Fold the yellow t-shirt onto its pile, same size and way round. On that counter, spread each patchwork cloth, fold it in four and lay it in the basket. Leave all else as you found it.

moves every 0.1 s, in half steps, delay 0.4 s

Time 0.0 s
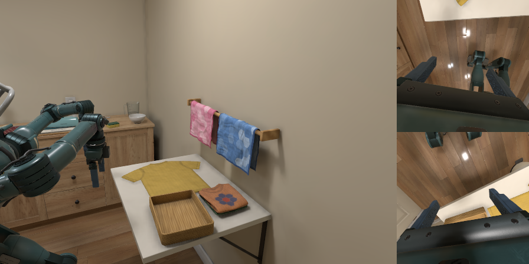C518 R413616455501600500482500598110e406573381 L373620529501600500519500402110e311584567

hold
B503501501
B510504505
B520508511
B531512516
B541516520
B549520524
B555523528
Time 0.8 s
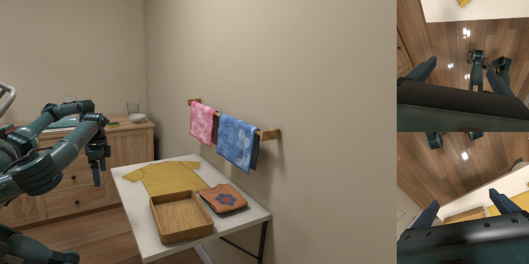C518 R415616457501600500481500598110e408573383 L374620531501600500520500402110e312584568

B560525531
B563526532
B564527533
B563527533
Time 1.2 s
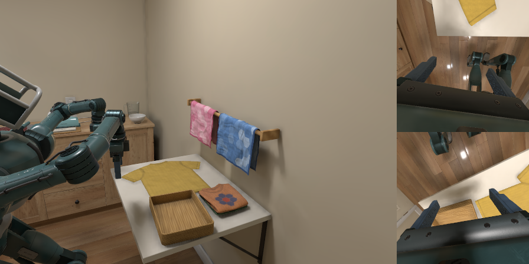C518 R431616477501600500474500597110e431573403 L386620548501600500527500404110e321584581

B562526532
B558524530
B553522527
B545519523
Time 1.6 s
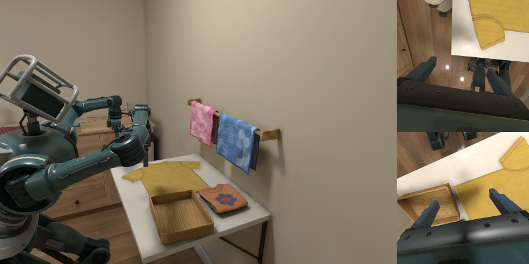C518 R448616501500600500466500594110e451573424 L397620568501600500535500406110e328584593

B537515519
B528511514
B518506509
hold
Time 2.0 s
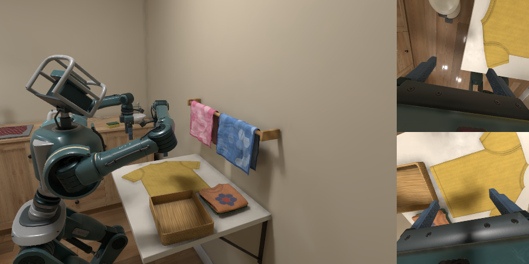C518 R463616527500600500458500591110e473573451 L407620589501600500542500409110e336584609

hold
hold
hold
hold
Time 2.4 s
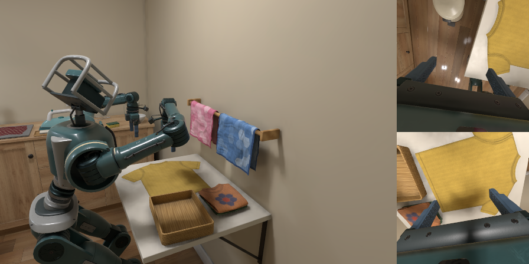C518 R469616538500600500455500589110e484573466 L410620599501600500546500411110e340584617

hold
hold
hold
R500502500 L500502500
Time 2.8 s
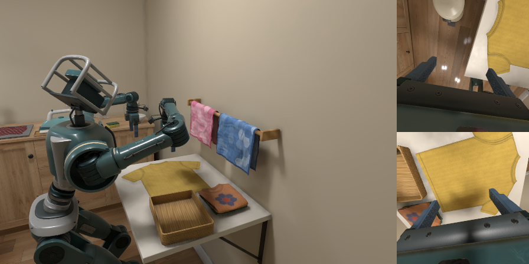C518 R469616538500600500455500589110e483573465 L410620598501600500546500411110e339584617

Re503494500 Le499494501
Re504488499 Le496488501
Re504484499 Le496482501
Re504486499 Le496482501
Re507482499 Le496480501
Re507480499 Le496476501
Re507478499 Le494474500
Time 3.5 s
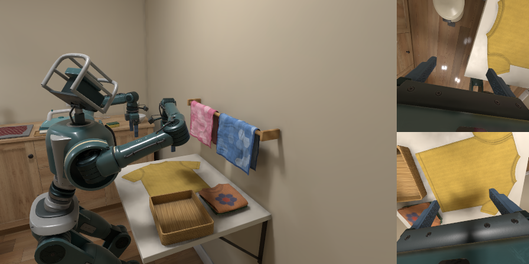C518 R469616538500600500455500589110e484572465 L410620598501600500546500411110e339583617

Re506480500 Le494474500
Re506480500 Le496474501
Re506478500 Le496472501
R499500499e506476500 Le496468501
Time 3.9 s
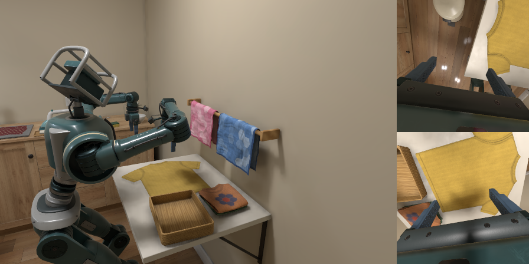C518 R469616538501600500455500589110e485568465 L410620598501600500546500411110e338579617

Re506476500 L499500499e497466500
Re503480500 Le497468500
Re503482500 Le497474500
Re501486501 Le500478500
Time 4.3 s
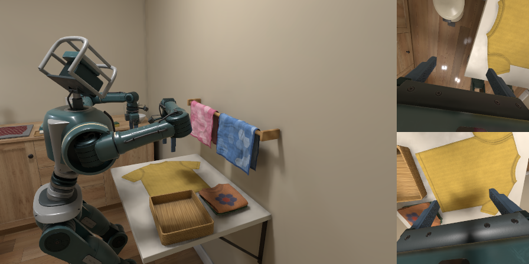C518 R469616538500600500455500589110e486564465 L410620598501600500546500411110e338573617

R500498500e501488501 L500498500e500480500
Re501492501 Le500488500
hold
hold
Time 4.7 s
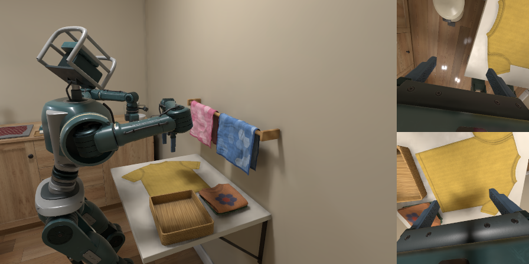C518 R469616538501600500455500589110e487559465 L410620598501600500546500411110e337567617

hold
hold
R497500494 L502500493
R496502487500500500495 L502502485500500500495
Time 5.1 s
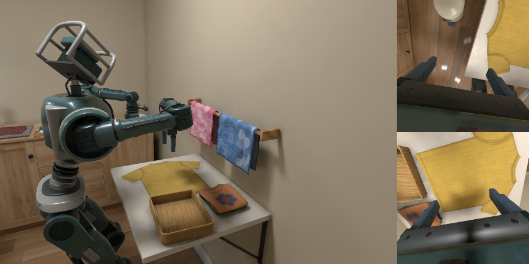C518 R469616538501600500455500589110e487557465 L410620598501600500546500411110e337564618

R496506477 L503504476
R496508471500500500494 L504506472500500500492
R492514464 L505510463e519496507
R491518457500500500493 L505514455500500500492e526498509
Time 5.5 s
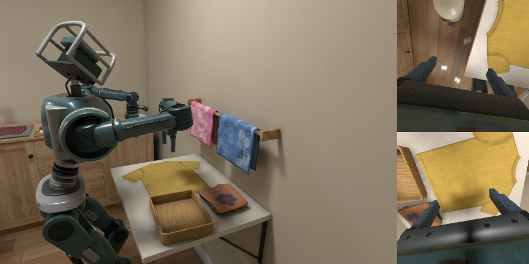C518 R469616537501600500455500589109e487558465 L410620597501600500546500411110e337564618

R489524448 L506520444e539498511
R488530441499500501490 L508524437500500500490e552488510
R485536435 L510530430
R484544431500500500487 L508538425499500501488
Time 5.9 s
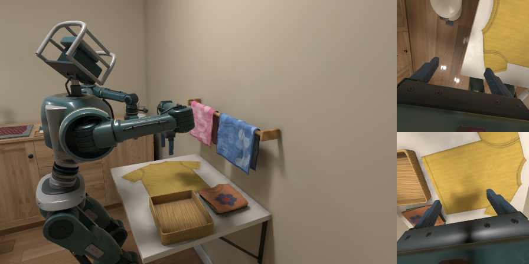C518 R467619531501600500455500589095e489558460 L411622591501600501546500411096e341562618

R484552431 L509546423
R485558435500500503485 L510552424500500500486
R485562444 L508556428
R486564451500498500490 L505558434497500500489
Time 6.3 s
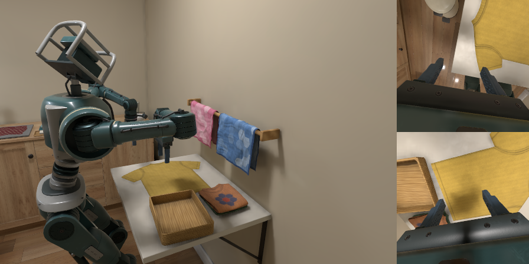C518 R464625518500600500455500589078e491561451 L413628577501600501546500411078e351560621

R487564458 L500558441497500500500e592522482
R489562467500500500495 L500558449499500499496
R491562475 L498556459
R492560483 L499556466500500500497
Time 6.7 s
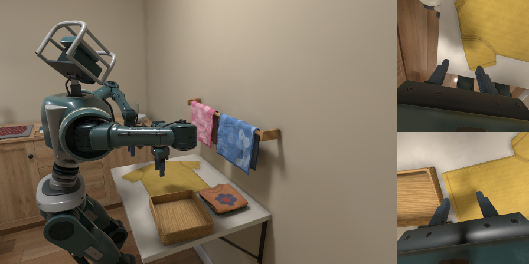C518 R461639504500600500455500589052e492569438 L415641560500600500546500411052e378560620

R494554487 L499552474
R496546490500500500496 L500546479
R497536494e498514504 L499536484
R497528494 L498528489499500499497
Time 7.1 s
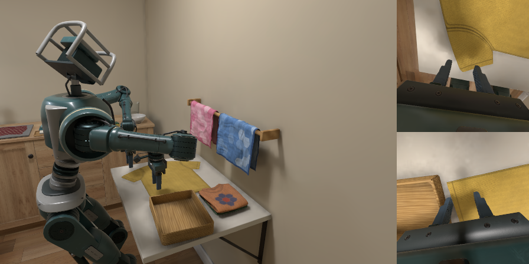C518 R459651499500600500455500589047e491574435 L414651552500600500546500411045e390565617

R497522497 L498520491
R499518499 L499516493500500500500
R500510500
L500504500
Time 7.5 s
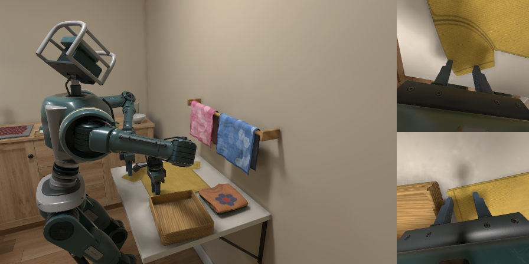C518 R458660497500600500455500589043e491579435 L414660547500600500545500411042e398573613

R500500500500500500497
R500498500
hold
hold
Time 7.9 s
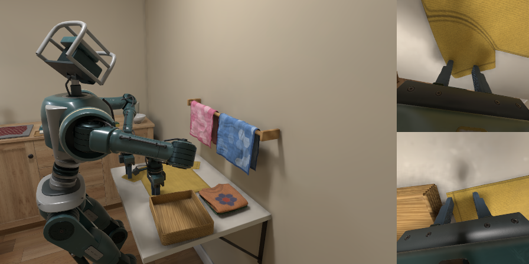C518 R458663497500600500455500589043e491581435 L414663546500600500545500411042e399576612

R500500500
hold
R500500500500500500503
hold
R500502500
R500504500 L500502500
R500506500 L500504500
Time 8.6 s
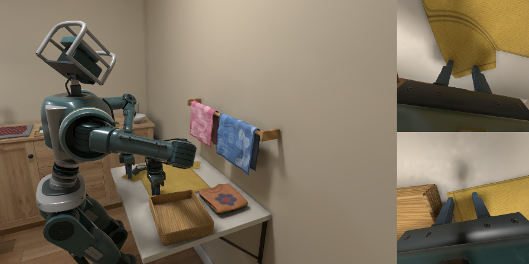C518 R458663497500600500455500589041e491581435 L414663546500600500545500411042e399576613

R500506500500500500497 L500506500
R500506500 L500506500
R500508500 L500506500
L500506500
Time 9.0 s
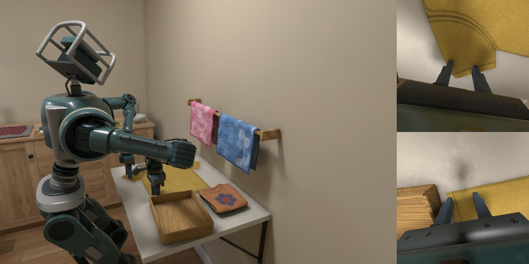C518 R458663497500600500455500589043e491582435 L414663546500600500546500411042e399576612

R500506500 L500508500
L500506500
hold
R499506501500500500496 L500504500500500500494
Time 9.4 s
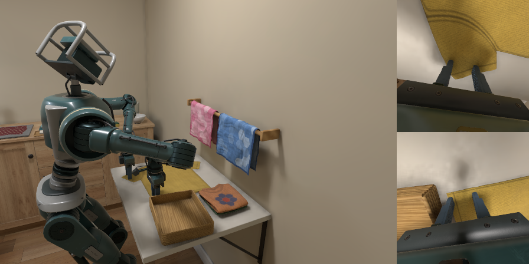C518 R458664497500600500455500589041e491582436 L414664546500600500545500411042e399577612

L501504499
R497504503500500503493 L503504497501500501492
R497504505 L503504495
R497506505501500501494 L502504496500500500496
R497506505 L502506496
R497504505500500500495 L503504497500500500494
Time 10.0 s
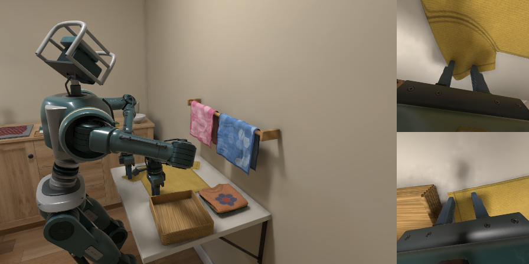C518 R458664497501600500455500589037e491582436 L414664546501600500545499411036e399577612

R497506505 L503504495
R497506505500500500494 L502506496501500501494
R497504505 L503506495
R497506505501500501494 L503504497500500500495
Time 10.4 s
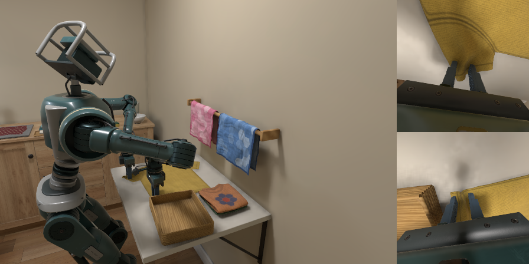C518 R458664498500600500455500589025e491582437 L415664545501600500545500411026e400577612

R497506505 L503504497
R496504504501500501497 L503506497500500500497
R497506505 L504506496
R497506505 L502504496501500501495
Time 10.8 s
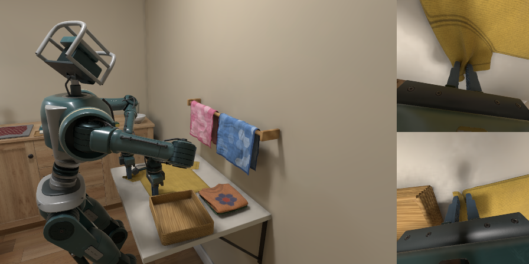C518 R457664499501600500455500589015e491582438 L415664544500600500545500411015e402578611

R497506505 L502504496
R497506505 L503506497
R497504503
L501504499
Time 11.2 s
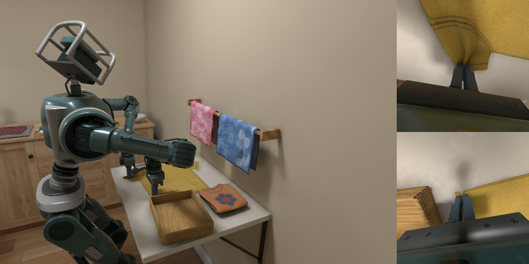C518 R457664500500600500455500589005e491583439 L416664543500600500545500411004e403578610

hold
R500506500
hold
R499506501499500501500
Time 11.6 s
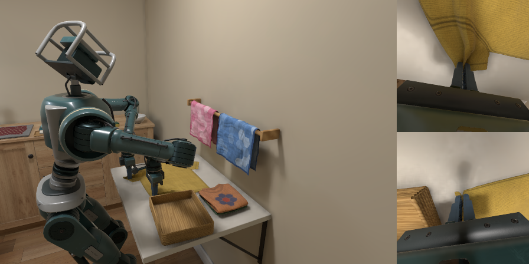C518 R456664501500600500455500589005e491583440 L416664543500600500545500411004e403578610

hold
hold
R500506500
hold
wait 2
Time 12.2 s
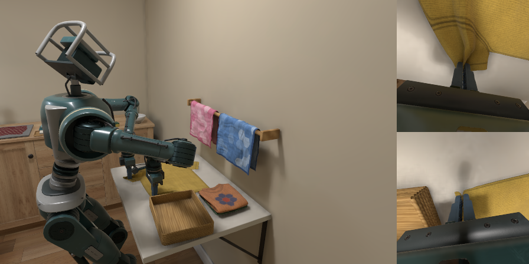C518 R456664501500600500455500589005e491583440 L416664543500600500545500411004e404578610

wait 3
R500502500 L500498500499500501500
R500498500500500503500 L501490501497500503500
R500494500498500504500 L503482503497500503500
R501490501498500507500 L504476502497500505500
R501486501497500508500 L507468502495500507500
R504482502497500508500 L511462506497500508500
R507478505495500510500 L518456511495500510500
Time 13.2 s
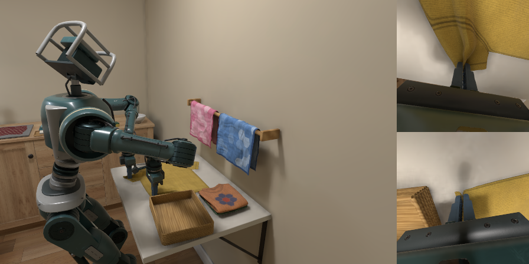C518 R456663501499600499455500589005e491583440 L416663543499600499545500411004e403578610

R511476506494500511500 L526450514495500512500
R518474508491500514500 L540446521492500515500
R523474511491500516500 L552446526491500516500
R527476516492500518500 L568452533491500516500e502474496
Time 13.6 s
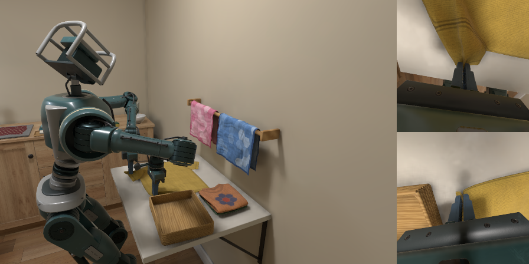C518 R457660501493600497455499589005e491581439 L418656544494600497545500411004e401573611

R533480519492500518500 L581460540490500519500e515482492
R539488519490500519500 L591476545490500519500e528498483
R540496521489500521500 L594494548490500519500e542514475
R536506519489500521500 L594512548490500519500e548526470
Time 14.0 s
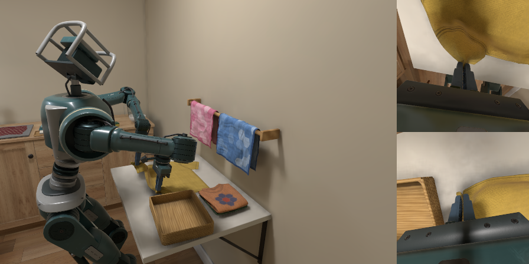C518 R461655503483598491455500589005e491578440 L427645548483598491545499411004e399566613

R536506519491500516500 L588524545490500519500e557532462
R529518514491500516500e496510522 L572542538492500518500e556544458
R525520513492500515500e494520535 L561548532492500515500e553546455
R519524510492500515500 L545554524494500514500
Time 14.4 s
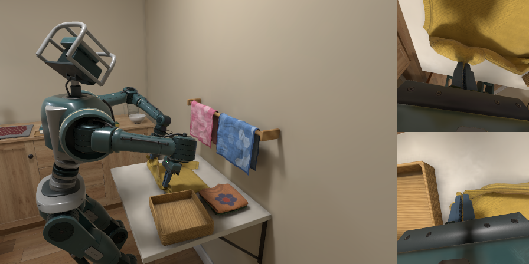C518 R468652507469594485455499589005e491579443 L446640557470594484546499411004e404565610

R512520508492500512500 L534550517495500512500
R508520503495500510500 L521546511497500508500
R505518503497500508500 L514540509497500508500
R504514502495500507500 L508534506498500507500
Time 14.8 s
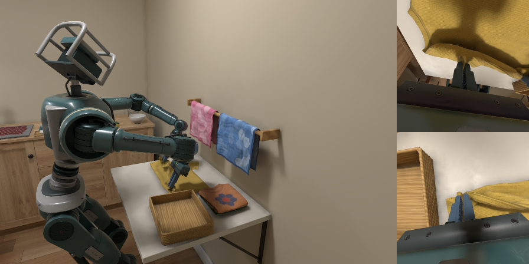C518 R474656510458588479455500589005e491582451 L460648565458588477546499411004e415573601

R501512501497500505500 L505528503498500504500
R500510500498498504500 L503520500500500503500
R500506500 L501514501500500503500
R500504500499500501500 L500510500
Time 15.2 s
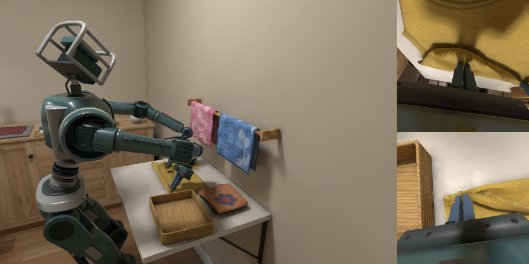C518 R476659511451584476455499589005e489587455 L464657567451583474546499411004e422582593

hold
hold
hold
hold
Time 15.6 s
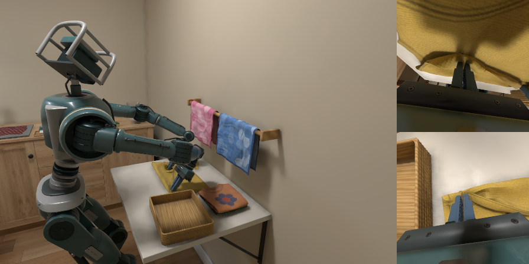C518 R476661511449582474454499589005e488588458 L465661567449582474546500411004e424586589

R500500500501500499500 L500496500
R500496500502500496500 L500490500500500497500
R500492500502500496500 L497482500502500496500
R499488499503500495500 L496476498503500495500
R499484499503500492500 L495470497503500495500
R497482497503500492500 L490466495503500492500e481462530
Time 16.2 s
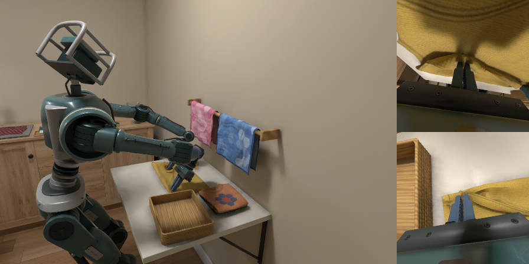C518 R476661511449582475455500589005e488589458 L465660567449582474546500411004e424586589

R492480497505500490500 L482460492505500490500
R489478494506500489500 L472454487506500489500
R484476491506500486500 L460450479506500486500
R478476487508500485500 L446452473508500485500
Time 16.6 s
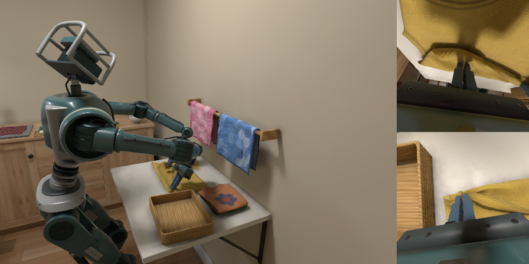C518 R476658511453585476455500589005e489586455 L464655567453585476546500411004e422582593

R471480486509500484500 L431458465508500485500
R466486483511500482500 L419468457509500484500e444454539
R461494481510500481500e503482470 L408482454508500482500
R459500478510500481500e501482475 L402496451510502481500
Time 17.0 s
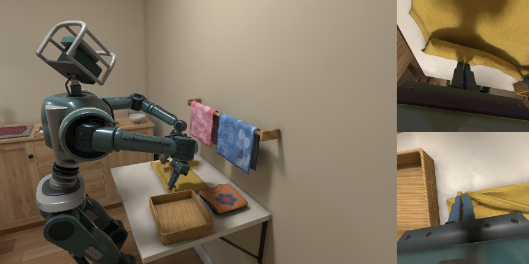C518 R473654509461590480455500589005e491582450 L457646564461590480545500411004e415573601

R460506479510500481500e501484480 L402512451510502481500e468492518
R463518480508500482500 L408532454509500484500
R468524483509500484500 L423544462508500485500
R474526486509500484500 L437548468508500485500
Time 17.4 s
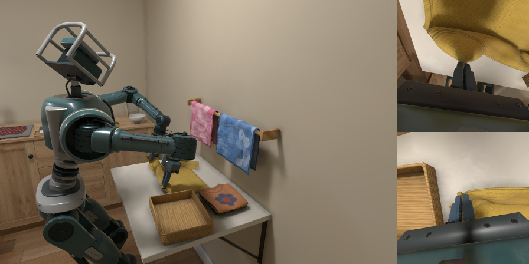C518 R466651506474596487455500589005e492578443 L440640555474595486546500411004e404564610

R479526489508500485500 L453550475508500485500
R486526494508500488500 L467550481506500486500
R492524497505500490500 L479546489505500488500
R495522497503500492500 L486540494505500490500
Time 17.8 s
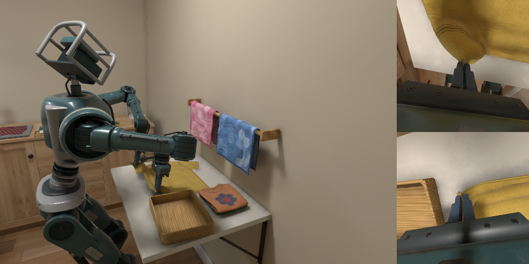C518 R458655502486599493455500589005e492577440 L423647546486599493545500411004e399564612

R496516498503500492500 L492532497503500492500
R496514498503500495500 L495526497e509516492
R499510499503500495500 L497520497502500496500
R500508500 L500516500
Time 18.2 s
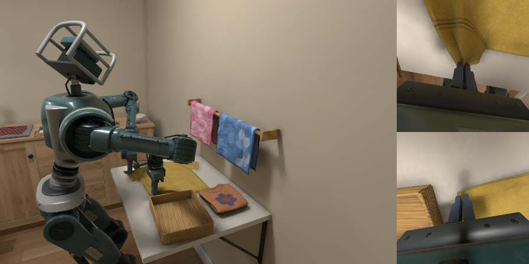C518 R456660501495600498455500589005e491579440 L416657543496600497545500411004e402571611

R500506500 L499508501501500499500
L500502500
L500500500
hold
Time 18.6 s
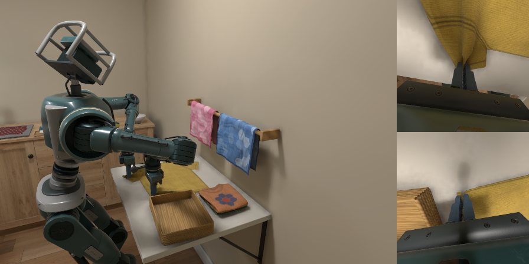C518 R455663500500600500455500589005e491581441 L415663542499600499545500411004e404576609

hold
L500502500501500499500
R501500499500500500504 L500504500501500499510
R500502497 L500504500501500499505
R502502496500500500506 L500502503500500500508
R503500495 L497500505
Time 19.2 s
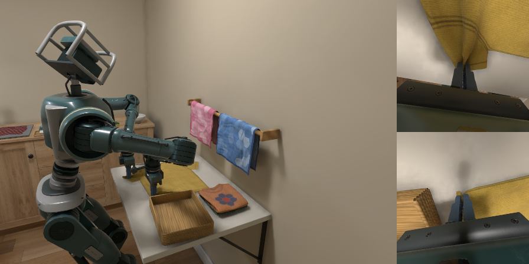C518 R455663500500600500455500589005e491581441 L415663542499600499545500411004e404576609

R505500493500500500506 L497500508500500500509
R503500492 L497500508
R503500492500500500507 L495500510500500500507
R503500492 L494500508
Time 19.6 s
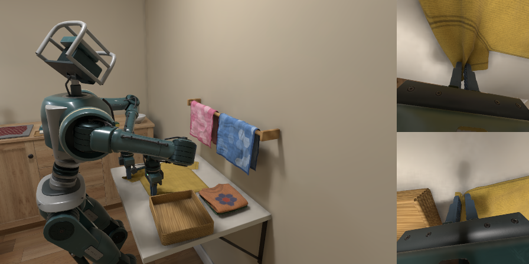C518 R455663500500600500455500589014e491581440 L415664542500600500545500411012e404577609

R503500492500500500507 L495500507500500500506e485506508
R505500493 L498500507e484508509
R503500495 L497500505
R500498497 L498498504
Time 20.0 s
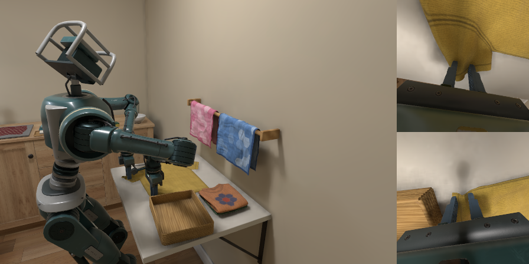C518 R456663498500600500455500589027e491581438 L415664544500600500545500411028e402576611

R500494500 L501494501
R501490501 L500490500
R500486500 L500486500
R500482500 L500482500
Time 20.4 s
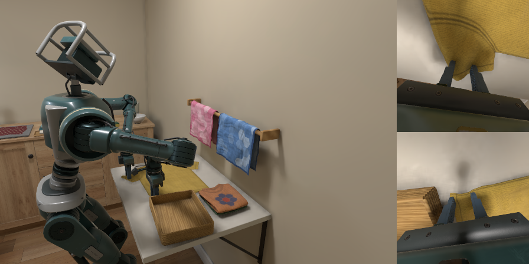C518 R457663497500600500455500589034e491581436 L414664545500600500545500411034e400577612

R500480500 L500478500
R500486500 L500484500
hold
hold
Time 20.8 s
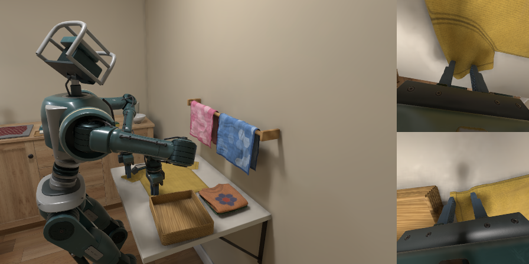C518 R457661497500600500455500589034e491580436 L414662546500600500545500411034e399576612

R500500500500502500500
R500500500500504500500 L500500500500502500500
R500500500500506500500 L500500500500504500500
R500500500500508500500 L500500500500506500500
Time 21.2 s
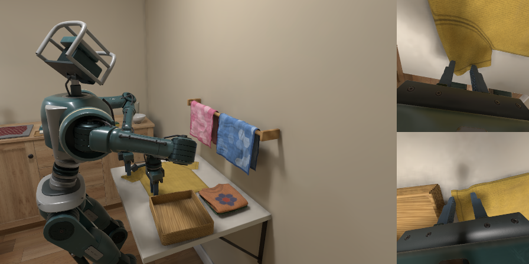C518 R457659497500600500455500589034e491578436 L414659546500600500545500411034e399574613

R500500500500508500500 L500500500500506500500
R500500500500508500500 L500500500500506500500
R501500499500510500500 L500500500500506500500
R501500499500512500500 L500500500500508500500
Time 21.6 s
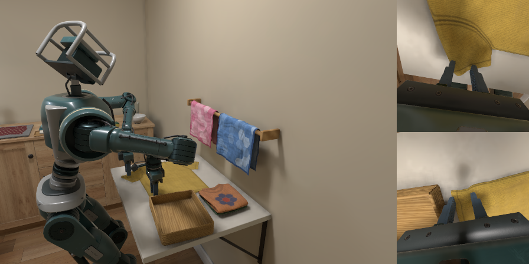C518 R457659497500600500458500591034e491578435 L414659546500600500543500410034e399574613

R500500500500514500500 L500500500500510500500
R500500500500516500500 L500500500500510500500
R500500500500520500500 L500500500500512500500
R500500500500522500497 L501500499500514500497
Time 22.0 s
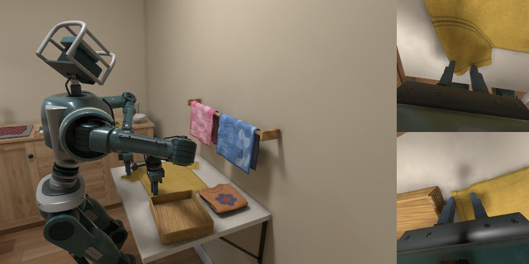C518 R457659497500600500464500593034e491579435 L414659546500600500539500408034e399574613

R500500500500524500500 L501500499500516500500
R500500500500526500500 L500500500500516500500
R501500499500528500500 L500500500500518500500e507490496
R501500499500528500500 L501500499500518500500
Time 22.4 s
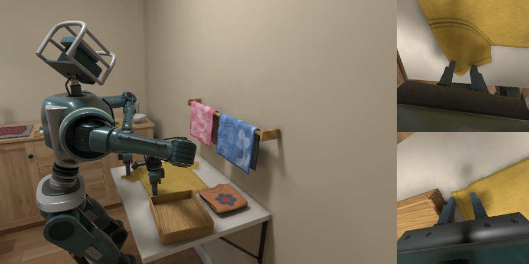C518 R457659497500600500478500598034e491580434 L414659546500600500530500405034e400573612

R501500499500532500500 L501500499500520500500
R500502500500534500500 L500500497500522500500e500502503
R500500500500534500500e500500500 L500500497500522500500
R501500499500534500497 L500500497500522500497
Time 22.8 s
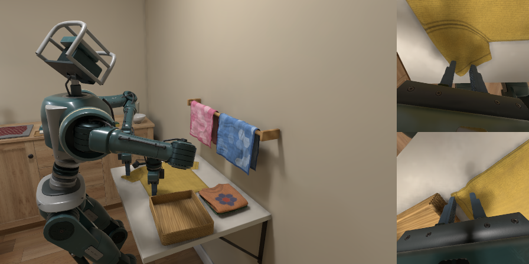C518 R457658496500600500497500600031e491581433 L414659545500600500518500402031e401571612

R501500499500534500500 L501500499500524500500
R501500499500536500500 L501500499500524500500
R500500500499536499500 L501500499500522500500
R500500500499536499500 L500500497500522500500e500502503
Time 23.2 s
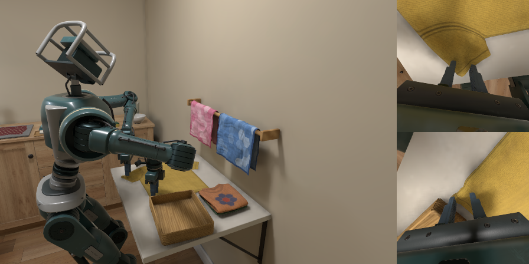C518 R457659496500600500519500598031e490582433 L414659545500600500504500400031e401572612

R500500500500534500500 L500500497500522500500
R501500499500534500497 L500500497500522500500
R501500499500532500497 L503500497500522500500
R501500499500530500500 L503500497500520500500
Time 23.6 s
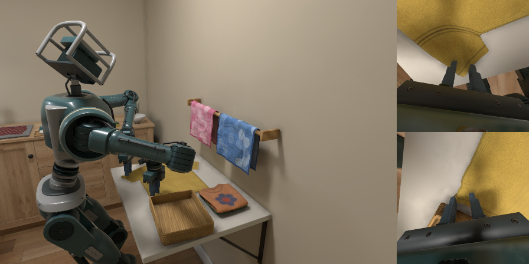C518 R457659496500600500546500589028e490584432 L414659544500600500486500401028e403571611

R500502500500528500500 L500502497500518500500e501502501
R499504499500526500500 L500502497499516501500e496508504
R501506499500524500500 L500504497499516501500e496514501
R501506499500522500500 L502506496500514500500
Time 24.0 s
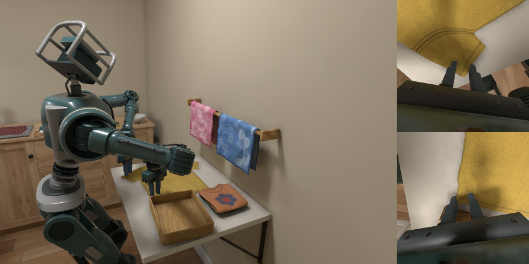C518 R458659496500600500566500575025e490585431 L415659544500600500470501405028e404570610

R501506499500520500500 L499508496500512500500e500514500
R500506500500518500500 L500508497500512500500
R500508500500516500500 L500508497500510500500
R500506500500512500500 L502506496500508500500
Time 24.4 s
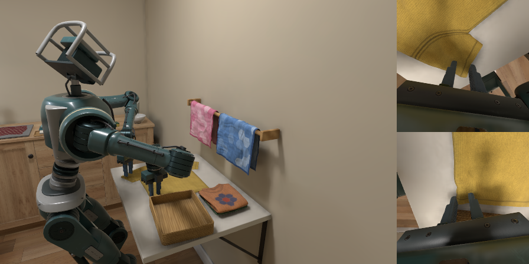C518 R458660496500600500577500564025e489587430 L415659543500600500460500408028e404572610

R499506499500510500500 L500504497500506500500
R500504500500510500500 L499504499500506500500
R500504500500508500500 L499504499500506500500
R501502499500506500500 L501504499500506500500
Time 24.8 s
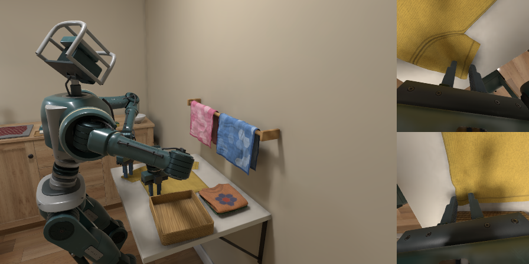C518 R458661496500600500584500554025e489588430 L415661543500600500453500411028e404574610

R501502499500506500500
R500502500500506500500 L500502500500504500500
hold
hold
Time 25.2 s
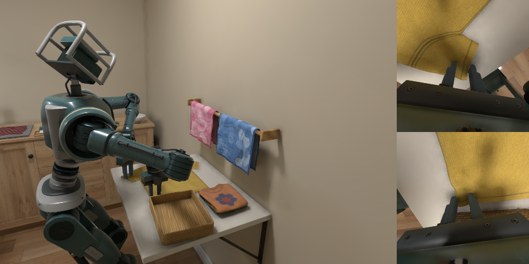C518 R458662495500600500588500548025e488589430 L415662542500600500449500414028e405574609

hold
R500502500 L501502499
R500504500 L501504499
R500506500 L500504500
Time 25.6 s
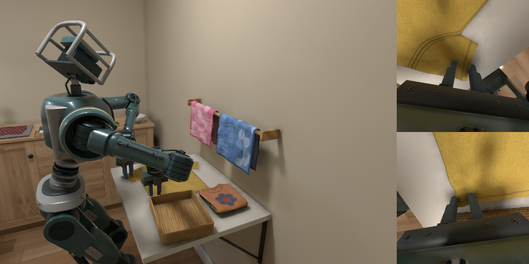C518 R458662495500600500589500545025e488590430 L415662542500600500448500415028e405574609

R500506500 L499504501
R500506500 L500506500
R500506500 L500506500500500500497
R500506500500500500496 L500506500500500500492
R503506500 L503506503
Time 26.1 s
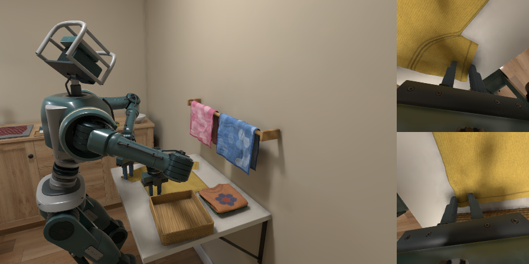C518 R458663495500600500589500546025e488590430 L415663542500600500448500415028e406575609

R504508502500500500493 L504506504500500500497
R504506502 L503506506
R504506502499500501495 L503506506500498500494
R505506503 L504506507
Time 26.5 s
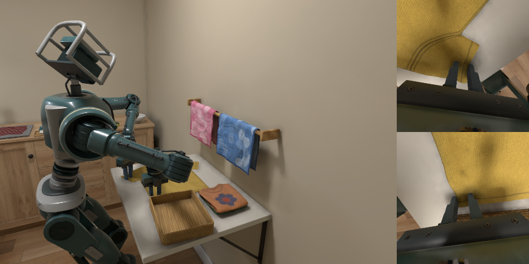C518 R458664496500600500589499546021e488590430 L415664542500600500448500415020e406576609

R504506502500500500497 L504506507500500500497
R507506502500500500500 L505504509
R506504500499500501495 L504504507500500500495
R507504502 L504506507
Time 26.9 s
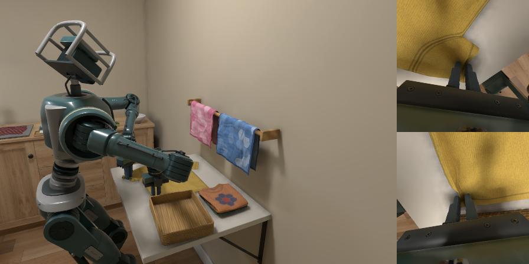C518 R459664496500600500589500546012e488590430 L415664543500600500448500415012e405575609

R504506502
hold
L503504503
L503506503503500500490
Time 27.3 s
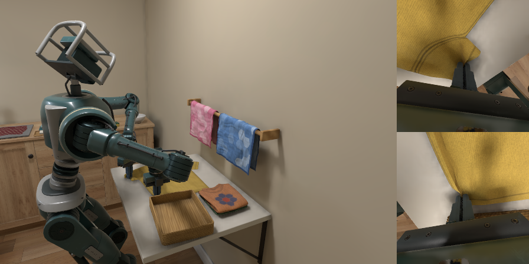C518 R460664496500600500589500546003e488590430 L416664544500600499448500415003e404575610

hold
hold
hold
hold
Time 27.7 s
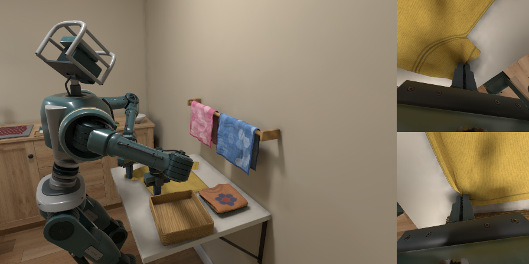C518 R460664497500600500589500546003e488590430 L416664544500600499448500415003e404575610

R503502500 L503500503499502501500
R503500500 L503494503499504501500e487504509
R503498500500500503500 L503488503499506501500e481508512
R500494500 L501482501497508503500e485498508
R501492501498500504500 L504474502498512504500e494482505
R503490500498500504500 L508470503497514505500
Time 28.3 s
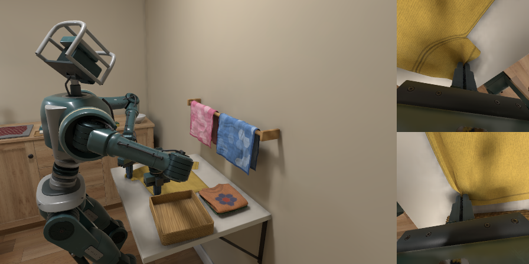C518 R460664497500600500589500546003e488590430 L416664544500600500447500415003e404574610

R504486502497500505500 L511466506495518507500
R505484503497500505500 L516462509495520507500
R508484506497500505500 L525456513494524508500
R512484505495502507500 L536454519494526508500
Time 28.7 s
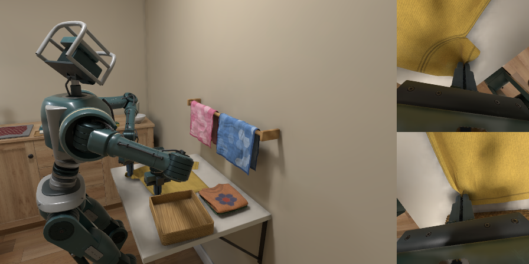C518 R460663497498600499589502545003e488590430 L417660545498600498442497418003e401574611

R515482508495500510500 L550456525492530509500
R519482510495500510500 L558460529490534509500
R521486511495500510500 L568470533487536509500
R522492513495500510500 L574480538487538509500
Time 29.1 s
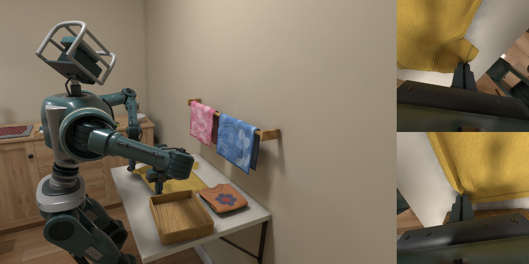C518 R462660497494600497589506545003e489588430 L420652546492600496431492428003e400567612

R525496513494500511500 L577494538487538509500
R525500513494500511500 L577506538487538509500e538516479
R523504511495500510500 L570520536485536508500e541524477
R519510510497500508500 L563530532484534506500e538530477
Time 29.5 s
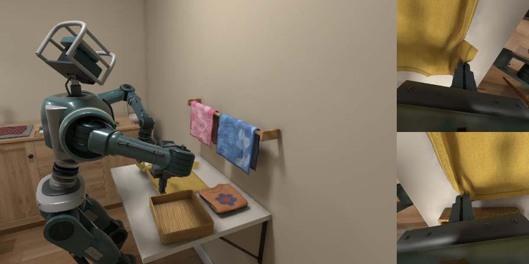C518 R466656499487599493588515544003e490586432 L434643553483598491416481449003e399562612

R515512508497500508500 L554538527484530506500
R512512508495500510500 L541540522486528505500
R510512505495500507500 L530538516487526504500
R507512502497500505500 L521538511489522502500
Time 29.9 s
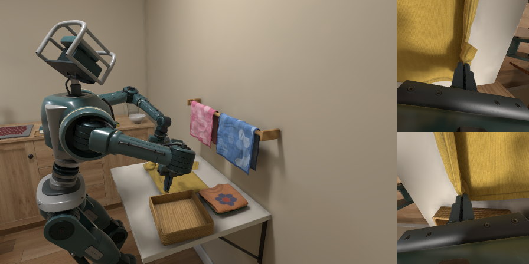C518 R470656502480597490587523544003e490586435 L447644560474596487409472471003e405565609

R504512502498500504500 L514534506491518502500
R504510502498500504500 L510530505493514501500
R501508501498500504500 L505524503493512501500
R500506500497500503500 L503518503496510501500
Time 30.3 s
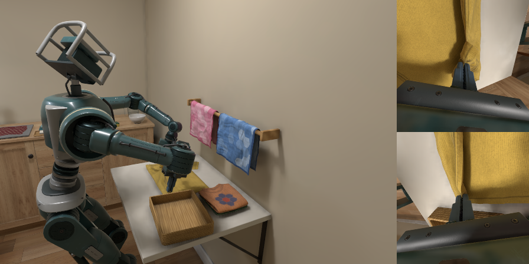C518 R473659503474596487585530543003e490588438 L457653565466592482406465496003e413575603

R500504500 L500514500496508501500
R500504500499500501500 L501512499497506500500
L500508500
hold
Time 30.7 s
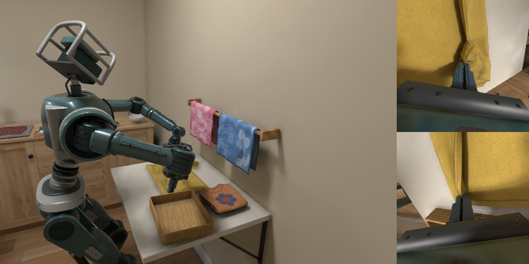C518 R474660503471595486585532543003e489589439 L459658566464591481407464506003e415578601

hold
hold
R503500500500500500510 L503500500500500500510
R504498502500500500515 L506498500500500500516
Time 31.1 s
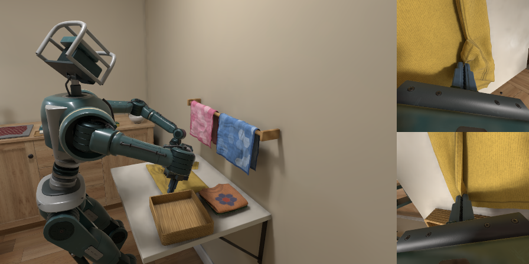C518 R474661503470594485584534542003e489589440 L459661566462591481407464511003e415580600

R505498503 L506498500
R504498502 L506498500
R503498500 L504498499
R501498501 L503498497
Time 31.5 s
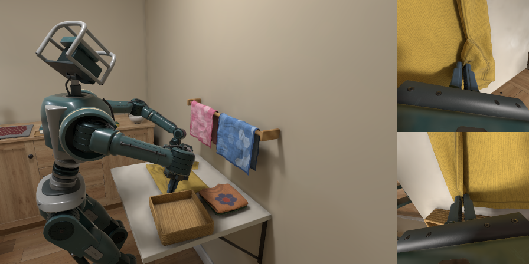C518 R474661503470594485584534542012e489589440 L459661566462591481407464511011e415580600

R501498501 L503498497
R503498503 L504498499
R505498503 L507500499
R507500505 L511500498
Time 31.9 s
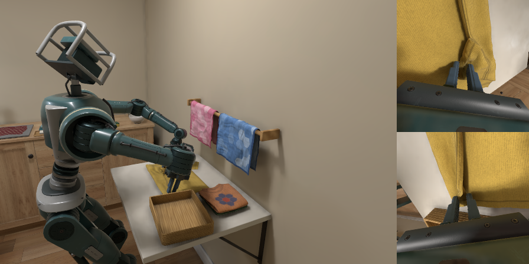C518 R475660504470594485584534542018e489589440 L460660566462591481407464511019e416580599

R510500505 L517500498
R512498505 L520498498e519498483
R515498508 L523498498
R516498509 L526498499500500500500
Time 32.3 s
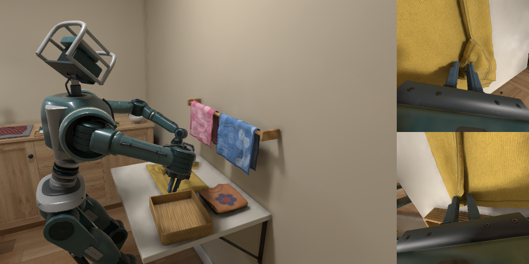C518 R476660504470594485584534542018e489589441 L461660566462591481407464511019e417581599

R519498510 L524498500
R521498511 L522498504
R521494511505500493500 L518494505505500490500
R521490511508500488503 L517490507508500482503
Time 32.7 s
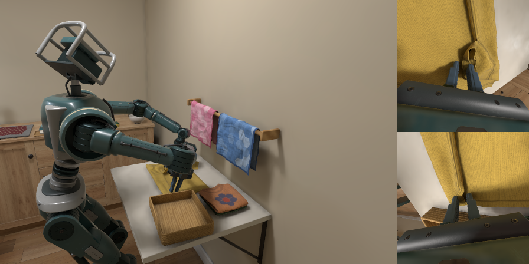C518 R478660506470594485584534542018e490589442 L466659565462591481407464511019e420580596

R521482511509500484500 L514482506511500479500
R522478513508500482505 L514478506511500479504
R523472511508498482500 L515472508511500479500
R526466511508498482500 L515468508511500477506e482458522
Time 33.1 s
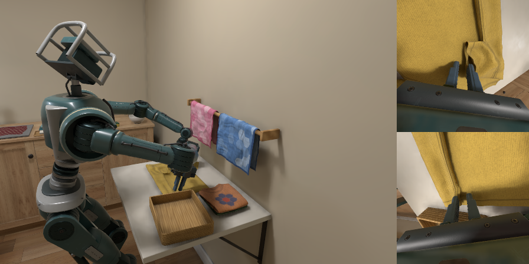C518 R483659508472595486585531543018e490588444 L470659566466592483406467511019e422581593

R528460513509500484500 L514462506511500477500
R527458516509500484503 L512458505511500479500
R529456514509500484500 L514456506511500479500
R528456513508500485500 L512458508510500481500
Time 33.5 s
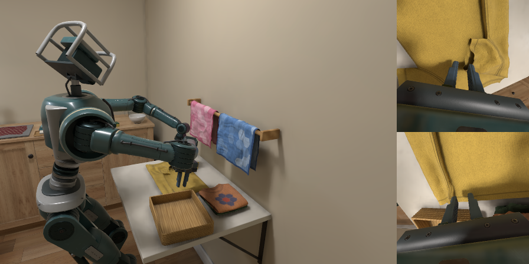C518 R487654510485599492588517545023e490585442 L473654567480598490402481509025e419575598

R519470510505500490500 L507472505506500486500
R507488505502500496500
L500500500
hold
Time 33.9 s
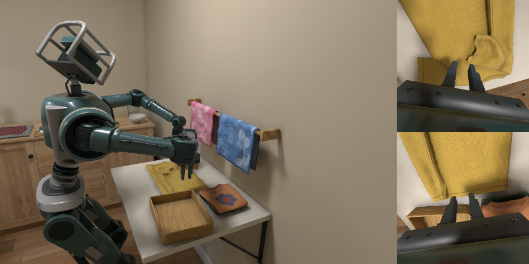C518 R493645513497600499589504546026e491580440 L476645569496600498400496508025e415567601

hold
hold
R504502502 L504502502503500500500
R510504505 L510502505506500500500
R515504508 L514504509508500500500
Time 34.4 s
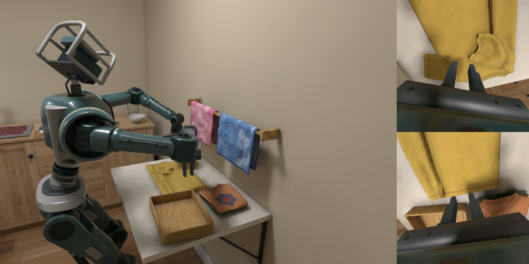C518 R495642514500600500589500546026e491578440 L476642569500600500400500508025e413564603

R521506508 L518508511513500499500
R529510512 L525512516518500500500
R536514513 L533516519523500498500
R540520518 L540522523528498499500e542504454
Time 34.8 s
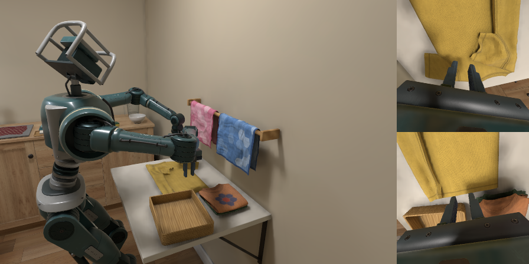C518 R496643515500600500589500545026e491578441 L478643570500600502400500508025e414564602

R543524518 L544526528531498499500e544508447
R543530518 L549528534536500498500e546516440
R540534515 L550532535536500498500
R535536515 L551532533530498497500
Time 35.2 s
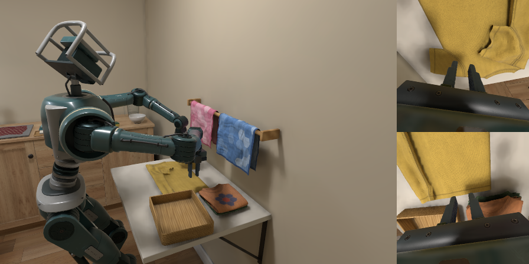C518 R503646517499600500589501545026e491579445 L484646574500598519400499507025e422565594

R532536512 L548532532524498497500
R525536510 L541530531514500498500
R518534508 L535530527
R512528505 L528526523
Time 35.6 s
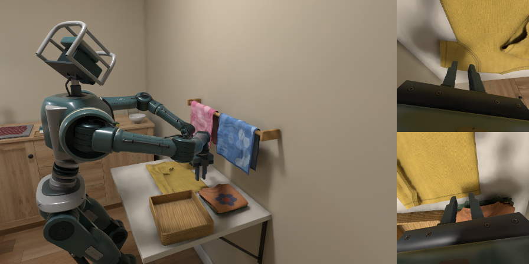C518 R512652521499600500589501546026e490583451 L495653581501591541400499506025e431571582

R510522502 L520520517
R507518502 L515514511
R504512502 L511510509
R501506501
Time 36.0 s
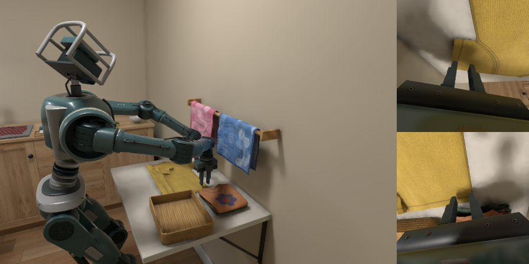C518 R516659522499600500589501545026e489587455 L502658586501588547400499505025e434580573

hold
hold
hold
hold
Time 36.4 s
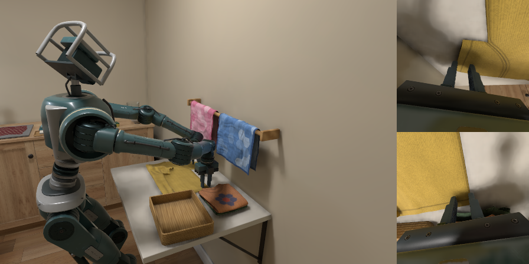C518 R517662523499600500589500545026e488588456 L504661588502588547400499505025e434583570

hold
R500502500 L500502503
R500506500 L500506503
R500508500 L500508503
R500508500 L501508501
R500508500 L501506504
R500508500 L500506503
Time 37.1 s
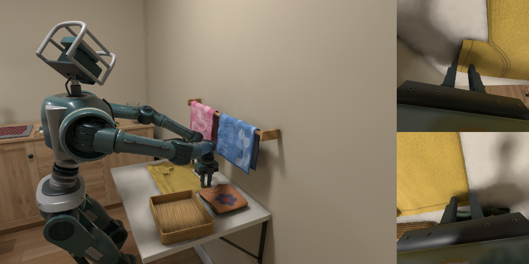C518 R517662523500600500589500545026e488588457 L504661589502588547400499505025e434584570

R500508500 L500508503
R500510500500500500495 L500508503500500500497
R499508499 L497508503500500500497
R496508498500500500490 L494508503499500501494
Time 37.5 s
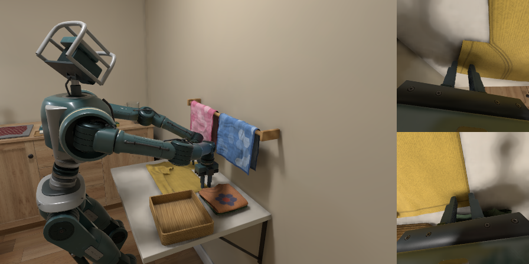C518 R517663523500600500589500546026e488589457 L505662589502588547400499505025e434585569

R495508497 L493508504
R495508497500500500495 L491508502500500503496
R495508497 L491508502
R495508497500500500497 L493508501500500500496
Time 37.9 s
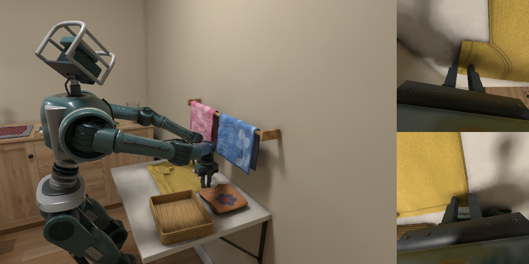C518 R517664523500600500589500546021e488589457 L505662589503588547400500505022e434585569

R495508497 L493508501
R495508497500500500495 L491510502499500501495
R493508495 L490510501
hold
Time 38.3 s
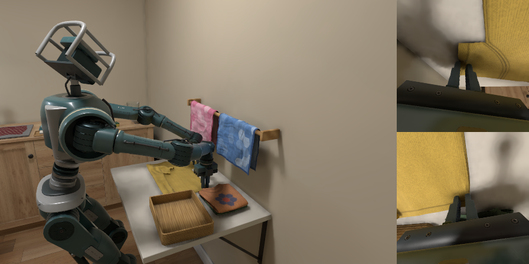C518 R516663522500600500589500546012e488589456 L504662590502588547400499506013e434584571

R497508497 L494508500
hold
L496510501
hold
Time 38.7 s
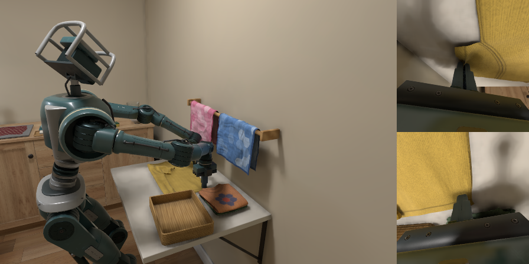C518 R515663522500600501589499546000e489589455 L503662590503588547400500506003e433583573

R499510499
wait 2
R499500499499502501500
R499494499497502503508
R503492500
R504494502499500501513
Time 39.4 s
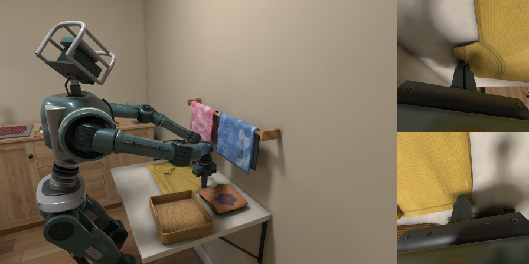C518 R515663522501600501589499546000e489589454 L502662590503588547400500506003e433583573

R504498502
R503500503500500500510
R505502503
R505502503500500500510
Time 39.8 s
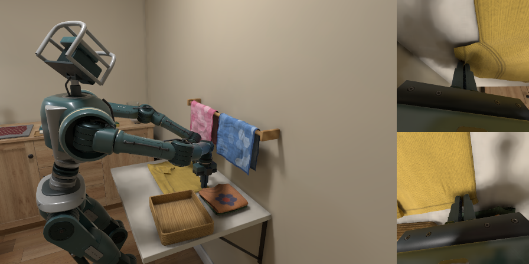C518 R515662521499600499589501545015e489588455 L502662590503588547400500506003e433583574

R505504503
R504504504
hold
hold
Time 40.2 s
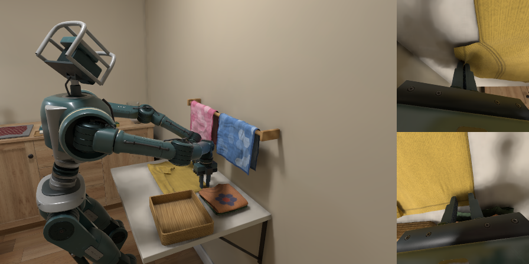C518 R516662522500600499589501545029e489588455 L502662590503588547400500506003e433583574

hold
R504500502
R507500502500500503500
R510498505498500504500
R507498505
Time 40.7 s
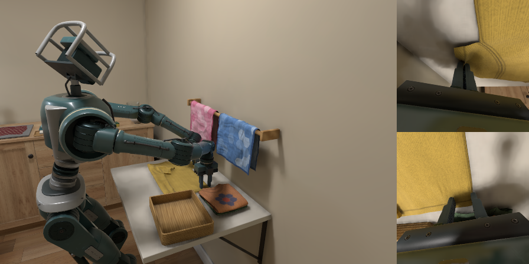C518 R516663522499600499589501545034e488588457 L502662590503588547400500506003e433583574

R504498504
hold
hold
hold
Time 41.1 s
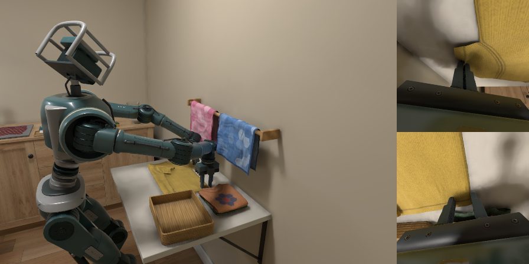C518 R518662523497600499589503545034e488589459 L502662590503588547400500506003e433583574

R501504501
R501506501
R500508500
R500508500
R500508500
R500508500
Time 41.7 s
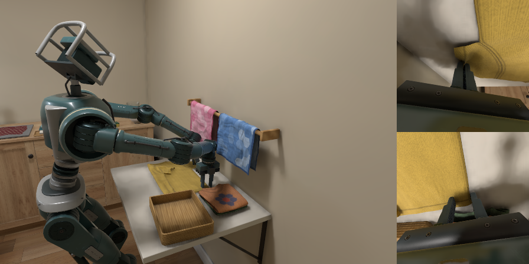C518 R518663523498600499589503545034e488589459 L502662590503588547400500506003e433583574

R500510500499500501494
R496510498
R496510498500500500493
R495508497
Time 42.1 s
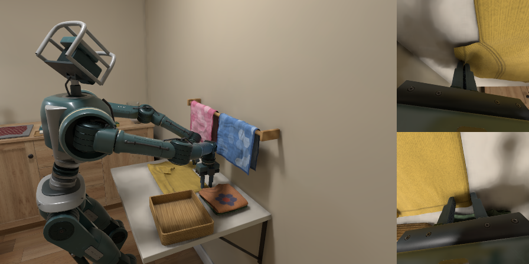C518 R518664523498600499589503545034e488589459 L502662590503588547400500506003e433583574

R497508497500500500494
R495508497
R496508496500500500495
R495508497
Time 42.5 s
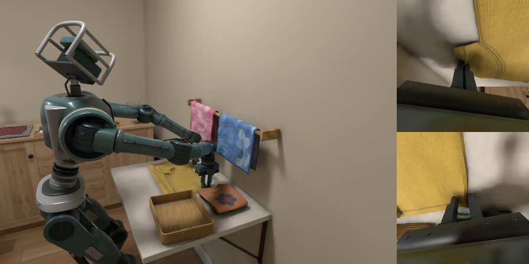C518 R517664523497600498589503545023e487589459 L502662590503588547400500506003e433583573

R495508497500500500496
R495508497
R496508496500500500495
R496508496
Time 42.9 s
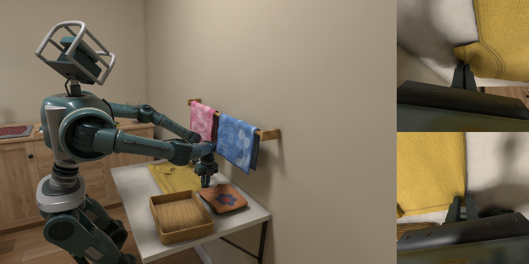C518 R516664522497600498589503545013e488589458 L502662590503588547400500506003e433583574

R497508497
hold
hold
R500510497
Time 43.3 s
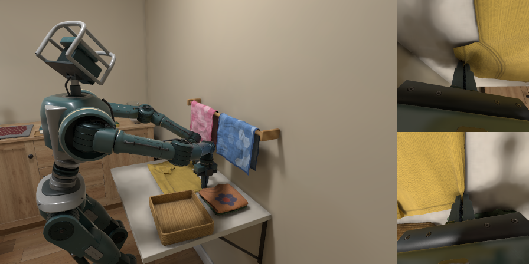C518 R515664522497600499589503545004e488589457 L502662590503588547400500506003e433583574

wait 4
R499508499 L496504498499498501500
R497506497 L493500498499496499500
R497504497500500497500 L493494498497494497500
R499500499 L493488498496492496500
R499498499500500497500 L492482497495492494500
R499494499502500496500 L489480494495490494500
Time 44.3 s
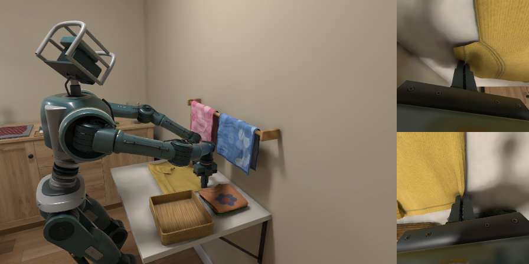C518 R515664522497600499589503545004e488589456 L502662590502589547400500505003e433582574

R497490497 L486474494495488491500
R497488497503500495500 L482470489493484490500
R496488496503500495500 L479466489491482487500
R495484497505500493500 L474464486488480487500
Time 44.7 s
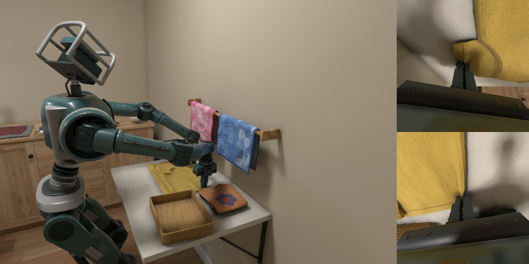C518 R515663522499600499589501545004e488589455 L500660589503589545400503500003e432580578

R492482497503500492500e504494486 L467462484488478484500e471458545
R489484494505500490500e506488476 L461462481487474482500e466454546
R486488491505500490500 L457468476485472481500
R485490489505500490500 L453476475485472481500
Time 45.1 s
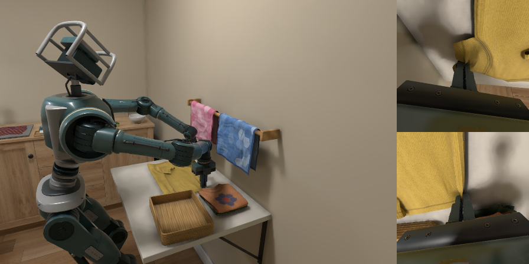C518 R514661521503600501589497545004e489587452 L497654587506591541401511489003e428573585

R482490492505500490500 L452484473484470479500
R482496492506500489500 L450494475484470479500
R484500491506500489500 L450504475484470479500
R484502491505500490500 L452512476485470481500
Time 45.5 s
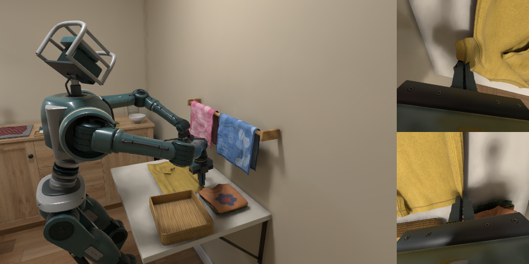C518 R511657520510599505589489545004e490584446 L488646582512594532408523468003e419564597

R485506492505500490500 L455522476485472481500
R488508495505500490500 L459526478488474481500
R489510494505500490500 L466530480487476482500
R492510497505500493500 L471532483488478484500e482520513
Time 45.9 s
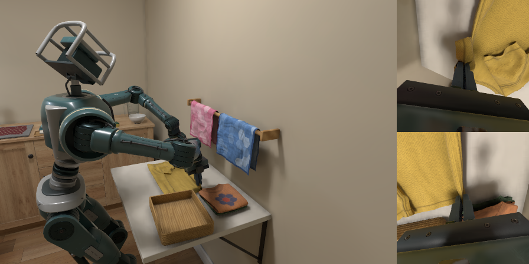C518 R508656518518598509587480545004e491584441 L478645577521595525421531447003e410563605

R493512498503500495500 L475530487491480487500
R496510498503500495500 L479528489492484488500
R497508497503500495500 L485524492492486491500
R499506499503500495500 L486520494493488493500
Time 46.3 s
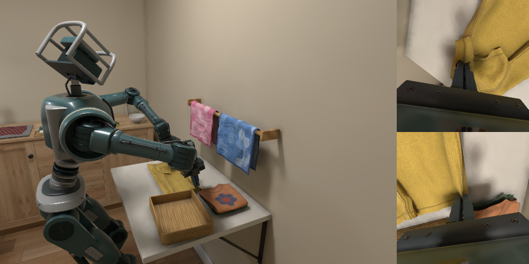C518 R505658516524596512586473544004e490585438 L470650573529593521437535431003e405567609

R500506500 L490516495495490494500
R500506500500500497500 L492516497497492494500
R500504500 L496512498497494494500
R500504500501500499500 L496510498497496497500
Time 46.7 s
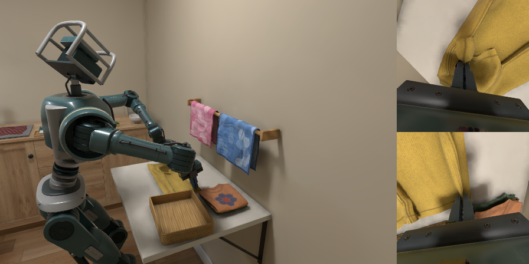C518 R504660516528595514585469543004e490586437 L466655571534592519447536423003e403571610

hold
hold
hold
L500500500
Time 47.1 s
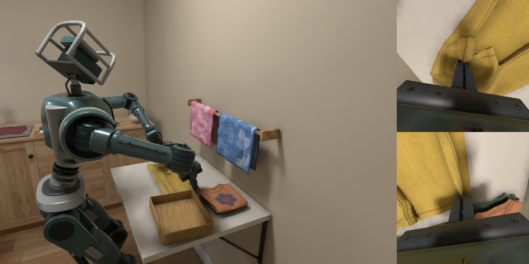C518 R504661516530594514584467543004e490587437 L465658570537591519453536419003e402574611

R499500499
R495500497 L499500496
R489500494 L499500490
R485500492 L496500487
R486500494 L496498487
R488498495 L496498490
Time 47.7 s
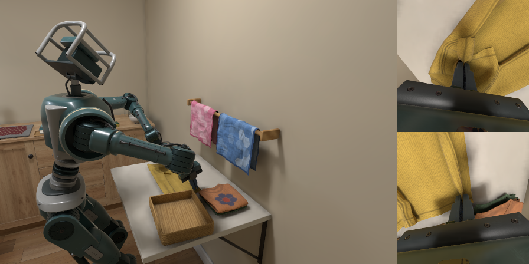C518 R504661516530594515584467543004e490587437 L464659570537591518454535419003e402575611

R490498495500500500510 L499498493500500500510
R492498494500500500506 L497498494500500500507
R493498495500500500514 L497498494500500500510
L496498496
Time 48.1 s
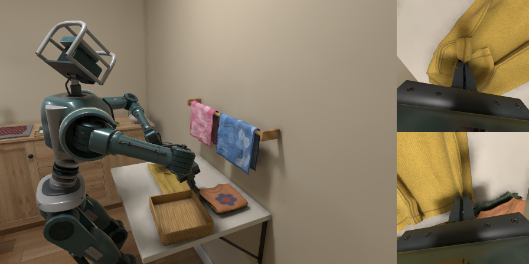C518 R502661515530594515584466543004e490587436 L464659568537591518454535419003e402575611

R497498500 L496498496
R497498500 L497498497
R497498497 L500498497
R499498499 L500498497
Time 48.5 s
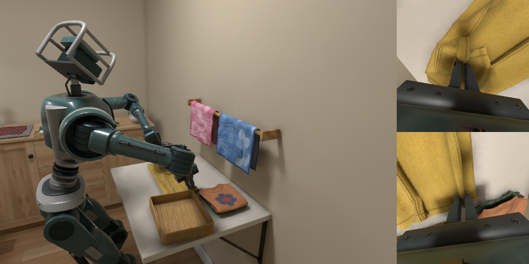C518 R500661514530594515584466543013e490587435 L463658566537591518454535419012e403575610

R499498499 L497498497
R494498500 L496498496
R492500497 L495498491
R489500494 L492498485
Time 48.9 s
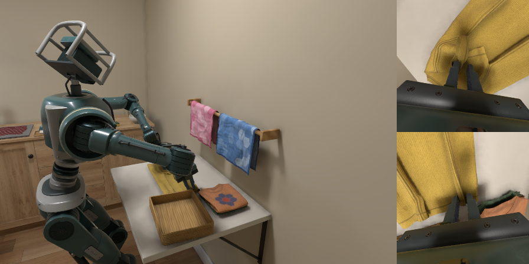C518 R499660514530594515584466543018e490587434 L463658566537591518454535419018e403575610

R486500491 L490500482
R484498491 L487498479
R484498491 L486498478
R485498492 L485498481
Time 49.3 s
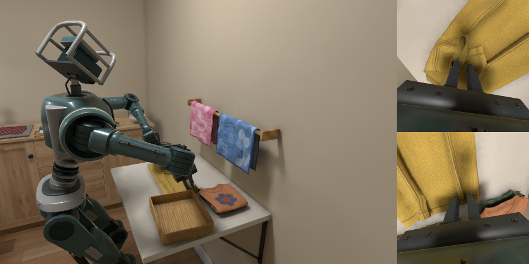C518 R498660513530594515584466543018e490587434 L462658564537591518454535419018e404575610

R486498494 L487498482500500500503e507498496
R488494495497500503500 L488494487497498503503e506490497
R490492495494500508503 L491490490497498508500e506488497
R492484497494500511500 L491486490495500512500
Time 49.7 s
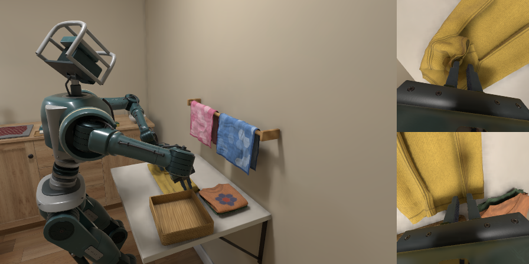C518 R495660511530594515584466543018e489587432 L459657560537591518454535419018e405576609

R495478497494500514500 L492482491495500512500
R495472497494500514500 L491476492492500512500
R495468497494500514503 L491472492492500512504
R493462498495500512500 L492468491492500512500
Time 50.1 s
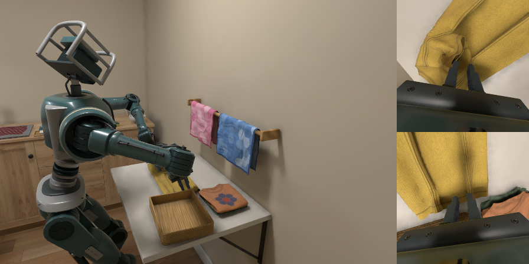C518 R492658510527596513585470544021e490586432 L457656557533593517453532418021e406574608

R495458497494500511500 L493466493495500512500
R496456498492500512500 L493464495495500512500
R497454500492500512500 L495462497495500512500
R497468500495500510500 L496474498
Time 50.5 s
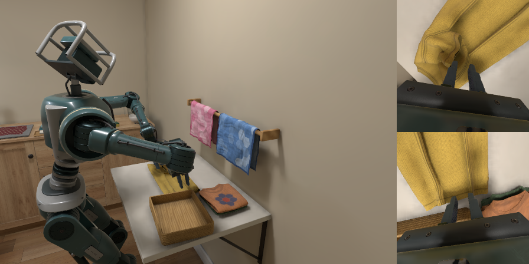C518 R491653509518598509587480545024e490583432 L455651556526596513451525416025e405571609

R499486501498500504503 L499488499498500504500
R500500500
hold
hold
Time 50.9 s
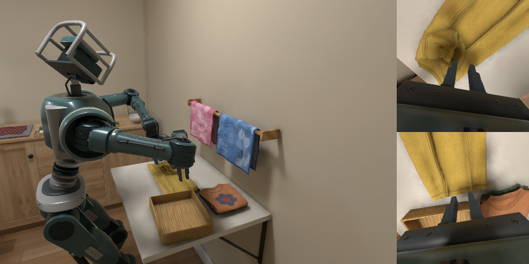C518 R490644509510599505589489545024e491579433 L453644554518598509449517416025e405567609

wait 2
L513502515497488500500
L528504528494476503497e496496504
L535506533493470504500
L534508529496472504500
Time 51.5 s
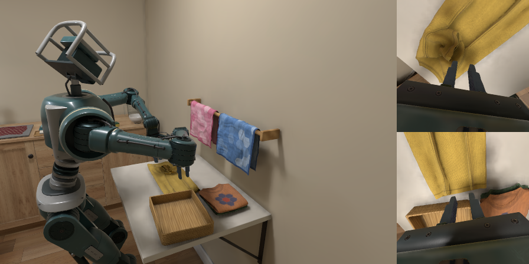C518 R490642509508600504589491545027e491578433 L453642554516598508449515415025e405566609

L530510527496472504500
L528510526494472503496
L526512523493472504500
L524514521494472503500
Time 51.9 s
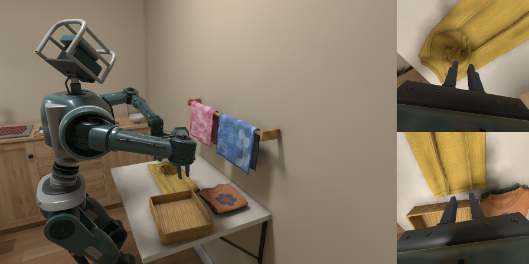C518 R490642509508600504589491545027e491577433 L459643559513599507463511408022e405567609

L524516518496470501500
L523520517497470500500
L522526515499468499500
L520530514499468499500
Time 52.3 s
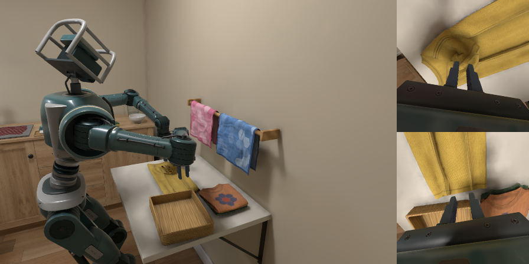C518 R490642509508600504589491545027e491577433 L464645564509599505479507402018e405569609

L515532511497468497500
L511528506497470497500
L503528503499472496500e501512499
L497526500500474494500e499510501
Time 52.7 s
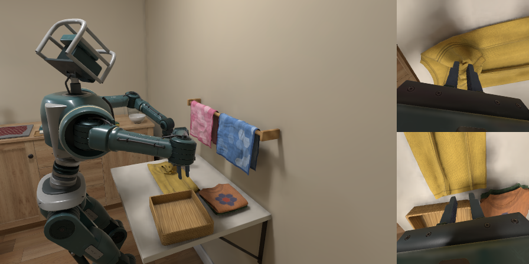C518 R490642509508600504589491545027e491577433 L469650568508600504504504400018e407573607

L490522495502476493500e499508501
L489516494502478493500
L484510491500482492500
L479506489500488492500
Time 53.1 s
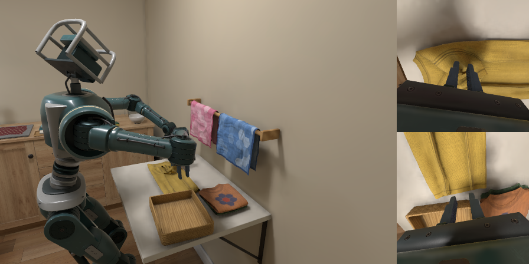C518 R490642509508600504589491545027e491577433 L471656569509600504523502403018e408576607

L472502487502492493500
L467502484503492495500
L464502481502492496500
L466502483500494494500
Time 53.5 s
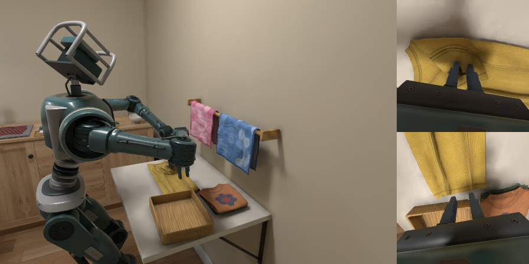C518 R490642509508600504589491545027e491578433 L469659568513599507538501408018e407577608

L466500483500496494500
L464500481502498496500
L463500482503500497500e494500503
L464500484503500497500e496500501
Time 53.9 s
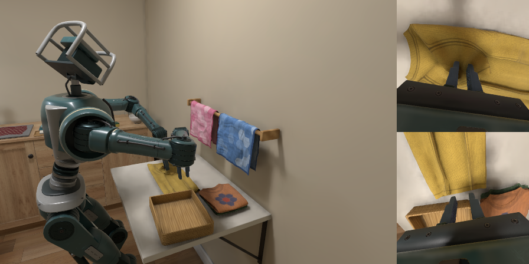C518 R490642509508600504589491545027e491578433 L462660565517598509544500410018e404578610

L471500486503500495500e496502501
L478500487e496500504
L484496491e499498501
L491488492500500503503
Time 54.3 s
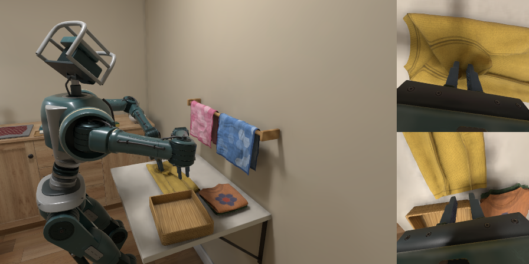C518 R490642509508600504589491545027e491578433 L454660561521597511546500411018e401579611

L496480490498500504500
L501474489497500505504
L501472489497500505500
L503470489498500504503
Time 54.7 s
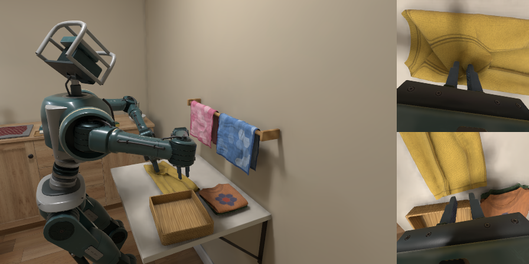C518 R490642509508600504589491545027e491578433 L450660559523597512546500411018e400579611

L509470486498500504500
L515472484498500504503
L522472480497500505500
L528472477497500505503
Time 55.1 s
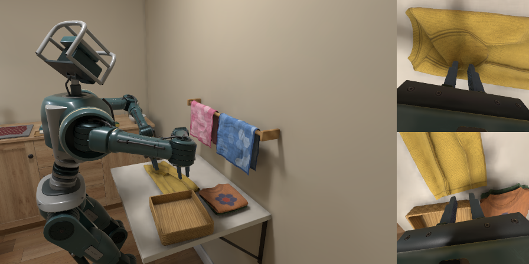C518 R490642509508600504589491545027e491578433 L449655557520598510546500411022e401576611

L537470475
L543470473498500504503
L548470470498500504500
L550470472498500504500e540484467
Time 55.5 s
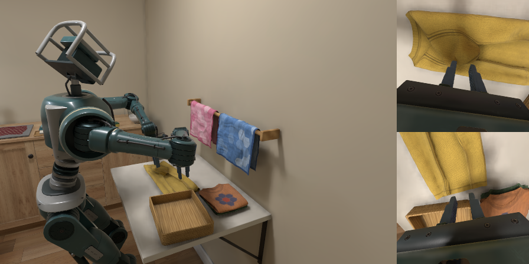C518 R490642509508600504589491545027e491578433 L453648552516598508546500411031e406573608

L534480481e527486479
Le509492492
hold
hold
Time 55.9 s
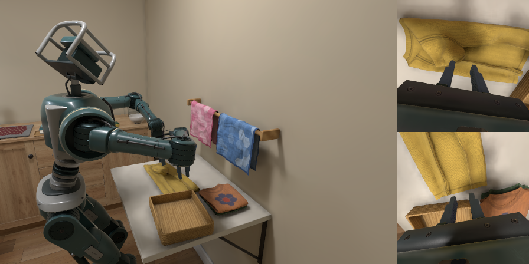C518 R490642509508600504589491545027e491578433 L462642547513599507546501411034e414571602

R499500499500498500500 L500500503
R497500497500496497500 L500500506499500501500
R496500498500496497500 L498500507
R496498498500494497500 L498500507
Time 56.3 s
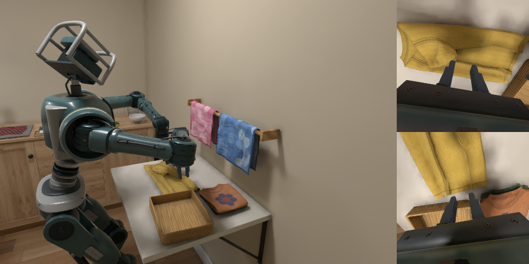C518 R490642509508600504589491545027e491578433 L465640545512599507546500411034e415570601

R495498497499494499500 L498502507
R495498497499492499497 L498502507500500500497
R493500498500492497497 L497500508499500501497
R492500497500492497500 L497500511
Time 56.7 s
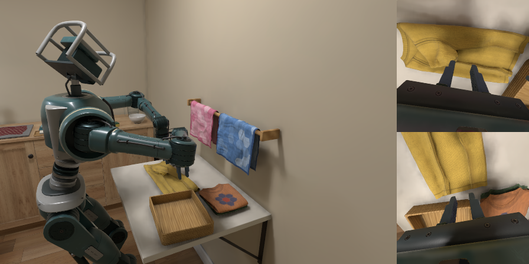C518 R489642509509599504588490547027e491578433 L465640546512599506546500411034e415570602

R489500497500490497500e500494500 L498500513
R490498498500488497500e500492500 L498500513500500503500
R490498498500488497500e500494500 L496500514
R489498497499488496500 L495502515499500501500
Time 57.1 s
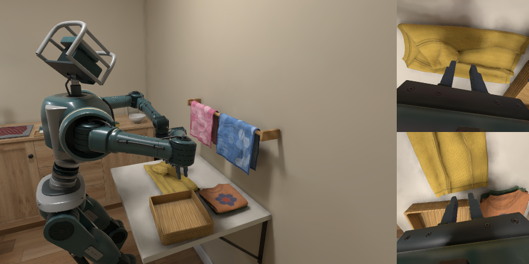C518 R488642508511599504585489552024e491578432 L464640548511599506546500411031e413570603

R487498498499486496500 L496502517499502501497
R485498498499482496500 L498500518
R483500499499480496500 L496500520500500503500
R483498499500480494500 L493500519498500504500
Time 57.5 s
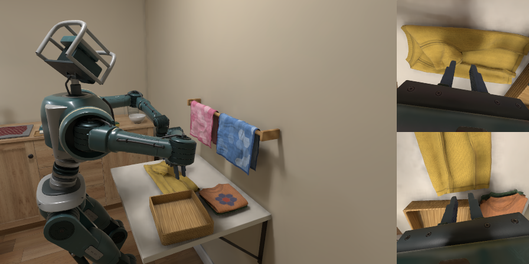C518 R486642508512599505580487558024e491576432 L464640550510599505546500411031e412569604

R482498500500480494500 L493502522
R480498502499478493497 L494502524497500503496
R479500503499476493500 L494502524497500503500
R477500504499474493500 L494502524498500504500
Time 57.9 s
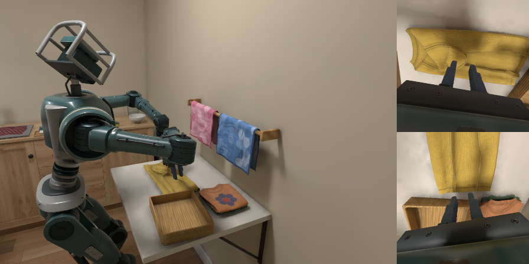C518 R483642507515599506572485567024e491576432 L463640554509599505545500411028e409570606

R476500506499474493500 L493504522498500504500
R477498507498472491500 L493504525498500504496
R475498509498470491500 L493502525498500504500
R475500511498470489500 L493502525498500504500
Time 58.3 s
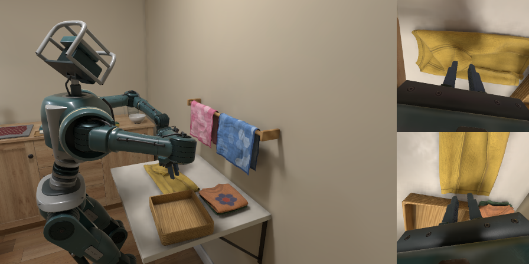C518 R479641508519598508560482578021e491576433 L462640559507600503545499411024e406570609

R472502514496468487500 L493504525498500504500
R469502522494468484500 L491508526497500505500
R464502529494468484500 L491510529497500505500
R461502535495468483500 L491510529498500504500
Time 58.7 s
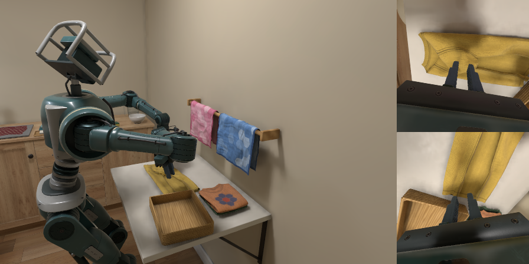C518 R474641509523597511542480589021e491575436 L460641564504600501545500411020e402571611

R459504542494466481500 L491510526498500504500e485500508
R459506544494466481500e487492584 L490512525497500505500e491498505
R459506550494466481500 L492514524497500505500
R460506552492466483500 L495514521498500504500
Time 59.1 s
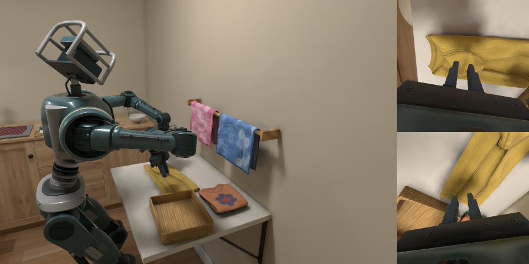C518 R467641515531594514515481597021e491575449 L458643570500600499545499411020e398572613

R462506553492466483500 L496514514498500504500
R466506555495468483500 L498512510498500504500
R469508555496476487500 L498512504498500504500
R471510555496484490500 L499512501
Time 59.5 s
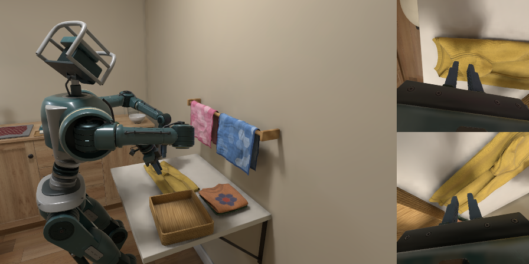C518 R459642523539590518492484598021e489574462 L457645575497600498545499411020e396572614

R471512558498488491500 L499510499
R470512559499490493500 L500510500
R470514559497490494500 L500510500499500501500
R473516557497492494500 L500510500
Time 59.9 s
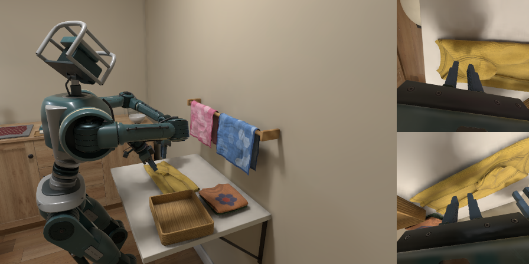C518 R452644534545586523469491595021e483574478 L456648577494600496545500411020e396573614

R477518553497492494500 L499508499
R481516544499492493500 L499508499
R485514535500492494500 L500510500
R488514529499492496500 L500510500
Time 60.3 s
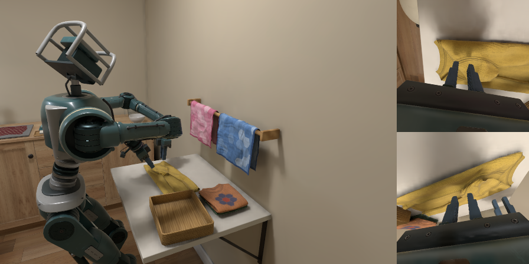C518 R446647548548584524461496592021e473576493 L456650577493600496545499411020e397575614

R492514524 L500510500
R492514521 L500510500
R495514515e488524505 L500510500
R496512514e491528502 L500508500
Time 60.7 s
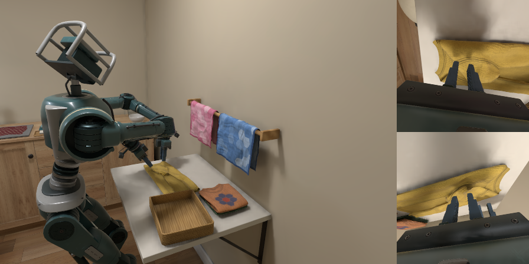C518 R442650556550582526457499590021e468578498 L456652577493600496545499411020e397575614

R497512511e493526501 L500508500
R497512511e493524501 L500510500
R498510510 L500508500
R500510508 L500508500
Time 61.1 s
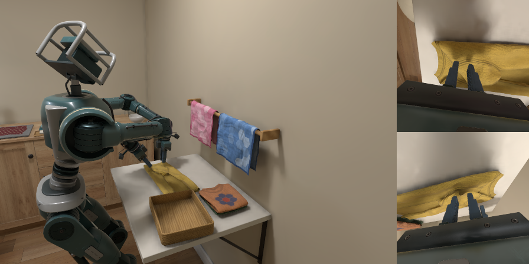C518 R441653561551582526455500589021e465581500 L456654577493600496545499411020e397576614

R498510507 L500506500
R500508506 L500506500
R500506503 L500506500
R500506503 L500506500
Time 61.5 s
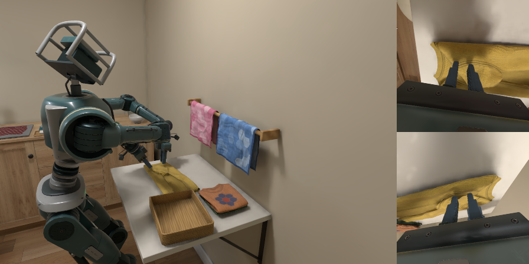C518 R440656563551582526455500589021e463585501 L456656577493600496545499411020e397577613

R500506503 L500504500
R500506503 L500504500
R501506501 L500504500
R501504501 L500504500
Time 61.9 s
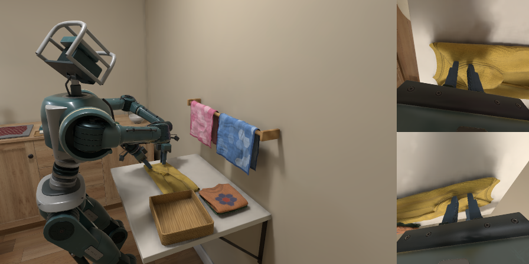C518 R440657564551582526455500589021e462586501 L456657577493600496545499411020e397578613

R501504501 L500504500
R500504500501500499497
hold
R500500500500500500500
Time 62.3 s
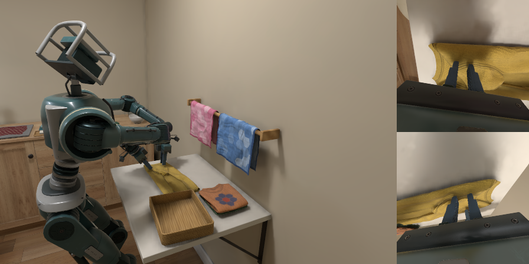C518 R440658564551582526455500589021e462587501 L456658577493600496545499411020e398578613

hold
hold
hold
R500500500500500500503
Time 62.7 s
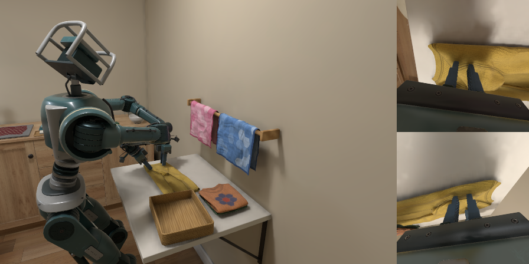C518 R440659565551582527455499589018e462587501 L456658577493600496545499411020e398578613

hold
hold
R500500500500500500497
hold
R497502503 L500502500
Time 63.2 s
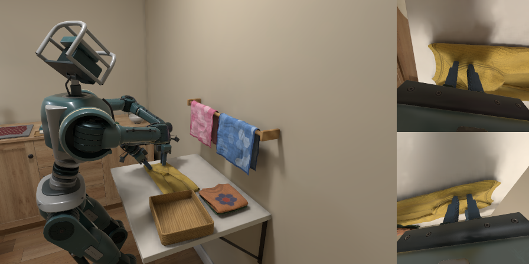C518 R440659565551582526455499589018e462587501 L456658577493600496545499411020e398578613

R491502505 L500504500
R488502505
R491502505 L499504499
R496502504 L499504499
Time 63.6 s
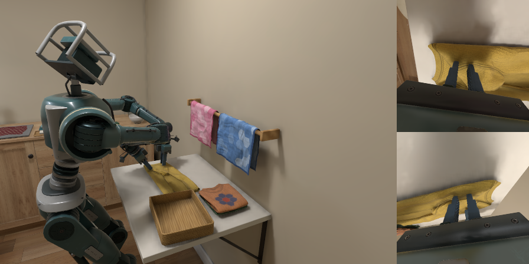C518 R440659565551582526455499589018e462587501 L456658577493600496545499411020e398578613

R499502501500500500503 L500504500
R500502500500500500503 L500504500
R501502501
R501502501500500500497 L500504500
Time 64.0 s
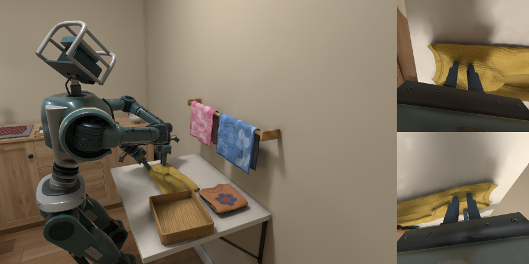C518 R439659566551582526455500589018e460588502 L456659577493600496545499411020e398579613

R501502501
R503502500 L500504500
R503502500 L500504500
L504504502
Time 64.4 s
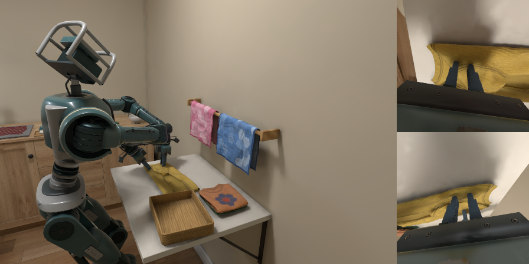C518 R439660566551582526455499589021e460588503 L456660577493600496545499411020e398579613

R501502501 L510504505
R501502501 L511502506
R501502501500500500503 L511504506
R500502500 L510504505
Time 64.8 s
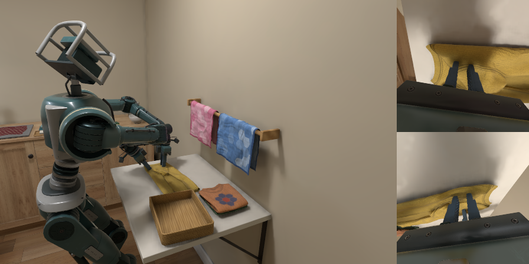C518 R439660566551582526455499589018e460588502 L456661577493600496545499411020e398580613

R500502500 L511504503
R501502501500500500497 L512502505
R501504501 L511504506
L511504506
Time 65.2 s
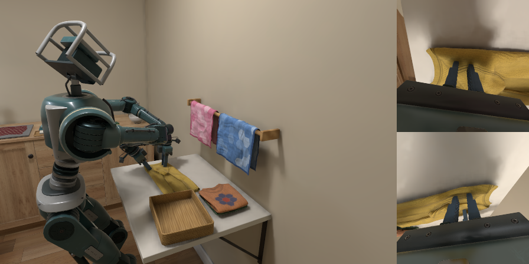C518 R439661566551582526455500589021e460588503 L458661578493600496545499411020e399580612

R500502500 L510504505
R503502500 L511504503
L512504505
R503502500 L514504506
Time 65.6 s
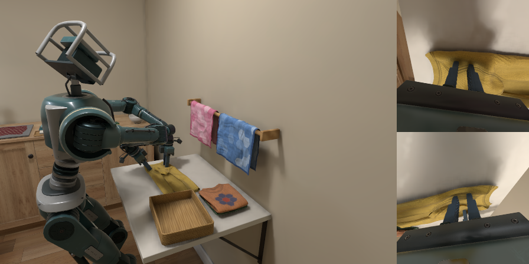C518 R439661566551582526455500589018e459588503 L460662579493600496545499411020e401581611

R501502501500500500503 L512504508
L511504506
R500504500 L511504506
R500504500500500500497 L507504505
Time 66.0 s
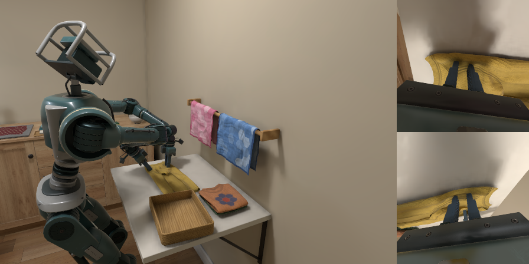C518 R440662566551582526455500589018e460589502 L463663580493600496545499411020e402582610

hold
R500502500500500500490
hold
R500502500499500501509
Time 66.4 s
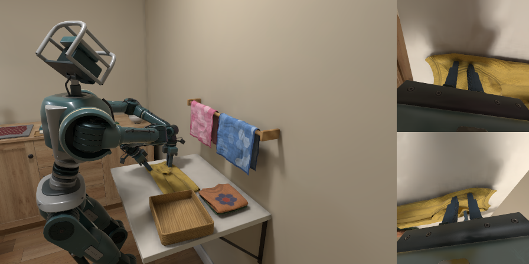C518 R440662567551582526455500589021e460589502 L465663581493600496545499411020e403582609

hold
hold
hold
hold
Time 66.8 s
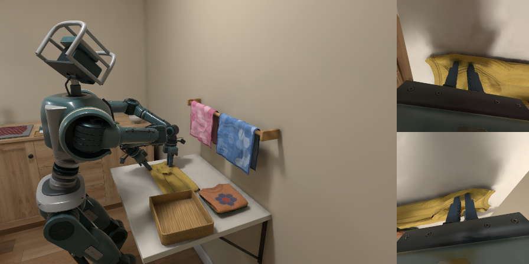C518 R440662567552581527455499589011e459589502 L465663581493600496545499411020e403582609

R500496500 L501496501
R496488498e505508493 L501490501
R495482497e506510492 L500482503
R493478495e506508492 L499476501
R496472498 L499472499
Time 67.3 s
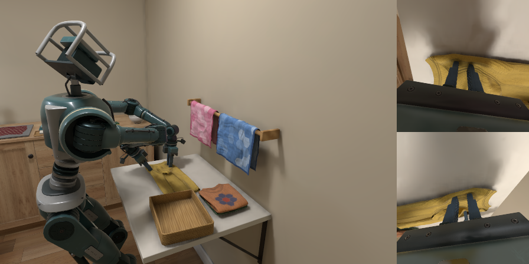C518 R440662567551582526455500589019e460589502 L465663581493600496545499411020e403582609

R497470497500500500503 L500470497500500500503
R503472492499500501500 L507468493501500499500
R511472482498500504503 L515468484503500495505
R523472463497500505500 L530470462506500492500
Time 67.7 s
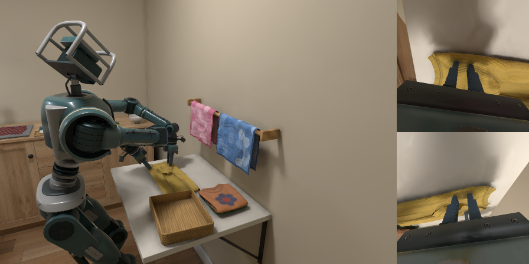C518 R439659566551582526455500589020e460590501 L465660581493600496545499411020e403580610

R536474444495500507504 L544470447505500490504
R546480429495500510500 L553476431505500490500
R551486422495500510500e565488426 L555484424506500489500e558490456
R551492419497500508500 L553492418506500492500
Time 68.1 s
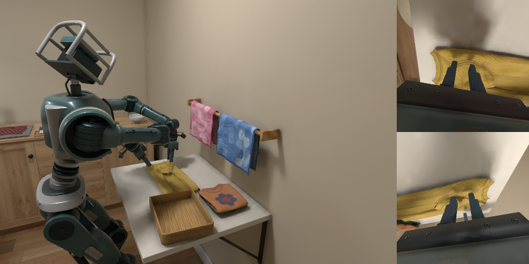C518 R439653564550583526455500589026e463587500 L466653580495600497545499411026e403578610

R550498421498500507500 L550498421504500496500
R550500423498500507500 L548502422504500499500
R550502423498500507504 L547502420504500499503
R545500425498500507500 L544502420504500496500e551500431
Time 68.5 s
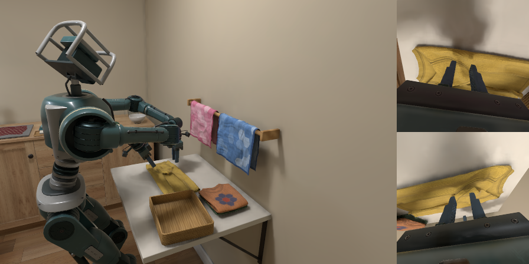C518 R448648551545586523455499589030e476583488 L476648566502600501545500411030e413576603

R544502426500502506500 L543504422504500496503
R541500431500502506500 L541506429
R539500436500500506500 L538508434503500497500
R533500444498500504500 L532508442
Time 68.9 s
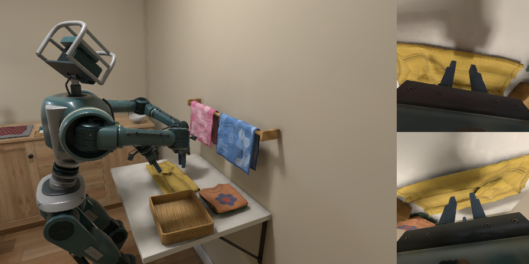C518 R458648535540589523454498589030e486580470 L486648550503600504545502411032e425577590

R530502449498500504500 L527506446501500499500
R525500459 L524506457501500499500
R523500466500500503503 L520506463
R517500474 L514506471501500499500
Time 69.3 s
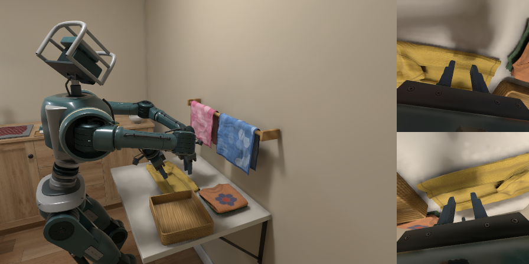C518 R466648520536590523455495589034e491578451 L495649535505600507546504411035e433578575

R513500478500500503500 L511504477
R510500481 L511504482501500499500
R508500485499500501500 L508504485
R505500493
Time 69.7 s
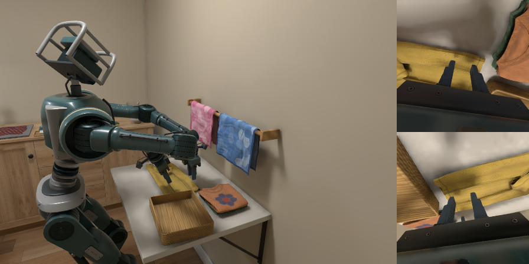C518 R472648510534591523455495589037e491575436 L500651524506600508546505411035e437581562

R501500499 L501502499
L501500501
hold
hold
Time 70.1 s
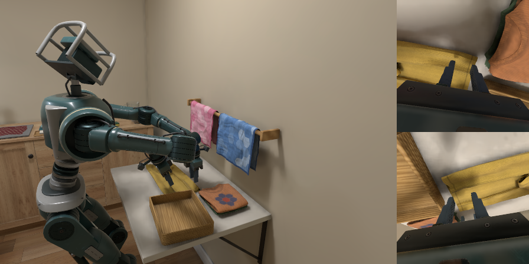C518 R474648506533592522455494589037e491575432 L502651521506599509546505411035e438582558

hold
R501504499 L500502497
R503506495 L503504495
R505512490500500503500 L505508490501502501500
R508516488498500504500 L505510488504502502500
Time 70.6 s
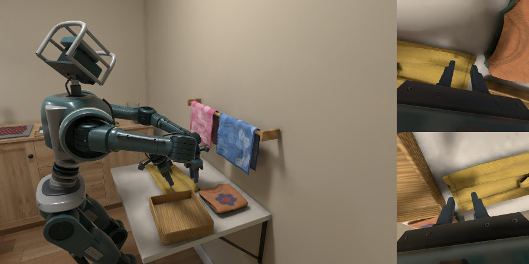C518 R474648506533592522455495589037e491575432 L502652520506599509546505411035e438582557

R509522486497500505500 L505516485504500502500
R509528486497500505500 L505520485503500503500
R508532488 L503522489503500503500
R506532492499500501500 L500522492
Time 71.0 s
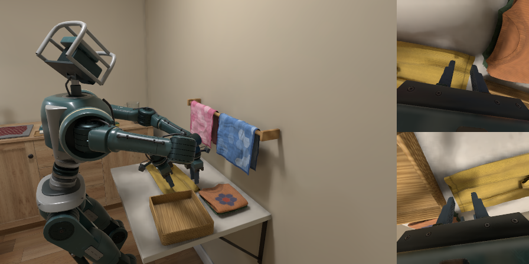C518 R475649505531592522455494589037e491575431 L503653519506599510545506411035e438582555

R504528496 L502522496
R501524499 L501520499
R503516500 L501514499
R501510499 L500508497
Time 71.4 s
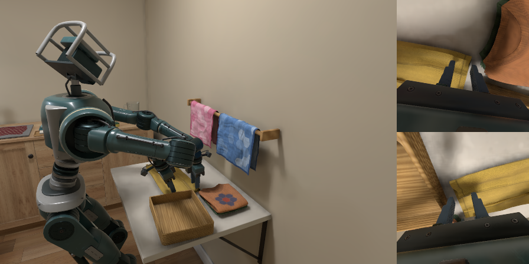C518 R477655502529594520455495589037e490577428 L503657516504599512545509411035e438585548

R500504500 L500504500
R500502500
hold
hold
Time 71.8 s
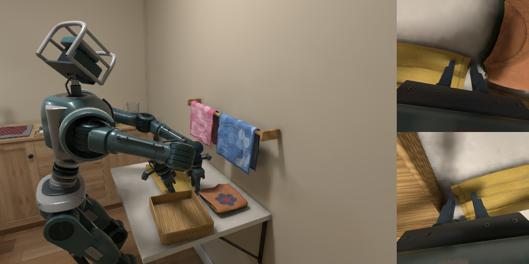C518 R477660502529594520455495589037e490580428 L504660516504599512545509411035e438587545

hold
R500502500 L500502500
R501504501 L500506500
R501506501 L500508500
R501504501 L500508500
R501504501 L501506501
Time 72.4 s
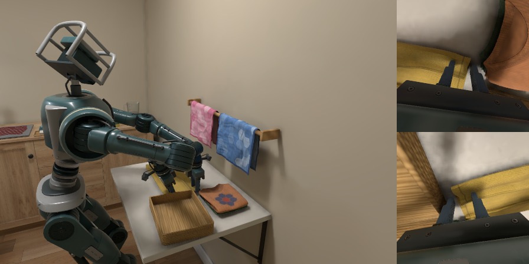C518 R477660502529594520455495589037e490580428 L504661516504599512545509411035e438588545

R501504501 L501506501
R501506501 L500506503
R501506501 L499506501
R501506501 L500506500
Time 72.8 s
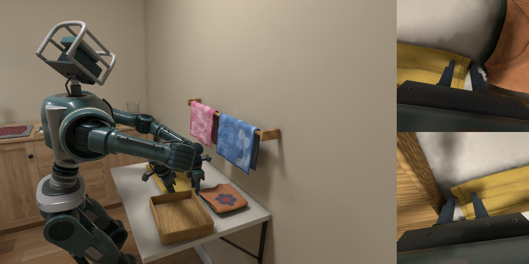C518 R478661502529594520455495589037e490581428 L504662516504599512545509411035e438588544

R501506501500500500494 L500508500500500500497
R501506501 L500508503
R500506503500500500490 L498508504500500500493
R500506506 L497508505
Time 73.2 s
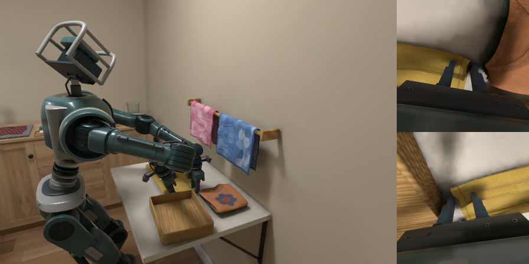C518 R478662503529594520455495589037e490581429 L504663516504599512545509411035e438589544

R500506506499500501493 L497506505500500500494
R498506504 L497506508
R500506503499500501495 L497508505499500501495
R500506503 L497508505
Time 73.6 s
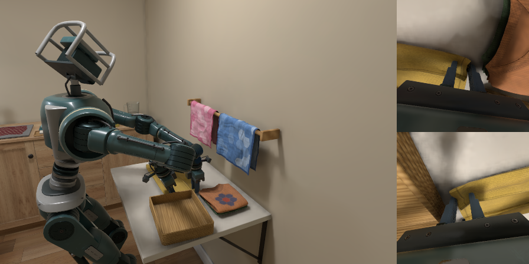C518 R478663503529594520455495589027e490582430 L504664517504599512545509411025e438589544

R500506503500500500494 L497506505500500500494
R498506504 L497506505
R498506504499500501494 L497508505500500500495
R497506505499500501494 L498508507499500501495
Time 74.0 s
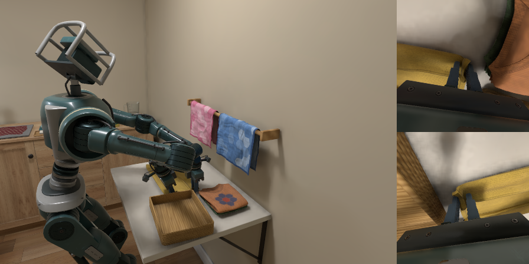C518 R478663504528594520455494589016e490582431 L503663518504599512545509411016e438589546

R498506504 L497506508
R497506503
hold
L501506504500500500490
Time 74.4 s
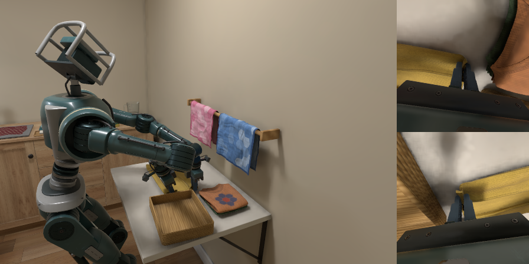C518 R477663505528594520455494589006e490582432 L502663519504599512545509411006e438589548

hold
L501508504
hold
hold
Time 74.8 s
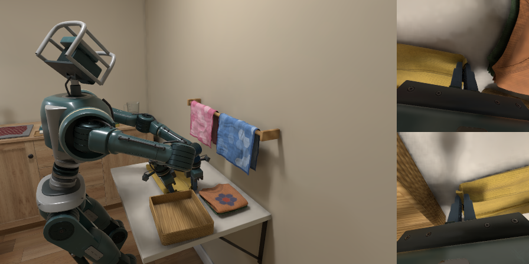C518 R477663506528594520455494589006e490582432 L502663519504599511545508411005e437589549

R499502501 L500502506
R499498501 L500498506
R497492503 L498492507
R497488503 L498488507499500499500
R497484505 L497484505
R498482507 L497482505497500500500
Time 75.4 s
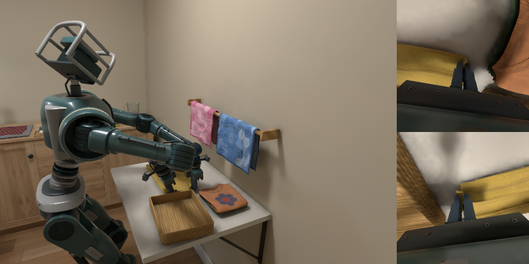C518 R477662506528594520455494589006e490582432 L502663519504599511544508411005e437589550

R497478508499500499500 L497478505497500500500
R497474508 L497474508496500498500
R494470511 L495472512
R492468512 L492470515496500498500
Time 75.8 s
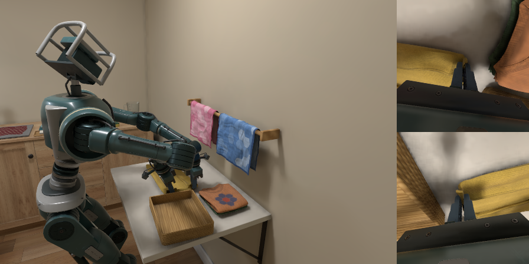C518 R476660507528594520454494589006e491581433 L502661520505599511545508411004e437588553

R491464516 L491464516494500500500
R489462521 L489462521494498500500
R486458526 L487458525494500500500
R483456532499502499500 L484456530493500498500e487470555
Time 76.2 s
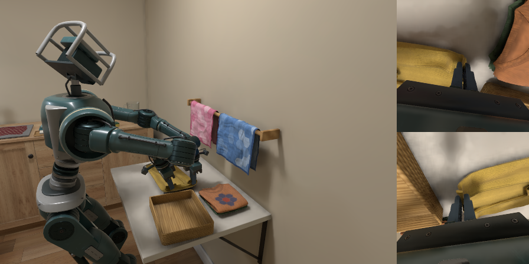C518 R475654509528594520454495589006e491578435 L501655523505599508544505411004e437584561

R480456537 L481456539493500498500
R479456543 L478456544493500498500
R476456548 L473456548492500500500
R471458555497500500500 L470458554492500500500
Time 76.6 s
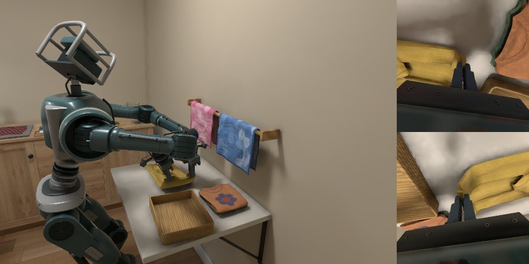C518 R473646513528594520455495589006e492574441 L498647527506600504544501410004e435579571

R465464560 L468464561492500497500
R465470566 L467472565492500497500
R464478567 L464480567490500498500
R461484570 L462484569490500498500e444492563
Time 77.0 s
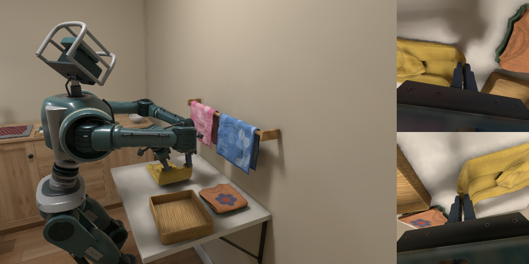C518 R469638521529594519455496589006e492571449 L494639535508600500545496411004e431576581

R461494570499500499500e469496582 L462494572490500498500
R462502572e464500580 L462502572490500498500
R462510572e463504573 L464512570490500498500e435514550
R464518567 L465520566492500500500
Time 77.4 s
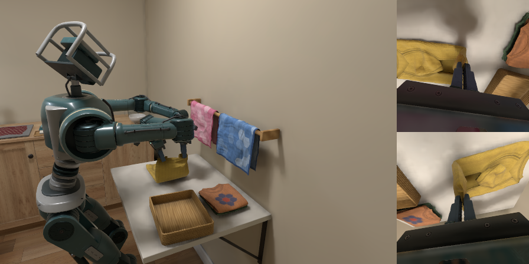C518 R462631535529594518455497589006e489568465 L487632548510599493544490411004e421574595

R467522562 L467524562492500500500
R470528556 L470526556492500497500
R472536549499500499500 L472536549492500497500
R475538547 L476538545493500498500
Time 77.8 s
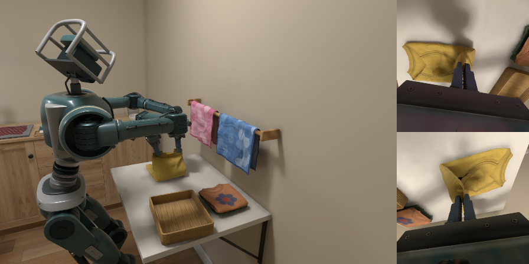C518 R454631549530594517455498589006e482568481 L479632563512598486544483412004e408574607

R477536540 L479538540493500498500
R481538533 L483538534493500498500
R484536527 L486536529493498498500
R487534522 L487534522
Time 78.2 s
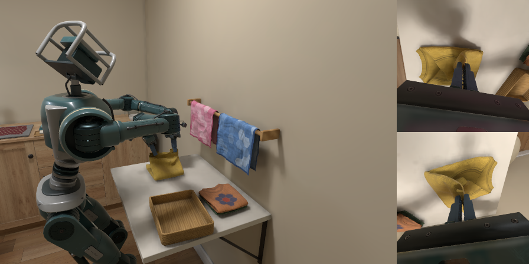C518 R448637561530594516455499589006e473572493 L473638575513597481543477413004e396578614

R489530518 L491532516496500498500
R492530515 L492530515496500498500
R495526512 L494526514496500498500
R495522510 L495522510496500498500
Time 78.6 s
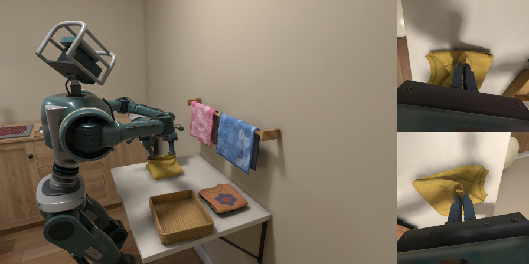C518 R444645569530594516455499590006e467577499 L469646582514596476543472414004e390582616

R495518507499500499500 L497520505
R495518507 L497518505497500500500
R497516505 L497516505497500500500
R498514504 L498514504
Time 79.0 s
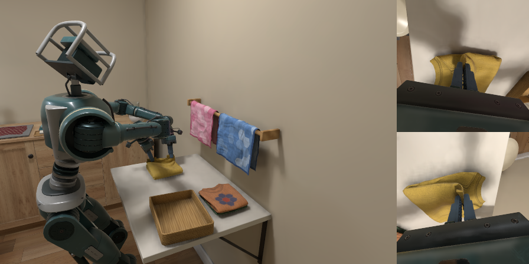C518 R442652572530594516455499589006e462581502 L467653586515595473543469415004e387586616

R497512503 L500510503499500499500
R497510503 L499508501
L499506501499500499500
R500502500 Le501494501
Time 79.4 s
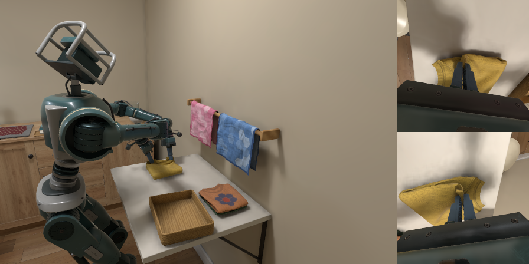C518 R441655574531594515455500589006e460583503 L466656587515595471543468416004e386587616

hold
hold
hold
hold
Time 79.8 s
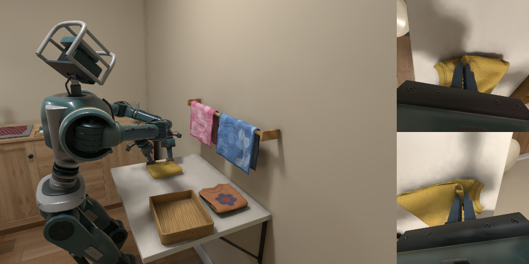C518 R441657574531594515455500589006e459584504 L466658587516594471543467416004e385588616

hold
R499498501501498501506 L500498503500500500510
R497498505503498503516 L497498505500500500518
R498498507505500503500 L497498505
R498498507505500503500 L497498505
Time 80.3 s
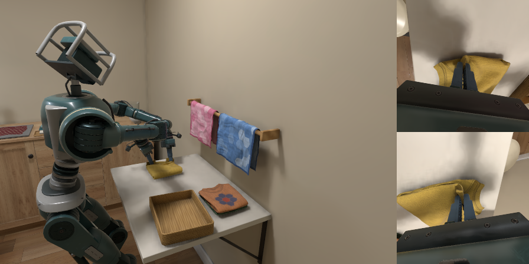C518 R441657574531594515455500589006e459584504 L466658587516594470543466416004e386587616

hold
R497500503501500501500 L498500504
R497500505504500502500 L497500505
R495500507505500503500 L495500507
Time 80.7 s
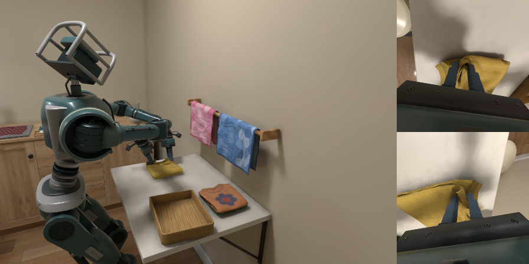C518 R440657575529594518455497589022e460584503 L466657588516594470543466416022e385587617

R494500511507500505500 L494500511
R491500516510500505500 L492502515
R489500521510500505500 L490500519
R487500522510500505500 L489500521
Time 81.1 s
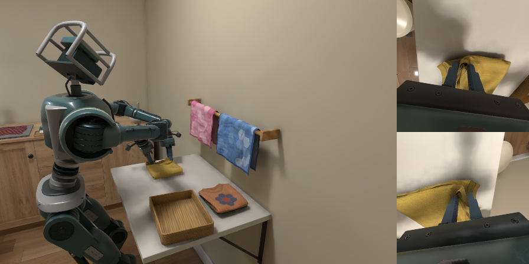C518 R440656576528594520455494589022e460584503 L465657589516594470543466416022e385587617

R490500519510500505500 L489500521
R493500517510500505503 L490500519500500500503
R497492508508500503500 L495490515501506499500
R499482501505500503500 L497480511503512497503
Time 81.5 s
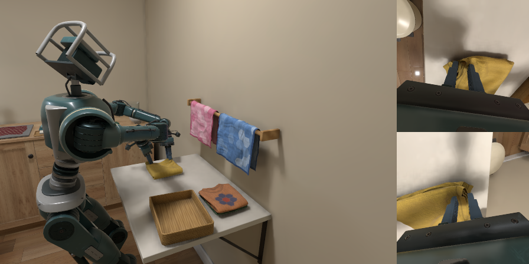C518 R438657579524593526455487588022e460585503 L463657593516594470543466416022e383587617

R501466499504500502500 L497466508504516496500
R501456499504500502505 L495456507506516497503
R501456499503502503500 L498456504506518497500
R501464499501506504500 L499464501504520496500
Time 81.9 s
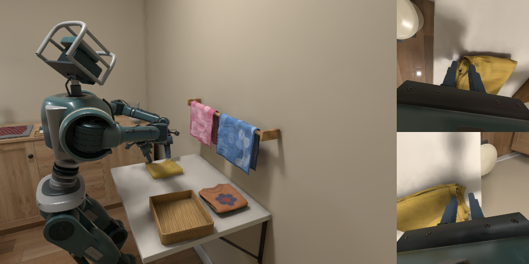C518 R437655582522592532455480587025e461585502 L462655596515594471539467414027e380586618

R504474496501514507500 L500478500504526496500
R508480491502522511504 L501484501505530493504
R514484482501526516500 L503488500506532492500
R518486476501526516500e524510476 L504488499506532492500
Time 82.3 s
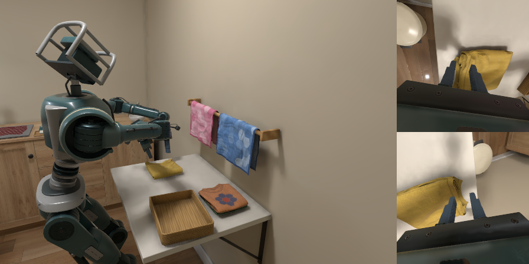C518 R437647582520592534457478587030e463582501 L461648597514595472528469409030e379583619

R524488470501528516500 L506490497506532492500
R529490463501528516504 L507492499505532493505
R535490458501526516500 L507492499505532493500e510490499
R538490453501526516500 L509492498506532492500
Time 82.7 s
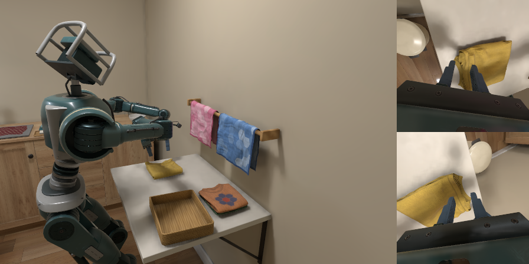C518 R439643579517593532473474593034e466580499 L461644598513595473507472404034e380582619

R543492446499528514500 L510492496506532492500
R546492440501528513504 L510494496506532492504
R550494436502526514500 L513496496506532492500
R555496432501526516500 L514496495506532492500
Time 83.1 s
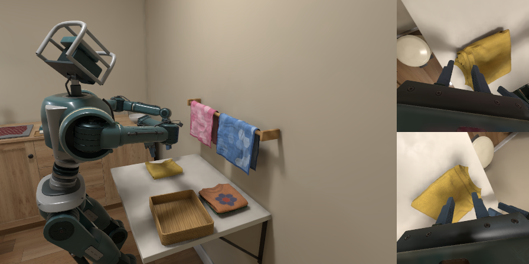C518 R446640570512595529497471596038e475582489 L463642597512596474480477405039e382580619

R558498430501528516500 L515498492507532493500
R555498432499526514500 L513498494506530495500
R535500452500516508500 L509500495503520495500
R514500482500506503503 L504500499500506497503
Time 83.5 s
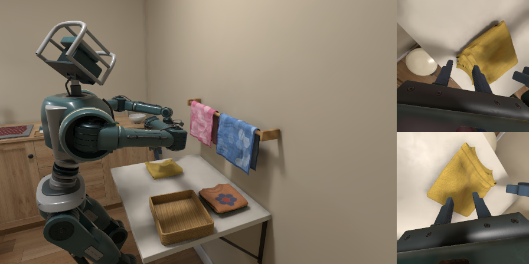C518 R455639559509595529516470594042e482583478 L465641596512596476460482410043e384580618

L500502500500500500500
hold
L500500500
hold
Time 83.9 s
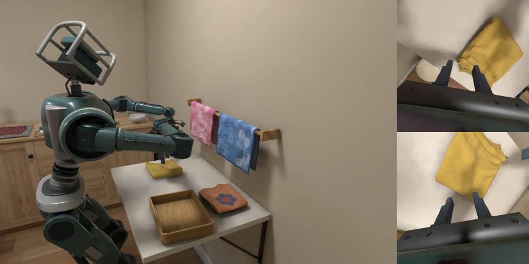C518 R464639547505596528532472590043e488584462 L467641595512597477444487418043e387581617

hold
R501500501499502501500
R505500503500504503500 L501500499500502500500
R507500505500506503500 L500500497500504500500
R507502505498506504500 L500502497500506500500
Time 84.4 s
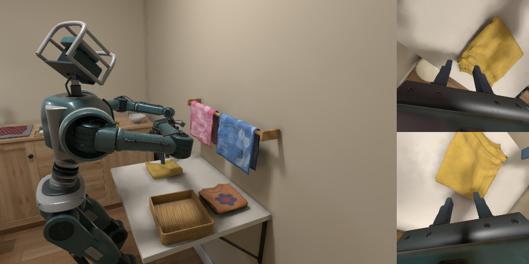C518 R464639547505596528532472590045e488584462 L467641595511597477445487418046e387581617

R505500506498508504500 L500502497500506500500
R509500508497510505500 L500502497499506499500
R511502509498512507500 L499502496500508497500
R513502512498514507500 L499504496501510499500
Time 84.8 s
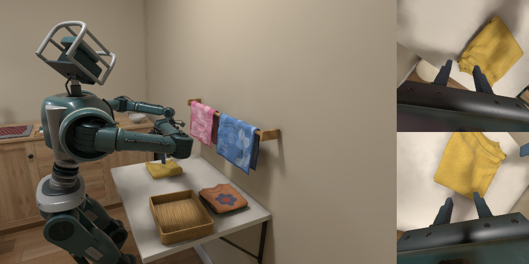C518 R465639548505596527535473590045e488584463 L467641595511597477443487419046e387581617

R515504514497518508500 L500506494500512500500
R518504514497520511500 L502506496500514500500
R519508515497522511500 L500508494500516497500
R520508517495524512500 L499508493500518497500
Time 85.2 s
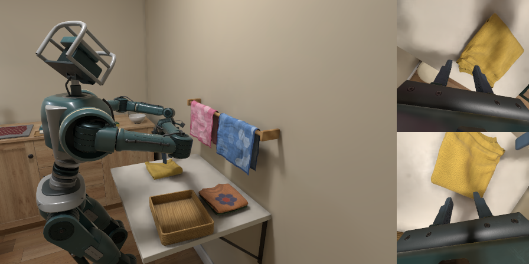C518 R467639549502597526543476587045e487585464 L467642594511597476439488422046e387581617

R519512518495526512500 L499512493501518499500
R519514518495528515500 L500512494501520499500
R519516518495530515500 L500514494501520499500
R520516517495532515500 L500514494500520497500
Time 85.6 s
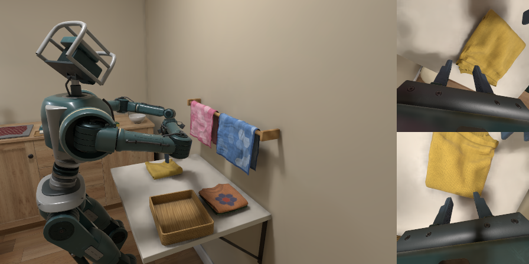C518 R471640553498597522559483579045e486586467 L467643593509597475429489430046e389582616

R517516517495532515500 L500516492499522499500
R516518515495530515503 L500518492499522499503e512502495
R515518514495528515500 L499518493501520499500
R513520512496526514500 L499516496501518499500
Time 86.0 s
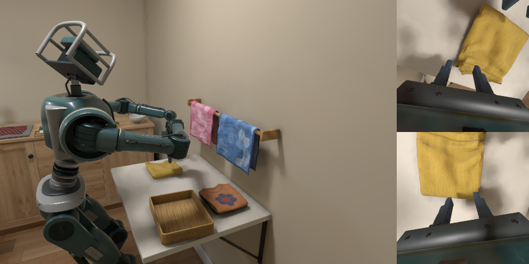C518 R475643556492598520574492567045e484588470 L468646592507597475421490439046e390583616

R511520512497516508500 L500516494
R509522510497506505500 L500518494
R508522509 L499518496
R507522507500500503500 L499518499499500501500
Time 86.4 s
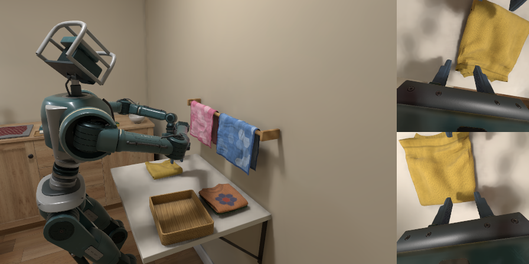C518 R478647559485597519587504550048e482590474 L467649590504597475413491452049e392584615

R505522506500500503500 L500516497
R504520504 L500514497
R501516504499500501500 L500512497
R503514503 L500510500
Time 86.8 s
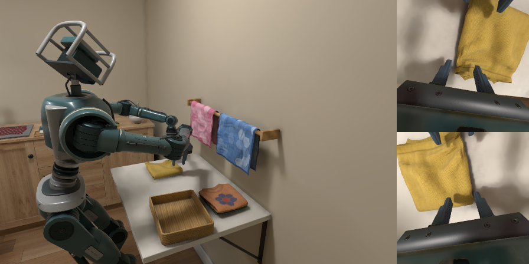C518 R480652561482597518589508545048e479593478 L467653589503597474411490455049e393586614

R503512503 L500508500
R503510503 L501506499
R501508501499500501500 L500506497
R500506500 L499506499
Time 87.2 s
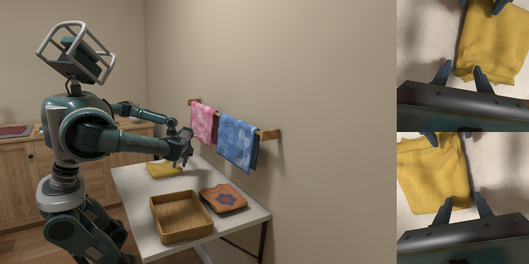C518 R480655562480597517589510545048e478594479 L467656589502596474411490455049e393587613

R499504501
hold
hold
hold
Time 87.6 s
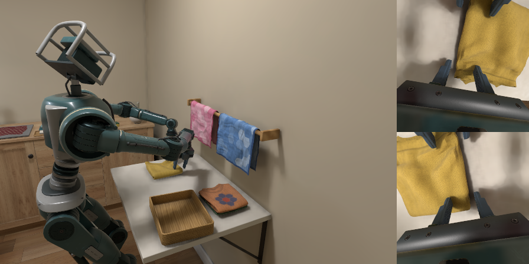C518 R481657562480597517589511545048e477595481 L467657589502597474411490455049e394588613

R500502497 L499502501
R500504492 L496504501
R499508490 L494508500
R497508494 L496508498
R497508500 L497508497
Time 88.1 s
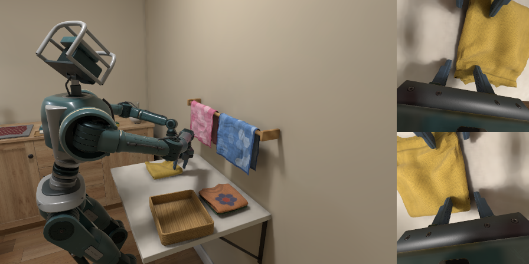C518 R481658563480597517589511545048e477595481 L467657589502597474411490455049e393588613

R497508503 L500508497
R497508503 L500510497
R499508501 L500508497
R499508501 L500508497
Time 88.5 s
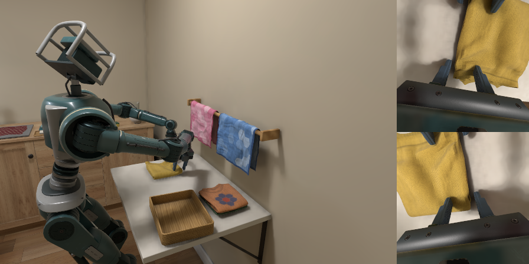C518 R480659561480597517589511545048e477596479 L466659589502597474411490455049e393589613

R499508501 L501508499
R499508501 L501508499
R499508501 L500508497
R499508501 L500508497
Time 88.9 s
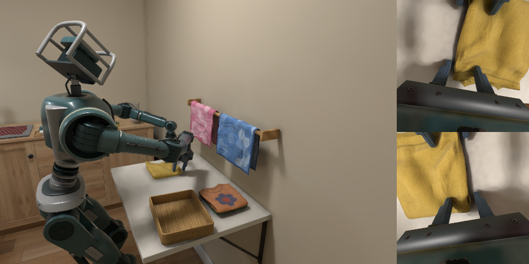C518 R480661562480597516589511545048e477596480 L466661588502597474411490455049e393589613

R499508501 L500510497
R499508501501500501494 L499508499500500500494
R497506500 L496506498
R496504498500500500493 L496506498500500500491
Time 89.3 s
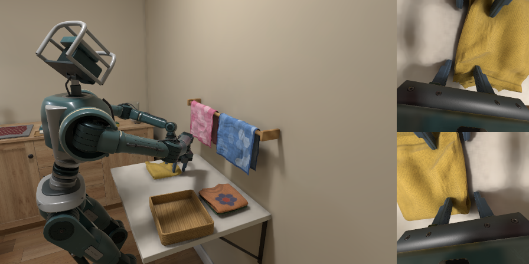C518 R480662562480597516589511545048e476597481 L467662587502597474411490455049e393590612

R496506498 L496506498
R496506498501500499493 L496506498500500500493
R495508497 L496508498
R497508497500500500494 L496508498500500500494
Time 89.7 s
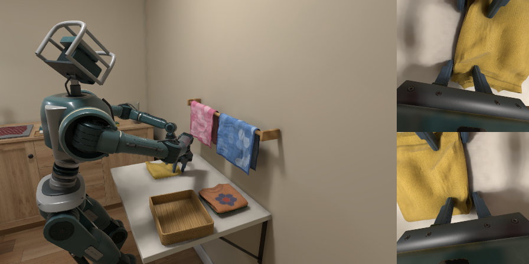C518 R479662562479596517588511545039e476598481 L466663587502596474411490455040e393591612

R495508497 L495508497
R497508497499500499494 L494508500500500500494
R496508496 L493508498
R497508497500500500493 L496510498500500500494
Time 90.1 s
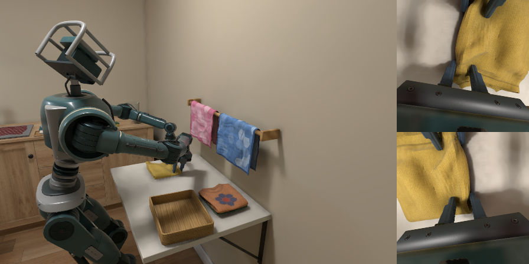C518 R478662561479596517588511546027e476598479 L465663586502596474411489455026e393591613

R496508496 L493510498
R496510496500500500491 L493510498500500500491
R492510494499500499492 L489510497500500500492
R495510494499500499495 L490510498500500500495
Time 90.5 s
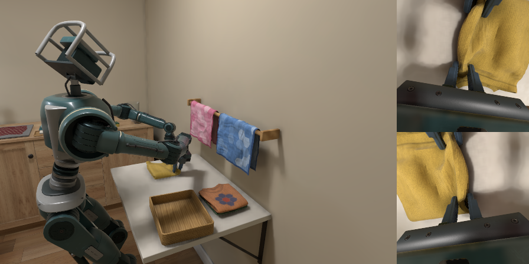C518 R477662561479596517588511546017e477598479 L464662586502596473411489455017e392591613

R496508496499500501495 L493510498501500501494
R497508497499500501495
R500510497 L497508500
hold
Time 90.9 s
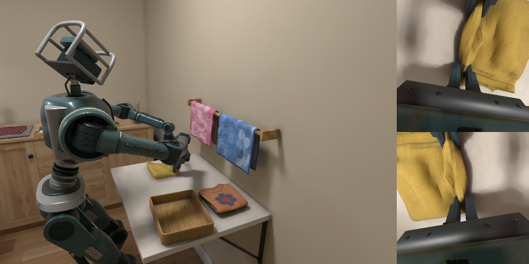C518 R476662561480596518588510546011e477598478 L463662585503596473411490455011e391590614

L497510500
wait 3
R497504497499500499500 L496504498501500499500
R497496497500500494500 L496498498502500496500
R496484496503500492500 L495486497503502492500
R496472496505502488500 L495470497505502488500
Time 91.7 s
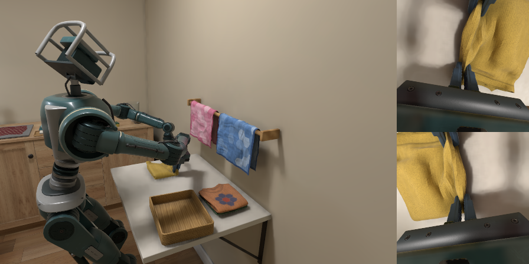C518 R476662560480596518588510546008e477598478 L463662585502597474412490454007e390590614

R495460494507502483500 L495456497509500484500
R492452497510500481500 L493452498511500482500
R495452497510500481500 L493454498508500482500
R495460497508500485500 L495460497508500485500
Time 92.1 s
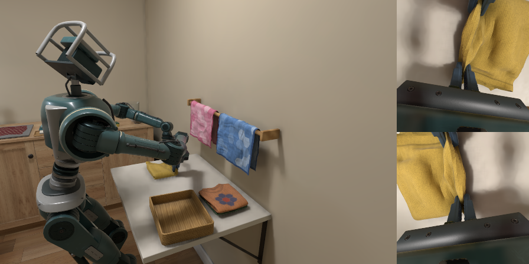C518 R475660560484597519589506546007e479597476 L462660585506597476411494455007e388590615

R496472498503500489500 L496472498506500489500
R499482499502500493500 L499482499
L500492500500502497500
hold
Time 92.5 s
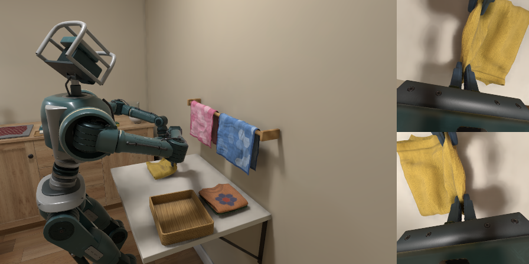C518 R474650559497597525589491545007e482593472 L461651584518597482411508455007e381586618

hold
hold
hold
R497496500501500499500 L497498500501500499500
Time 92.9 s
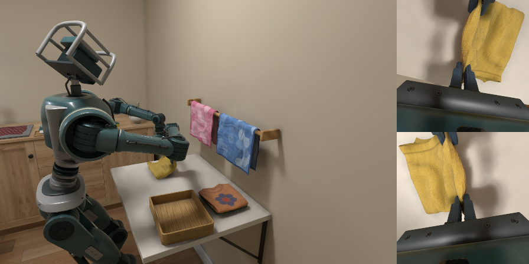C518 R473647559501596527588487545007e484590471 L460647584522596484411513456007e378584619

R495492497 L495494497
R493490495502500496500 L493488495502500496500
R493488495502500496500 L493486495502500496500
R490486495503500495500 L492486497502498496500
R489482494503500495500 L489484497503498495500
R488480492503500495500 L488478495505500493500
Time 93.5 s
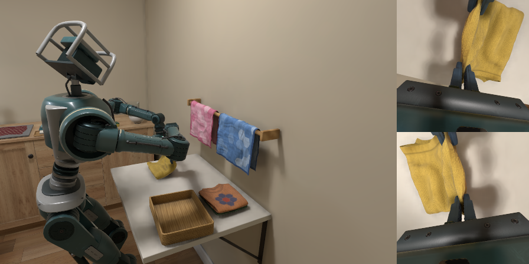C518 R473646559502596527588486545007e484590470 L460646584523596485411514456007e377583619

R488476492503500495500 L488474492505500493500
R485472492503500492500 L486472494503500492500
R486466494506500489500 L485468492505500490500
R486462494506500489500 L488462495506500489500
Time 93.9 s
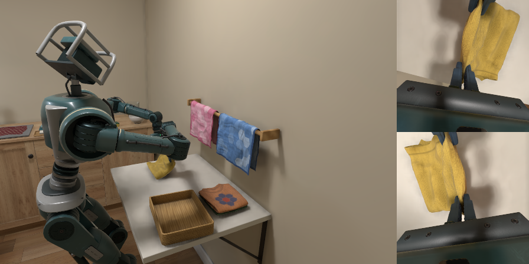C518 R471643558505596529588482544007e485589469 L458644583526596486412518455007e375583620

R491458492506500489500 L492456494506500489500e480480505
R496452493508498485500 L497452494506500486500e484476503
R503446492508498482500 L502446490508500482500e486484502
R509442484510500481500 L508442482510500481500e494486503
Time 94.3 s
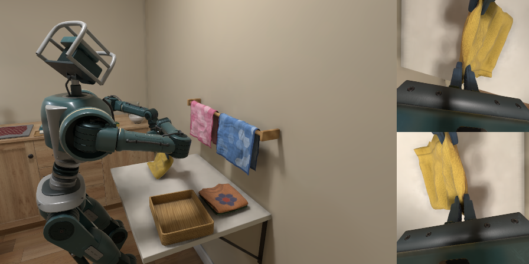C518 R468636556511594533586474543007e486585467 L455637581533594490414525456007e369580621

R516442475510500481500 L513442475510500481500
R520454469508500482500 L520454469509500484500
R524466467508500485500 L526468466509500484500
R534478467506500486500 L537478467508500485500
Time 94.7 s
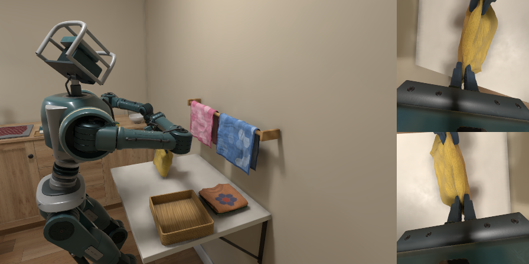C518 R467628555520591537583465543007e487581466 L454628580541591494417535458007e367577622

R547482466506500486500 L547482466506500486500
R557486465506500489500 L557484465505500488500
R562490464506500489500 L560488465505500490500
R560492465506500489500 L559492466505500490500
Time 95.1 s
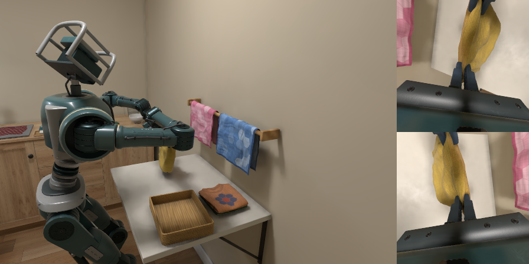C518 R471617548532584543577451540007e490575457 L459617573554584501423550461007e373575621

R557496468505500490500 L554496468505500490500
R548498470503500492500 L547498469505500490500
R541498471503500492500 L541498471503500492500
R537498475503502492500 L535500474503500492500
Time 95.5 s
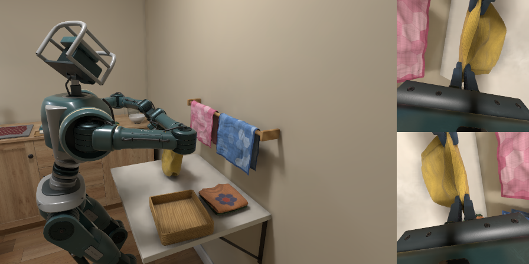C518 R481614541538580547573443537007e492574448 L469615567560580503426556462007e384576619

R532500476503502495500 L532500476503500495500
R528500480502500496500 L528500480502500496500
R524500481502500496500 L524498481502500496500e526498484
R521500484502500496500 L519500485502500496500e521498487
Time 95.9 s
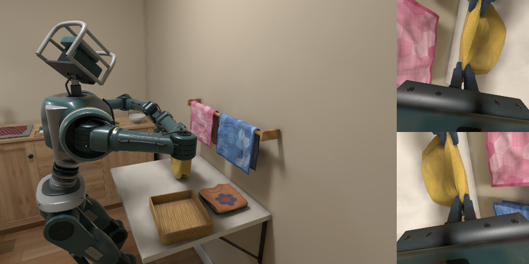C518 R492614535543576549570438536007e492574437 L479614560565576506430562464006e395578614

R516500488 L515500487502500496500e518496490
R513502491501500499500 L513502491e515500489
R512500492501500499500 L512498492501500499500
R510500491502500496500 L509498492501500499500
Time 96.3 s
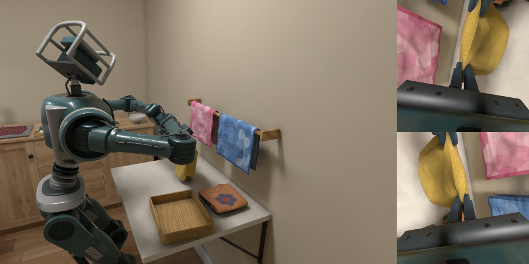C518 R498614530546574550568435534007e491575430 L485614556567574507432565465006e402578611

R509500492 L507500493
R504500496 L504500496
hold
hold
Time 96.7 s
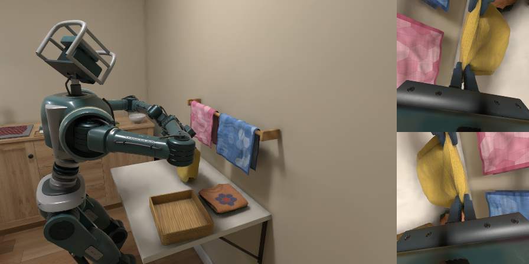C518 R501614528546573551567434534007e490574427 L488614553568573508433566466006e405578609

hold
hold
hold
B500497500
B499492500
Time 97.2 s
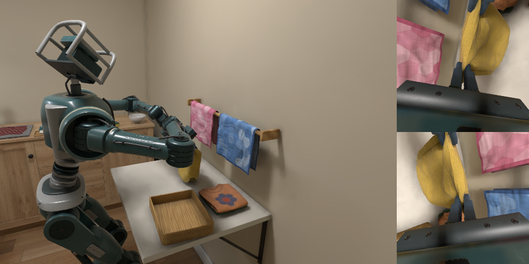C518 R502614527547572551566433534007e490575426 L489614552569572508434567466006e406578608

B499486500
B500482500
B500478500
B500474500
B500469500
B500466500
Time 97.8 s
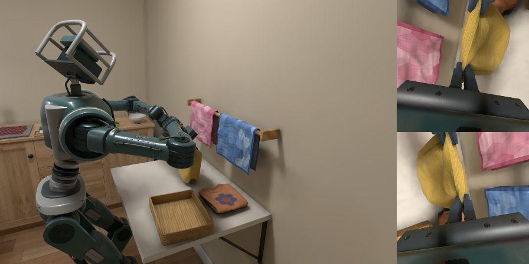C518 R503614525547572551566433534007e491575423 L490614550569572508434567466006e407578605

B500464500
B500463500
B500462500
B500461500
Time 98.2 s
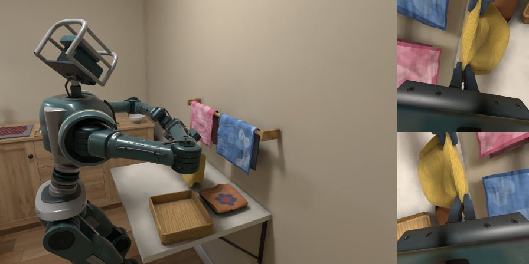C518 R508614515547572551566433534007e496575414 L495614540569572508434567466006e412578596

B500461500
B500462499
B500464499
B500467500
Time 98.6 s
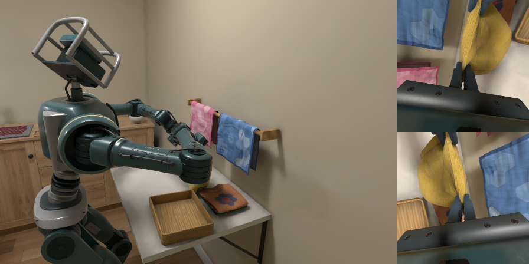C518 R515614501547572551566433534007e503575400 L502614527569572508434567466006e419578582

B500469500
R500500500500500500500 B500473500
B500476500
B500481500
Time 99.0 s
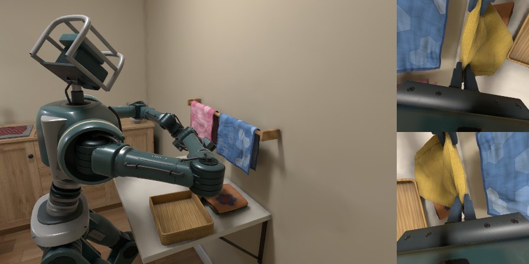C518 R523614485547572551566433533007e511575383 L510614511569572508434567466006e428578565

B500485500
B500490500
hold
hold
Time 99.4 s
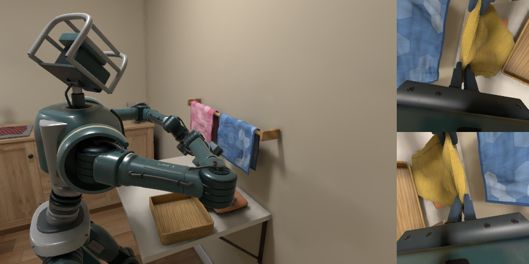C518 R527614476547572551566433533007e515575375 L515614502569572508434567466006e432578558

hold
hold
hold
hold
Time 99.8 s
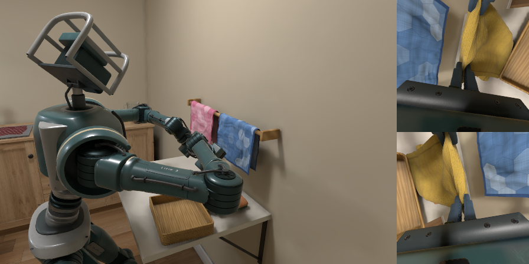C518 R529614472547572551566433533007e517575371 L517614498569572508434567466006e434578553

hold
hold
hold
hold
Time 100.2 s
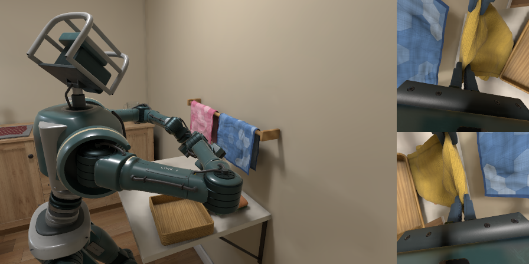C518 R529614473547572551566433533007e517575371 L517614498569572508434567466006e434578554

R501496501 L501496501
R501492501 L501492501
R503488500 L501488501
R504486502 L504486502
R505482503 L504482502
R504480504 L504480504
R504476504 L503476506
R504472507 L504472507
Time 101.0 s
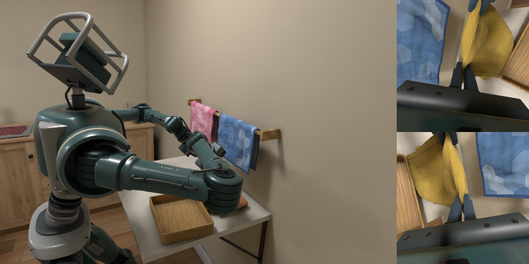C518 R529612473547572551566433534007e517574371 L517612498569572508434567466006e434577554

R505468509 L505466509
R505464512 L505464512
R505460514 L505462514
R502458517 L503458516
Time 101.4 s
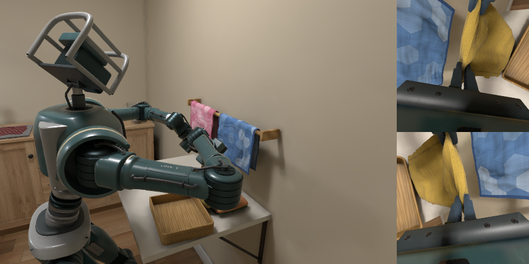C518 R530608474547572551566433533007e518572372 L518608499568572508434567466006e434575554

R500452518 L500454518
R497448524 L497448524
R492446534 L492446534
R489446542 L489446542
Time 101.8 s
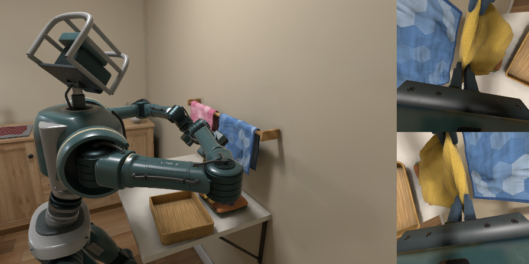C518 R531601476547572551566433533007e518569375 L519601501569572508434567466006e433572554

R485456546 L488456546
R483468547e497470554 L485466549
R485484549 L483484550
R485494549 L483494550e456496520
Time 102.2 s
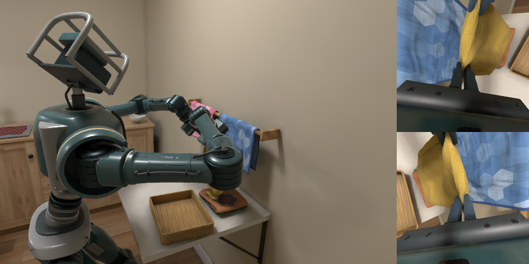C518 R531591481547572551566433533007e519564381 L518591506569572508434567466006e431567556

R483500550 L485502549
R483500550 L485500549
R483500547 L483500547
R483500547 L483500547
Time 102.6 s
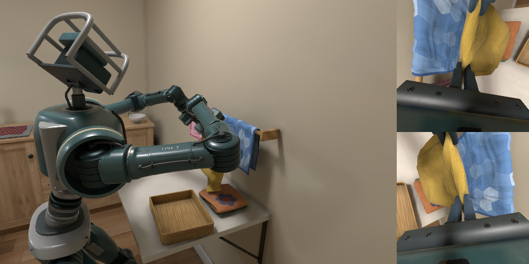C518 R528584491547572551566433533007e518558391 L515584516569572508434567466006e423565560

R485498543 L483500544
R485500540 L485500540
R485500535 L487500536
R487500530 L488500532
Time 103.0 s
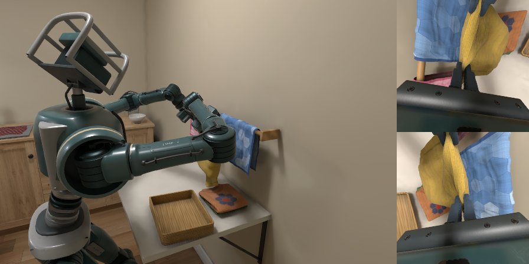C518 R524584502547572551566433533007e517557404 L511584527569572508434567466006e413566564

R491498526 L490500528
R492500524 L492500524
R493500519 L493500519
R492500515 L495500515
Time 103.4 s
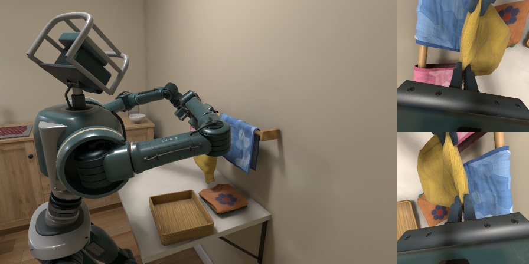C518 R521584510547572551566433534007e515557411 L508584535569572508434567466006e408567566

R495500512 L495500512
R497500511 L495500510
hold
L500500503
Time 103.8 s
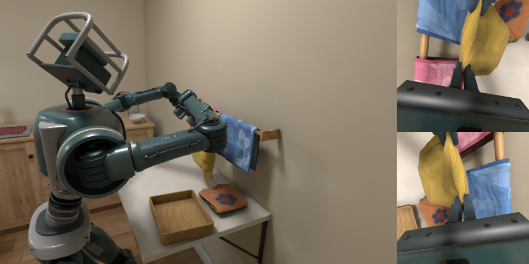C518 R519584515547572551566433533007e513557416 L506584540569572508434567466006e404567566

hold
hold
hold
B500501500
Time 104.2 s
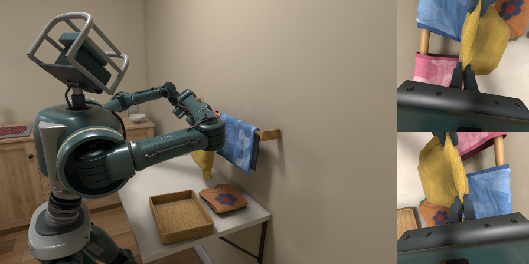C518 R518584517547572551566433533007e512557418 L506584542569572508434567466006e403567567

B500505500
B500510500
B500516500
B500520500
R499500501 B500525500
B500528500
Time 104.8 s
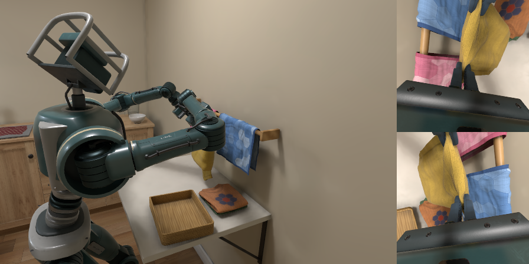C518 R518584517547572551566433533007e512557418 L506584542569572508434567466006e402567567

B500532500
B500535500
B500537500
L499500501 B501538500
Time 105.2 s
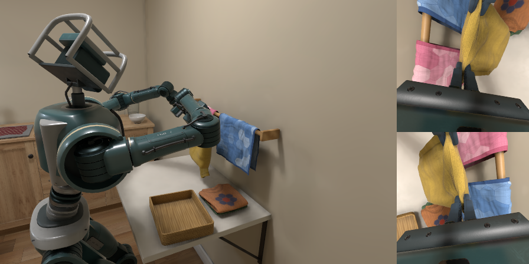C518 R514584526547572551566433533007e507557428 L501584551569572508434567466006e397567577

B501538500
B500539500
B500538500
B500538500
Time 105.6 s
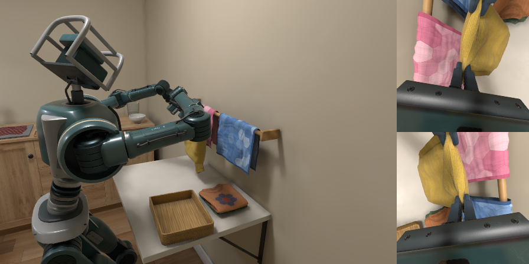C518 R508584537547572551566433533007e502557438 L495584562569572508434567466006e392567587

B500535500
B500533500
B500529501
B500526501
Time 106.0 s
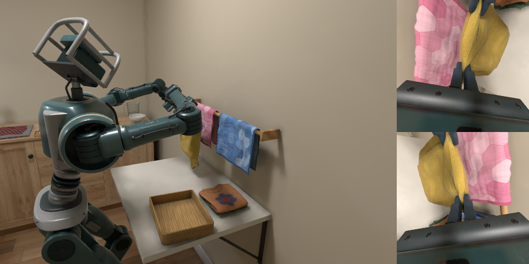C518 R500584553547572551566433533007e493557456 L487584579569572508434567466006e383567605

B500521500
B500517499
B500512500
B500507500
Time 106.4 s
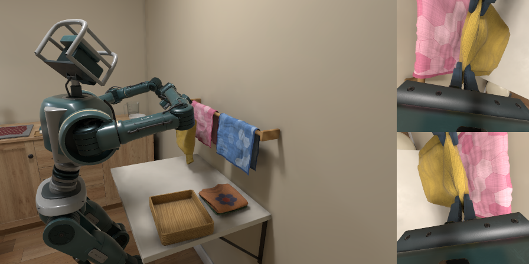C518 R495584564547572551566433533007e489557465 L482584589569572508434567466006e379567614

hold
hold
hold
hold
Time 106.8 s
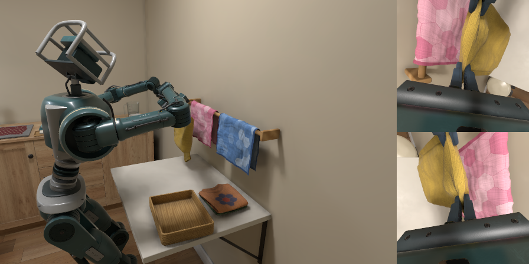C518 R491584571547572551566433533007e485557472 L479584596569572508434567466006e375567620

hold
hold
hold
hold
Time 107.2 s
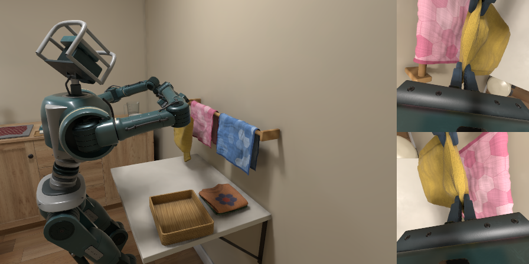C518 R491584571547572551566433533007e485557472 L478584596569572508434567466006e375567621

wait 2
R505502503 L505502503
R510504505 L510504505
R512508508 L514508506
R514508509 L514508506
R515508508 L515508508
R515508508 L516508509
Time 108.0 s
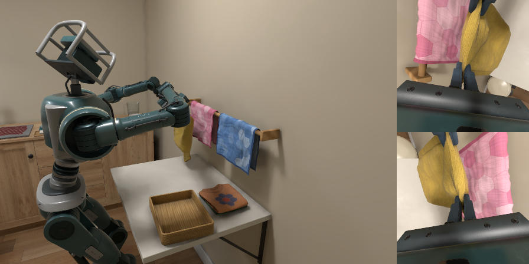C518 R492584571547572551566433533007e485557472 L479584597569572508434567466006e375567621

R516510509 L516512509
R518514511 L516514509
R516516509 L516516509
R515520508 L514518509
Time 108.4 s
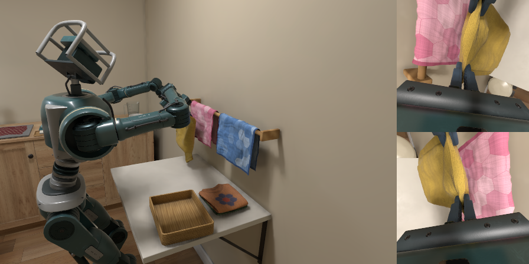C518 R495586573547572551566433533007e485558473 L482586598569572508434567466006e378568620

R510524505 L508524503
R504528502500500500500 L501528501
R495532497499500501500 L495534497499500501500
R488540492 L488538495
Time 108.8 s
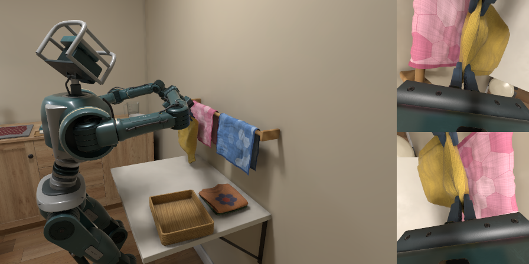C518 R498589575547572551566433534007e485559474 L485589600568572508434567466006e379569620

R481546490498500504500 L479546489498500504500
R475550487498500504500 L474550486
R471550486498500504500 L471550486498500504500
R468550483497500505500 L468550485497502505500
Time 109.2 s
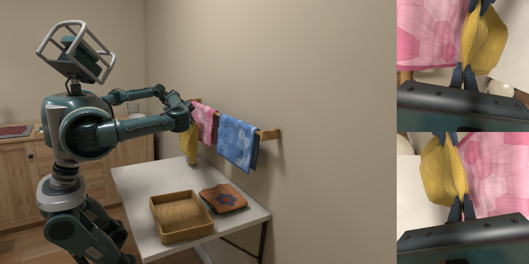C518 R498596575546573550567434534007e485563474 L485596600568573508433566466006e378572620

R466548483497500505500 L467548484497500505500
R461550481497500505500 L463550480497500505500
R457552476497500505500 L456550478495500507500
R455550476495500507500 L452550476495500507500
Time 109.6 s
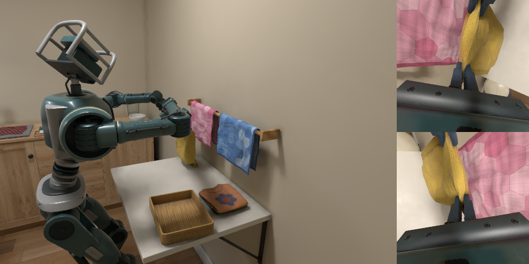C518 R492607572544575549569437535007e486568472 L479607597566575506431563465006e374576621

R450550475495500507500 L450550475495500507500e467500502
R449550473495500507500 L450550475497500508500e472502501
R449550473497500508500 L450548475497500508500
R449550473497500508500 L449550473497500508500
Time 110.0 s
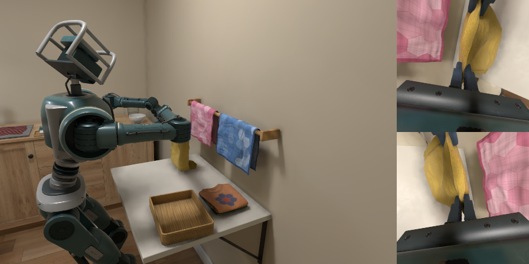C518 R484617568540578548572441536007e486573471 L471617593562578504428559463006e368578621

R450550475495500507500 L449550473495500507500
R452550476495500507500 L452550476495500507500
R453550478495500507500 L453550478497502508500
R456548478497500508500 L456548478497500508500
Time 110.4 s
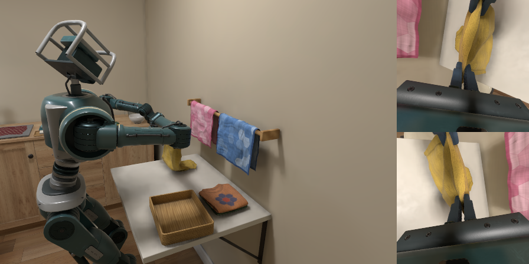C518 R473628562536581546575446538007e486579470 L460628587558582502425554462006e362580621

R459546478497500508500 L459546478497500508500
R459544478497500508500 L459544478497500508500
R460540479495500507500 L461540481495500507500
R464538481495500507500 L461538481495500507500
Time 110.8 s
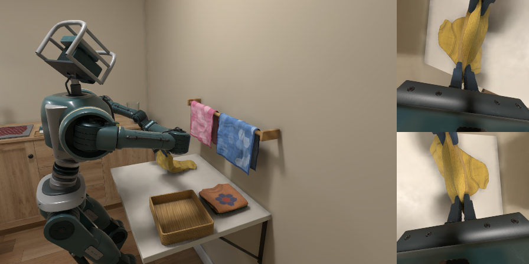C518 R463638558532584543578451539007e485585470 L451638583554584500422549461006e357582621

R466534483495500507500 L464534484495500507500
R468530483497500505500 L467530484497500505500
R470526484497500505500 L470526484497500505500
R471522486497500505500 L473522484498500507500
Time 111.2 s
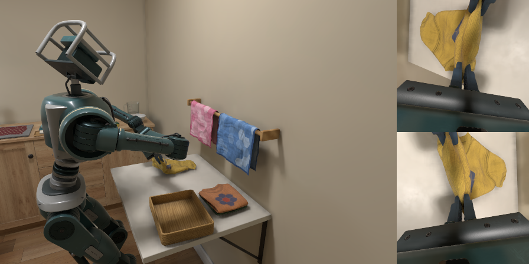C518 R456646554528587541580455540007e484589470 L443646579550587498420545459006e355583620

R474520486497500505500 L475520487498500507500
R478516487497500505500 L477516489498500504500
R479514489 L478514490498500504500
R481512490498500504500 L481512490498500504500
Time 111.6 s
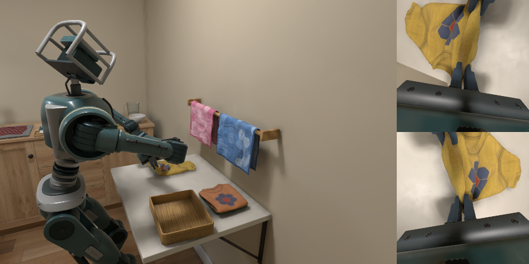C518 R450652550524589539582459541007e482594471 L437652576546589496419541458006e352584620

R482510492498500504500 L485510492498500504500
R486510494 L486510494
R486508494500500503500 L486508494497500503500
R489506494498500504500 L489506494
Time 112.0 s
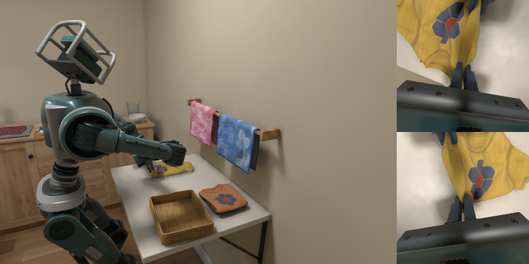C518 R445655548522590538583463542007e481597471 L432655573543590495417537458006e350585619

R490506495 L490506495
R493506495 L492506497500500503500
R495504497
L499500499
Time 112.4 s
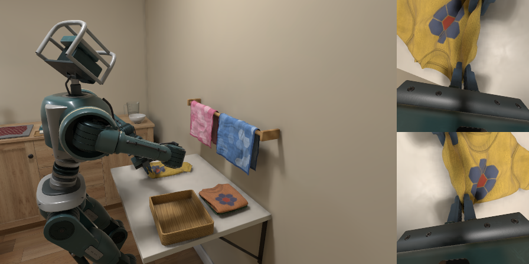C518 R442657547520591537584465542007e480599471 L429657572541591494417535457006e349585619

hold
hold
hold
hold
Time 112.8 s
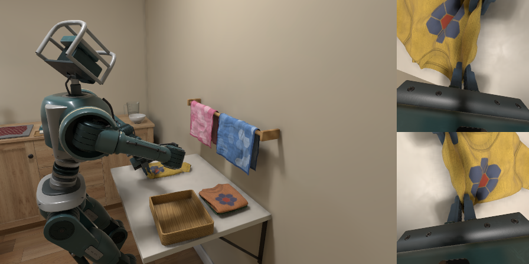C518 R441658546519591537584466542007e480599471 L428658571540591493416534457006e349585619

hold
R499498499499500501508 L497500500500500500509
R495498497500500500519 L495498497500500500520
R493498498 L493498495
R495500497 L495500497
R496500498 L496500498
R495500497499500501500 L495500497
R493500495497500503500 L493500495499500501500
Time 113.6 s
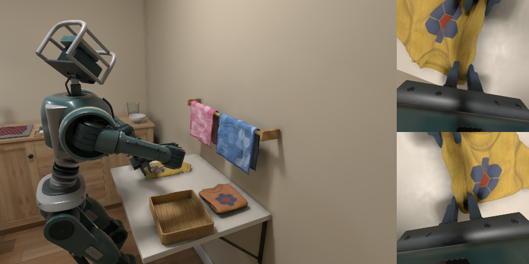C518 R440658545519591537584466542025e480599471 L427658571540591493416534457023e349585619

R492500494497500505500 L490500495497500505500
R485500492495500510500 L485500492494500511500
R479500489494500514500 L479500489494500514500
R475500487492498515500 L475500487494500514500
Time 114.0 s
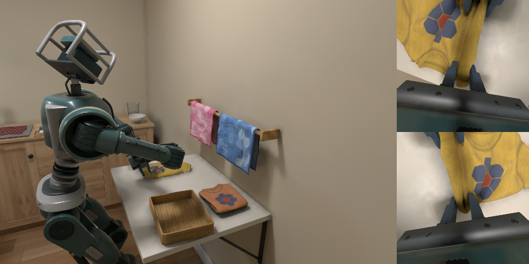C518 R439658545518591536584466542026e480600471 L426658570540591493416534457026e348585619

R474500486492498515500 L474498486492500515500
R477500489492500515500 L479500489492500515500
R483496493492500515500 L486498494494500514500
R493488498494500511500 L493490498494500511500
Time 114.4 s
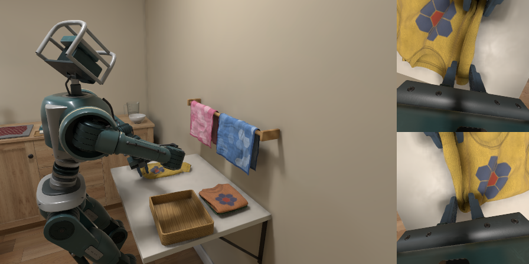C518 R435658543510594532586476544026e480601470 L422658568532594489414524456026e348585619

R500478500495500507500 L499476499495502507500
R503464500497500505500 L500462500497500505500
R503454500 L500452500498500504500
R503454500499496501500 L501456501500494506500
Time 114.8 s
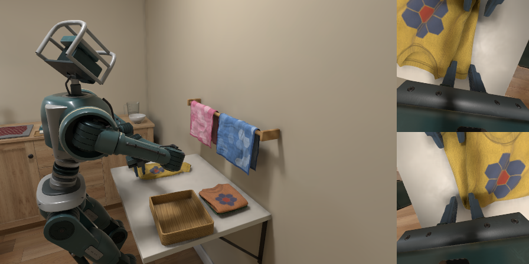C518 R431657541501596527588486545026e479601470 L419657566524596485412515455026e349584619

R506462500497490500500 L504466504500488506500e508486503
R514468498496480496500 L507472507501480507500e512488505
R524472494496474490503 L507476510502472509503
R533474489499470487500e518458490 L508480515502466509500
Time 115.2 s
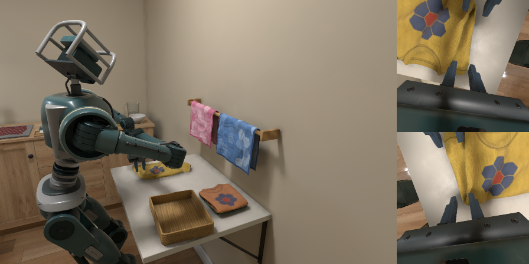C518 R432649541498597526588490546026e481598470 L418649566520596483411510455026e348582620

R543478485499470487500 L509484519504466507500
R553480482498470489500 L510486526505466509500
R562482479496470487500 L513486529505466509500
R568486477496470487500 L514490533504466507500
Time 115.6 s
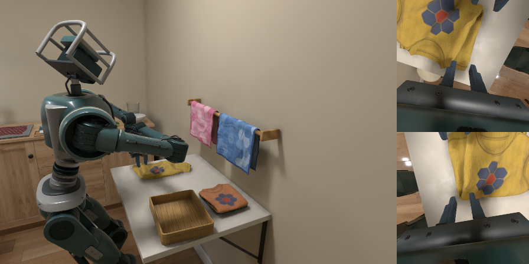C518 R436642540499597523578486561029e484590470 L420643568517598488422506438029e351580620

R565490477498472489500 L512494532504470507500
R543494485499482493500 L507498520503480506500
L504500507
R501500499
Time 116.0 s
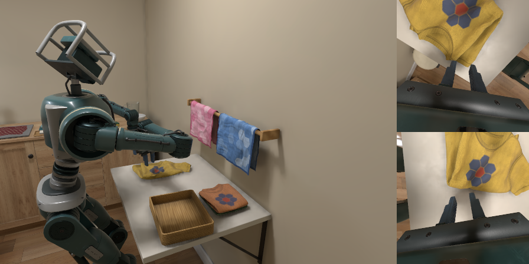C518 R448638536503598522562481576029e488583462 L422640574514599494439504421029e354579621

R500500500
hold
B500504500
B501511500
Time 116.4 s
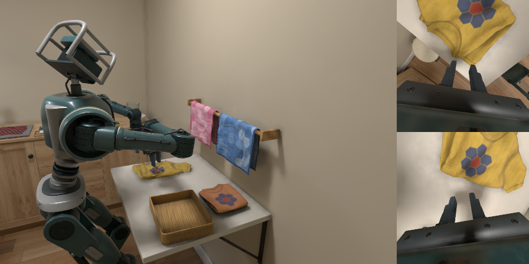C518 R454637534504598522555480581029e489581458 L423640577512599496446503416029e355579621

B502519500
B503526500
B504531501
B504534501
B504534500
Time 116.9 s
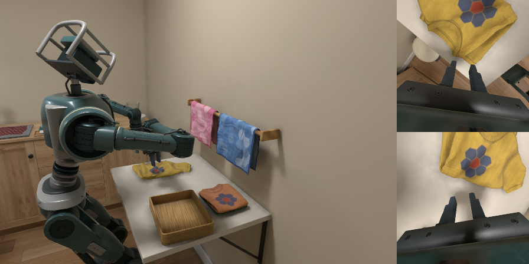C518 R453637535504598522555480581029e489581459 L423640578512599497446503416029e354579622

B503531500
B503525500
B502519500
B501511500
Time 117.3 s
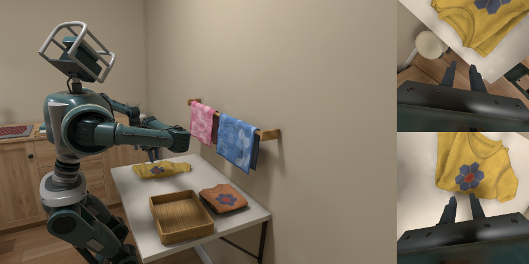C518 R448637549504598521555480581029e483581474 L418640592512599496446503416029e348579637

hold
hold
hold
hold
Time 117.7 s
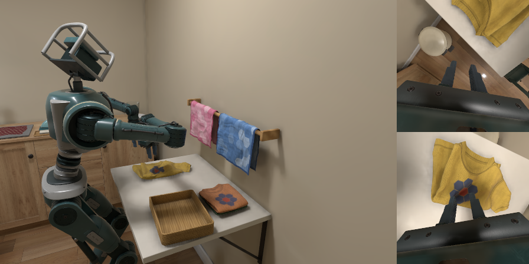C518 R445637557504598521555480581029e481581481 L414640601512599496446503416029e346579644

hold
hold
R501500501 L500500500497498500500
R505500503500498500500
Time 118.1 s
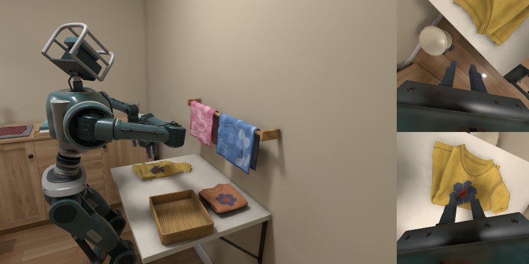C518 R445637558504598521555480581029e480581482 L414640601512599496446503416029e345579645

R507500505 L501502501496496501500
R507500505499498499500 L503502500494496500500
R507502505497498500500 L503502500494494500500
R508502506497496500500 L500500500493494501500
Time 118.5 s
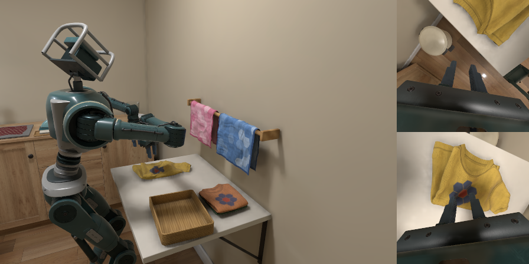C518 R445637558504598521555480581029e480581482 L414640601512599496446503416029e345579645

R511502509500496500500 L501502499492494500500
R512502511500496500500 L503502500489492499500
R515502511497494500500 L503504500487490501500
R516504512497494500503 L503504500486490499500
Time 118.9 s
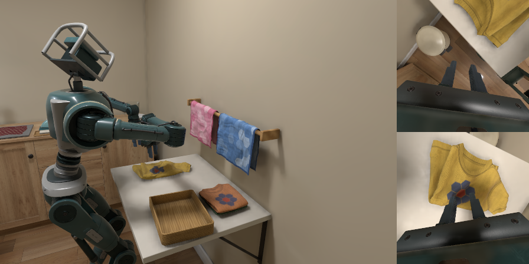C518 R446638559504598521553480582029e480581483 L414640601512599493449500414029e344579645

R520504514499494499500 L501506499484488501500
R520506514497492500500 L503506497483486499500
R523506517497492500500 L504506499480484499500
R524508518497492500500 L504506499479484500500
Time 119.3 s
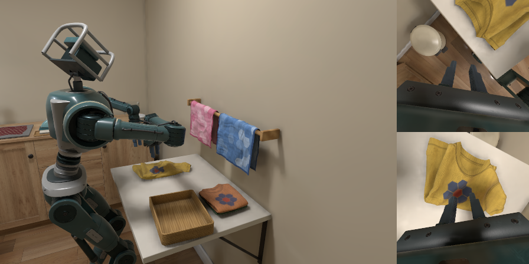C518 R449638561504598520550481584029e480581484 L415641601512598486454493412029e342579645

R526508520497490500500 L506508497477482502500
R527510521496488498500 L507510496476480500497
R530510521496488498500 L507510496475480499500
R530512521496490498500 L506510495473480500500
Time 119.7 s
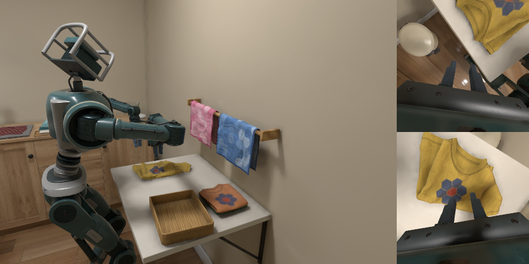C518 R453639564503598518546483587032e480581485 L415642601515596475463482409029e339578644

R528512523496490498500 L507512493472478501500
R528514523496488498500 L507514493472478501500
R528514523496488498500 L506514492473478500500
R528516523494490500500 L506512492472478498500
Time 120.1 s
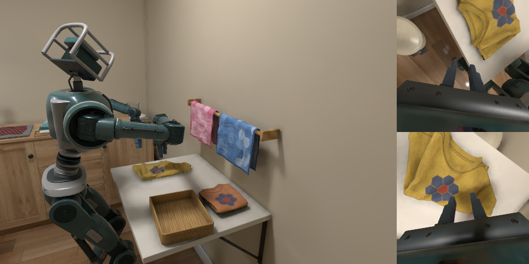C518 R460641569502599515538486591032e478581490 L417644600520589459476464410026e336579644

R528516523494490500500 L507514493472480501500
R527518521494490500500 L507514493470484505500
R527520521494490500500 L508516491471486507500
R524520521496492501500 L509514489473486506500
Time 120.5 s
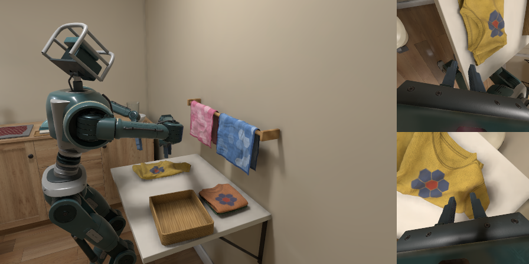C518 R465644573502599512531488594032e477581493 L418646599525581447489448415026e334579643

R521518521497492500500 L508516491473486506500
R519518518496492498500 L508514491476488506500
R517518517496494498500 L506514489477488504500
R516516515497494500500 L506512489480490505500
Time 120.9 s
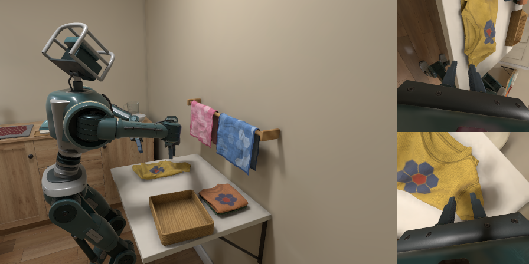C518 R471648578500600507524493597032e473583501 L420650597531568434502430429026e335582643

R515514514497494500500 L506512489481490503500
R512514511497494500500 L507510493484492503500
R511512509497496500500 L505510493486492502500
R511510509497496500500 L505508493487494504500
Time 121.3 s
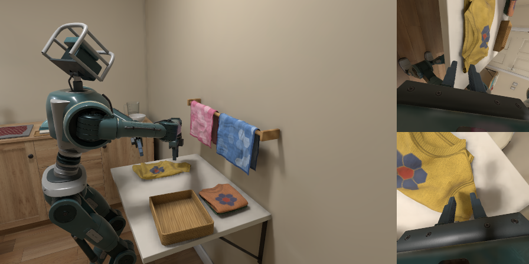C518 R475651581500600504519496598032e471584505 L421652595535558426510420441026e336585643

R508510509 L505508493489494502500
R507508507497498500500 L503508495491496502500
R505508506 L502506496493496501500
R504506504499498499500 L502504496493498501500
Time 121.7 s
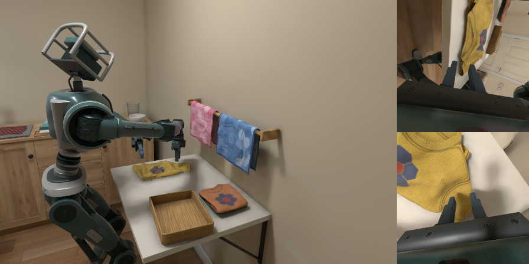C518 R478654584500600502515498599032e468586510 L422655594538549422515413452026e337589642

R504506502 L502504496496498501500
R504504502500498500500 L502504496496498501500
R503502503
hold
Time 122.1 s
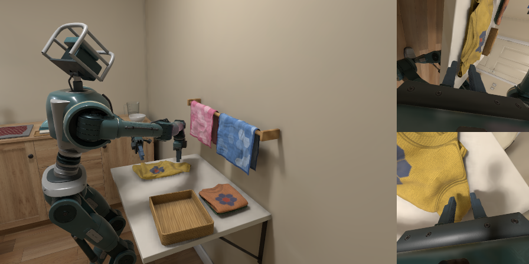C518 R479656585500600500514500599032e465586513 L423656592540544420518410459026e338591642

hold
hold
R501502499 L501500499501500501500
R501506499 L502500496505500503500
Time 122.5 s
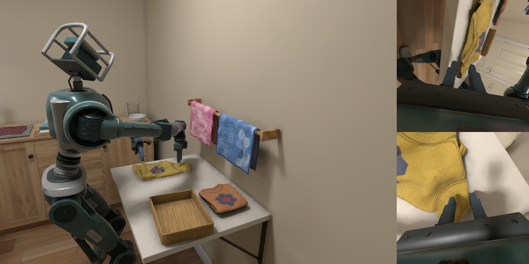C518 R480657586500600500513500599032e464587514 L423657592541542419519409462026e339592641

R501510499497500500500 L502502490511500506500
R500514500 L504504486514500506500e508486506
R497516500496498501500 L505506485515500508500
R499516499 L505506488515500508500
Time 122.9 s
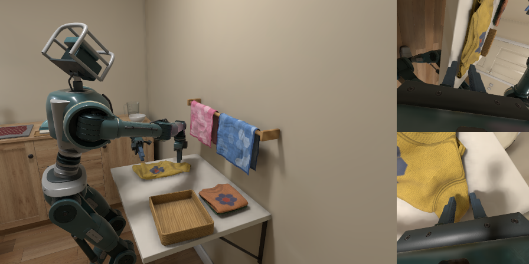C518 R480657586500600500513500599032e464587514 L424657592541543419520410462026e339592641

R500512500497500500500 L505504490511500506500
L505500493508500503500
R500502500
hold
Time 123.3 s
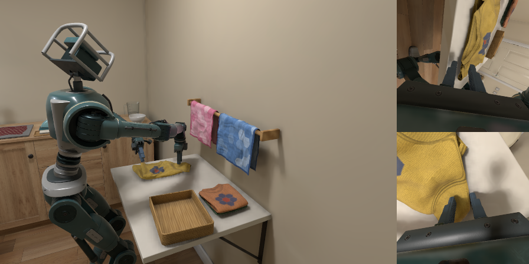C518 R480660586499600498512502599032e462588516 L425658589538553424524415453026e340590642

hold
hold
hold
R500504500
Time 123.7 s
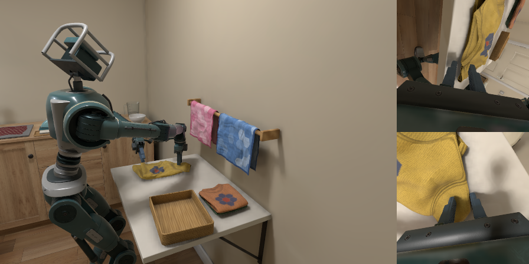C518 R480661586500600497512503599032e461589517 L425658588537557427526418449026e341589643

R500506500
R500508500
R500506500
R500508500
R500508500
R500508500
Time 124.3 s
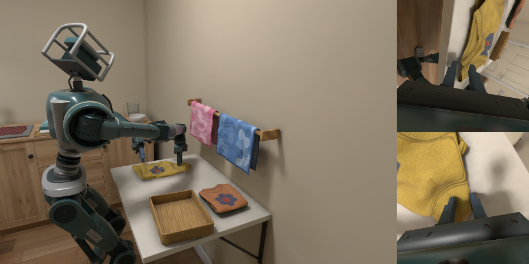C518 R480662586500600497512503599032e460590517 L425658588537557427526418449026e341589643

R500506500500500500494
R500508497
R499508496500500500490 L500502500
R499508493500500500496
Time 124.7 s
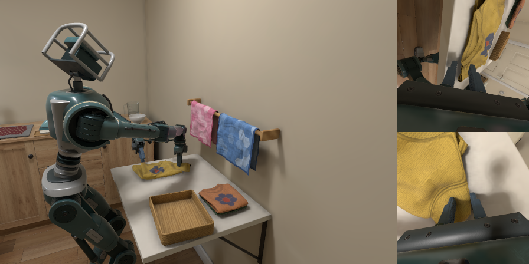C518 R480664586500600497512503599032e460590518 L425658588537557427526418449026e341589643

R497508494500500500497
R499508493
R498508491499500501490
R499506493
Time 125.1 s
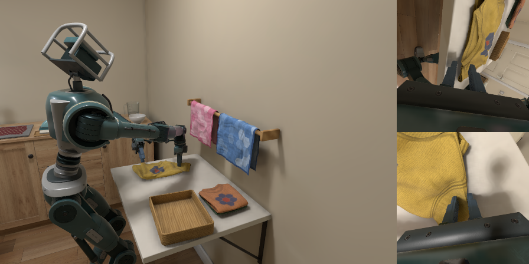C518 R480664585500600497512503599021e460590517 L425658587537557427526418449026e341589643

R499506493500500500497
R499508493
R499508493500500500495
R499508493
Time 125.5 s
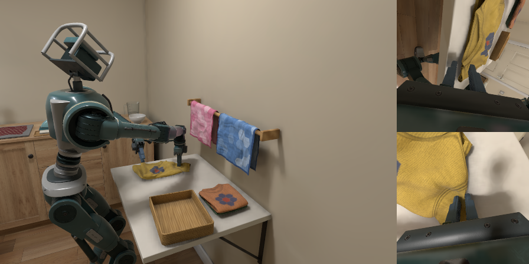C518 R480664584500600496512503599012e461590516 L425658588537557427526418449026e341589643

R499506496
hold
R499508496
hold
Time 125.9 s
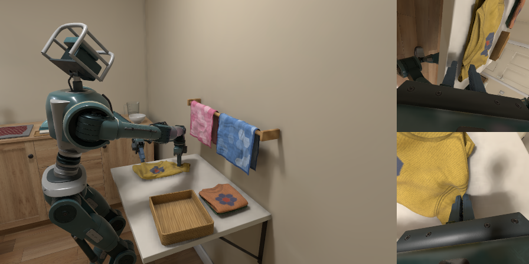C518 R480664583500600497512503599004e463590514 L425658588537557427526418449026e341589643

hold
hold
L500500500
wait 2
L500502500
L501504499
L501506499
L501508499
L501508499
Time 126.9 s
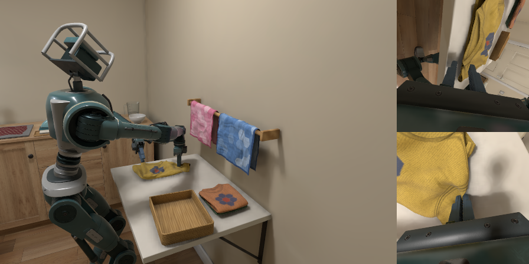C518 R479664583500600497512503599004e463590514 L425658588537557427526418449026e341589643

L501506499
L501506499
R500500500500500500500 L500500500
hold
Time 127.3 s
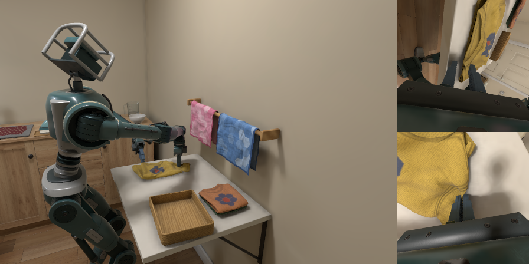C518 R479664583500600497512503599004e463590514 L425660587537557427526418449026e342590643

hold
hold
hold
hold
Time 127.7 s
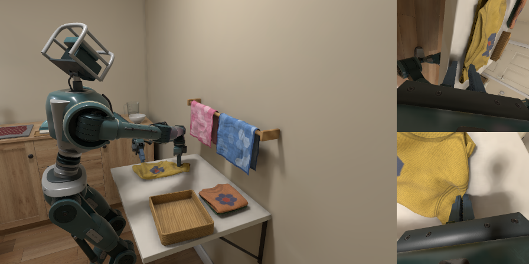C518 R479664583500600497512503599004e463590514 L425660587537557427526418449026e342590643

L503500495
L506500489
L508500485
L508500485
L508500485
L506500486
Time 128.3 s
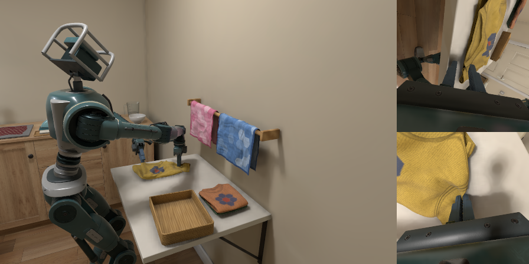C518 R479664583500600497512503599004e463590514 L426660586537557427526418449026e343590643

L506500486
L506500486
L506502486
L505502488
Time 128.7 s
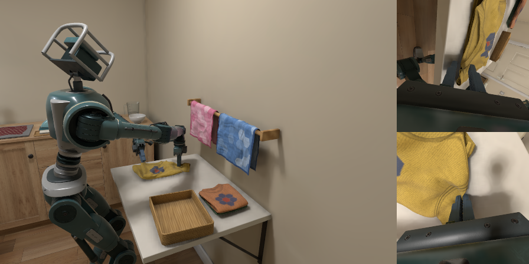C518 R479664583500600497512503599004e463590514 L427660584537557427526418449026e344591642

L503500492
hold
hold
hold
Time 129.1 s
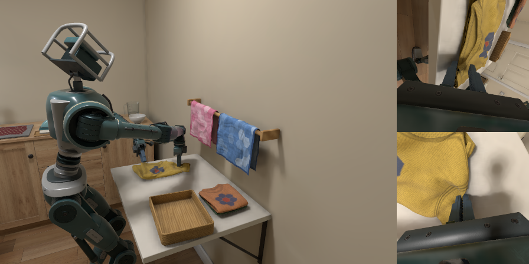C518 R479664583500600497512503599004e463590514 L428660581537557427526418449026e346592642

L500502497508500506500
L502502496518500511500
L503504495525500513500
L504504496525500513503
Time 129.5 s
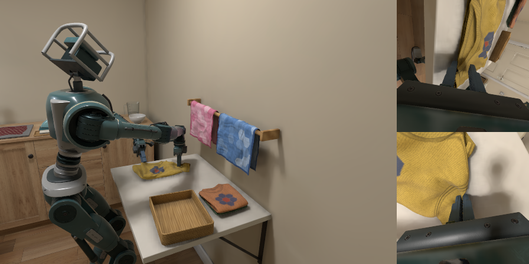C518 R479664583500600497512503599004e463590514 L429660580537557427526418449026e346592642

L504502499523500511500
L504502499522500513500
L503504500522500513500
L501504499525500513500e541486501
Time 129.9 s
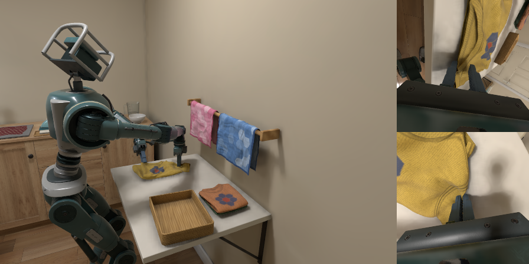C518 R479664583500600497512503599004e463590514 L429660579533569435531427439026e351589644

L501502499525500513500
L503502500522500510496
L499502501514500506500
L499502501505500503494
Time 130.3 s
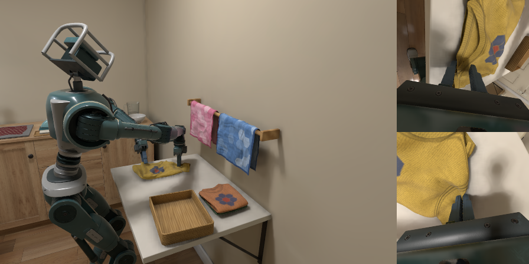C518 R479664583500600497512503599004e463590514 L430661579527579446536439429029e356587644

L499502501
L498504504499500501496
hold
L498502504500500500496
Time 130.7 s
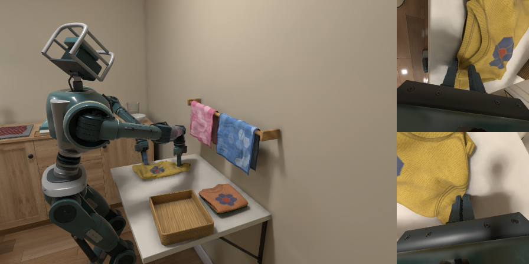C518 R479664583500600497512503599004e463590514 L430661579521588458540453421025e362586644

L497502505
L497504505500500500497
L497504505
L498502507500500500495
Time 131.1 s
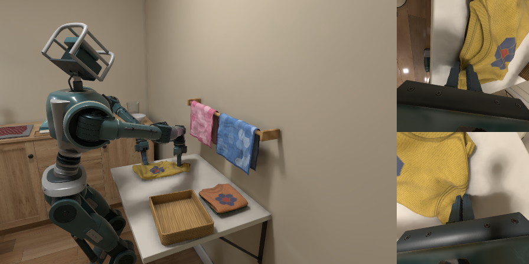C518 R479664583500600497512503599004e463590514 L430662579521589458540453421016e362586644

L497502505
L498502504
hold
hold
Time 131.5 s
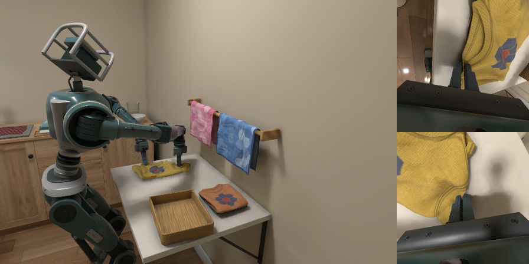C518 R479664583500600497512503599004e463590514 L429662580521589458540453421005e361586644

hold
hold
hold
hold
hold
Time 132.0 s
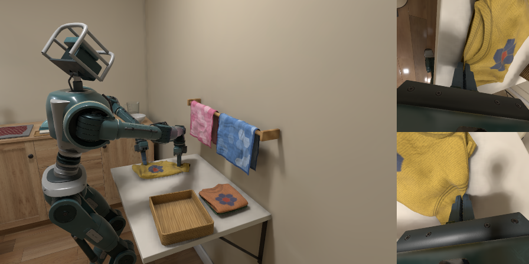C518 R479664583500600497512503599004e463590514 L429662581521588458540453421003e361585644

R501498499500498500500 L501496499
R501494499500496500500 L502488496
R503488497501492501500 L503476492503500500500
R502480496503490500500 L506466489
R503474495503488500500 L509456484504500502500
R503472492503486500500 L511448482504500502500
R503474492501486501500 L509450484504500502500
R503478495501486501500 L506458486
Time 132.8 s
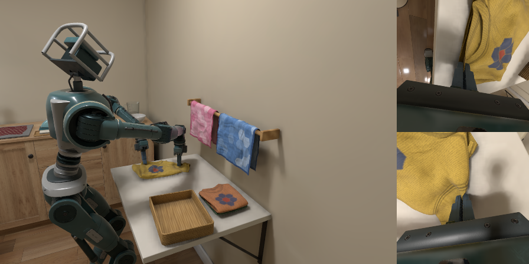C518 R480662582500600497509503600004e464589513 L429660580521589459540454421003e361585644

R501484499501490501500 L506472489501500501500
R501490499500494500500 L505482493
hold
L500496500
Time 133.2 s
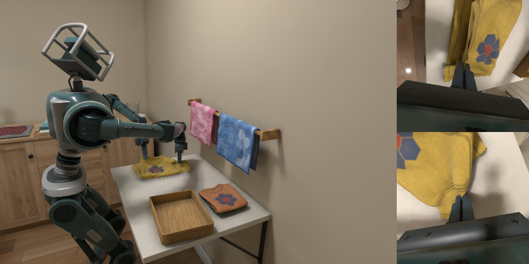C518 R480657581500600499500501600004e468586509 L431650577520590462541457420003e364582644

hold
L500500500
hold
hold
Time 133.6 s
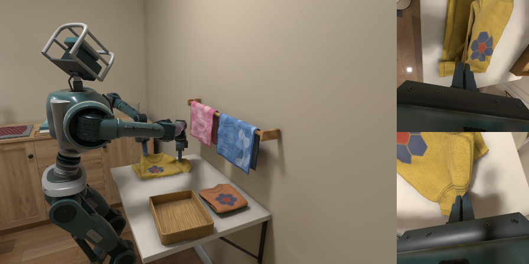C518 R481655581500600500495500600004e469585509 L432646575519591462541458419003e366580644

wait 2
R500498497503498500500 L502496496
R502494496 L505490493503500500500
R505492493501496501500 L505486490
R503492495500494500500 L506484489
R503492492500494500500 L506484489501500501500e521486497
R503490492503494500500 L506480486e521486497
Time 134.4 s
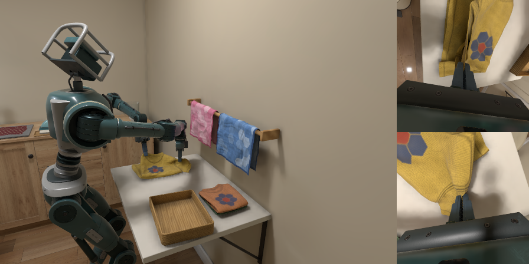C518 R481654580500600500494500600004e469585507 L432645575519591462542458420003e367580644

R506488489504494502500 L508478482504500502500
R506486489504492502500 L511474479
R506486486501490501500 L513472475504502502500
R507486483501488501500 L514470471503502503500
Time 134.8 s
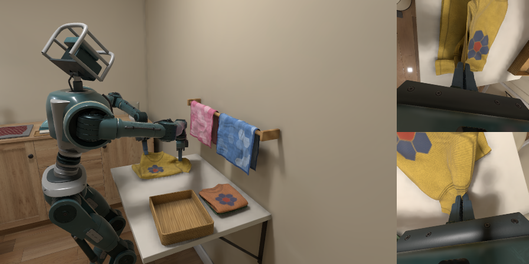C518 R481653579500600501491499600004e471584505 L433642573519591464542459419003e370578644

R508484482504488502500 L517470468505500503500
R511484479505486503500 L519470464505500503500
R513486478505484503500 L522474459505500503500
R514488474506484500500 L524480455505500503500
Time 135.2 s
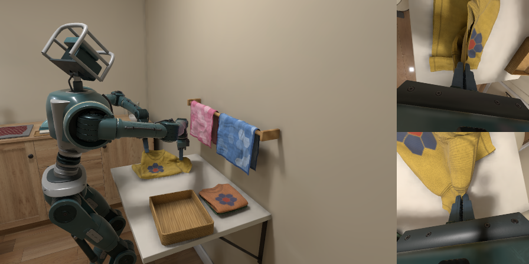C518 R483650576499600503485497599004e474583501 L435636568518592466541462417003e377576642

R514490471506482500500 L525482450507500502500
R516490470507480502500 L527484449506500500500e564482461
R516492470507478502500 L529486445505500503500
R517494468507478502500 L532490439505500503500
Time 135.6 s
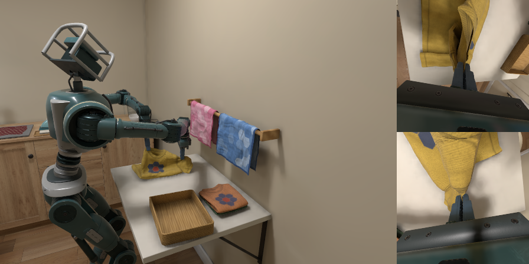C518 R485647572497600507474493596004e477582494 L440631560515594470543466416003e390573637

R517498466507478502500 L533496435505500503500
R518502463510478502500 L533504432505500503500
R519508461511478501500 L536516430504500502500
R520512463511476501500 L537528427504500502500
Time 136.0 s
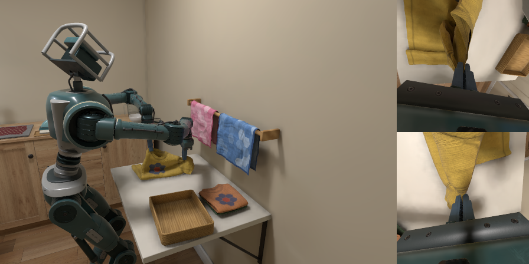C518 R488645566495599510463489592004e479581487 L444628551514595473543470415003e400571631

R519516464511476501500 L537536427504500502500e552512424
R516518467511478501500 L535538431504500502500
R516520470510480499500 L533540435
R514522471510480499500 L530544441503500500500
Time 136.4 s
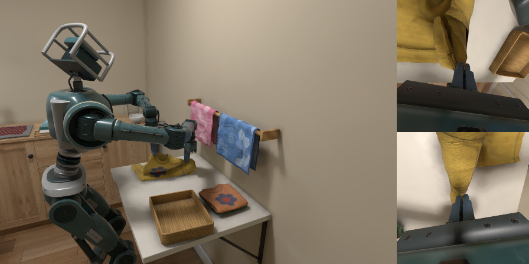C518 R491645559492598516449482584004e481582477 L452628536512597477544474414003e414571617

R514524474508480500500 L527548446
R513524478507482499500 L524548449
R510524481507484499500 L521546454500500500500
R509522484507486499500 L518542463
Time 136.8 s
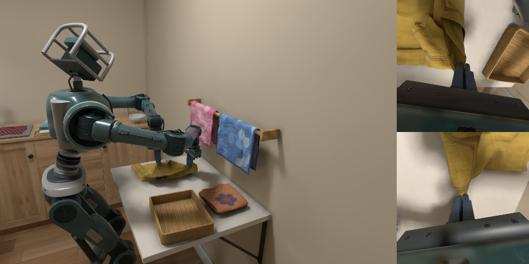C518 R495649552489597522436476573004e481585468 L459636522510597480544478413003e423574601

R508520485507488499500 L514536471
R506518489506490497500 L511532477e506514465
R506514489504492499500 L510528481501500499500
R505512490504492499500 L507526483
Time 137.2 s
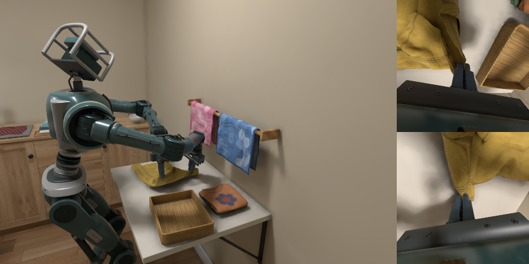C518 R498654546486595526426472561003e480589462 L465647510510598481544479413003e428582586

R503510492 L505520488
R503510495501494499500 L503516492
R502508496501496499500 L502514493
R502506496503496500500 L503514495
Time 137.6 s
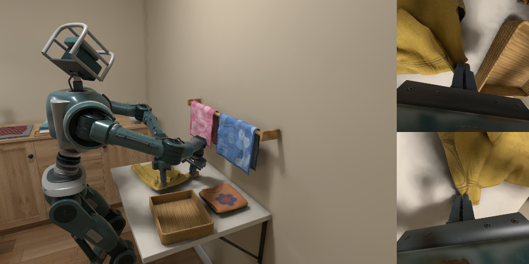C518 R499658544485595529422471555003e480591460 L467654505510598482544479413003e428585580

R502506496503496500500 L503512495
L502508496
R501502499 L500504497
hold
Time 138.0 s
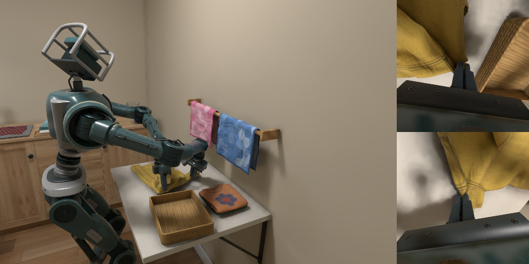C518 R500660543485594530420471552003e479591459 L468658504510598482544479413003e428587578

hold
R500500500
hold
hold
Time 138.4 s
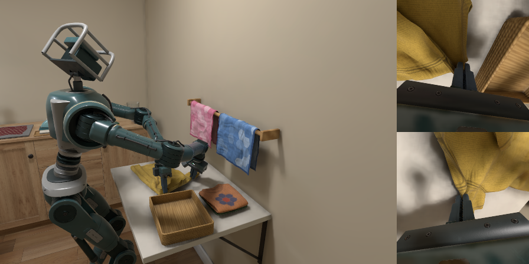C518 R500660542484594531419470550003e479592459 L468659503510598482544479413003e428588577

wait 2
R501500499500502500510 L501502499499500501510
R503498497499502501515 L500502497499500501515
R504498496499504501500 L502500496497500500500
R504498499499504501500 L502498496497500500500
R504498499499506501500 L501500499497500500500
R504498499499506501500 L501502499497500500500
R503500497499506501500 L503502497
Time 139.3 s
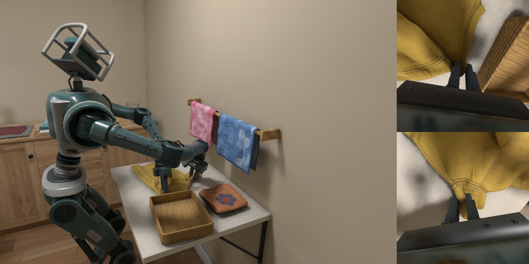C518 R500660542484594530420470552018e479592459 L468659502510598481544478413018e428588577

R503502497499508501500 L503502495499500499500
R507502496497510503500 L503502492495500497500
R513500494497510503500 L505502488493500495500
R519500491497510503500 L509502484493500495500
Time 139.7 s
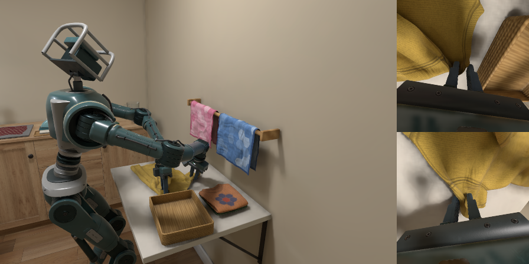C518 R501660541485594530422470555018e479591459 L468659502510597479544477413018e428589578

R522500488497512503500 L513502478495500497500
R522500488496512501500 L513502478492500497500
R519498491494512503500 L510500481492500497500
R512496492494514503500 L506498489495500497500
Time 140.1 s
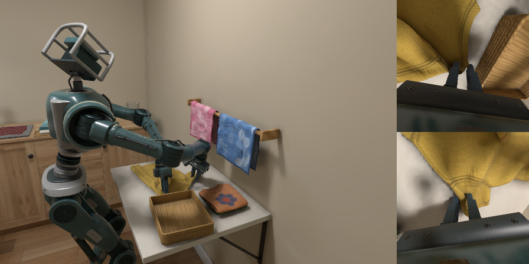C518 R503660540485594530426469560018e479591459 L469660500512596476543473414018e428590578

R506492495493516501503 L502490493496500498503
R504476496492518500500 L499474499500500500500e504480507
R503460497490518501504 L500456503e508468506
R501450499487520501500 L500444503503500500500
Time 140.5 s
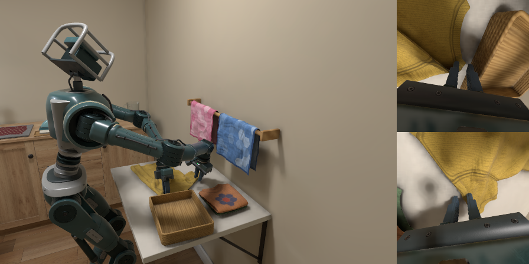C518 R507660538486595528433470568018e479591459 L472660496514595471543468416018e427592575

R501450499487520501500 L498442504504500502504
R500456500490520501500 L498452507504506502500
R499468499492520500503 L497464511506514500500
R497478500492522500500 L495476521507522499500
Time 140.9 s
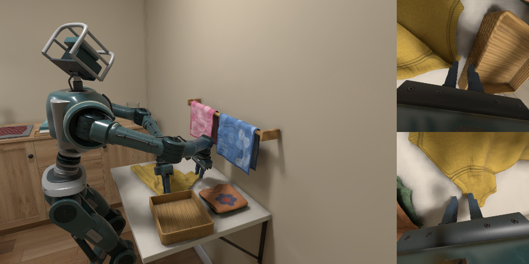C518 R508654537488597523442474577023e480588459 L472653496514594471543467416021e428588576

R497482500493522501500 L491480532509530498503
R496482501493522501500 L487484549510532496500
R493484501493522501500 L485486562510532496500
R491484502493524501500 L482486570510534496500e490476558
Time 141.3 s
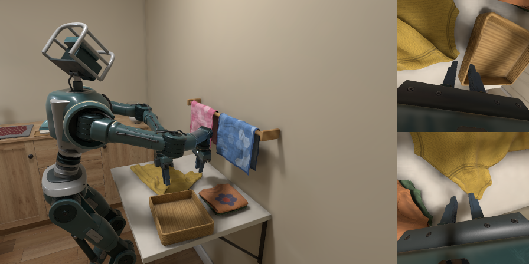C518 R508646537492598518454480587026e481583460 L471644497512596473537471412025e429583578

R493486501494524500504 L480486577510534496503e487478560
R493488501494522500500 L478488584510532496500e482478564
R491490502493522501505 L480490588509532498500e478480565
R491492502493522501500 L480492588509532498500
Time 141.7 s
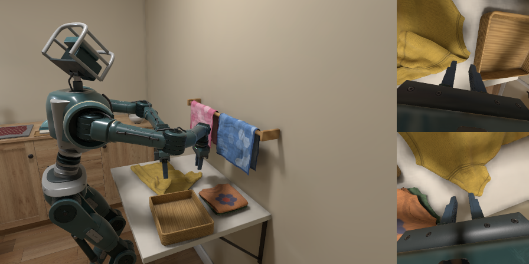C518 R507642537494599514470485594026e482580461 L468641508509597477515476404028e428579585

R491494502493522501500 L481494587509532498503
R493494501494522500500 L481496584511532498500
R493496501493522498500 L483498580511532498500
R493500501494524500500 L484498576509534498500
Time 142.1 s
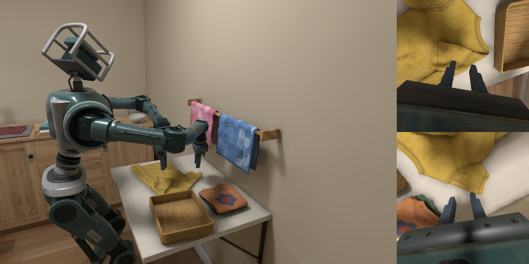C518 R505640538495599510486489598031e482579462 L464638525507598482491483402031e425575598

R491500502496526501500 L486500574506536500500
R493500504497526500500 L486502571507536502500
R494500503496524498500 L487502573507536502500e468486539
R494500503496524498500e501492507 L487502573507536502500
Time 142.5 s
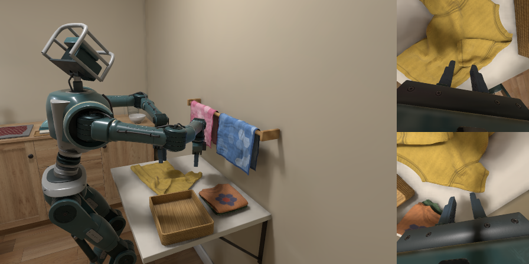C518 R504639538497600506502494600031e482577463 L460637543506599488468490406034e418572611

R494500503497526500500 L489502574506536500500
R494498505497526500500 L487504576507536499500
R493502504497526500500 L489506574508536500500
R494500503497526500500 L490504576507536502500
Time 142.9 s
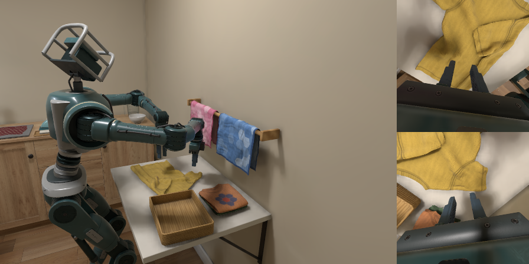C518 R502639538498600504520496598031e482577465 L458638558503600491445494417034e411571620

R494500503497526500500 L491506577507536502500
R494500505496524498500 L491508577506536500500
R494500505496522498500 L492508572506534500500
R496500504497516500500 L493506546504522499500
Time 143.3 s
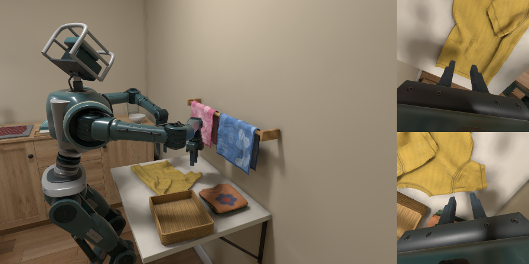C518 R501639539499600502541498591031e483576466 L455638576500600496423498436034e402569629

L498502515503508500500
L500500500
hold
L500502500500500500500
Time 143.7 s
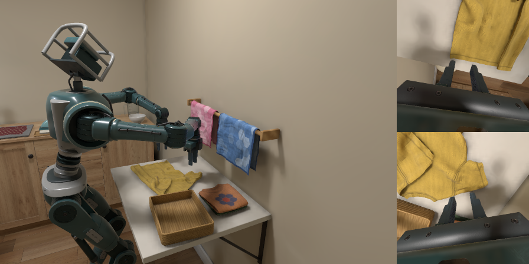C518 R500639540500600500553500584031e483576468 L453640589500600500412500453034e396569633

R503504503500498500500 L503506500
R507510510500496500500 L506512500
R510520520500492500500 L510520505499498501500
R513528529500490500500 L512530505499496501500e512508492
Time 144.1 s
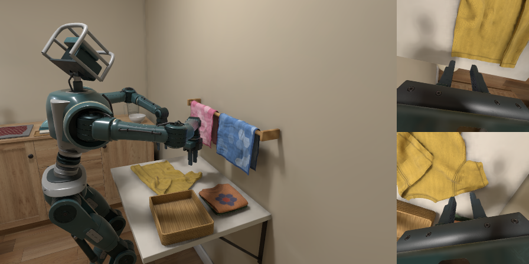C518 R500639540500600500555500584031e483576468 L453640590500600501411500455034e395569634

R518540535501486499500 L515542505499494501500
R519550539501484499500 L518548505499494501500
R516556536500484500500 L515554505499496501500
R514558533499486501500 L511556503499498501500
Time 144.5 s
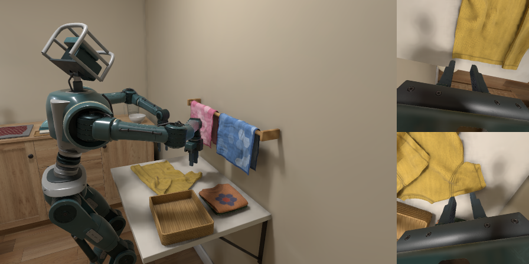C518 R501642543500600500551500586031e482577471 L455643590499600500411499454034e396571633

R510552523499490501500 L507548502499498501500
R506544516497492500500 L505538503
R505530509 L504526502
R503520506500496500500 L501518499
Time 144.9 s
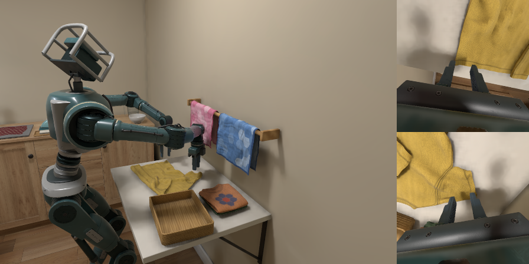C518 R505652551500600499542501591031e481583480 L458654591498600499413498451034e399575631

R503510503 L500508500
hold
R500500500
hold
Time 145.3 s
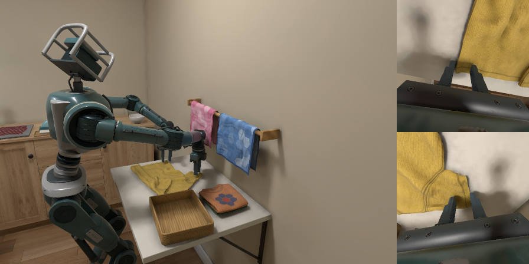C518 R506661554499600498537502593031e477588489 L459661591497600498413497450034e400581629

L500500500
R500502500 L500504500
R500506500 L500506500
R500508500 L500508500
R500508500 L500508500
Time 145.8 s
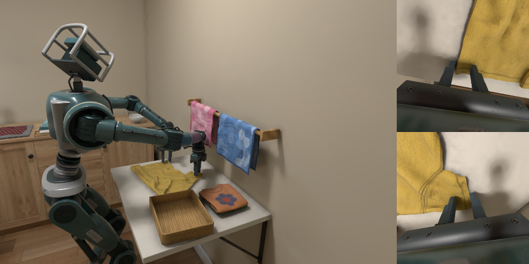C518 R506661554499600498536502593031e477588489 L459661591497600498413497450034e400581629

R500508500 L499508499
R500508500 L499508499
R500508500 L500508500
R499508499500500500495 L500508500500500500495
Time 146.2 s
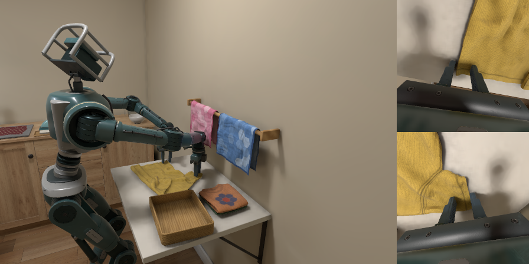C518 R506662554499600498537502593031e477589489 L459663592497600499413497450034e400581629

R497510497 L497508500
R499510496500500500494 L496510498500500500493
R497508494 L496508498
R498510491499500501495 L496508498501500501494
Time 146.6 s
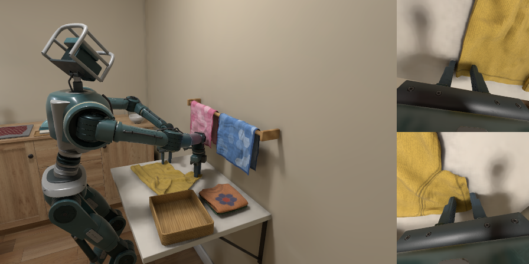C518 R506663554499600498537502593031e477589489 L459664591497600498413497450034e401582629

R498510491 L493508498
R498508491499500501495 L496508498500500500494
R498508491 L493508498
R499508493499500501497 L496508498500500500496
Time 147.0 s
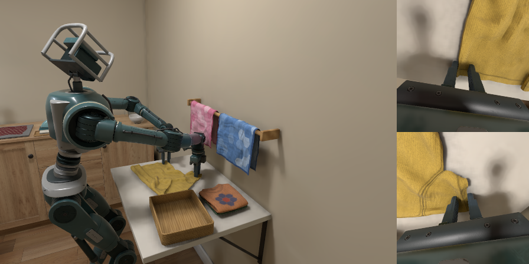C518 R506664553500600499537501593018e477589489 L458664591497600498413497450020e400582629

R498508491 L493506498
R498508491500500500495 L493508498
R498508491500500500495 L493508498500500500495
L495508497
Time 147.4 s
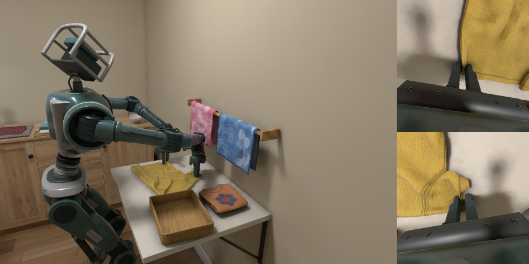C518 R506664552499600498536502593010e477589487 L457664590497600498413497450010e400582629

R497508494
L497506500
R499510496499500501490
L497508500
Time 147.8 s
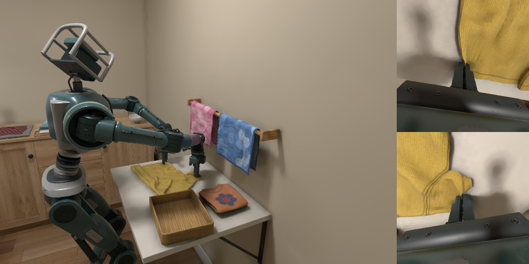C518 R505663551500600499536501593004e478589486 L456664590497600498413497450003e400582630

R500508497
hold
hold
R499504496500502500500 L499506499
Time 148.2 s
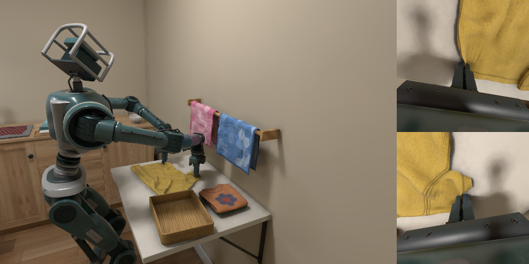C518 R505664551499600499536502593004e478589485 L456664590497600498413497450003e399582630

R496500496500506500500 L499504499500500500500
R496494496501508499500 L499502499501500499500
R496488496503508497500 L497500500
R495482494506508497500 L497496500502498496500
R492478494506512497500 L499494499502498496500
R489472491506514497500 L499492499503498495500
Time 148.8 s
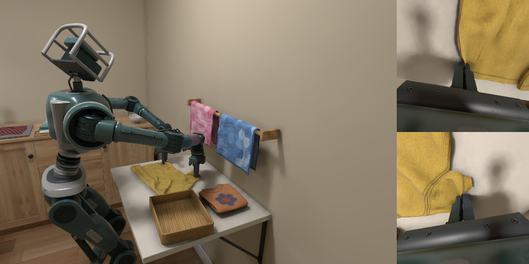C518 R505663551499600499538501592004e478589485 L456664590497600499413497450003e399582630

R486468491507516496500 L499488499503498495500
R482466486509520495500 L496486498503498492500
R478464485509524495500 L495484497503498492500
R474462480510526493500 L493486495503498492500
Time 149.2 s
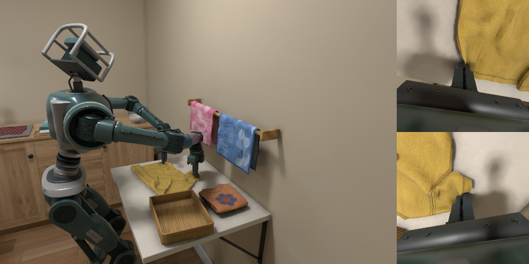C518 R503660550501600502544498590004e480587480 L456663589500600500414500450003e399581630

R469462477512528492500 L492486494505496490500
R463468471512530492500 L488488492506496489500
R461474468513532494500 L486488491506498489500
R458484468515534492500 L486492491506498489500
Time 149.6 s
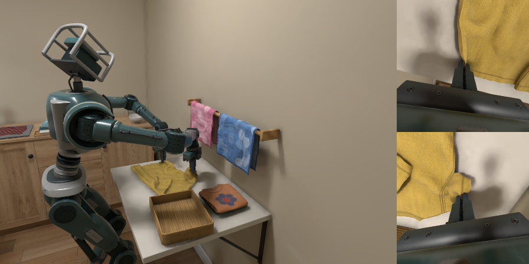C518 R500653547506600507556491582004e481584472 L455660589505600502414505448003e397580632

R458494468513534491500 L486496491505496488500
R457502466512534492500 L486500491505496488500
R458510468512534492500 L486502491506496489500
R461518471513532494500 L488504492505498490500e497496503
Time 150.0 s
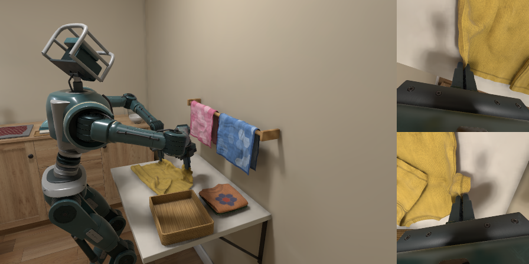C518 R492646541515598515573479565004e481581457 L452657587513599507417515447003e395578634

R466524474513530494500 L491506492505498490500e499500501
R472528477512528492500 L492508494505498490500
R476530482510526493500 L492508494503496492500
R480528486509522495500 L495508497503498492500
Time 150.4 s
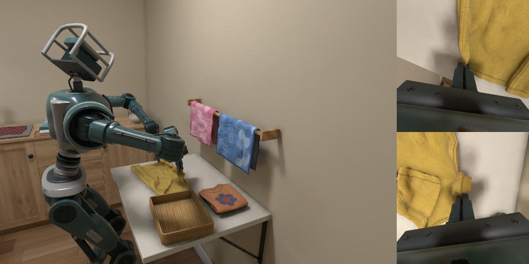C518 R483646534525595519584469544004e480584450 L449657585521597511420524445003e393579634

R484526488507520496500 L496508498503498492500
R488524489507516496500 L499508499503498495500
R491520492506514495500 L499506499502498496500
R493516495504512496500 L500504500
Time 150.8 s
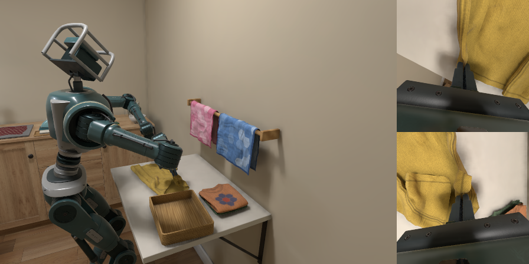C518 R477651530533592521589462526004e478588447 L448658584527595514422530445003e393580634

R495512497503508497500 L500504500502500496500
R497510497501506499500 L500504500
R497510497503506500500
hold
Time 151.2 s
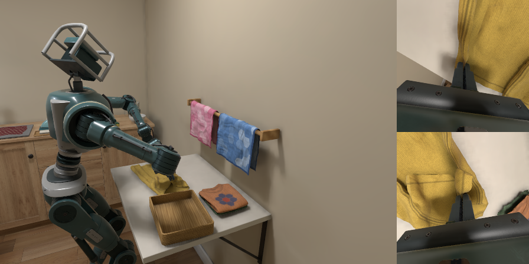C518 R474657528539589522590458512004e476594447 L447660584531594516424535444003e393582634

hold
hold
R500500497 L497500500
R499500496 L494500500501498499500
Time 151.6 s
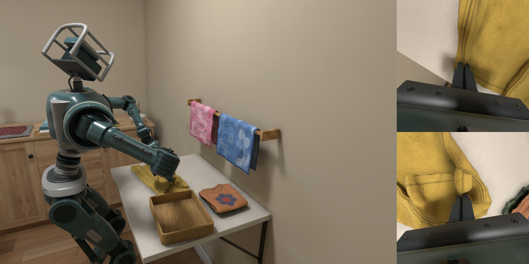C518 R474658527541589521590457507004e476595446 L447661584533593517425536445003e393582634

R496500490 L490500498
R494498484 L486500496500500500500
R494498481 L482500495
R495500483 L480500496
R496500487 L486500496
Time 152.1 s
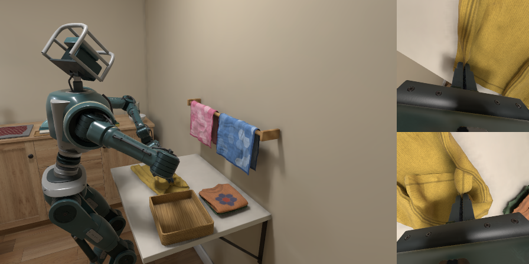C518 R474659527541589521590457507004e475595446 L447660584533593517425537444003e393582634

R498500491 L492500500
R499500496
hold
hold
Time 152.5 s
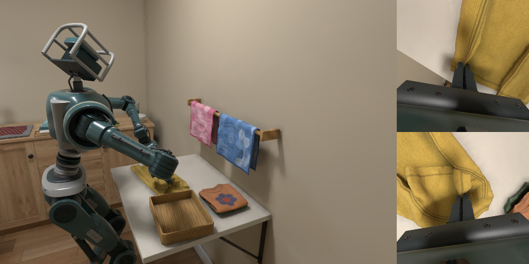C518 R472658523541589521590457507004e474595443 L443660583533593517425537444003e391583635

hold
hold
hold
hold
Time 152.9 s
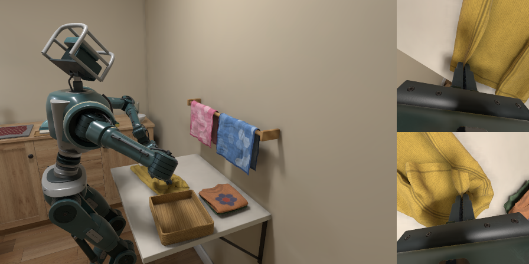C518 R472658522541589521590457507004e474595441 L442660583533593517425536444003e391583635

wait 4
R497500500500500500510 L499498499500500500510
R497498500500500500514 L496498498500500500515
R496498498
L497498500
R497502500497500503500e505492506 L499498499498500504500
R494502500494500508500 L497498497497500505500
R496500501494500511500 L497500497495500507500
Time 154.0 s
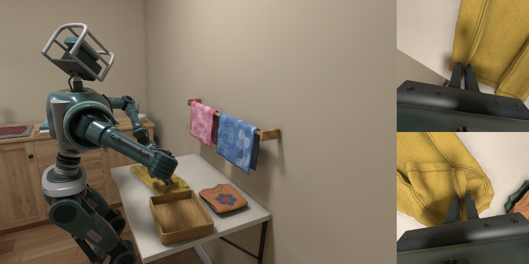C518 R472658522541589521590457507018e474595442 L442660582533593517425536445013e391583635

R494500500492500512500 L496500498494500508500
R493500498491500514500 L496500498495500510500
R486500496492500515500 L492500497495500512500
R481502493492500518500 L486500494494500514500
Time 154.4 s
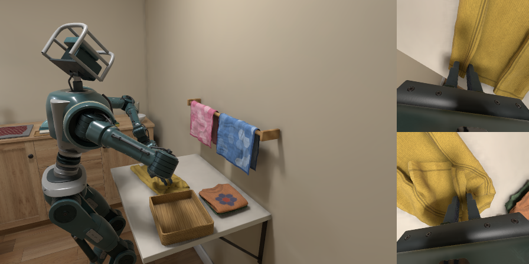C518 R471658522539590520591459508018e475594443 L441660582531594516424534444018e391582635

R475502493492500518500 L484498491492500512500
R473500494491500516500 L484500491492500512500
R473500494491500516500 L482500492494500514500
R479500497491500516500 L483500493494500514500
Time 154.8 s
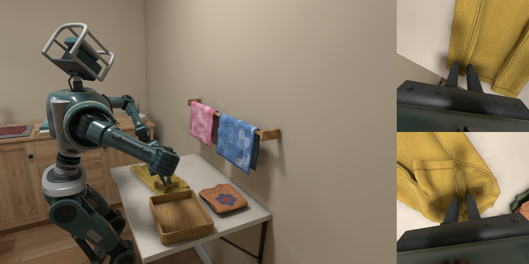C518 R468658521528595514595471510018e476592444 L440660581523597512422525443018e391581635

R484498501491500516503 L485498492494500511503e503490500
R491488505495504512500 L488490492495494507500
R495476507498510507504 L490480495497486503500
R498462507500514503500 L492468497499482501500
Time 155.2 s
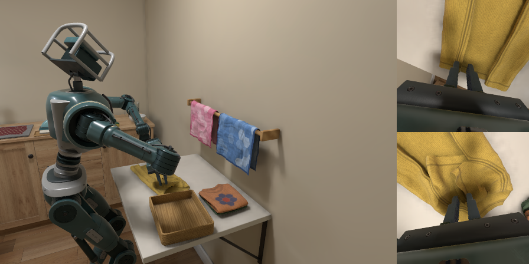C518 R463659520516598508598483511018e476592446 L436660580514599507420515442018e391581636

R498452510500514503506 L493460498499482499503
R501452513498512504500 L492460497499482499500
R501458516498514504500 L492466494499482499500
R502472520500518503500 L490476495499476499500
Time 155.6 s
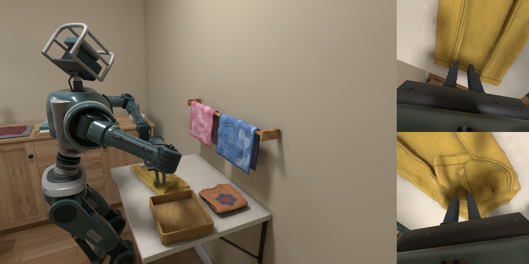C518 R462656521509600504599491509018e477592448 L434658578509599504422510438021e391579636

R500480527500524503504 L488484495499468499504
R501484534500526503500 L481490493497464497500
R502486544498528504500 L478492493497464497500
R503488551498528504500 L475490493497464497500
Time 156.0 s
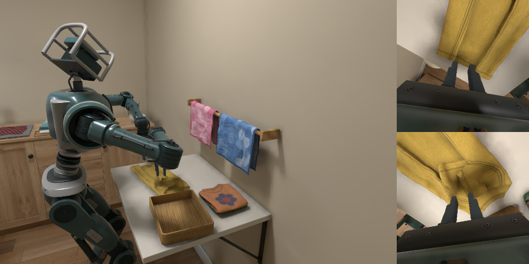C518 R461647523507600503600493499024e479588450 L432650577510599505431510428024e389576637

R501490555500528503503e504498558 L475492493497464497503
R502490560499528501500e504494561 L475494493496464496500
R501490561500526503500 L475494493495464497500
R497492562500526503500 L476494494496464498500
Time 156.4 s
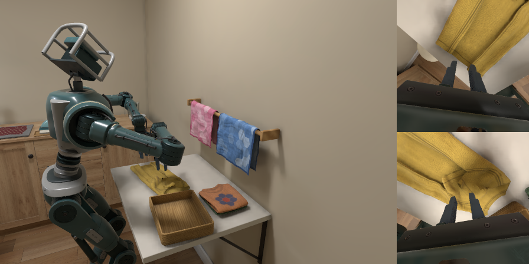C518 R462643532504600501598496478028e480589461 L428647576510599505453510412028e387577638

R491494562500528503503 L479496495497464497503e496502501
R485496559500528503500 L482498495497464497500
R483498556500526503500 L486498496497464497500
R479500551499524501500 L490500495497466497500
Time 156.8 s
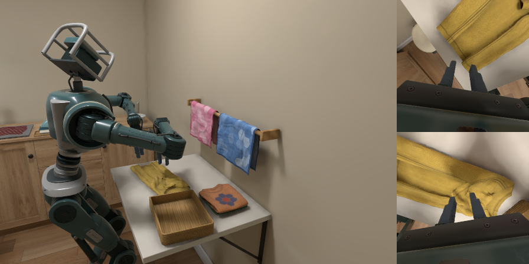C518 R462641542503600500592498462031e480588470 L423646575512599505475508404031e385579639

R476504551499522499500 L492502497495468497500
R473508551500520497500 L493506495495470497500
R473510554499520499500 L495508497495470497500
R471514555499520499500 L496510496495470497500
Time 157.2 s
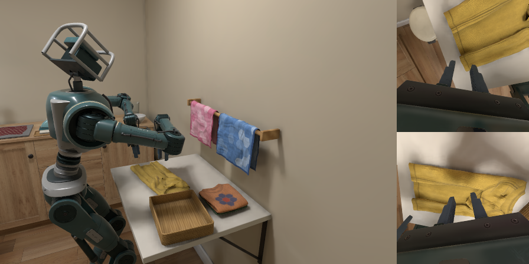C518 R460640555500600500583500445034e479589483 L420645574512599506501506400034e384580639

R470518556499520499503 L495512497495470497503
R468520558499520499500 L497514497495470497500
R468520558499520499500 L497516497495470497500
R468524561500520497500 L500518497495470497500
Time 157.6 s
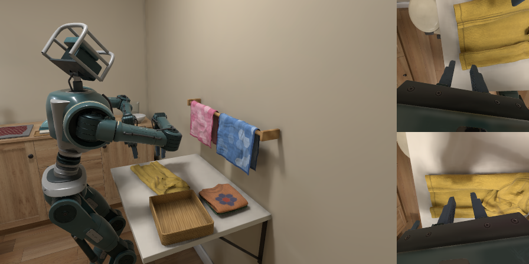C518 R454641566501600498574498432034e474590495 L418646573513599505523502403034e383583639

R470524556501518499500 L499518496495472497500e496512498
R480516534500512500500 L500510497497482497500
R492506512
hold
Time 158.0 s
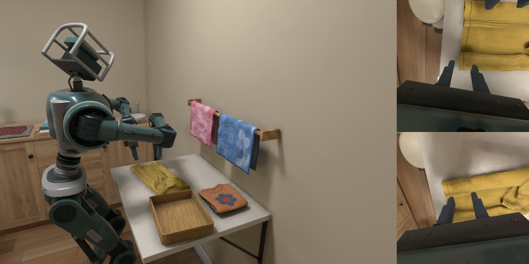C518 R448645578501600496563497422037e467592508 L418649572515599504544497410037e381587639

L500500500
hold
R500502500 L500504500
R500508500 L501508499
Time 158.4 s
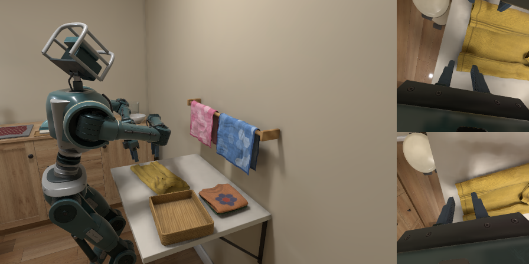C518 R444649585501600496555496417037e461593515 L417651572516599504556495417037e381588639

R499518499499500499500 L501512499497500500500
R499524499 L501518499
R497530497499500499500 L500524500497500500500
R499534496499498499500 L501526499497500500500
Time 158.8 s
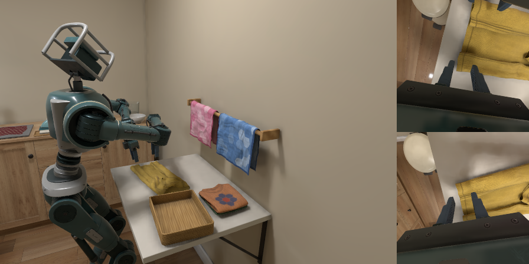C518 R444649585501600496556496417037e461593515 L418652572516599504555495417037e381589638

R497532497499498499500 L503524500499500499500
R497526497499500499500 L501522499497500497500
R497520497 L501516499
R499514499 L500510500
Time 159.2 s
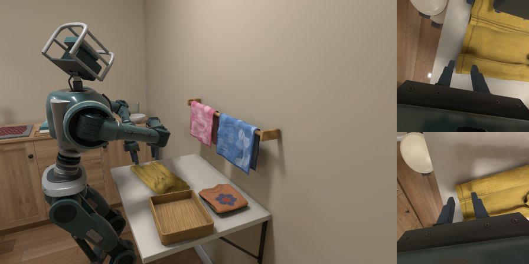C518 R444655585502600495556495417037e460595515 L418656571516599502555493417037e380590638

hold
hold
hold
R500502500
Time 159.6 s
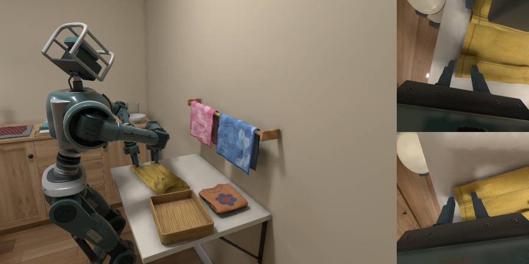C518 R443660584503600495556494417037e459597515 L418660571517599501555491417037e378593638

R500504500 L503504500
R500506500 L503506500
R500506500 L500506500
R500508500 L500506500
R500508500 L500506500
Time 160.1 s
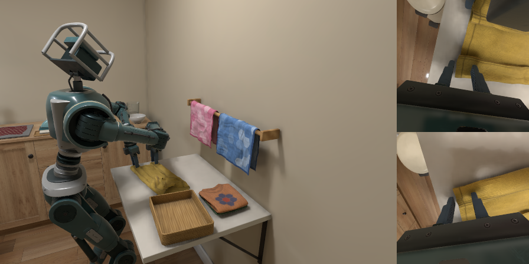C518 R443661584503600495556494417037e459598515 L418660571517599501555491417037e378593638

R501508499499500499497 L500506500
R501506499 L500506500500500500497
R500506500 L501506501
R500508500 L503504500
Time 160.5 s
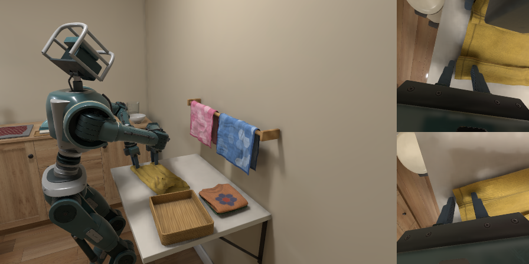C518 R443662584503600495556494417037e458598515 L419661571517599501555491417037e378594638

R500508497500500500497 L503504500500500500497
R502508496 L503506497
R502508496501500501494 L504506496500500500494
R503508495 L503506495
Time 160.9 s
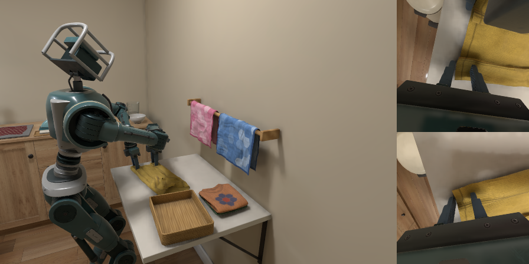C518 R443663584504600494556493417034e458599515 L419663571517599501555491417034e378594638

R503506495499500501495 L504506496500500500496
R503506495499500501500 L504506496
R503508495500500500495 L503506497500500500494
R503506495 L503506497
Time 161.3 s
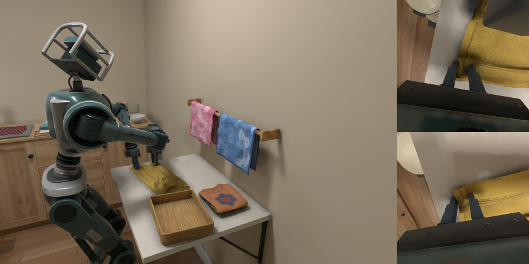C518 R444664584504600495556493417025e458599515 L419664571517599501555491417025e379595637

R503506495500500500494 L503506497501500501495
R505506493 L503506497
R505506493500500503494 L503506497501500501494
R505506493500500503494 L503506495500500500494
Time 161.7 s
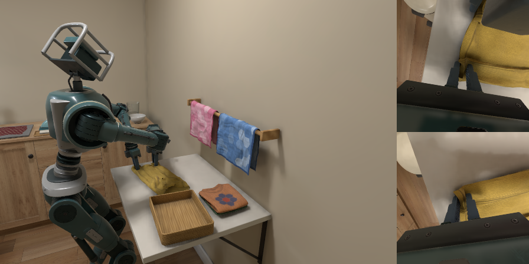C518 R444664583504600494556493417016e459599514 L420664570518598501555491417015e380595637

R506508495500500500500 L503506497
hold
R504506496 L500506500
L500506500501500501490
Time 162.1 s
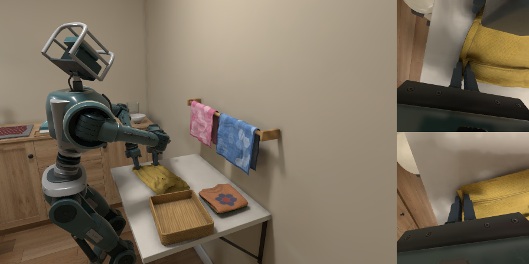C518 R445664582503600494556494418006e460599513 L421664569517598501555491417006e381596636

hold
hold
hold
hold
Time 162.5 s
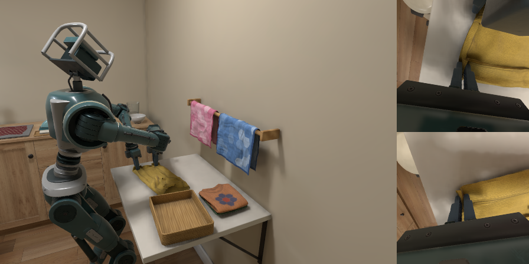C518 R445664581504600495556493418006e460599513 L421664568518598501555491417005e381596636

R503502497 L500500500
R504498496 L501494499
R504492496501500501500 L503490497
R503486495501500501490 L502486496
R503482495501500501500 L503482495
R503480495501500501500 L506478495499498499500
R506476495503500500500 L506474492
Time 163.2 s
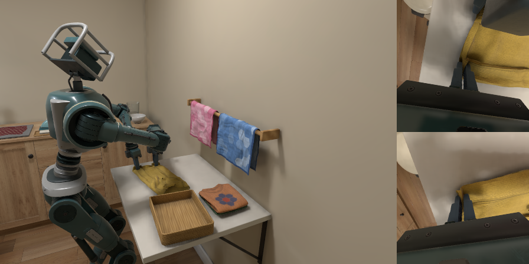C518 R445663581504600494556493418006e461599512 L421663568517599501555491417005e382596635

R506474492504500502500 L506472492
R509470489 L509468489
R511466485503498503500 L511466485
R512462484504498502500 L514462482
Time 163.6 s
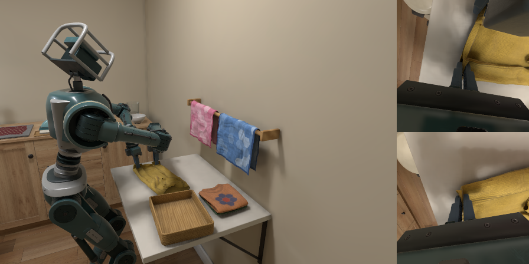C518 R446660580503600495556495418005e463598510 L422659567517598501555491417005e383595635

R515460481504498502500 L515458478
R520456474505500503500 L521452473499498501500e543478483
R523454469505500503500 L526452466
R528454462505498503500 L531450459
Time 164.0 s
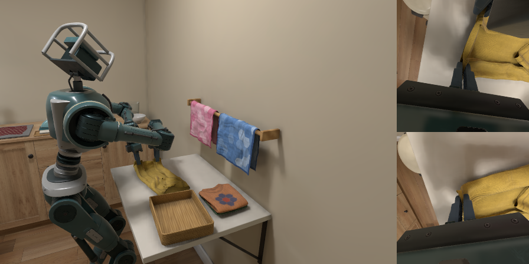C518 R448653577501600498557498418005e467594506 L424652565518598500556490417005e388592634

R531456459504498504500 L534452454
R537458454507498505500 L538456447499498499500
R540462448507498505500 L543460443
R543468443507498505500 L546468437
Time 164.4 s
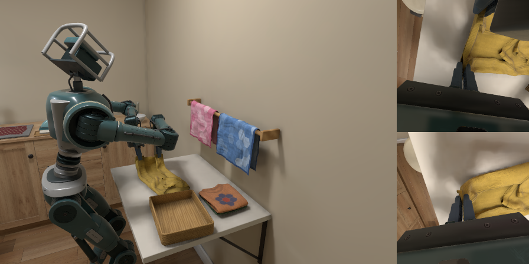C518 R452643572500600502557502418005e473591497 L428642558517599500556490418005e398588629

R546474437507498505500 L549472435
R547484436507498505500 L551484431499498499500e553486434
R547494436507498505500 L552494429
R546504437507498505500 L551504431
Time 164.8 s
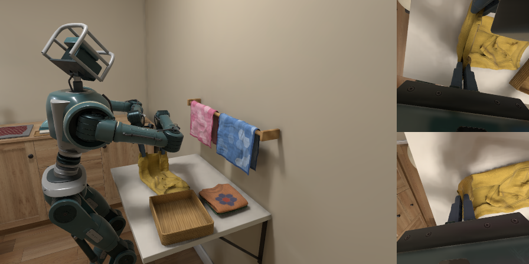C518 R460635562497600507559507419005e479588483 L436633547517598499557489419005e411585618

R546510437508498503500 L550510433
R546518440508500503500 L549518435499498499500
R543524446507500505500 L544526439
R537532451507498505500 L540532446
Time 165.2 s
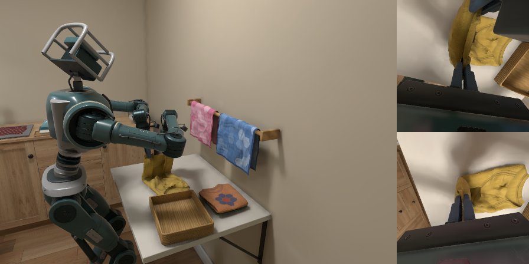C518 R468632550494599512559513421005e481587470 L446630534517598499558489419005e419583608

R534534457507498502500 L535538452497500500500
R529538461507498502500 L531540456497498500500
R526538466505498503500 L526540463
R520538471505500503500 L521540470e505508466
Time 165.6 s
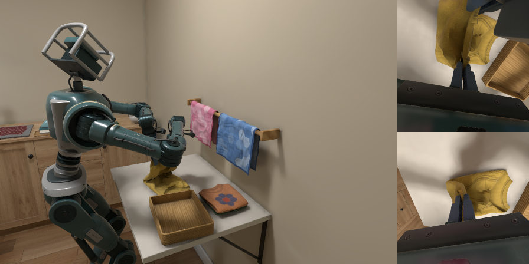C518 R477635537491598517560519422005e479589454 L456633521518598499559489420005e425585593

R517536477504500502500 L520538474499500499500e503510470
R514534482504498502500 L514534480
R511530485504498502500 L509532484
R508528488504500502500 L509528486
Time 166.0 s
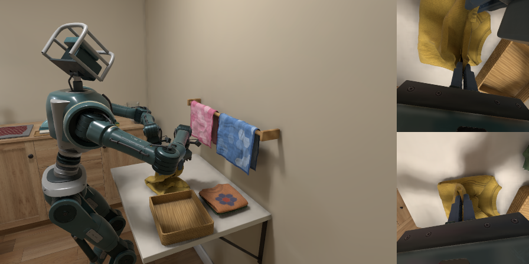C518 R483643529489597521560524424005e476591444 L462642512517598498559488420005e427589583

R508524491 L508526491500498500500
R506520492501500501500 L506522492
R503518495501500501500 L505520493
R503516495503500500500 L503516495499500499500
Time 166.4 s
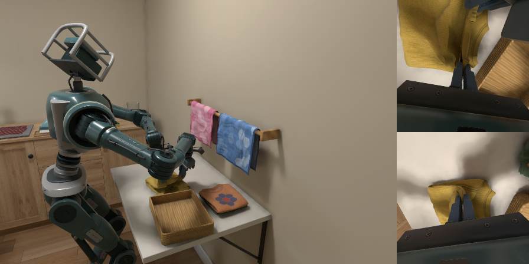C518 R486650525487596524561527425005e474594439 L465649507518598498559487420005e427592578

R503514497503500500500 L502514496
R501512499 L503512497
R501510499501498501500 L503512497
hold
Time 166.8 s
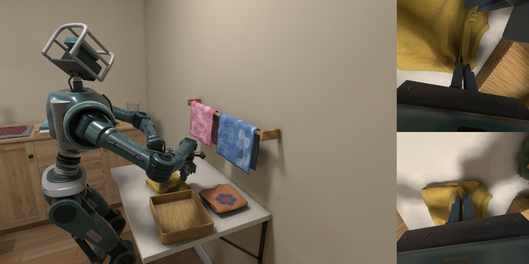C518 R488654523487596526560529425005e473595438 L467654505518598498560487421005e427594575

hold
hold
hold
hold
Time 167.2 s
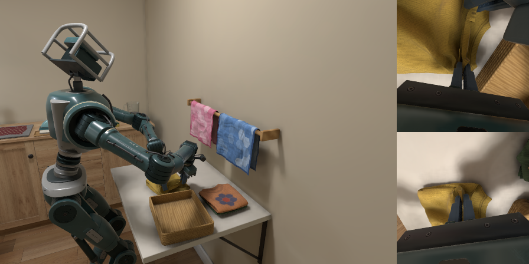C518 R488657522486595527561530426005e472596437 L468657505519598497560487421005e426596574

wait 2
R501498499500500500510 L501500499500500500510
R503498497500500500517 L502500496500500500517
R503498497 L503498495497500500500
R502498496
R502498496499500499500 L501500499
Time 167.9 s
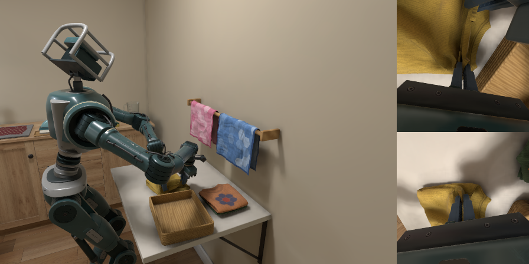C518 R488657522486595527561530426012e472596437 L468657505519598497560487421007e426596574

R503500497496500498500 L502502496499500499500
R503502497495500497500
R503500497493500495500 L502502496497500500500
R503500495493500495500 L505500493496500498500
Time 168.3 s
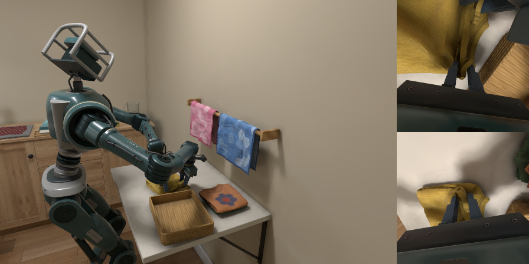C518 R489657522486595527561530426022e472596437 L468657504519598496560486421022e426596574

R506500492493500495500 L506500492496500498500
R509502486492500497500 L509500489496500498500
R511502485492500497500 L511502485495500497500
R512502484492500497500 L512502487
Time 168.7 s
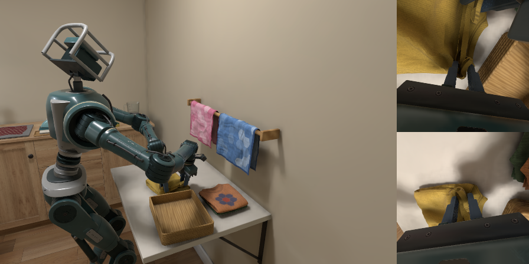C518 R489656521489597523561525425022e472595438 L468657503519598495559484421022e426596573

R512500484493500495500 L511500488496500498500
R511500488493500495500 L509500489496500498500
R506498492493500495504 L506498492495500497504
R500492497493500498500 L502490496499500499500
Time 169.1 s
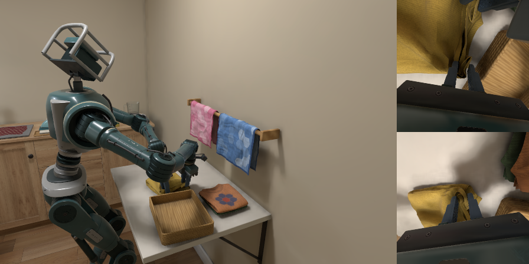C518 R491657518491598518562519424022e473595438 L470657500521597492559480422022e426597572

R500482500496500498504 L499480501500500500508e505484503
R500472503496500498500 L497470503503500500500
R499468501495500497506 L498466507503500500506
R497472503 L497470505504500502500
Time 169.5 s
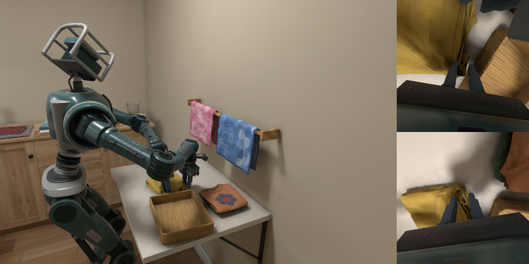C518 R493656516494599513562514423026e473594438 L472657499523597489559477422026e426597571

R498476504499500499506 L498474507504498502506
R500480503 L497480505504500502500
R498482504499500499506 L497482505506500500506
R498484504 L497484508506500500500
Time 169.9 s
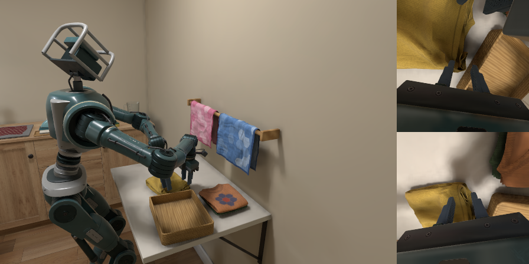C518 R493651516495599509562510423036e474592439 L471651499522597490559479422037e427594572

R498486504 L497486505504500502500
R500492503499500501500 L500494506
L500498503
R500500500
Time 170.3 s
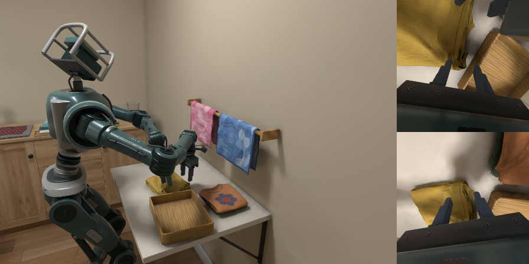C518 R492647517496600509562509422048e475590440 L471647501522597494559482422049e428591572

L500500500
hold
L500500500
R500500503 L499500501 B500499500
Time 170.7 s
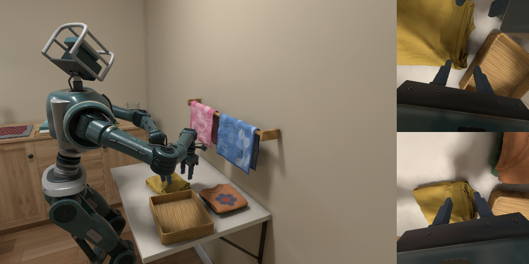C518 R492645518496600508562509422048e476590441 L470645502521598495559484421049e428590572

R497500505 L498500504 B500498500
R495500507 L498500507 B500496500
R495500507 L497500508 B500495500
R497500508 L495500510 B500495500
R495500510 L494500511 B500494500
R494500514 L494500514 B500493500
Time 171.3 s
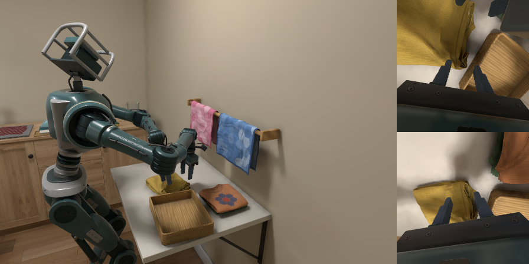C518 R492645518496600508562509422048e476590441 L470645502521598495559484421049e428590573

R492500515 L492500515 B500492500
R492500515 L492502515 B500491500
R492500518 L491500516 B500490500
R492500518 L490500519 B500490500
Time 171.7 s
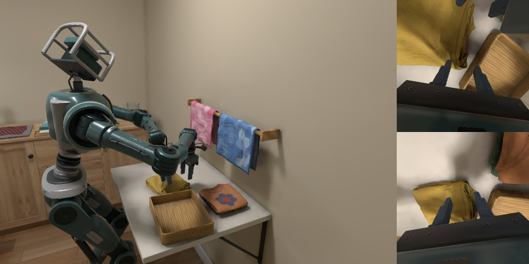C518 R492645518496600508562509422048e477590441 L471645502521598495559484421049e429590573

R490500519 L490500522 B500489500
R487500522 L489500523e497494527 B499488500
R489500523 L489500521 B499487500
R489500523 L487500522 B500487500
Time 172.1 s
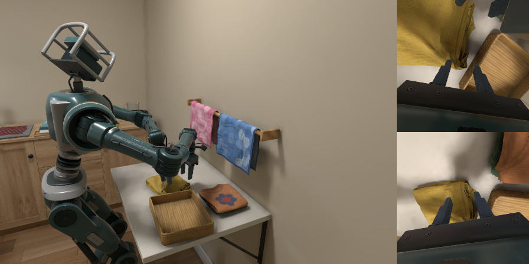C518 R492645518496600508562509422048e480591440 L471645502521598495559484421049e430591574

R489500526 L487500525 B500486500
R487500528 L487502528 B500486500
R486500526 L487500528 B500485500
R484500527 L486500529 B500484500
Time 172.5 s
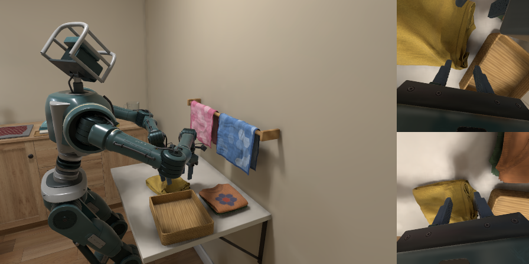C518 R492645518496600508562509422048e482592440 L470645502521598495559483421049e431590574

R486500529 L486500529 B500484500
R486500529 L486500529 B500484499
R484500530 L484500530 B500483499
R483500532 L485500532 B499482500
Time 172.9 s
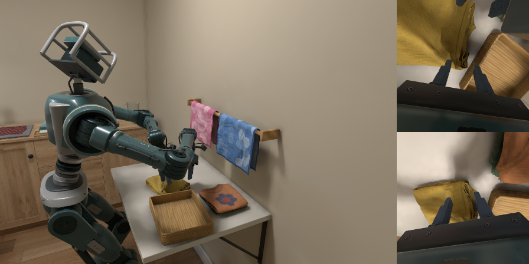C518 R492645518496600508562509422048e486592439 L470645502521598495559483421049e432591575

R483500532 L484500530 B499482500
R485500532 L484500533 B500482500
R484500533 L484500533e487492530 B500482500
R484500533 L484502533 B500482500
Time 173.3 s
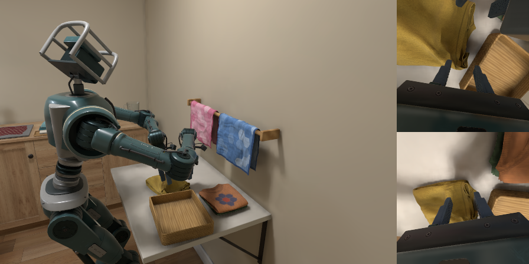C518 R492645518496600508562509422048e490593439 L470645502521598495559483421049e433591575

R483500532 L483500532 B500482500
R484500533 L483500534 B500482500
R484500533 L484500533 B500482500
R484500533 L484500533 B499482500
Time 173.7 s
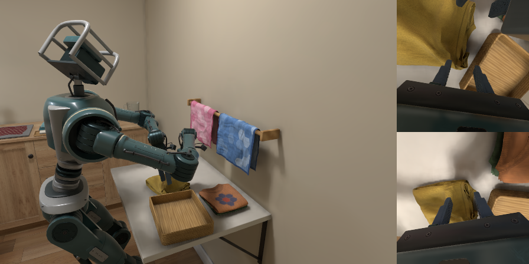C518 R492645518496600508562509422048e493594439 L470645502521598495559483421049e433591575

R483498532 L483500532 B499482500
R483500532 L484500530 B500482500
R484500533 L485500532 B500482500
R485500532 L485502532 B500483500
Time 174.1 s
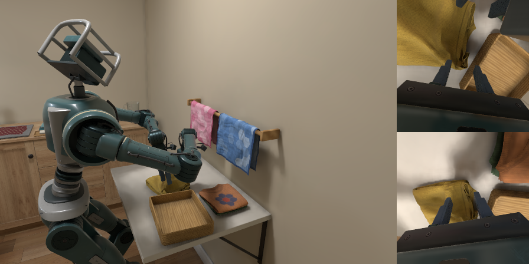C518 R492645518496600508562509422048e495594439 L470645502521598495559483421049e433590575

R486500529 L484500530 B500483500
R484500530 L484500530 B500484500
R486500529 L487500530e480490523 B500484500
R486498529 L487500528 B499485500
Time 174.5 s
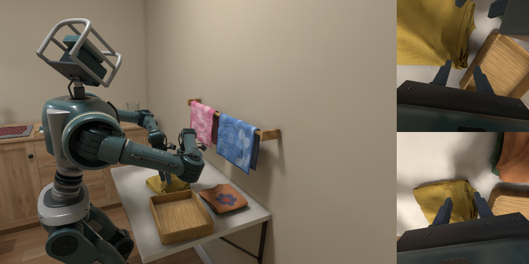C518 R492645518496600508562509422048e498595439 L470645502521598495559483421049e431590574

R486500526 L486500526 B499485499
R487500525 L486500526 B500485499
R487500525 L487500525 B500486500
R489500523 L489500523 B500487500
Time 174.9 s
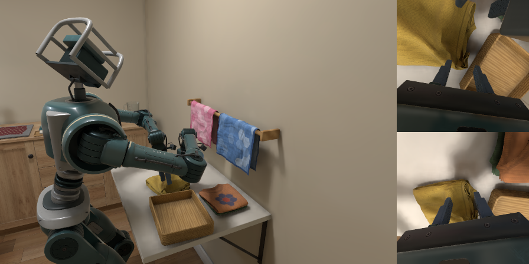C518 R492645518496600508562509422048e499595439 L470645502521598495559484421049e430589574

R489500523 L489500523 B500487500
R487500522 L490500522 B500488500
R490500519 L490502519 B500489500
R490500519 L490500519 B500490500
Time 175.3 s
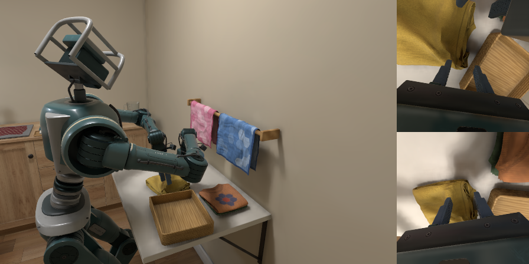C518 R492645518496600508562509422048e500595439 L470645502521598495559484421049e428588573

R492500518 L492500518 B500490500
R492500515 L494500514 B500491500
R494500514 L494500514 B500492500
R495500512 L492500512 B500493500
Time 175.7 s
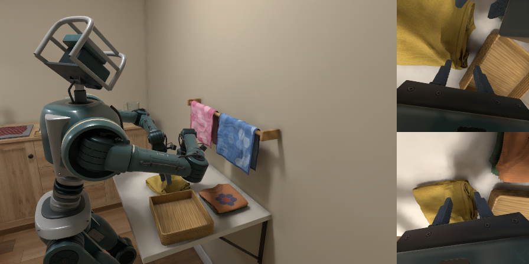C518 R492645518496600508562509422048e500594439 L470645502521598495559484421049e426588572

R494500511 L494500511 B500494500
R495500510 L495500510 B500495500
R497500508 L497500508 B500496500
R497500505 L497500505 B500497500
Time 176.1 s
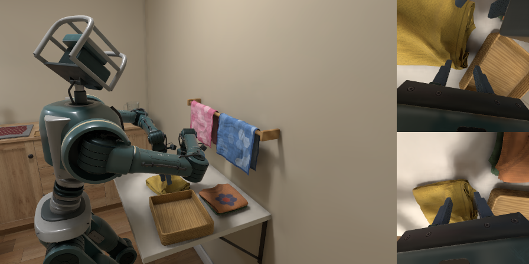C518 R492645518496600508562509422048e501594439 L470645502521598495559484421049e424588571

L498500504 B500498500
R499500501
hold
hold
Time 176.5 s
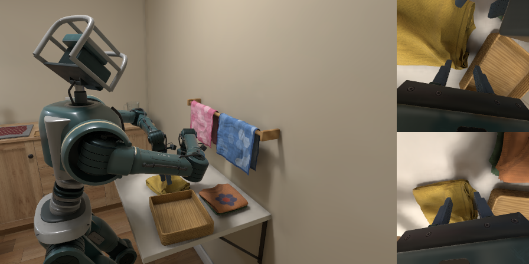C518 R492645518496600508562509422048e501594439 L470645502521598495559484421049e423587570

hold
R500502500 L500502500
R499506499 L500506500
R499512496 L501512499
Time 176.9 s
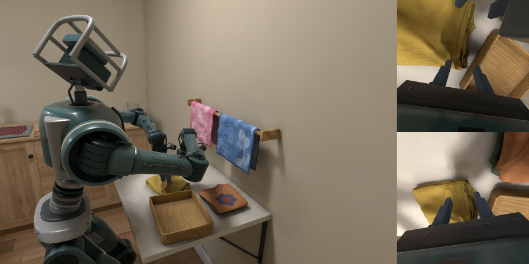C518 R492645518496600508562509422048e501594439 L470645502521598495559484421049e423587570

R500518494500500500503 L501516499500500497500
R499522493 L501522499
R498526491501502501500 L501526499502500496503
R498528491 L503530497
R500528492 L503530497
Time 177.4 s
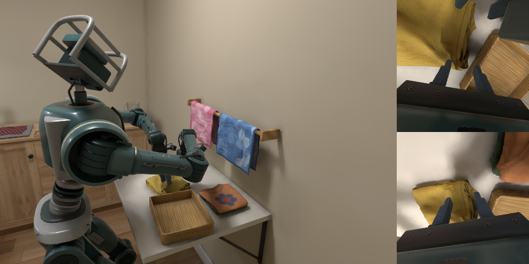C518 R492647517496600508562509422049e501595438 L471647502521598496559484421049e423588570

R499526493 L501524499501498499500
R500520494 L501520499500498497500
R499514496 L501514499500500497500
R500508497 L500508500
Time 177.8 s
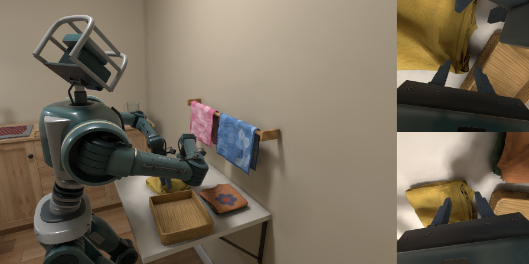C518 R492652516495600509561510422051e500598436 L471653501523597496559483421052e423592569

R499504499 L500504500
hold
L500500500
hold
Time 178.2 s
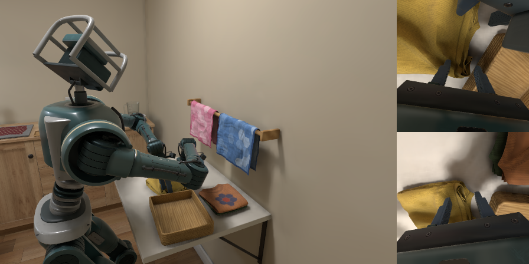C518 R492656515495600509561510422051e500599435 L471656501524597497559482421052e422594569

hold
R500502500 L500502500
R500504500 L500504500
R500508500 L501506499
R500508503 L503506500
R500508503503500500500 L503506500
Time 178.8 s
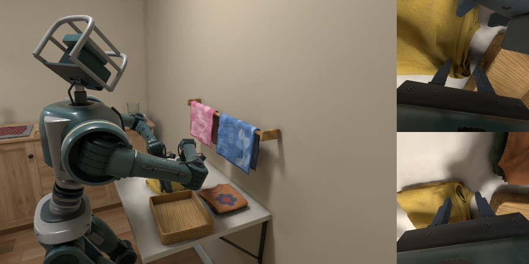C518 R492657514495600509561510422051e500599435 L471657501525597497559482421052e422594569

R499506501
R500506500500500500500 L501504499
R500506500 L501506499
R500508500 L500508500
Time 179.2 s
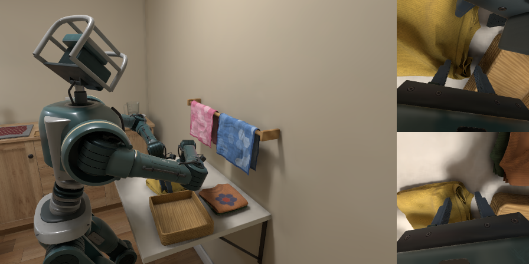C518 R492658515495600509561510422051e500600435 L472658501525597497559483421052e422594568

R500508500 L501506501
R500508500 L503506500
R499506501 L503506500
R499508501 L501506499
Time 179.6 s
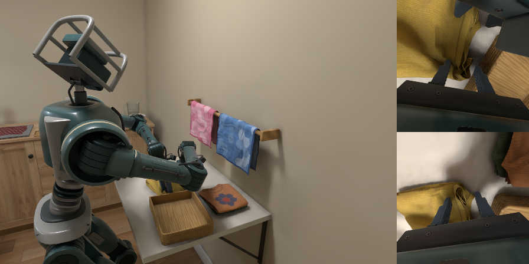C518 R491659515495599509561510422051e500601435 L472659501524597497559483421052e422595568

R500508500
R500508500 L500506500
R501506501 L503506500
R498508504 L500506503503500500500
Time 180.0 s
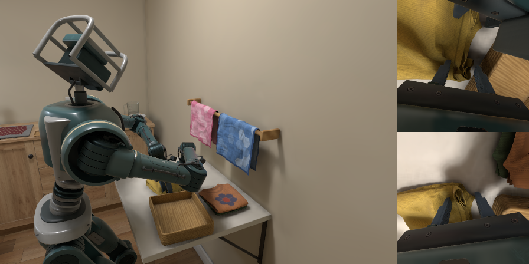C518 R491661515495599509561510422051e499601435 L472660501525597497559483421052e422596568

R497508505 L497506505507500502500
R494508508 L495506507510500505500
R494508508 L494506508511500506500
R492506509 L492506509511500506500
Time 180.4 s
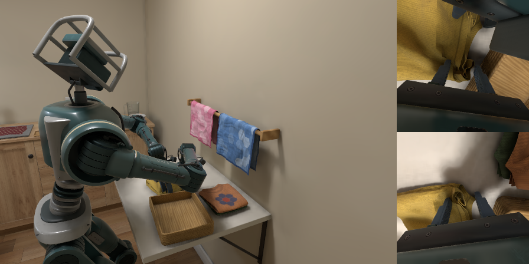C518 R491663515495599509561510422051e499602436 L472661501524597498559483421052e423596567

R491506508 L492508509510500505500
R491506508 L494506511510500505500
R493506507 L494506511511500506500
R494506508 L494506511511500506500
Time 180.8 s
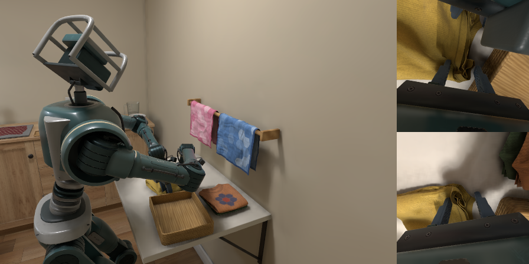C518 R490663517495599510561510422051e498602437 L471661503521598505559491420051e425596566

R494506508 L492506509510500505500
R492504509 L492506509510500505500
R492504509 L494506511510500505500
R494506505 L497506508508500503500
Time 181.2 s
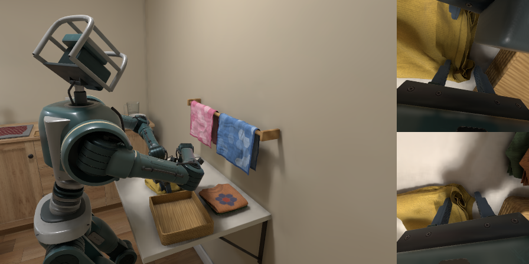C518 R489663518495599510561510422051e497602439 L470662504518598511560498420051e427596565

R497506503
L499504501501500501500
R499506501500500500496 L499506501500500500496
L498506504
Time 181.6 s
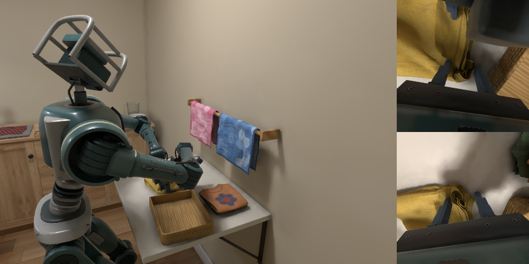C518 R488663520495599509561510422051e496602441 L469662506515597518560505420051e429596563

R497506503500500500493 L497506505500500500490
R497506503 L497506505
R497506503497500500495 L497506503499500501495
R496506504 L497506505
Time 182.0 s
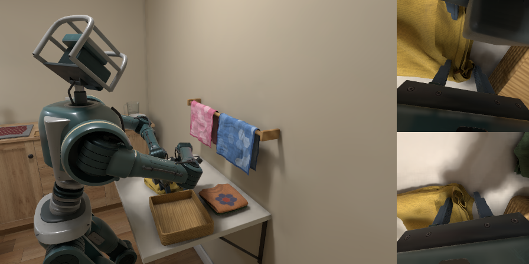C518 R488663520495599510561511422047e496602441 L469663506515597519560507420048e430596563

R497508503497500500495 L497506505497500500495
R497506503 L497506505
R497508503500500500494 L496506504499500499493
R496508504 L494506505
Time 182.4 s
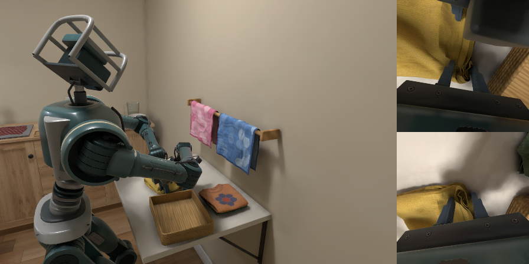C518 R487663521495599510561511422036e495602441 L468663507514597520560508420036e429596563

R497506503497500500494 L496506504500500500494
R498506504497500500500 L495506507
R498508504497500500494 L497506505499500501495
R496508504 L495506507
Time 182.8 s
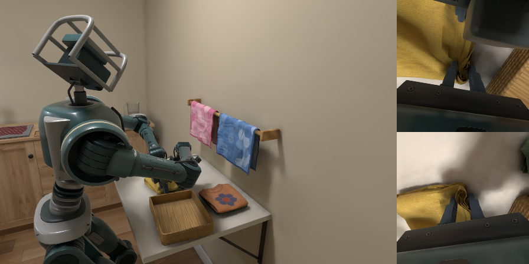C518 R486663522495599510561511422026e495602442 L468662508514597519560507420026e428595564

R497506503499500499492 L495508507499500501491
R497506505500500500492 L494506508500500500492
R497508505500502500495 L493506507500500500495
L493508507500500500494
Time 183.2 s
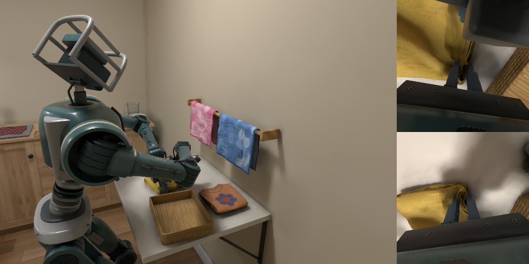C518 R485663523495599510561511422016e494602444 L467662509514597519560507420017e427595565

R500506503 L496508504499500501495
hold
L497506503
hold
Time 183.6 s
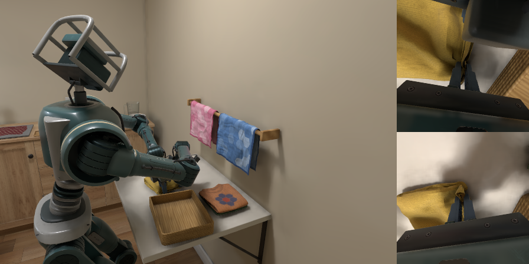C518 R484663524495599510561511422006e493602445 L466662510515597519560507420008e426595566

L497508503
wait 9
R500502500499500499500 L496502504500500500500
R500494500497500497500 L496494504
R500482503497500494500 L497482503499500496500
R500470503496500493500 L497470503496500493500
R500456503496500490500 L498458504495500491500
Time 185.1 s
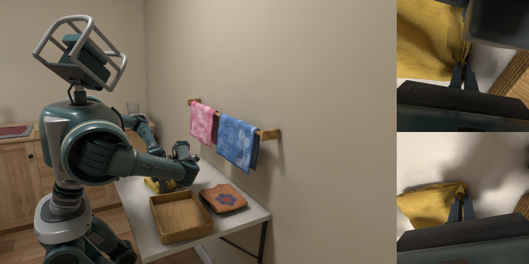C518 R484663524495599510561511421006e493602445 L466662510515597519560506420007e425595566

R498450504495500488500 L500450503495500491500
R500452503495500488500 L500452503496500490500
R500460503495500491500 L499460501496500490500
R500472503497500494500 L499472501
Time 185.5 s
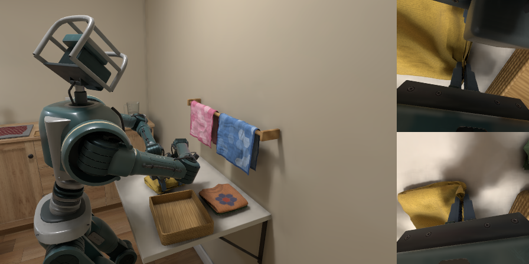C518 R484659524499600508561507421006e493600446 L466659511517597518560504420007e424593568

R499484501499500496500 L500484500497500497500
R500492500 L500494500
hold
hold
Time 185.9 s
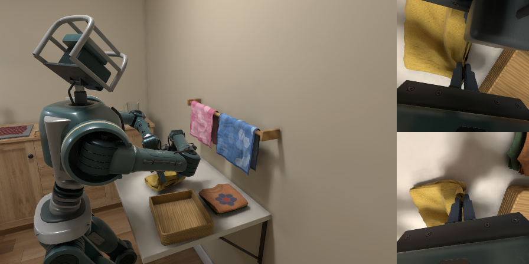C518 R484650525506600504561500421006e494594449 L465649511524596515560497420007e420590571

L500500500
hold
hold
R500498500 L500496500
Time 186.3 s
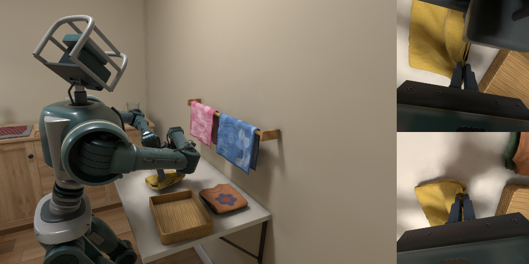C518 R484647525508600504561498421006e494592450 L465647511525596514560496420007e420589572

R501492501 L499492501501500499500
R500488503501500499500 L500488503e500488506
R500488503 L500488503500500497500e500488503
R500488503500500497500 L500488503500502497500
R500486503500500497500 L499488501502502496500
R500484503 L500484503
R500482503503502497500 L500482503502500496500
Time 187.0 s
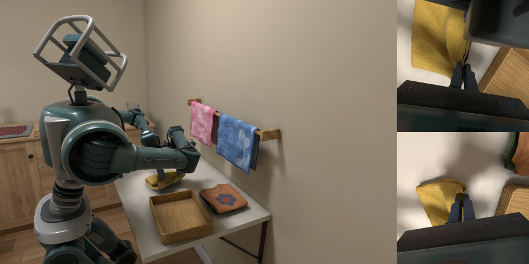C518 R484646526508600504561498421006e494592450 L465645512526595514560496420007e420587572

R500480503 L500480503502500496500
R500478503502502496500 L500480503502500496500
R501476501502500496500 L500478503502500496500
R501474504502500496500 L501476504503500495500
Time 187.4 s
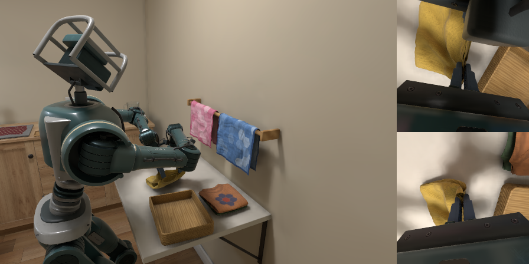C518 R484643526510599504561497421006e494590451 L465643512528595515559495419007e419586573

R504472504502502496500 L501472504503500495500
R504470504503502495500 L503470503503502495500
R505466503503502495500 L503468503505502493500
R505464503503502495500 L505466503503502492500
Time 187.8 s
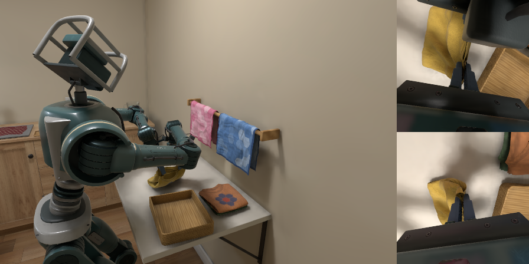C518 R484638527513599506560497420006e495587451 L465638513532593516559494419007e419583573

R507464505505502493500 L507464502503502492500
R511462503505502490500 L510462505505502490500e506474497
R518460500505502490500 L515458502505502490500
R527456500505504490500 L523456501503502489500
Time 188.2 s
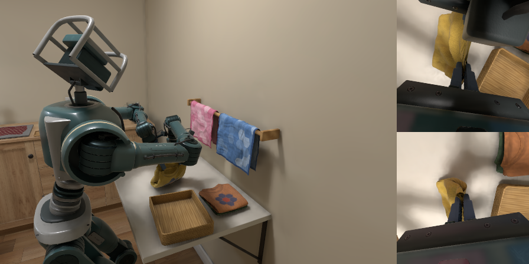C518 R485631527516598508559497419006e495584451 L465631514536591519558494418007e419580574

R536456498503504489500 L531454499505502488500
R541456495503504489500 L538454498506504486500
R546462491503504489500 L543460494505504488500
R549468489505504488500 L546466491505504488500
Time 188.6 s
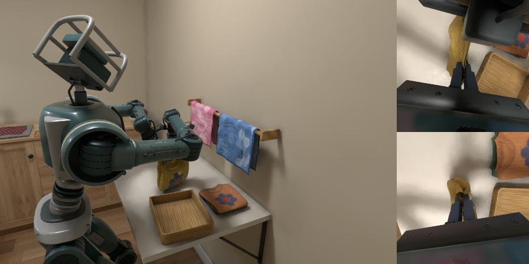C518 R487623528522597511558496418006e497579451 L468623514542588521556493418007e420575574

R550478487503504489500 L547476490506504489500
R550486484502502490500 L549484486505502490500
R555490480503502492500 L552490483503502492500e532488479
R558492475503504492500 L555490478502504493500
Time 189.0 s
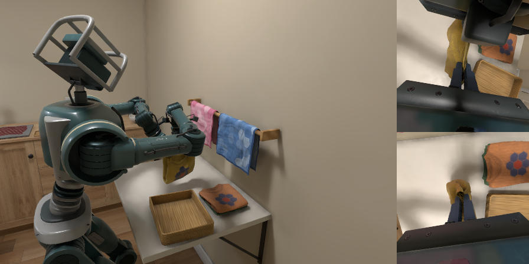C518 R495615527529595512555494417006e499575449 L475615514550584523554491416007e423572572

R561492469502504493500 L558492472502504493500
R563494468502504493500 L561492467502502493500
R562496464502502493500 L559496464502502493500
R559496461502502493500 L557496459502504493500
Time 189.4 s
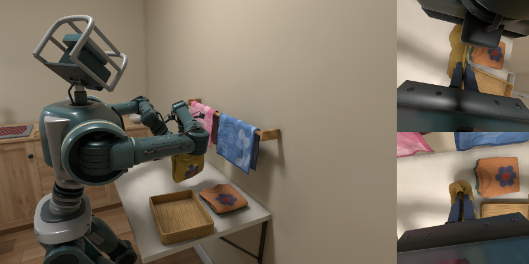C518 R505611523536592514553492416006e502572444 L485611511556579525552490415007e430570568

R555496459502504493500 L552498459503504495500
R548498457502504493500 L548498457503502495500
R541500456500502494500 L538498455502502493500e536494460
R537502454500502494500 L534498454
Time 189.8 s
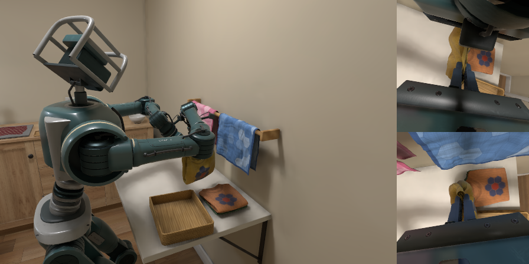C518 R518610516540590514551491414006e507572436 L498610505560576525550489414007e438570561

R535500455 L531498456499502496500
R532502458 L528502456
R529500458499502499500 L528502456500502497500
R528502459 L525502456
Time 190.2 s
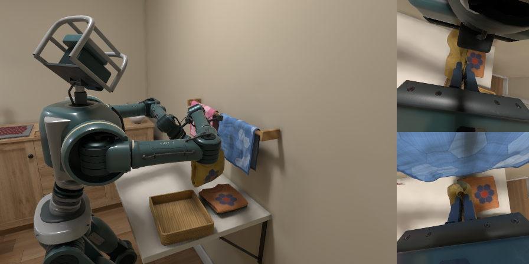C518 R528609507545588514548490413006e510572426 L507609496563573526548489413007e446570552

R526500460500502497500 L523500460
R526502463500500497500 L522500462499502499500
R525500465500500497500 L520500463e516494467
R523502466 L519502464499502499500
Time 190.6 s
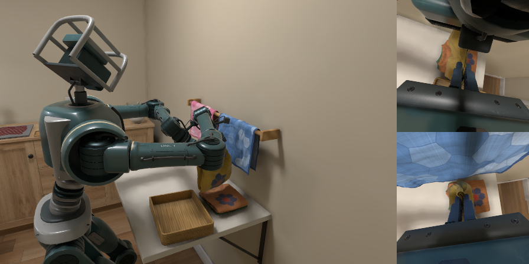C518 R534609498546588513547489413006e513572417 L514609487565572525547488412007e452570544

R520502469499502499500 L519502467
R517502471 L516502470
R516500473 L513500472499500499500
R514500477500500497500 L511500474
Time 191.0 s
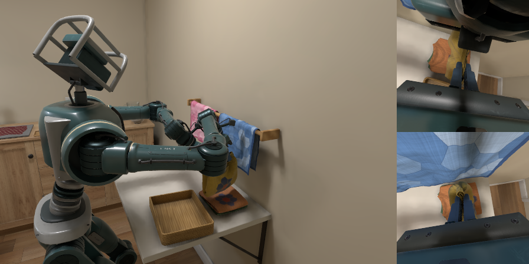C518 R539609490548587513547488412006e514572409 L519609479566571524546488412007e456570536

R513502478 L511502477500502497500
R512502481 L510502478
R512502481 L508502482
R509500484 L508500482
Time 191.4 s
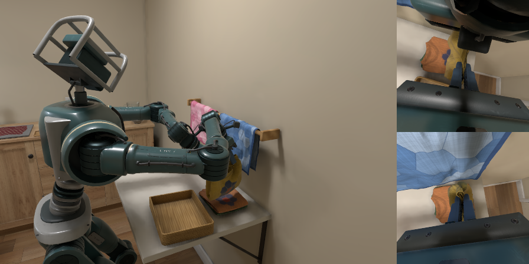C518 R543610484548587512546487412006e514573403 L522609473566571524546487412007e458570530

R509502486 L505500485499500499500
R508502488 L505500485
R506502489500502497500 L505502488
R508500491 L503502489
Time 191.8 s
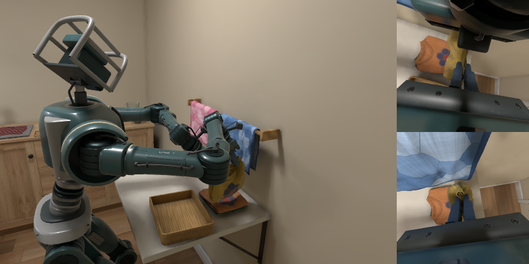C518 R546610479549586512546486412006e514573398 L525610469567570524545487412007e460571524

R508500491 L503502489
R506500492 L502500490
R503500495 L502500493
hold
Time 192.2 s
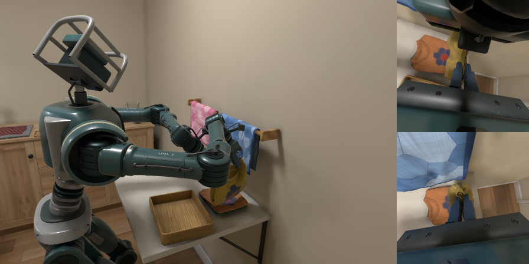C518 R547610476549586512545486412006e514573396 L526610466567570524545486412007e460571522

hold
hold
hold
hold
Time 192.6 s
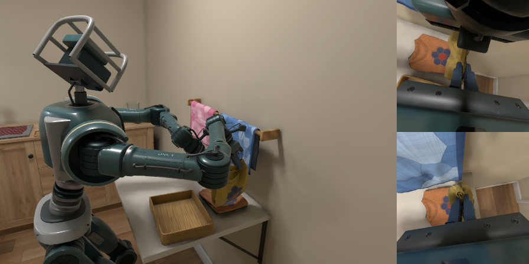C518 R548610475550586512545486412006e513573395 L527610464567570524545486412007e461571521

hold
hold
hold
hold
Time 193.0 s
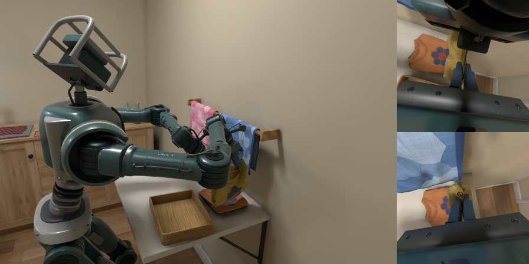C518 R548610475550586512545486412006e513573395 L527610464567570524545486412007e461571520

hold
hold
hold
hold
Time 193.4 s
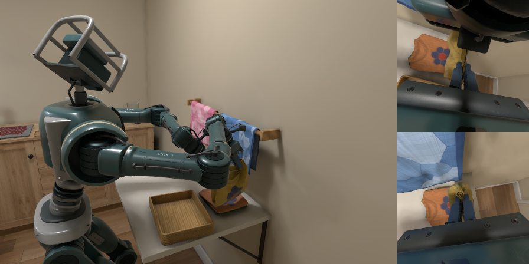C518 R548610475550586512545486412006e513573395 L527610464567570524545486412007e461571521

hold
hold
hold
hold
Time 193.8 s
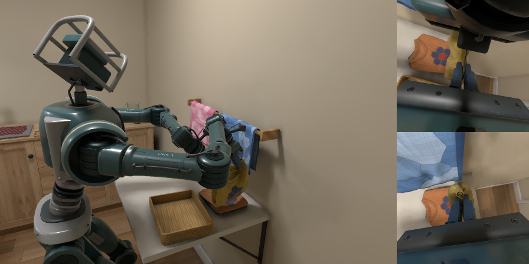C518 R548610475550586512545486412006e513573395 L527610464567570524545486412007e461571521

hold
hold
R503502497 L502500496
R507502493499500499500 L505500493
R509502492 L505500490499500499500
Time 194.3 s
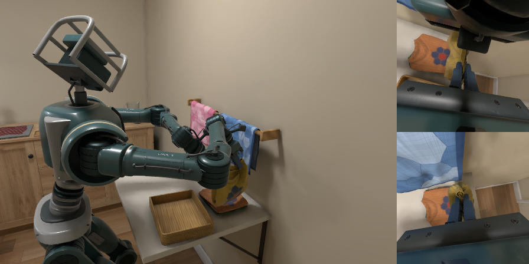C518 R548610475550586512545486412006e513573395 L527610464567570524545486412007e461571521

R509502492 L506500489
R510502491499500499500 L506502489
R512502489 L509502489497502500500
R511504488500500497500 L511502488e502494490
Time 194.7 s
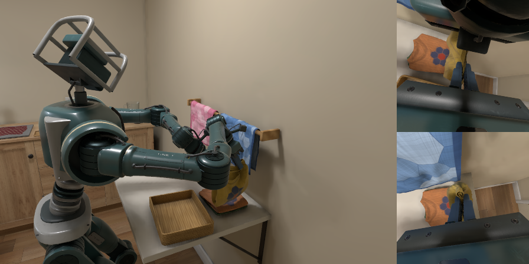C518 R549610474550586511545485412006e513573394 L528610463568570523545486412007e461572519

R511506488499500496500 L511502485497500497500
R514508485 L511504485
R514508485497500497500 L512508484497500500500
R516510485 L514510485497500500500
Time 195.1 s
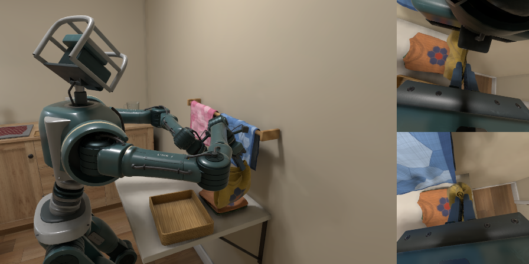C518 R550611472550586511545485412006e513573393 L530611462568570522545485412007e461572518

R515512487499500496500 L514510482496502498500
R515514487499500496500 L514512485496502496500
R513518488496500496500 L513516488495500497500
R513522494496500496500 L512520492496500498500
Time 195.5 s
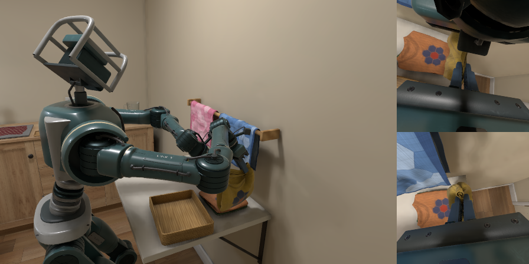C518 R553612468552585510545482412006e513574390 L533612458568570521545483412007e462572514

R511526498496498496500 L512524495496500498500
R510534499 L509534498495500497500
R508540500496500496500 L507540499495500497500
R505532506 L504534504495500497500
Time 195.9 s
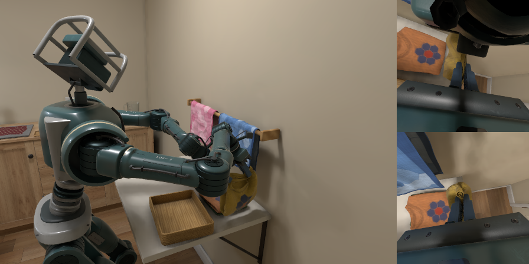C518 R556615466554584508544480413006e512575388 L535615456569569519544480413007e462574512

R502518514496500496500 L499520511
R491508526496500498500 L491508526497500497500e495500534
R484504542496500498500 L484502539496500498500e491496553
R479502551497500497500 L479502551496500498500e488498564
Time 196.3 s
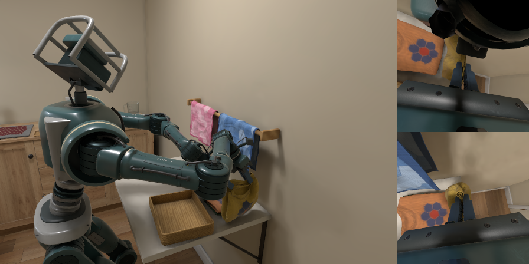C518 R558623466556582506544476414006e512578390 L538623456571569517544476413007e461580512

R477504553497500497500 L476504554496500498500
R479504551496500498500 L477504553496500498500
R482508549495500497500 L479508548496500498500
R482512549 L480512547494500500500
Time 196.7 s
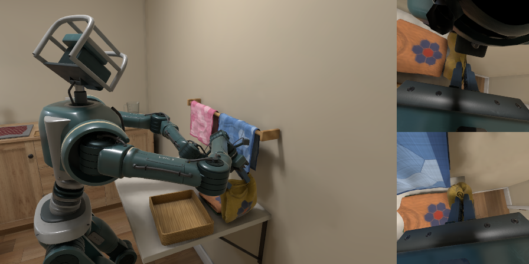C518 R556624472557582504544474414006e513579395 L535624462571568515544474414007e461580518

R482516546497500497500 L481516544494502500500
R482516543495500497500 L482516543494502500500e477502550
R484518542 L484518542496500498500
R485520540497500497500 L485520540496500498500
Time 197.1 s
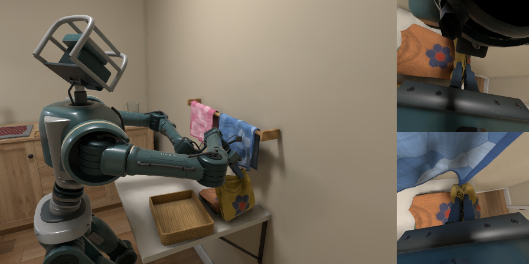C518 R551626484559581501543470415006e513580409 L530626474572568513543470415007e456582533

R487524536497500497500 L485524537494500500500
R487528536496498496500 L485526535
R487528533497498494500 L485528532497500500500
R488530529 L487530530496500498500
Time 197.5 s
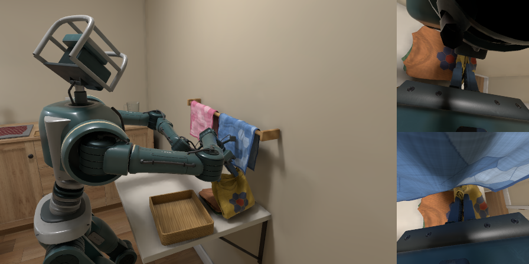C518 R547629493560580499543467416006e511582419 L527629483573568510542467416007e451583543

R490530528497500497500 L488528529496500498500
R492528524497500497500 L489528523497500500500
R492526521 L490526519497502500500e483508517
R493524517499500499500 L492526518496502501500e485506516
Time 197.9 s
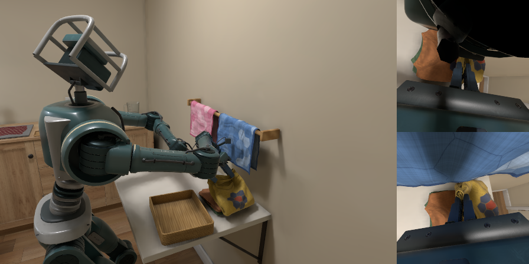C518 R545635499562579498542464417006e509584425 L525634489573568508542465417007e448586548

R493522517497498497500 L493522517e485510513
R493522517 L494522514497500500500e487510512
R494520514499500499500 L494518511
R497518511 L494518511497500500500
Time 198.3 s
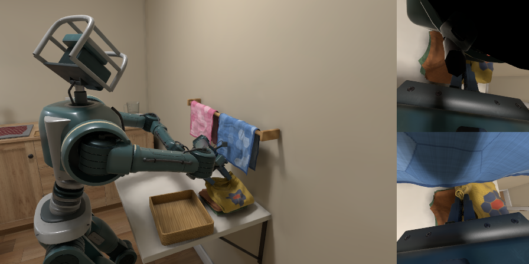C518 R543640504563578496542463417006e506587431 L523640494573568506541463417007e443589552

R498518510 L495518510
R498516507499500499500 L497516508
R497514508 L497512505499500499500
R498512507 L497510505
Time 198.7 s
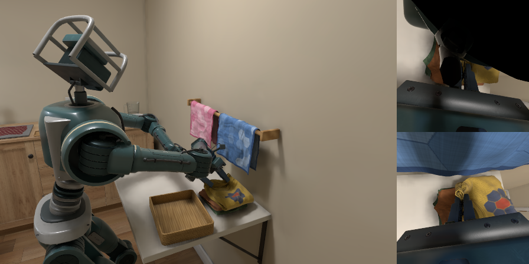C518 R542645507564577495542461418006e504589436 L522645497573568505541461418007e441591555

R498512504 L497510505
R498510504 L497510505499500501500
R498508504 L497510503
R498508504499500499500 L497508503
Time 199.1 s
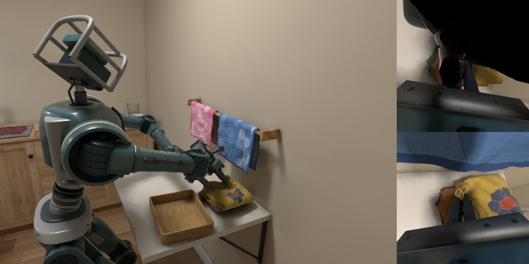C518 R541648509564577495541460418006e502591439 L521648498574568504541460418007e438593556

R500508503 L497506503
hold
hold
R500500500 L500500500
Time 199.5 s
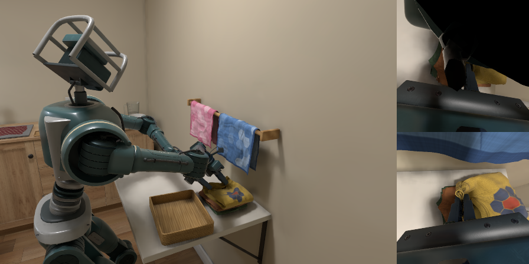C518 R541650510564577495541460418006e501592440 L520650499573568503541460418007e438594556

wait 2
R501498499 L499496499
R500494497501502501500 L499494499500502500500
R502488496504504502500 L499488499503504500500
R500486494504504502500 L497486500504506502500
R499484493504506502500 L494482500507506502500
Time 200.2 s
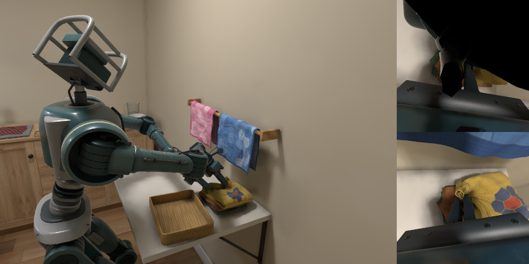C518 R541650510564576494541459418006e501592440 L520650499573568503541460418007e437594556

R498480491507508502500 L494480500508508503500e507472505
R499478490510512502500 L494478500511510503500
R499480487511514503500 L494478500511512503500
R496486493511514503500 L493486504512512505500
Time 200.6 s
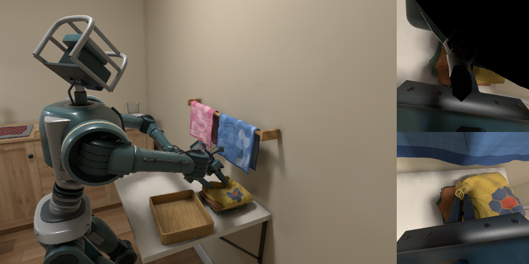C518 R540647508563577494539462416006e502591438 L520647499573568503539462416007e438592557

R495492494511516503500 L494492508512514505500
R496500496513518502500 L494498508512516505500
R497506497511518501500 L494504511512516505500
R497510500507512499500 L492508512508512503500
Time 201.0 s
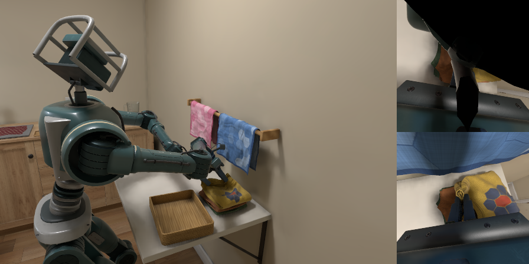C518 R540643506561579495532469410006e504590435 L518644499571570503533470410007e439586558

R497512503503508500500 L492512512504508502500
R498516507499502499500 L495516510500502500500
R498520510495496497500 L497520508496498498500
R499520511495494497500 L498520507493496498500
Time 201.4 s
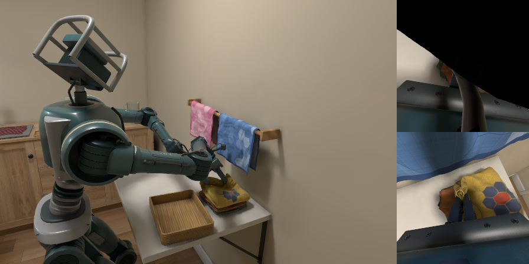C518 R539644506560580494522477405006e504591435 L517644502569572501524479405007e438583560

R499518511496494498500 L501516507495496497500
R500514508496496498500 L501514504495496497500e496508501
R498510507 L500510503
R500506506
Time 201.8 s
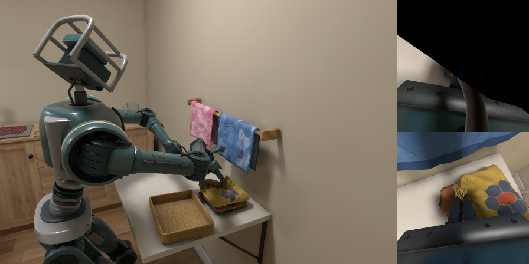C518 R539647507561579493522474406006e502592437 L517647503569572500524477406007e437585561

L500502500
L500502500
hold
hold
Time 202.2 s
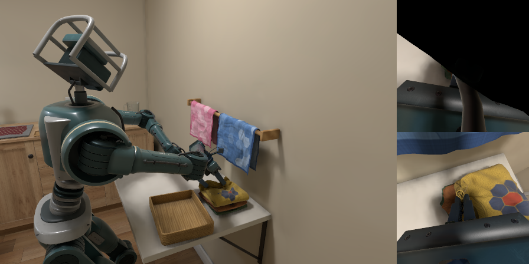C518 R538650509561579492524472407006e500593440 L517650504571571500526474407007e435587561

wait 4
R500500503500498500510 L500498503500498500507
R498500504501496501520 L498498504501496501519
R498498504501496501500 L497498505501496501500
R498498504501496501500 L497498505501496501500
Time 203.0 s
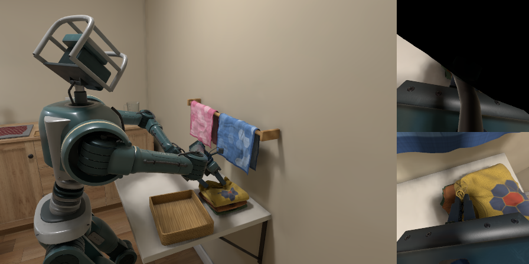C518 R538650509561579492524472407006e500593440 L517650504570571500526474407007e435587561

R500500506500496503500 L500500506501496501500
R500500506501496504500 L500500506503496503500
R498500504503496503500 L500500506
R497500505 L498500504500496503500
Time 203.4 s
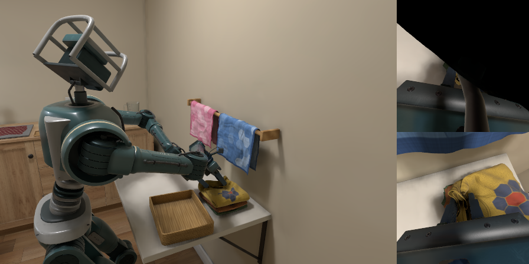C518 R538650510561579494526473407026e500593440 L516650505570571502528475407026e435587561

R497500508503496503500 L497500505503496503500
R495500510503496503500 L497500508
R497500511505496503500 L497500511505498503500
R494502514505496503500 L496502514504496504500
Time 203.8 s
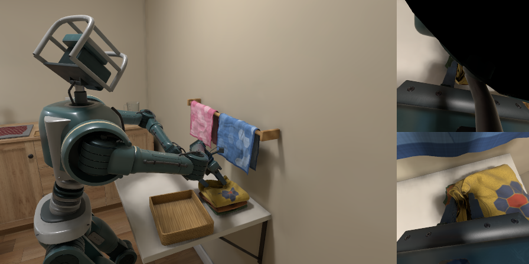C518 R538650511559580497530474408026e501593439 L516650506569573504531476408026e436587561

R495502515505496503500 L496502514504496504500
R493502517504498502500 L495502518
R493500517504498502500 L495500518505498503500
R492500518505496503500 L493500517505498503500
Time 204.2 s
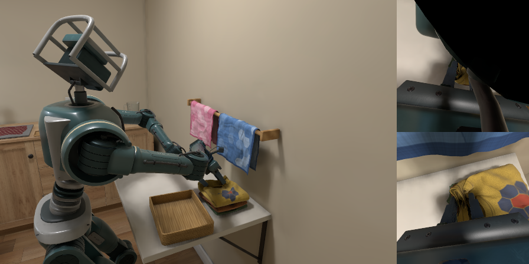C518 R537650514558582501533478408026e501593439 L515650508567574508534480408026e436586561

R493500517507496502500 L494500514505496503500
R494500514505496503500 L494500514
R489494512 L492494512501498501500
R488488508503498500500 L490486509501498501503e495482510
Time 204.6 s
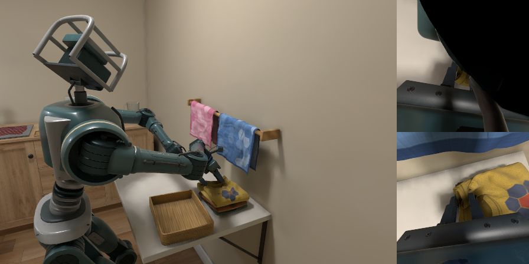C518 R536650517556582504535481408026e500593440 L514650511565575511536483408026e435585562

R483480505503498500500 L487476504500498500500
R482474500503500503503 L483470502
R479470500503500503500 L480466502
R477470499501498501500 L477466504499500501500
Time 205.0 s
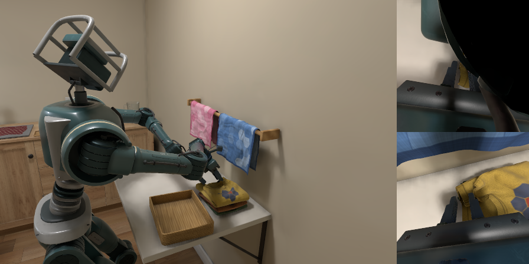C518 R534649519555583508537485408026e500594441 L513649514564576514538485409026e434585563

R479472497501496504500 L474470504497500500500
R480472499501494507500 L471472507496500501500
R479474497501492507500 L467472508496500501500
R479474497501492507500 L463472509496500501500
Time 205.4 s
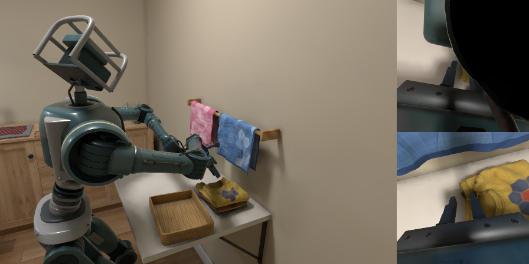C518 R530644520554584511538487408029e501592440 L509643515564576514538485409029e433581565

R478472496502492509500 L456474510e468480521
R476470497502492509500 L451474511497500503500e463480522
R475470496501492507500 L448474511496500501500e458480525
R475472496500492508500 L444474512496502501500
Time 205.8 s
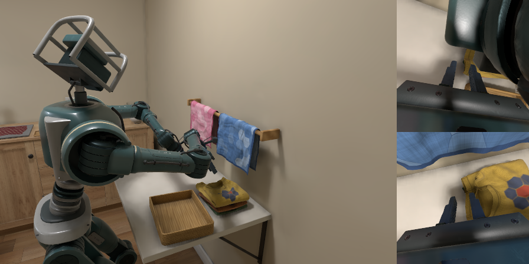C518 R525638519550586514543489410029e503590438 L503637516563577512538483409029e428578569

R475470496500492508500 L441474512496502501500
R476470494501494507500 L444476512497500503500
R486482496501496504500 L463486509
R496494498
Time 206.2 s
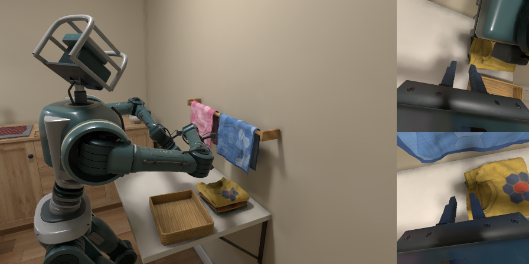C518 R520632519544588518549493413029e505588435 L492631518563577510538480410029e420574574

L500500500
hold
hold
R504504496500500503500
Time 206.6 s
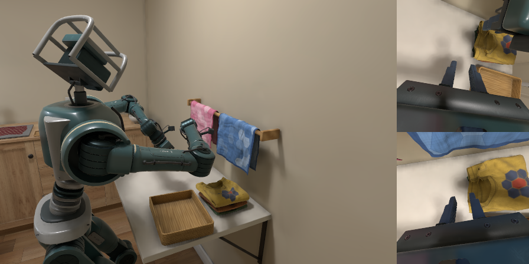C518 R516627518539590520552496415029e506586433 L483627520562578508538479410029e410571579

R508508491498502504500
R515514481498504507500 L500500500
R520522477498506510500
R528532472496508514500
R528542472495508515500
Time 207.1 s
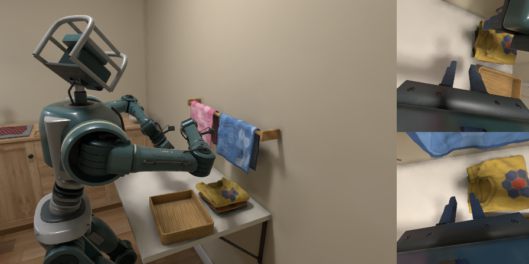C518 R517628517539590520552496415029e506586433 L483627520562578508538479410029e410571579

R525548475495506515500
R520550480496506514500
R513544488498504510500
R509538495497502505500
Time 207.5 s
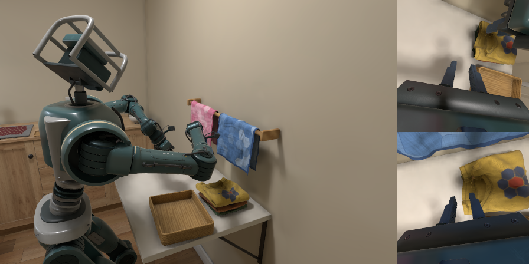C518 R521632513533593517549498413029e507588430 L483627520562578508538479410029e410571579

R504528499498500504500
R503520500
hold
hold
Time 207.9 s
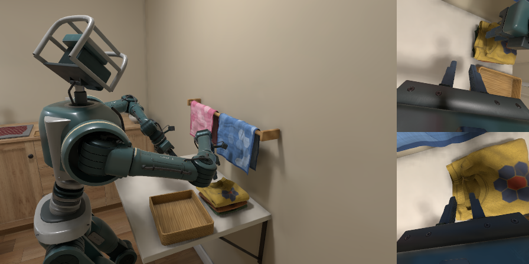C518 R526643509524596513545500411029e506593427 L483627520562578508538479410029e410571579

hold
R499510499
R499518499
R497524497
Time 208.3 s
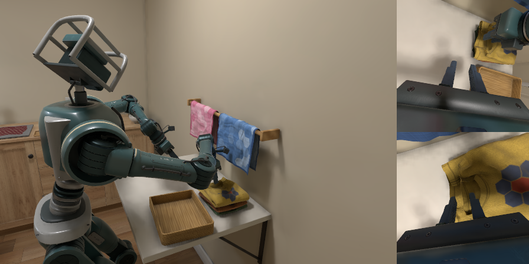C518 R526646508523597512545501411029e506594427 L483627520562578508538479410029e410571579

R499522499
R500520497
R500518497
R499516499
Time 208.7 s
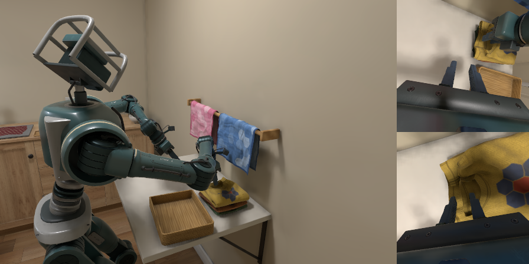C518 R526649508523597512545501411029e505595427 L483627520562578508538479410029e410571579

R500514500
R500510500499500499500
R500506500
R499504499
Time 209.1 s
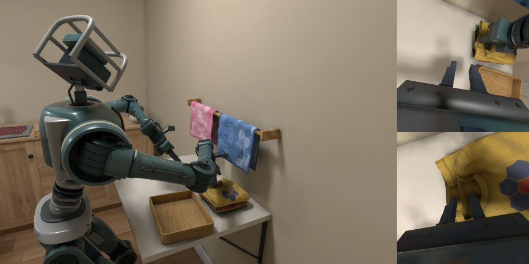C518 R526653508523597512545500411029e505597427 L483627520562578508538479410029e410571579

hold
hold
R501500501500500500496
hold
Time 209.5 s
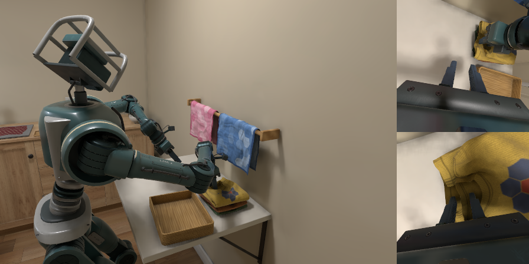C518 R526654508524596512545500411029e505597427 L483627520562578508538479410029e410571579

hold
hold
R500500500500500500496
R499500501
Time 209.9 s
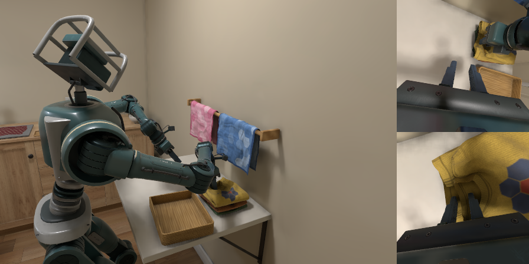C518 R526655508523597512545500411025e505598427 L483627520562578508538479410029e410571579

hold
hold
R500502500500500500495
hold
R499502501500500500496
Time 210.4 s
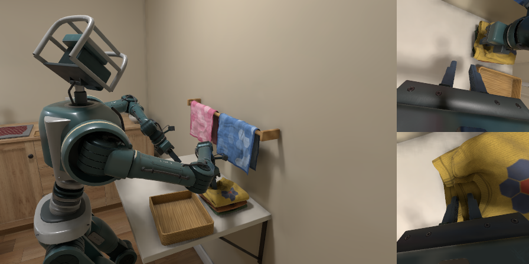C518 R526655508523597512545500411021e505597427 L483627520562578508538479410029e410571579

hold
R500500503500500500497
R500500503
hold
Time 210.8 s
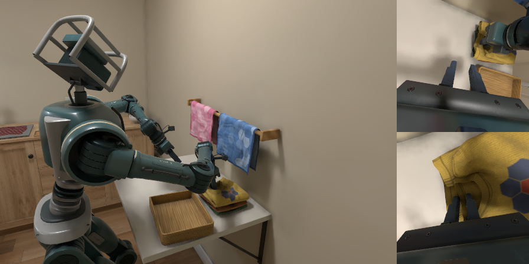C518 R526655508523597512545500411016e504598427 L483627520562578508538479410029e410571579

R499500501
hold
hold
hold
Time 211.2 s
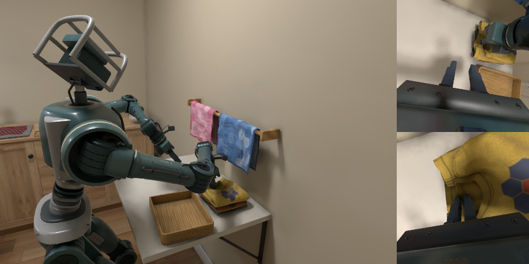C518 R526655508523597512545500411008e504598428 L483627520562578508538479410029e410571579

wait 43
R500500500500500500495
hold
R499500501
hold
hold
hold
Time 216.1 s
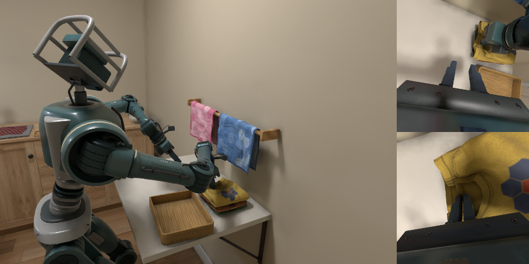C518 R525655508524597512545500411002e504598428 L483627520562578508538479410029e410571579

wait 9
R500500503
R500500506
R498498510
R497496511
R494494514501500501500
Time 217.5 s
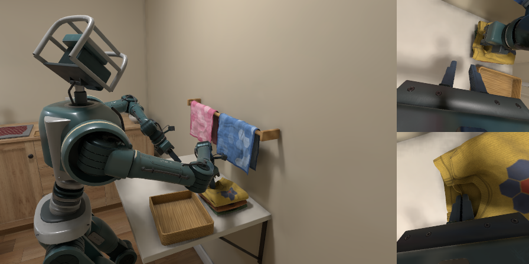C518 R525655509524597512545500411002e504598428 L483627520562578508538479410029e410571579

R493494517
R493496517
R495496515
R495496510
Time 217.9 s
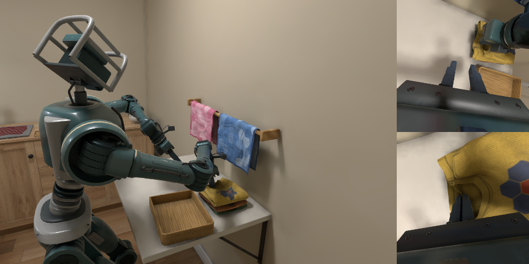C518 R525654511523597512545500411002e504597430 L483627520562578508538479410029e410571579

R497498505
hold
R501500501
hold
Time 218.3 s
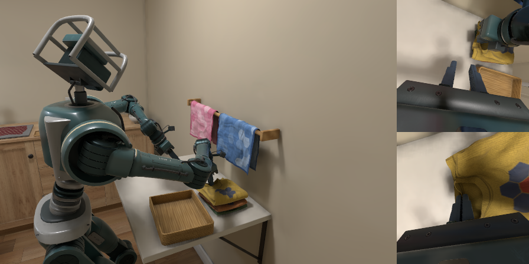C518 R523653514523597512545500411002e503597433 L483627520562578508538479410029e410571579

hold
hold
hold
hold
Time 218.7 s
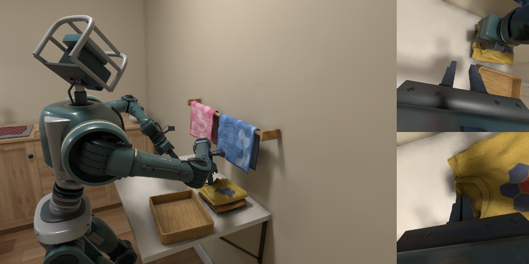C518 R523653514523597512545500411002e502597433 L483627520562578508538479410029e410571579

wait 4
R500502500499500501507
R500502497499500501516
R500502497
hold
hold
hold
R500498500
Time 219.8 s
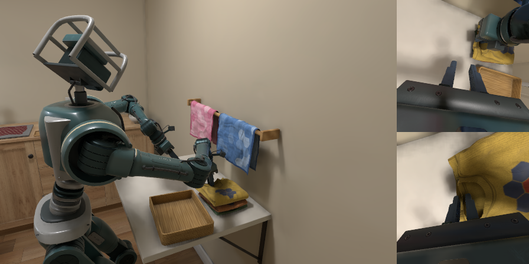C518 R523653514522597511545500411017e502596434 L483627520562578508538479410029e410571579

R500496500
R500492500502500496503
R499488499503500495505
R497480497503500495500
R497472497503500495500
R495464497503500495500
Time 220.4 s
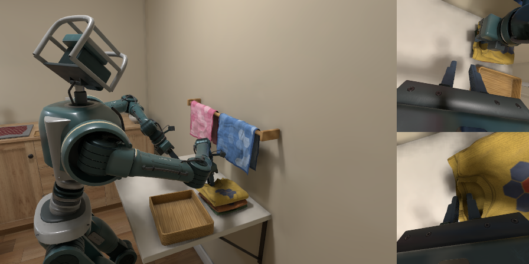C518 R523653514522597511545500411018e502596433 L483627520562578508538479410029e410571579

R493458495503500495505
R492452494502500493500
R491446492502500493500
R491438492503500495500
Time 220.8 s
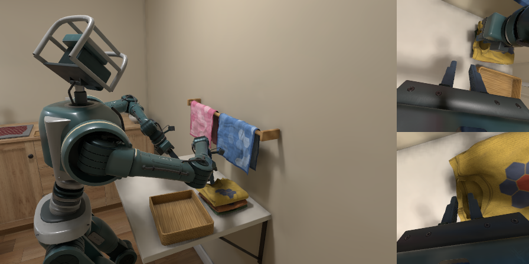C518 R523648513527595514545500411023e504595431 L483627520562578508538479410029e410571579

R491440492503500495500
R493460495
R496486498500500500503
hold
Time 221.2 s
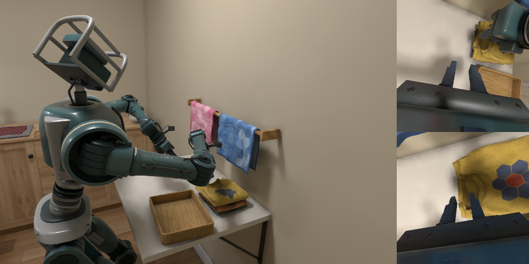C518 R521639512531594515545500411028e506592429 L483627520562578508538479410029e410571579

hold
hold
hold
B500501500
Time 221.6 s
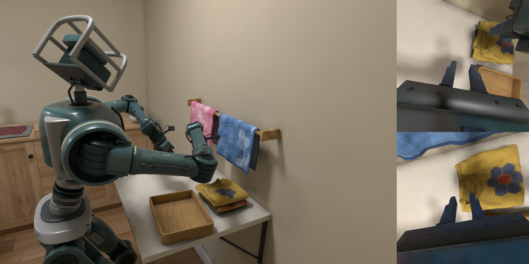C518 R520631511533593517545500411030e507588428 L483627520562578508538479410029e410571579

B500504500
B499509500
B499514500
B499518500
B499522499
B498526499
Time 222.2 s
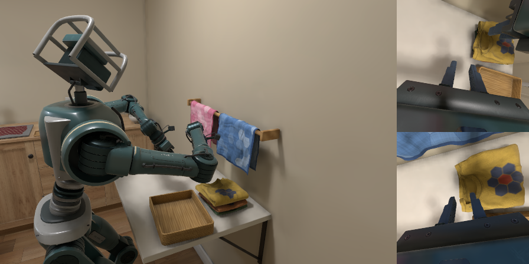C518 R520631512533593517545500411031e507588428 L483627521562578508538480410029e410571579

B498529500
B498532500
B498534499
B498537499
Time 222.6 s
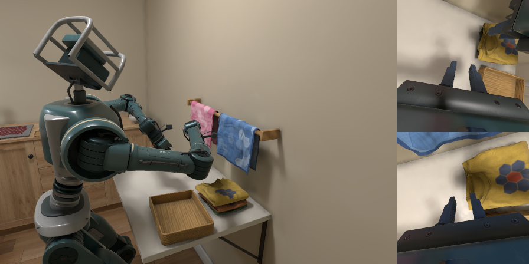C518 R516631518533593517545500411031e504588434 L479627527562578508538480410029e406571585

B498538500
B498539500
B497540499
B497540499
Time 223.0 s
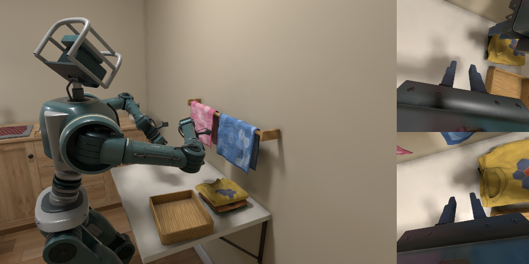C518 R509631529533593517545500411031e497588445 L473627538562578508538479410029e400571596

B497538499
B498537500
B498535500
B498533500
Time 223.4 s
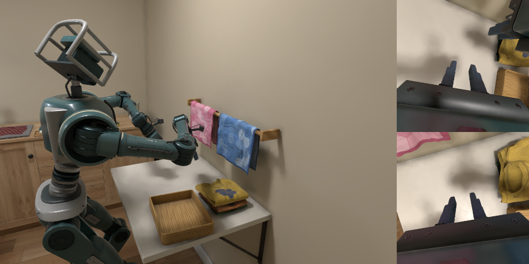C518 R501631543533593517545500411031e489588459 L465627552562578508538480410029e392571610

B498530499
B499526499
B499522499
B499518500
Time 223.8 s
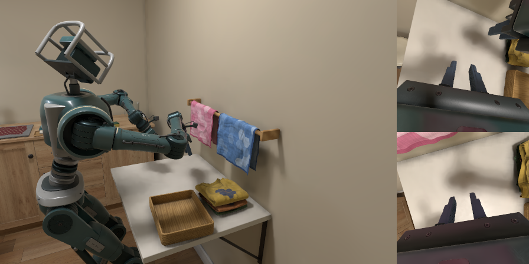C518 R493631557533593517545500411031e479588476 L456627567562578508538479410029e382571627

B499514500
B499510500
B499505500
hold
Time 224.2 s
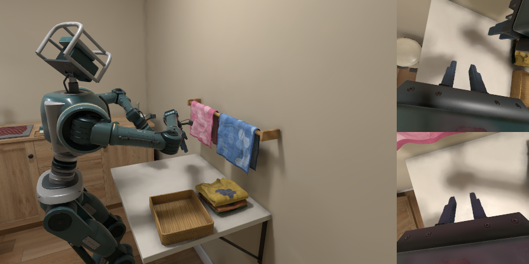C518 R488631566533593516545500411031e474588484 L451627576562578508537479410029e378571635

hold
hold
hold
hold
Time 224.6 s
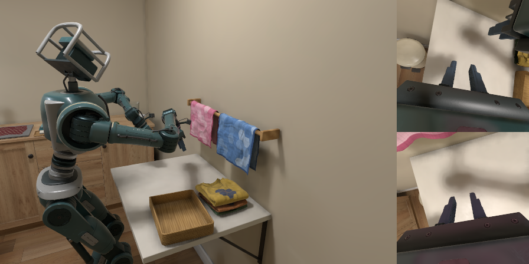C518 R486631569533593516545500411031e473588486 L449627579562578508538479410029e376571637

R500498497501500499500 L500500503499502499500
R503498495504498499500 L501498504500502497500
R505498493506496497500 L501498507499504496500
R505498490506496497500 L502498509499504496503
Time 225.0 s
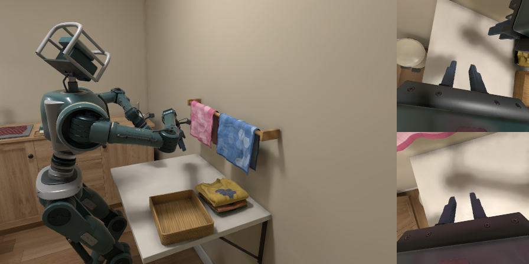C518 R486631569533593516545500411031e473588486 L449627579562578508538479410029e376571637

R505496490506496497500 L502498511499504496500
R508496488507496496500 L502498511499506493500
R508496485509496495500 L504496513498508491500
R508496482512494495500 L503496516498508491500
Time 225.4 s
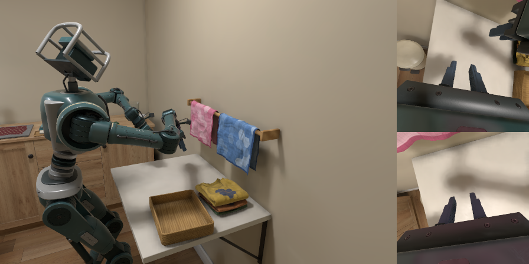C518 R486631568534592520546502411031e474589484 L449627580564577506535478409029e374571638

R510494481513492494500 L506496519498508489500
R513492478515490492500 L507496523499510487500
R514492477517490492500 L507494526498512486500
R516492475519490491503 L510492526497514484503
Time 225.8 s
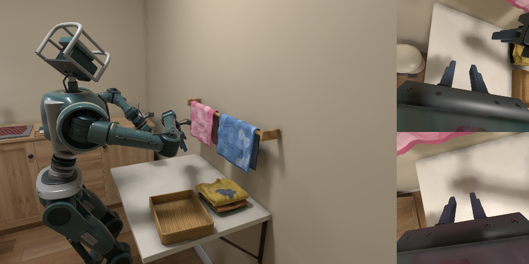C518 R488630565536589527550506413031e475590476 L450626583568573502529475408032e367572640

R516492473522488488500 L513492529495516483500
R519490470523488487500 L515492532497516481500
R519490467525486489500 L517492533495518480500
R520488469526484487500 L518492532494518478500
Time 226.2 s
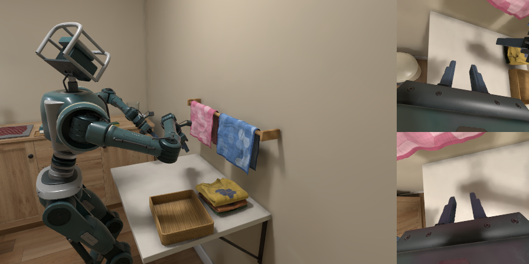C518 R491628560539583540556513418031e476591464 L452625588575566495519471406032e357573641

R520490469528484486500 L521492532496520477500
R520490469528484486503 L524492530496520477503
R520490469529484487500 L527492530496520477500
R520490469531484486500 L530492527494520476500
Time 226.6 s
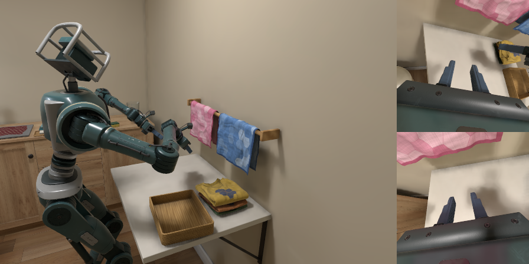C518 R494626553541571558566521428034e474594447 L455623595582554483502467406035e348573642

R520490471529484485500 L531492526497518476500
R520490474528484483500 L533494522500516476500
R523490477524488479500 L534492520507510475500
R524492479520492474503 L533496519511504474503
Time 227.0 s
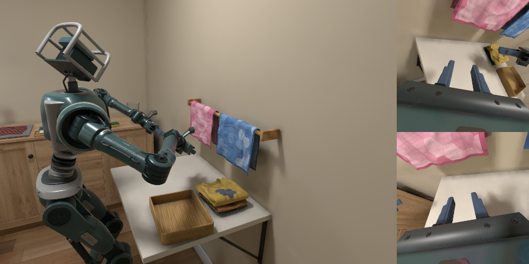C518 R498624547540553575576527441037e468595431 L460622601586540469483465408038e347574642

R526492484517492474500e474530483 L533496519511500474500
R530494489516494475500e478532490 L533496519511498477500
R532494493514494477500e483530499 L532494517511498479500
R530496495513494478500 L527496516510500481500
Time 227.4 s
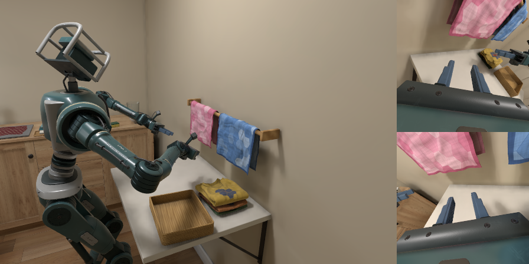C518 R502622542538535585584525452038e464596424 L466621605589527463470471409038e349577641

R529494496512496481500 L525496516508500482500
R526496499512496484500 L525498513508500482500
R523496498509496486500 L521498511506500486500
R520498498508498488500 L519500510506500489500
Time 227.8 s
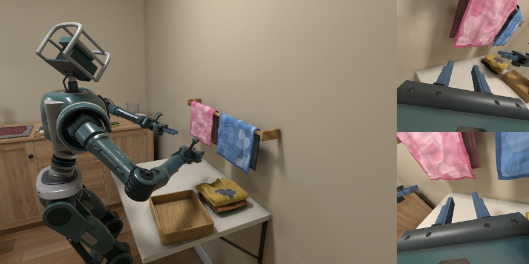C518 R509620540539518590590513459040e459603421 L473620609593514465467485407041e352590639

R517496498506498489500 L515498508505498490500
R514500501505498490500e507498507 L514498506505500490500
R513498499505498493500 L511500506503500492500
R511498501505498493500 L511500506503500495500
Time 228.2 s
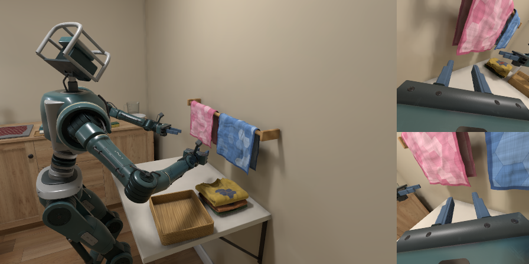C518 R514620539538508592592507462040e459604423 L477619611593507465466493406041e354594638

R508498500503498495500 L508500503502500496500
R506498500502500496500 L505498503502500496500
R504500499 L504500502
R501502499501500499500
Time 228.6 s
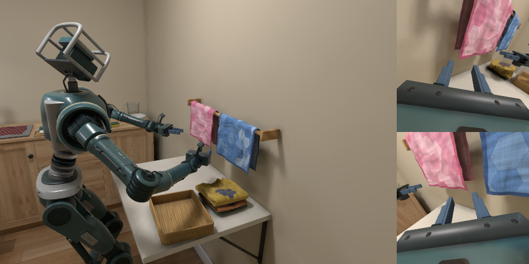C518 R516619539537503593593502463040e460604424 L480619612594501465465498406041e357597636

hold
hold
R504498504e508488503 L503498500
R507500507500498500500 L508498500501502499500
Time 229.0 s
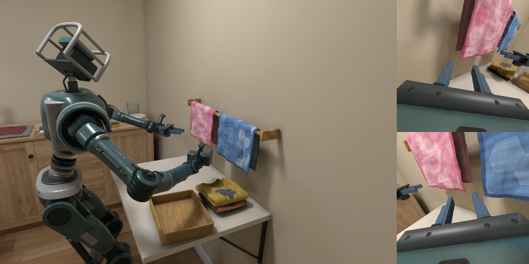C518 R518619539536500593593500464040e460604425 L481619613594500465465500406041e358598636

R513500512 L516498499
R516502518499498501500 L523496498500504500500
R518500527500496500500 L530496495500506500500
R518500532500494500500 L536494492500508500497
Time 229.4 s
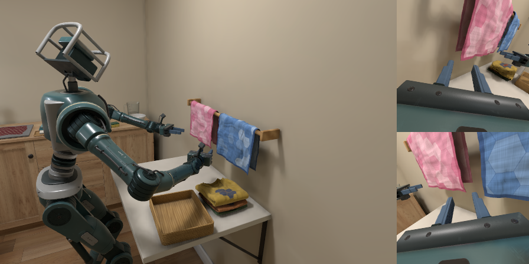C518 R518619540536500593593500464040e461604425 L482619613594500465465500406041e358598636

R516502536500494500500e526482538 L537496488501508501500
R512500537 L536496484501508501500
R506500540500498500500 L535498479
R499500538 L531500478
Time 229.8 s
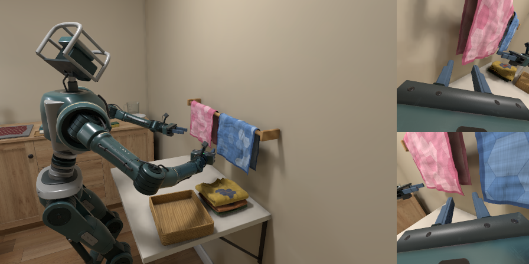C518 R521619544534500594594500466040e465601429 L487618612592499462462500408041e363597636

R497500532 L524500479
R496500525 L518500484
R496500517 L512500487
R497500511 L508500491
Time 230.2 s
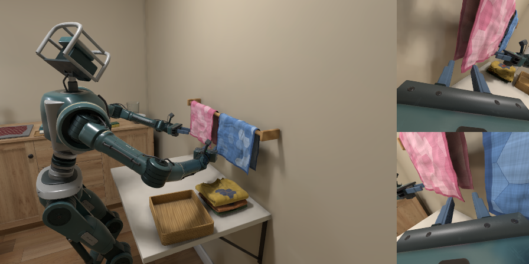C518 R524619552531500595595500469040e469599437 L495618609591500458458501409038e372595634

L503500495
hold
hold
hold
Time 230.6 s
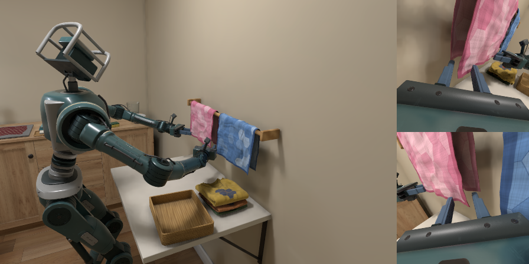C518 R523619557531500595595500469040e470601442 L498618605591500458458501409038e376596632

hold
hold
hold
hold
R500500500500500500490 L500500500500500500493
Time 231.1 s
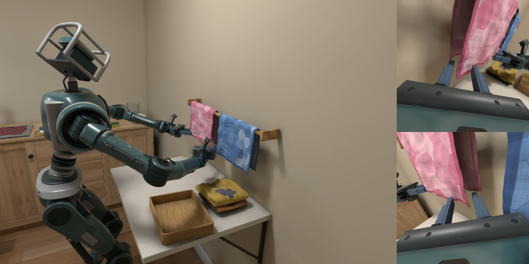C518 R523619557531500595595500469040e470601442 L498618605591500458458501409038e376597632

hold
hold
hold
R500500500500500500492 L500500500500500500492
hold
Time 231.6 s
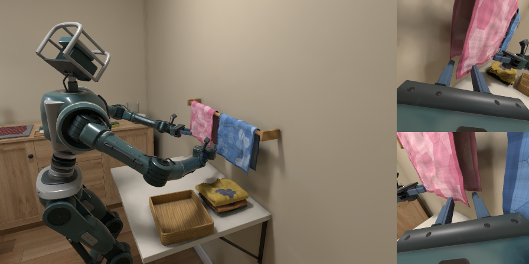C518 R523619557531500595595500469038e470601442 L498618605591500458458501409036e376597632

R500500500500500500492 L500500500500500500491
hold
R500500500500500500494 L500500500500500500493
L500500500499500499494
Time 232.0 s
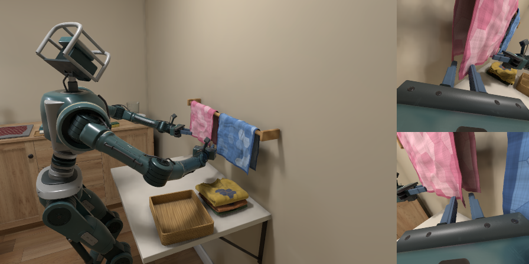C518 R523619557531500595595500469022e470601442 L498618605591500458458501409023e376597632

hold
hold
hold
R500500500500500500494 L500500500501500501495
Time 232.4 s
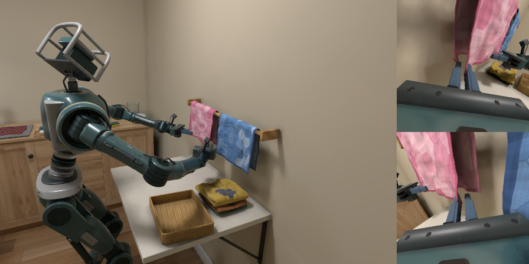C518 R523619557531500595595500469006e470601442 L498618605591500458458501409005e376597632

hold
L500500500500500500500
hold
hold
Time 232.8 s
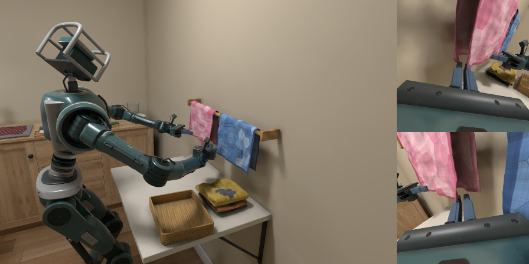C518 R523619557531500595595500469006e470601442 L498618605591500458458500409005e376597632

hold
hold
hold
hold
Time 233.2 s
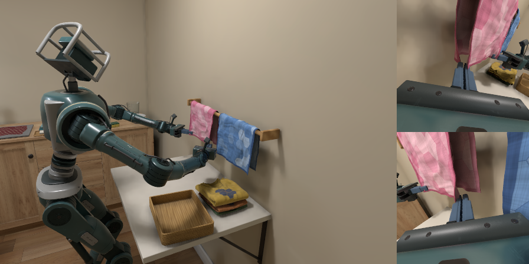C518 R523619557531500595595500469002e470601442 L498618605591500458458500409002e376597632

hold
R493500498499500501500 L495500497499500501500
R488500495497500503500 L486500494498500504500
R484500491498500504500 L482498492498500504500
R484498491498498504500 L482498492498498504500
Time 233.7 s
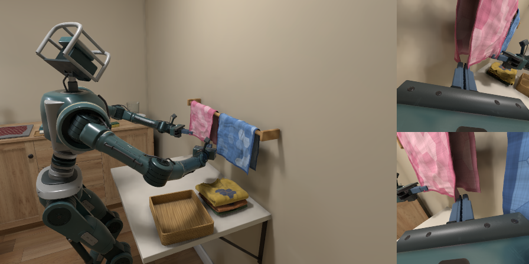C518 R523619557531500595595500469002e470601442 L498618605591500458458500409002e376597632

R481498490497498505500 L481498490498498504500
R478496490497500505500 L478498490497498505500
R475496487497500505500 L475496490497498505500
R472496487495498507500 L472496487497500508500
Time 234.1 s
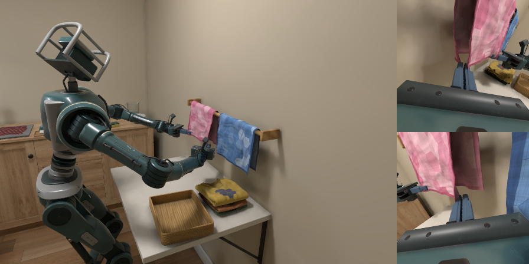C518 R520619556531502595595502469002e469601440 L496617604591502458458498409002e374597633

R471494486497498508500 L470496487495498510500
R465492485495498510500 L467494484495498510500
R463490482495500510500 L464492481495498510500
R460488482495500512500 L461488481495498512500
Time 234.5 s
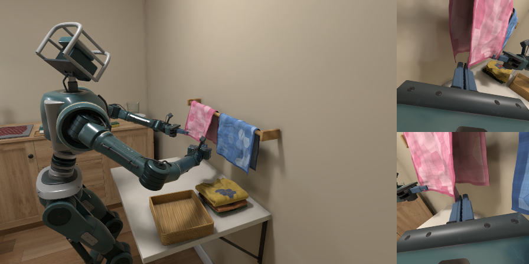C518 R515619553530506595595505469002e467600435 L490617601591505460460494409002e368596635

R457486479494498514500 L457486479494496514500
R457482479494498514500 L456484478494496514500
R456478478494498514500 L455482476494498514500
R453476478494498514500 L456474478492498512500
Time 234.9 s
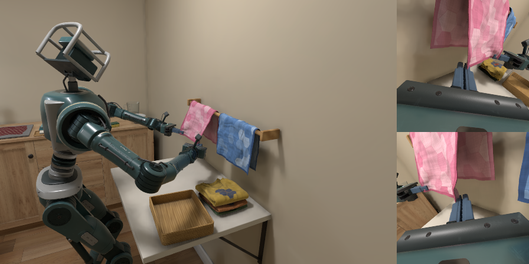C518 R508617550529511595595510469002e466600430 L484616598591510461462489408002e363594637

R453464475494500511500 L453464478494500511500
R450452475495500510500e488476465 L450454475495500510500
R450440475495500510500 L450440475495500510500
R452430476494500511500 L452430473494500511500
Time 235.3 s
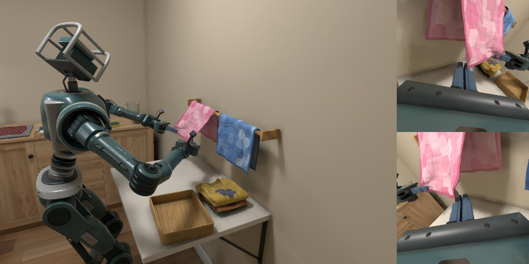C518 R499613546527518595594518470002e463598424 L475612594591517462466481408002e356590639

R453420478494500511500 L453420475494500511500
R457414479495498512500 L459414478494500511500
R464410481495498510500e501472489 L466412483495502510500e476438500
R471410486497500508500e506454495 L470410484497502508500
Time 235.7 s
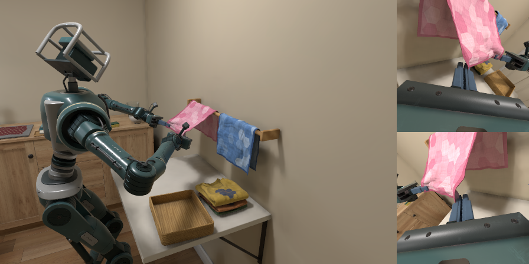C518 R489603541526524594592524469002e460593417 L464601588590522462468475409002e348582641

R475408487497500505500 L475406487497500505500
R478400487498500504500 L478400487497500505500
R481398490498498504500 L482398489
R483396493498500504500 L484394491498500504500
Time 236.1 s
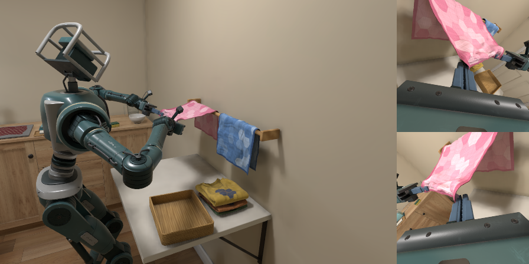C518 R479582536523530593590530468002e460583413 L455581584588528461470469410002e341567641

R490396495498500504500 L489396494497500503500
R492396497 L493396495497500503500e519462497
R499396499499500501500 L499398499e523460496
R501400501 L501400501e527460494
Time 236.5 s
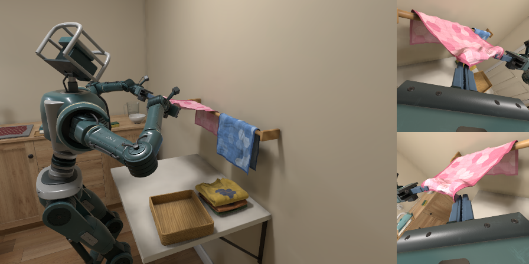C518 R476564534522531592589532468002e462576414 L451563582587530461471467410002e340562641

R504404504 L505404503e530464495
R505408503 L505406503e530460492
R507410502 L507410502500500500500e532462490
R505412503 L507414502e532460488
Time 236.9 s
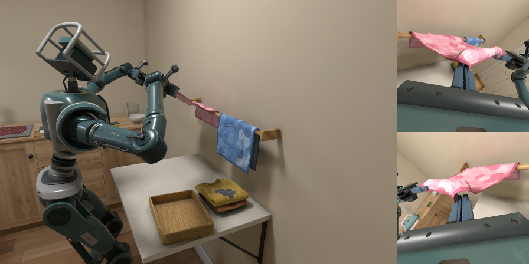C518 R474542533522533592588533467002e468569421 L450541581586531460472465411002e344555640

R507418505 L508418503e531462486
R508422506 L508420506e529462485
R510428505 L508428506e526466484
R510432505 L510434505e528466483
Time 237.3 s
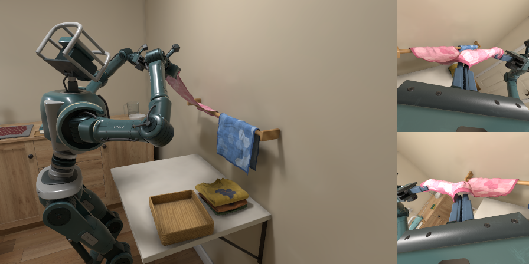C518 R475523534522533592588533467002e472559430 L451522581586532460471465411002e350547638

R511440506 L511440506e525468483
R512444508 L512442505
R514450506 L514450506
R514454506 L514454506
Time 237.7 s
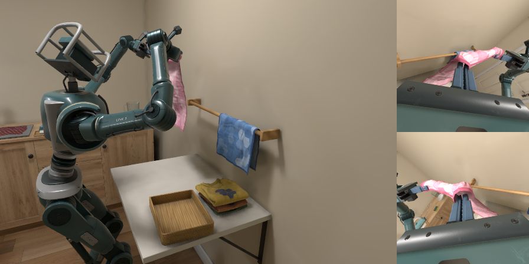C518 R477507535522533592588534467002e473549438 L453506582586532460471465411002e356539635

R512458505 L512458508
R511464506 L511464506
R510468505 L510468505
R510472505 L510470505
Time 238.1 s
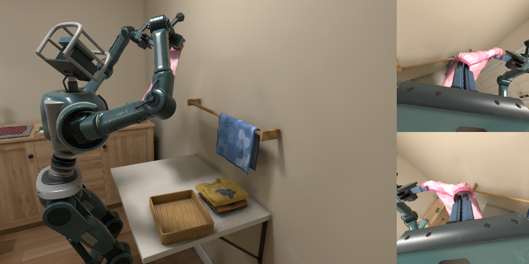C518 R479496536522533592588534467002e472542444 L455495584586532460471465411002e362532632

R510474505 L508474503
R507478505 L508478503
R505480503 L507480505
R505482503 L505482503
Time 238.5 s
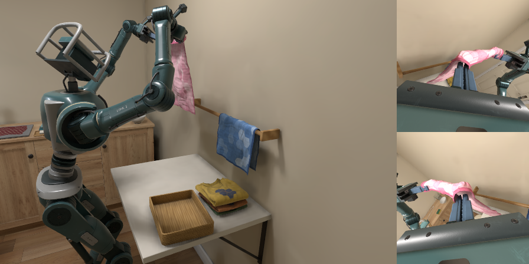C518 R482488537522533592588534467002e471535450 L457487585586532460471465411002e367527628

R505484503 L505484503
R505486503 L505488503
R504492502 L503492503
hold
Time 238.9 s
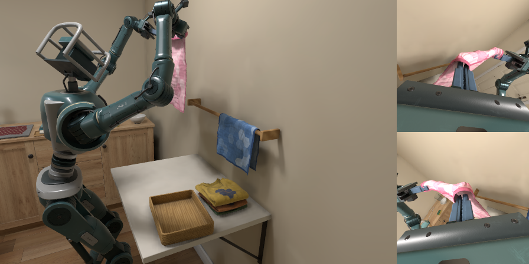C518 R483484538522533592588534467002e470533452 L459483585586531460471465411002e369525626

hold
hold
L500500500
hold
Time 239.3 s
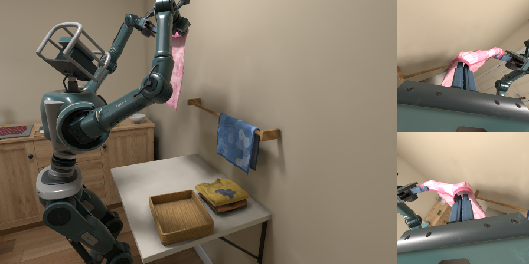C518 R484482538522533592588534467002e469531454 L460481586586531460471465411002e371524624

hold
hold
hold
hold
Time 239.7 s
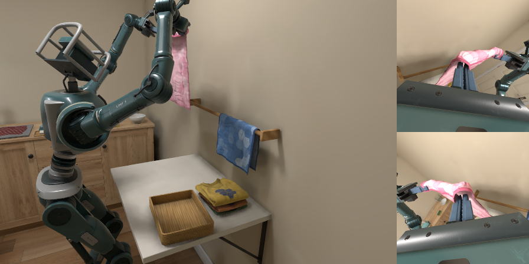C518 R484482538522533592588534467002e469531454 L459481586586531460471465411002e370524624

hold
hold
hold
hold
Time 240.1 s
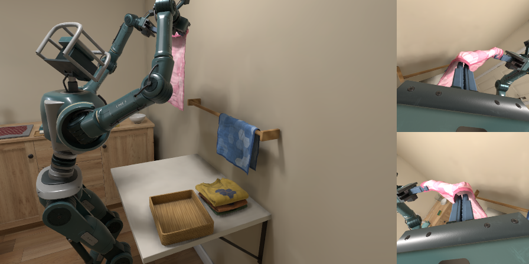C518 R484482538522533592588534467002e469531454 L459481586586531460471465411002e370524624

hold
hold
hold
hold
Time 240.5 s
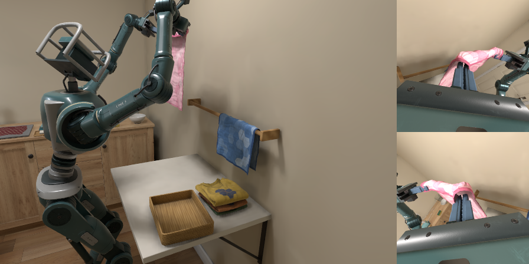C518 R484482538522533592588534467002e469531454 L459481586586531460471465411002e370524624

hold
hold
hold
hold
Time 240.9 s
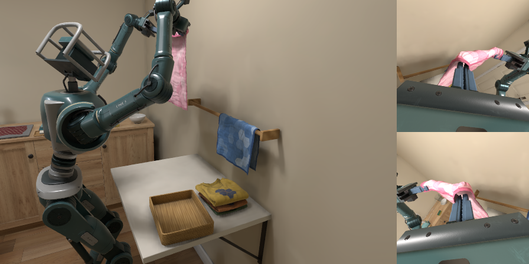C518 R484482538522533592588534467002e469531454 L459481586586531460471465411002e370524624

hold
hold
hold
hold
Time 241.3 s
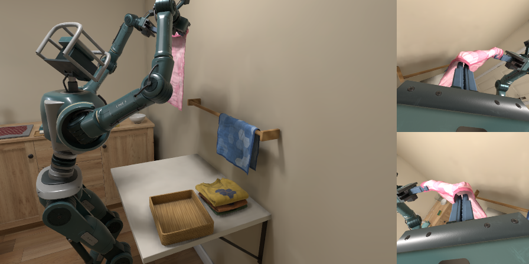C518 R484482538522533592588534467002e469531454 L459481586586531460471465411002e370524624

hold
hold
hold
hold
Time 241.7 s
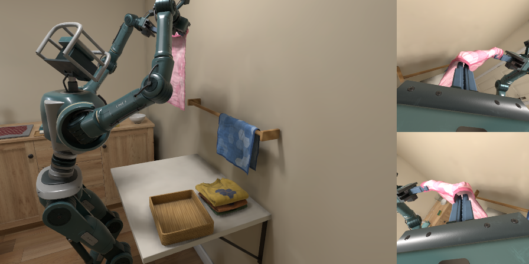C518 R484482538522533592588534467002e469531454 L459481586586531460471465411002e370524624

hold
hold
hold
hold
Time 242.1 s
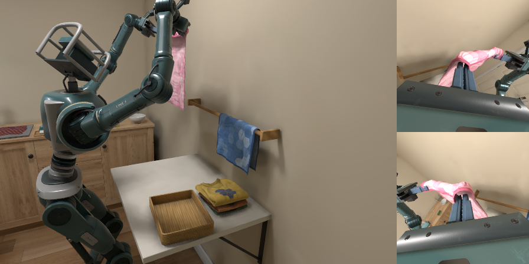C518 R484482538522533592588534467002e469531454 L459481586586531460471465411002e370524624

hold
hold
hold
hold
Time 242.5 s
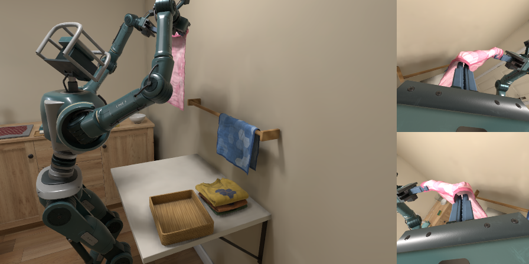C518 R484482538522533592588534467002e469531454 L459481586586531460471465411002e370524624

hold
hold
hold
R504506502499502501500 L504508502e494498500
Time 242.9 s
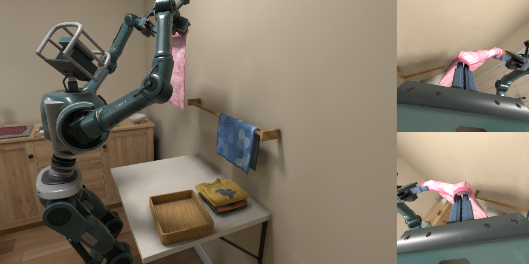C518 R484482538522533592588534467002e469531454 L459481586586531460471465411002e370524624

R508512503497504503500 L508516503500498503500e494500503
R514518506497504503500 L512522508498496504500
R516524509497502503500 L516528509498498507500
R523536511495500507500 L523538511497498508500
R530546516497500508500 L532546515497500508500
R537554518497500508500 L537554518495500507500
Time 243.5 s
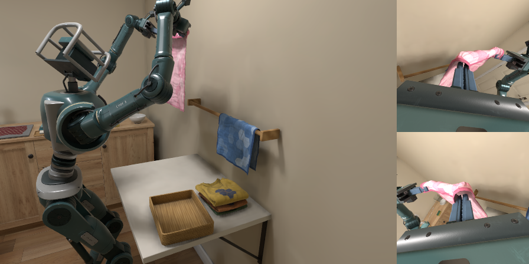C518 R485484539523534591587534465002e469531454 L461483587586532461473464410002e370524625

R540560521497500508500 L540560521495500507500
R543566521495500510500 L541566522497500508500
R540570521494500508500 L541568522497500508500e512524511
R539568519495500507500 L539568519495500510500
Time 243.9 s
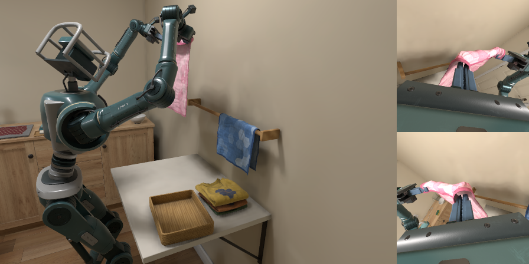C518 R490491542522537590586537464002e471534454 L466491589585536461475462411002e371527626

R536568519497500508500 L534568517495500510500
R534570517495502510500 L532570517497500508500
R533574516495502510500 L533572519497500508500
R533576516495500510500 L533574519494500508500
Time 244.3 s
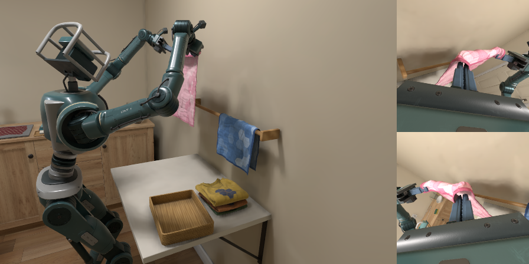C518 R499505546519541589583541463002e474542455 L475504593583540460478458412002e375532628

R532576515495500510500 L533578516495498510500e509528508
R530576516495500510500 L529578514495498510500e508526506
R526576514497500508500 L525576513495500510500e510526505
R522572513497500508500 L522572513495500510500e510528505
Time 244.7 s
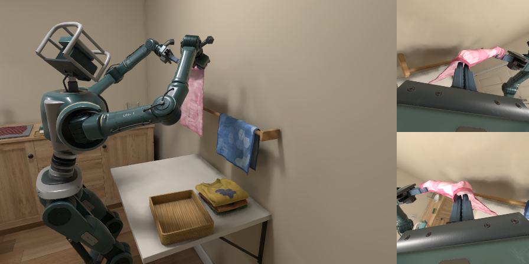C518 R506520549517545587580545461002e476549455 L482519597580543458480454414002e377539630

R518568508495500510500 L519568510495500510500e510526505
R514562506494500508500 L514562506495500507500e505524506
R512558505495500507500 L511558506495500507500
R510556505495500507500 L508556506497500508500
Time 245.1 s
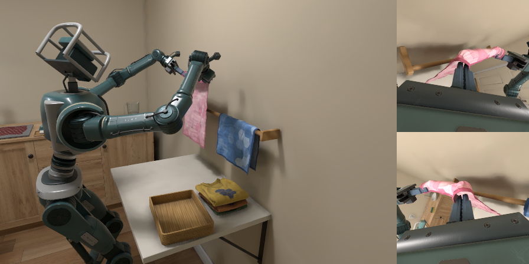C518 R512536553514549586577549460002e478557455 L488535600577547457484449415002e380545632

R508554503497500508500 L508552503497500508500
R504550502497500508500 L506548500497500505500
R501544501497500505500 L503546500497500505500
R499540501497500505500 L499542501497500508500
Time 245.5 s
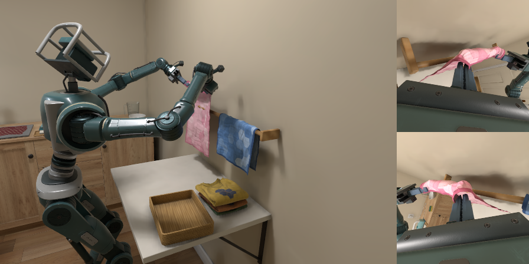C518 R515548554511552584575552458002e479563455 L491548602574550456487446417002e381550633

R496538498495500507500 L494538500497500508500
R492538494497500508500 L490536495495500507500
R486536491497500508500 L486536494495500507500e490506507
R482536489497500508500 L482536492497500508500
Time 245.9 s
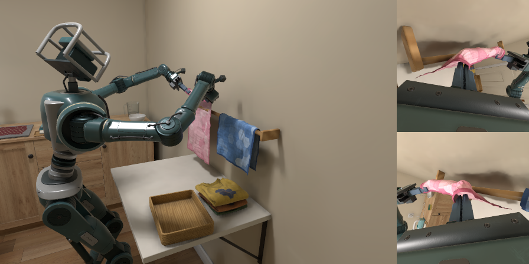C518 R516559555508555583572555457002e479569454 L492559602571553454490443418002e382555634

R478536490495500507500 L479536489497500508500
R475540487495500507500 L474538486495500507500
R470540484497500508500 L468540485494500508500
R464542481495500510500 L464542484495500510500
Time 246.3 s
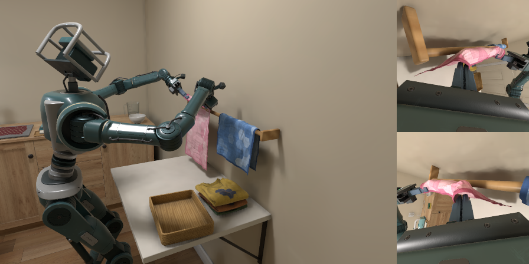C518 R513567553505558582569558455002e479572452 L489567601568556453493440420002e380557635

R461542481495500510500 L461544481497500508500
R460546479495500510500 L460546479497500508500
R459548478495500510500 L459548478495500510500
R456550478495500510500 L456550478495500510500e470506508
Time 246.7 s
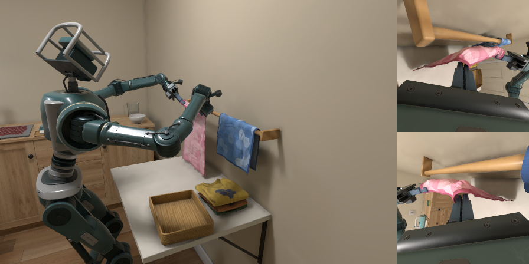C518 R508575551502560580566560454002e478575448 L484574598566557451496438422002e376559637

R455552476495500510500 L453554478495500510500
R453554475495500510500 L452552476495500510500
R450556475495498510500 L449556473495500510500
R449556473495498510500e482510462 L449556473495500510500
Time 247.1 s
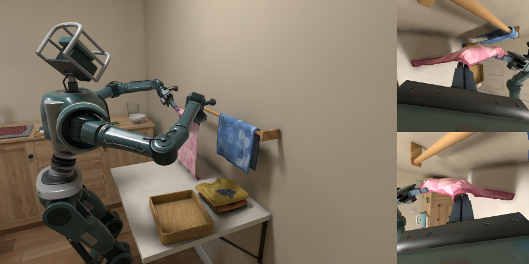C518 R499586546498563578561563451002e475581439 L475585593562560449501435424002e369563639

R449556473495500510500 L448556474495500510500
R449554473495500510500 L449554476495500510500
R449556473495500510500 L449556473495502510500
R449556473495500510500 L449556473494502511500
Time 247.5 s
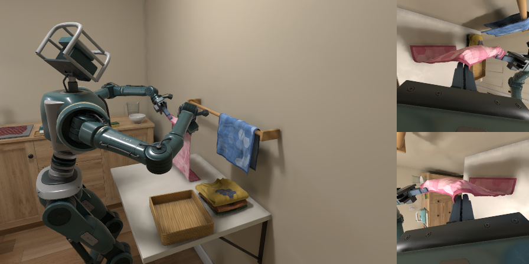C518 R488597541493565576557565450002e471584431 L464597588558563447505433426002e361566641

R446556473495500510500 L446556473494500511500
R445558471494500511500 L445558471494500511500
R445558471494500511500 L445558471495500510500
R448558472494500511500 L446558473495500510500e476506500
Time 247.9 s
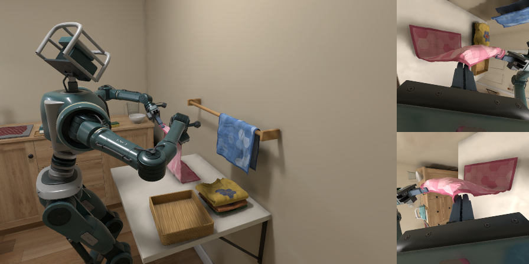C518 R478609535489567574552567447002e467587423 L454608583553564445509431428002e355569642

R446558473494500511500 L446558473495500510500
R448554472495500510500 L448554474495500512500
R446554473495500510500 L446554473495500512500
R449550473495500510500 L448550474495500510500
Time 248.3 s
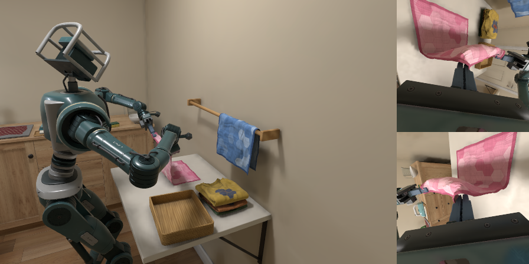C518 R466621530484569571547568444002e462589417 L442621577548566442515429431002e349572642

R449548473495500510500 L448548474495500510500
R448548472495500510500 L448548474495500510500
R446548473497500508500 L446548473497500508500
R449546473495500507500 L449546473495500507500
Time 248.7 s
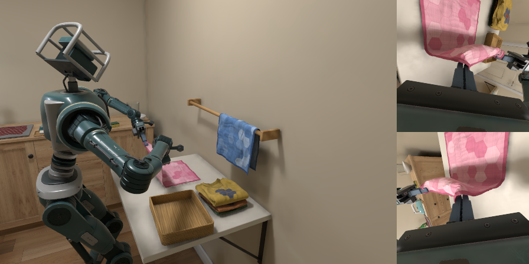C518 R456632524479570568542570442002e458590412 L431632571544567440520428434002e345575641

R450544475495500507500 L450544475495500507500
R455540476495500507500 L453540478497500508500
R457536479497500508500 L457536479497500508500
R466530483497500508500 L466530483498500507500
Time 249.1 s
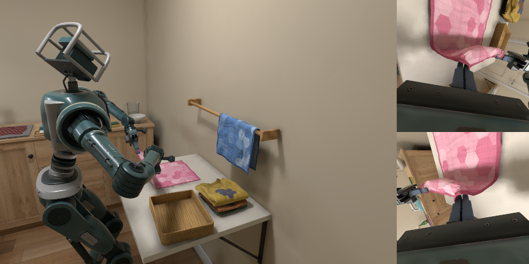C518 R445642518475570566538570440002e454591408 L421642566540568438524427436002e342578641

R473526484497500505500 L472524487497500505500
R478520487497500503500 L479518489498500504500
R482514492497500503500 L484514491498500504500
R490506495 L489508494
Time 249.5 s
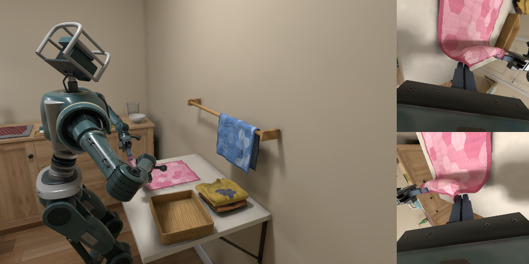C518 R437649514472571565535571438002e451592406 L413649562536568436528427438002e340579640

hold
hold
hold
R499502499 L497502500
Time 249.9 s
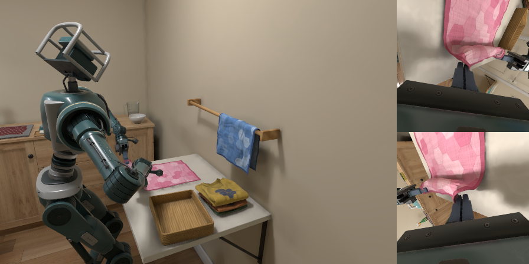C518 R432653512470571563533570437002e450593406 L408652560534568435530427439002e340581640

R493506495 L493506498
R486510491500500503500 L486510494501500501500
R481514488 L479514489503500503500e506500500
R475518484499500501500 L474518486504500504500e503504500
R473522484499500501500 L472522487504500504500e501508499
R475522484 L474522489504500504500
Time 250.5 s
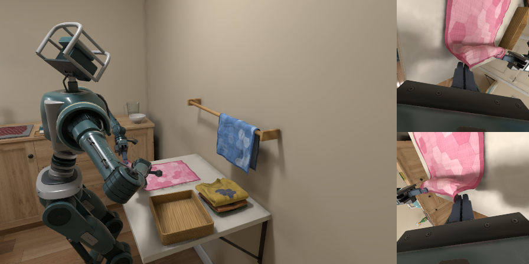C518 R431654512470571563533570437002e449593405 L407653559534568436530427439002e339581640

R480518486499500501500 L478520490
R485512489 L485514492
R492508494 L490508495
R497506497 L496504498501500501500
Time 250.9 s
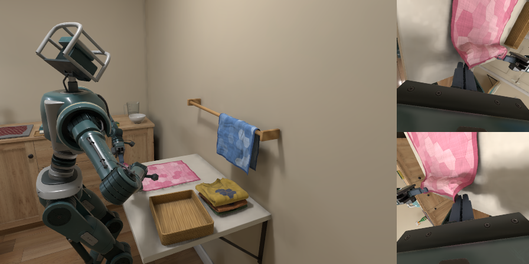C518 R427657509468571563532570437002e448593404 L403657557533571437532429437002e340582640

Re505496503
R500500500
hold
R499500499499500499510 L499500501500500500510
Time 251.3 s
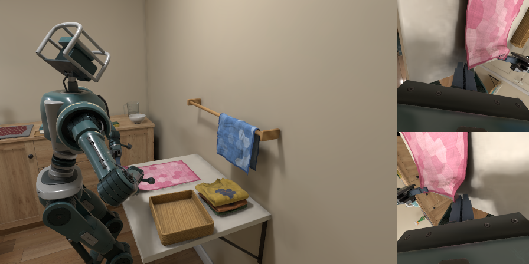C518 R424660507468571562532570436002e447594403 L399660555532571438532430436002e339584639

R500500497499500499506 L499500501500500500506
R500500500500500500500
R500498500
hold
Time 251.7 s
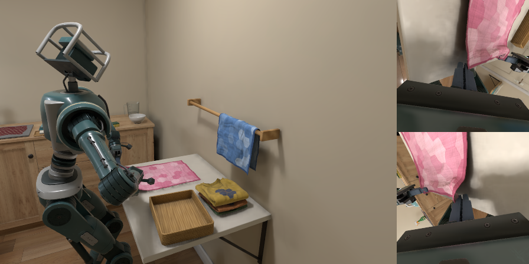C518 R424660507468571563532570436002e447593404 L399660555531572438533430436002e339584639

hold
R500500500500500500506 L499500499500500500505
hold
R500500500500500500508 L499498499500500500507
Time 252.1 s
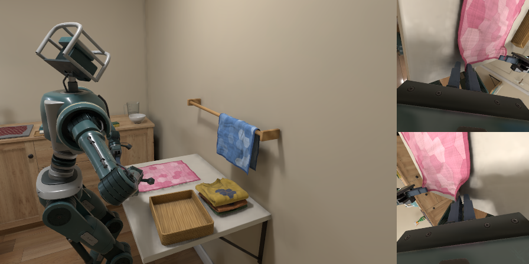C518 R423660507468572562532570436006e447593403 L399660555531572438533430436012e339584639

L500498500
R500498500
R500496497 L500498503
R503496495500500500503 L497498505500500500503
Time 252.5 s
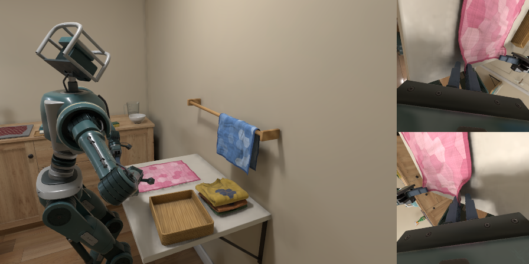C518 R424660507468571562532570436012e447593403 L399660555531572438533431436012e339584639

R506496489 L494496511
R508494485 L494494514
R509492484 L492492515
R509490484500500500503 L489490518500500500503
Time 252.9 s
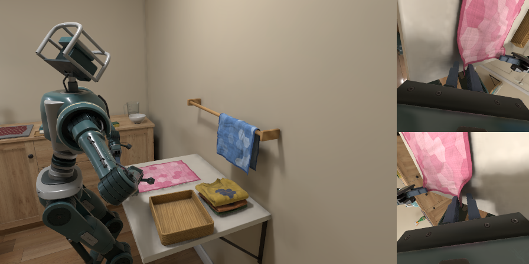C518 R424660506468572562532570436021e447592403 L399660555531572438533431436021e338584639

R511484482 L489484521
R513478478 L490478522
R514472477 L490472525
R516468475 L490468528
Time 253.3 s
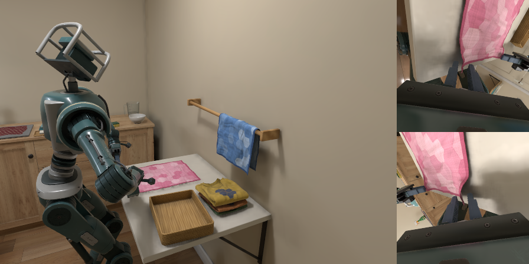C518 R425659504468572562532570436021e446589401 L397659558531572438533430436021e336581639

R511476482 L493476519
R505488493500500500503 L497488508500500500503
hold
hold
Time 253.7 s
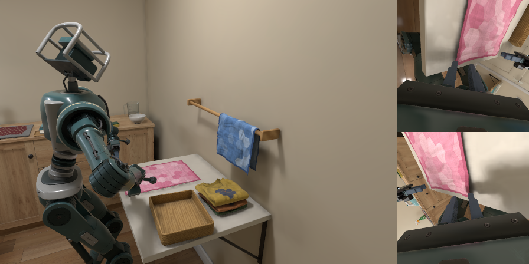C518 R427654499468572562532570436024e444583398 L395654563532572438533431436024e328577638

hold
hold
R500498500 L500498500
R500488500e500486500 L500488500e501486501
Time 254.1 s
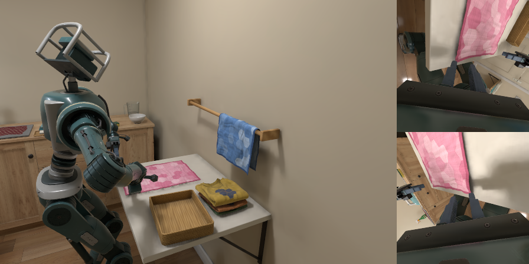C518 R429651497468572562532570436027e442578396 L394651565532572438533431436027e323574636

R500470500e500468500 L500470500e501468501
R500456500e500454500 L500456500e501454501
R500454500e500454500 L501454501e501452501
R500460500e500460500 L501460501e501458501
R500476500e501474501 L500476500e501474501
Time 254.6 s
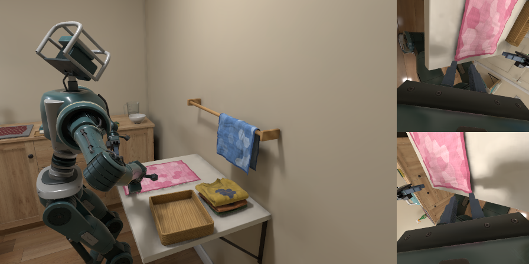C518 R429648497468571562532570436027e442575396 L394648565531572438533431436027e323571636

hold
hold
hold
hold
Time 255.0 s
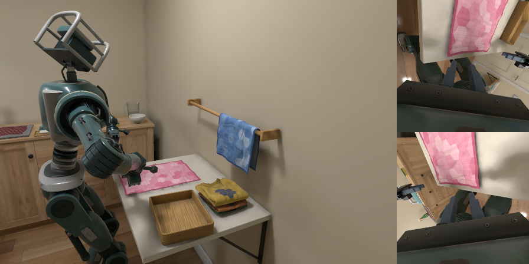C518 R429640497468572562532570436027e442568396 L394640565532572438533431436027e323564637

R500500500499498499500 L503498500501502499500
R501500501500496497500 L503500500503504497500
R503500503499494496500 L504500499504506499500
R503502503499494496500 L503502500504506499500
R501502504499494496500 L504502499504506499500
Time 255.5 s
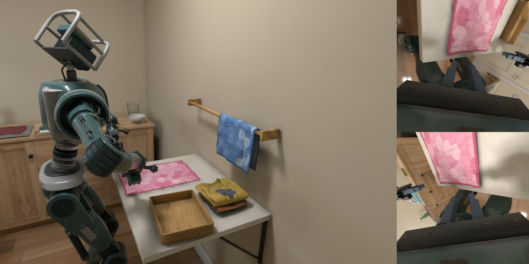C518 R429640497468571562532570436027e442567396 L394640565532572438533431436027e323563637

R503502503497492494500 L504502499506508497500
R504500504498490491500 L506502500509510498500
R503502506498488491500 L506502500509512498500
R501504507498488491500 L507502499509512498500
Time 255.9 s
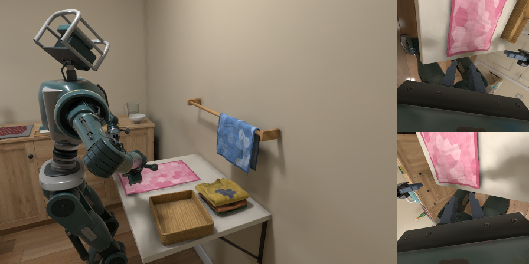C518 R429640498468573561536569437027e443568397 L395640565530573439530432433027e325564637

R503504506498486489500 L509504498510514496500
R504504507496484487500 L509504498512518495500
R502504509495482486500 L509506498514520495500
R502506509494480484500 L509506498516520494500
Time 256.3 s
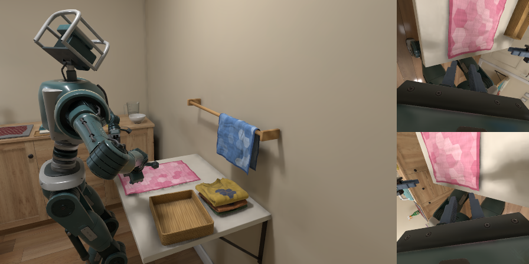C518 R430640499468575557544566439027e445570398 L396641565527576441524435428027e328564638

R502508509495476483500 L509508498516522494500
R502508509495474480500 L507508496517524492500
R502510509495474480503 L509510495520526493503
R501512510494472478500 L509510495520528493500
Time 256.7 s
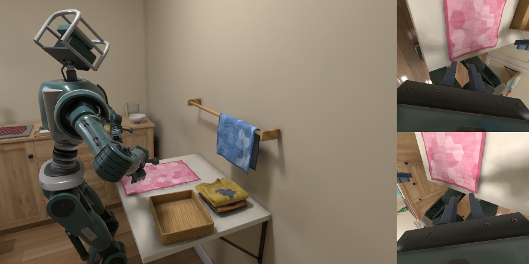C518 R430641500468580552556559442027e447574401 L398641565523580444513441420027e333566639

R501512510494472478500 L509512495522528494500
R500512508493470477500 L506514495523530493500e559504503
R497514508493470477500 L505514493523532493500
R497516508493470477500 L506514495522532491500
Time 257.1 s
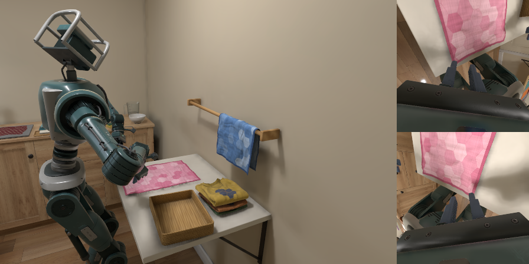C518 R431643502472586542575547454030e452581407 L400643564517587453493453412030e344568641

R498516507493468477500 L506516495522532491500
R497516505491468475500 L503516495525532491500
R497516505493468474503 L503516495525530491503
R497514505493470477500 L503516495522530491500
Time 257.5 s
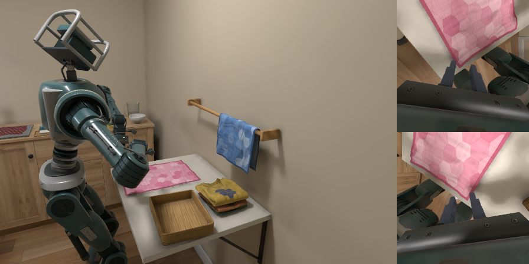C518 R431646504478592533588533467030e455585413 L401646563513592463474467409030e354569641

R497514505493470480500 L503516495520530493500
R496516504492470483500 L500516494519530497500
R494518503491470487500 L499516493517530501500
R494516500491472490500 L497516494515528502500
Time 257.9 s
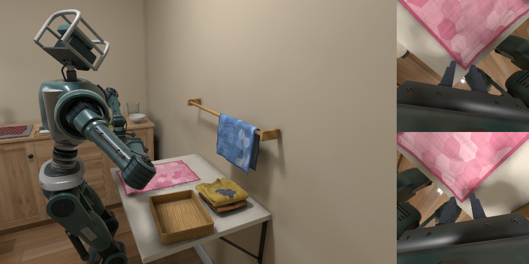C518 R430650505489597523599513490033e460592423 L402650561512597477450486414033e368573638

R494516500491474490500e511508533 L495516494513526502500
R492516500492476491500e510508532 L495516494511524501500
R492514500493478493500 L495514494511522501500e541504480
R492514500493480493500 L493512493510520502500
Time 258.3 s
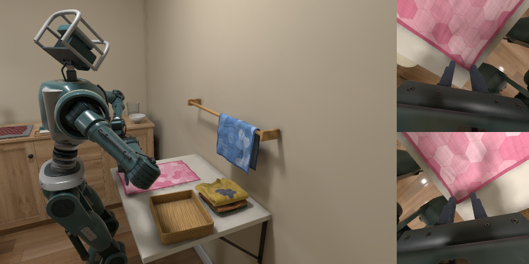C518 R429653506496599516600503508033e461595429 L402653560511599487434497425033e376575636

R493512498493482493500 L495510494510518502500
R493510498495484494500 L493512495507516502500
R494510500496486496500 L495510497506514500500
R496508498496488496500 L496508496506512500500
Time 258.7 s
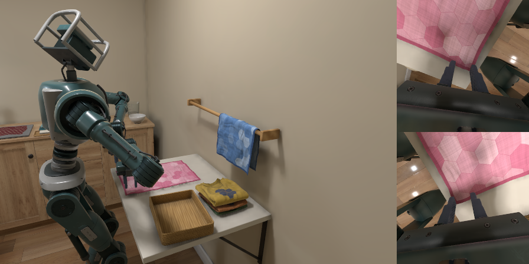C518 R428656506500600509596497527033e463598436 L401656559508600495421503439033e386576631

R496508498496490496500 L497506497506510500500
R496506498497492497500 L497506497504508502500
R496506498499494499500 L496506498503506500500
R496504498499494499500 L496504498503506500500
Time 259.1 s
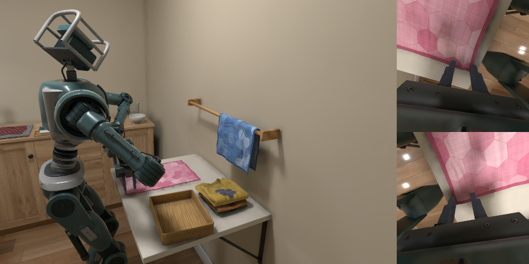C518 R427658506504600506593495537033e463599439 L400658558507600499415505447033e390577629

R497504500499494499500 L499504499503506500500
hold
hold
hold
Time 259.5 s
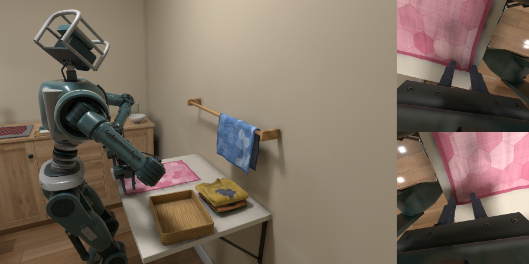C518 R426659505506600504590493543033e463600441 L399659557506600502412506453033e392578626

R497504494 L497504497
R495514486 L495514491
R494518484 L495516491
R498512491 L496512496
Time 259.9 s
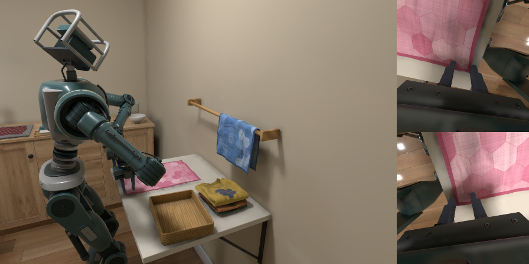C518 R425660505506600503589493545033e463601442 L399660557506600503411507455033e393579626

R500506497 L500508500
R500506500 L500506500
R500506500 L500504500
R500506500 L500506500
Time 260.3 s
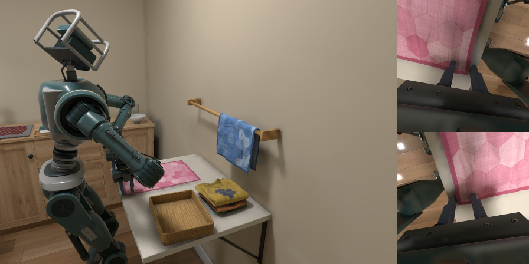C518 R425663503506600504589493545033e462601439 L398663556506600503411507455033e394581624

R501506501500500500494 L501506501500500500494
R503506503 L504506502
R503504503500500500493 L505504503500500500492
R507504505 L505504503
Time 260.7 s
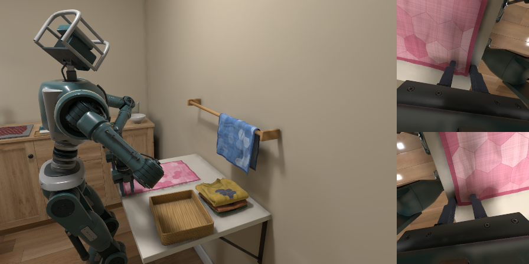C518 R425664503506600503589493545033e462601439 L398663556506600503411507455033e394582624

R511504506500500497492 L505504503500500500494
R514504506 L507504505
R511504506501502499495 L508504506501500499494
R511504506 L510504505
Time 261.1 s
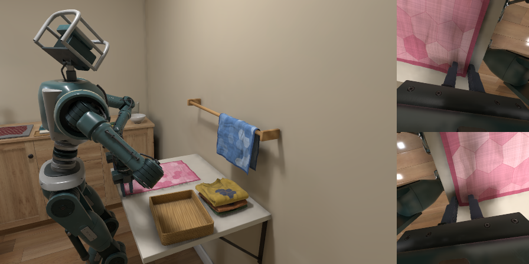C518 R425664503506600503589494546024e462601439 L399664556506600503411507455023e394582624

R508504503500500500496 L507504505500500500496
R508504500 L507506505
R507504502500500500495 L504506504500498500495
R507504502 L507504505
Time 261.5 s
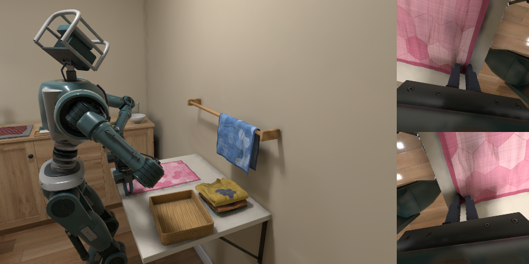C518 R426664504506600503589493545012e462601440 L400664556506600503411507456013e394582624

R506506500
hold
R504504499
hold
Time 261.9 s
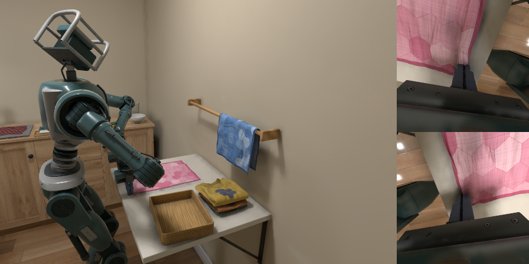C518 R427664505506600504589493545002e463601440 L401664557507600503411507455003e393581625

hold
hold
L503506503
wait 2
R504500499 L503500503
R504494499 L503492503501500501500
R503486500 L503486503
R501480499497500500500 L501480501
R503478500 L501478501
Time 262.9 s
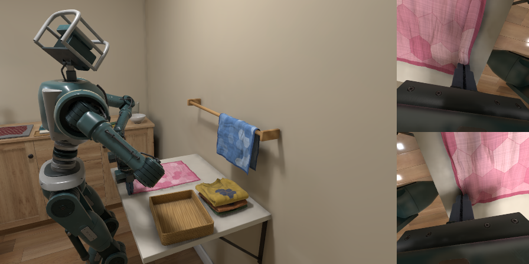C518 R428664505506600504589493545002e463601440 L401664557506600503411507455003e393581625

R504476502499500501500 L503476503499500501500
R507470502 L507470505
R508466503499500501500 L510466505500500503500
R512460505 L511460506
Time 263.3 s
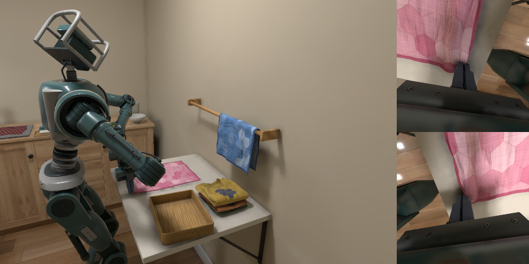C518 R428661505506600503589493545002e464600440 L402661557506600503411507455003e394579625

R515456508499500501500 L514456509
R523450511497500503500 L521450511500500503500
R529448514 L529448514
R539444519497500503500 L539446519498500504500e492444512
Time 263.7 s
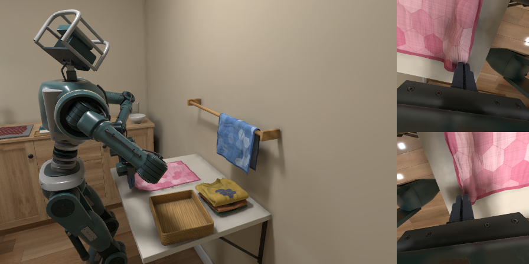C518 R430654506505600502589494545002e466597441 L404654558504600502411505455003e393573627

R547444522 L547444525
R559444530498502504500 L559442530500500503500
R568448533 L567446536500500503500
R579452540497500503500 L578452543498500504500
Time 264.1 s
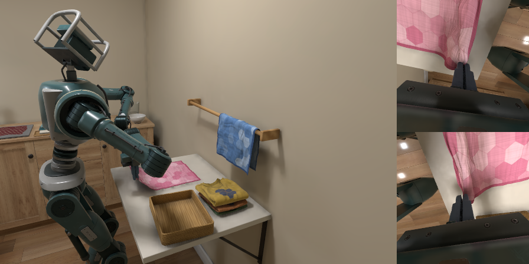C518 R436643509503600501589497545002e470591443 L409643561503600502411503455003e392564629

R585460544497498503500 L585460544498500504500
R594470548497500503500 L592472546498500504500
R601480549500500503500 L599480551e518488490
R602494551500500503500 L600492552500500503500e525496483
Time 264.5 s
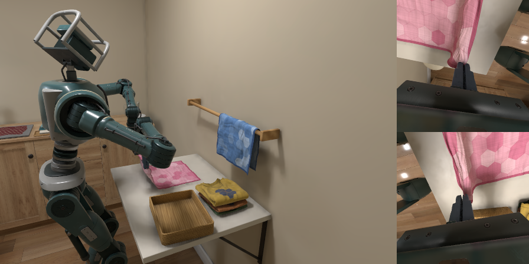C518 R447632514501600500589499545002e472585444 L421632567501600501411501455003e390556631

R600506552499500501500e509490546 L599504551500500503500e532506479
R595518549497500503500 L595518549498500504500e535516476
R592520546499500501500 L592522546
R583536541499500501500 L583536541499500501500
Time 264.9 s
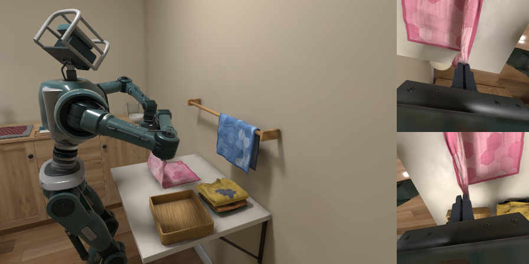C518 R467626524498600499589502545002e475579450 L440626577498600499411498455003e391553630

R576542537499500501500 L574542538499500501500
R563548532 L563550535500500503500
R554552527499500501500 L552552528
R543552521 L543552521501500501500
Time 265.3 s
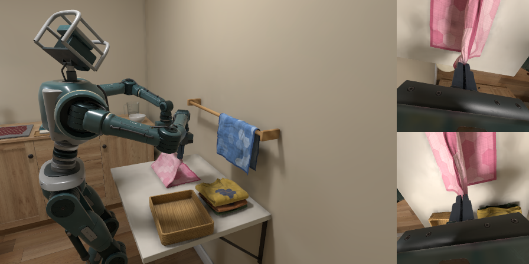C518 R486630534495600497589506545002e477578461 L460629587495600498411495455003e399555625

R533552516 L534550517
R523548511499500499500 L523546511499500501500
R518544508499500501500 L516542509499500501500e517524474
R514536506 L512538508
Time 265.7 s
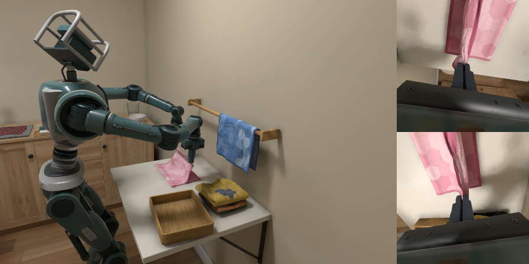C518 R499639540493600496589508545002e476580472 L472639593493600497411492455003e407563618

R510534505 L510532505501500501500
R505528503 L507528502
R504524502499500501500 L504524502
R504520502 L503520503500500500500
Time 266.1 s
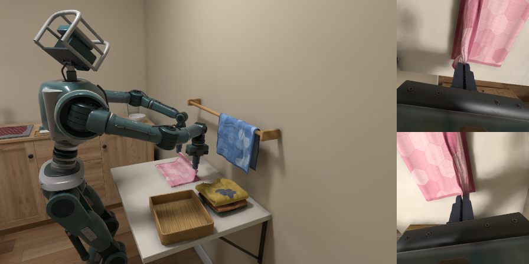C518 R503648543492600496589509545002e473582479 L477648596492600496411491455003e411569612

R501518501 L503518503499500501500
R501516501 L501516501
R503514500 L501512499
R500508500 L500508500
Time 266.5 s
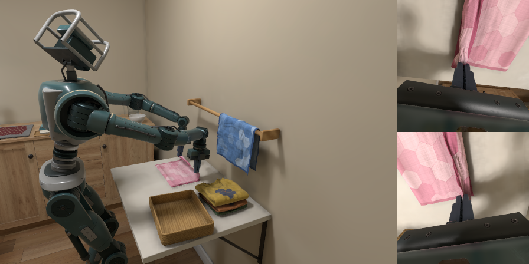C518 R505654543491599495589510545002e471585483 L479654596491600496411490455003e413573608

hold
hold
hold
R497482497 L497480500
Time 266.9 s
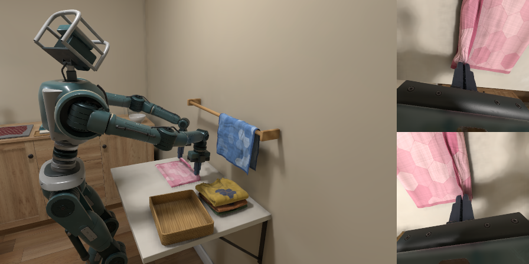C518 R505657544491599495589510545002e470586485 L479657596491599495411489455003e414576606

R495462494 L493462495
R491450492 L488452492501500499500
R484452491500500500500 L482452489e483462532
R479452489 L479452489e480460531
R477452486501500499500 L475452487500500500500e477462531
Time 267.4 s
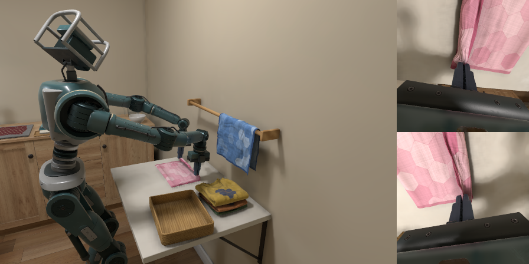C518 R505656544491599495589510545002e471586484 L479656596491599495411489455003e414575606

R471448483 L470450484501500499500e476462533
R464446481501500499500 L464446481500500497500
R455446476500500497500 L453446478500500497500
R446448473 L448446474501500499500
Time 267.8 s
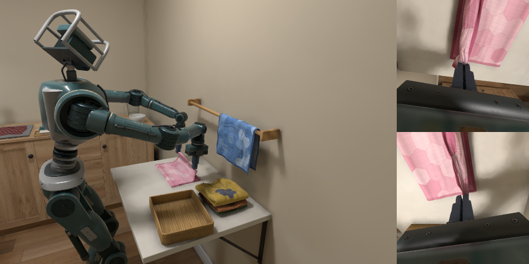C518 R502646542492600495589509545002e474582478 L476646594492600496411491455003e411568613

R444458470501500499500 L442458471501500499500
R442470468503500497500 L441470470503500497500
R438482467502500496500 L438482470502500496500e466474525
R435488467502500496500 L437488468502500496500
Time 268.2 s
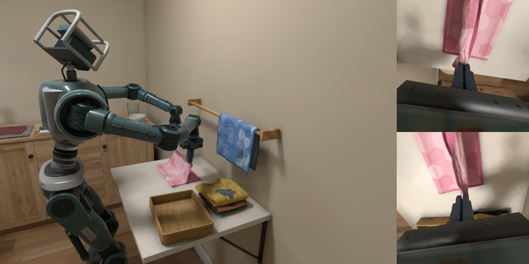C518 R493633537494600497589506545002e477578466 L467634590494600497411494455003e403558622

R437492468502500496500 L437492468502500496500
R442496468502500496500 L441496470504500496500
R448506472500500497500 L445504474503500497500
R453514475500500497500 L452512476500500497500
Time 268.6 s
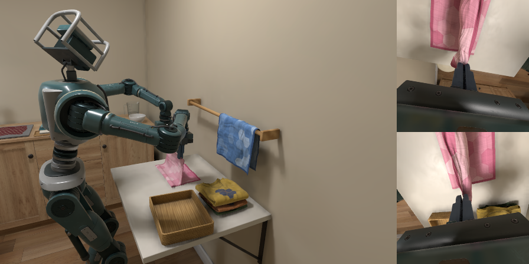C518 R480628531497600499589503545002e477578456 L454628584497600499411497455003e396553627

R459520478500500497500 L459522481500500497500
R464526481501500499500 L466526483503500497500
R478524487501500499500 L477524489
R493520495501500499500 L492520497501500499500
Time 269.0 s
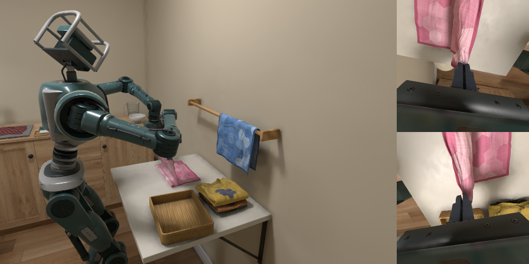C518 R468628525501600500589500545002e476579450 L442628577501600501411501455003e392553630

R514514506 L512514508
R529512514 L529510514
R541508522 L540510521e513502491
R545510524 L545512524e515500492
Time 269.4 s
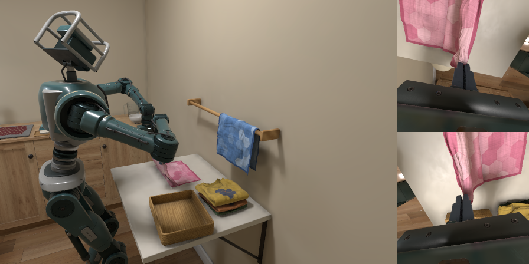C518 R462632522502600501589498545002e475581448 L436632574502600502411503455003e391555630

R548518524500500497500 L550518525
R548528524 L550526525501500499500
R550540525 L550538525
R551540527503500497500 L550540525502500496500
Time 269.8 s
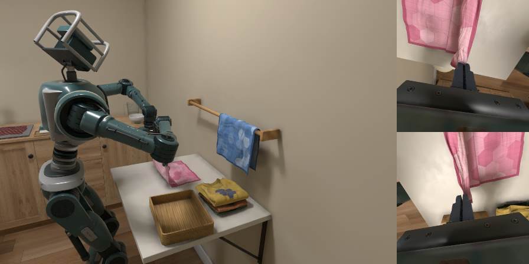C518 R468635525502600501589498545002e475582450 L442635577503600502411503455003e393556629

R545544524 L545544524
R540544521 L540544521
R534544517 L534544517
R530542516 L529544514
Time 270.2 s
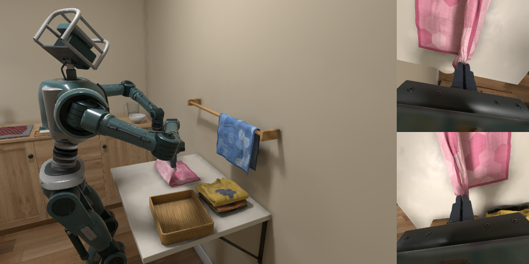C518 R477640529503600501589497545002e475582454 L451640582503600502411503455003e396559627

R523540511 L525540513
R518536508 L519534510
R514532506499500499500 L514530506e513510488
R511528506 L511528506e512510489
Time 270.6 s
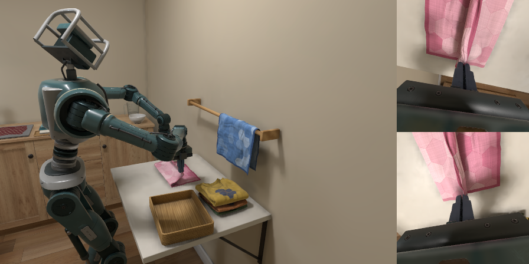C518 R486649534504600502589496545002e474585459 L460649586504600502411505455003e400565624

R507524505 L508524506
R505518503 L504518502
R503512500 L501512501
hold
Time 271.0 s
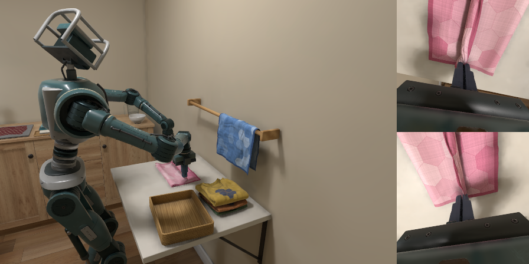C518 R490656536504600502589496545002e473588463 L464657588504600502411505455003e403569620

R500502500
hold
R500498500 L500496500
R500480500 L500480500
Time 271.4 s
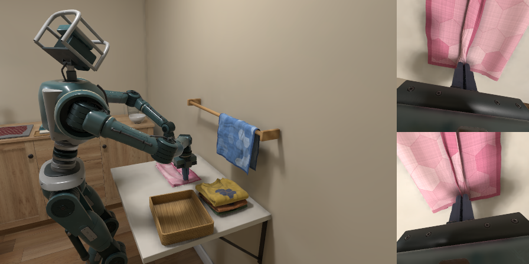C518 R491660536504600502589495545002e472590464 L465661589504600502411505455003e404572619

R499460499 L497462500
R496448498501500501500 L496450498499500501500
R495446497 L495446497
R493444495 L492442497
R492442494499498501500 L490440495
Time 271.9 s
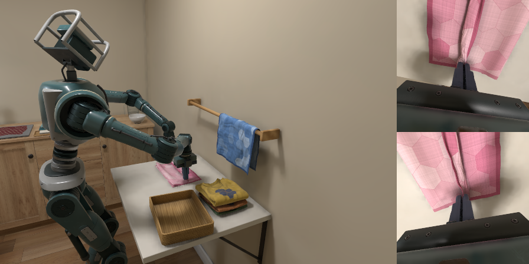C518 R491658536504600502589495545002e473590464 L465658589504600503411505455003e404571619

R488436492 L486436494e489460512
R485430492 L482432492e489458512
R479426489e506482492 L477426489e485456513
R474426486e508474485 L472424487
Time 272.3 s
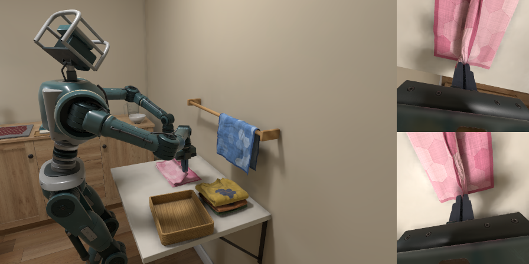C518 R490647536504600502589495545002e474585462 L464647588504600502411504455003e402565622

R470428484 L471426486
R468430483 L470432484
R468436483 L467438484500500503500
R467442481 L466440483
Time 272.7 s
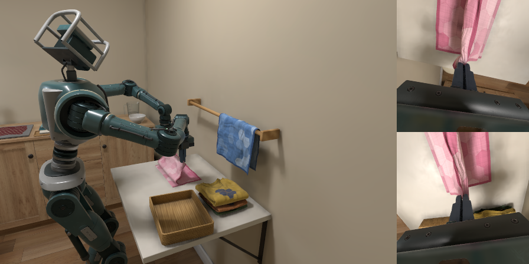C518 R486632534503600502589496546002e476580459 L460632586504600502411504455003e399557625

R464446481 L463446482
R461454481 L463454482e481468506
R463468480 L463470482
R463488480 L461486481
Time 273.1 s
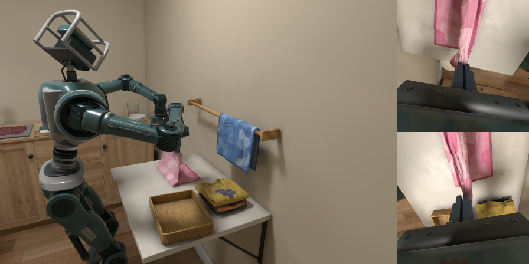C518 R479616530503600502589496546002e478573455 L452616582503600502411504455003e393548628

R464506481 L463504482
R464518481 L466516483
R467526481 L467526484
R473528484 L470530484
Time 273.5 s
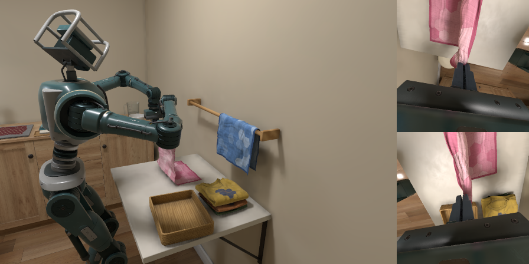C518 R471610526504600502589496546002e478571452 L444610578503600502411504455003e390543630

R475532487 L475534487
R477536489 L477538489
R481542490 L481540490
R484542491 L482542492
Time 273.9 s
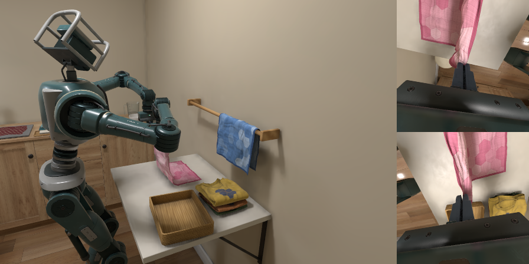C518 R464614523503600502589496546002e477572450 L438613575503600502411504455003e388544631

R490528495 L490526495
L496510498
hold
hold
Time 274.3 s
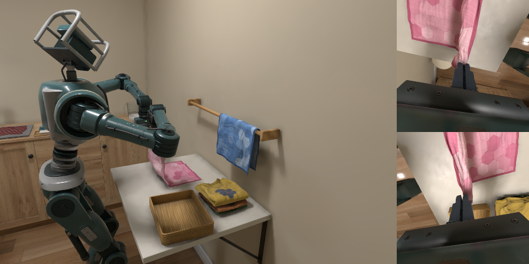C518 R460621521503600502589496546002e476576448 L434621573503600502411503455003e389548631

hold
hold
hold
hold
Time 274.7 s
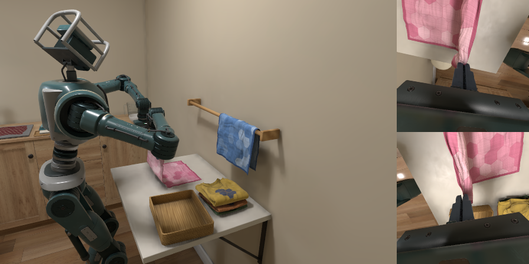C518 R459624520503600502589496546002e475578447 L433624573503600501411503455003e389550631

hold
R517502507 L516504509501500499500
R533506516501502499500 L532506517
R541510522500502497500 L540512523500500497500e506502497
R541514522 L540516523502500496500e509502495
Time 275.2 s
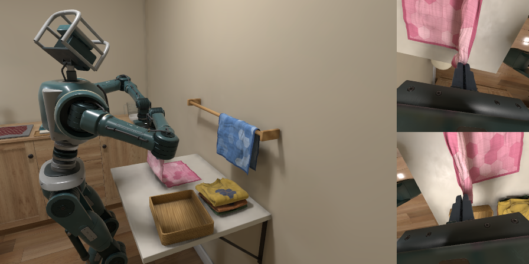C518 R459624520503600502589496546002e475578447 L433624573503600501411503455003e389550631

R543518521502500496500 L538520522
R543522521 L540524521503500497500
R544526522 L544528522
R544534522 L543534524
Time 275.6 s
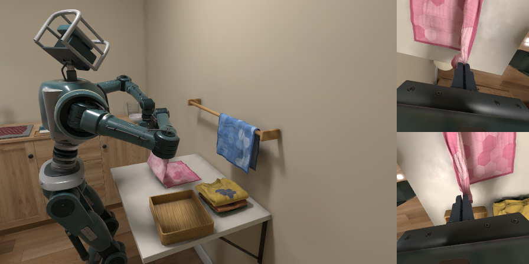C518 R466625524504600502589495545002e476578449 L439625576505600502411505455003e390551631

R544542522 L544542522
R544548522 L543546521
R543550521 L540550521
R540552521 L537552520
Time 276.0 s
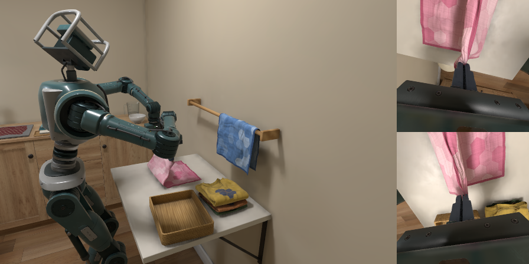C518 R476631529505600503589494545002e476580453 L449631581506600503411507455003e394554629

R536552519 L536550519e516524485
R534550517 L534550517e519524483
R530548516 L530548516e519522483
R528548513 L526548514e514532485
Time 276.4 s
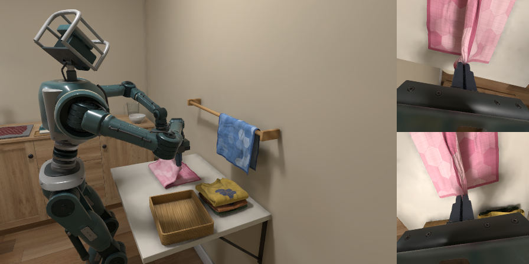C518 R484641533505600503589494545002e475583457 L457641585506600503411507455003e398561626

R523538511 L523538511e508524488
R518534508 L517534507e508520488
R512532508 L512532508e511518488
R512530508 L511530506
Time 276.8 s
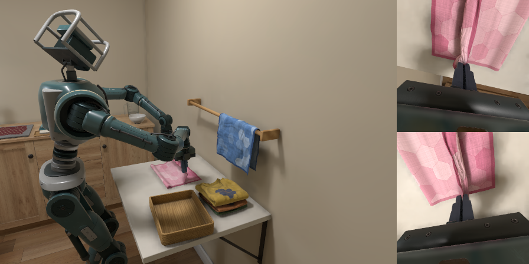C518 R490650536505600503589494545002e474586461 L463651589506600503411507455003e401565623

R510524505 L510524505
R507520502 L505520503
R503512500
hold
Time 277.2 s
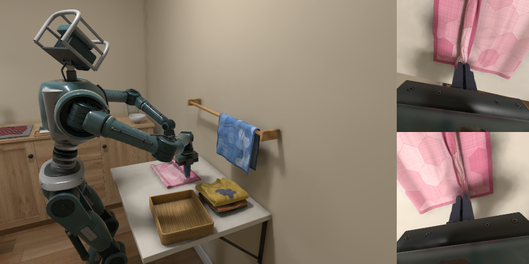C518 R494658538505600503589494545002e473589465 L467658590506600503411507455003e403569620

L500500500
L500502500
R501500499500500500510 L500502500500500500510
R500500500500500500505 L500502500499500499505
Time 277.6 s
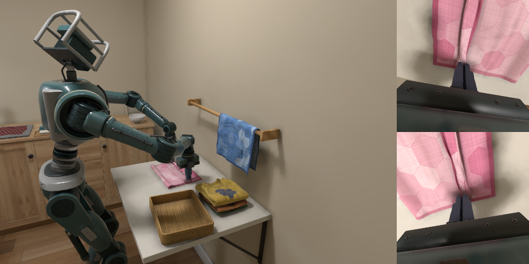C518 R495661539505600503589494545002e472591467 L468661591506600504411507455003e404572618

R501502501500500500503 L500502500499500499507
L501502499500500500500
hold
hold
R499500501500500500506 L500500500500500500505
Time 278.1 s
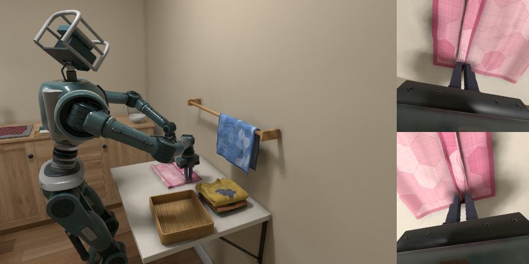C518 R495661538505600503589494545012e472591466 L468661591506600503411507455008e404572619

hold
hold
R505502503 L505500503
R512502505500500500504 L514500506500500500504
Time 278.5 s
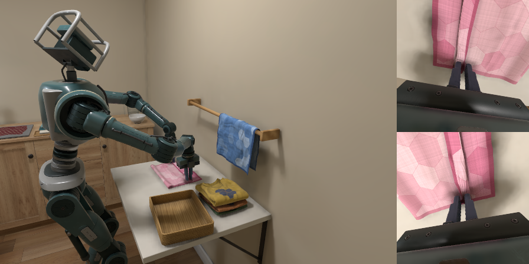C518 R495661538505600503589494545010e472591467 L468662591506600503411507455011e404573618

R519500510 L519502510
R525500513 L523502511
R527500516 L526500514
R527500516 L528500513
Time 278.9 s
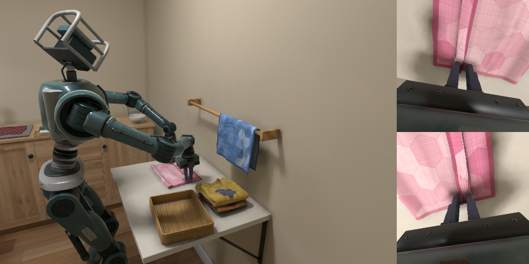C518 R495661539505600503589494545016e472591467 L468662591507600503411507455016e405573618

R529500514 L529500514
R532500515 L530500516
R532500515 L532500517
R530500516 L530500516
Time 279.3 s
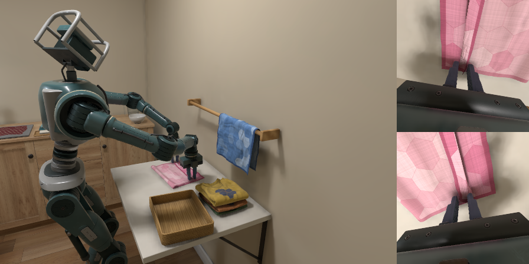C518 R500662541505600503589494545020e472590471 L473662593506600503411507455020e406574616

R529500517 L530500513
R526498514500500497500 L528500513
R522496513 L523498511
R518494508500500500503 L516494509500500500503
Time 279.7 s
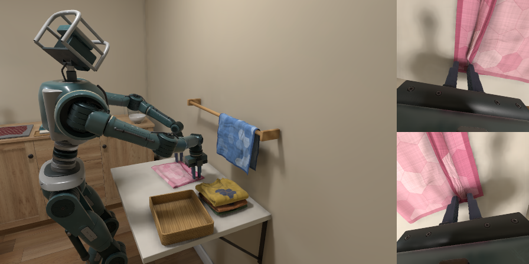C518 R506661544505600503589494545020e471589478 L479662596506600503411507455020e409576612

R514486506500500500500 L514486506
R511476506 L512476505500500500504e506482495
R510468505 L511466506
R508464503 L508464506
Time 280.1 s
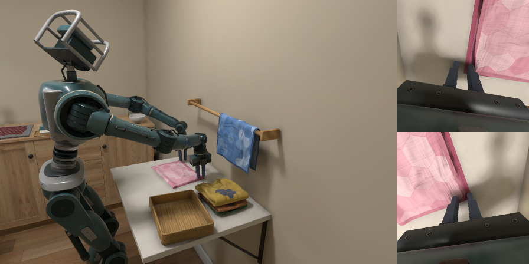C518 R512661547506600503589493545020e469588485 L485661599506600503411507455020e413578606

R504476502 L503476503
L501490501
hold
hold
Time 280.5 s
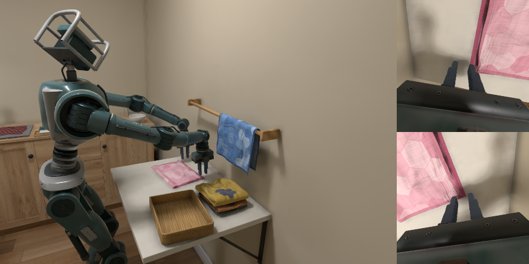C518 R514657548506600503589493545023e470585486 L487657600506600503411507455024e414575606

hold
hold
R496500501500502500500 L500500500501502499500
R490498501501506499500 L500500500501506499500
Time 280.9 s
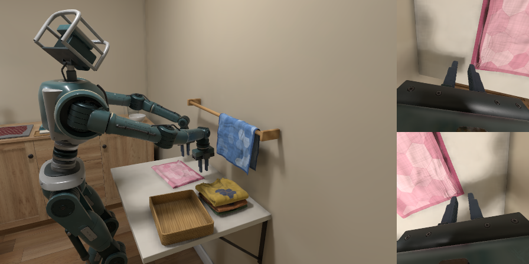C518 R515654549506600503589493545023e471584486 L488654601506600503411507455024e414574606

R486496502501508499500 L499498501501508499500
R481496503503508500500 L497498500500508500500
R477496504503508500500 L497498500501508499500
R476494503503510497503 L497498500501510499500
R470492505503514497500 L497498500501514499500
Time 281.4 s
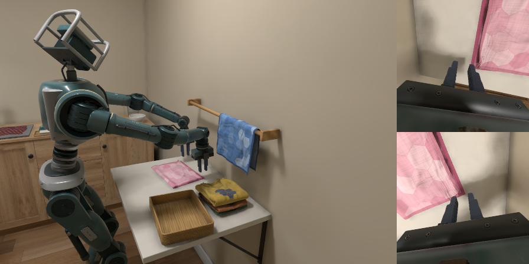C518 R513653549507600503590492542023e471584484 L488654601507600504410508458024e414574607

R466492507504516499500 L497498503503516497503
R460494509506518497500 L496498501504520499500
R456494507504520496500 L494498500504522499500
R447492510506524497500 L496496498503524497500
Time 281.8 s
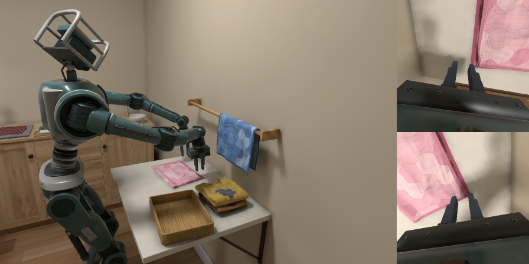C518 R508652550509600505593490535026e472585480 L487653601508600504407509465024e413573608

R444490512507526496500 L496496501504526496500
R441492515507530496500 L494498500504530496500
R437494516507532496503 L492498500506532497500e489488515
R434496519509534495500 L492498500506534497503
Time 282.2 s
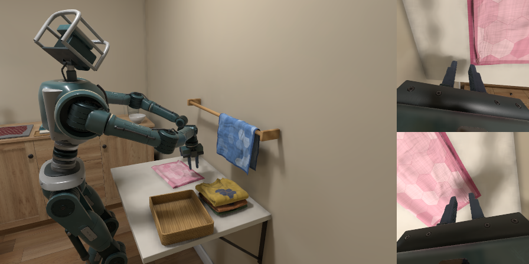C518 R500651551511599507597487523026e472586477 L486653601510599506403511478027e412572610

R434496522510536493500 L492500497507536496500
R433498525509538495500 L492500497506538495500
R435500523510540496500 L490500498507538496500
R438500526513538496500 L492502497509538498500
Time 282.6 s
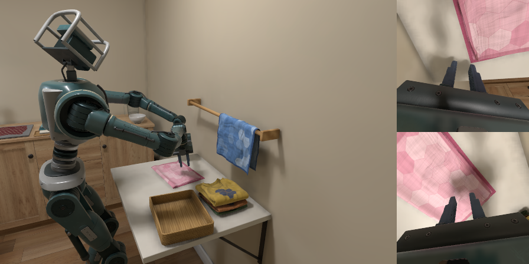C518 R486649555517598510598483498029e472589475 L485652601514599507401514503030e409570614

R440504526513538496500 L490504495509538498500e492490509
R442506528514536498500 L492504494509536498500
R445510528514534498503 L490506495509536498503
R450514526513534499500 L490510495510534499500
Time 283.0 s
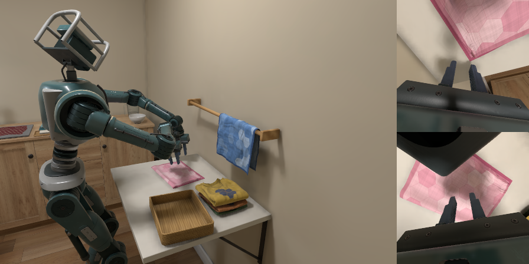C518 R474649560523597512594480473029e469592478 L483652600518598508405516527030e407570616

R453516526513532499500 L492512494509532498500
R458516525513530499500 L492512494507530499500
R462516523511526498500 L492512494507528499500
R468516521509524498500 L492510494507524499500
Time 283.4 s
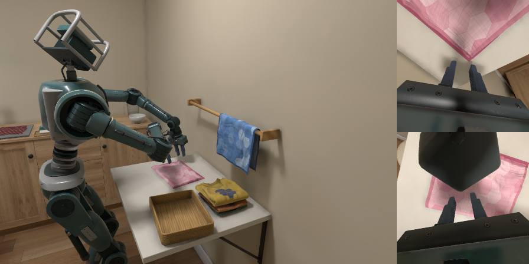C518 R463650565529595515584483448032e465598484 L481654599522597509416514552030e406568618

R472516520507522499500e484502527 L493510495507522499500
R475514517507518499500e492492524 L495510497504520499500
R479512516507516499500e493492522 L496510496504518499500
R482512513506514500500e492498518 L496508496504514499500
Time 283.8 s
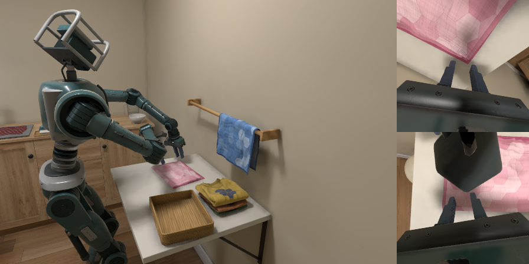C518 R454654570533593516571487431032e459603489 L480656598525596510429512569033e405569619

R487510512506512500500e493496517 L496506496503512500500
R490508509504510499500e495494512 L499504499503510500500
R490506507504508499500e498492513 L499504499501508499500
R493506507503506500500e499492511 L497504497501506499500
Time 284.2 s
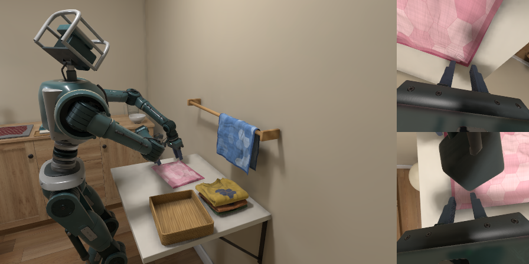C518 R449657574536592516560491421032e455603495 L478658597527596510440509580033e404569619

R494504505503504500500e501492510 L497502500501506499500
hold
R499502501500502500500 L500500500
R500500500
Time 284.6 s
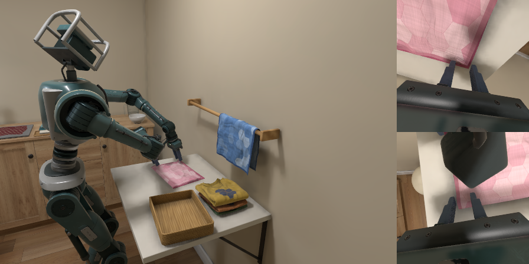C518 R447658576538591517556493417032e455602498 L478659596528595510445508583033e404569619

hold
R499502499 L499502499
R497512494 L492512497
R495522491 L486522494
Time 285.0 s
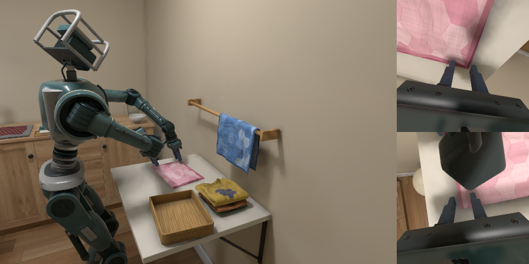C518 R447659576538591517554493416032e455601499 L478659596529595510446508584033e404569620

R497520494 L489520494
R500512497 L497512497
R503506500 L501508499
R504506502 L503506500
R504506502 L500508500
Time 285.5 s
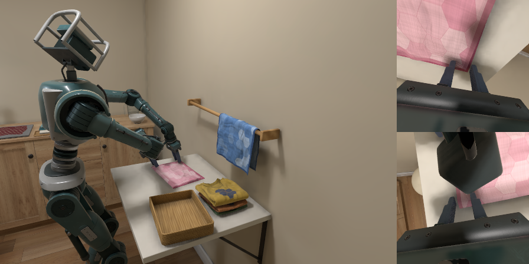C518 R446661575538591517554493416032e454602498 L476661596529595510446508584033e403571620

R504506502500500500496 L500508500499500501494
R504508499 L501508499
R506506497500500500492 L502506496499500501490
R507506493 L503506495
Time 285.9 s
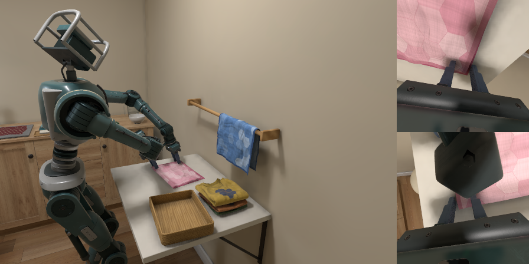C518 R446663575538591517554493416032e454603498 L476663595529595510446507584033e404571619

R507506493497500500493 L505506493500500500497
R506506492 L505506493
R505508493500500500495 L503508495500500500494
R506506492 L503506495
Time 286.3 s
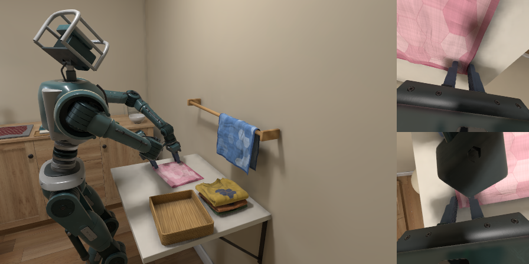C518 R446663575538591518554494416023e454603497 L476663595528595510446507584021e404572619

R505508493500500500496 L503506492499500501495
R505508493499500501500
R505508493499500501495 L503508495
R505506493 L503508495
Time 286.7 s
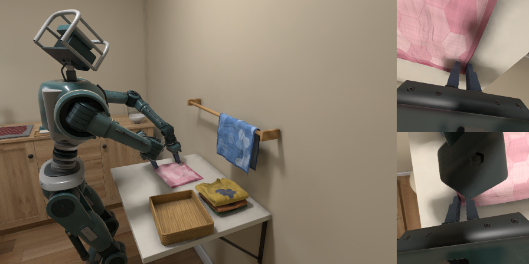C518 R447663574538591517554493416012e455603496 L477663594529595510446507584013e405572618

R505508493 L503506495500500500500
hold
hold
L500508500
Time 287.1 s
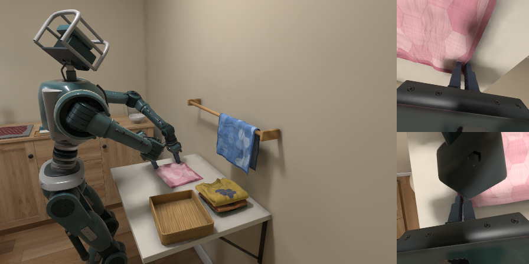C518 R448663573538591517554493416004e455603496 L478663593528595510446507584009e405572618

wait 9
R504500496 L501498499
R503490495 L501488499
R506472492 L504470496501500501500
R506454489500500503500 L506454489501498501495
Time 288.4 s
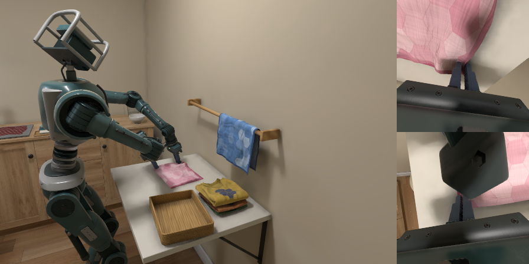C518 R448663573538591518554494416003e456603495 L478663592529595510446507584009e406572617

R514442480 L515442478501498501494
R521440470501500501500 L521440470501500501500
R526448463 L523448463
R526462463501502501500 L523462463501500501500
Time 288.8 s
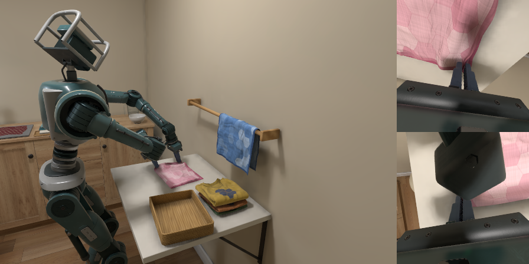C518 R449658571537591517554493416003e458601494 L479657591528595511446506584002e406569618

R519476470 L520476471
R512486481 L514486480
R506494492 L508494491
hold
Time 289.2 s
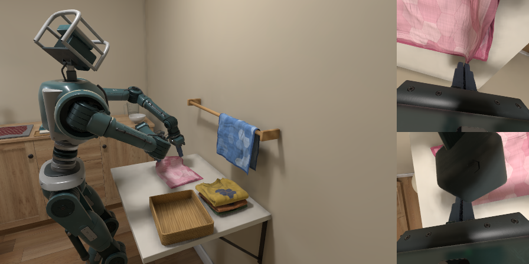C518 R454647564536592518554495416003e464596487 L483647584527596512446505584002e410565614

hold
hold
hold
R491508511 L491508511e497498505
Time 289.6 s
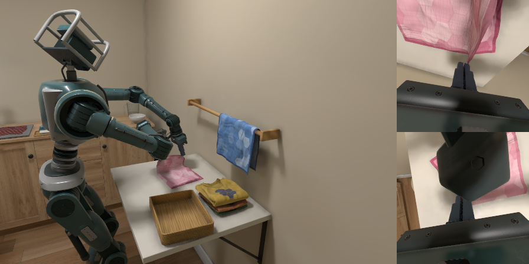C518 R456645562536592518554495416003e466595484 L485645582527596512445505584002e411564612

R483516523499498499500 L483516523e483498517
R479522530 L481520530499500499500e482506522
R481522530500498497500 L483524529497502497500e482510522
R482528524 L483528526
R484528525 L484528525497500497500
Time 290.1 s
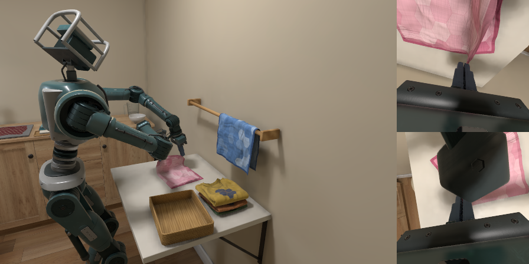C518 R455646563536592518554495416003e466596485 L484646583526596512445505584002e411564612

R485534522 L485534522
R485536522 L485538522497500497500
R488534516 L488534516496500498500
R491530514 L491528511495500497500
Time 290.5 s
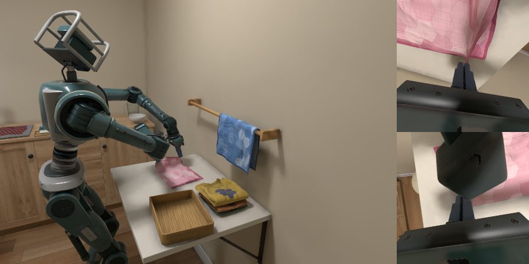C518 R451651569537591517555494416003e462598491 L481651589528595510446507584002e407565617

R494524511 L494520508495500497500
R494518508 L495516507496500496510
R497512503 L497510505497500497506
L497504503497500500506
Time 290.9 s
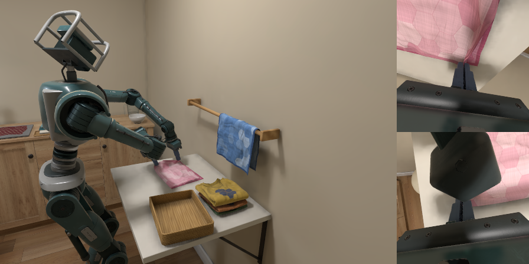C518 R448659573537591517555494416003e458601495 L478658593530595508446510584002e404569620

L497500503497500500500
L498500504499500499511
R499500501499500499500 L497502503499500499500
L497500503499500499505
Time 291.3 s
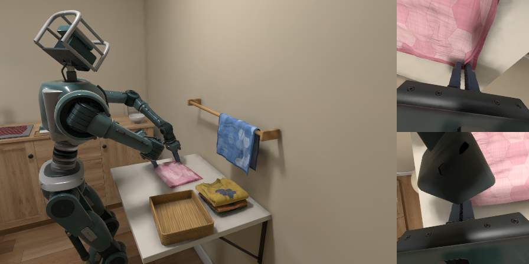C518 R447662574537591518555494416003e455603496 L477661594532595505446513583010e401572621

L497500503
L496498504500500500505
L496498504
L494496505500500500504
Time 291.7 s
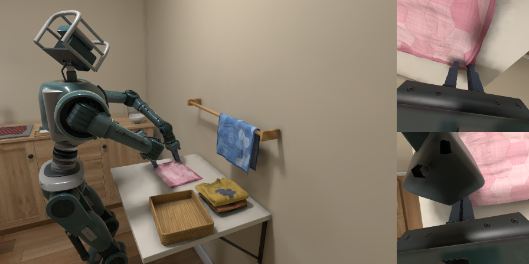C518 R447662574538591517555493417003e455603497 L476661595532595504447515583025e401572622

L494494505
L496494504
hold
hold
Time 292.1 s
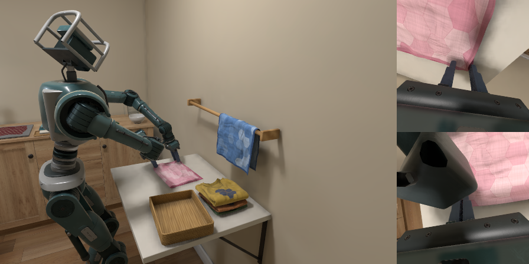C518 R447662574538591517555493417003e455602497 L475661595533594504447515583034e400571623

hold
L497506500
L496516501
L494520503
L497514500
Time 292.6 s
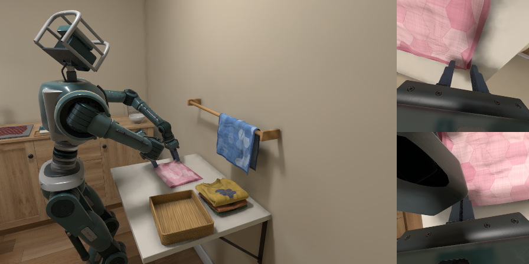C518 R447662574538591517555493417003e455602497 L475660596533594504447515583035e399571624

L500508500
L501508499
hold
L500506500
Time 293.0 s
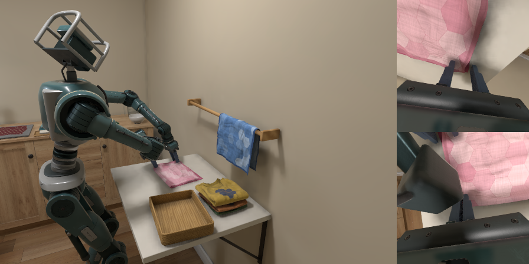C518 R447662574538591517555493417003e455602497 L474662596533594504447515583035e398572624

L501506499497500500495
L503506497
L506506492499500499493
L508504491
L506504489499502499494
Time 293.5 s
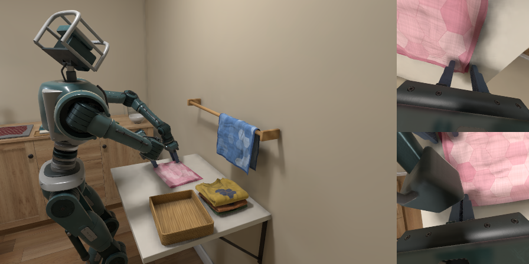C518 R447662574538591517555493416003e455602497 L474662596533594504447515583035e399572624

L506504492
L505502493499500499494
L506502492
L506502492499500499494
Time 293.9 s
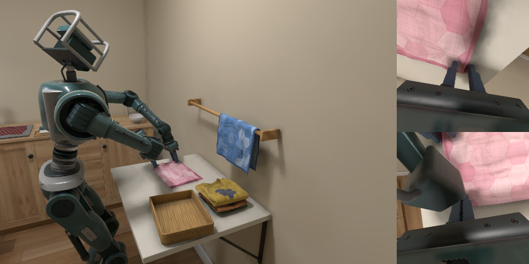C518 R447662574538591517555493417003e455603497 L474663596532595505446514583025e399573623

L506502495
L504502496500500500495
L503504497
hold
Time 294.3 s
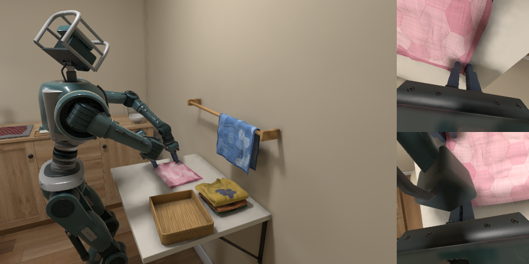C518 R447662574538591517555493417003e455603497 L475663595532594504446515583015e400573623

L500506500
hold
hold
hold
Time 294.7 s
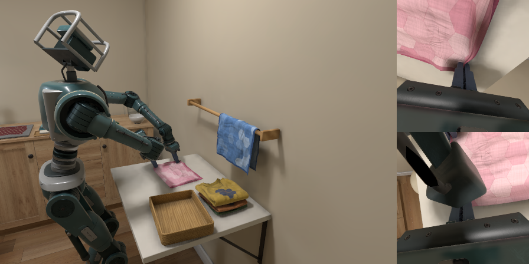C518 R447662574538591517555493417003e455602497 L476663594533594504447515583002e401573622

hold
L500506500
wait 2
L499506501500500500506
L497506503500500500510
L495508507
L492508509500500503507
L492508509
L491508511501500501508
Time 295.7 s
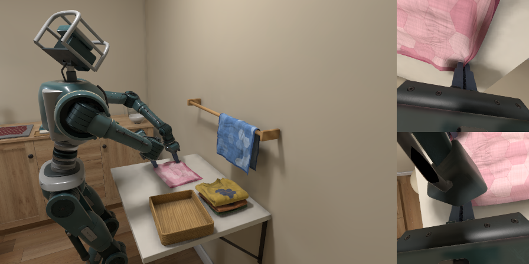C518 R447662574538591517555493417003e455602497 L476663594533594504447515583006e401573622

L491508511
L491508514500498500508
L492508512
L492508509500500503500
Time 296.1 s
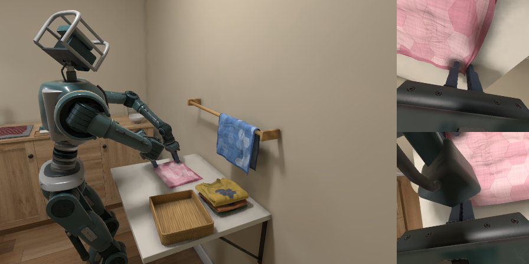C518 R447662574538591517555493416003e455602497 L476663594533594503447516583018e400573622

L494506508498502510500
L494502508496502517500
L497498505495502521500
L499494501495502521500
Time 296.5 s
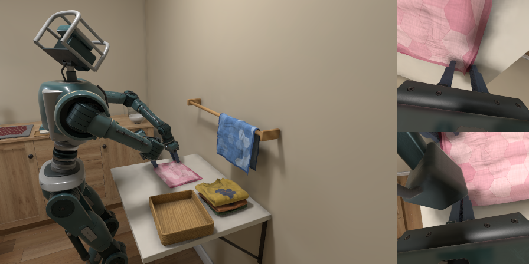C518 R447662574538591517555493417003e455602497 L475662596534594504446516583033e399573624

L500494500495502521500
L500498500496502520500
L500502500496502520500
L501502499496502520500
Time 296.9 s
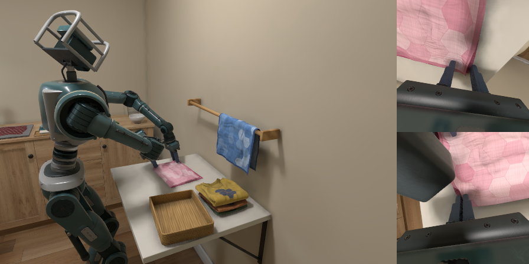C518 R447662574538591517555493417003e455603497 L474662597524597501446512583034e400573622

L500502500498500513500
hold
L500500500
hold
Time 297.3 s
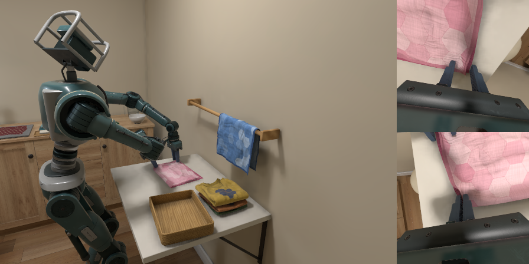C518 R447662574538591517555493417003e455602497 L474662597508600497446507584034e405574617

hold
hold
L499504501
L496512504
L494516505
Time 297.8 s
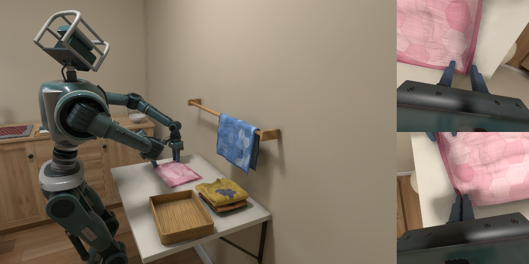C518 R447662574538591517555493417003e455602497 L474662597504600497446505584034e406575616

L498514504
L499514501
L499512501
hold
L499510501
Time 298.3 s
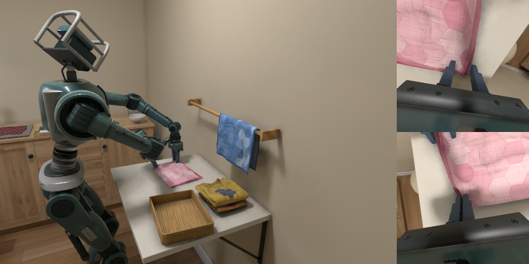C518 R447662574538591517555493417003e455602497 L473664597505600497446505584034e406576616

L499510501500500500495
L499510499
L502510496499500501493
L502510493
L502510493500502500495
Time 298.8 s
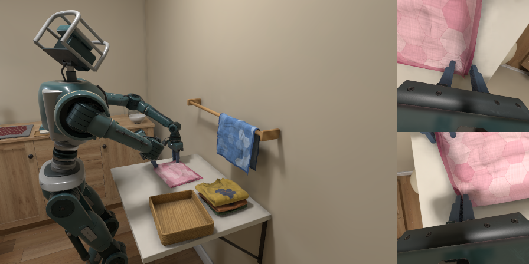C518 R447662574538591517555493416003e455603497 L473664598504600497445505584033e406576616

L502510493
L500510494500500500494
L502510493
L500510494499500501496
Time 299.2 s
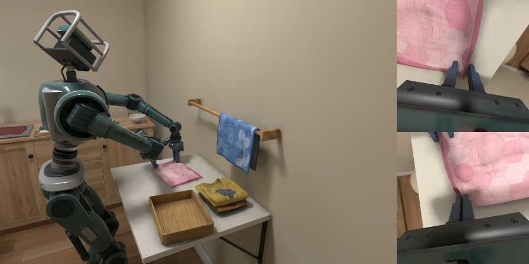C518 R447662574538591517555493417003e455603497 L474664597504600497445505583023e406576615

L500510494
L499510496500500500495
L500510494
hold
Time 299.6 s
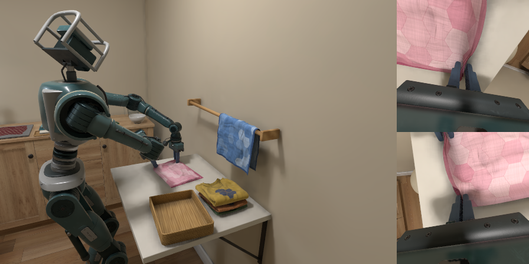C518 R447662574538591517555493417003e455602497 L474664596504600497446505584012e407576615

L499510496
hold
hold
L497512497
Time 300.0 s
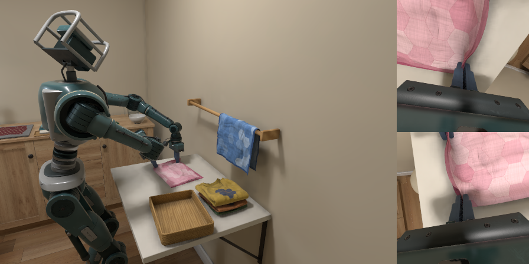C518 R447662574538591517555493417003e455602497 L475664596505600497446506584004e407576615

hold
hold
L497510497
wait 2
R503494500 L497504497
R501488499 L499498496
R503482497501500501500 L500488497500500500500
R502478496 L502478496501500499500
R503470495500500503500 L503468495503500497500
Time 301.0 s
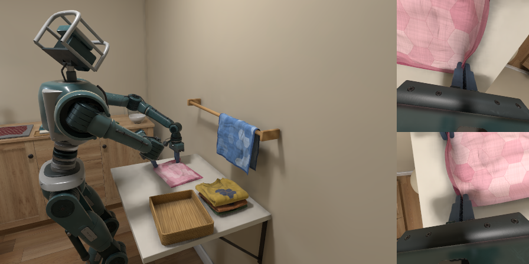C518 R447662574538591517555493416003e455603497 L475664595505600497446505584004e407576614

R508464491 L508462491504500496500
R515456484 L512454484504498496500
R518452476501500501500 L519448473504498499500e515466489
R528450462 L529446461506498497500e527464476
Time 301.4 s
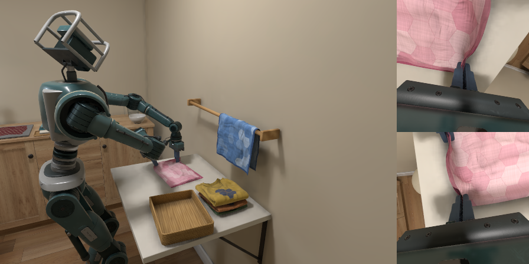C518 R447658574537591518555494417003e457601496 L475661594505600497446505584004e407574616

R534454451500498503500 L535448450504500496500
R544464439500498503500 L543460437506500495500
R549476432501498504500 L549472429506498495500
R551494428 L554490425506498495500
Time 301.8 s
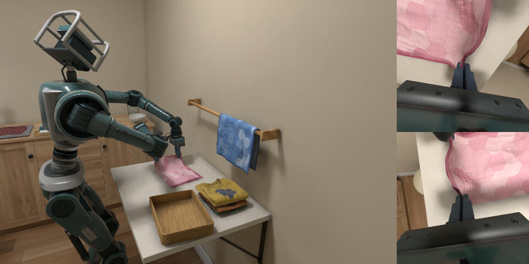C518 R450649571536591518555495416003e461598493 L477652591508600500445504583004e408569615

R551508428503498503500 L552504426506498495500
R545524436 L546522435506498495500e537518418
R539536444500500503500 L540534443506498495500
R531544456500500503500 L532542455506500495500
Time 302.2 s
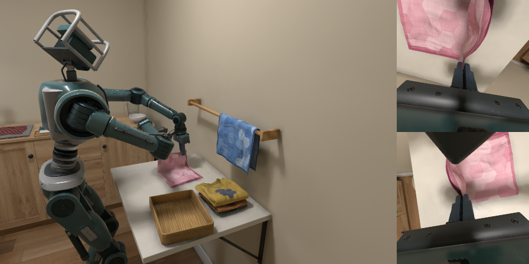C518 R459641557534592519556497417003e470593475 L487643577511599505444502583004e418566603

R523544469 L523544466503500495500
R514542480501498501500 L515540478503500495500
R508536488 L508536488
R505530493 L505530493503500497500
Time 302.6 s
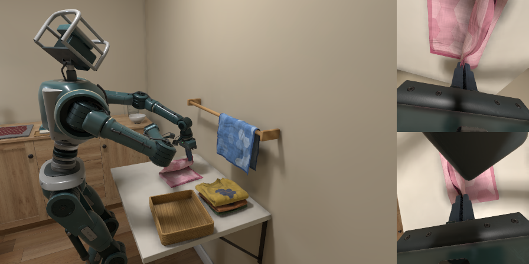C518 R467645545532592520557498418003e471593462 L496647565514599509443501582004e423569590

R503524495 L504524496
R503518497501500501500 L503518497501498499500
R500514497 L501514499
R500508500 L500508500501500499500
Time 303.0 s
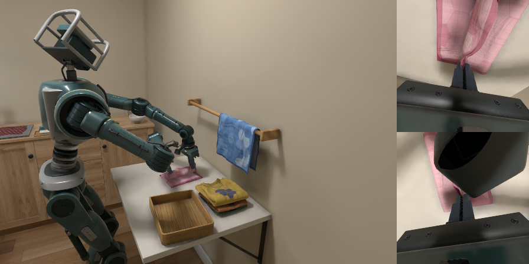C518 R471655540531593521557500418003e469596456 L499656560517598511443500582004e425577579

hold
hold
hold
R502502496499500499500 L503500495
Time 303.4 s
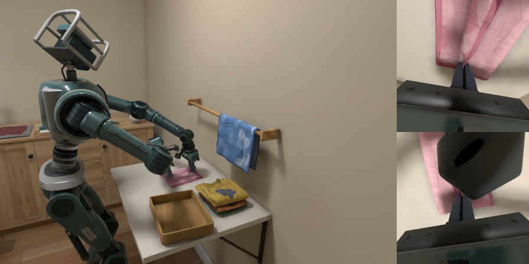C518 R471658539530593522557500418003e469597455 L500660559517598512443500582004e424579576

R506504492497500497500 L505500490499500499500
R506506489496500498500 L506500489497500497500
R506506492496500498509 L506500492497500497509
R503504495497500497500 L504500496497500497500
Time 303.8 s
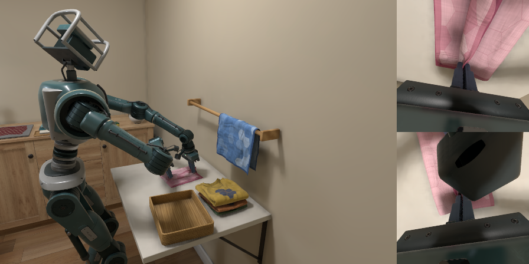C518 R471659539530593522557500418003e468597455 L500660559518598512443500582004e424579576

R503502497497500497510 L502500496497500497510
R501500499499500499505 L500500500497500497505
R501500501499500499500
R500500500499500499504
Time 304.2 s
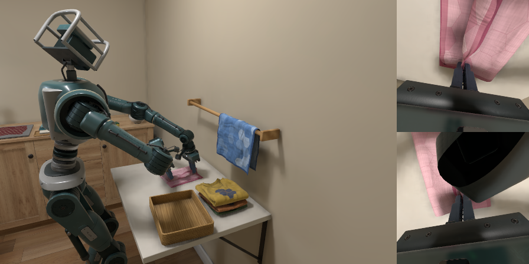C518 R473660537532593519557497418004e468597454 L501660557519598511443502582004e424579575

R500500500499500499509 L501500499497500500509
R501498499499500499500
R502500496496500498500 L503500497497500497507
R506500489495500497500 L506500489497500494500
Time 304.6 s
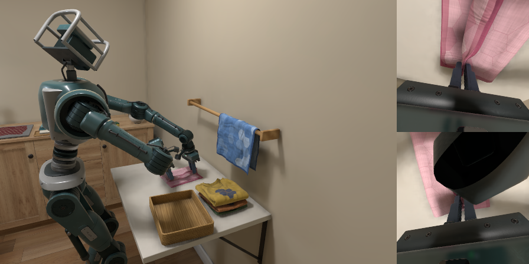C518 R473660537533593518557496418009e468597455 L501660557521597509443504582008e424579577

R512500484495500497503 L511500482496498493500
R514500480495500497500e506488492 L514500477496500493500
R515500478495500497500 L515500478497500494500
R515500478495500497500 L515500478497500494500
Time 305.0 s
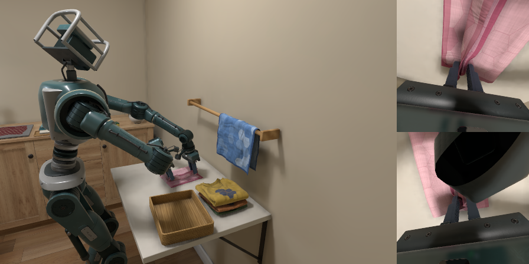C518 R473660537534593516557493418017e469597455 L502660557522597508443507582019e424579577

R517500477496500496500 L515500478497498494500
R517500477496500496500 L517498477497500494500
R517500477495500497500 L517498477497500494500
R514500480495500497500 L515500478497500494500
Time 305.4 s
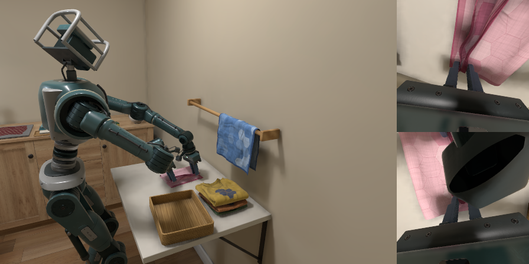C518 R476660532537592512557488419020e470595453 L505660552527596505443511581019e424580574

R512500481 L512502481497498494500
R511500482497500497500 L512500484496500493500
R509500486495500497503 L511498488497500494503
R506496492 L508496491499500496500
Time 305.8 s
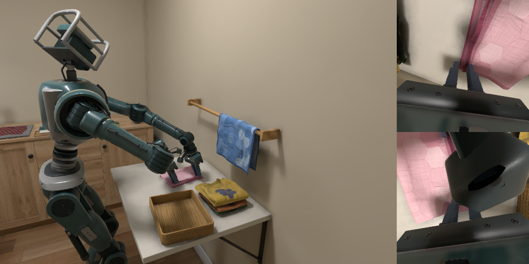C518 R479659528539592509557484419020e470594451 L508659548530595504443515581019e425581570

R506490495 L506492492
R505484493499500499500 L503484495499500499500
R503478495499500499503 L503476497499500499504
R503474497499500499500 L501472499e506474522
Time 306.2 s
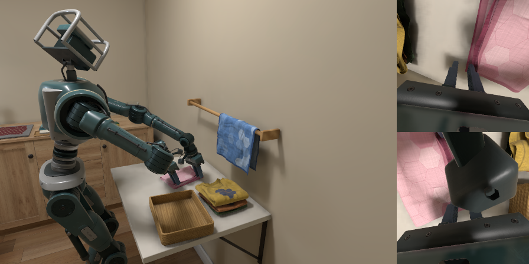C518 R482659525541591507556481420023e470593449 L510659545534594502444519580022e424582567

R501474499 L500474497499500499500
R501482499 L500482500
hold
hold
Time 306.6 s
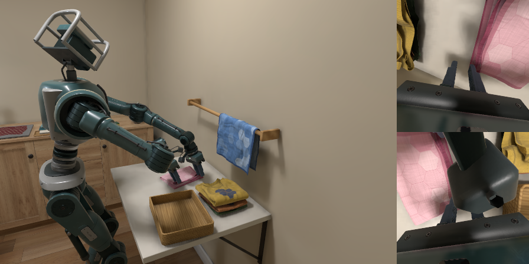C518 R482655523542591506556480420026e471591448 L511655543536593501444520580026e425579569

hold
R497500505 L498502504
R492500509500500503500 L494502511500498503500
R488500513501498504500 L489500518500498506500
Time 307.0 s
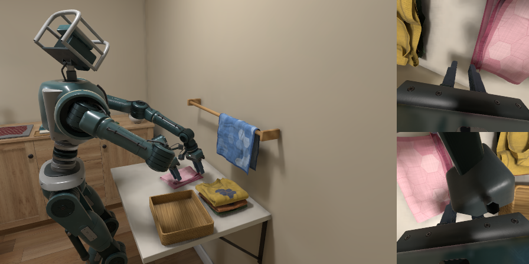C518 R482653523542591506556479420026e471590447 L511653543536593501444521580026e426577571

R483500517501496504503 L483498523500498508503
R477500526501496507500 L476500533499498511500
R471500534504496510505 L471500542499496514500
R468500539504494513500 L466500549499494517500
R464500540504494513500e501504531 L462502550500494518504
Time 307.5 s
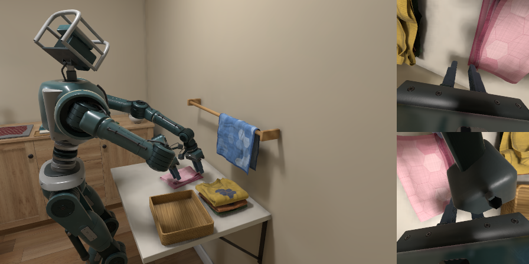C518 R481653525540591506557480420026e471590449 L510653545534594501443520580026e426577573

R462502542504494513500e502502536 L459504553499494520500
R462504542502494511503e499506535 L460506552498494518500
R465512536501494510500 L465512548498496515500
R470518529500496508500 L468518539498498513500
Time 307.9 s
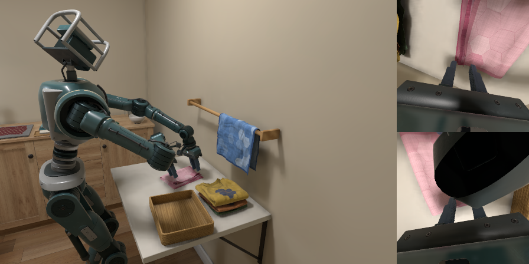C518 R475653532533594510561487422031e471592455 L503653555524597502438514578033e424575582

R476520521500496506500 L474522531498498510500
R482516519 L482520522497498505503e494504514
R487512512500498503500 L488514516498498504500
R491508508 L491508511500498503500
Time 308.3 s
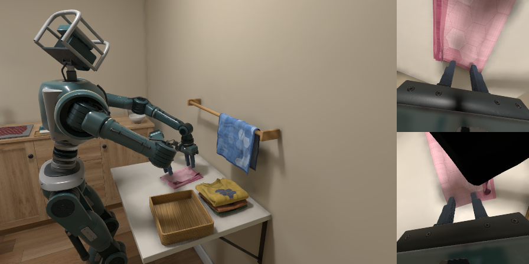C518 R468654540526596512565492424034e471593461 L496654564513599501435508576033e422575588

R497504503
hold
L501500501
R500500500
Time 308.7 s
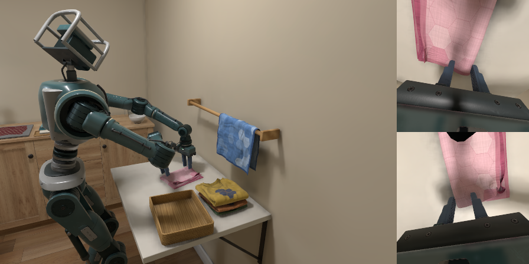C518 R464657544522597512567494426034e469596465 L492658569508600500433505574036e421577592

R500504500 L500502500
R499520501 L497518497
R497534500 L496532496
R497530500 L497530497
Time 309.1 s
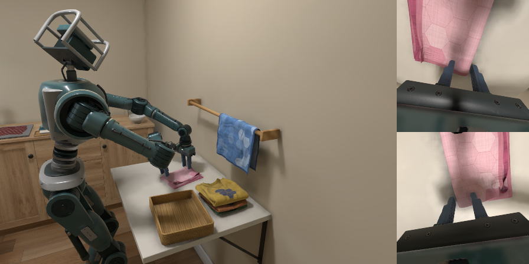C518 R464658544522597512567494426034e469596466 L491659570507600500433505574036e421577592

R500518500 L499518499
R501508501 L500510500
R501508501
hold
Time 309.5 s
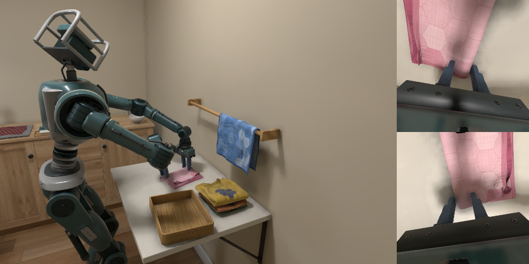C518 R463662544522597512567494426034e468598466 L491663569507600500433505574036e420580590

R501508499500500503495 L500508500499500501494
L501508499
R504508496501500501490 L502510496500500503489
L500508497501500501500
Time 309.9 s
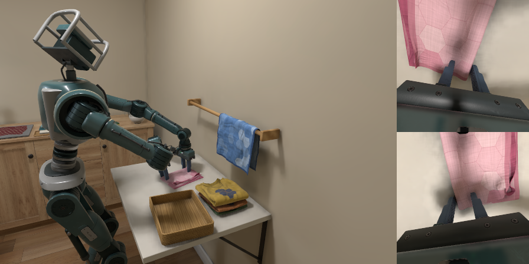C518 R463663544522597512567494426035e468598466 L491663569508600500433505574036e420580590

R503508495500500500492 L502510496501500501492
R505508493 L503510497
R506508492499500501494 L503508497500500503493
R506508492 L503508497
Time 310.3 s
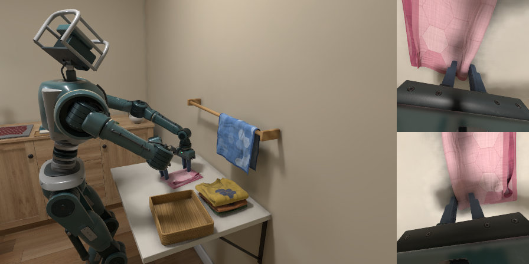C518 R464663544522597512567494426025e468598466 L491663569508600499433505574026e421580589

R506508492499502501494 L502510496500500500494
R506508492 L503508495
R503508492499500501495 L503508497500500500494
R503508492499500501495 L504508496501498501494
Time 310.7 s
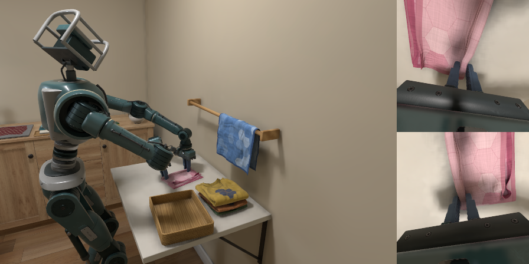C518 R465663544522597512567494426014e468598465 L492663568507600499433505574015e421581587

R503510492 L503508497501498501495
L501508499500500500500
hold
R500508494499500501490
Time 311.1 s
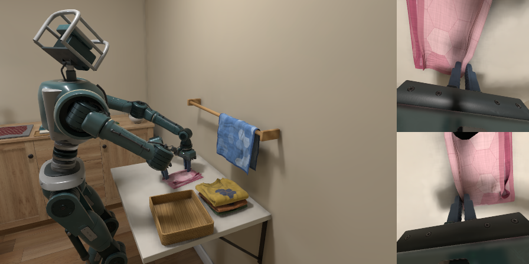C518 R465663543522597513567494426004e468598464 L493663567507600499433505574011e422581586

hold
R500510494
hold
hold
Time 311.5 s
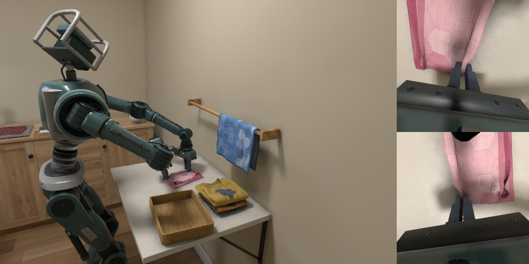C518 R466663543522597513567495426004e468597463 L493663567507600499433505574011e422581586

R500506494 L504502499
R502500493497500503500 L506496497
R503492492 L507490496
R503484492 L507482496
R505478493499500501500 L504476496
R505474493 L504472496500498500500
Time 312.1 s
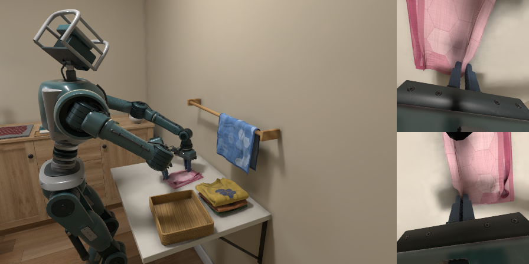C518 R466663542522597513567495426004e468597463 L493663567507600499433505574011e422581586

R505468493499496501500 L503468497501496501500
R505462490499494501500 L503460495501494501500
R506454489500494500500 L503454495500494500500
R508448488500494500500 L502446493500494500500
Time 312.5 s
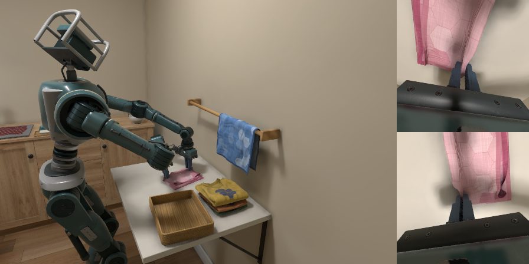C518 R467660541521597512567495426003e469596462 L494660565507600499433505574011e422579585

R508444488500494500500 L500446494500494500500
R506446486500492500500 L502444496500492500500
R506450486500488500500 L499450496500488500500e502466511
R506456486499482501500 L495456497500482500500e499464514
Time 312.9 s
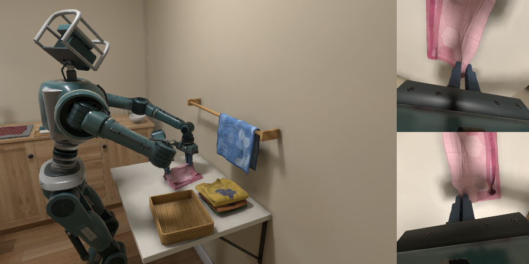C518 R468652539520597512569495428003e471592460 L495652564507600500431505572011e423575587

R507458483499476501500 L487458501500476500500
R505458482500472500500 L479460503500472500500
R501460480500470500500 L470460503501470501500
R501462480500470500500 L466462504501468501500
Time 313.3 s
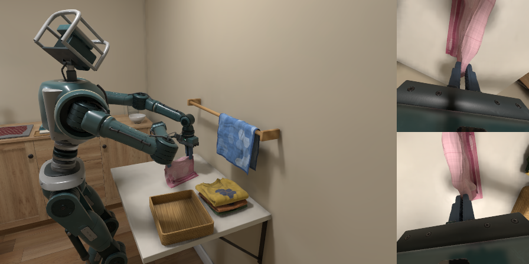C518 R470640536519597514574495433003e474585455 L494640563507600501425505567011e423566591

R501466480500470500500 L462464502500468500500
R501468480500470500500 L459468502500470500500
R500472482500468500500 L459472499500470500500
R499476484500468500500 L460476498501468501500
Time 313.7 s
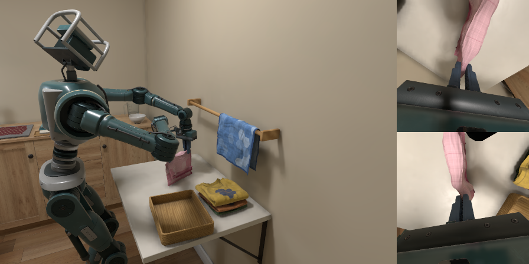C518 R470631532516597517586494450003e475580449 L490631563507600502414505550011e421560598

R499482487500470500500 L460484498500468503500
R499486490500470500500 L463486498499470501500e488482519
R500490492500470500500 L465488497500472500500e488480516
R500490492500472500500 L465490494500472500500e491480511
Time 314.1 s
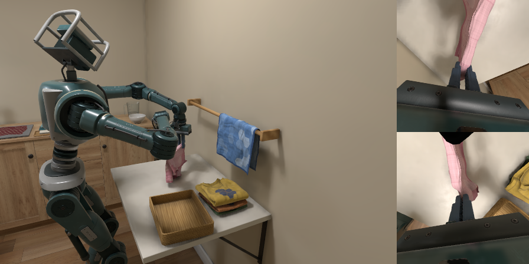C518 R470626529513597520594494467003e475577444 L482625564507600503406506533011e418556603

R500490492500472500500e499488487 L464492492501470501500e489488512
R499488493500470500500 L464490492501470501500e491488511
R499492493500470500500 L464490492500470500500
R500494494500470500500 L462494491500470500500
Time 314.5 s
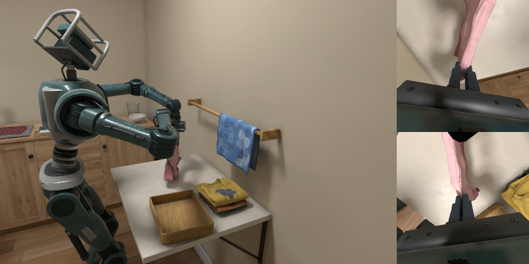C518 R470622527508597522599494489003e475574440 L475622563506600505401505511011e415552607

R502494496500470500500 L462494491500470500500
R499494496500470500500 L461496489499470501500
R499496496500472500500 L461496489499472501500
R500498497500474500500 L462498488501474501500
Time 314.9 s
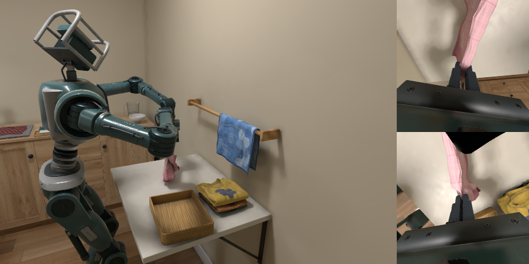C518 R470620525503597523599494512003e474572438 L466620561505600506401505487011e412549611

R499500499500482500500 L476498492501482501500
hold
hold
hold
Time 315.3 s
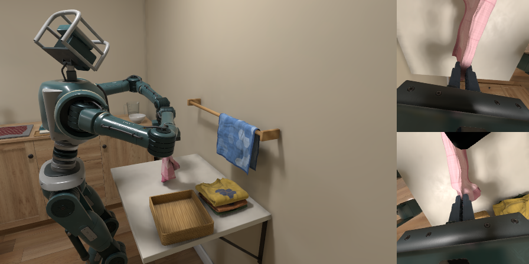C518 R470619524498597523594494533003e474571437 L458619559503600506406505467011e410548613

hold
hold
hold
hold
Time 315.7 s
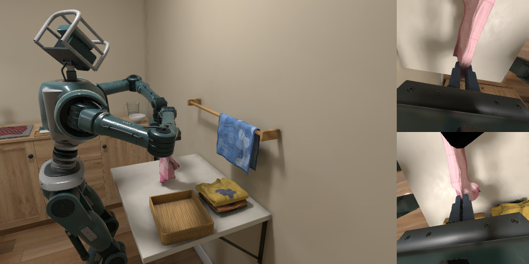C518 R470619524497597523592494538003e474571437 L456619558502600507408505461011e410548613

hold
hold
hold
hold
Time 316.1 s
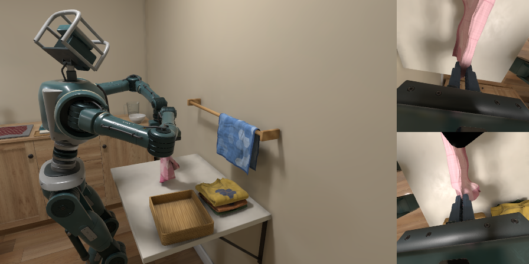C518 R470619524497597523592494538003e474571437 L456619558502600507408505462011e410548613

hold
hold
hold
hold
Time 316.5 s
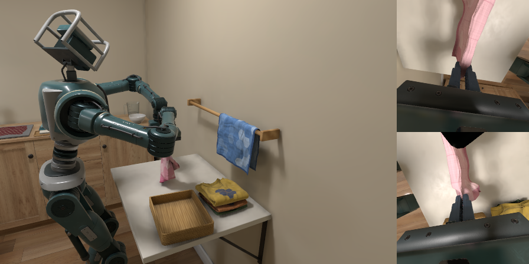C518 R470619524497597523592494538003e474571437 L456619558502600507408505462011e410548613

hold
hold
hold
hold
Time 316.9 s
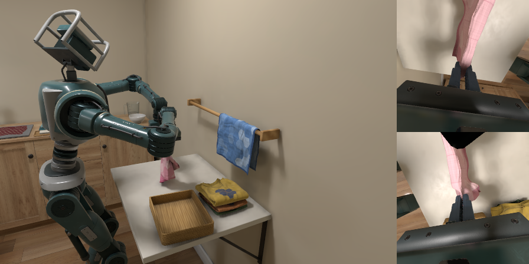C518 R470619524497597523592494538003e474571437 L456619558502600507408505462011e410548613

R483510499 L482512498
R466520495501500501500 L463522495e492500509
R459528496 L456530493
R465530497501498501500 L463530495
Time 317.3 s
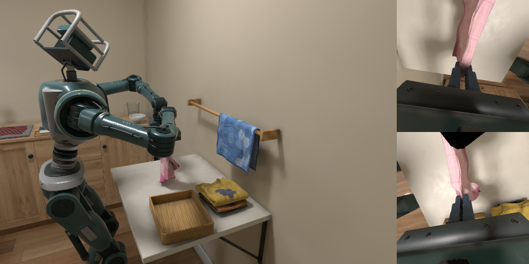C518 R470619524497597523592494538003e474571437 L456619558502600507408505462011e410548613

R473534500 L472534498500500500500
R483534502 L481534503
R490536507 L488538505
R497540508501498501500 L495542507500498500500
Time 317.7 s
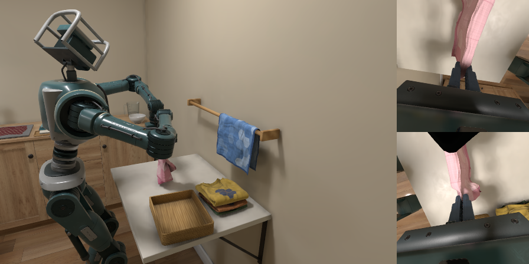C518 R464623523496597524592494538003e473573436 L451622557502600507408505462011e409548614

R502546509 L500546508
R504546507500498500500 L501546507
R505546509 L504546507500498500500
R509548510500498500500 L508546509
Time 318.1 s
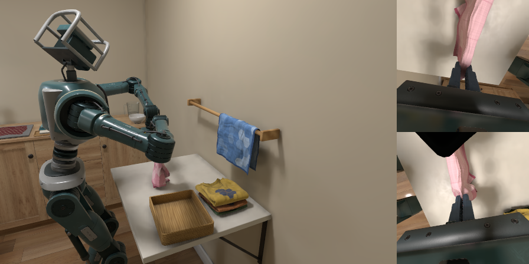C518 R460630524496597524592495539003e473577437 L446630557503600507408505462011e409552615

R519548515 L515550514499498499500e505524493
R527548519500498500500 L523550517499498499500
R530546519 L527546519500498500500
R530544519500498500500 L529542517500498500500
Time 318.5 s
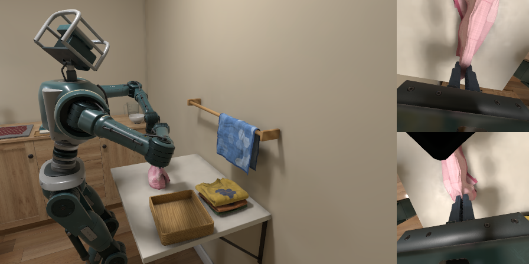C518 R461639526495597524592495540003e472581439 L446639559502600507408505460011e409558615

R527538519500498500500 L529536517500498500500
R526532517500498503500 L526534517500498503500
R523530514498500504500 L523530514498500504500
R522526513498500504500 L522528513498500504500
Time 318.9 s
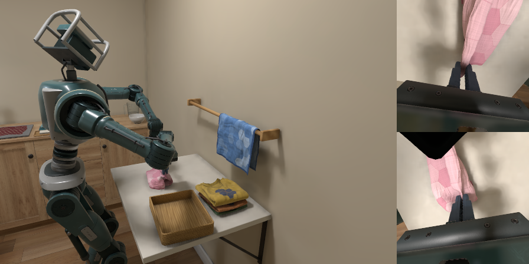C518 R467651530494597524591496541003e472586444 L451651563502600506409505459011e410564614

R518522511498500504500 L518520511497500503500
R512514508498500504510 L511514506497500503505
R505506503499500501505
R501502501500500500509 L503502500501500501510
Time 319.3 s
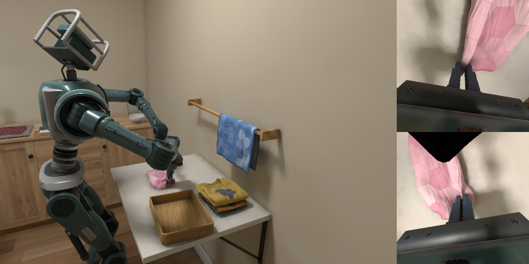C518 R471657533492597523591497542003e472588447 L456657566500600506409503458011e411568612

hold
L500500500500500500500
hold
hold
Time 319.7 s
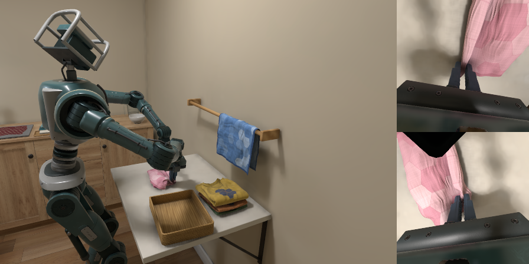C518 R474660534489597522591500542007e472590450 L459660567498600504409500458011e411571611

L500500500500500500491
hold
hold
hold
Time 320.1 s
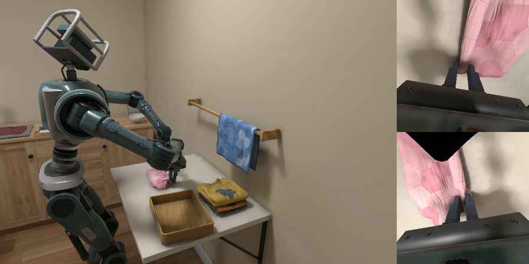C518 R474660534490597522591500542012e471590450 L459660567498600505409500458022e412571611

hold
hold
hold
R500500500500500500506 L500500500500500500506
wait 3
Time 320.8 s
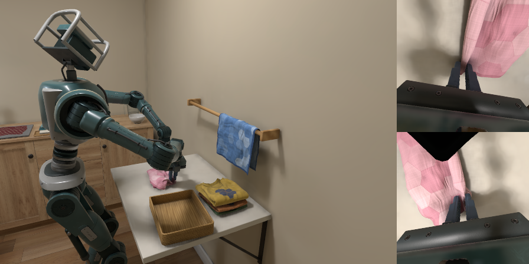C518 R474660534490597522591500542012e472590450 L459660567498600505409500458013e412571611

R500500500500500500504 L500500500500500500504
R503500500 L501500501
R505500503500500497500 L505500503501500499500
R515498508502500496500 L515498508502500496500
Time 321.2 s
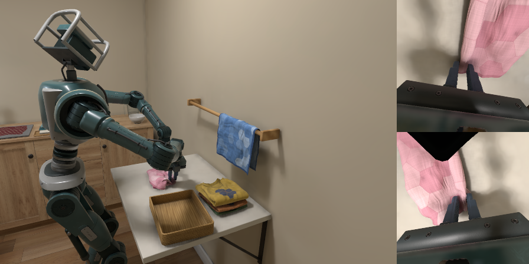C518 R474660534490597522591500542018e472590450 L459660567498600505409500458019e412571611

R522498513502500496500 L523498511503500495500
R526496514503500495500 L526496514503500495500
R522496513503500495503 L523494511502500496503
R517490507 L515490508500500497500
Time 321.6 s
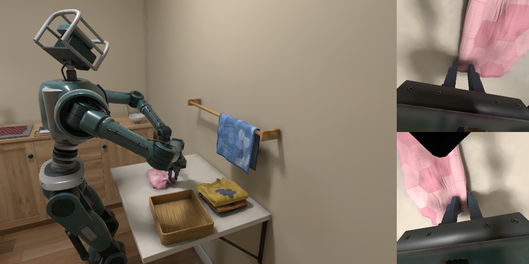C518 R475660535490597522591500542022e472590450 L459660568498600505409501458023e412571610

R508482503 L508484503
R504472502 L504472502e501478504
R503464503500500500503e510478499 L504462502e500470506
R503454500 L503454503
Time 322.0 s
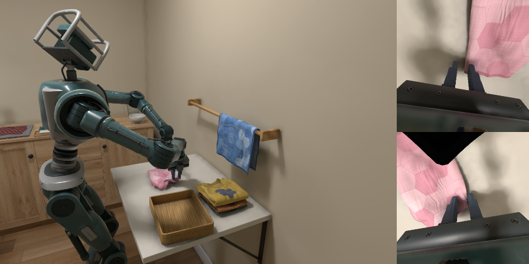C518 R479659537494597524591496542025e472589452 L464659570502600507409504458025e412571610

R501454499 L501454501500500500503
R500468500 L500468500
hold
hold
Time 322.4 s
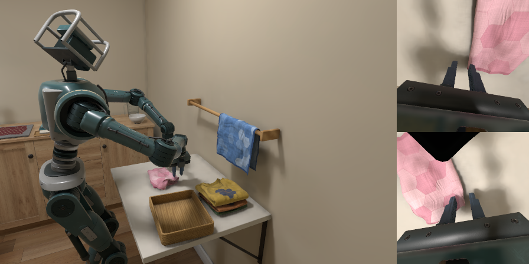C518 R481654538494597524591495542028e473587452 L465654570503600507409505458026e412567611

hold
hold
hold
L495500497
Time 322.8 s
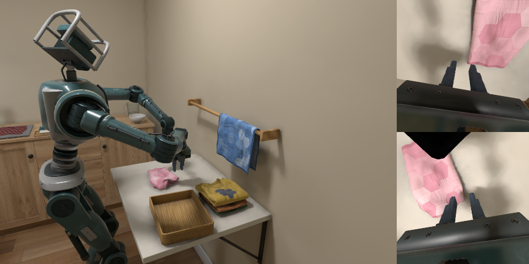C518 R481647538494597524591495542028e474583451 L465647571503600507409505458029e412563612

L486500494
L475500487
L466502483
L456506478499498499500
L446510473
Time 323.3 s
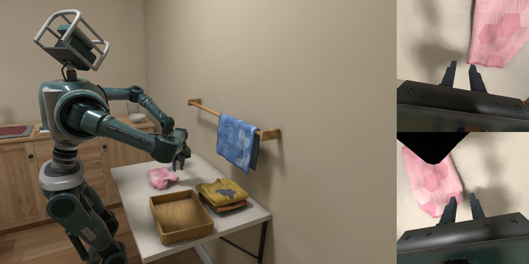C518 R481647538494597524591495542028e474583451 L465648570503600507409505458029e412563612

L441514470e492496509
L441518470500498500500
L448524474497498500500
L455530476
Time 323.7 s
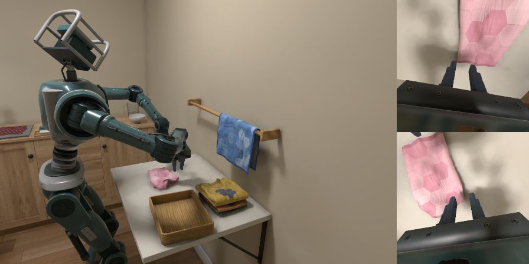C518 R481647538494597524591495542028e474583451 L456649565504600506410506457029e409563615

L466532483497500500500
L475532487
L485526492
L489518494499500499500
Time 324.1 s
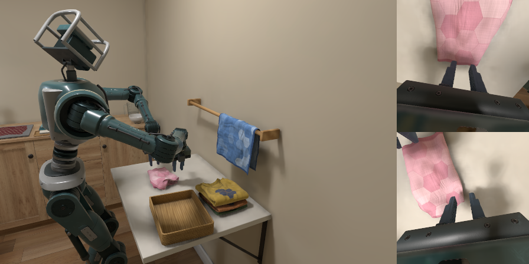C518 R481647538494597524591495542028e474583451 L446653561504600505410506456029e409564615

hold
hold
hold
L500502500
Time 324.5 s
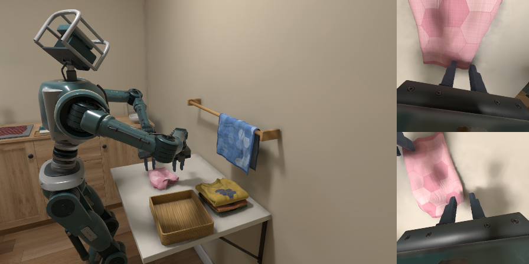C518 R481647538494597524591495542028e474583451 L441659558504600504410506456029e408569615

L497516497
L495528494
L497524494
L501514499
L501508501
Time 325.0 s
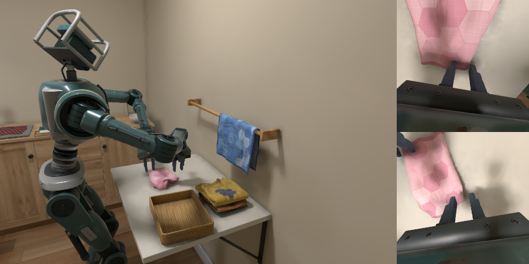C518 R481647538494597524591495542028e474583451 L440660558505600504410506456029e408570615

L500506500
L500506500
L500508500500500500494
L501506501
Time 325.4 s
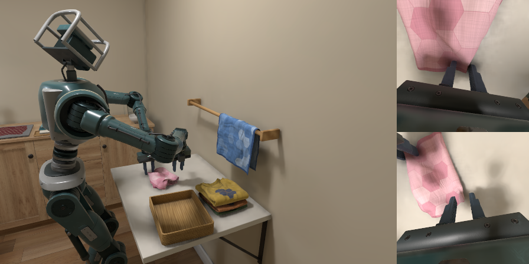C518 R481647538494597524591495542028e474583451 L440664557505600504410506456029e409573614

L503506503500500503492
L503506503
L503506503500500503494
L503506503500500500500
L503506503500500500495
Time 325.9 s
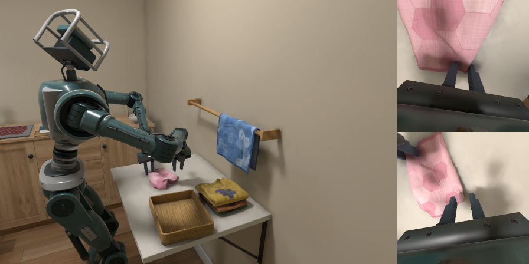C518 R481647538494597524591495542028e474583451 L440664557505600504410507456023e409573614

L504506504
L505506503500500500495
L504504504500500500495
L504506504
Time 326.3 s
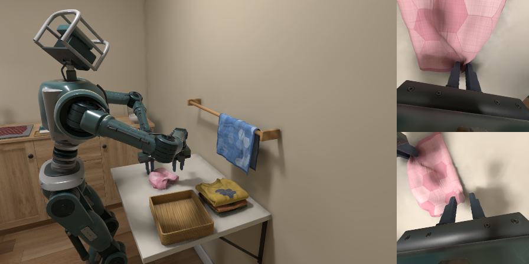C518 R481647538494597524591495542028e474583451 L441664557505600504410506457011e409573614

hold
L501504501
hold
hold
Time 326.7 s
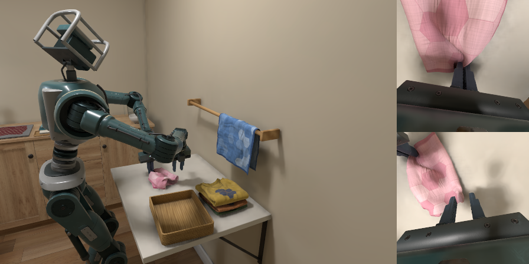C518 R481647538494597524591495542028e474583451 L442664558505600504410506457003e409573614

L501506501
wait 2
L499500501
L500494503500500503500
L503484503
L505472503
L507462505
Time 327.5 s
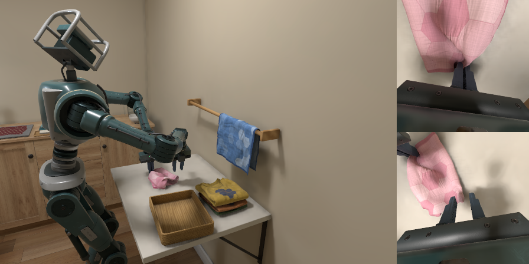C518 R481647538494597524591495542028e474583451 L442664558505600504410506457003e409573614

L515454508500498503500
L526448514
L536444522
L548446530499500501500
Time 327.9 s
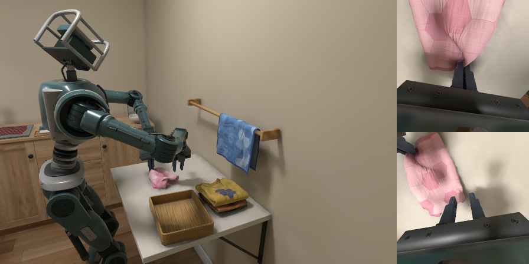C518 R481647538494597524591495542028e474583451 L443659559504600504410505457003e408569615

L558452534
L565464536499500501500e504482496
L565476536e507484493
L558488534499498501500
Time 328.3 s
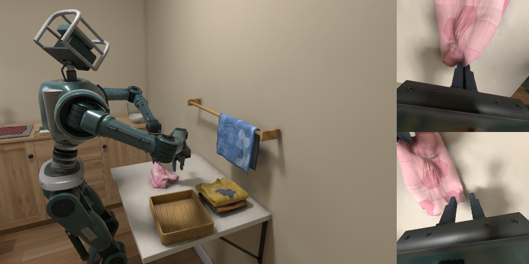C518 R481647538494597524591495542028e474583451 L449649562502600503410504456003e408565616

L549498531
L543500524
L530506516
L522504513
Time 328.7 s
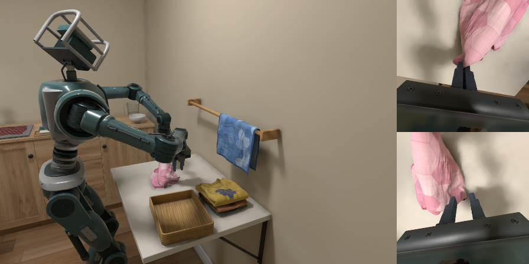C518 R481648538494597524591495542028e474583451 L461642570502600502410502456003e409561616

L514504509
L507502505
hold
hold
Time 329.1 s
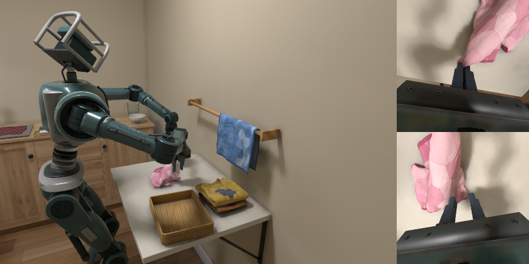C518 R481647538494597524591495542028e475584451 L469642574501600502411501455003e410562614

hold
hold
L501500501
L500498500
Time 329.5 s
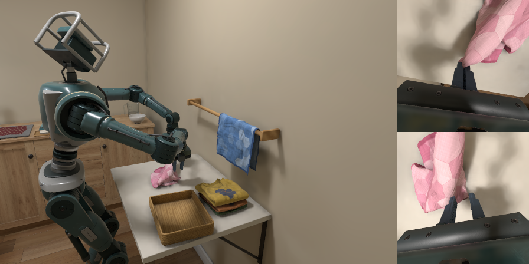C518 R481647538494597524591495542028e475584451 L471642575501600502411502455003e411563613

L497492500
L495484497
L492474497499500501500
L488466495
L483454496
L476444494499500501500
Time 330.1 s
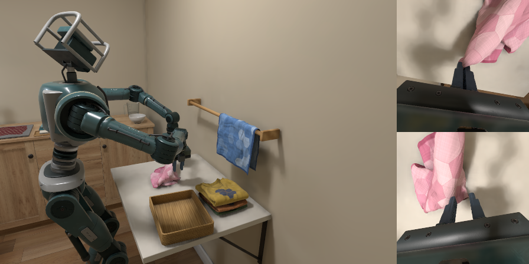C518 R481647538494597524591495542028e475584451 L471642575501600502411502455003e411563613

L471430491
L464424489499500501500e476450519
L460420488
L457418488
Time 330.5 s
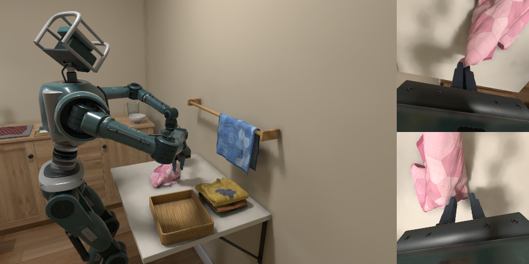C518 R481647538494597524591495542028e475584451 L468635574501600501411501455003e409559615

L455422486
L457430488
L460440488
L465450488
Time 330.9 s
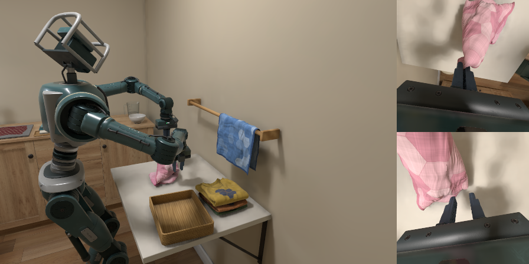C518 R481648538494597524591495542028e475585451 L461620572500600501411501455003e404550619

L474464491
L481472493
L485480495e493482501
L489486497
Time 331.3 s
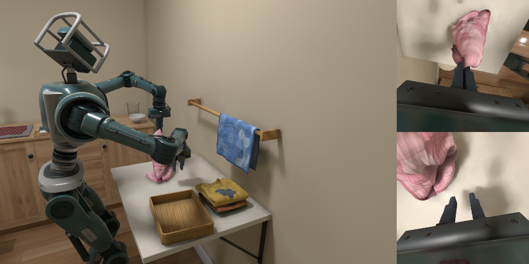C518 R481647538494597524591495542028e475585451 L452605569500600500411501455003e399542622

L494494500
hold
hold
hold
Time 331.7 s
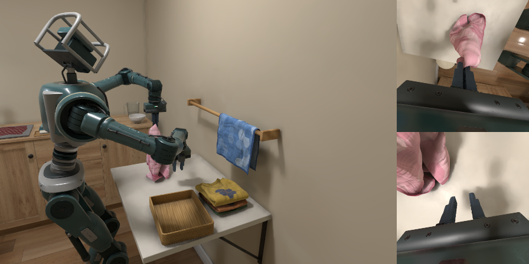C518 R481647538494597524591495542028e475585451 L447598568500600500411500455003e397539623

hold
hold
hold
hold
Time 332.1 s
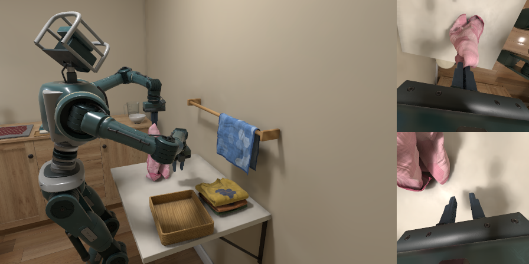C518 R481647538494597524591495542028e475584451 L446598568500600500411500455003e396538623

hold
hold
hold
hold
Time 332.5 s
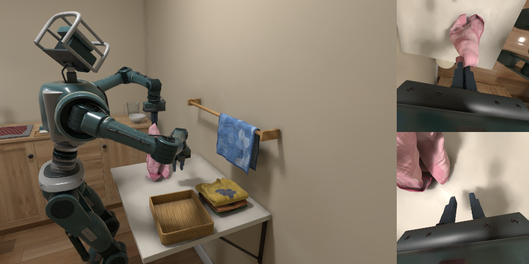C518 R481647538494597524591495542028e475584451 L446598568500600500411500455003e396538623

hold
hold
hold
hold
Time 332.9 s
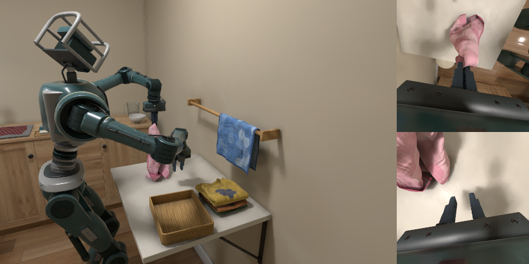C518 R481647538494597524591495542028e475584451 L446598568500600500411500455003e396538623

hold
hold
hold
R498492491497510503500 L475496509500504500500
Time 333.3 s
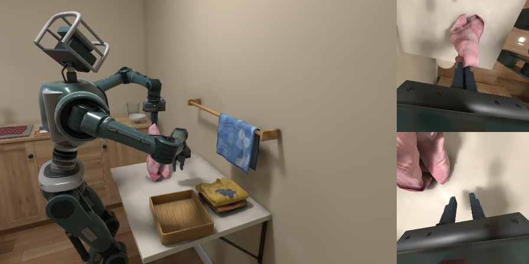C518 R481647538494597524591495542028e475584451 L446598568500600500411500455003e396538623

R495484486496520504500 L452492519500508500500
R492480483494526505500 L445492522499512499500
R490480482495526507500 L452494519499512501500
R490482482495526507500 L467498514499512501500
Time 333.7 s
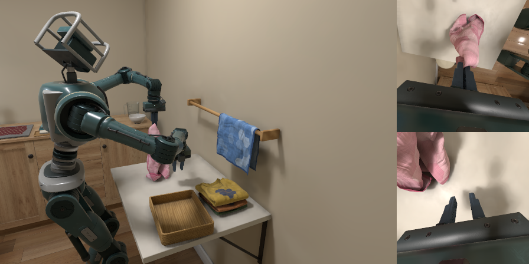C518 R481647538494597524591495542028e475584451 L446598568500600500411500455003e396538623

R488482484495526507500 L477498510500510500500
R484482485494528505500 L488502505500510500500
R480482486496532504500 L499508501500510500500
R477484486496534504500 L508520500500510503500
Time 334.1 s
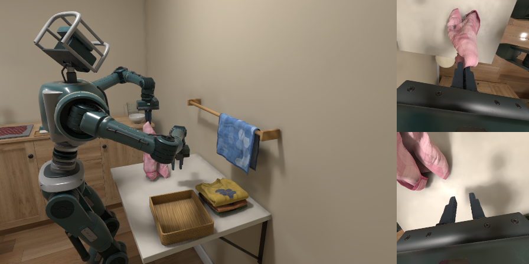C518 R479644535494597522596500526028e475583449 L437596572500600500408500462003e388538629

R475484484496534504500 L516530499501510501500
R475484484496534504500 L520536498500510500500
R477486486496534504500 L524540497499510499500
R475488487496534504500 L528540499500510500500e522514491
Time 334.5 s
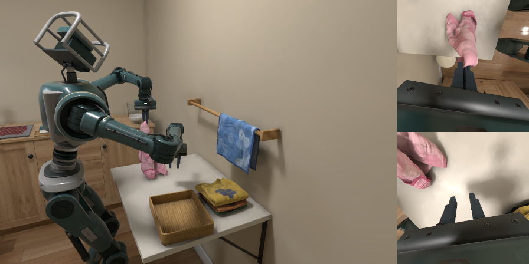C518 R475639531495598520600504503028e474582445 L434597573500600500405500470003e386540630

R475490490497532503500 L533542498501510499500
R476490492497530503500 L540540497500508497500
R475492493496530501500 L548544497500510497500
R473492497496530501500 L557546497501510499500
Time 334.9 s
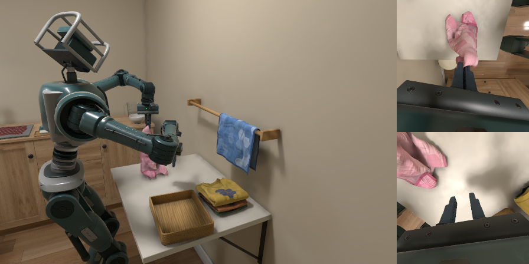C518 R471637528497598518598506481028e474581444 L438604573500600500403500476003e389543630

R473494500497530500500 L560546498501510499500
R475496499497530500500 L561546496502510496500
R473496500496530501500 L558548496502510496500
R474498501496530501500 L555548496502508496500e534524472
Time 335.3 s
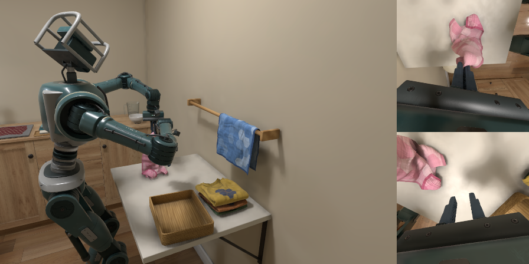C518 R465634526500599516590507457028e474582444 L447614572501600500401501484003e397548625

R476500503497530500500 L554546497502508496500e531524472
R473500503500530500500 L554546497503508495500e530526471
R471500504500530500500 L553550496503508495500e531530469
R473498508500530500500 L553548496503508495500e530526465
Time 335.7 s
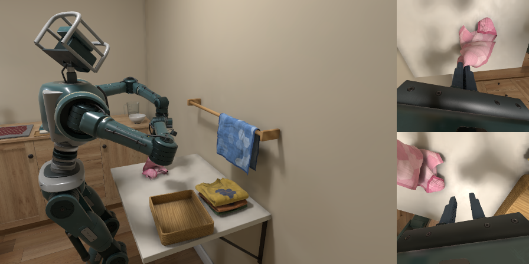C518 R460634526503599514580506440028e474583446 L458622572502600501401502490003e403553621

R472500511499530499500e504510531 L551546497503508495500
R474500513499530499500 L545544497503508495500
R474500513500528500500 L540542497502508493500
R474502516501528501500 L536542498
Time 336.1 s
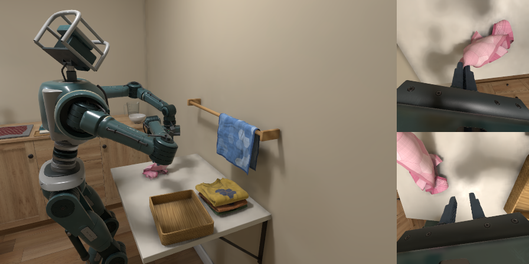C518 R454634527506599512563506422028e474585450 L471634571505600503400505496003e411560612

R475500517501528501500 L534540499502504496500
R475502520501528501500 L530536497502504496500
R475504523500528500500 L527534497502504496500
R475506525500526500500 L524532500503502497500
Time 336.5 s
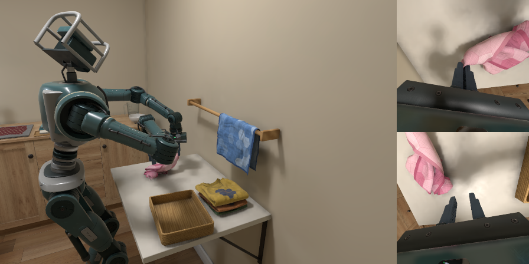C518 R449634529509599511548505412028e474587455 L479642570508600504400508501003e415564607

R476506524501524501500 L520530501503502497500
R485504516503516500500 L513518499
R494500505
hold
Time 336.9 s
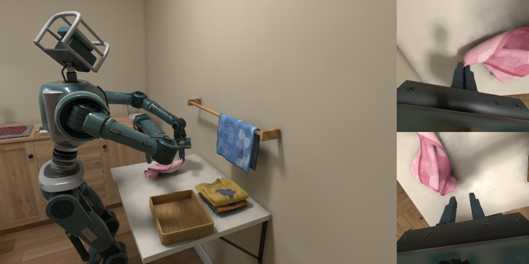C518 R444634534510599510529506404028e473590463 L486650570511599505401511504003e418570602

hold
hold
R506496492501496499500 L486474502499494499500
R512494484504490499500 L471448504497486497500
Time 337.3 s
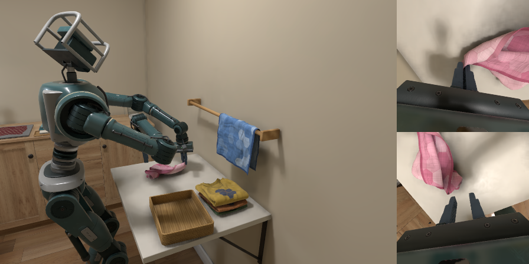C518 R441635537511599509517507402028e472593468 L488654570512599506401512505003e419573598

R517492480506488497500 L466432507499480496500e482450546
R518492481506488497500 L467434505499480496500e479450540
R518490484506490497500 L471436504499482499500e483454532
R516490485506490497500 L473434506499482499500
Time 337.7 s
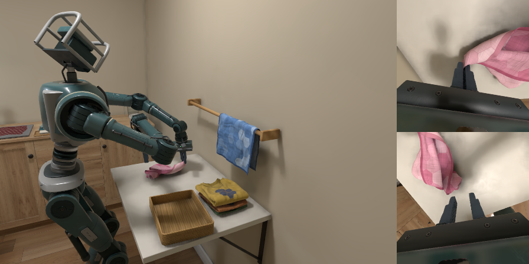C518 R442634536511599510519508402028e472592467 L487650570512599506401512502003e418572600

R515492487504488499500 L474436504499480499500
R518488490506488497500 L478432506497480497500
R515490489506490497500e499482469 L480436505497482497500
R515490492506490497503 L484438506497480497500
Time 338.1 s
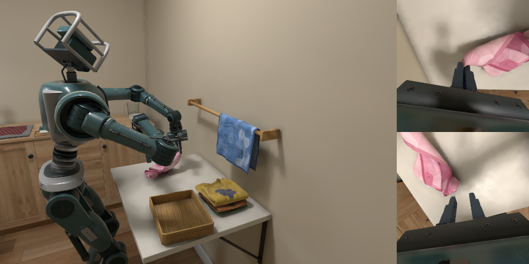C518 R445633532512598516527512404028e473590459 L480637571514599507402515489003e414562609

R513490496512488495500 L488434505496476496500
R514492498519488491500 L490438507493470495500
R514488498523488490500 L491434505493468495500
R517488498525488491500 L491432505493468495500
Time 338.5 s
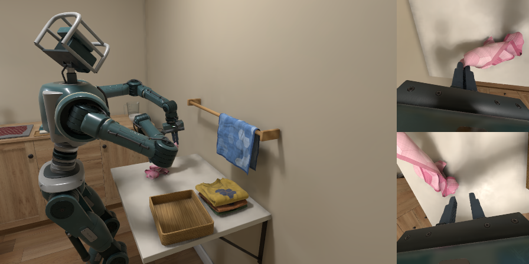C518 R448630530512597520535515408028e474588453 L475623572516598507405517475003e410554614

R517488501523488493500 L491432505493468493500
R517488501523488493500 L493434507493466493500e481466509
R515486502525488491500 L494434505492466494500e483464505
R517486501525488491500 L494434505492468494500e483466505
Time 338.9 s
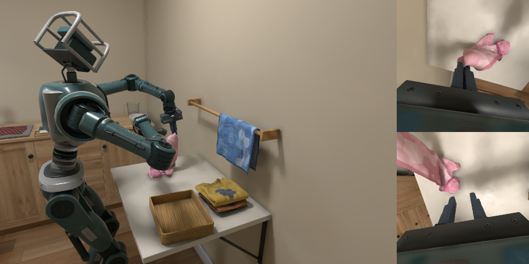C518 R451628529516593534544524414031e472586444 L473609573518598507413519455003e406548617

R518486502523488490500 L494436505492468494500e483470505
R517486504523488490500 L496438504492468494500e486472502
R517488504525488491500 L496442504492466494500e486470499
R515486505523488493500 L498444504492466494500e486472499
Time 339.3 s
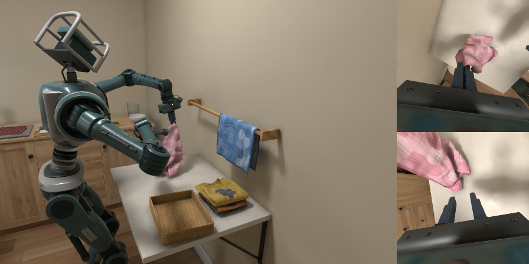C518 R455625530517584551553536423031e469585432 L472595574522597506427520434003e402541619

R514486506520488490500 L498448504492468494500e489478499
R511486506518490490500 L498450504492468494500
R511488506515494489500 L500454506490466495500
R511486509512496489500 L500452506489466497500
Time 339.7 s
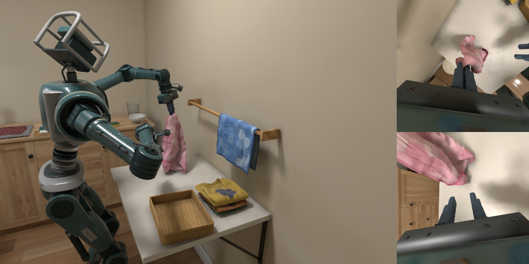C518 R458623530517574566562544435031e464583422 L470583575525597505446519418003e399535620

R508486512511498488500 L501454507489466497500
R508484515509498486500 L503454506489466494500
R508484515511496485500 L503454506489466494500
R508484515511496488503 L504454507488466495500
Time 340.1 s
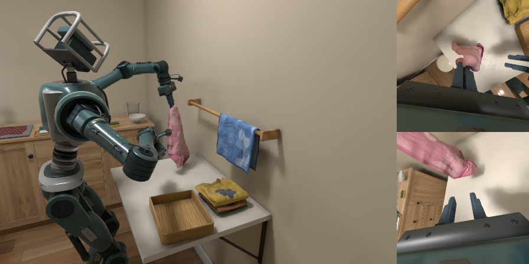C518 R461620532518564575569546444031e461582417 L470572576527596505468514406003e397530619

R506486513511498488500 L505458506488466495500
R503484516511498488500 L505462506489466497500e492478491
R503484516511496488500 L505462506489466497500
R503484516511496488500 L504464504490466495500
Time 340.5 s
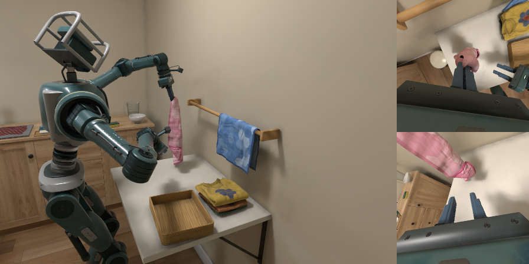C518 R463616535522556580576542450034e460584417 L471561578530595504495505400003e395526619

R505486514509496486500 L504470504489466494500
R502488514509498486500 L504476504488466495500
R502488514512496487500e484532503 L504478504488466495500
R504488513511496488500e476546500 L504482502489468497500
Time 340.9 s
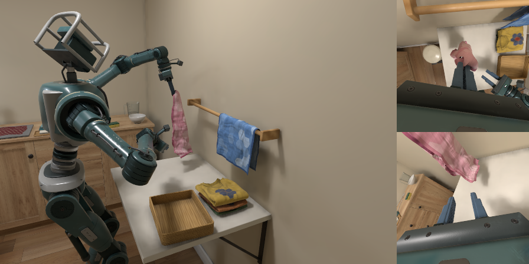C518 R463613538524548584580539454034e460585417 L471554579532595503517498401003e394523617

R505488509509498489500e476542503 L503486500489470497500
R504488510506500492500e484532503 L501490501490470498500
R504488510506500492500e487524506 L503490503490470498500
R502490509506498492500e487524506 L501490501490472498500
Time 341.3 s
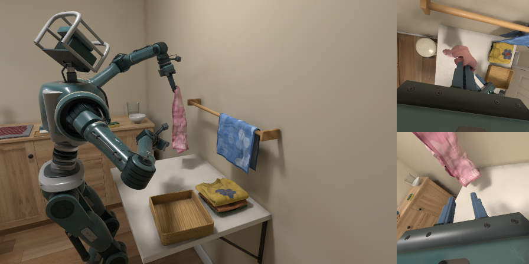C518 R464610541526539588585534460034e457592418 L472549580534594503542488410003e393520616

R502490509505498493500e487524506 L503492500490472498500
R502490509505498493500e487526509 L501492501490472498500
R502490509503498492500e487524509 L501492501490472498500
R501492507505498490500e487522506 L501494501490472498500
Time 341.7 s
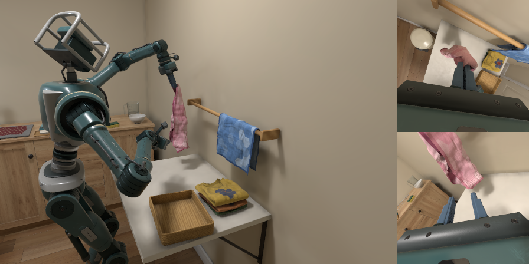C518 R465608543528533590587530462034e454598419 L473547580535594503560480422003e392519615

R500490508506500492500e485522508 L503492500490472498500
R501490507505500493500e485524508 L501494499490472498500
R501490507505498493500e485524508 L501494499490472498500
R501492507506498492500e485522508 L500496500489472499500
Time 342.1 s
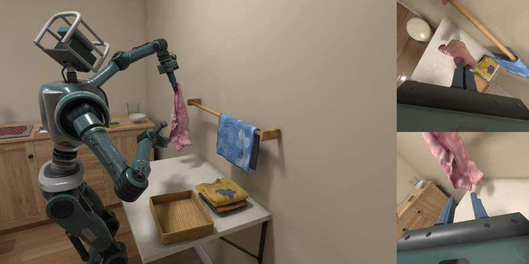C518 R465606544528530591589527464034e452602420 L473545580535593504572475436003e392518615

R501492507506498492500e485520508 L501496501489472499500
R501492507505500493500e485520508 L501498501490472498500
R500492506505500493500e485518508 L500498500490472498500
R500494506505498493500e484518506 L500498500490474498500
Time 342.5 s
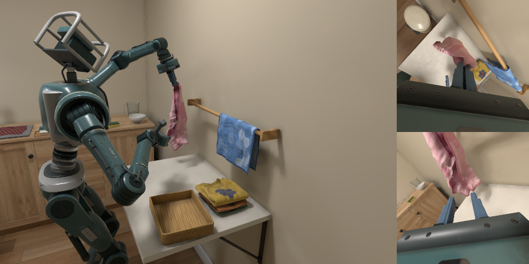C518 R465604546529525592591523466034e449606422 L473544580536593504583470453003e392517614

R500496503503498495500 L500498500493484498500
hold
L500500500500498500500
R500500500
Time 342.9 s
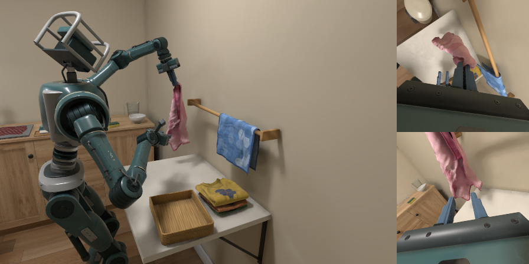C518 R465603547529520593592519467034e446610423 L473544580536593504590466474003e392516613

hold
hold
hold
hold
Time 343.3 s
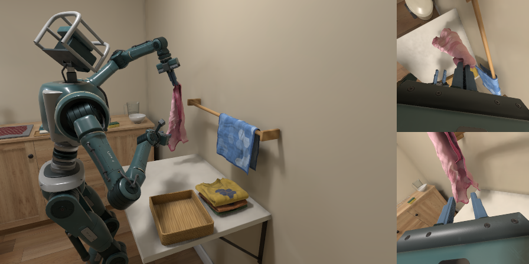C518 R465602548529519594593518468034e445612424 L474544580536593504591465479003e391516613

hold
hold
hold
hold
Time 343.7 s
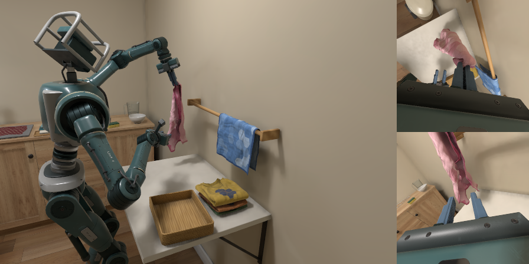C518 R465602548529519594593518468034e445612424 L474544580536593504591465479003e392515613

hold
hold
hold
hold
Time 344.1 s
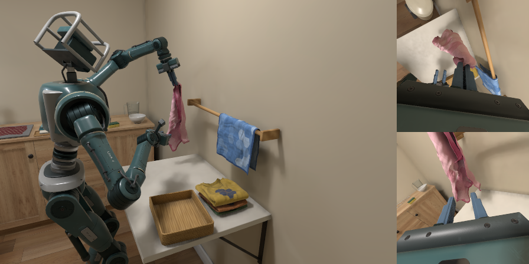C518 R465602548529519594593518468034e445612424 L474544580536593504591465479003e392515613

hold
hold
hold
hold
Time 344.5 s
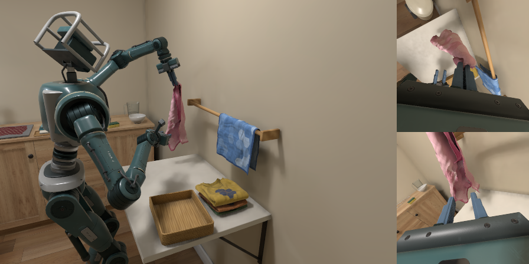C518 R465602548529519594593518468034e445612424 L474544580536593504591465479003e392515613

hold
hold
hold
hold
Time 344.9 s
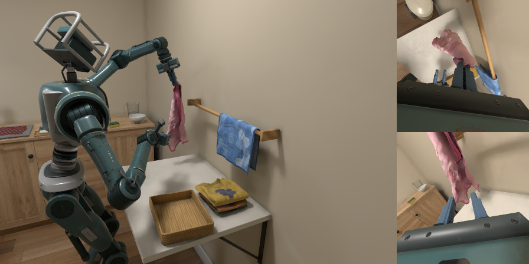C518 R465602548529519594593518468034e445612424 L474544580536593504591465479003e392515613

hold
hold
hold
hold
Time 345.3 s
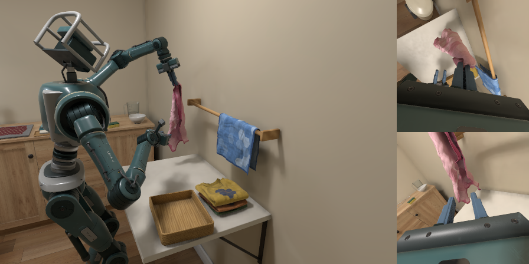C518 R465602548529519594593518468034e445612424 L474544580536593504591465479003e392515613

hold
hold
hold
hold
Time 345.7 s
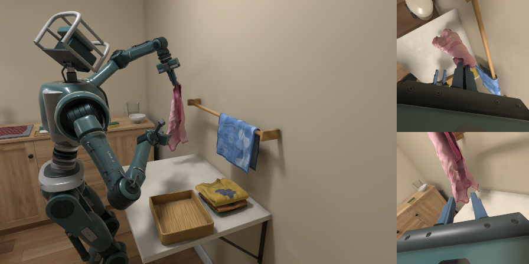C518 R465602548529519594593518468034e445612424 L474544580536593504591465479003e392515613

hold
hold
hold
hold
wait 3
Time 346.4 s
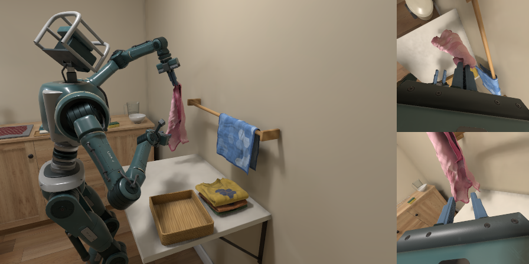C518 R465602548529519594593518468034e445612424 L474544580536593504591465479003e392515613

hold
hold
hold
hold
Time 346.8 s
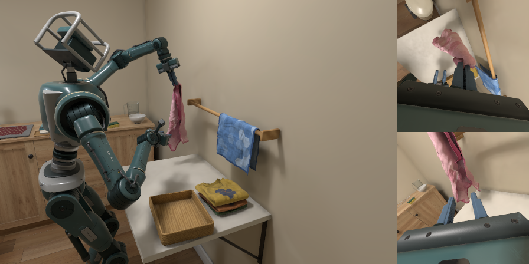C518 R465602548529519594593518468034e445612424 L474544580536593504591465479003e392515613

hold
hold
hold
hold
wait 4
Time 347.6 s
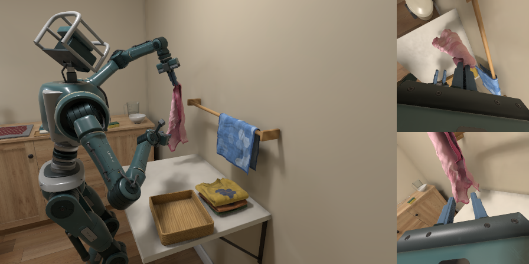C518 R465602548529519594593518468034e445612424 L474544580536593504591465479003e392515613

hold
hold
hold
hold
R501496504
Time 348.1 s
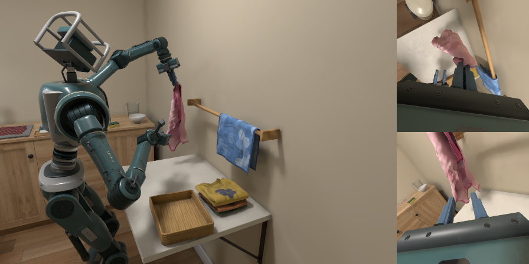C518 R465602548529519594593518468034e445612424 L474544580536593504591465479003e392515613

R502492509501500499500
R505486514502500496500e499516520
R508482517503500495495e497520527
R511476525505500493500e496524538
R515472535505500490496e500526548
R517468543506500489500e498532564
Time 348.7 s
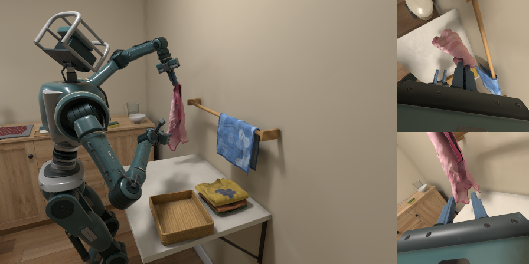C518 R466601549529518594593517468034e445613426 L474544580536593504591465479003e392516613

R519468548506500489496e493534570
R520474549506500489500e492530572
R520478552506500489500e493524570
R518484551505500490500e492520566
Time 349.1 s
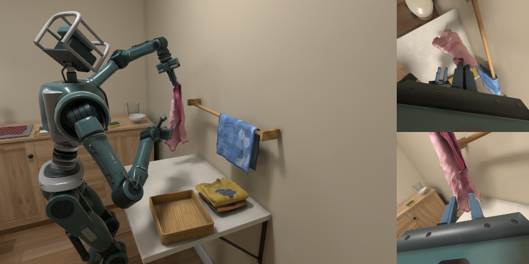C518 R468596555530513595594513469026e445617432 L474544580536593504591465479003e392515613

R516486545503502492500e491516559
R512492535503502495500e495510545
R511494528503500497497e501504531
R509498519501500499500
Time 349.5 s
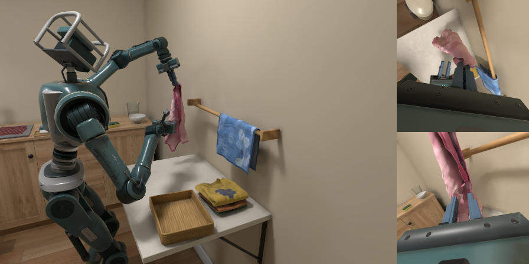C518 R472591565530507595595507469022e444623446 L474544580536593504591465479003e392516613

R506498513
R501500507
hold
hold
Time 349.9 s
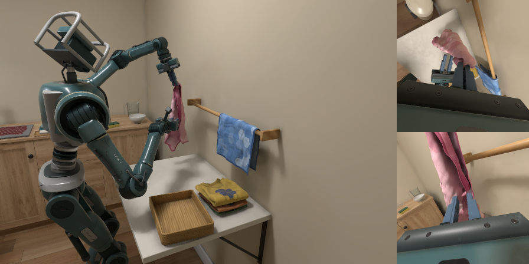C518 R475589572531504595595504469019e443625456 L474544580536593504591465479003e392516613

hold
R501500501
R504500504
R507500510
R509502516
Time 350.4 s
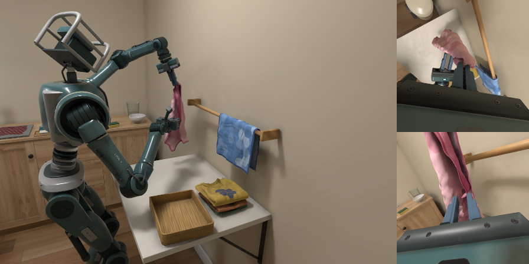C518 R475589574531504595595504469019e443625458 L474544580536593504591465479003e392516613

R510502520
R510502523
R507500523
R506500522
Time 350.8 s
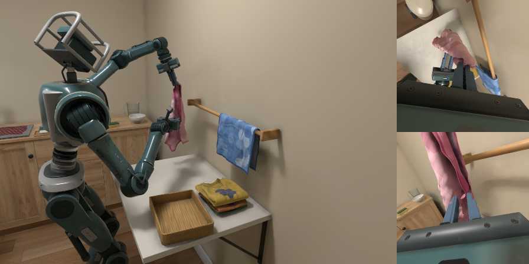C518 R476589575531504595595504468019e444625459 L474544580536593504591465479003e392516613

R503500516
R501502510
R501500504
R501500501
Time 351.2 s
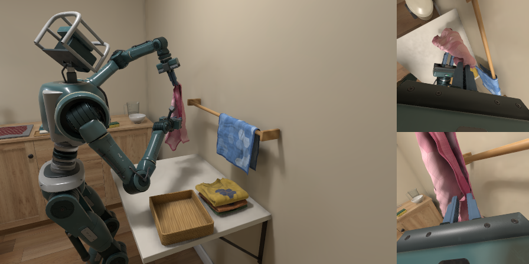C518 R478589580531504595595504469019e445624463 L474544580536593504591465479003e392516613

hold
hold
hold
hold
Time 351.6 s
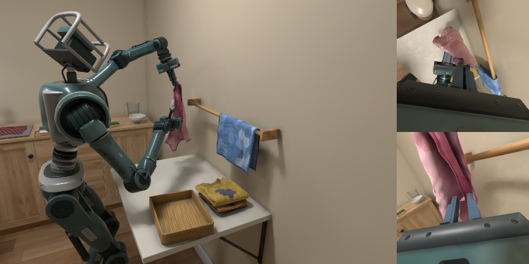C518 R479590582531504595595504469019e445624466 L474544580536593504591465479003e392516613

hold
hold
hold
hold
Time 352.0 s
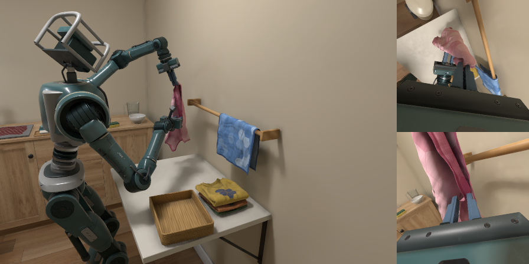C518 R479590582531504595595504468019e445624466 L474544580536593504591465479003e392516613

hold
hold
hold
hold
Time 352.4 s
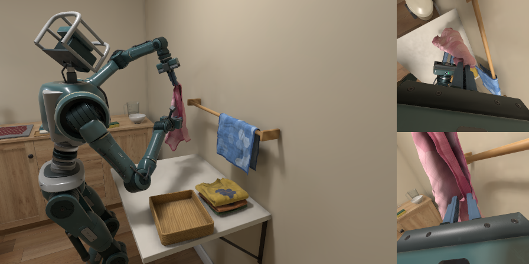C518 R479590582531504595595504468019e445624466 L474544580536593504591465479003e392516613

R503500503
R505502503
R507502505
R505502506
R504500507
R501502507500500500497
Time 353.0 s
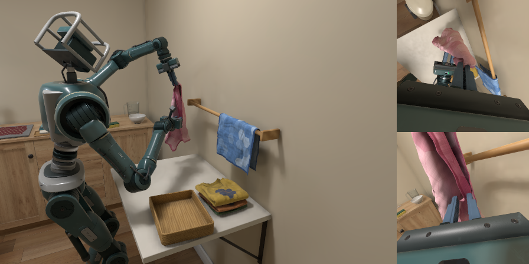C518 R479590582531504595595504468019e445624466 L474544580536593504591465479003e392516613

R501502504
R500500503
hold
hold
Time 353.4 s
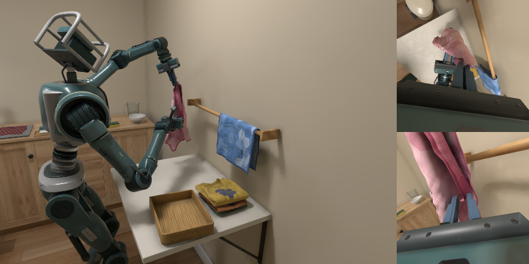C518 R480590583531504595595504469019e446623467 L474544580536593504591465479003e392516613

R500500500500500500494
hold
hold
R499500501
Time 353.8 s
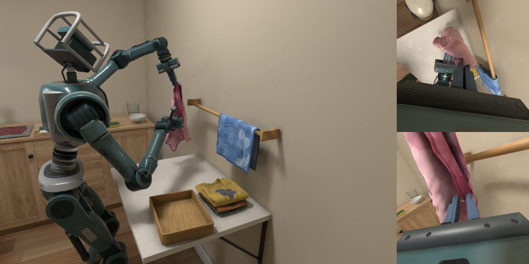C518 R480590584531504595595504468016e446623468 L474544580536593504591465479003e392516613

R499500501500500500497
hold
R500500500500500500505
hold
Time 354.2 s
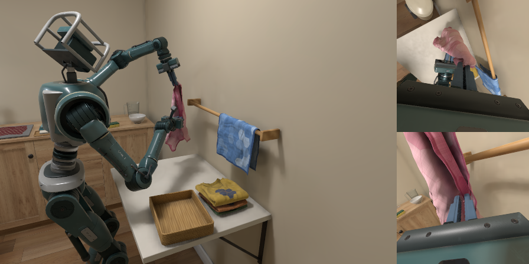C518 R480590584531504595595504469009e446623468 L474544580536593504591465479003e392516613

R500500500500500500495
hold
hold
hold
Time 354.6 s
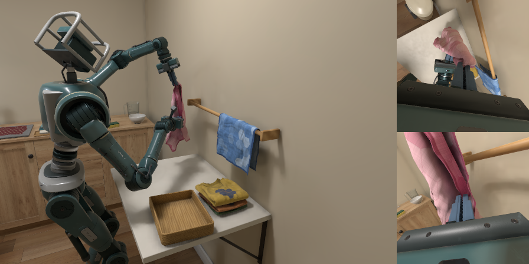C518 R480590584531504595595504469006e446623468 L474544580536593504591465479003e392516613

hold
hold
hold
hold
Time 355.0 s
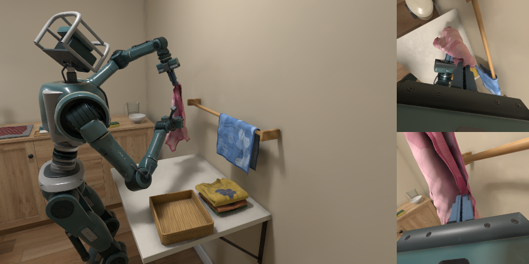C518 R480590584531504595595504469002e446623468 L474544580536593504591465479003e392516613

hold
hold
hold
hold
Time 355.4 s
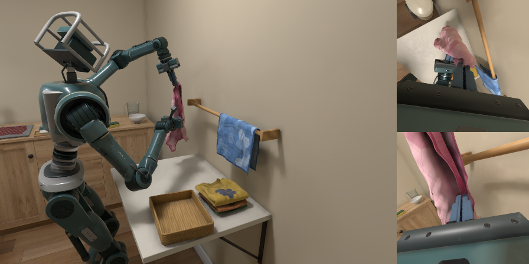C518 R480590584531504595595504469002e446623468 L474544580536593504591465479003e392516613

hold
hold
R499500496 L499500501500502500500
R497500479497500505500 L498502504503506500500
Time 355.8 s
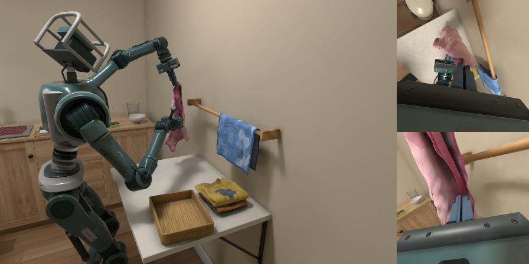C518 R480590584531504595595504469002e446623468 L474544580536593504591465479003e392516613

R497498460494502511500 L500504508506510500500
R497496452492504512500 L501504510507512502500
R496494453492504512500e505496469 L501504510507512502500
R498494456491504514500 L501506510506512500500
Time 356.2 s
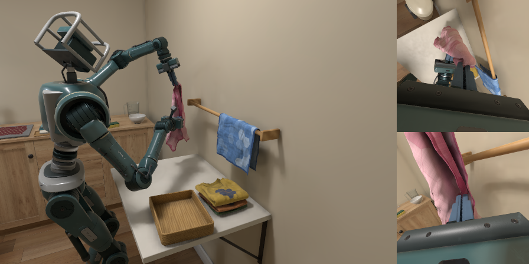C518 R480590584531504595595504469002e446623467 L473544580536593504591465479003e391516613

R504492459491504514500 L502506509506514500500
R509492465488504511500 L502506509504514502500
R512492468483504505500 L502504509506512500500
R514488471477502499500 L502506509506512500500
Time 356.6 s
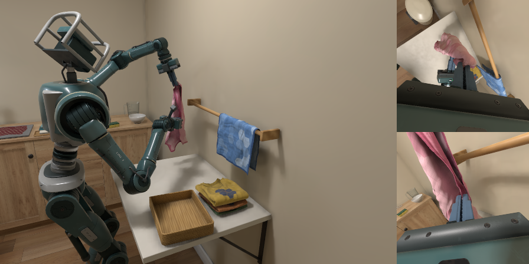C518 R479589575533511594594510466002e446624462 L473544582536593505590467470003e391516614

R517486471471502494500 L502506509507514502500
R519486473469502493500 L504506510507514502500
R519486473469502493500 L504506510506512500500
R517484474469502493500 L504506510506512500500
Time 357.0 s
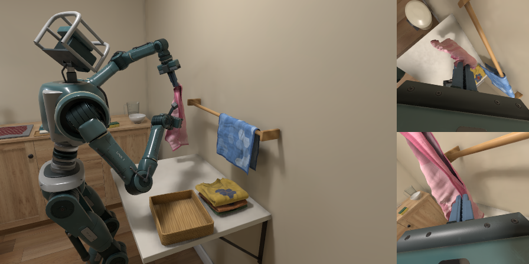C518 R481587566535524591591513462002e451619457 L474546584536593506586469460003e391518615

R518482476468502491500 L502506509506512500500
R520482477468502491500 L505506509506512500500e499500501
R518482478469502493500 L505506509506512500500e499500501
R518480481469504493500 L505506509506514500500e499502501
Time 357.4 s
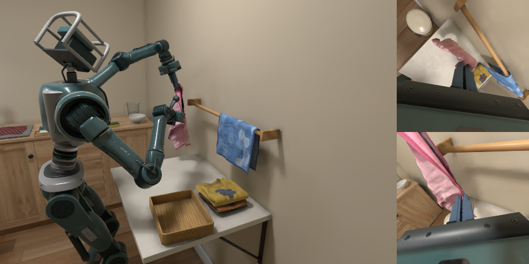C518 R484585561537539584591502459002e459612458 L475547586536593506583472451003e392519616

R518480481469504490500 L505508509506514500500
R518480484469502490500 L505508509506512500500
R515480487469502493500 L505506509506512500500
R513480488471498494500 L507506507506512500500
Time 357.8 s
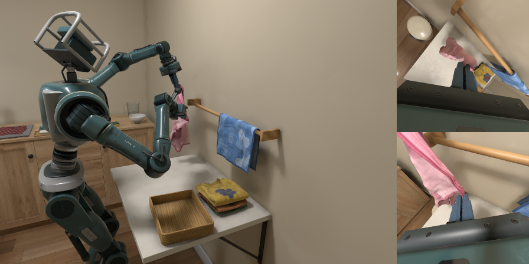C518 R488581556541554573590487459002e467602460 L476548588536593507578474443003e392519616

R513480491473492494500 L507506507506512500500
R515480492476486494500 L505506506507512502500
R515480492479482497500 L505506506507512502500
R515478492479478497500e513454496 L504508507506512500500
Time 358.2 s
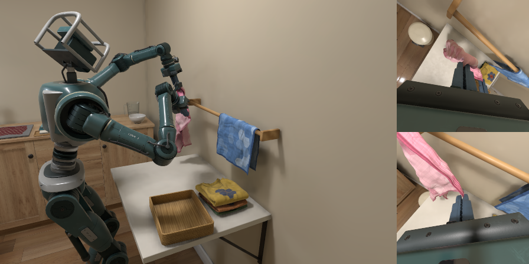C518 R491576553546566559588473462002e473591465 L477550589536593507572477435003e392520617

R516476494479478497500e515444489 L504508507506512500500
R514476495479478497500e512448495 L505506506506510500500
R514478495480478499500e508452500 L505506506506510500500
R516478497480478499500e507448499 L505508506506512500500
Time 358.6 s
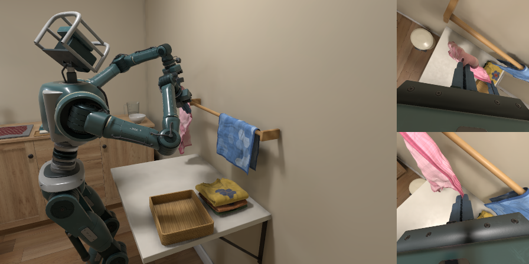C518 R494572551544574551590464475002e476582468 L478551591536593508566480428003e393521617

R517476498480478496500e505446503 L507508507506512500500
R517474498479478497500e504444507 L507508507506512500500
R516476499479478497500e501442510 L505508506507512502500e503508500
R517474501479478497500e498440510 L507506505507512502500e504502499
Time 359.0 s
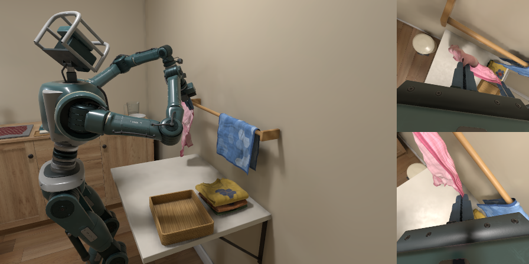C518 R497567550537581545592461496002e478571467 L479553592537593508560483422003e393522617

R515474502480478496500e495440512 L507504505506512500500e503496500
R517474504479480497500e492448518 L507508505506512500500
R515474505482480498500e491452526 L505508506506510500500
R510482505487486498500e493470519
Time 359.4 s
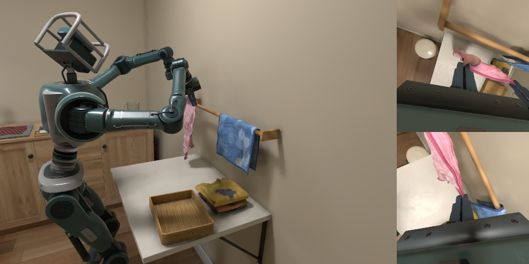C518 R500563549531587538590461516002e479559468 L480555593537593509553487416003e394524617

R503494500e498488507
Re500498497
hold
hold
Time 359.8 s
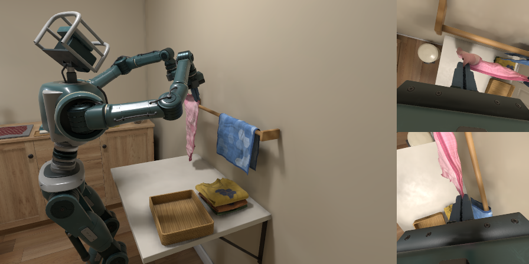C518 R504556550527592529585463537002e477547473 L482556594537592510545491411003e394524617

hold
hold
hold
hold
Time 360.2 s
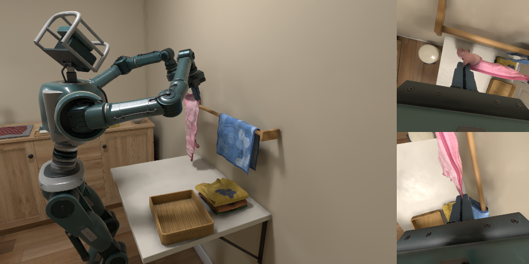C518 R504556550527592529585463538002e477546473 L482556594537592510545491411003e394524617

hold
hold
hold
hold
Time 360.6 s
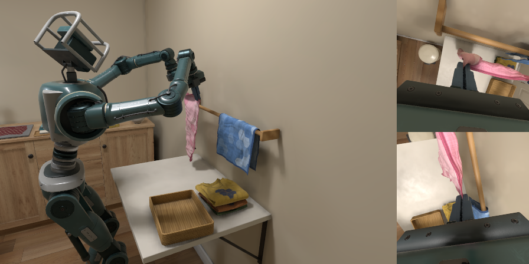C518 R504556550527592529585463538002e477546473 L482556594537592510545491411003e394524617

hold
hold
hold
hold
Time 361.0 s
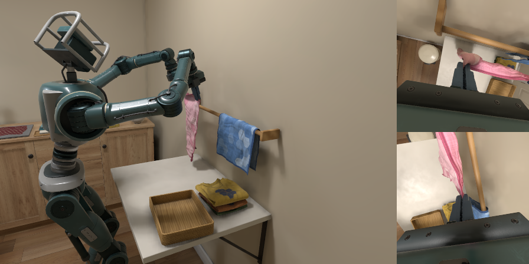C518 R504556550527592529585463538002e477546473 L482556594537592510545491411003e394524617

hold
hold
hold
hold
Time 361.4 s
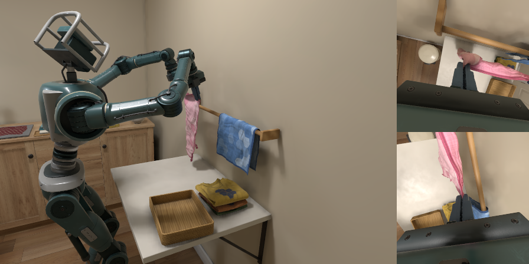C518 R504556550527592529585463538002e477546473 L482556594537592510545491411003e394524617

hold
R501500501 L503500503
R512502511499502499500 L512502508
R523504517496502498500 L523506514
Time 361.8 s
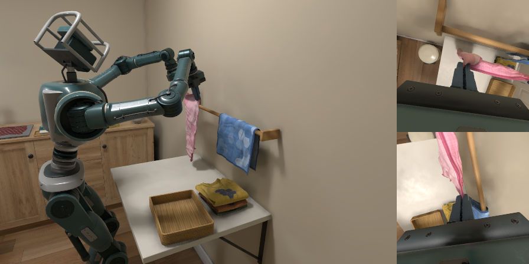C518 R504556550527592529585463538002e477546473 L482556594537592510545491411003e394524617

R529506520 L529510517
R526510520496500498500 L529512517
R522514515 L525512513501502501500
R519516512 L521516511
R516520509 L518522508501502499500
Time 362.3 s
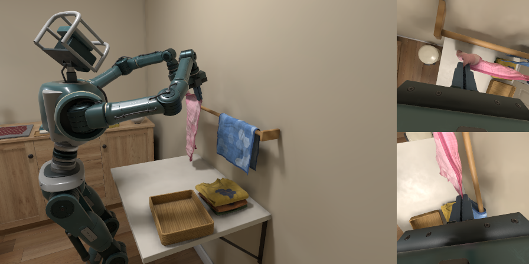C518 R507557553528592527585463538002e477546475 L485557596537592510545491411003e396525617

R516526509 L516526509501504499500
R512530508 L512530508503504500500
R510532505 L510532505503504500500
R503532500 L503530500501506501500
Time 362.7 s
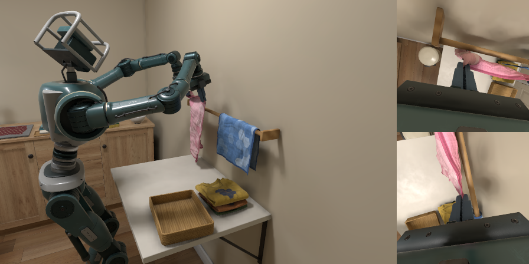C518 R512560556529592525585463538002e476545479 L490560599536593510545492411003e400527615

R496528496 L495528497501506501500
R489528494499500501500 L488528495501506501500
R484528491 L483528493503508503500e489504512
R481530490498500504500 L481532490501508504500e489506512
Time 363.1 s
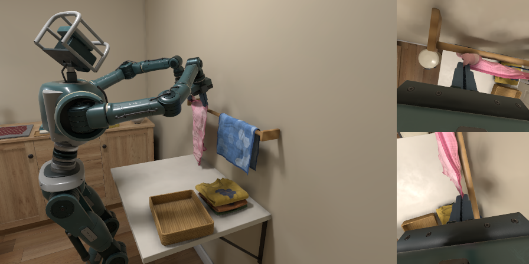C518 R514566557529592525585463538002e476548480 L493566600537592510542493409003e401530615

R477532489498498504500 L478532487501508504500e488506513
R474536486498498504500 L474534486501510504500
R470536484498500504500 L468536485501512504500
R466540483497500505500 L464540484501512507500
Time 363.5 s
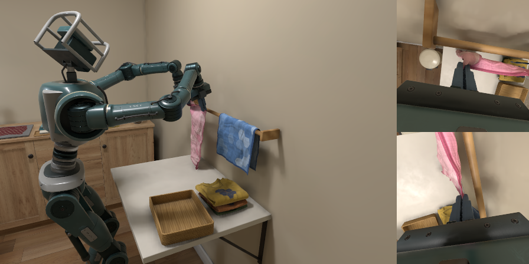C518 R512572556528593525585464538002e477552477 L490572599536593509537495407003e400532617

R464540481497498505500 L463540482501510507500
R462542478497498505500 L463542480501510507500
R460544479497500505500 L460544479500510506500
R457546479497500505500 L457546479500512506500
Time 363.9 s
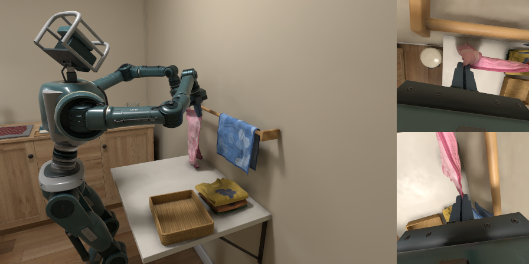C518 R506579553525594524586467539002e478557473 L484580596534594508530497405003e397534621

R456550478497500505500 L454548479500512506500e484510515
R453550475497498505500 L455550476501512507500
R452552473497498505500 L453552475500512506500
R450552475497500505500 L450554475500512506500
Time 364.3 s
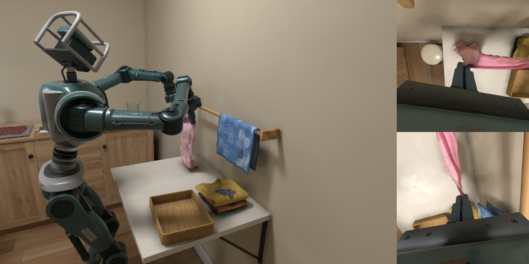C518 R497590548522595522587471540002e479564467 L475590591529595505522499403003e393538625

R449552476498500507500 L449554476500510506500
R450552475497500508500 L450552475501510507500
R450554475495498507500 L449552473501512507500e491512508
R449554473497498505500 L448552474500512506500
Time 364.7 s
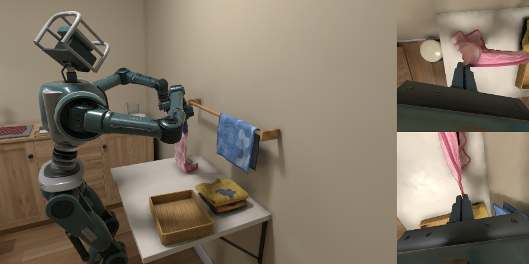C518 R488599544519596521587474541002e479568462 L467599587526596503515500401003e391540627

R446554473497500505500 L448554474500512506500
R448554472495500507500 L446556473498512507500
R448556472497498508500 L446556473498512507500
R445556471498498507500 L445556471498512507500
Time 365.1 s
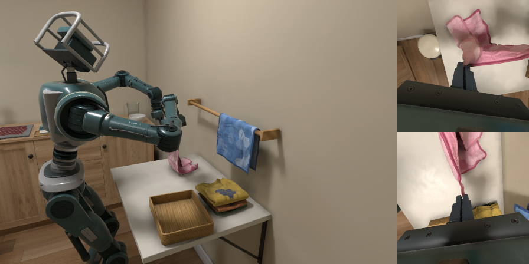C518 R478610539514597519588479542002e478575457 L456610582522597502507501400003e389544630

R445554471497500505500 L445552471500512506500
R446552473497500505500 L445552471500512506500e503518503
R448550474497500505500 L446550473498512507500
R449548473497498505500 L449548473498510507500
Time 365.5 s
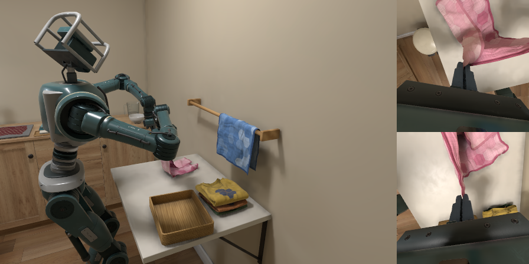C518 R465623532509598517589484543002e475583451 L444623575518598499497500400003e388550632

R448548472497498505500 L446548473498510504500
R446546473497500505500 L446546473498508504500
R445546471497500505500 L446546473498508504500
R446544473497500505500e491516492 L448544474498508504500e510528493
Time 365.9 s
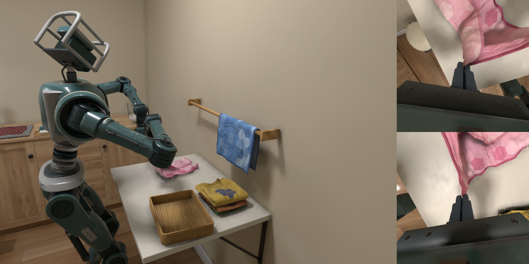C518 R456633527506599515589488543002e473587448 L434633570514599497490499401003e388553632

R448542472497500505500e481532485 L448542474498508504500
R450538475498500504500e478534485 L450540475498508504500
R455536476498498504500 L455536476498508504500
R464530481498498504500 L461528481
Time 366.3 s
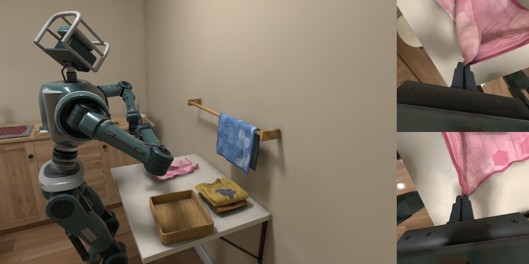C518 R445643522502599512589492544002e470593445 L423643565511599496484497401003e389560631

R470524484 L471524486500504503500
R475518487 L477518489
R481514490 L481514490
L489508494
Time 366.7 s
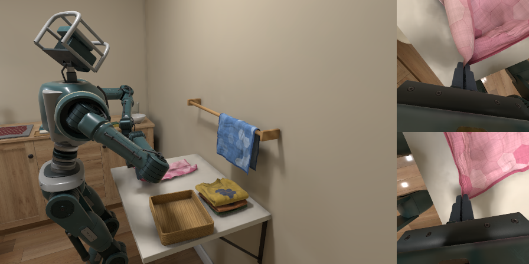C518 R435651517499599511589495545002e466598443 L413651560508600494478496402003e391566630

R496504498
R500500500
hold
hold
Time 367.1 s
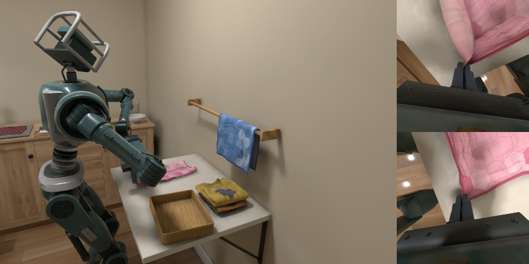C518 R430654514499599511589496545002e464601441 L408654557507600494477496403003e392570629

hold
L499500501500500500506
L496500501499500499512
L494500500
L494500500500500500507
L497500503
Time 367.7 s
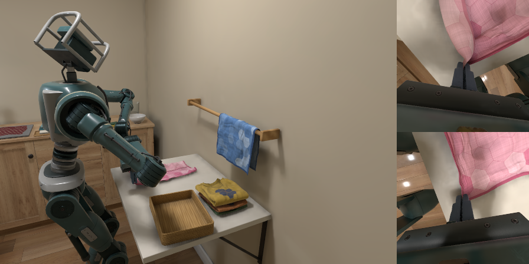C518 R430654514499599511589496545002e464601441 L408654557507600494477496403003e392571629

L498498504
L500490506500510500500
L501480504501522499504
L504466507501528499500
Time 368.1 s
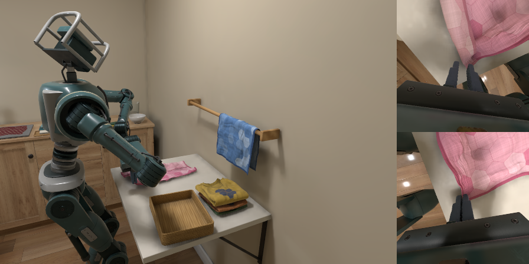C518 R430654514499599511589496545002e464601441 L407654557507600494477496403022e391571629

L508458509501530499500
L512460511500530497500e499450501
L514468509503530497500
L516478509504532499500
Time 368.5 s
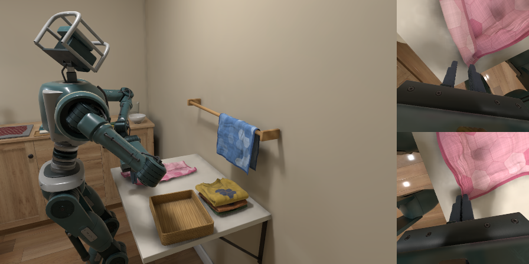C518 R430654514499599511589496545002e464601441 L407652558507600494470496405026e391569630

L524486508506536497503
L532492509506538497500
L538494509507538496500
L546494510507538496500
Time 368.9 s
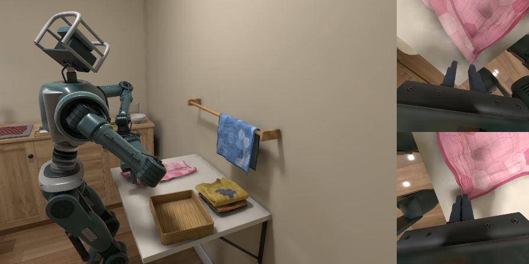C518 R430654514499599511589496545002e464601441 L409644560507600494450498413026e391559631

L552494510506538497500
L558494510506538497500
L560494510507538496500
L565496509507538496500e525480477
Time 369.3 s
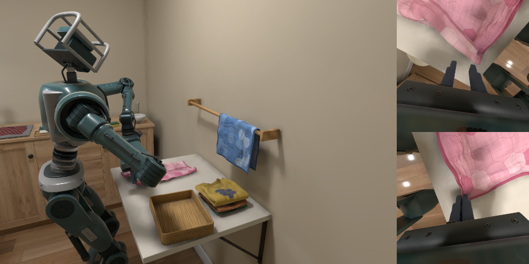C518 R430654514499599511589496545002e464601441 L416642562508600497427504432029e394553628

L567496509507538496500
L567498509507540496500
L566498508507540496500
L566498508507538496500
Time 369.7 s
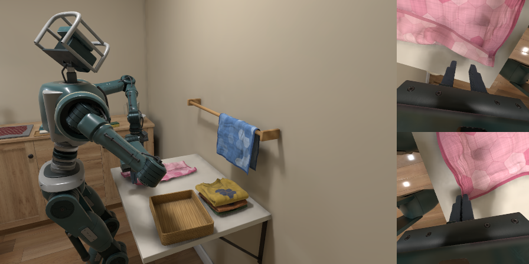C518 R430654514499599511589496545002e464601441 L429641564509600499411508455029e398549624

L566498508506538497500
L563500508507538499500
L562500506507536499500e524500476
L559504503508534500500e529500469
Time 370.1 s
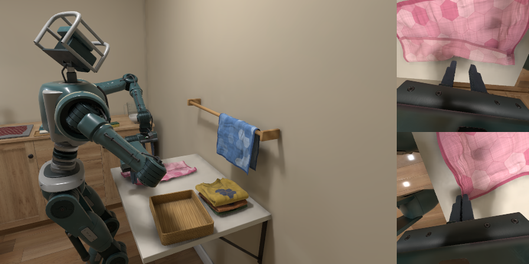C518 R430654514499599511589496545002e464601441 L443640566512599502402512482029e403548620

L562506503508534500500
L564510502510532502500
L568512501508530500500
L567516499508530500500
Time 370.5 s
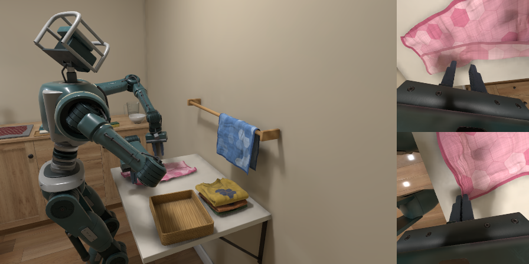C518 R430654514499599511589496545002e464601441 L454640567513599503401513505029e407548617

L567518499510532502500
L565522498510532502500
L565522498510532502503
L561522499508532500500
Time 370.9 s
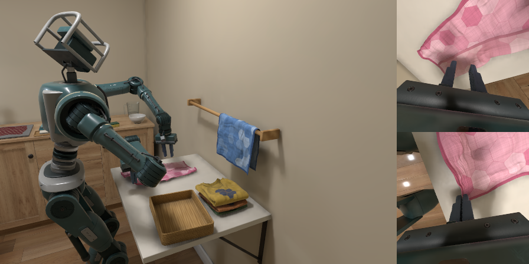C518 R430654514499599511589496545002e464601441 L467642568513599507405510528029e413551610

L557522497508532500500
L550522499511530501500e520526450
L544522498510530502500
L540522499507524502500
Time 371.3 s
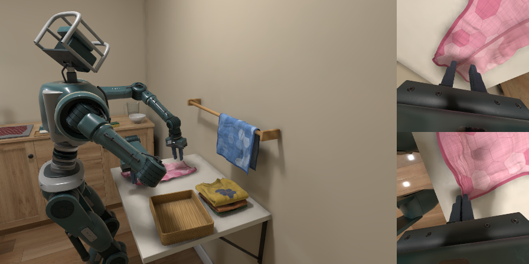C518 R430654514499599511589496545002e464601441 L481646568512599511413506550029e419558600

L535524501506520500500
L531524499506516500500
L528526499506516500500
L524528500504516502500
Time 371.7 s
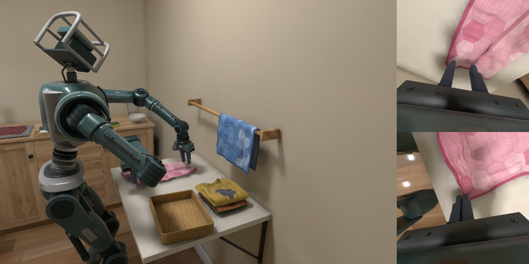C518 R430654514499599511589496545002e464601441 L492650567514598514426500568032e424565590

L520526501504514502500
L513516499503510500500
hold
hold
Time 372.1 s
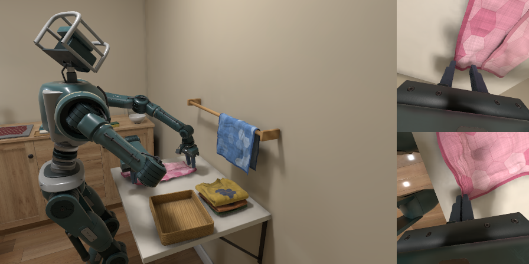C518 R430654514499599511589496545002e464601441 L498656567514598516436496577032e425573581

hold
L500502500
L496514496
L493526490
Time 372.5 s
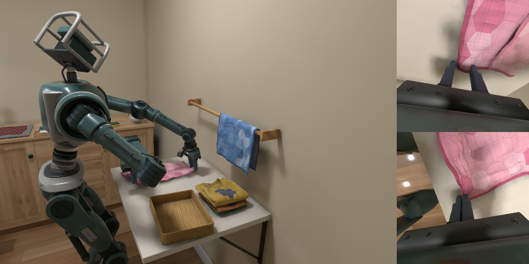C518 R430654514499599511589496545002e464601441 L501659567515597517442495581032e425578575

L496524493
L500514497
L501508501
L500508500
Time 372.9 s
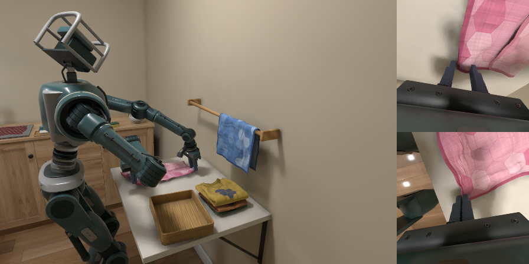C518 R430654514499599511589496545002e464601441 L501660567515597517441495581032e425578575

hold
L500506500500500500495
L500506503
L497506505501500501491
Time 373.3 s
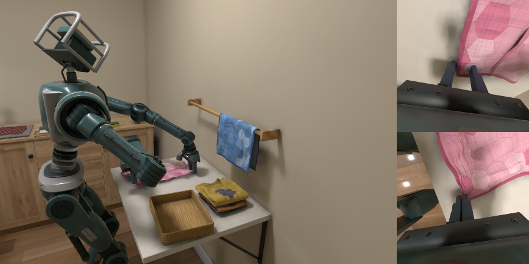C518 R430654514499599511589496545002e464601441 L500663566515597517441495581032e425581572

L494506508501498501500
L494506511501498501494
L494506511
L495506510501500501496
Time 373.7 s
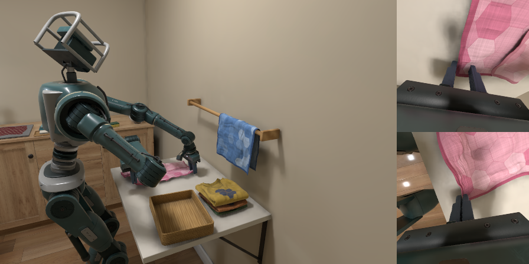C518 R430654514499599511589496545002e464601441 L501663566516597517442495581027e425581573

L494506508
L495506507500500500497
L495506507
L495508507500500500495
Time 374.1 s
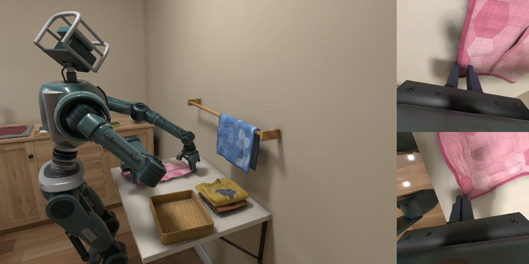C518 R430654514499599511589496545002e464601441 L500663567515597517441495581017e425581574

hold
L496508504
hold
L496506504
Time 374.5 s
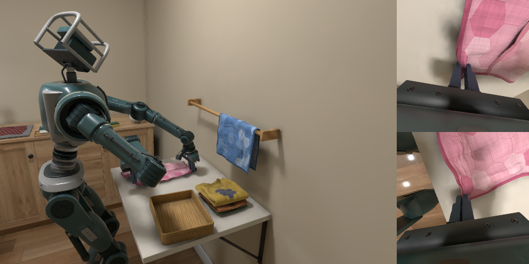C518 R430654514499599511589496545002e464601441 L500663567516597517441495581009e425580576

L497508503501500501490
hold
hold
hold
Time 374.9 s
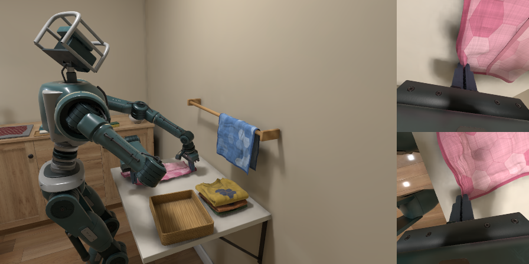C518 R430654514499599511589496545002e464601441 L499663568516597517441495581003e425579577

hold
R501498501 L497502503
R500494503 L497498503
R498490504501500501500 L497492503
R497488503 L499486501
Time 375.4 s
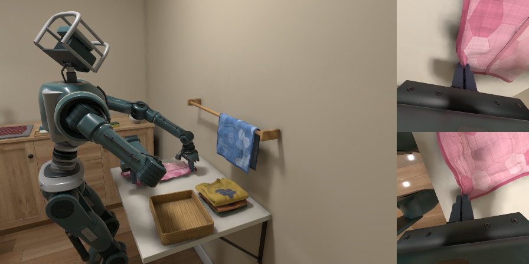C518 R430654514499599511589496545002e464601441 L499663568515597517441495581003e425580577

R497488503501500501500 L498482504
R494484505501500501500 L497480503
R494480508 L498474504499502501500
R494476511503500500500 L497468505
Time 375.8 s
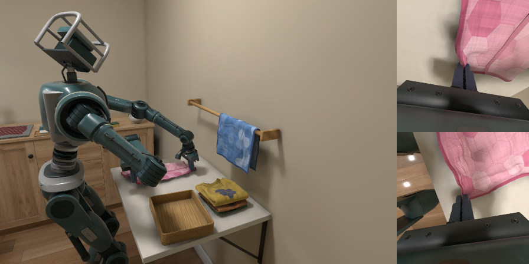C518 R430653515498599511589497545002e464601442 L499662569515597517441495581003e425579579

R492472512504500502500 L495464507500502500500
R491468514 L494460508500502500500
R489460518503500503500 L494454511
R486456523503500503500 L492448515500502500500e497456530
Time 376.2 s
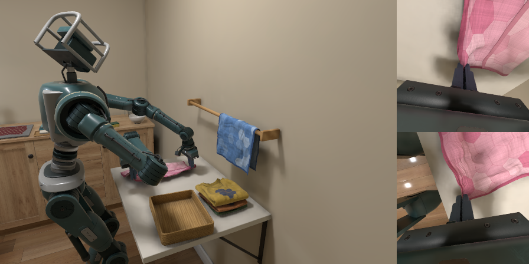C518 R429649516498599512589497545002e465601443 L498657569515597517442495581003e425575582

R483450526504500502500 L491442516500504500500
R480444529505500503500 L488434519
R477434537505500503500 L486426523497504500500
R473428545505500503500e512478583 L484422530496504501500
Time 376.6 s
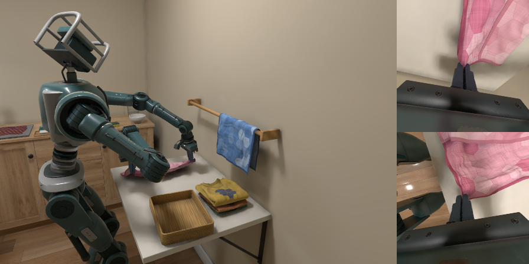C518 R427642519496599515589497545002e466600447 L497649571515597517443495582003e424569588

R467420553e523452600 L481418539496506501500
R466418558503500503500e525424603 L476416543494506500500
R464418559505500503500e516416599 L476416543496506498500
R465420560505500503500e502432589 L478418544496504498500
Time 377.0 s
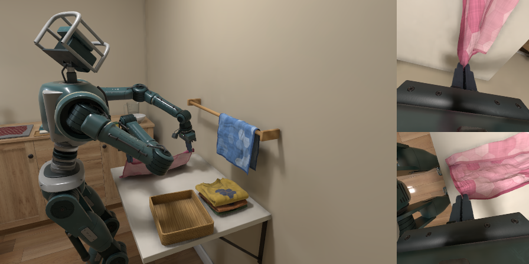C518 R422629526494598519590497544002e469598457 L494634576516597516445496584003e421559596

R467426556505500503500e499428576 L479424540496504501500
R470432551505500503500e495432563 L481430539494506503500
R473436548505500503500e490446555 L480434534493506501500
R475440544507500505500 L483438532494506500500
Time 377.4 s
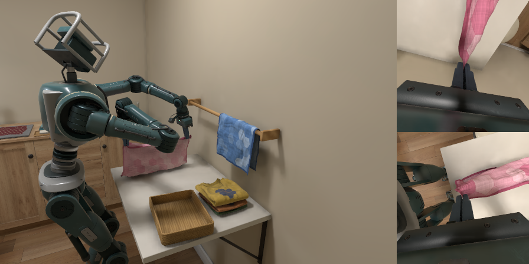C518 R415612538493597522590496544002e473585478 L490617584518598512449499586003e414548607

R478450541 L483450529496504501500e473476518
R481464536505500503500 L486464526496504501500
R484478533 L487478525496504501500
R486490529504500502500 L487490522
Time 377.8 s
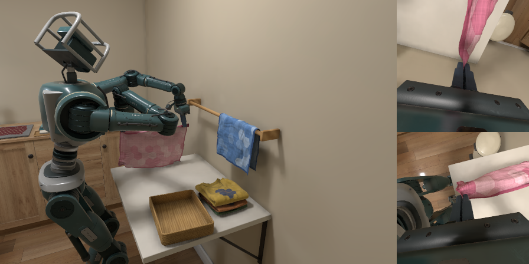C518 R409598549491596525590497544002e472572493 L485602592518598507452502588003e407541614

R487498525 L490498519
R490500519 L493500517
R492500515 L494500514
R494500514 L494500514
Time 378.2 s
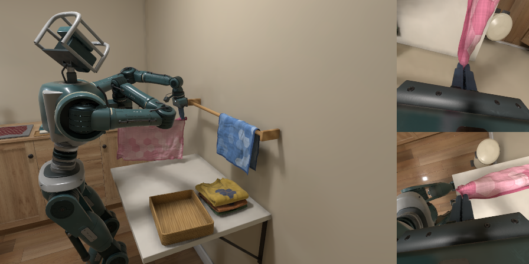C518 R405591557489595529590497544002e468567502 L482595598517598503455505589003e401538619

R494500511 L494500511
R494500508 L497500508
R495500507 L497500505
R498500507 L497500505
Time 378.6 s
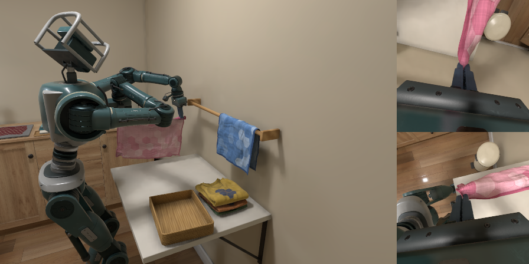C518 R403591560489595529590497544002e466566504 L481595601517598503455505589003e400538620

R498500504
hold
hold
hold
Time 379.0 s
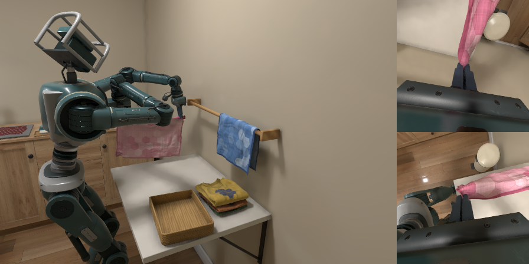C518 R402591562489595529590497544002e465566506 L480595602517598503455505589003e399538621

hold
hold
hold
hold
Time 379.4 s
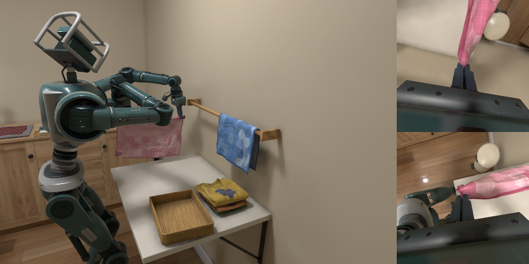C518 R402591562489595529590497544002e465566506 L480595603517598504455505589003e398538622

hold
hold
hold
R503508495 L503506497499500499500
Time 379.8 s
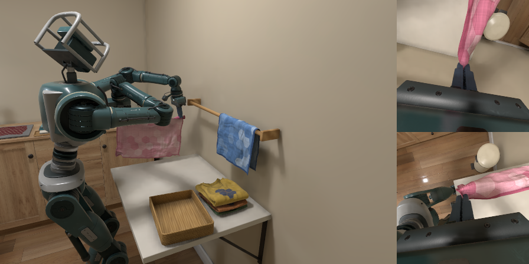C518 R402591562489595529590497544002e465566506 L480595603517598503455505589003e398538622

R505516488 L506514492500500497500
R507522483497498500500 L509520486500500497500
R507524481 L509522484500500497500
R508526479 L508524482500500497500
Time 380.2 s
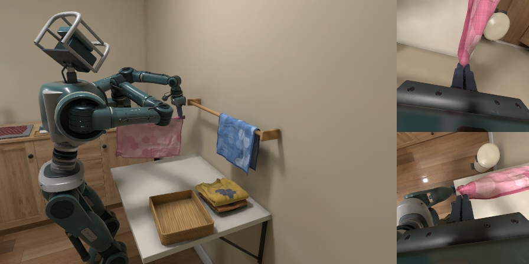C518 R402591562489595529590497544002e465566506 L480595603517598503455505589003e398538622

R510528478499500499500 L510526481500500497500e512504492
R513530475 L513530475500500497500
R514532474497500500500 L514532474
R516536470497500500500 L514536471499500496500
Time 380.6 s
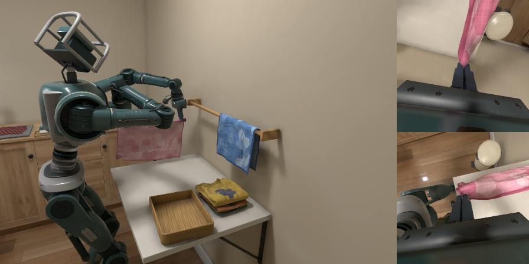C518 R403596559489595528589497545002e467568503 L481599600519598503455506589003e400540621

R516538467497500497500 L517536468
R518542463497500497500 L516540464499500496500
R520542463496500498500 L518540463
R521546460 L519544461499500496500
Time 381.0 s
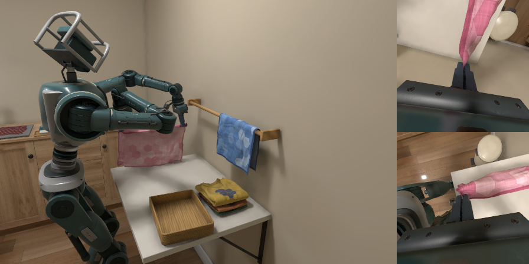C518 R407603553490596527589497545002e470573496 L484607594521598503455507589003e403543619

R522548459496500498500 L522546459499500496500e525518475
R522550456496500498500 L521548457499500496500
R522550456496500498500 L522548456497500497500
R521550457496500498500 L522548459497500497500
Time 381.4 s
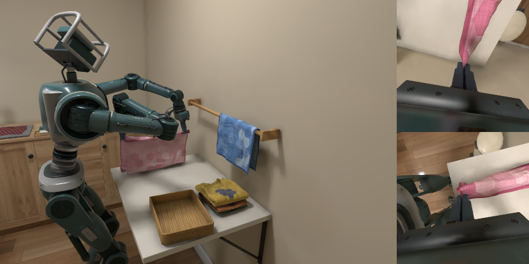C518 R410611546491596525589497545002e472576490 L488614587523597503455508589003e407546616

R521550457 L522548459499500496500
R522550456496500498500 L521548457
R522550456 L521548457499500496500
R522550456496500498500 L521548457e525528462
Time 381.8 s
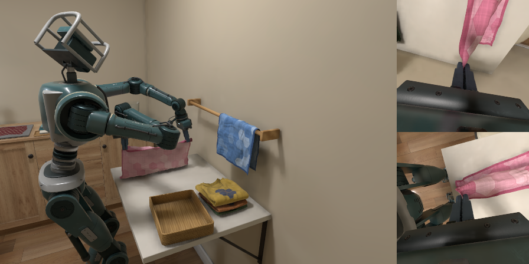C518 R414621537492597522589497545002e474582478 L492624579525597502455510589003e412551610

R522550456 L522550459499500496500
R522550456497500497500 L521548457499500496500
R521550457 L519546461
R519546461496500498500 L517542466499500496500
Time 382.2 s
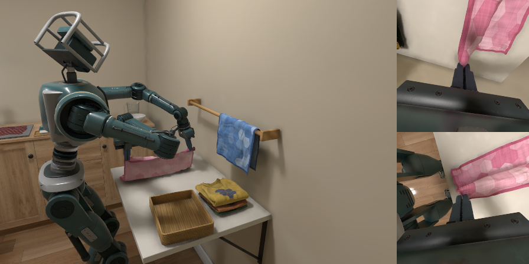C518 R420633527493598520589497545002e474587462 L497635569528596501455512589003e419559601

R517542466 L517540468
R516540470497500500500 L516538470500498497500
R516538470499500499500 L514534471
R516536473497500497500 L511532474500500497500
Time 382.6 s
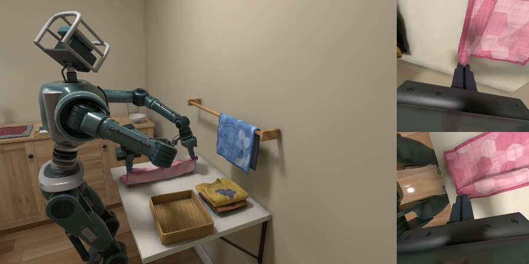C518 R424644518495598518589497545002e472589449 L501645561530595500456514589003e422566593

R513534475496500498500 L510530478
R511532479 L510528481
R510528481497500500500 L511524482501500499500
R505518488 L506514489
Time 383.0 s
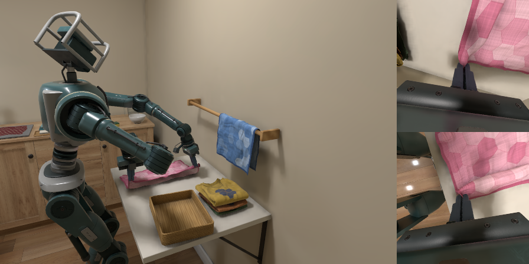C518 R427651512496599516589497545002e471590442 L504652555531595501455514588003e424571587

hold
hold
L500500500
hold
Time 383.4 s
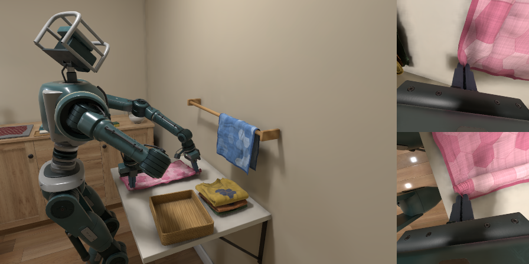C518 R429657508496599514589497545002e469590437 L506657551532595501455514588003e425577580

R498488507 L497490505
R492468515503500500500 L492470515500500503500e500468524
R486450526 L487452525501500504500
R481444530 L484446527501500504500
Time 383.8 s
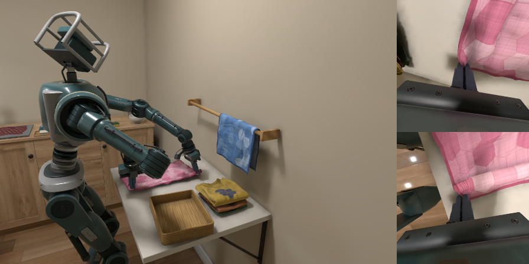C518 R429657508496599514589497545002e468591437 L506657551532595501455514588003e425577579

R481444533501500501500 L484448530501500504500
R481444536 L484446533501500504500
R481442539504500502500 L483442534501500504500
R478440541504500502500 L481440539501500504500
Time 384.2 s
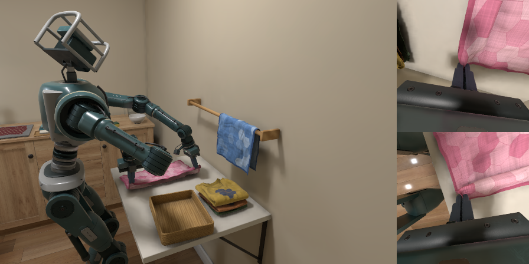C518 R427650512496599515589496545002e470590440 L504651555531595502455513589003e425572583

R476438545504500502500e514480573 L479438543501500504500
R473434551504500502500 L476436545500502506500e478454544
R473432557504500502500 L475434550500502506500e476452543
R470428559505500503500 L473430554501500504500e471454545
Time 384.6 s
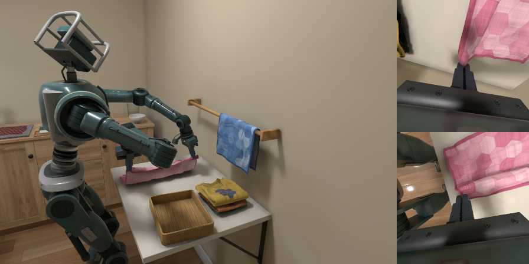C518 R423638519495598517589496545002e473588451 L501639562528596503455511589003e423564593

R468430561 L471430555501500504500e468460545
R468434563504500504500 L471434555500500506500e467462541
R468440563505500503500 L473438557e467466538
R468446561505500503500 L471444558501500504500e465472536
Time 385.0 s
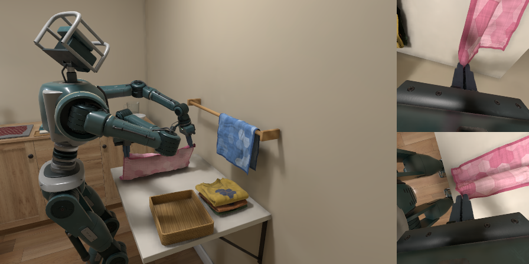C518 R418624530494598520589496545002e475584467 L496625571525597503455509589003e418554602

R470448559505500503500 L471448558501500504500e464476535
R470448562505500503500 L470450559e463474533
R468452561505500503500 L470454562498500504500e461478532
R468456561505500503500 L468456563500500506500
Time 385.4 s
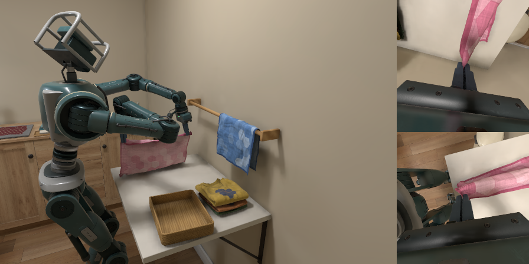C518 R411611543492597524589496545002e474578485 L490612583523597503455508589003e411546611

R471466558505500503500 L471464558
R473476554507500502500 L473476554500500503500
R475488550 L475488550500500503500
R475498547504500502500 L478496547
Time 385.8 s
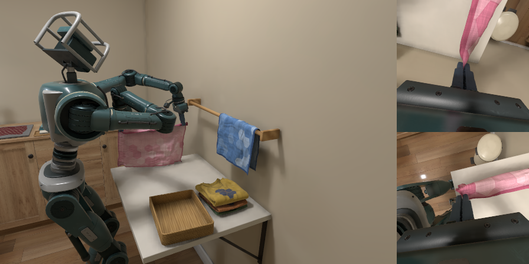C518 R405600556490596527590497544002e469572499 L483602595520598503455507589003e403541618

R478504544 L479504543e473498518
R481508539504500502500 L481510539
R486512529 L486512529
R491514516 L489516518
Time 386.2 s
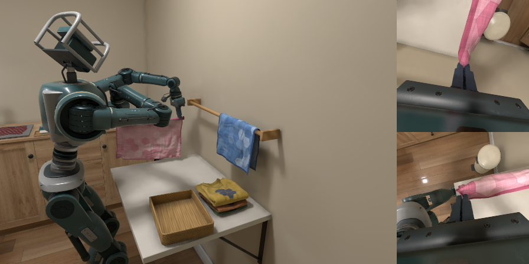C518 R398596568489595530590496544002e462567510 L477597608518598503455506589003e395540625

R495518507501500501500 L495518507
R500522500 L500522500
R503526497 L503526497
R502528496 L502530496
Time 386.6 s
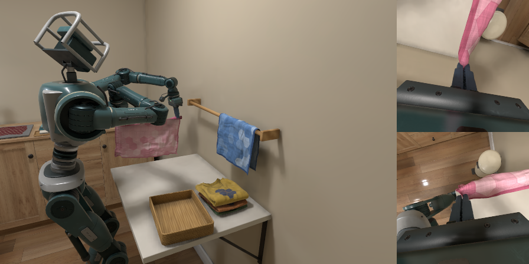C518 R395598574489594532590496544002e459568513 L474599614518598503455506589003e391540627

R502530493 L502532493
R505532488 L505530490
R509532484497500500500 L509532484501500499500
R513532475 L513532475
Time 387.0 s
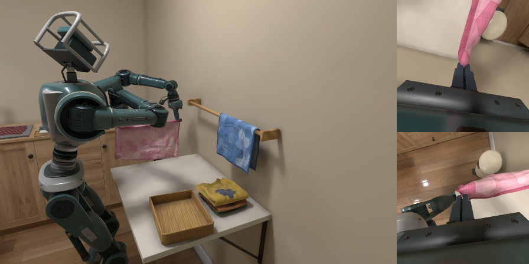C518 R395603574488594532590496544002e459570513 L474604614518598503455505589003e391542628

R516534467497500500500 L515534468500500497500e519508488
R519534461499500499500 L516536464e522508486
R521536460497500497500 L518540460501504501500
R524538457496500498500 L521546452
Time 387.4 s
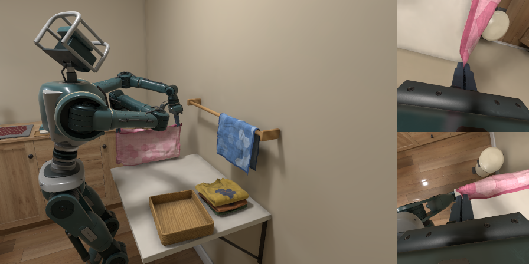C518 R397609572488594531590497544002e461573510 L475611611518598504455505589003e393545628

R528542453494500500500 L523554442505510509500
R531542448494500500500 L526562433508514515500
R533542444496500498500 L532556439509512513500
R530544444496500498500 L527542446500502497500
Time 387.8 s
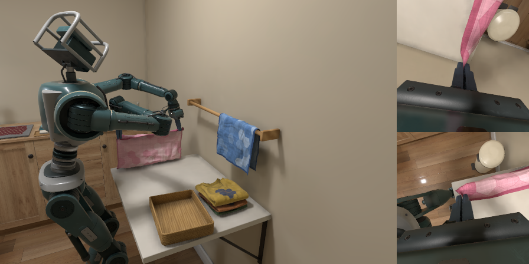C518 R400617564490595530590496544002e464577504 L478616606526596502450512586003e395547627

R524546443495500497500 L524542449496498493500e530518471
R529544442495500497500 L530544446497498494500
R532544442495500497500 L530544446499500496500
R530542444 L527540446499500496500
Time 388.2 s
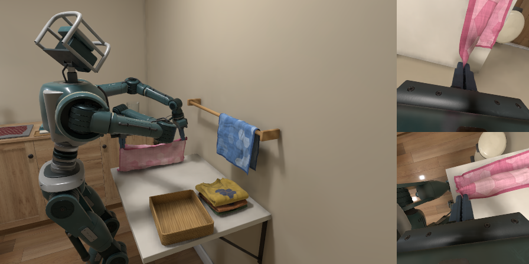C518 R407625553491596527590496544002e469581494 L484627594521598504455506589003e404552620

R529542445496500498500 L527540446497500494500
R527542443495500497500 L527540443
R529544442495500497500 L529540445499500496500
R530542444496500498500 L529540445499500496500
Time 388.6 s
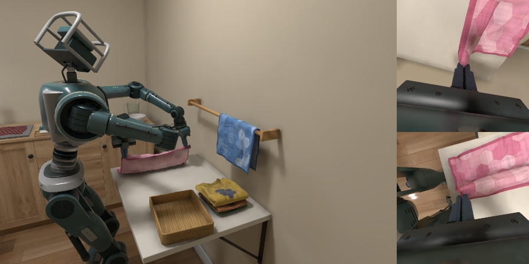C518 R413636539493597523590496544002e473585478 L490637582525597502455510589003e413559611

R530540444496500498500 L527540446499500496500e526528448
R529540445493500498500 L527538446e526528442
R526538448 L525534450499500496500e521526446
R522534453496500498500 L522534453499500496500e513528451
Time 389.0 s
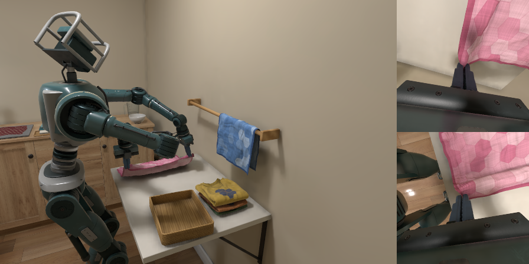C518 R418644529494598521590496544002e474587467 L495644572527596501455511589003e417564604

R521530457496500498500 L521528460
R519528464496500498500 L519526464500500497500
R519524470 L516522470499500496500
R516520473499500499500 L513520472
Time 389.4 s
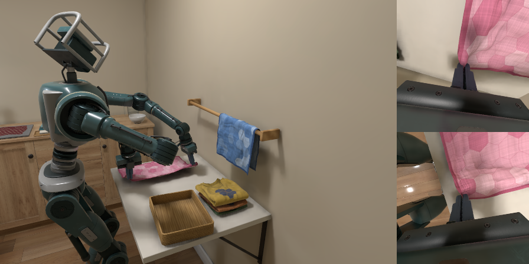C518 R424652518495598517590497544002e474587453 L501652561530596501455513588003e422570592

R513518475499500499500 L513516475
R510516478 L511514477499500499500
R508510485497500500500 L508510485500498497500
R505504493
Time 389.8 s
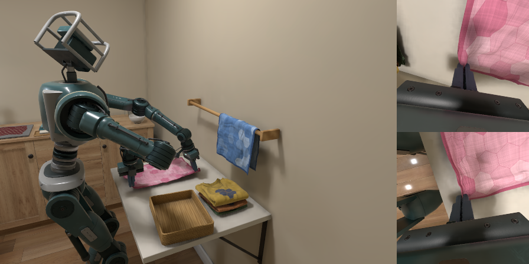C518 R428657511496599515590497544002e472586444 L504658554532595500456515588003e424576583

hold
hold
L500500500500502500510
hold
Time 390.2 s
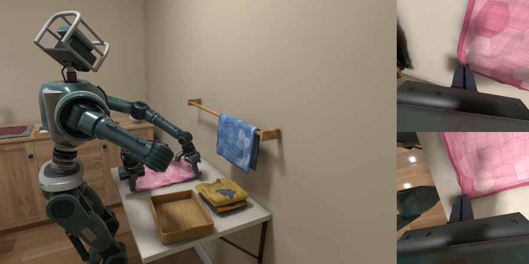C518 R430660507497599514589497545002e471586439 L507660550533594500455515588003e425579577

hold
L501500501499500501507
hold
L501500499499500499500
L503500492
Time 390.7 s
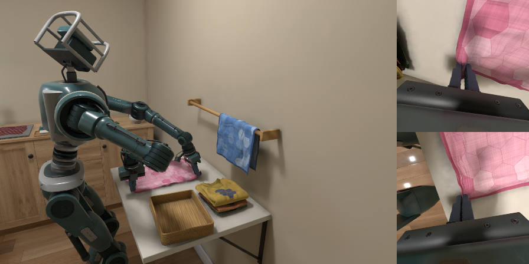C518 R430660507497599514589497545002e471586439 L507660550533594500456515588013e425580577

L506498486497500497500
L508498479497500497500
L510496481496498496504
L506490486
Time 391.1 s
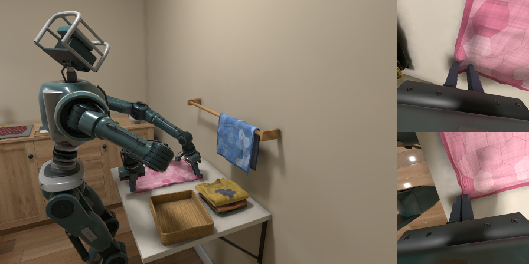C518 R430660507497599514589497545002e471586439 L507660550533595499456516588020e425580577

L500482494499496499505
L496468498500494500500
L492460500499492501500
L489460499499492501500
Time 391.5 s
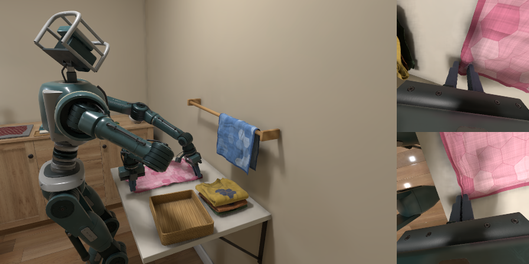C518 R430660507497599514589497545002e471586439 L508660546535594498456519588020e425580574

L486468499499490501500e505466520
L480476502498484504503
R500500500 L473480506495480507500
L463484509493478507500
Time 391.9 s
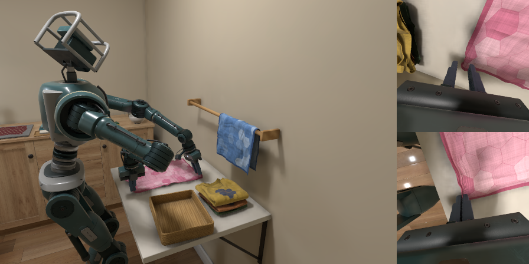C518 R430660507497599514589497545002e471586439 L508654545535594498452520586025e425576578

L454486514494478505500
L444486518495478507500
L436486522495478507500
L431486524495478507500
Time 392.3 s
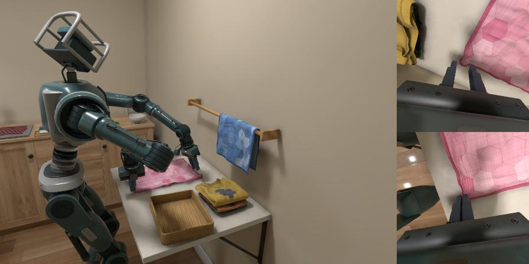C518 R430660507497599514589497545002e471586439 L504648545533594500443520580028e425570582

L428488524495478507500e477468553
L425490524494478508500e474470552
Re501498501 L421490525494476508500e472472552
L419492527495478507500e469476549
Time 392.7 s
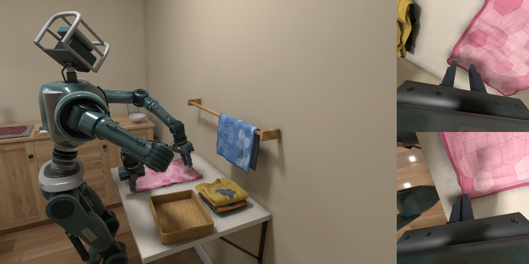C518 R430660507497599514589497545002e471586439 L493645549529596501430521569028e423564593

L419494524495478507500
L422494521495478507500
L425494519493478507503
L430496517494478508500
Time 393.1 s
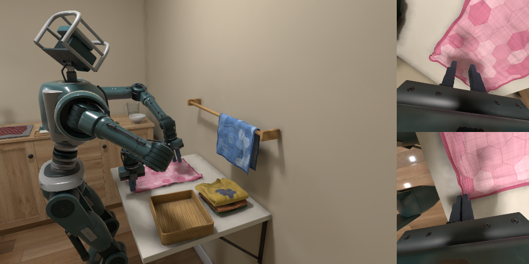C518 R430660507497599514589497545002e471586439 L477643554525597501419520556028e417558604

L433498515495476507500
L437500508497476505500
L440502505497476505500
L440504505498476504500
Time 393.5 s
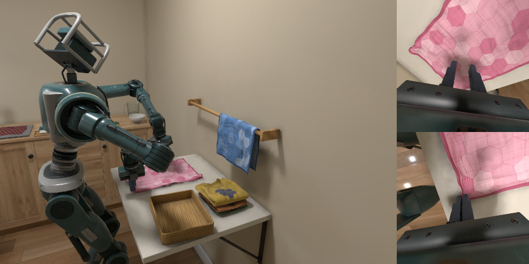C518 R430660507497599514589497545002e471586439 L459641559520598500410518539031e409554615

L439508504498476504500e483498517
L438510502498476504500
L438512502498476504500
L438514502498476504500
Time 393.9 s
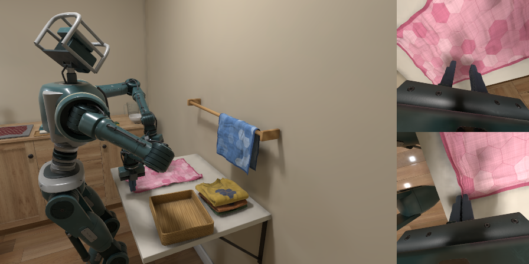C518 R430660507497599514589497545002e471586439 L447641561517599501404516525031e405554619

L439514501498474504500
L441514500498474504500
L444516497498476504500
L446518497498476504500
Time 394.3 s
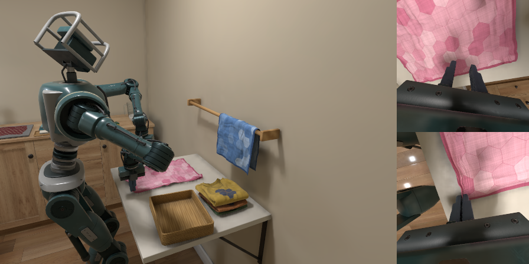C518 R430660507497599514589497545002e471586439 L434643562514599502401514508031e402555623

L452518497498476504500
L456518496498474504500
L461518495498476504500
L468518494497480503500
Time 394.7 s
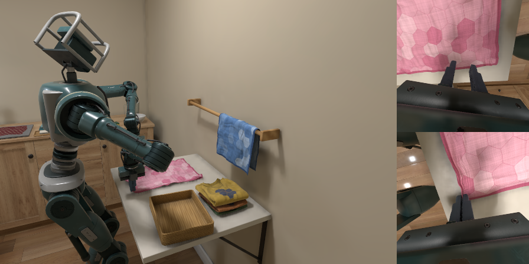C518 R430660507497599514589497545002e471586439 L422646562511599503401511489031e398560625

L473518494497484503500
L475520493499486501500
L478520493499490501500e500518497
L481522493499490501500
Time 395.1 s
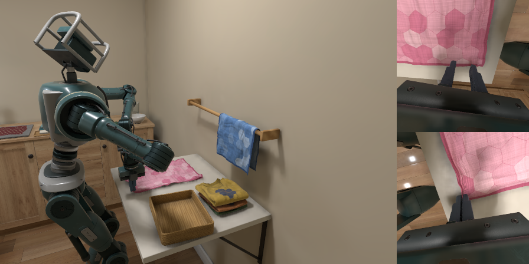C518 R430660507497599514589497545002e471586439 L412651561507600503405508470031e396567627

L483524493499490501500
L485526495499492501500
L489522497500492500500
L493514498
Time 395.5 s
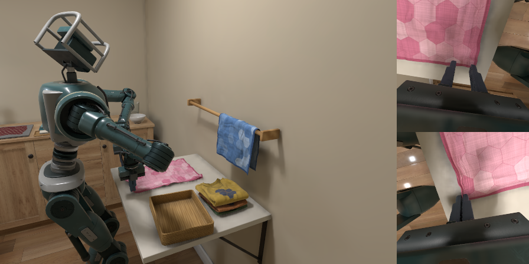C518 R430660507497599514589497545002e471586439 L407654560506600503408507462031e395570627

hold
hold
hold
hold
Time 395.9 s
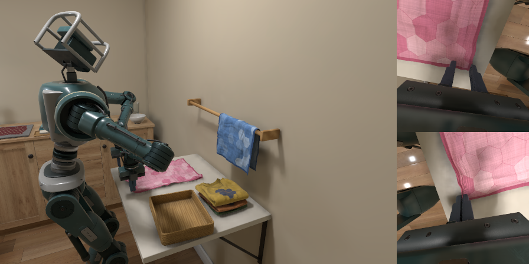C518 R430660507497599514589497545002e471586439 L404659559506600502410506456031e395575626

L500502500
L497512497
L496522493
L497520494
L497512497
L500508500
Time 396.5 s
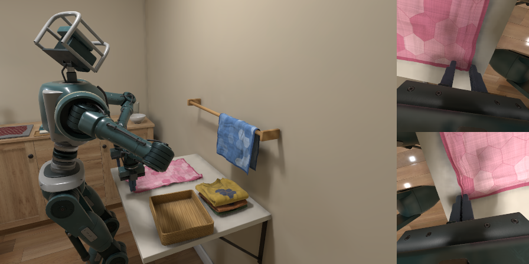C518 R430660507497599514589497545002e471586439 L404660558506600503411506455031e395576626

L500506500
L500506500
L500506500499500501496
L503508500
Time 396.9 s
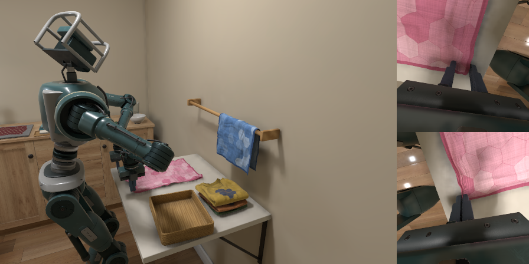C518 R430660507497599514589497545002e471586439 L403664557506600503411506455031e395579625

L508508503500500500494
L508506503
L507506505501500499495
L507506505
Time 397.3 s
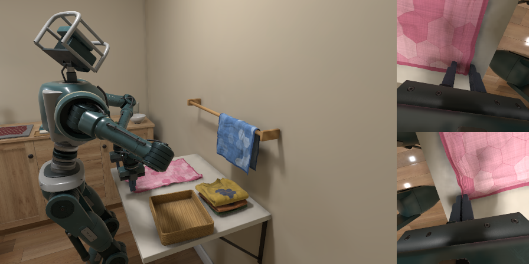C518 R430660507497599514589497545002e471586439 L403664557505600502411505455027e395579625

L505506503500500500496
L507504505
L505504503500500500496
L505506503
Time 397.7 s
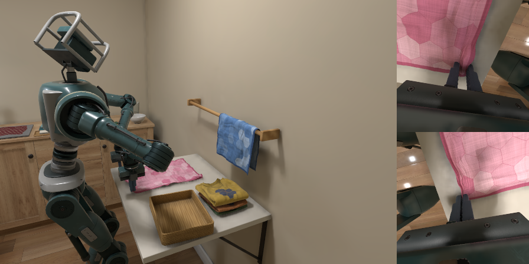C518 R430660507497599514589497545002e471586439 L404664558505600503411506455017e395579625

L503506503500500500495
L505506503
hold
hold
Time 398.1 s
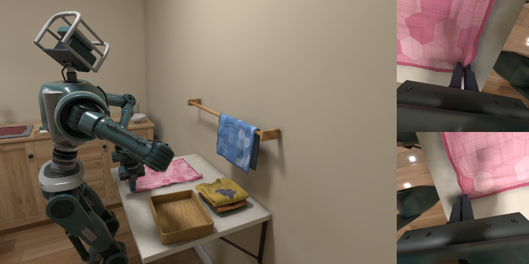C518 R430660507497599514589497545002e471586439 L405664558505600503411506455007e395578625

L503504503
hold
L503506503
hold
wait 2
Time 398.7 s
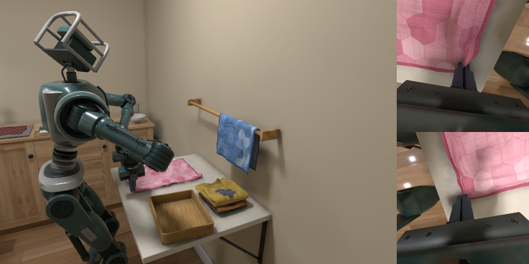C518 R430660507497599514589497545002e471586439 L406664558505600503411506455003e395578625

R500494500 L503500503
R500490500 L503494503
R501484501 L503488503
R501482501 L501482501
R504480502 L504480502499498501500
R504478502499498499500 L504476502
R505474503 L505472503
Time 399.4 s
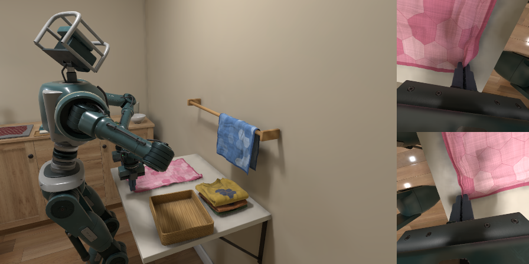C518 R430659507497599514589497545002e471585439 L406664559505600503411506455003e395578625

R507468505 L507468505
R510464505 L510464505
R514460506497500500500 L512460505
R521456511 L519454510
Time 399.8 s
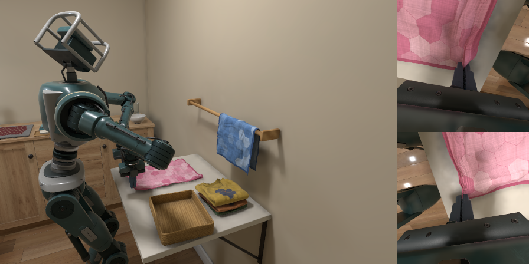C518 R430654507497599513589496545002e472583439 L407659559505600502411505454003e395574627

R526452514499500499500 L525452513
R536450519499500499500 L534448517
R543450524497500500500 L541448522
R554450530497500500500e511456512 L552450528500500503500e491450508
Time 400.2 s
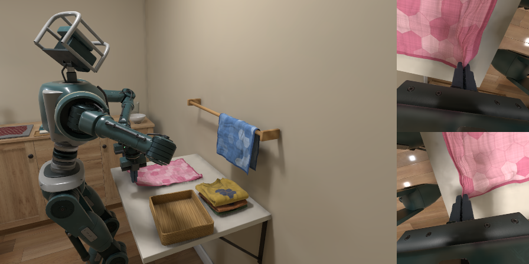C518 R432647508498599513589496545002e473579439 L409652560505600502411505454003e394570628

R562452533496500498500 L561452532
R572460538 L570458536
R578468543497500497500 L576464540
R584478546 L581474543
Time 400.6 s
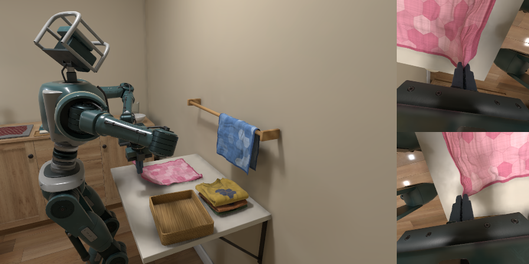C518 R439637512498599511589496545002e475572440 L415642564505600502411505454003e392561630

R588486547497500497500 L587482546
R592498549 L590496546e516498491
R591510548497500497500 L588506545e525506486
R587522546497500497500 L584516543e531512480
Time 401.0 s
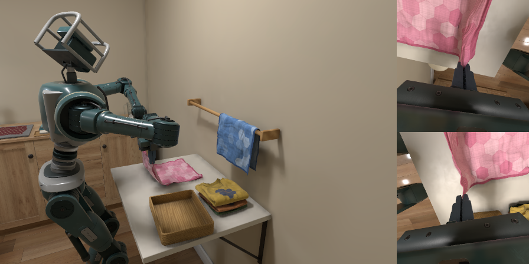C518 R455628520499600509589497545002e477565445 L431632572503600502411504455003e390553630

R581530543497500497500 L580524541e528516480
R574540538e503518548 L572536538e532524479
R566544535497500497500 L565538533
R556548530 L555544529
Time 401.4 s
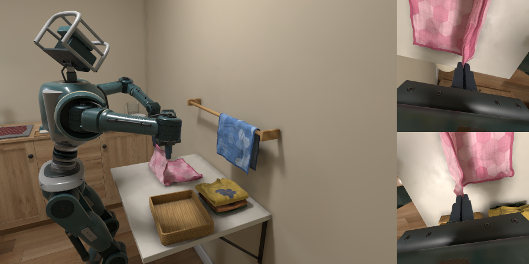C518 R472627529500600507589497545002e478564451 L447631580503600502411504455003e394553629

R547554525 L547548525
R538554522499500499500 L539548519500500500500
R529552517 L530546513
R521548511497500497500 L521544511
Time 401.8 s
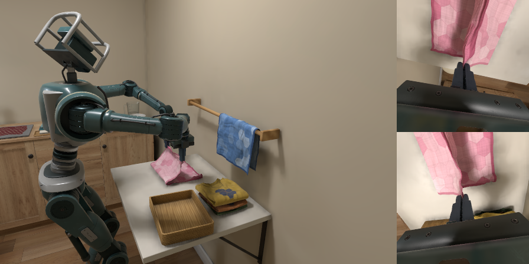C518 R488634537501600505589497545002e479567462 L463637588503600502411503455003e400558624

R517542507 L515540508
R511538506 L510534505
R508534506 L508530503
R505528503 L507526505
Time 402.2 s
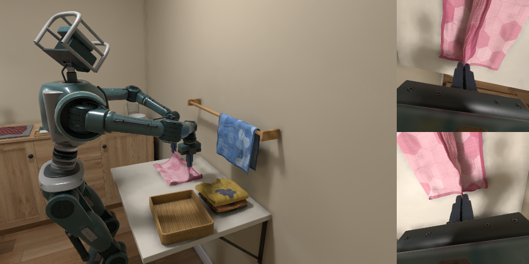C518 R497646542502600504589497545002e477574471 L472648593503600501411503455003e406567618

R504524502499500499500 L504524502e509510489
R504522502 L503520500
R501518501 L501516501
R500516500 L501514501
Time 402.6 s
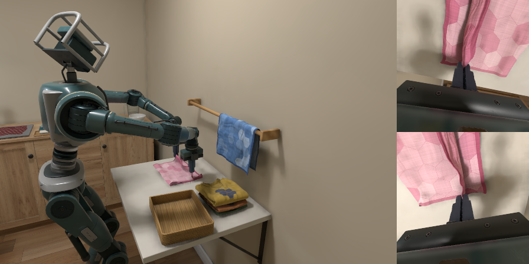C518 R499653543503600503589496545002e476577474 L474654594503600502411504455003e407570617

R500514500 L500512500
L500508500
hold
hold
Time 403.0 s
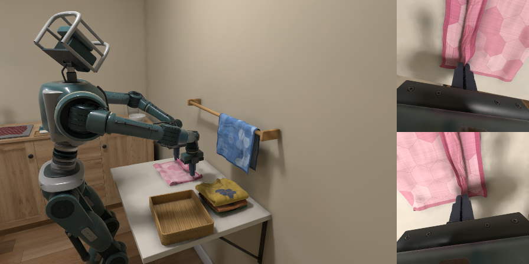C518 R500658544503600502589496545002e476579475 L474658594503600502411504455003e408572615

hold
R500502500 L506500500
R501502499 L508502503499500499500
R501502499499500499500 L508504503500500497500
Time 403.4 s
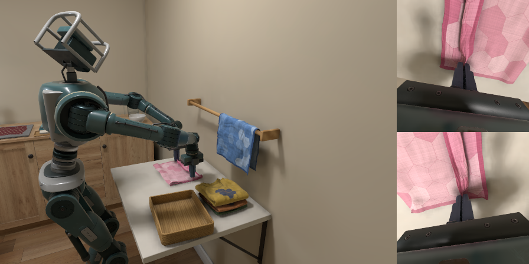C518 R500660544504600502589496545002e475580476 L474660594503600502411504455003e408574615

R501502499499500499510 L505502503500500497510
R500502500500500500506 L504502502501500499505
R500502500500500500505 L501502501500500500503
hold
hold
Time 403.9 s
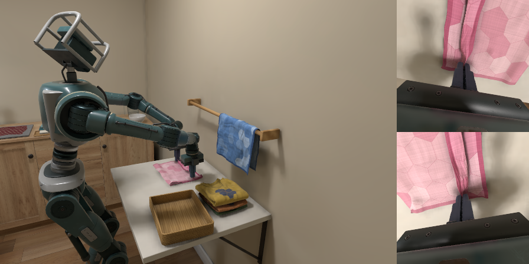C518 R500660543504600502589496545002e475580476 L476660595504600501411504455003e408574614

hold
R500500500500500500506 L500500500500500500505
hold
hold
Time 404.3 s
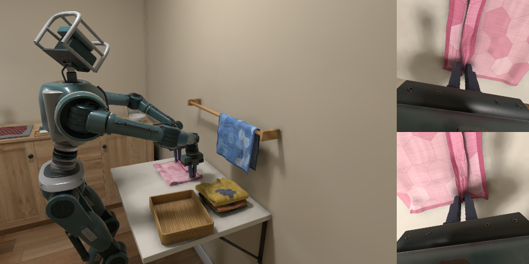C518 R500660543504600502589496545010e475580476 L476661595505600502411505455011e408574614

R505502503501500499500 L505500503
R511502506501500499504 L512500505501500499504
R516502509501500499500 L518500508
R521502511500500497500 L521500511500500497500
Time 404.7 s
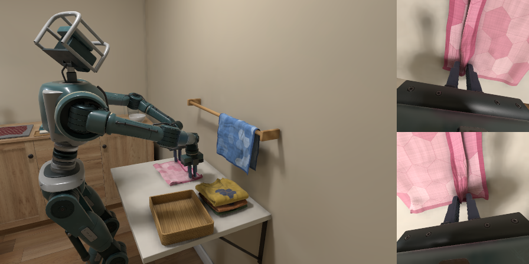C518 R500660543504600502589496545016e475580476 L476661595505600502411505455016e408574614

R523500511 L522502510500500497500
R523500511 L522502510
R525500513 L523500511
R525502513 L525498513
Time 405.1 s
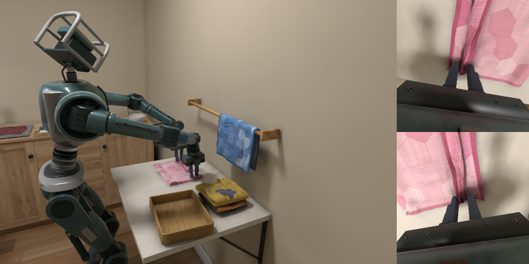C518 R503660545505600503589494545020e475580477 L479661597505600502411506455020e409575612

R526500514 L525500513
R525500513 L521502511
R523500511 L519500510
R521500511 L518498508
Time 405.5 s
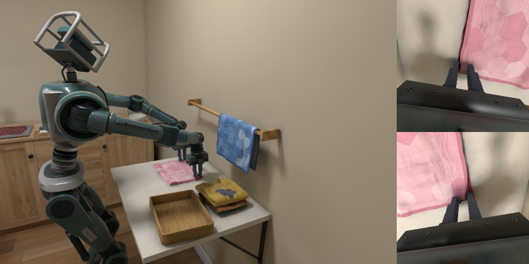C518 R508660547506600502589494545020e473581482 L484661599506600502411507455020e411577609

R516498509501500499500 L515498508
R511494506501500499503 L511496506500500500503
R508486503502500496500 L508486503
R508478503502500496500 L507476502
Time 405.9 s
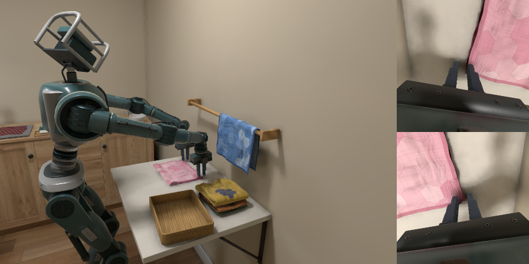C518 R513661550506600502589494545020e471582488 L488661601506600502411506455020e414579604

R507470502502500496500 L505468503
R503468503 L503466503
R501478501501500499500 L501476501
hold
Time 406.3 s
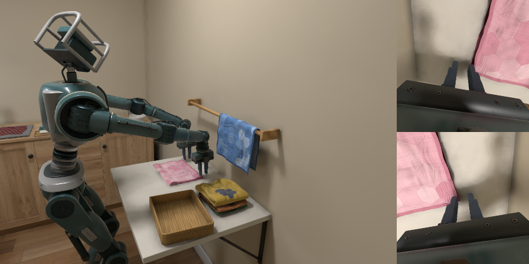C518 R515658551508600503589492545023e471581490 L490658602506600502411506455023e416578601

R500500500
hold
hold
R494498500500504500500 L500500500500502500500
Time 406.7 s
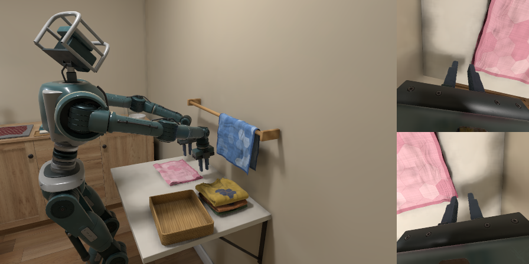C518 R515654551509600504589490545023e472578489 L491653602506600502411507455023e416576603

R490498501500506500500 L499500501500504500500
R489496502501506499500 L497498500500506500500
R487496504501506499500 L497498500500508500503e503490503
R484496503501510499500 L500498500500510500500e503490500
R480494505500512500500 L499500501501510499500e501496504
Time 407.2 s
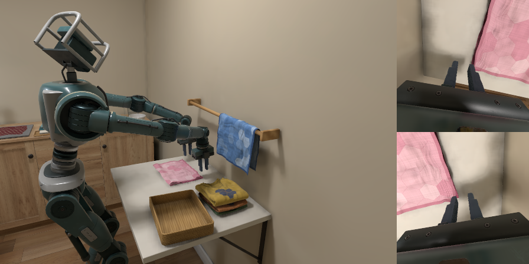C518 R515653552509600504590490543023e472578488 L491653602506600502411506456023e416576603

R476494506500512500500 L497500500500512500500
R473492506503514500503 L494498500500514500500
R468494507503516500500 L496498498500518500500
R465492509503520500500 L496498498501520501500
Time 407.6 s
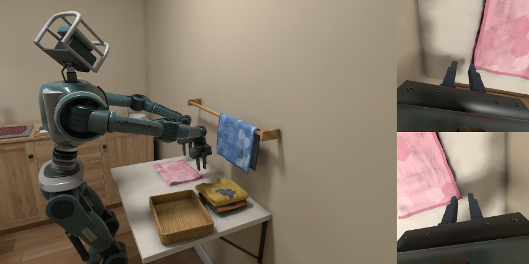C518 R511652552510599505592489537023e473577486 L490653602506600502408507462026e416574604

R460492512503522500500 L496498498500522500500
R457492512503524497500 L494498500500526500500
R453492513503528497500 L493498501501528499500
R448492514504530499500 L493500498501530499503
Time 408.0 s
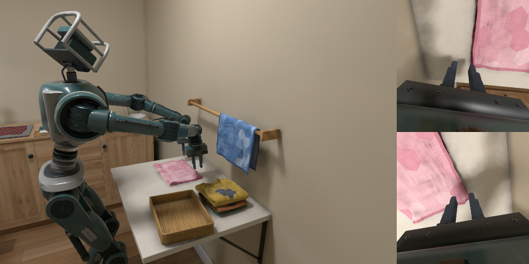C518 R506651554511599505595488528026e474576484 L490653602507600502404507472026e415574605

R445492517504532499500 L493500498500532500500
R442494519504534499503 L493500498501534501500
R442496522504536499500 L492500500501536501500
R442496522504538499500 L492500497500538500500
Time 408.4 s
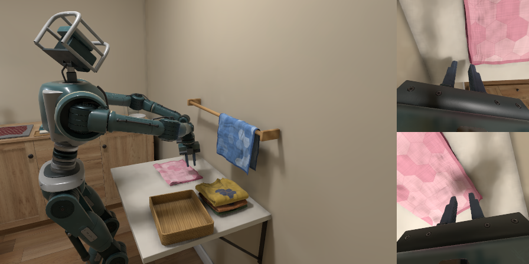C518 R497649556513599505599486510026e475575483 L488653602507600501401507490027e414574607

R441498524506540500500 L492500497500540500500
R442498525506540500500 L492500497500540500500e492492509
R443502527507538499500 L490500498500538500500
R445502528507536499500 L492502497500536500503
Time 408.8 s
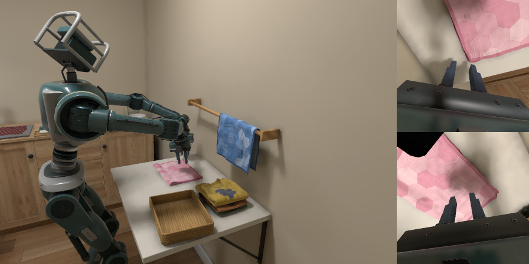C518 R485648561516599505598485485029e474575485 L487652602507600500401506515029e413574609

R447506528507534499500 L492504497500534500500
R449508527507534499500 L492508497500534500500
R453512526507532499500 L492508497500532500500
R455514527507530499503 L493510495500532500500
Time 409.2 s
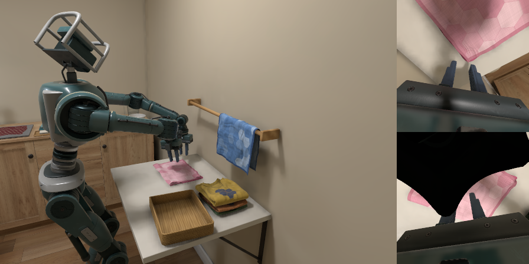C518 R473648566518598505590486458029e472577490 L485652601507600499409506542029e411573611

R459516526507528499500 L493510495500530500500
R462516523506528500500 L495512497500526500500
R468516521504526499500 L493512498500524500500
R471514521504522499500 L495510497500524500500
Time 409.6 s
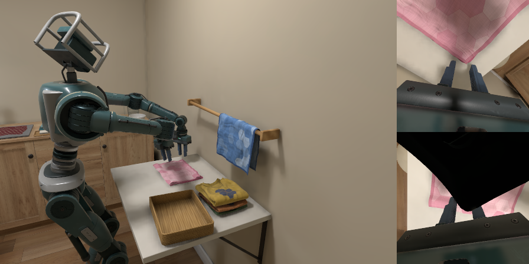C518 R463650572520598506577488437029e468580496 L483654600506600498422506562032e410574612

R475514520504520499500 L495508497500522500500
R476514516506518500500 L496508498500518500500e506498497
R481512515504516499500 L496508498500516500500
R484510512504512499500 L499506499500514500500
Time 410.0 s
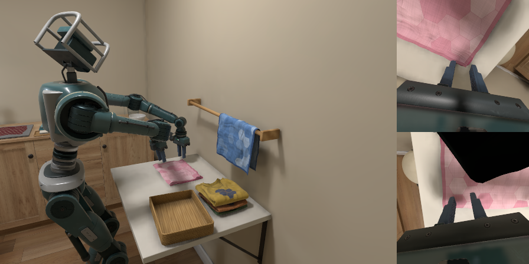C518 R455653577522597506564490423032e463584503 L482656600505600497436506576032e409576612

R484510512503510500500 L496508498500512500500
R488510511503510500500 L497506500500508500500
R492508509501508499500 L499504499500508500500
R493506507501506499500 L499504499500508500500
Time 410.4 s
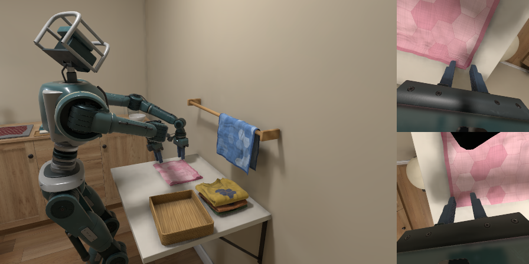C518 R451656580523597506553493416032e459586506 L481658599505600496446506584032e409576612

R494504505501506501500 L499504499500506500500
R494504505501506501500 L497504500500504500500
R496502504
L500500500
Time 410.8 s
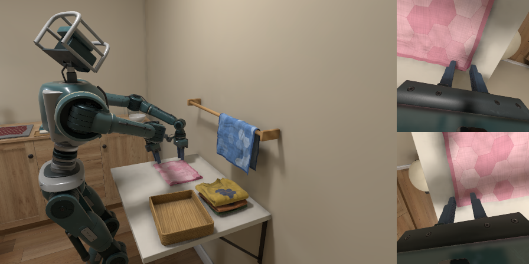C518 R449658582524597506548494412032e456588509 L481659599504600496452506588032e409576612

hold
hold
R500504500 L499502499
R499518496 L492514497
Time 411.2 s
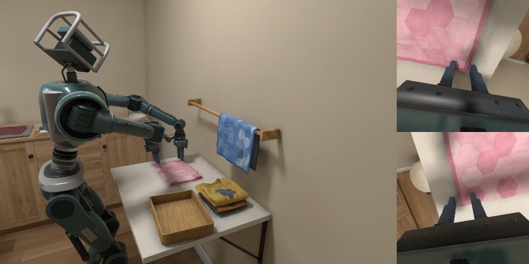C518 R448659583523597506545495411032e455588510 L480660599504600496454506589032e409577612

R496530493 L485528498
R499526496 L489526499
R501516499 L496516501
R501510501 L500512500
R503510500
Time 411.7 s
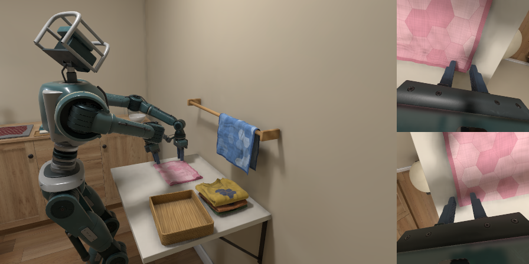C518 R447660583523597506545495411032e455589510 L480661599504600496454506589032e409577612

R503512500
R503512500500500500495 L500510500500502500496
R503510497 L500510497
R504510496500500500490 L502510496499500501494
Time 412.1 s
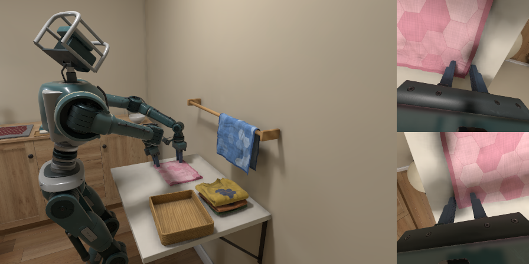C518 R447664582524597506545495411032e454591510 L478664599505600496454506589032e408579612

R504508496 L502510493
R503508495500500500495 L503510492499500501494
R503508495 L503510492
R503508495499502501494 L502510493499500501495
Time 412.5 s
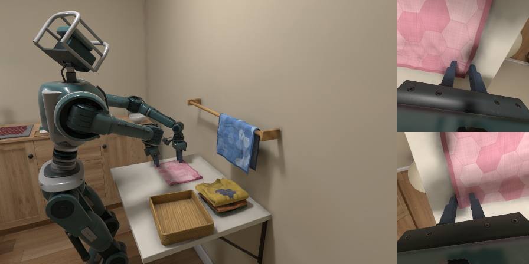C518 R447664582524597506545495411027e454591509 L478664599505600497455505589028e408579612

R505510493 L502510493
R503510495501500501496 L500510494500500500496
R503508492 L500510492
R503510492499500501495 L500510494499500501495
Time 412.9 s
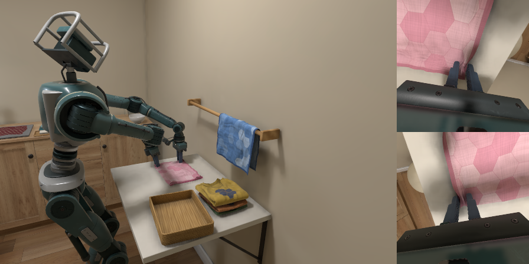C518 R448664581524597507545495411018e455591509 L479664598504600497454505589018e409579611

R503510495 L500510494
R503510495 L500510494
hold
hold
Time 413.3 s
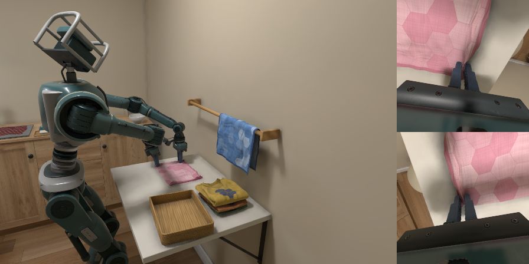C518 R449663580524597507545495411007e456591508 L480664597505600497454505589008e410579611

R503510495500500500490
hold
hold
hold
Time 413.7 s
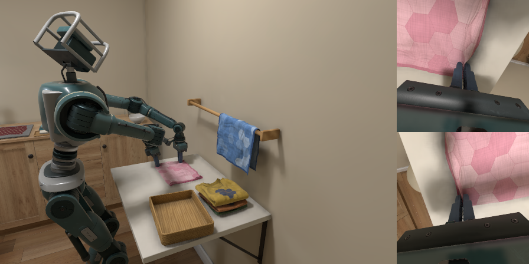C518 R449663580524597506545495411004e456591507 L480664596504600496454505589005e410579610

hold
R503504495 L500504497500502500500
R503498495 L500498497
R503488495 L500490497
R502478496499500499500 L502480496501500499500
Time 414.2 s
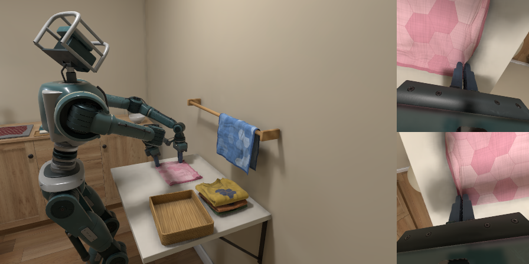C518 R449663580524597507545496411003e456591507 L480664596504600496454505589005e410579610

R503470495 L503470495
R505466490 L505464493503500497500
R508458485501500499500 L508458488
R511454479503500497500 L513452478503500497500
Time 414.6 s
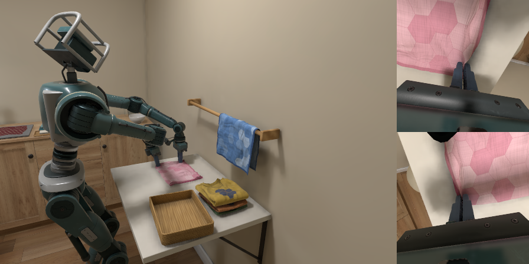C518 R449662579524597507545495411003e457590506 L480662595504600496455505589005e410579611

R519450467503500497500 L519446467504500496500
R525450456503500497500 L525448456503500495500e522466483
R533452444503498497500 L532454442503498495500
R538462434502498496500 L538460431506498495500
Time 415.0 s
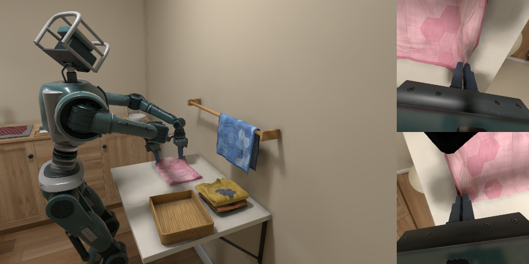C518 R450654577525596507545495411003e460587504 L481655593506600498455504589005e409575613

R541478426502500496500 L541476426506500495500
R543492422504500496500 L543490422505500493500
R543506422504500496500 L541508423505500493500
R539518427504500496500 L541518426505498493500
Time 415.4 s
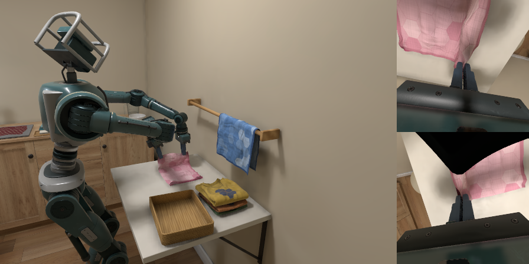C518 R457643565528595510546496411003e470580491 L488643581510599502455503589005e415568607

R533532438503500497500 L535532437505498493500
R528540451503498497500 L530538449505500493500
R520544463503498497500 L520544463506500495500
R514542474503500497500e497512473 L514542474504500496500e508522449
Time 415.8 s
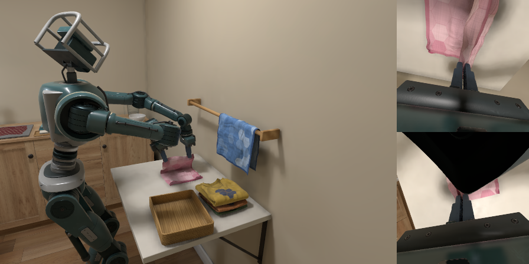C518 R465642551531594513546497411003e475579478 L495643567514599505455502589005e421569596

R508538482503500497500e497510484 L509538484502500496500
R506532489 L506532489502500496500
R505528493501500499500 L503528495
R504522496 L503522495503500497500
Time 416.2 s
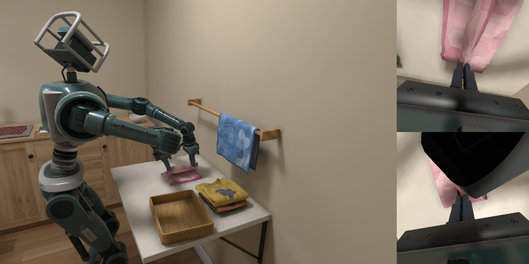C518 R470651541532593515546498411003e476582465 L501651557517598508454501589005e425575582

R500518497501500499500 L501516499
R499514499 L500514497
L500508500
hold
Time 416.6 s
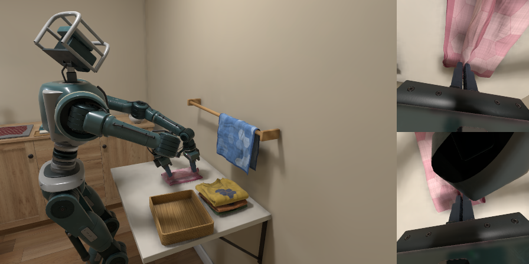C518 R471658539534593517546499411003e475584462 L502658555520598510454500589005e425579575

hold
R500500500499500499500 L501500499499498499500
R500498500497498497500 L503500495
R501498499 L505500493496498498500
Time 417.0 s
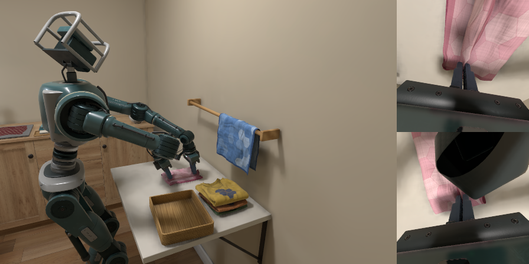C518 R471659538534592517546499411003e475586462 L502660555520597510454500589005e425580574

R501498499497498497510 L503500495496498498510
R500500500499500499504 L501500499496500498503
R499500501499500499504 L500500500499500499503
R500500500 L500500500499500499500
R500500500499500499508 L501500499499500499508
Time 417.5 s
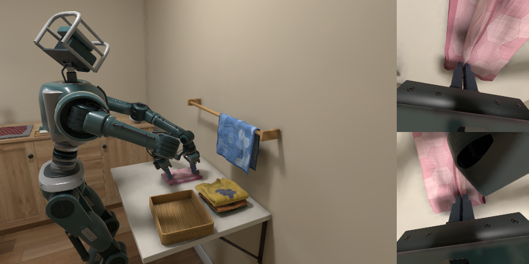C518 R471659538535592516547497412003e475585463 L502660554521597509453502588005e425581573

hold
R500500500497500500500 L500500500497500500500
R503500495496500498500 L500500494497500497500
R506500489495500497504 L503500489496500496504
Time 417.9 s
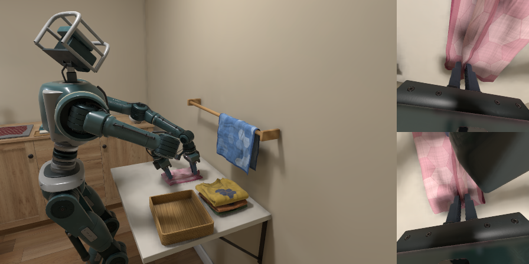C518 R471659538536592515547496412010e475585463 L503660554522597507453504588011e425581575

R509500484495500494500 L509500484495500494500
R511500479495500494500 L511500479495500494500
R511500477495500497500 L511500477496500493500
R511500477495500497500 L511500477496498493500
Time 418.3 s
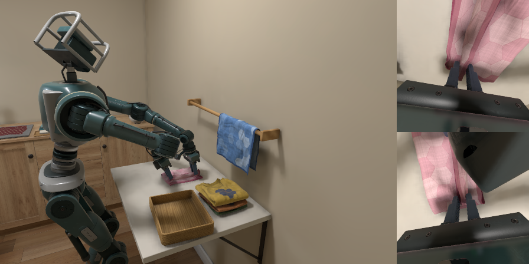C518 R471659538537592513547494412016e475585464 L503660553523597506453506588016e425581576

R513502475495500497500 L511500477496498493500
R513502475495500497500 L513500475497500494500
R511500477496500496500 L513500475497500494500
R511500479496500496500 L513500478495500494500
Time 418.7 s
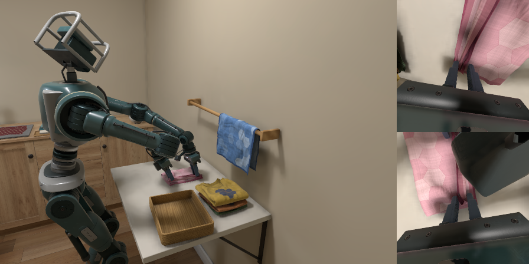C518 R473659534540591510547489412020e475585462 L505659549527596503453511588020e425581575

R509500484495500497500 L509500484495500494500
R508498488495500497503 L506500489497500494500
R505496490 L503496492499500496500
R503492495497500497503e504488502 L503492495497500497504
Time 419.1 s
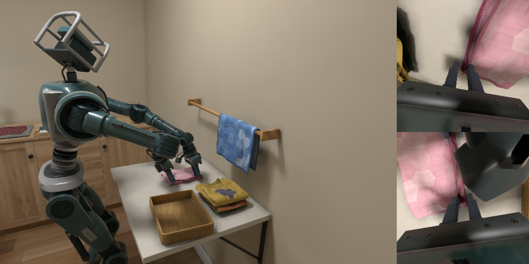C518 R476659529542590507546485413020e475584459 L507659544531595501453515587020e425582571

R502484496 L503484497
R501478499 L501478499499498499500
R503474497500500497500 L501472499
R501472499 L500470497499500499500e506476516
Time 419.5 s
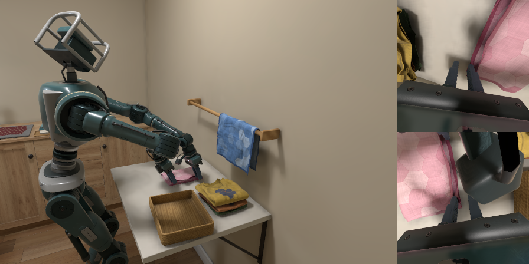C518 R477659526544590504546481413023e476583458 L509659541535594498454519587020e425582570

R500480500 L501480499
R500492500499500501503
hold
hold
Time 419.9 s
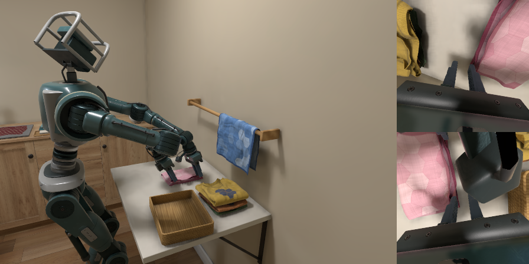C518 R478655526546589503546480414024e476580458 L509655541536593498453520586024e425580573

hold
hold
R497500505 L497500505501500501503
R495500510501500501500 L494500511500500503505
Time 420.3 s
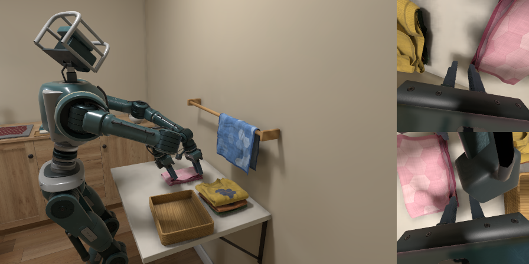C518 R478652525546589503546479414027e477579458 L509652541536593497454521586024e425578574

R491500516503500503503 L490498519501500504500
R486498523503500506506 L486498523501502507504
R481498533502500509500 L481498533502502511500
R481498541504502510506 L476498543502502514505
R476500548505502512500 L473500551502502517500
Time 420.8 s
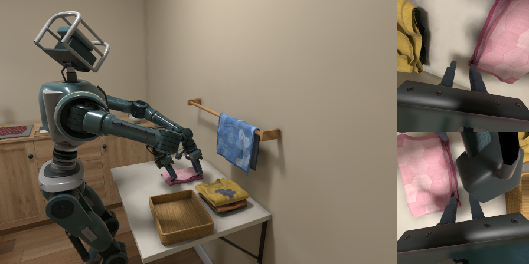C518 R477652527545589503546480414027e477579458 L509652542535594497453520586029e425578575

R472498552505502512504 L470500554502504517505
R470500554505500512500e495506542 L470500556503504519500
R473504551504500513500e495502542 L470504554500504518500
R476512545502500511500e492508536 L473512548499502517500
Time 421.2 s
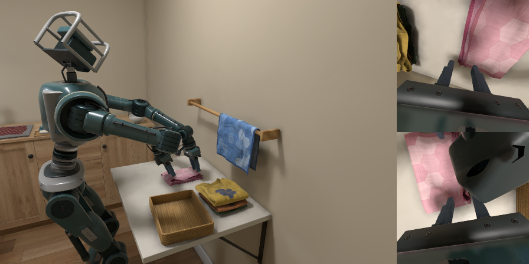C518 R473652535539592506546486413039e476581465 L504652551526597498453514587038e424577582

R479518540501500510503 L475520541499502514503
R483520532501498507500 L481522530499502511500
R487518522501498507500 L486520523498502510500
R492514515 L492514515498502507500
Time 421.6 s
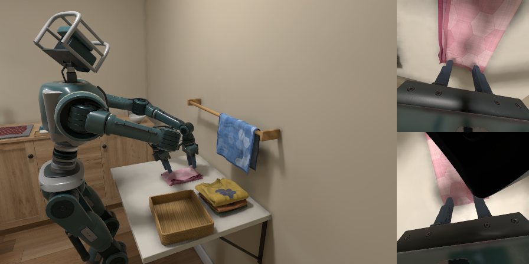C518 R467653546531595508547492412043e475582474 L498653562514599498454508588043e423577587

R495510510500500503500 L492510509
L496506504
R499502501
hold
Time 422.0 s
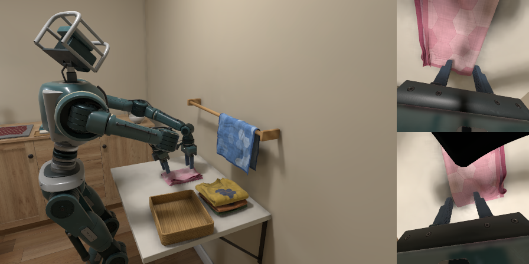C518 R465656551526596508548494413046e473585477 L495657567507600497455506589046e422579588

L500500500
R500504500 L500504500
R500520494 L500520503
R500538492 L499536501
R500534492 L499534501
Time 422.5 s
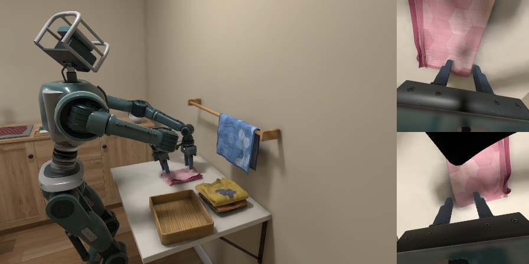C518 R464657552525596508548495413046e473586479 L494658568506600497455505589046e422580588

R503518497 L500520500
R503508500 L503510500
R503510500 L500510500
L500512500
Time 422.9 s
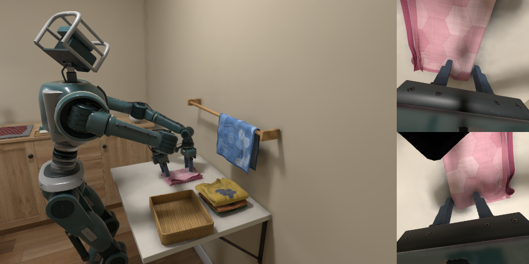C518 R464663551525596508548495413046e472589478 L494663568506600497455505589046e421583585

R503510500500500500496 L500512500501500501496
R503510497 L501510499
R503510495501500501494 L502510496500500500492
R505510493 L502510496
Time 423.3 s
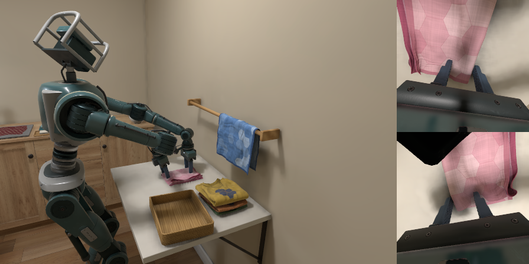C518 R464663551526596508548495413046e472589478 L494664568506600497455505589047e422584584

R502508496500500503494 L501510499501500501494
R503508495 L502510496
R503508495501500501494 L501510499501500501495
R503508495 L500510497
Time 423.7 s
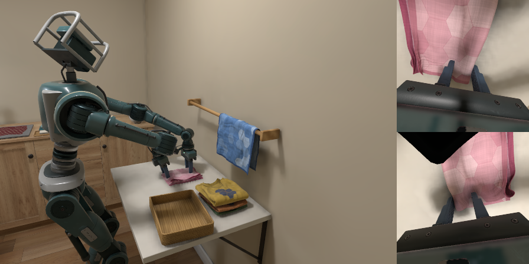C518 R465663550526596509548495413037e472589478 L494664567507600497455506589037e422584583

R503510495500500500494 L500510500501498501495
R502510493499500501500 L501510499
R502510493499500501494 L501510499501500501494
R503510492 L503510497
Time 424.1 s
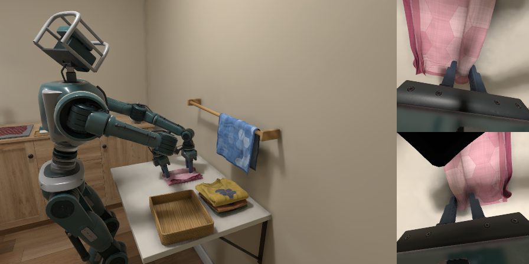C518 R465663549526596509548495413027e472589477 L495664566506600497455506589027e422584582

R502510493500500503493 L501510499501500501494
R503510492 L501510499
R502510493500500503495 L501510499501500501495
R500510492499500501500 L502510496
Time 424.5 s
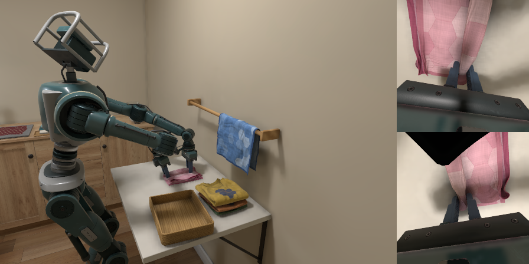C518 R466663549526596508548494413018e472588476 L495664565506600497455506589018e423584580

R502510490499500501494 L502510496500500500494
R502510490499500501494 L502508496500498500494
R502512490 L503508497500498500495
L503508497500500500495
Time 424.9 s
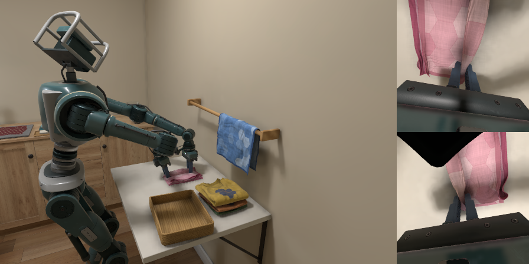C518 R466663548526596509548495413012e472588475 L496663565506600497455505589012e423584578

L501508499500500500495
hold
L501510499
hold
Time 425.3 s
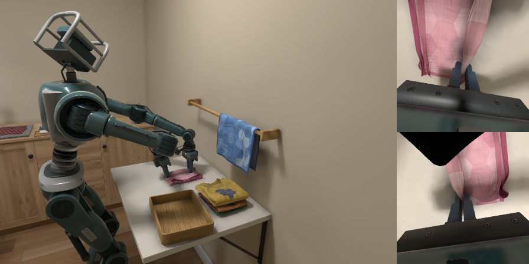C518 R467663547526596510548496413006e473588474 L496663564506600497455505589011e423584577

hold
L500508500
hold
hold
R499506493 L500504500
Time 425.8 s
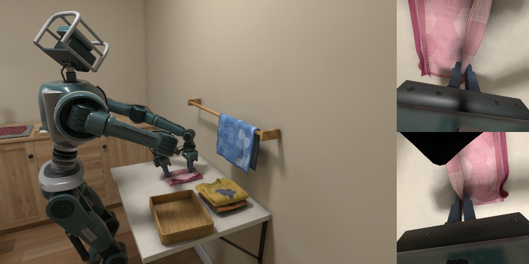C518 R467663547526596510548496413006e473588474 L496663564506600497455505589011e423584577

R500504494 L500500500
R500500494499500501490 L501498501
R499496496 L501494501
R499496499
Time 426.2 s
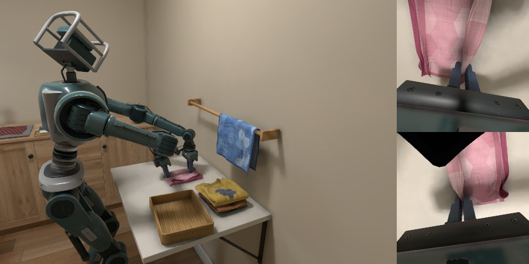C518 R467663547526596510548496413006e473588474 L496663564506600497455505589011e423584577

L501496501
R499500499
R499500499
L500500500
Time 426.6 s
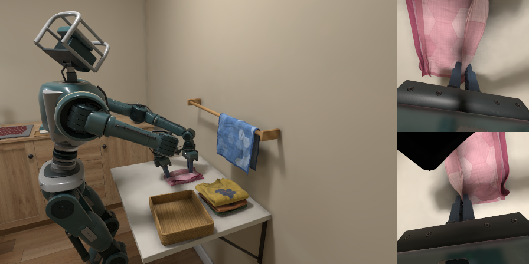C518 R467662546526596509548495413004e473588473 L496663564506600497455505589010e423584578

hold
hold
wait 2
L500500500499502499507
L500500500496502498510
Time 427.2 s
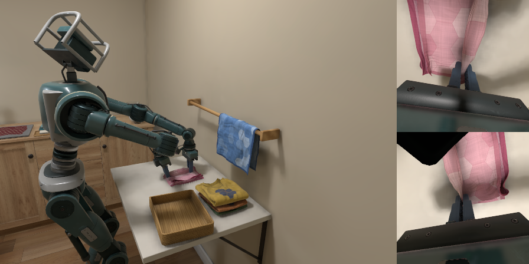C518 R467662546525596509548495413004e473588473 L496662564506600497455505589010e423583579

L500500500496500498504
L500500500493500498500
L500500500485500492500
L500500500477500489500
L499498499471500486500
L500498497470500484500
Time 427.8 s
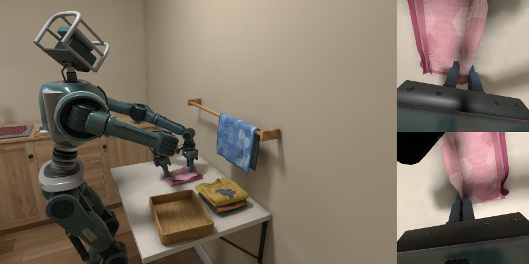C518 R467662546525596509549495413004e473588473 L496662564507600495455507589016e423583580

L500498497471500486500
L500498497471500486500
L501498499471500486500
L500500500472500487500
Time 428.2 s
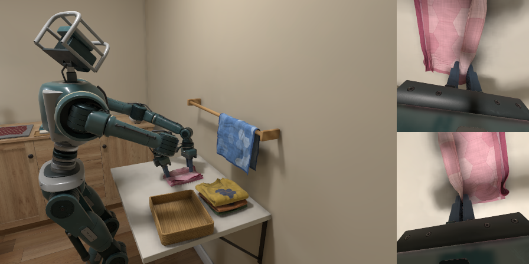C518 R467662546525596509549495413004e473588473 L496662564514597481456523587015e419585590

L501500499482500492500
hold
L500500500499500499500
L500500500500500500495
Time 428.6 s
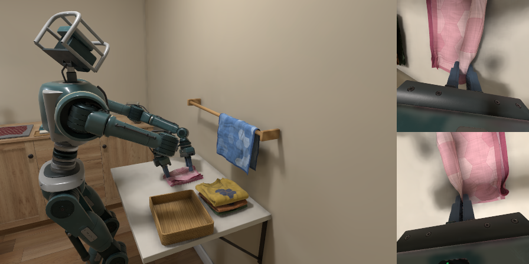C518 R467662546525596509548495413004e473588473 L496661563525588459461547579015e412591600

hold
hold
hold
L500500500500500500495
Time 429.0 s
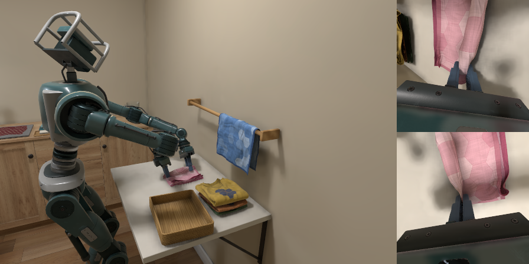C518 R467662546525596509548495413004e473588473 L496661563527585454462553576015e411592601

hold
hold
hold
hold
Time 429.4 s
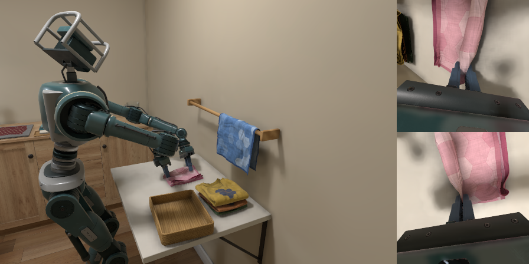C518 R467662546525596509548495413004e473588473 L496661563527585455462553576007e411592600

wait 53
R501498499 L500498500503498500500
R501494499497500500500 L501494499507498502500
R502486496496500498500 L502486496514498506500
R503480495 L502480493518498511500e525464489
R506474492496500498500 L505474490522498513500
R506472492496500498500 L505472490526498514500
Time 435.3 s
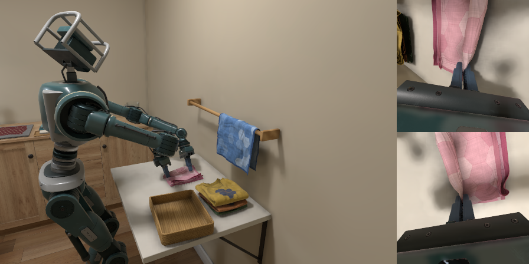C518 R467662546525596509548495413004e473587473 L496661563527586456461552576005e411591601

R505472493496500498500 L503474492526498514500
R505476493496500498500 L503478495523496511500
R503484495496500498500 L502484496515498508500
R502490496 L500490497510498505500
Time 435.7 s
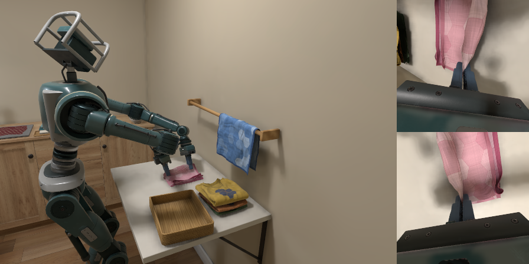C518 R468658545526596506548492413004e474585473 L497657562522591466458540581005e415586599

L500494497505500503500
hold
hold
hold
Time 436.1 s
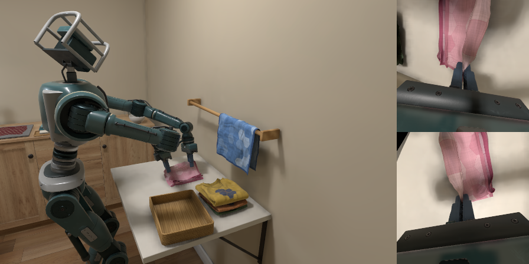C518 R468653544527596504548489413004e475583473 L498653561515597481453524585005e420580592

R500498500 L500500500
R501496499 L500498500
R501492499 L501494499501498501500
R501490499 L501490499504498502500
R500486497 L500486497504498502500
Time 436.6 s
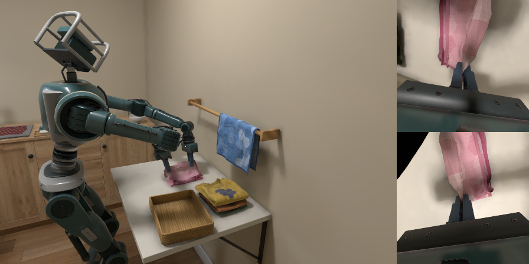C518 R468653544527596503548489413004e475582473 L498652560514598484453521586005e421579591

R502482496500498500500 L500484497505498503500
R502478496 L500480497505498503500
R503478495499498501500 L502480496507498502500
R502480493 L500480497507498502500
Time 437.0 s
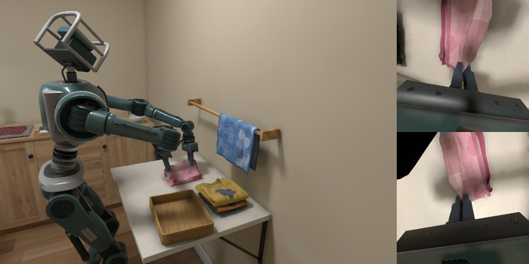C518 R469651543527596503548489413004e475582472 L498651560513598485452520585005e421578590

R502480496500498503500 L502482496505498503500
R502484496 L502484496
R502488496 L502488496504498502500
R500492497 L500492500
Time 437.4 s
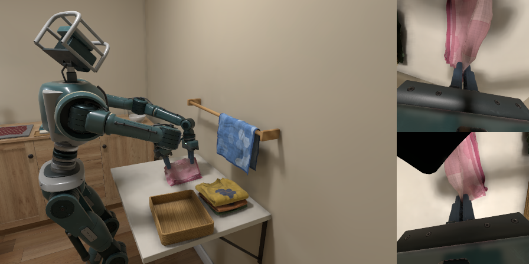C518 R469647542527596503549489414004e476580471 L498647560512599489450515585005e422576589

R500494500 L500496500
R500498500500498500500
hold
hold
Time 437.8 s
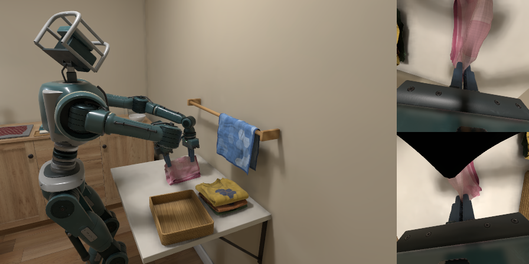C518 R469643541526597504550490414004e477578469 L498643559510599493449511585005e423574588

hold
R499496499 L499496501501498501500
R500492497500498500500 L497492500501496501500
R500488497500496500500 L497488500501496501500
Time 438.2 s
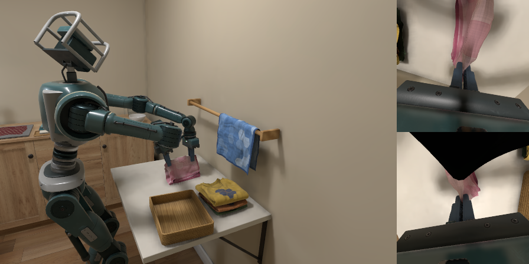C518 R469643541526597504551490415004e477577469 L498643559510599493449511585005e423573588

R500488497501494501500 L496488501501496501500
R499488496501494501500 L497486503501494501500
R500486494501494501500 L494486503501492501500
R499484493501492501500 L494484503501492501500
R499482493503490500500 L491482502504492502500e500480508
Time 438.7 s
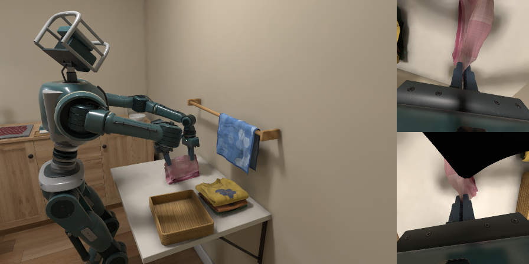C518 R469641541526597504553490416004e477577468 L498641559509599494447510584005e423573588

R499480493503490500500 L493480501504490502500
R499478493503488503500 L491478502503488503500
R500480492503486503500 L490478504503486503500
R499482490503484503500 L487480504503486503500
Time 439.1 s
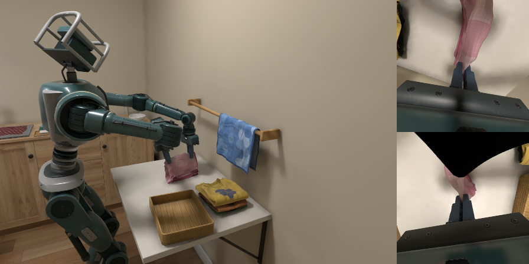C518 R469638540524597507557492418004e478575466 L496638559509600496442509581005e423571589

R501482489501482501500 L487482504501484501500
R501482489500482500500 L486482505501480501500
R503482489500480500500e501480483 L483482505500478500500
R501482489500478500500 L481482506500478500500
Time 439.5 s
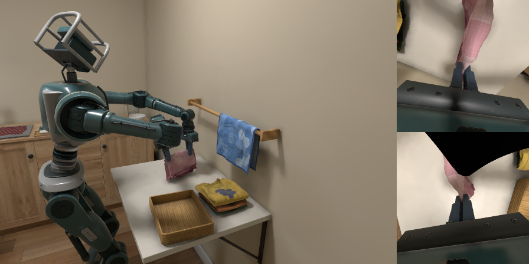C518 R469634538522597511564494424004e478573462 L495634560507600499435506576005e423567591

R502484487500476500500 L480484505500476500500
R502484487500474500500 L478484506500474500500
R504484486500472500500 L477484504500474500500
R504486486500472500500 L476486506501472501500
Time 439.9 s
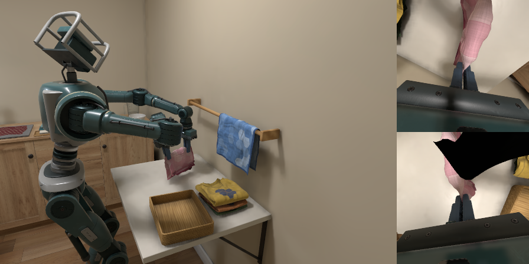C518 R469630535520597515576494435004e479569456 L491630561507600500424505565005e421564596

R504486486500472500500 L473486503501472501500e490482519
R502486487500470500500 L472486501500470500500e490482522
R502486487500470500500 L470486500500470500500
R502486487500470500500 L467488500499470501500
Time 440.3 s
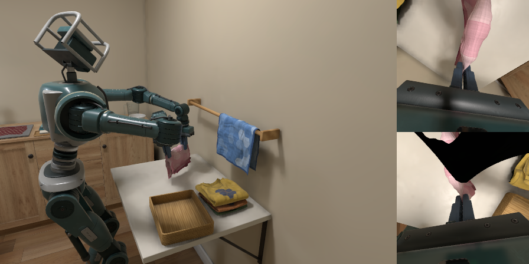C518 R469627533517597518586494449004e478567452 L487627562507600502414505551005e420562599

R502488487500470500500 L466488498499470501500
R501490489500470500500 L466488498501470501500
R499492490501470501500 L466490495501472501500
R500492492501472501500 L468492494500472500500e489488515
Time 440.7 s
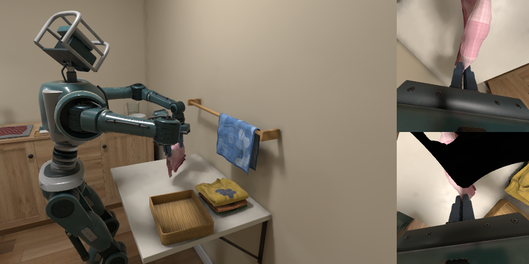C518 R470624530513597521595494468004e478565446 L481624562507600503405505532005e418559604

R500492494500474500500 L469494495500472500500e491484511
R499494496500474500500e498494491 L469496495500474500500e491488511
R497496494500476500500 L471496494501476501500
R499494496500476500500 L473492494500476500500
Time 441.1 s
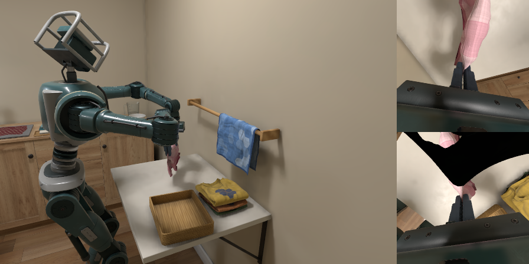C518 R470622528508597524599495489004e477564442 L474622561505600504401505511005e415557607

R499498496500478500500 L475498493500478500500
R500496497500480500500 L476496494499480501500
R500498497500482500500 L478496493500482503500
R500498497500484500500 L479498495501484501500
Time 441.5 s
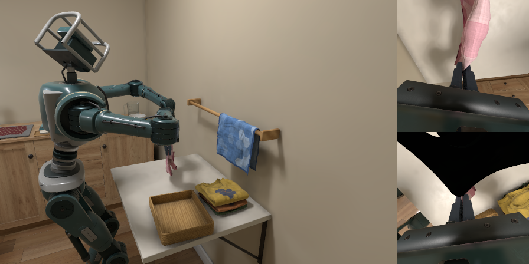C518 R470621527503597525599495509004e476563439 L467621560505600506401505491005e413554610

R499498499500484500500 L482498495500486500500
R499498499500486500500 L483498496500486500500
R500498500500488500500 L486498496500488500500
R500500500500490500500 L488500495500490500500
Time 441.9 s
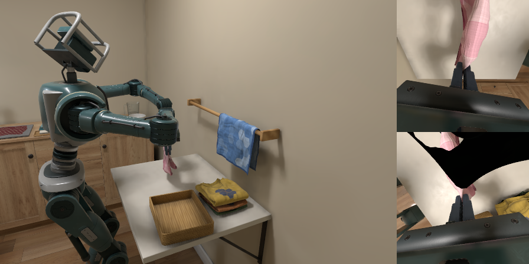C518 R470620526500597525597494522004e476563438 L462620559503600506403504477005e412554611

R499500499500492500500 L490500495500492500500
R499500499500492500500 L492500497500492500500
R499500499500494500500 L492500497500494500500
R500500500500494500500 L492500497500494500500
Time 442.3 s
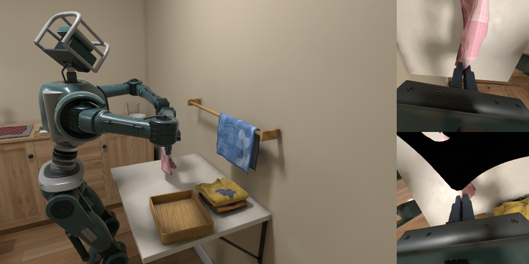C518 R470620526498597525595494530004e476563438 L459620558503600506405505469005e411553612

R500500500500494500500 L493500498500494500500
L494500500
R500500500500498500500 L497500500500498500500
hold
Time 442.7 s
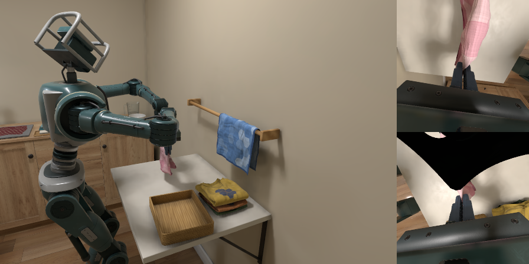C518 R469620526496597525593494536004e475563438 L457620557503600506407505464005e411553613

hold
hold
B500498500
B500494500
B500490500
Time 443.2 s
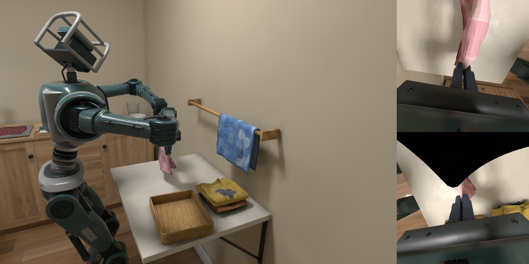C518 R469620526496597525593494537004e475563438 L456620557503600506408505462005e411553613

B500486500
B500483500
B500479500
B500475501
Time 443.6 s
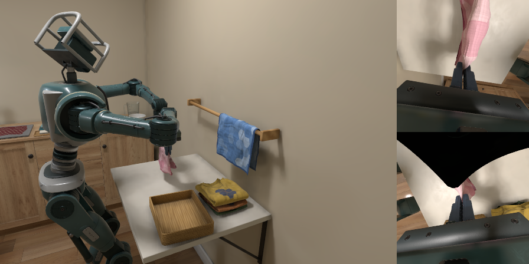C518 R470620525496597524593494537004e476563437 L457620556503600506408505462005e411553612

B500472501
B500469501
B500467500
B500464500
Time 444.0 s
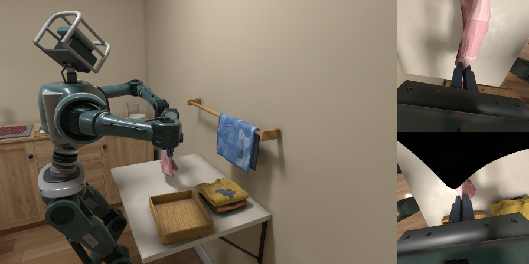C518 R473620519496597525593494537004e479563431 L460620550503600506408505462005e414553606

B500463500
B500461501
B501460501
B501460500
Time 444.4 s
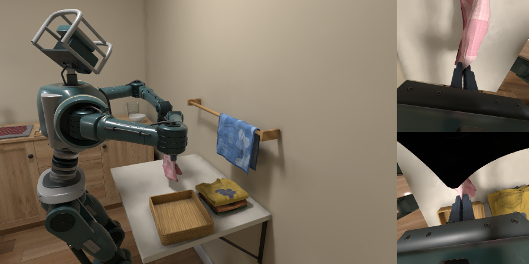C518 R478620508496597525592494538004e485563420 L465620539503600506408505462005e420553595

B500460500
B500460500
B500460501
B500462501
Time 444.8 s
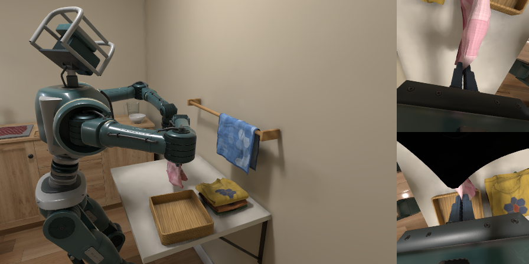C518 R487620492496597525592494538004e494563402 L474620523503600506408505462005e429553577

L500500500 B500464501
B500465500
B500467500
B500470500
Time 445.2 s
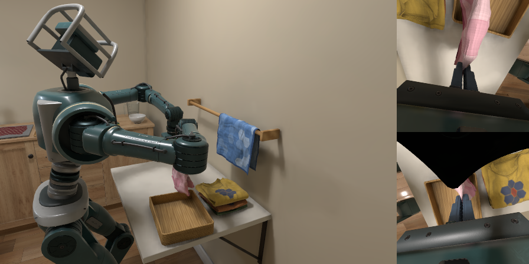C518 R493620479496597525592494538004e500563391 L480620510503600506408505462005e434553566

B500473501
B500476501
B500480500
B500483500
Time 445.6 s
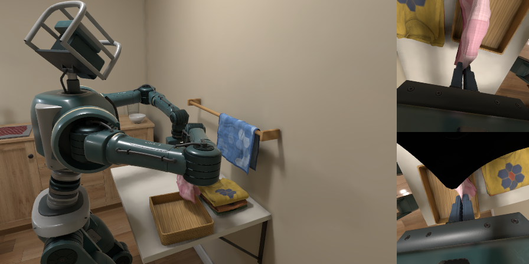C518 R500620466496597525592494538004e506563378 L487620497503600506408505462005e441553553

B500487500
B500491500
B500496500
hold
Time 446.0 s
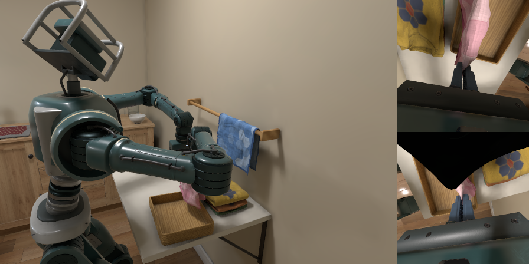C518 R505620456496597525592494538004e512563367 L492620487503600507408505462005e446553542

hold
hold
hold
hold
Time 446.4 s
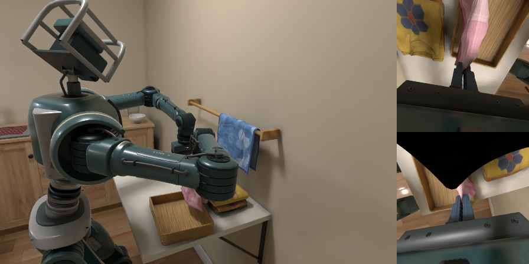C518 R506620453496597525592494538004e513563365 L493620484503600507408505461005e447553540

hold
hold
hold
hold
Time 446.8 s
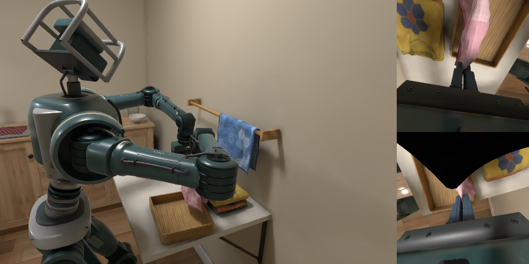C518 R506620453496597525592494538004e513563365 L493620484503600506408505461005e447553540

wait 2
R499500499 L499500499
R497502497 L497502497
R496504496 L496504496
R495504494 L495504494
R492504491 L493506493501500499500
R489506491 L492508491
R489510491501500499500 L492510491
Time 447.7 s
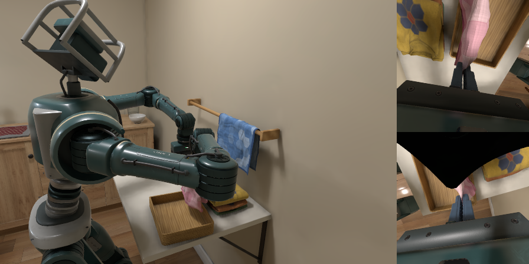C518 R506620453496597525592494538004e513563365 L493620484503600506408505461005e447553540

R492512491 L492512491501500499500
R493516493500500497500 L492514494500502497500
R493518495 L493518495502502496500
R496524498500500497500 L496524498502500496500
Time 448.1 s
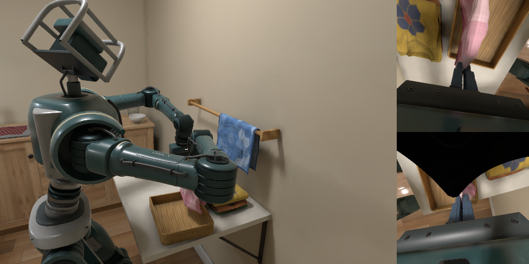C518 R504621451496597525592494538004e512563364 L491621482503600507408506462005e447554540

R497528500502500496500 L499528499502500496500
R499528499503500495500 L500528500502500496500
R501526501505500493500 L501526501503500495500
R508526503503500492500 L508524503503500492500
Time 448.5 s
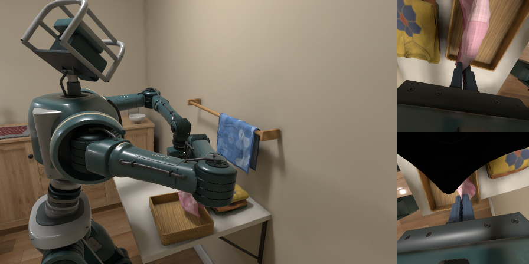C518 R503625450498597525592493538004e512565362 L490625481506600508408508462005e448555539

R515524505503500492500 L515524505503500492500
R519518507503500492500 L518520508503500492500
R519514507503500492500 L518514508503500492500
R518512508503500492500 L517510507503500492500
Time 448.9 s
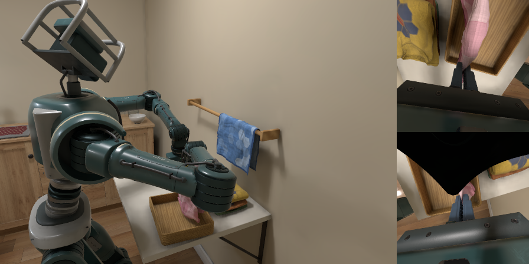C518 R503631450502596527592488538004e511567362 L490630481509599510408512463005e448558539

R515510508503500492500 L517508507502500493500
R514506506 L514506506503500495500
R511504503502500496500 L512506505503500495500
R508502503502500496500 L508504503
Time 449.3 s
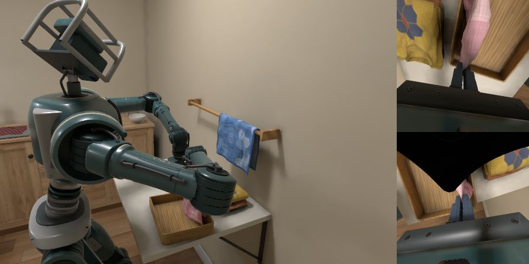C518 R507635452508595529591481537004e511570362 L494634483516598512409519463005e449560538

R508502503 L508502503500500497500
R505502503 L507500505500500497500
R504502502501500499500 L505502503
hold
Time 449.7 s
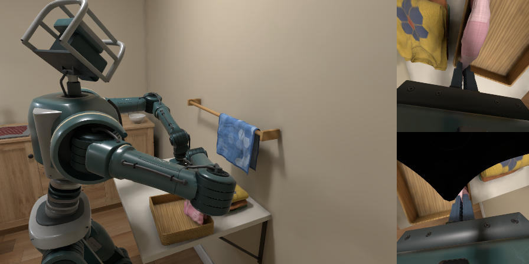C518 R509636453511595531590478537004e511570363 L496636484519597514410523463005e449561538

hold
hold
hold
hold
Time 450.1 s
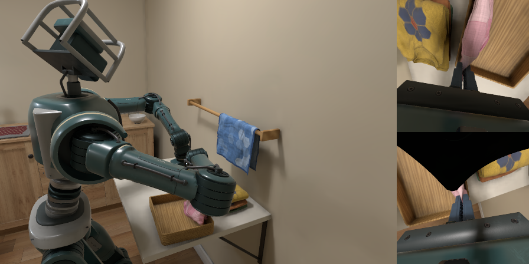C518 R510636453512594531590476537004e511571363 L498636485520597514410524463005e449561538

hold
hold
R501496501 L500496500
R504494502 L503492500
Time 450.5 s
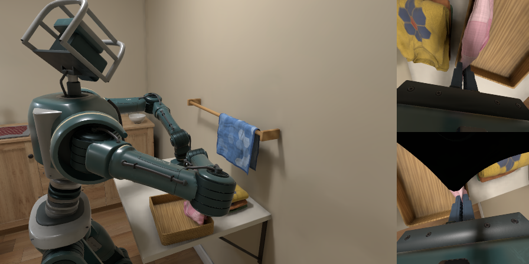C518 R510636453512594531590476537004e511571363 L498636484520597514410524463005e449561538

R505490503 L504488502e503488497
R508486503 L508486503
R511486506 L512488505
R514490506499498499500 L514490506
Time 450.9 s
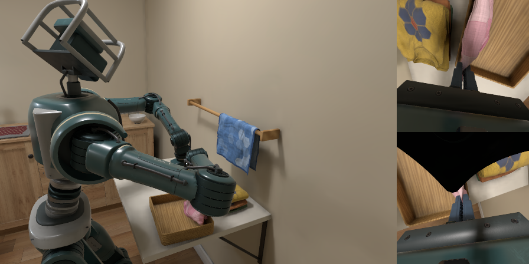C518 R511635453512594531590476536004e511571363 L498636484520597514410524463005e449561538

R517494507 L515494508501498499500
R517496507 L515496508
R514498506 L512498505
L508500503
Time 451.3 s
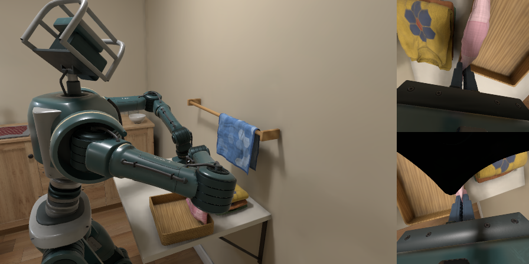C518 R512633454512594531590476537004e512569363 L500633485520597514410524463005e449559538

R504500502
hold
R500500500
hold
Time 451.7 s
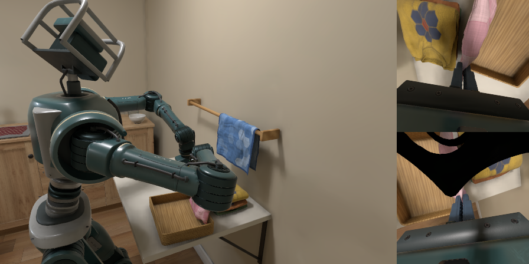C518 R515632455513594531590476537004e512569365 L502632486521597515411525463005e449558537

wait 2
R499502499 L500502500
R499506499 L499504499
R496508498 L497506497
R496508498 L496508498499502501500
R493508498501502501500 L495508497
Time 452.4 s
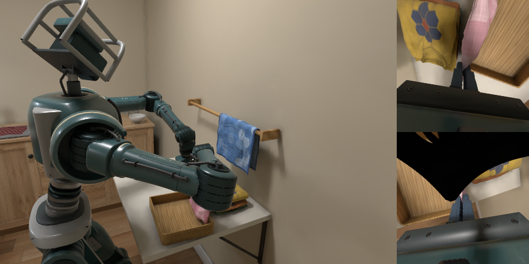C518 R516632455513594531589476537004e512569365 L503632487521597515411525463005e449559537

R493508498 L493510498
R490508495 L490508495
R488508495 L488508495
R482508492 L483506493
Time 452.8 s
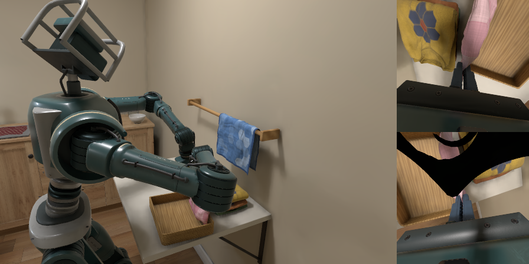C518 R515634455513594531590476537004e512569365 L502634486520597514410524463005e449559537

R478506490 L478508493
R475508490 L475508490
R474510489e499500493 L472508490
R470512487 L470510487e500500500
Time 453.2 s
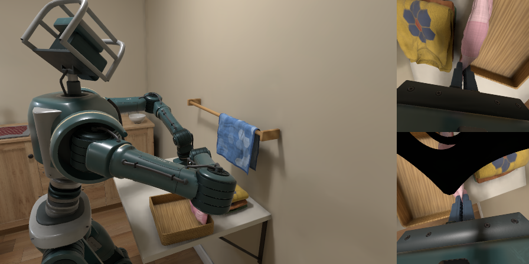C518 R513636454512594531590476536004e512570364 L500636485520597514410524463005e449560537

R468512485 L470514487
R468516485 L468516485
R470520487 L467520487
R468522488 L470522487
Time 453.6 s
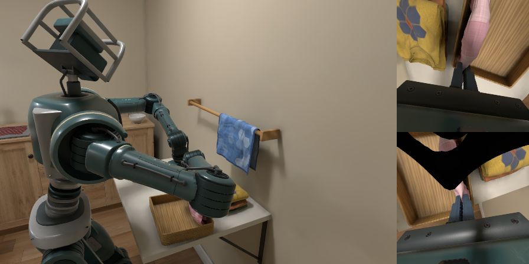C518 R507638452512594531590476536004e511571363 L494637483520597514410524463005e449561538

R470526487 L470526487
R470528487 L471528488
R474528489 L474528489
R475528490 L475530490
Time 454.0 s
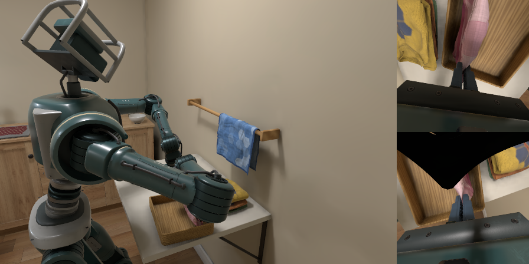C518 R501641449512594531590476536004e510573361 L488641480520597514410524463005e449563538

R476530492 L478530490
R479528492 L481528493
R482526492 L482526492
R486524494 L485524492
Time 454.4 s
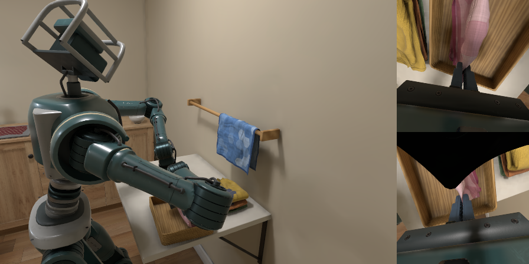C518 R495647447512594531590476536004e509577360 L482647478520597514410524464005e449566537

R488522495 L486522494
R489520497 L489518497
R489518497 L492516497
R492514497e500502503 L492514497e502504496
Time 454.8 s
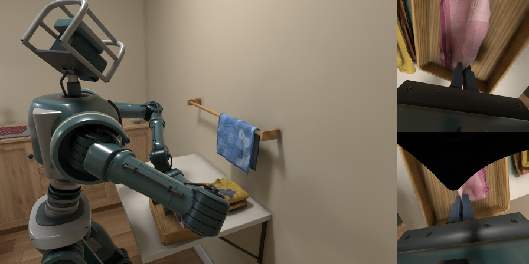C518 R490653445512594531590476536004e508582360 L478653476520597514410524463005e449572536

R495512497 L493512498
R496508498 L496510498
R495508497 L496510498
R496506498 L497506500
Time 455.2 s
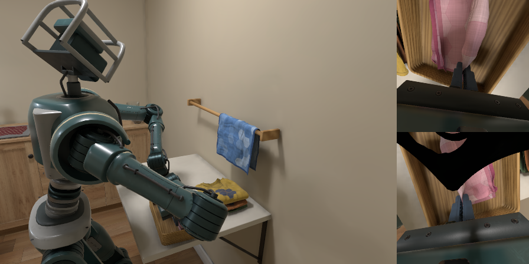C518 R488657444512594531590476536004e507584360 L476656475520597514410524464005e449574535

R497506500 L499504499
R500504500 L499502499
hold
hold
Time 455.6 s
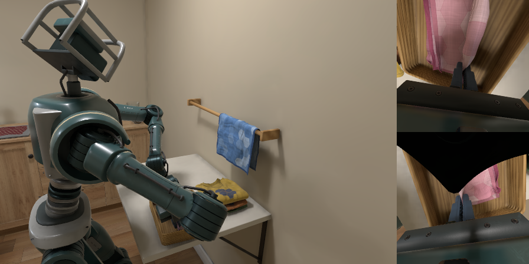C518 R487658444512594531590476536004e507584361 L475659475520597514410524463005e450575535

R500500500
R500500500500500500510 L500502500500500500503
R500500500500500500504
R500502500500500500507 L500502500500500500504
L500502500
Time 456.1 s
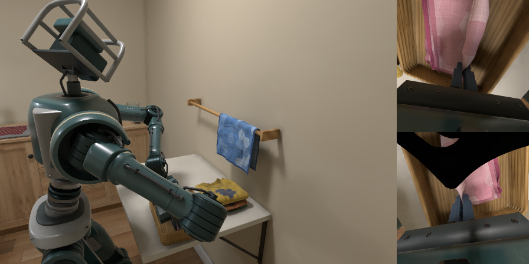C518 R487659444512594531590476536004e507585361 L475659475520597514410524463005e450575534

R500500500500498500507 L500502500500500500506
R500500500
L499500501500498500500
hold
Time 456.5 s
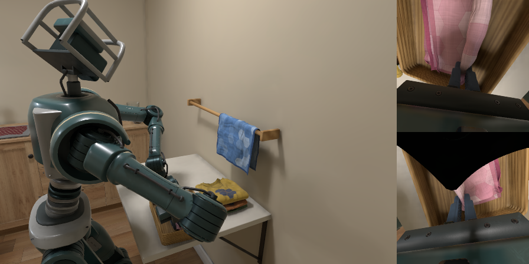C518 R487659444512594531590476536011e507585361 L475659475520597514410524463011e450575534

R499500499500500500504 L500500500500500500503
L499500499
R497500500
R496500498 L496500498499500501500
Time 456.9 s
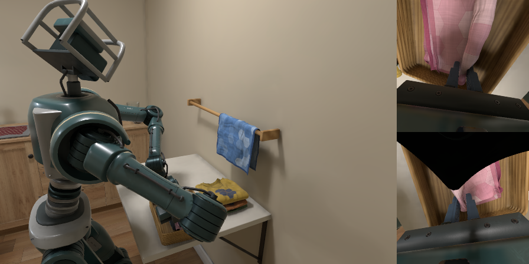C518 R487659444512594531590476537016e507585361 L474659475520597514410524463017e449575534

R493498498500500503500 L493500498497500503500
R492498497498500504500 L492498497498500504500
R492496497497500505500 L490496495498500504500
R490496495497500505500 L490496495497500505500
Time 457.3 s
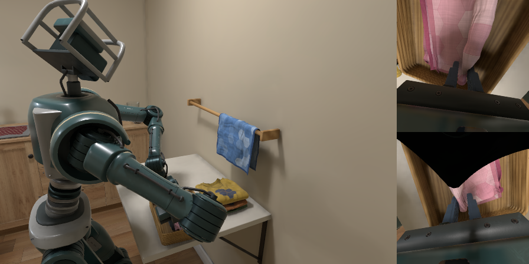C518 R487659444512594531590476537020e507585360 L474659475520597514410524463020e449576534

R490494495497500505500 L489496497498500507500
R490494495498500507500 L490494495498500507500
R490494495498500507500 L490492495498500507500
R489492497498500507500 L492492497497500505500
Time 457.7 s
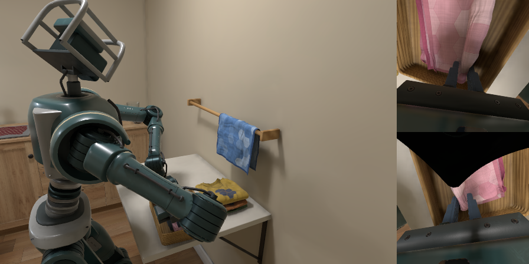C518 R485659443509595530590479537020e507584360 L472659474517598512410521463020e449576535

R490490498497500505500 L490492498497500505500
R492490497495500507500 L492490497497500508500
R492490497495500507500 L492488497498500507500
R490486495 L492484497498500504500
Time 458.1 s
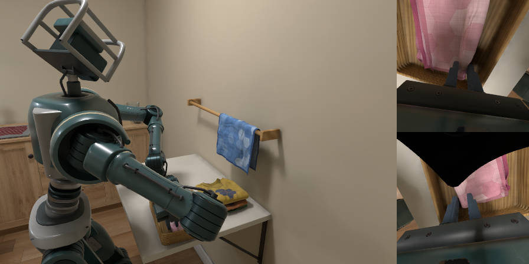C518 R483658442505596529591484538020e507584360 L470658473513599511409516462020e449575535

R490482495500500503500 L489482497498500504500
R492478497500500503500 L492478497
R495476497 L495478497
R497472500499500501500 L499474499
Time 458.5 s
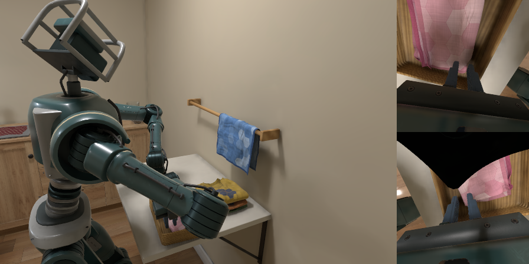C518 R481655441500597526592489538020e507582360 L468655473508599509408511462020e449574536

R501470501499500501503 L500470500499500501503
R504468502 L504466502
R506464500 L505464503e501474501
R507464502 L505464503e501468504
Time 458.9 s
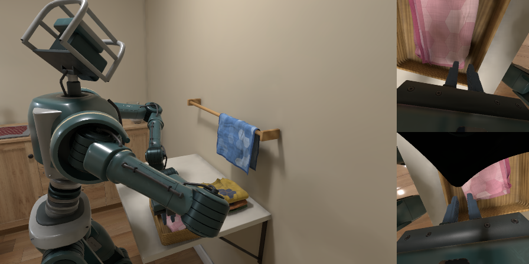C518 R480651441499597526592491538020e508581359 L467651472507599508408509462020e449572537

R505464503 L505464503e500474503
R507464505e507474499 L508464503
R508466503 L508466503
R511468503 L511466503
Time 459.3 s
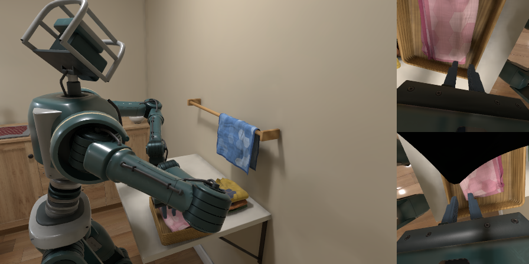C518 R480644441499597525592491538023e508577359 L468644472506600508408509462023e448568538

R512468505500500500503 L512468505501500501503
R514466506 L515466505
R517466507 L515468508
R518468508 L517468507
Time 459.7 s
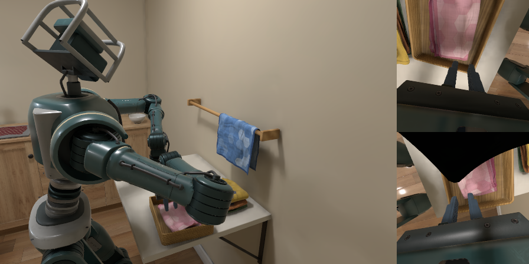C518 R482636442499597525592491538023e509572359 L469636473506600507408508462023e448562539

R518472508 L517470507
R511482506 L511482503
R504492502
L501500501
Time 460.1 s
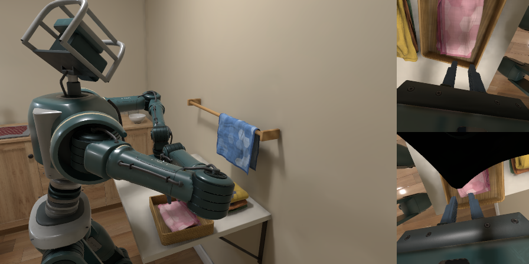C518 R485629443499597526592491538026e510569358 L472629474506600508408508462026e448559540

hold
hold
R501500499503502500500 L500498503499498499500
R504498499 L501496504496498496500
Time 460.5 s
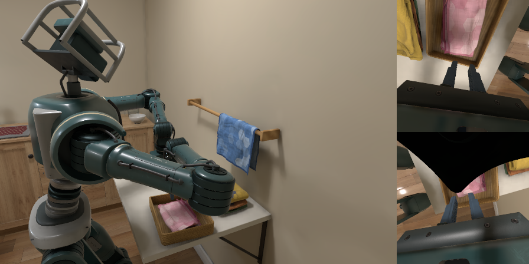C518 R487626444499597526592491538026e510567359 L474626475506600508408508462026e447557540

R506494497506502500500 L501494504496498496500
R506492500506502500500 L501494507496498496500
R507492499506502500500 L502494509496498496500
R509492498506502500500 L502492509495498494500
R510492499508504500500 L504492510493496493500
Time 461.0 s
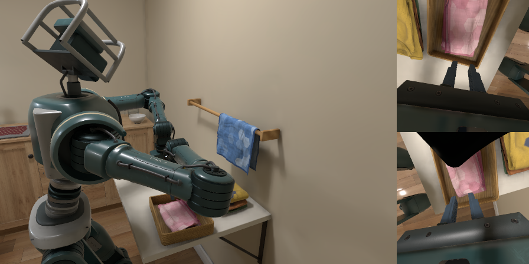C518 R487626443499596527592491537026e510567357 L474626475507600507408509461026e446557541

R511490498508504500503 L502490511493496493503
R513488496508504500500 L504488513491496492500
R514486498511506501500 L505486514489496491500
R517486498514506501500 L506486519488494489500
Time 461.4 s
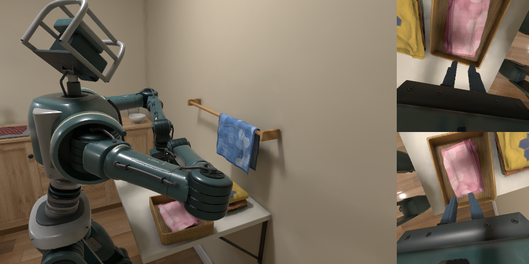C518 R489624443499595532593489535026e507566353 L475624477511599503409511459026e442556545

R520486498515506502500 L507486520489494488500
R523484498515508502500 L507484523488494487500
R524482500517508501500 L509484525485492486500
R527482500520508501500 L511482528483492483500
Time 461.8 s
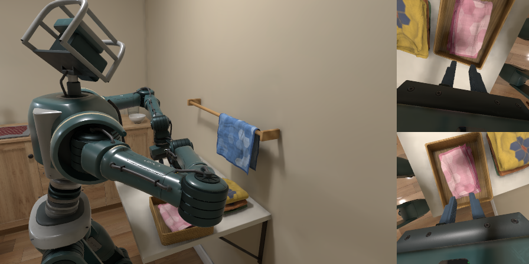C518 R491622443500593537594488532029e505566349 L475622480516599498411514456029e438556549

R530482500521510503503 L514482531481492482503
R533484500523510501500 L514484533481492482500
R534486502523510501500 L515486535481490482500
R537488505525510501500 L516488536479490479500
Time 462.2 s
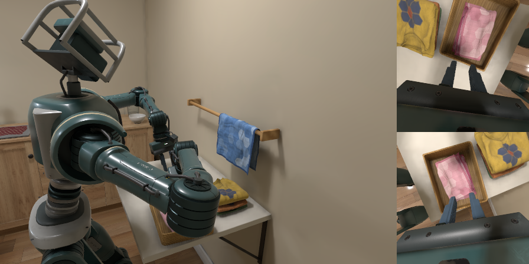C518 R496618442501587549596485524029e499565340 L477618485527596489416518449029e426558558

R538490506527512503500 L518490538477488477500
R539496508527512503500 L520494541476488479500
R542498511528514502503 L522496542476488479503
R546502512528512502500 L523500544477488477500e431514510
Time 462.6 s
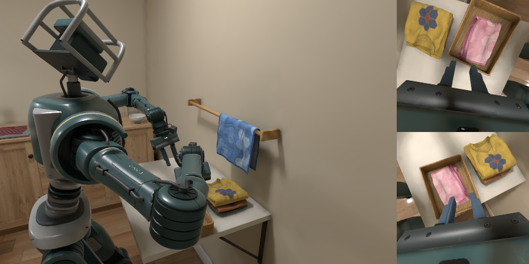C518 R502615442504579561597483516032e494565335 L480615491538590479421521443032e415560563

R547500514528512502500 L524500545476488476500e440508505
R550500514528514502500 L526500547476488476500e446510503
R549500515530514503500 L527500548476488476500
R551500518530512503500 L530500548476488476500
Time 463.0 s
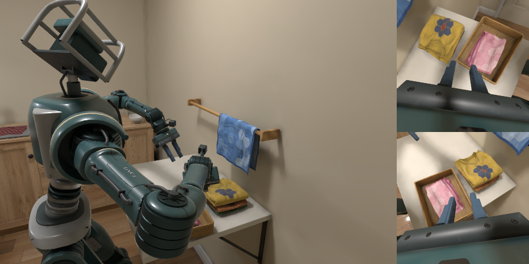C518 R511614444509564576598482503035e490566331 L484614501556576468430522432035e396565568

R551502518528512502503 L531500547476488476503
R550502520525512501500 L530500546477490477500
R547500520524512500503 L529500541479490479500
R541500519523510501500 L528500537481490482500
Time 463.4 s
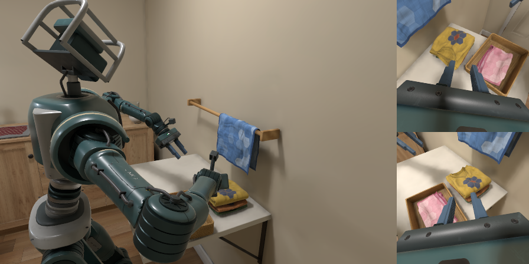C518 R520614447515550586598484492035e490567331 L489614509569562462439521424035e388566568

R536502516520510501500 L527500533484492485500
R533502516517508501500e491558516 L527500533484494485500
R536502519517508501500 L528502534484492485500
R537506523517508501500 L532502536485492484503
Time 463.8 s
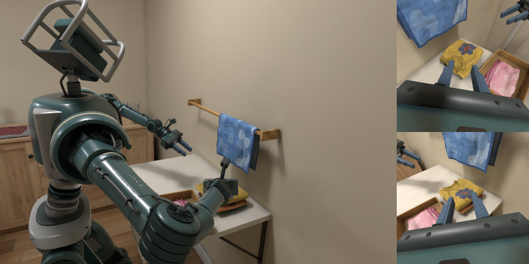C518 R531614451522533592598488482038e492576334 L495614518580543459448517416038e384568568

R535510525514508501500 L533504534485492484500
R533510524514506501500 L531510534487492485500e506576468
R528510523511506501500 L531510531488494487500e510562469
R526512523511506501503 L530510527489494488500
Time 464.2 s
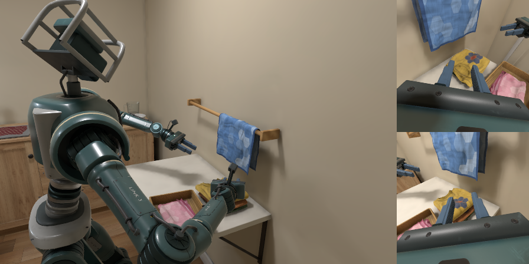C518 R538614455527521594596492475038e490589338 L501614526586529459454511412038e382582565

R524510521510506499500 L525510525491494490500
R520512520510504502500 L523510523491494490500
R519508518507504502500 L523508520492496491500
R516508515506504500500 L520508517492496494500
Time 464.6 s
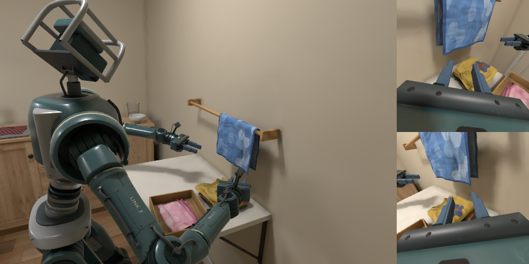C518 R545616460531512594595495470038e488602345 L508616533591516461460507409041e383597559

R515506514506502500500 L518506514493496495500
R511506512506502500500 L513508512495498494500
R512504511506502500500 L513506512496498496500
R509504510 L512506511497498497500
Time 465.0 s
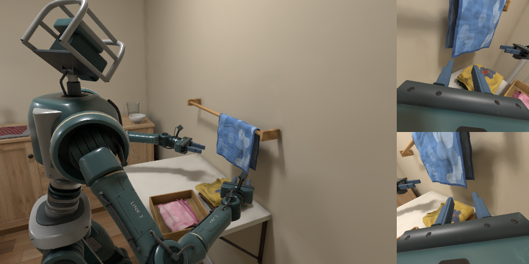C518 R550618464534505594594498466041e486611354 L513618538593506464464503407041e388608552

R509504508503502500500 L511502509497498497500
R507502507503502500500 L508504506497498497500
L505502503
R501500501
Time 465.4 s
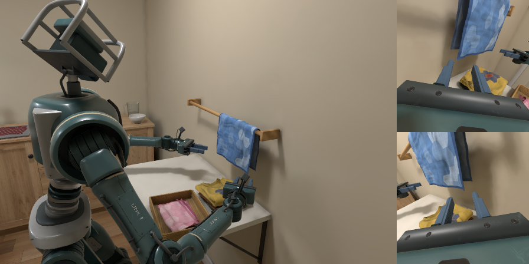C518 R552619466535502594594499465041e485614358 L516619540594502465465501406041e390611549

hold
hold
R501500501 L503500500
R504500504 L506500500
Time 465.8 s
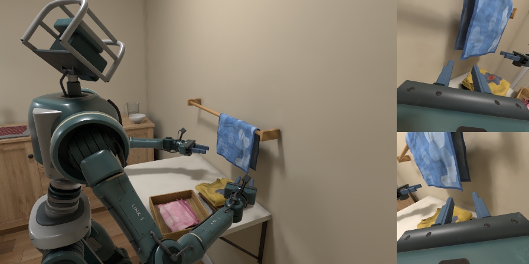C518 R554620468536500593593500464041e484616360 L518620542594500466466500406041e392613547

R505500509 L508498500500502500500
R506498513 L513498499
R508498517500498500500 L518498500500504500500
R510500520 L523496496500504500497
R510498526501498499500 L526498496500504500500
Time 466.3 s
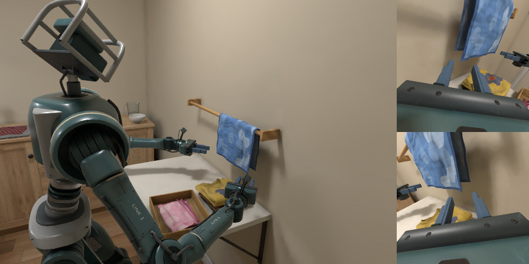C518 R554620468536500593593500464041e485616361 L518620542594500466466500406041e392613547

R510498529500496500500 L529498493500504500500
R507498532500496500500 L529498490500504500500
R507500532 L529496487500504500500
R502500533500498500500 L528498483500506500500
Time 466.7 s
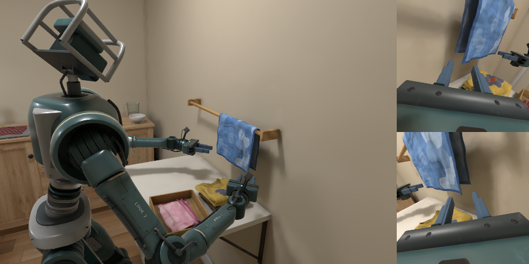C518 R556620472535500594594500465041e487616364 L522619541593500464464500407038e397613547

R501498531500498500500 L525498483
R497500530 L521498484500504500500
R496502525500498500500 L515500484
R498500518 L512500487500502500500
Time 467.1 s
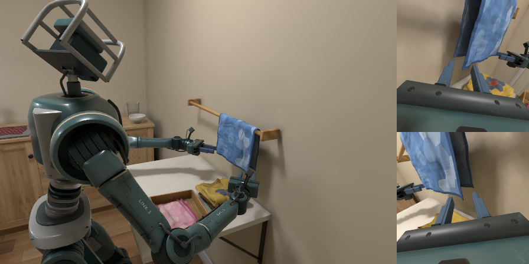C518 R558619479533500594594500467041e489616370 L528618539592500461461500408038e403612545

R498500513 L511500488
R498500510 L508500491
R497500508 L505500493500502500500
R498500504
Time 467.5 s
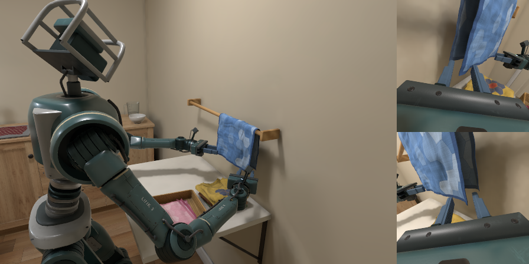C518 R557619485532500595595500468041e491616376 L533618535591500458458500409038e409612544

hold
hold
hold
hold
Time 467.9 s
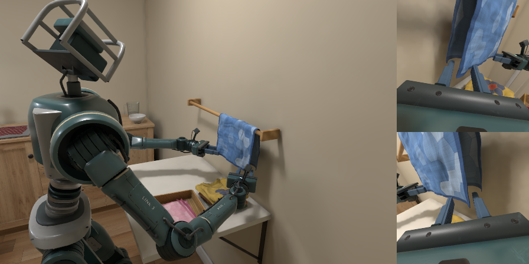C518 R557619486532500595595500468041e491616377 L534618534590500457457500410038e410612543

hold
hold
hold
hold
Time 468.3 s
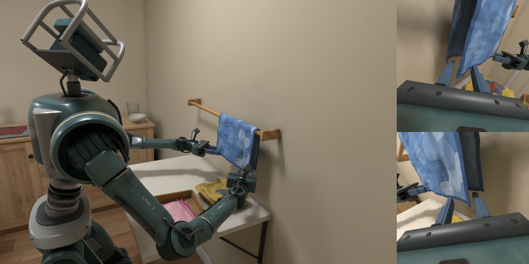C518 R557619486532500595595500468041e491616377 L534618534590500457457500410038e410612543

hold
hold
hold
hold
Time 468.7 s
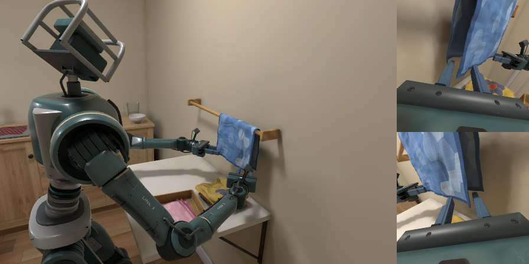C518 R557619486532500595595500468041e491616377 L534618534590500457457500410038e410612543

R500500500500498500489 L500500500500500500493
hold
hold
hold
R500500500500500500492 L500500500500500500492
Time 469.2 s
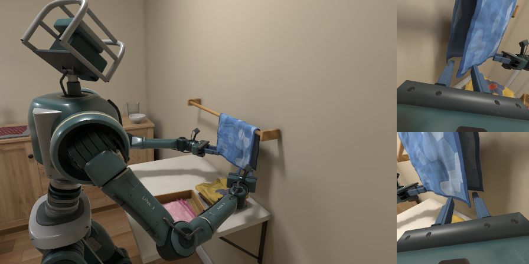C518 R557619486532500595595500468041e491616377 L534618534590500457457500410038e410612543

hold
R500500500500500500492 L500500500500500500492
hold
hold
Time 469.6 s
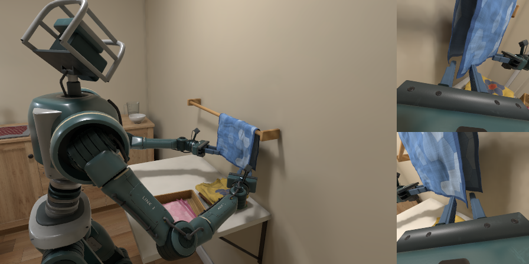C518 R557619486531500595595500469026e491616377 L534618534590500457457500410027e410612543

hold
hold
hold
hold
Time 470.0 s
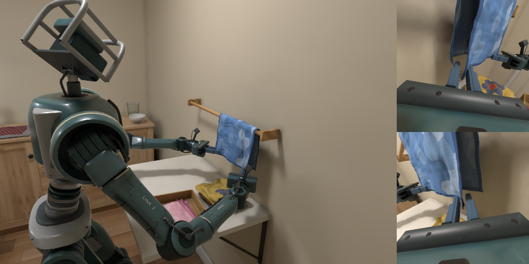C518 R557619486531500595595500469014e491616377 L534618534590500457457500410015e410612543

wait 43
R500500500500500500494 L500500500500500500493
hold
hold
hold
R500500500500500500494 L500500500500500500495
hold
hold
hold
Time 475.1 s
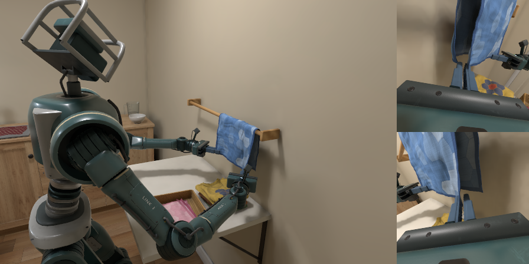C518 R557619486531500595595500469006e491616377 L534618534590500457457500410005e410612543

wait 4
R496500498499500501500 L495500497499500501500
R490500495 L489500494497500503500
R486498494497500503500 L486500494498500504500
R485500492498500504500 L486500494498500504500
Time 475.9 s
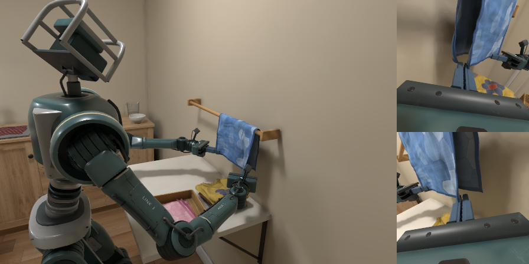C518 R557619486531500595595500469002e491616377 L534618534590500457457500410002e410612543

R486498491498500504500 L485500492498500504500
R485498492498500504500 L484500491498500504500e481492515
R482496492497500505500 L482498492498500504500
R481496490497500505500 L479496492497500505500
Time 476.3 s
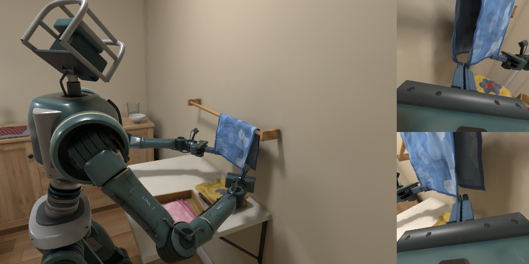C518 R555619485531502595595502469002e492614374 L531618533590501457457498410002e407612545

R479496489497500505500 L478496487495500507500
R477496486497500505500 L477496486495500507500
R474494486495500507500 L474496486495500507500
R471492486495500510500 L471494486497500508500
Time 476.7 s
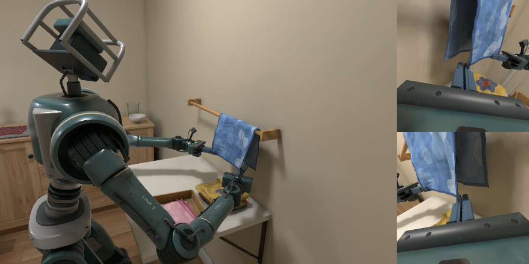C518 R551619483531504595595504469002e493612368 L528618531590504458458495410002e403610548

R470490484495500510500 L468492485495500510500
R468488483495498510500 L467490484495500510500
R467486484494498511500 L466488483494502511500
R466484483492500512500 L464486481494502511500
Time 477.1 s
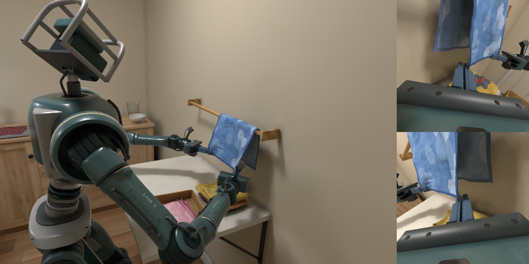C518 R547618481531508595595507468002e495607363 L523617528590507458458490410002e399609550

R464482481492500512500 L463484482495500512500
R463480480494500511500 L464482481495500512500
R461474481495500510500 L461476481494500511500
R460468479495500510500 L460470479494500508500
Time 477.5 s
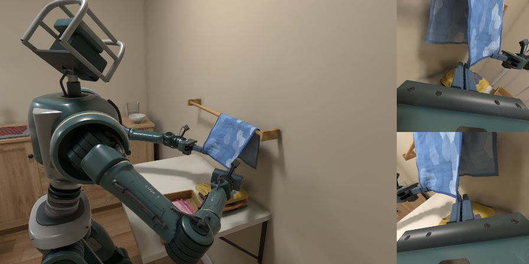C518 R540615478530514594594514468002e499596357 L516615525590512457459484410002e393603555

R460460479495498510500 L459460478497500508500
R460452479495498507500 L459452478497502508500
R464448481495500507500 L461448481497502508500
R467448484495500507500 L466450483495500507500
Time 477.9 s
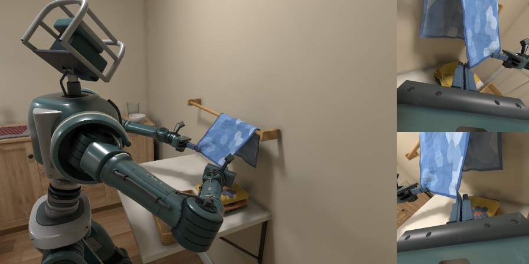C518 R532610473529520593592519467002e503582351 L508610521589517457461477411002e388592561

R471450486497500508500 L471448486495500507500
R474450486497500508500 L474450486497500508500
R478452487495500507500 L478450487497500508500
R479450489497500505500 L479446489495500507500
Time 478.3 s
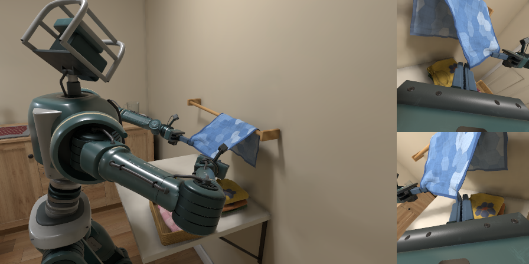C518 R524601469528525593591524466002e504568347 L500601517587521456462473412002e383576567

R481444490497500505500 L478442490497502505500
R481438490497500505500 L481438490498502507500
R482428489 L481428490
R482420489498500504500 L481420490498498504500
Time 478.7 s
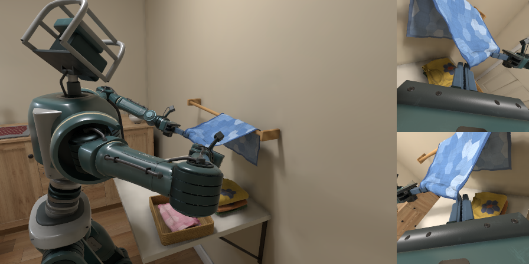C518 R518590467526529592590528466002e502557344 L494590514586524456464468412002e381559568

R484416491498500504500e467430487 L481416490
R485412492497500503500e464434489 L485412492499500501500e470454481
R488410492497500503500e459436491 L488410492500502503500e471474486
R490410495e459436493 L490408495500500503500e476488492
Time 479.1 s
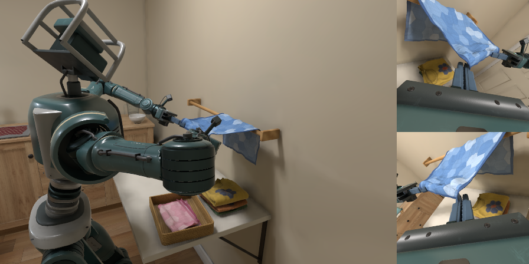C518 R514577464525531592589530466002e499545342 L490577512585527455464466413002e378545566

R495410497500502503500e463448495 L493410498497500503500e486498496
R499412499e478472496 L497412500497500503500e494500500
R500416500500500503500e496498498 L500416500e503500500
R501418501e508510500 L503418500e510498502
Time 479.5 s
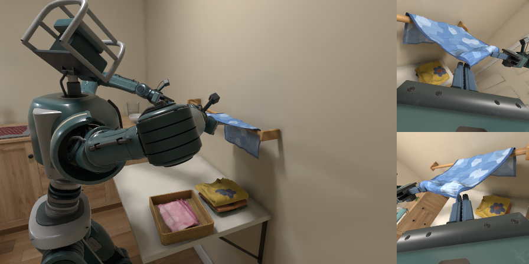C518 R511559463524533591588531465002e491531339 L487559510584528454465464413002e372534563

R501418501e514510506 L504418502e515496502
R503420503e516506512 L505420503e518492500
R504424504e515500516 L505422503
R505426503e509488519 L505424503
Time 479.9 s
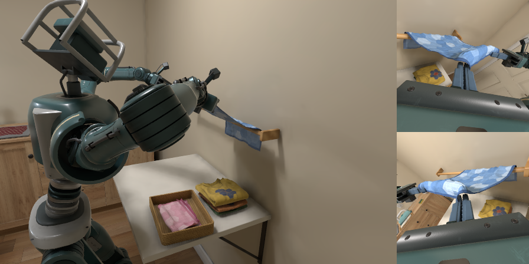C518 R510541463524533591588532465002e486524339 L486541510584529454466463414002e370534562

R505428503e503480519 L505428503
R505430503e500476518 L505432503
R507436505e499476520 L507436502
R507440505e499478520 L508438503e522480494
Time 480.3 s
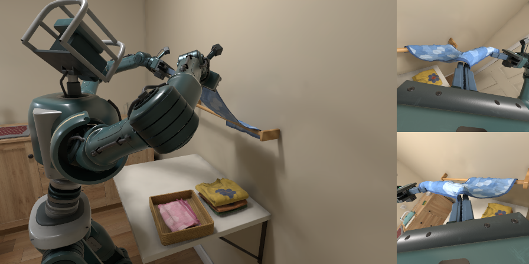C518 R511525463524533591588533465002e489526341 L487524510584529454466462414002e374532562

R507444505e499480520 L510444505e526488496
R508446506e500480521 L510448505e524486494
R510452505500500500500e500480521 L510452505
R510456505e502482520 L510454505
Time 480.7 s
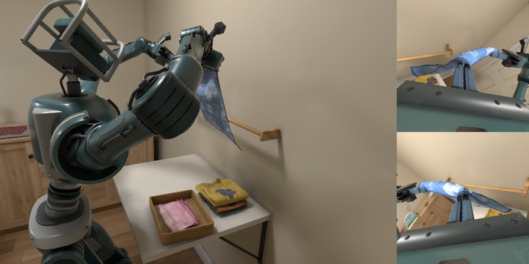C518 R512511464524534591588533465002e490521345 L488510511584529454466463414002e377525560

R512458505e502484520 L511458506
R511462506e507490523 L511462506
R511464506e513496523 L511466506
R510468505e510494520 L510468505
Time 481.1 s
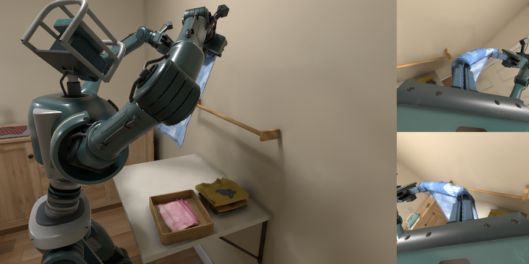C518 R514500464524534591588533465002e490517349 L490499512584529454466462414002e382522558

R510472505e503490519 L510470505
R507476505 L508474503e519494494
R507478505 L505478503e520498498
R507478505 L508480503e517498498
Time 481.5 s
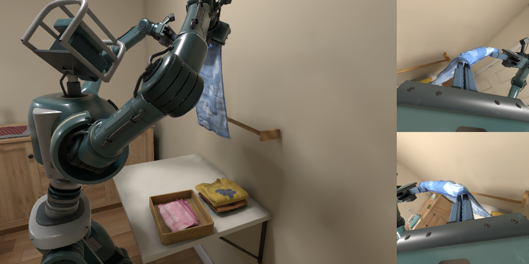C518 R516492466524534591588532465002e491514354 L492492513584529454466462414002e386518556

R507480502 L507482505e514494495
R505484503 L505482503e512494495
R505486503 L504484502
R505486503 L505486503
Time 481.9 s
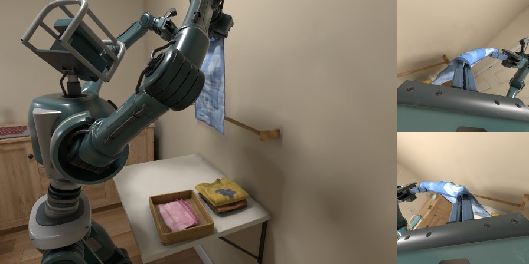C518 R518487467524533591588532465002e492512357 L494486514584529454466462414002e390516555

R504488502 L505488503
R504488502 L504488502
hold
hold
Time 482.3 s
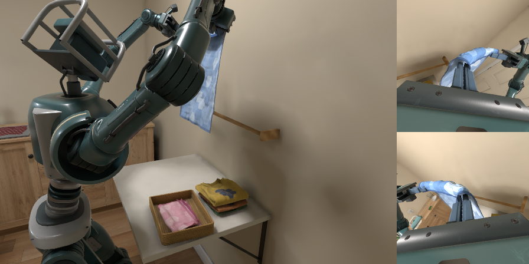C518 R519483467524533591588532465002e492511360 L495483514584529454466463414002e392515554

hold
hold
B500501500
B500503500
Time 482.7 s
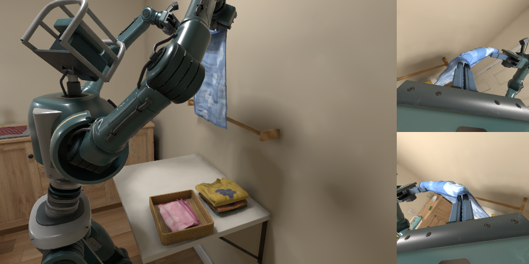C518 R520482467524534591588533465002e492510361 L496481515584529454466462414002e394514553

B500507500
B500511500
B500515500
B500519500
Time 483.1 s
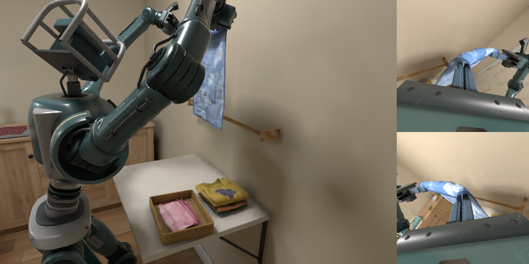C518 R520482467524533591588533465002e492510361 L496481515584529454466462414002e394514553

B500522501
B500526501
B500529501
B500532500
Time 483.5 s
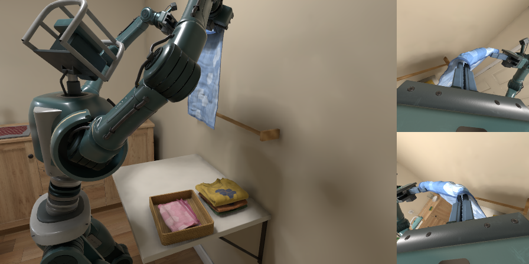C518 R517482473524533591588533465002e489510367 L493481520584529454466463414002e391514559

B500534500
B500536500
B500537501
B500539501
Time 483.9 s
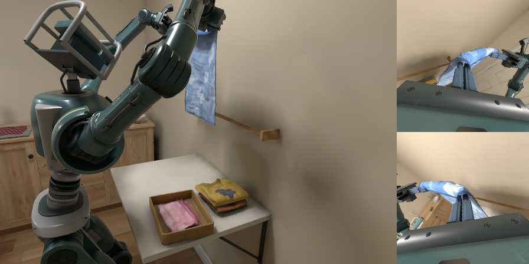C518 R512482482524533591588533465002e485510374 L488481529584529454466462414002e387514566

B500540501
B500540500
B500540500
B499540500
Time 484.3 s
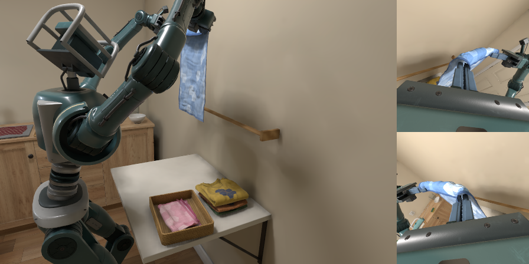C518 R505482497524533591588533465002e477510391 L480481545584529454466462414002e378514583

B499539501
B500538501
B500536501
B500534500
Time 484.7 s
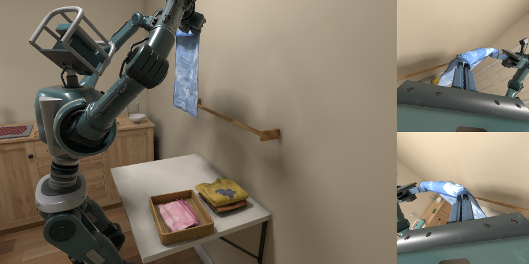C518 R498482511524533591588532465002e471510402 L473481558584529454466462414002e372514594

B500531500
B500528500
B500525501
B500523501
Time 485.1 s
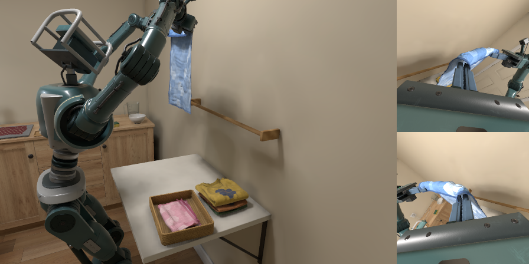C518 R490482525524533591588532465002e464510417 L466481572584529455466462414002e365514608

B500519500
B500515500
B500511500
B500507500
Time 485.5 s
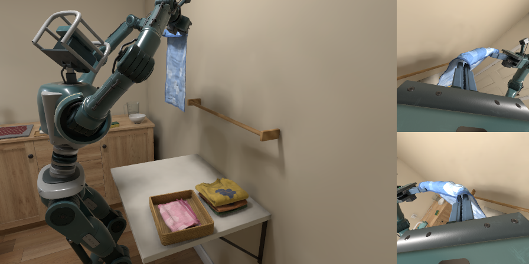C518 R485482535524533591588532465002e459510427 L461481582584529455466462414002e359514619

hold
hold
hold
hold
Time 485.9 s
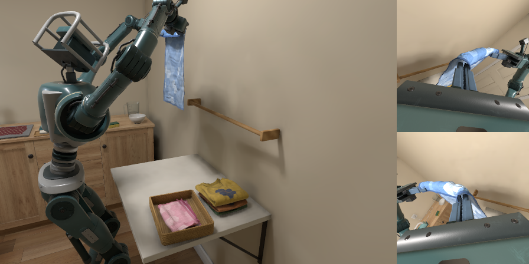C518 R482482541524533591588532465002e455510434 L458481588584529455466462414002e356514625

hold
hold
hold
hold
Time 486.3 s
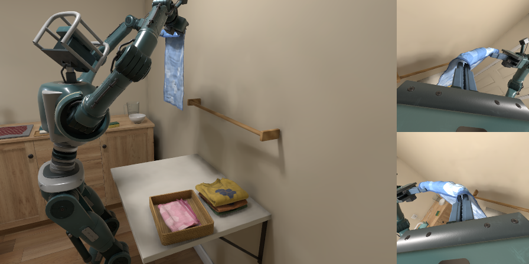C518 R482482540524533591588533465002e455510434 L458481587584529455466462414002e356514625

hold
R507506496 L509508498
R514512495500500503500 L517514495500500503500
R521520497500500506500 L523524498498502504500
R522526504498500507500 L524528506497502505500
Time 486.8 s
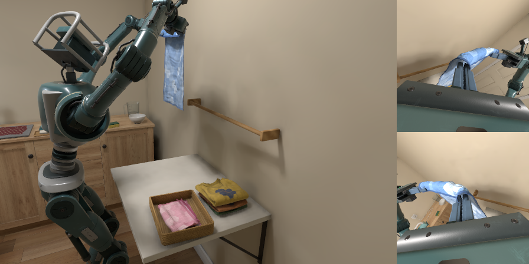C518 R482482540524533591588532465002e455510434 L458481588584529455466462414002e356514625

R525536513495500507500 L528538513497500505500
R529544517495500507500 L530546516497500508500
R537556518497502508500e514514506 L536558519497500508500
R540564518497502508500e515518505 L539564519497500508500
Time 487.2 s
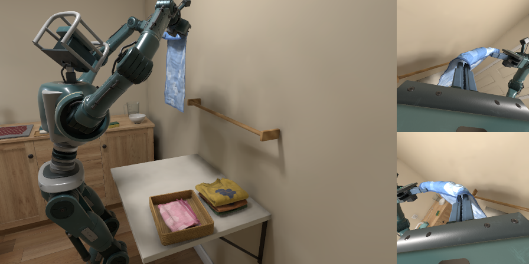C518 R486485540523535591587535465002e457512434 L462485587583530454467461414002e358515626

R540570521495500510500e521522508 L540570521495500507500e516520509
R540572521494500508500e523524511 L540570521494500508500
R539574519497500508500e522524510 L538572522495498510500
R534574517497500508500e519524510 L536572519497500508500
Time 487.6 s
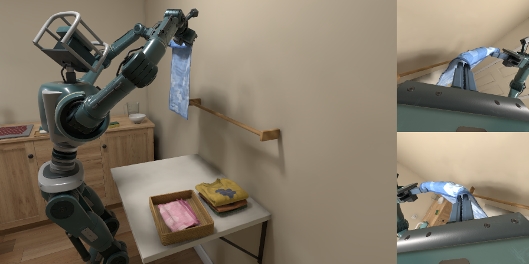C518 R492494543521538590585538464002e459514435 L468495591582533453469458415002e361517627

R533574516495500510500e518526511 L533572516497500508500
R533574516495500510500e519526512 L533574516495500510500
R532578517495500510500e519528512 L533578516495500510500
R532580517497500508500e523536514 L532580517495500510500
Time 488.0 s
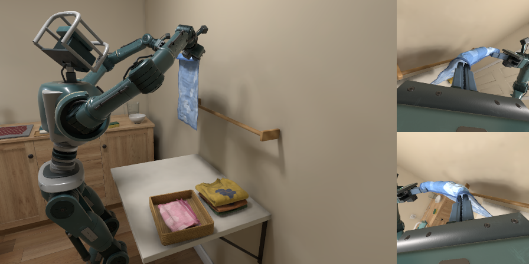C518 R501511548518542589582543463002e465521437 L477511595579537452472453417002e366523629

R530582516495500507500e526544514 L529580517495500510500
R528578513495500510500e523540514 L526578514494498508500
R522574510495500510500e516530512 L522576510495500507500e522542510
R516570509495500510500 L518572508497500508500e521544508
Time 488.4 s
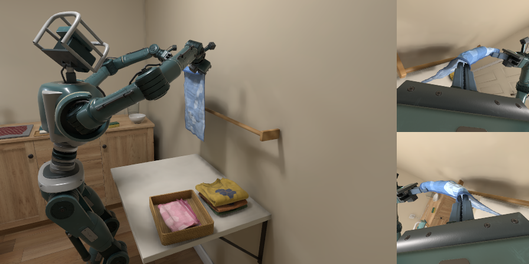C518 R507525551516546587580546461002e468525439 L483525598577540451474449418002e370527631

R512564508495500507500 L512564508495500510500e515534505
R510558505495500507500 L510556505497500508500e510520502
R508554503497500508500e511536503 L507554505497500508500
R508550503497500508500 L508550503495500507500
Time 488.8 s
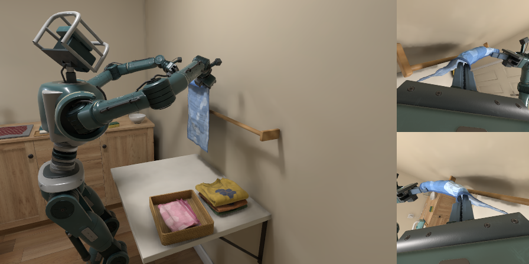C518 R513541554513550586577550460002e472533442 L489541601574543449478444420002e374534632

R507550502497500508500 L505550503495500507500
R501548501495500507500 L503548500497500505500
R497544500497500505500 L497542500497498505500
R495540497497500505500 L495540497497500508500
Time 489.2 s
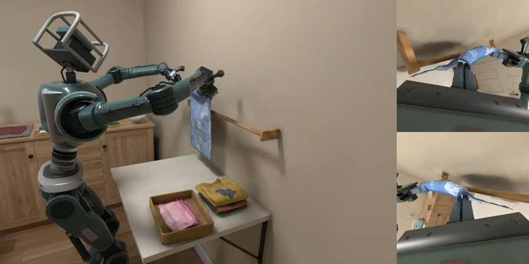C518 R515554555509553584574553459002e475538444 L491553602572546448481441421002e377540633

R492540494497502508500 L490540495497500508500
R488538492497502508500 L489540494497500508500
R485538492495500507500e498506489 L483540493495500507500
R481538490495500507500e498504489 L479538492495500507500
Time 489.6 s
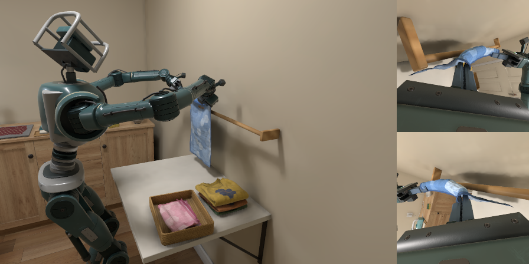C518 R515563555507555583572555457002e476543445 L491563602570548447484438423002e378544634

R475538487497500508500e497506484 L477540489497500508500e484504506
R470540484495500510500 L471538486497500508500e484500506
R467540481495500510500 L466538483495500510500
R464542481495500507500 L461542481495500510500
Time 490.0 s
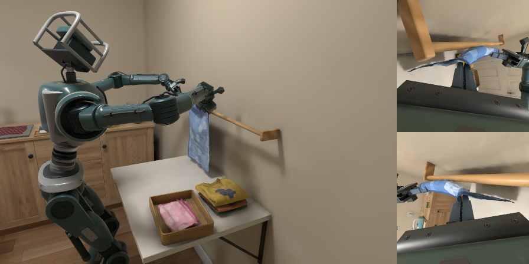C518 R513571554504558581568558455002e476546443 L488571601567550446487435425002e377547635

R461544481495500507500 L460546479495500510500
R460546479495500510500 L460546479494500508500
R456550478495500510500 L457548479497500508500
R453552475495500510500e491506475 L453550478495500510500
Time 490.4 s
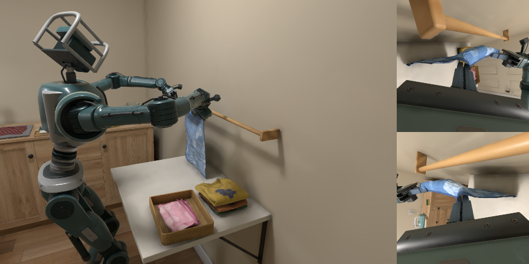C518 R505581550501561579564561453002e475548438 L481581597564553444492432427002e372549637

R450550475495498510500 L450552475495500510500
R449550473495500510500 L449552473495500510500e473506506
R448554472495500510500 L448554472495500510500
R448554472495500510500 L446552473495500510500
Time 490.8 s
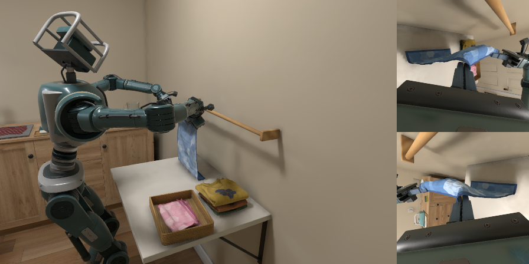C518 R497590546497563578561563451002e474550434 L474590593561555443496430429002e367551638

R449554473495500510500 L446554473495500510500
R449554473495500510500e492508485 L448552474495502510500
R449554473495500510500 L448554474494502511500
R446554473494500511500 L446556473494500511500
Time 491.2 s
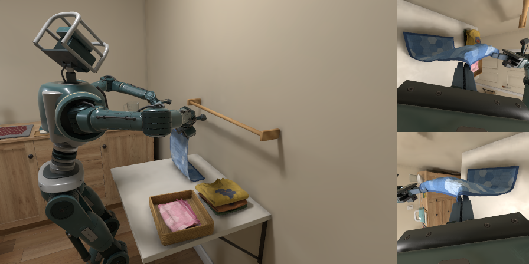C518 R487601540493565576557565449002e472552429 L463601588557557441501427431002e361553639

R445554471494500511500 L446556473495500510500e484508501
R445556471494500511500 L446554473495500510500e483510502
R446556470495500510500 L446556473495500510500e484514501
R448556472495500510500 L446556473494500511500
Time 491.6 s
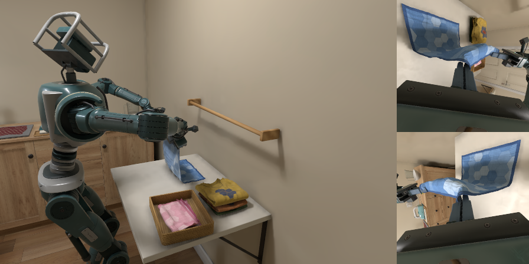C518 R476612535488567573552567447002e470554425 L452612583553558438506425434002e356557640

R448552472494500511500 L446552473495500512500
R446550473494500511500 L448550474497500511500
R449548473495500510500 L448550474495500510500
R449548473495500510500e492528488 L449546473495500510500
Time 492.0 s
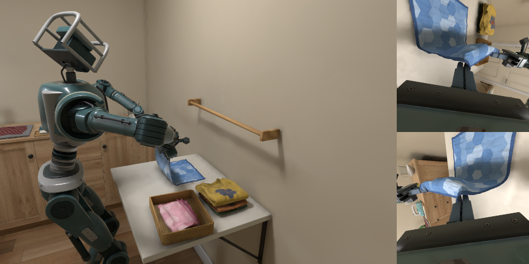C518 R465624529483568571547569445002e469557422 L441624577549559436511423437002e352559641

R449546473495500507500 L448544474495500510500
R446544473495500507500e489530485 L448544474497500508500
R449542473497500508500e488530487 L448544474495500507500
R450542475497500508500e489530491 L450542475495500507500
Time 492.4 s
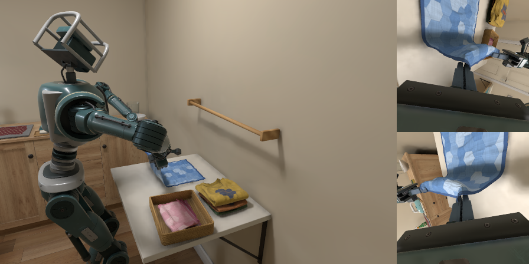C518 R454634524478570568542570442002e468561420 L430634571544561434517422440002e350563641

R455538476495500507500 L455538476497500508500
R459534478495500507500 L457534479497500508500
R466528483495500507500 L466528483497500505500
R471524486497500505500 L472522487497500505500
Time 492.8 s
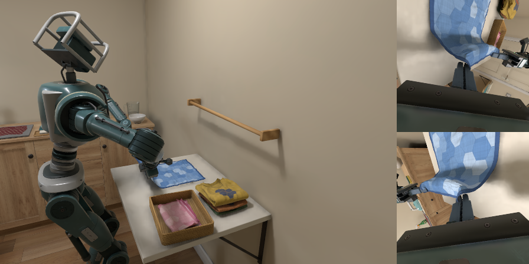C518 R443644518474570566538571440002e466568418 L419644566541561432521421442002e347567640

R477518489498498504500 L478518490
R484514491498500504500 L482516492498500504500
R492508494
hold
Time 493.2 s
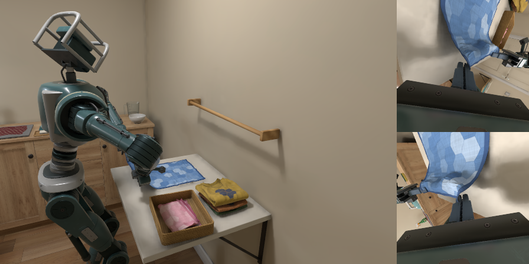C518 R435650514471571564534571438002e464572417 L411650562538561431525421444002e346571640

R500500500 L500500500
hold
hold
R499500499 L497500500
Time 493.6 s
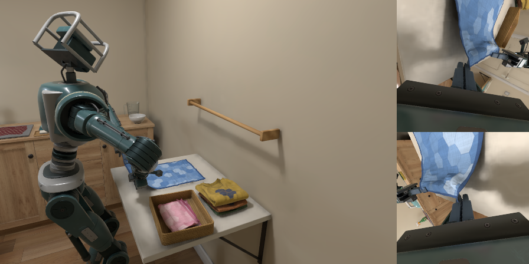C518 R432653513469571564533571437002e464574417 L408653560537561430527421445002e345573639

R496502498 L496502498
R493504495 L492504497
R489506494 L489506494
R486510491499500501500 L485510492
R484512491 L484512491500500503500
R482514489500500503500 L481514490
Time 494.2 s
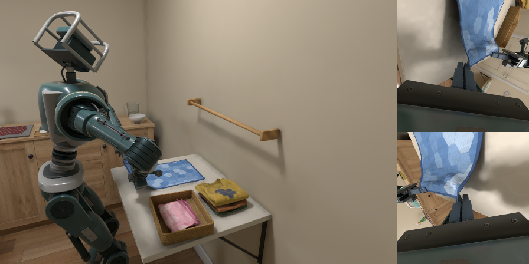C518 R432653513469571564533571437002e464574416 L408653560537561430527421445002e345573639

R479516489500500503500 L481514490
R482516489 L481516490
R484516491 L482516492
R488514492 L486514494
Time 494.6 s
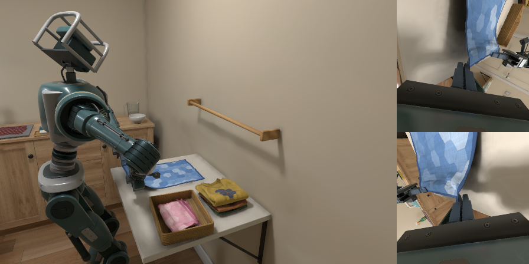C518 R429655511469571563533571437002e462576415 L405655558536562430528421445002e345574639

R490510495 L490512495
R495506497 L493508498
R495506497 L496504498
L497502500
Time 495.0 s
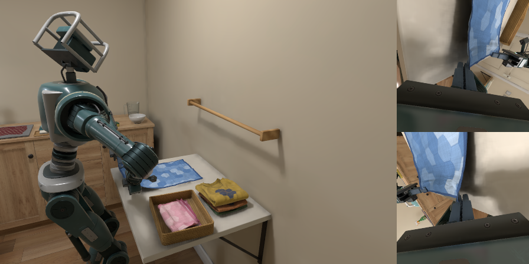C518 R425658509468571563532571437002e461578415 L401658556536562430528421445002e344576639

hold
hold
hold
R500500500500500500510 L500500500499500501510
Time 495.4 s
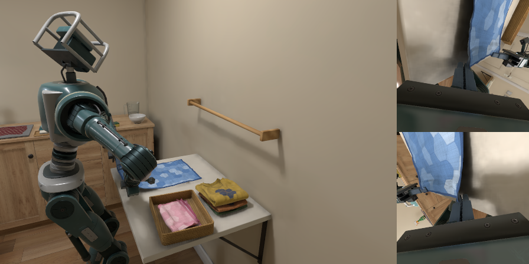C518 R424660508468571563532571437002e460580414 L399660556536562430528421445002e344577638

R500500500500500500506 L501500501499500501506
L501500501500500500500
hold
hold
hold
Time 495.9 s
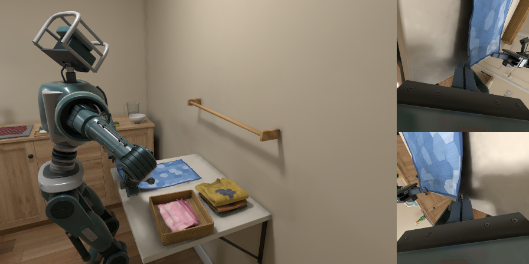C518 R424660508468571563532571437003e460580414 L399660556536562430528421445005e344577638

R500500500500500500506 L500500500500500500506
hold
hold
hold
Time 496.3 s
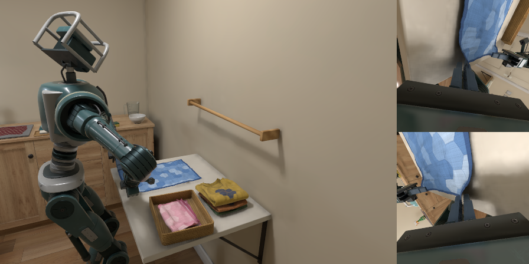C518 R424660508468571563532571437006e460580414 L399660556536562430528421445006e343577638

R500500500500500500506 L500500500500500500506
hold
hold
hold
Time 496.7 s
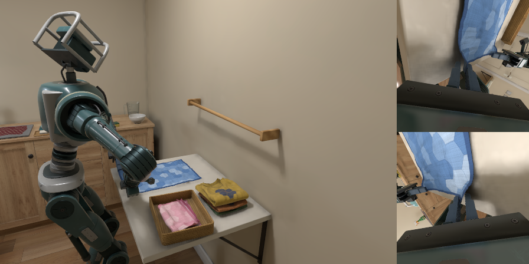C518 R424660508468571563532571437012e460580414 L399660556536562430528421445012e344577638

R501498499
R503498497 L500498503
R505496493500500500503 L497496505500500500503
R505494490 L495494510
R506492489 L492494512
R505492488 L492494515
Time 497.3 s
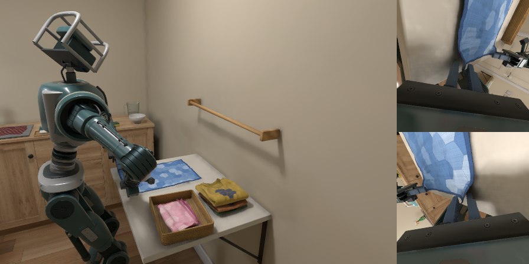C518 R424660508468571563532571437018e460580414 L399660556536562430528421445018e344577638

R508490485e493484490 L492492515
R509488484e490482482 L492488515
R508484482499500501504e484482476 L491484516500500500504
R510480481e477484472 L492478521
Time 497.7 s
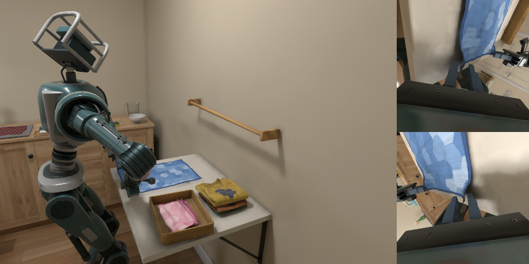C518 R425659506468571563532571437021e460577413 L398659558536562430528421445021e340576638

R511476479500500500505e471482464 L490474522
R511472477e468478464 L489472523
R508478479e473482473 L490478519
R505488490e485492486 L495488510
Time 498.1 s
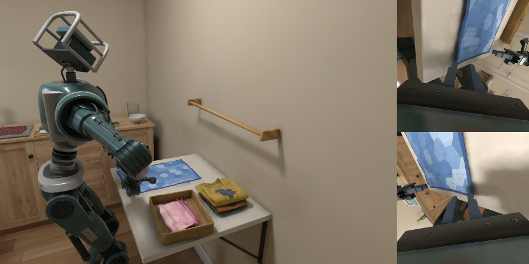C518 R426656502468571563532571437025e458574409 L396656562536562430528421445025e335574638

Re495502497
hold
hold
R501500501 L500500500501502499500
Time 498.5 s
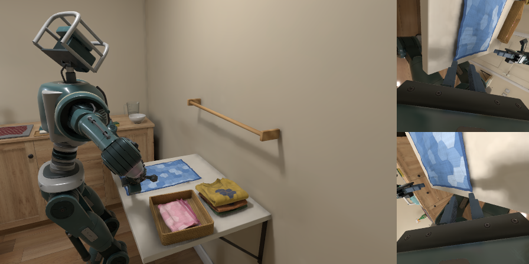C518 R429651498468571563532571437026e452570403 L394651566536562430528421445025e328569637

R501500501499502501500 L500500500501504499500
R503500500496504501500 L500498500503506500500
R501500501496506501500 L500498500504506499500
R501498501496506501500 L501498499504506499500
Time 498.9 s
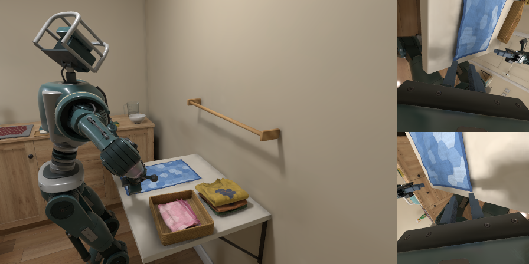C518 R429651498468571563532571437026e451570402 L394651566536562430528421445025e327569637

R501498501494506503500 L501498499504506499500
R503498503494506503500 L500498500504508499500
R503498503494508503500 L500498500506508497500
R501498501491508502500 L501498499509510498500
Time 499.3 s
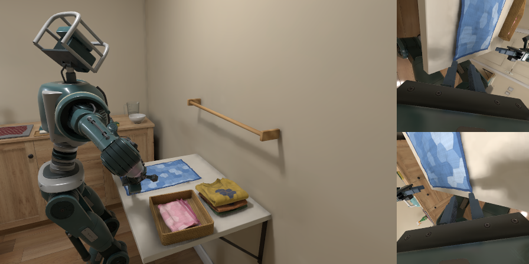C518 R429651499469572562529569434026e452570402 L394651566534563430525422442025e327569637

R501500501490510504500 L500496497509512498500
R503500503490512504500 L502496496509514498500
R504498504488512505500 L503496497509514498503
R504496504488514505500 L501498499512516495500
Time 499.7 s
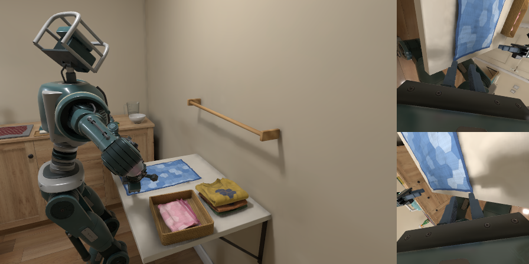C518 R429650499471574561524567430026e452570403 L395650566531565431521425438025e328569637

R505498506487516504500 L501498499512518495500
R503500506486518505500 L502496496513518496500
R503498506484518506503 L503496497514520495500
R501498504483520508500 L503498497516522494500
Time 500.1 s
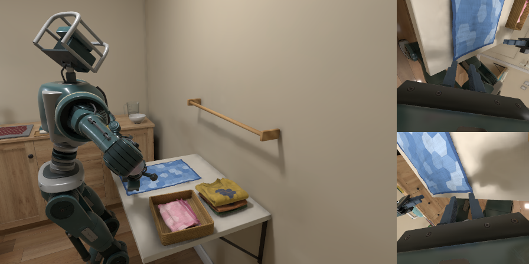C518 R430650500474578556515561422026e453571404 L395650565524570433511429430028e331568638

R503498506481522506500 L503498497517524495500
R503498506480522507500 L502498496517526495500
R501498507480524507500 L502498496519526494500
R500500506480524507500 L503498495519526494500
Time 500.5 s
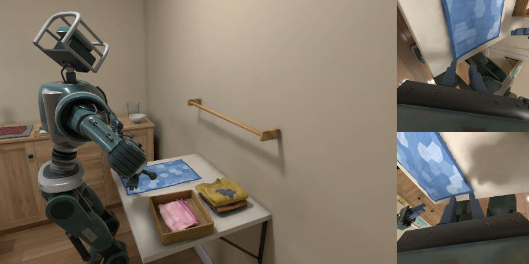C518 R431650501477583552504554416029e455572406 L395649565518575437500436423028e334568639

R500500506478524509500 L503498495519528494500
R500500506478526509500 L503500495519530494500
R500500506478526509500 L503500495520530493503
R498500504478526506500 L503500495520528493500
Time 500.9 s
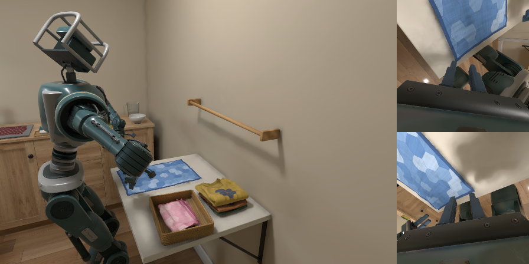C518 R431649502481588543486541410029e458574410 L396649564511583445483447417028e340569640

R500500506481528503500 L503500495520528493500
R497502505483530499500 L503504495519528494500
R495504507486532496500 L502504493519528494500e561498491
R494508505488530495500 L502506493519528494500
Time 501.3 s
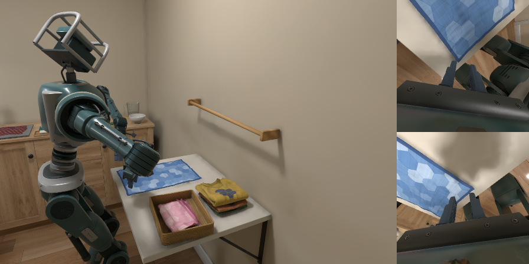C518 R431650503482593532468525409029e463577416 L397648562504589455463460416031e350569640

R494510503488530495500 L503508495519526494500
R494510503489528497500 L503512495519526494500
R493510504489526497503 L503514495517524495500
R493512504489526497500e509520537 L502514493516522497500
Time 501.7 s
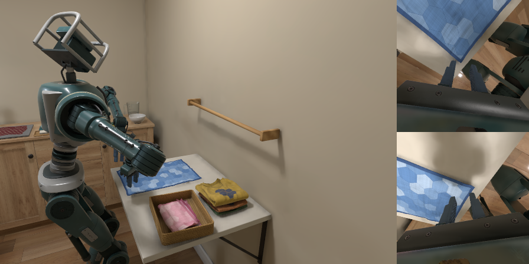C518 R430650504488596525448516416029e466581423 L397649561501595468445474421031e360569639

R493512504489524497500 L503514495514522495500
R494512503490522495500 L503512495514520495500
R494512503492520497500 L503512495513518496500
R494510503492518497500 L502512493512516495500
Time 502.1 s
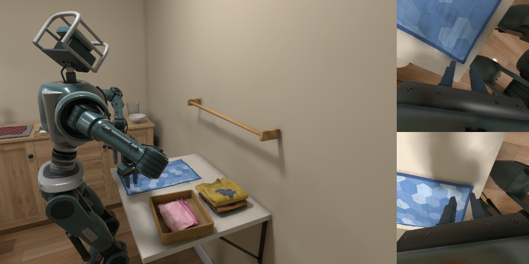C518 R429652505495598518433511427032e468587429 L398651560500598480431486429031e372570637

R494508503493518498500 L502512496510516496500
R496508501493516498500 L500510497509514498500
R496508501495514497500 L500510497509512498500
R496508501496512498500 L500508497509512498500
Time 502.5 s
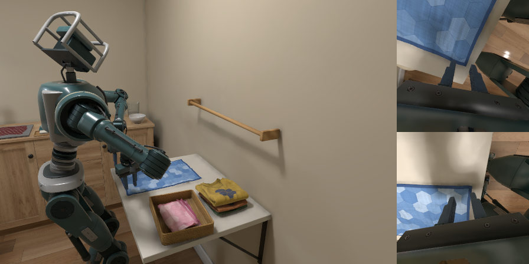C518 R427655505501599511421507439032e468592438 L399654558501600491420496440031e383573632

R496508501496510498500 L502508496506510497500
R497506500496508498500 L503506497506508497500
R496504501496508498500 L501506499504506499500
R497504500497506500500 L501506499504506499500
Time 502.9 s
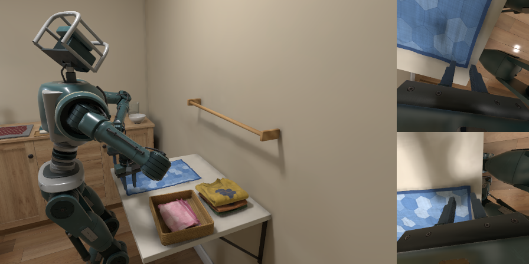C518 R426657506503600507416507446032e468595441 L399656558502600497415500447031e387574629

R497504500497506500500 L499504499504506499500
R497504500497506500500 L499504499504506499500
hold
R499502501499502499500 L501502499501502499500
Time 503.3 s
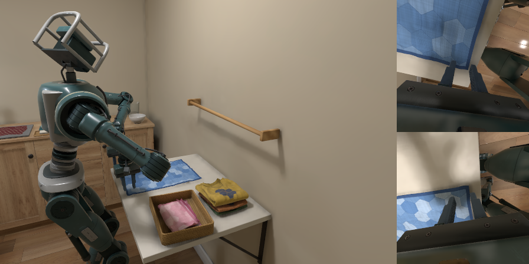C518 R426658506504600504413506452032e468597443 L399658557503600500413503451031e390576627

hold
R500500500
hold
hold
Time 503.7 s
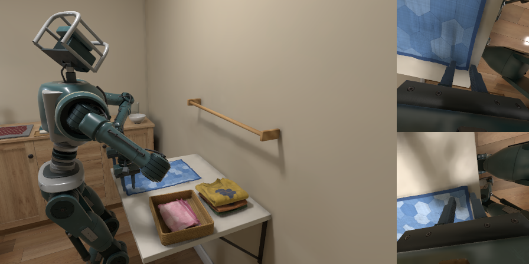C518 R425658506504600503411505454032e467598444 L399658557504600503411505455031e392577626

hold
R500504500 L500504500
R500508500 L499508499
R500514500 L499514499
R500518500 L497518497499500501500
R499518499501500501500 L499516499
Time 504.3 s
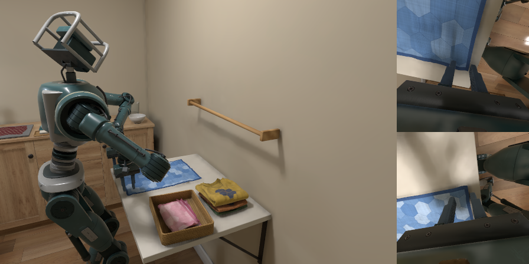C518 R425658506505600502411506454032e467599445 L399658557505600503411506455031e393577625

R499512499 L499512499
hold
hold
hold
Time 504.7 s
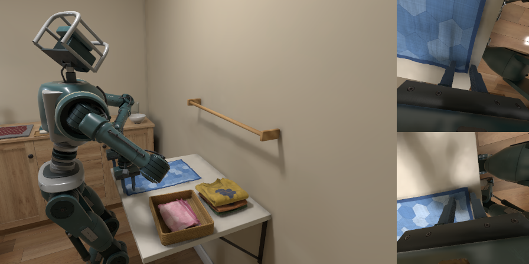C518 R425662506505600502411506454032e467599445 L399662557504600502411505455031e392579625

R501502501 L500502500
R501504501 L501504501
R499506501 L500506500
R500506500 L500508500
R500506500 L500508500
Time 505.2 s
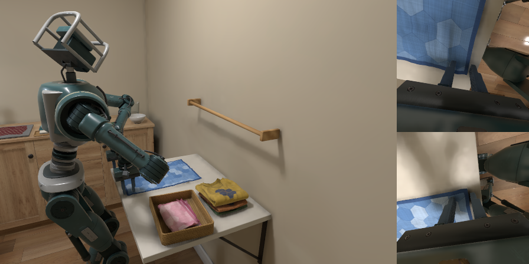C518 R425663506504600503411505454032e466600444 L399663556504600502411505455031e392580625

R500506500 L501506501
R500506500 L501506501
R500506500 L500506500
R503508500500500500495 L501508501500500500496
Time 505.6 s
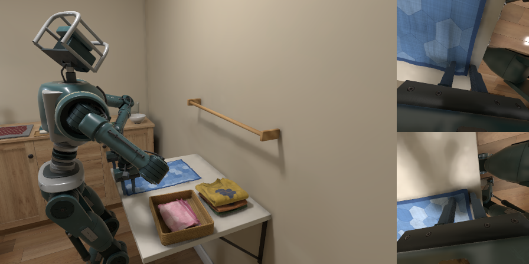C518 R425664506504600503411505454032e466600444 L399664556504600502411505455031e392580624

R504508502
R507506502500502500492 L507506505501500499493
R510506505 L510506505
R508506503500500500494 L507506505500498500496
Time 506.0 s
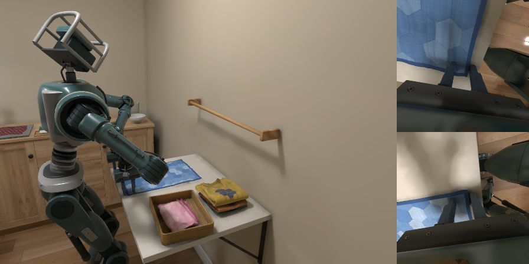C518 R425664506504600503411505454031e466600444 L399665556504600502411504455029e392581624

R508504503 L507506505
R504504502500500500496 L505506503500500500495
R507506502 L507504505
R507506502500500500496 L505506503499500501497
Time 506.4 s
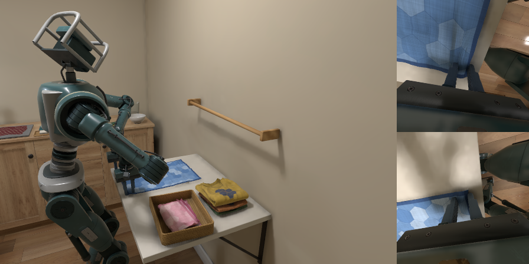C518 R426664506504600503411505455019e466600444 L400665557505600503411505455018e392581624

L507506505
R504506502499500501495 L505506503500500500495
R507504502 L505504503
L503506503
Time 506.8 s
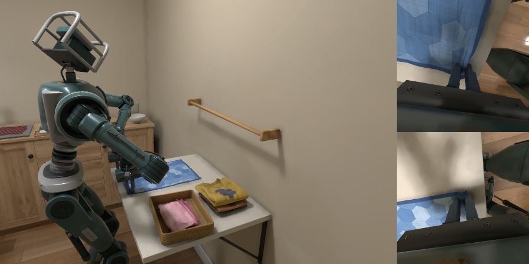C518 R427664507505600503411505455007e466600444 L401664557505600502411505455008e392580625

R504506502
hold
hold
hold
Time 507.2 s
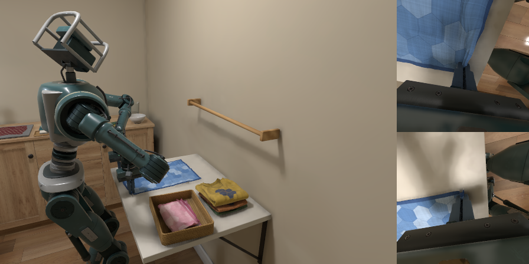C518 R428664507504600502411505454003e466600444 L401664558505600502411505455003e392580625

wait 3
R501502499 L503500503
R501496499 L503496503
R503492500 L503492500
R501488501 L501488499
R501486501 L500486500
R501484501 L501484501
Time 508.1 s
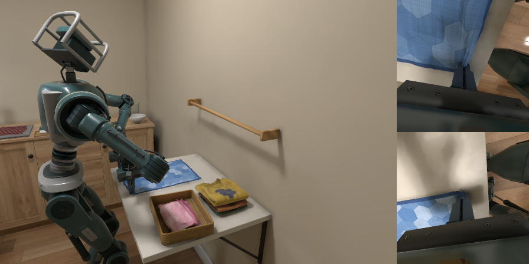C518 R428664508504600502411505454003e467599444 L402664558505600502411505455003e392579625

R503482500 L503482500
R503482500 L504480502
R504478502 L505478503
R505476503 L505476503
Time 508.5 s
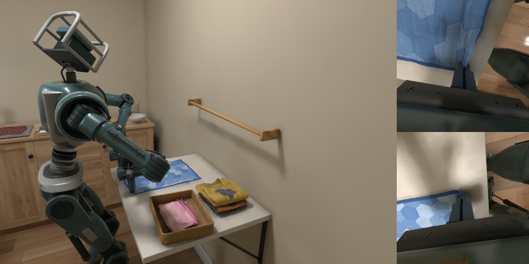C518 R429662508504600502411505455003e467598444 L402662558505600502411505455003e392577626

R507472505 L507472505
R510470505500502497500 L508470506
R511468506 L511468506
R512466508500500500500 L514466506
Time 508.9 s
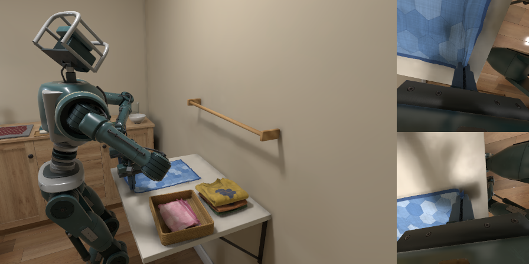C518 R429658508504600503411505455003e468597444 L403658558505600502411505455003e392575626

R519462510 L519462510
R525460513 L525460513501498501500
R530460516 L530458516
R534460517 L536458519500500500500
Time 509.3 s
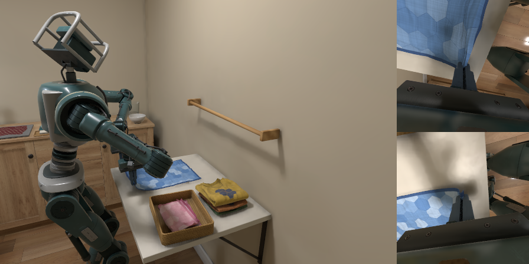C518 R431651509505600503411506455003e470594446 L405651560505600502411505455003e391569628

R540460521e508484500 L540460521e490458507
R545460524e514468506 L545460524
R551464527 L551464527
R556466530 L555468529
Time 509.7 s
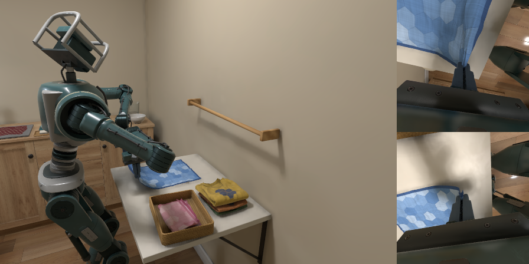C518 R436643511505600503411505455003e472590446 L409643562504600503411505454003e390564629

R559472533 L561472532
R562478533 L565476533
R566484535 L567482536
R570490536 L569490538
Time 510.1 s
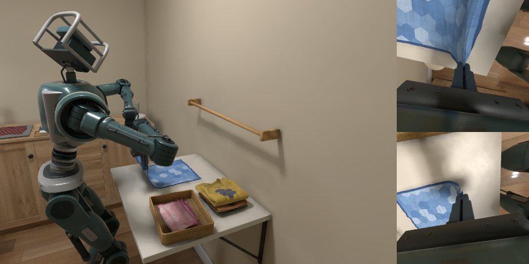C518 R445635516505600503411505455003e475583447 L418635567504600502411505455003e388556631

R572498538 L572498538
R569504538 L570506536e519498488
R566510535 L567510536
R565514533e503494527 L566514535
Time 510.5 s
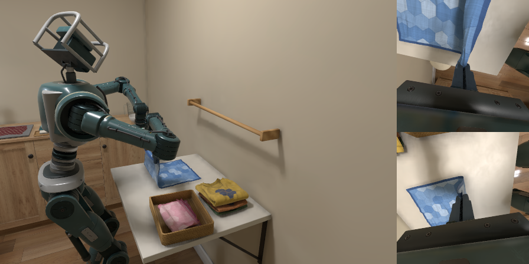C518 R458630523504600502411505455003e476580450 L431630574504600502411505455003e387553631

R562520533 L563520532
R558526532 L559528530
R552534528 L552532528
R547534525 L547534525
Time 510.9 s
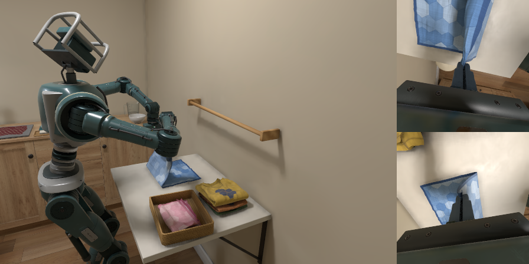C518 R474631531504600502411505455003e477579456 L448630582504600502411505455003e392554628

R541536522 L541536522
R537538518 L539538519
R530538516 L533538516
R526536514 L526538514
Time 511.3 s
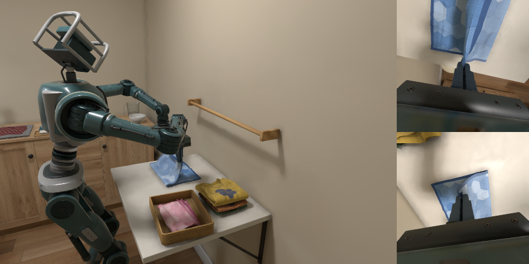C518 R485636537504600502411505455003e477579461 L458635588504600502411504455003e396557625

R521534511 L521536511
R516534509 L516534509
R511532506 L511532506
R510528505 L510528505
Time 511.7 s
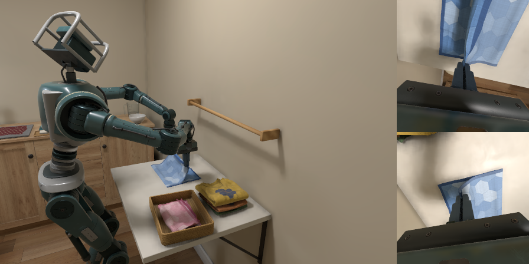C518 R493644541504600503411505455003e476583467 L467644592504600502411505455003e401564621

R507526505 L507526505
R505526503 L505524503
R504522502 L504522502e505506493
R504518502 L504520502
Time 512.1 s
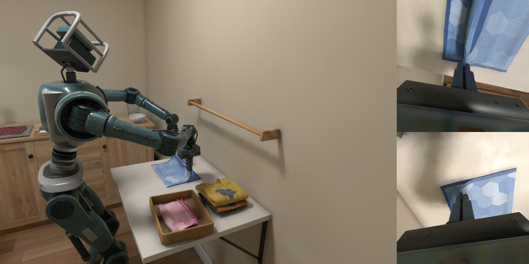C518 R496650543505600502411505455003e475585470 L470650594504600503411505455003e403568619

R504516502 L504516502
R501516501 L501514501
R501514501 L501512501
R500512500 L501512501
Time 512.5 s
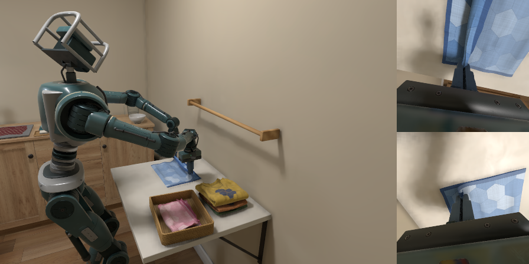C518 R498656544505600503411505455003e474588472 L471656595504600503411505455003e405571617

R500510500 L501512499
R500510500 L501510499
L500506500
hold
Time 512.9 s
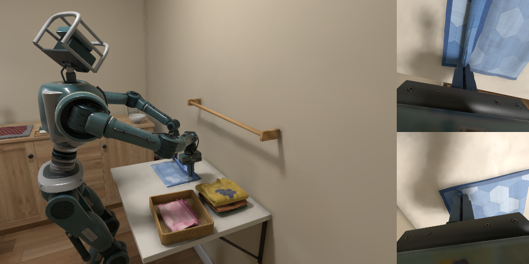C518 R498659544505600503411505455003e473589473 L472658595504600503411505455003e405572616

hold
hold
R500500500500500500510 L500500500500500500510
R500500500500500500508 L500500500500500500508
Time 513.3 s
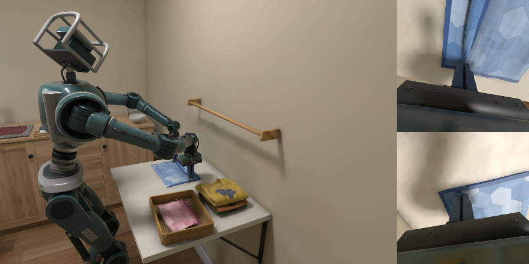C518 R498661544505600503411505455003e473590473 L472661595504600503411505455003e405574615

hold
R501500501500500500505 L501500501500500500505
hold
R501500501500500500508 L503502500499500499506
hold
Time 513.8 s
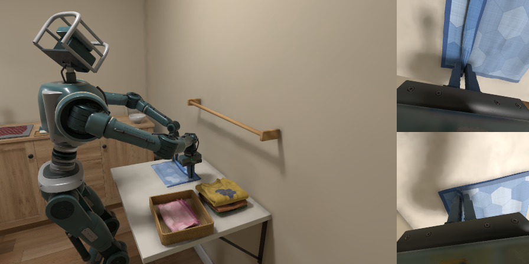C518 R498661544505600503411506455011e473590473 L472661595504600503411505455011e405574615

R504500502 L503500503
R505500503 L505498503
R507500505 L508500503
R511500506501500499500 L511500503501500499500
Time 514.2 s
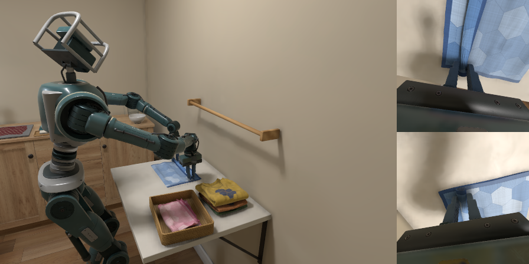C518 R498661544505600503411505455019e473590473 L472661595505600502411505455019e405574615

R514500506500500497500 L514500506
R518500508502500496500 L516500509503500497500
R519500510 L519502510
R521500511 L519500510500500497500
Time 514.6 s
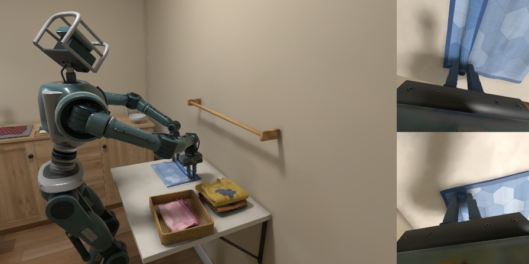C518 R499661545505600503411505455019e473590474 L473661596505600502411505455019e406574615

R518500511500500497500e499490517 L519500510500500497500
R519500510502500496500 L519500510502500496500
R519500510 L519500510
R519500510501500499500 L519500510
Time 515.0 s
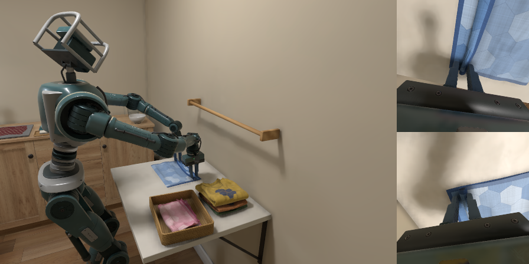C518 R503661546507600503411508455019e472590476 L477661597506600504411507455019e407575613

R518500511501500499500 L519500510501500499500
R518500511502500496500 L518500508502500496500
R516500509 L516500509502500496500
R514498506 L514500509
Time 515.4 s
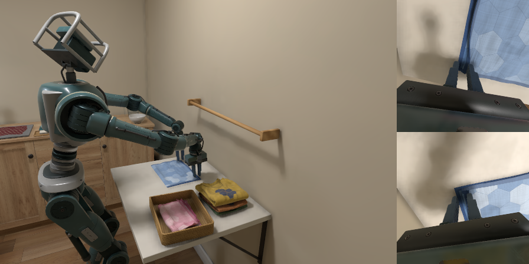C518 R507661548509600504411510455019e472588481 L481661600508600504411509455019e409576610

R512496505501500499503 L512496505501500499503
R510488505 L508490503
R508482503 L508482503
R504478502 L504478504
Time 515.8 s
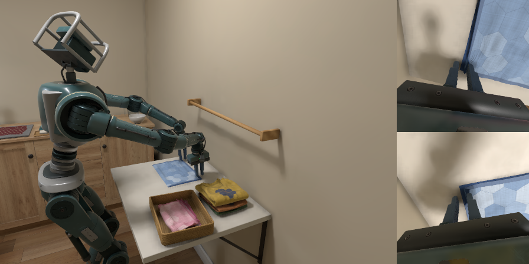C518 R510661550510599505411511455019e471588483 L484661601510599505412511455019e410577608

R501478501 L503476503
R500476500 L500474500e500478508
R496474498499500501503 L497474497499500501503
R493474495 L493474495
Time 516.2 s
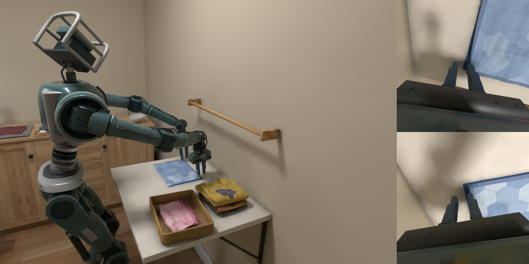C518 R512658551511599506411512455022e471587484 L486659602511599505412512455022e411577607

R492472494499500501503 L490474495
R489472494 L488472495
R488472495 L488472495500500503500
R490482495 L490482495
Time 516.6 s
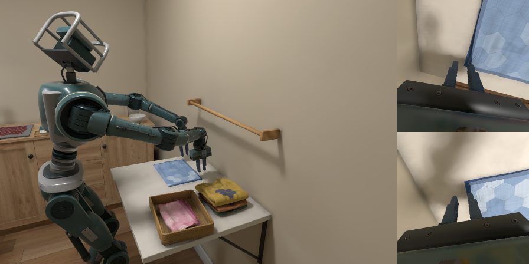C518 R512653551511599505411512455023e472585483 L486654602511599505412512455025e411573609

hold
R499502499500500503500
hold
hold
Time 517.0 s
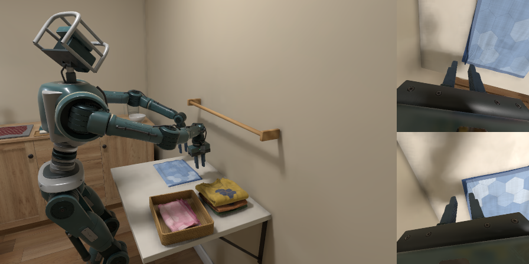C518 R510648550510599505411511455026e474583480 L484648601510599505412511455025e409569612

R496500501500502500500 L500500500500502500500
R493498501500504500500 L500500500500504500500
R490498501500506500500 L500500500500506500500
R489498499501506501500 L500500500500508500500
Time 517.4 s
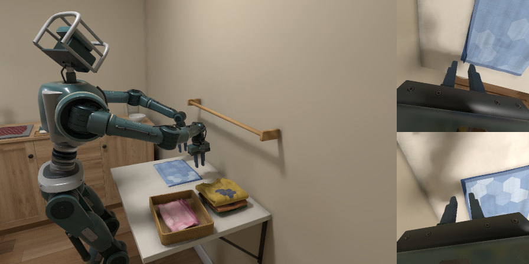C518 R510647550509599505411510455026e474582479 L483647601509599505411510455025e409569612

R489498499501508501500 L499500501500508500500
R486496499503510500500 L499500501500508500500
R483496499503512500500 L500500500500510500500
R480496499501512501500 L500502500501512501500
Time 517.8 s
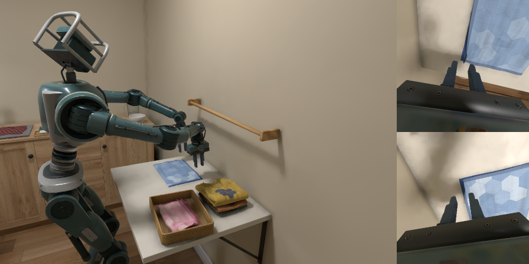C518 R508647550509599505410510457026e474583479 L483647601509599505410510457025e409569613

R477496502503514503500 L500502500500514503500
R473494503503516503500e502496490 L499502501500516503503
R470494503504518502500 L497500500501520501500
R467494505504520502503 L497502500501522501500
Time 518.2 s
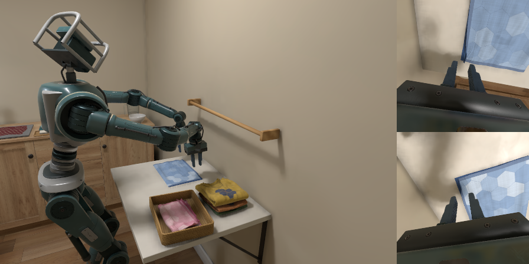C518 R505646550509599506407511464026e474583477 L483647601509599504408510463025e408569613

R461498505504522504500 L497504500501524501500
R459496508504524504500 L499504501500526503500
R457496509504528504500 L497504500500528503500
R454496512505530503500 L497504500500528503500
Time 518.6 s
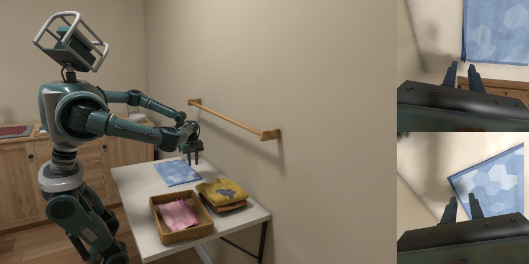C518 R500645550508599507404510475026e475583475 L483647601508600504404509474025e409569613

R454498514505530503500 L497504500501530501500e504498499
R452498516505532503500 L497504500501532501500
R451498520507534505500 L499506499500534503503
R449498524507534505500 L497506500501536504500
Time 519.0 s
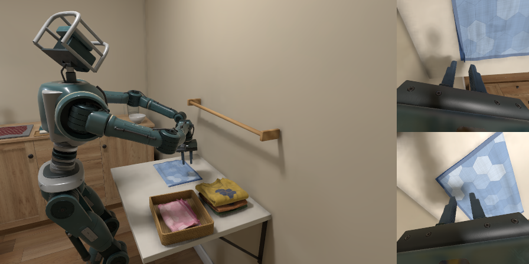C518 R490644552507599509400507495029e474585473 L482648601507600503400507495028e408570612

R449502527504534502500 L497508500500536503500
R449504530503536497500e488508529 L497508500501536501500
R449506533504536496500 L497508500500534500500
R451506536504536496503 L499508499500534500500
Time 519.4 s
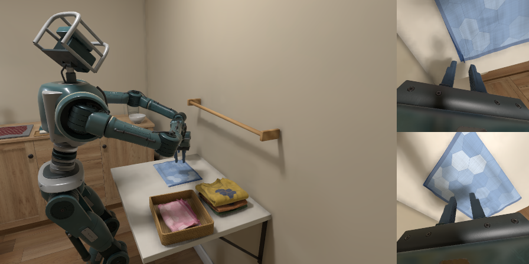C518 R482644555507599512401505516029e473588474 L482649601506600502401505515031e409570612

R451510538503534497500 L499510499497534500500
R451510541503534497500 L497512497497534500500
R454510539503532497500 L496512498499532499500
R460510536503530497500 L497510497500530500500
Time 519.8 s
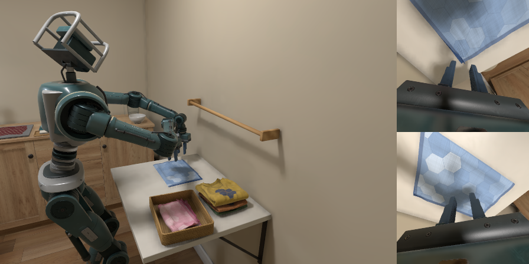C518 R471644561511599513409505540029e471590480 L482651601505600501409504540031e409572612

R463512533503528497500 L499510499500528500500
R466514531503528497500 L499512499500528500500e503502497
R470512527503526497500 L497512500499526499500e503500500
R475512525503522497500 L499508499497522500500
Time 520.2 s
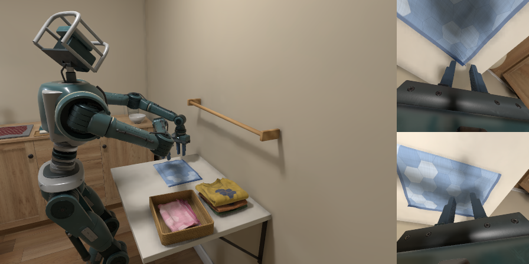C518 R461646569516598512421505561032e466594489 L481653600505600499421504561031e408574612

R479516521501518499500 L497508497499518501500
R481520517501516499500 L499510496500518500500
R484520515501516499500 L499508499500516500500
R485520513501514499500 L499506499500514500500
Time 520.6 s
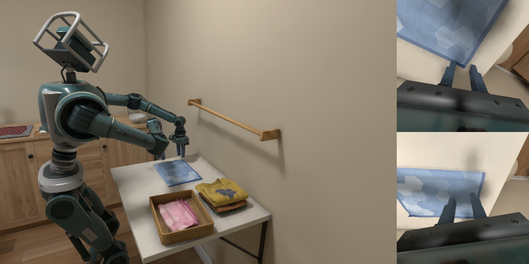C518 R454649576520597510437505577032e459597499 L481655600505600498436505577031e408574611

R489520512500512500500e485500516 L499504499500510500500
R492518509500508500500 L501504499499510499500
R494514508500508500500 L500504500499508499500
R493514507501506499500 L499504499500506500500
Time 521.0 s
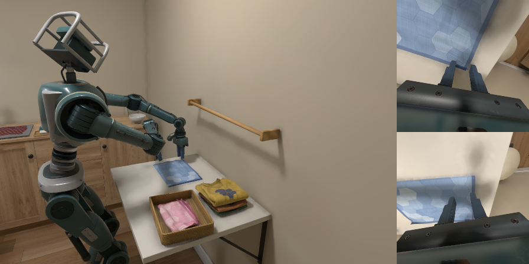C518 R450653580522597509445505584032e455599502 L480657600504600497445505584031e409576611

R493512507501506499500 L499504499500506500500
R494510505500506500500 L500502500500506500500
L500502500
hold
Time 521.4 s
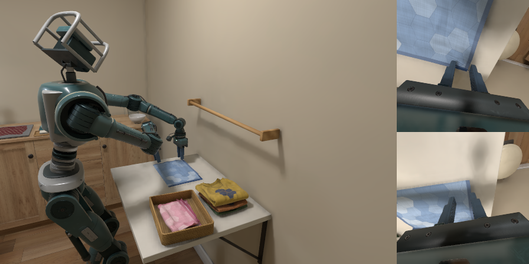C518 R448657582523597507452505588032e451600506 L480658599504600496452506587031e408576611

hold
hold
R500502500 L500502500
R500504500 L500506500
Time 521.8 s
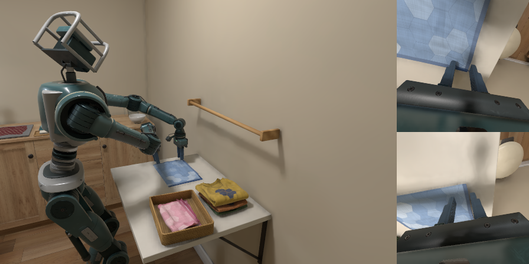C518 R447659583523597506455505589032e450600507 L480658599504600496455505589031e408577611

R501508499 L500510500
R501510499500500497500 L500514500
R501512499 L501514501
R499512499 L504512502
R499510499 L505508503
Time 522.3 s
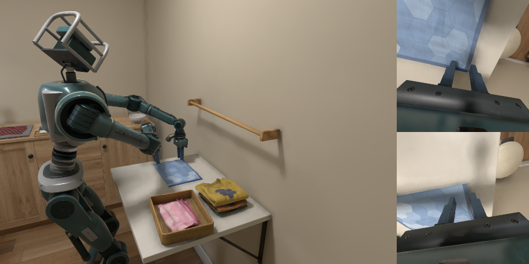C518 R447659583523597506455505589032e450600507 L480659599504600496455505589031e408577610

L505504503
R500502500
hold
hold
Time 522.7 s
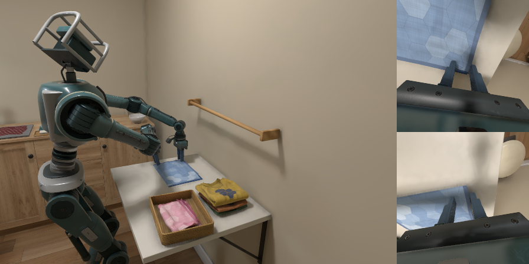C518 R447661583525597506455506589032e449601507 L480662600504600496455505589031e409579609

L500502500
R501504501 L500506500
R503508500 L500508500
R503510500 L500510500
R503510500 L501510499
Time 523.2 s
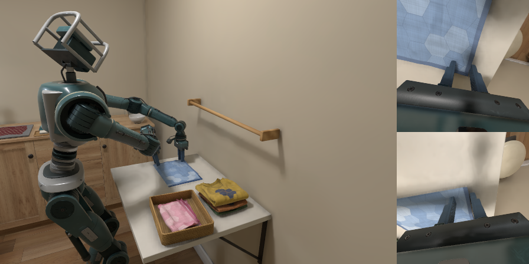C518 R447662583525597506455506589032e449601506 L481662600504600496455505589031e409579608

R501508501 L500512500
R503508500 L500514500
R503510500 L500512500
R503510500499500501496 L500512500500500500495
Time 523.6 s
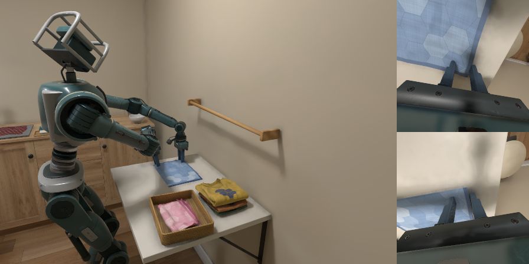C518 R448663583525597506455506589032e449602506 L481663600504600496455505589031e410580608

R504510499 L500510497
R506510495497500500493 L502510493499500501494
R507508493 L502510493
R508508491500500500494 L502510493497502500495
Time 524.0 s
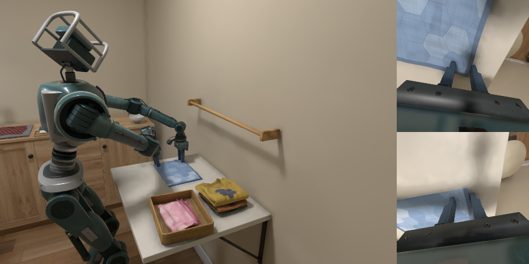C518 R448664583524597507455505589031e449602507 L481663600504600497454505589030e410580607

R506510492 L502510493
R505510493500500500495 L503510492500500500495
R506510492 L503510492
R505508493499500501496 L502510493499500501496
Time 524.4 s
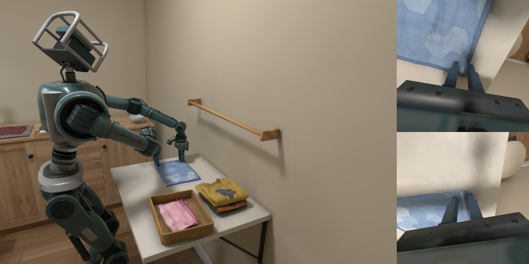C518 R448664583524597507455505589022e449602506 L481663600503600497454504589021e410581606

R506508492 L502510493
R506510492500500500495 L502510493497500500495
R506510492500500500495 L502510493500500500495
L502510496500500500500
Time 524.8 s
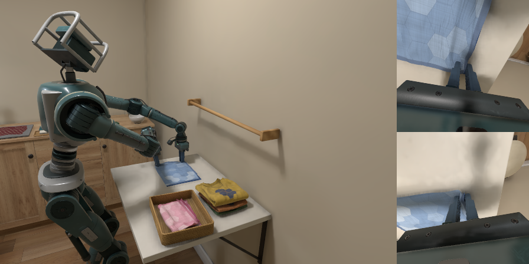C518 R449664582524597507454505589012e450602505 L482663598504600497455504589013e411581606

R503510495
hold
hold
L499512499
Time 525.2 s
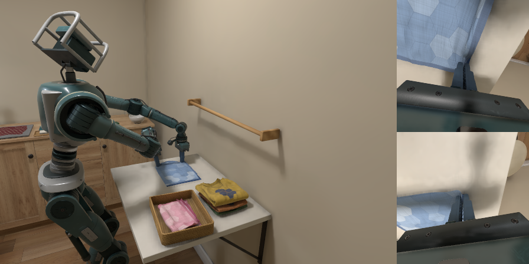C518 R449664581524597508454505589004e451603504 L483663598504600496455505589003e411581605

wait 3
L499510499
L499508499499500501506
L499506499497500500500
L499504501497500500511
L497502505497500500500
L497500508496500501510
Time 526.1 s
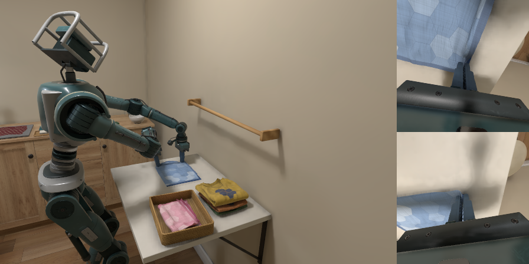C518 R449664581524597508454504589004e451603504 L483663597504600496455505589003e411581605

L495500510494500500500
L495500510494500500506
L495500510496500498500
L495500510
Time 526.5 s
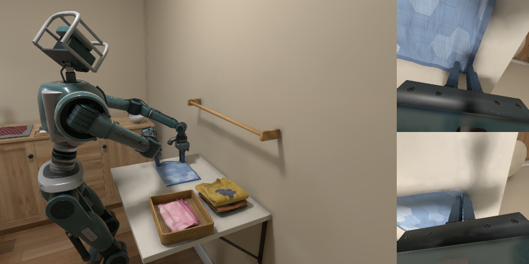C518 R449664581524597508454504589004e451603504 L483663597504600495455507589016e411581606

L497500505497500500500
L498500504
hold
L501502501500500500503
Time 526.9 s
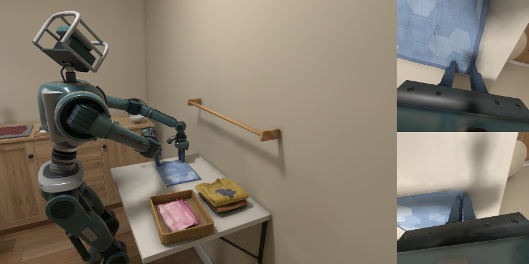C518 R449664581524597508454504589004e451603504 L481663599504600491455510589031e409581608

hold
hold
hold
hold
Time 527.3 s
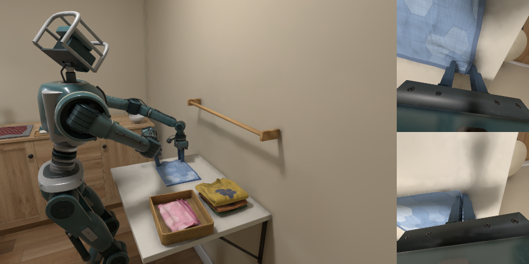C518 R449664581524597508454504589004e451603504 L481663600505599490455511589031e408581609

hold
L500498500
L500496500500500500503
L500496503
L498496504
L498498504
L498500504
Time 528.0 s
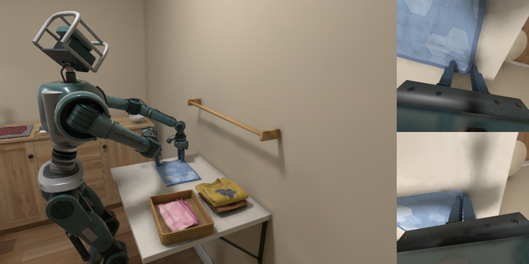C518 R449664581524597508454504589004e451603504 L481663600505599490455511589034e409581609

L500504503
L500504500
L501504499
hold
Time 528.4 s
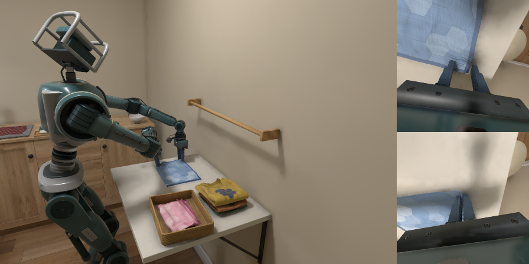C518 R449664581524597508454504589004e451603504 L481662601505599490455511589037e408581609

hold
hold
L500504500
L500506500
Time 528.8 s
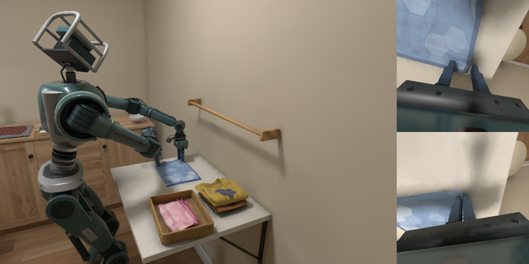C518 R449664581524597508454504589004e451603504 L481662601505599490455511589037e408581609

L501510499
L501512499
L501512499
L501514499
L500512500
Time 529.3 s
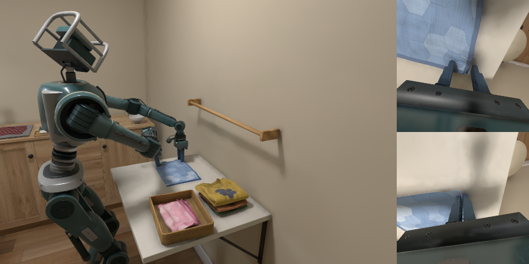C518 R449664581524597508454504589004e451603504 L481663601505599490455511589037e408581609

hold
L501510499496500498495
L502510496
L503510495495502497490
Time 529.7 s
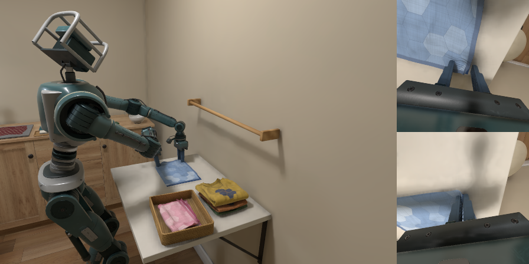C518 R449664580524597508454505589004e451603504 L481663601504599491455510589037e408582608

L505510490495502497500
L508508485493502498494
L509508484492502497500
L507508483492502497493
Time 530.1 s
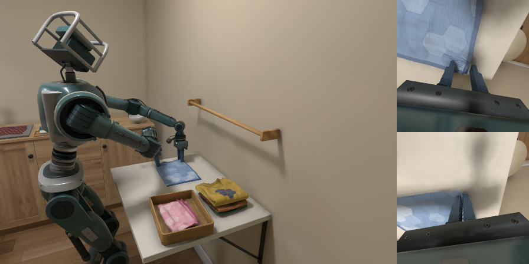C518 R449664581524597508454505589004e451603504 L480663601505599491454511588030e408582609

L506508486
L505508485495502497494
L507508483493502495500
L505506488493502498495
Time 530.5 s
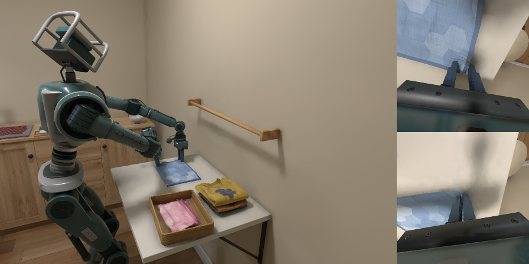C518 R449664581524597508454505589004e451603504 L481663600506599488455513588020e408582609

L505508488493500498500
L503508492496500498495
L502508493496500498500
hold
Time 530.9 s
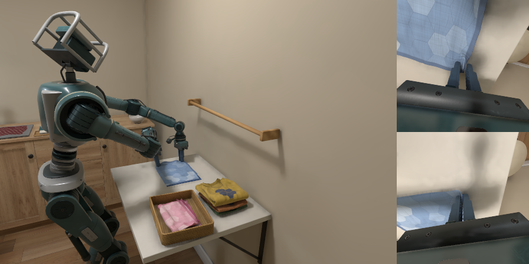C518 R449664581524597507454505589004e451603504 L482663599508599485455517588007e408583609

L500510497
hold
L500512497
hold
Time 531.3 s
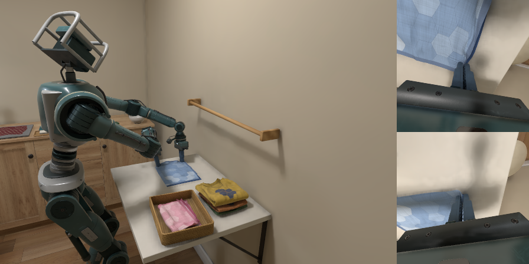C518 R449664580524597508454505589004e451603504 L482663598509598483455519587003e408583609

hold
hold
hold
L497508500500500500510
L497506500500500500513
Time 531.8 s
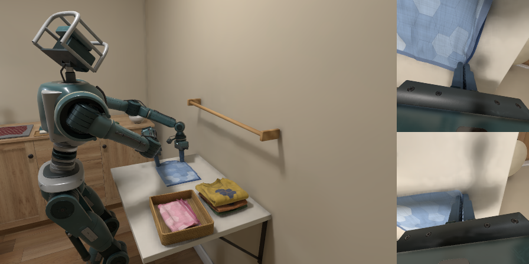C518 R449664580524597508454505589004e451603504 L483663598509598482456520587003e408583608

L496506504
L495508507500500500507
hold
L497508508499500501506
hold
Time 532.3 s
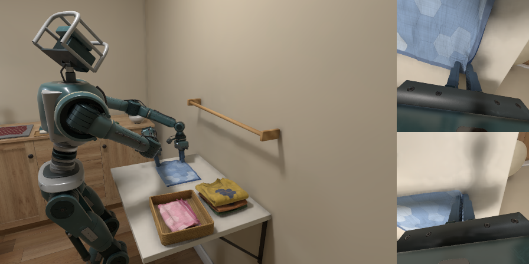C518 R449664580524597508454504589004e451603504 L483663597509598482456520587015e407583609

L495510507
L496510504501500501500
hold
L497502503507500505500
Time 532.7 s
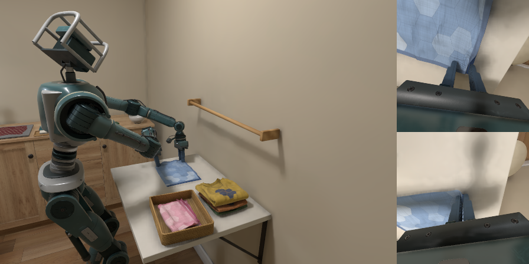C518 R449664580524597508454504589004e451603504 L482663598509598482456521587027e407583610

L497496503515500508500
L501488499518500508500
L504482496518500508500
L504484496516500509500
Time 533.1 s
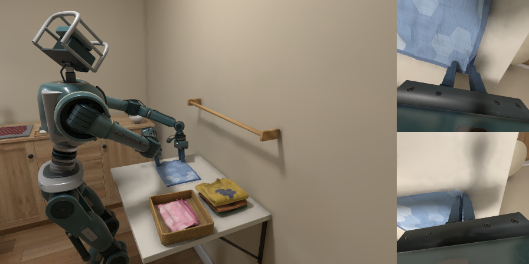C518 R449664580524597508454504589004e451603504 L482663598509598482456520587027e407583610

L503492495515500508500
L503496497510500505500
hold
hold
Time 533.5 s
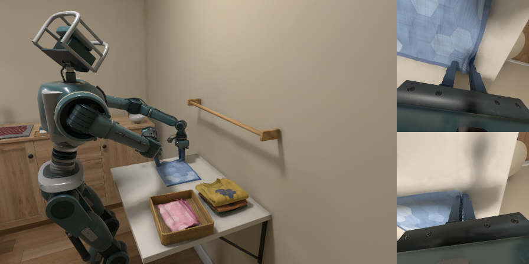C518 R449664580524597507454505589004e451603504 L482660598502600496455505589028e411580606

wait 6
L501506501497500500500
L500508503495500497500
L498512504493500495500
L498512507495500497500
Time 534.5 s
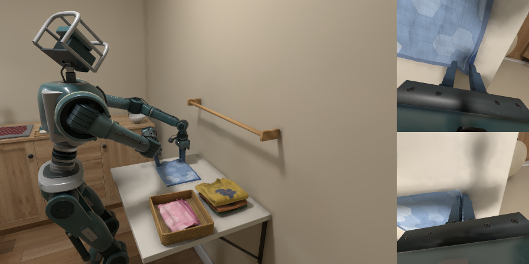C518 R449664580524597507454505589004e451603504 L482659597500600500455500589028e412579604

L498512504496500498500
L500510503496500498500
hold
hold
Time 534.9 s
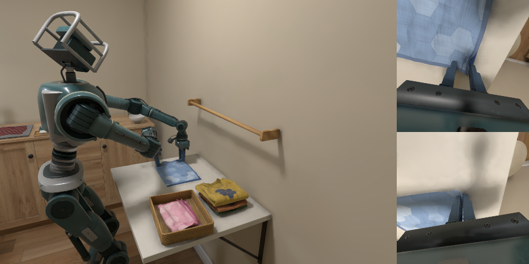C518 R449664580524597507454505589004e451603504 L482661598502600496455504589028e411580606

hold
L500502500
L500506500
L501510499
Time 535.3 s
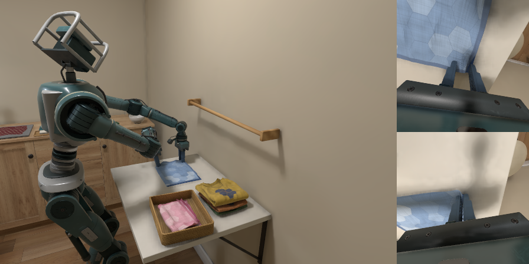C518 R449664580524597507454505589004e451603504 L482663598503600494455506589028e410582606

L501512499
L501512499
L500514500
L500512500499500501497
L500512500499500501490
L500512500500500500490
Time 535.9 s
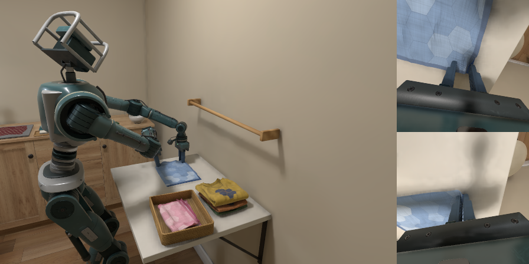C518 R449664580524597507454505589004e451603504 L482663598503600494455506589028e411582605

L500510497500500500508
hold
hold
hold
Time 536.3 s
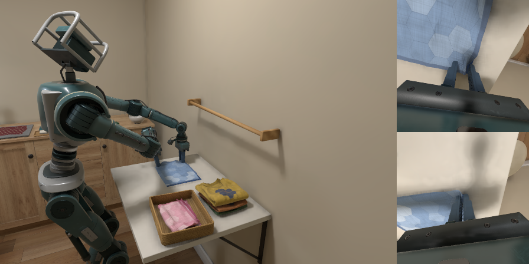C518 R449664580524597508454505589004e451603504 L482664598502600495455506589020e411582605

hold
hold
hold
hold
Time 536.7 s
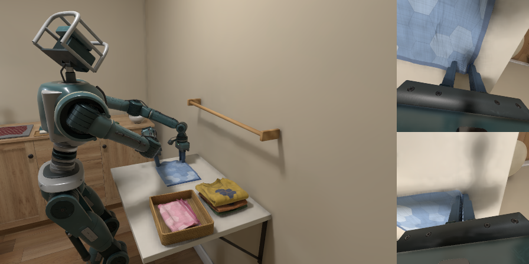C518 R449664580524597508454504589004e451603504 L483664598503600495455506589027e411582604

L496512504
L496512504501500501500
L496512504503500503500
L497512503503500503500
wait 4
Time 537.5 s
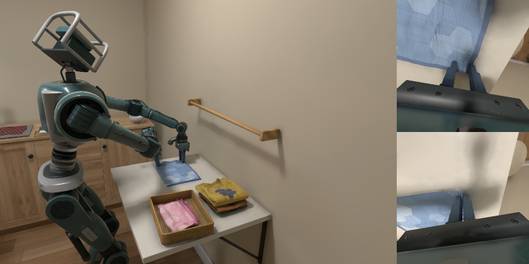C518 R449664580524597508454504589004e451603504 L483664598502600496455505589027e411582604

L497512503501500501500
L497512503503500503500
L497512503504500504500
hold
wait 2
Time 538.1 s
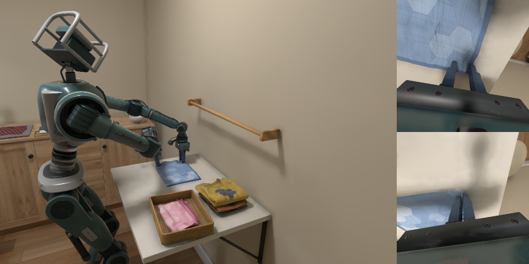C518 R449664580524597508454505589004e451603504 L483664598502600497455503589027e412582604

hold
hold
L497512503500500500500
hold
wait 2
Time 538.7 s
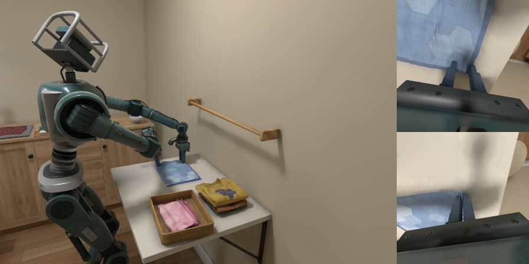C518 R449664580524597508454505589004e451603504 L483664598501600498455502589028e412582603

hold
L496514501499500501496
L497514500
L499512499499500501495
hold
L499514496499500501496
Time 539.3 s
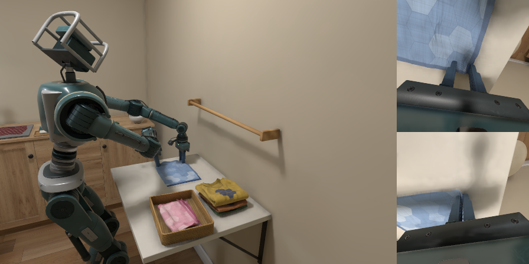C518 R449664580524597508454505589004e451603504 L483664598502600498455503589027e412582603

hold
L499512496500500500495
L500512494
L500512494499500501497
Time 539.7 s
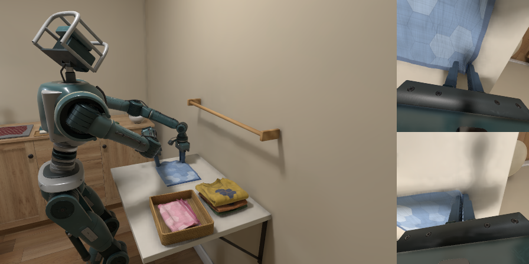C518 R449664580524597508454505589004e451603504 L483664598502600497455504589018e412582603

hold
L500512494499500501496
L500512494
L500512494
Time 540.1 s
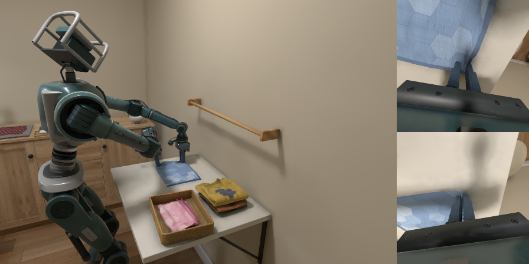C518 R449664580524597508454505589004e451603504 L483664597502600497455504589013e412582603

L500512494
hold
hold
hold
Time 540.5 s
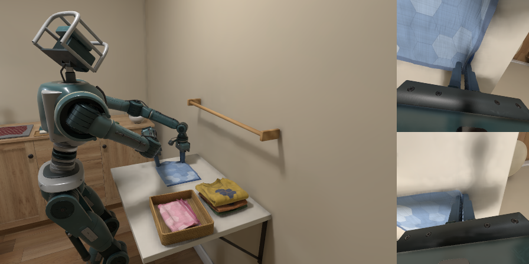C518 R449664580524597508454505589004e451603504 L483664597502600497455504589009e412583603

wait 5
R501508499
R501506499 L497508500
R499502501 L497504503
R498498504 L496500504
R497496508 L494498508497500500500
R495494512 L492496512499500499495
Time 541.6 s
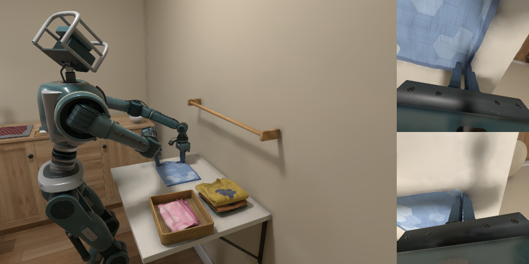C518 R449664580524597507454505589004e451603504 L483664596502600497455504589009e412583602

R491494516503502500500 L492496518497498497500
R489496521504502502500 L490496519496498496500
R487500525504500502500 L489500523493498495500
R487500528504500502500 L486500526493498495500
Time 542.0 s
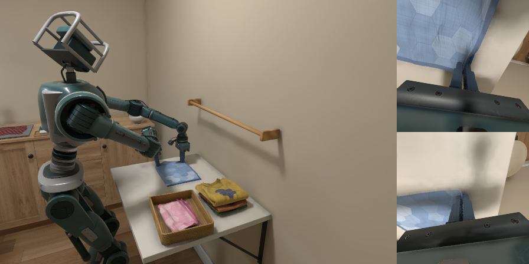C518 R449663581524597507454505589004e450602505 L483663597502600496455505589006e411582604

R484500530505500503500 L484500530493496495500
R484500530505500503500 L484500530496496496500
R483500532504500502500 L484500530496498496500
R484498530506500500500 L486500529496498496500
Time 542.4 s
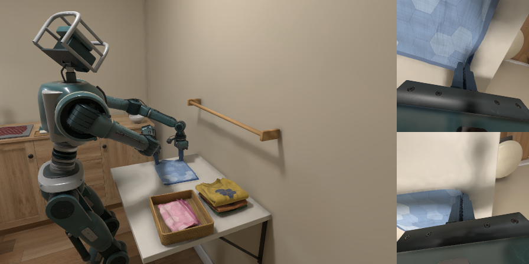C518 R447662585523597509455503589004e448602508 L481663601505600493454508588003e408582609

R486500526 L486500529495498497500
R487500522504500502500 L487500525495498497500
R490500519 L490500519497498497500
R492500515 L492502515499498499500
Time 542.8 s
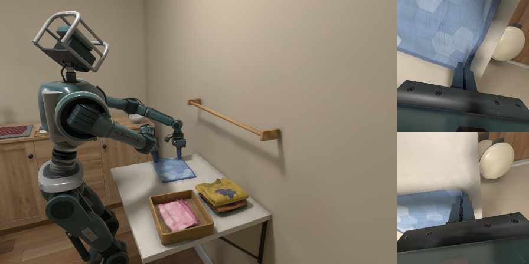C518 R444662592522597512455499589004e444601512 L477662607508599490452513587003e403582615

R494500511 L495502510499500499500
R495500510503500500500 L497500508
L498500504
hold
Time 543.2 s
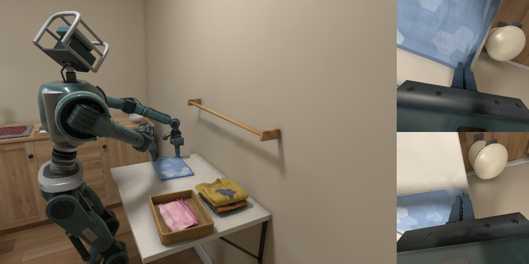C518 R441662597521597514455497589004e440600515 L475662613511599487451517586003e398582619

hold
L499500501499498499500
R500500500501500501500 L498500504
R500500503 L497500505497498497500
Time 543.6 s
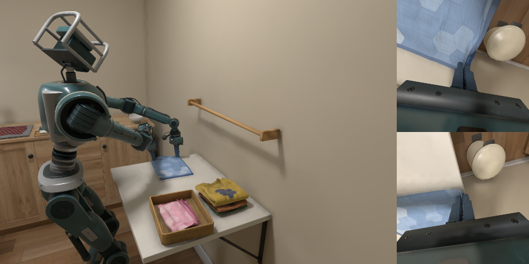C518 R440662599521597515455496589004e439600517 L474662614511598486452518586003e397583620

R498500504504500502500 L497498508497498497500
R497500505507500502500 L492498512496496496500
R498500504508502503500 L492498515495496494500
R497500505508500503500 L492498515495496494500e484498515
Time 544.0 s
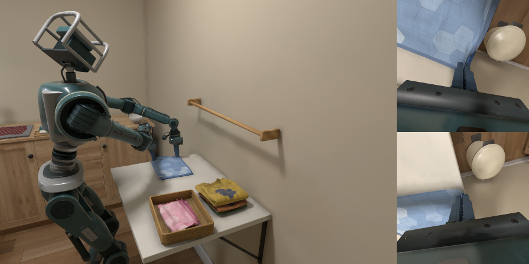C518 R440662599521597516455495589004e439600516 L474662615512598485451519585003e397583620

R495500507508500503500 L492498515495496494500e484496515
R496500504507500502500 L494498514495498494500
R498500504506500500500 L494500511496498496500
R498500504504500502500 L497500505497498497500
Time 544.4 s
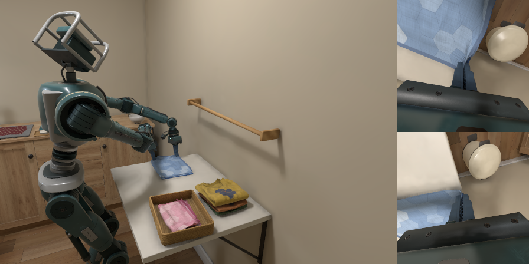C518 R440662600519596520456490589004e440601515 L472662617516597483450523583003e394583623

L498500504
hold
hold
hold
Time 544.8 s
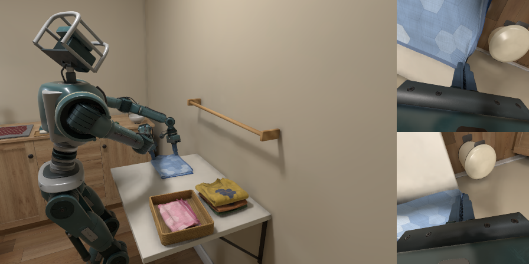C518 R439662601518595525455485588004e441602513 L471662620520596480449527582003e390583625

L499502499499500499500
R500500500503500500500 L499502499497498497500
R499500501 L501500499496498496500
R500500503504500502500 L503500497495498494500
R497500505504500502500e504498496 L503500495493496493500
R497500505505500503500e507498496 L502500496492494491500
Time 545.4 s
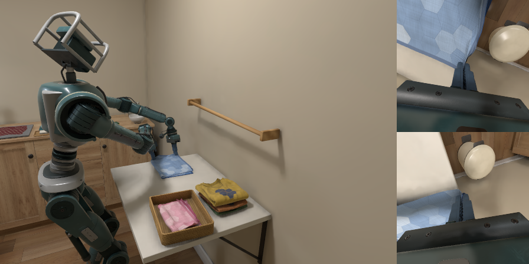C518 R439662601517595525456485588004e441603513 L471662620521596480449528581003e389583626

R497500505505500503500 L502502496491496490500
R498500504505500503500 L502502496491496490500
R498500504505500503500 L503502495492496491500
R498500504504500502500 L502500496495496494500
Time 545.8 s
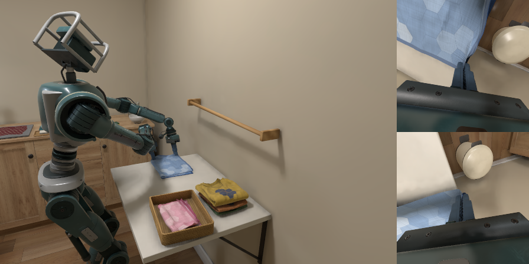C518 R439662601517595528456482588004e441603512 L471662619525594477448533579003e388584626

R497500503504500502500 L502502496496498496500
hold
L500500500499500499500
hold
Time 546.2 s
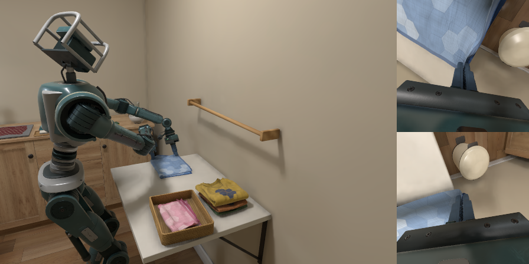C518 R438662602515594532456477587004e442603511 L472662619532591472449541575003e384586627

R500502500 L500500500
hold
hold
L502498493497498500500
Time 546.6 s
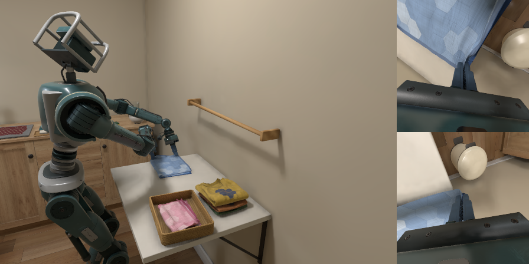C518 R438662603514593533456476587004e442604511 L472662618534589471449544574003e383586628

L505496488496498498500
L508496485497498497500
L506496486497498497500
L503494489495498497500
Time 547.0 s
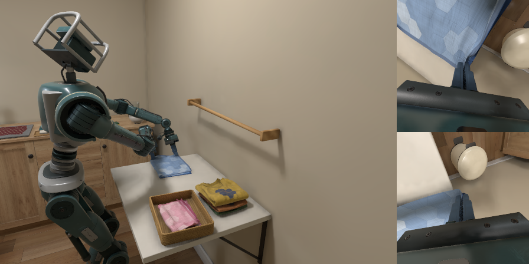C518 R438662603514593533456476587004e442604511 L472662618534589471449544574003e383587628

L500494494495498497510
L500496497495498494505
L500496500495496494507
L499496501492496494500
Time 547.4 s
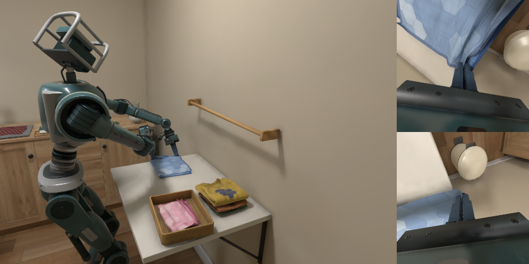C518 R438662603514593533456476587004e442604511 L473661615536588469448546572003e383587628

L500496500492498494507
L497498500
L496500501499500499507
L494498505
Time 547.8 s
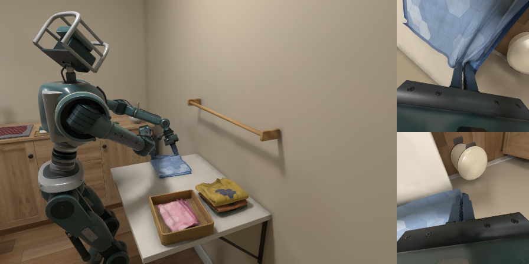C518 R438662603514593533456476587004e442604511 L473660615540585466449551569009e380588628

L494500508500500500507
L492500509
L492502509500500500508
L492502509
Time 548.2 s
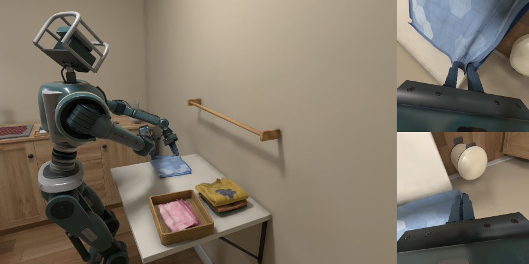C518 R438662603514593533456476587004e442604511 L473660615542583464450555567023e379588629

L494504508500500500504
L495506507
L498508504
L499510501
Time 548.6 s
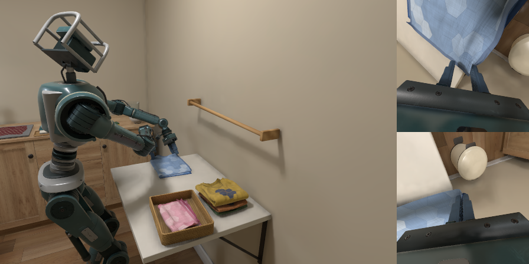C518 R438662603514593533456476587004e442604511 L471660617542583464450555567038e378588629

L500510500
L500512500e506500497
L500512500
L500514500
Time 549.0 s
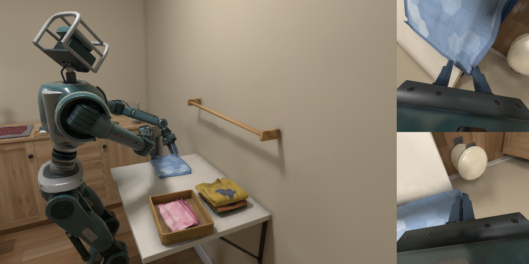C518 R438662603514593533456476587004e442604511 L470661618542583464450555567042e377589629

R500500500 L499514499
L500510500
hold
L500500500
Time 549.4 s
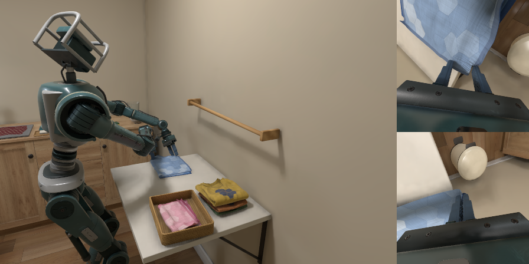C518 R438662603514593533456476587004e442604511 L470664618542583464450555567042e378590629

hold
L500500500500500500496
L500498500
L501498499500500500492
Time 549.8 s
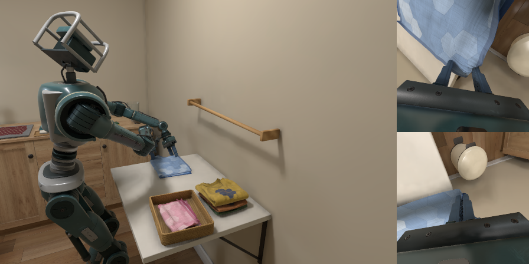C518 R438662603514593533456476587004e442604511 L470665618542583464450555567042e378591628

L503496497
L503498497500498500497
L501498499
L501498499501500499497
L501496499
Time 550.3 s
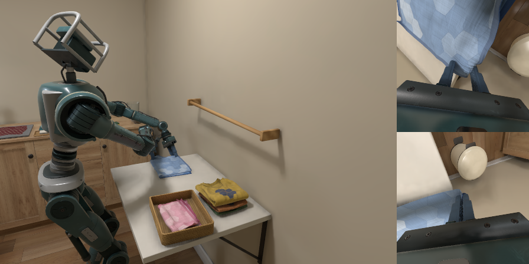C518 R438662603514593533456476587004e442604511 L470665618542583464450555567033e378591628

L501496499500500500497
L501496499
L503496497500500500497
hold
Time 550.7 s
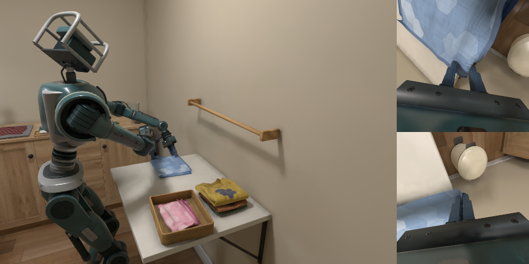C518 R438662603514593533456476587004e442604511 L471665617543583464450554567027e378590628

L501496499500500500496
L501496499
L501496499500500500497
L500498497
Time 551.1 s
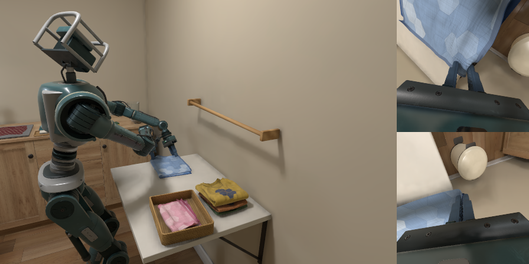C518 R438662603514593533456476587004e442604511 L471664617542583464449554567021e379590628

L499496499500500500497
L500496500
L501496499500500500495
L503496497
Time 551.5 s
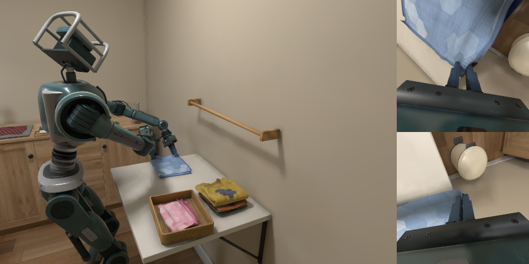C518 R438662603514593533456476587004e442604511 L471663617542583464450554567014e379590629

L503494497
L501494499
L500496497
L500496500
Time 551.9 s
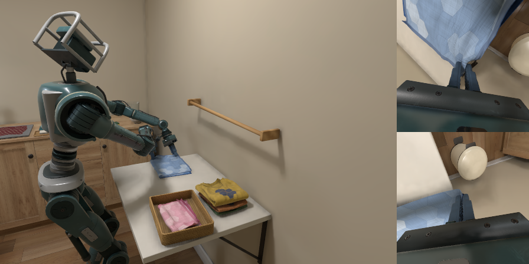C518 R438662603514593533456476587004e442604511 L472662616543583464449554567007e379589629

hold
hold
L500500500
hold
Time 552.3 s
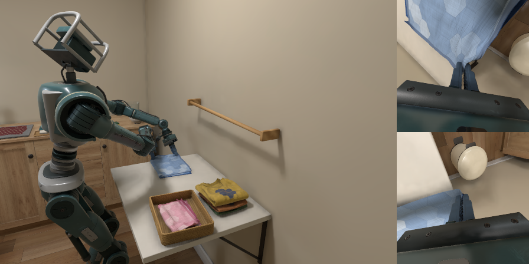C518 R438662603514593533456476587004e442604511 L472661616542583464449554567007e379589629

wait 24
R500498500 L500496500
R500494500 L501492499501500501500
R500488500 L501486499504502502500
R501484499 L502480496505502503500
R503480497501500499500 L500474494508502503500
R503476495 L502470493511504506500
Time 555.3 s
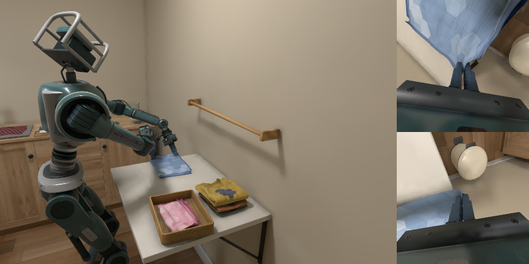C518 R438662603514593533456476587004e442604511 L472661616542583464449554567007e378588629

R502472493503502500500 L502468493512504508500e511466506
R503470492 L505470490514504506500
R505472490 L505474490514504506500
R505476490501502499500 L505480490512504508500
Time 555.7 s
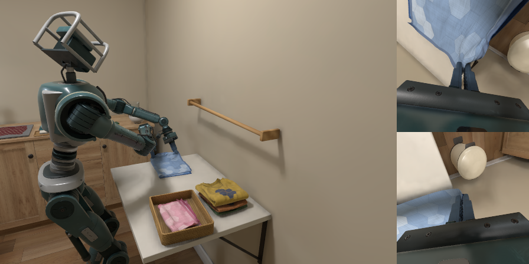C518 R438659602514593534456475587004e444603510 L472657615540585467449551570007e379586630

R503482492 L503484492510504505500
R503486492 L502490493508502503500
R503490495 L502492496505502503500
R502492496501500501500 L503496497504502502500
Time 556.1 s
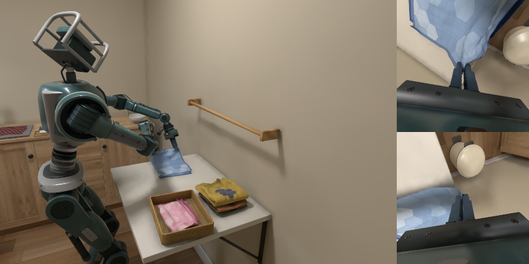C518 R439653601515593535457474587004e447602509 L473651614535590475449541576007e381579631

hold
hold
hold
hold
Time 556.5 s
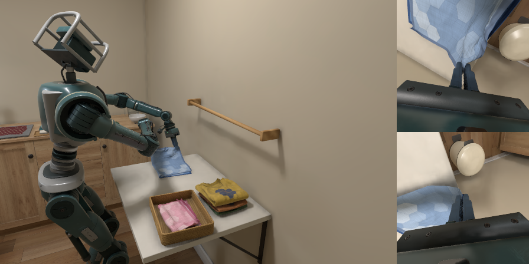C518 R440650599516592535458474587004e448602507 L473648612532593480449535579006e384577631

hold
R501498499 L500496497
R502496496 L502494496
R503494495500502500500 L502492496
R503492495 L502492493
R505490493 L503490492
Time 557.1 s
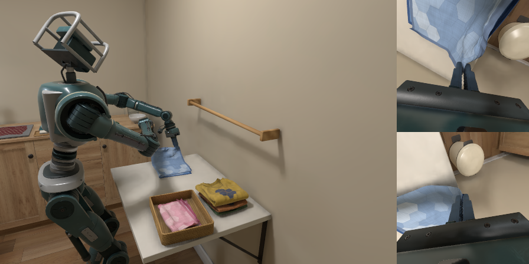C518 R440649599515592536458473587004e449602506 L474648612532593480450534579006e384577630

R505490490 L503488492501498501500
R505488488 L505486488503500503500
R505486485501502499500 L507486483504502502500
R510484481 L508484479505502503500
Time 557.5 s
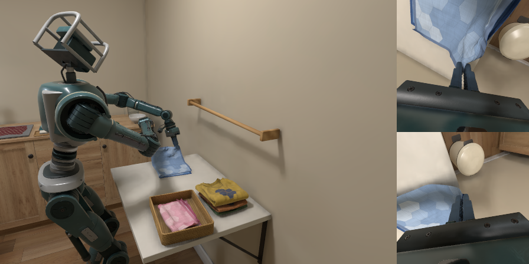C518 R440648598515592536459473587004e450602506 L474646611532593480450534579006e384576630

R511482477 L510482478510502505500
R510480472e524494476 L513480472511502506500
R513482467501502499500 L515482465512504508500
R516486461503502500500 L516482461514504506500e539476478
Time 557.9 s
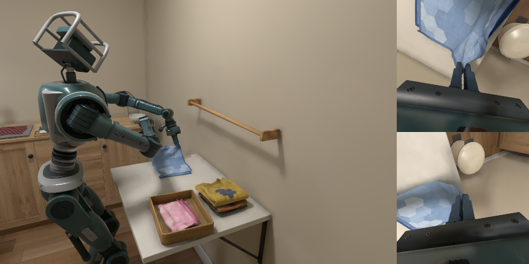C518 R442645594516592536459473587004e452602503 L475643607530594483449531580006e387574630

R518486460503502500500 L518486457515504508500
R519490456 L520490453518506508500
R520494453501502499500 L521494449518506508500
R521500449503502500500 L520500447518506508500
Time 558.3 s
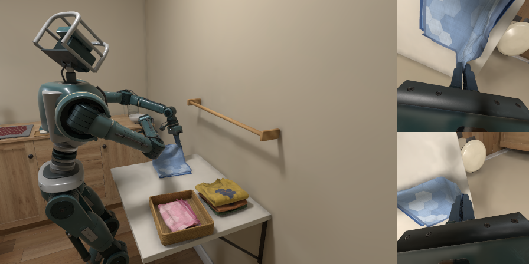C518 R444641589517591537460472587004e456601499 L478640602526596489450523584005e392572627

R521506449503502500500 L520506447516504509500
R521510449503502500500 L521512449518504508500
R520514453503504500500e514504447 L521516449518506508500
R518520457 L520520453518506508495
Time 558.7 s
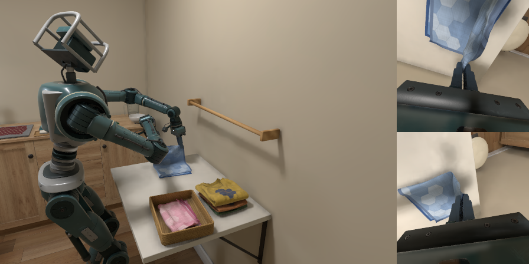C518 R448639579518591538461471587004e460602490 L482638592520598500452510587005e401568620

R518526460501502499500 L518526457516506509500
R513530464 L513530464516504509500
R512532468503502500500 L512532468517504507500
R510530475 L511532474515504505500
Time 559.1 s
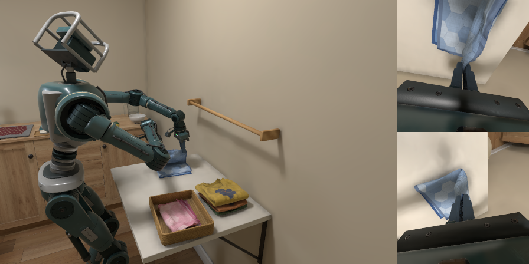C518 R452641569518590540463469587004e463604478 L486640581514598512455495589005e412568609

R508530479501502501500 L510532481514504506500
R506528486 L506530486511504506500
R505526490501502499500 L503528489510504505500
R502524493501502499500 L503524492510504505500
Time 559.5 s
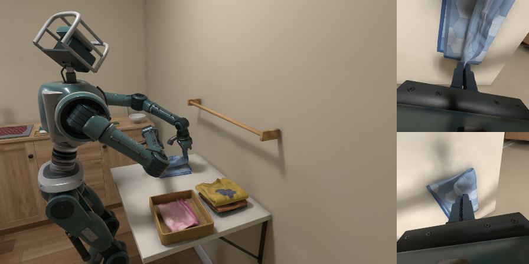C518 R455648561519589541463467587004e464607467 L489647573509597525459481589004e420573592

R503520495 L502522493508502503500
R502518496 L502518496508502503500
R500516497 L501516499507502502500
R500512500503500500500 L500512497504502502500
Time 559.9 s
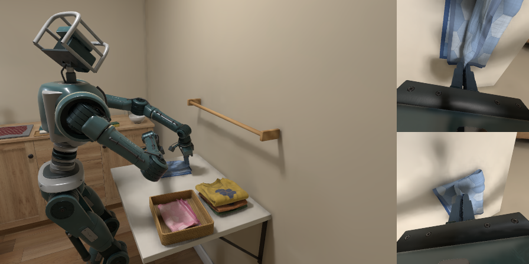C518 R456654559520589542464467587004e462609463 L490653570505595532462473588004e423577582

R501510499 L501510499504500502500
R501508499500502500500 L501510499
R500508500 L500508500504502502500
L499504501
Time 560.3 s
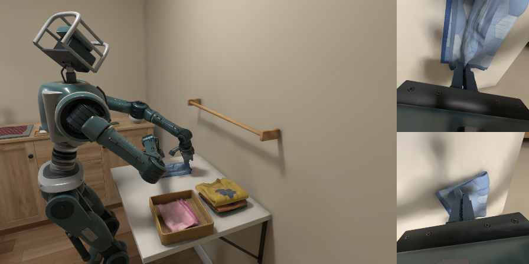C518 R456657558520589542464467587004e461610462 L491656570504593536464468588004e423579578

L500502500
hold
hold
R500502500 L502502496
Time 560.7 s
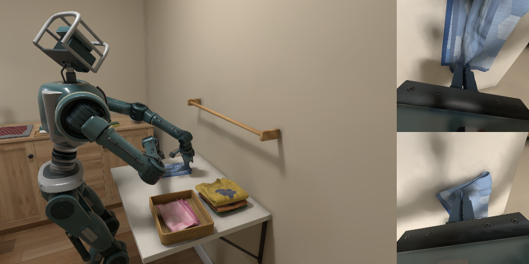C518 R456658558520588542465466588004e461611462 L491658570503592538465465587004e423581575

L505504493499500499500
R499502499501498501500 L506504492
R500502500501498501504 L506504495500500497510
L503502497500502497504
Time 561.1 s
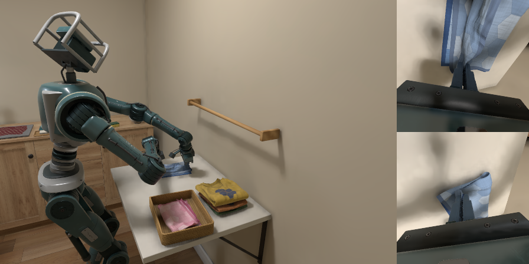C518 R456658558520588542465466587004e461611462 L491658570503592538465465587004e423581574

R500500500500500500505
R500500500 L501500501500500500500
L500500500500498500504
hold
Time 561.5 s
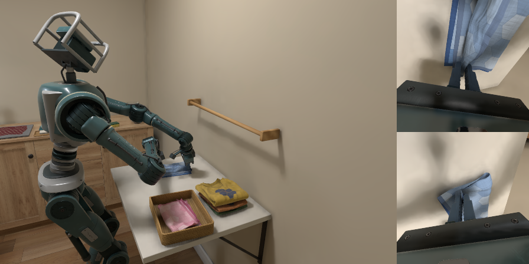C518 R456659558519588543465466587006e461611461 L492659568505592538464466587014e423582572

hold
hold
R500500497500500500505 L500500500501500501506
hold
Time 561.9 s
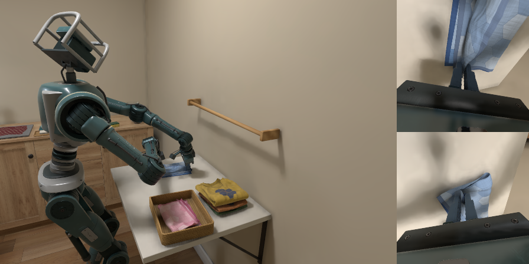C518 R456659558519588543465465587011e461611461 L492659568505593538464466587010e423582572

hold
L501500499
R500500500500500500503 L501500499499502499500
R501500499499500499500 L500500497496502498500
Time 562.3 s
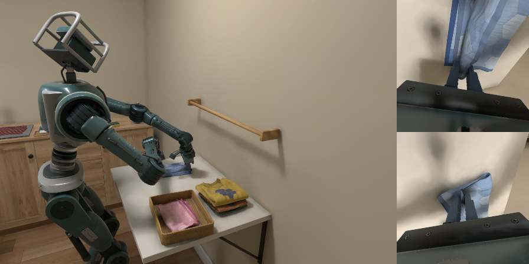C518 R456659558519588543465465587016e461611461 L492659568505592538464466587016e423582572

R502500496496500498500 L501500499496500498504
R503500495492500497500 L503500495493498498500
R503500492492500497500 L505500490492500497500
R503500489490500495500e508490509 L503500489490500495500e499490514
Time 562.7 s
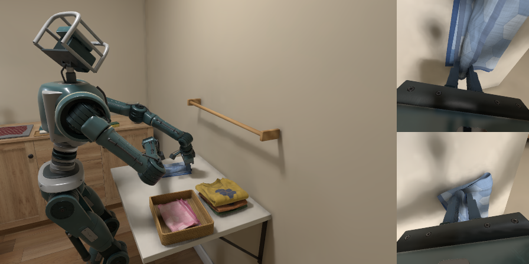C518 R456659558519588543465465587019e461611461 L492659568505593538465466587016e423582572

R505500488490500495500 L505500488489500494500
R506498486488500495500 L507500483488500495500
R507500483488500495500 L507500483489500497500
R508500482488500495500 L507500483489500497500
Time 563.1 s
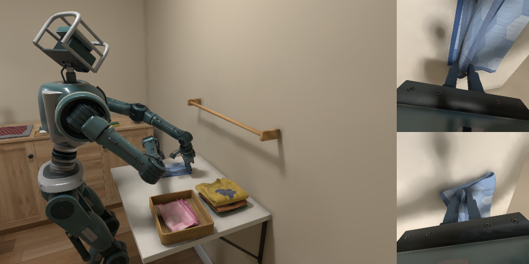C518 R457659556521590538464471589019e461610462 L493659567507594533464472589020e423581574

R508500482489500497500 L507500483488500495500
R507500483489500497500 L508500482488500495500
R507500483488500495500 L508500482488500495500
R507500483489500494500 L507500483489500497500
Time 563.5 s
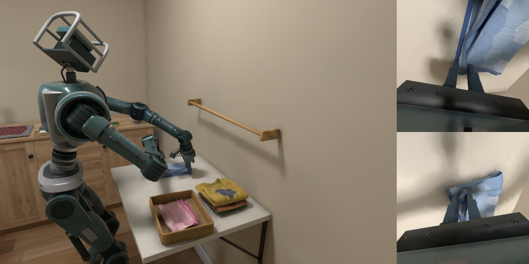C518 R458659553525592531463480591019e462608464 L494659563510596525463480591020e423580576

R508500482489500494500 L507500483489500497500
R508500482488500495500 L507500483489500494500
R507500483489500497500 L505500485489500494500
R505498488492500497500 L505500488490500495500
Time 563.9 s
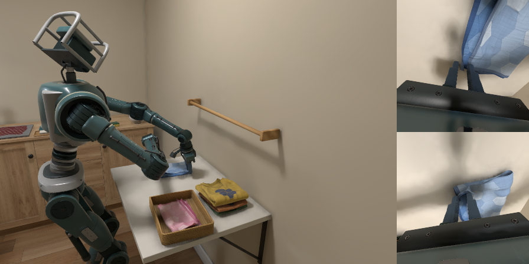C518 R460659550527593523463488592019e463607464 L495659560513598517463489592020e423581578

R503496489493500498503 L505496488493500498500
R503490492496500498500 L503488489
R503482492499500499503 L503482492497500500503
R503478495500500500500 L502478496
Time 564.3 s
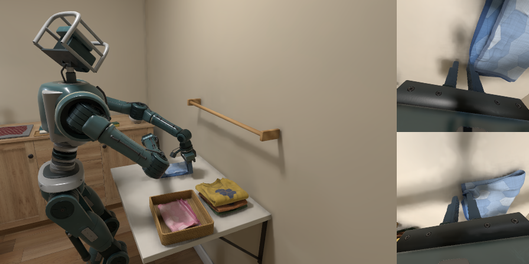C518 R461659546531594516462497593019e464606465 L497659556517598509463498593020e422581580

R501476499 L500476500
R500476503499500501500 L500474503500500503500
R498474504499500501500 L498474504
R497474508498500504500e509486513 L498476507500500503500
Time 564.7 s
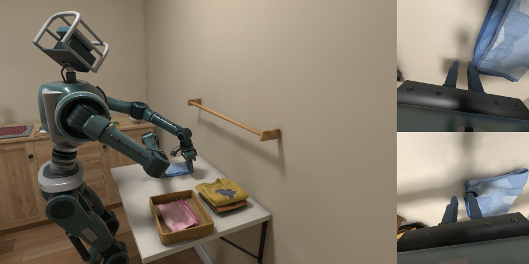C518 R462656544532594514462499593023e465605465 L497657554518598506463501593024e422581580

R495474510498500504503 L497474511500500503503
R496472514 L495472515
R494472514499500501500 L494472514500500503500e498480518
R497482511 L497482508e501482510
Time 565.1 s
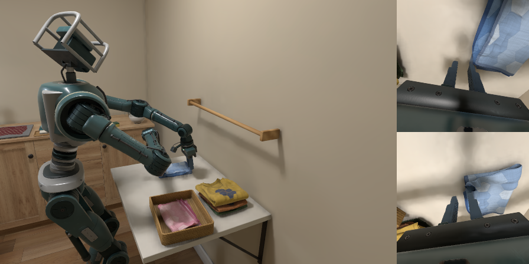C518 R462651545531594513462500593023e466604466 L497651555516598506463501593023e422578582

R500494503 L498494504499500501500
hold
hold
hold
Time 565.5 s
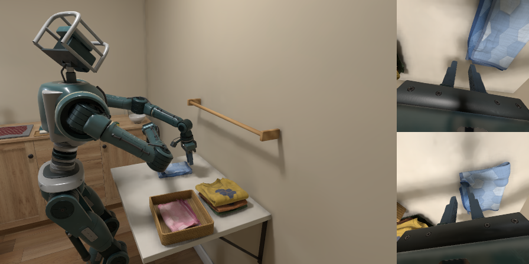C518 R460645547529595512462500593026e467601469 L496646558515599506463500593026e422575586

hold
hold
L499498499
hold
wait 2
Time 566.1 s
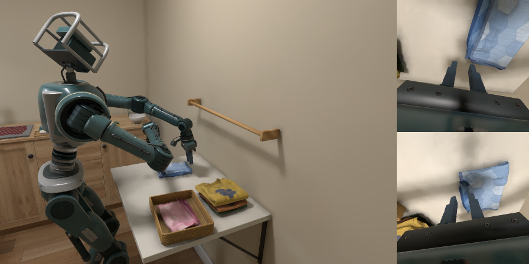C518 R461645547529595512462500593026e467601470 L496645558514599505463501593026e422574587

R502498496
R503496492
R503496489500500503500
R504494486
R505494482
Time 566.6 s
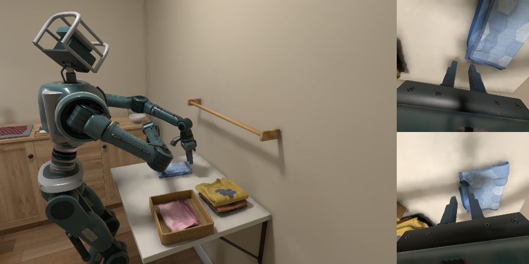C518 R461645547529595512462500593026e467601470 L496645558514599505463501593026e422573587

R505492479499500501497
R507492475
R509492471498500504500
R511490464498500504500
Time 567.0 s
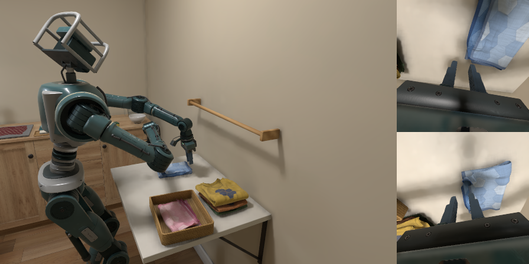C518 R461644545528595512462499593026e468601468 L496645558514599505463501593026e422573587

R512488460498500504500
R515488454498500504500
R517490450497500505496e506480449
R519490446497498505500
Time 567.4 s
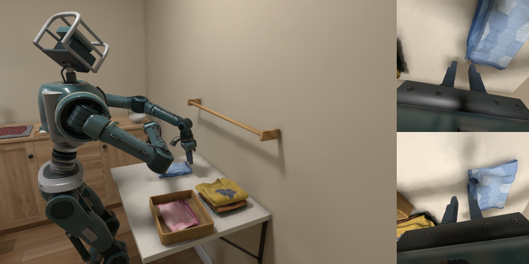C518 R463643540526596511462500593023e469600463 L496645558514599505463501593026e422573587

R520492442497498505497
R521494436498500507500
R522496432497500508500
R522498429495500507500
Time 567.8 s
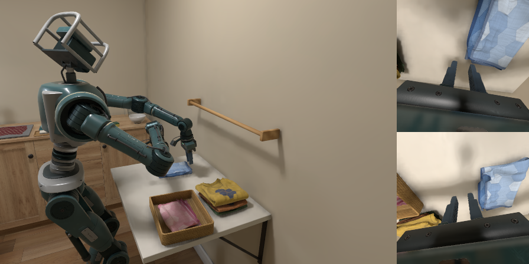C518 R465640531523597510462500593020e470597453 L496645558514599505463501593026e422573587

R523502426495500507500
R524504425497500508500
R527506422497500508497
R525510424497500508500
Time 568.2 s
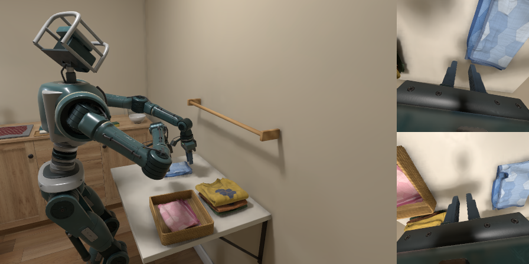C518 R470639518518598508461499592017e469593439 L496645558514599505463501593026e422573587

R525512426497500508500
R523512436497500508500
R520516444495500507500
R518520454
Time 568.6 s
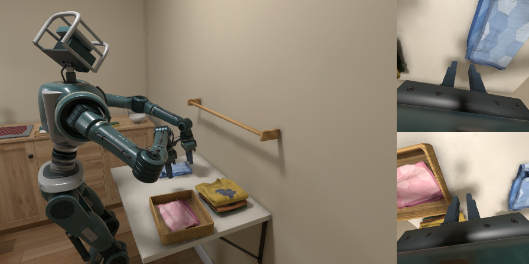C518 R475639502513599506461499592017e464587424 L496645558514599505463501593026e422573587

R516524461499500501500
R513532470
R511538477
R506538486e497500497
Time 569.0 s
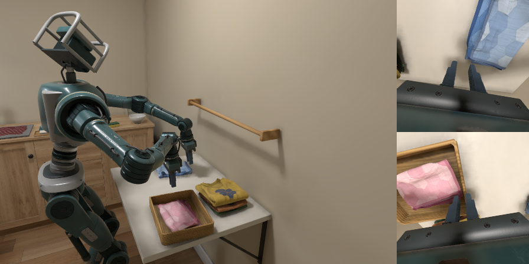C518 R479642488507600504461500592014e459582413 L496645558514599505463501593026e422573587

R503534495
R501526499
R500524500
R499520501
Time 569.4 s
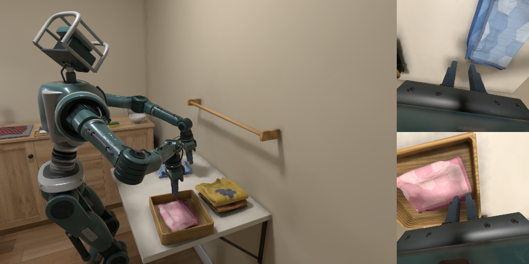C518 R482648481507600503461500592014e456581410 L496645558514599505463501593026e422573587

R499518501
R500514500
R500510500
R500506500
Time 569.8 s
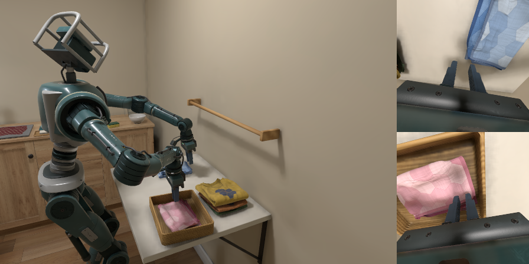C518 R483655481507600503461500592014e456582410 L496645558514599505463501593026e422573587

hold
hold
hold
R500504500
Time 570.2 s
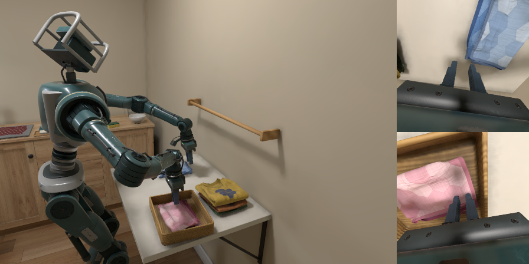C518 R483658481507600503461500592014e456583411 L496645558514599505463501593026e422573587

R500512500
R500516500
R500516500
R500512500
R500508500
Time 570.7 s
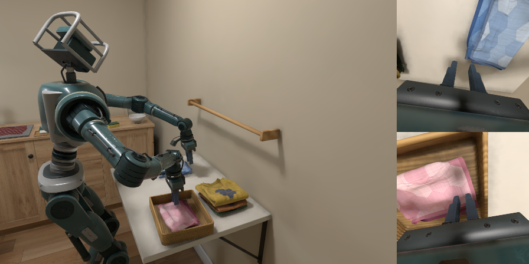C518 R483658481507600503461500592014e456583411 L496645558514599505463501593026e422573587

R500506500501500501497
hold
hold
hold
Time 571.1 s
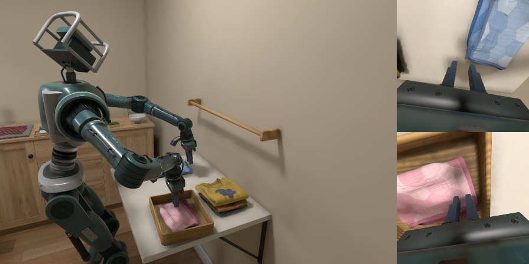C518 R483661481507600503461500592014e456585411 L496645558514599505463501593026e422573587

R501502499
R503502500
R507502502
R510502502
R511502503
R512502505
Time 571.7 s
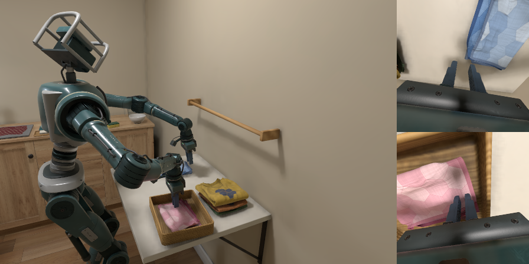C518 R483662481506600504461499592011e456585412 L496645558514599505463501593026e422573587

R512500505
R512500505
R511502503
R510502505
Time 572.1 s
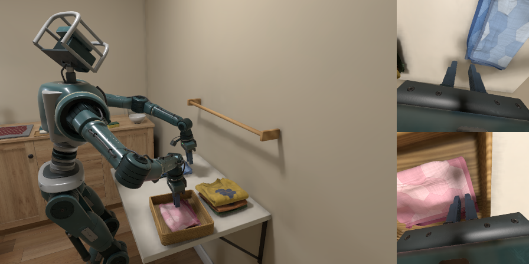C518 R484662481506600503461499592011e457585412 L496645558514599505463501593026e422573587

R510500505
R511500503
R507502502
R503502500
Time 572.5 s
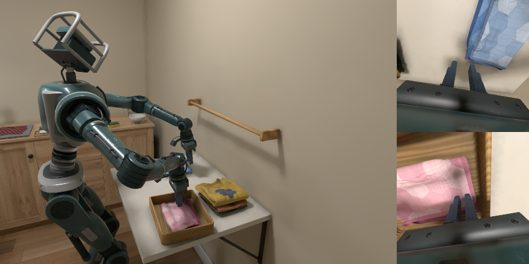C518 R487662482506600503461499592011e458586414 L496645558514599505463501593026e422573587

hold
hold
R500498500
R500496500
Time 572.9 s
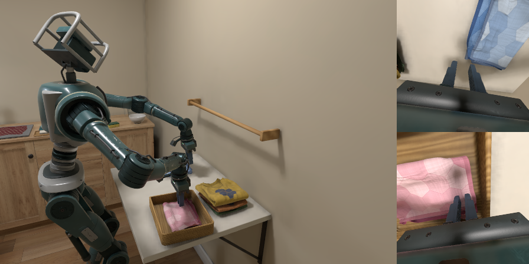C518 R488662483506600503461499592011e458586414 L496645558514599505463501593026e422573587

R500494500
R500494500
R504496502
R508500503
R510500505
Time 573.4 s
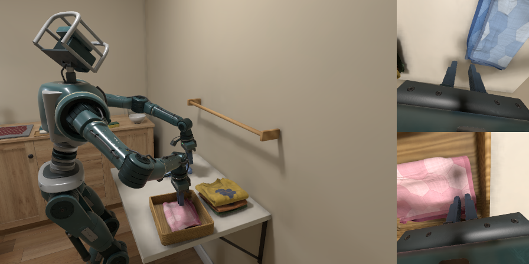C518 R488661483506600503461499592011e458586414 L496645558514599505463501593026e422573587

R510500505
R510500505
R511502503
R510500505
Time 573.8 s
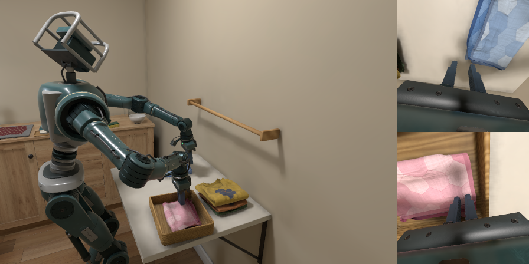C518 R490660483506600503461499592011e459586415 L496645558514599505463501593026e422573587

R508500503
hold
hold
hold
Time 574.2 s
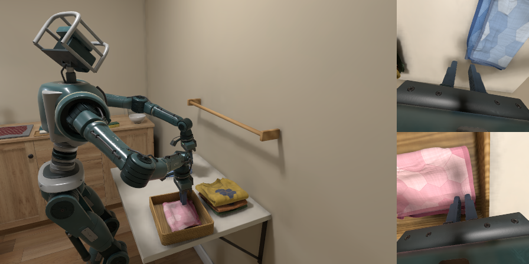C518 R491661484506600503461499592011e459587416 L496645558514599505463501593026e422573587

R500502500
R500506500
R500508500
R500508500
R500506500
hold
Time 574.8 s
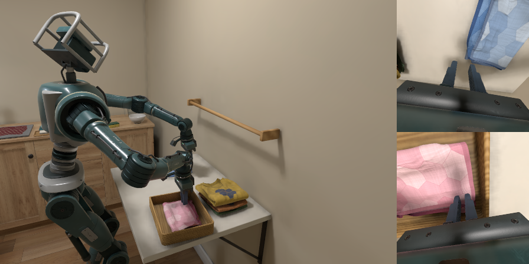C518 R492661484506600503461499592011e459587417 L496645558514599505463501593026e422573587

R497504500
R496504498
R492504497
R488504495
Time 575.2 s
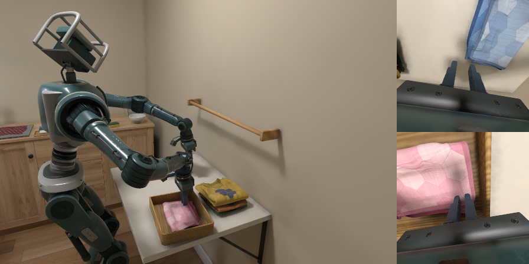C518 R492662485506600503461499592011e459587417 L496645558514599505463501593026e422573587

R486504494
R488504492
R488504492
R488504495
R490504495
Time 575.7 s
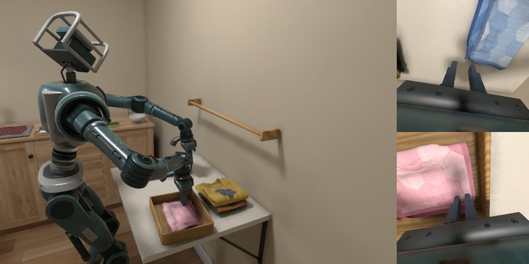C518 R491662484506600504461499592011e459587416 L496645558514599505463501593026e422573587

R493504495
hold
hold
hold
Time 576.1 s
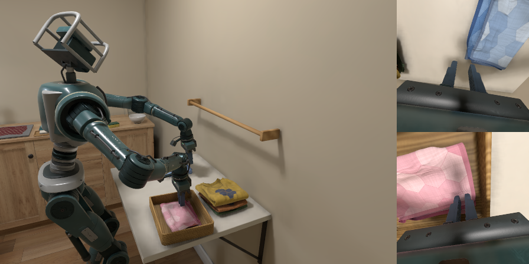C518 R489662483506600504461499592011e458587415 L496645558514599505463501593026e422573587

R499498499
R499494499497500500500 L501498501
R499488499
R500484500500500500503 L500496503500500500503
R500480500500500500500 L498496504
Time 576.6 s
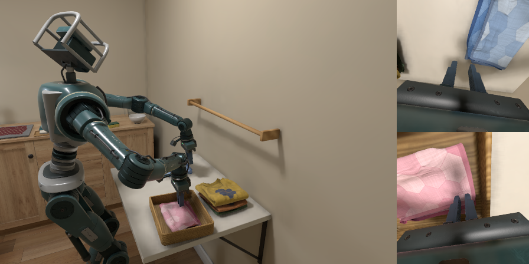C518 R488662483506600504461499592011e458586414 L496645558514599505463501593026e422573587

R500478500 L498496504
R500476500 L498498504
R500472500 L497498505
R498466504 L495496507
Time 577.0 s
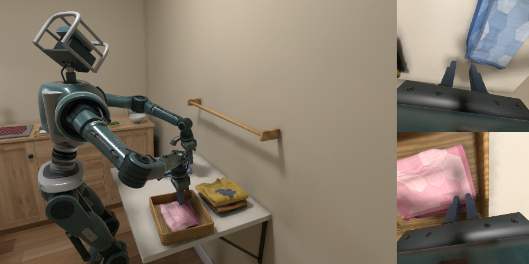C518 R488659483506600503461500592014e458586414 L496645558514599505463501593029e422573587

R495460507499500501505 L494496511500500500503
R491456514 L494496514
R486454520500500500500 L494496514
R483462529 L492498515
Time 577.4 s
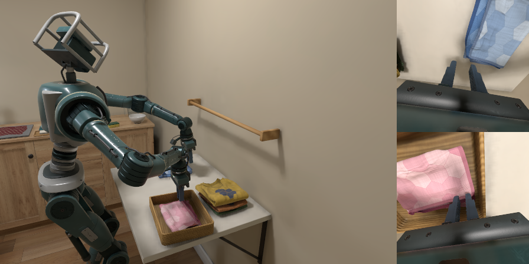C518 R488653483506600503461500592014e458583413 L495644559514599505463501593029e422572589

R481472533500500497505 L491498516500500500503
R479480543500498497500 L490500519500498503500
R474486552502498496500 L490500519498498504500
R471490566502498496500 L489502521
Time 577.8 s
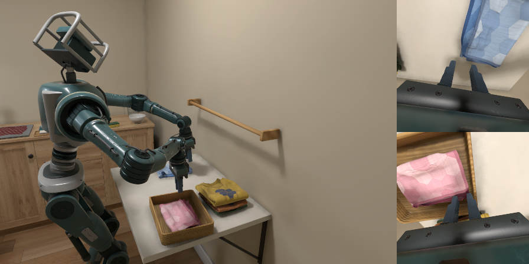C518 R485644487506600502461500592019e460582415 L494643562514599505463501593032e421572592

R468490575502500496505 L487502522497500503503
R464492580503500495500e527524570 L487502525497498505500
R463496582503498495503 L487502525497498505500
R463498584503498495500 L487504528497498505500
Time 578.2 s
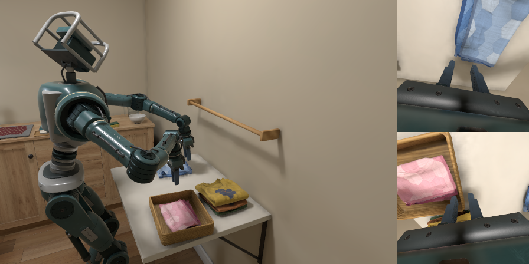C518 R480640498509600503460501592024e464586422 L492643566513599505462501592035e419572596

R464500583502498496503 L486504526497498505503
R466500584500500494500 L487504525497498505500
R467502586 L489504523497498505500
R467504586502500496500 L489506523
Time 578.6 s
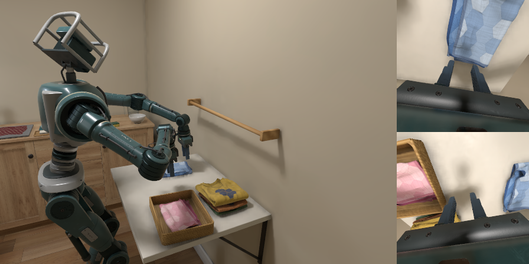C518 R474639512512599505460501591032e468590433 L489643571510599503461501592038e417572599

R467508583502498496504 L489506523498498504503
R470508580502498496500 L490504519497498505500
R472508576502500496500e490504582 L492504518
R475508571502500496500e489500574 L492508515497500503500
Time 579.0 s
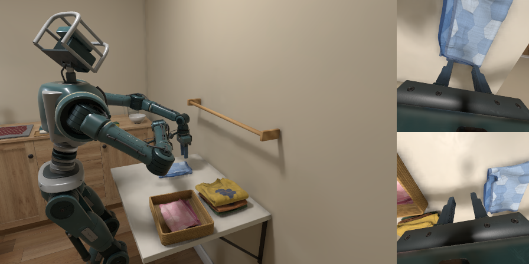C518 R467640530515599505460502592035e470596452 L487644576506600501459502591041e416573602

R476508567502500496504 L492510512
R477510561500498497500 L494512511
R480510556502498496500 L494512511
R483510547 L495514510
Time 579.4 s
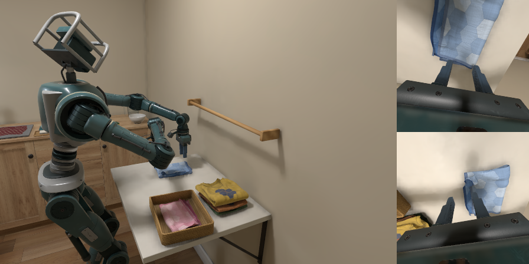C518 R461641547518598506459502591039e469598470 L485645580503600499458502591044e414574604

R485510540500500497500 L497514508500500500503
R488514535 L498514507
R490518531501500499503 L498512507
R490522525 L497512505e499500501
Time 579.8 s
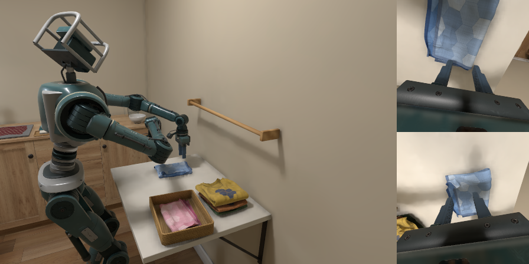C518 R456643559521598506459503591043e465599483 L483648582503600498459503591044e413575605

R492522521 L498510504e500498500
R493522517 L500508503
R495520515 L500508503
R495516512 L499508501
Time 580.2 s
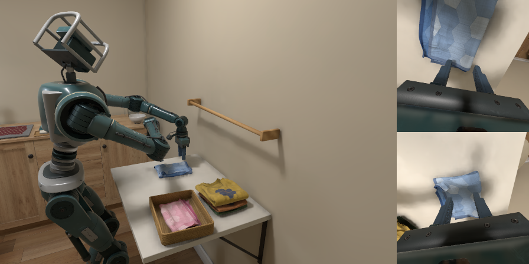C518 R454647566522597506459503591046e462600491 L483651584503600498459503591047e412576606

R497514511 L499506501
R498512510 L499504501
R498510507 L500504503
R497506505
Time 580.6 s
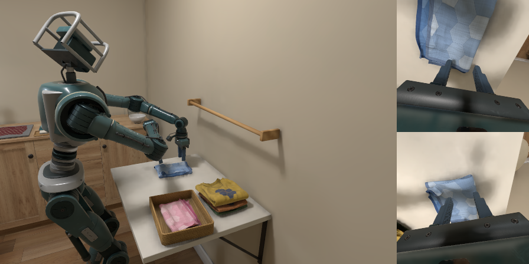C518 R453651570522597506459503591046e459601494 L483652585503600498459503591047e412576606

hold
hold
hold
R499502501 L500502500
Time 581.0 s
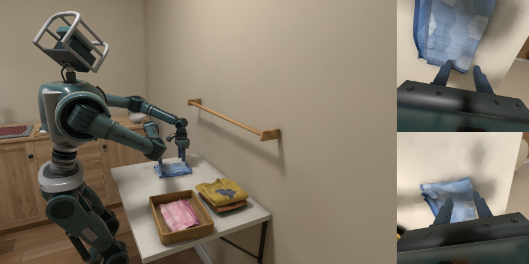C518 R452653571522597506459503591046e458602495 L483653585503600498459503591047e412577606

R498506504500500500497 L499506501500500500496
R498512507 L497512503
R497516508 L497518505500500500497
R497520505501500501500 L497522505
R498524504 L498526504
R500524503 L499526501
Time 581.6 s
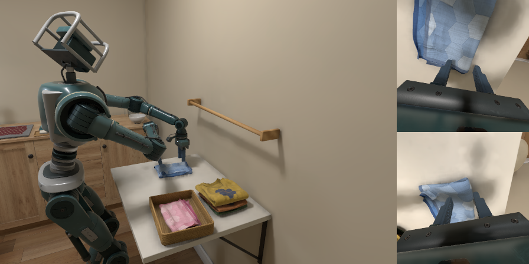C518 R452654572522597507459503591043e457602496 L483654585503600498459503591044e412577606

R500520500500500500497 L500522500
R500516500 L500514500
R500510500 L500508500
hold
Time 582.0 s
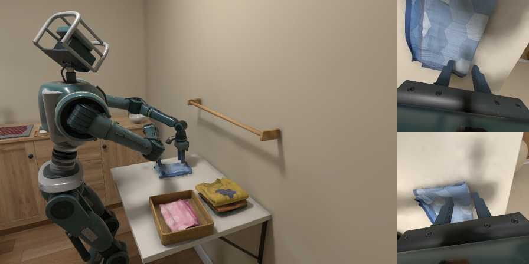C518 R451658573521598507459502591043e456603497 L482658586503600498459503591041e412580605

hold
hold
hold
hold
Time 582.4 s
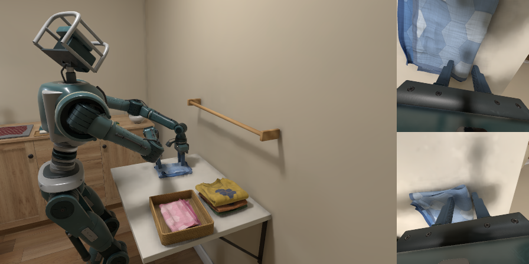C518 R451661573521598507459502591040e455605497 L482662586503600498459503591041e412582604

R500502500 L500502500
R500506500 L500506500
R503510500 L500510500
R503510500 L501510499
R501508501 L501510499
R501508501 L500512500
R503510500 L500514500
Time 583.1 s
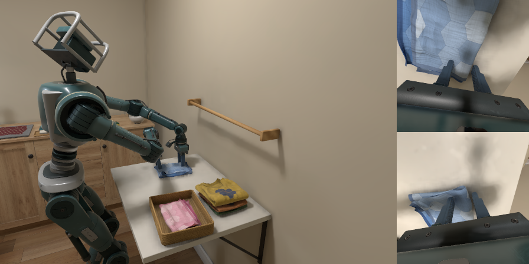C518 R452663574521598507459502591040e454605497 L482663586503600498459503591041e412583603

R503512500 L500512500
R503512500500500500495 L500510500501498501495
R503510497 L500510497
R504510496501500501490 L502512496501500501491
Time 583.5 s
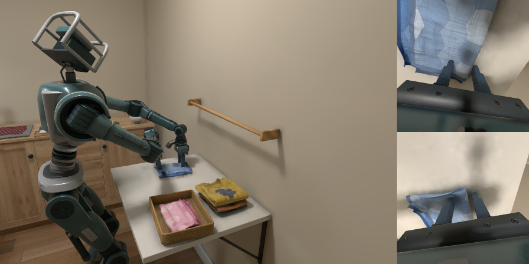C518 R452663574521597507459503591040e454605497 L482663586503600498459503591040e412583603

R503508495 L500510497
R503508495501500501493 L500510497501500501492
R505510493 L500512497
R503510495500500500494 L500512500501500501494
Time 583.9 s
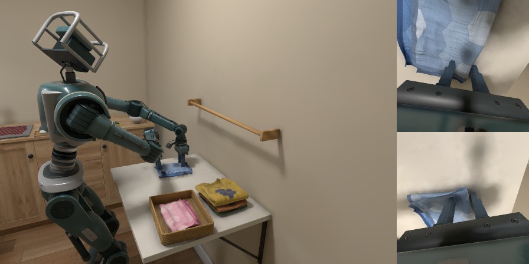C518 R452663573522597507459503591032e454605497 L483663585503600498458503591032e412583603

R505510493 L500512497
R505510493499502501493 L502512496500500503492
R505510490 L502510493
R505510490500500503494 L502512496501498501495
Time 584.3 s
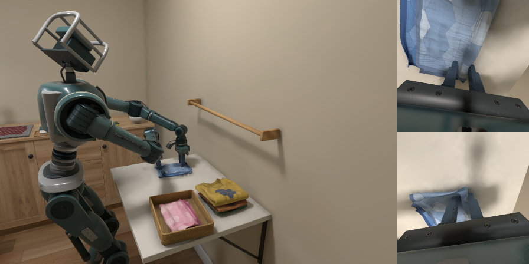C518 R452663572522597507458502591020e455605496 L483663584504600498459503591021e412583602

R505510490 L502512496
R503510492499500501494 L502510496500500500494
R503510492497500500494 L502510496499500501494
R503512492499500501495 L502510496500500500495
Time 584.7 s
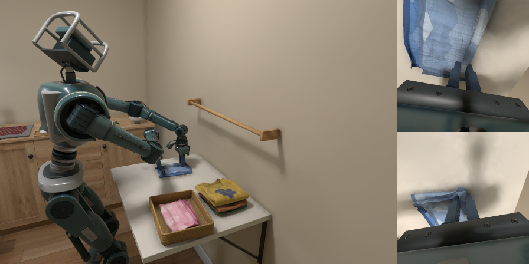C518 R453663572522597507459503591012e455605495 L483663583503600498459503591012e413583601

R502512493499500501495 L502510496500500500500
R502510493499500501495
hold
hold
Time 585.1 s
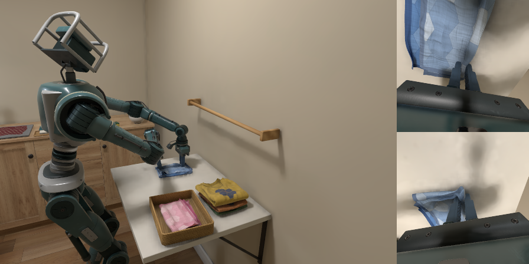C518 R453663571522597507459502591010e456606494 L484663583503600499458502591011e413583600

R500512494
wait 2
R500504494 L500504497
R500498494 L501500499
R502496496 L500496500
R501494499 L500494500500500500506
hold
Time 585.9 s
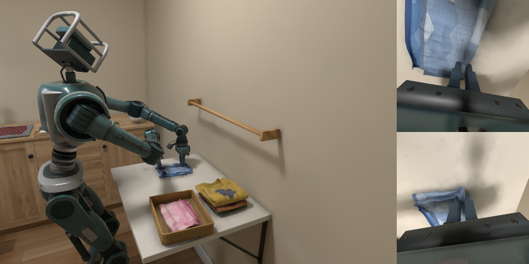C518 R454663571521597508458502591010e456606493 L484663583503600499458502591011e414583600

L501498501500500500510
L500498500500500500504
L500498500497500500500
L500500500488500495500
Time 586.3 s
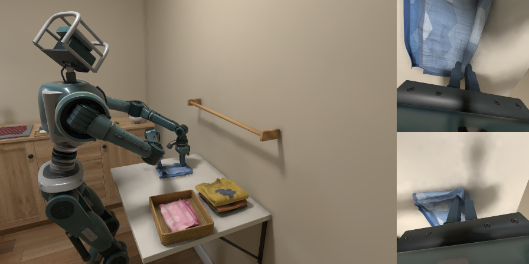C518 R454662570521598507459502591009e456606493 L484662582503600499459502591011e413583600

L500500500479500489500
L500500500475500487500
L500500497472500487500
L500500497472500487500
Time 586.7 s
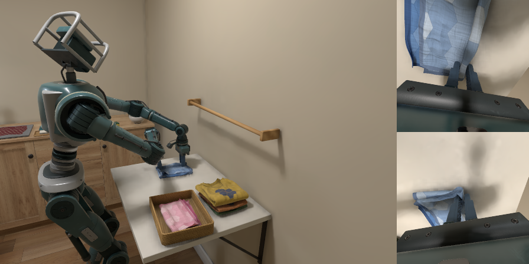C518 R454662570521598507459502591009e456605493 L484662582503600498459503591016e413583601

L501500499472498487500
L501500499472498487500
L500500500472500487500
L500500500474500486500
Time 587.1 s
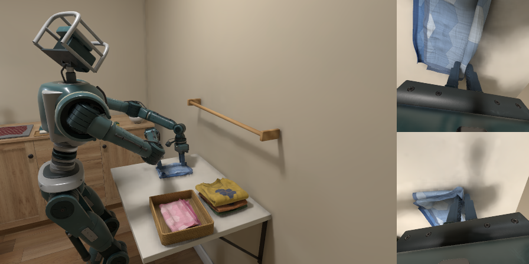C518 R454662570521598507459502591009e456605493 L484662582511598482460521589016e408585607

L500500500475500487500
L500500500485500492500
hold
L501500499
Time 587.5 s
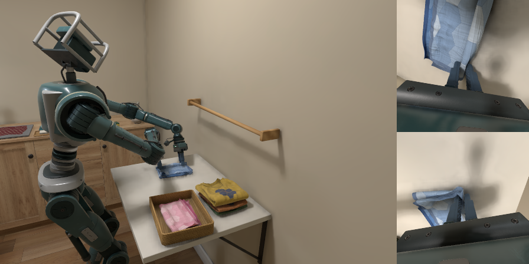C518 R454662570521598507459502591009e456605493 L484662582521590461463544582016e400591612

hold
L501500499500500500494
L500500500
hold
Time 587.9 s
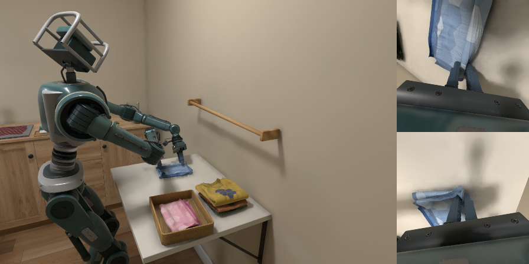C518 R454662570521598507459502591009e456605493 L484662582525585453465553577016e398593613

hold
L500500500500500500495
hold
hold
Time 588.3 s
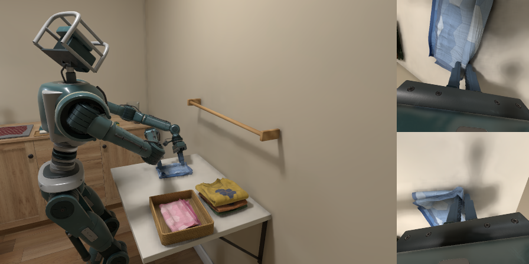C518 R454662570521598507459502591009e456605493 L484662582525585453465553577012e398593613

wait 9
R500498500
R500496500 L501498499501500501500
R500494500499500499500 L501494499505500503500
R500492497 L500492497508500503500
R500490497 L500490497510500505500e508478503
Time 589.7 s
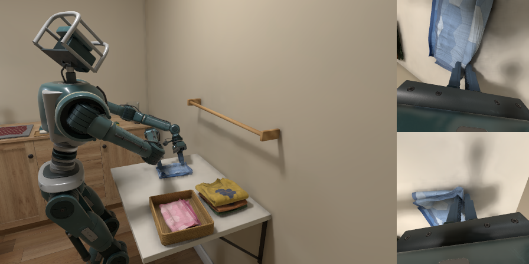C518 R454662570521598507459502591009e456605493 L484662582525585453465553577011e398593613

R502486496499500499500 L500488500511500506500
R502484496 L503482497514500506500
R503482495499502499500 L502482493515500508500
R502480493496502498500 L503480495518500508500
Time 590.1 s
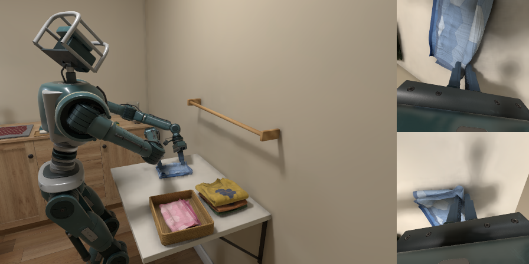C518 R454661570522597506458503591009e456605493 L484661582524586456464550579011e399592613

R502480493496500498500 L503480495518500508500
R503480492 L503480492518500508500
R505482490497500500500 L503482492518500508500
R503484492496500498500 L505484493515500508500
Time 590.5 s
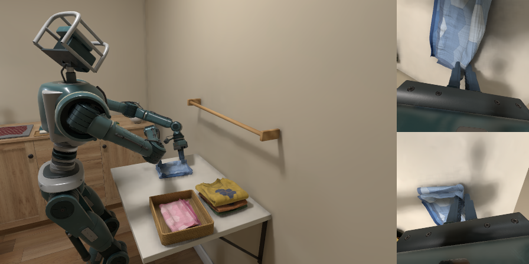C518 R454657569523597505459505591009e458604493 L485657581519592465462539584011e403586612

R505486493 L503488495512500505500
R503490495 L503490495510500505500
R503492495 L502492496508500503500
L502494496505500503500
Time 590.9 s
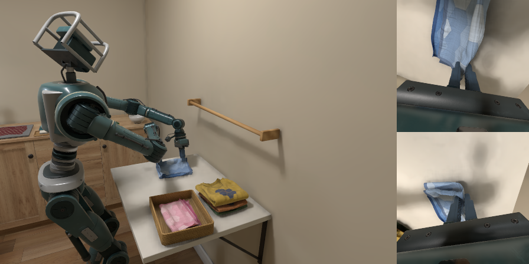C518 R455653567523597503459507591009e459602493 L485653579514597478460526588011e408581610

R500496497499500499500 L500496497
L501498499501500501500
hold
L500500500
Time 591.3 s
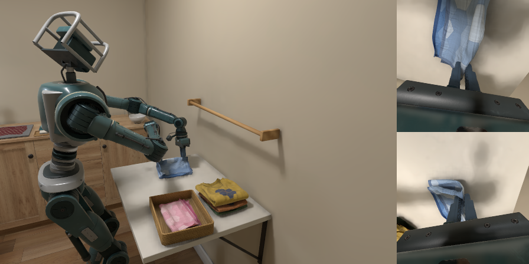C518 R455651566524597502459508591009e460602492 L486651578511598485459519589011e410579607

hold
hold
R501502501 L499502501
R500504503501500501500 L499504501
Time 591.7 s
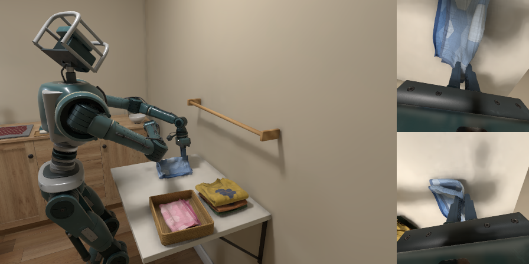C518 R455651566525597501459509591009e460601492 L486651578510598485459517589011e411579607

R498506504 L498506504503500500500
R498508504501500501500 L498508504
R498512507 L497512505504500502500
R497516508504500502500 L497516508504502502500
R497520508 L497520508507502502500
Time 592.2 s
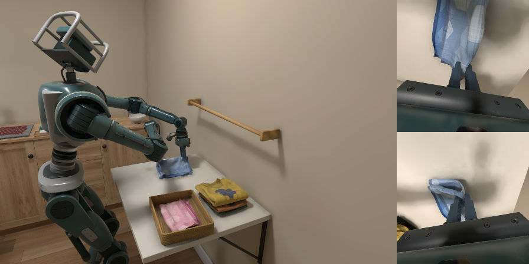C518 R455652566524597502459508591009e459602492 L486651578510599486459517590011e410579607

R497522508504500502500 L497522508507500502500
R497522508 L495524507507500502500
R497522508503500503500 L495524507507500502500
R497520505 L497522505505500503500
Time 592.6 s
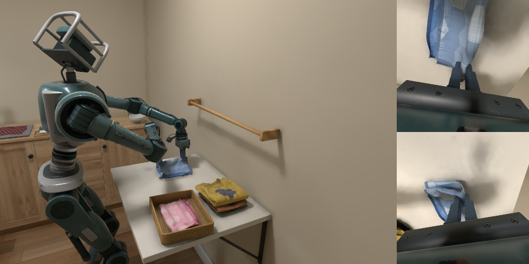C518 R455654567523597503459507591009e459603493 L485654580509599489459514590011e411580606

R497518505503500500500 L498518504505500503500
R498516504 L498516504
R500512503 L499512501503500500500
R499508501 L500508503
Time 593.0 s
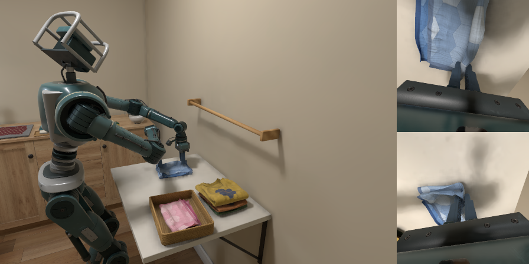C518 R454659569522597505459504591009e457604493 L484659581507600494459509591011e411582605

L499506501501500501500
R500502500
hold
hold
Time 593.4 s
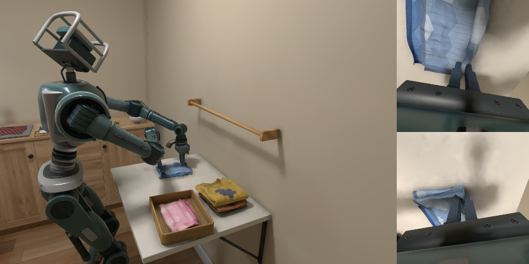C518 R454662570522597506459504591009e456606493 L484662582506600496459506591011e412583603

hold
L501500501500500500508
L501500501500500500510
L500498503500500500507
L500498503500500500503
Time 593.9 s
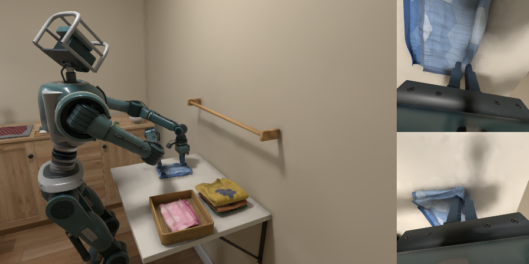C518 R454662570522597506459504591009e456606493 L484662582506600497459505591011e412584602

L498498504501500501500
L498498504503500503507
L498498507504500504500
L498496507505500503504
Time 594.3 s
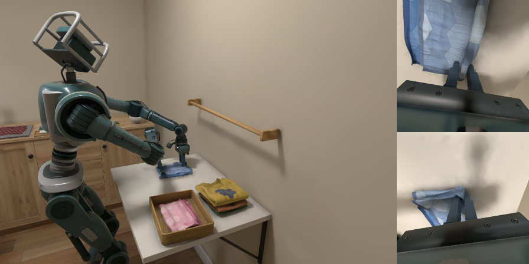C518 R454662570522597506459504591009e456606493 L484662582506600497459505591019e412583602

L497496505
L500496503503500503500
L500492503e507488496
L500486500
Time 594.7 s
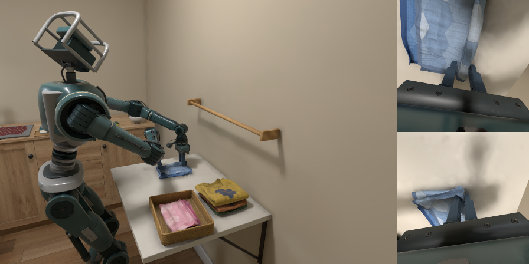C518 R454662570522597506459504591009e456606493 L484662584503600499459503591031e412583602

L501478501
L501476501500500500503
L503476500
L503480500
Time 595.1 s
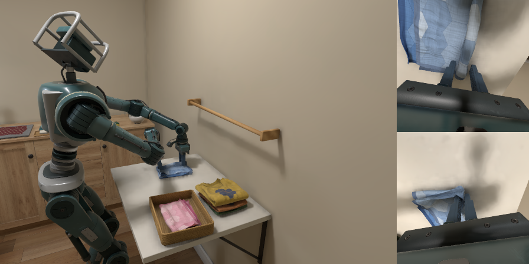C518 R454662570522597506459504591009e456606493 L483660584502600501459500591032e413581602

L504486499
L504492496
L506496492
L508496491
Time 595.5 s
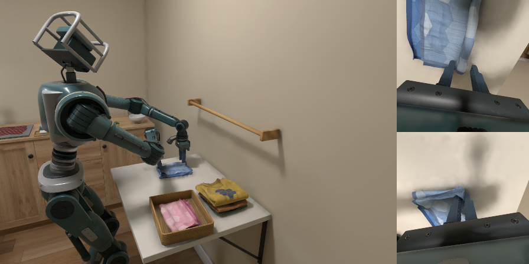C518 R454662570522597506459504591009e456606493 L484655584502600501459500591035e413579603

L505498493
hold
hold
hold
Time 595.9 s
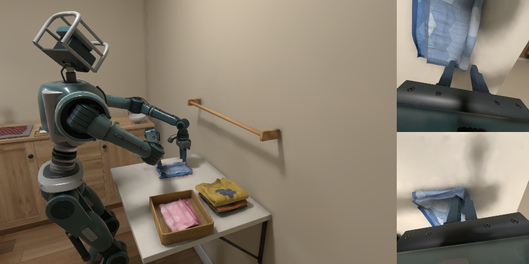C518 R454662570522597506459504591009e456606493 L485654583502600501459500591035e414578602

hold
L500502503
L500506506
L501512510
L501518510
L500522506
L500526500
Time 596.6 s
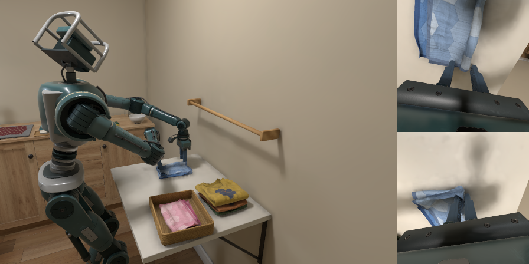C518 R454662570522597506459504591009e456606493 L485654583502600501459500591035e414578601

L500528500
L500526500
L500518500
L501510499
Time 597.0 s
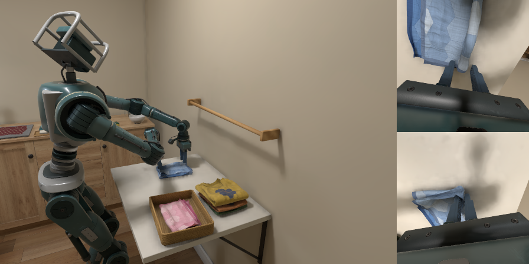C518 R454662570522597506459504591009e456606493 L485657584502600501459500591035e414580601

hold
L500502500
hold
hold
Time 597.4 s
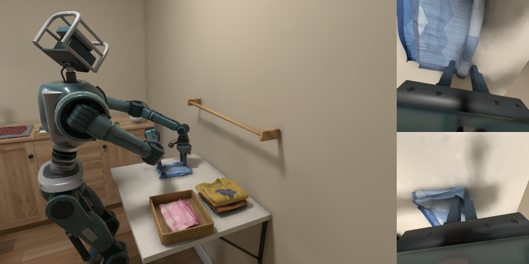C518 R454662570522597506459504591009e456606493 L485662584502600501459500591035e415583598

L500500500500498500493
hold
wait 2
L500500500500500500493
hold
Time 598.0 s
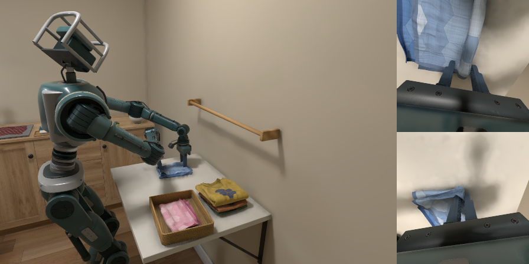C518 R454662570522597506459504591009e456606493 L485663584502600501458500591032e415583598

hold
hold
L500500500500500500494
hold
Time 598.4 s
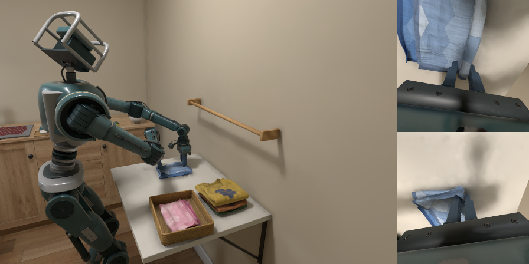C518 R454662570522597506459504591009e456606493 L485662584502600501458500591021e415583598

hold
hold
L500502500501500501495
hold
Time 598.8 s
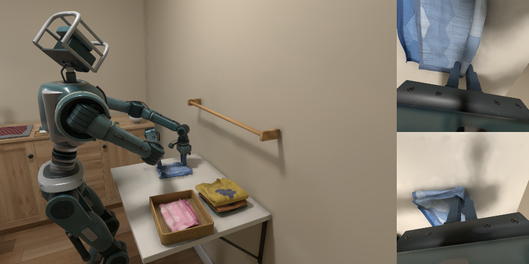C518 R454662570522597506459504591009e456606493 L485662584502600501458500591015e415583598

L501502499
hold
L501500499499500499494
L500500497499500499494
hold
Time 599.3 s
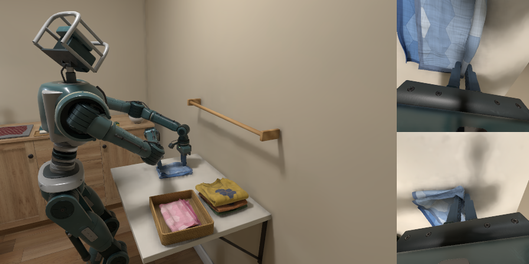C518 R454662570522597506459504591009e456606493 L485662584501600501458499591012e415583598

hold
hold
L500502500500500500490
hold
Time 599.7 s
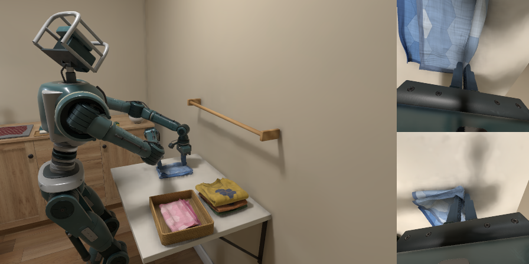C518 R454662570522597506459504591009e456606493 L485662584502600501458500591005e415583598

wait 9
R500500500 L501500499
R501496499 L501498499
R501494499 L501494499
R503490497e509492498 L501492499499502499500
R502488496e510490499 L503488497
R502484496 L503484495
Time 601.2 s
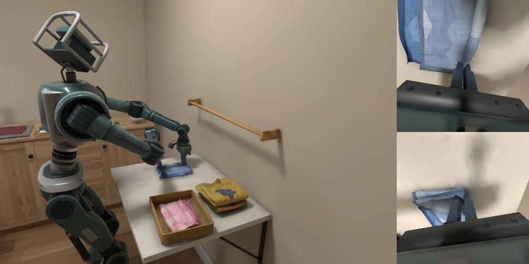C518 R454662570522597506459504591009e456606493 L485662584502600501458500591004e415583598

R502482493499500501500 L503480492497500500500
R503476492 L502478493496502498500
R505474490 L503474495496502496500
R505472490499500499500 L505472490
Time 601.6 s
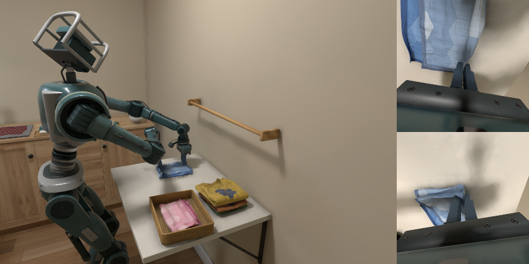C518 R454660569522597506459504591009e457605493 L486661583502600500459501591004e415582599

R505472488 L506470489496500498500e503480506
R505470488497498500500 L505470488497498500500
R506472486497496500500 L505470490499496499500
R506472486 L503472489499496499500
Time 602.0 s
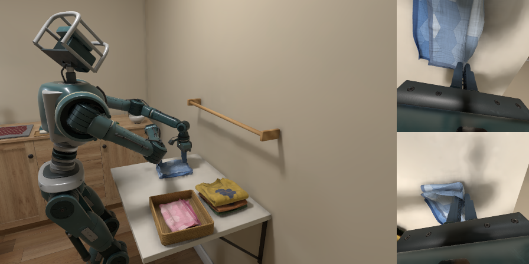C518 R455655568521597506459504591009e459603492 L486656582504600498460503591004e414580601

R506474486499498499500 L503474489497496500500
R505478488499496499500 L503476489
R506482489 L503478492500498500500
R505484490 L503482495500498500500
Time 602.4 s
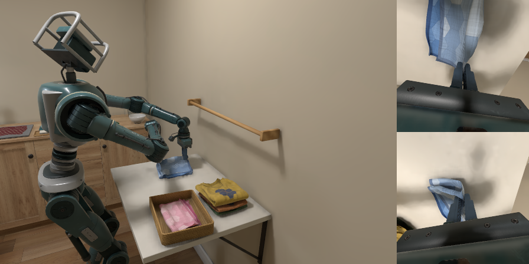C518 R456649565522597504457506590009e462601489 L488649579506600497458505591004e415576602

R503488492500498500500 L503488495499498499500
R503490495 L502492496
R502494496 L500494497500498500500
R500494497 L501494499
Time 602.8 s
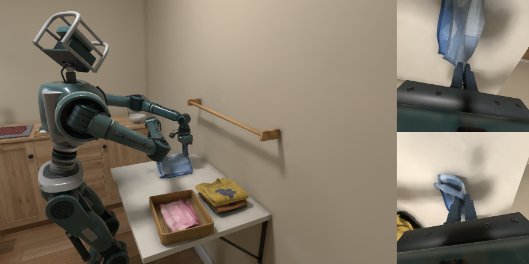C518 R457644562523597504456506589009e463599488 L488644577505600496456506590004e415574602

R500498497
hold
L500500500
hold
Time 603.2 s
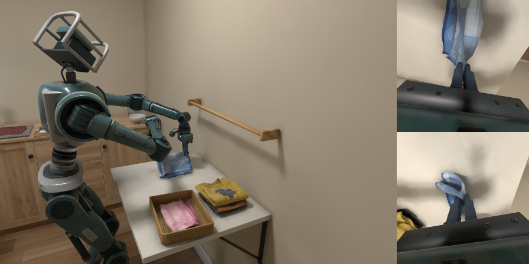C518 R458642561523597505455506589009e464599487 L488643577506600495455507589004e415573602

R500500500
R501496499500498500500 L500496500500498500500
R502492496500496500500 L499492499500496500500
R503490495500496500500 L500488497500496500500
R502490493500496500500 L500488497500496500500
R503490492500494500500 L500488497500494500500
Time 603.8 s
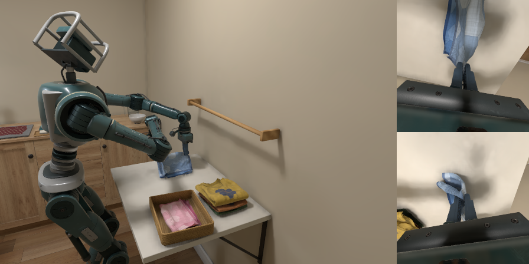C518 R458642561523597505455506589009e464599487 L489642576506600496455506589004e415573602

R503488492500494500500 L499488496500494500500
R503486492501494501500 L499484496500492500500
R503484489501494501500 L499482496500492500500
R505482488500492500500 L497480497500490500500
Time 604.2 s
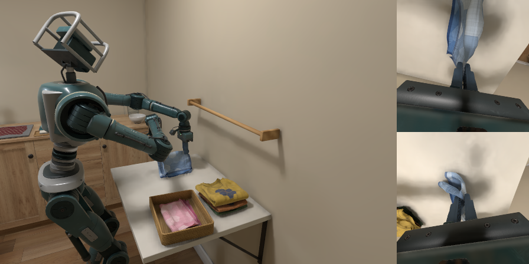C518 R458640559523597505452506587009e465598486 L489640576506600496452506588004e415572602

R504480486500490500500 L497480497500490500500
R505480485500488500500 L497480497501488501500
R505480482500488500500 L496480496501486501500
R505480482501486501500e514484480 L492480494501484501500e498480504
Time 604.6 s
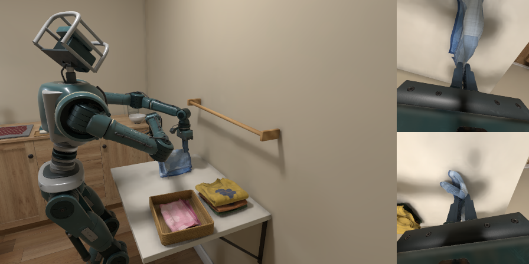C518 R459637557522597507448505585009e467597483 L488637575506600496448506585004e415571603

R505482482501484501500 L492480497503482500500
R504482480500482503500 L489482497501482501500
R503482479500480503500 L486484496501480501500
R503482479501478501500 L482482498500478500500
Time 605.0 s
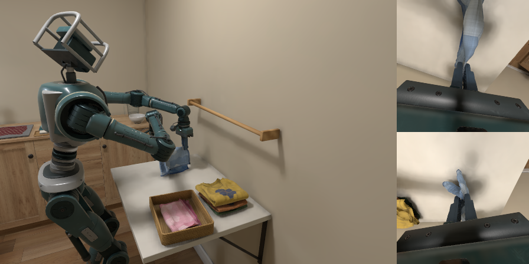C518 R460633554521597509441506580009e469595480 L487632574506600498440505580004e415569603

R500482479501478501500 L479482497501478501500
R500482476501476501500 L476482497500476503500
R501484475501474501500 L476484494500474503500
R501486475501474501500 L475486493501474501500
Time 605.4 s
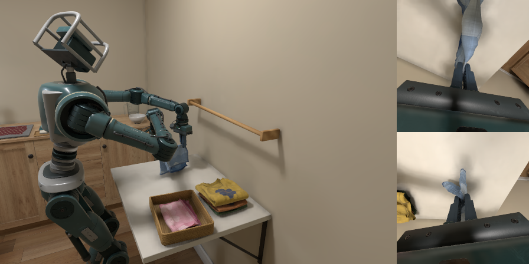C518 R461629550518598512430504571009e471592474 L485629574506600500429504571004e414565605

R499484474501474501500 L474486491503474503500
R497486473500472503500 L471486488503472503500
R499488472500470503500 L471488486501470501500
R499488472500470503500 L467488484500470503500
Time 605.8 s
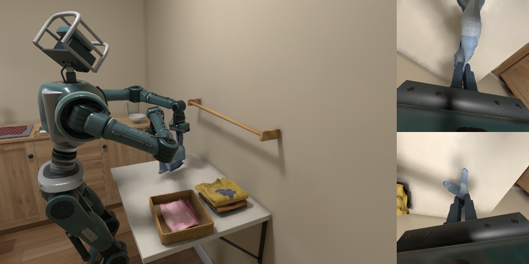C518 R461625545515597517419503558009e473590467 L480625573504600501418503557004e412563608

R497488470501472501500 L466488483500472503500e494486511
R495490470503472503500 L463488480500472503500
R495490470501472504500 L461490481501472501500
R496492471500472503500 L460492479501472504500
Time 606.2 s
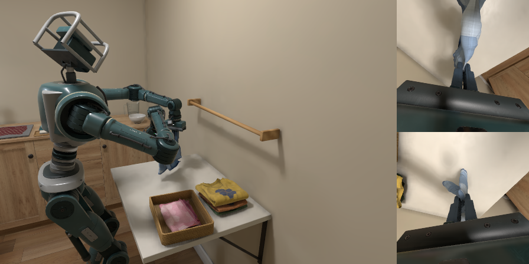C518 R460623539510598519408501540009e474588460 L474623570503600503408502539004e411562611

R494492473499472501500 L460494479501472504500
R492494473500474503500 L459494478500472503500
R491494475501474501500 L460494479501474501500
R490496477501474501500 L460494479500476503500
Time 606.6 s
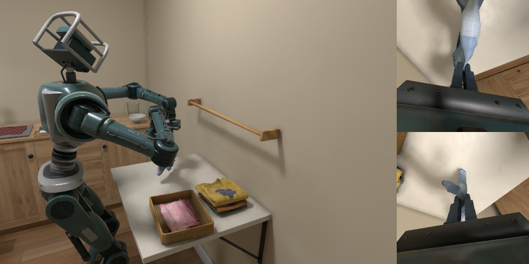C518 R459620533504598522402499521009e474587452 L466620566501600503402500520004e409559613

R490496477500476503500 L462496478500476503500
R488498478500478503500 L463498480500478503500
R488498481499480501500 L464498478500480503500e499494501
R487498482499482501500 L467496478499480501500e497490503
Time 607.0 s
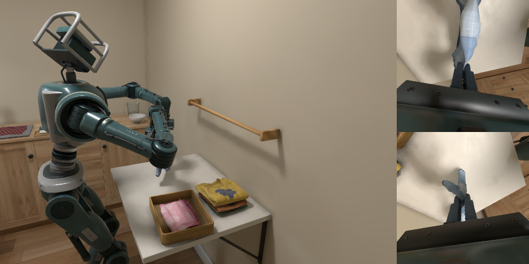C518 R458619528499597522400499501009e474585445 L458619562499600504400499501004e408559614

R490498482500482503500 L469496480499482501500e499496501
R491498484500484503500 L470498481500484503500e500502500
R491498487500486503500 L471500483500486503500
R489500488499488501500 L474500483500486500500
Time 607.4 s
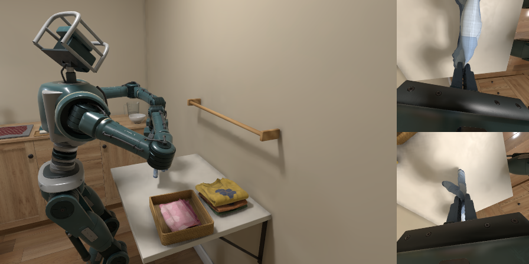C518 R455619523494598521401497485009e473584441 L450618557496600503401497486004e407558615

R489498488500488500500 L477498486500488500500
R491498490500490500500 L480498486500490500500
R493500493500492500500 L484498488500490503500
R493500493499492501500 L485500489500492503500
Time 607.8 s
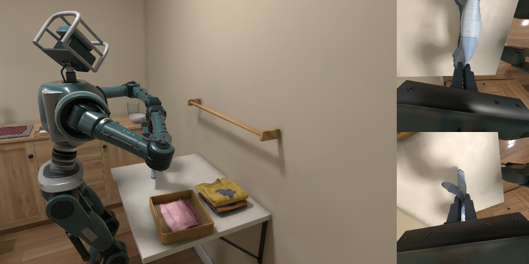C518 R453618520490597520403496474009e472583438 L444618553495600502403496475004e407558615

R495500494500492503500 L486500491500494500500
R495500494501494501500 L488500492500494500500
R496500496500496500500 L491500492500494500500
R496500496500496500500 L491500492
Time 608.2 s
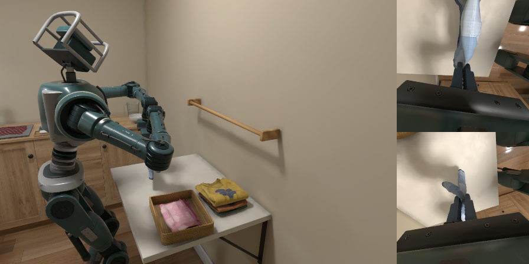C518 R451618518489597519406496468009e472583437 L440618551494600502406495467004e407558615

R497500497500496500500 L492500494500496500500
R497500497 L495500497
R499498499500498500500
hold
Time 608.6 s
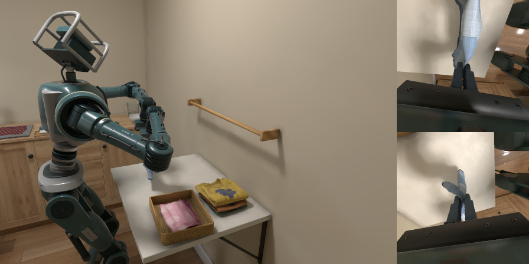C518 R450618517487597519407495464009e471583436 L438618549494600502407495463004e407558615

hold
hold
hold
hold
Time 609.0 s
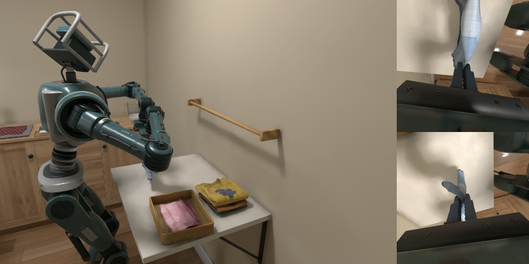C518 R450618517487597519408495462009e471583435 L437618548494600502408495462004e407558615

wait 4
B500498500
B500495500
L500498500 B500491500
B500487500
B500483500
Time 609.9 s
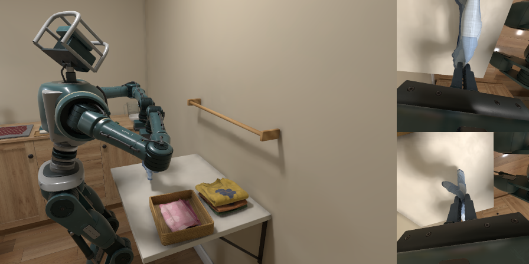C518 R450618517487597519408495462009e471583435 L437618548494600502408495462004e407558615

B500479500
B500476499
B501473499
B501470500
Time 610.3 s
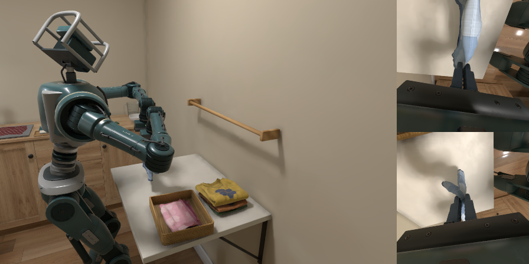C518 R452618513487597519408495462009e474583431 L438618545494600502408495462004e409558611

B500467500
B500465500
B500463499
B501462499
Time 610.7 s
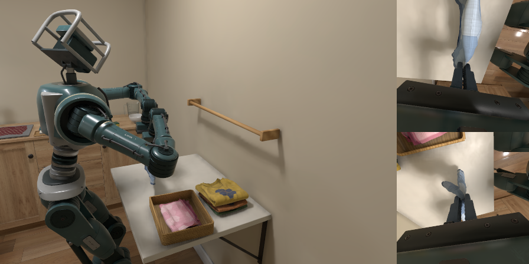C518 R456618505487597519408495462009e477583424 L443618537494600502407495462004e413558604

B500461499
B500460500
L500500500 B500459500
B501460500
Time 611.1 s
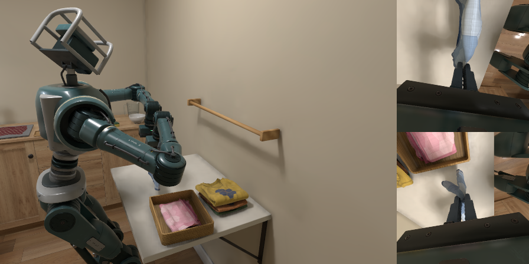C518 R462618492487597519408495462009e484583411 L449618524494600502407495462004e420558591

B501461499
B501462499
B500463500
B500465500
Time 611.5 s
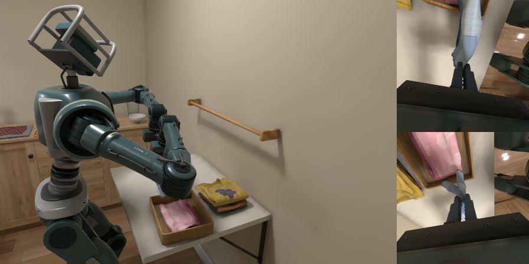C518 R470618477487597519408495462009e492583396 L457618509494600502407495463004e428558576

B500467500
B500469499
B500473500
B500476500
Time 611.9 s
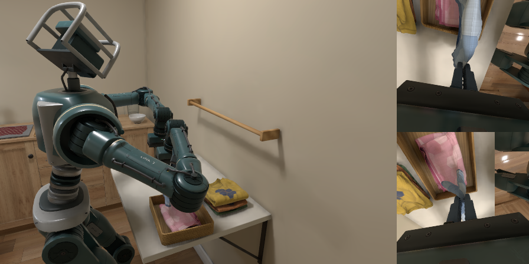C518 R478618463487597519408495462009e499583382 L465618495494600502407495463004e436558562

B501479500
B501483499
B500487500
B500491500
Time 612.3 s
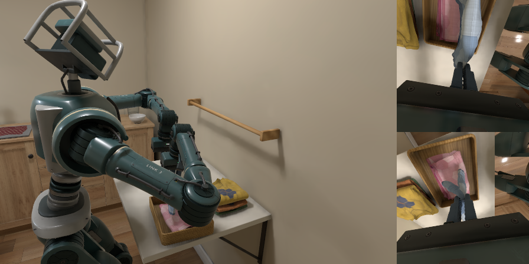C518 R484618451487597519408495462009e505583370 L471618483494600502407495463004e442558550

R499500501 B500495500
hold
hold
hold
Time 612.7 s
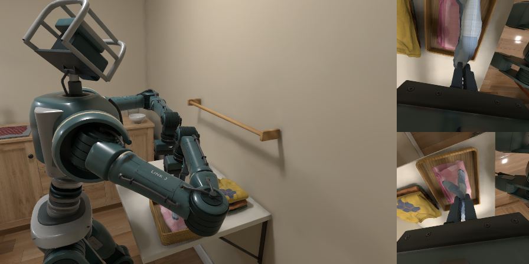C518 R488618444487597519408495462009e509583363 L475618477494600502407495463004e446558543

hold
hold
hold
hold
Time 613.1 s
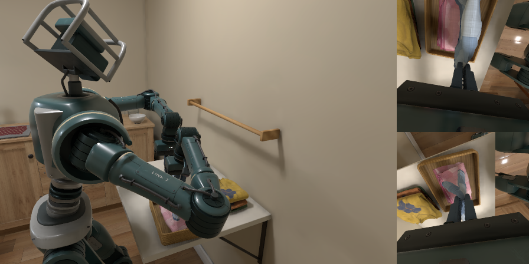C518 R488618444487597519408495462009e509583362 L475618476494600502407495463004e446558543

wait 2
R503500500 L504500502
R505500503 L505500503
R510500505 L510500505
R512500505 L512500505
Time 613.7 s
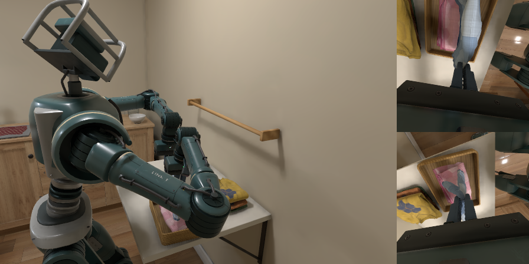C518 R488618444487597519408495462009e509583362 L475618476494600502407495463004e446558543

R517500507 L518502508
R521502511 L522502510
R525502513 L526502511
R530504513 L530504513500498500500
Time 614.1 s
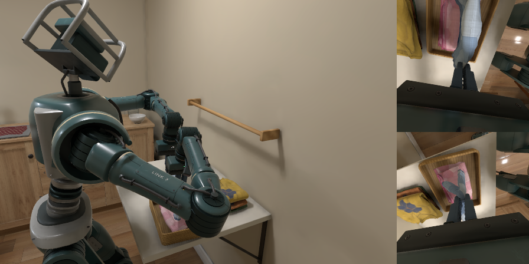C518 R490618445487597519408495462009e509583363 L477618477494600502407495463004e446558543

R535504515 L535506515
R537506518 L539508516
R540506518 L543508518
R542508516 L543510518
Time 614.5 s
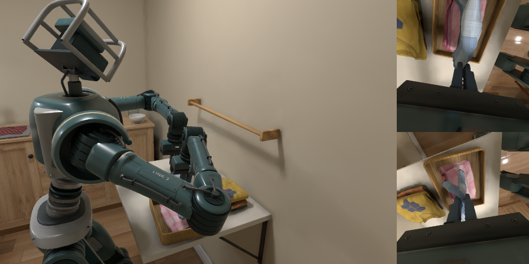C518 R495618447487597519408495462009e510583364 L482618479494600502407495462004e446559542

R542510516 L543512518
R540510518 L540516518
R536512516 L533516513
R529512512 L526518511
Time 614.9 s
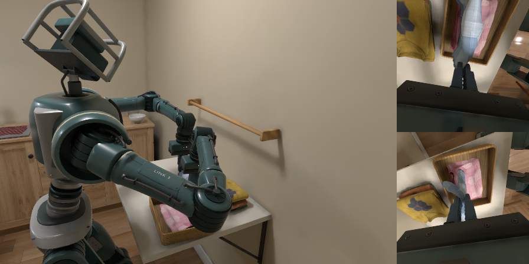C518 R503620450487597519408495462009e510583367 L490620483494600502408495462004e448560541

R521514508 L519518507
R514516506 L512520505
R510516505 L508518503
R507512502 L505516503e500498500
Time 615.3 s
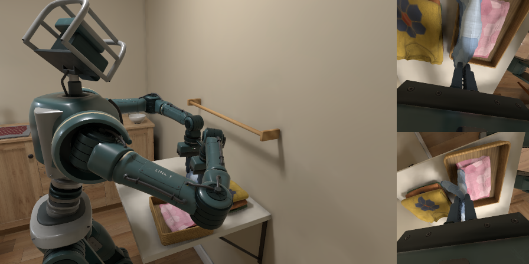C518 R510622454487597519408495462009e511584370 L498623486494600502408495462004e449562539

R504510502 L503512500e500496500
R501508501 L503508500e500500500
R501504501e500494500 Le500504500
hold
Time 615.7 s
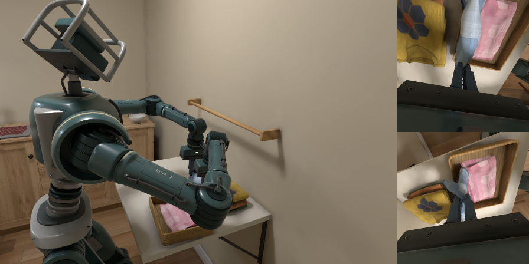C518 R513625454487597519408495462009e511585371 L500627486494600502408495462004e450564538

hold
hold
hold
hold
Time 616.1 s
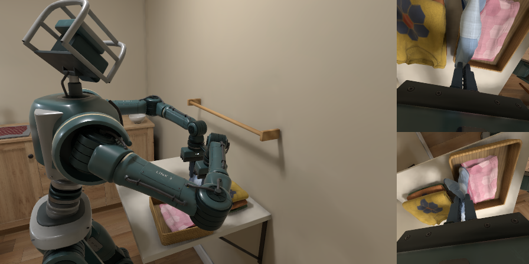C518 R513626455487597519408495462009e511586371 L500628487494600502408495462004e450564537

hold
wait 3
R497500500 L497500500
R496500498 L495500497
R493500495 L493500498
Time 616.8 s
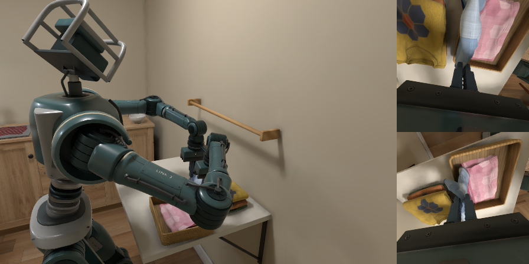C518 R513626455487597519408495462009e511585371 L500628487494600502408495462004e450564537

R492500497 L492500497
R492500497501500499500 L492502497499500499500
R489502497 L490502495
R486502494 L488502495500500497500
R485502492501500499500 L486502494
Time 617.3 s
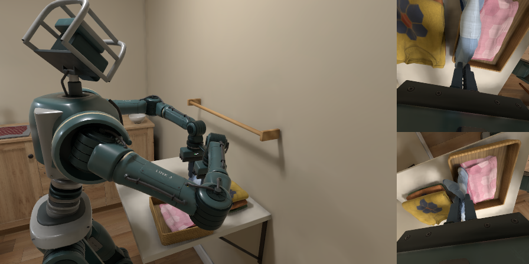C518 R512626454487597519407495462009e511585371 L499628486494600502408495462004e449564538

R482502492500500497500 L483502493501500499500
R481502493502500496500 L481504493501498499500
R479504492502500496500 L476506492502500496500
R475506490502500496500 L475506490500500494500
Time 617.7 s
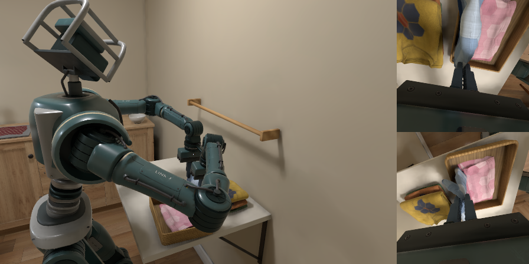C518 R510626453488597520408496462009e510585369 L497629485496600502407497462004e449564539

R472508487503500495500 L474506489502500493500
R470510487503500492500 L472510490503500495500
R470512487503500492500 L471512488505500493500
R468516488503500492500 L470514487503500492500
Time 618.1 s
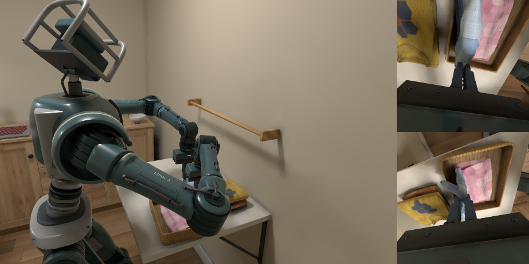C518 R506627452491597521407499462009e509586367 L493630484498600502407499462004e448564540

R470520487503500492500 L468516485503500492500
R470522487503500492500 L468520485503500492500
R470524487505500493500 L470522487503500492500e499506501
R471528488505500493500 L471524488503500492500e500504500
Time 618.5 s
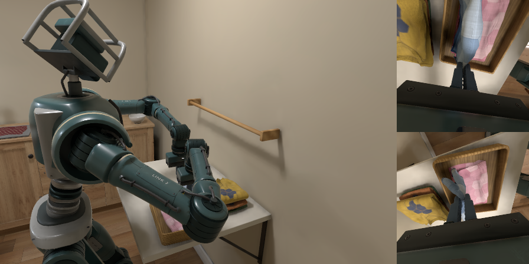C518 R499629449496597523408505462009e508587363 L487632481503600505408505462004e446565542

R472530487502500493500 L471524488503500492500
R474530489502500493500 L472528487503500495500
R476530492503500495500 L475528490503500495500
R479532492503500495500 L479528492503500495500
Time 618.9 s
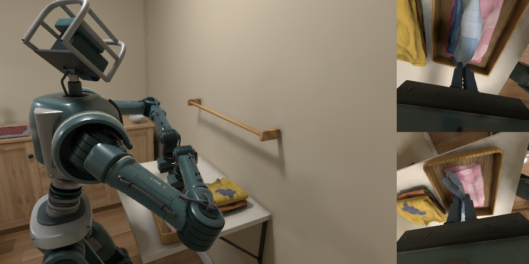C518 R492635446502597526408512462009e505590359 L480636478510599507408512462004e446567542

R482532492502500496500 L483528493500500494500
R486530494502500496500 L485528495502500496500
R488528495502500496500 L488526495502500496500
R489526497 L488526495502500496500
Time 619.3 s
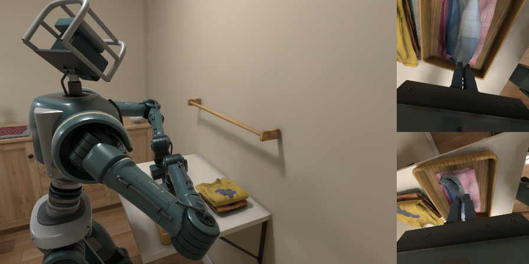C518 R488641444506596527409517463009e503592357 L475642476514599509409516463004e446569541

R492524497 L490524495
R495522497 L493522498
R495520497 L496518498
R496516498 L496516498
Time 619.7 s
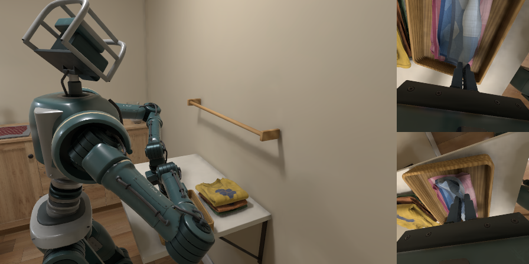C518 R484648443509595529409520463009e499596355 L472648475517598510409520463004e446574540

R496514498 L497514497
R497512500 L499512499
R499510499 L497508500
R499510499 L497508500
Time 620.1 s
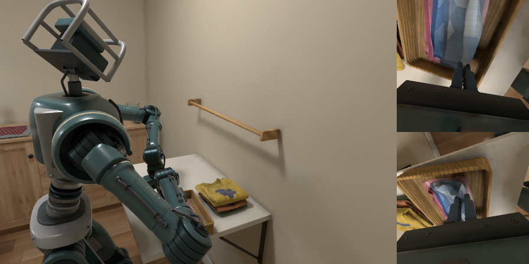C518 R483651443509595528409520463009e498597355 L470652475518598510409520463004e446576539

R499508499 L499506499
R499506501 L500506500
hold
R500502500
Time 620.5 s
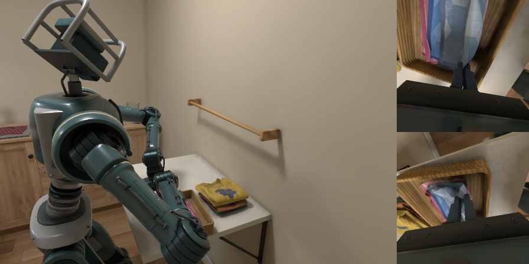C518 R483654442509595528409520463009e497598355 L470654474517598510409520463004e446578539

hold
hold
hold
hold
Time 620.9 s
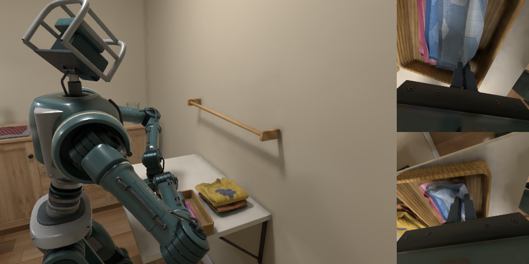C518 R483655442509595528409520463009e497599355 L470655474518598510409520463004e446579539

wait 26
R500500500500500497506 L500502500501500499510
R500502500500500497510 L500502500501498499507
hold
L503500500500500500512
R500500500500500500497
L500500500500500500514
hold
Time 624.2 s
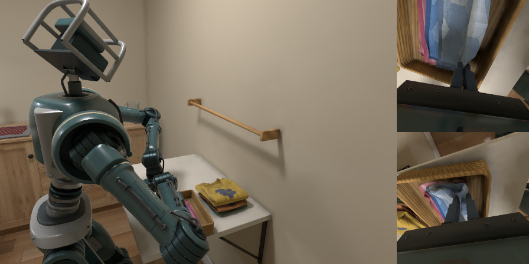C518 R483655442510595528410521463019e497599355 L470655474518598511410521463004e446579538

R500500500500500500504 L499500499501500501505
R500500500499500501500 L500500500500500503500
R500500500498500504500 L499500499
R497500500498500504500 L497500500498500504500
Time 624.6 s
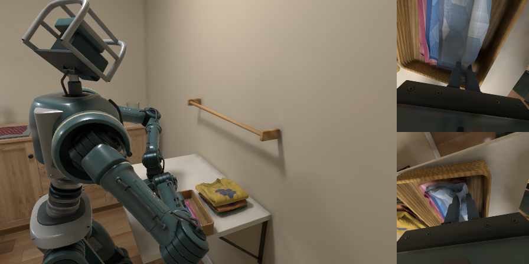C518 R483655442510595528410521463016e497599355 L470655474518598511410521463015e446579538

R495498497498500507500 L495498497497500508500
R492498497497500508500 L495498497495500510500
R493496498495500510500 L493496498497500508500
R493494498497500508500 L493494498497500508500
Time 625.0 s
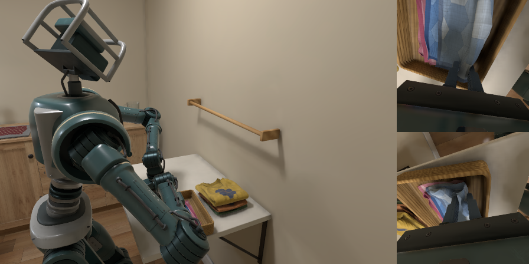C518 R483655442509596528409520462020e497599355 L470655474517598511409520463020e446579538

R495492497497500508500 L493492498497500508500
R495490497498500507500 L496490498497500505500
R496488498497500505500 L495488497497500505500
R495488497497500505500 L492488497
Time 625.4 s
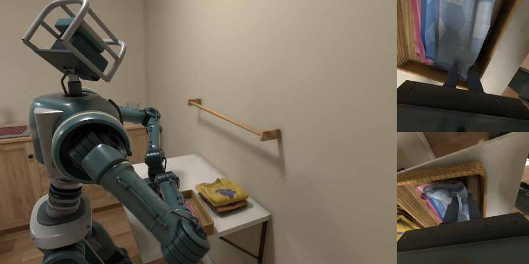C518 R481655442504597526408514462020e498599355 L468655474511599509408513462020e446579539

R492490497 L492490497498500504500
R490490495 L492490497
R488490495499500501500 L490492495500500503500
R488492495 L488492495e504490499
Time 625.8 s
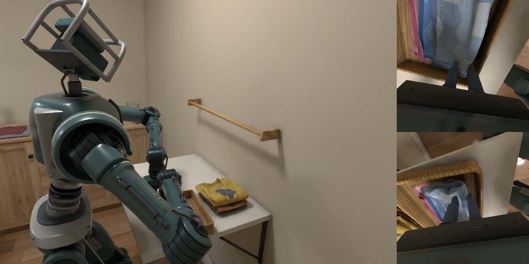C518 R480652441499597523408508462020e499597356 L467652473506600506408507462020e445578540

R488494495 L486494494
R488494495 L488494495
R492494497 L490494495
R496490498 L496488498
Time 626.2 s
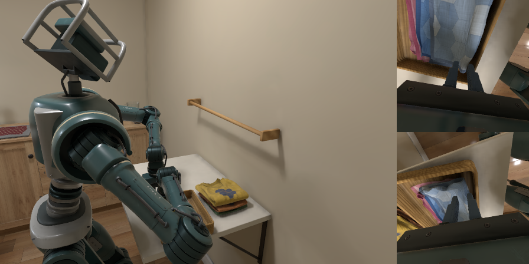C518 R478651440497597523408506462020e499597355 L465651472504600506408506462020e445577540

R500482500 L500482500
R503474500 L503474503
R504468502500500500503 L504468502500500500503
R505466503 L504466502
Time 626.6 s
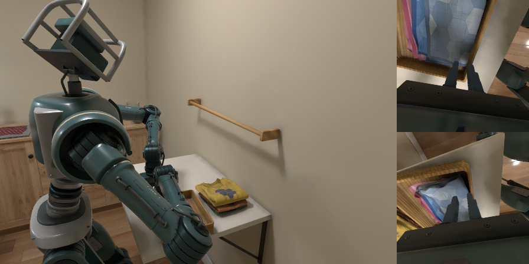C518 R476649439497597523408506462020e499597355 L463649471504600506408506462020e446576540

R505466503 L507466502
R507468502 L505468503
R507470502 L508470503
R510470505 L510470505
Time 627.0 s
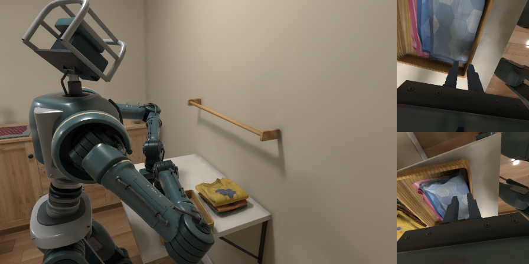C518 R476644440497597523408506462023e500595356 L463643472504600506408506462023e446572540

R511470506 L512470505
R514468506 L512468505
R515468505500500500503e514478506 L514468506500500500503
R515468505 L517470507
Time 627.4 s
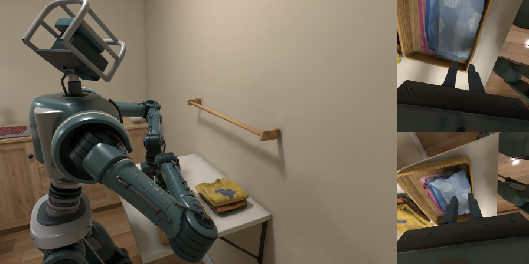C518 R477638440497597523408506462023e502593357 L464637472504600506408506462023e446569541

R517470507 L518470508
R518470508 L519468507
R518472508 L518470508
R514480506 L512482505
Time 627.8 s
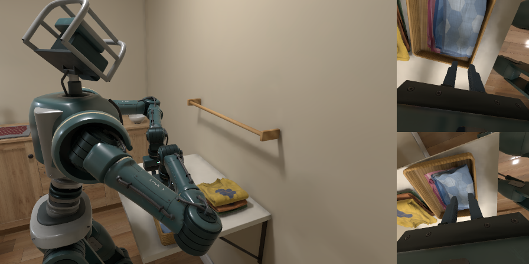C518 R480631441497597523408506462026e504590358 L467631473504600506408506462026e446566542

hold
hold
hold
R501500499 L498498504
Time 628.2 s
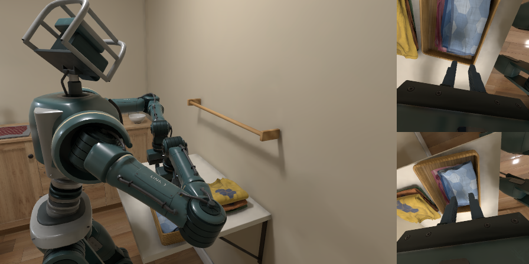C518 R484625443497597523408506462026e507586360 L471624475504600505408506462026e446562543

R504498496500500500503 L497496508500500500503
R507496493 L495494512
R507494493 L495494515
R509492492 L495492518
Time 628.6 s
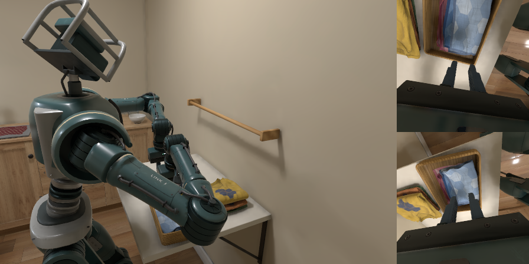C518 R484624443497597523408506462026e507586360 L471624475504600506408506462026e446561543

R512490489497500500503 L494490524497500500503
R516488485 L491486529
R518486484497500500504 L489484536499500499504
R521486481497502500500 L488484540499500499500
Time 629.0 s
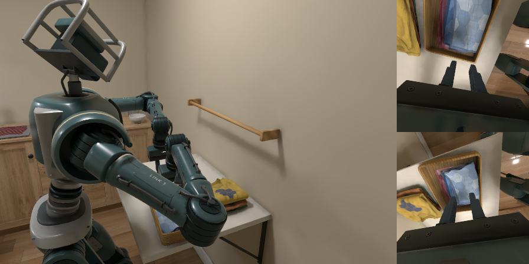C518 R486623442497597523408506462029e507585359 L470623478504600505408506462029e444561545

R524484479496502498504 L485484546497502500504e451486536
R527484476 L483482553e444484539
R528482472496500498500 L481482557497500500500e437486538
R530484468e487478471 L478484560497500500500
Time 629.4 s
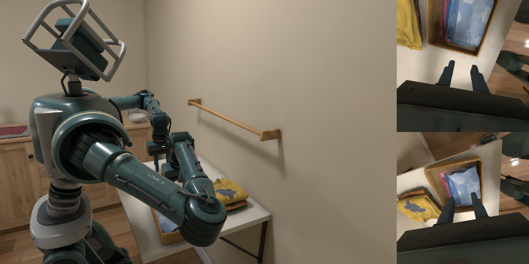C518 R489620439497598521408505462036e506583356 L469620484505600504408506462036e438560550

R530486468496500498504 L475486562496500498504
R532484466 L477482564
R530486465496500498500 L477488564497500500500
R530486465496500498500 L477486564497500500500
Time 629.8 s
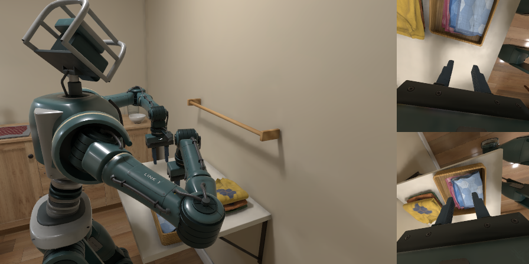C518 R494617433498598518407505462040e505579351 L465616495505600502407505462040e427557558

R527488468496500498504 L477488561497500500503
R526490469 L477490555499500499500
R524492470497500500500 L480492550499500499500
R521494473497500500500 L482494546497500500500
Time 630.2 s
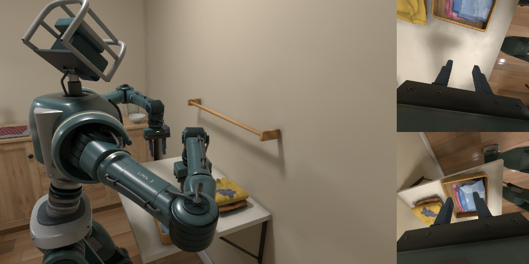C518 R502613425499599516407505462044e501574343 L459613510506600499407505462044e405556566

R518494476496502498500 L485494540497500500500
R515494478 L487496533
R512496484499500499503 L487498528499500499503
R509498486 L490500522
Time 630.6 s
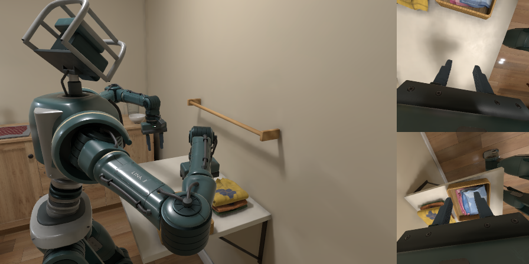C518 R506611420500599514407505462048e498572339 L455611520507600497407505462047e394556568

R508498491 L492500518
R506500492497500500500 L496498514
R505500493 L497498511
R504500496 L498500507
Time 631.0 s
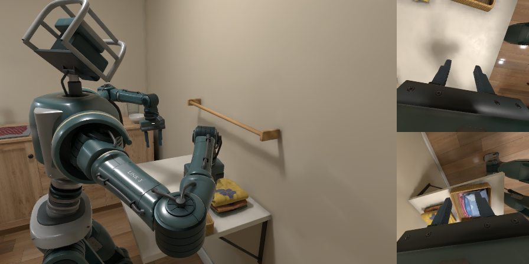C518 R509610415501599513407505463051e496570336 L452610527507600496407505462050e385557568

hold
R500500500
hold
hold
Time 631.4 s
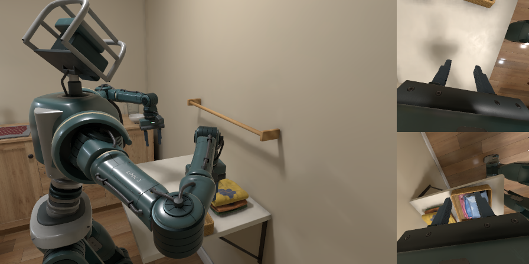C518 R510610414501599512407505463051e495569335 L451610530507600496407505462050e382557568

hold
hold
hold
hold
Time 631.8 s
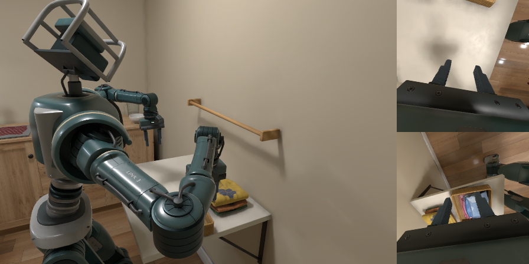C518 R510610414501599512407505463051e495569335 L451610530507600496408505462050e382557568

hold
hold
hold
hold
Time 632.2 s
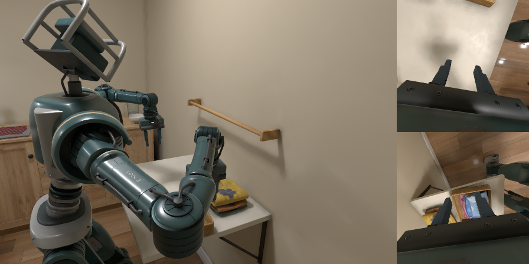C518 R510610414501599512407505463051e495569335 L451610530507600496408505462050e382557568

done
